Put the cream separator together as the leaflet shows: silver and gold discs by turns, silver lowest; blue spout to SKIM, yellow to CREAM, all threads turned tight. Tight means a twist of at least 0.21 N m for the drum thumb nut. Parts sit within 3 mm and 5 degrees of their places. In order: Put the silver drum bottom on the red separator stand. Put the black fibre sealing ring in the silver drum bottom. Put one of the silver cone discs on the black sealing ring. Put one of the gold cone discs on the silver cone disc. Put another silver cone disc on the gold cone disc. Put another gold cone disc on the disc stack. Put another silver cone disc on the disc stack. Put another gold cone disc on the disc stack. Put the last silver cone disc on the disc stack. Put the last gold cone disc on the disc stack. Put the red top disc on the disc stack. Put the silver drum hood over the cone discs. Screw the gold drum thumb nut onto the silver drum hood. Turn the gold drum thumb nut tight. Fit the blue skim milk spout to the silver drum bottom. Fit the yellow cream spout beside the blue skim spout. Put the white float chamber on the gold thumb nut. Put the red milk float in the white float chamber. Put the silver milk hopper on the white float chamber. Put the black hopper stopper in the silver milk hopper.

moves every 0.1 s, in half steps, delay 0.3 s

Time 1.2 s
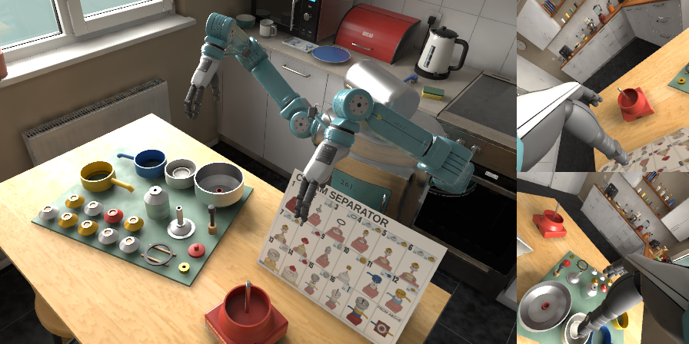C540 R470657510500600500448500415096t515488623i521606624m504606625e503650585 L538657416500600500552500585096t515512623i521394624m504394625e615643436

hold
R500496500 L500496500
R501486503e496492500 L501484503e494500499
R503472503e494480504 L503470503e491494500
R503460503e496466505 L503460503e490480507
R501452503e501454503 L501452503e489472515
R500444500e504446502 L499444502497500501500e485466524
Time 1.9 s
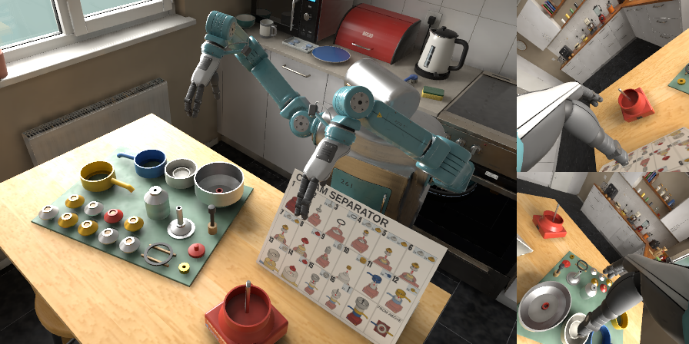C540 R471652510500600500448500415096t515488623i521606624m504606625e503647585 L538652416500600500552500585096t515512623i521394624m504394625e614642436

R500446500499500502500e504448500 L500446500e487464525
R500456500e503456503 L500458500500500500500e491466520
R500460500e502458505 L500462500e494466517
R500460500e503456503 L498460499e494464519
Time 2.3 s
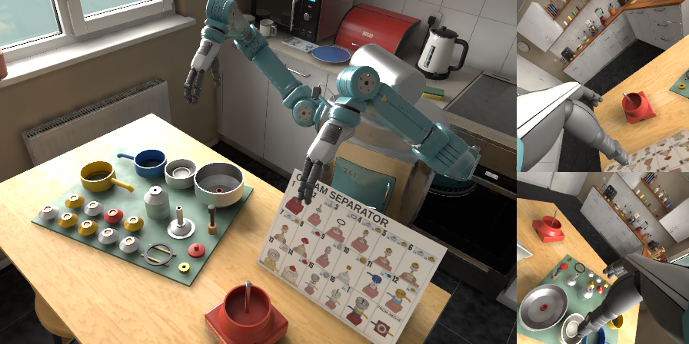C540 R471642511500600500448500415096t515488623i521606624m504606625e503637585 L538642417499600499552501585096t515512623i521394624m504394625e611635441

R500458500e504454502 L500458500e493464521
R500462500e502456501 L500460500e494466519
R499462497e501458503 L499462497e494464517
R499458497e502454501 L499460497e495460522
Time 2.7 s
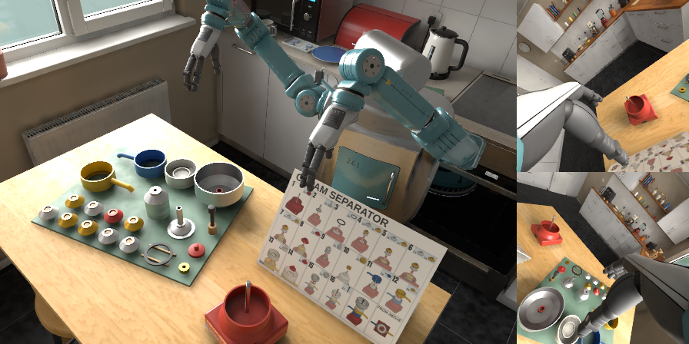C540 R471632511499600500448499415096t515488623i521606624m504606625e504627586 L538632417500600500552501585096t515512623i521394624m504394625e610627445

R498460499e502456501 L498460499e495460522
R500462500e501458503 L498462499e493462521
R498462499e501458503 L498462499e493462521
R499462497501500498500e500456500 L499462497e491460525
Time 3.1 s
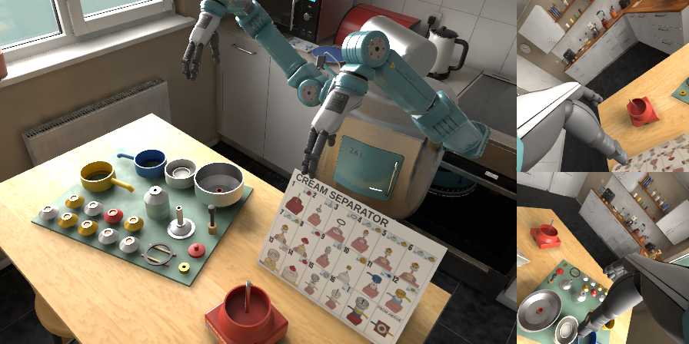C540 R471624510499600500448500415096t515488623i521606624m504606625e504618586 L538624416500600500552501585096t515512623i521394624m504394625e609619450

R499466497e499460502 L499468497e494464517
R499478497e496470505 L499478497500500500500e497476501
R499490497e496486505 Le497490497
R498498499e497496501 L498498499
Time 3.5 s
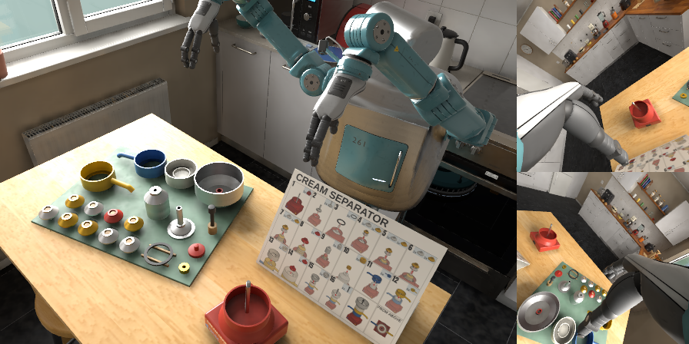C540 R471616510500600500448500415096t515488623i521606624m504606625e504609586 L538616416500600500552500585096t515512623i521394624m504394625e607611454

hold
hold
hold
B500499502
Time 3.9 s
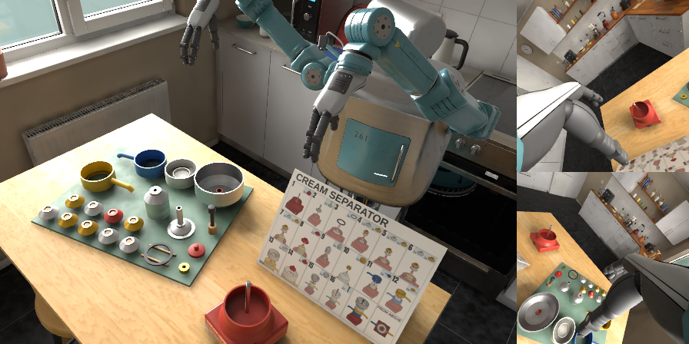C540 R470616510500600500448500415096t515488623i521606624m504606625e504607587 L537616416500600500552500585096t515512623i521394624m504394625e607610453

B498495508
B495488517
B492481528
B489474539
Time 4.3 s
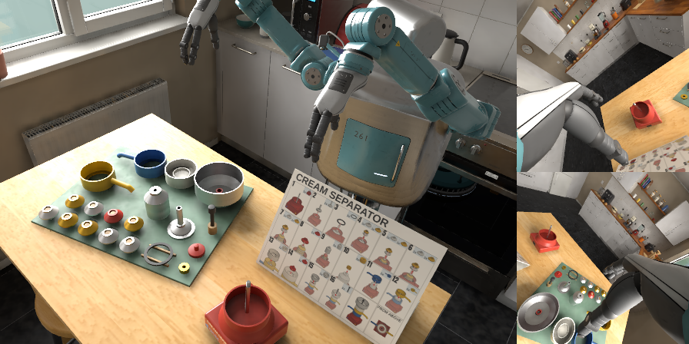C540 R470616509500600500449500414096t515488623i521606624m504606625e503607586 L538616415500600500551500586096t515512623i521394624m504394625e608610454

B487468548
B485463556
B484458563
B483454569
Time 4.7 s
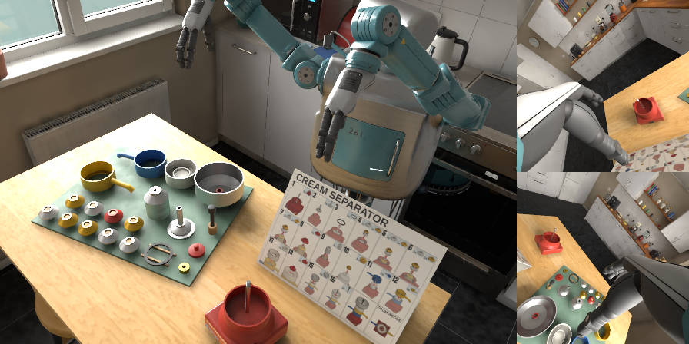C540 R467616502500600500459500409096t515488623i521606624m504606625e490607582 L545616417500600500541500591096t515512623i521394624m504394625e609610462

B482450573
B481448576
B481447578
B481448579
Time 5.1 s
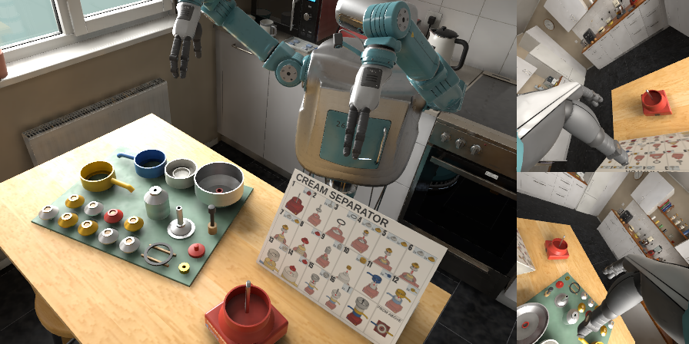C540 R462616488500600500478500402096t515488623i521606624m504606625e469607572 L556616421500600500522500598096t515512623i521394624m504394625e610610479

B482448578
B482450575
L499500498502500499500 B483453570
L500500500 B484457565
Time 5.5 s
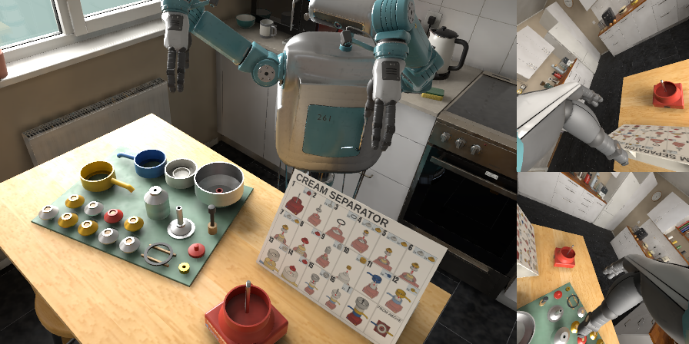C540 R461615470500600500505500400096t515488623i521606624m504606625e447607554 L569616430500600499495500600096t515512623i521394624m504394625e607610498

B485461558
B487466551
B489472542
B491479532
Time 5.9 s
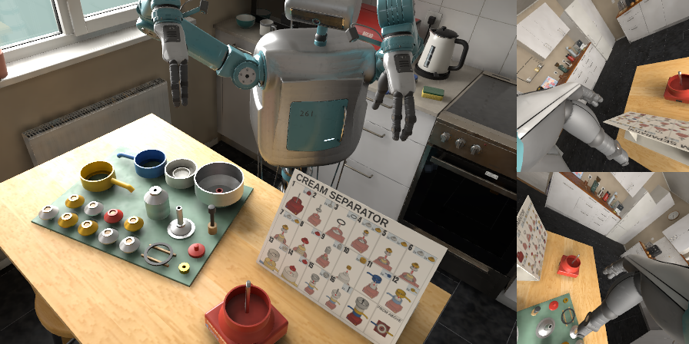C540 R462616458500600500522500403096t515488623i521606624m504606625e433607536 L576616437500600500478500597096t515512623i521394624m504394625e600609513

B494486522
B497493512
hold
hold
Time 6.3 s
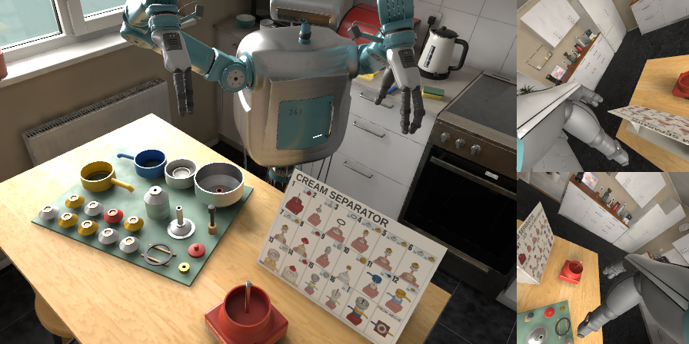C540 R464616450500600500532500405096t515488623i521606624m504606625e427607525 L580616442500600500468500595096t515512623i521394624m504394625e595609520

hold
hold
hold
hold
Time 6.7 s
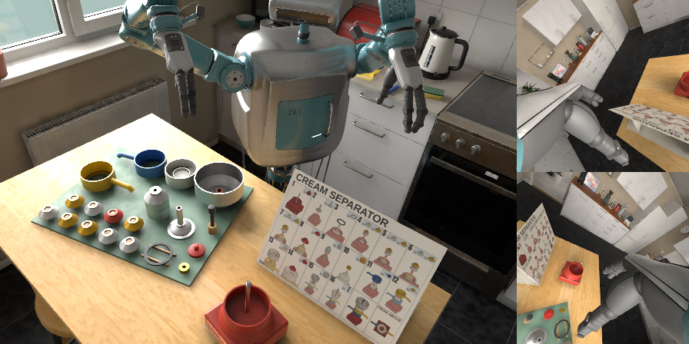C540 R465616450500600500533500406096t515488623i521606624m504606625e427607525 L581616442500600500467500594096t515512623i521394624m504394625e595609520

hold
R500486500t500502501i500498501m500497500
R496474499t500508501i500492501m500492500
R489486499t500511501i500489501m500488500
R483514498500502500500t500512500i500488500m500488500
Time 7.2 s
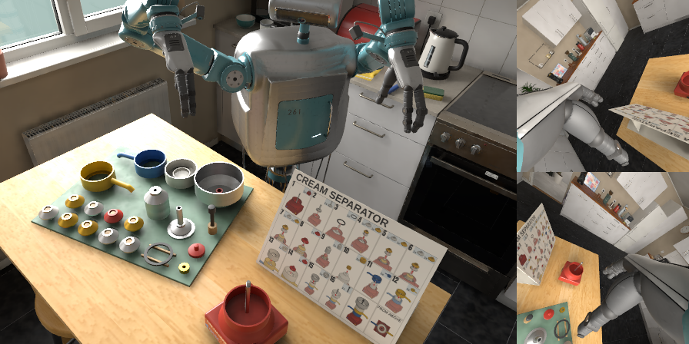C540 R465615450500600500533500406096t515488623i521606624m504606625e427606525 L580616442500600500467500594096t515512623i521394624m504394625e595609520

R475550499t500512500i500489500m500488500
R469578500500504500500t500512500i500489500m500488500
R469598502500504500500t500514500i500488500m500488500
R472602505500504500500t500511500i500489500m500489500
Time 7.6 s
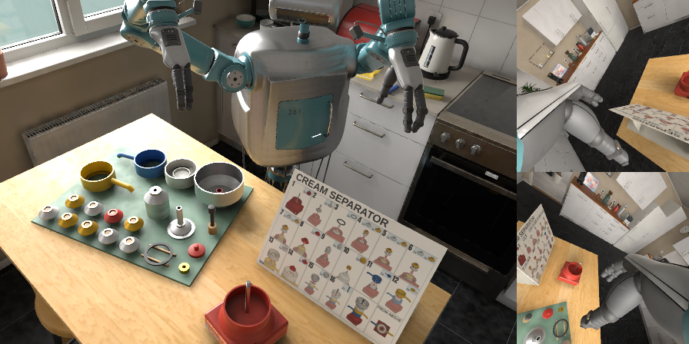C540 R462617450500600500532500405072t515503624i521590625m504591625e425609525 L581616442500600500467500594096t515512623i521394624m504394625e595609520

R483582505t500506500i500497500m500498500
R488558503t500499500i500499500m500499500
R493544504501500502500t500498500i500499500m500499500
R495542504t500509499i500492499m500495499e532630412
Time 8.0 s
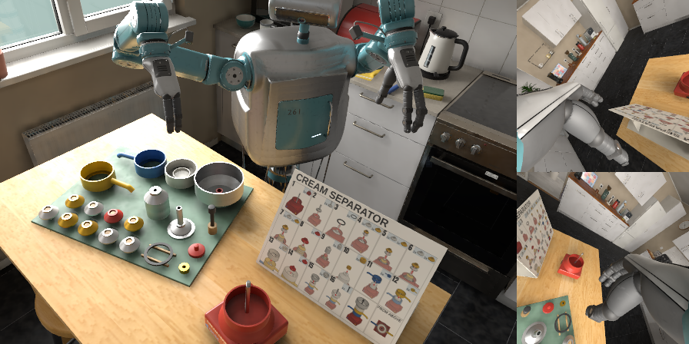C540 R456635451501600500530500405047t515516624i521578626m504578625e417631522 L580616442500600500467500594096t515512623i521394624m504394625e595609520

R493548504500502500500t500502500i500498500m500498500
R488576509t500505500i500496500m500498500e528610474
R484598517501504502500t500498500i500502500e518610512
R483610521501506502500e511604539
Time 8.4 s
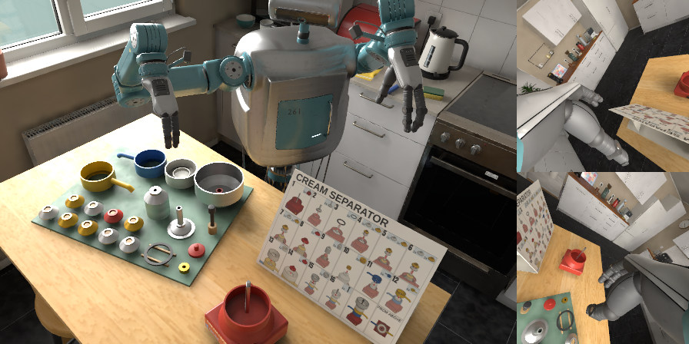C540 R455644451501600499530499405040t515519624i521573625m504576625e422656507 L580616442500600500467500594096t515512623i521394624m504394625e596609520

R485610523e504592561
R492610525502504499500e502580576
R497606528500504500500e501566587
R502606531e500554598
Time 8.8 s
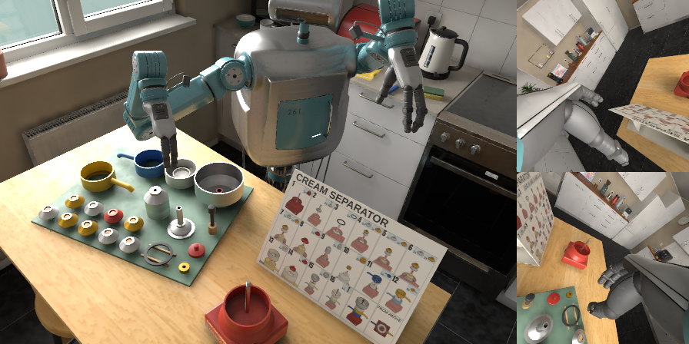C540 R452665454501600498527498404041t515519624i521575625m504575625e425679514 L580616442500600500467500594096t515512623i521394624m504394625e595609520

R502606531500502500500e508550597
R504604528500504500500e524554587
R505598526
R505578517
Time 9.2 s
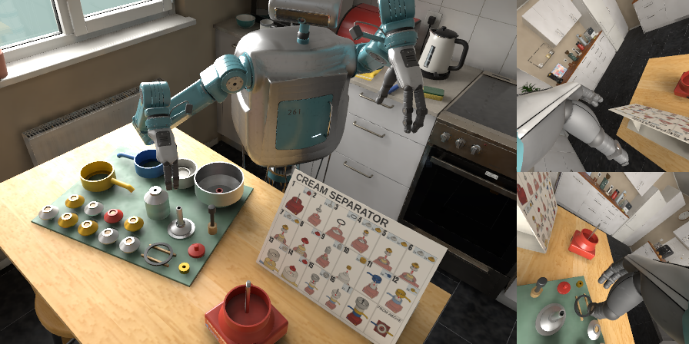C540 R452691461501600498524498403042t515518624i521575625m504575625e425692534 L580616443500600500467500594096t515512623i521394624m504394625e595609520

R504554507
R502526501
R500508500
hold
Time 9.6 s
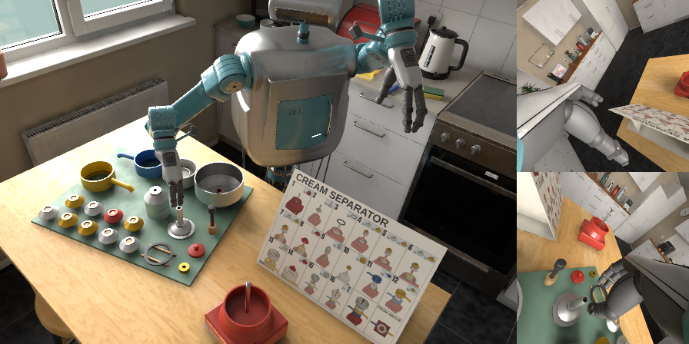C540 R453707465500600498523498403042t515518624i521575625m504575625e431700546 L580616442500600500467500594096t515512623i521394624m504394625e595609520

hold
hold
R502512499t500504500i500496500m500495500
R502524499
R500538500t500504500i500496500m500495500
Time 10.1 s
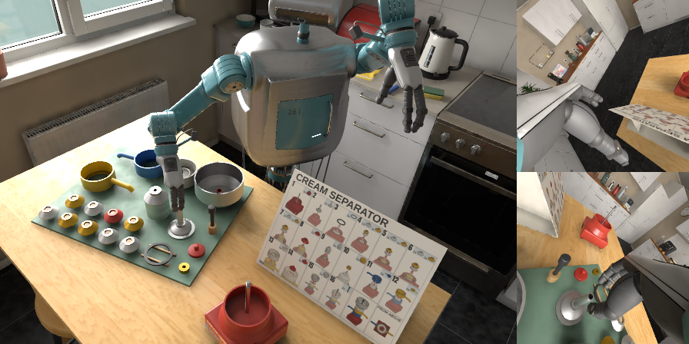C540 R453709465500600498523498403042t515518624i521575625m504575625e432701546 L580616442500600500467500594096t515512623i521394624m504394625e595609520

R500546500t500504500i500496500m500495500
R502544501i500496500m500495500
R501532502t500503500i500496500m500495500
R500516500t500503500i500496500m500495500
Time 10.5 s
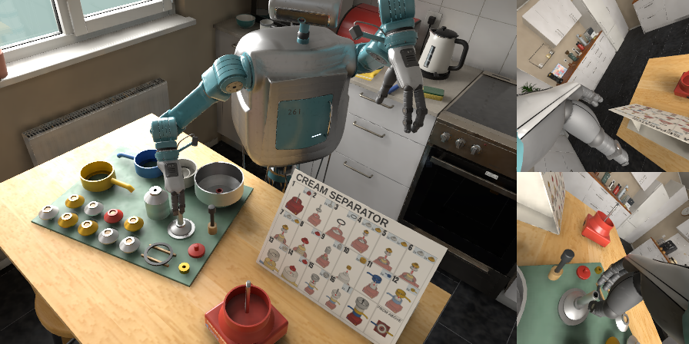C540 R453716465501600498523498403032t515523624i521570625m504569625e434703550 L580616442500600500467500594096t515512623i521394624m504394625e595609520

Rt500504500i500496500m500495500
Rt500504500i500496500m500495500
Rt500504500i500496500m500495500
Rt500504500i500496500m500495500
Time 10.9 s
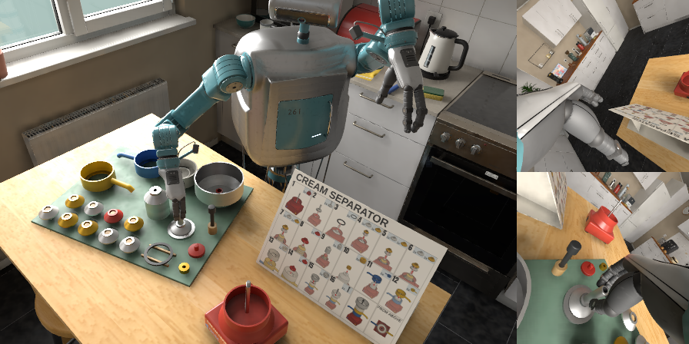C540 R453720465501600498523498403022t515526624i521565625m504562625e436704552 L580616442500600500467500594096t515512623i521394624m504394625e595609520

R500500500t500504500i500496500m500495500
Rt500504500i500495500m500499500
Rt499499500i500497500m500501499
Rt500507498i500496498m500497498
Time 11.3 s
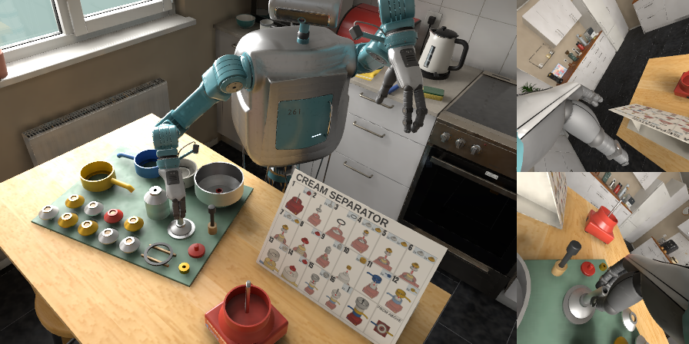C540 R453720465501600498523498403013t516531624i521560625m504557626e436704552 L580616442500600500467500594096t515512623i521394624m504394625e595609520

Rt501514496i499493497m500494498
R500498500t501510497i500496498m500495499
R499482498t501511497i500495498
R503462495500502500500t501512496i500493497m501495498
R515446477500506500500t501513496i499491497
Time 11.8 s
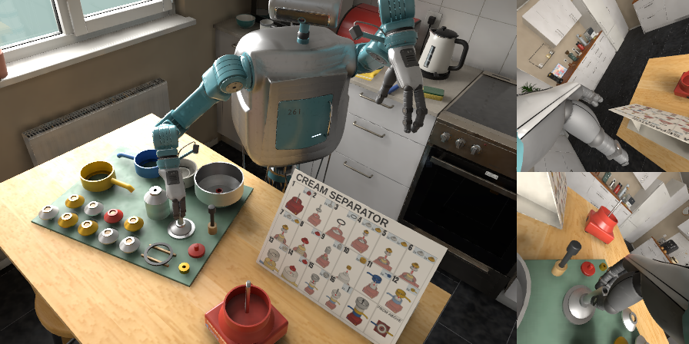C540 R453720465501600498523498403010t515532624i521558625m504556625e436704552 L580616442500600500467500594096t515512623i521394624m504394625e595609520

R528438457500512500500t501514496
R540438435500518500500t501515495i499490497m500494497
R549442422500522500500t501518494i499488496m500493497
R552444417500522500500i499488495m500493496
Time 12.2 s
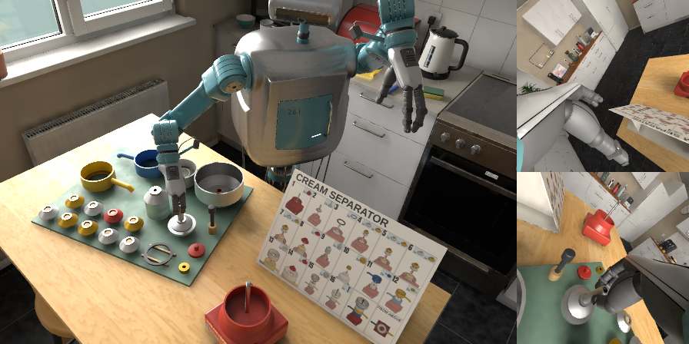C540 R455712462500600498520498402009t516533624i521559625m504556626e432701542 L580616443500600500467500594096t515512623i521394624m504394625e595609520

R552444417500522500500i499488495
R550446418498524499500t501518493
R551448420498522499500e522434397
R549448420499522498500
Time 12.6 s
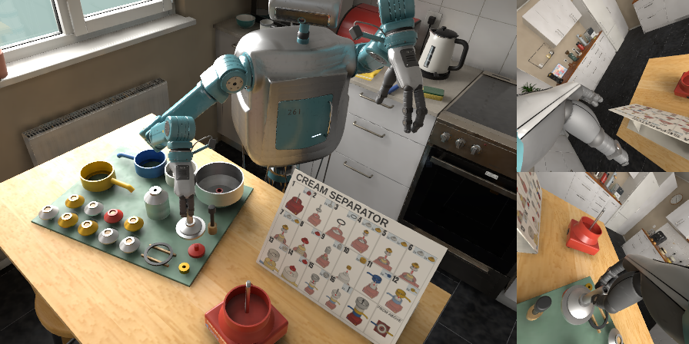C540 R467698443500600499503499400008t516533624i521558625m504555625e429689517 L580616442500600500467500594096t515512623i521394624m504394625e595609520

R549448420499522498500
R553446419498522499500
R554444417498522501500
R554442417498522501500
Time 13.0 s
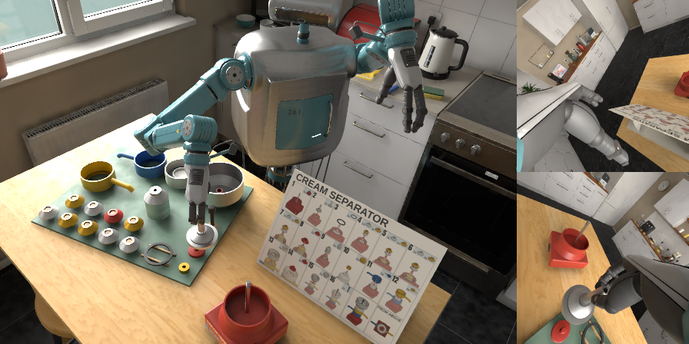C540 R476688426500600499485499401008t516534624i521558625m504555625e438679496 L580616442500600500467500594096t515512623i521394624m504394625e595609520

R556444416498522499500
R556444416498522499500
R554444417498522501500
R553446419498522501500
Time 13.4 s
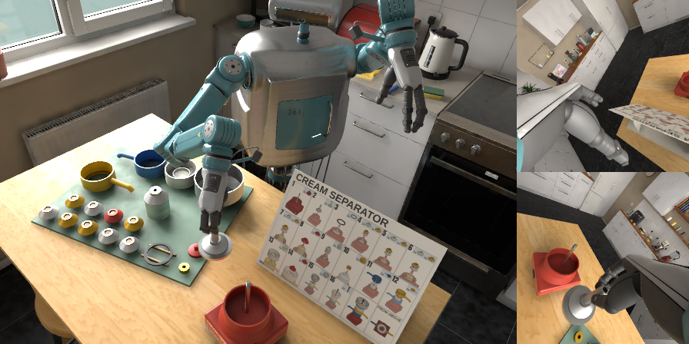C540 R488676409500600499469499405008t516534624i521558625m504555625e458671479 L580616442500600500467500594096t515512623i521394624m504394625e595609520

R550450424498520501500
R542468435498516501500
R536490449496514501500
R524514466
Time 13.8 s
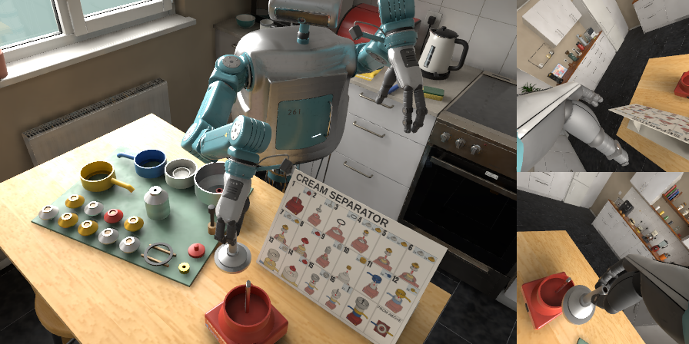C540 R497666394499600500455499411008t516534624i521558625m504555625e481653470 L580616442500600500467500594096t515512623i521394624m504394625e595609520

R512530482498504499500
R504528493
R501514498
hold
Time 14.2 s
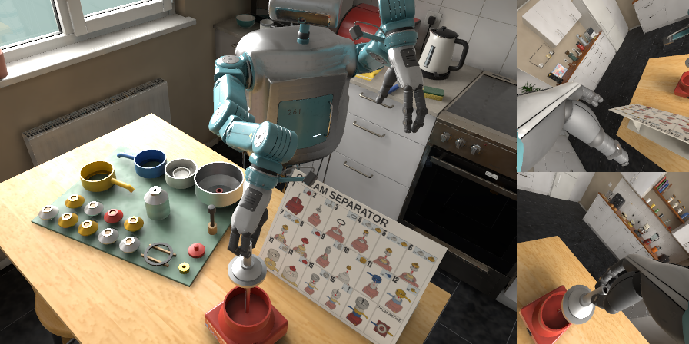C540 R503665385498600499448498415008t516534624i521558625m504555625e492645470 L581616442500600500467500594096t515512623i521394624m504394625e595609520

hold
hold
hold
R502502499499500502500
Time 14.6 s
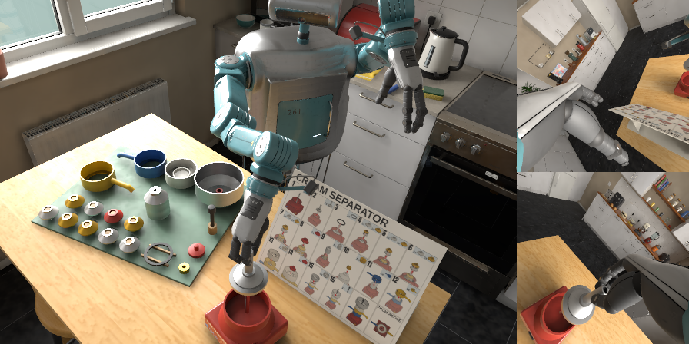C540 R503668384499600498447498415008t516534624i521558625m504555625e492646470 L580616442500600500467500594096t515512623i521394624m504394625e595609520

R502504501
R503506503499500502500
R503508503499500502500
R502514501t500518494i499487495m501494498
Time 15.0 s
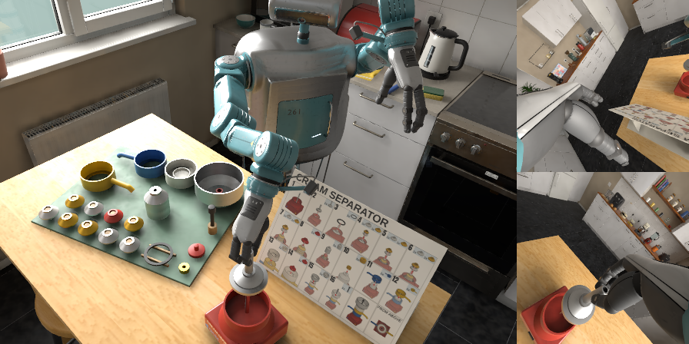C540 R504668384498600498447497415008t516534624i521558625m504555625e492647470 L580616442500600500467500594096t515512623i521394624m504394625e595609520

R500520500501500502500
R500530500
R500542500
R500558500
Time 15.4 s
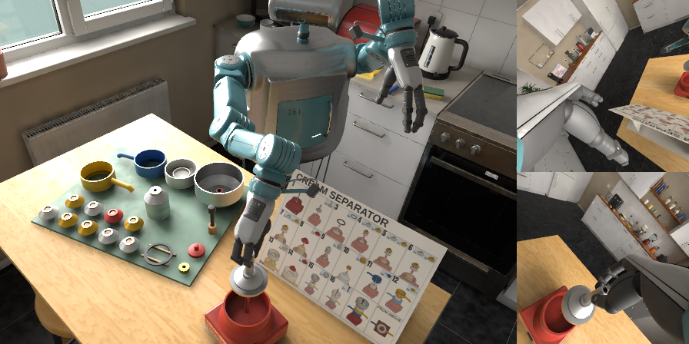C540 R504671384497600497447496415008t516533624i522558625m504555625e491650470 L580616442500600500467500594096t515512623i521394624m504394625e595609520

R500568500
R500574500
R500574500
R500568500
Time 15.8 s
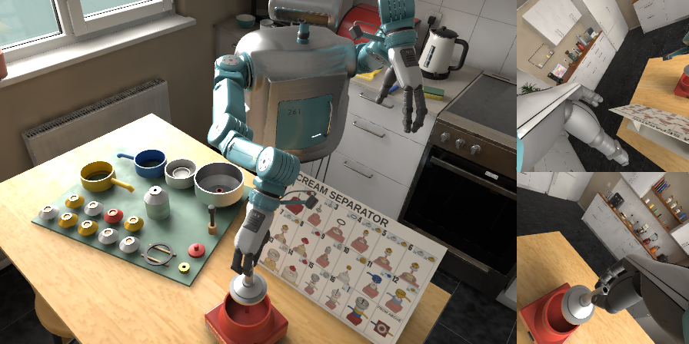C540 R504681384496600497447496415009t515533624i522558625m504556626e489658470 L580616442500600500467500594096t515512623i521394624m504394625e595609520

R500560500
R500544500
R501526502
R500510500
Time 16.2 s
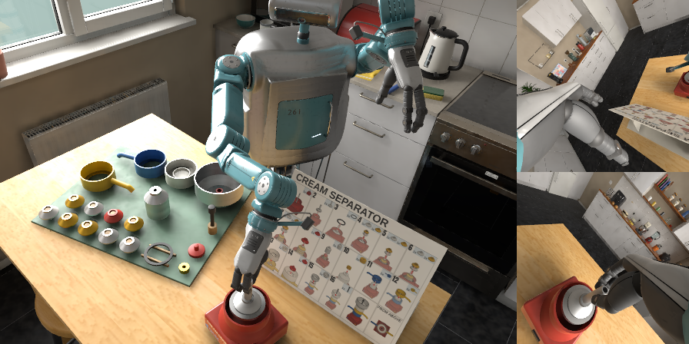C540 R504698384496600497447496415009t515533624i522558625m504556626e488666472 L580616442500600500467500594096t515512623i521394624m504394625e595609520

hold
hold
hold
Rt501509497i499494498m500497498
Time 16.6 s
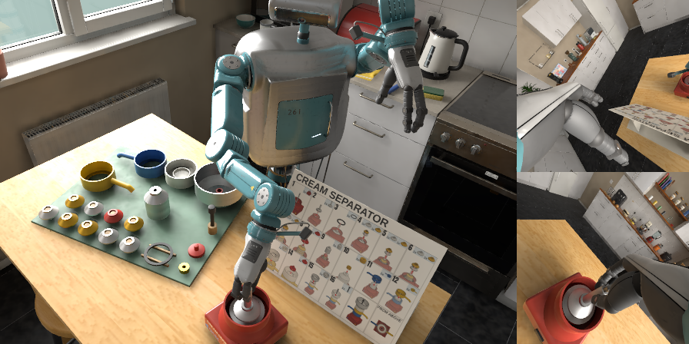C540 R504701384496600497447496415008t515533624i522558625m504556626e488668472 L580616443500600500467500594096t515512623i521394624m504394625e595609520

R500500500t500501500i500500501m500499500
Rt500499500i500501500m500501500
R500496500t500499500i500501500m500502500
R500482500t500498499i500502499m500502499
R500462500t500498500i500502500m500503500e493480498
R499434502t500492500i500509500m500512500e494466491
R493416506t500487500i500514500m500516500e494460491
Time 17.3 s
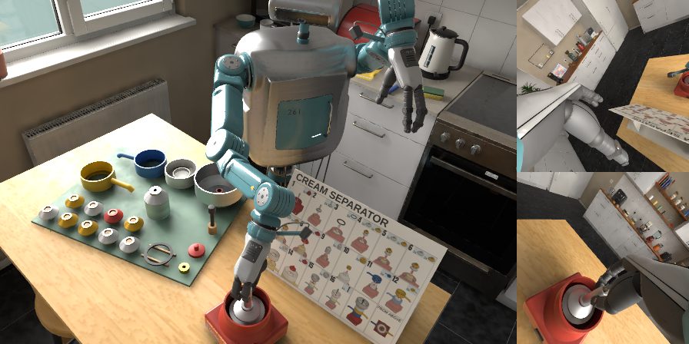C540 R504700384496600498447496415014t515531624i522561625m504558625e488667472 L580616442500600500467500594096t515512623i521394624m504394625e595609520

R483420515t500484500i499517500m500519500
R466440528t500483500i499518500m500518500
R448478543500502500500t500482500i500518500m500517500
R432512556501504498500t500482500i500518500m500517500
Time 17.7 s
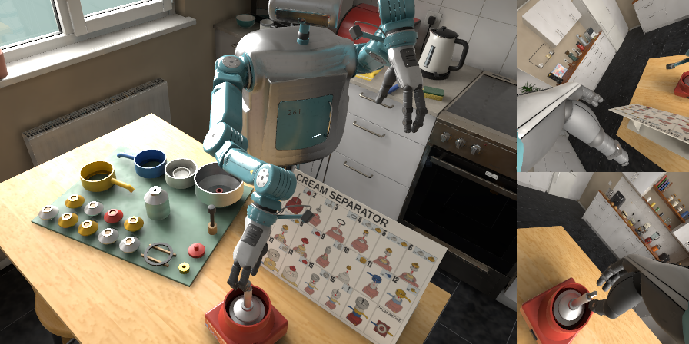C540 R501683387496600497447496415046t515516624i521577625m504577626e486660470 L581616442500600500467500594096t515512623i521394624m504394625e595609520

R426536562t500482500i500516500m500517500
R426548562502504499500i500508500m500512499
R426554564t500495499i500504499
R426554564502504499500
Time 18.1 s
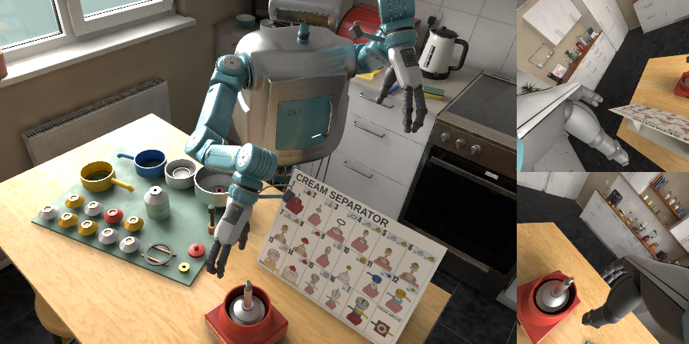C540 R487685398497600497446496416093t515492624i521601626m504599626e469669474 L580616442500600500467500594096t515512623i521394624m504394625e595609520

R426552564m500501500e411530562
R428552561501502498500i500501500
R428552561501504498500
R426552564
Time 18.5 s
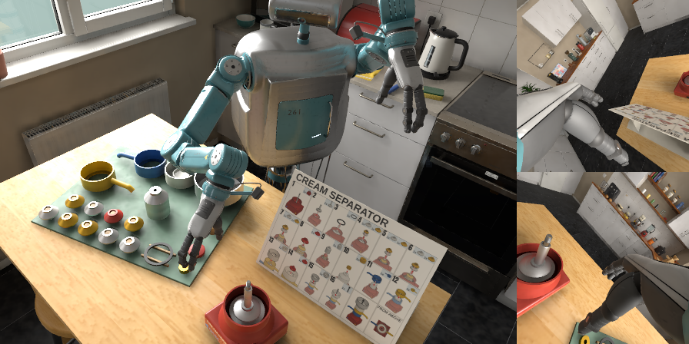C540 R472697412497600497444496417096t515490623i521603625m504603625e451679486 L580616442500600500467500594096t515512623i521394624m504394625e595609520

R426550564502504499500
R426550562
R430552561502502499500
R435554557502502499500e452494582
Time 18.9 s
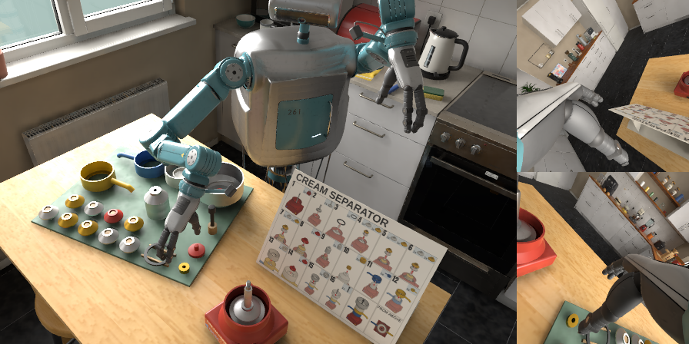C540 R458706423498600498442497418096t515490623i521603625m504603625e433681502 L580616442500600500467500594096t515512623i521394624m504394625e595609520

R445566548502504499500e476522573
R455578539
R471568524
R487552512
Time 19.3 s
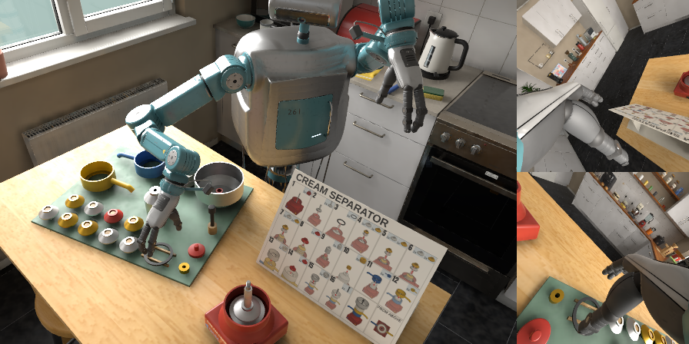C540 R445718435499600498441498419096t515490623i521603625m504603625e423680519 L580616443500600500467500594096t515512623i521394624m504394625e595609520

R497530503
hold
hold
hold
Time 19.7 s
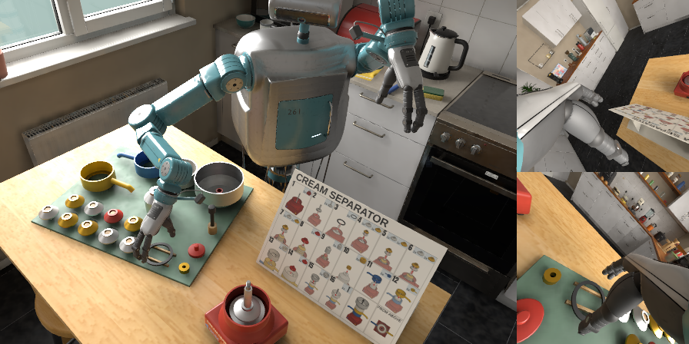C540 R441729438499600499440498420096t515490623i521603625m504603625e423684525 L580616442500600500467500594096t515512623i521394624m504394625e595609520

hold
R500514500
R500526500
R500532500
R499530498
R500520500
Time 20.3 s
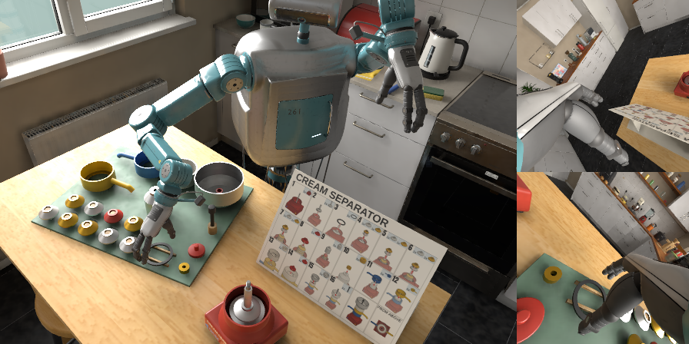C540 R441732438499600499440498420096t515490623i521603625m504603625e424685525 L580616442500600500467500594096t515512623i521394624m504394625e595609520

hold
hold
hold
Rt500509501i500493500m500494500
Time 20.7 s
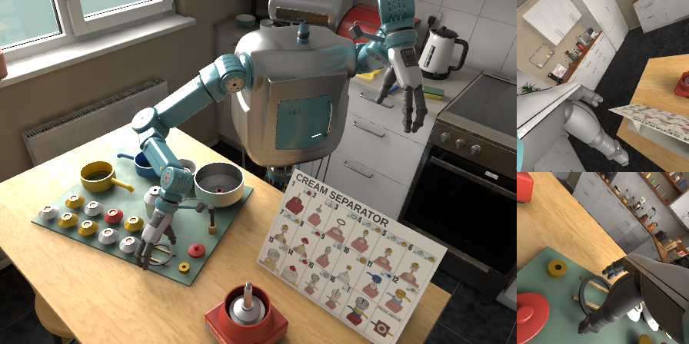C540 R441736438499600499440498420096t515490623i521603625m504603625e425687526 L580616442500600500467500594096t515512623i521394624m504394625e595609520

Rt500515501i500487500m500488500
Rt500514500i500488500m500487500
Rt500502500i500499500m500499500
Rt500504501i500499501m500502500
Rt500508501i499495501m500500501
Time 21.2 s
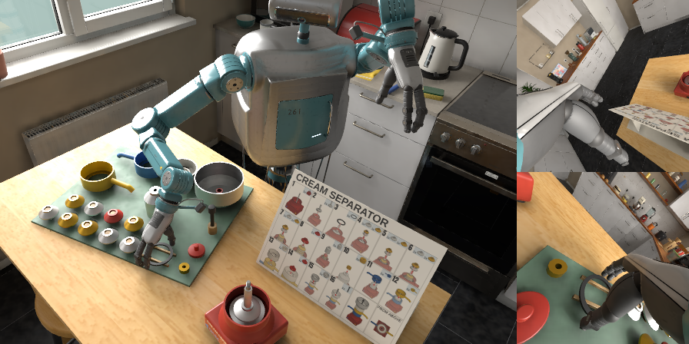C540 R441736438499600499440498420078t515501624i521593625m504595625e425687526 L580616442500600500467500594096t515512623i521394624m504394625e595609520

Rt500510501i499493501m500497500
Rt501510500i499492500m500496500
hold
hold
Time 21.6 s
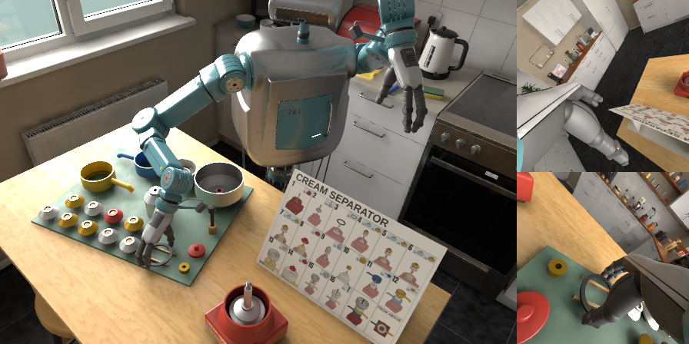C540 R441736438499600499440498420077t515502625i521594626m504595625e425687526 L580616442500600500467500594096t515512623i521394624m504394625e595609520

Ri500492501
R500492500t500510501
R499474498
R508456492
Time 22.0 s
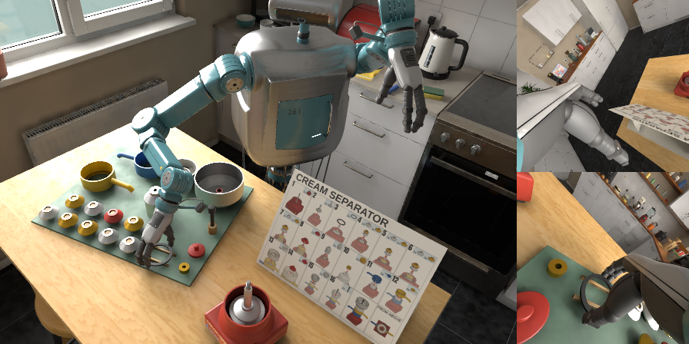C540 R441736438499600499440498420077t515502624i521593625m504594625e425687526 L580616442500600500467500594096t515512623i521394624m504394625e595609520

R524440481
R542434466
R557438451
R565442443
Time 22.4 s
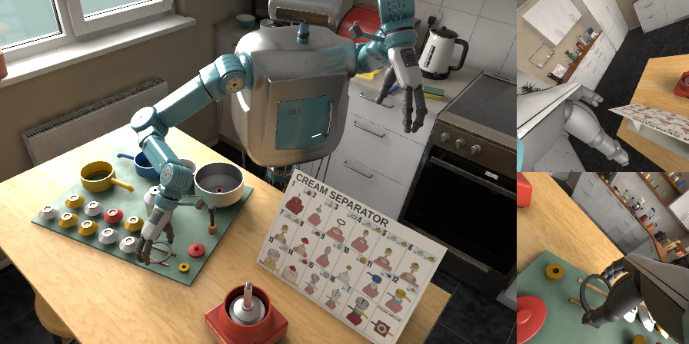C540 R442730437499600499440498420077t515502625i521593625m504594625e424685522 L580616443500600500467500594096t515512623i521394624m504394625e595609520

R569442440
R571440439
R571440441
R571440441
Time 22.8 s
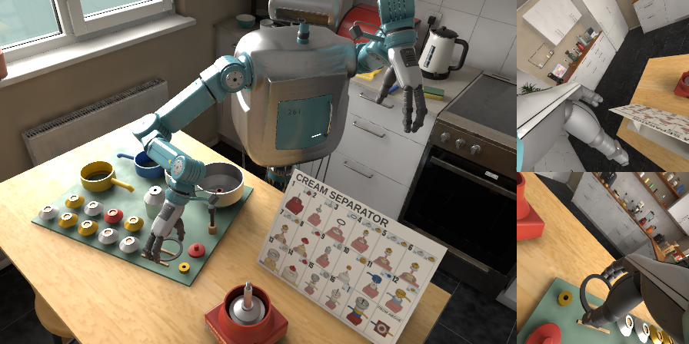C540 R456715425499600499440498420077t515502625i521593625m504594625e433685506 L580616442500600500467500594096t515512623i521394624m504394625e595609520

R571440441
R570440439
R571440441
R571442441
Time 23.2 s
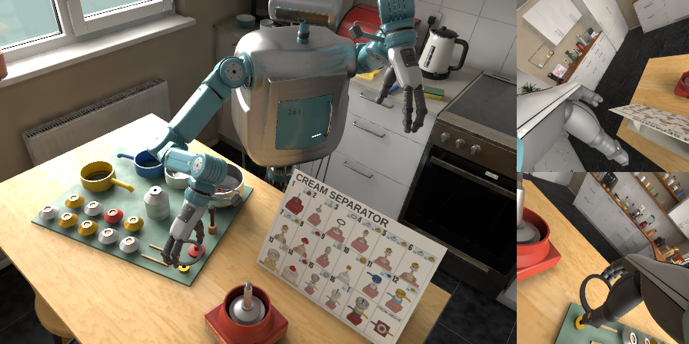C540 R469704414498600499440498420077t515502625i521593625m504594625e449683489 L580616442500600500467500594096t515512623i521394624m504394625e595609520

R570446439
R572452439
R574460438
R569472442
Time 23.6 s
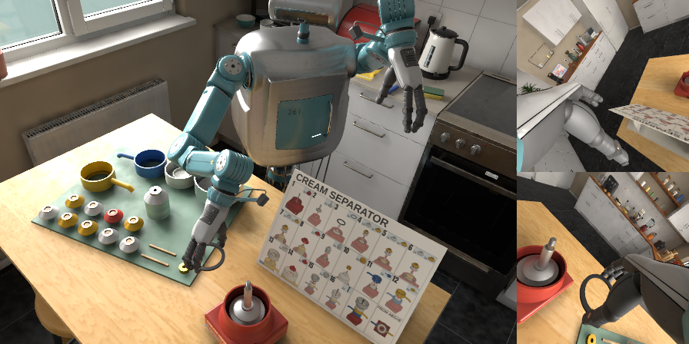C540 R484692402499600499440498420077t515502625i521593625m504594625e467674477 L580616442500600500467500594096t515512623i521394624m504394625e595609520

R559484451
R543504461498500499500
R530528473
R516548483
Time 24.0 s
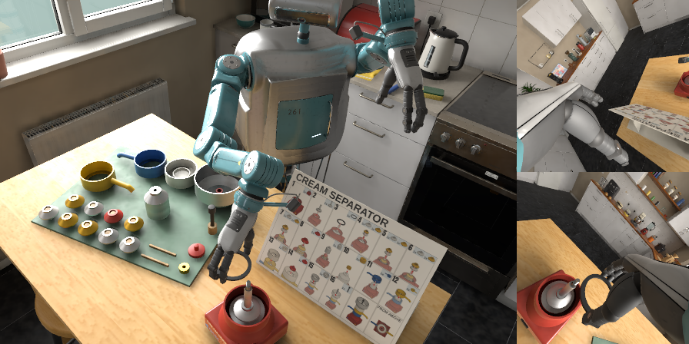C540 R500684388498600499440498420077t515502625i521593625m504594625e486661471 L581616442500600500467500594096t515512623i521394624m504394625e595609520

R508558492
R501560498
R500560500
R500554500
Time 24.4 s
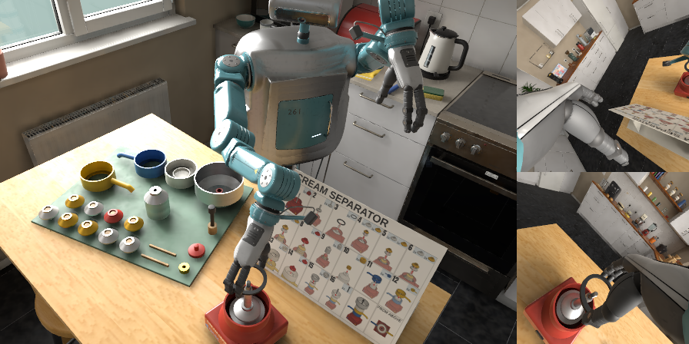C540 R505690384499600499440498420077t515502625i521593625m504594625e492661471 L580616442500600500467500594096t515512623i521394624m504394625e595609520

R500546500
R500532500
hold
R500504500
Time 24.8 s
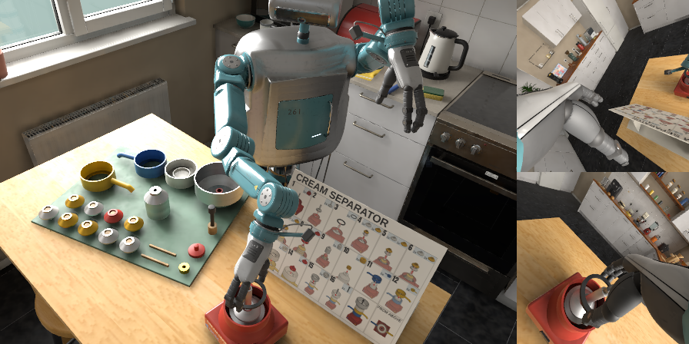C540 R505703384499600498440498420077t515502625i521593625m504594625e492666472 L580616442500600500467500594096t515512623i521394624m504394625e595609520

hold
hold
hold
R500506500
R498514501
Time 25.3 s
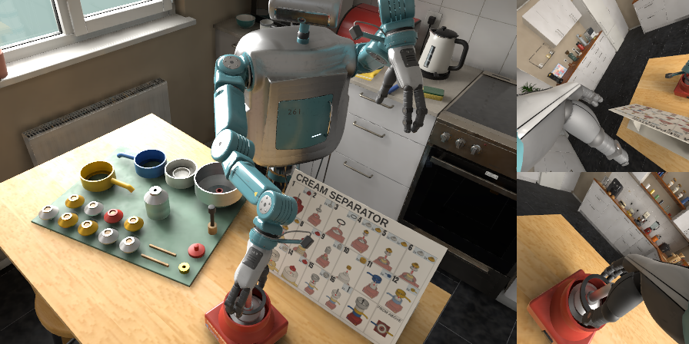C540 R505705384499600498440498420077t515502625i521593625m504594625e492667472 L580616442500600500467500594096t515512623i521394624m504394625e595609520

R498518501
R500518500
R500516500
R500512500
R500506500
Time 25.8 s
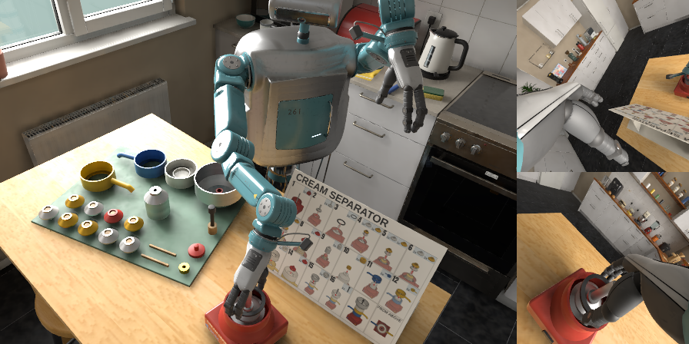C540 R504708384499600498440498420077t515502625i521593625m504594625e492669472 L580616442500600500467500594096t515512623i521394624m504394625e595609520

hold
hold
Rt500505500i500496500m500499500
Rt501500500i500499500m500499500
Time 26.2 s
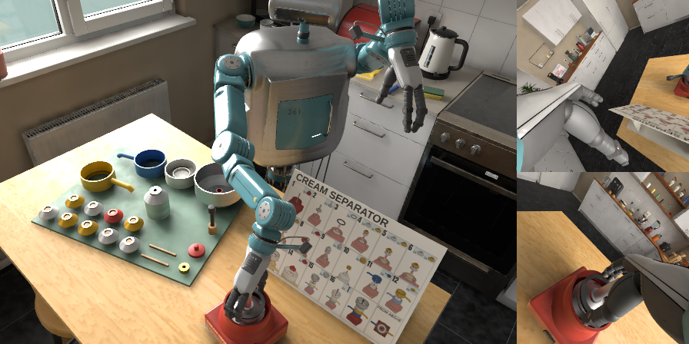C540 R505710384499600498440498420077t515502625i521593625m504594625e492669473 L580616442500600500467500594096t515512623i521394624m504394625e595609520

Rt500499500i500501500m500501500
Rt500499500i500502500m500502500
Rt500498500i500502500m500503500
Rt500497500i500503500m500503500
Rt500493500i500505500m500505500
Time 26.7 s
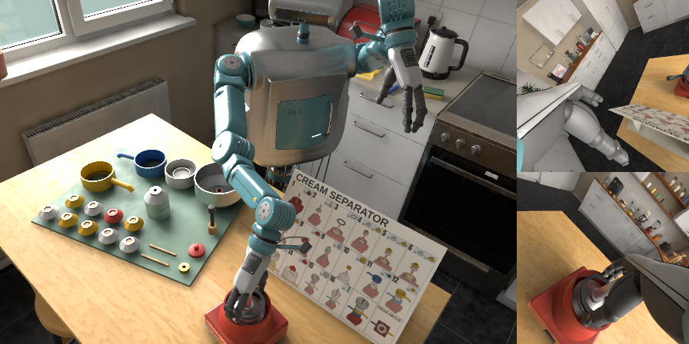C540 R505710384499600498440498420080t515500624i521595625m504595625e492669473 L580616442500600500467500594096t515512623i521394624m504394625e595609520

Rt500493500
Rt500494499
hold
hold
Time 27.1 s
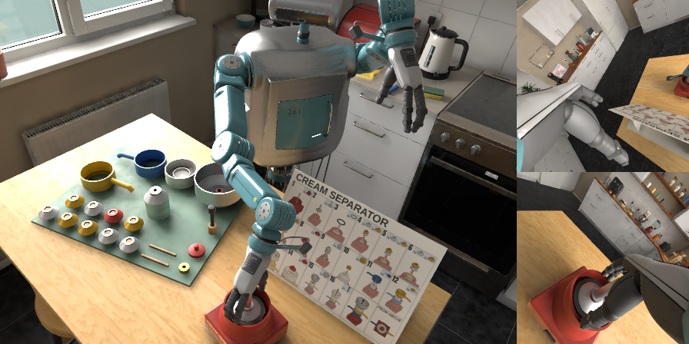C540 R505710384499600498440498420091t515493625i521600625m504599625e492669473 L580616442500600500467500594096t515512623i521394624m504394625e595609520

Rt500501500
Rt500502501m501500500
hold
hold
R500484500i500501500m500501500
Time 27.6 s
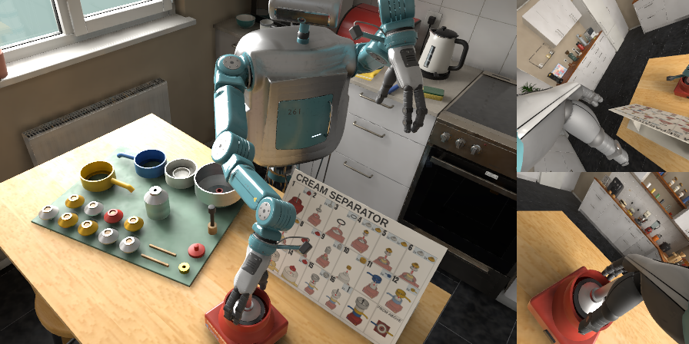C540 R505710384499600498440498420094t515492624i521600625m504600625e492670473 L580616442500600500467500594096t515512623i521394624m504394625e595609520

R497468503
R482462511500502500500e470498498
R465472524500504500500e447514502
R442488539500506500500e427536512
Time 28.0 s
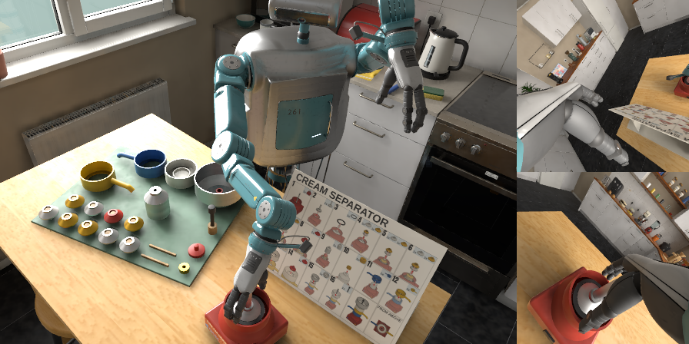C540 R504707384499600498440498420094t515493624i521601625m504601625e491669472 L580616442500600500467500594096t515512623i521394624m504394625e595609520

R427504551500508500500
R417512560502510499500
R413514561502510499500
R411514562502512499500
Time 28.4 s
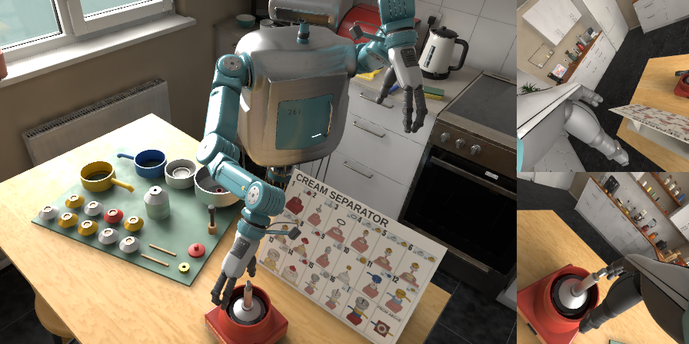C540 R491704393499600498436498423094t515493624i521601625m504601625e477675475 L580616442500600500467500594096t515512623i521394624m504394625e595609520

R411514562500512500500
R411514562501510502500
R411512562502510501500e417508554
R413512561502510499500e418500556
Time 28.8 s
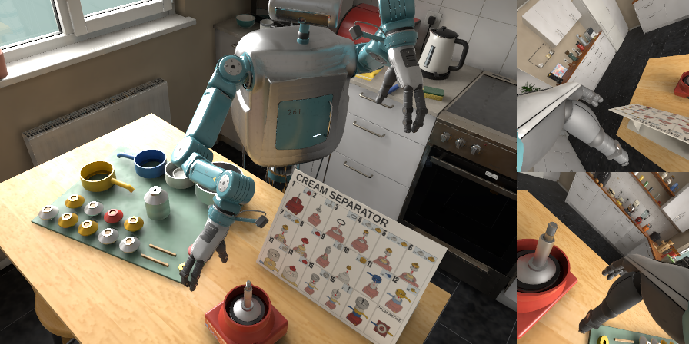C540 R473707407499600498430498428094t515493624i521601625m504601625e458683484 L580616442500600500467500594096t515512623i521394624m504394625e595609520

R413512561502510499500e421494561
R413514561502512499500
R413514561500512500500
R413514561500510500500
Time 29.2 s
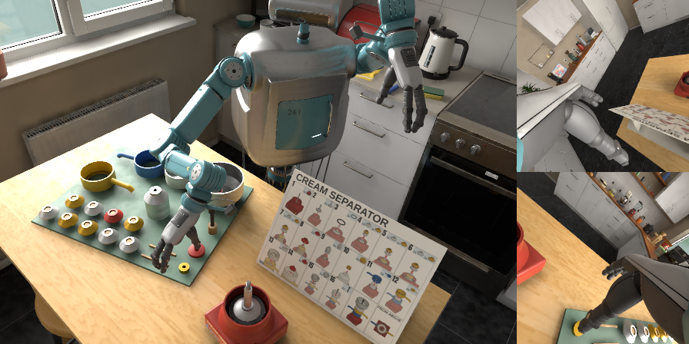C540 R454710420499600498425498433094t515493624i521601625m504601625e441684497 L580616442500600500467500594096t515512623i521394624m504394625e595609520

R413512561502510499500
R415516562502510499500
R417524560502510501500
R422534555501510502500
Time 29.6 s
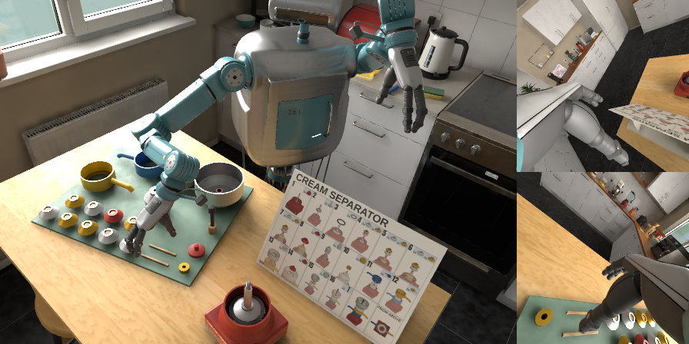C540 R436712433499600498420498439094t515493624i521601625m504601625e426679512 L580616442500600500467500594096t515512623i521394624m504394625e595609520

R432542548501508502500
R455542533501506502500
R478538516
R491524506
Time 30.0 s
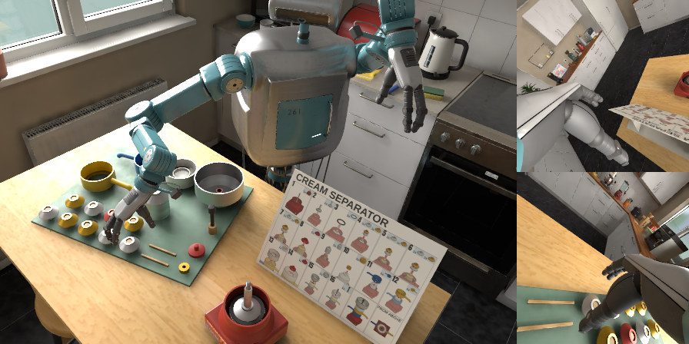C540 R422719443499600498417498444094t515493624i521601625m504601625e421681527 L580616442500600500467500594096t515512623i521394624m504394625e595609520

hold
hold
hold
hold
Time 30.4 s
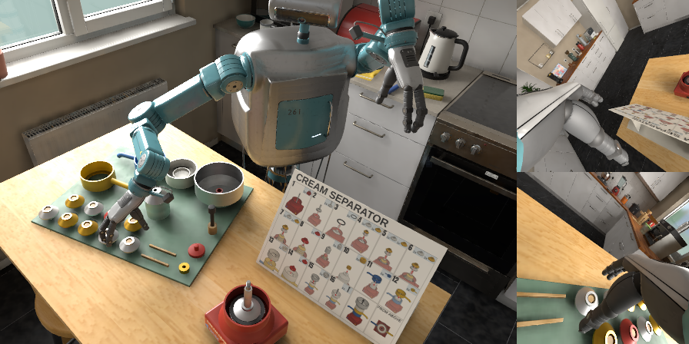C540 R419724445498600499417498445094t515493624i521601625m504601625e421684530 L580616442500600500467500594096t515512623i521394624m504394625e595609520

R500512500t500505500i500494500m500494500
R500524500t500510500i500488500m500489500
R500538500t500510500i500488500m500488500
R500544500t500509500i500489500m500488500
R500540500t500510500i500488500m500488500
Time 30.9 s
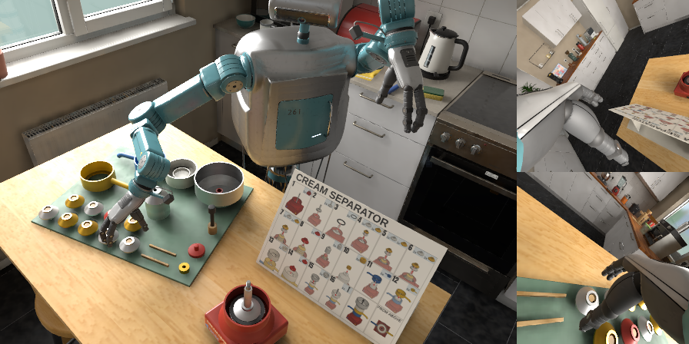C540 R419727445498600499417498445077t515500625i521592625m504593625e422685530 L580616442500600500467500594096t515512623i521394624m504394625e595609520

R500530500t500510500i500489500m500489500
R500516500t500509500i500495500m500495500
Rt500498500i500499500m499500500
Rt500502500i500498500m500500499
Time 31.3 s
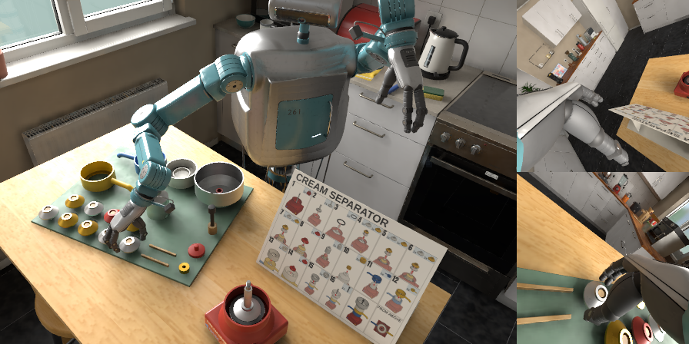C540 R419734445498600499417498445055t515510625i521580625m504580625e423687531 L580616442500600500467500594096t515512623i521394624m504394625e595609520

hold
Rt500504500i500497500m500498500
Ri500497499m500497500
R500498500t500505499i499496499
R500484500
R502464499e490482494
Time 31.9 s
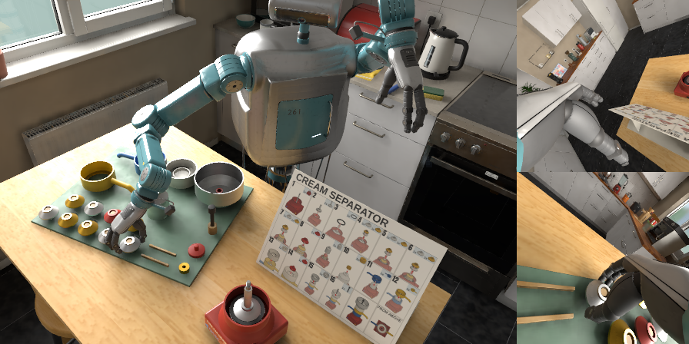C540 R419735445498600499417498445053t515510625i521578625m504579625e423688531 L580616442500600500467500594096t515512623i521394624m504394625e595609520

R511446493i500497500
R524436481500498500500t501505500
R548440464500494500500
R569452450502492499500
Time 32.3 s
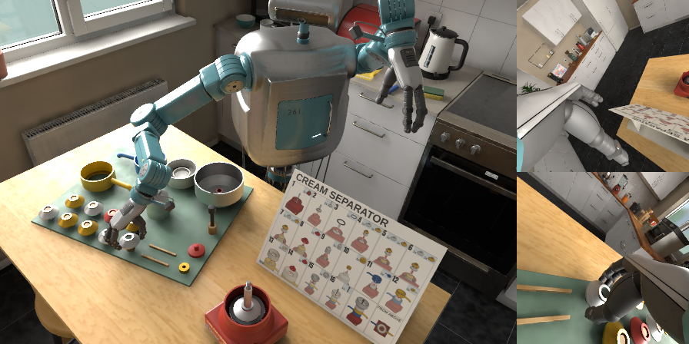C540 R420727444498600499417498445053t515510624i521578625m504579625e422685530 L580616443500600500467500594096t515512623i521394624m504394625e595609520

R578456443502490499500
R579456441499490498500
R580458443499490498500
R581458441499490498500
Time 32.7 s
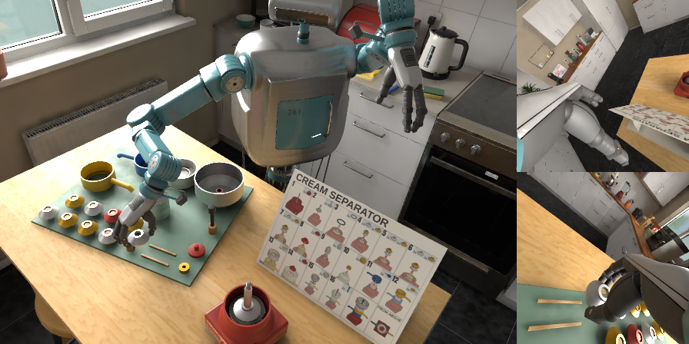C540 R433717435498600499420498441053t516510624i521578625m504579625e424680517 L580616442500600500467500594096t515512623i521394624m504394625e595609520

R581456441500490500500
R583454440498490501500
R583454440498490499500
R581454441499490498500
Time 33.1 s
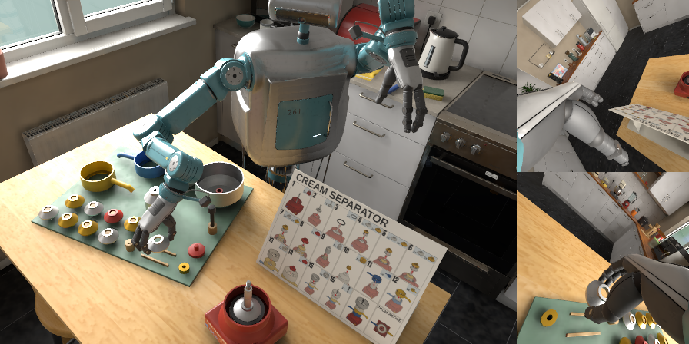C540 R449708423498600500424499435053t516510624i521578625m504579625e435681501 L580616442500600500467500594096t515512623i521394624m504394625e595609520

R582456442500490500500
R581456441498490501500
R581456441498490501500
R582456442498490499500t499505500
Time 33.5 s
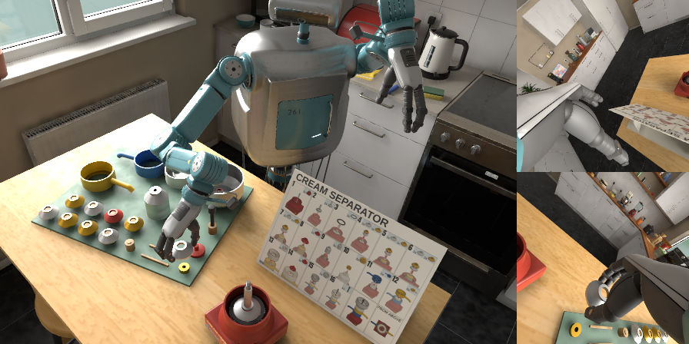C540 R469698409498600500430499429053t516510624i521578625m504579625e451680486 L580616442500600500467500594096t515512623i521394624m504394625e595609520

R582458442498490499500
R580460443500490500500
R578466443500492500500
R576474446498492501500
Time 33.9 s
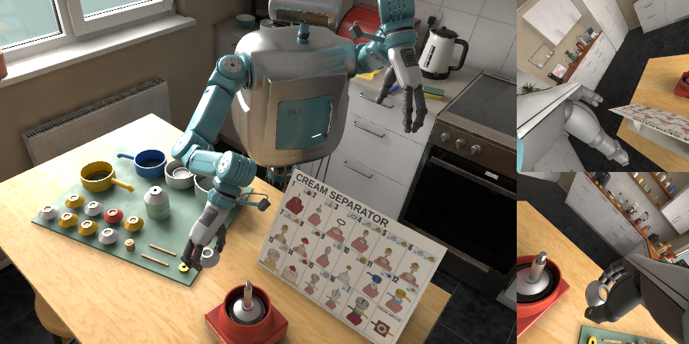C540 R484690398499600499434499425053t515510624i521578625m504579625e468672475 L580616442500600500467500594096t515512623i521394624m504394625e595609520

R566494453498492501500
R550512464498494501500
R529534478498496499500
R513550488
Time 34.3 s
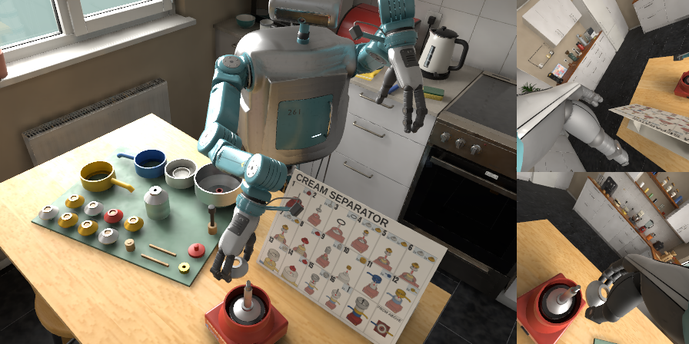C540 R501685386498600499439498421053t515510624i521578625m504579625e487659470 L581616442500600500467500594096t515512623i521394624m504394625e595609520

R503554495
R500542500
R500526500
hold
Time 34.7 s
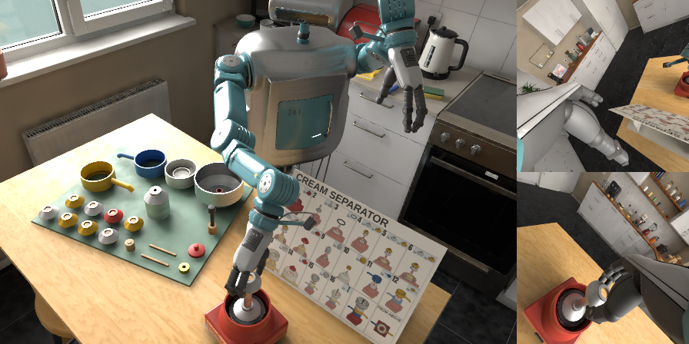C540 R504694383499600499440498420053t515510624i521578625m504579625e492660471 L580616442500600500467500594096t515512623i521394624m504394625e595609520

hold
hold
hold
R500506500
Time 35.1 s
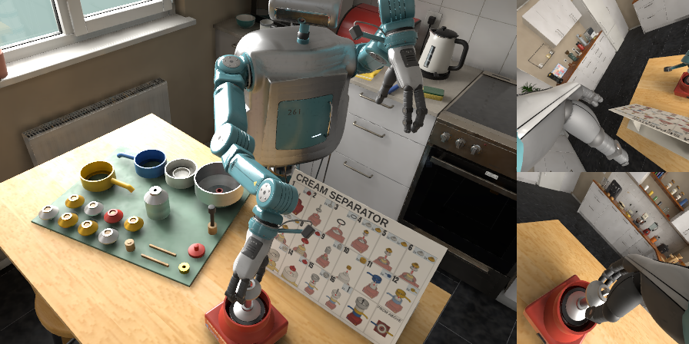C540 R504696383499600498440498420053t515510624i521578625m504579625e492662471 L580616442500600500467500594096t515512623i521394624m504394625e595609520

R500512500
R500516500
R500520500
R500530500
R500542500
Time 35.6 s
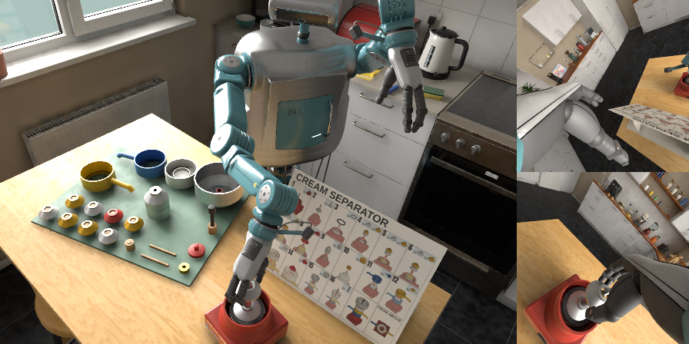C540 R504699383499600498440498420053t515510624i521578625m504579625e491663471 L580616442500600500467500594096t515512623i521394624m504394625e595609520

R500550500
R500548500
R502538499
R502522499
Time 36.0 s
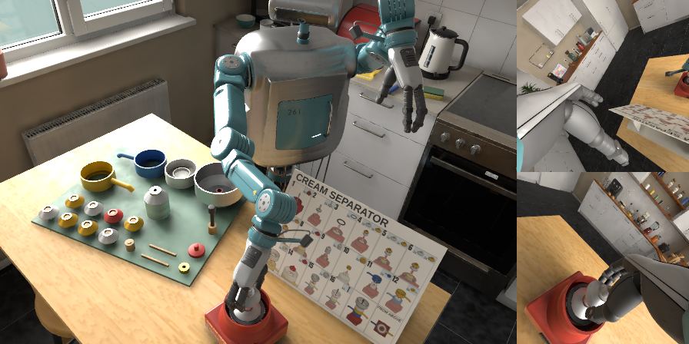C540 R504706383499600498440498420053t515510624i521578625m504579625e492667472 L580616442500600500467500594096t515512623i521394624m504394625e595609520

R500510500t501505500
hold
hold
hold
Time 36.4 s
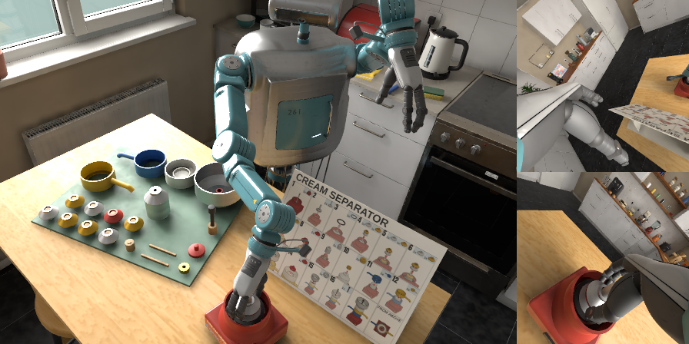C540 R504712383499600498440498420053t515510624i521578625m504579625e492669472 L580616442500600500467500594096t515512623i521394624m504394625e595609520

Rt500503500i500498500m500499500
Rt499500500i500499500m500499500
Rt500499500i500501500m500501500
Rt500498500i500502500m500502500
Rt500498500i500503500m500503500
Rt500497500i500503500m500503500
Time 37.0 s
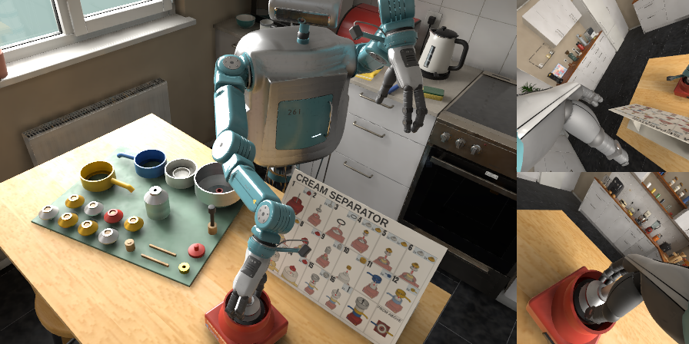C540 R504712383499600498440498420054t515509624i521578625m504579625e492669472 L580616442500600500467500594096t515512623i521394624m504394625e595609520

Rt500497500i500507500m500506500
Rt500499500
hold
hold
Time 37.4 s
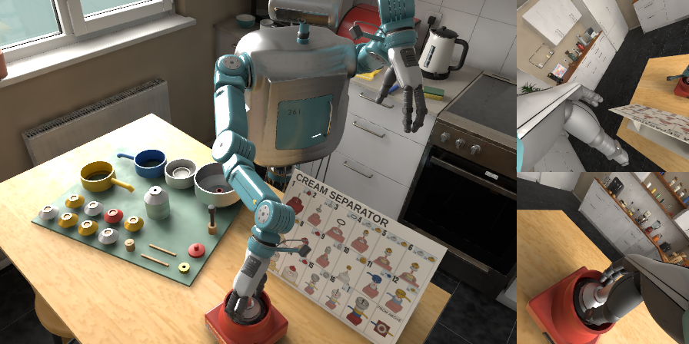C540 R504712383499600498440498420062t515506624i521583625m504583625e492669472 L580616442500600500467500594096t515512623i521394624m504394625e595609520

hold
hold
R500484500t500495500i500506500m500506500
R499464502t500490500i500511500m500511500
R490452509500498500500t500487500i500513500m500513500
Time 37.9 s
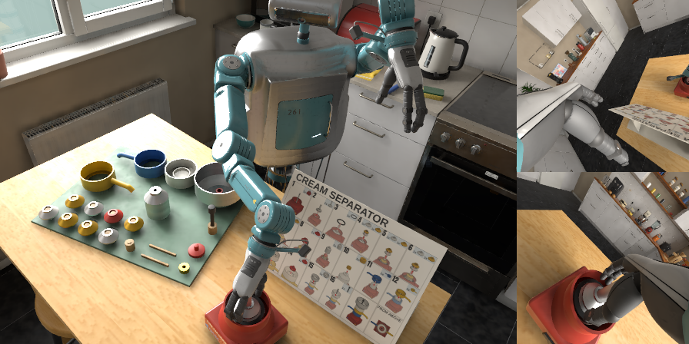C540 R504712383499600498440498420065t515506624i521586625m504586625e492669472 L580616442500600500467500594096t515512623i521394624m504394625e595609520

R479454520500496500500m500509500e450506499
R457474539500494500500
R437496559500490500500
R422510571502486499500
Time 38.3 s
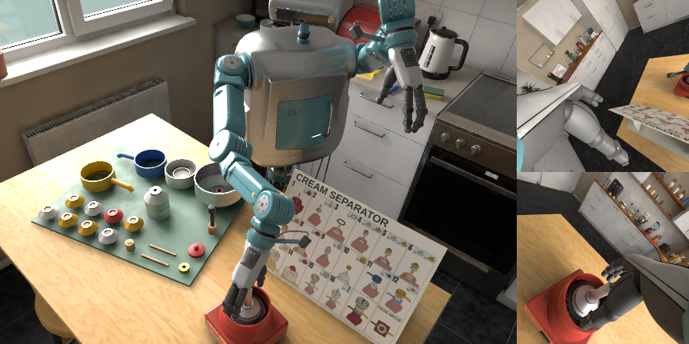C540 R502703385499600498441498419092t515493624i521600625m504600625e487669472 L581616442500600500467500594096t515512623i521394624m504394625e595609520

R417512577502486499500
R418512578502486499500
R418512578502486499500
R417512577502486499500
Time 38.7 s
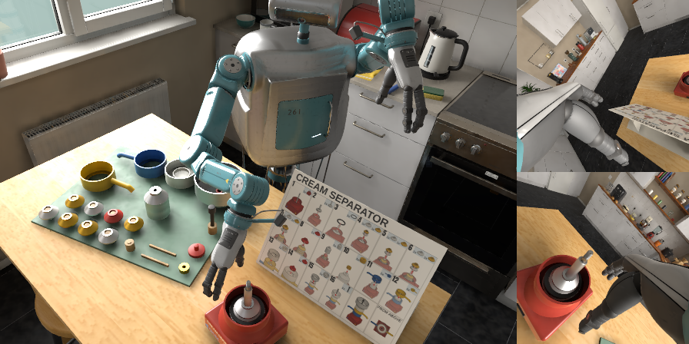C540 R487704399499600498449498414094t515492624i521601625m504601625e463680480 L580616442500600500467500594096t515512623i521394624m504394625e595609520

R417512577500486500500e389488580
R415512577500486500500
R419510576502486499500
R437508559502490499500e419434574
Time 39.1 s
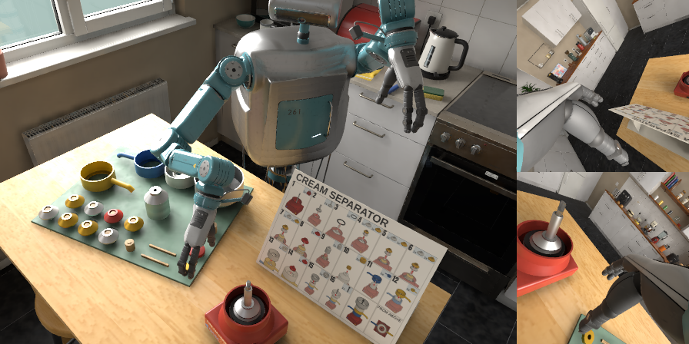C540 R468707418499600497459497409094t515492624i521601625m504601625e440682496 L580616442500600500467500594096t515512623i521394624m504394625e595609520

R457506541502492499500e441424551
R466506534502494499500e458442545
R469504531502494499500e474478542
R464506537500492500500e488532553
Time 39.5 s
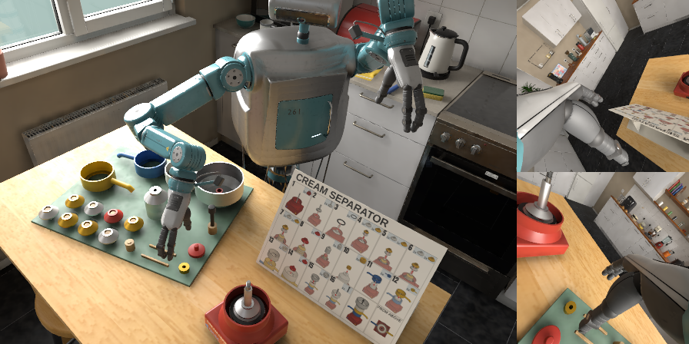C540 R457708428499600498466498406094t515492624i521601625m504601625e422669512 L580616443500600500467500594096t515512623i521394624m504394625e595609520

R446510552500490500500e496574578
R429512565500490500500
R418510572501490502500
R417512576501488502500
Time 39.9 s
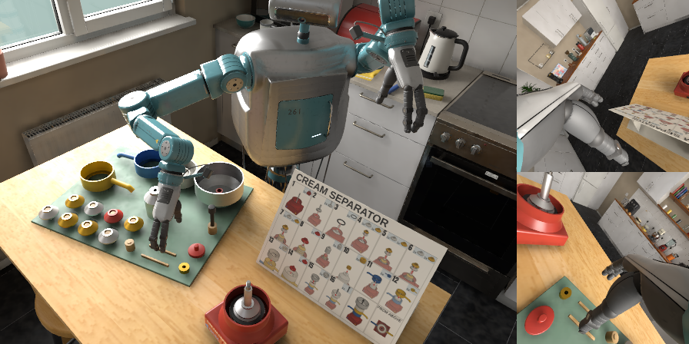C540 R449710437500600498472498404094t515492624i521601625m504601625e418673524 L581616442500600500467500594096t515512623i521394624m504394625e595609520

R417516576501486502500
R421520574501486502500
R427534568502488501500
R437546559502490499500
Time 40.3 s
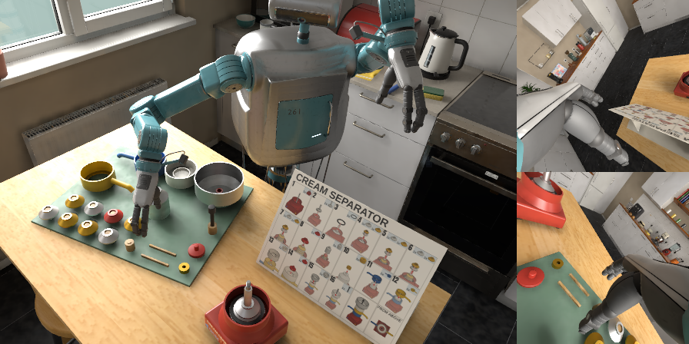C540 R432712453500600498481498402094t515492624i521601625m504601625e421686546 L580616442500600500467500594096t515512623i521394624m504394625e595609520

R459548538500494500500
R479542520
R493526506501498502500
hold
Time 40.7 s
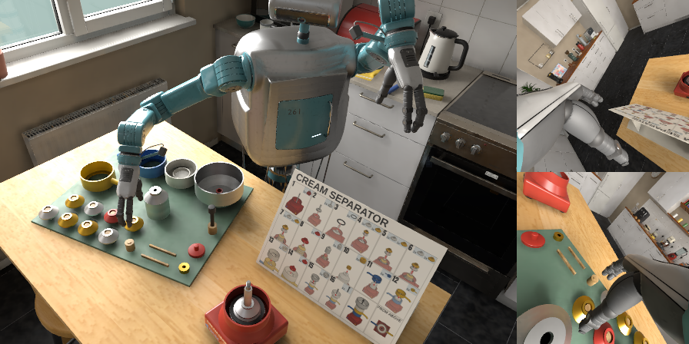C540 R418722465500600498488498401094t515492624i521601625m504601625e425690560 L580616443500600500467500594096t515512623i521394624m504394625e595609520

hold
hold
hold
R502510499t500505500i500494500m500494500
R502522499t500511500i500489500m500489500
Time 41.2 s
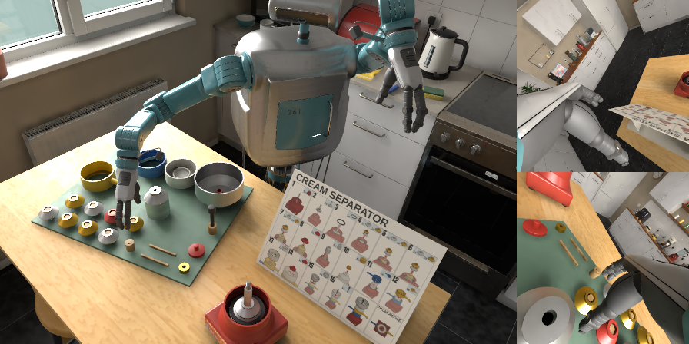C540 R418724466500600498489498401094t515492624i521601625m504601625e426691561 L580616442500600500467500594096t515512623i521394624m504394625e595609520

R500538500t500511500i500489500m500488500
R500544500t500510500i500489500m500488500
R501542502t500511500i500489500m500488500
R502530501t500511500i500489500m500489500
R500516500t500510500i500496500m500495500
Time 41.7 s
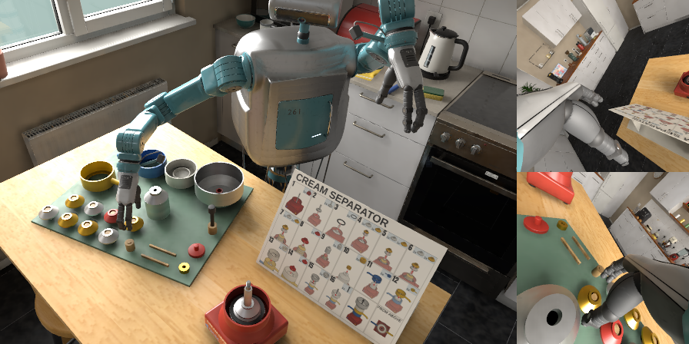C540 R418730466500600498489498401071t515503625i521589626m504589625e428693561 L580616442500600500467500594096t515512623i521394624m504394625e595609520

Rt500498500m500499500
Rt500502500i500498500m500498500
Rt500503499i500497499
Rt500505499i500496499
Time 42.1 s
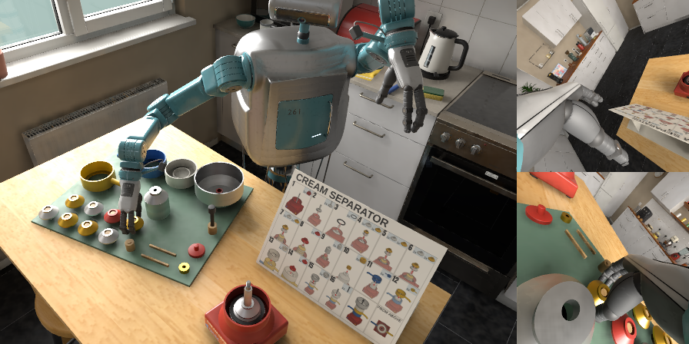C540 R418735466500600498489498401053t515512625i521580626m504580625e429694562 L580616442500600500467500594096t515512623i521394624m504394625e595609520

Rt500505499m500497499
R500496500t500506500i500496500
R500482500
R501464498
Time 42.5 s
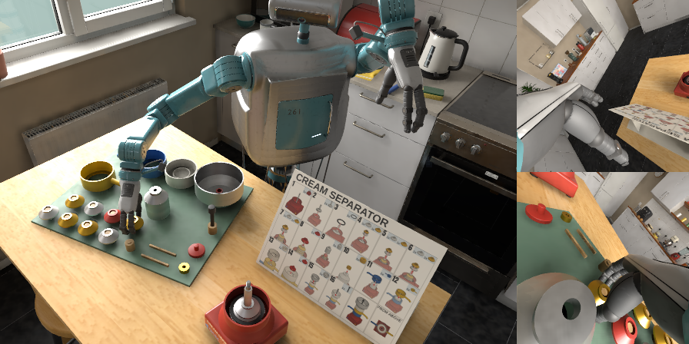C540 R418735466500600498489498401052t515511624i521578625m504579625e429694562 L580616442500600500467500594096t515512623i521394624m504394625e595609520

R509448489500502500500
R523438477500504500500e479480475
R545444459500508500500
R561456442500512500500
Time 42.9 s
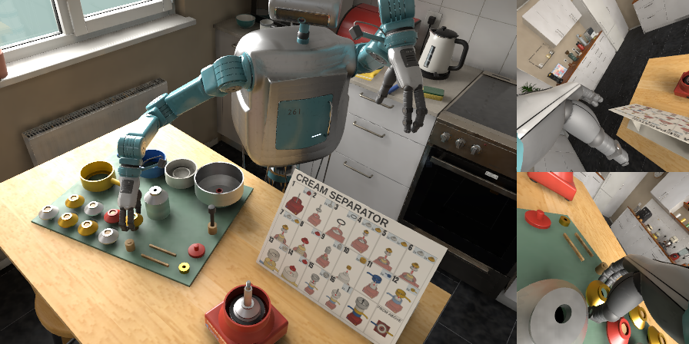C540 R419728465500600498488498401052t515511624i521578625m504579625e427693560 L580616442500600500467500594096t515512623i521394624m504394625e595609520

R572460431500512500500
R576462428500512500500
R576462428499512498500
R574462430499512498500
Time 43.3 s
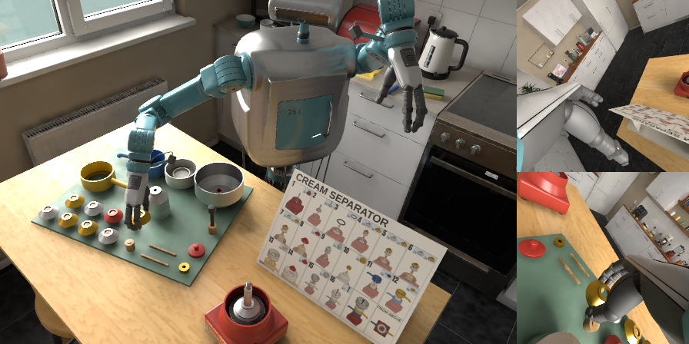C540 R431718454499600498481498402052t515511624i521578625m504579625e423689547 L580616442500600500467500594096t515512623i521394624m504394625e595609520

R574460430499512498500e489432397
R573462432500512500500e493418398
R561468442500512500500e505430412
R547474452499510498500e520470430
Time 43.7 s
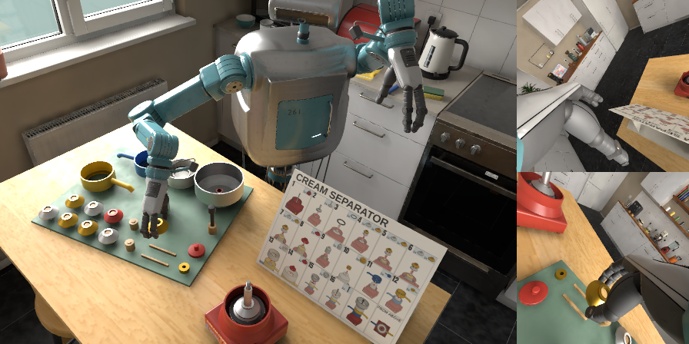C540 R447710439500600498472498404052t515511624i521578625m504579625e420680526 L580616442500600500467500594096t515512623i521394624m504394625e595609520

R542476457499508498500e539520439
R553474450499508498500e563548429
R567468440498510499500e576536415
R575464432498512499500e587518410
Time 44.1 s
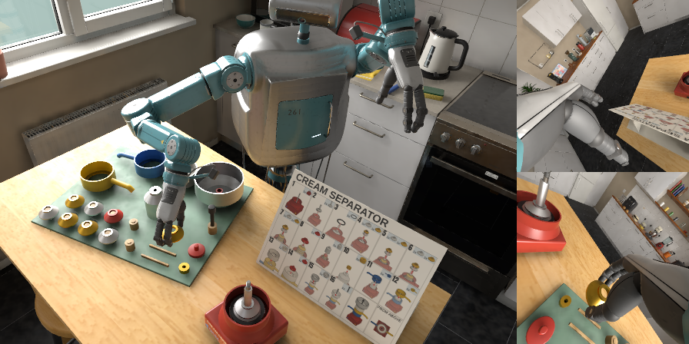C540 R458703427499600499464499407052t515511624i521578625m504579625e424673510 L580616443500600500467500594096t515512623i521394624m504394625e595609520

R576460429498512501500
R576458429500512500500
R576458429500512500500
R576458428498512501500
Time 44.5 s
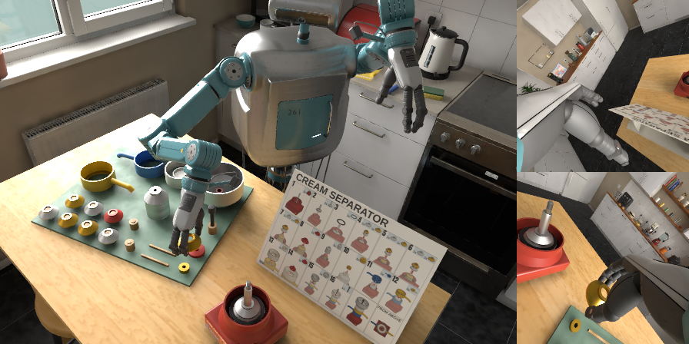C540 R474696412499600499456499410052t515511624i521578625m504579625e443678491 L580616442500600500467500594096t515512623i521394624m504394625e595609520

R576460429498512501500
R574464430498512501500
R572472431498512499500
R564486437498512499500
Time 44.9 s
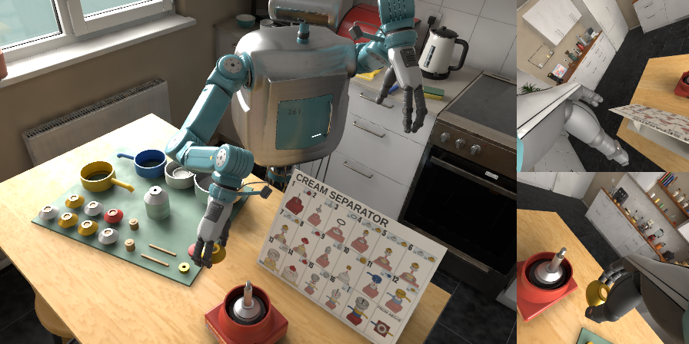C540 R488688399499600500449499414052t515511624i521578625m504579625e465671476 L580616442500600500467500594096t515512623i521394624m504394625e595609520

R552502448498510501500
R536524463498506501500
R519544480
R508554490
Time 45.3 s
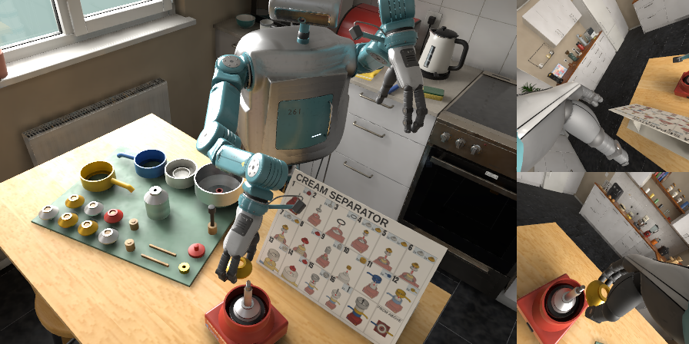C540 R503685385499600500441499419052t515511624i521578625m504579625e487659470 L580616442500600500467500594096t515512623i521394624m504394625e595609520

R501550496
R499534498
R500518500
R500504500
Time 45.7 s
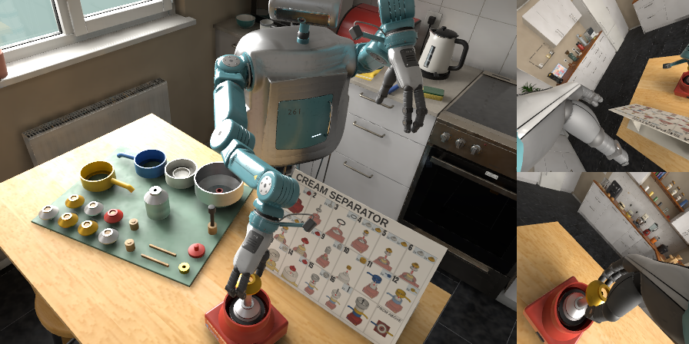C540 R504694383499600499441499419052t515511624i521578625m504579625e492660471 L580616442500600500467500594096t515512623i521394624m504394625e595609520

hold
hold
hold
R500510500
R500520500
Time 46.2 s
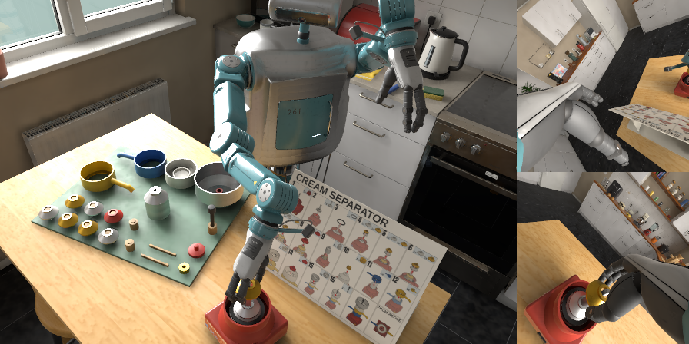C540 R504696383499600499441498419052t515511624i521578625m504579625e491661471 L580616442500600500467500594096t515512623i521394624m504394625e595609520

R500530500
R500536500
R500548500
R500558500
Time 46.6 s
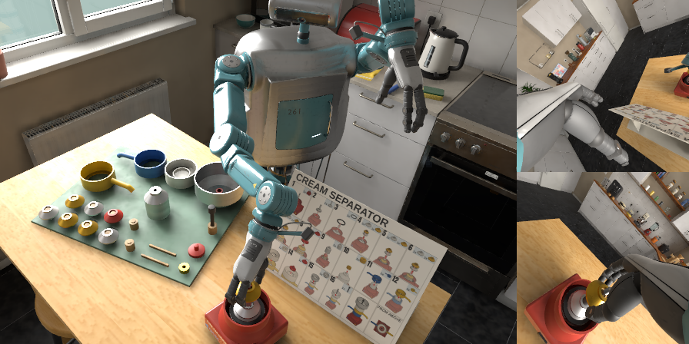C540 R504700383499600499441498419052t515511624i521578625m504579625e491663471 L580616442500600500467500594096t515512623i521394624m504394625e595609520

R500548500
R500530500
R502512499
hold
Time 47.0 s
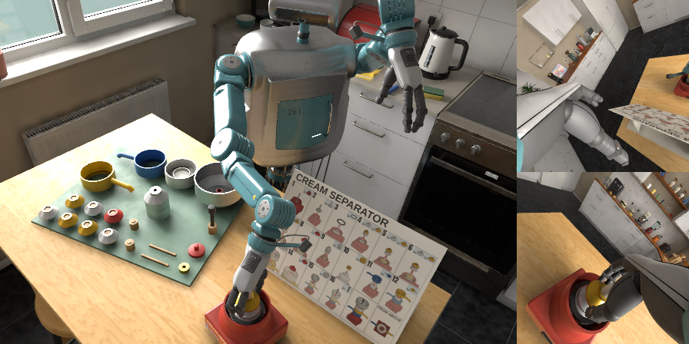C540 R504711383499600499441498419052t515511624i521578625m504579625e492668472 L580616442500600500467500594096t515512623i521394624m504394625e595609520

hold
R500502500t500504500i499498500
Rt500501500i500499500m500499500
Rt500499500i500501500m500501500
Rt500499500m500502500
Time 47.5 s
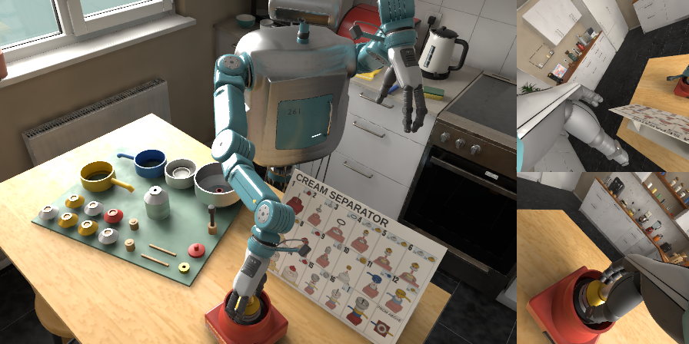C540 R504712383499600499441498419052t515511624i521578625m504579625e492668472 L580616442500600500467500594096t515512623i521394624m504394625e595609520

Rt500498500i500502500m500502500
Rt500498500i500503500m500503500
Rt500495500i500507500m500506500
Rt500498500
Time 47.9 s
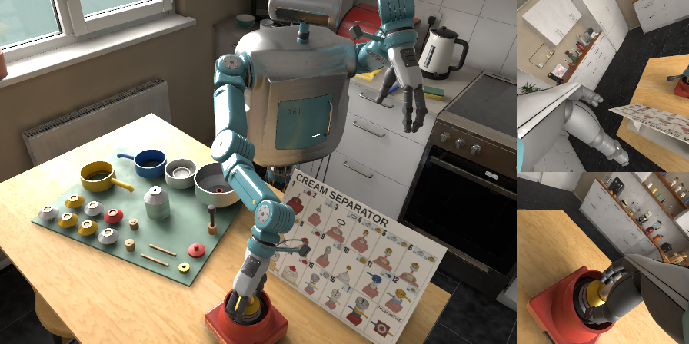C540 R504712383499600499441499419056t515509624i521579625m504581625e492668472 L580616442500600500467500594096t515512623i521394624m504394625e595609520

hold
Ri500502500
hold
hold
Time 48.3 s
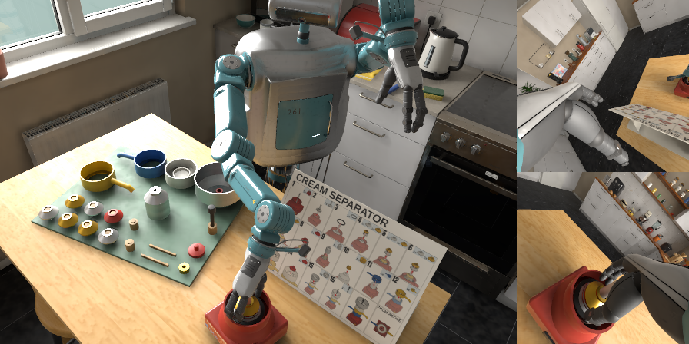C540 R504712383499600499441499419065t515506625i521586625m504586625e492668472 L580616442500600500467500594096t515512623i521394624m504394625e595609520

R500484500t500495500i500506500m500506500
R500464500t500489500i500511500m500512500
R493444504t500487500i500513500m500514500
R482434511
R458446528500502500500
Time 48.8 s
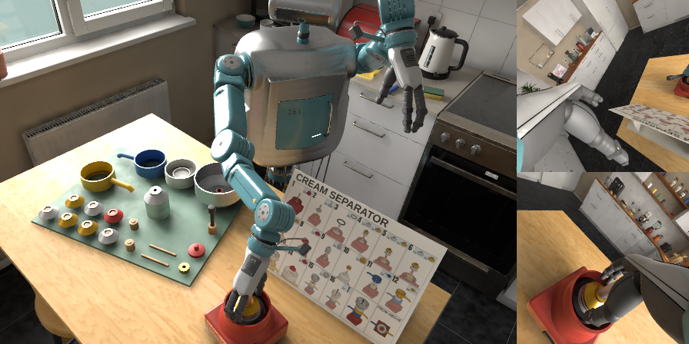C540 R504707383499600499441498419081t515499625i521595626m504595625e491667472 L580616442500600500467500594096t515512623i521394624m504394625e595609520

R435468545
R417492554
R411508560
R409518560e396538543
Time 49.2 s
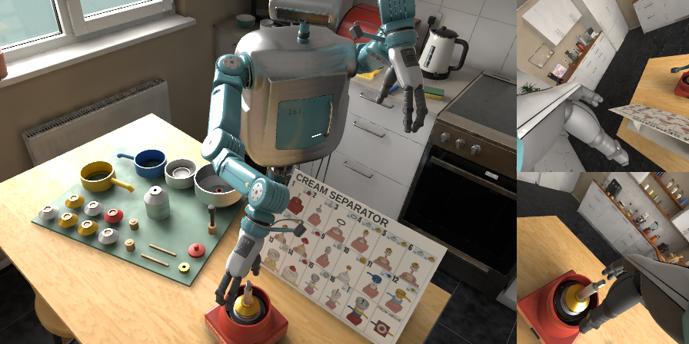C540 R496698389499600498440498420094t515493624i522601626m504602625e480670473 L581616442500600500467500594096t515512623i521394624m504394625e595609520

R411520560e397528549
R411520560
R411522560
R409522560
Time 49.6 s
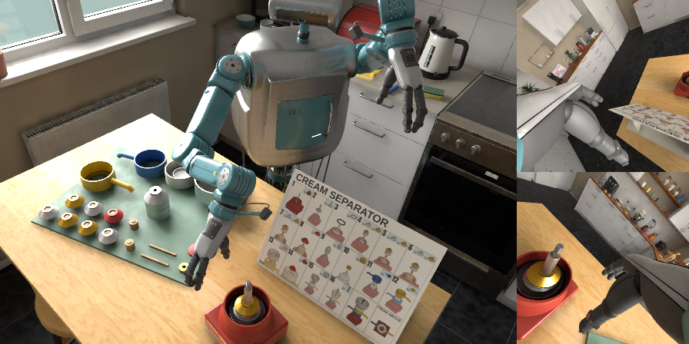C540 R478700401499600498440498420094t515493624i522601626m504602625e458678482 L580616442500600500467500594096t515512623i521394624m504394625e595609520

R411520562
R411520562
R412520559
R417518554
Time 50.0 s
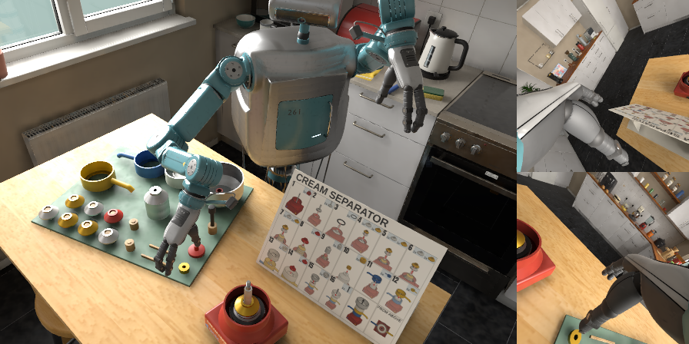C540 R459705414499600498440498420094t515492624i522601626m504602625e439680496 L580616442500600500467500594096t515512623i521394624m504394625e595609520

R424516550
R430516548e457482570
R427518551e474518573
R418522556
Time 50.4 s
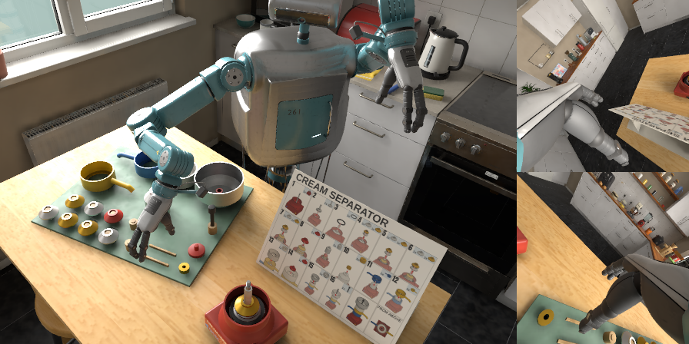C540 R439709427499600498440498420094t515493624i521601626m504602625e423673512 L580616442500600500467500594096t515512623i521394624m504394625e595609520

R411520560
R407518563
R409520562
R414524559
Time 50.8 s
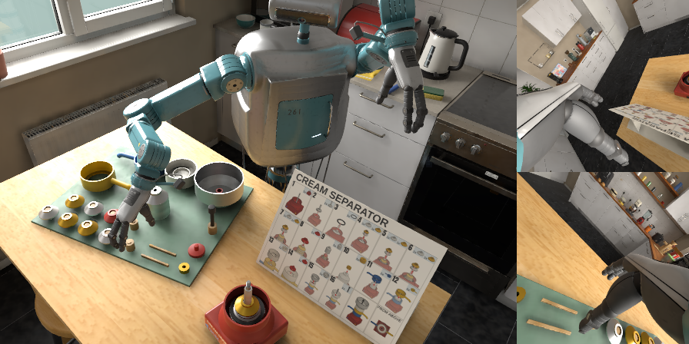C540 R425712437500600499441499420094t515492624i522601626m504602625e420679527 L580616442500600500467500594096t515512623i521394624m504394625e595609520

R424530550
R442536539
R467538522
R486534508e504506514
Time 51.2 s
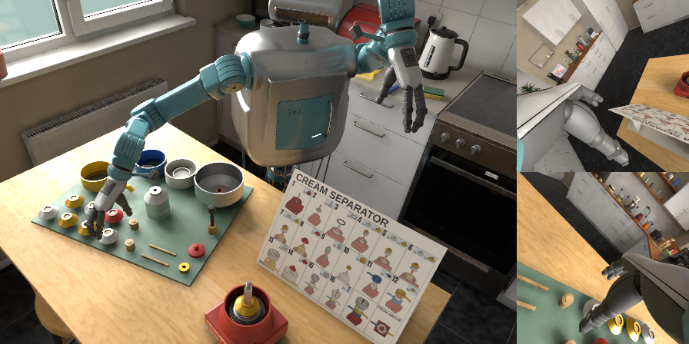C540 R407717450500600499440499420094t515493624i522601626m504602625e421687541 L580616442500600500467500594096t515512623i521394624m504394625e595609520

R498520501e500500506
R500506500
hold
hold
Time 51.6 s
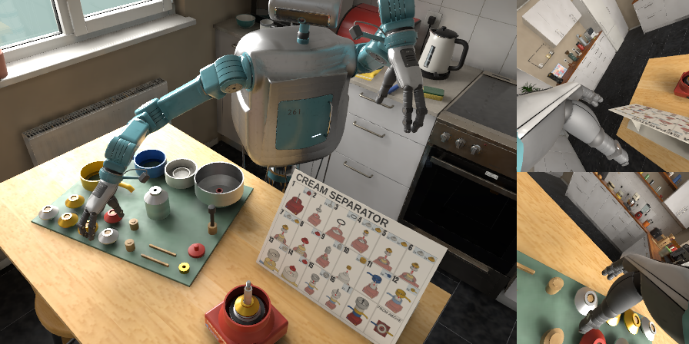C540 R402724453499600499440499420094t515492624i521601626m504602625e422689545 L580616442500600500467500594096t515512623i521394624m504394625e595609520

hold
R502510499t500504500i500496500m500495500
R502522499t500509500i500490500m500490500
R500538500t500511500i500489500m500488500
R500546500t500510499i500490499m500488500
R500542500t500510500i500489500m500488500
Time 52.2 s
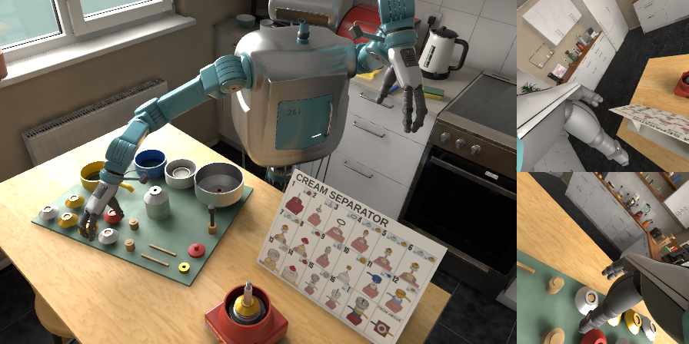C540 R402725453499600499440499420088t515495625i521598626m504599625e423689545 L580616442500600500467500594096t515512623i521394624m504394625e595609520

R500528500t500511500i500488500m500488500
R500514500t500502500i500499500m501500500
R500506500t500505500i500498500m501500500
hold
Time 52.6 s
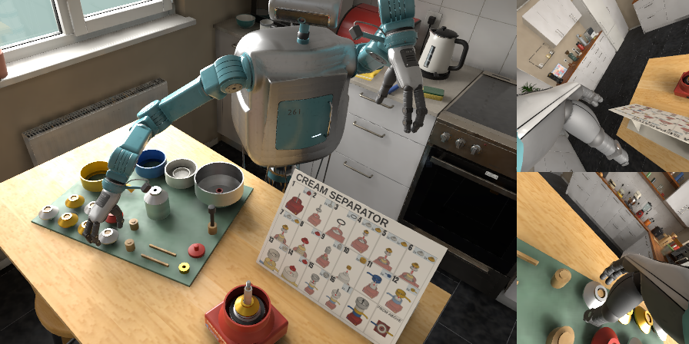C540 R402734452499600499440499420056t515510625i521581626m504581625e424692545 L580616442500600500467500594096t515512623i521394624m504394625e595609520

Rt500505500i500497500m500498500
Rt501505500i500496500m500497500
hold
R500498500
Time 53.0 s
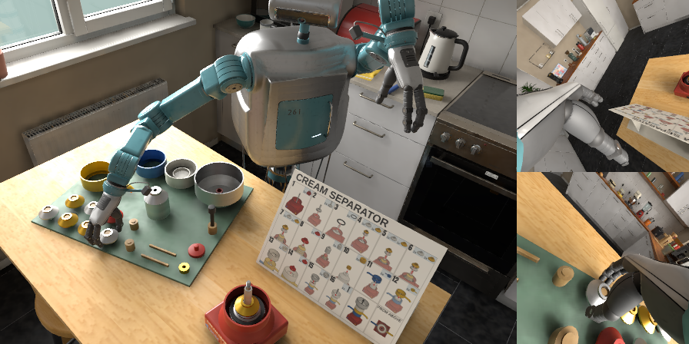C540 R402735452499600499440499420054t515513625i522581626m505582625e425692545 L580616442500600500467500594096t515512623i521394624m504394625e595609520

R500482500t500505499
R502462499
R512446492
R528438480
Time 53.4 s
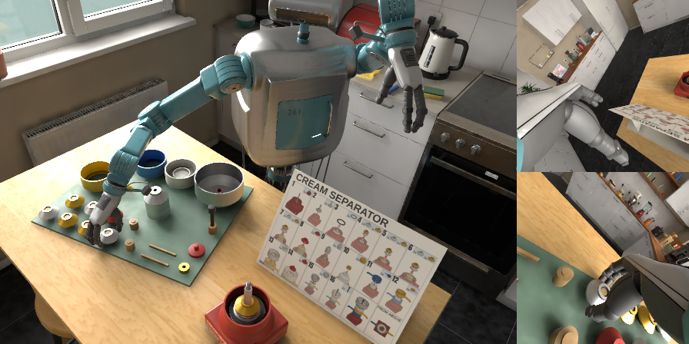C540 R402732452499600499440498420053t515513624i522580626m504581626e424692545 L580616442500600500467500594096t515512623i521394624m504394625e595609520

R552444463e488476462
R573456449e490474447
R586462441e492472434
R589462440e495466427
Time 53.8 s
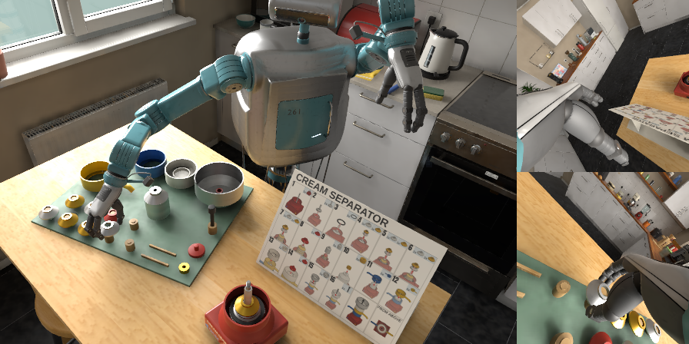C540 R408722448499600499440498420053t515513624i522580626m504581626e422688541 L580616443500600500467500594096t515512623i521394624m504394625e595609520

R589462440e496458424
R588462441
R582464444
R577466448
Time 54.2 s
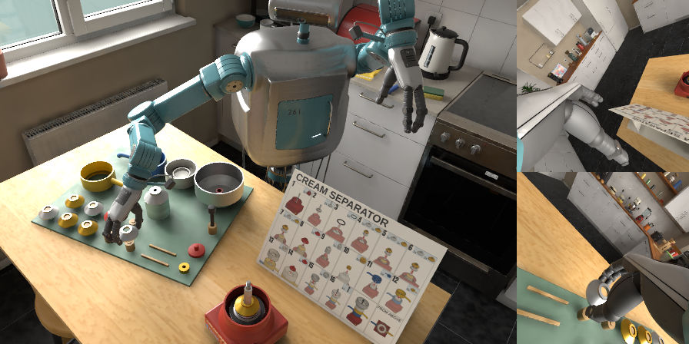C540 R429713434499600499440498420053t515513624i522580626m504581626e421681525 L580616442500600500467500594096t515512623i521394624m504394625e595609520

R577466448e546512425
R584464444e567534419
R591462440
R591458438
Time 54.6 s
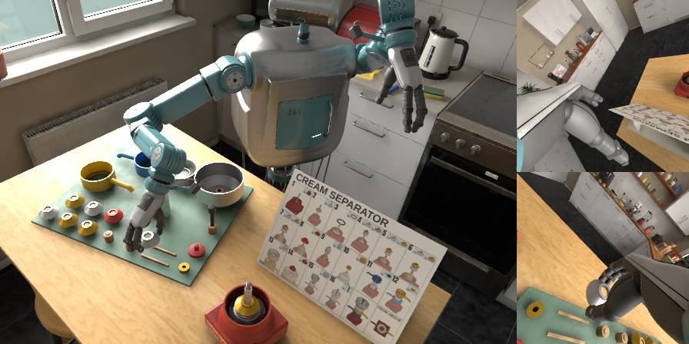C540 R443706425499600499440498420053t515513624i522580626m504581626e426675509 L580616442500600500467500594096t515512623i521394624m504394625e595609520

R589458440
R589460440
R589460440
R588460441
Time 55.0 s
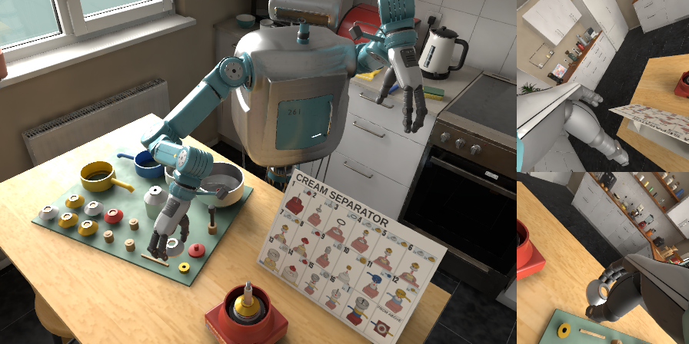C540 R464697411499600499440499420053t515513624i522580626m504581626e444679491 L580616442500600500467500594096t515512623i521394624m504394625e595609520

R588460443
R588462443
R588466443
R584472444
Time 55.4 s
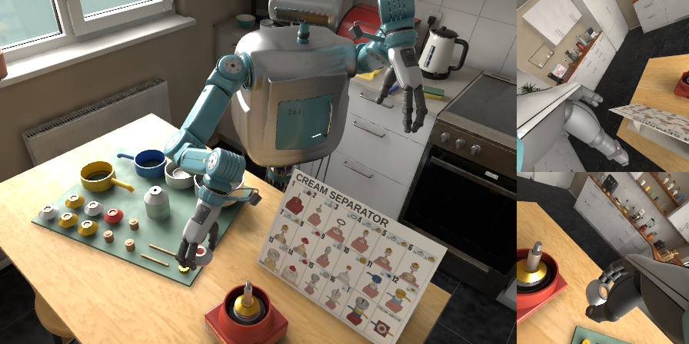C540 R483689398499600499440499420053t515513624i522580626m504581626e463673477 L580616442500600500467500594096t515512623i521394624m504394625e595609520

R573486449
R561504458
R542528472
R521548484
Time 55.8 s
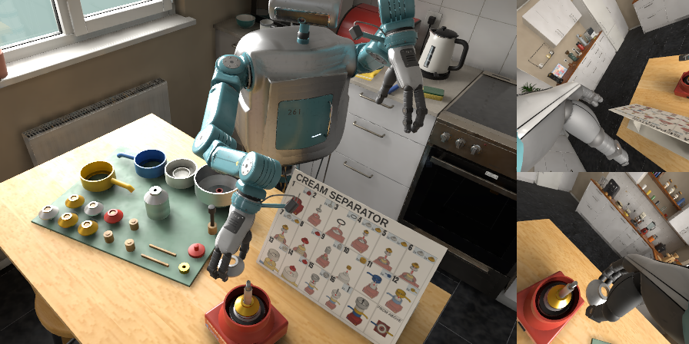C540 R500684387499600499440499420053t515513624i522580626m504581626e484661471 L581616442500600500467500594096t515512623i521394624m504394625e595609520

R506554492
R501548498
R500532500
hold
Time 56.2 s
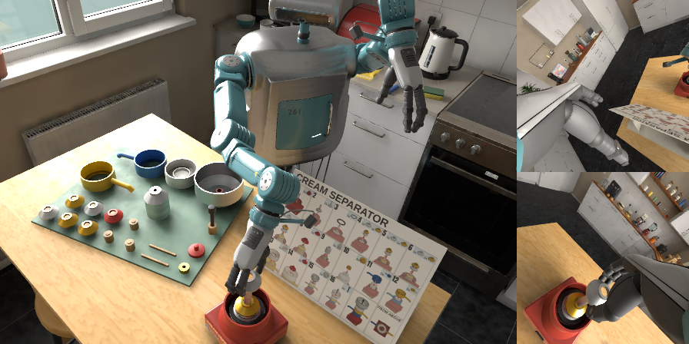C540 R504693384499600499440499420053t515513624i522580626m504581626e492660471 L580616442500600500467500594096t515512623i521394624m504394625e595609520

hold
hold
hold
R500510500
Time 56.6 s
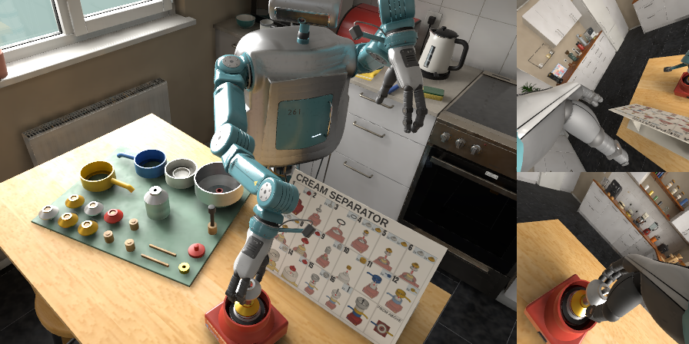C540 R504696384499600499440498420053t515513624i522580626m504581626e491662471 L580616442500600500467500594096t515512623i521394624m504394625e595609520

R500520500
R500530500
R500534500
R500546500
R500554500
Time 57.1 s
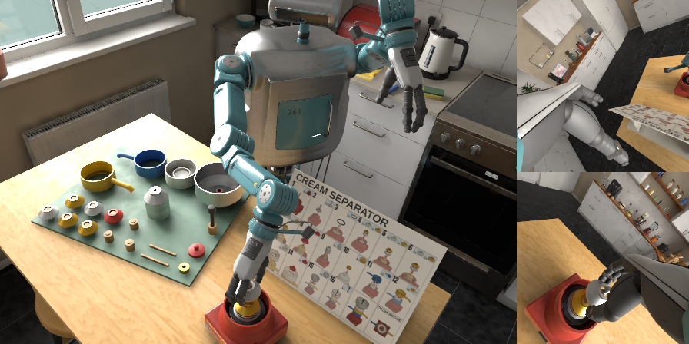C540 R504699384499600499440498420053t515513624i522580626m504581626e491664471 L580616442500600500467500594096t515512623i521394624m504394625e595609520

R500546500
R500528500
R501512502
hold
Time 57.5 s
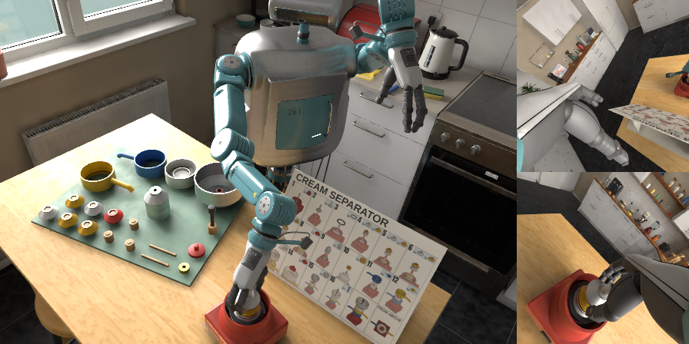C540 R504710384499600499440498420053t515513624i522580626m504581626e492668472 L580616442500600500467500594096t515512623i521394624m504394625e595609520

R500500500
hold
Rt499504500
Rt500501500i500499500m500499500
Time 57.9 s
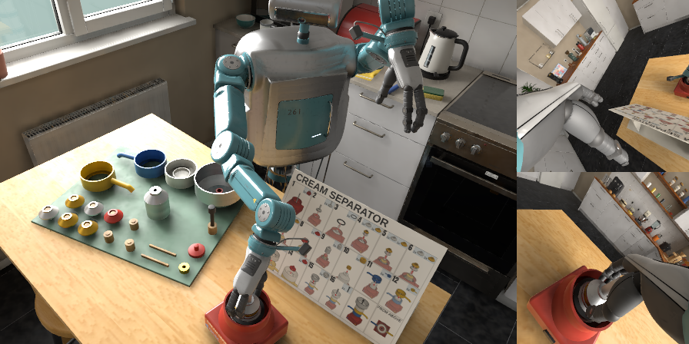C540 R504711384499600499440498420053t515513624i522580626m504581626e492669473 L580616442500600500467500594096t515512623i521394624m504394625e595609520

R502498499t500499500i500501500m500501500
R500496500t500499500i500502500m500502500
R500494500t500498500i500502500m500502500
R500482500t500497500i500503500m500503500
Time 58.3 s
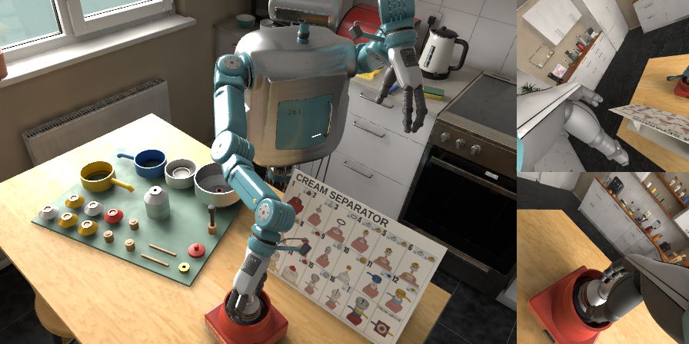C540 R504711384499600499440498420054t515512624i522581626m504581626e492669473 L580616442500600500467500594096t515512623i521394624m504394625e595609520

R500464500t500495500i500506500m500506500
R495444504t500490500i500511500m500510500
R488434508t500486500i500514500m500514500
R464444520500498500500t500487500i499513500m500513500
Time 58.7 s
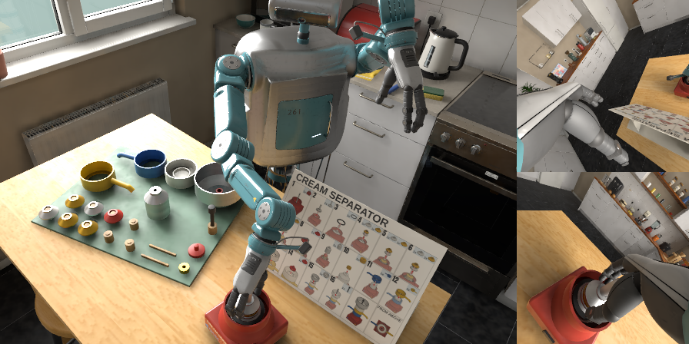C540 R504708384499600499440498420059t515509624i522583626m504584626e491668472 L580616442500600500467500594096t515512623i521394624m504394625e595609520

R442464537500496500500
R422486548500494500500
R413502555500494500500
R410512558502494499500
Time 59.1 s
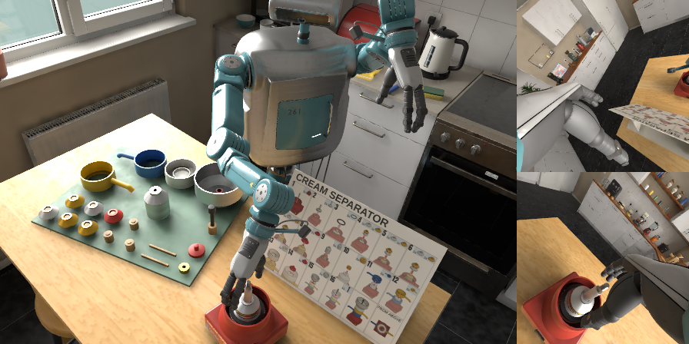C540 R498696388499600498441498419093t515493624i521601626m504601626e482669473 L581616442500600500467500594096t515512623i521394624m504394625e595609520

R410518558502494499500e399530546
R410520558
R410520556500496500500
R410520556502494499500
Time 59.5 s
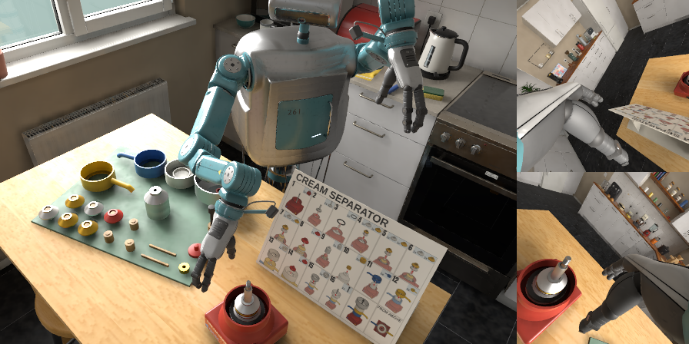C540 R479697400499600498445498416094t515493624i521601626m504601626e460678481 L580616442500600500467500594096t515512623i521394624m504394625e595609520

R410520558502494499500
R410518558500494500500
R410518556501494502500
R411518555502496501500
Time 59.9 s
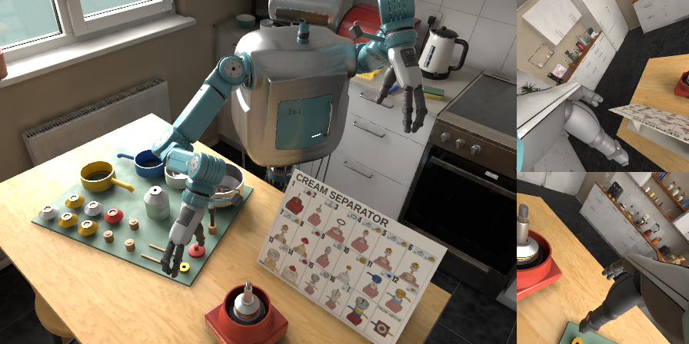C540 R460702412500600498448498414094t515493624i521601626m504601626e441681495 L580616442500600500467500594096t515512623i521394624m504394625e595609520

R414518557502496499500e443490580
R414520557502494499500e462512581
R410520558500494500500e477528581
R409518556500496500500
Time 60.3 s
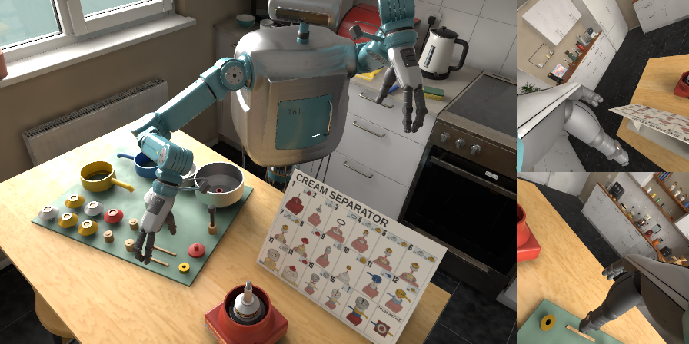C540 R443705423499600498451498413094t515493624i521601626m504601626e425677512 L580616442500600500467500594096t515512623i521394624m504394625e595609520

R408520558501496502500
R408520558501496502500
R408520558501496502500
R409518556502496501500
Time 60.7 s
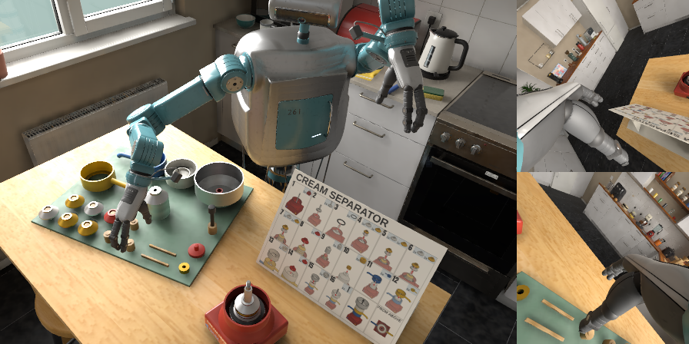C540 R425709434500600498455498410094t515493624i521601626m504601626e422684528 L580616442500600500467500594096t515512623i521394624m504394625e595609520

R411518555502494501500
R412518557500494500500
R414520557500494500500
R424528550
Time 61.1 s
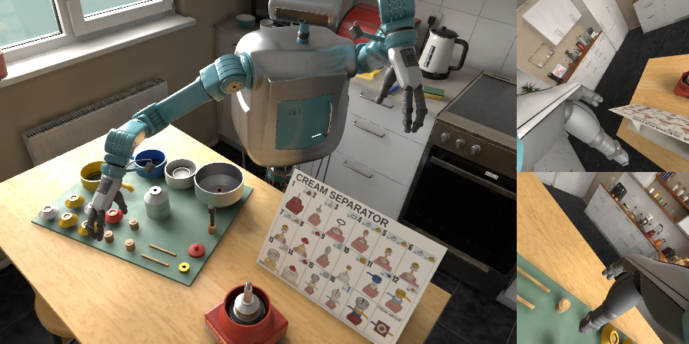C540 R406713447499600498459498409094t515493624i521601626m504601626e423689539 L580616442500600500467500594096t515512623i521394624m504394625e595609520

R438536540501498502500
R461538523501498502500
R482536509
R497524503
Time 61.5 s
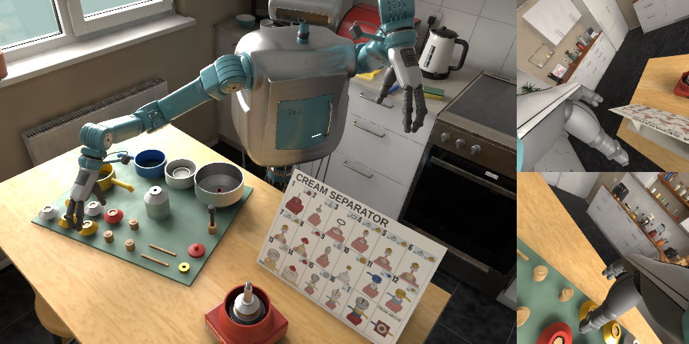C540 R389718458500600498462498407094t515493624i521601626m504601626e424690546 L580616443500600500467500594096t515512623i521394624m504394625e595609520

hold
hold
hold
hold
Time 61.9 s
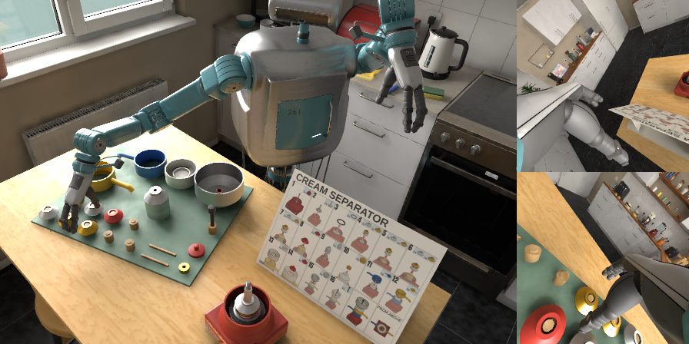C540 R385724460499600498463498407094t515493624i521601626m504601626e425692546 L580616442500600500467500594096t515512623i521394624m504394625e595609520

R499510498t501506500i500497500m500495500
R499522498t501512500i500491500m500490500
R500538500t500512500i500490500m500489500
R502546499t500511500i500491500m500489500
R502542499t500512500i500491500m500488500
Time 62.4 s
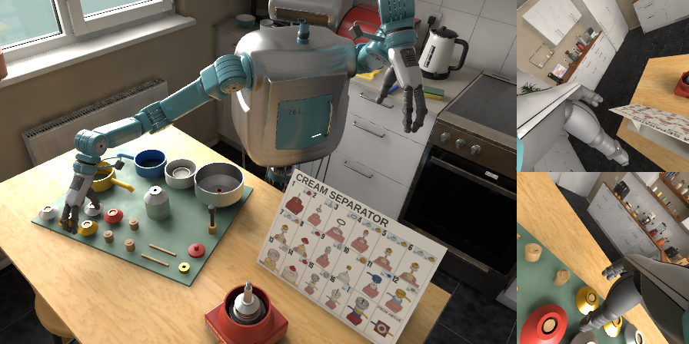C540 R385727460499600498463498407078t516501625i521594626m504594626e425692546 L580616442500600500467500594096t515512623i521394624m504394625e595609520

R502528499t500511500i500491500m500488500
R500516500t500504500i500491500m500495500
Rt500498500i500501500
Rt500503499i500502499m500499499
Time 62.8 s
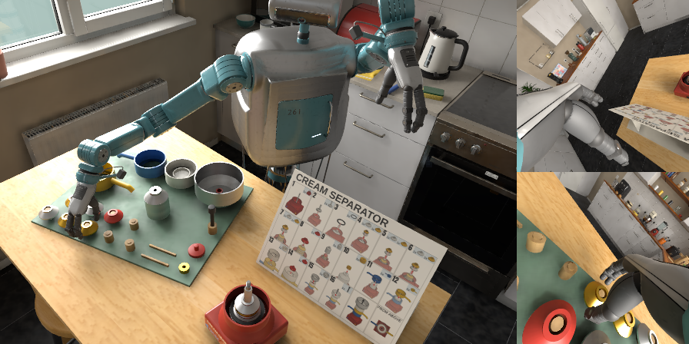C540 R385734460499600498463498407055t515513625i521584626m504582626e427695546 L580616442500600500467500594096t515512623i521394624m504394625e595609520

Rt500505499
Rt500506500i500499500m500497500
Ri500498500m500495500
R500496500
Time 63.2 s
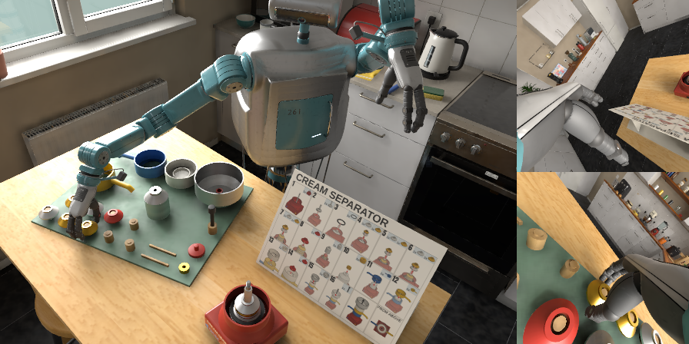C540 R385735460499600498463498407054t516514624i521583625m504582625e427695546 L580616442500600500467500594096t515512623i521394624m504394625e595609520

R500482500t499505500i500498500m500495499
R502464499
R511450493
R524442483500502500500
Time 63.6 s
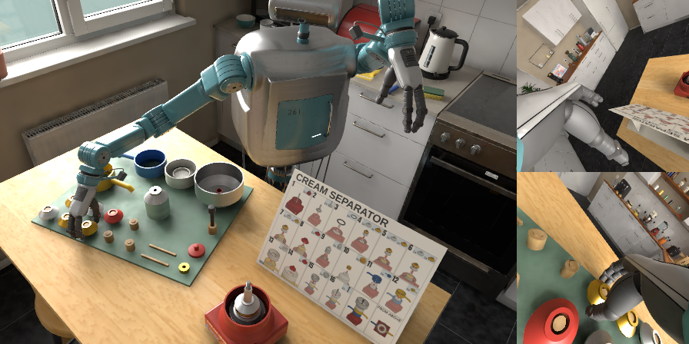C540 R385732460499600498463498407053t515514625i521582625m504581626e427695546 L580616442500600500467500594096t515512623i521394624m504394625e595609520

R549448468500504500500e490486486
R572460453500506500500
R585466446500506500500
R587468445499508498500
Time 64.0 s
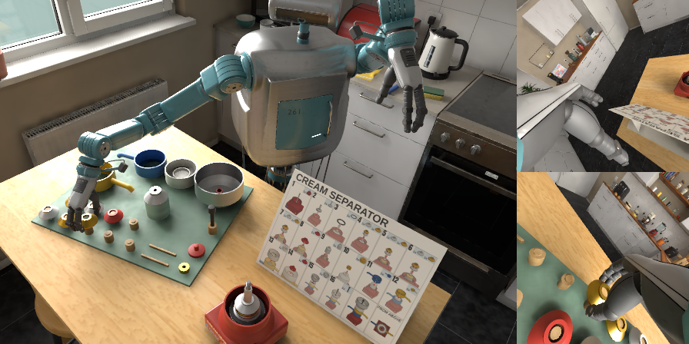C540 R393722455499600498461498408053t515513625i521581625m504581626e425692545 L580616442500600500467500594096t515512623i521394624m504394625e595609520

R587468445499508498500
R586468443500506500500
R588468443500506500500
R588468443499508498500
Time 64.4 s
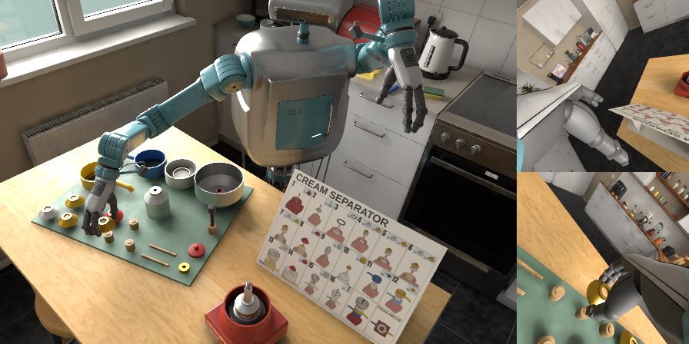C540 R409716445499600498457498410053t515513625i521581625m504581626e424691537 L580616442500600500467500594096t515512623i521394624m504394625e595609520

R589468445499508498500e498460430
R589468445500506500500
R587468445499506498500
R586468443499508498500
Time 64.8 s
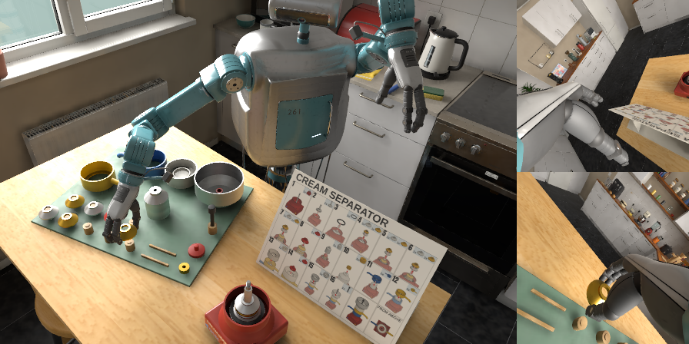C540 R428709433499600498452498412053t515513625i521581625m504581626e424684523 L580616442500600500467500594096t515512623i521394624m504394625e595609520

R586470443499508498500
R588468443499506498500
R590466444500506500500
R590466444500506500500
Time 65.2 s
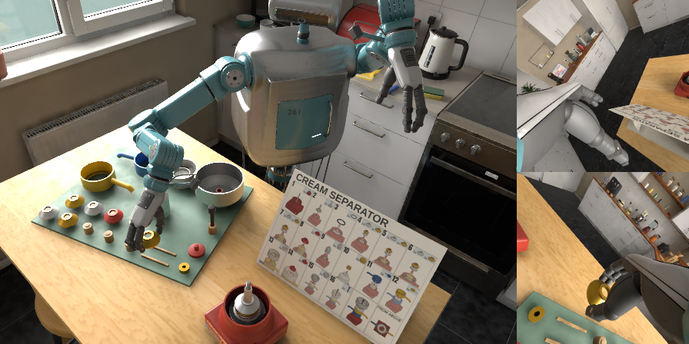C540 R448701420499600499446498416053t515513625i521581625m504581626e430678505 L580616442500600500467500594096t515512623i521394624m504394625e595609520

R590466442498506499500
R588466443498506499500
R589466445500506500500
R589466445500506500500
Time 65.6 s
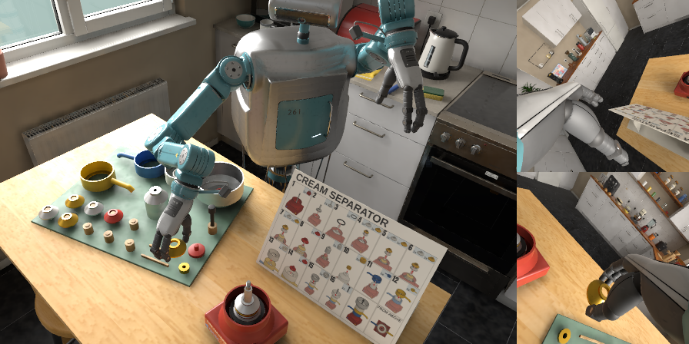C540 R467694408499600499442499419053t515513625i521581625m504581626e447679488 L580616442500600500467500594096t515512623i521394624m504394625e595609520

R589466445498508501500
R589468445498508501500
R587474445498506501500
R581484447498506501500
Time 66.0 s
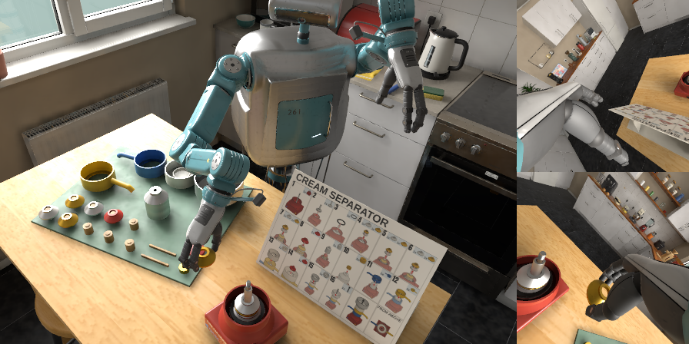C540 R486687396499600499438499422053t515513625i521581625m504581626e468672476 L580616442500600500467500594096t515512623i521394624m504394625e595609520

R567498457498506501500
R551514467
R532536479499502498500
R514550490
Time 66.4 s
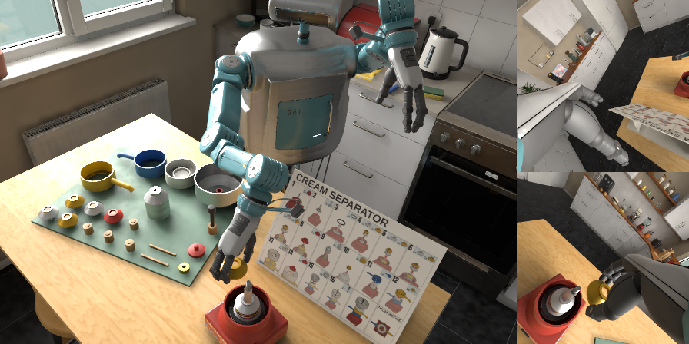C540 R500684387498600499434498424053t515514625i521581625m504581626e489659470 L581616442500600500467500594096t515512623i521394624m504394625e595609520

R503552495
R501542498
R500524500
R500508500
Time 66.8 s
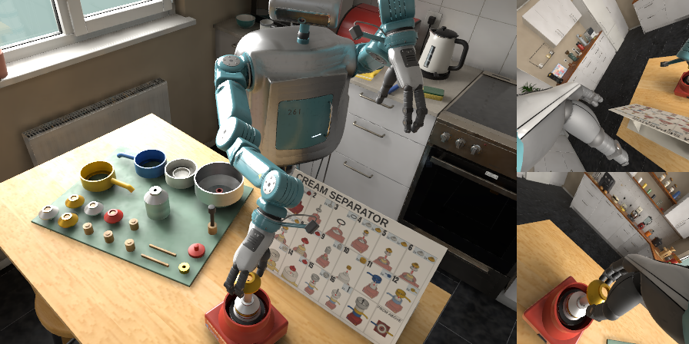C540 R504693384499600499434499425053t515513625i521581625m504581626e495658471 L580616442500600500467500594096t515512623i521394624m504394625e595609520

hold
hold
hold
R500508500
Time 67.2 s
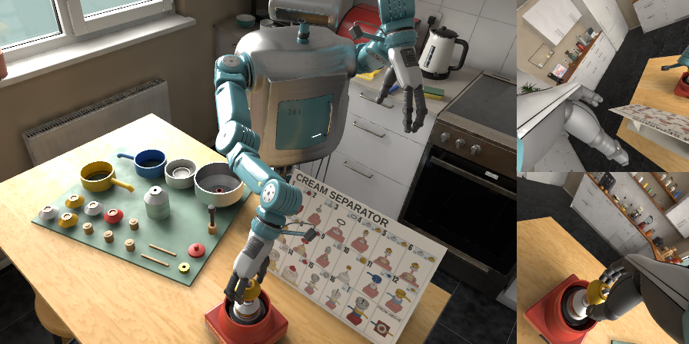C540 R504696384499600499434499425053t515513625i521581625m504581626e495660471 L580616442500600500467500594096t515512623i521394624m504394625e595609520

R500518500
R500524500
R502528499
R500540500
R501550502
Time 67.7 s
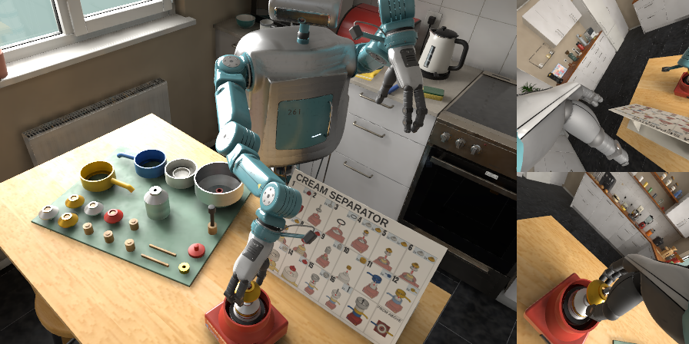C540 R505700384499600499434499425053t515513625i521581625m504581626e495661471 L580616442500600500467500594096t515512623i521394624m504394625e595609520

R500542500
R500526500
R500510500
hold
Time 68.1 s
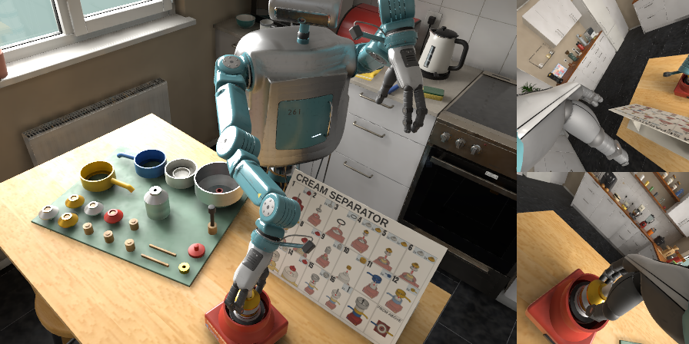C540 R505708384499600499434499425053t515513625i521581625m504581626e496665472 L580616442500600500467500594096t515512623i521394624m504394625e595609520

hold
Rt500503500m500498500
R500498500t499500500i500499500m500499500
R500496500t500499500i500501500m500501500
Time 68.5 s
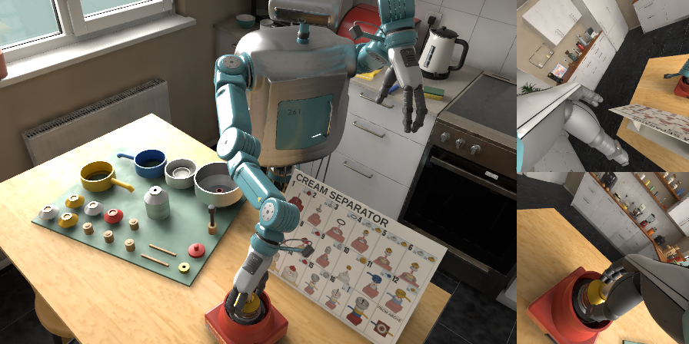C540 R505709384499600499434499425053t515513625i521581625m504581626e496666472 L580616442500600500467500594096t515512623i521394624m504394625e595609520

R500492500t500498500i500502500m500502500
R500480500t500498500i500503500m500503500
R500464500t500497500i500504500m500503500
R495444504t500492500i500508500m500508500
R486434510t500487500i500513500m500512500
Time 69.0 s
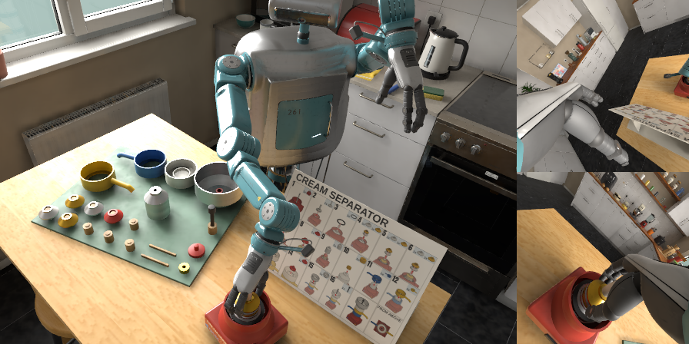C540 R505707384499600499434499425057t515511625i521583625m504583626e495665472 L580616442500600500467500594096t515512623i521394624m504394625e595609520

R466444526500496500500t500484499i500513500m500515499
R444464544500494500500i500510499e409544510
R427490557501492502500i500505500e392556521
R418504566501490502500t500498500m500502500
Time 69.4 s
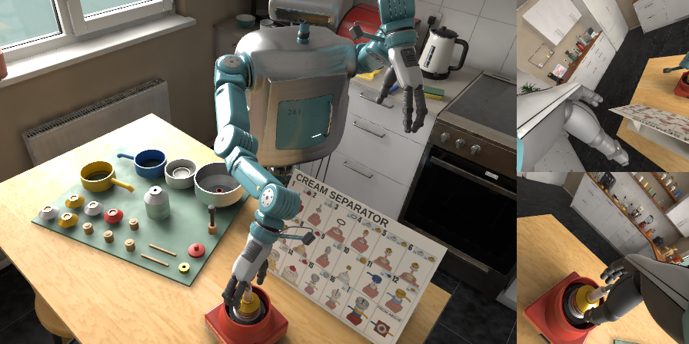C540 R503696385499600498434498425078t515501625i521594626m504593626e489665471 L580616442500600500467500594096t515512623i521394624m504394625e595609520

R415514569502488499500
R415518569502488499500
R415520567502490499500
R415520567502490499500
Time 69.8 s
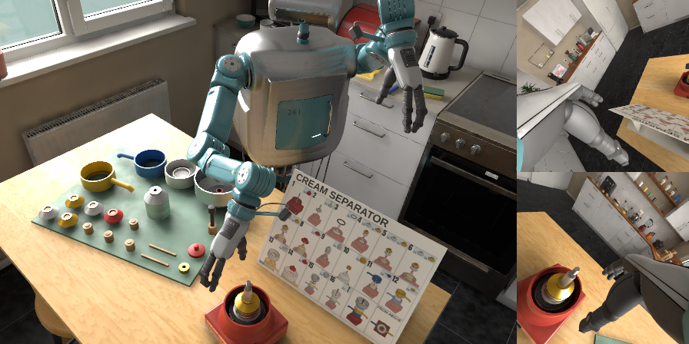C540 R485695399499600498440497420095t515492624i521602625m504601625e466677478 L580616442500600500467500594096t515512623i521394624m504394625e595609520

R415520567502490499500
R417520566502490499500
R417520566502490499500e405486584
R417518566502490499500e411478591
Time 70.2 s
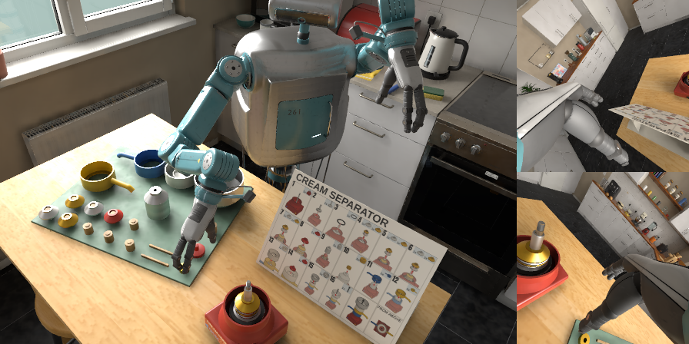C540 R469698412499600498446498416094t515492624i521602626m504602625e445682492 L580616442500600500467500594096t515512623i521394624m504394625e595609520

R418518566500490500500e435496590
R418518566501490502500e457518593
R417520566502490501500e473530590
R415520567502490499500
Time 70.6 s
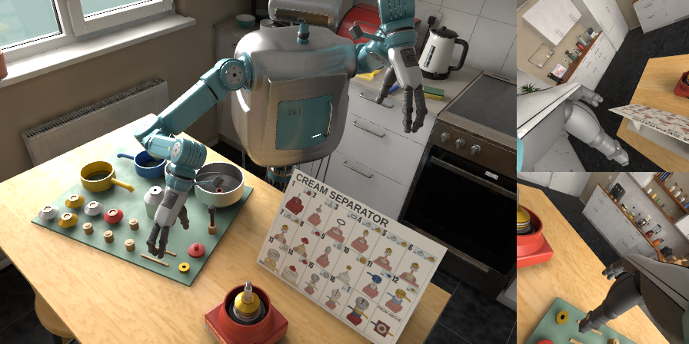C540 R452702426500600498452498412094t515492624i521602626m504602625e427680510 L580616442500600500467500594096t515512623i521394624m504394625e595609520

R413520567500492500500
R413518569501492502500
R415518567501492502500
R415518567502490501500
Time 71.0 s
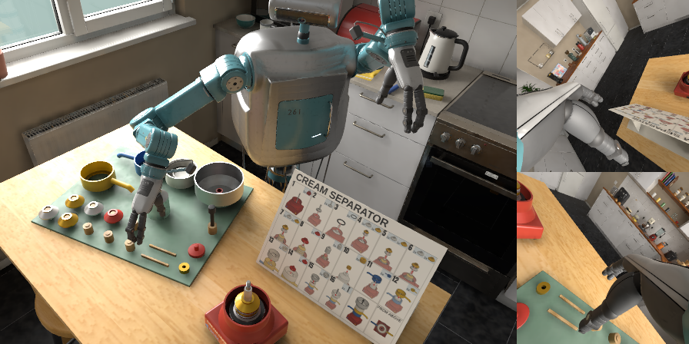C540 R432707442500600498461498408094t515492624i521602626m504602625e424688530 L580616442500600500467500594096t515512623i521394624m504394625e595609520

R415518567502490501500
R417518566501490502500
R418520566500490500500
R417518566500490500500
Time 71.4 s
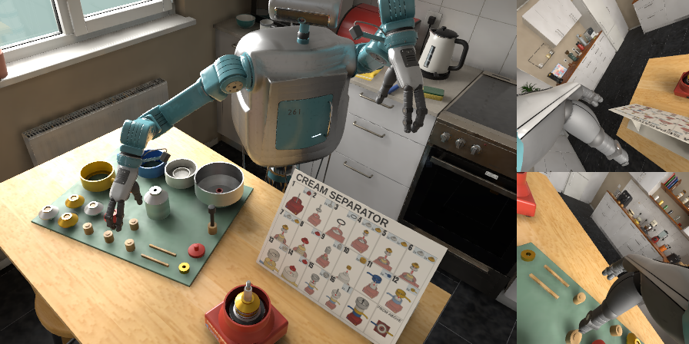C540 R414710456500600498467498405094t515492624i521602626m504602625e426694545 L580616442500600500467500594096t515512623i521394624m504394625e595609520

R417518566501490502500
R418520566501490502500
R428526557502492501500
R442534547502494499500
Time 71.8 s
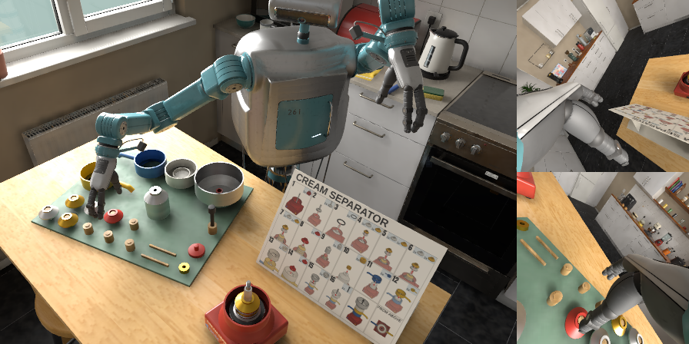C540 R399713468500600497474498404094t515492624i521602626m504602625e427695555 L580616442500600500467500594096t515512623i521394624m504394625e595609520

R464538528500496500500
R483538513
R495524504
hold
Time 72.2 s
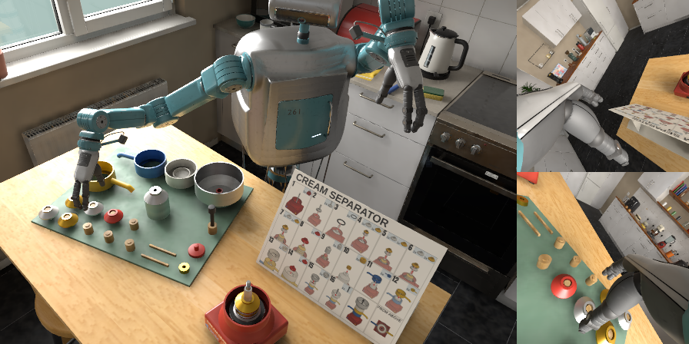C540 R384721480500600498479498402094t515492624i521602626m504602625e428694559 L580616442500600500467500594096t515512623i521394624m504394625e595609520

hold
hold
hold
R502512499t500506500i500497500m500494500
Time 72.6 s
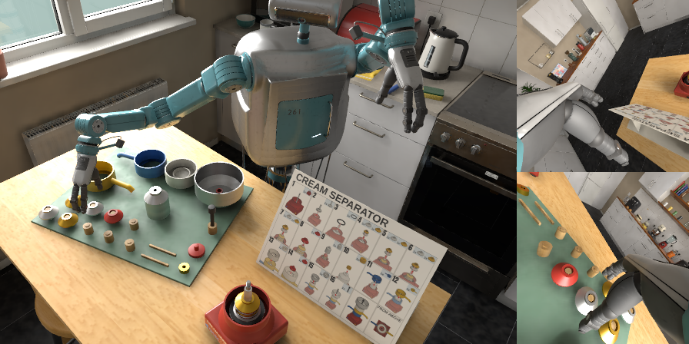C540 R383724480500600498479498402094t515492624i521602626m504602625e429695559 L580616442500600500467500594096t515512623i521394624m504394625e595609520

R502524499t500511500i500491500m500488500
R500536500t500511500i500490500m500488500
R500544500t500510499i500491499m500488500
R500540500t500511499i500490499m500488500
R500530500t500512500i500489500m500489500
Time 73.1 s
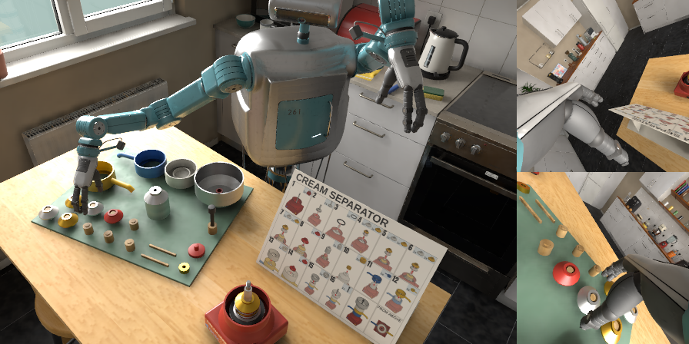C540 R383728480500600498479498402074t515502625i521593626m504591625e430697559 L580616442500600500467500594096t515512623i521394624m504394625e595609520

R500516500t500506500i500489500m500495500
Rt500499500i500495500m500501500
R500502500t500501500i501500500m500499500
Rt500506500i500499500m500498500
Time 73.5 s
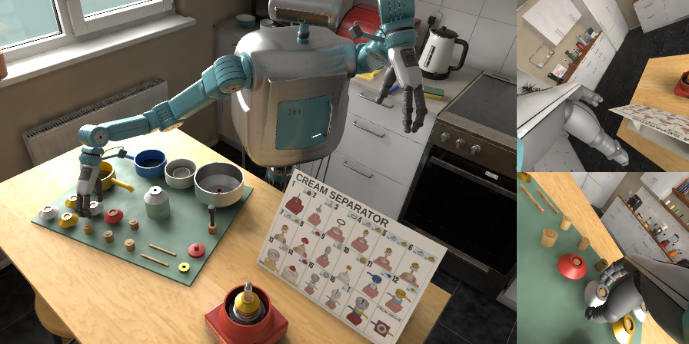C540 R384735480500600498479498402053t515512624i521582625m504580625e432699559 L580616442500600500467500594096t515512623i521394624m504394625e595609520

hold
Rt500507500i500497500m500497500
R500496500
R500482500
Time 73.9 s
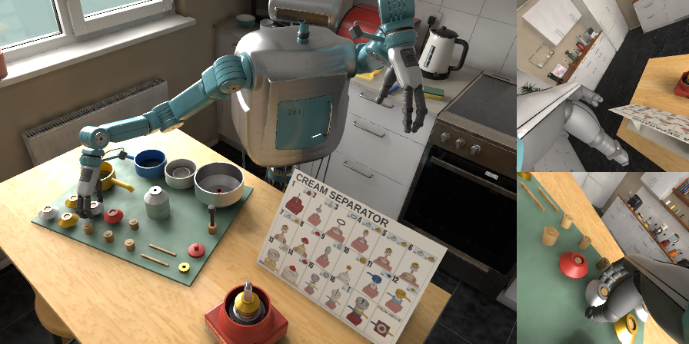C540 R384735480500600498479498402053t515512624i521580625m504580626e432699559 L580616442500600500467500594096t515512623i521394624m504394625e595609520

R501466498
R510450491
R524442481500502500500
R546448463500506500500
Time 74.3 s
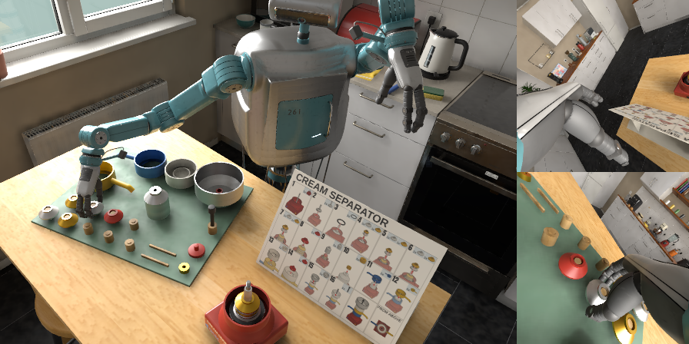C540 R384731480500600498479498402053t515513624i521580626m504580626e431698559 L580616442500600500467500594096t515512623i521394624m504394625e595609520

R566462445500508500500
R578470437500510500500
R582470434500510500500
R582470434500510500500
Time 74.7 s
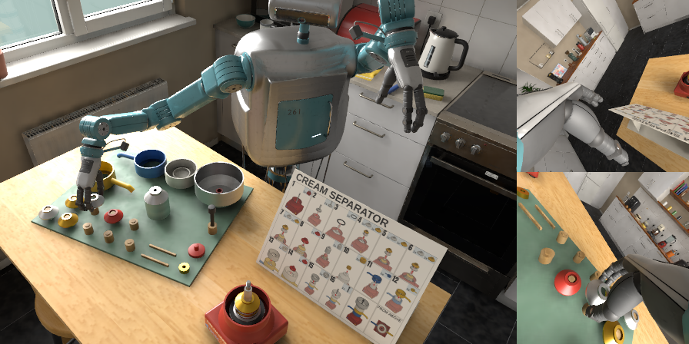C540 R391722475499600498477498403053t515513624i521580626m504580626e429697557 L580616443500600500467500594096t515512623i521394624m504394625e595609520

R582470434499510498500
R583470434499510498500
R583470434499510498500
R582470434500510500500
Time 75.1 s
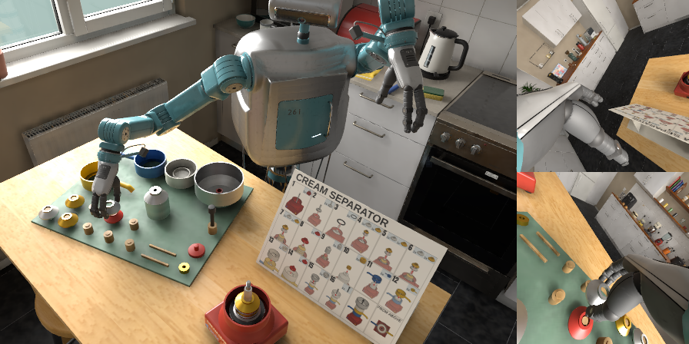C540 R410715459499600498469498405053t515513624i521580626m504580626e428697548 L580616442500600500467500594096t515512623i521394624m504394625e595609520

R582470434500510500500e486468427
R583470432499510498500
R582470434499510498500
R582470434499510498500
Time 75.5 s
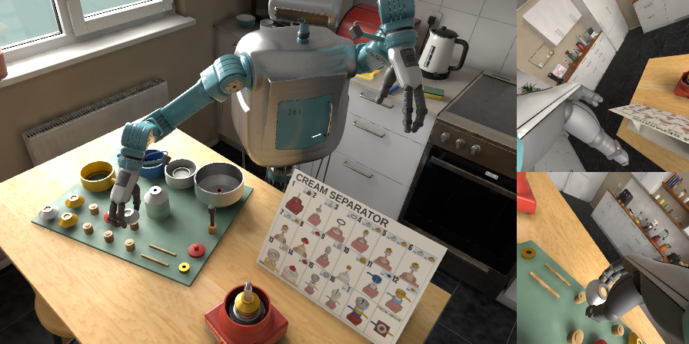C540 R428708445499600499462498408052t515513624i521580626m504580626e426692533 L580616442500600500467500594096t515512623i521394624m504394625e595609520

R582472434499510498500
R582472434498510499500
R582472436498510499500t501505500i499497500e556492408
R583470434500508500500
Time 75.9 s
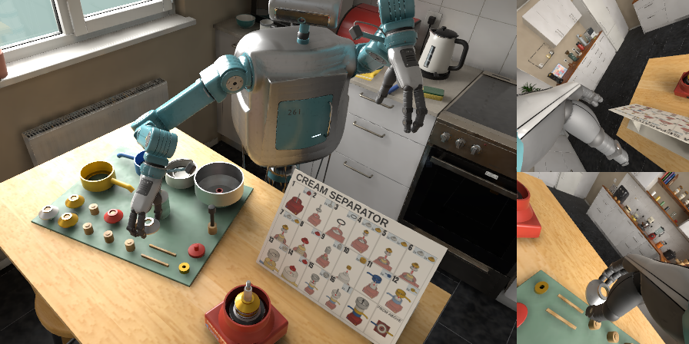C540 R443703433499600499455499411052t515513624i521580626m504580626e426682514 L580616442500600500467500594096t515512623i521394624m504394625e595609520

R585470433500508500500
R585468433500508500500
R583468434498510499500
R583468434498510499500
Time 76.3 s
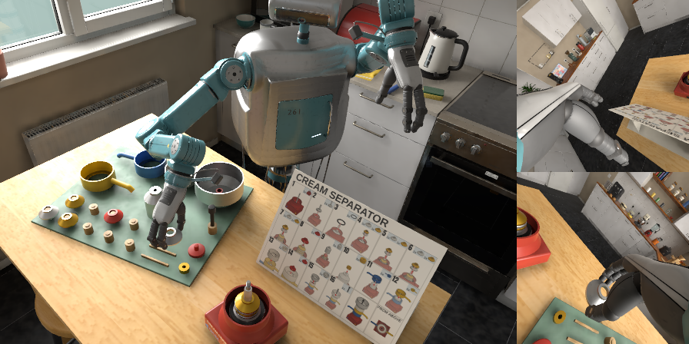C540 R460697419499600499449499414053t516512625i521580626m504580626e441681494 L580616442500600500467500594096t515512623i521394624m504394625e595609520

R583470434498510501500
R583468434498510501500
R582470436498510501500
R580476437498508501500
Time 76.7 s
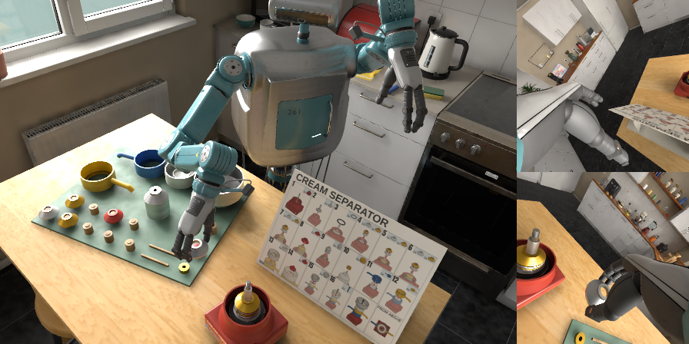C540 R477690405499600499442499418053t516512625i521580626m504580626e461676479 L580616442500600500467500594096t515512623i521394624m504394625e595609520

R574484438498508501500
R562498448498508499500
R549514460499506498500
R531536475
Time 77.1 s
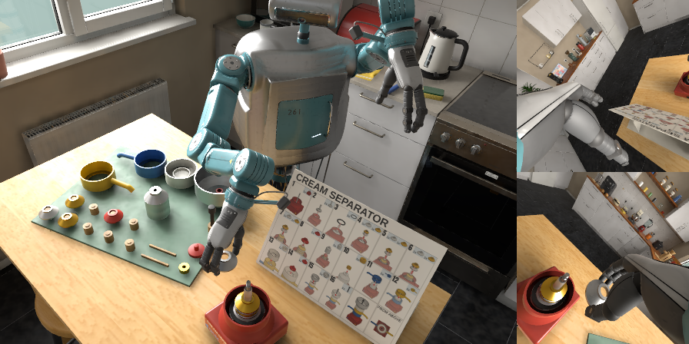C540 R495685391498600499437498423053t516512625i521580626m504580626e484663471 L580616442500600500467500594096t515512623i521394624m504394625e595609520

R515552488
R503556495
R499544498t499506499m501497499
R500526500498500501500
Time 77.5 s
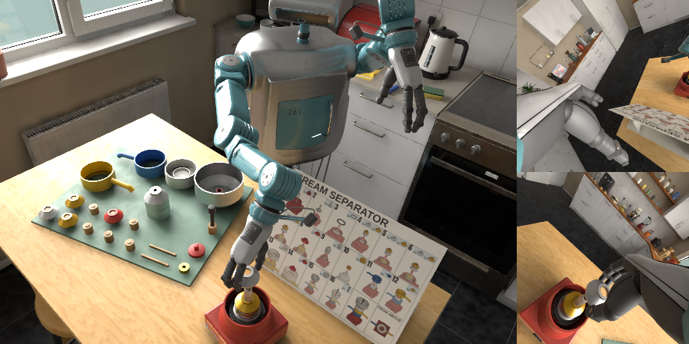C540 R504690384499600499434499425053t516512625i521580626m504580626e495657470 L581616442500600500467500594096t515512623i521394624m504394625e595609520

hold
hold
hold
hold
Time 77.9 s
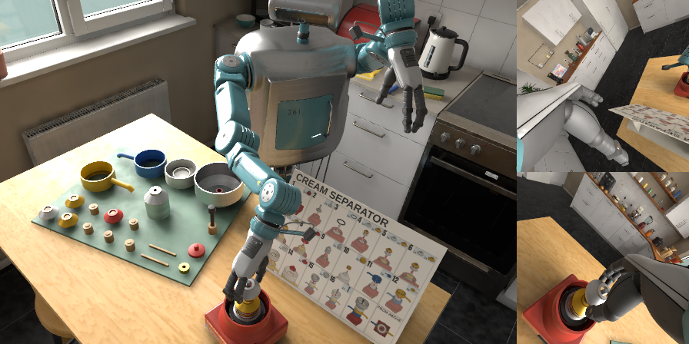C540 R504696384498600498434498425053t515512624i521580626m504580625e495661471 L580616442500600500467500594096t515512623i521394624m504394625e595609520

R500502500
R502506501
R502512501
R500514500
R500518500
R500524500
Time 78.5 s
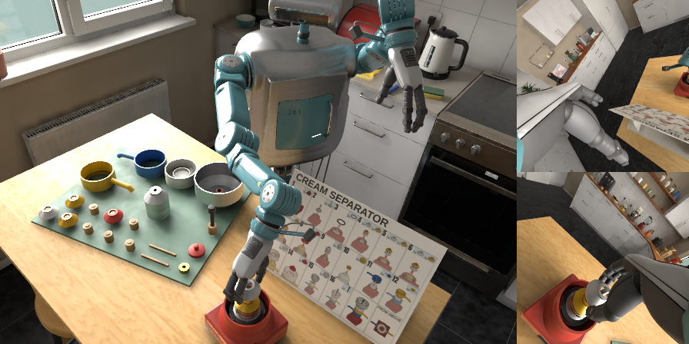C540 R504697384499600498434498425053t515512624i521580626m504580625e495661471 L580616442500600500467500594096t515512623i521394624m504394625e595609520

R500534500
R500540500
R500532500
R500520500
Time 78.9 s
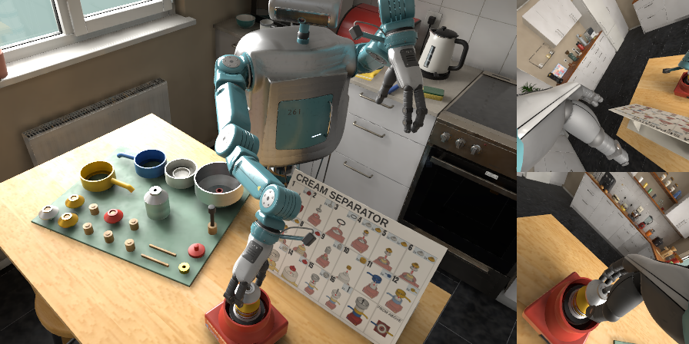C540 R504701384499600498434498425053t515512624i521580626m504580625e495664471 L580616442500600500467500594096t515512623i521394624m504394625e595609520

R500508500
hold
hold
Rt500503500i500499500m500499500
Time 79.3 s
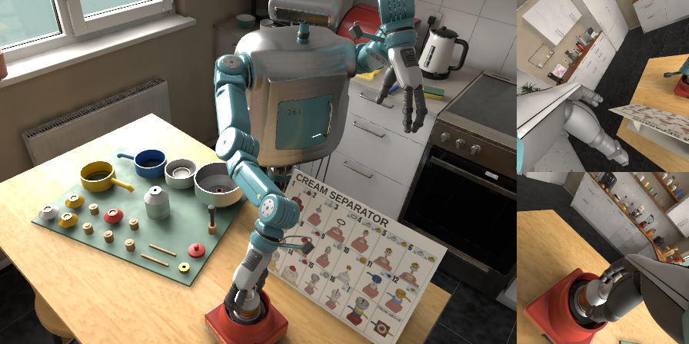C540 R504708384499600499434498425053t515512624i521580626m504580625e495666472 L580616442500600500467500594096t515512623i521394624m504394625e595609520

R500498500t501500500i500499500m500499500
R500496500t500499500i500501500m500501500
R500494500t500498500i500502500m500502500
R500480500t500498500i500503500m500503500
R498462501t500497500i500503500m500503500
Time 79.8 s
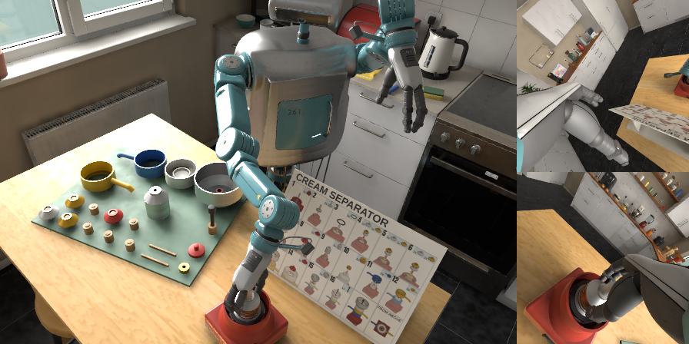C540 R504707384499600498434498425054t515511624i521580626m504580626e495666472 L580616442500600500467500594096t515512623i521394624m504394625e595609520

R493442504t500492500i500508500m500508500
R484434509t500488500i500513500m500513500
R461444523t500485500i500516500m500516500
R436466540e415534507
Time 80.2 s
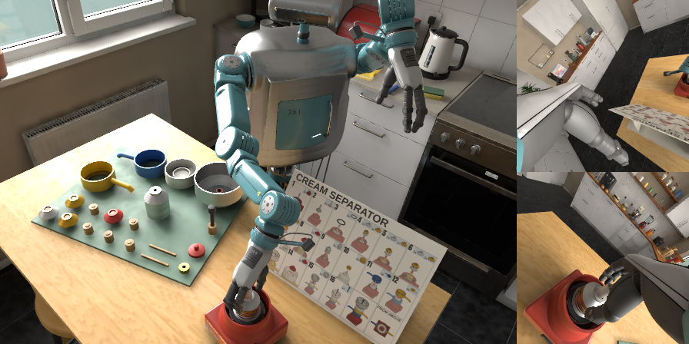C540 R504700384499600498434498425063t515507624i521585626m504585626e494664471 L580616442500600500467500594096t515512623i521394624m504394625e595609520

R417492552
R408506556
R406516557502502499500
R406520557
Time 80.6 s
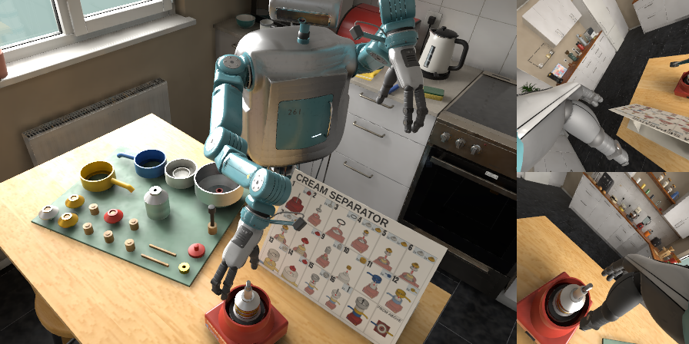C540 R492692391498600498434497425094t515492624i521602626m504601626e478669473 L580616442500600500467500594096t515512623i521394624m504394625e595609520

R406522557
R406520557
R406520557
R406520559e408506567
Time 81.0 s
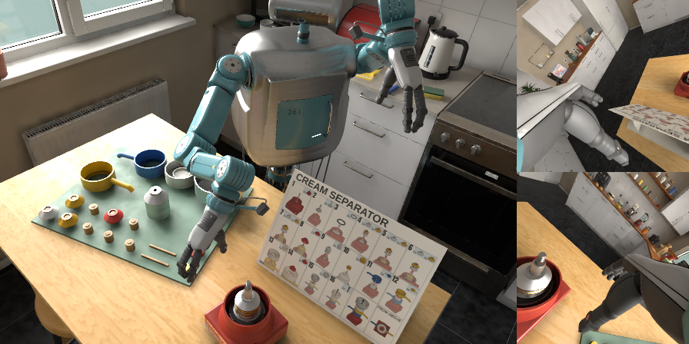C540 R474695402499600498433498425094t515492624i521601626m504601626e458678482 L581616442500600500467500594096t515512623i521394624m504394625e595609520

R406520559
R406520557
R408520556
R408520556
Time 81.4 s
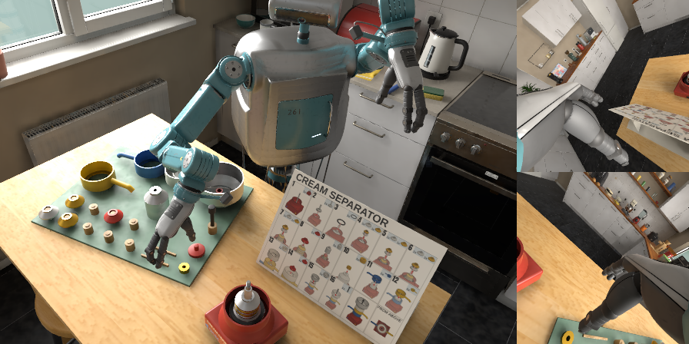C540 R454699414499600498434498425094t515492624i521601626m504601626e439680496 L580616442500600500467500594096t515512623i521394624m504394625e595609520

R408520556
R408520556
R408520556
R406520559
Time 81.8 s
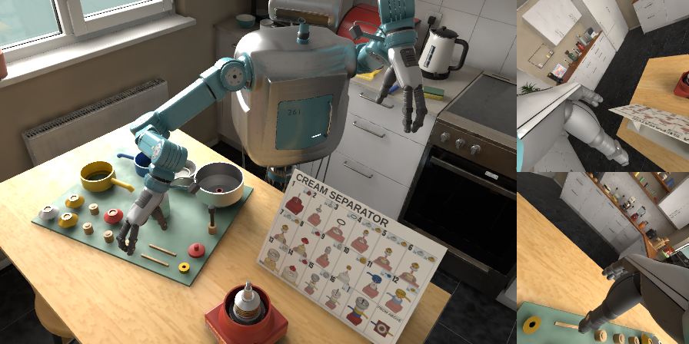C540 R432704428499600498434498425094t515492624i521601626m504601626e424677513 L580616442500600500467500594096t515512623i521394624m504394625e595609520

R404520559
R404520559
R404520557
R406520557
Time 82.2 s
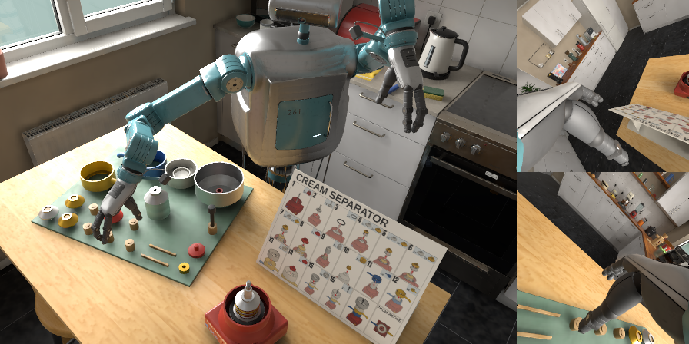C540 R415707438499600498434498425094t515492624i521601626m504601626e422684528 L580616442500600500467500594096t515512623i521394624m504394625e595609520

R408520556
R408520558
R408520558
R410520556
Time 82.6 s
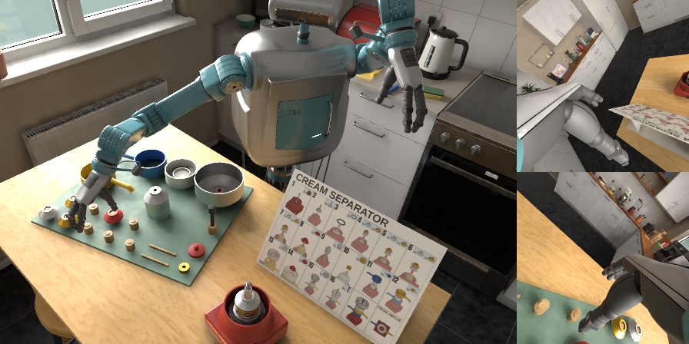C540 R395711451499600499434499425094t515492624i521601626m504601626e423688538 L580616442500600500467500594096t515512623i521394624m504394625e595609520

R418526549
R432534541
R457540526
R480538512
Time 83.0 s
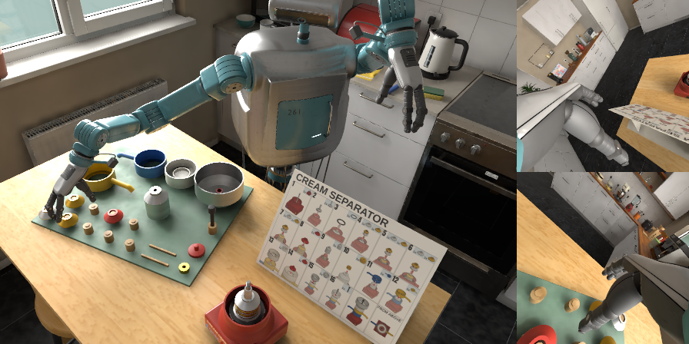C540 R376716463499600499434498425094t515492624i521601626m504601626e423689544 L580616442500600500467500594096t515512623i521394624m504394625e595609520

R494524502
R500510500
hold
hold
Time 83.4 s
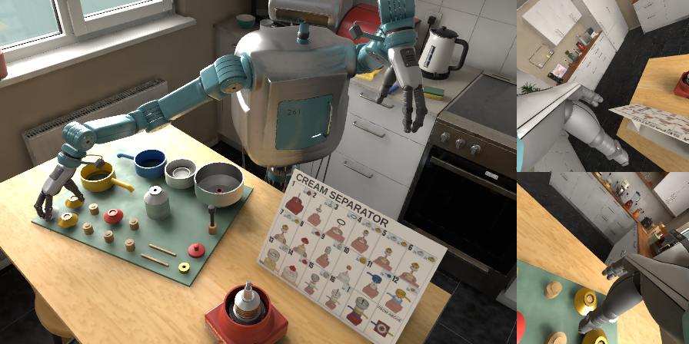C540 R368723467499600499433499425094t515492624i521601626m504601626e423690545 L580616442500600500467500594096t515512623i521394624m504394625e595609520

hold
R500510500t500506500i500497500m500495500
R500522500t500512500i500492500m500490500
R500536500t500512500i500490500m500489500e505506503
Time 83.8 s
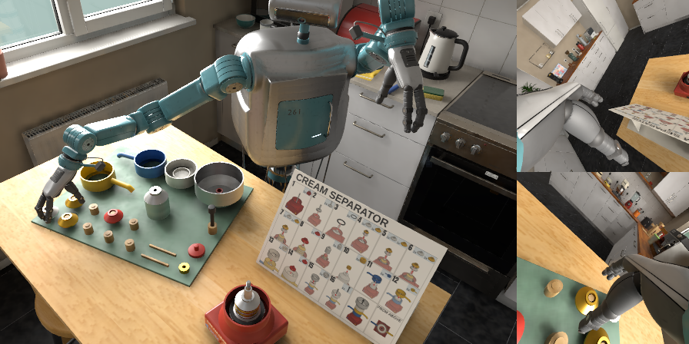C540 R368724467499600499433498425094t515492624i521601626m504601626e424691545 L580616442500600500467500594096t515512623i521394624m504394625e595609520

R501546498t500511500i500491500m500489500e507508502
R500542500t500512500i500491500m500488500
R500530500t500512500i500491500m500488500
R500514500t500503500i500491500m500495500
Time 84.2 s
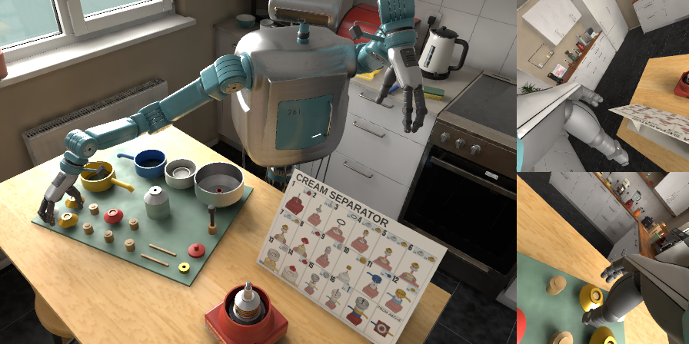C540 R368731467499600499433498425069t515506625i521590626m504589626e425692545 L580616442500600500467500594096t515512623i521394624m504394625e595609520

Rt500498500i500500499m500499500
Rt500503499m500498499
Rt500505499
Rt500507499i500499500m500497499
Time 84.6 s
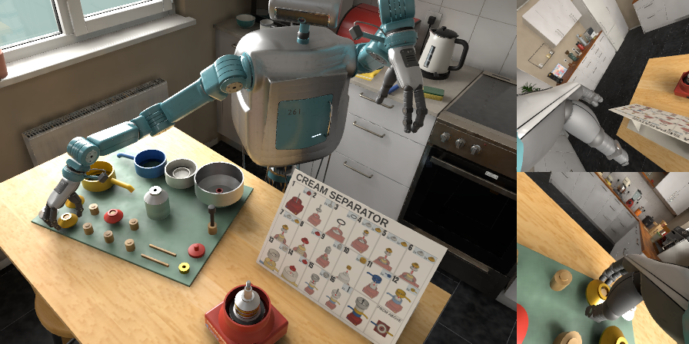C540 R368735467499600499433498425055t515511625i521581626m504581626e425693545 L580616442500600500467500594096t515512623i521394624m504394625e595609520

Ri500497500m500496500
R500498500m500495500
R500482500
R501464498
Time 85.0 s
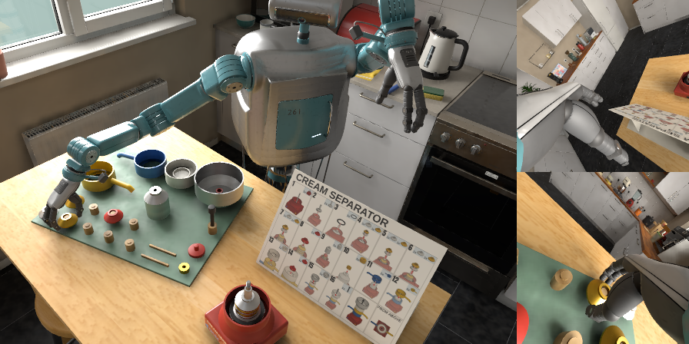C540 R368735467499600499433498425053t516514624i521583625m504581625e425693545 L580616442500600500467500594096t515512623i521394624m504394625e595609520

R514448490
R528440482
R553448467500498500500
R577464454
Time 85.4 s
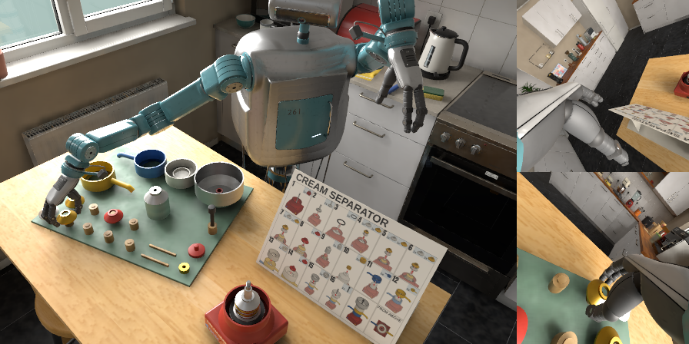C540 R370727466499600499433498425053t516514624i521582625m504581626e424692545 L580616442500600500467500594096t515512623i521394624m504394625e595609520

R589472445500498500500
R592470442
R592470444
R592470444500498500500e494486462
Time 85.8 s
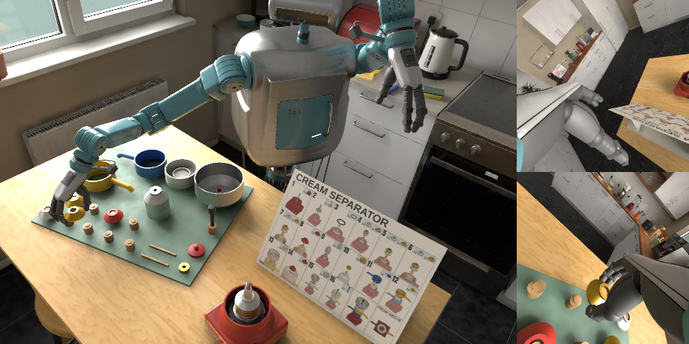C540 R386719456498600499434498425053t516514624i521582625m504581626e424691542 L580616442500600500467500594096t515512623i521394624m504394625e595609520

R592470444t498505500
R592470444499496498500
R592470444
R592472444
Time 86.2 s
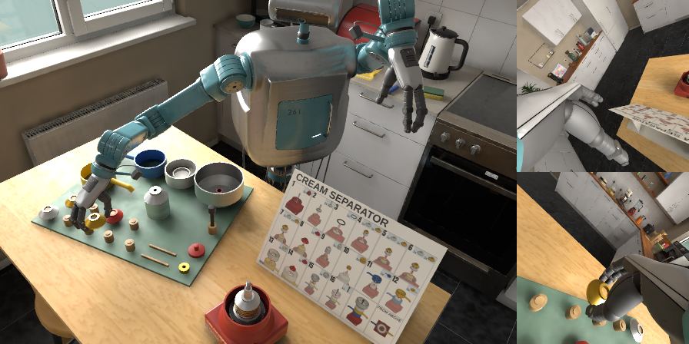C540 R405712444498600499435498424053t515513624i521582625m504581626e424689534 L580616442500600500467500594096t515512623i521394624m504394625e595609520

R592472444499498498500
R592470442
R592470444
R591472444500498500500t501505500
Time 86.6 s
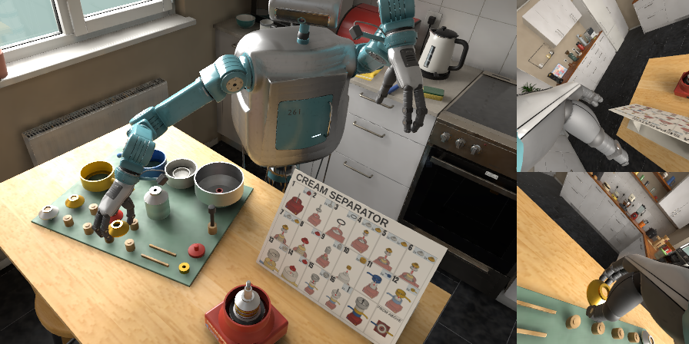C540 R425706432498600499436498423053t514513624i521582625m504581626e424683521 L580616442500600500467500594096t515512623i521394624m504394625e595609520

R591472444
R594470443499496498500
R594470443
R594470443
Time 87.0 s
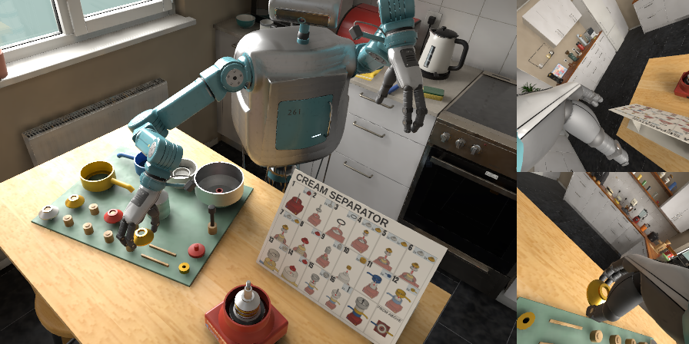C540 R444700420498600499437498423053t515513624i521582625m504581626e430678505 L580616442500600500467500594096t515512623i521394624m504394625e595609520

R594468443500498500500
R594468443
R592470444498498501500
R592470444498496499500
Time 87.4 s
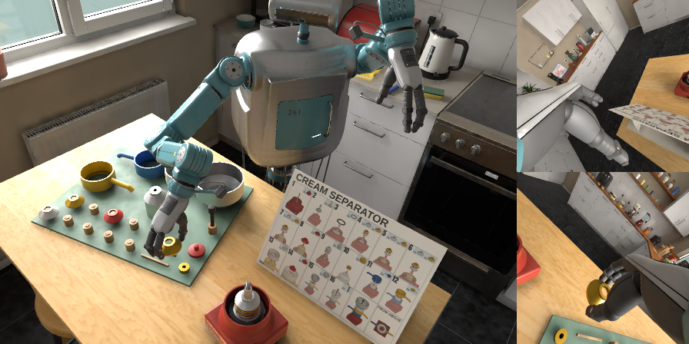C540 R464694408499600499438499422053t515513624i521582625m504581626e447678488 L580616442500600500467500594096t515512623i521394624m504394625e595609520

R592470444
R592470444
R591476446
R587482447498498501500
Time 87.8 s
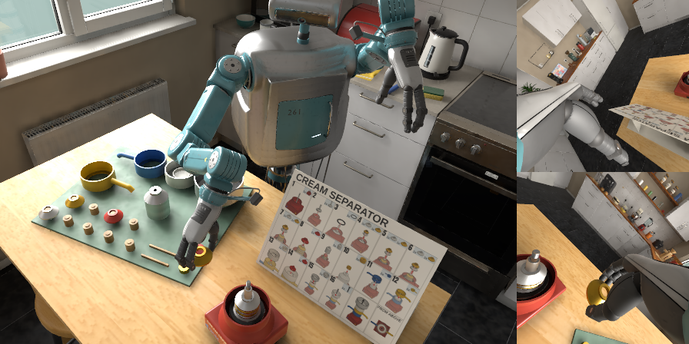C540 R481688398499600499439499421053t515513624i521582625m504581626e466672476 L580616442500600500467500594096t515512623i521394624m504394625e595609520

R573496455
R557510466498498501500
R535534478
R517550487
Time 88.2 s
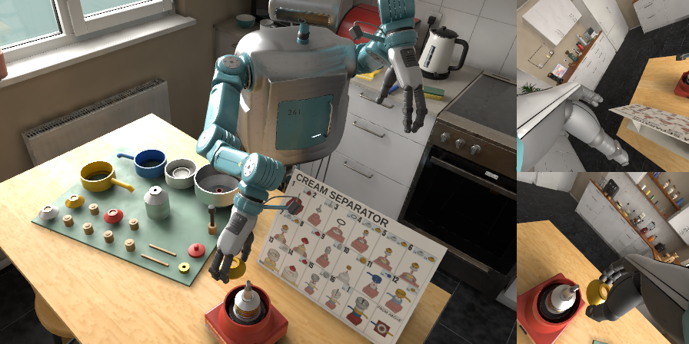C540 R499684387499600499440498420053t515513624i521582625m504581626e486661470 L581616442500600500467500594096t515512623i521394624m504394625e595609520

R505554495
R500544500
R500524500
hold
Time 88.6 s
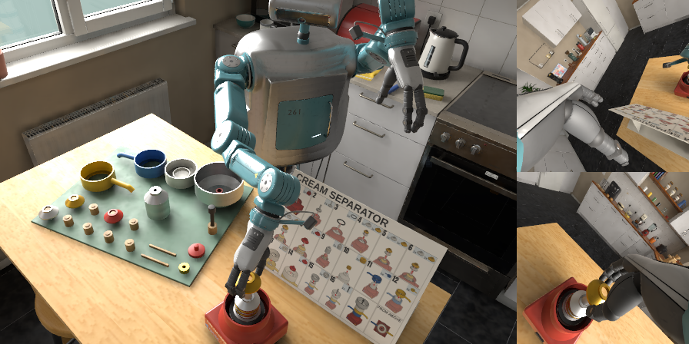C540 R504693384499600499440498420053t515513624i521582625m504581626e492661471 L580616442500600500467500594096t515512623i521394624m504394625e595609520

R500500500
hold
hold
R500504500
R502508499502500501500
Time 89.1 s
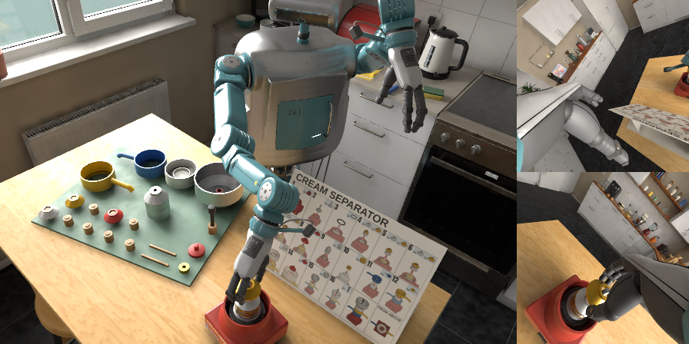C540 R504696384499600498440498420053t515513624i521582625m504581626e492663471 L580616442500600500467500594096t515512623i521394624m504394625e595609520

R502514499
R502520499
R500530500
R500536500
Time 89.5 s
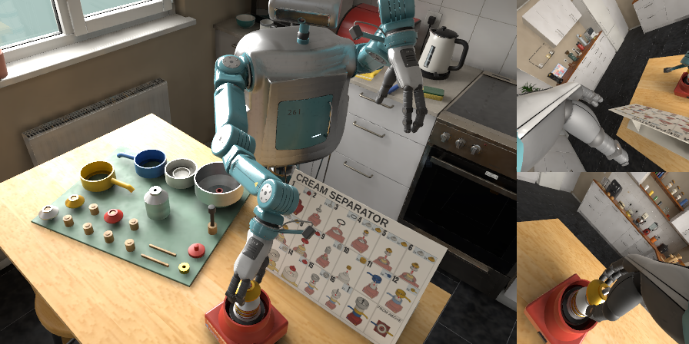C540 R505698384498600499440498420053t515513624i521582625m504581626e493663471 L580616442500600500467500594096t515512623i521394624m504394625e595609520

R500534500
R500524500
hold
R500504500
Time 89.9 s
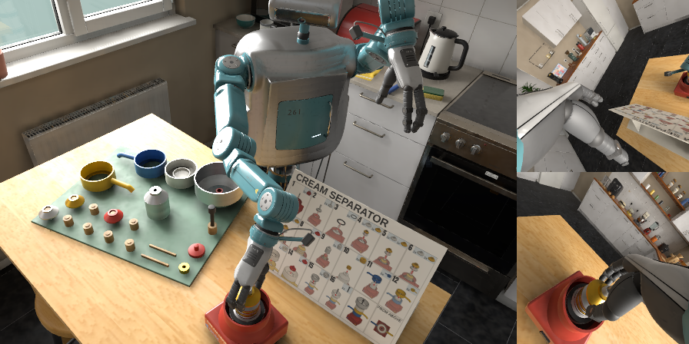C540 R505705384498600499440498420053t515513624i521582625m504581626e493666472 L580616442500600500467500594096t515512623i521394624m504394625e595609520

R500500500
hold
Rt500504500m500496499
Rt500501500m500499500
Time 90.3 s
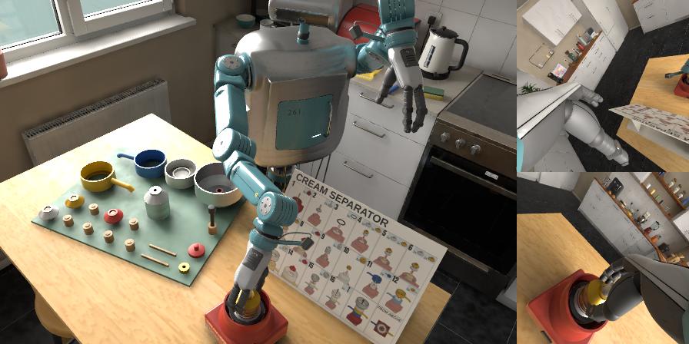C540 R505706384498600499440498420053t515513624i521582625m504581626e493667472 L580616442500600500467500594096t515512623i521394624m504394625e595609520

R500498500t500499500i500501500m500501500
Rt500499500i500502500m500502500
R500494500t500498500i500503500m500502500
R500480500t500497500i500503500m500502500
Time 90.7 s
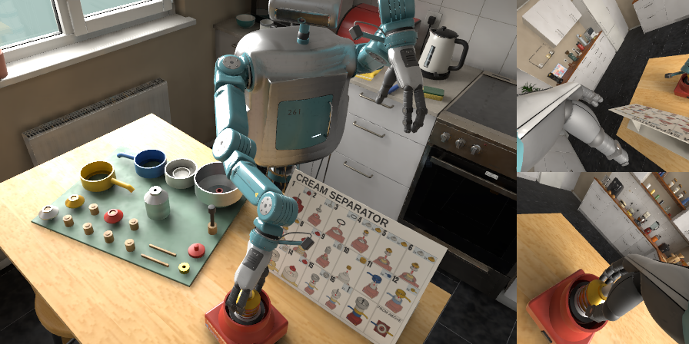C540 R505706384498600499440498420054t515512625i521582625m504581626e493667472 L580616442500600500467500594096t515512623i521394624m504394625e595609520

R498462501t500494500i500506500m500506500
R495444504t500489500i500510500m500511500
R486434508500502500500t500486500i500514500m500514499
R463444523500504500500t500487499i500512500m500513499
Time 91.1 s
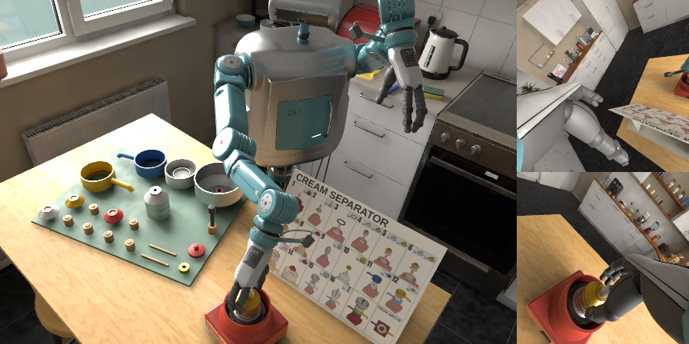C540 R505701384498600499440498420061t515509625i521586625m504585626e493665471 L580616442500600500467500594096t515512623i521394624m504394625e595609520

R437464536500508500500i500506500e427522505
R418488547500510500500t500496500
R408504552500510500500
R407514554502510499500
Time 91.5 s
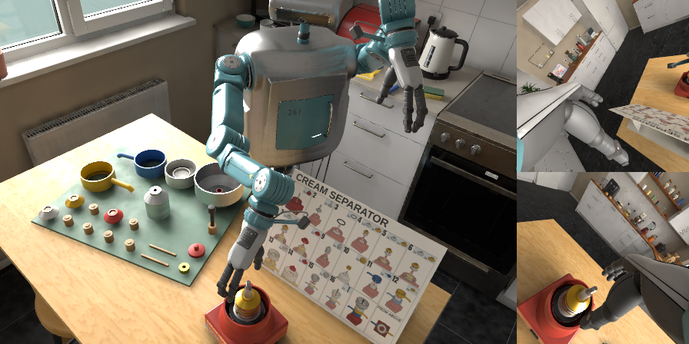C540 R495690389498600498437498422093t515493624i521601625m504601625e484665471 L580616442500600500467500594096t515512623i521394624m504394625e595609520

R407518554502510499500
R407520554502510499500
R407520554500512500500
R407518554500512500500
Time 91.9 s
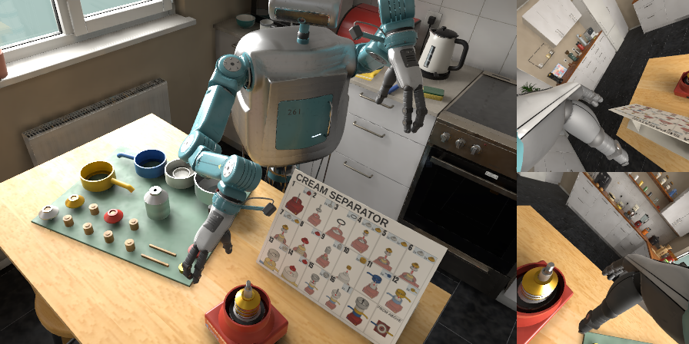C540 R478692399498600499432498426094t515492624i521601625m504602625e464675478 L580616442500600500467500594096t515512623i521394624m504394625e595609520

R407518554502510499500
R407518554502510499500e422502557
R407518554502512501500e423496560
R407518554501512502500
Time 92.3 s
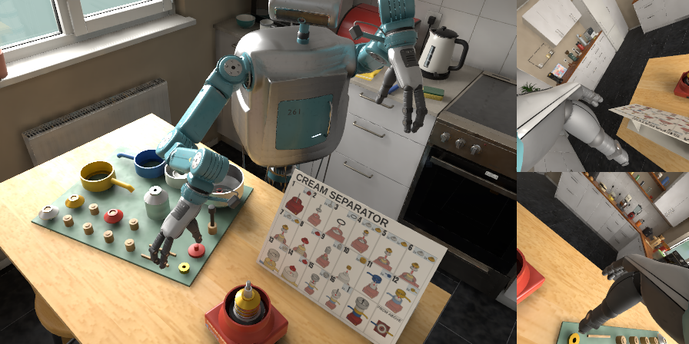C540 R456697413499600499426498433094t515492624i521601625m504602625e448680488 L580616442500600500467500594096t515512623i521394624m504394625e595609520

R407520554500510500500
R407518554500510500500
R409518554502510499500
R409518554502512499500
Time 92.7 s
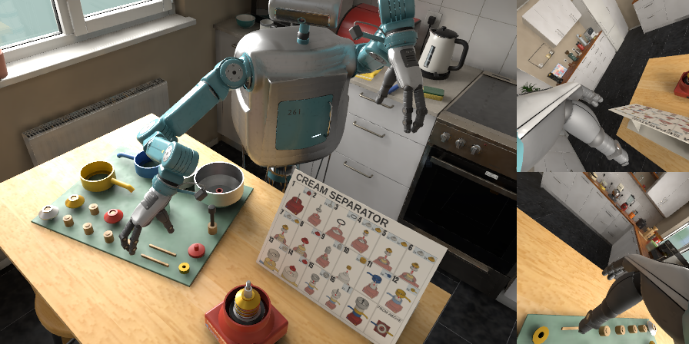C540 R438700423498600499422498438094t515492624i521601625m504602625e432678502 L580616442500600500467500594096t515512623i521394624m504394625e595609520

R409518554500512500500
R407518554501510502500
R405518555501510502500
R405518555501512502500
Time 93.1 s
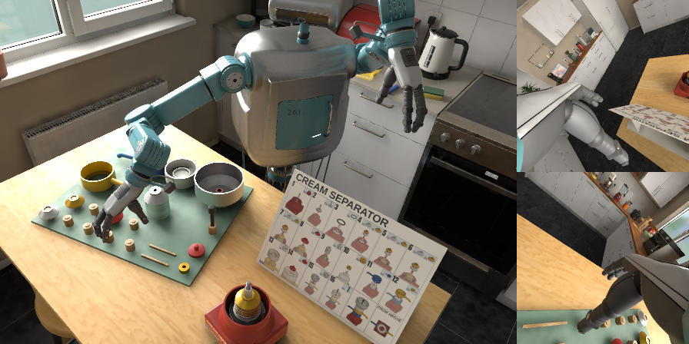C540 R419704434499600499417498444094t515492624i521601625m504602625e422677517 L580616442500600500467500594096t515512623i521394624m504394625e595609520

R405518555500512500500
R408518556500512500500
R408520556501510502500
R407520554502510501500
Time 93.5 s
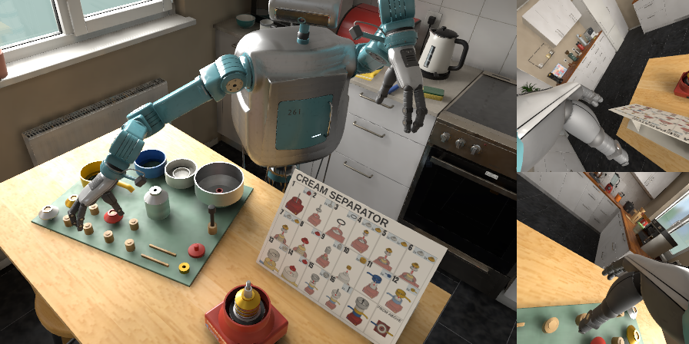C540 R397708447499600499413499452094t515492624i521601625m504602625e421683528 L580616442500600500467500594096t515512623i521394624m504394625e595609520

R409518554501512502500
R409518554501512502500
R409518554500510500500e496496522
R409518554500510500500e492490517
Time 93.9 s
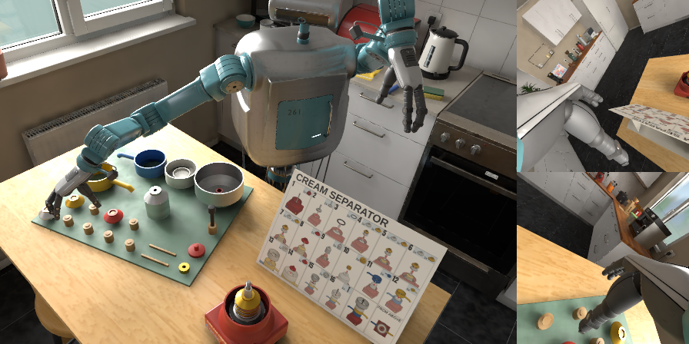C540 R379711457499600499409498458094t515492624i521601625m504602625e422687535 L580616442500600500467500594096t515512623i521394624m504394625e595609520

R410518551501510502500e492488510
R420526547501510502500
R434532539501508502500
R459538524
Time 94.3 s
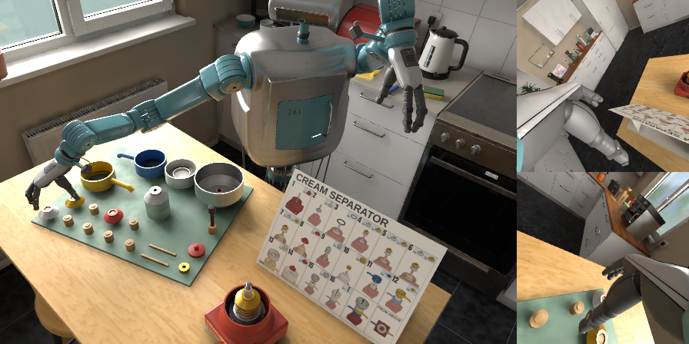C540 R360715469499600500407499465094t515492624i521601625m504602625e421685538 L580616442500600500467500594096t515512623i521394624m504394625e595609520

R482536509501502502500
R497524503
R500510500
hold
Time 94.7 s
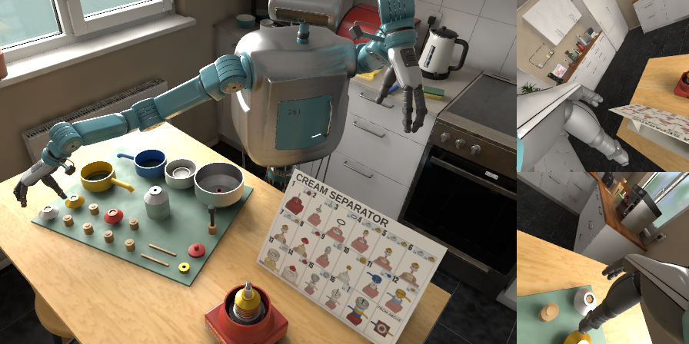C540 R350723475498600500405498468094t515492624i521601625m504602625e421685538 L580616442500600500467500594096t515512623i521394624m504394625e595609520

hold
hold
R500510500t500505500i500494500m500494500
R500522500t500511500i500489500m500488500
R500538500t500511500i500489500m500488500
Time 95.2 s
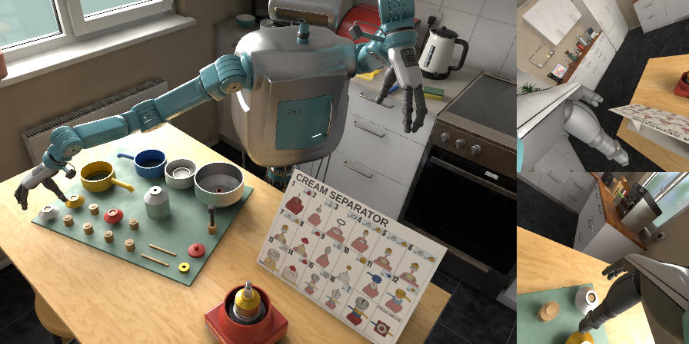C540 R350724475498600500405498468094t515492624i521601625m504602625e421685538 L580616442500600500467500594096t515512623i521394624m504394625e595609520

R498544499t500510499i500489499m500488500
R498540501t500510500i500489500m500488500
R500530500t500512500i500489500m500488500
Rt500503500i500498500m501500500
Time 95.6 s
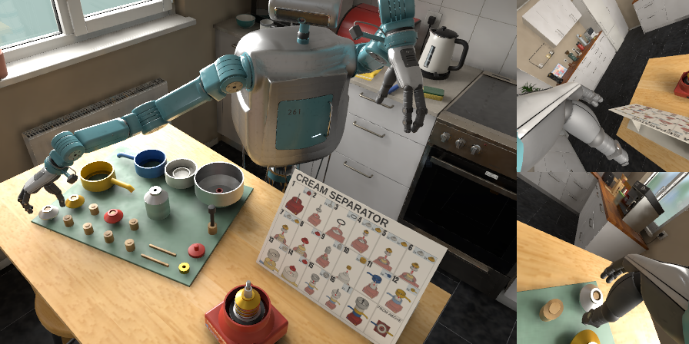C540 R350731474498600500405498468068t515505625i521587625m504588625e422687537 L580616442500600500467500594096t515512623i521394624m504394625e595609520

R500506500t500505500i500498500m500501500
Ri500498500
Ri500496500m500498500
Rt500504500i500496500m500497500
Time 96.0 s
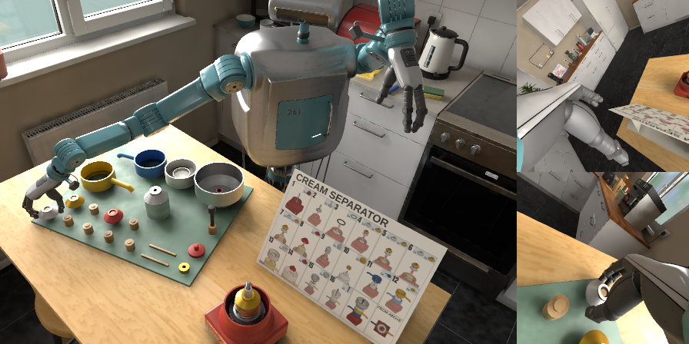C540 R350735474498600500405498468054t515512625i521580625m504582625e423688537 L580616442500600500467500594096t515512623i521394624m504394625e595609520

Rt500505500i500495500
R500496500
R500482500
R502466499t501506499
R512450492
R527442484500498500500
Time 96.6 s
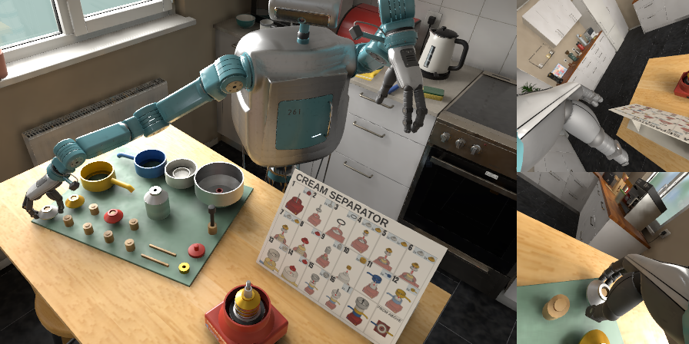C540 R350733475498600500405498468052t515512625i521579626m504580625e422688537 L580616442500600500467500594096t515512623i521394624m504394625e595609520

R552452469500494500500
R575466457500492500500e504506505
R588474449499490498500e504506499
R591476446499488498500e504504491
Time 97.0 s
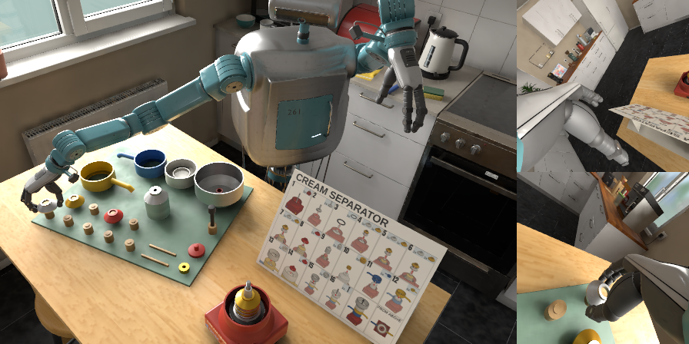C540 R354724472498600500406498467052t515513624i521579626m504580625e422687538 L580616442500600500467500594096t515512623i521394624m504394625e595609520

R593476446499488498500e504504484
R593474446500490500500e502500479
R591474446500490500500e501494473
R590474444499490498500e499490467
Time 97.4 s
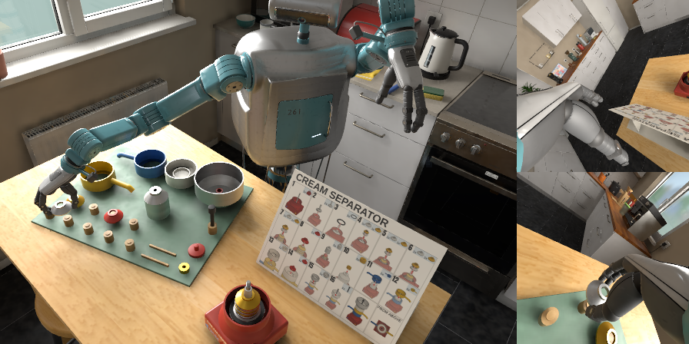C540 R372718461498600499408498460052t515513624i521579626m504580625e423688537 L580616442500600500467500594096t515512623i521394624m504394625e595609520

R591474444499490498500
R593474446499488498500
R591474446499488498500
R591474446499490498500
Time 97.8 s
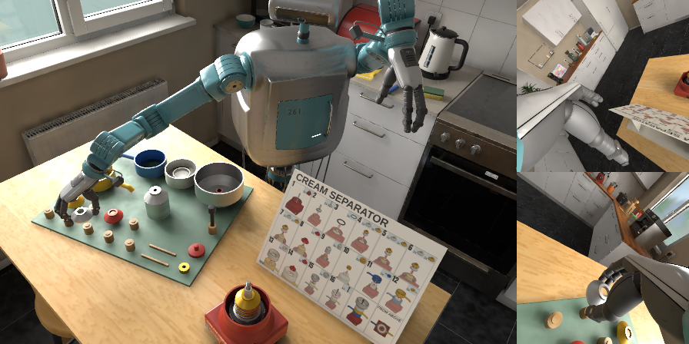C540 R394712448498600499412498453052t515513624i521579626m504580625e423687530 L580616442500600500467500594096t515512623i521394624m504394625e595609520

R593474446500490500500
R593474446500488500500
R591474446499488498500
R591474446501490498500
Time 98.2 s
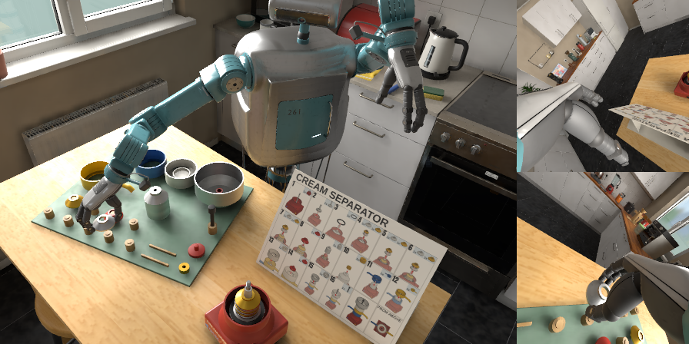C540 R412707438498600499415498447052t515513624i521579626m504580625e424682520 L580616442500600500467500594096t515512623i521394624m504394625e595609520

R591476446499490498500
R593476446499490498500
R593474446499488498500
R593472446500488500500
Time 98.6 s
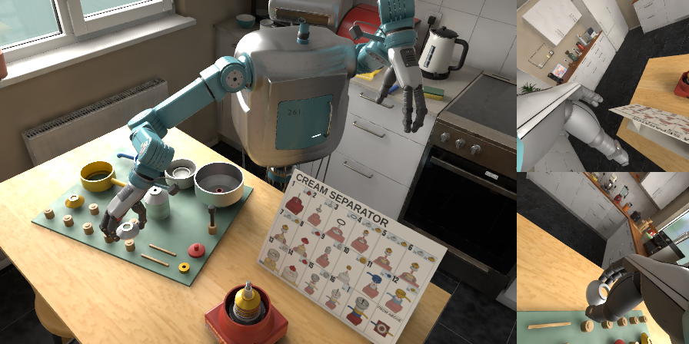C540 R431702427498600499420498441052t515513624i521579626m504580625e429678506 L580616442500600500467500594096t515512623i521394624m504394625e595609520

R593472446498488501500
R593474446498490501500
R593474446499490498500
R593474446499490498500
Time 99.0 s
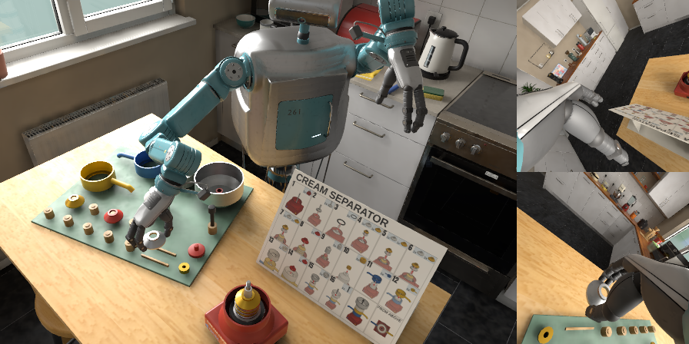C540 R453696414498600499425498433052t515513624i521579626m504580625e443679491 L580616442500600500467500594096t515512623i521394624m504394625e595609520

R591474446498488501500
R591474446498488501500
R591474446500490500500
R591476446500490500500
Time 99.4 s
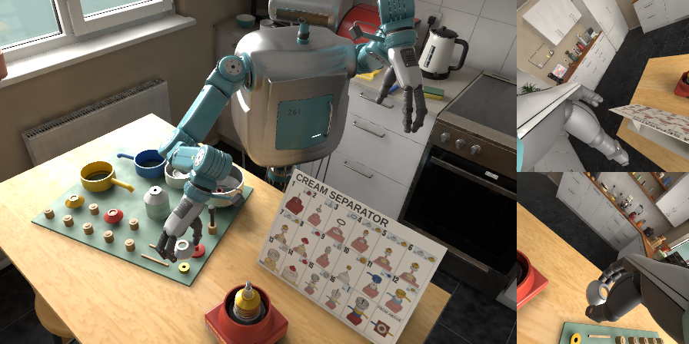C540 R473690402499600499431498428052t515513624i521579626m504580625e460675479 L580616442500600500467500594096t515512623i521394624m504394625e595609520

R590480449498490501500
R586486452498490499500
R572498460498492499500
R554514469498494501500
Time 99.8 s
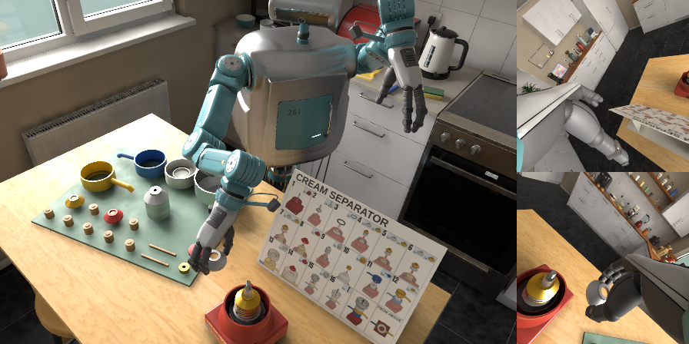C540 R490685392498600500435499424052t515513624i521579626m504580625e479665472 L580616442500600500467500594096t515512623i521394624m504394625e595609520

R532534479500496500500
R516548489
R505550496
R502544499
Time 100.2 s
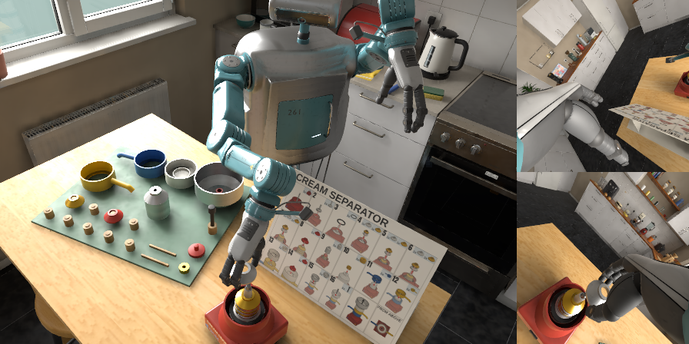C540 R504687384498600499440498420052t515513624i521579626m504580625e492658470 L581616442500600500467500594096t515512623i521394624m504394625e595609520

R500526500
hold
hold
hold
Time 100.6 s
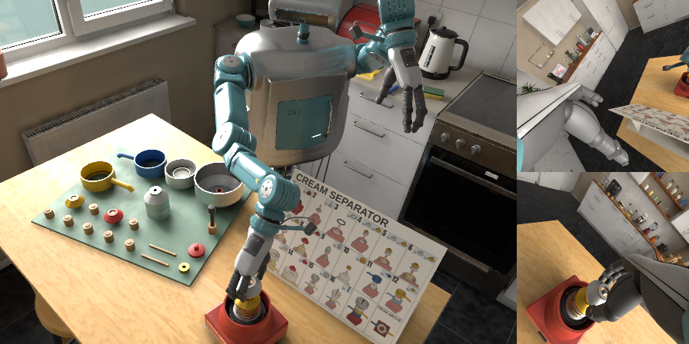C540 R505696384499600499440498420052t515513624i521579626m504580625e493662471 L580616442500600500467500594096t515512623i521394624m504394625e595609520

hold
R498504499
R498506499
R498510501
R498516501
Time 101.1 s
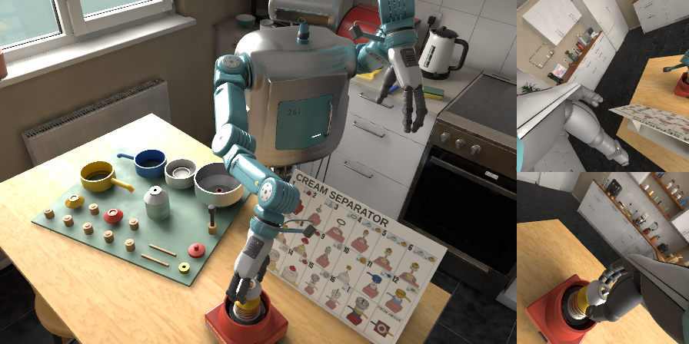C540 R505696384499600499440498420052t515513624i521579626m504580625e492662471 L580616442500600500467500594096t515512623i521394624m504394625e595609520

R500522500
R500528500
R500528500
R500522500
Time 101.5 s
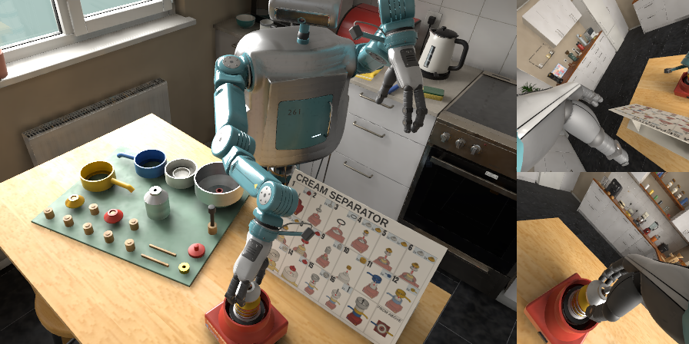C540 R504700384499600499440498420052t515513624i521579626m504580625e492664471 L580616442500600500467500594096t515512623i521394624m504394625e595609520

hold
R500504500
hold
hold
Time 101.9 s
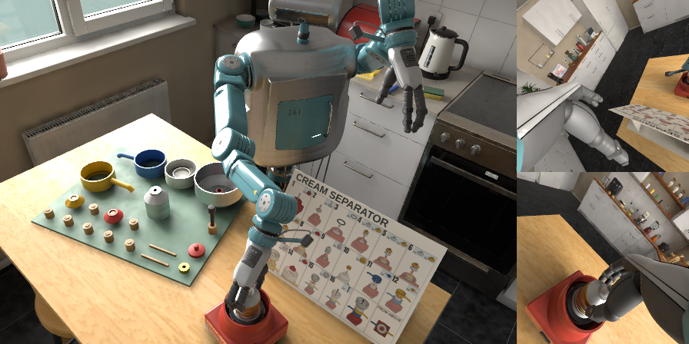C540 R504704384499600499440498420052t515513624i521579626m504580625e492666472 L580616442500600500467500594096t515512623i521394624m504394625e595609520

R500498500t500503500i500498500m500499500
Rt501500500i500499500m500499500
R500496500t500499500i500501500m500501500
R500494500t500498500i500502500m500502500
R500480500t500498500i500503500m500503500
R498462501t500497500i500503500m500503500
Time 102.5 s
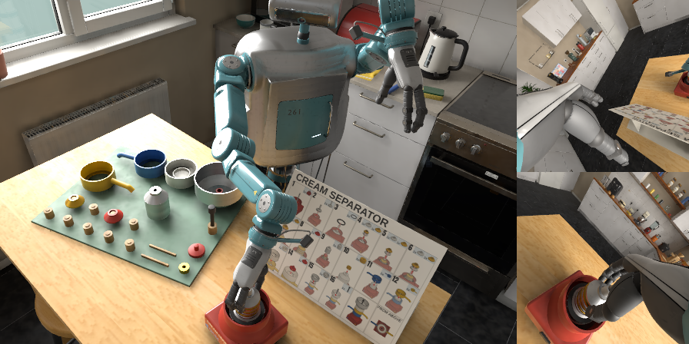C540 R504704384499600499440498420053t516511624i521579626m504581626e492666472 L580616442500600500467500594096t515512623i521394624m504394625e595609520

R495444504t500492500i500509500m500508500
R486438510t500488500i500513500m500513500
R466456526500502500500t500485500i500516500m500516500e447510502
R441480543500506500500
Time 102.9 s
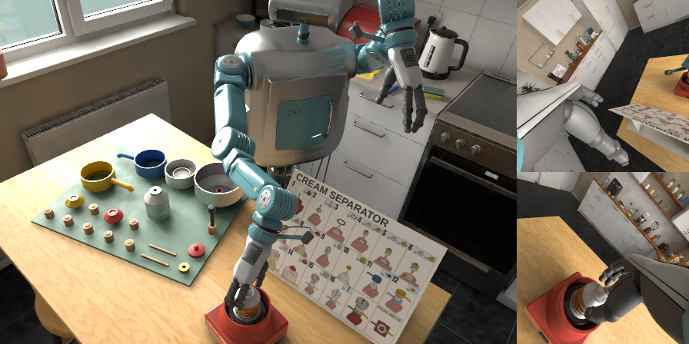C540 R504696384499600499440498420063t516507624i521585626m504585626e491663471 L580616442500600500467500594096t515512623i521394624m504394625e595609520

R423502558500508500500
R414512565500508500500
R411518568502508499500
R408520567502508499500
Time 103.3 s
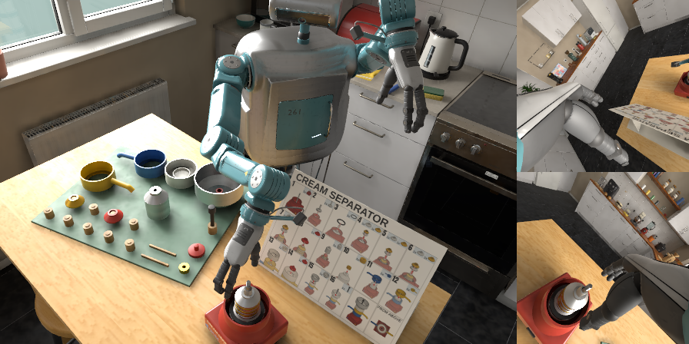C540 R493691392499600498437498422093t515493624i521601626m504601626e477669473 L580616442500600500467500594096t515512623i521394624m504394625e595609520

R408520567502508499500
R410520566502508499500
R410520566502510499500e412512559
R410520566502510501500
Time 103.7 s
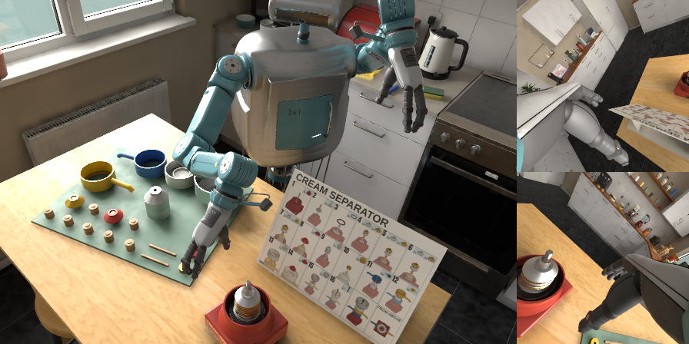C540 R477694404499600498434498425094t515492624i521601626m504601626e457679482 L580616442500600500467500594096t515512623i521394624m504394625e595609520

R410518566501508502500
R413518567500508500500
R413518567502508499500
R412518565502508499500
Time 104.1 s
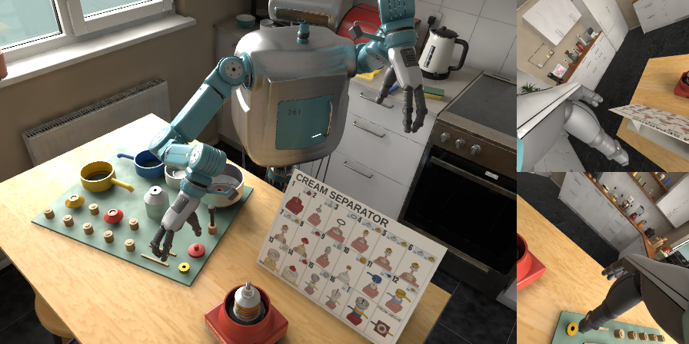C540 R455699420498600498429498430094t515492624i521601626m504601626e439681496 L580616442500600500467500594096t515512623i521394624m504394625e595609520

R412520565502508499500
R412520565502508499500
R412520565501508502500
R411518568501510502500
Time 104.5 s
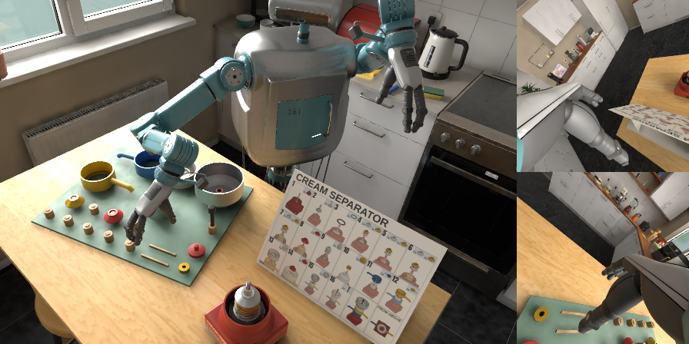C540 R439702433499600498425498434094t515492624i521601626m504601626e424678514 L580616442500600500467500594096t515512623i521394624m504394625e595609520

R409518568501510502500
R409520568502510501500
R409520568502510501500
R410518566501508502500
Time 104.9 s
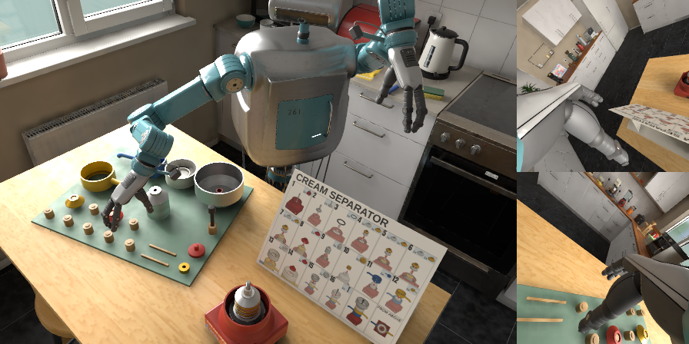C540 R418706448499600498421498439094t515492624i521601626m504601626e422686531 L580616442500600500467500594096t515512623i521394624m504394625e595609520

R410518566501508502500
R412520565500508500500
R412520565500508500500
R413520567501508502500e504502545
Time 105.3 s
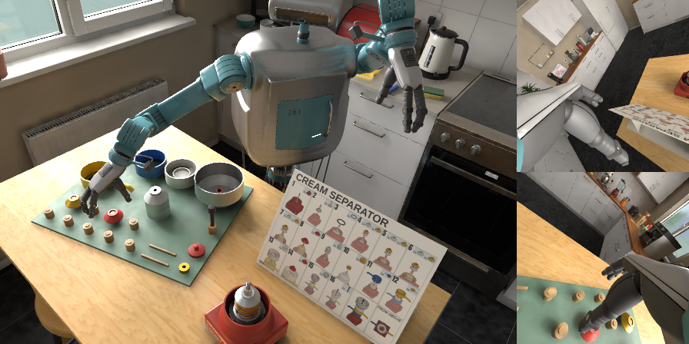C540 R399710463499600499418498443094t515492624i521601626m504601626e425692544 L580616442500600500467500594096t515512623i521394624m504394625e595609520

R413518567501510502500e503498541
R414518565500510500500e503496532
R423526558500508500500
R436534547501506502500
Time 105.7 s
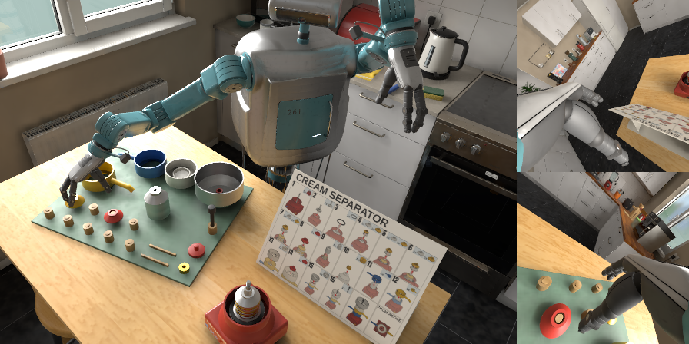C540 R380714477499600499414498449094t515492624i521601626m504601626e426693554 L580616442500600500467500594096t515512623i521394624m504394625e595609520

R460540529
R481538514
R495524504
hold
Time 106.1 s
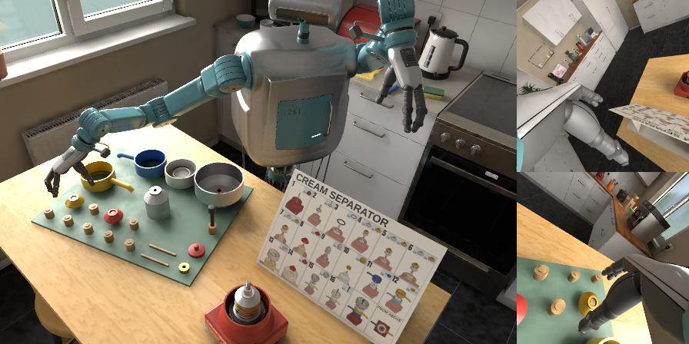C540 R367720486499600499412498452094t515492624i521601626m504601626e427694558 L580616442500600500467500594096t515512623i521394624m504394625e595609520

hold
hold
hold
R500512500t500506500i500498500m500495500
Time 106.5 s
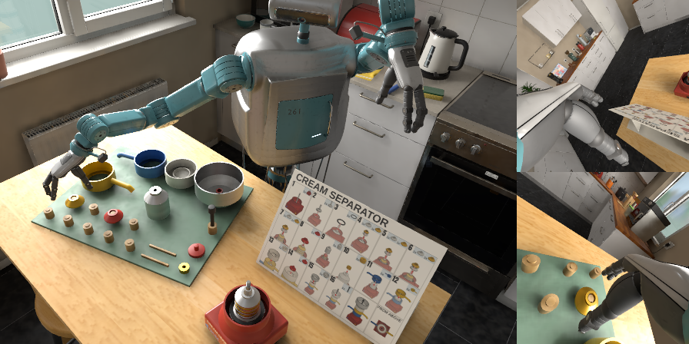C540 R366724487498600499412498453094t515492624i521601626m504601626e428694558 L580616442500600500467500594096t515512623i521394624m504394625e595609520

R500524500t500511500i500492500m500489500
R500538500t500511500i500490500m500489500
R500544500t499510500i500491499m500489500
R500540500t499511500i500491499m500488500
R500530500t500512500i500491500m500488500
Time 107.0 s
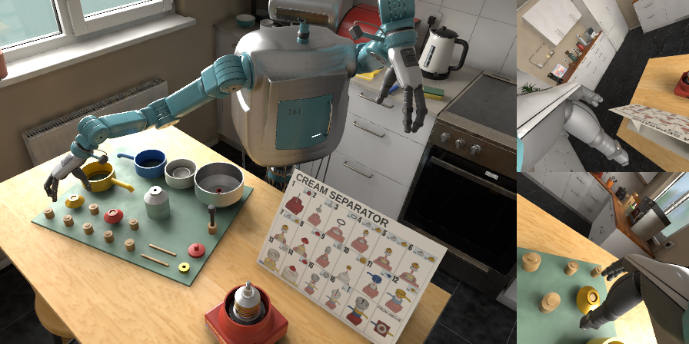C540 R366727487498600499412498453078t516501625i521595626m504594626e429696558 L580616442500600500467500594096t515512623i521394624m504394625e595609520

R500516500t500509500i500489500m500495500
Rt500497500i500495500m500500499
Rt500499500i500501500m500498500
Rt501505499i500499499m500497499
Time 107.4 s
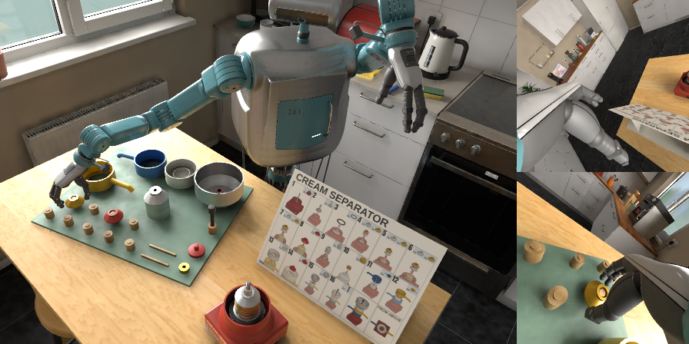C540 R366735487498600499412498453053t515513625i521581626m504580626e431698558 L580616442500600500467500594096t515512623i521394624m504394625e595609520

Ri500499500
Ri500497500m500497500
R500496500t500505500i500496500
R500482500m501496500
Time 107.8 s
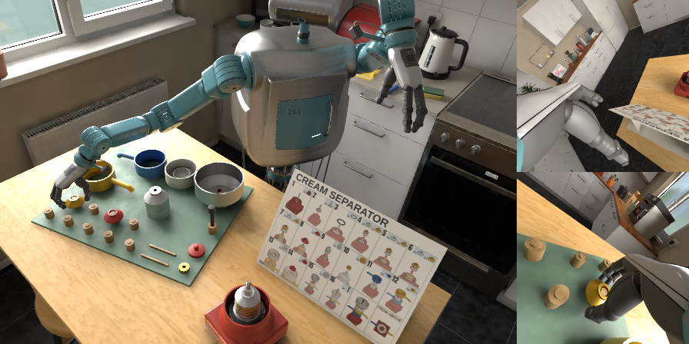C540 R366735487498600499412498453053t516512624i521581625m504580625e431698558 L580616442500600500467500594096t515512623i521394624m504394625e595609520

R501462498
R509448489
R522442475500498500500
R545454452502496499500
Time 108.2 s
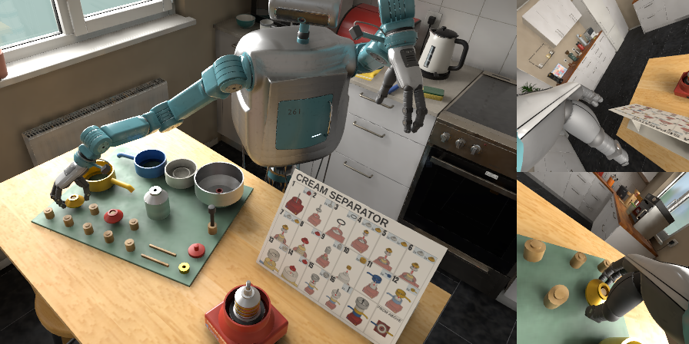C540 R366732487498600499412498453053t516512624i522580625m504579626e430697558 L580616442500600500467500594096t515512623i521394624m504394625e595609520

R563466433500494500500e488492470
R573472426500494500500
R579472425499494498500
R581472424499494498500
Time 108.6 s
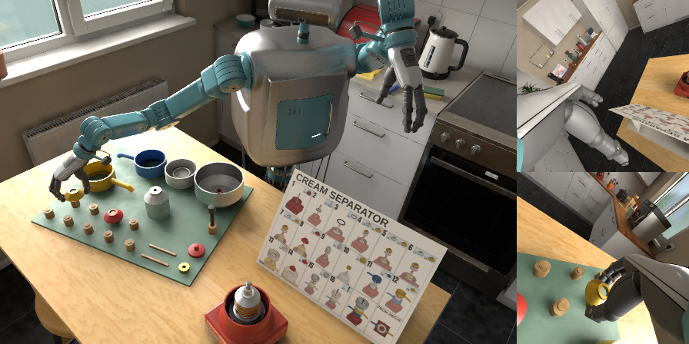C540 R373722480498600499413498451053t516512624i522580625m504579626e427695554 L580616443500600500467500594096t515512623i521394624m504394625e595609520

R579472425500494500500
R579474426500494500500
R579474426499494498500e488476441
R582472428499492498500
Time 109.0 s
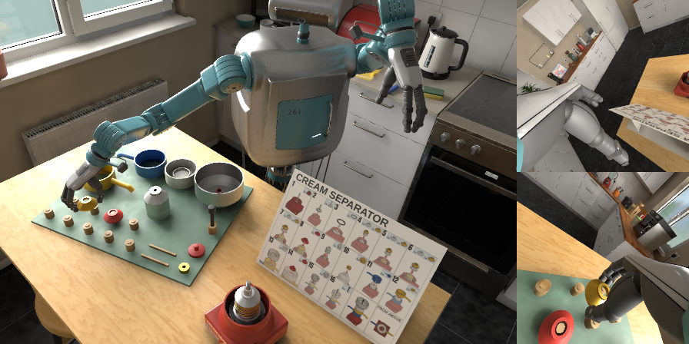C540 R389716464498600499415498447053t516512624i522580625m504579626e426693543 L580616442500600500467500594096t515512623i521394624m504394625e595609520

R584472429500492500500
R584472429500492500500
R584472429499494498500
R585472431499494498500
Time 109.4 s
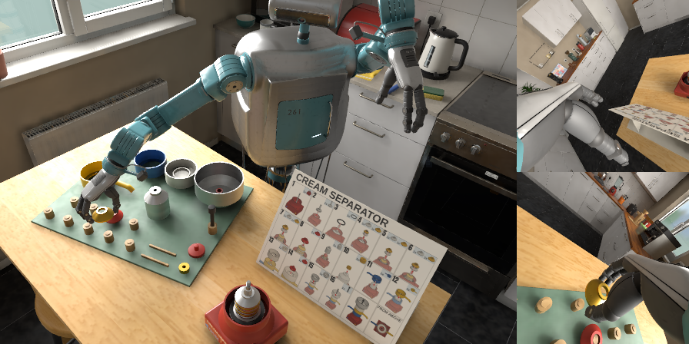C540 R409710447498600499418498442053t516512624i522580625m504579626e424688530 L580616442500600500467500594096t515512623i521394624m504394625e595609520

R585474433499494498500
R586474435499492498500
R588474436499492498500
R590472436499492498500
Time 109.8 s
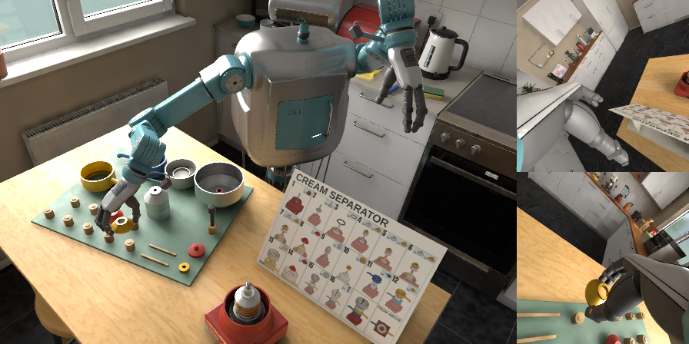C540 R427704432498600499421498439053t516512624i522580625m504579626e425680514 L580616442500600500467500594096t515512623i521394624m504394625e595609520

R592472435498494501500
R592472435498494501500
R591470438500492500500
R591470440499492498500
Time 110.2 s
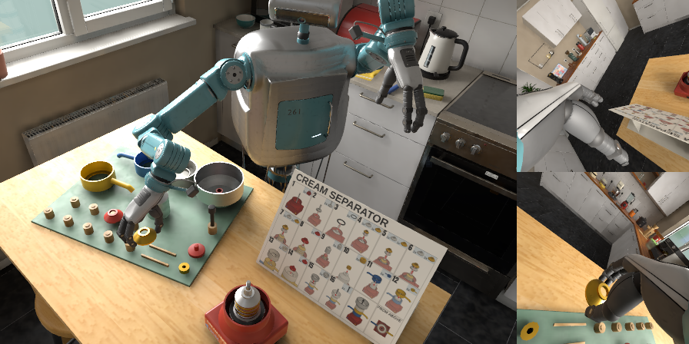C540 R445698419499600499424498436053t516512624i522580625m504579626e437679497 L580616442500600500467500594096t515512623i521394624m504394625e595609520

R594472441498492499500
R594472443498494501500
R594472443498494501500
R595472445498494501500
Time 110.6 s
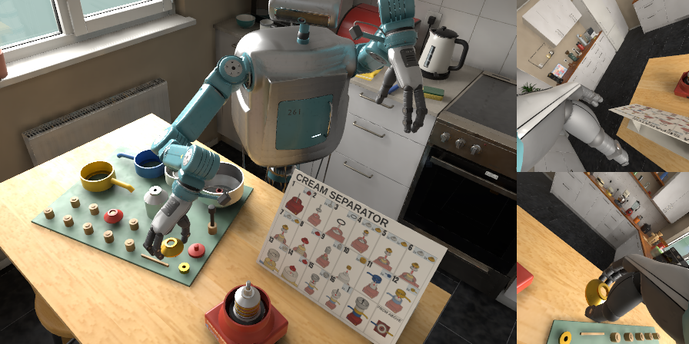C540 R465692406499600499427499432053t516512624i522580625m504579626e455676482 L580616442500600500467500594096t515512623i521394624m504394625e595609520

R595474445500492500500
R593478448500492500500
R588482451498494499500
R576496461498496499500
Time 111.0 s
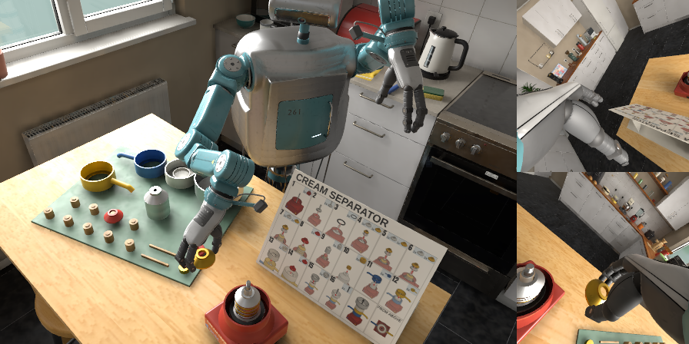C540 R483687395498600499430498429053t516512624i522580625m504579626e474668473 L580616442500600500467500594096t515512623i521394624m504394625e595609520

R560512469498496501500
R538534479
R518550489
R505552496
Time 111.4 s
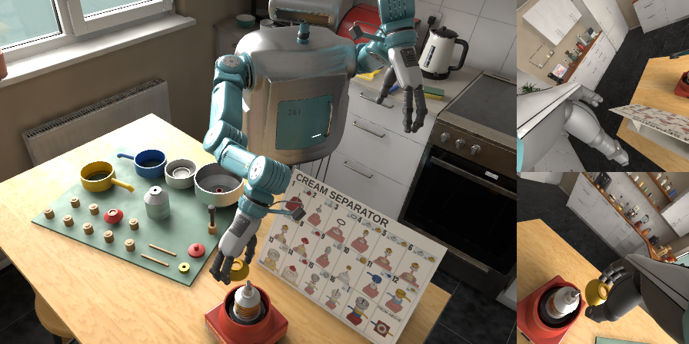C540 R500685386499600499433498426053t516512624i522580625m504579626e492657470 L581616442500600500467500594096t515512623i521394624m504394625e595609520

R501544498
R500526500
hold
hold
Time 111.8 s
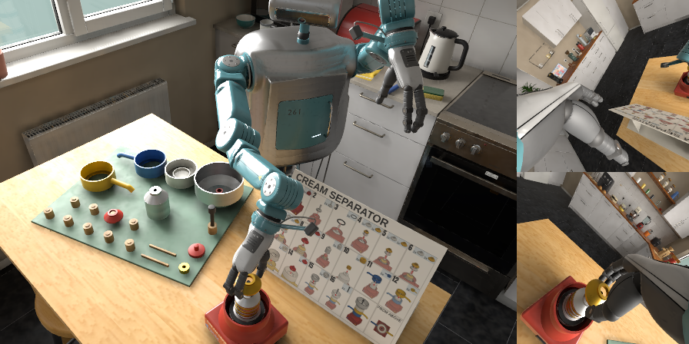C540 R504694384498600499433498426053t516512624i522580625m504579626e495660471 L580616442500600500467500594096t515512623i521394624m504394625e595609520

hold
hold
R500506500
R500512500
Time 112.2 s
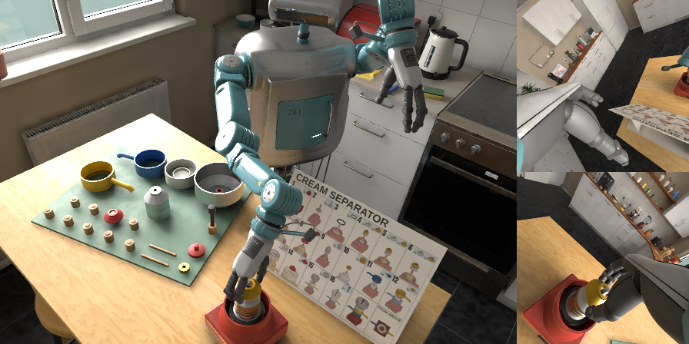C540 R504696384498600498433498426053t516512624i522580625m504579626e495661471 L580616442500600500467500594096t515512623i521394624m504394625e595609520

R498516501
R500514500
R500514500
R501514502
R501516502
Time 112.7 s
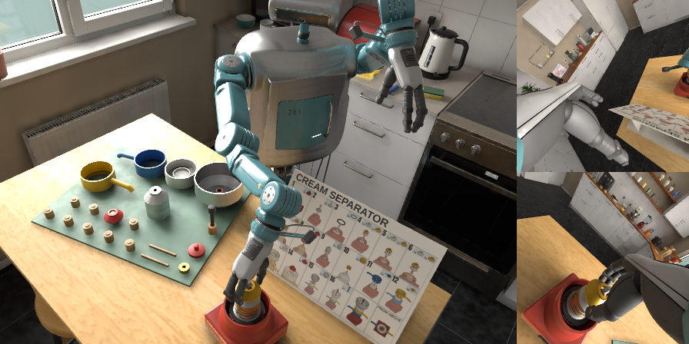C540 R504699384498600498433498426053t516512624i522580625m504579626e494662471 L580616442500600500467500594096t515512623i521394624m504394625e595609520

R500514500
hold
hold
hold
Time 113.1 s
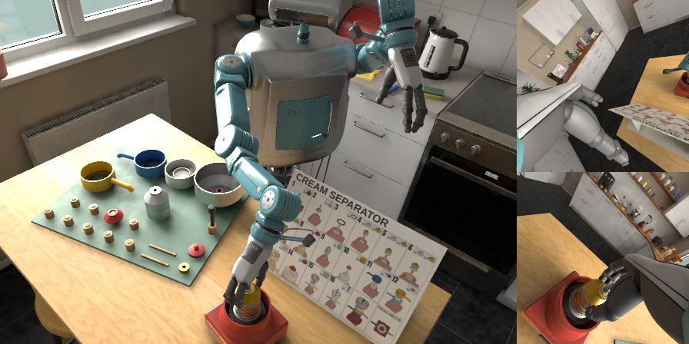C540 R504702384498600498433498426053t516512624i522580625m504579626e494664471 L580616442500600500467500594096t515512623i521394624m504394625e595609520

Re493492498
hold
Re484484496
Re482480495
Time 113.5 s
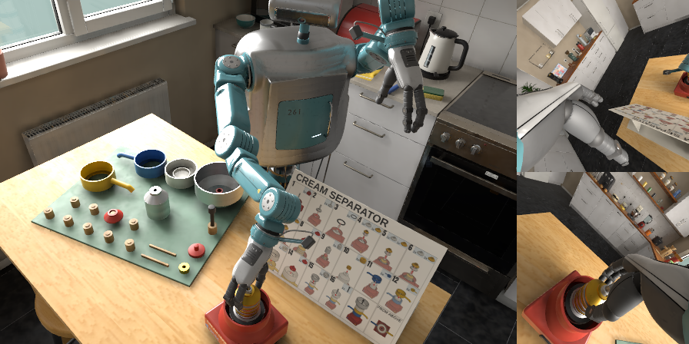C540 R504702384498600498433498426053t516512624i522580625m504579626e494663471 L580616442500600500467500594096t515512623i521394624m504394625e595609520

Re484478496
Re489480497
Re491480496
R500500500e491480496
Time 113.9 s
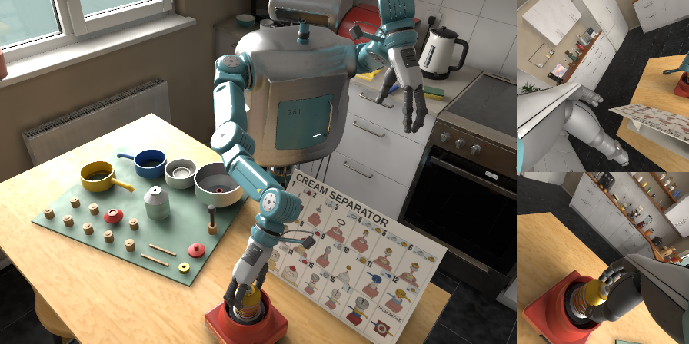C540 R504702384498600498433497426053t516512624i522580625m504579626e491660470 L580616442500600500467500594096t515512623i521394624m504394625e595609520

Re493478498
Re495478497
Re496478499
Re498480499
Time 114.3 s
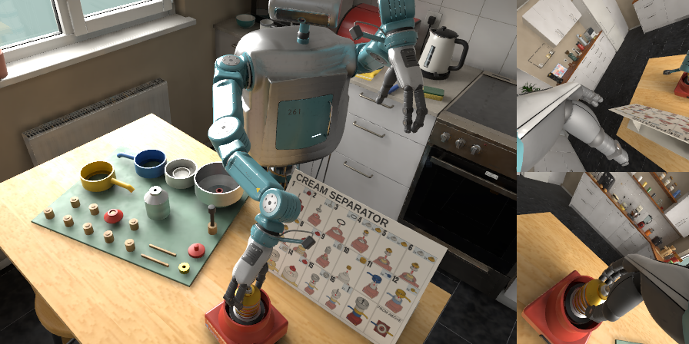C540 R504702384498600498433498426053t516512624i522580625m504579626e489656470 L580616442500600500467500594096t515512623i521394624m504394625e595609520

Re501478498
hold
hold
hold
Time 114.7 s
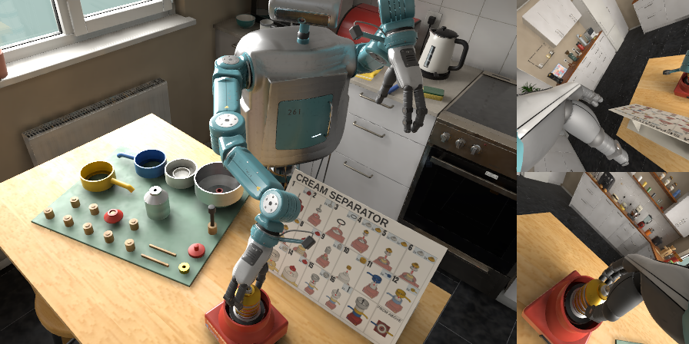C540 R504702384498600498433498426053t516512624i522580625m504579626e489651470 L580616442500600500467500594096t515512623i521394624m504394625e595609520

Rt500503500i500499500m500498499
R500498500t500501500i500499500m500499500
Rt500499500i500501500m500501500
R500494500t500499500i500502500m500502500
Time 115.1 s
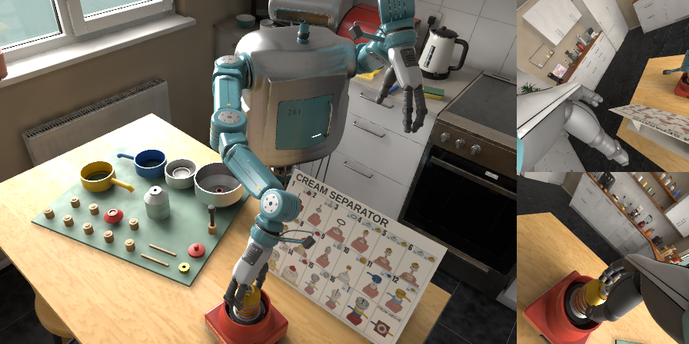C540 R504702384498600498433498426053t515511625i522580625m504579625e489650470 L580616442500600500467500594096t515512623i521394624m504394625e595609520

R500480500t500498500i500503500m500503500
R498462501t500497500i500503500m500503500
R495444504t500493500i500507500m500509500
R487438512t500488500i500512500m500513500
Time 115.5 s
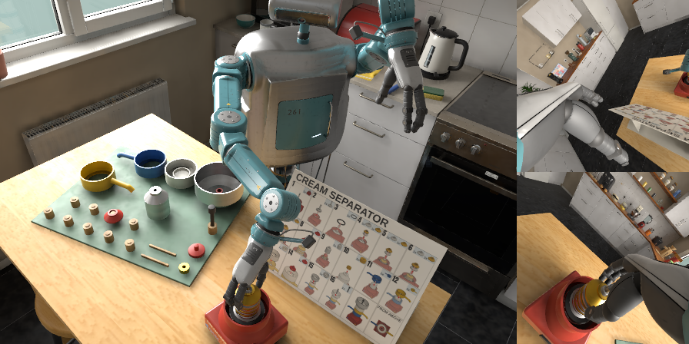C540 R504699384498600498433498426057t515510625i522583625m504582626e489650470 L580616442500600500467500594096t515512623i521394624m504394625e595609520

R466456528t500485500i500515500m500516500e425466508
R444480546i499512500m500512500e392480513
R426504562e374496524
R419516568e372504539
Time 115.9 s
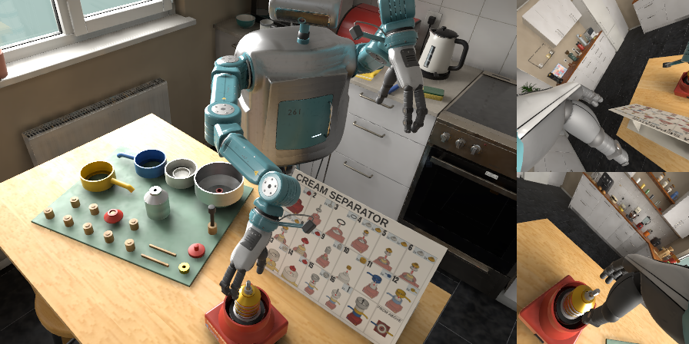C540 R499689388498600498433497426088t515495625i522598626m504597626e480643470 L581616442500600500467500594096t515512623i521394624m504394625e595609520

R416522571
R416526573502500499500
R416528573
R416526571
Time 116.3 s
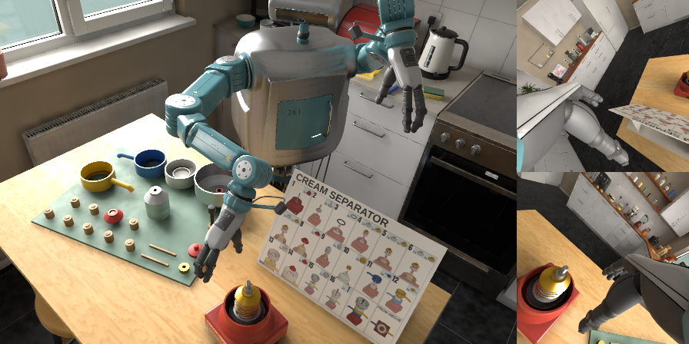C540 R482692402498600498433497426094t515492624i521602626m504601626e454643477 L580616442500600500467500594096t515512623i521394624m504394625e595609520

R416526571
R418526570
R418526570
R418526570502500499500
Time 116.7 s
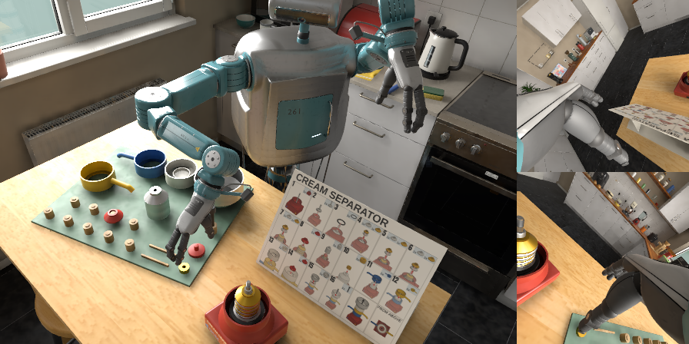C540 R466697416498600498433497425094t515492624i521602626m504601626e434647490 L580616442500600500467500594096t515512623i521394624m504394625e595609520

R417524568
R418524570
R418526570
R416526571e464506597
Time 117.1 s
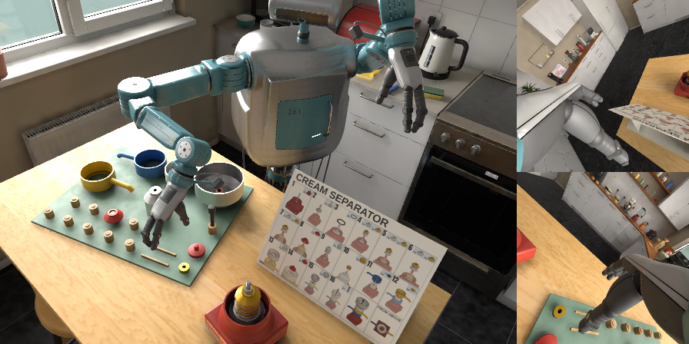C540 R447703433499600498434498425094t515492624i521602626m504601626e421649508 L580616442500600500467500594096t515512623i521394624m504394625e595609520

R416526571e469510600
R418526570e478506601
R418524570e487502597
R418526570e493502597
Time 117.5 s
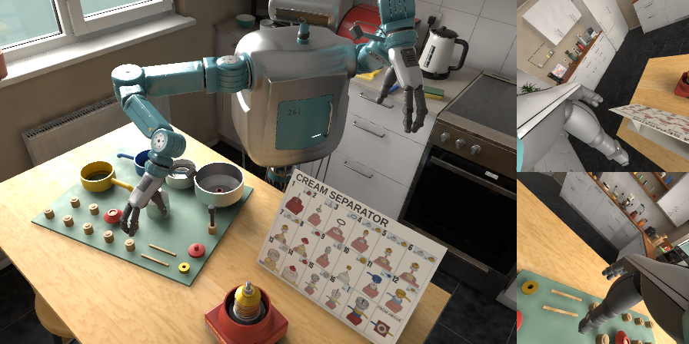C540 R429709448499600498434498425094t515492624i521602626m504601626e413650529 L580616442500600500467500594096t515512623i521394624m504394625e594609521

R418526570
R417528568
R426532562500498500500
R438538552
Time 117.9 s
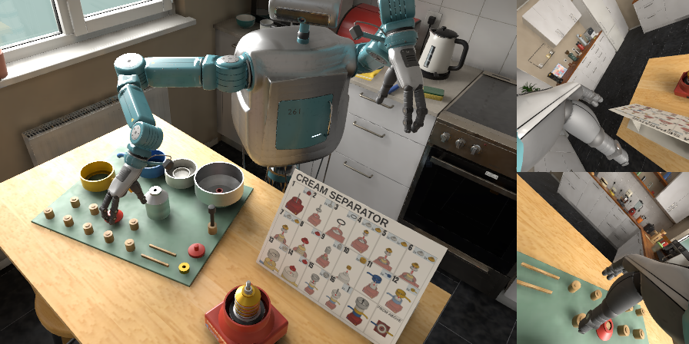C540 R411714463499600499434498425094t515492624i521602626m504601626e411650550 L580616442500600500467500594096t515512623i521394624m504394625e595609520

R461540533e505508526
R481538515e502516508
R495524504e500508500
R500510500
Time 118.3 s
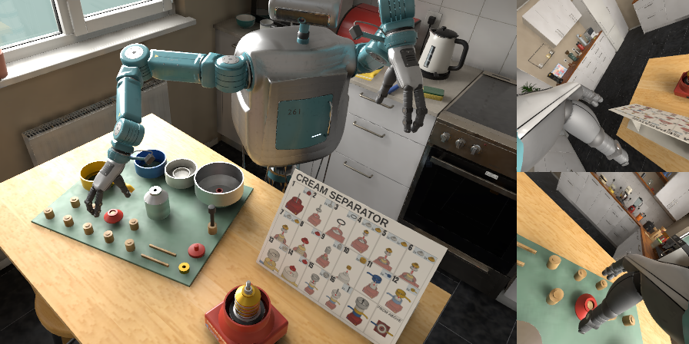C540 R400722472499600498434498425094t515492624i521602626m504601626e412650561 L580616443500600500467500594096t515512623i521394624m504394625e595609520

hold
hold
hold
R502510501t500505500i500497500m500496500
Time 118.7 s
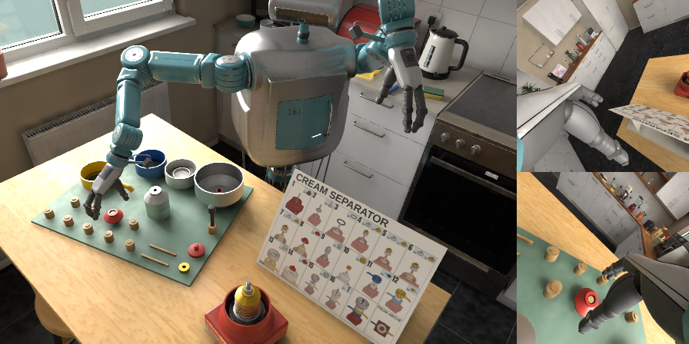C540 R400724472499600498434498425094t515492624i521602626m504601626e412651560 L580616442500600500467500594096t515512623i521394624m504394625e595609520

R503522503t500511500i500491500m500490500
R501536502500502500500t500511500i500490500m500489500
R501542502t500510499i500491499m500489499
R501538502t500511500i500491500m500489500
R502528499t500512500i500490500m500488500
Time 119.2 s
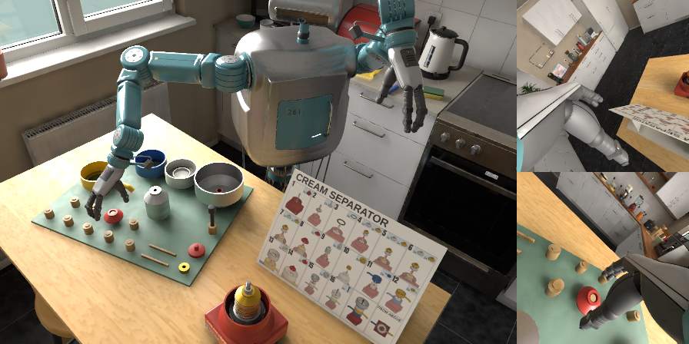C540 R400727473499600499434498425079t515500625i521594626m504594626e412652559 L580616442500600500467500594096t515512623i521394624m504394625e595609520

R500516500t499500500m500498500
Rt500503500i500498500m500500499
Rt500504500
Rt500506500i500499500m500498500
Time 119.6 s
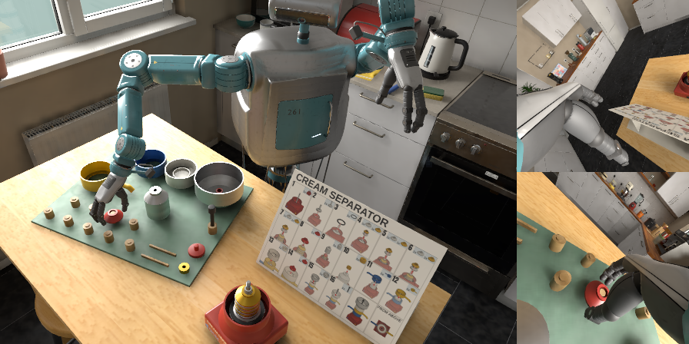C540 R401735473499600498434498425055t515512625i521581626m504581626e412654557 L580616442500600500467500594096t515512623i521394624m504394625e595609520

Ri500497499m500497500
hold
Rt500505500m500497500
Rt500505499m500497500
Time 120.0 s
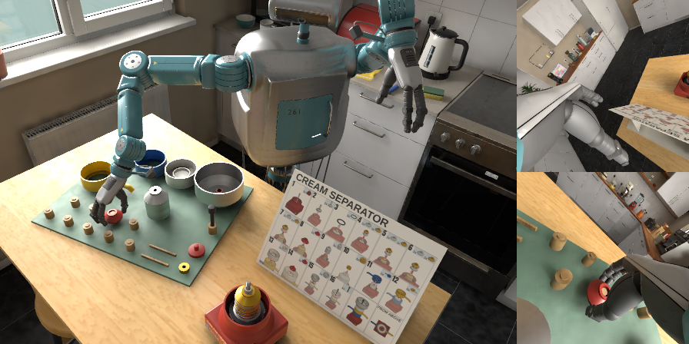C540 R400735473499600499434498425053t515513625i521581626m504582625e412654557 L580616442500600500467500594096t515512623i521394624m504394625e595609520

R500498500
R500486500
R500470500
R500450500e502486516
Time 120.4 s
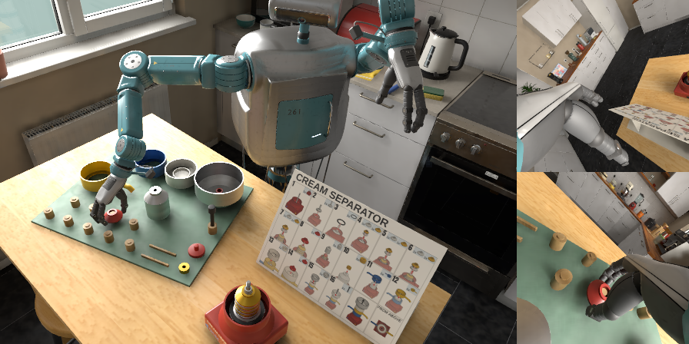C540 R400735473499600499434498425053t515513624i521581625m504581625e412654557 L580616442500600500467500594096t515512623i521394624m504394625e595609520

R500438500e503484520
R500444500e502484516
R502460499e502486506
R500480500e501494504
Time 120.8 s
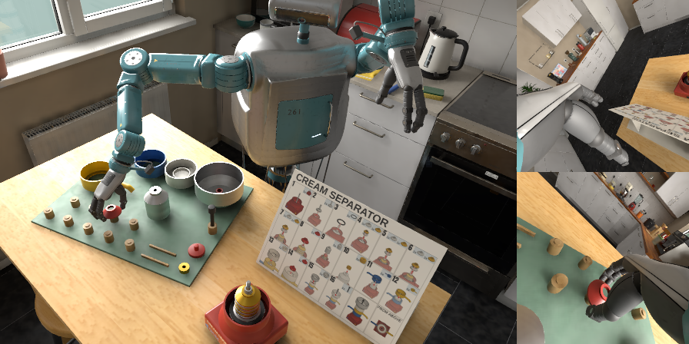C540 R400725473499600498433498425053t515513624i521581625m504581625e412651561 L580616442500600500467500594096t515512623i521394624m504394625e595609520

R500494500
hold
hold
hold
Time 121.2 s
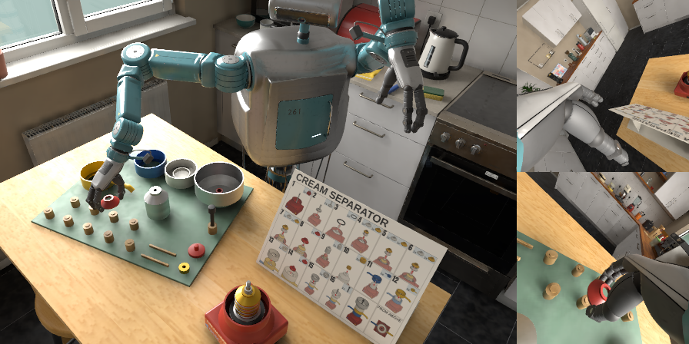C540 R401720473499600499433498425053t515513624i521581625m504581625e413649562 L580616442500600500467500594096t515512623i521394624m504394625e595609520

B503504495
B509511488
B515519479
B521526471
B527532463
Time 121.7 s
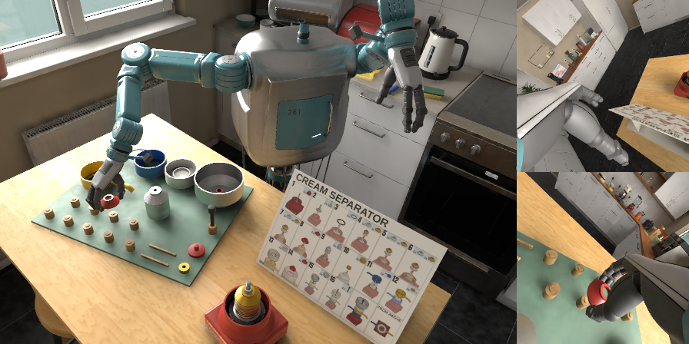C540 R400720474499600499433498426053t515513624i521581625m504581625e415649563 L580615442500600500468500595096t515512623i521394624m504394625e596609519

B532538456
B536542450
B540546446
B543549443
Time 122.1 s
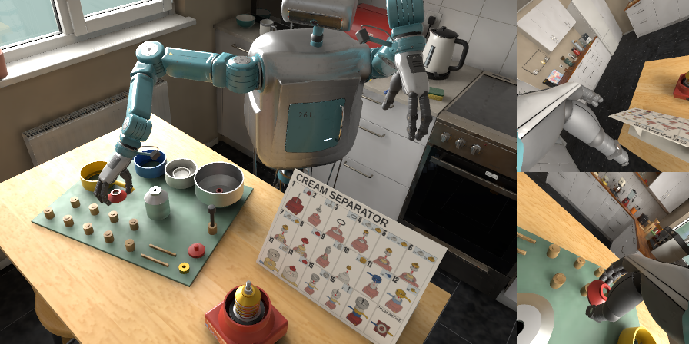C540 R407720484499600499425498434053t515513624i521581625m504581625e431650570 L582616431500600500479500598096t515512623i521394624m504394625e606609506

B544550441
B544550440
B544550440
B543549442
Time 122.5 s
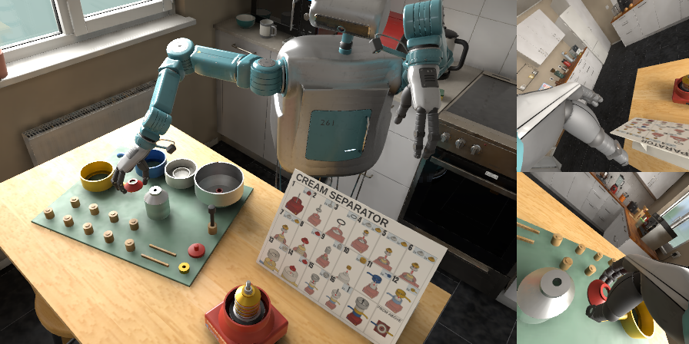C540 R417720495499600499416498446053t515513624i521581625m504581625e457650578 L582616417500600500494500600096t515512623i521394624m504394625e619609485

B541547445
B537543450
B533538455
B528533461
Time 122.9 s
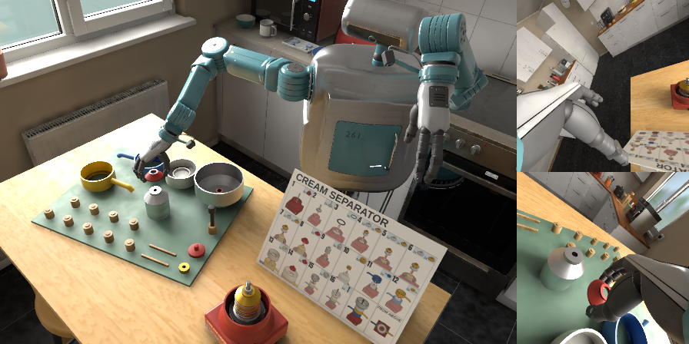C540 R431720506498600499407498462053t515513624i521581625m504581625e485650581 L579616400500600500512500599096t515512623i521394624m504394625e627609460

B522527468
B516520477
B510513486
B505505494
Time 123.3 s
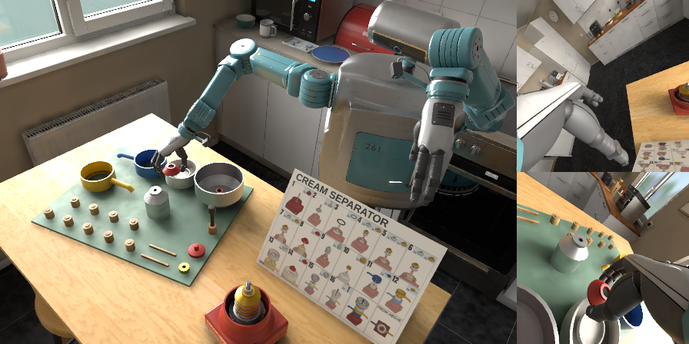C540 R443720513498600499403498475053t515513624i521581625m504581625e504650580 L575616387500600500525500597096t515512623i521394624m504394625e631609443

hold
hold
hold
hold
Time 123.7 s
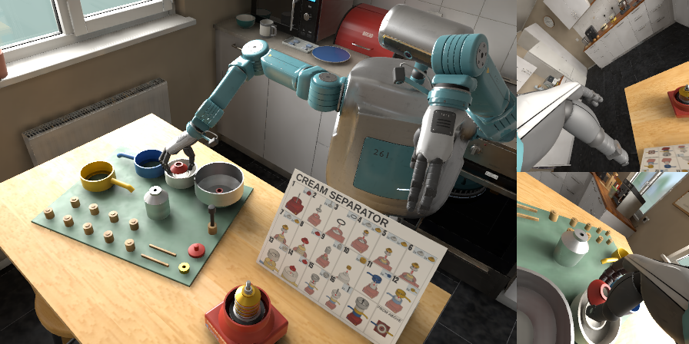C540 R446720514498600499402498479053t515513624i521581625m504581625e508650579 L574616384500600500529500596096t515512623i521394624m504394625e631609439

hold
hold
hold
hold
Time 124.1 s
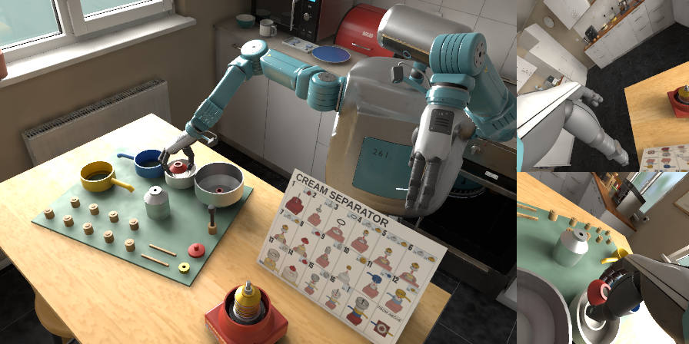C540 R446720514498600499402498478053t515513624i521581625m504581625e508650579 L574616384500600500528500596096t515512623i521394624m504394625e631609439

hold
R501482498
R505464491
R514452470500498500500
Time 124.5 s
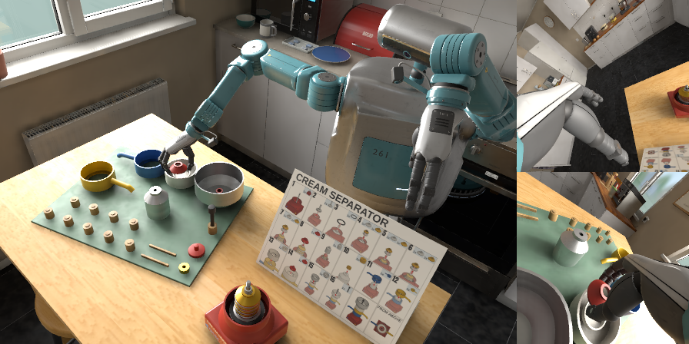C540 R446720514498600499402498478053t515513624i521581625m504581625e508650579 L574616384500600500529500596096t515512623i521394624m504394625e631609439

R524450445
R536458421500496500500
R543470406500496500500
R545476400500496500500e448508440
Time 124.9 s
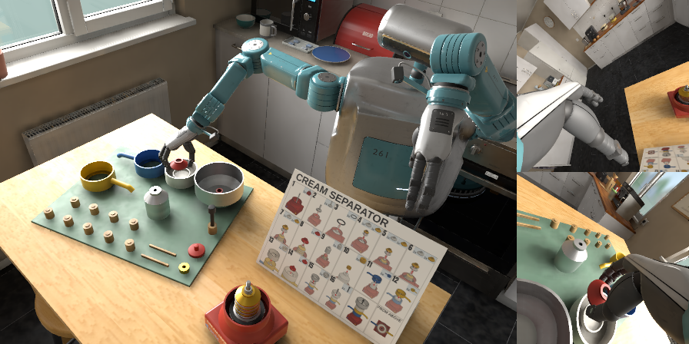C540 R449711508498600499403498478053t515513624i521581625m504581625e506647578 L574616384500600500529500596096t515512623i521394624m504394625e631609439

R545478400500496500500e447510432
R545478400500496500500e448508425
R545478400500496500500
R545478400500496500500
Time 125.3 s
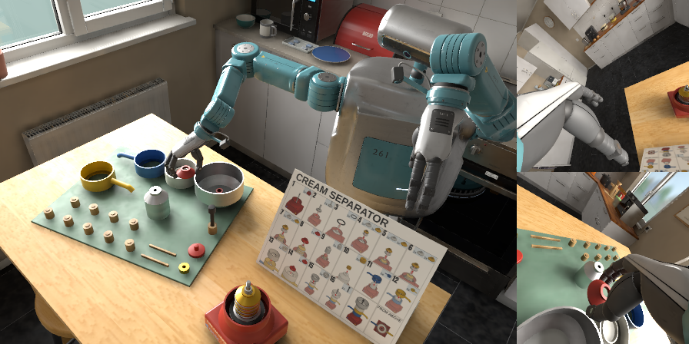C540 R458705488498600499403498475053t515513624i521581625m504581625e496648566 L574616384500600500528500596096t515512623i521394624m504394625e631609439

R545478400500494500500
R545478400
R545478400498496499500
R545478400498496499500
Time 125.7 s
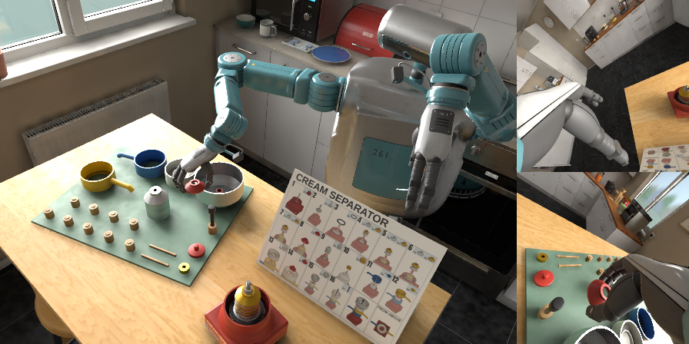C540 R467700466498600499404498472053t515513624i521581625m504581625e486649547 L574616384500600500529500596096t515512623i521394624m504394625e631609439

R545478400500496500500
R545476400500496500500e498488391
R546478401500494500500
R545476400
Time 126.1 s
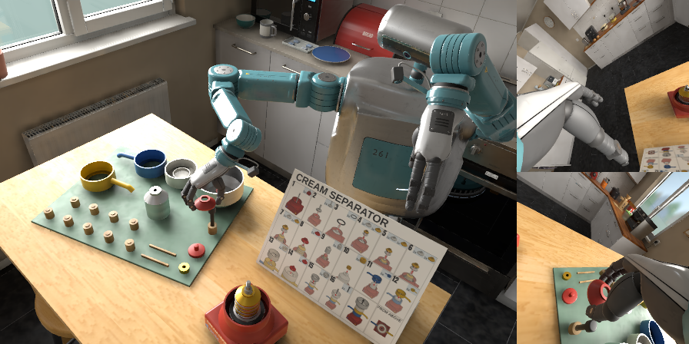C540 R477696445498600499405498469053t515513624i521581625m504581625e482649525 L574616384500600500529500596096t515512623i521394624m504394625e631609439

R546478401500496500500
R545478400499494502500
R543478401499494502500
R545478400e545482406
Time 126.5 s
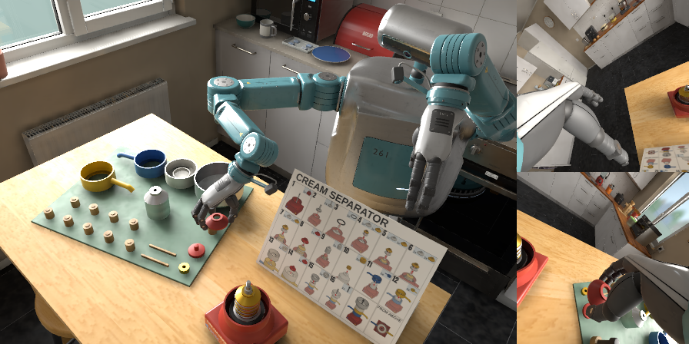C540 R486691424499600500406499466053t515513624i521581625m504581625e485646502 L574616384500600500529500596096t515512623i521394624m504394625e631609439

R546478401498496499500
R544480404
R541486407499496502500
R536498421499496502500
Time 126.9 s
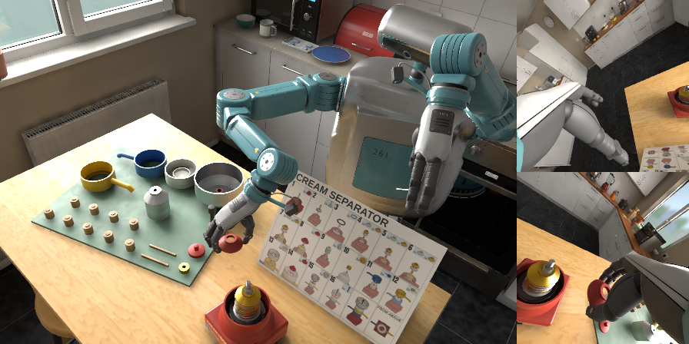C540 R497686400499600500407499463053t515513624i521581625m504581625e495643481 L574616384500600500528500596096t515512623i521394624m504394625e631609439

R528512440499496502500
R515532463
R507548482
R502552494
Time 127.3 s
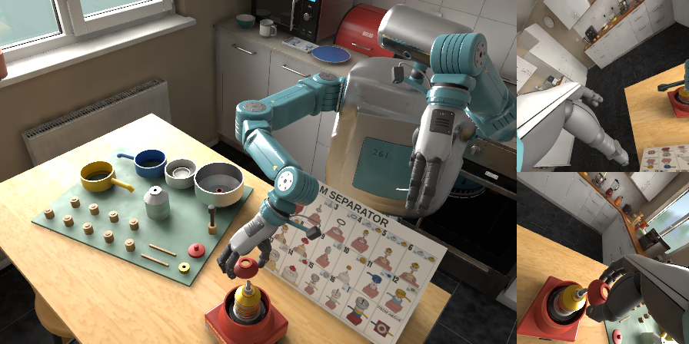C540 R504686385498600499408498460053t515513624i521581625m504581625e507643467 L574616384500600500528500596096t515512623i521394624m504394625e631609439

R500544500
R500524500
hold
hold
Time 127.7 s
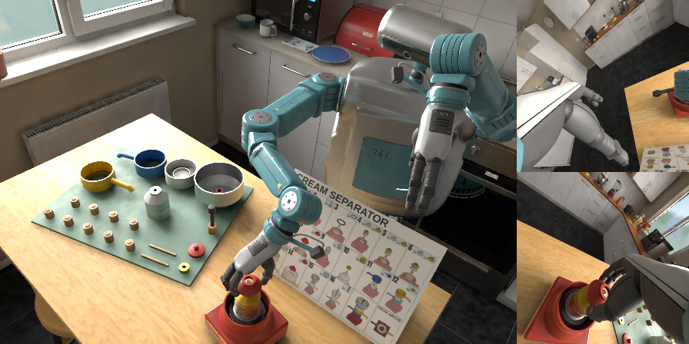C540 R505695383498600499408498460053t515513624i521581625m504581625e509648465 L574616384500600500529500596096t515512623i521394624m504394625e631609439

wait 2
R498504499504500501500
R498506499506500502500
R501510498507500503500
R501512498507500503500
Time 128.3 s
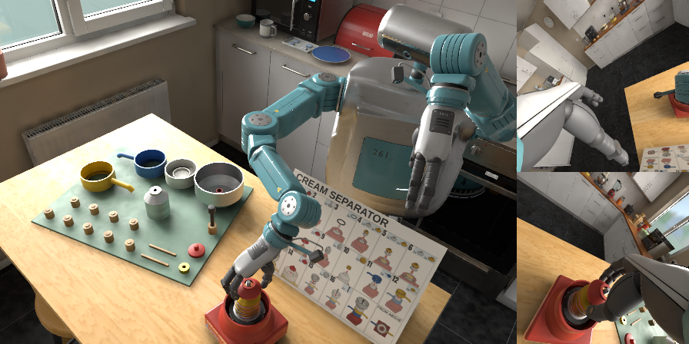C540 R505696383498600499408498460053t515513624i521581625m504581625e509649465 L574616384500600500529500596096t515512623i521394624m504394625e631609439

R498512499e509496492
R498512499
R500512500
R502512501
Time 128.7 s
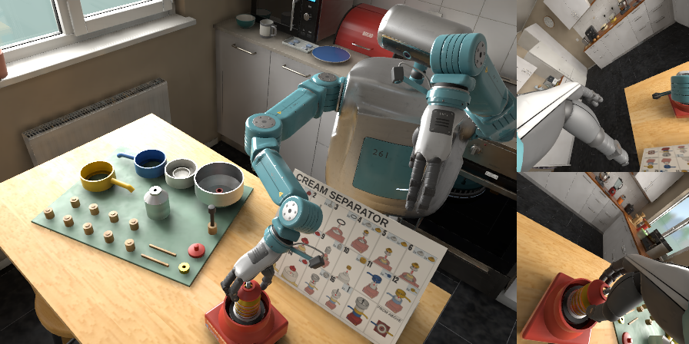C540 R504699383496600505408498460053t515513624i521581625m504581625e512649463 L574616384500600500529500596096t515512623i521394624m504394625e631609439

R500506500
hold
hold
hold
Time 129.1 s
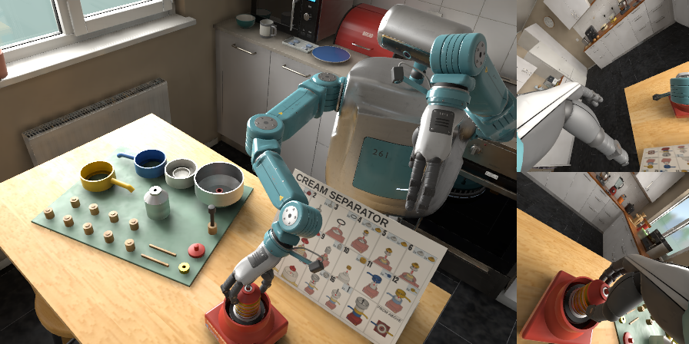C540 R504701383496600505408498460053t515513624i521581625m504581625e512649463 L574616384500600500529500596096t515512623i521394624m504394625e631609439

Rt500502500i500499500m500498500
Rt500499500i500499500m500499500
R500498500i500501500m500501500
R500494500t500499500i500502500m500502500
R500480500t500498500i500503500m500503500
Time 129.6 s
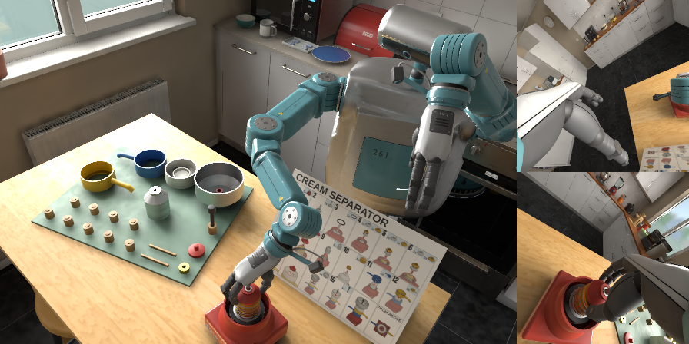C540 R504701383496600505408498460054t515512624i521581625m504581626e512649463 L574616384500600500529500596096t515512623i521394624m504394625e631609439

R500464500t500497500i500503500m500503500
R496446505t500492500i500508500m500508500
R491440511t500487500i500513500m500513500
R478456531500498500500t500486500i500513500m500513500
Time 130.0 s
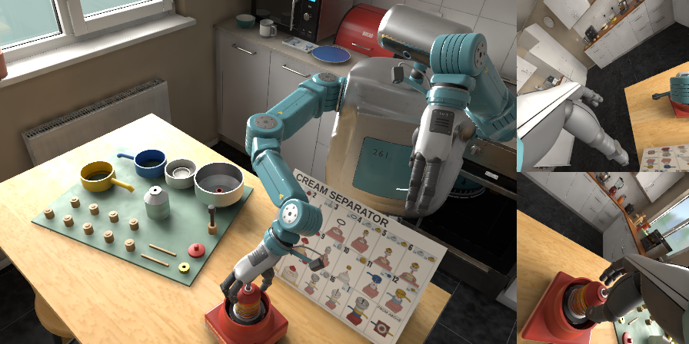C540 R504697383496600505408498460059t515510624i521584625m504584626e512648463 L574616384500600500529500596096t515512623i521394624m504394625e631609439

R464480551
R448500571498496499500
R439508582498496499500e427498587
R437512588498496499500
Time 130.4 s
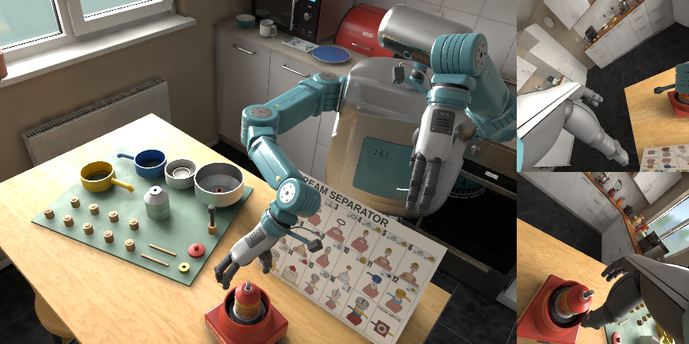C540 R500688389495600504409498459088t515495624i521598625m504598626e505644468 L574616384500600500529500596096t515512623i521394624m504394625e631609439

R437510588501496498500
R437512588501496498500
R437510588498496499500
R437512588498496499500
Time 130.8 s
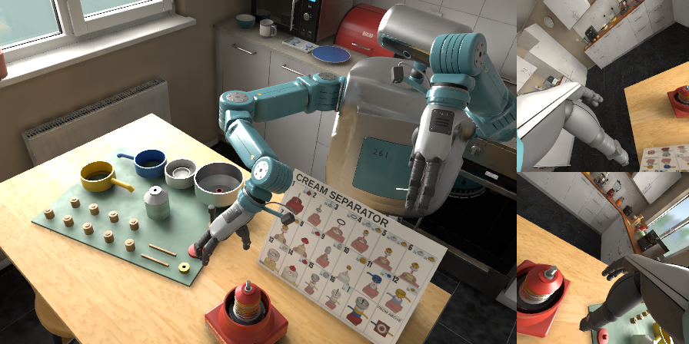C540 R487690407496600503410498456090t515494624i521599625m504599626e491645488 L574616384500600500529500596096t515512623i521394624m504394625e631609439

R437512588500496500500
R437512588501496498500
R435510587500496497500
R435510587498496499500
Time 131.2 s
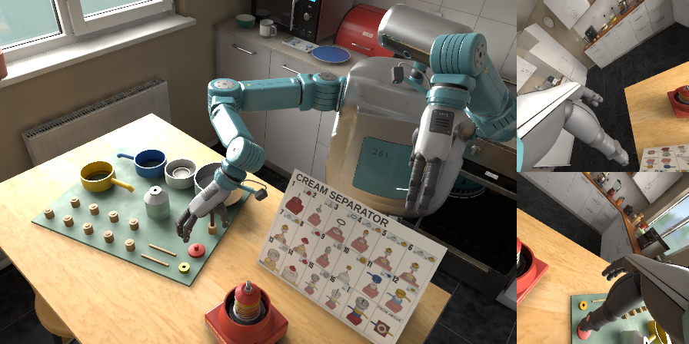C540 R474692426496600502411497454090t515494624i521599625m504599626e483647509 L574616384500600500529500596096t515512623i521394624m504394625e631609439

R437512588498496499500
R437510588500496500500
R437510588500496500500
R437510588498496499500
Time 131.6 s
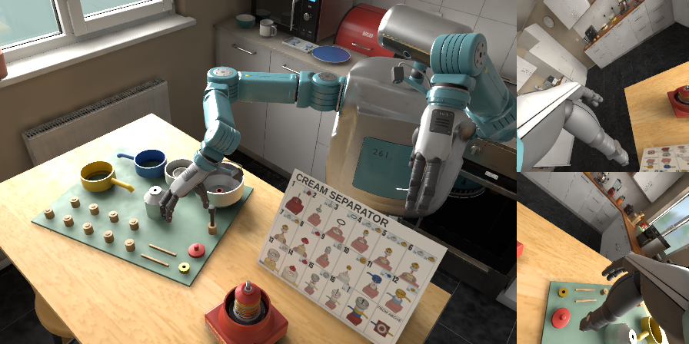C540 R460694445497600501413498451090t515494624i521599625m504599626e483648530 L574616384500600500529500596096t515512623i521394624m504394625e631609439

R436512589498496499500e521504576
R437516588498496499500e521508566
R438522583498496499500e522508556
R443532577500496500500
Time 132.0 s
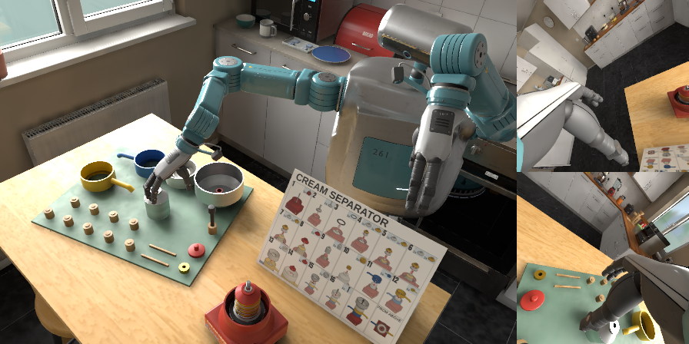C540 R447697463498600500415498448090t515494624i521599625m504599626e486648548 L574616384500600500528500596096t515512623i521394624m504394625e631609439

R452542566500496500500
R469544545
R485540521
R495524506
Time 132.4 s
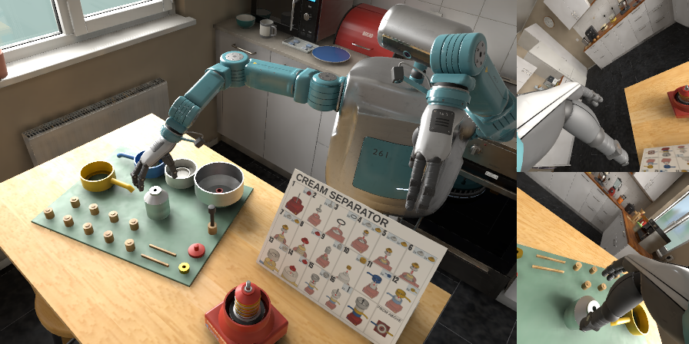C540 R434704481499600499416498445090t515494624i521599625m504599626e491649558 L574616384500600500529500596096t515512623i521394624m504394625e631609439

hold
hold
hold
hold
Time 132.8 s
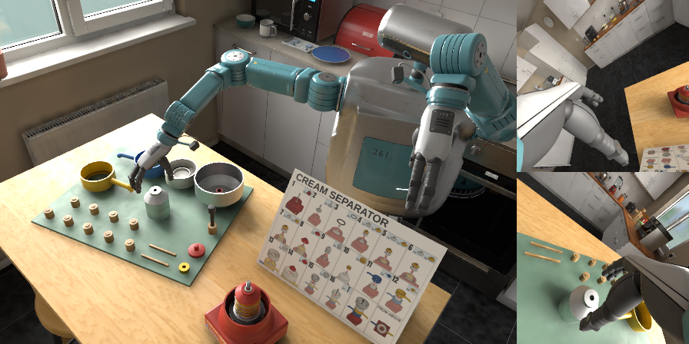C540 R433709483499600499416498445090t515494624i521599625m504599626e491649558 L574616384500600500529500596096t515512623i521394624m504394625e631609439

R500516500
R500534500
R500552500
R500564500
R500558500
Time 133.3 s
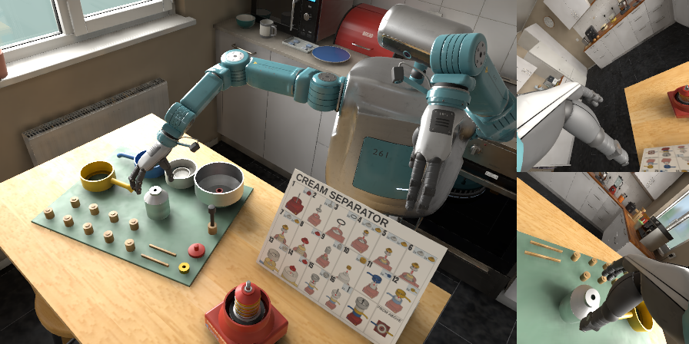C540 R433713483499600499416498445090t515494624i521599625m504599626e491649558 L574616384500600500529500596096t515512623i521394624m504394625e631609439

R500542500
R500522500
hold
R500500500
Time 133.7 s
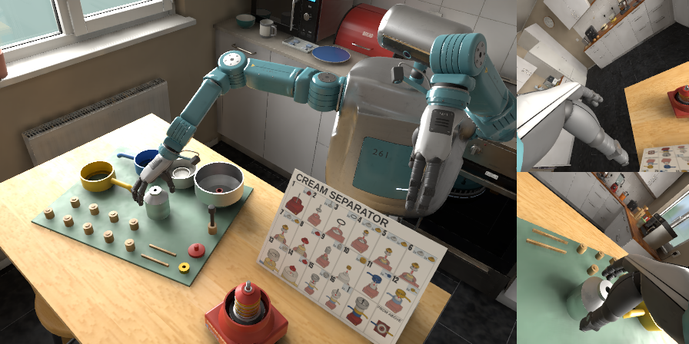C540 R433724483499600499416499445090t515494624i521599625m504599626e489650555 L574616384500600500529500596096t515512623i521394624m504394625e631609439

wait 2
Rt500506500i500493500m500495499
Rt500512500i500487500m500489499
Rt500512500i500487500m500488500
Rt500511500i500494500m500489500
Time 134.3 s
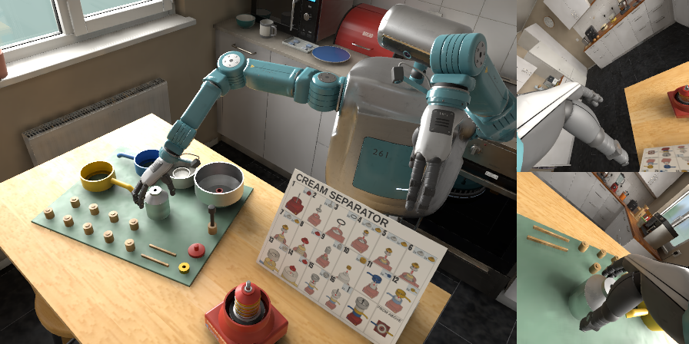C540 R433725483499600499416498445087t515496624i521597625m504598625e489650554 L574616384500600500529500596096t515512623i521394624m504394625e631609439

Rt500499500i500499500m500495500
Rt500505500i500496500m500500501
Rt500511500i500493500m500499500
Rt501517500i500490500m500497500
Rt501515500m500496499
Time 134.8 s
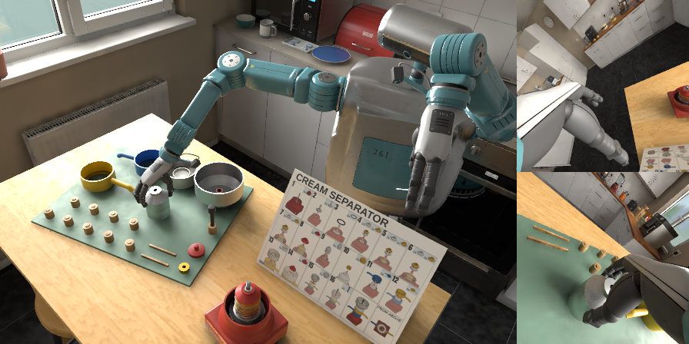C540 R433724483499600499416498445070t515503624i521588625m504588625e489650554 L574616384500600500529500596096t515512623i521394624m504394625e631609439

Rt501515500i500489500m500495499
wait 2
R500482500
R504464495
R516448477
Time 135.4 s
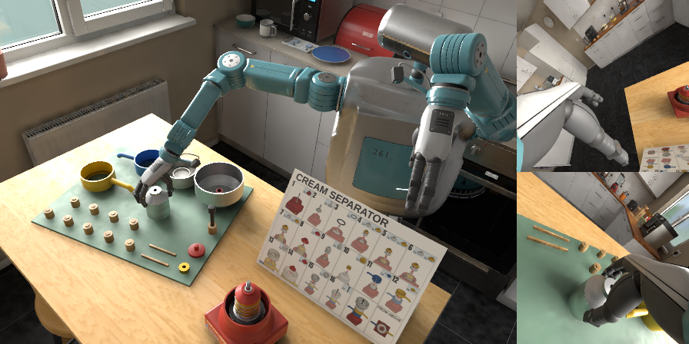C540 R433724483499600499416498445068t515505624i521587625m504588625e489650554 L574616384500600500529500596096t515512623i521394624m504394625e631609439

R530442457500502500500e497506497
R544446436
R556452421500504500500
R559454417500504500500
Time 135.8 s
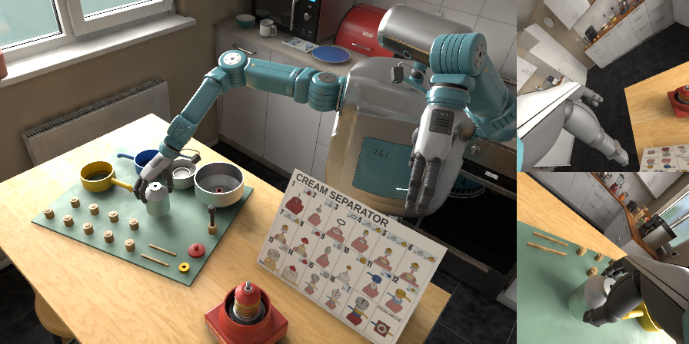C540 R436715478499600499416498446068t515505624i522587625m504588625e490650555 L574616384500600500528500596096t515512623i521394624m504394625e631609439

R561454415500504500500
R561456415500504500500
R562456417500504500500
R559454417500504500500
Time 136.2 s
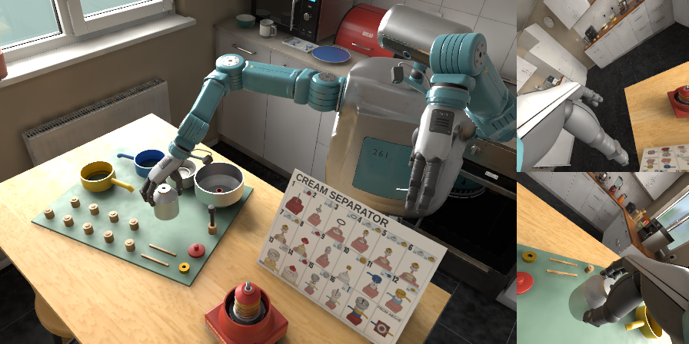C540 R448705461498600499415498448068t515505624i522587625m504588625e486649546 L574616384500600500529500596096t515512623i521394624m504394625e631609439

R559454417500504500500
R559454417500504500500
R561456415500504500500e497480408
R561456415500504500500
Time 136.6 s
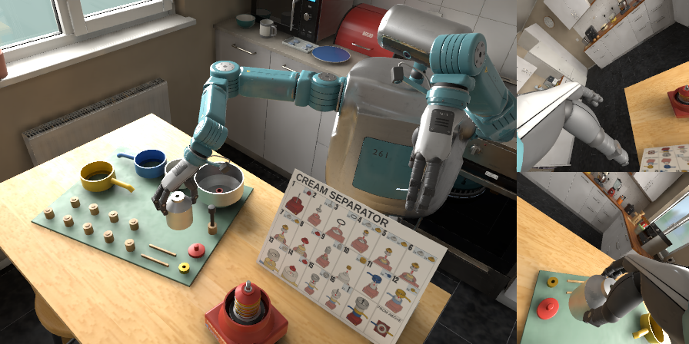C540 R461695444498600499413498451068t515505624i522587625m504588625e483648530 L574616384500600500529500596096t515512623i521394624m504394625e631609439

R559454417500504500500
R561456418498504499500
R559456417
R559454417500504500500
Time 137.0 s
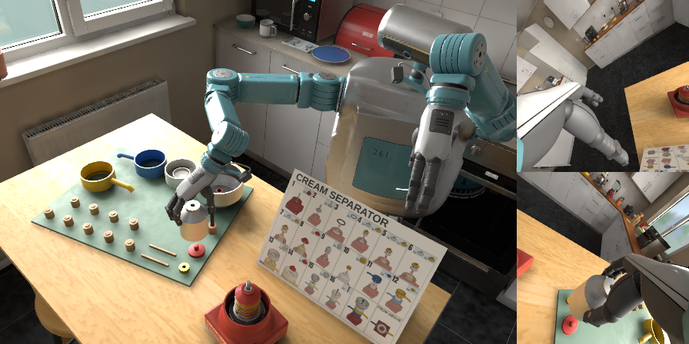C540 R473686426498600500411498454068t515505624i522587625m504588625e483644510 L574616384500600500528500596096t515512623i521394624m504394625e631609439

R562454417500504500500e542468403
R562458417499504502500
R559462417499504502500
R558466418500504500500
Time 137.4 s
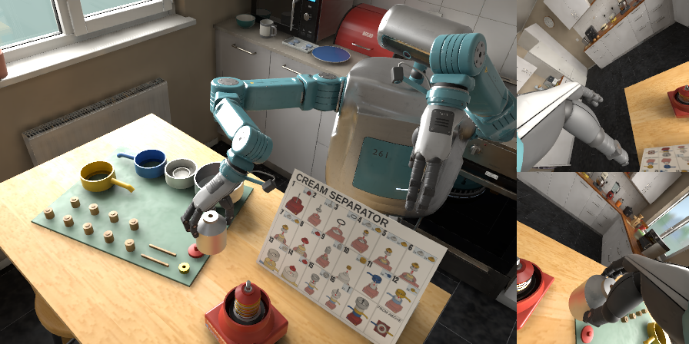C540 R486677408499600500410499456068t515505624i522587625m504588625e490639490 L574616384500600500529500596096t515512623i521394624m504394625e631609439

R556474424500504500500
R546490437
R535508454499502502500
R520532472
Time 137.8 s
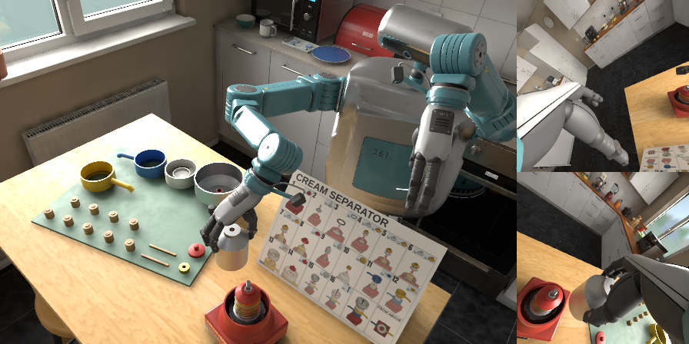C540 R499669391499600500409499459068t515505624i522587625m504588625e504634471 L574616384500600500529500596096t515512623i521394624m504394625e631609439

R508550486e506518489
R502558494e497522497
R500560500e493526499
R499560502e493528499
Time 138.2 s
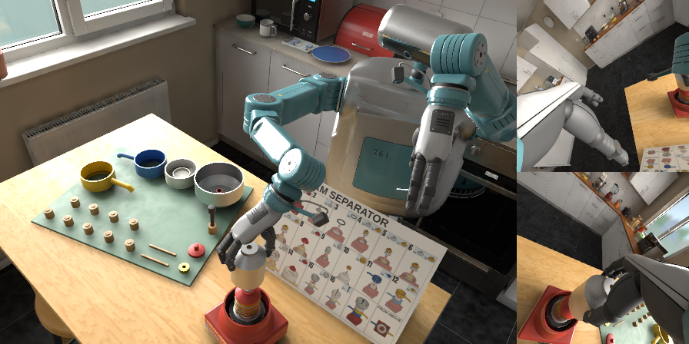C540 R504675384498600500408498460068t515505624i522587625m504588625e510637465 L574616384500600500528500596096t515512623i521394624m504394625e631609439

R500560500e494528501
R500552500
R500542500
R500524500
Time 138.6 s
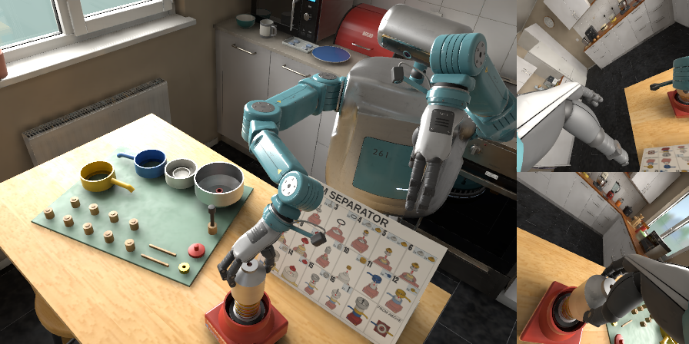C540 R504686384498600499408498460068t515505624i522587625m504588625e509642465 L574616384500600500529500596096t515512623i521394624m504394625e631609439

Rt502516500i498490500m501496500
hold
hold
hold
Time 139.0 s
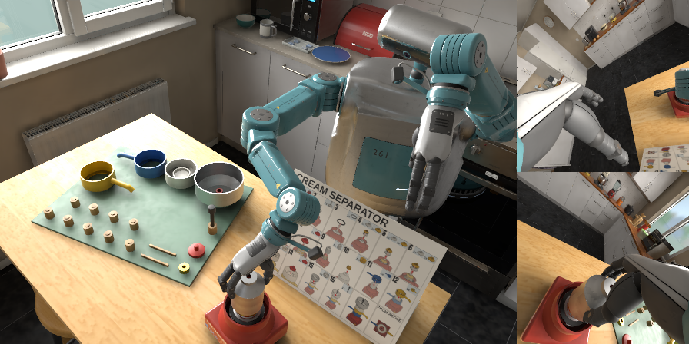C540 R504694383498600499408498460068t515505624i521587625m504588625e509645465 L574616384500600500529500596096t515512623i521394624m504394625e631609439

R500508503
R500520503498500499500
R499528502
R500530500
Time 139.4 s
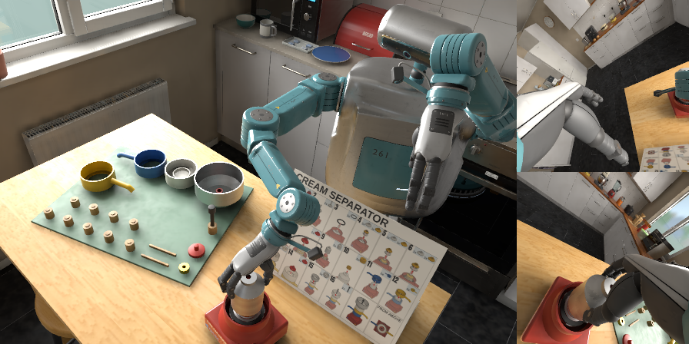C540 R504694384498600499408498460068t516505625i520588625m504588625e509646465 L574616384500600500529500596096t515512623i521394624m504394625e631609439

R500528500
R500522500t500515500i500489500
R500510500
hold
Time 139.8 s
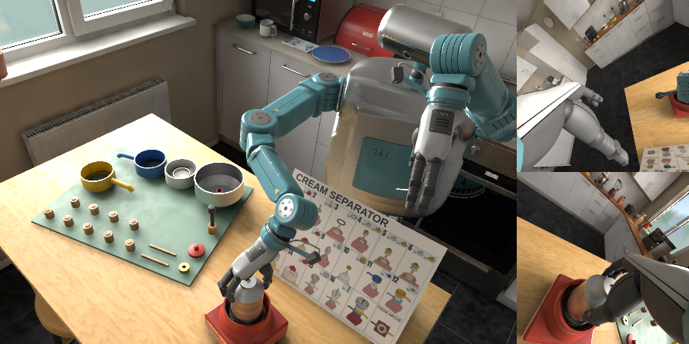C540 R504700384498600499408498460068t516505625i520588625m504588625e508649465 L574616384500600500529500596096t515512623i521394624m504394625e631609439

R500502500
hold
Rt500511500i499492500
Rt500504500i500497500m500499500
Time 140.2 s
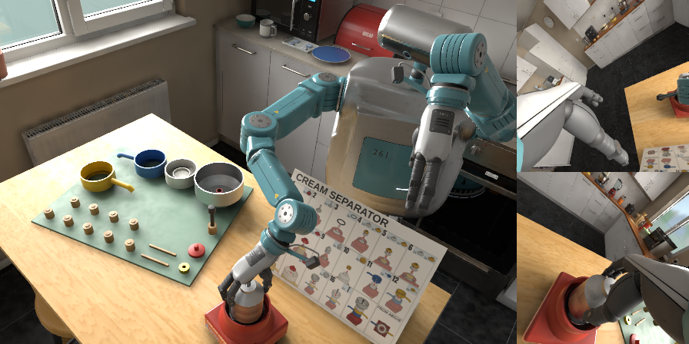C540 R504702384498600499408498460070t515503624i521588625m505589625e508650465 L574616384500600500529500596096t515512623i521394624m504394625e631609439

R500500500t500499500i500501500m500501500
Rt500499500i500502500m500502500
R500496500t500499500i500502500m500502500
R500484500t500498500i500502500m500503500
R500470500t500495500i500506500m500506500
R500452500t500494500i500507500m500507500
R500440500e500464503
R500448500
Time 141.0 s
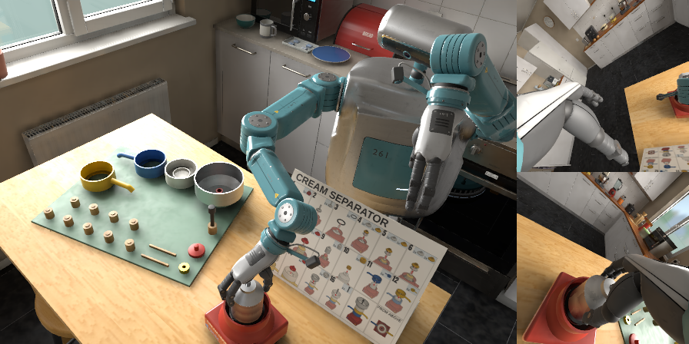C540 R504699384498600499408498460077t515501624i521592625m505593625e508648466 L574616384500600500529500596096t515512623i521394624m504394625e631609439

R500462500i500501500
R501482498
hold
R500498500
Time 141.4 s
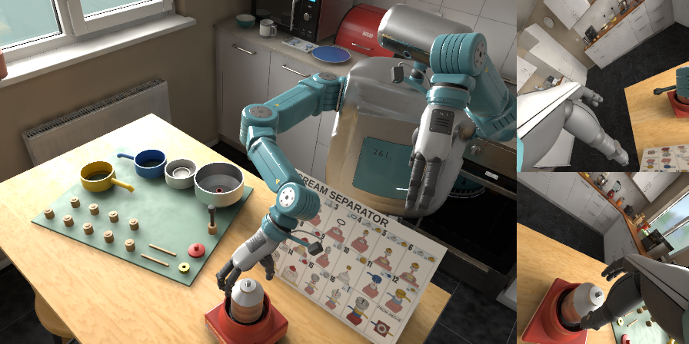C540 R504688384498600499408498460086t515496624i521597625m504597625e508642466 L574616384500600500529500596096t515512623i521394624m504394625e631609439

hold
hold
hold
Rm500499500
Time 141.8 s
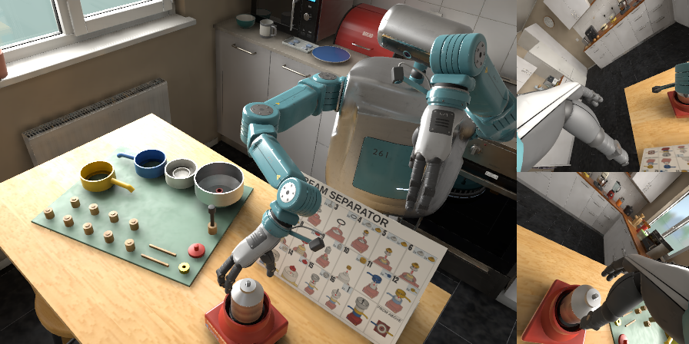C540 R504687384498600499408498460086t515496624i521597625m504597625e509642466 L574616384500600500529500596096t515512623i521394624m504394625e631609439

Rt500498500i498503500m500486498
Rt500495499i496506499m500460483
Rt500493499i495507499m501454464
Rt500494499m502466454
hold
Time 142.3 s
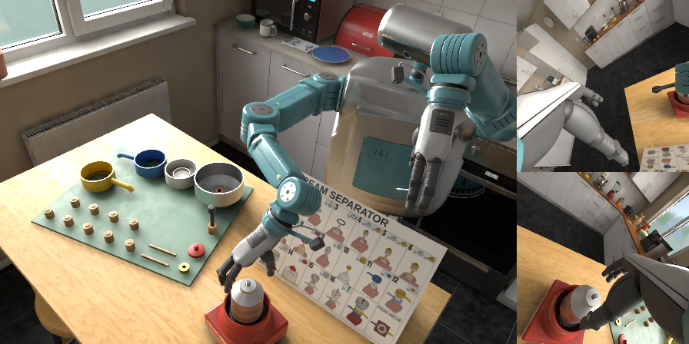C540 R504687384498600499408498460080t515494624i519601625m504578621e509642466 L574616384500600500529500596096t515512623i521394624m504394625e631609439

hold
Rm500499496
hold
hold
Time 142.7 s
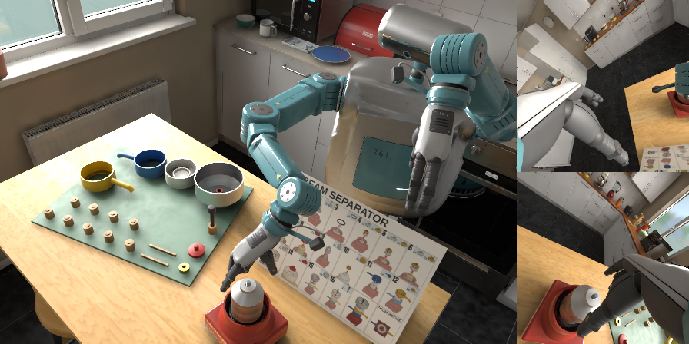C540 R504687384498600499408498460072t515488623i516605624m506544575e509642466 L574616384500600500529500596096t515512623i521394624m504394625e631609439

R496488502t500504501i499489501
R491476508t500510501i499484501
R477484522500498500500t500511501i500485501
R464506538t500513500i500493500
R447530553500496500500t500512500i500493500
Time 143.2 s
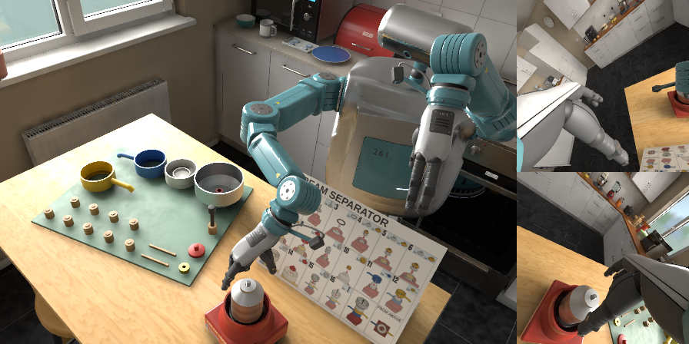C540 R503684385498600498408498460058t515495624i515592625m506544575e508641466 L574616384500600500529500596096t515512623i521394624m504394625e631609439

R438546561500494500500t500502500i500496500
R436556564t501509501i501487500m500500498
R439560563500496500500t500504500i500498500m500500499e454522566
R440562562500494500500t500503500e459518570
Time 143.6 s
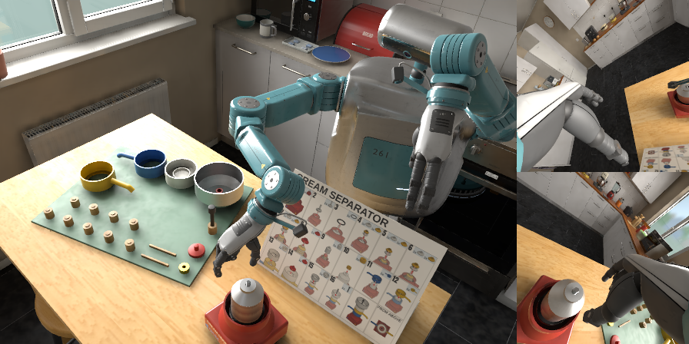C540 R493690394498600498410498457043t515506624i515585625m506544575e497644477 L574616384500600500529500596096t515512623i521394624m504394625e631609439

R438562561501494498500t500497499m500500501
R437562562501496498500t500500499i500502500
R439562563500496500500t500501500
R439560563502496501500
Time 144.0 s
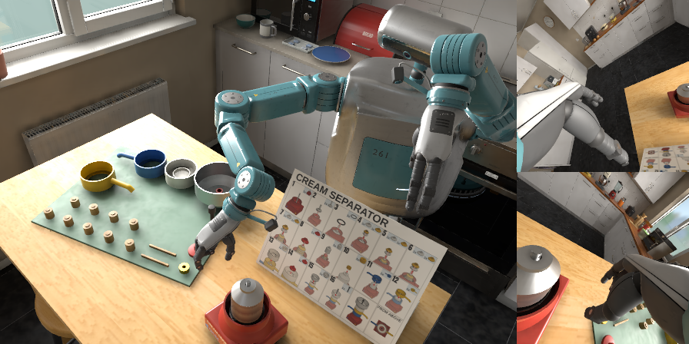C540 R480703408498600499411498454039t515509625i515582625m506544574e489649492 L574616384500600500529500596096t515512623i521394624m504394625e631609439

R440560562502494501500
R445564553
R454568545500496500500
R472558529
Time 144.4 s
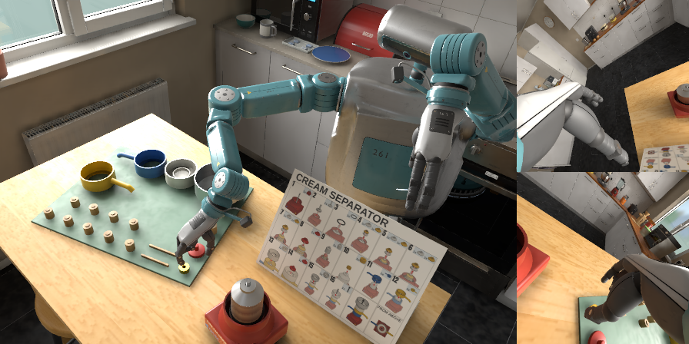C540 R467716421498600499413498451038t516510625i515583625m506544574e484653506 L574616384500600500529500596096t515512623i521394624m504394625e631609439

R490544512
R497524503
hold
hold
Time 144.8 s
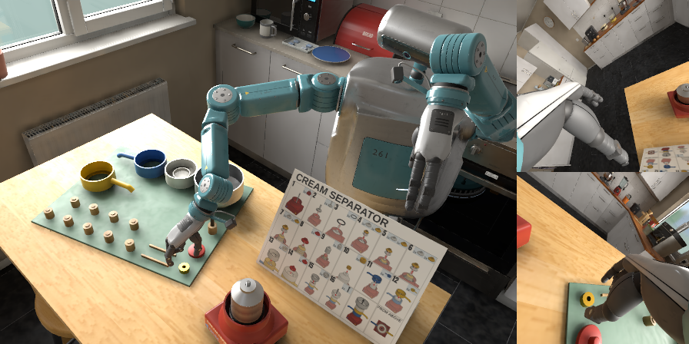C540 R460729428498600499414498449038t515510625i515583625m506544574e484657510 L574616384500600500529500596096t515512623i521394624m504394625e631609439

hold
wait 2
R498514499t500502500i500497500e502498491
R498530499t500508500i500491500
R498538499t500511500i500488500
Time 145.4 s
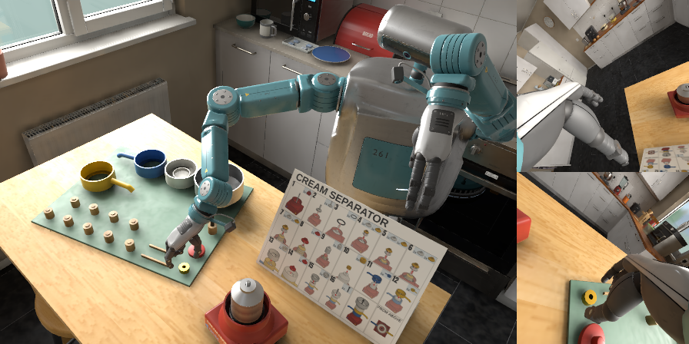C540 R460729428498600499414498449038t515510625i515583625m506544574e484657510 L574616384500600500529500596096t515512623i521394624m504394625e631609439

R499536502t500511500i500488500
R499522502t500510500i500488500
Rt499510500i500489500
Rt500511500i500495500
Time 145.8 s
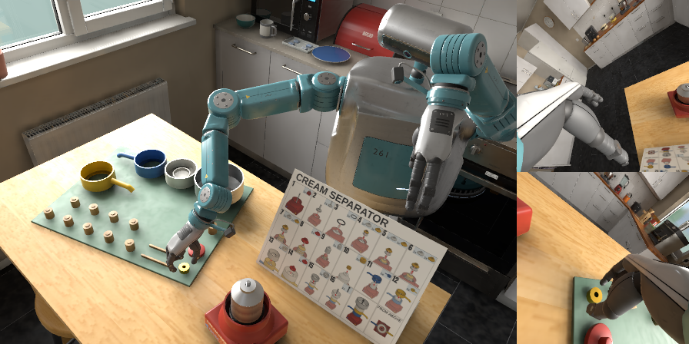C540 R460737428498600499414498449020t516522625i515569625m506544574e484659508 L574616384500600500529500596096t515512623i521394624m504394625e631609439

Rt500502499
Rt500506497i501492497m500500498
Rt501510496i502486495m500500497
Rt501512497m500500497
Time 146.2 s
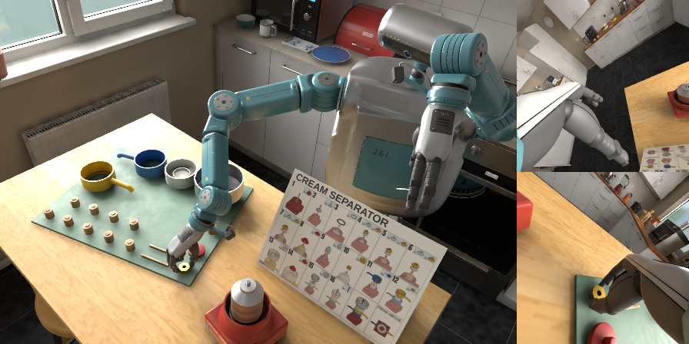C540 R460737428498600499414498449014t515526625i515566626m506544574e484659508 L574616384500600500529500596096t515512623i521394624m504394625e631609439

Rt501514497m500500497
R501492498m500500497
R501476498m500500497
R505456494500494500500i502488497m500500497
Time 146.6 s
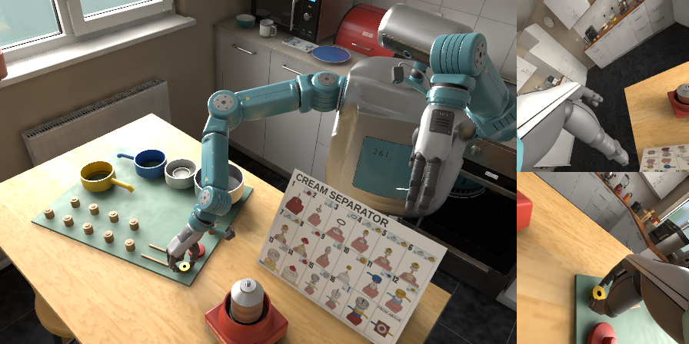C540 R460737428498600499414498449014t515525624i515563625m506544571e484659508 L574616384500600500529500596096t515512623i521394624m504394625e631609439

R514442486500484500500
R523442478500474500500m500500497
R528450471500468500500
R531458468501464498500i502487496m500500497
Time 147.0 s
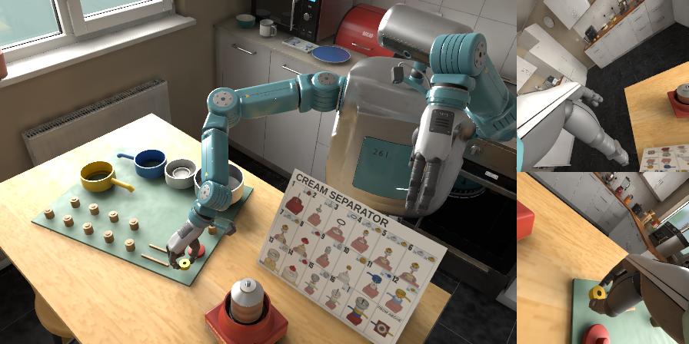C540 R461729426498600499417498445013t516526624i515564625m506544567e484656510 L574616384500600500529500596096t515512623i521394624m504394625e631609439

R532460467501462498500
R533458465498462499500
R535458466498464499500m500501498
R534460468500464500500e501482486
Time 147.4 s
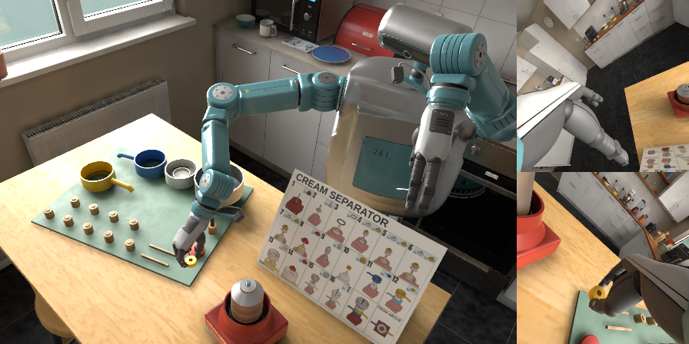C540 R468719420499600500433499426013t516526624i515564625m506544564e483654510 L574616384500600500529500596096t515512623i521394624m504394625e631609439

R532460467500462500500
R532458467500462500500
R531460468501464498500
R534460468501464498500
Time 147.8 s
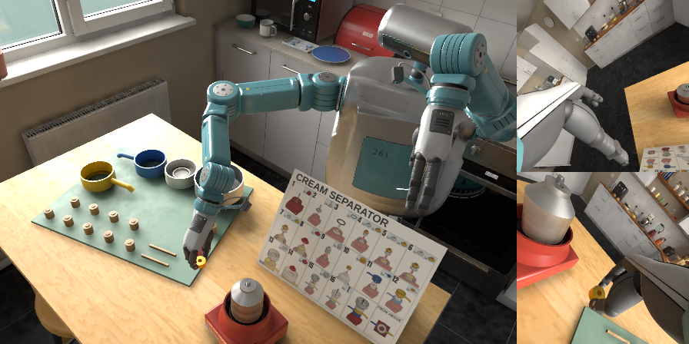C540 R475711413499600499456498410014t516526624i515564625m506545562e484651507 L574616384500600500528500596096t515512623i521394624m504394625e631609439

R532460467500464500500
R532460467500462500500
R532458467500462500500
R534460468500462500500
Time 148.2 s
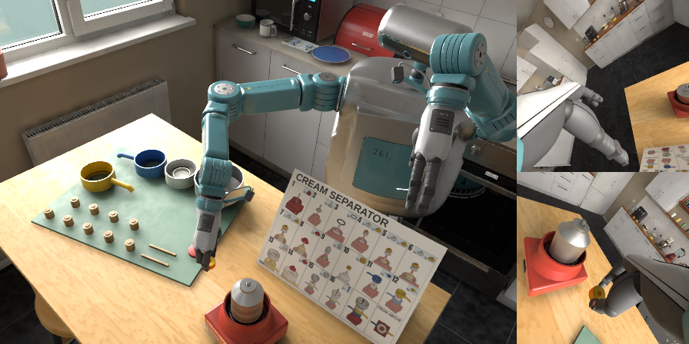C540 R482702406500600499481499402014t516526624i515564625m506545562e485649502 L574616384500600500529500596096t515512623i521394624m504394625e631609439

R534460468500464500500
R532460467500464500500
R532460467500462500500
R534460468500462500500
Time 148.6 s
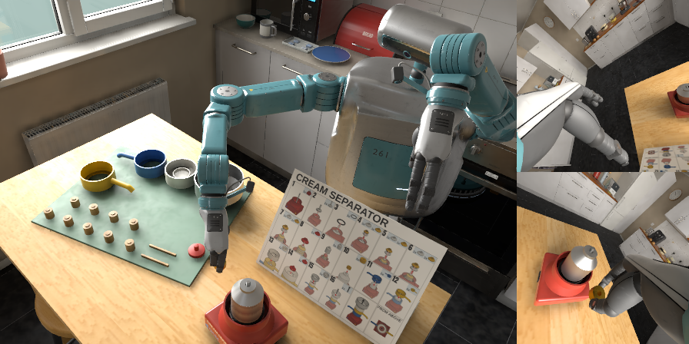C540 R489693399501600499509499400014t516526624i515564625m506545562e488647495 L574616384500600500529500596096t515512623i521394624m504394625e631609439

R534460468500464500500
R532460467502464501500
R532460467500464503500
R531470468500466503500
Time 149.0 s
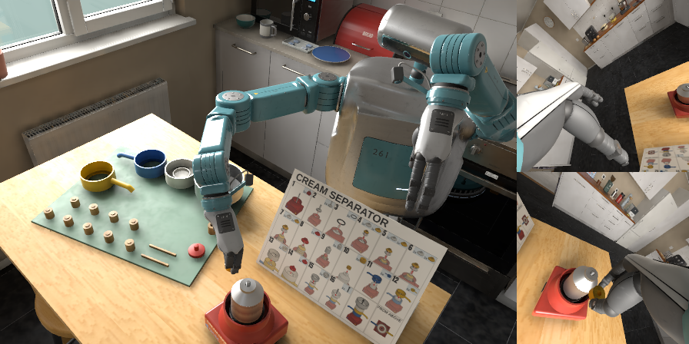C540 R496685392501600500535499406014t516526624i516564625m506545562e493645484 L574616384500600500529500596096t515512623i521394624m504394625e631609439

R526486474500470500500
R519506482500478500500
R509524489500488500500
R504526495
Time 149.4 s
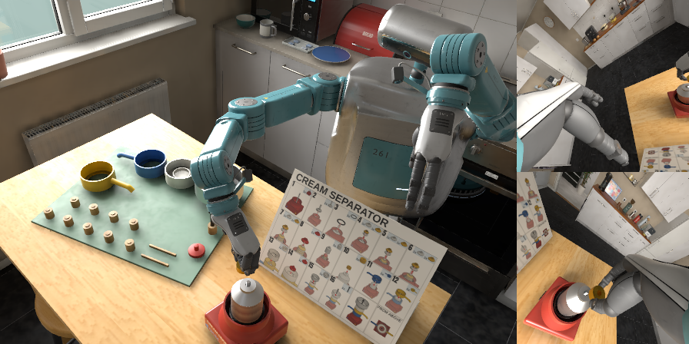C540 R502679385500600500557500418014t516526624i516564625m506545562e503642471 L574616384500600500529500596096t515512623i521394624m504394625e631609439

R501514498
hold
hold
hold
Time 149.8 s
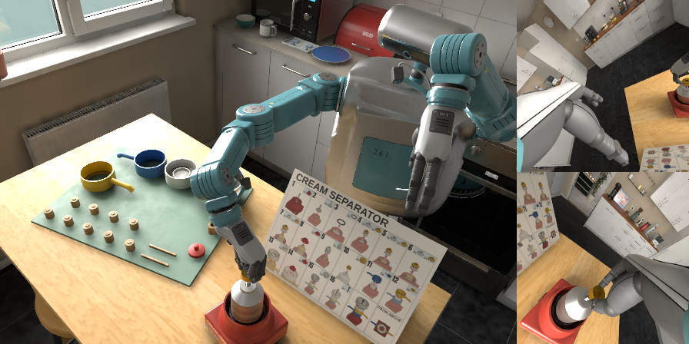C540 R503683384500600500562500421014t516526624i515564625m506545562e506644468 L574616384500600500529500596096t515512623i521394624m504394625e631609439

hold
R500504500500498500500
R503510500
R503516500
R500520500
R500518500
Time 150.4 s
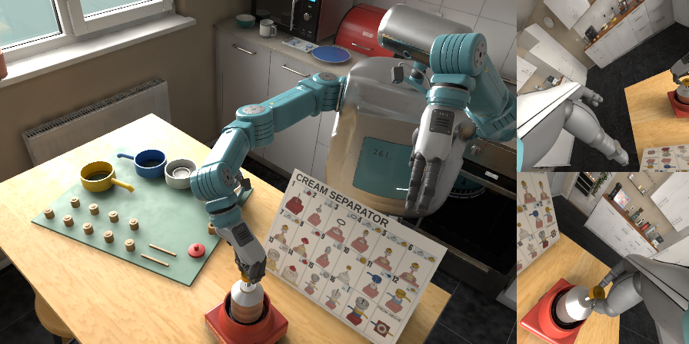C540 R504684384500600500562500422014t516526624i515564625m506545562e506645468 L574616384500600500529500596096t515512623i521394624m504394625e631609439

R500514500
R500512500e497498507
R500510500e497496503
R500506500e500500500
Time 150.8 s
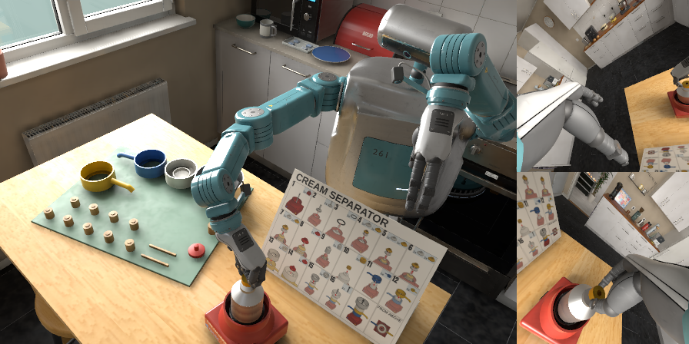C540 R504688384500600500562500422014t516526624i515564625m506545562e505647468 L574616384500600500528500596096t515512623i521394624m504394625e631609439

hold
hold
hold
hold
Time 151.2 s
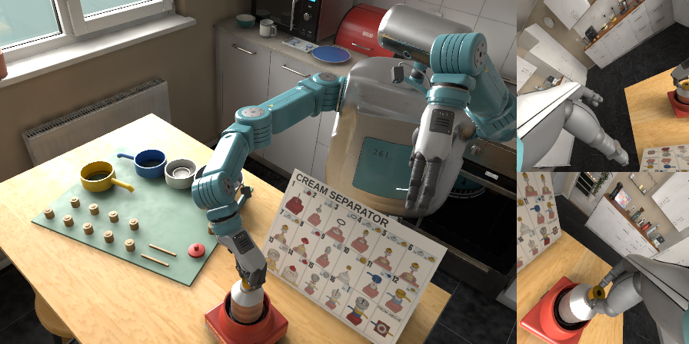C540 R504689384500600500562500422014t516526624i516564625m506545562e505646468 L574616384500600500529500596096t515512623i521394624m504394625e631609439

R498502499500512500500t501515496i502485495
R498502499500526500500
R499502502500540500500
R497500500500552500500
R497500500500568500500
R497500500500580500500
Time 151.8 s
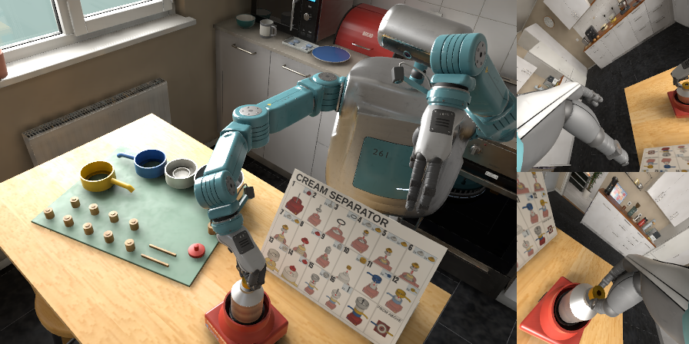C540 R504689384500600500552500415014t516525624i515563625m506545562e500646473 L574616384500600500529500596096t515512623i521394624m504394625e631609439

R499502502500586500500
R500502500500588500500e504466498
R500500500500574500500
R500500500498556499500
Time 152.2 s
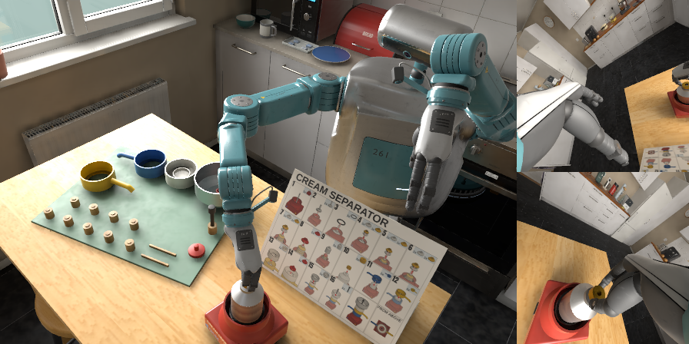C540 R504689384500600500504500400014t516526624i515563625m506545562e496642480 L574616384500600500529500596096t515512623i521394624m504394625e631609439

R500500500498532499500
R500500500
hold
hold
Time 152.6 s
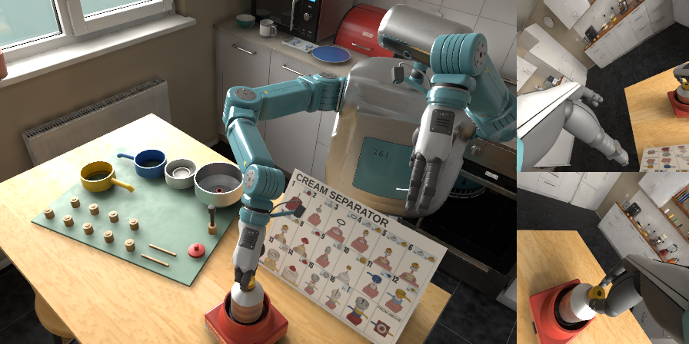C540 R503689384500600500457500410014t515526624i515563625m506545562e498638478 L574616384500600500529500596096t515512623i521394624m504394625e631609439

R504498511501492498500t500508498i501492498
R509496520501486498500t500501500i500499500
R510498523500482500500t500498500i500499499
R505500522500482500500t500495501i501497499
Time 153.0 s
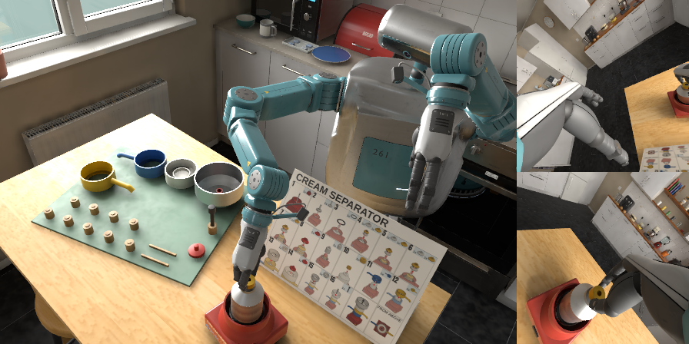C540 R504689384500600500457500410013t516527624i515565625m506545562e497638478 L574616384500600500529500596096t515512623i521394624m504394625e631609439

R494500523503482500500t500495501i501494499
R484500523503482500500t500496500i501492499
R481502526500480500500t500492500i502496499m500499504
R486502527500480500500i502498498m500499506
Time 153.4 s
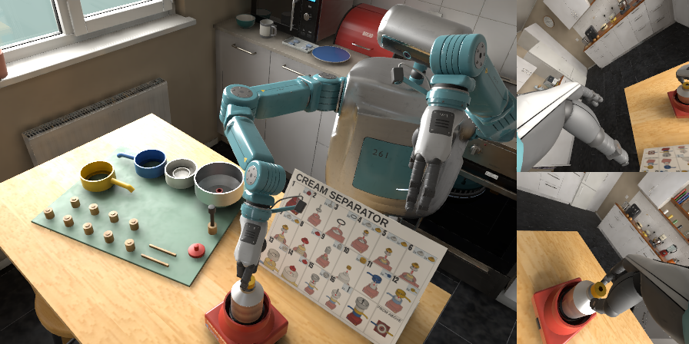C540 R504688388500600500469500405022t515524624i514578626m506545562e494639483 L574616384500600500529500596096t515512623i521394624m504394625e631609439

R496500525500482500500m500500506
R504500521501482498500m500500506
R512500517501480498500i502497500m500500505
R518500512500480500500m500499504e494496513
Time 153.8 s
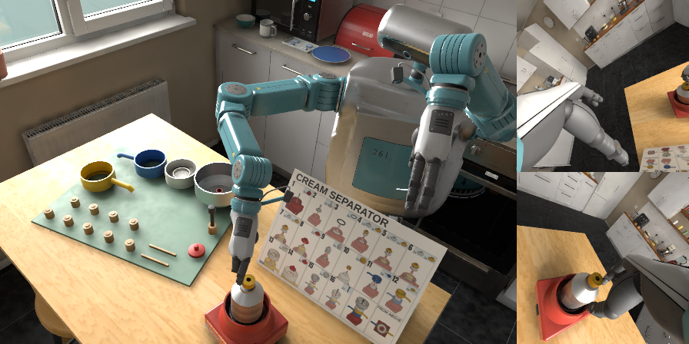C540 R500689393499600500481499402029t515517624i515578625m506544568e491640488 L573616384500600500529500596096t515512623i521394624m504394625e631609439

R525500507500480500500m500499503
R528502500501480498500i502501501
R526502490501480498500i501504501m500500501
R520504485500480500500i501506501
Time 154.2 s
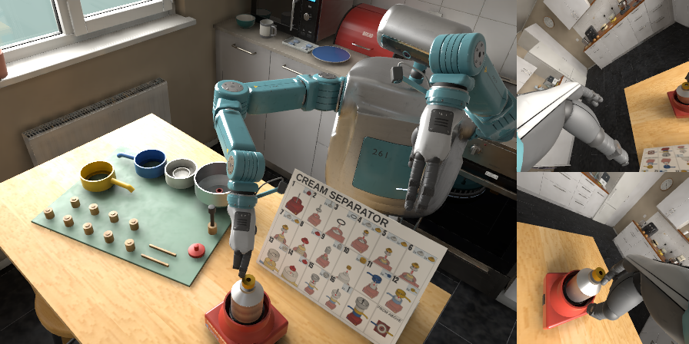C540 R502688396500600500492499400027t515516624i515573624m506544573e489640491 L573616385500600500529500596096t515512623i521394624m504394625e631609439

R511504480500480500500i500507501
R503502477500482500500i499508501
R493502477500482500500i499509501
R485502477500482500500i498508500
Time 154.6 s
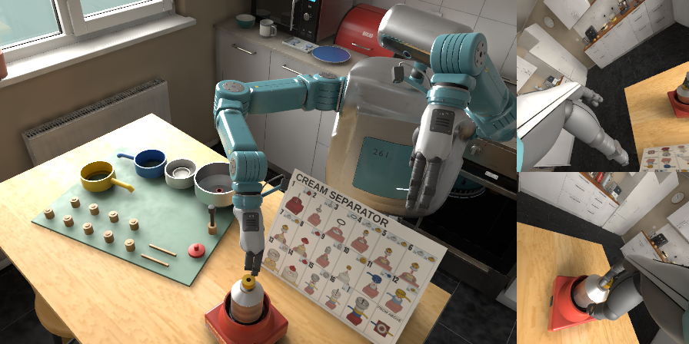C540 R507689394500600500508500400026t515516624i517572625m506543574e491641489 L574616385500600500528500596096t515512623i521394624m504394625e631609439

R478500480500482500500i498507500
R473500483500484500500
R479502491500490500500i498501500
R491500498i499498500
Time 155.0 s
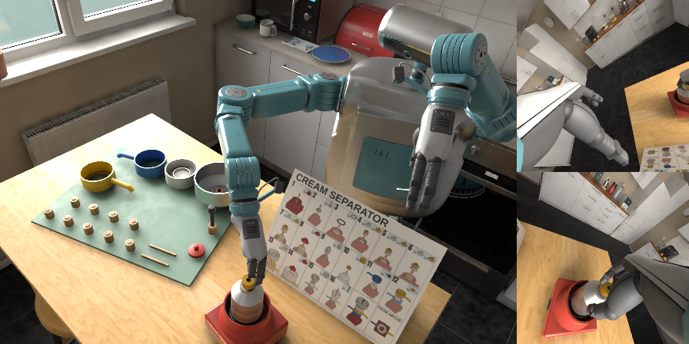C540 R506689390500600500520500402030t515516624i517580626m506543574e493643484 L574616384500600500528500596096t515512623i521394624m504394625e631609439

Ri499496500
Ri500495500
Ri500494500
Ri501493500
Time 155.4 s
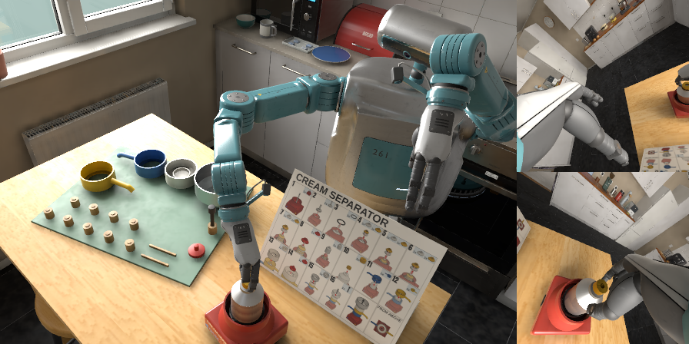C540 R503689388500600500526500404032t515516624i514583626m506543574e494644482 L574616384500600500529500596096t515512623i521394624m504394625e631609439

Ri501493499
Ri501492499
Ri501492499
R487500503i501491499
R478500505
R474500510i500490499
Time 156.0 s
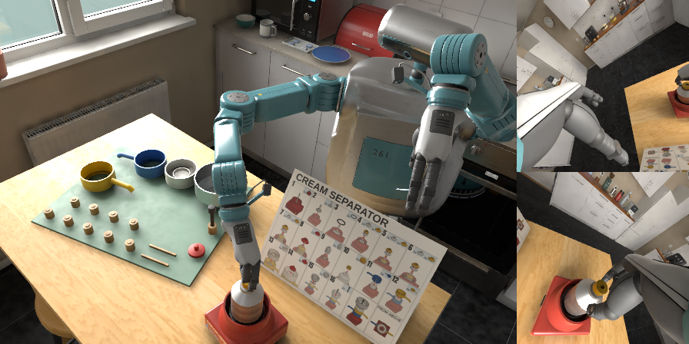C540 R503689388500600500526500404031t515516624i515581625m506543574e494644482 L574616384500600500529500596096t515512623i521394624m504394625e631609439

R475500516i500489499
R482500522i501489499
R494500526i502490500
R506500525i502493500
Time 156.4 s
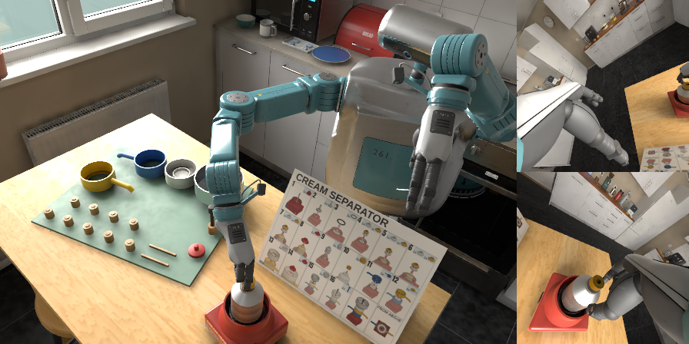C540 R498689389500600500526500403030t515516624i514579625m506543574e493644483 L574616384500600500529500596096t515512623i521394624m504394625e631609439

R515500523
R525500517i501499500e492490517
R528500513i501502500
R529500503i501504501
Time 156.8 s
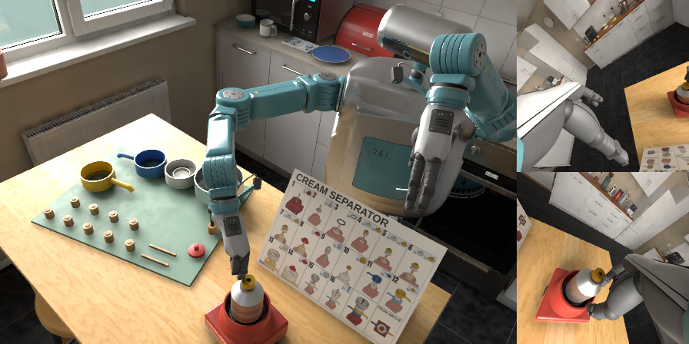C540 R498689394500600500526500403025t515516624i515570625m506543574e491644488 L574616384500600500529500596096t515512623i521394624m504394625e631609439

R528502494i500506501
R521502486i499507501
R516502480i499508500
R506502477i499510500
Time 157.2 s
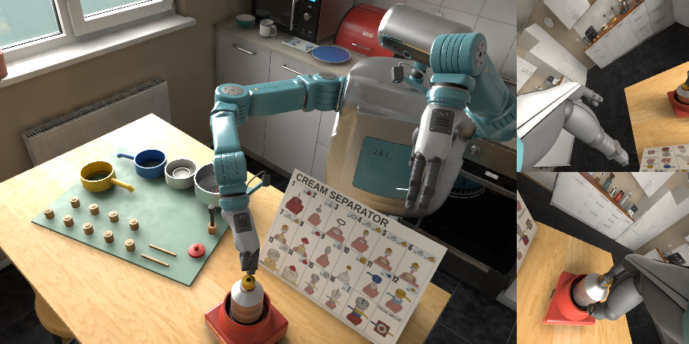C540 R504689395500600500526500403025t515516624i516570625m506543574e490643489 L574616384500600500529500596096t515512623i521394624m504394625e631609439

R496502473i499510500
R483502476i498509501
R474502481i498507500
R469500491i498503500
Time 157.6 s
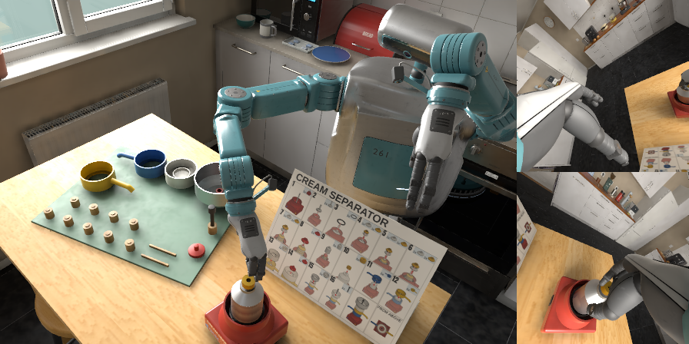C540 R506689391501600500527500404028t515516624i516576625m506543574e493643485 L574616384500600500528500596096t515512623i521394624m504394625e631609439

R468500498i498499500
R472500506i499496500
R477500512i500495500
R486500517i501494500
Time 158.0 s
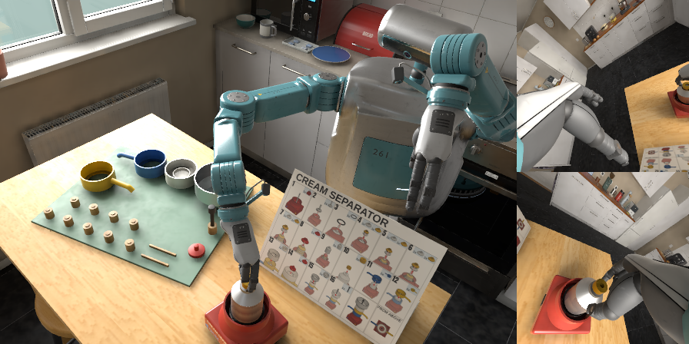C540 R500689389501600500526500404033t515516624i514584625m506543574e494644482 L574616384500600500529500596096t515512623i521394624m504394625e631609439

R495500522i501494500
R504500524i501493500
R514500524i502492500
R525500520
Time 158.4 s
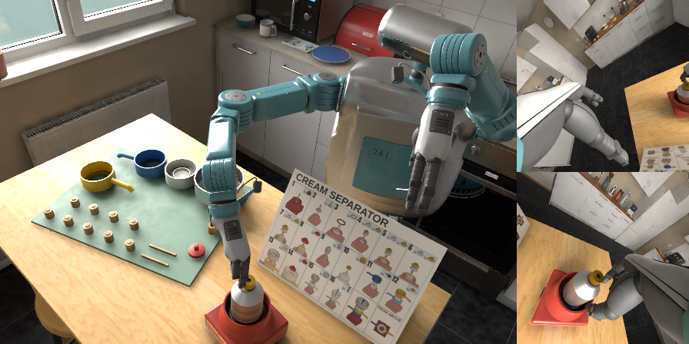C540 R497689392500600500526500403031t515516624i513582625m506543574e492644486 L574616384500600500529500596096t515512623i521394624m504394625e631609439

R534502512i503495500
R536502500i502500500
R530502491e505492491
R523502485i501506501
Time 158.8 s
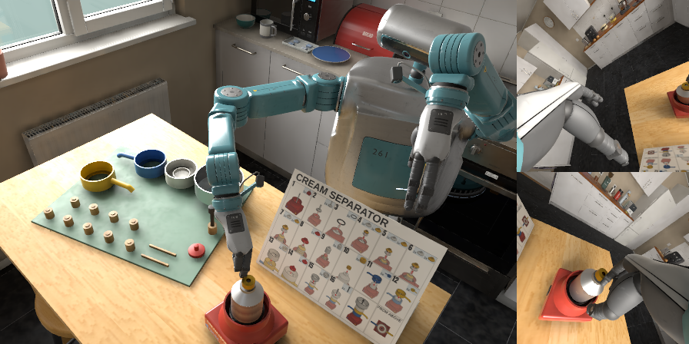C540 R500689396500600500525500403026t515516624i515571625m506543574e490644490 L573616385500600500529500596096t515512623i521394624m504394625e631609439

R516502480i500508501
R507502475i500509501
R497502475i499510501
R486502476i498509500
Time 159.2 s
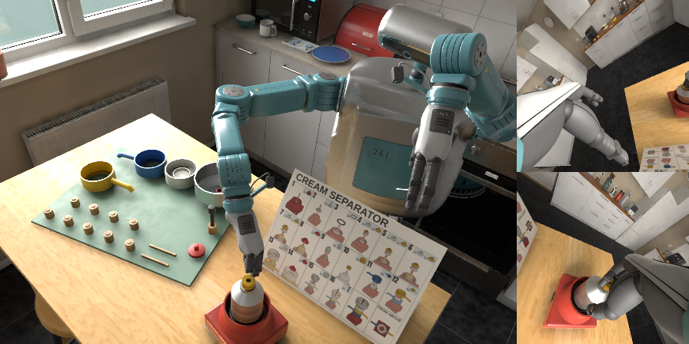C540 R506689394500600500526500404026t515516624i517571625m506543574e491643487 L574616385500600500529500596096t515512623i521394624m504394625e631609439

R475500480i498507500
R469500488i498504500
R467500496i497499500
R472500506i498496500
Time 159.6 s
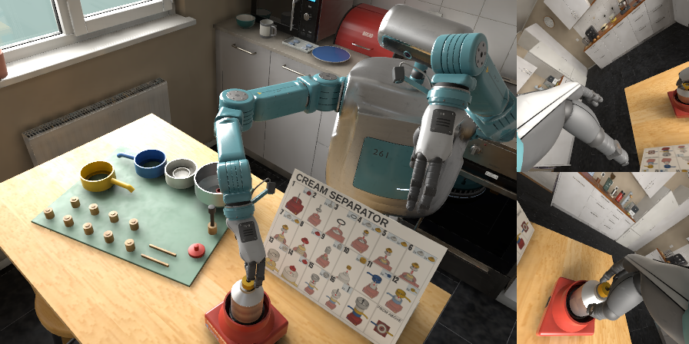C540 R503689389501600500527500404032t515516624i516583626m506543574e494644483 L574616384500600500528500596096t515512623i521394624m504394625e631609439

R477500512i499495500
R488500518i500494500
R495500522i501494500
R505500522i501494499
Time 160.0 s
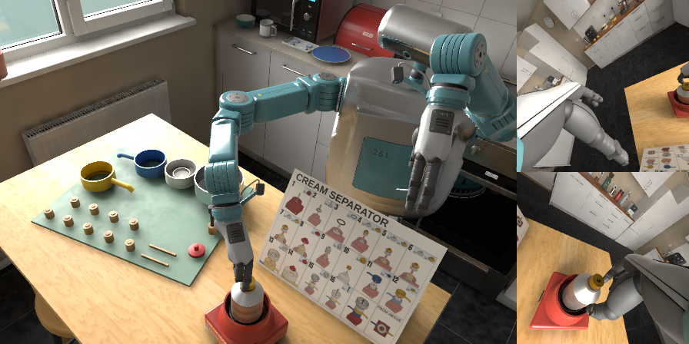C540 R498689390500600500526500404031t515516624i514582626m506543574e493644483 L574616384500600500529500596096t515512623i521394624m504394625e631609439

R515500523i502493499
R525500517
R532500511i502497500
R534502502i502500501
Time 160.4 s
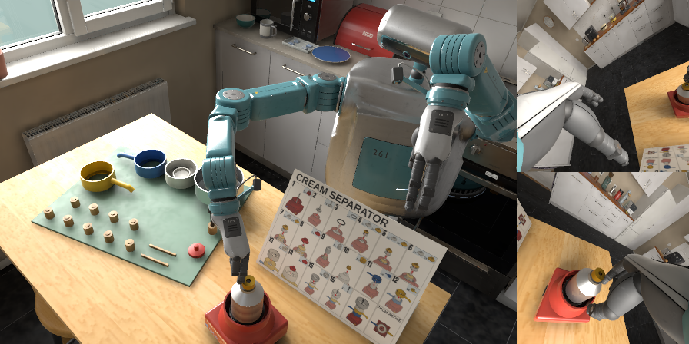C540 R498690395500600500525500403028t515516624i514575624m506543574e490644488 L573616384500600500529500596096t515512623i521394624m504394625e631609439

R532502492i501503501e505488491
R524502483i501506501e509488482
R518502478i500508501e512496476
R507502475i500509501
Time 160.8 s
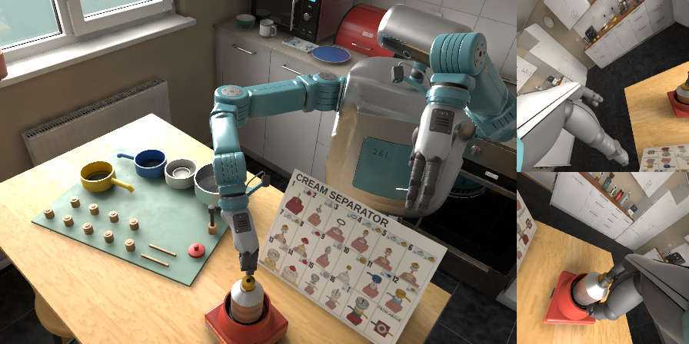C540 R504689395500600500526500403025t515516624i516570624m506543574e490643489 L574616385500600500529500596096t515512623i521394624m504394625e631609439

R496502473i499510501
R486502476i498509501
R477500481i498508500
R479500488i498503500
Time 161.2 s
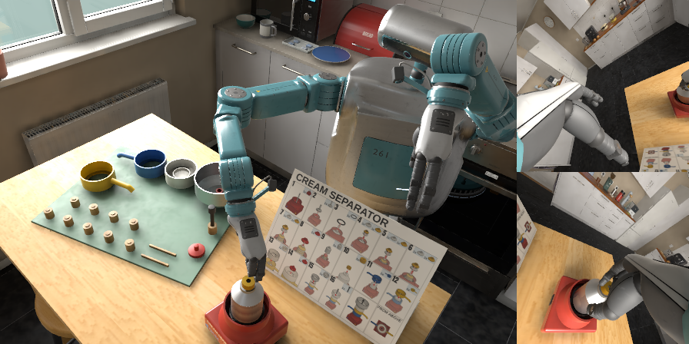C540 R506690391501600500527500404028t515516624i517575625m506543574e492643485 L574616384500600500528500596096t515512623i521394624m504394625e631609439

Ri498499500
Ri498496500
Ri499495500
Ri500494500
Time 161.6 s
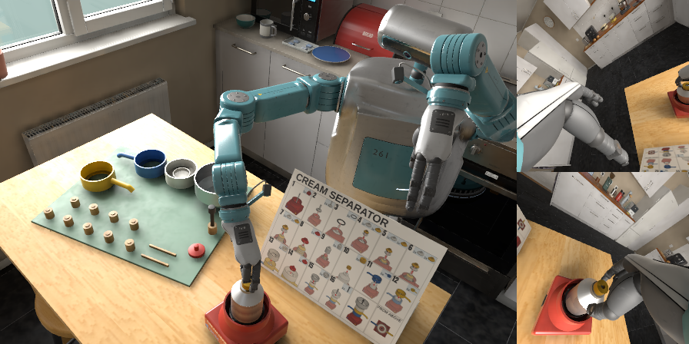C540 R503690388501600500526500404033t515516624i515584626m506543574e494644482 L574616384500600500529500596096t515512623i521394624m504394625e631609439

Ri501493499
Ri501492499
R499500502i501492499
Ri501491499
R492500504i501490500
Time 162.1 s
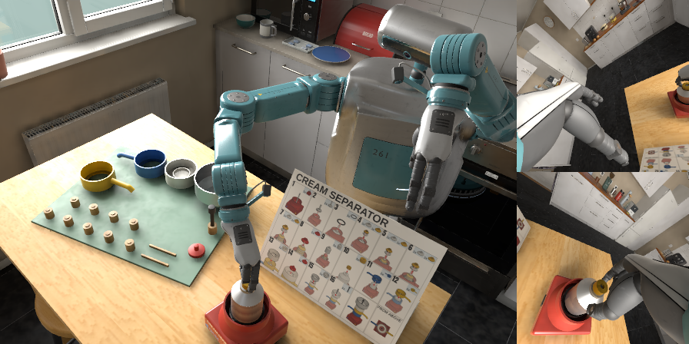C540 R503690388500600500526500404031t515516624i514582625m506543574e494644482 L574616384500600500529500596096t515512623i521394624m504394625e631609439

R482500503
R474500507i501489499
R474500513
R481500521i501488499
R491500524
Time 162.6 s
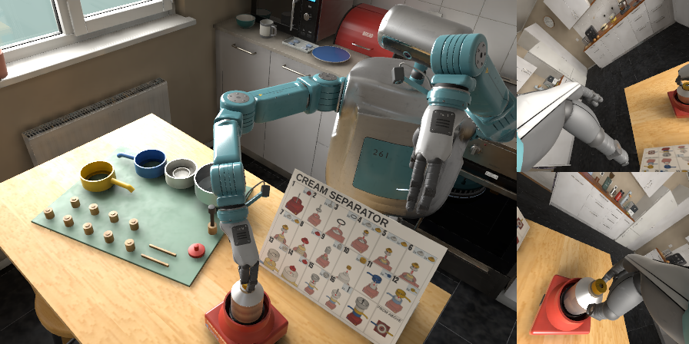C540 R500690388500600500526500404031t515516624i514581626m506543574e494644482 L574616384500600500528500596096t515512623i521394624m504394625e631609439

R501500524i502492499
R512500523i502496500
R519502518i501500500
R523502513i500503501
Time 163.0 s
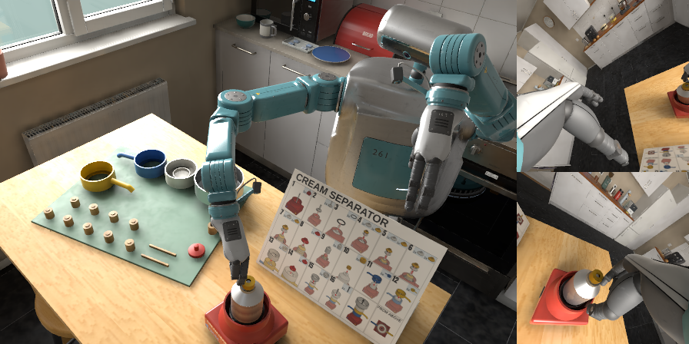C540 R497690392500600500526500403025t515516624i515570625m506543574e491644486 L574616384500600500529500596096t515512623i521394624m504394625e631609439

R526502506i500505501
R528500500i500506501
R528500491i500508501
R521502484i500509501
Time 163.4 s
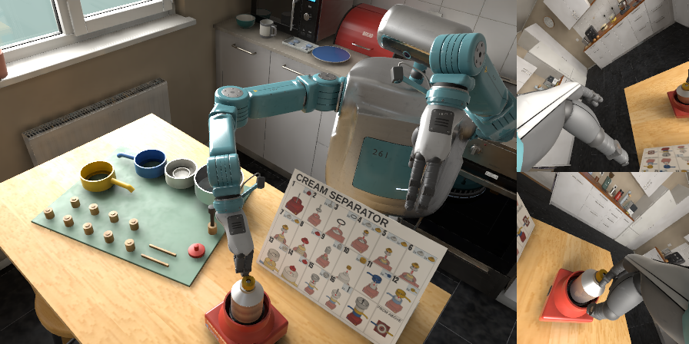C540 R501690396500600500526500403025t515516624i516569625m506543574e490644490 L574616385500600500529500596096t515512623i521394624m504394625e631609439

R518502478500490500500i500510500
R514500476500476500500i499511500
R503500474500468500500
R491502472500464500500i499501500
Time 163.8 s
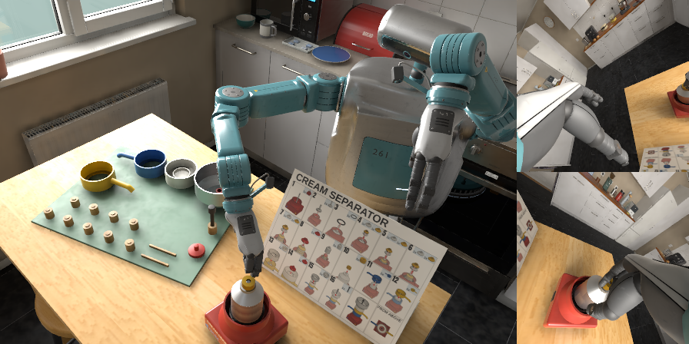C540 R506690393500600500529500404027t515516624i516574625m506543574e491644487 L574616385500600500528500596096t515512623i521394624m504394625e631609439

R485502470500464500500i500497500
R486502466500464500500
R490502474499472502500
R496504489499486502500
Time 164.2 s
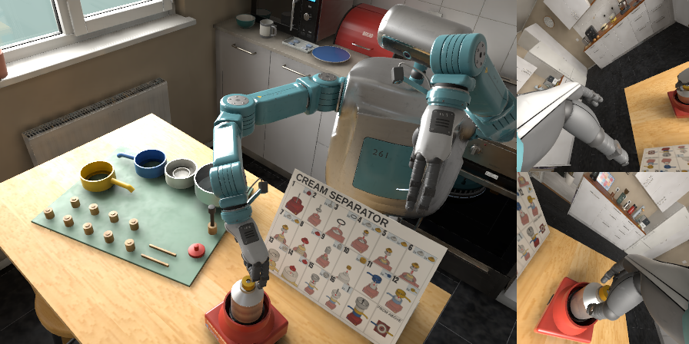C540 R505690388500600500549500413031t515516624i515580625m506543574e498647477 L574616384500600500528500596096t515512623i521394624m504394625e631609439

R497500497
hold
hold
hold
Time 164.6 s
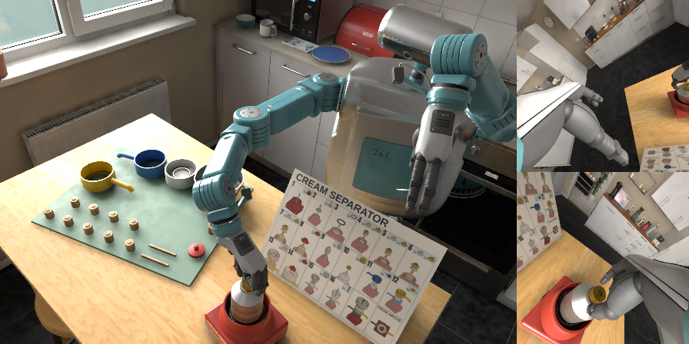C540 R504691384500600500562500422030t515516624i516578625m506543574e504647469 L574616384500600500529500596096t515512623i521394624m504394625e631609439

hold
R499500502
hold
hold
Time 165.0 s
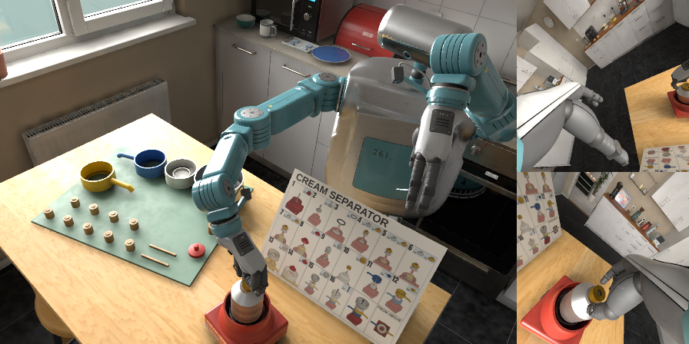C540 R504690384500600500562500422030t515516624i516578625m506543574e504647469 L574616384500600500529500596096t515512623i521394624m504394625e631609439

Rt500506500i500494500
R500500500500502500500t500511500i500489500
R500500500500504500500t500511500i500489500
R500500500500506500500i500492500
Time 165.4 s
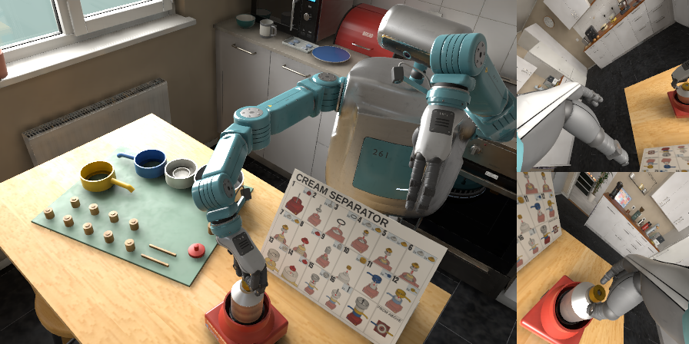C540 R504690384500600500562500422028t515517624i516577625m506543574e504647469 L574616384500600500529500596096t515512623i521394624m504394625e631609439

R500500500500508500500t500506499i500494499m500500499
R500500500500508500500t501514496i502487496m500500497
R500500500500524500500t502523492i503479492e480488522
R500500500500546500500t503523492i503479492m500500497
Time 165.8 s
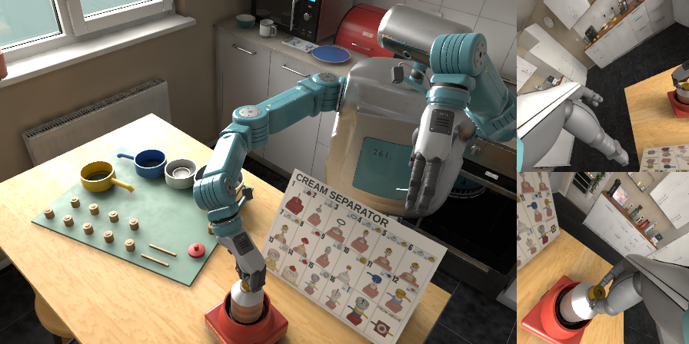C540 R504690384500600500558500419013t515527624i515566625m506543574e503647471 L574616384500600500529500596096t515512623i521394624m504394625e631609439

R500498500500566500500t503525492i503477492m500500497
R498498499500578500500m500500497
R498498499498586499500m500500497
R500500500498588499500t503525491m500500497
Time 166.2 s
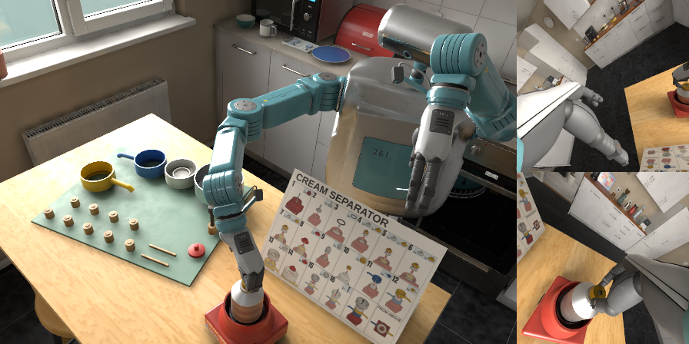C540 R504691384499600501525501403011t515528624i515564625m507544570e497644477 L574616384500600500529500596096t515512623i521394624m504394625e631609439

R500500500498588499500e512464489
R500500500501594498500i504477491m500500497
R498500499501602498500
R498500499500606500500
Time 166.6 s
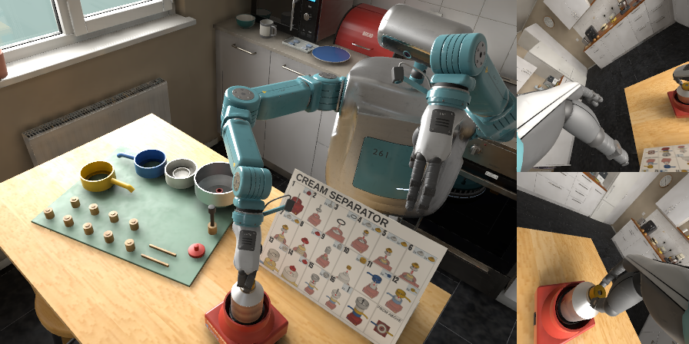C540 R504691384500600500471500404011t515528624i515564625m507544567e497637479 L574616384500600500529500596096t515512623i521394624m504394625e631609439

R499498502499606502500m500501498e564492433
R499500502500604500500
R499500502500602500500
R499498502500586500500
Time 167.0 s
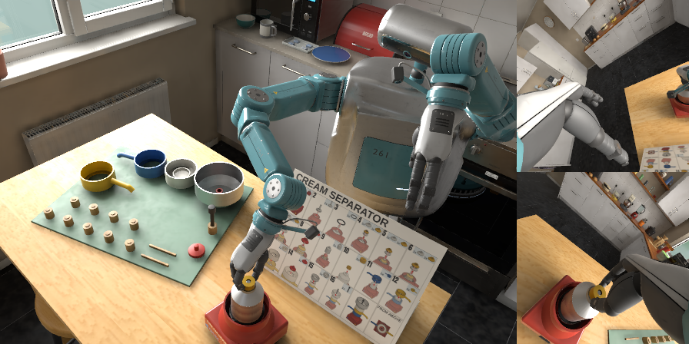C540 R503691384500600500414500450011t515528624i515564625m507544564e507634468 L574616384500600500528500596096t515512623i521394624m504394625e631609439

R500500500500566500500
R500500500500538500500
hold
hold
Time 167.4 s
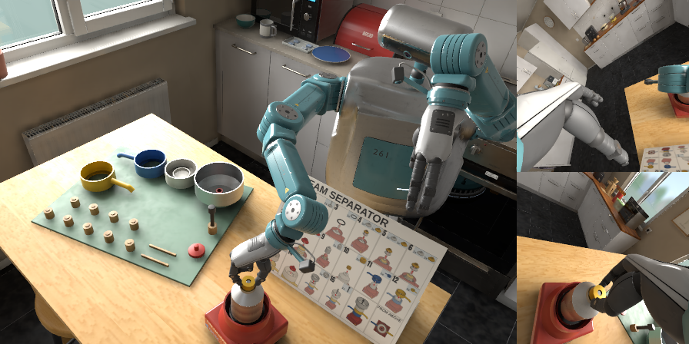C540 R503691384500600500401500513012t514528624i515564625m507545563e524639455 L574616384500600500529500596096t515512623i521394624m504394625e631609439

Rt504522493i503481493
R499498502500498500500t501509498i501492498
R499500502500492500500t500499500i500501500
R499500502500484500500t500499500i500501500
R500500500500466500500t500499500i500502500e459476526
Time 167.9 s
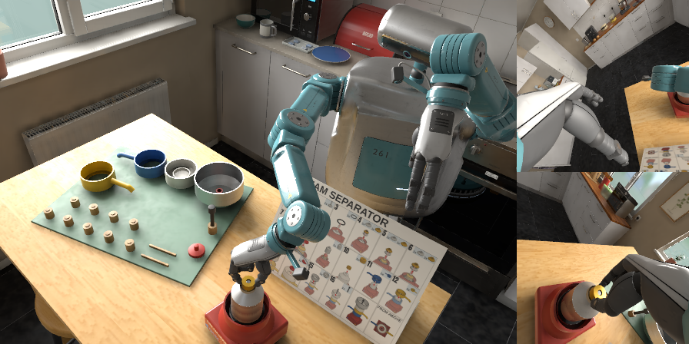C540 R503691384500600500401500515012t514527624i515564625m507545563e527639454 L574616384500600500529500596096t515512623i521394624m504394625e631609439

R500500500500444500500t500499500i500502500
R500500500501420498500t500496500i500504500m500500501
R498500499501404498500t500495500i500505500m500499505
R498498499500396500500m500500506
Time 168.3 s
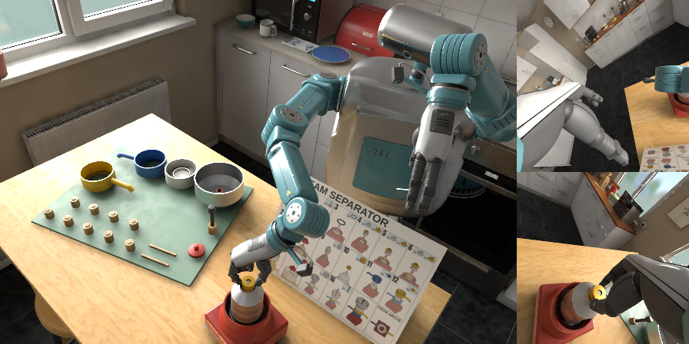C540 R503691384500600500400500497016t514525624i515567625m507545563e518635459 L574616384500600500529500596096t515512623i521394624m504394625e631609439

R501498498498394499500t501499500m500500506e434500570
R503500500498394499500m500500506
R501500498498396499500
R498500499498402499500m499500503
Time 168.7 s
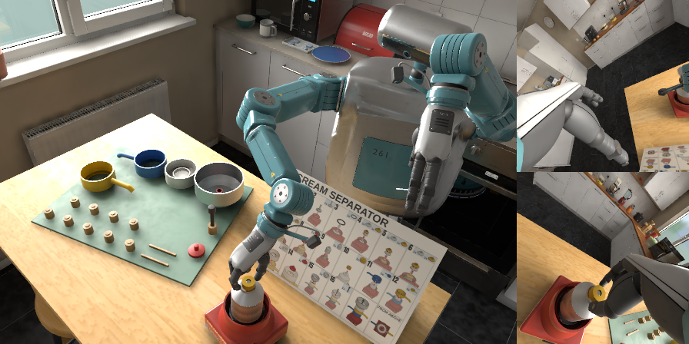C540 R503691384500600501432500427023t514520624i515572625m507544569e502634473 L574616384500600500529500596096t515512623i521394624m504394625e631609439

R498498499498408499500
R500500497500414500500m500500501
R500500497500414500500
R501500498500418500500
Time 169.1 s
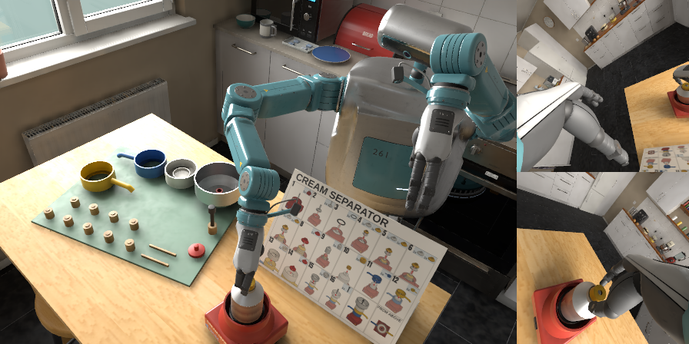C540 R504690384500600500497500400022t515521624i515572625m506544573e496640480 L574616384500600500529500596096t515512623i521394624m504394625e631609439

R500500500500430500500
R502502501500448500500
R502502501500472500500
R500500500499490502500
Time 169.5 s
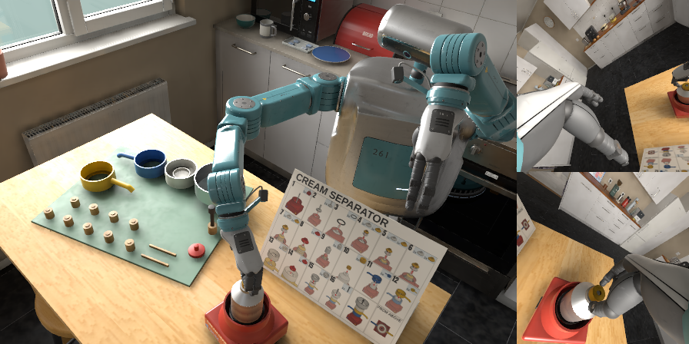C540 R504690384500600500547500412022t515521624i515572625m506544574e501646473 L574616384500600500529500596096t515512623i521394624m504394625e631609439

hold
R500500500
hold
hold
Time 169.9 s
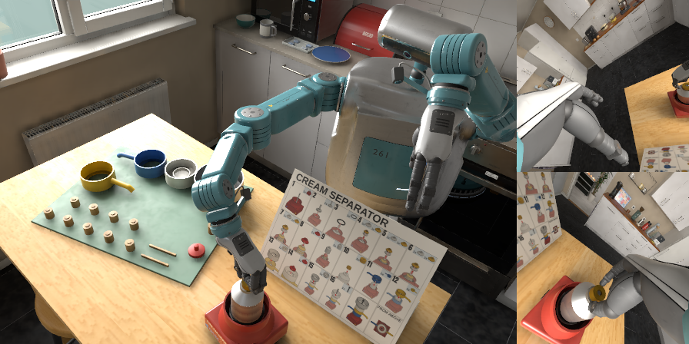C540 R504690384500600500562500422022t515521624i515572625m507544574e504647469 L574616384500600500529500596096t515512623i521394624m504394625e631609439

R500500500500502500500t500504500i500497500
Rt500510500i500491500
R500500500500504500500t500503500i500498500
R500500500500510500500t501511498i501490498m500500498
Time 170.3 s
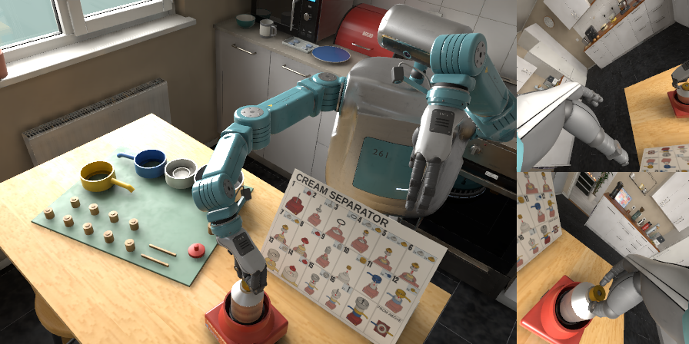C540 R504690384500600500562500421021t515522624i515572625m507544574e504647469 L574616384500600500529500596096t515512623i521394624m504394625e631609439

R500500500500530500500t502519494i503483494m500500497
R498500499500552500500t503525491i504478492m500500497
R498498499500568500500m500500497
R500498500500580500500t504525492i502478492m500500497
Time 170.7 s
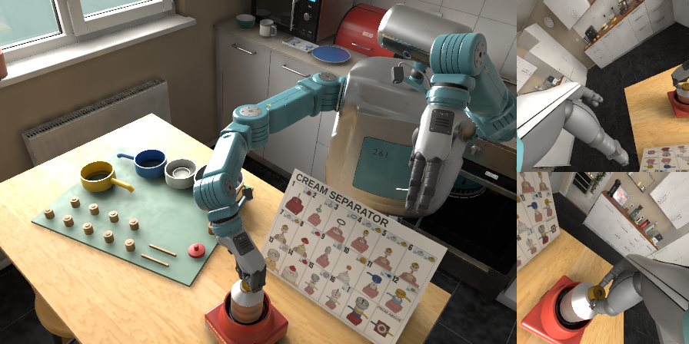C540 R504691384500600500557500418013t515527624i515566625m507544573e501647473 L574616384500600500529500596096t515512623i521394624m504394625e631609439

R500498500498586499500m500500497
R500498500498588499500t506524492m500500497
R497500500498590499500e512466489
R497500500500594500500t508525492m500500497
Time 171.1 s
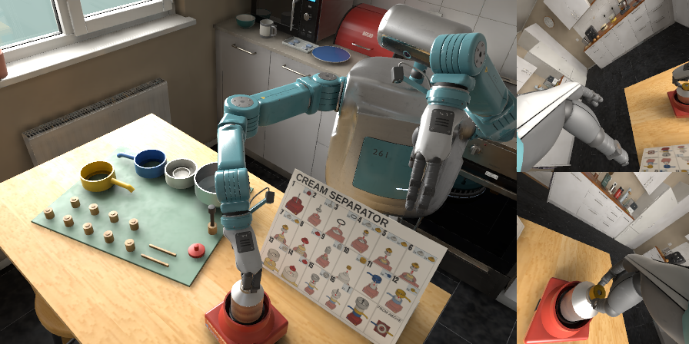C540 R504691384499600500501500400011t512528624i516565624m507544568e496642480 L574616384500600500529500596096t515512623i521394624m504394625e631609439

R494498501500596500500
R494500501500596500500t514525492m500500497
R503498500498582499500
R507498498500564500500
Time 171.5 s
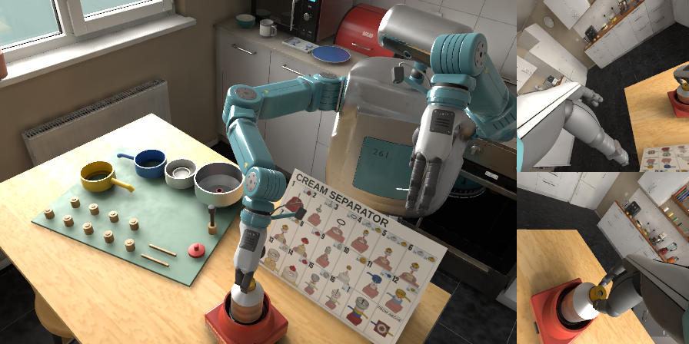C540 R503691384499600500440500420010t508529623i516563624m507544565e500637475 L574616384500600500528500596096t515512623i521394624m504394625e631609439

R511498493500540500500i503483494m500501499
Rt508524492i504480493
R510498490500504497500
hold
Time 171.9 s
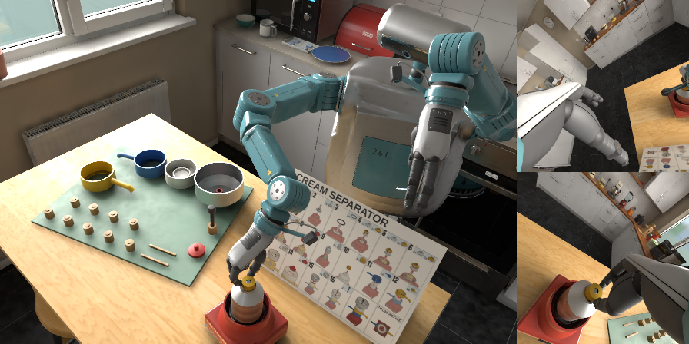C540 R502691386499600500410499456005t509531623i516560623m507544563e507637468 L573616385500600500529500596096t515512623i521394624m504394625e631609439

Rt509518494i500483493
R516500487t509513496i499487495
Rt509509498i499491497
Rt510506499i500494498m500500501
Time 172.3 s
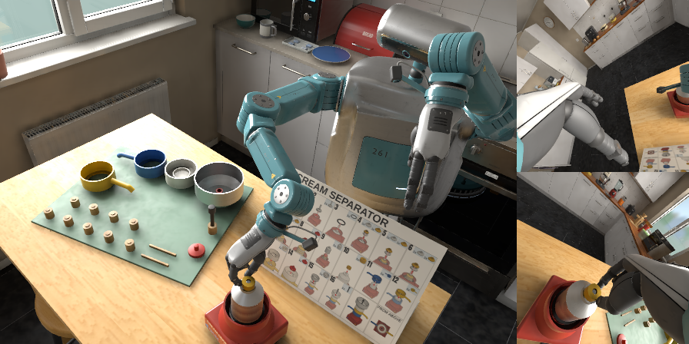C540 R501691386499600501409499459000t507537622i519558624m507545562e508637467 L573616385500600500529500596096t515512623i521394624m504394625e631609439

R514500488500496497500t510497501i499502500m500499505
R513500490500492497500t510488502i499511501m500499510
R513500490500488497500t509486502i499512501m500499506e499494502
R510500490500476497500t511488502i499511501e490490512
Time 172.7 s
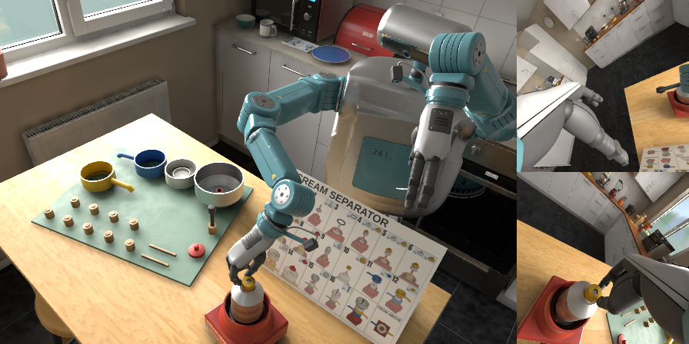C540 R502691386499600501409499458002t506535622i516560624m507544564e508637467 L573616385500600500529500596096t515512623i521394624m504394625e631609439

R503502497500462500500t507493500i499505500m499500502e477498522
R499500502500448500500t502498500i500501500m499500504
R499500502501434498500t499501500
R501500498500436497500
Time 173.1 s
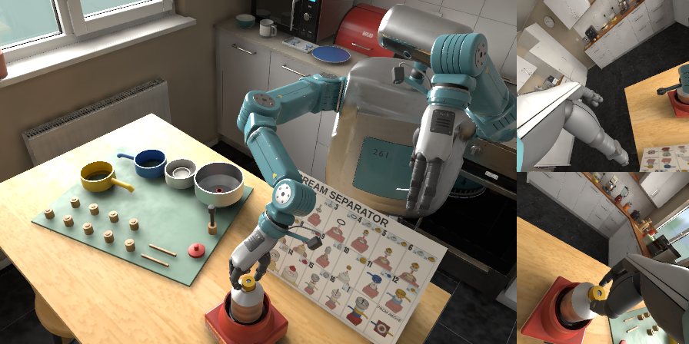C540 R504690384500600500415500447022t516521624i515572626m507543570e505636469 L574616384500600500528500596096t515512623i521394624m504394625e631609439

R501500498498450499500
R500502500500468500500
R500500500500486500500
hold
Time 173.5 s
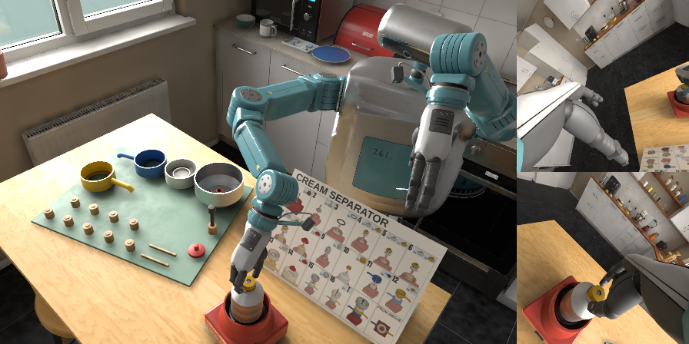C540 R503690384500600500449500414022t516521624i515573625m506543574e499638477 L574616384500600500529500596096t515512623i521394624m504394625e631609439

hold
hold
Rt500506500i500494500
R500500500500502500500t500508500i500492500
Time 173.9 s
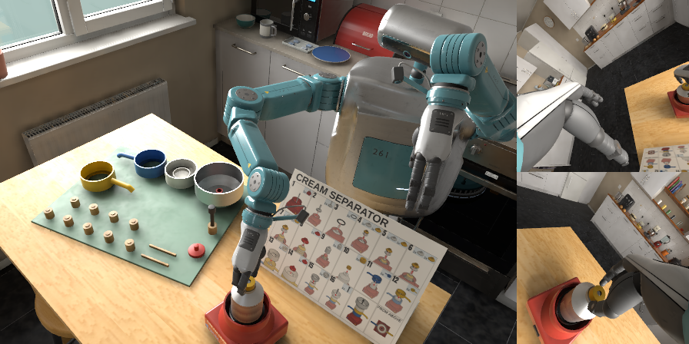C540 R503690384500600500454500411022t516521624i515573625m506543574e498638477 L574616384500600500529500596096t515512623i521394624m504394625e631609439

R500500500500506500500t500507499i501493499m500500499
R500500500500512500500t501514496i502487496m500500497
R500500500500526500500t501521493i502481493e510486490
R500500500500542500500m500500497
R500498500500552500500t501514497i501488497m500500497
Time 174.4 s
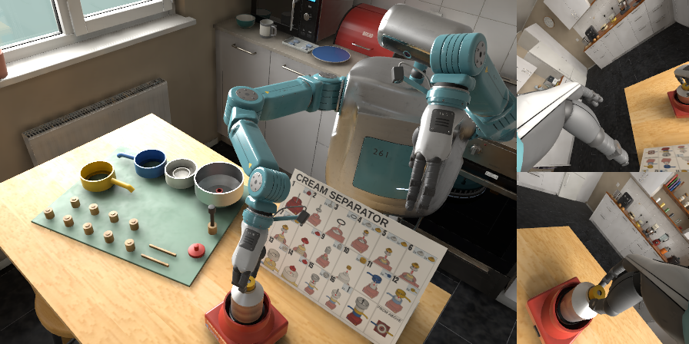C540 R503691384500600500450500413013t516526624i516566625m506543573e498638477 L574616384500600500529500596096t515512623i521394624m504394625e631609439

R497498500500552500500t504511498i502491498m500500497
R499500502500532500500t506514497i502488497m500500497
R500500500500512500500t507518495i501486496m500500497
R500500500t508520494i502484494m500500497
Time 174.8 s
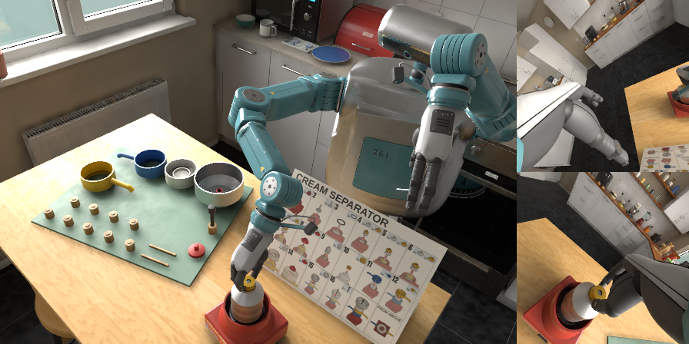C540 R503691384500600500422500437012t511527624i516564625m506543568e503636472 L574616384500600500528500596096t515512623i521394624m504394625e631609439

Rt508522493i502481493m500500497
Rt509525491i503479492m500501498
Rm500501498
R500500500502504501500t510529489i504476490m500501499
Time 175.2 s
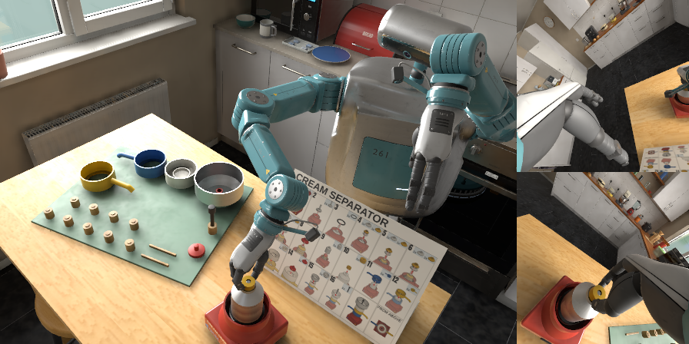C540 R503691384500600500421500438011t511528624i516564624m506544564e504636471 L574616384500600500529500596096t515512623i521394624m504394625e631609439

R500500500500518500500t511536484i505468485
R501500498500534500500t510537483i502467483
R503500497500542500500t510538482i502465482
R500500500500540500500t513539482
R499500502500526500500t516538482i504466483
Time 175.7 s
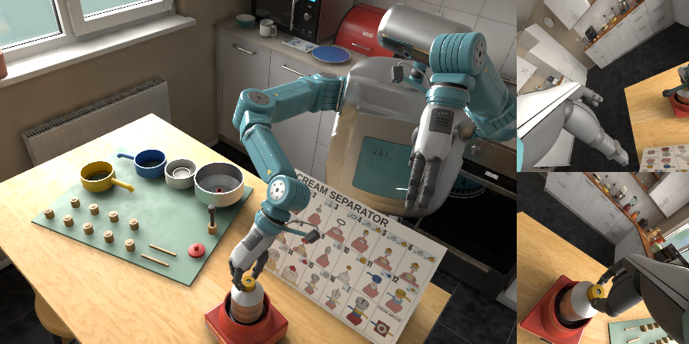C540 R503691384500600500412500452010t509529623i518563625m506545563e506636469 L574616384500600500528500596096t515512623i521394624m504394625e631609439

Rt519537483i505468484
Rt521535485i504471487
Rt521533486i503473488
Rt521532487i503474489
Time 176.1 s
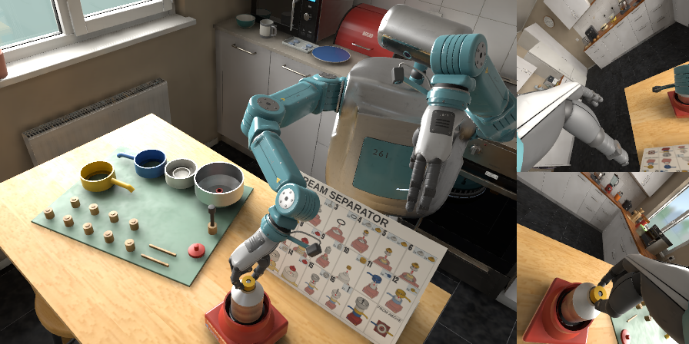C540 R503691384500600500406500465010t506529623i517563624m506545563e510637465 L574616384500600500528500596096t515512623i521394624m504394625e631609439

Rt522531488i503476490
Rt515523493i501481493
R500498500t504508499i499493498
Rt498500500i499500500
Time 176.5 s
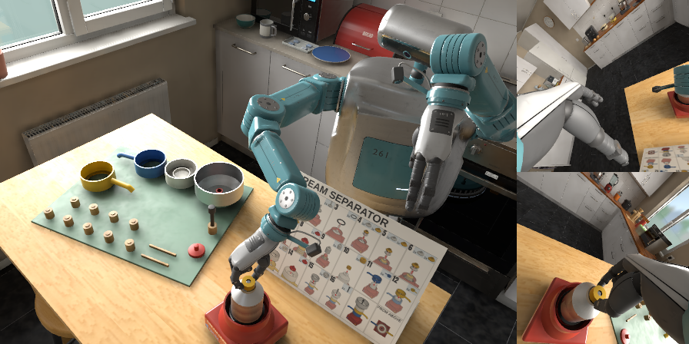C540 R503691384500600500406500465010t509529623i519563625m506545563e510637465 L574616384500600500529500596096t515512623i521394624m504394625e631609439

R502496501t499499500i499501500
R502494501t500499500i499502500
R502484501500502500500t500498499i499501499
R500472500t502493500i499505500m500500502
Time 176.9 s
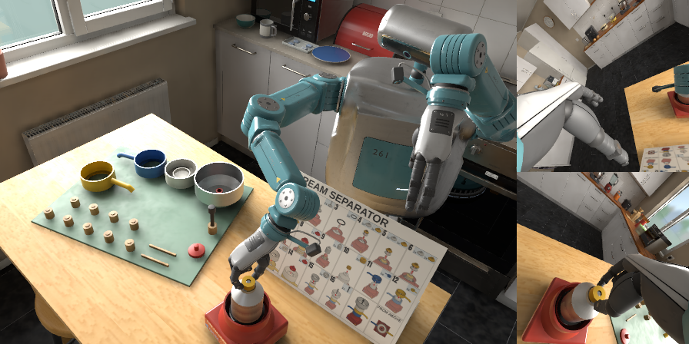C540 R503690384500600500406500465013t506527624i518565625m506545563e510637465 L574616384500600500529500596096t515512623i521394624m504394625e631609439

R500466500t505494500i498507500m500499506e507478501
R500468500t506496501m500498507
R500478500t506499501i499501500m500499507
Ri499499500m500500505
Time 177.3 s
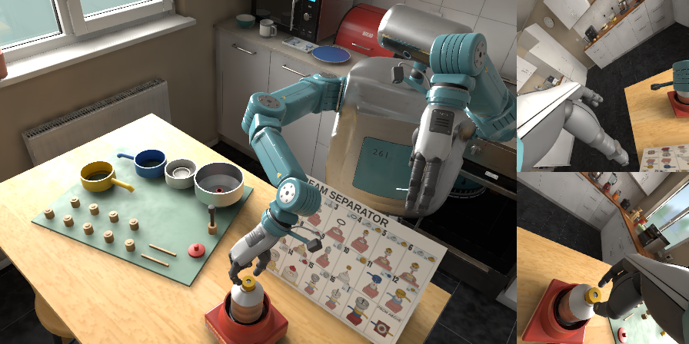C540 R503685384500600500406500466021t508522623i517571625m506544566e511634465 L574616384500600500529500596096t515512623i521394624m504394625e631609439

hold
Rt501501500m500501502
hold
hold
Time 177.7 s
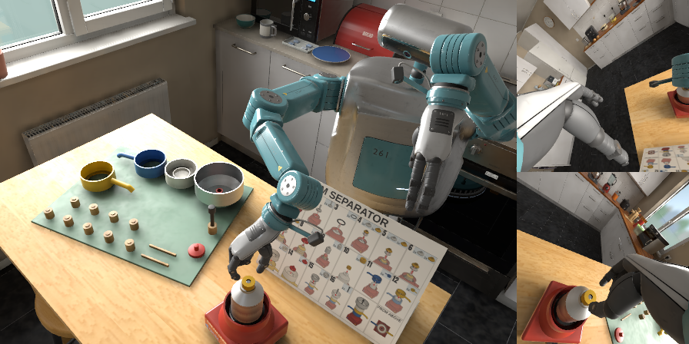C540 R503683384500600500406500466022t514521624i515572625m506544574e511632465 L574616384500600500529500596096t515512623i521394624m504394625e631609439

Rt501498500i500503500m500500501
Rt500485501i500518499m500503509
Rt498466498i500536494m498527535
Rt498454488i505543488m498564538
Rt501461483i506535485m499578520
Rt501475484i505523487m500556500
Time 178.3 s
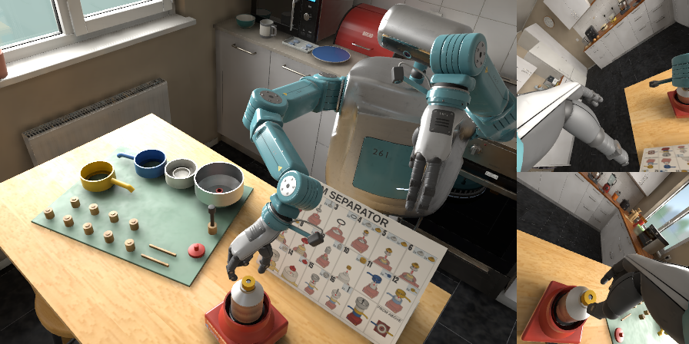C540 R503683384500600500406500466066t513497625i515599622m505557600e511632465 L574616384500600500529500596096t515512623i521394624m504394625e631609439

Rt502489490m500527493
Rm500511496
hold
R499492502t500504504i500495504m500497503
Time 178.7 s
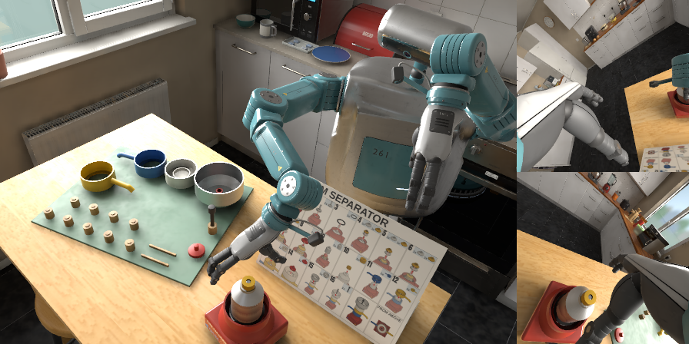C540 R503683384500600500406500466096t515465608i521629608m504625610e511632465 L574616384500600500529500596096t515512623i521394624m504394625e631609439

R498476506
R488470521
R475478544500498500500t500503502i500498502
R462492567t500500501
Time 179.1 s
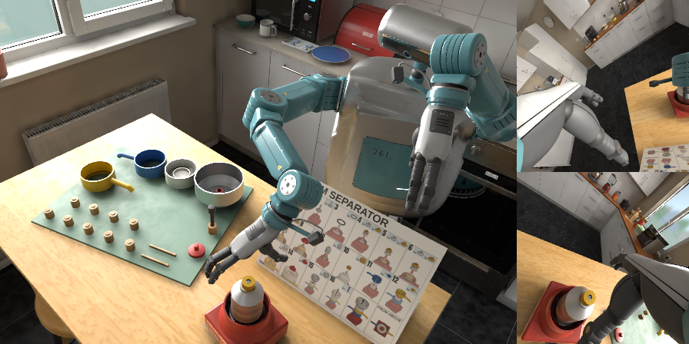C540 R503680385500600500406500466096t515467609i521626610m504627612e511631466 L574616384500600500529500596096t515512623i521394624m504394625e631609439

R452504582500498500500t500502501i500497501m500498501
R448516589500498500500t500499500i500500499m500500501e435500587
R447520591500496500500i500501499e441506589
R449524592t500499500m500501500
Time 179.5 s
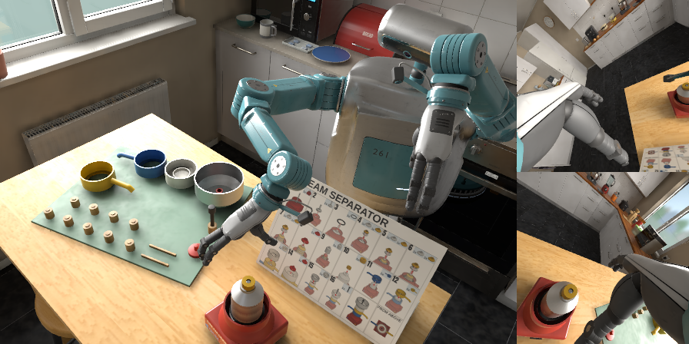C540 R496678398500600499406499465096t515469611i521623612m504625613e500630478 L574616384500600500529500596096t515512623i521394624m504394625e631609439

R449524592503498500500
R447524591503498500500
R447522591500496500500
R447522591
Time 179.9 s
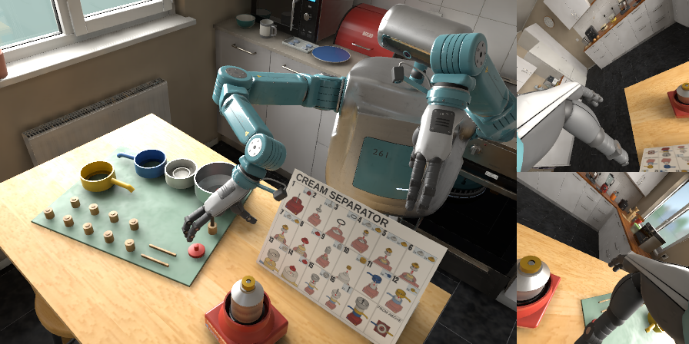C540 R485683417499600499407499463096t515468612i521624611m504625613e488633498 L574616384500600500529500596096t515512623i521394624m504394625e631609439

R447524591502498501500
R448524589503498500500
R450524591501498498500
R449522592500498500500
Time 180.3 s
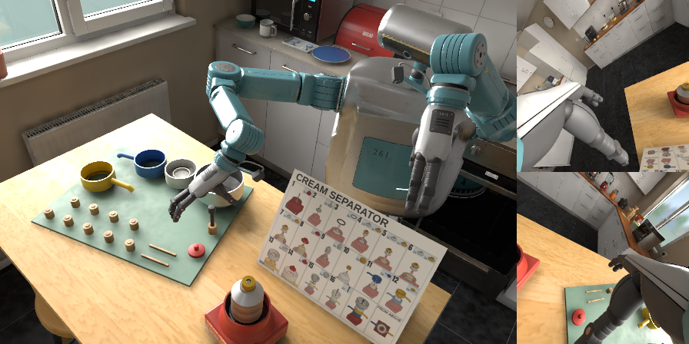C540 R474688437499600499408499461096t515468612i521624611m504625613e483641519 L574616384500600500529500596096t515512623i521394624m504394625e631609439

R447522591500496500500
R447524591
R448524589502498501500e530548584
R448522589502498501500e534546582
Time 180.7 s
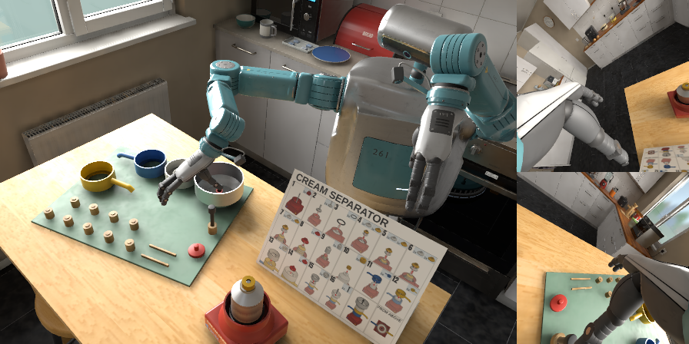C540 R461693458500600499409499458096t515468612i521624611m504625613e484649540 L574616384500600500529500596096t515512623i521394624m504394625e631609439

R448524589500496500500
R449524592
R449524592500498500500
R447522591500498500500e540524553
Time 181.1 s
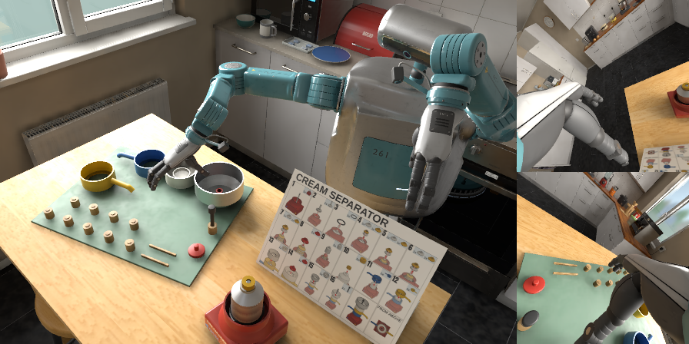C540 R452698475499600499410499456096t515468612i521624611m504625613e491658557 L574616384500600500529500596096t515512623i521394624m504394625e631609439

R447522591e537526543
R447522591500498503500
R449524592500496503500
R449524592
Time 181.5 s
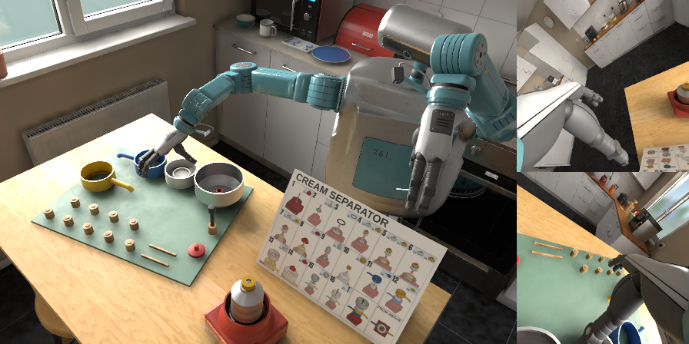C540 R441702495499600499411499455096t515468612i521624611m504625613e500664569 L574616384500600500528500596096t515512623i521394624m504394625e631609439

R448524589500498500500e520512516
R448524589500496500500e512510510
R448524589e505506504
R451526586502498501500e503508500
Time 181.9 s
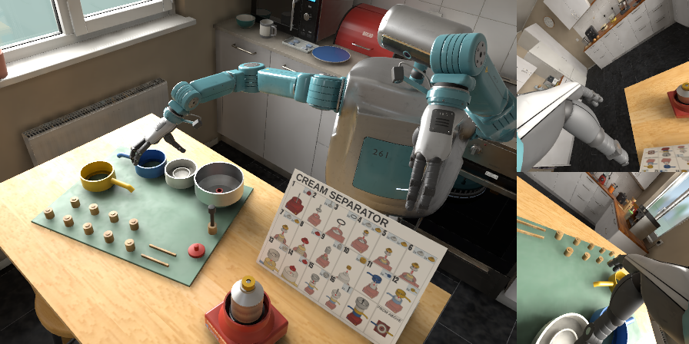C540 R430707514499600499412498453096t515468612i521624611m504625613e505666574 L574616384500600500529500596096t515512623i521394624m504394625e631609439

R458532574e499512494
R471540551502498501500
R484540526
R494530511
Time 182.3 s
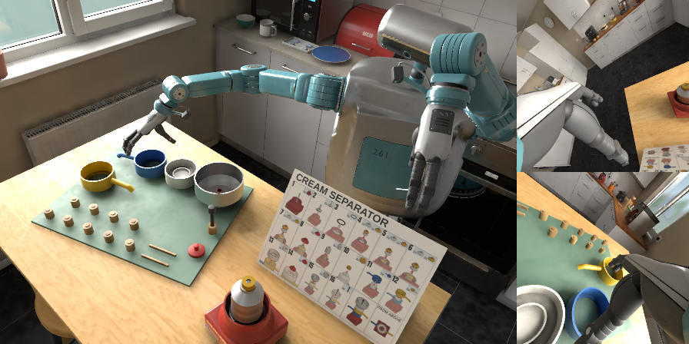C540 R419715533499600499413498451096t515468612i521624611m504625613e506668574 L574616384500600500528500596096t515512623i521394624m504394625e631609439

R499516504
R500504500
hold
hold
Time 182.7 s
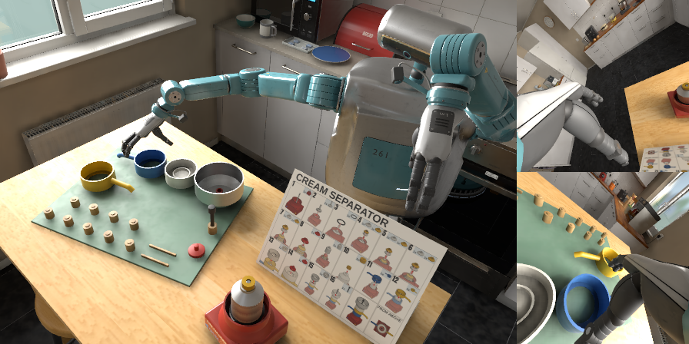C540 R417720536498600499413498451096t515468612i521624611m504625613e506670573 L574616384500600500529500596096t515512623i521394624m504394625e631609439

hold
R501518498t500506504i500496504m500493505
R500536497t500511507i500490508m500488509
R498544499t500512507i500489509m500487509
R497540500i500487508m500487507
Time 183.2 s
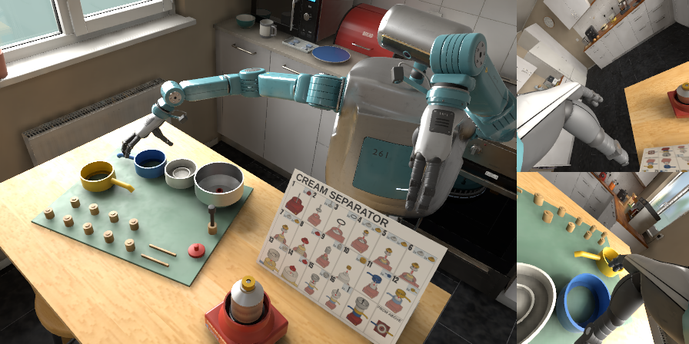C540 R418722535498600499413498451096t515471614i521622613m504622616e506670573 L574616384500600500529500596096t515512623i521394624m504394625e631609439

R500524500i500487507m500493503
R502508501t500502501i500491504m500494502
Rt500499500i500499500m500499500
Rt500499498i500498501m500499500
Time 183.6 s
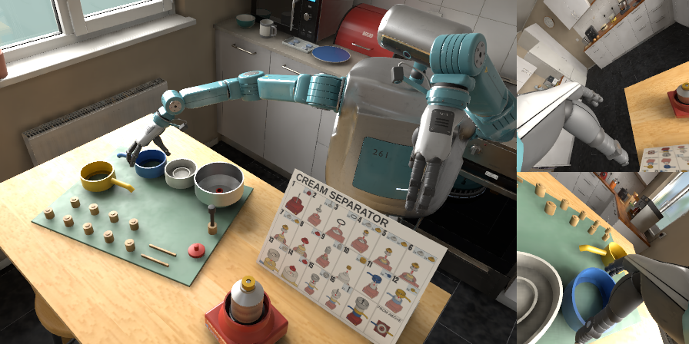C540 R417729535498600499413498451096t515481620i521609623m504608624e505672572 L574616384500600500529500596096t515512623i521394624m504394625e631609439

Rt500504500i500495501m500498500
Rt500507502i500491503m500497501
hold
Rt500509503i500490503m500494501
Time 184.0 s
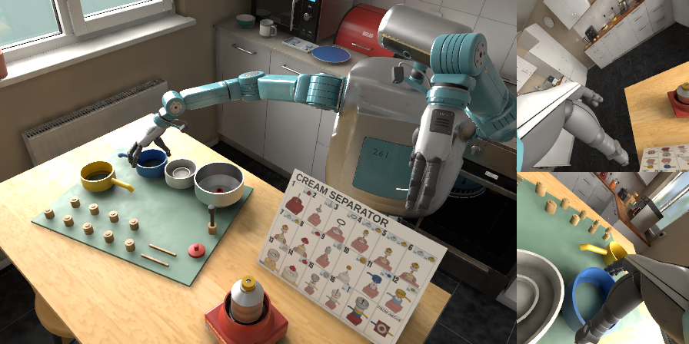C540 R417729535498600499413498451096t515482619i521606624m504606625e506673572 L574616384500600500529500596096t515512623i521394624m504394625e631609439

Ri500488504m500493501
hold
Ri499487504
hold
hold
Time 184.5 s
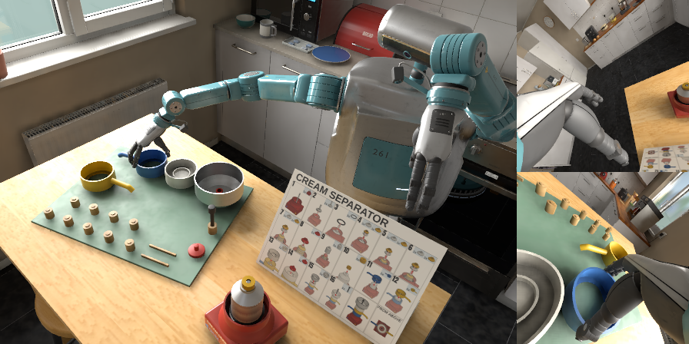C540 R417729535498600499413498451096t516484620i521607624m504605625e506672572 L574616384500600500529500596096t515512623i521394624m504394625e631609439

R500486500
R500464497
R503436490t497508501i500488503
R512416479500502500500e501476511
R524416458500504500500e506480512
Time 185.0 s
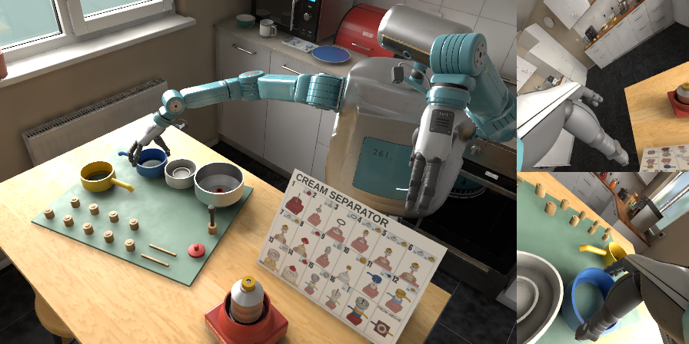C540 R417724535498600499413498451096t516483620i521606624m504604625e506671573 L574616384500600500529500596096t515512623i521394624m504394625e631609439

R535426438500506500500
R544446423500506500500
R550462412500506500500
R551474408498508499500t500509502i499489503m501496500
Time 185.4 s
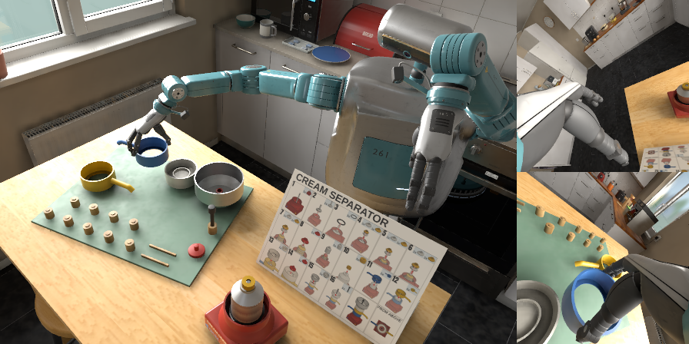C540 R422709527498600499412498453096t515482620i522605624m504604626e506666575 L574616384500600500528500596096t515512623i521394624m504394625e631609439

R553476406498508499500e481494482
R553478406498508499500e474492474
R553476406500508500500e468488466
R551476408500508500500e463484457
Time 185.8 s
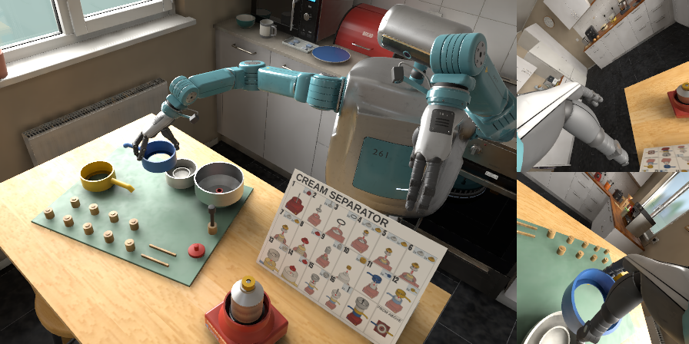C540 R433702508498600499409498458096t515482620i522605624m504604626e504663573 L574616384500600500528500596096t515512623i521394624m504394625e631609439

R551476408498508499500e459478449
R553476406498508499500e458476443
R554478407500508500500
R553476406500508500500
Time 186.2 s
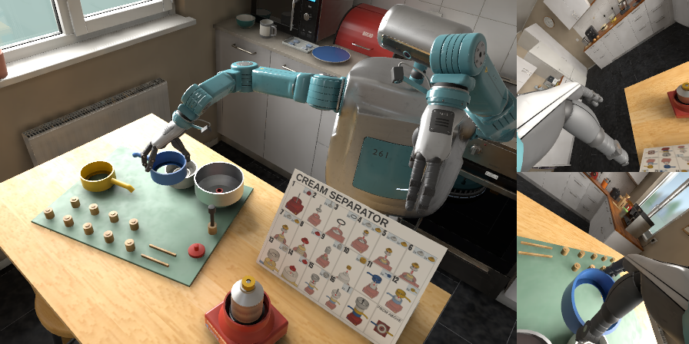C540 R444697488498600499407498464096t515482620i522605624m505604625e496660565 L574616384500600500528500596096t515512623i521394624m504394625e631609439

R551476408498508499500
R553476409498506499500
R553478409500506500500
R553476406501508498500
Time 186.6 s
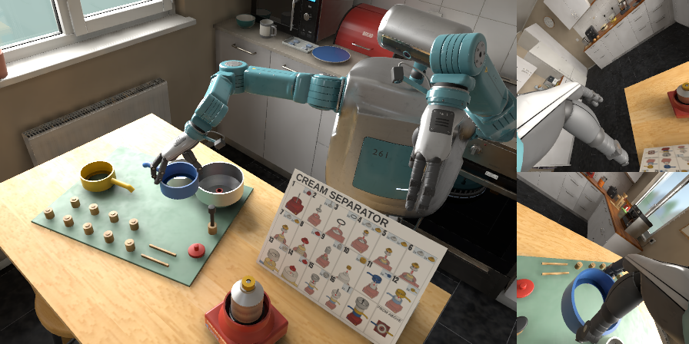C540 R456691466498600499405498470096t515482620i522605624m505604625e487653549 L574616384500600500528500596096t515512623i521394624m504394625e631609439

R553476406500508500500t501509502i498489503
R553476406500508500500
R553476409500508500500e506456394
R553476409500508500500
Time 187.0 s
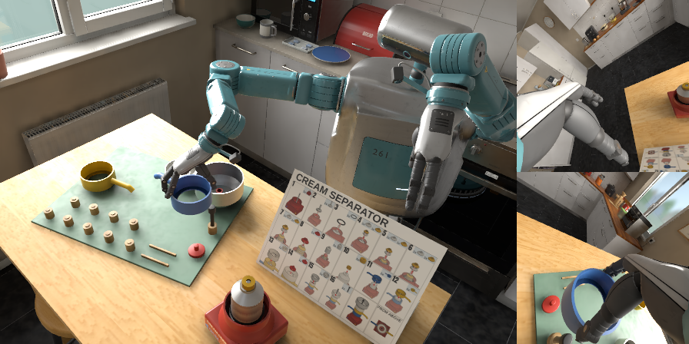C540 R468687446498600500403498475096t516482620i521605624m505603625e483644528 L574616384500600500528500596096t515512623i521394624m504394625e631609439

R551474408499508502500t498510502
R553478406498508499500
R554478407498508499500
R554476407500506500500
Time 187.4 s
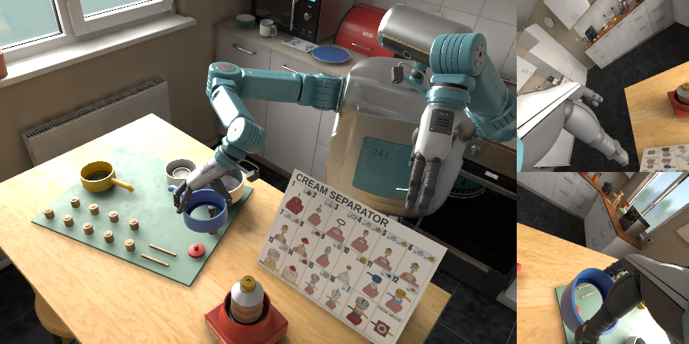C540 R477682429498600500402498481096t517482620i521605624m505603625e485636506 L574616384500600500529500596096t515512623i521394624m504394625e631609439

R553474409499506502500e556478402
R553476409499508502500e567476405
R551476408499508502500
R549478414500506500500
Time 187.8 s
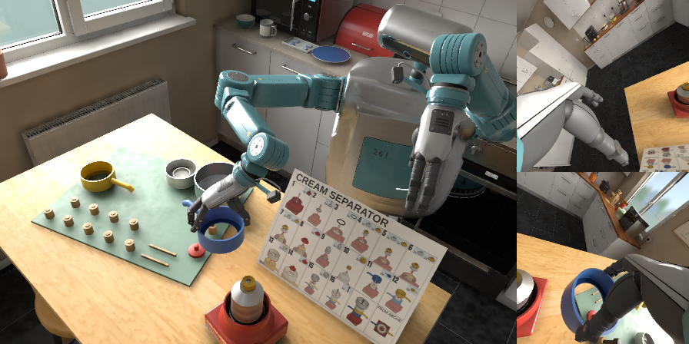C540 R490677407498600500401498487096t516482620i521605624m505603625e495632484 L574616384500600500528500596096t515512623i521394624m504394625e631609439

R546482421500506500500
R537494435499506502500
R527510450497504500500
R514532470t497509502i500489503
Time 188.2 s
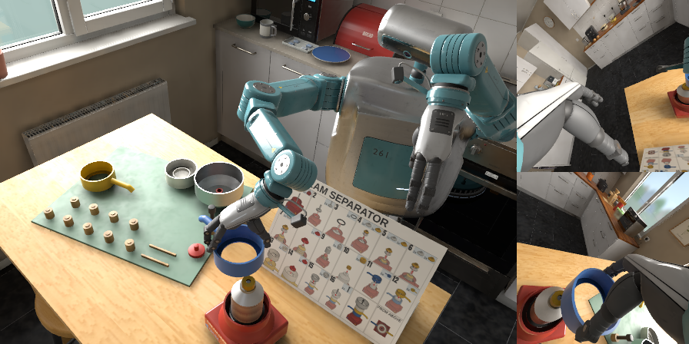C540 R500672389498600501400498492096t516482620i521605624m505603625e512629465 L574616384500600500529500596096t515512623i521394624m504394625e631609439

R506548487
R501550496
R501540498500502500500
R500524500
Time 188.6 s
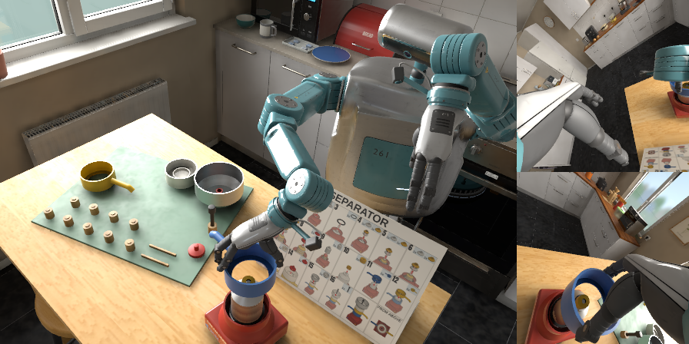C540 R503680384498600500400498494096t515482620i521605624m505604625e520634459 L574616384500600500529500596096t515512623i521394624m504394625e631609439

hold
Rt500510502
hold
hold
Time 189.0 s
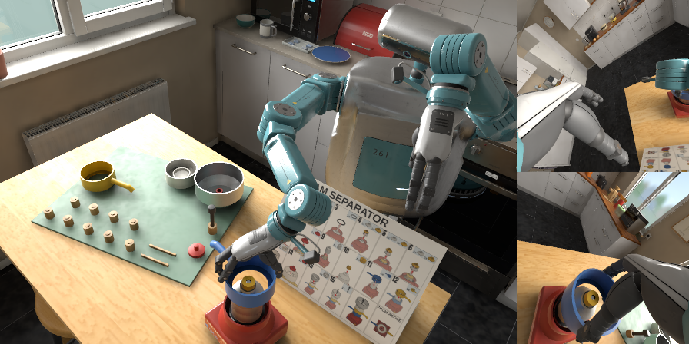C540 R503684384498600500400498494096t515482620i521605624m505604625e520637458 L574616384500600500529500596096t515512623i521394624m504394625e631609439

hold
R500510500499500502500
R499520502
R497526500499498502500
R498526499497498503500e496506499
R498530499e497508500
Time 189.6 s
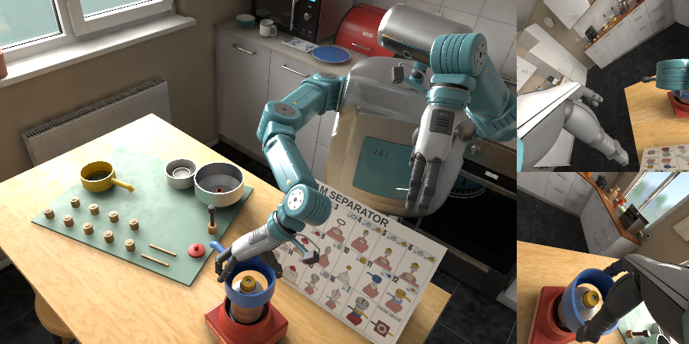C540 R503686384498600499400498494096t515483620i521605624m505604625e519638458 L574616384500600500529500596096t515512623i521394624m504394625e631609439

R497534500499500502500e498514496
R497544500499500502500e497522497
R500552500e498524499
R500544500
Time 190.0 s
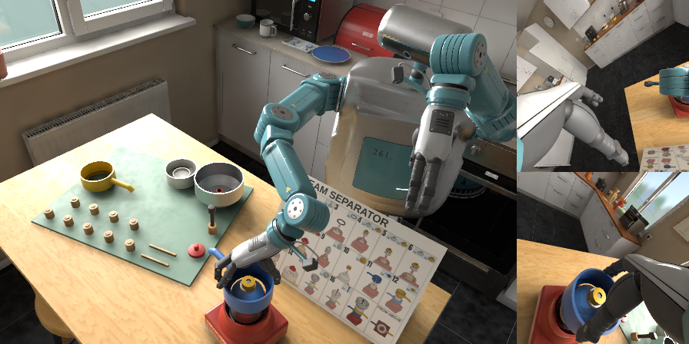C540 R503693384496600498400496494096t515483620i521605624m505604625e518640459 L574616384500600500529500596096t515512623i521394624m504394625e631609439

R500528500
R500518500
R502514501t501510503i499490503m499496501
R500508500
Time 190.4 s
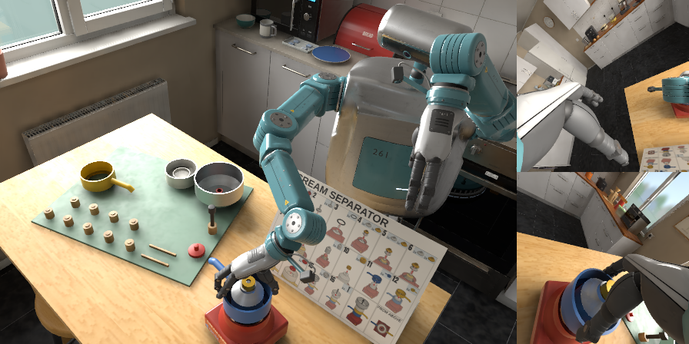C540 R502701383496600497400496494096t515483620i521605624m505604625e518644458 L574616384500600500529500596096t515512623i521394624m504394625e631609439

R500502500
hold
hold
Rt498509502m501495500
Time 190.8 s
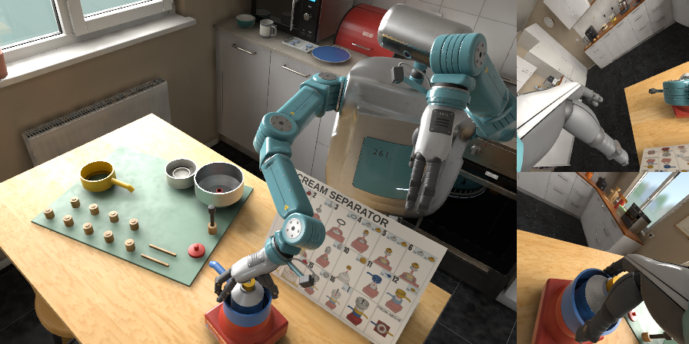C540 R503703383496600497400495494096t516482620i521605624m504604626e518645458 L574616384500600500529500596096t515512623i521394624m504394625e631609439

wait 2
Rt499504501i500495502m500497500
R500500500t501500500i500501500m499500500
Rt500499499m500501500
R500496500t500499499i500502499m500502500
R500486500t500498499i500502499m500502500
R500474500t500498499i500503498m500503499
R500460500t499493496i500513492m500512493
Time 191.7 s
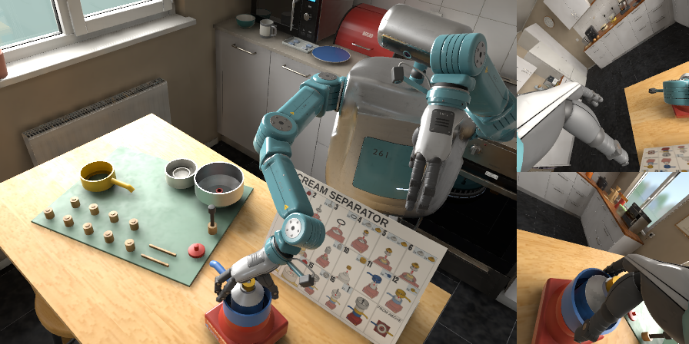C540 R503703384496600498400496494096t517481619i521607624m504605625e518645458 L574616384500600500529500596096t515512623i521394624m504394625e631609439

R500452500t500493495i500515491m500512492
R498456499t496497497i500510493
R499468502t499500500i500503498
R500482500
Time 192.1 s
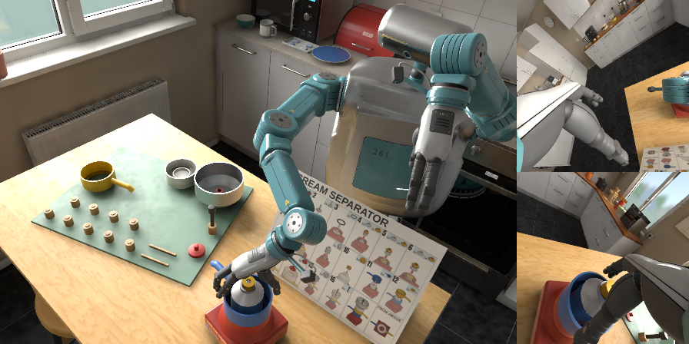C540 R503697383496600497400495494096t516476617i521613621m504613621e518641459 L574616384500600500529500596096t515512623i521394624m504394625e631609439

hold
hold
hold
hold
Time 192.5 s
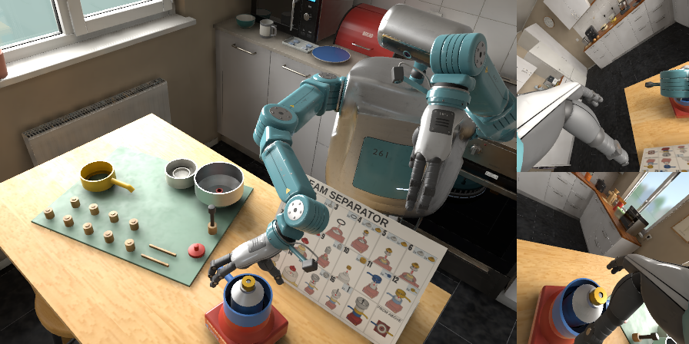C540 R503691384496600497400495494096t515474616i521619616m504619617e518639459 L574616384500600500529500596096t515512623i521394624m504394625e631609439

B498497500
B494487500
B487473500
B481461500
B477453500
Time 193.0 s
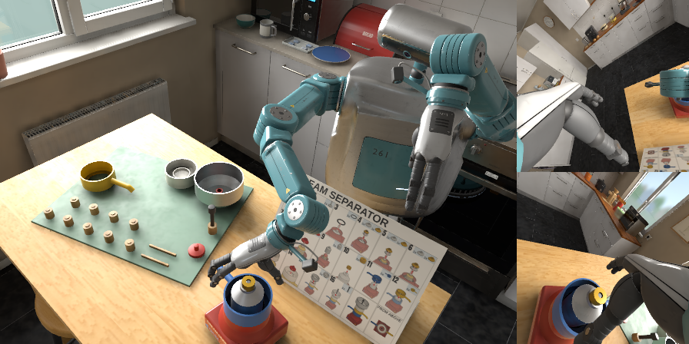C540 R501691385495600498400495494096t515474616i521619617m504619617e516640460 L572616386500600501528500596096t515512623i521394624m504394625e629609440

R497500503500500500500 B475449501
B476450501
B478455501
B482463500
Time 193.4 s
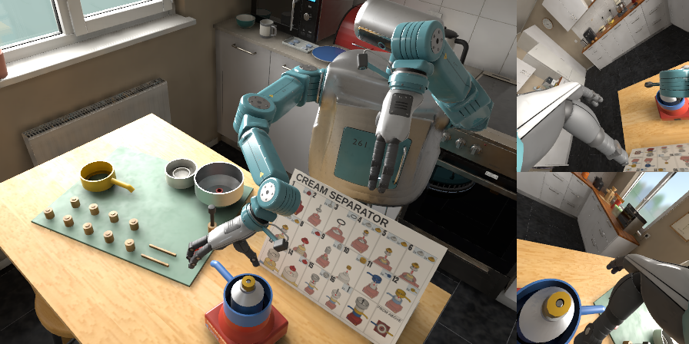C540 R483691402495600498400495493096t515474616i521619617m504619617e500640475 L554616403500600500528500596096t515512623i521394624m504394625e614609455

B488475500
B495489500
hold
hold
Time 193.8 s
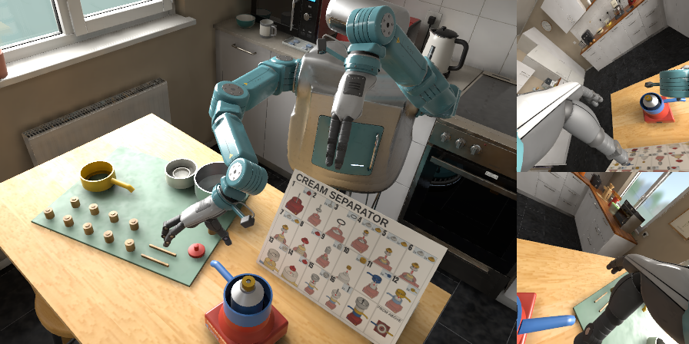C540 R471691413496600497400496493096t515474616i521619617m504619617e487640487 L542615414500600500528500596096t515512623i521394624m504394625e600609468

hold
hold
hold
hold
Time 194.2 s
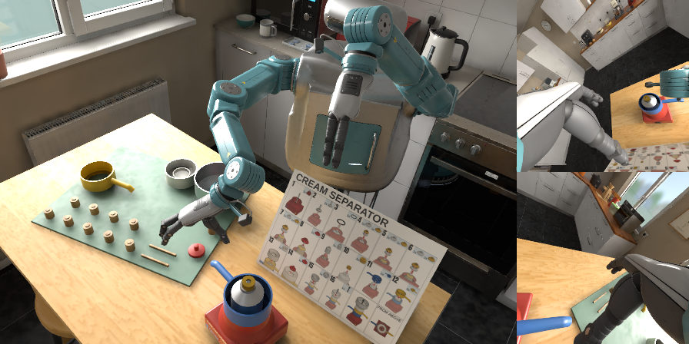C540 R472691412495600498400495493096t515474616i521619617m504619617e487640487 L543616413500600500528500596096t515512623i521394624m504394625e600609468

hold
hold
hold
R497484503t500496497i500504496m500504497
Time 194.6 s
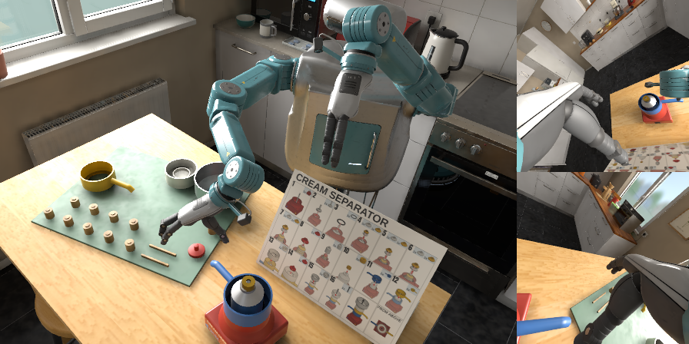C540 R471691412495600498400495493096t515474616i521619617m504619617e487640487 L543616413500600500528500596096t515512623i521394624m504394625e600609468

R491470511500498500500t500495496i500506495m500506496
R475472528500496500500t500495496
R457484547500494500500
R440500565501494498500
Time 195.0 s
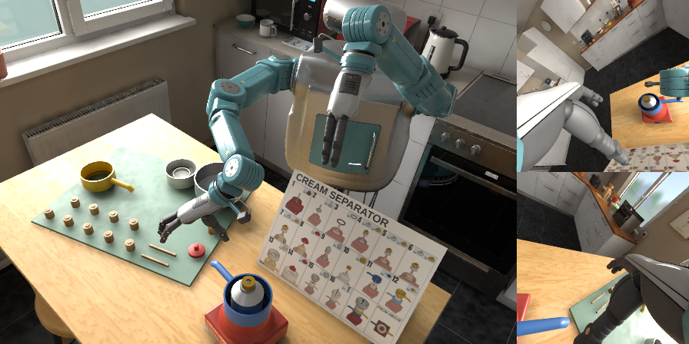C540 R471688413495600498400495493096t515471613i521622614m504622615e485638489 L542616413500600500528500596096t515512623i521394624m504394625e600609468

R432510574501492498500
R430518577501490498500e426500582
R429522579500490500500e434502588
R429522579501490498500
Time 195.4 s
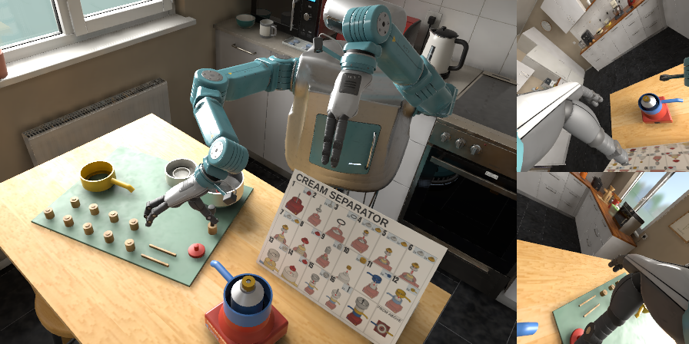C540 R459687426496600498401496488096t516468611i521625612m504625613e470637502 L542616413500600500528500596096t515512623i521394624m504394625e600609468

R427522577501492498500
R427524577501492498500
R429524579500490500500
R430522577500490500500
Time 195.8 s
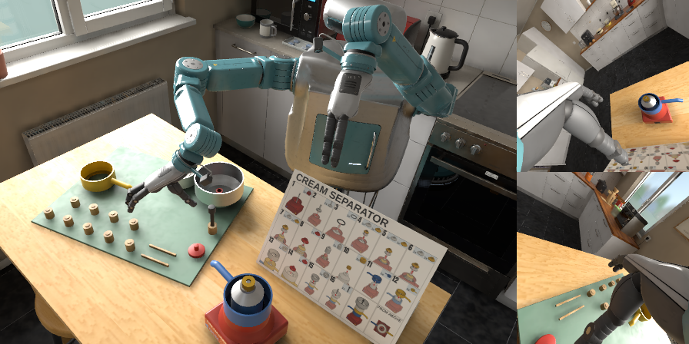C540 R442692444497600498402496480096t516468611i521625612m504625613e458639521 L542616413500600500528500596096t515512623i521394624m504394625e600609468

R430522577503492500500
R430522577503492500500
R429522579500490500500
R429522579500490500500
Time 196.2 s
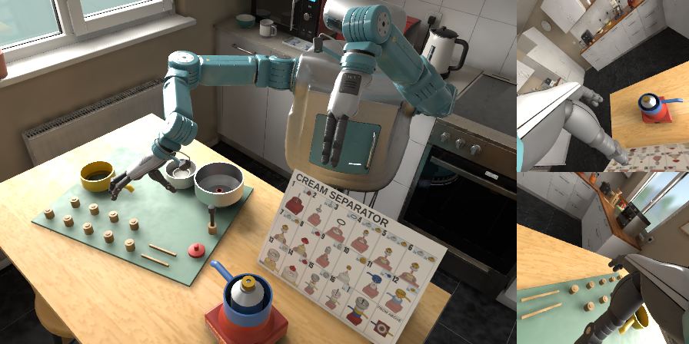C540 R429696459497600498403497474096t516468611i521625612m504625613e452643540 L542616413500600500528500596096t515512623i521394624m504394625e600609468

R429522579500492500500
R428522576500492500500
R428522576500490500500
R429524579501490498500
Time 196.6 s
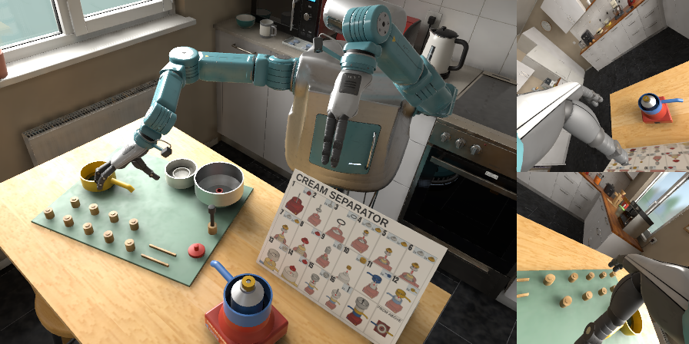C540 R412702477497600498406497467096t516468611i521625612m504625613e451647557 L542616413500600500528500596096t515512623i521394624m504394625e600609468

R429522579501492498500
R430522577500492500500
R430522577500490500500
R429522579502490501500e508510522
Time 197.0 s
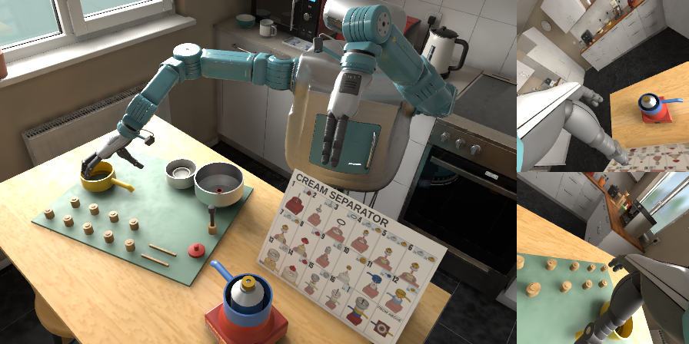C540 R397707494499600499408498460096t516468611i521625612m504625613e453650569 L542616413500600500528500596096t515512623i521394624m504394625e600609468

R430524577502492501500e506508512
R439532566500492500500e503504500
R450536555500494500500e498502490
R468538533502496501500
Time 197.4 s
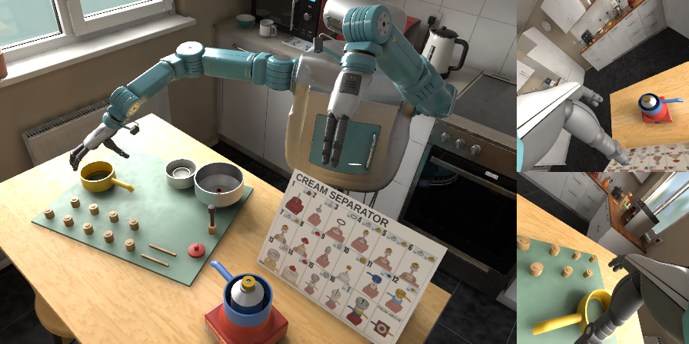C540 R382712510499600499411498454096t516468611i521625612m504625613e454651574 L542616413500600500528500596096t515512623i521394624m504394625e599609468

R485536516
R496524505
hold
hold
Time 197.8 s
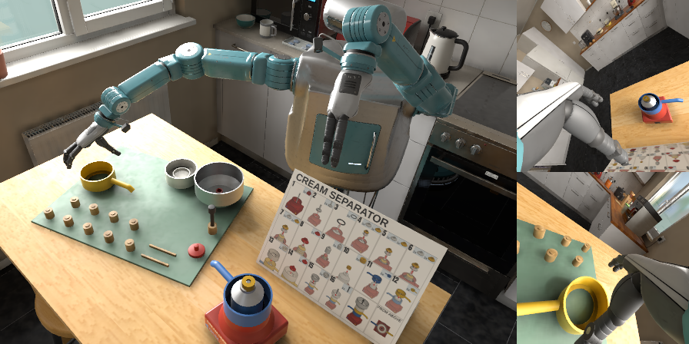C540 R376719516499600499413498452096t516468611i521625612m504625613e453651571 L542616413500600500528500596096t515512623i521394624m504394625e600609468

R500500500
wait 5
R501500498
hold
R501500498
hold
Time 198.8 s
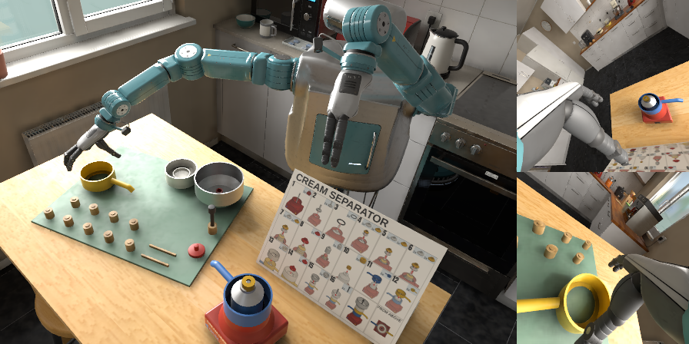C540 R376720516498600499412498452096t516468611i521625612m504625613e453652571 L542616413500600500528500596096t515512623i521394624m504394625e600609468

hold
R500518500t500503502i500496502m501497502
R499536502t500508506i500491507m501491507
R499544502t500512508i500488509m500488509
R500540500i500488508m500488508
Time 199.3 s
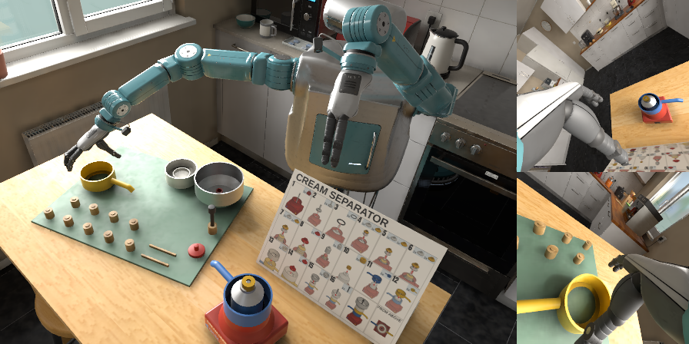C540 R376721516498600499412498452096t516469612i521624612m504624614e453652570 L542616413500600500528500596096t515512623i521394624m504394625e600609468

R500526500t500506503i500487507m500487506
Rt500503502i500493504m500494503
Rt500503501i500497501m500495501
Rt500497497i500497501m500500499
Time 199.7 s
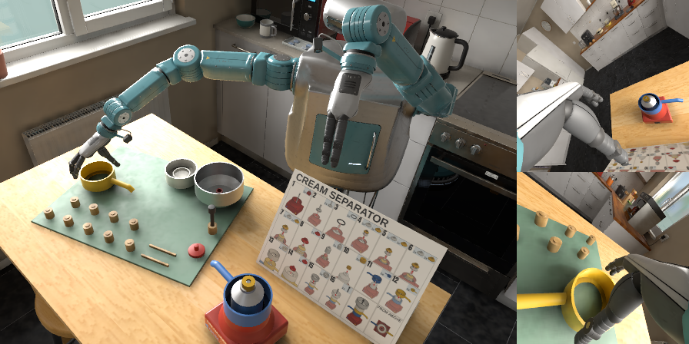C540 R376729516498600499412498452096t515480619i521611621m504611623e452652567 L542616413500600500528500596096t515512623i521394624m504394625e600609468

Rt500502499i500495502m500499500
Rt500508502i500493502m500498501
Rt500511504m500497501
Rt500510504i500491503m500495501
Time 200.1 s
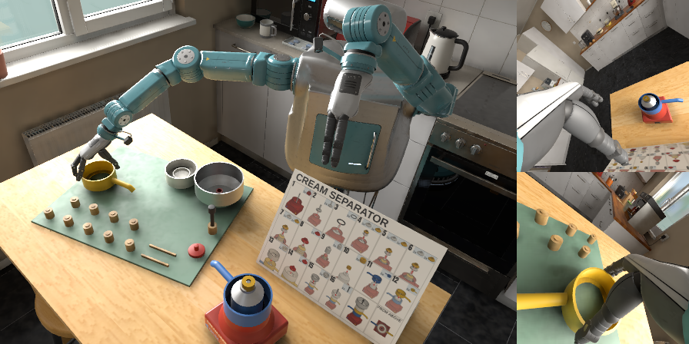C540 R376729516498600499412498452096t516479618i521607624m504606624e452652567 L542616413500600500528500596096t515512623i521394624m504394625e600609468

hold
Rt499506501
Rt498506501i499488504
hold
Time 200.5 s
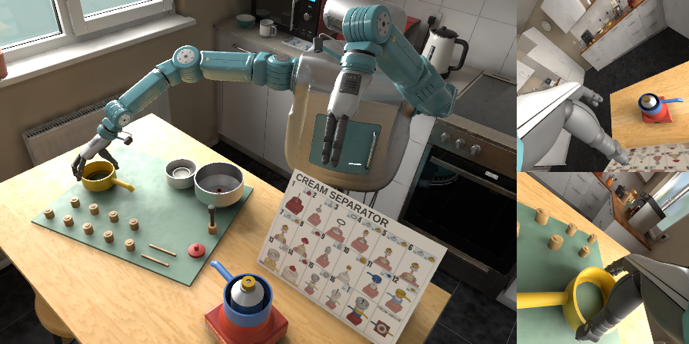C540 R376729517498600499412498452096t516484620i521608623m504606625e452652567 L542616413500600500528500596096t515512623i521394624m504394625e600609468

hold
hold
R500492500
R500482500
R500466500
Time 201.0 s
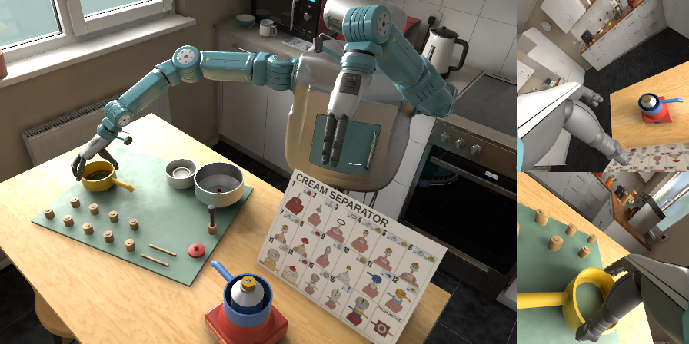C540 R376729516498600499412498452096t516483620i521607624m504605625e452652567 L542616413500600500528500596096t515512623i521394624m504394625e600609468

R500458500
R500462500
R500472500
R500484500
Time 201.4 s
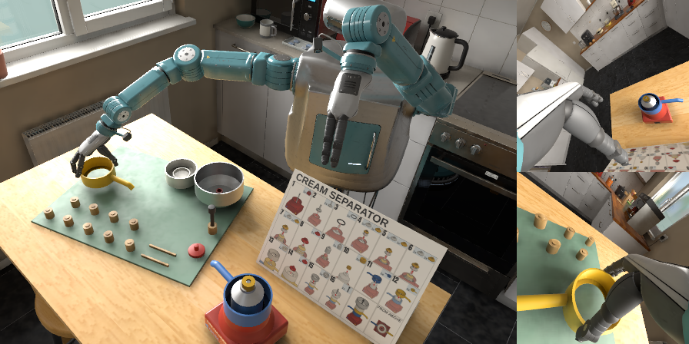C540 R376722516498600499412498452096t516483620i521607624m504605625e453652570 L542616413500600500528500596096t515512623i521394624m504394625e600609468

hold
hold
hold
B502503500
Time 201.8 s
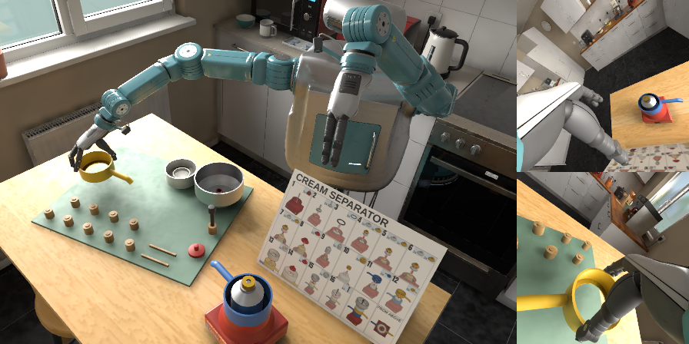C540 R376719517498600499412498452096t516483620i521607624m504605625e453651571 L542616413500600500528500596096t515512623i521394624m504394625e600609468

B506512500
Rt499507502i499490503m501496501 B511525500
B516538499
B521547499
B524553499
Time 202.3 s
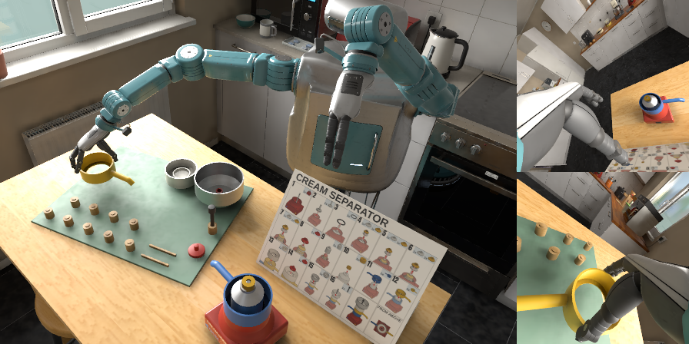C540 R380720513499600499412498452096t516483620i521607624m504604625e458651567 L546616410501600500528500596096t515512623i521394624m504394625e604609464

B525555499
B524553499
B521547499
B517539500
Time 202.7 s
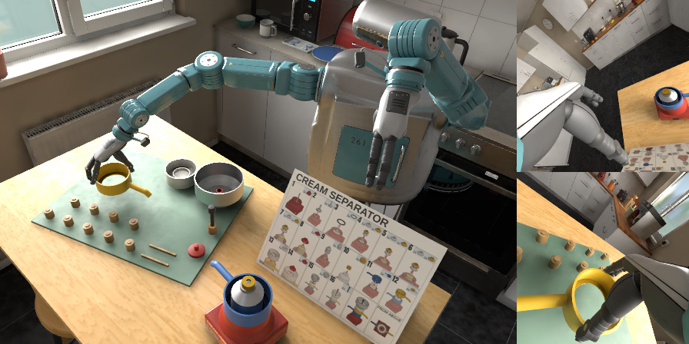C540 R399719497498600499412498452096t516483620i521607624m504604626e476651552 L565616393500600500529500596096t515512623i521394624m504394625e622609448

B513529500
B507516500
hold
hold
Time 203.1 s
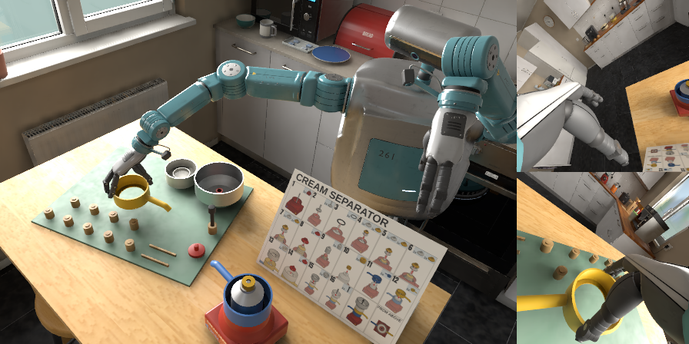C540 R414719485498600499412498452096t516483620i521607624m504605626e491651539 L580616380500600500529500596096t515512623i521394624m504394625e637609435

hold
R501500498
hold
hold
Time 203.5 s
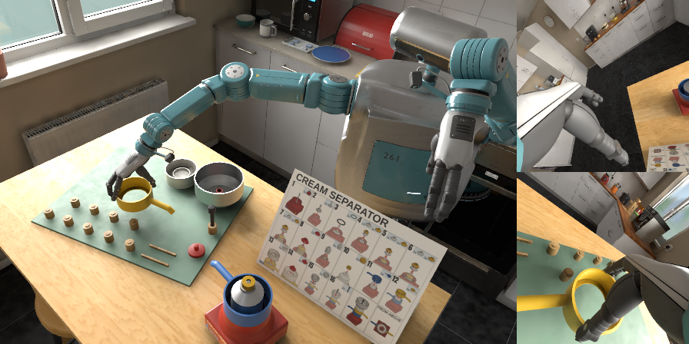C540 R414719485498600499412498452096t516483620i521607624m504605626e492651539 L580616381500600500529500596096t515512623i521394624m504394625e638609435

hold
R501484498
R508466491
R525454472500504500500
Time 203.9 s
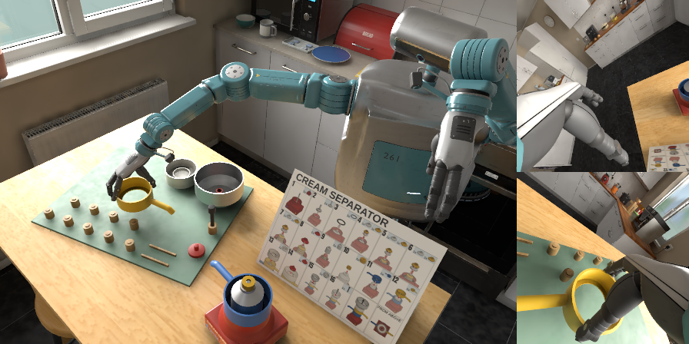C540 R415719484498600499412498452096t516483620i521607624m504605626e492651538 L580616380500600500529500596096t515512623i521394624m504394625e638609435

R543450453500508500500
R556450437500508500500
R562452429500508500500
R564452426500508500500
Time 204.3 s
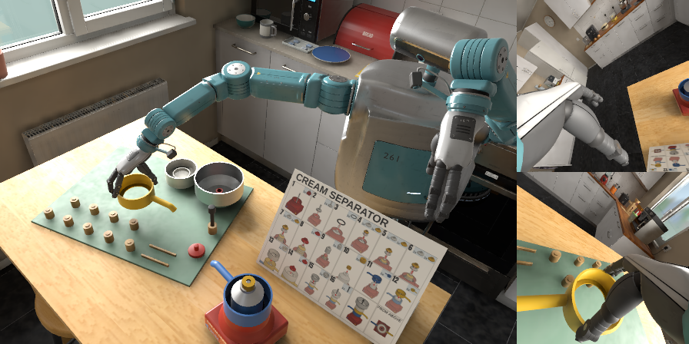C540 R421709477498600499411498455096t516483620i521606624m504605626e493651541 L580616380500600500529500596096t515512623i521394624m504394625e638609434

R564452426500510500500
R564454426498510499500
R564456426500510497500
R566456425501508498500
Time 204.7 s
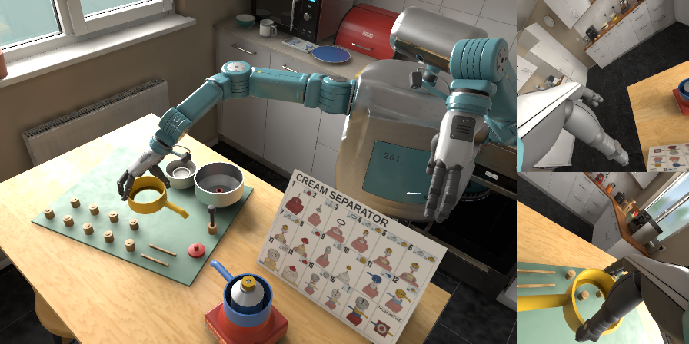C540 R435699462498600499408498462096t516483620i521606624m504605626e492649538 L580616380500600500529500596096t515512623i521394624m504394625e638609435

R566458425500508500500
R567460423500510500500
R569462424500510500500e495476429
R567464423500508500500e499472425
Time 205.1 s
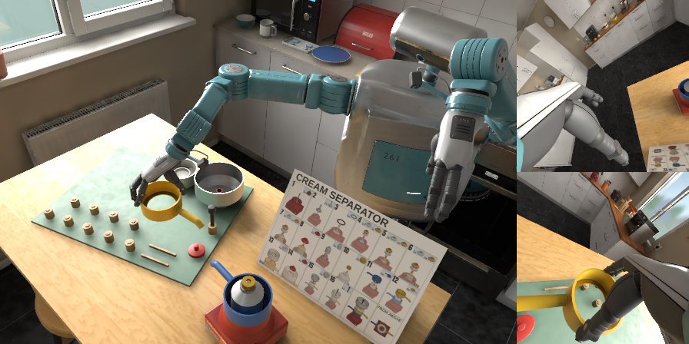C540 R447691448498600499406498467096t516483620i521606624m504605626e490647527 L580616380500600500529500596096t515512623i521394624m504394625e638609435

R567466423500508500500e505472420
R570472423501510498500e511474416 Le496500505
R568472421500510497500
R568474421498510499500
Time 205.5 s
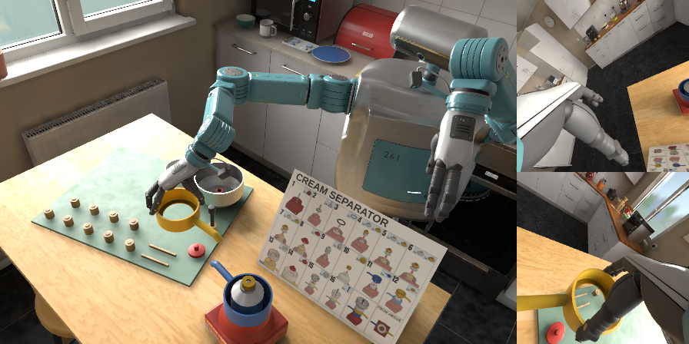C540 R463683429498600500403498474096t516483620i521606624m504605626e490642512 L580616380500600500529500596096t515512623i521394624m504394625e639609434

R571476421500510500500
R572480420500510500500
R571480418500510500500e548478408
R569482420500508500500e554478413
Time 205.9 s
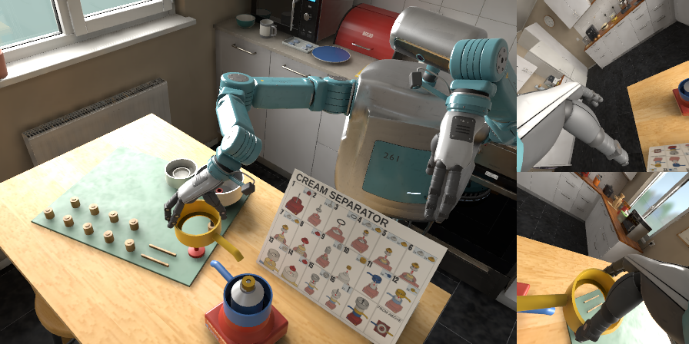C540 R478677412498600500402498482096t516483620i521606624m504605626e495637493 L580616380500600500529500596096t515512623i521394624m504394625e638609434

R570480423499508502500
R566482427499510502500
R559486432500508500500
R549500445500506500500
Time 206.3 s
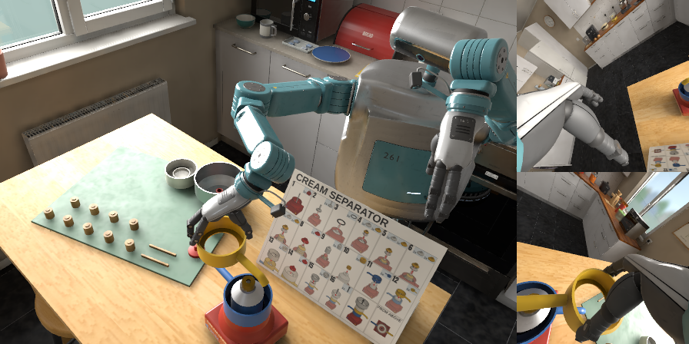C540 R493673396498600500401498489096t516483620i521606624m504605626e506633473 L580616380500600500529500596096t515512623i521394624m504394625e638609434

R538516456500506500500
R521534473
R510546488
R503550497
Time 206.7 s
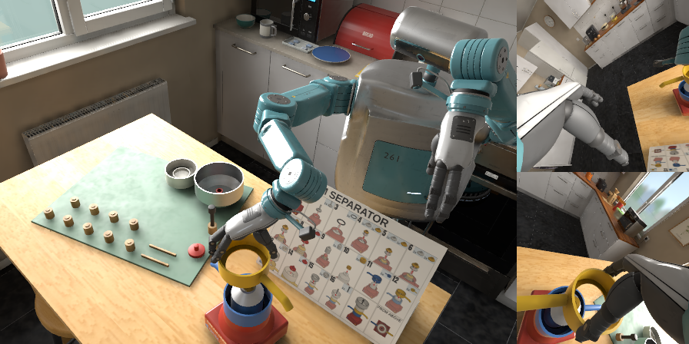C540 R502674385498600500400498494096t516483620i521606624m504605626e520633460 L581616380500600500529500596096t515512623i521394624m504394625e638609434

R500542500497500500500
R500524500
hold
R500500500
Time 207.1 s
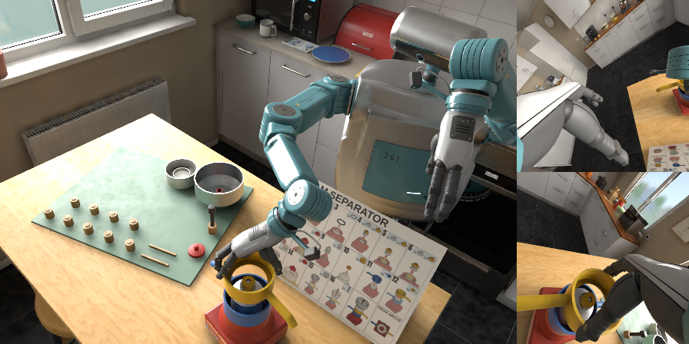C540 R503684384498600500400498494096t516483620i521606624m504605626e520638458 L580616380500600500529500596096t515512623i521394624m504394625e638609434

Rt498508502i499491503
hold
hold
hold
hold
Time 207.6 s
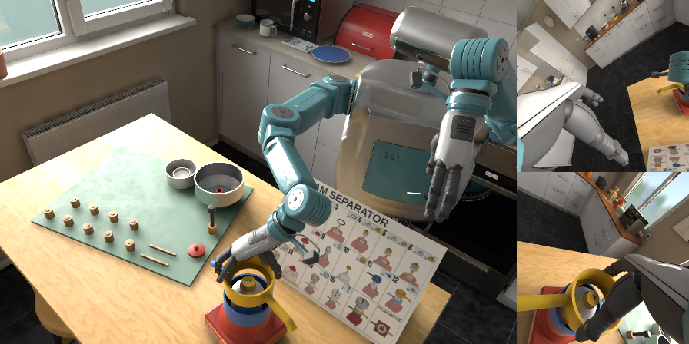C540 R503684384498600499400498494096t515483620i521607624m504605626e520639458 L580616380500600500529500596096t515512623i521394624m504394625e638609434

R499498502
hold
hold
hold
R499506502497500500500e493498505
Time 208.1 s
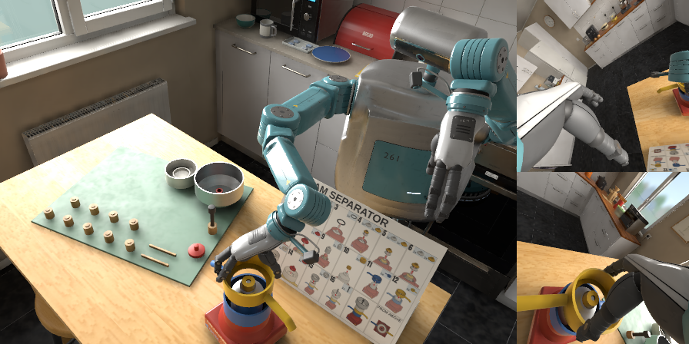C540 R503684384498600499400498494096t515483620i521607624m504605626e520639459 L580616380500600500529500596096t515512623i521394624m504394625e638609434

R499514502492500501500e485502509
R499524502492502501500t500507502e486506512
R500530500493502502500
R500526500
R500518500
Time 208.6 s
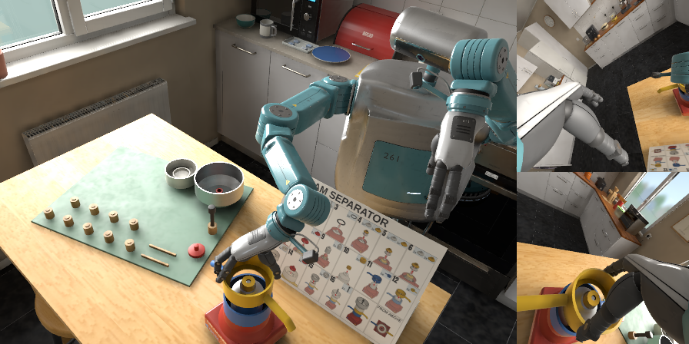C540 R503687384497600495400497495096t515483620i521607624m504605626e517639460 L580616380500600500529500596096t515512623i521394624m504394625e638609434

R500512500498500499500
R502512501
hold
hold
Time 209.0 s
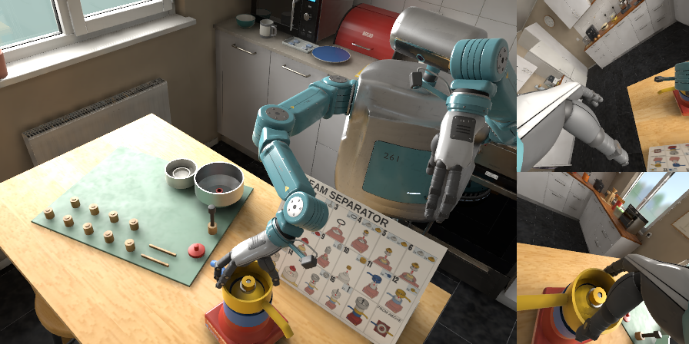C540 R503691384496600493400496495096t516483621i521607624m504605626e517641461 L580616380500600500529500596096t515512623i521394624m504394625e638609434

hold
hold
hold
R501510498
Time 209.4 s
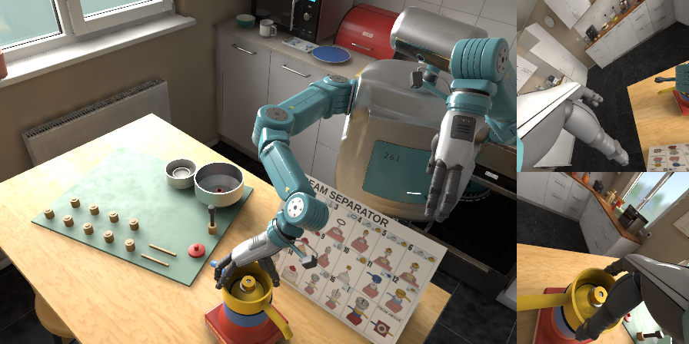C540 R503691384496600492400495495096t516483621i521608624m504606626e516641461 L581616380500600500529500596096t515512623i521394624m504394625e638609434

hold
R501510498
hold
Rt498506501i498490503m501494501
R502510501
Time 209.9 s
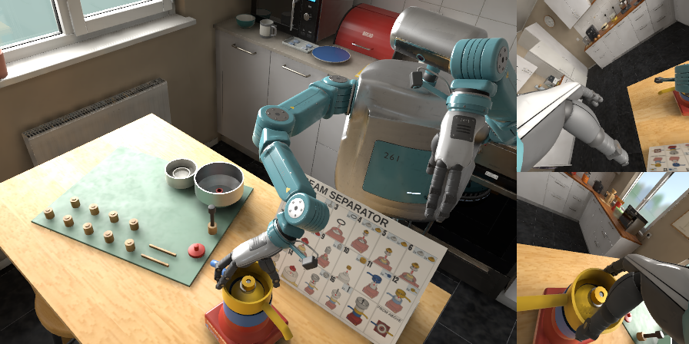C540 R503691383496600492400495495096t516483621i521608623m504606626e517642460 L581616380500600500529500596096t515512623i521394624m504394625e638609434

hold
hold
hold
R499510502
R497512500
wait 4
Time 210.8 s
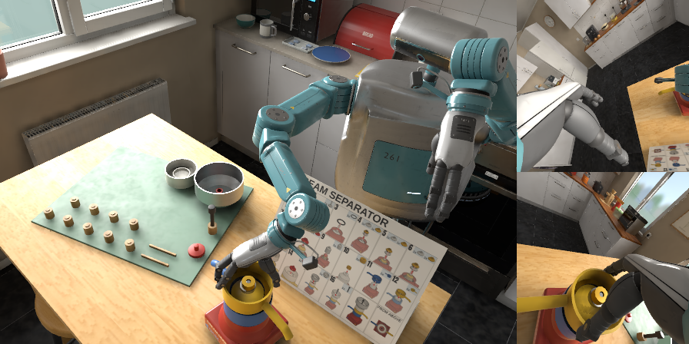C540 R503691383495600492400495495096t515483620i521608623m505605626e517642460 L581616380500600500529500596096t515512623i521394624m504394625e638609434

hold
hold
hold
hold
R500512500
hold
Rt500506501i499490503
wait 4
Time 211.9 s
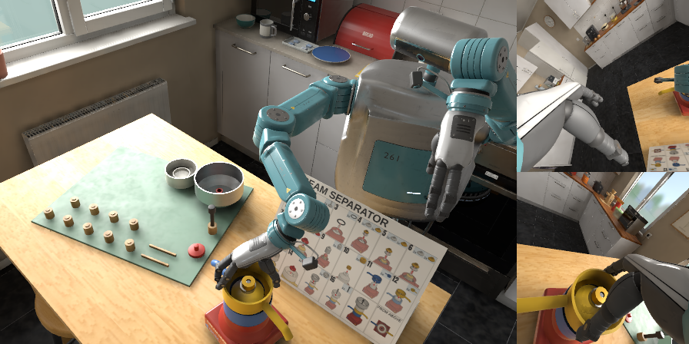C540 R503692383496600493400495495096t516483620i521607624m505605626e517642460 L581616380500600500529500596096t515512623i521394624m504394625e638609434

hold
R500504500t498506502i500493502m500497500
Rt500502501i500498501m500499500
R500502500t500500499i500501500m500501500
R500498500t500499499i500502499m500502499
R500484500t500498499i500502499m500502499
R499466502t498498499i500503498m500503498
R498448506t502495497i500509495m500508496
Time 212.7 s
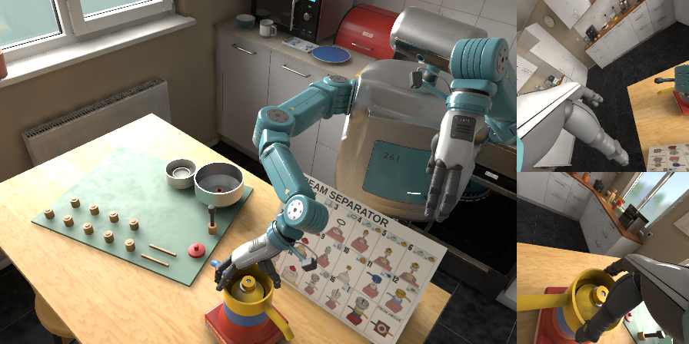C540 R503692383497600493400496495096t516481619i521608624m505605626e517642460 L580616380500600500529500596096t515512623i521394624m504394625e638609434

R493442518t502490494i500515491m499514491
R483458540t500489491i500517488m499515490
R473482563503500500500t498494495i500512491m499511492
R465504582t498498498i501507493e437494572
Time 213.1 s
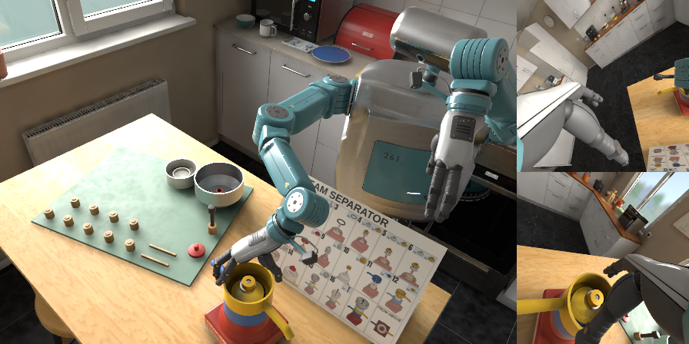C540 R503684384497600493400497495096t516476617i521609623m505611622e516638462 L580616380500600500529500596096t515512623i521394624m504394625e638609434

R462516592i501503497
R461522597
R461524597503500500500
R459524596
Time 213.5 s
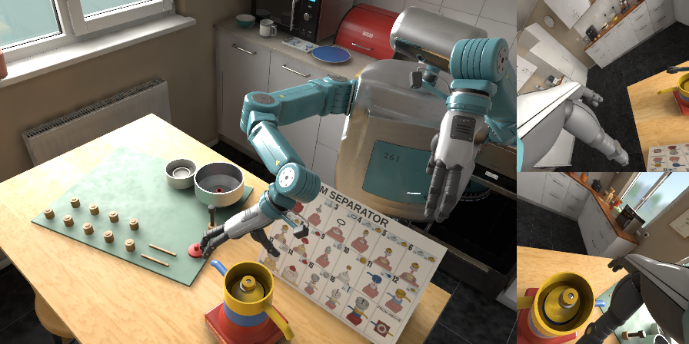C540 R497681398497600494400496495096t515468611i521624612m504625613e503637476 L580616380500600500529500596096t515512623i521394624m504394625e638609434

R459526596
R461524594503500500500
R462524595
R462524595503500500500
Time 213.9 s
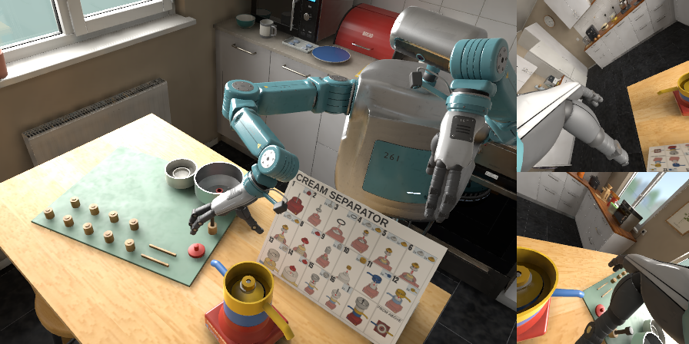C540 R487687422497600494400496495096t515469611i521625612m504625613e493641496 L580616380500600500529500596096t515512623i521394624m504394625e638609434

R459524596
R459524596503500500500
R462526595
R462524595501500498500
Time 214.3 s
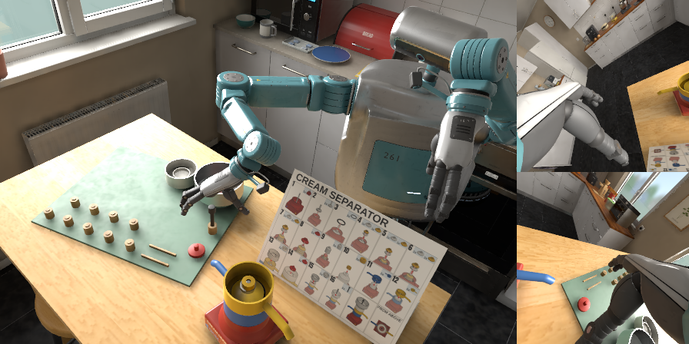C540 R479692442497600495400496495096t515469611i521625612m504625613e489645517 L580616380500600500529500596096t515512623i521394624m504394625e638609434

R459524596
R459524596503500500500e530524596
R461524597e534528592 Le499500502
R461524594503500500500
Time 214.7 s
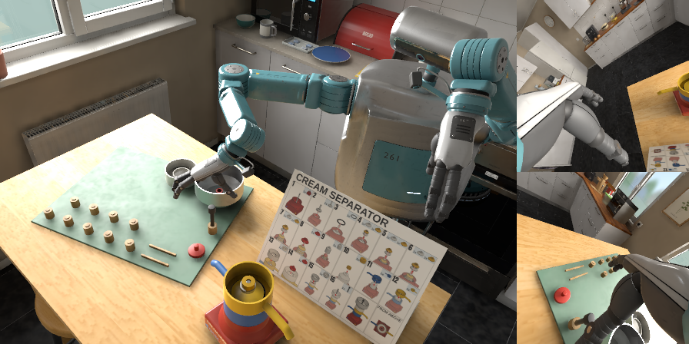C540 R470697462497600496400497495096t515469611i521625612m504625613e492649539 L580616380500600500529500596096t515512623i521394624m504394625e638609434

R461524594
R461526597
R461524597
R461524597503500500500e551512561
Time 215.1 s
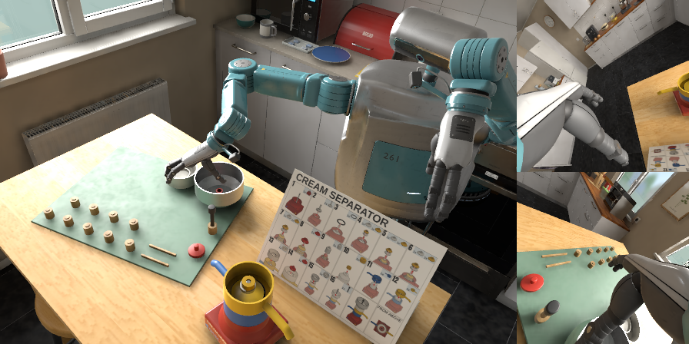C540 R463702480498600498400498494096t515469611i521625612m504625613e501654558 L580616380500600500529500596096t515512623i521394624m504394625e638609434

R459524596e550512553
R461524594e548508546
R462526592e543504539
R466532583503500500500e534506528
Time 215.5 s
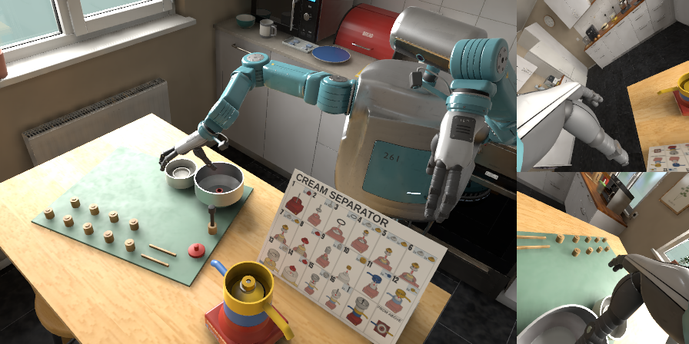C540 R454708503498600499400498494096t515469611i521625612m504625613e512656572 L580616380500600500529500596096t515512623i521394624m504394625e638609435

R473538568
R482540542
R491536518
R499524504
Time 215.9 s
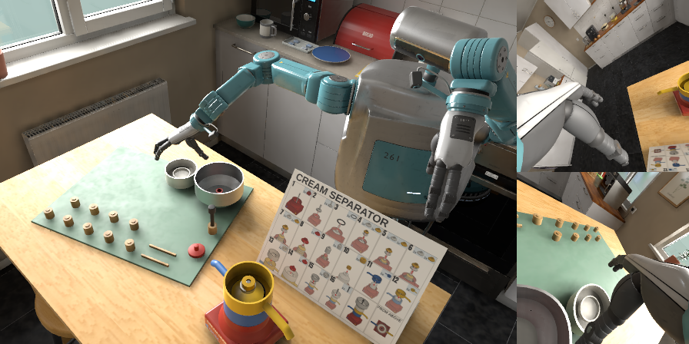C540 R447713519498600500400498494096t515469611i521625612m504625613e519657578 L581616380500600500529500596096t515512623i521394624m504394625e638609435

hold
hold
hold
hold
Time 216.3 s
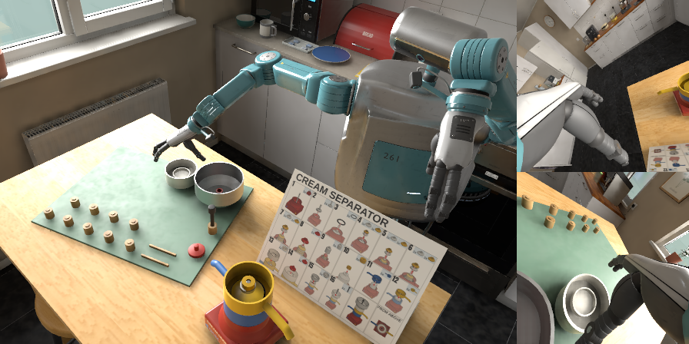C540 R446720523498600500400498494096t515469611i521625612m504625613e520658578 L580616380500600500529500596096t515512623i521394624m504394625e638609435

R498518499t500505504i500494505m500495505
R498536499t500509506i500488508m500489508
R500544500t500511507i500486509m500487509
R501540498i500487508m500487508
R501526498t501505503i500489506m500488505
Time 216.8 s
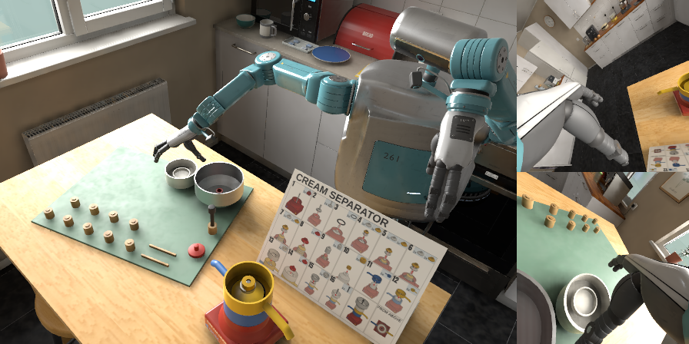C540 R446722523498600500400498494096t515471613i521622614m504623616e519659578 L580616380500600500529500596096t515512623i521394624m504394625e638609435

Rt501503502i500494503m500494503
R502502501t500500501i500498501m500499500
Rt500499498i500496501m500500499
Rt500504500i500493502m500498500
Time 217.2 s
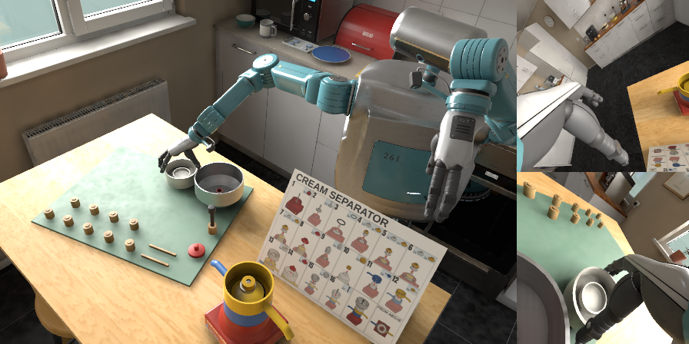C540 R445729523498600500400498494096t515480619i521608623m504606625e518660577 L580616380500600500529500596096t515512623i521394624m504394625e638609435

Rt500508502i500492503m500497501
hold
Rt499509503i499491503m500495501
Rt499509502i499488503m500493500
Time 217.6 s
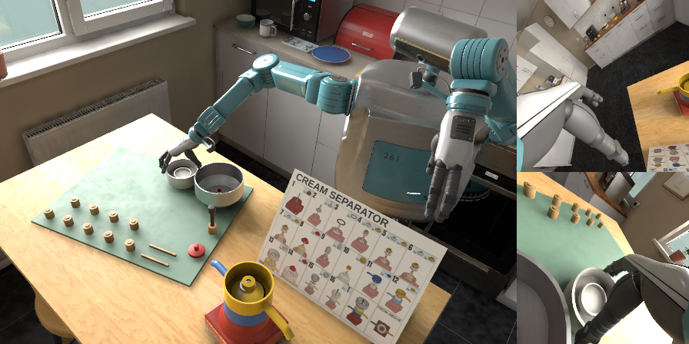C540 R446729523498600500400498494096t515481619i521605624m504605625e518660577 L580616380500600500529500596096t515512623i521394624m504394625e638609435

Rt499508502i499487504
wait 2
R500484500
R498462499e505492507
R499432494e507486508
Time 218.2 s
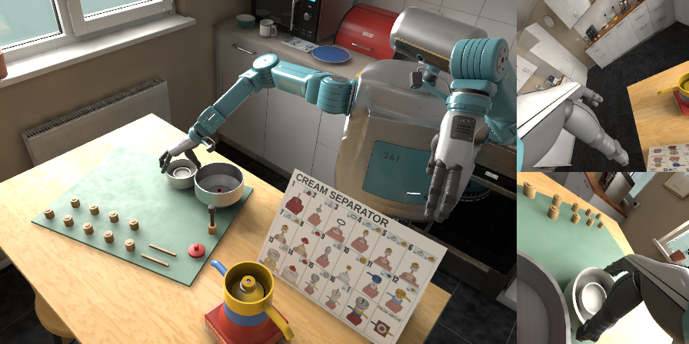C540 R446729523498600500400498494096t515483620i521607624m504604625e518660577 L581616380500600500529500596096t515512623i521394624m504394625e638609435

R504410488e506476505
R513402472e497478500
R519406454500498500500
R525418433
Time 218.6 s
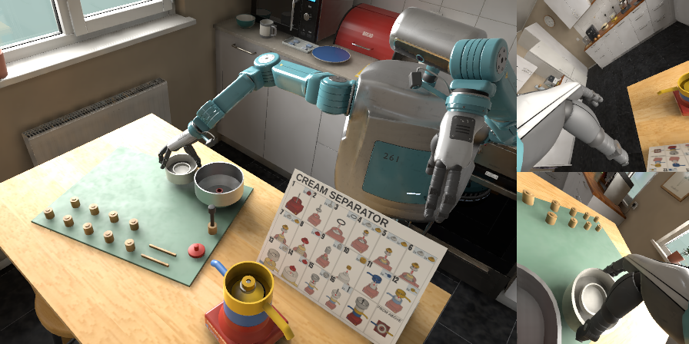C540 R446719522498600500400498494096t515483620i522606624m504604625e519657578 L580616380500600500529500596096t515512623i521394624m504394625e638609434

R532434418500496500500
R538452408
R541464404500496500500
R540470402t498508501m501494501
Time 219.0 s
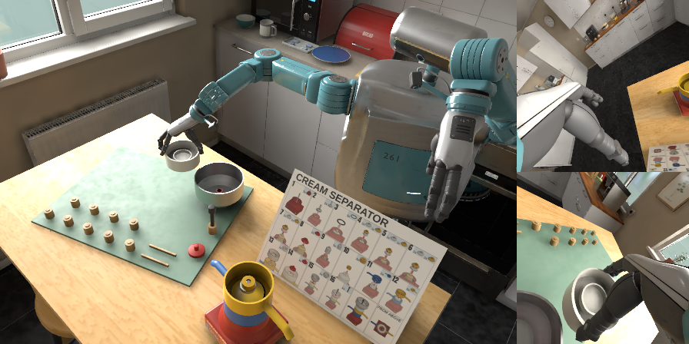C540 R450700511498600500400498493096t515483620i522606624m504604625e514653575 L580616380500600500529500596096t515512623i521394624m504394625e638609435

R540470399500496500500e444496429
R542472400500496500500
R542470400498496499500
R542472400498496499500
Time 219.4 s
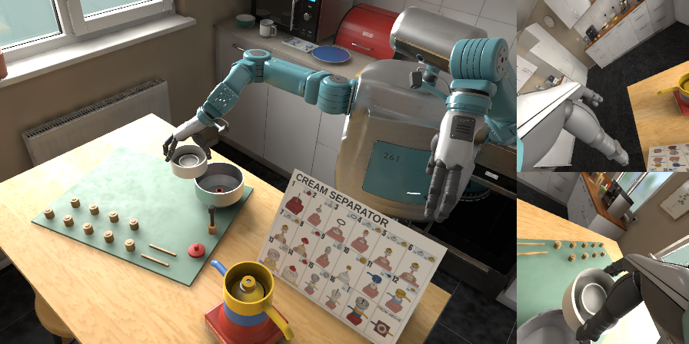C540 R459692491498600500400498491096t515483620i522606624m504604625e503651562 L580616380500600500529500596096t515512623i521394624m504394625e638609434

R540470399500496500500
R540472402500496500500
R540472402500496500500
R542472400500496500500
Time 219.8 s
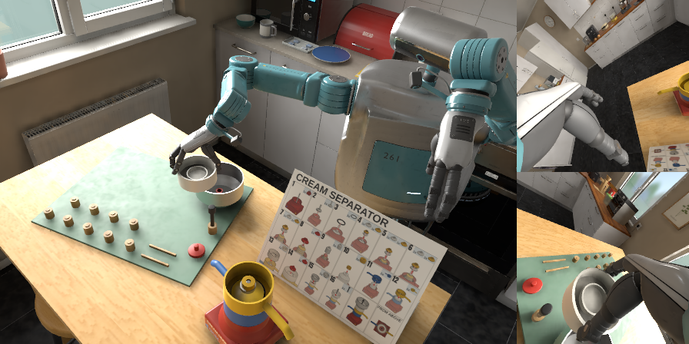C540 R469685467498600500401498487096t515483620i522606624m504604625e493648543 L580616380500600500529500596096t515512623i521394624m504394625e638609434

R542470400500496500500
R542470400500496500500
R540470402500496500500e506476397
R540472402500496500500e515474399
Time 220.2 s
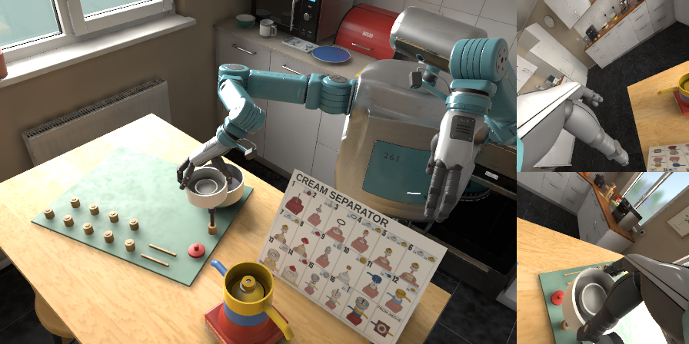C540 R477679446498600500401498485096t515483620i522606624m504604625e489645521 L580616380500600500529500596096t515512623i521394624m504394625e638609434

R540470402497496500500e523476398
R542470400497496500500e530478401
R542470400499496502500
R542476400499496502500
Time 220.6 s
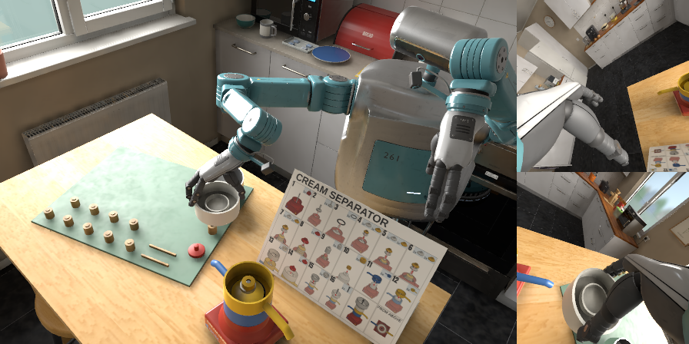C540 R485674427498600500402498482096t515483620i522606624m504604625e492640498 L580616380500600500529500596096t515512623i521394624m504394625e638609434

R542482400500496500500
R540494402500496500500
R539504406497496500500
R533512421
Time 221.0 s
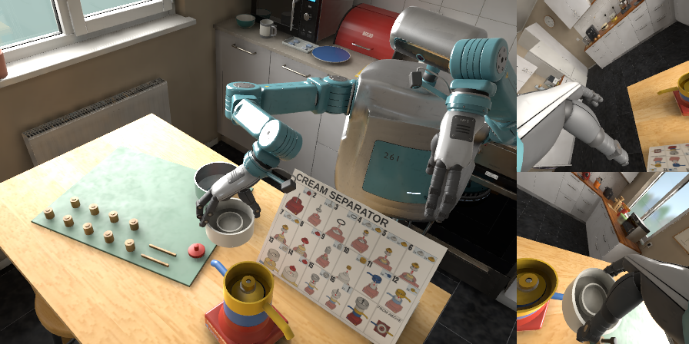C540 R494668406498600500402498480096t515483620i522606624m504604625e502636478 L580616380500600500529500596096t515512623i521394624m504394625e638609434

R526520439499498502500t500508502i499489503m501493501
R514530463
R507532482e511508486
R501522493
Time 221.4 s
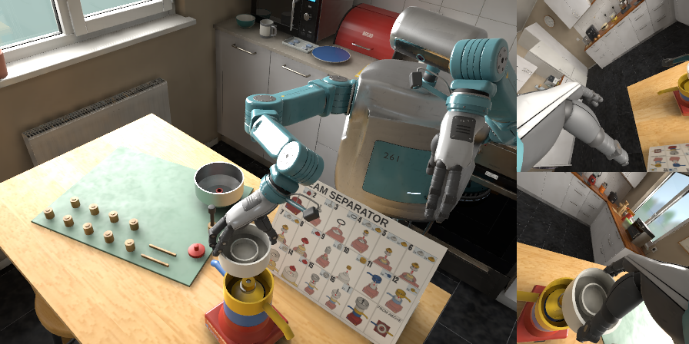C540 R502670386498600500403498477096t515483620i522606624m504604625e515637463 L580616380500600500529500596096t515512623i521394624m504394625e638609434

hold
hold
hold
hold
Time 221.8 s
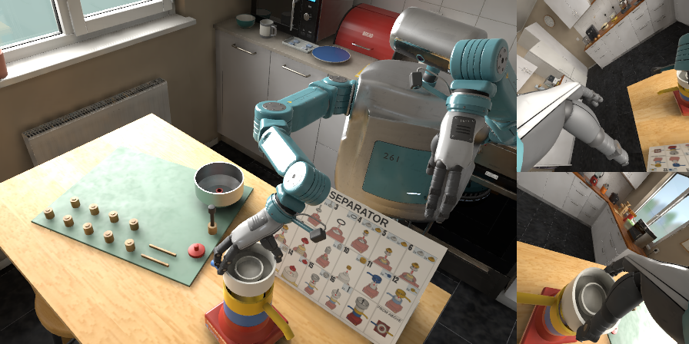C540 R503675384498600500403498477096t515483620i522606624m505604625e516638461 L580616380500600500529500596096t515512623i521394624m504394625e638609435

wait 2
R500512500
R500524500
R500526500
R499518502
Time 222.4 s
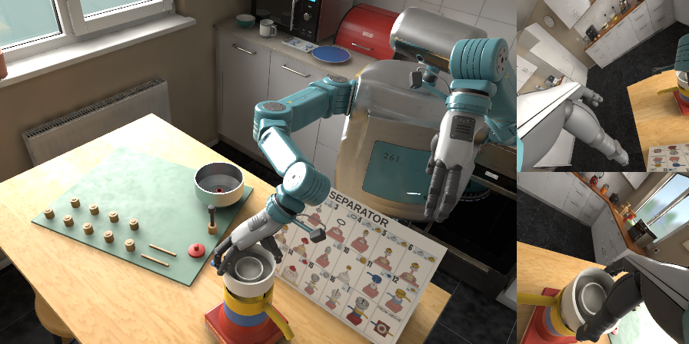C540 R503676384498600499403498477096t515483620i522606624m505604625e516638462 L580616380500600500529500596096t515512623i521394624m504394625e638609435

R500514503
R502512501
R500508500
hold
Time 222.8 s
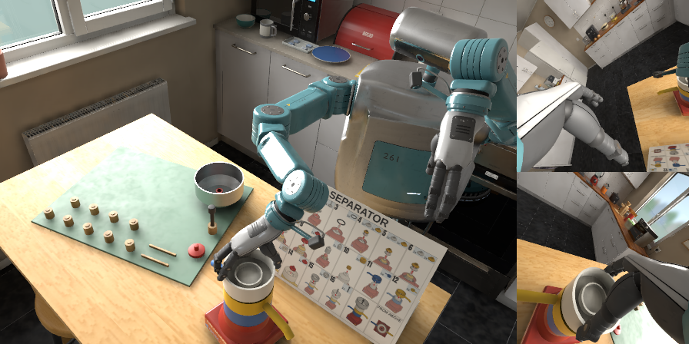C540 R503680384498600499403498477096t515483620i522606624m505604625e515641462 L580616380500600500529500596096t515512623i521394624m504394625e638609435

Rt498507502m500493501
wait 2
Rt499504501i499495502m500497501
R500500500t500500499i500501500m501500500
R500498500t500499499m500501500
R500496500t500498499i500501499m500501500
R501486498t500498499i500502499m500502499
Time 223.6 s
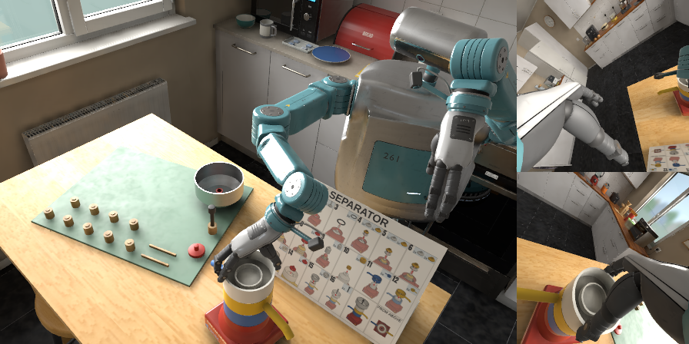C540 R503681384498600499403498477096t515483620i522607624m504605626e515641462 L580616380500600500529500596096t515512623i521394624m504394625e638609435

R500478500t500498499i500503498m500503499
R500474500t500493496i500510493m500513492
R500476500t502493496
R500484500t498497498i500507495
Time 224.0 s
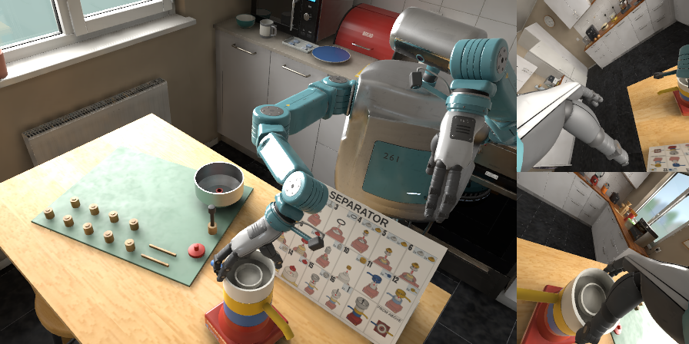C540 R503678384498600499403498477096t515479618i522609623m505607625e515640462 L580616380500600500529500596096t515512623i521394624m504394625e638609435

Rt499500500
hold
Rt501500500i499501500
hold
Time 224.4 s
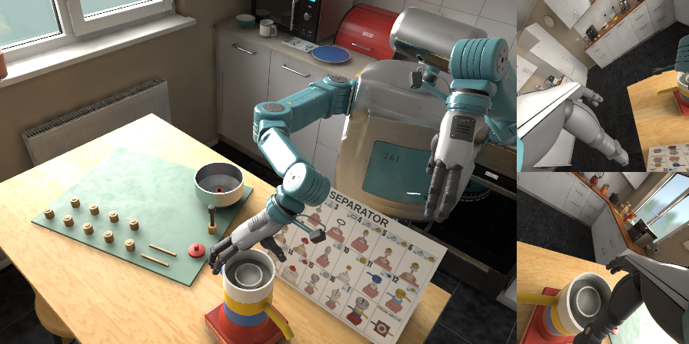C540 R503675384498600499403498477096t514475616i522618616m504619617e516638462 L580616380500600500529500596096t515512623i521394624m504394625e638609435

hold
R497486503500498500500t500505503i500495503m500495504
R493472512500496500500t500512507i500490507m500489507
R482478532500494500500i500488507m500488507
R467494553500490500500i500487506m500487504
R455512572500486500500t500508503i500486504m500487502e429506582
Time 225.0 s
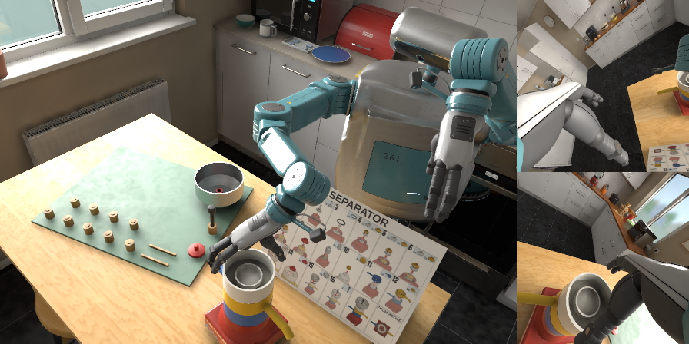C540 R502672385498600499403498476096t515479619i521615619m504614621e515637463 L580616380500600500529500596096t515512623i521394624m504394625e638609435

R448524584500482500500t500512502m500489500
R448538587501482498500t500512501i500491500m500488500
R452552582501482498500t500509500i500490499m500488500
R456564575501484498500t500510500i500490499m500488500
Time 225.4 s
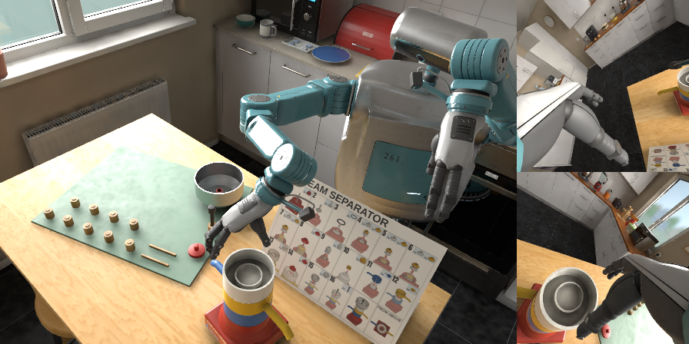C540 R494674399497600499406497466091t515492624i521598626m505598625e501639478 L580616380500600500529500596096t515512623i521394624m504394625e638609434

R456570570501486498500t500513500i500489500m500488500
R458574569500486500500t500513500i500487500m499488500
R459576567500486500500t500511500i500487500m499489500
R459576567500486500500t500511500i500494500m500495500
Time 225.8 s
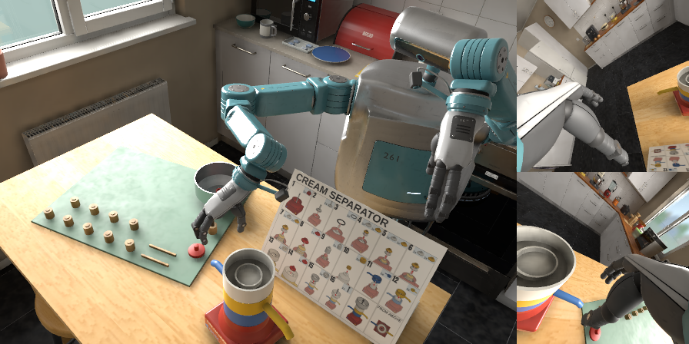C540 R485684413498600499410498456067t515504624i521587625m505584625e492646499 L580616380500600500529500596096t515512623i521394624m504394625e638609434

R459574567500486500500t500509500i500495500m500496500
R459576567501486498500t500501500
R460576566501486498500t500508499i500491499m500495499
R465578556500488500500t499500500i501500500m500499500
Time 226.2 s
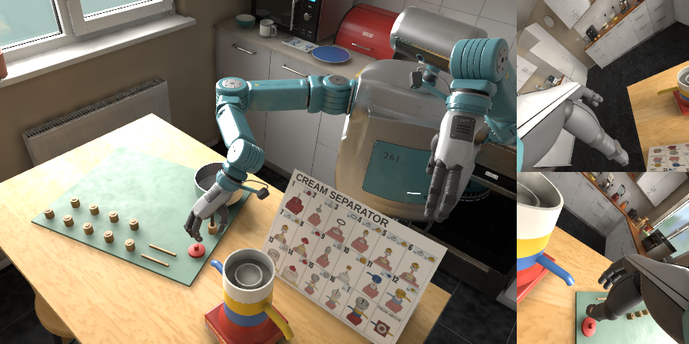C540 R475703430498600499416498446039t515520624i521574625m504573625e489650517 L580616380500600500529500596096t515512623i521394624m504394625e638609434

R470576547500490500500t500509498i500495499m500498499
R482564529t500499500i500503500m500502500
R492546514500498500500
R500524503i500503501
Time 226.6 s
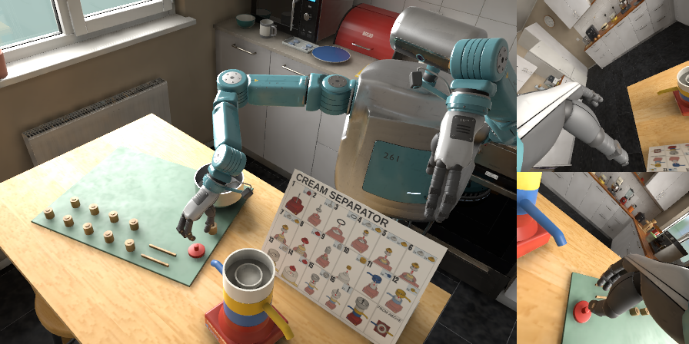C540 R468719442499600499421498439030t515524624i521569625m504570625e490652529 L580616380500600500529500596096t515512623i521394624m504394625e638609434

R500508500
hold
hold
hold
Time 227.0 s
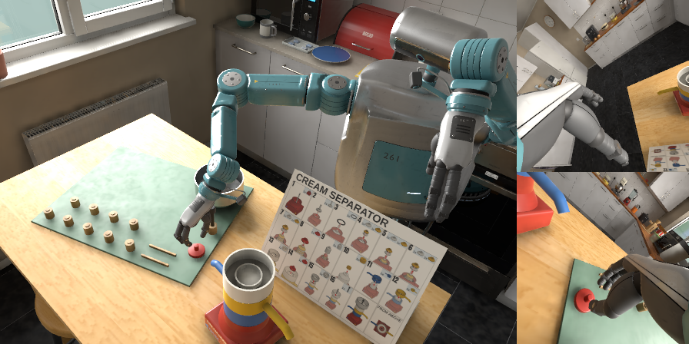C540 R467725444499600499422498438033t515523624i521571625m504571625e490652529 L580616380500600500529500596096t515512623i521394624m504394625e638609434

R500516500t500504501i500494500m500496501
R501534498
R500542500t500505500i500494500m500495500
R500538500t500506500i500494500m500494500
R500524500t500506500i500494500m500494500
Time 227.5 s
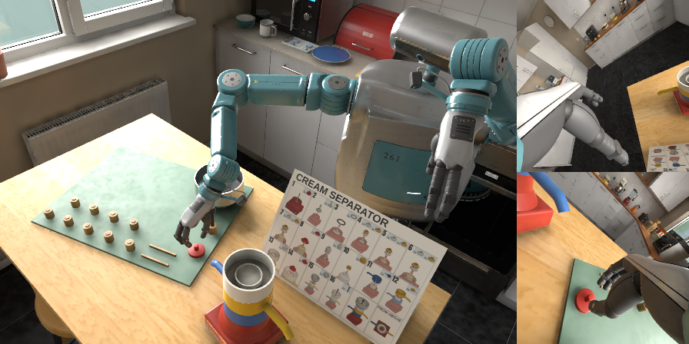C540 R467729444499600499422498438027t515525625i521567626m504568626e490653528 L580616380500600500529500596096t515512623i521394624m504394625e638609434

R500508500t500505500i500494500m500494500
Rt500505500i500494500m500494500
Rt500505500i500494500m500494500
Rt500506500m500494500
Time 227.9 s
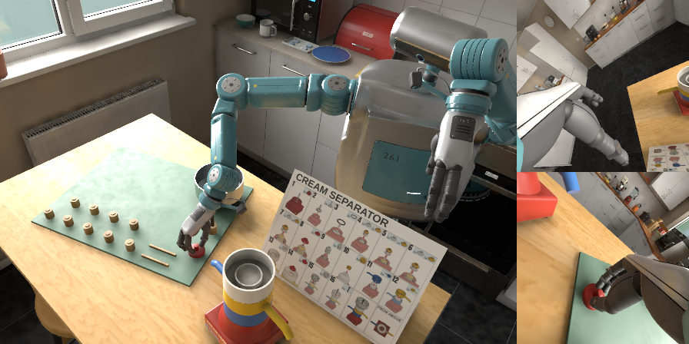C540 R467734444499600499422498438015t515531625i521560626m504562626e490655526 L580616380500600500529500596096t515512623i521394624m504394625e638609434

Rt500500499i500499499m500494499
R500502500t500504499i500495499m500499499
Rt500509498i500493498m500499499
Rt501512497i499492498m500499499
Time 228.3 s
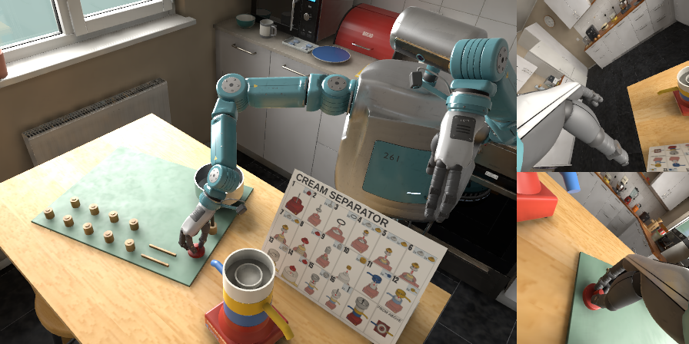C540 R467734444499600499422498438007t515533625i521557626m504555626e490655526 L580616380500600500529500596096t515512623i521394624m504394625e638609434

Rt501512496i499492497m500497499
hold
hold
Ri499492497
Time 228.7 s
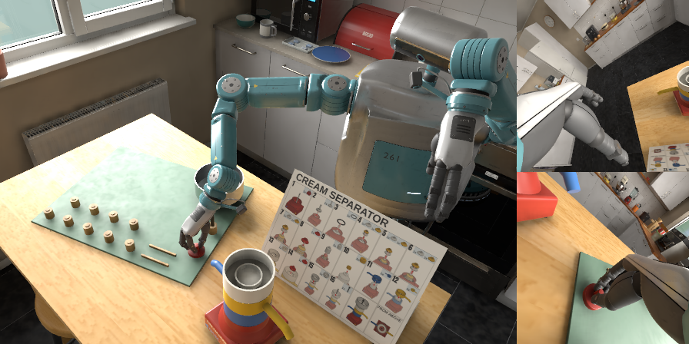C540 R467734444499600499422498438006t515535625i521556626m504555626e490655526 L580616380500600500529500596096t515512623i521394624m504394625e638609434

R498502499t501512497
hold
Ri499491497
Rt502513496m501497498
hold
Rt501506498i500495498m500498499
R500500500t500499500i500500499m499500500
Ri500501500m500501500
R500498500t500499500i500502500m500502500
R500490500t500498500i500502500m500502500
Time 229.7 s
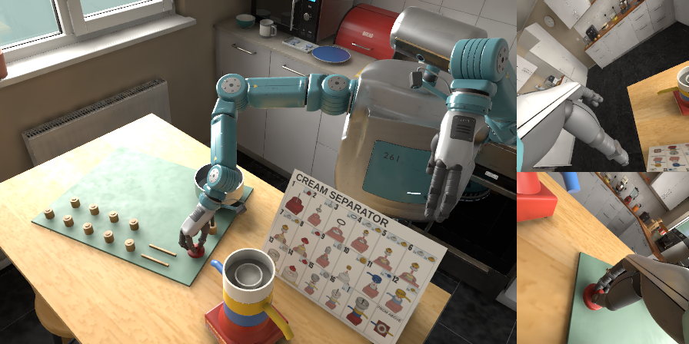C540 R467734443499600499422498438007t515534625i521556626m503555625e490655526 L580616380500600500529500596096t515512623i521394624m504394625e638609434

R500474500t500497500i500502500m500503500
R500464500t500493500i500509500m500509500
R499460502t500489500i500513500m500513500
R500470500t500492499i500511499m500511500
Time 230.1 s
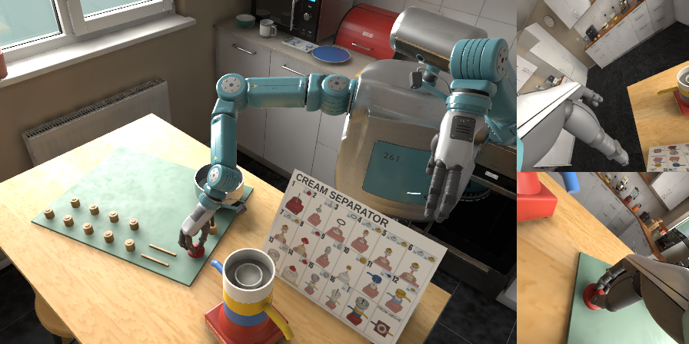C540 R467731443499600499422498438012t515532625i521559626m503558625e490654527 L580616380500600500529500596096t515512623i521394624m504394625e638609434

R500486500
Rm501502500
hold
hold
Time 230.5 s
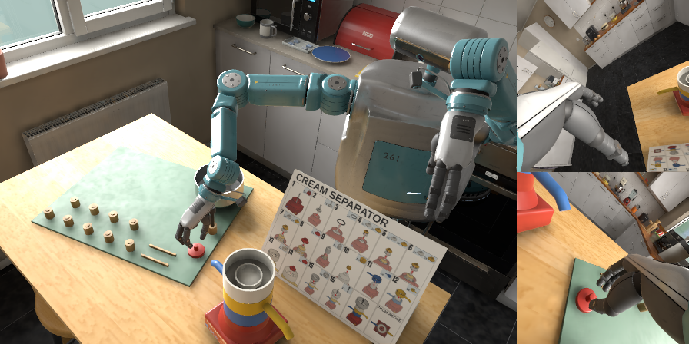C540 R467726444499600499422498438033t515522624i521571625m503571625e490653529 L580616380500600500529500596096t515512623i521394624m504394625e638609434

hold
R498518499t501502500i500498500m500497500
R497534500t501504500i500496500m500495500
R497542500i500496500m500495500
R500540500t500504500i500496500m500495500
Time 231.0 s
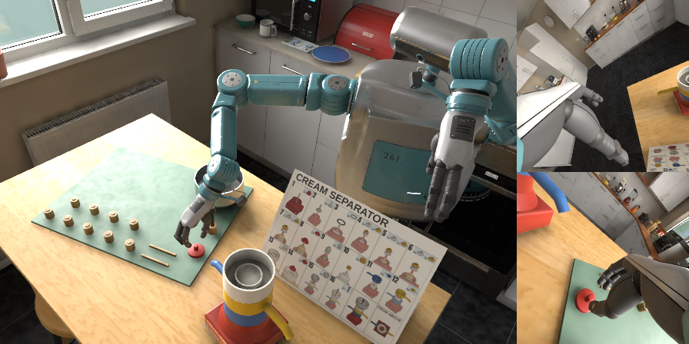C540 R467726443499600499422498438034t515522624i521572625m504571625e490653528 L580616380500600500529500596096t515512623i521394624m504394625e638609434

R500524500i500496500m500495500
R500508500t500503500i500496500m500495500
Rt500503500i500496500m500494499
Rt500503500i500496500m500494500
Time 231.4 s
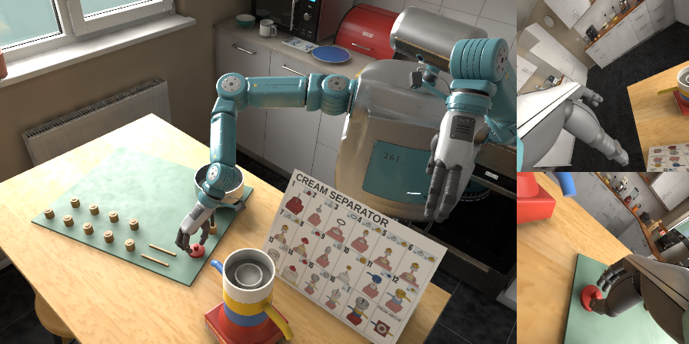C540 R467734444499600499422499438024t515527624i521567625m504565626e490655526 L580616380500600500529500596096t515512623i521394624m504394625e638609434

Rt500504500i500495500m500495500
Ri500495500m500495500
Rt500504500i500495500m500495500
Rt500504500i500495500m500495500
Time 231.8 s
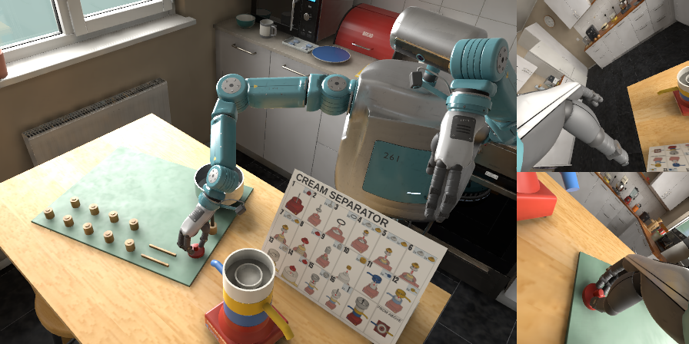C540 R466734443499600499422498438013t515530624i521561625m504557625e490655526 L580616380500600500529500596096t515512623i521394624m504394625e638609434

Rt500499500i500495500m499500500
Rt500503499i500498499m500500499
R500500500t500507498i499497498m500499499
R500484500t500509498i499497498m500498499
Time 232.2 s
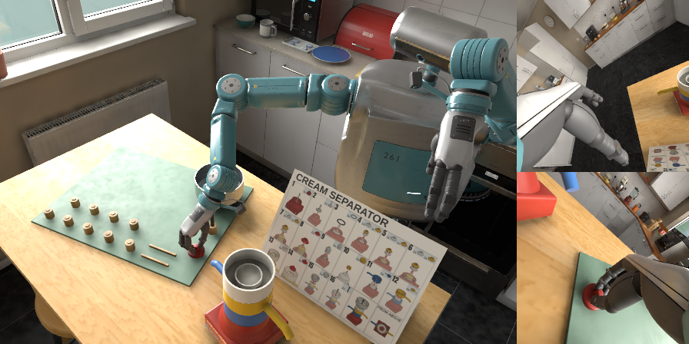C540 R466734443499600499422498438008t516532625i521556626m504553626e490655526 L580616380500600500529500596096t515512623i521394624m504394625e638609434

R501464498t500507498
R506438489499502502500i500495498m500497499
R513420480500504500500
R523414465500508500500
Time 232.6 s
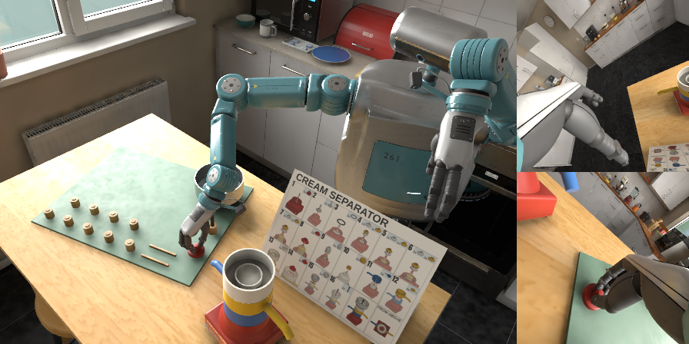C540 R467731443499600499422498438006t515534624i521557625m504553625e490654527 L580616380500600500529500596096t515512623i521394624m504394625e638609434

R530416450500510500500
R536418442500512500500t501508498
R538420440500512500500
R538420440500512500500
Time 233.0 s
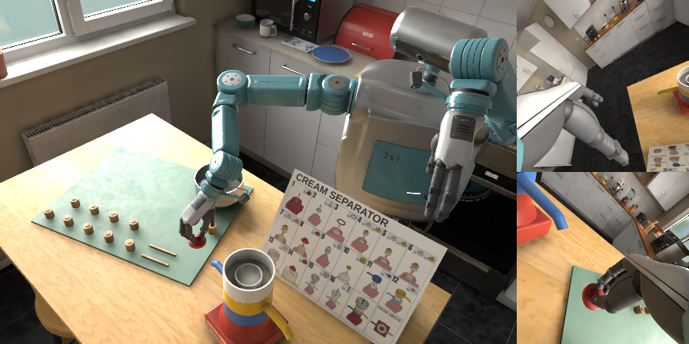C540 R470715438498600499419498441006t515533624i521556625m504553625e490652524 L580616380500600500529500596096t515512623i521394624m504394625e638609434

R536420442500514500500e505486427
R538420440500514500500e509478425
R538420440500512500500
R538420440500512500500
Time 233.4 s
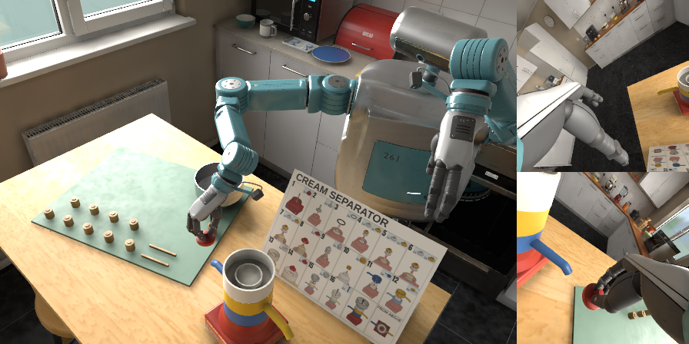C540 R479696424498600499413498450006t516534624i521556625m504553625e490651510 L580616380500600500529500596096t515512623i521394624m504394625e638609434

R539422439500512500500
R541428433500514500500
R545438428500516500500
R550452422500516500500
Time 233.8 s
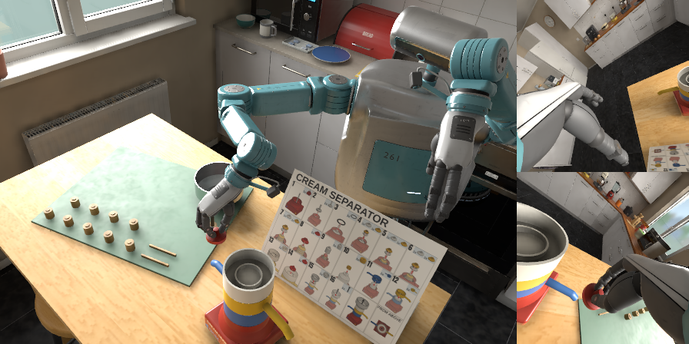C540 R487679411498600499409498458006t516534624i521556625m504553625e494646493 L580616380500600500529500596096t515512623i521394624m504394625e638609434

R549466419500516500500e566468405
R546480427500516500500
R538490440499514502500t500508498m501497499
R527512457499510502500t500509497i499494498m501496498
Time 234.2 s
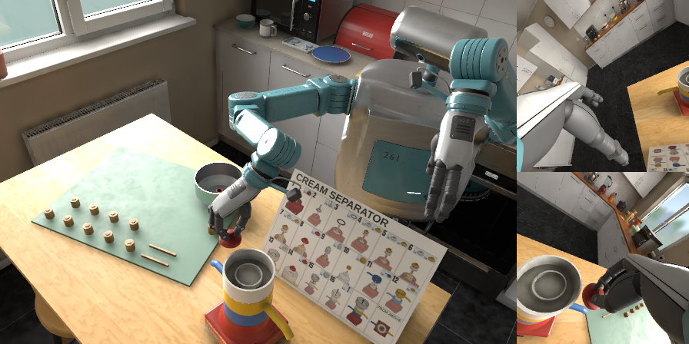C540 R496669397499600500405499468006t516534624i521556625m504553625e506639472 L580616380500600500529500596096t515512623i521394624m504394625e638609434

R517534473t500510497
R507544485t500506498i499496499m500497498
R501538496
R500524500
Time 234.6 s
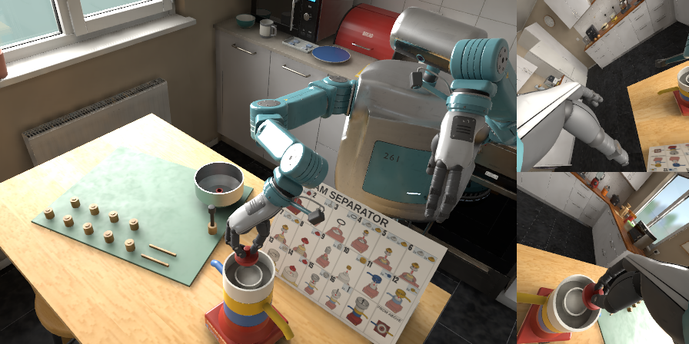C540 R503670385499600500403499476005t516534624i521556625m504553625e516639462 L581616380500600500529500596096t515512623i521394624m504394625e638609435

Rt500507498m500498499
hold
hold
R500500500500502500500
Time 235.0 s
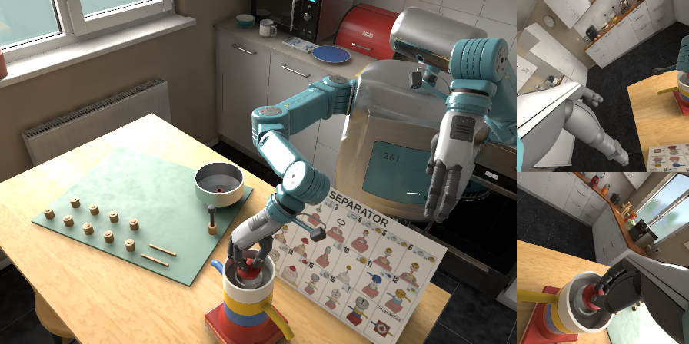C540 R503676384498600499403498476006t516533624i521556625m504552625e515642462 L580616380500600500529500596096t515512623i521394624m504394625e638609435

hold
hold
hold
hold
hold
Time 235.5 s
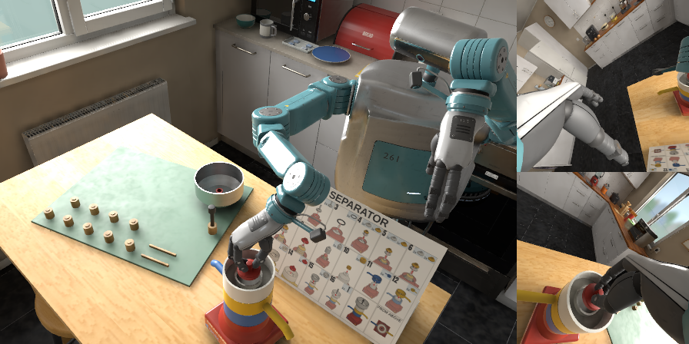C540 R503676384498600499403498477006t516533624i521556625m504553625e515642462 L580616380500600500529500596096t515512623i521394624m504394625e638609435

R500498500
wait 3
R502510501
R502518501
R500520500
R498516499
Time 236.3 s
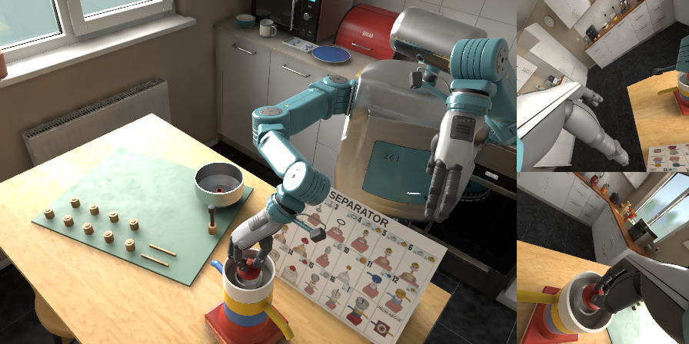C540 R504675384498600499403498477006t516533624i521556625m504553625e515642462 L580616380500600500529500596096t515512623i521394624m504394625e638609435

R500512500
R500512500
R500512500
R500512500
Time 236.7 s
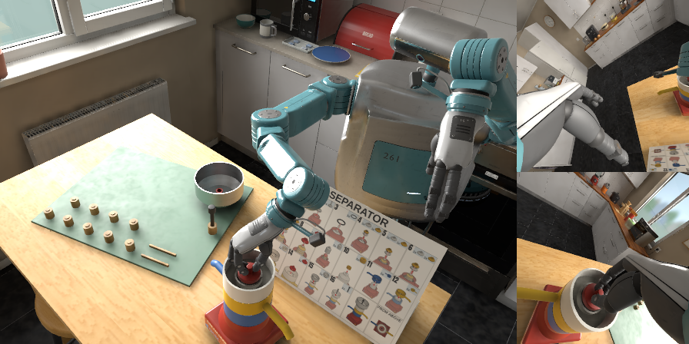C540 R504679384498600499403498477006t516533624i521556625m504553625e515644462 L580616380500600500529500596096t515512623i521394624m504394625e638609435

R500508500
hold
hold
R500500500t500504499i500498499m500499499
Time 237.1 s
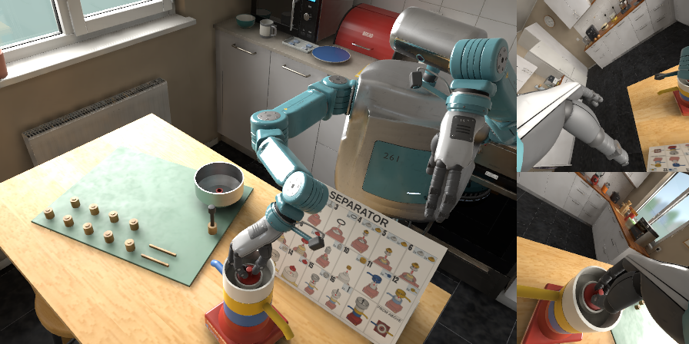C540 R504682385498600499403498477006t516533624i521556625m504553625e515645462 L580616380500600500529500596096t515512623i521394624m504394625e638609435

R500498500t500499500i500499500m500499500
R500496500i500501500m500501500
R500494500t500498500i500502500m500502500
R500480500t500498500i500503500m500503500
R502464501t500497500i500503500m500503500
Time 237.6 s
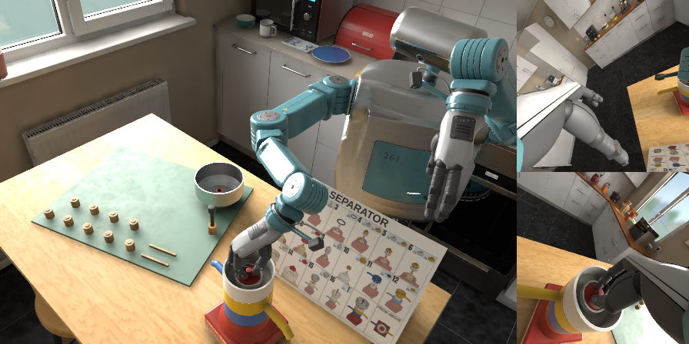C540 R504682385498600499403498477008t516532624i521557626m504553625e515645462 L580616380500600500529500596096t515512623i521394624m504394625e638609435

R500452510500496500500t500492500i500509500m500513500e495470506
R495448522500492500500t500487500i500514500m500518500
R488464550500486500500t500484500i500517500m500519500
R483488576500478500500t500482500i500518500m500519500
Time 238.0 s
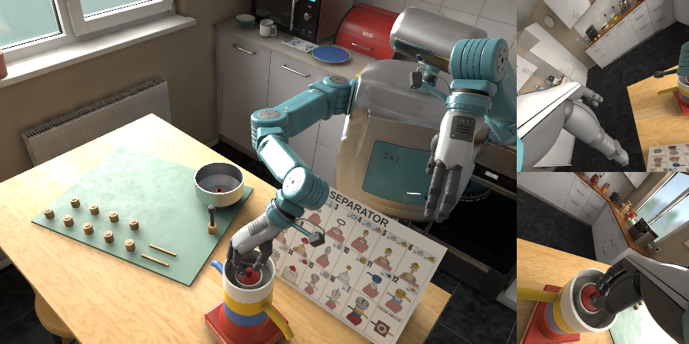C540 R504676385498600499403498477014t515529624i521560625m504557625e514641462 L580616380500600500529500596096t515512623i521394624m504394625e638609435

R479512593500472500500t500482500i500518500m500518500
R478524601501470498500i500513500m500514500
R479530603503470500500t500495500
R480532605501470498500e451514622
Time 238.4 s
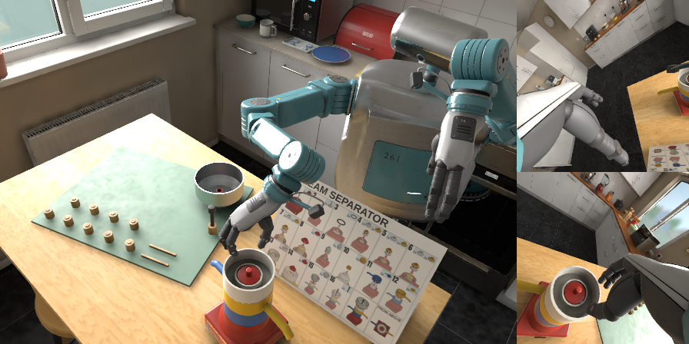C540 R501671399498600498408497462062t515507624i521584626m504584625e502642477 L580616380500600500529500596096t515512623i521394624m504394625e638609434

R480534602501470498500
R480532602501470498500
R480532602501470498500
R479532603500470500500
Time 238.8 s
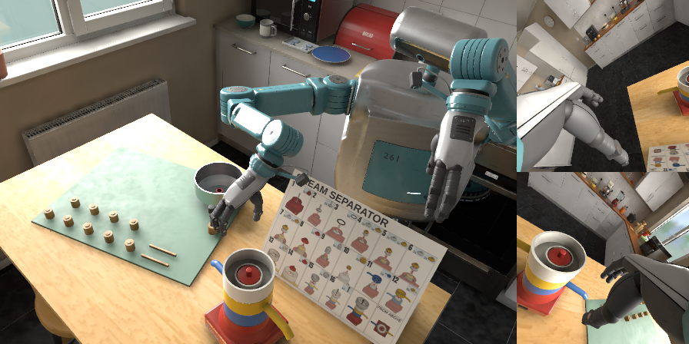C540 R496678421498600499418498443075t515502624i521591626m504592625e491645503 L580616380500600500529500596096t515512623i521394624m504394625e638609434

R480532602500470500500
R478530601501470498500
R478532601501470498500
R477532602501470498500e554498628
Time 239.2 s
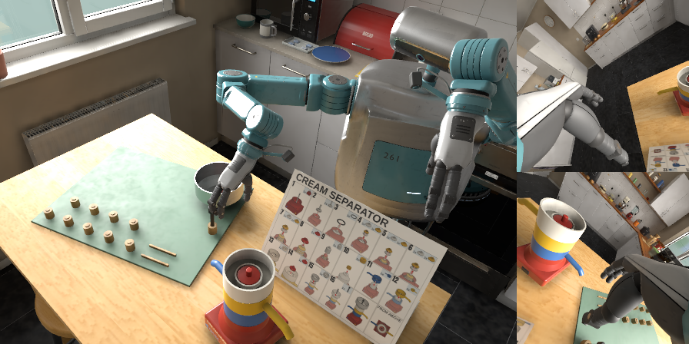C540 R492685443498600498433497426075t515502624i521591626m504592625e491647533 L580616380500600500529500596096t515512623i521394624m504394625e638609434

R479532603500470500500e564500618
R480530602500470500500e568502601
R479532603502470501500e571496588
R477532602502470501500e569502573
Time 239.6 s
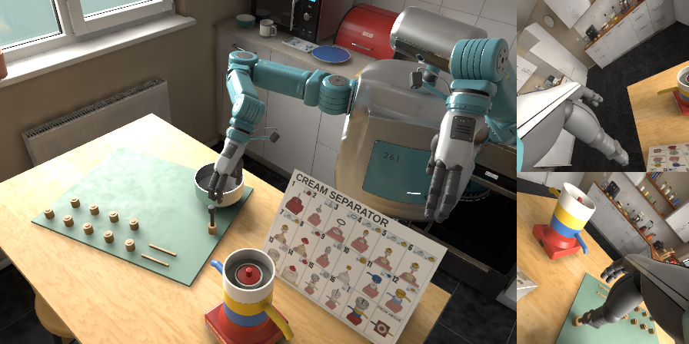C540 R488691464499600498451498413075t515502624i521591626m504592625e502646560 L580616380500600500529500596096t515512623i521394624m504394625e638609435

R477532602501468498500e567510564
R478532598501468498500e556518548
R483538589502472501500e548524536
R487544574502478501500
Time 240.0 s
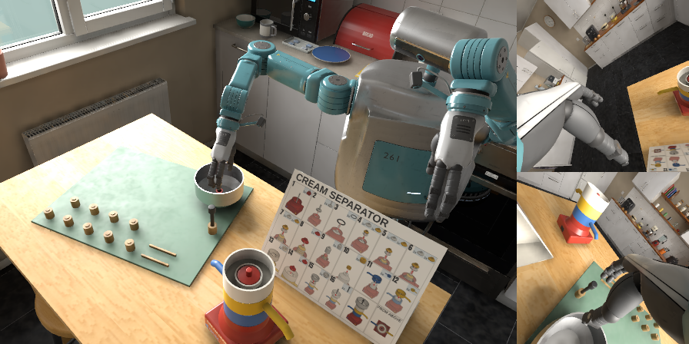C540 R483698486500600498472498404075t515502624i521591626m504592625e517647577 L581616380500600500529500596096t515512623i521394624m504394625e638609434

R491546547500486500500
R494540521502492501500
R498524506
hold
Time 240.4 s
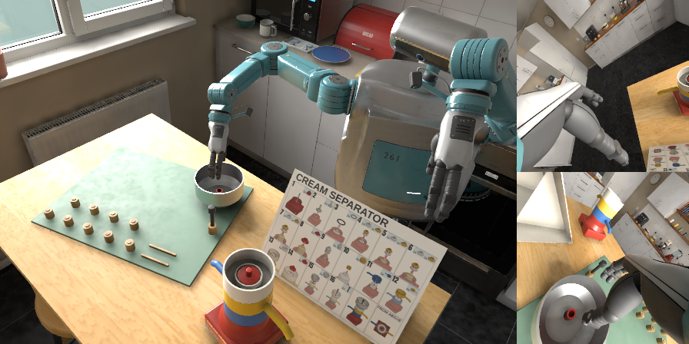C540 R480707501500600497487497401075t515502624i521591626m504592625e525652582 L581616380500600500529500596096t515512623i521394624m504394625e638609434

hold
hold
hold
R500514500t500503500i500498500m500497500
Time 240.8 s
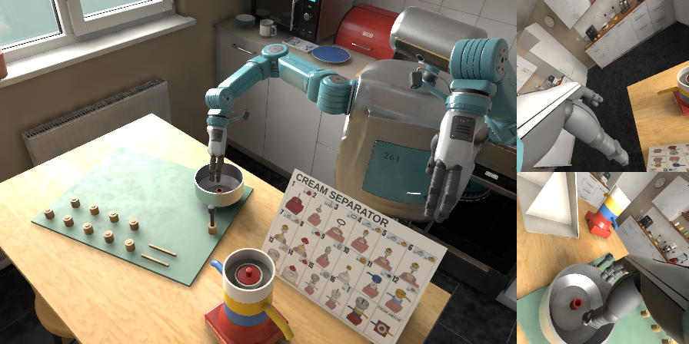C540 R480710502499600498489498401075t515502624i521591626m504592625e525653582 L580616380500600500529500596096t515512623i521394624m504394625e638609434

R500532500t500509500i500493500m500491500
R502552501t500513500i500489500m500488500
R502568501t500512500i500489500m500488500
R500574500t500511500i500489500m500488500
R500572500t500510500i500488500m500488500e489526491
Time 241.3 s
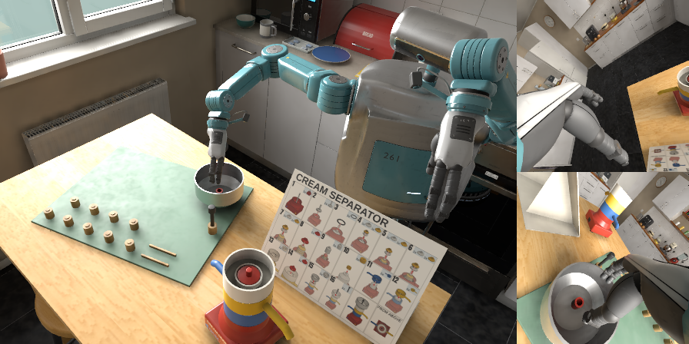C540 R480716502499600498489498401059t515510624i521584626m504584625e524654582 L580616380500600500529500596096t515512623i521394624m504394625e638609434

R501558498t500509500i500487500m500488500e493528489
R500542500t500509500i500487500m500488500
R500522500t500510500i500493500m500490500
R500506500t500510500i500493500m500495500
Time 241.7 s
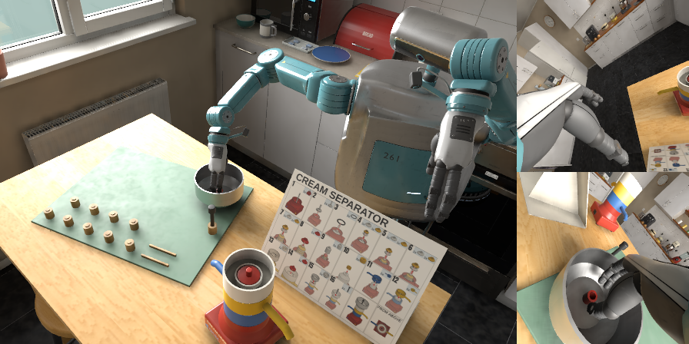C540 R480731502499600498489498401031t515523624i521569626m504568625e522659580 L580616380500600500529500596096t515512623i521394624m504394625e638609434

Rt500500499i500497499m500501500
Rt500504498i500493498m500500499
Rt501510496i500490496m500497498
R500500500t501514495i499490496
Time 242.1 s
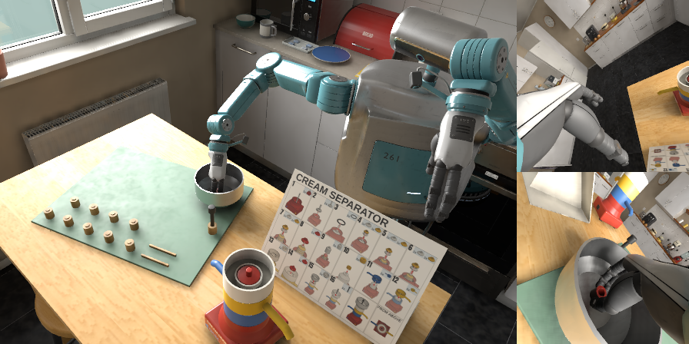C540 R480733502499600498489498401017t515529625i521563626m504560626e522660580 L580616380500600500529500596096t515512623i521394624m504394625e638609434

Rt502515496i499488497m501495499
hold
R500496500i499488496
R500482500
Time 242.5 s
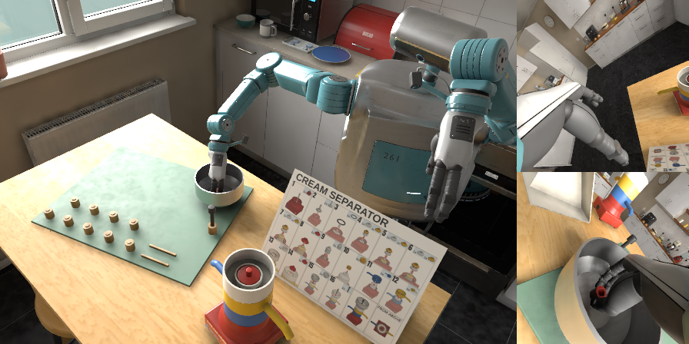C540 R480734502499600498489498401015t515530624i521561625m504559624e522660579 L580616380500600500529500596096t515512623i521394624m504394625e638609434

R500464497
R504440485500504497500
R507422469500510497500
R511420448500516500500e483462492
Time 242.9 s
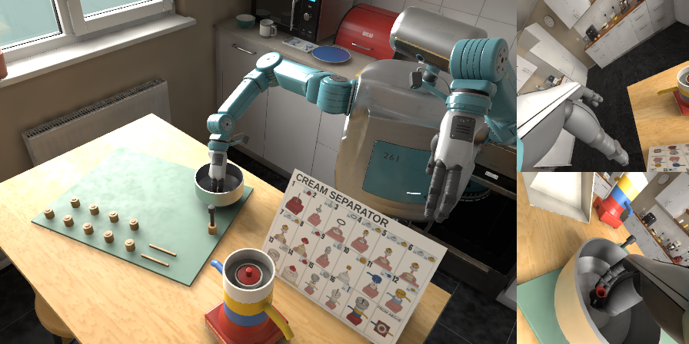C540 R480731502499600498489498401015t515529624i521560626m505558625e522659580 L580616380500600500529500596096t515512623i521394624m504394625e638609434

R514426429502520501500e473472483
R515430420500524500500
R515432417498526499500
R516434416498526499500
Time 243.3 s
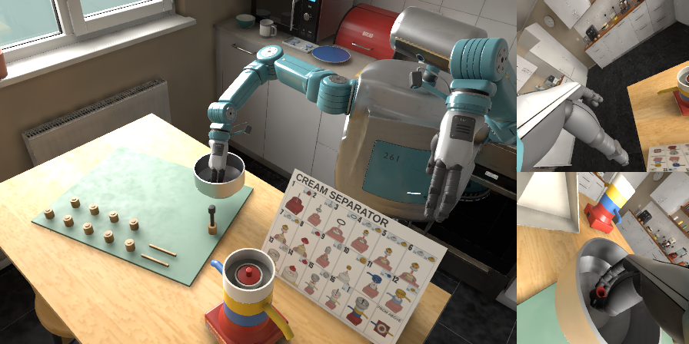C540 R482716494500600499480498402015t515529624i521560626m505558625e519652578 L580616380500600500529500596096t515512623i521394624m504394625e638609435

R518434417499526502500
R518434417499526502500e444502435
R516434416498526499500e442504422
R515436414498526499500e442498410
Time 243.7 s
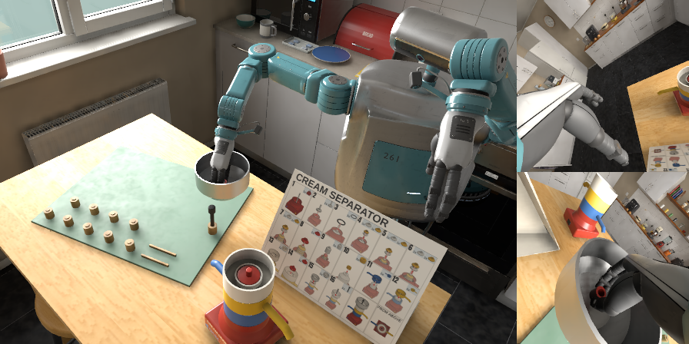C540 R486700474499600499461499408015t515529624i521560626m505558625e508648569 L580616380500600500529500596096t515512623i521394624m504394625e638609435

R516440413500526500500e445492397
R519444410500526500500
R520448408498528499500
R518452407500528500500
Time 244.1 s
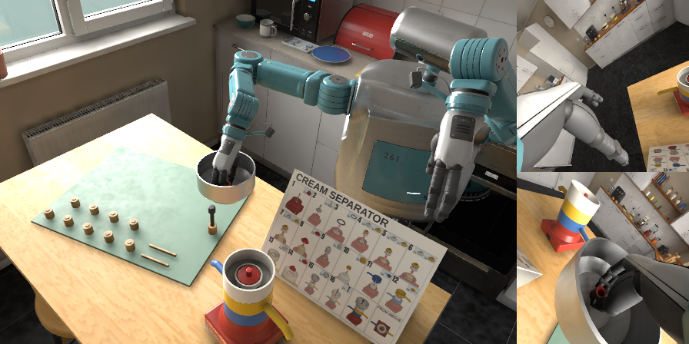C540 R489687456499600499444498417015t515529624i521560626m505558625e496648550 L580616380500600500529500596096t515512623i521394624m504394625e638609434

R519456405500528500500
R520462401499528502500
R522466399499530502500e507476367
R522470399500530500500
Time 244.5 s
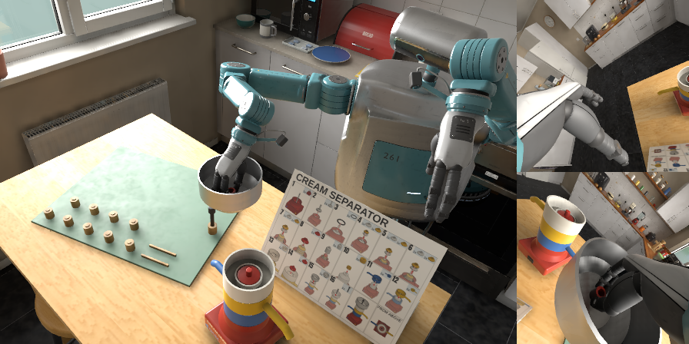C540 R492678439499600499430499428015t515529624i521560626m505558625e489646523 L580616380500600500529500596096t515512623i521394624m504394625e638609434

R520472398499530502500
R522478399499530502500
R522480399499530502500
R522480399500528500500
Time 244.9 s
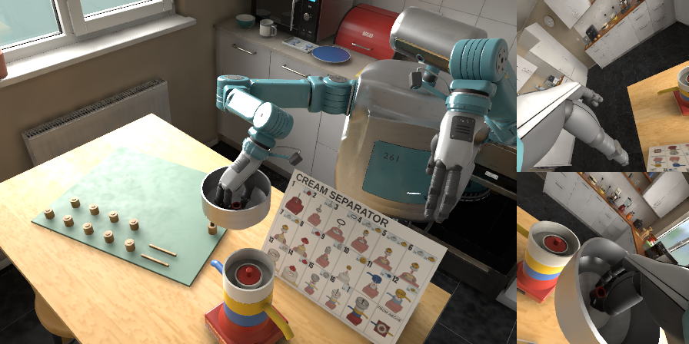C540 R496671418499600499416499446015t515529624i521560626m505558625e493641495 L580616380500600500529500596096t515512623i521394624m504394625e638609435

R519482405500526500500
R515490420499524502500
R512500438499518502500
R506514461499510502500e538496466
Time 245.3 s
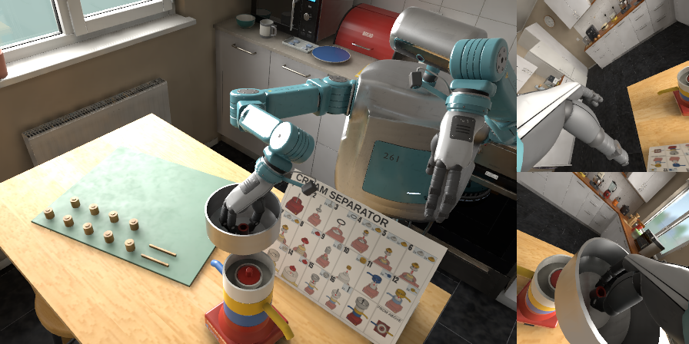C540 R501666394499600500405499467015t515529624i521560626m505558625e507637471 L580616380500600500529500596096t515512623i521394624m504394625e638609435

R502524481499506502500
R499518494
Rt503515496i500490497m500496498
R500500500
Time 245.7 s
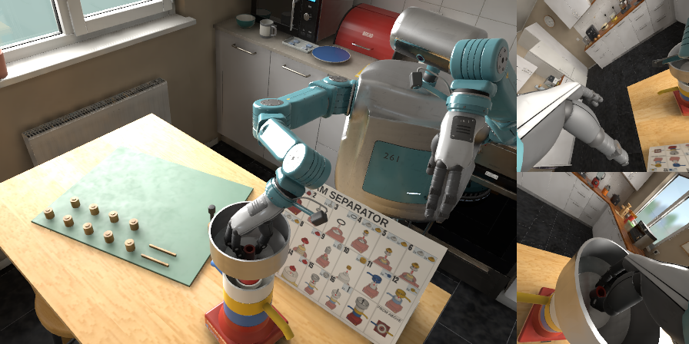C540 R503669385498600500403498477015t515529624i521560626m505558625e516636462 L580616380500600500529500596096t515512623i521394624m504394625e638609435

hold
hold
R500498500
hold
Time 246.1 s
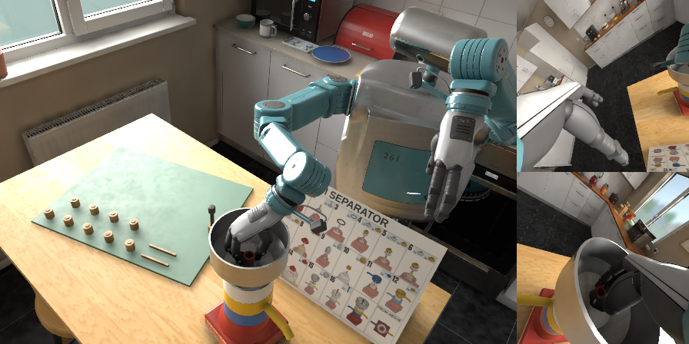C540 R503670385498600500403498477015t516529624i521561626m504558624e516637462 L580616380500600500529500596096t515512623i521394624m504394625e638609435

hold
R502504501499500502500
R502508501
R500514503499500502500
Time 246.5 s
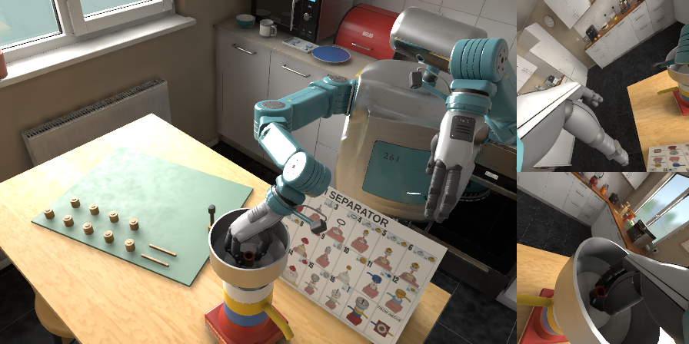C540 R503670385498600500403498477015t516529624i521561626m504558624e516637462 L580616380500600500529500596096t515512623i521394624m504394625e638609435

R500518503
R502518501
R500514500
hold
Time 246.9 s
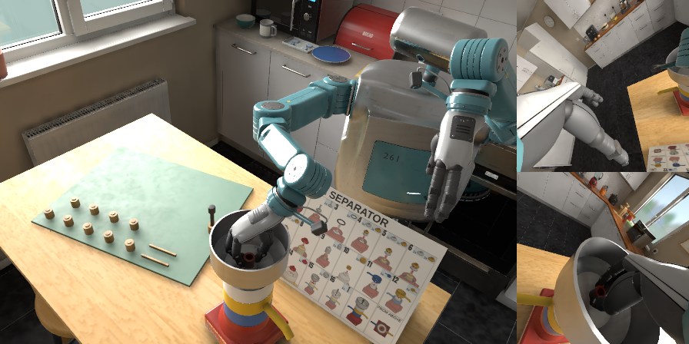C540 R503673385497600499403497477015t516529624i521561626m504558624e515639462 L580616380500600500529500596096t515512623i521394624m504394625e638609435

R500502500
hold
hold
hold
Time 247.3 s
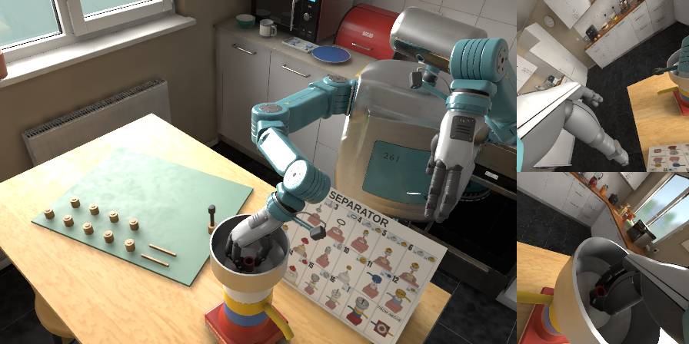C540 R503675385497600499403497477015t516529624i521561626m504558624e515640462 L580616380500600500529500596096t515512623i521394624m504394625e638609435

R503500497
R505500494
hold
Rt501514496i499488496
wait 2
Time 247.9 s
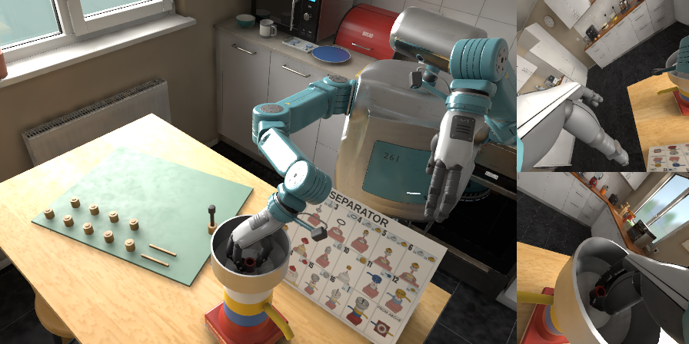C540 R504675384497600499403497477016t516529624i521561626m504558624e516640462 L580616380500600500529500596096t515512623i521394624m504394625e638609435

hold
Rt500507498i500494498m500498499
Rt501500500i501500500m500499500
R500498500t500499500i500501500m500501500
R500494500t500499500i499502500m500502500
R500480500t500498500i499502500m500503500
R500460500t500498500i500503500m500503500
R500432500t499492500i500510499m500511500
R500410500t499487500i500514499m500516500
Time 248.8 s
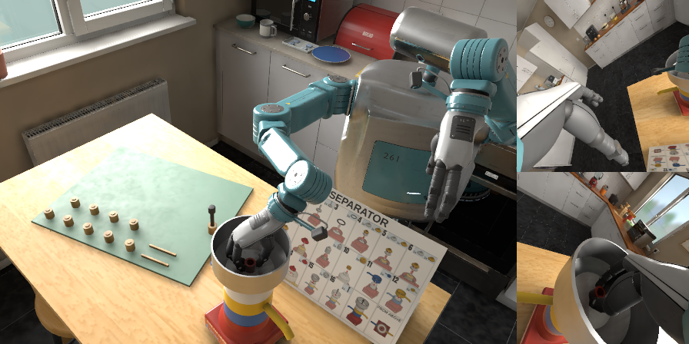C540 R504672384497600499403497477021t516526624i521564626m504561625e516639462 L580616380500600500529500596096t515512623i521394624m504394625e638609435

R500406503t499488500i500513500m500515501
R500418510500498500500t500494500e516452503
R491448531500494500500i500503500m500504500
R480478553500490500500
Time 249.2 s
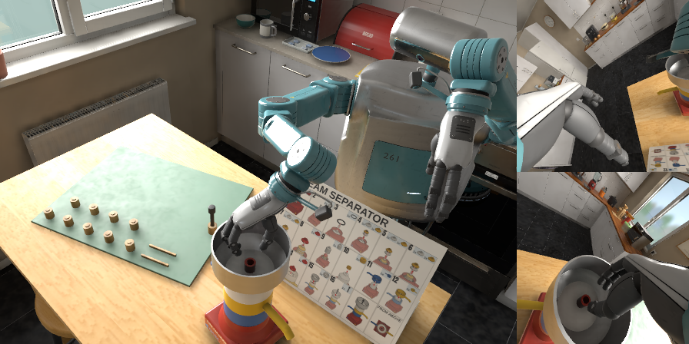C540 R504656384497600499403497477046t515516624i521577625m504575625e520631460 L580616380500600500529500596096t515512623i521394624m504394625e638609435

R469504580500484500500
R465516595500482500500
R466528603501482498500
R468538600501482498500e430532610
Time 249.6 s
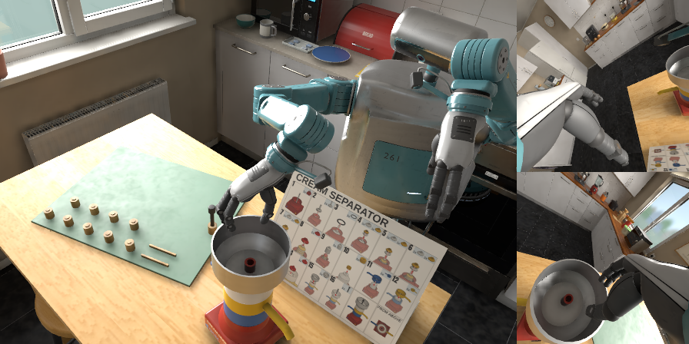C540 R500650395497600498405497470051t515514624i521580625m504579625e510628470 L580616380500600500529500596096t515512623i521394624m504394625e638609435

R468550595501482498500
R469558590501482498500
R471566584503484500500
R472570583503484500500
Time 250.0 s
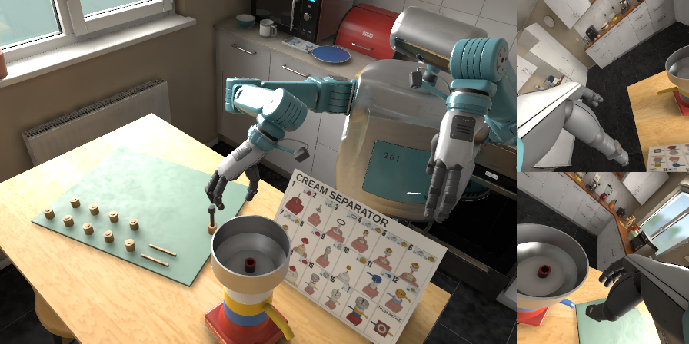C540 R493657416497600498410497457051t515514624i521580625m504579625e495636493 L580616380500600500529500596096t515512623i521394624m504394625e638609434

R473572581501484498500
R473572581501486498500
R472572580501486498500
R472572580501486498500
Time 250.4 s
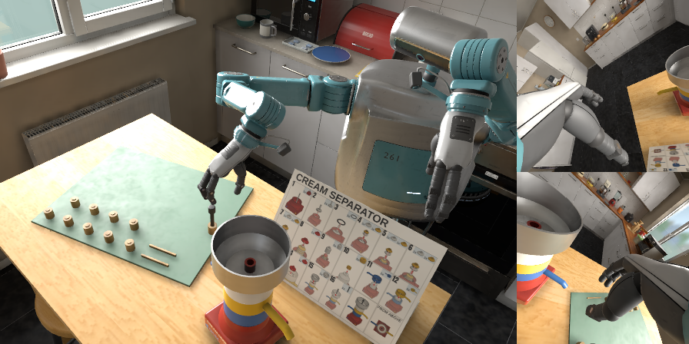C540 R487672434498600498415497447051t515514624i521580625m504579625e489644516 L580616380500600500529500596096t515512623i521394624m504394625e638609434

R473572581500484500500
R473572578500484500500e529510605
R475574572501486498500
R480574561501490498500
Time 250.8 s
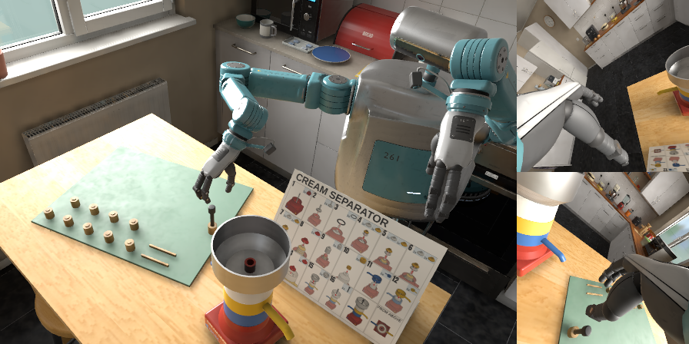C540 R481689453498600499423497437051t515514624i521580625m504579625e492647540 L580616380500600500529500596096t515512623i521394624m504394625e638609434

R488562537500494500500
R495546516
R497526503
hold
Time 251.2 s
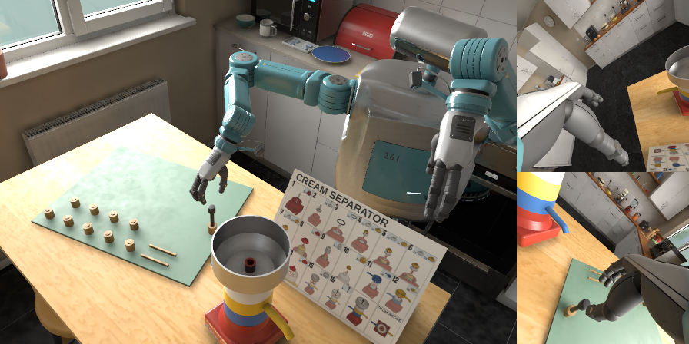C540 R477703464499600499427498431051t515514624i521580625m504579625e498648554 L580616380500600500529500596096t515512623i521394624m504394625e638609434

R500502500
hold
hold
hold
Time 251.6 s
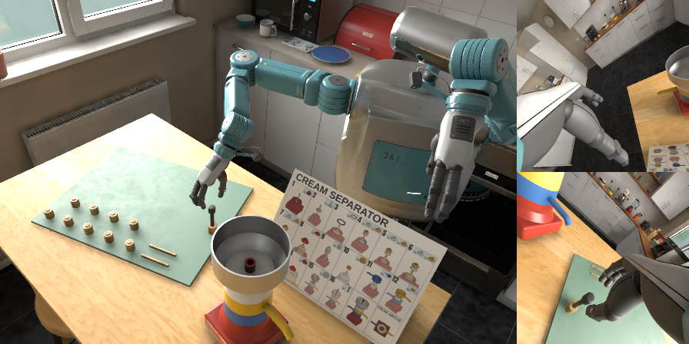C540 R477706464498600499427498432051t515514624i521580625m504579625e498648554 L580616380500600500529500596096t515512623i521394624m504394625e638609434

R500516500t500507500i500494500m500495500
R500534500t500512500i500489500m500489500
R502544501t500512500i500488500m500488500
R500542500t500511500i500487500m500488500
R500526500t500510500i500487500m500488500
Rt500510500i500494500m500495500
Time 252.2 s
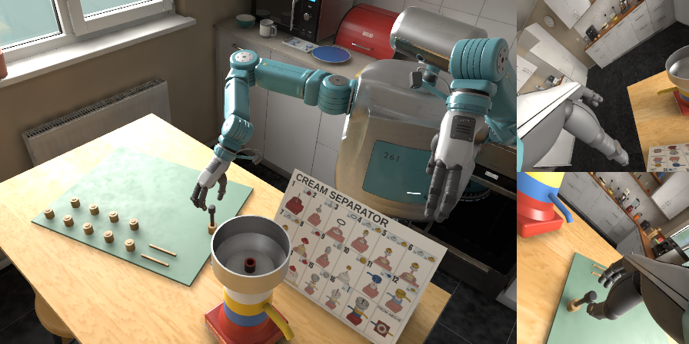C540 R477710464499600499427498432035t515522624i521572626m504572625e498648553 L580616380500600500529500596096t515512623i521394624m504394625e638609434

Rt500498500i500499500m500495500
Rt500503498i500495498m500500499
R500502500t501508497i499491497m500498499
Rt501512497i499491497m500499499
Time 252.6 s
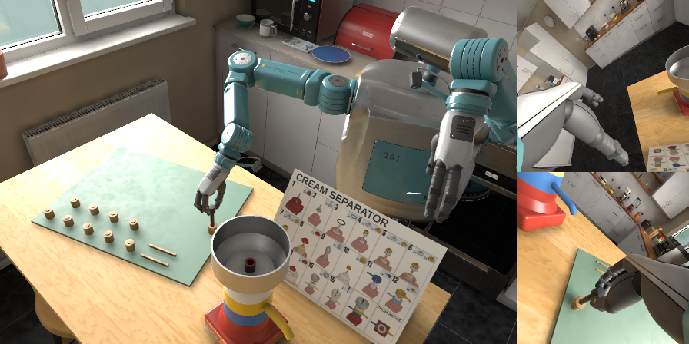C540 R477715464498600499427498432016t515531625i521562626m504561625e497648553 L580616380500600500529500596096t515512623i521394624m504394625e638609434

Rm500498499
Ri500491497m500497499
R500498500
R500482500t502511497
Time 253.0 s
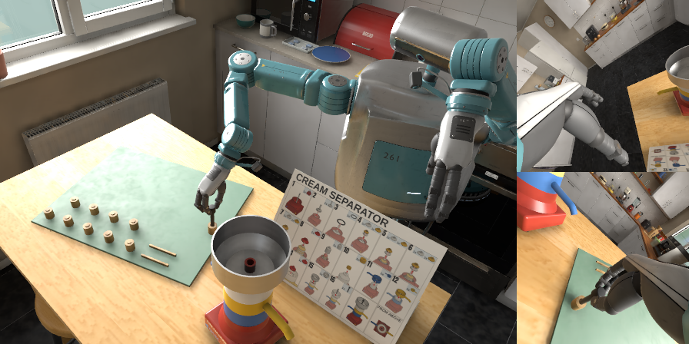C540 R477715464498600499427498432015t515531624i521561626m504560625e497648553 L580616380500600500529500596096t515512623i521394624m504394625e638609434

R500462500
R501436496e504504508
R503416487e500508497
R511410468500502500500
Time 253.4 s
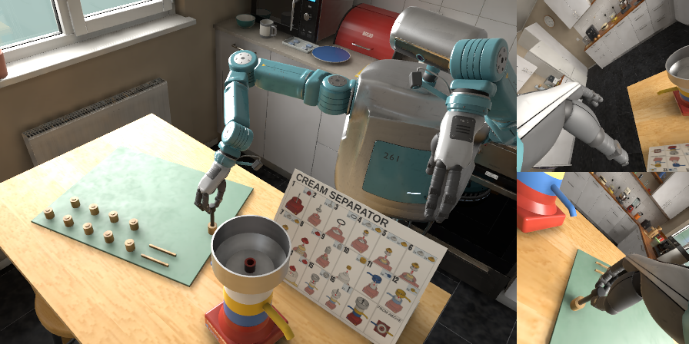C540 R477711464498600499427498432014t515531624i522560625m504559625e498647554 L580616380500600500529500596096t515512623i521394624m504394625e638609434

R520414447501504498500
R523416434501506498500
R522418431500508500500
R521418432
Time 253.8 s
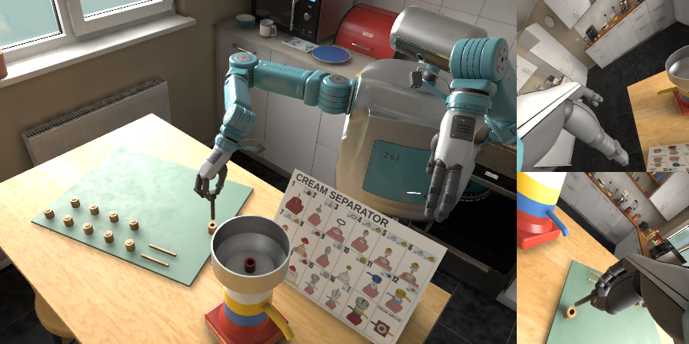C540 R480691456499600499426499433014t515531624i522561625m504559625e495648548 L580616380500600500529500596096t515512623i521394624m504394625e638609434

R521420432502506501500
R524420432500508500500
R524420432500508500500
R524418432500506500500
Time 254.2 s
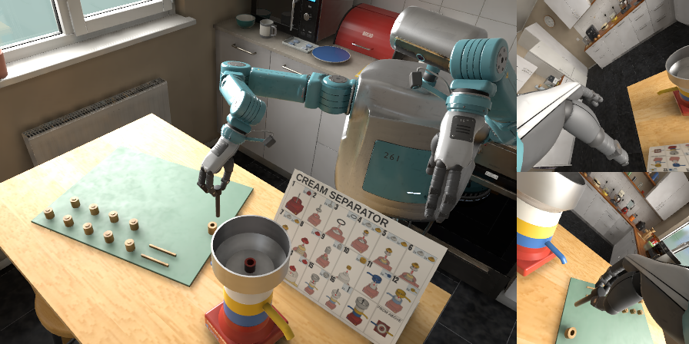C540 R484675443499600499423499436014t515531624i522561625m504559625e490646529 L580616380500600500529500596096t515512623i521394624m504394625e638609434

R523418434500506500500
R521418432499506502500e520454408
R522420431500506503500
R524418432502506501500
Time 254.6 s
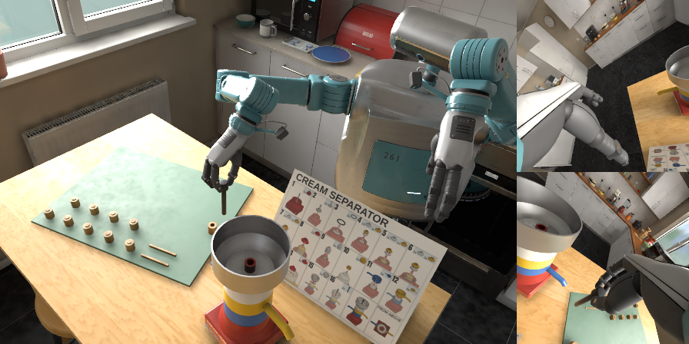C540 R489656427499600499419499441014t515531624i522561625m504559625e490640508 L580616380500600500529500596096t515512623i521394624m504394625e638609434

R524420432500506500500
R522420431499506502500t503512497i499491497
R522424431499506502500i499490497
R526434423499508502500t503513496
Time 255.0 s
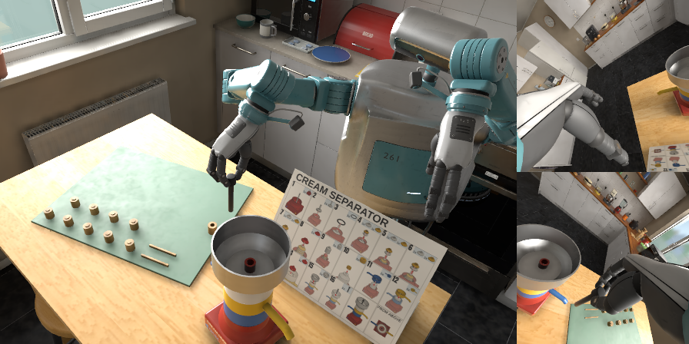C540 R494641414499600500417499444014t515531624i522561625m504559625e498629489 L580616380500600500529500596096t515512623i521394624m504394625e638609434

R528446414500508500500
R526464416500508500500
R524484425499508502500
R519510441
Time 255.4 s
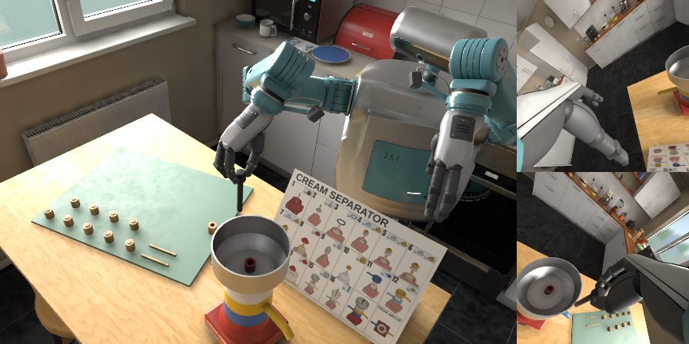C540 R500625396499600501414500449014t516531624i521561626m504559625e514618471 L580616380500600500529500596096t515512623i521394624m504394625e638609434

R511532458499504502500
R503548474
R500556487
R498558496e456534513
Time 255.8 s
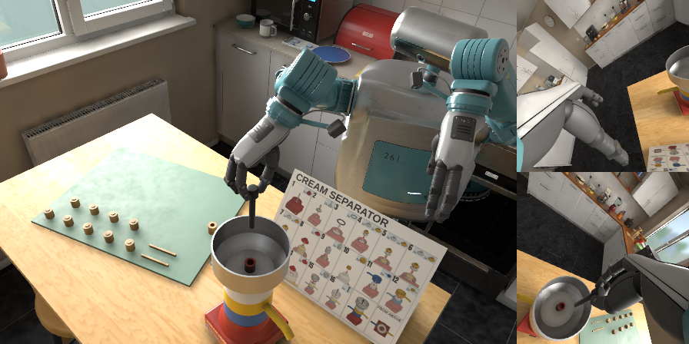C540 R504628385499600501412499452014t516531624i521561626m504559625e530615460 L581616380500600500529500596096t515512623i521394624m504394625e638609434

R499558502
R499552502t501512497
R500542500
R501524498
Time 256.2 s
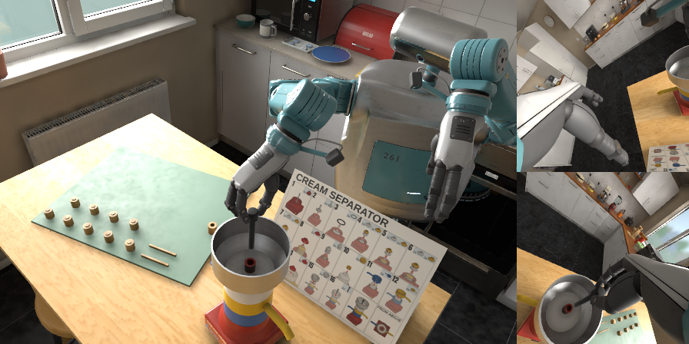C540 R504639384498600500412499452014t516531624i521561626m504559625e522622462 L580616380500600500529500596096t515512623i521394624m504394625e638609435

hold
hold
hold
hold
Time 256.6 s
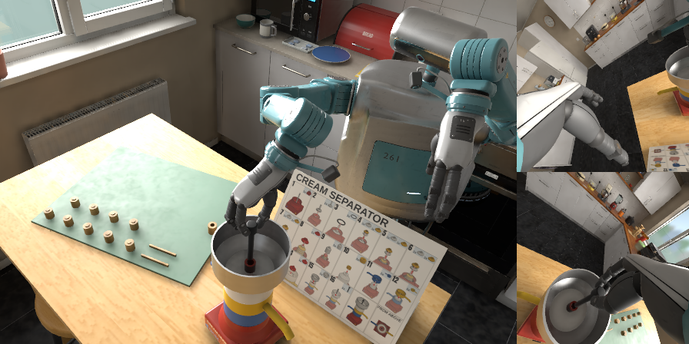C540 R504645384499600500412499452014t516531624i521561626m504559625e519625463 L580616380500600500529500596096t515512623i521394624m504394625e638609435

R500502503497500500500
R500504503
R500508503497500500500
R500510503
R499512502498500499500
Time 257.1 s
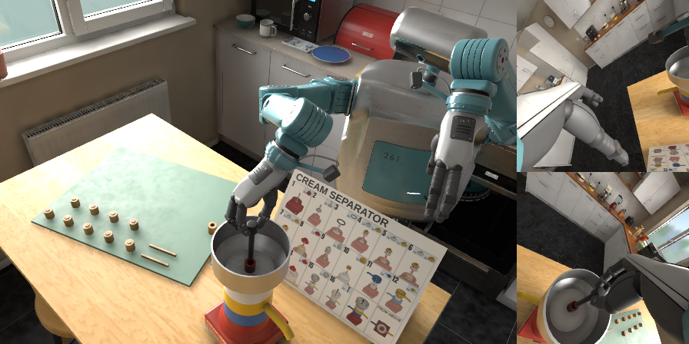C540 R504645384499600499412498452014t516531624i521561626m504559625e518626463 L580616380500600500529500596096t515512623i521394624m504394625e638609435

R500512500
R500512500
R500512500
hold
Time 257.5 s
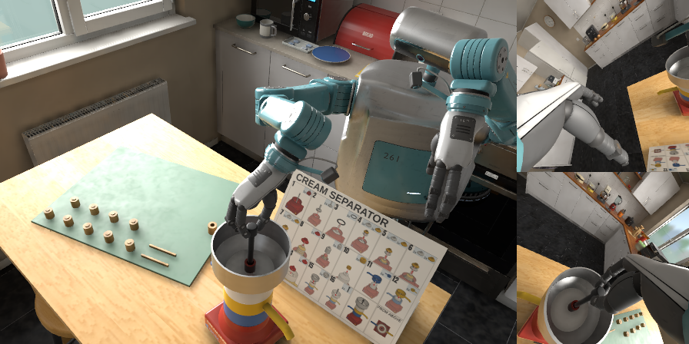C540 R504648384499600498412498452014t516531624i521561626m504559625e516628464 L580616380500600500529500596096t515512623i521394624m504394625e638609435

hold
R500504500t502516495i499486495m500496498
R500506500t504529488i498478491m500491496
R501510498t506540479i498470485m501487493
R500516497
R500520497
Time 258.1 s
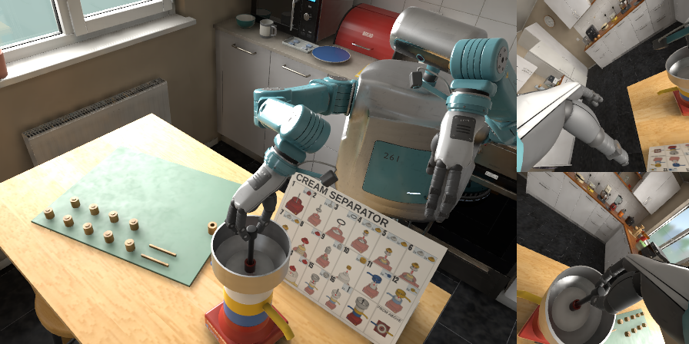C540 R504649384499600498412498452013t515532624i520561626m504558624e516629465 L580616380500600500529500596096t515512623i521394624m504394625e638609435

R500526497t505539479
R500532497
R498536496
R499534494
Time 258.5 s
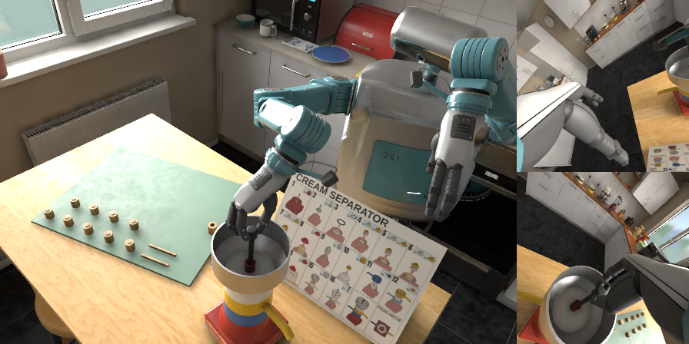C540 R504650384498600497412497452012t516533624i521561626m505559624e515629465 L581615381500600500529500596096t515512623i521394624m504394625e638609434

R501534496
R501536496
R498536496
hold
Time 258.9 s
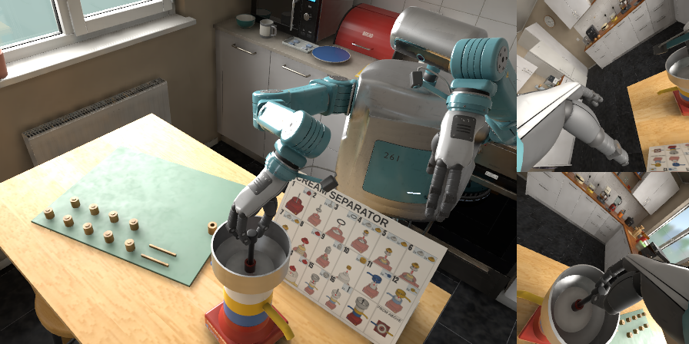C540 R505652384498600497412497452012t516533624i521561626m505559624e515631464 L581616380500600500529500596096t515512623i521394624m504394625e638609434

R498528499
hold
hold
R497522500t504533484i498474488m500489496
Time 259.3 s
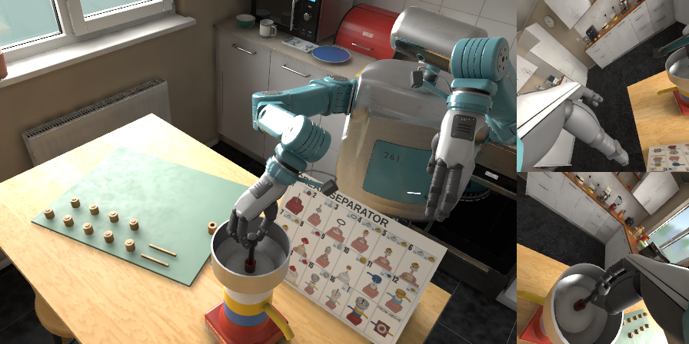C540 R505654383498600496412497452012t516533623i521561626m505559624e515632464 L581615381500600500529500596096t515512623i521394624m504394625e638609434

R496516502t503527489i499478491m500492497
R495510503t502523491i498481493m500493498
R495506506t502520493i496484494m500494498
R496504505t501518494i495485494
Rt502516495m501495498
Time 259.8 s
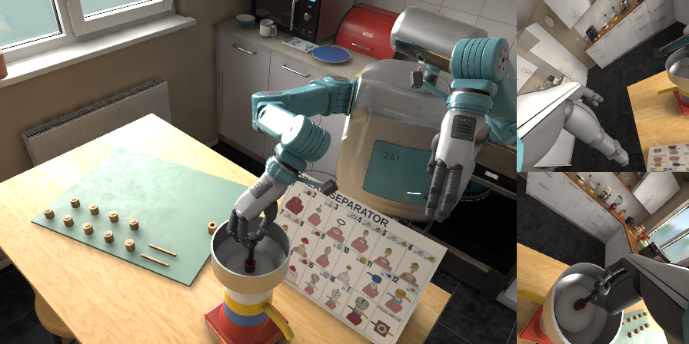C540 R504654384499600497412498452011t516533623i524560626m504559625e514632465 L581616380500600500529500596096t515512623i521394624m504394625e638609435

Rt502515495i497486495
Ri498487495
Rt502515495
Rt502514496m500496498
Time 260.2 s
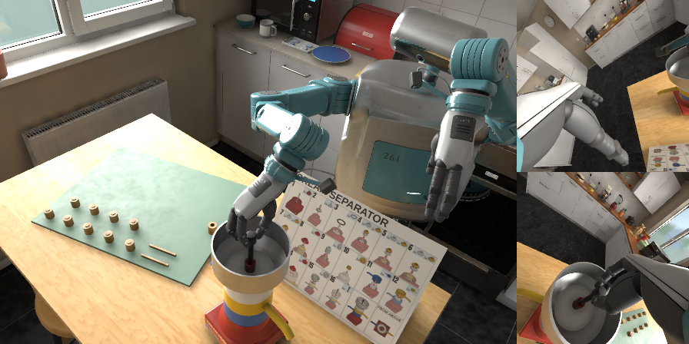C540 R504654384499600498412498452012t515532624i522560626m504559625e514631465 L581616380500600500529500596096t515512623i521394624m504394625e638609435

Ri498488496
hold
Rt502511497i499491497m501497499
Rt501504499i500497499m500499500
R497504500t500499500i501500500m500501500
R498502499t500499500i500501500m500501500
R498498499t500498500i500502500m500502500
R500484500t500498500i500502500m500503500
R499470502t500495500i500507500m500507500
R497456503t500489500i499512499m500512500e512470502
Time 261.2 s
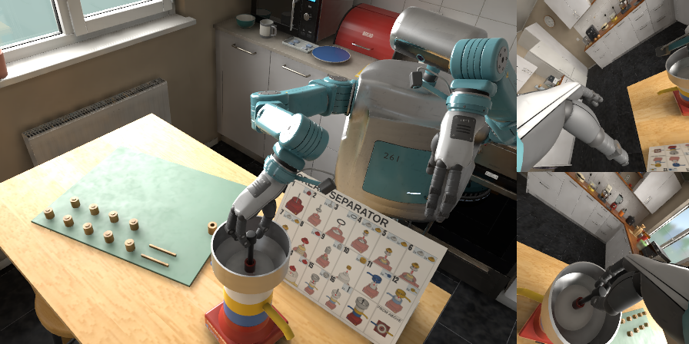C540 R504654384499600498412498452016t515530624i523562626m503561625e514631465 L580616380500600500529500596096t515512623i521394624m504394625e638609435

R495452509t501485500i499515499m500515500
R486462527t501483500i499517499m501517500
R472480547t500484500i499515500m501516500
R459488567t500490500
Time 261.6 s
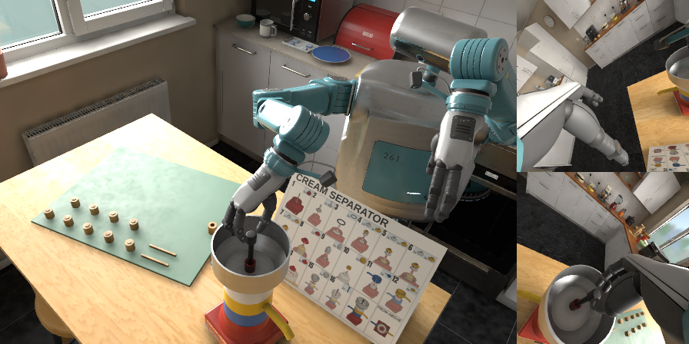C540 R503645385499600498412498452039t515519624i522574625m503573625e516626465 L580616380500600500529500596096t515512623i521394624m504394625e638609435

R451492581
R450492585
R451494586
R450492585
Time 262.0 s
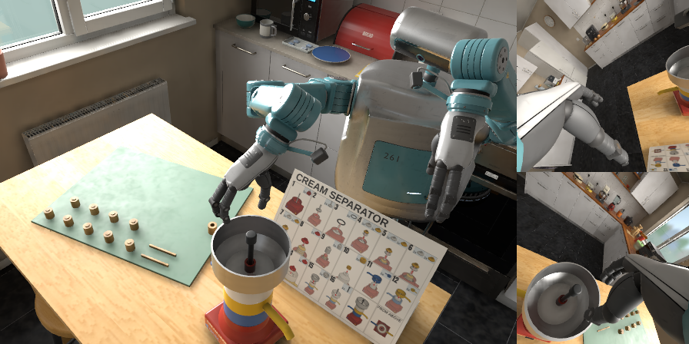C540 R496642398499600498412498452069t515504624i521589625m504589625e506627476 L580616380500600500529500596096t515512623i521394624m504394625e638609434

R450494585
R453494581e470508573
R457494573
R468494556
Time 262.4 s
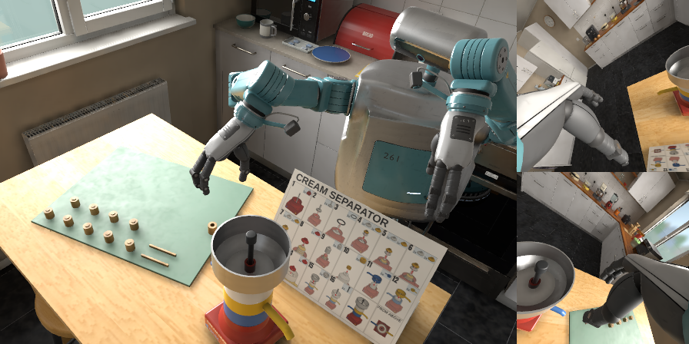C540 R486640414499600497412498452070t515504624i521589625m504589625e497630491 L580616380500600500529500596096t515512623i521394624m504394625e638609434

R477496538
R488498518
R496500505
hold
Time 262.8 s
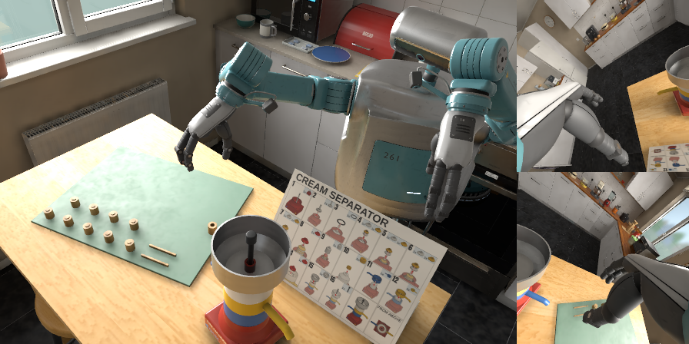C540 R478639429499600498412498452070t515504624i521589625m504589625e493632502 L580616380500600500529500596096t515512623i521394624m504394625e638609434

hold
hold
hold
hold
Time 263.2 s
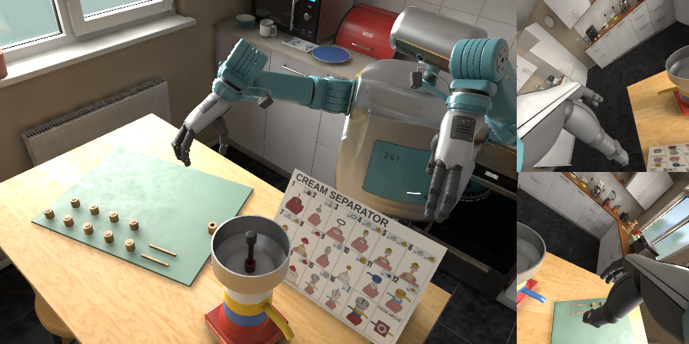C540 R477639430499600498412498452070t515504624i521589625m504589625e493632503 L580616380500600500529500596096t515512623i521394624m504394625e638609434

hold
hold
hold
hold
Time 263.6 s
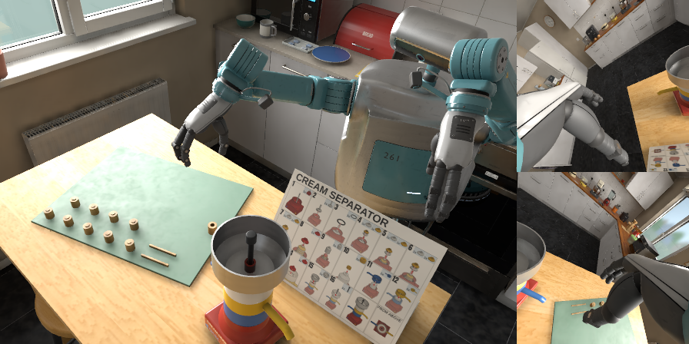C540 R477639430499600498412498452070t515504624i521589625m504589625e493632503 L580616380500600500529500596096t515512623i521394624m504394625e638609434

hold
hold
hold
hold
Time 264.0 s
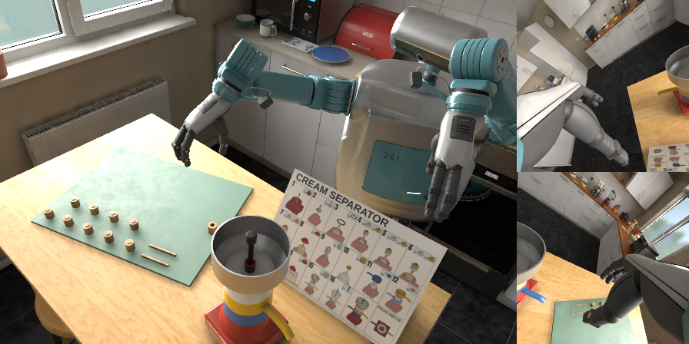C540 R477639430499600498412498452070t515504624i521589625m504589625e493632503 L580616380500600500529500596096t515512623i521394624m504394625e638609434

done
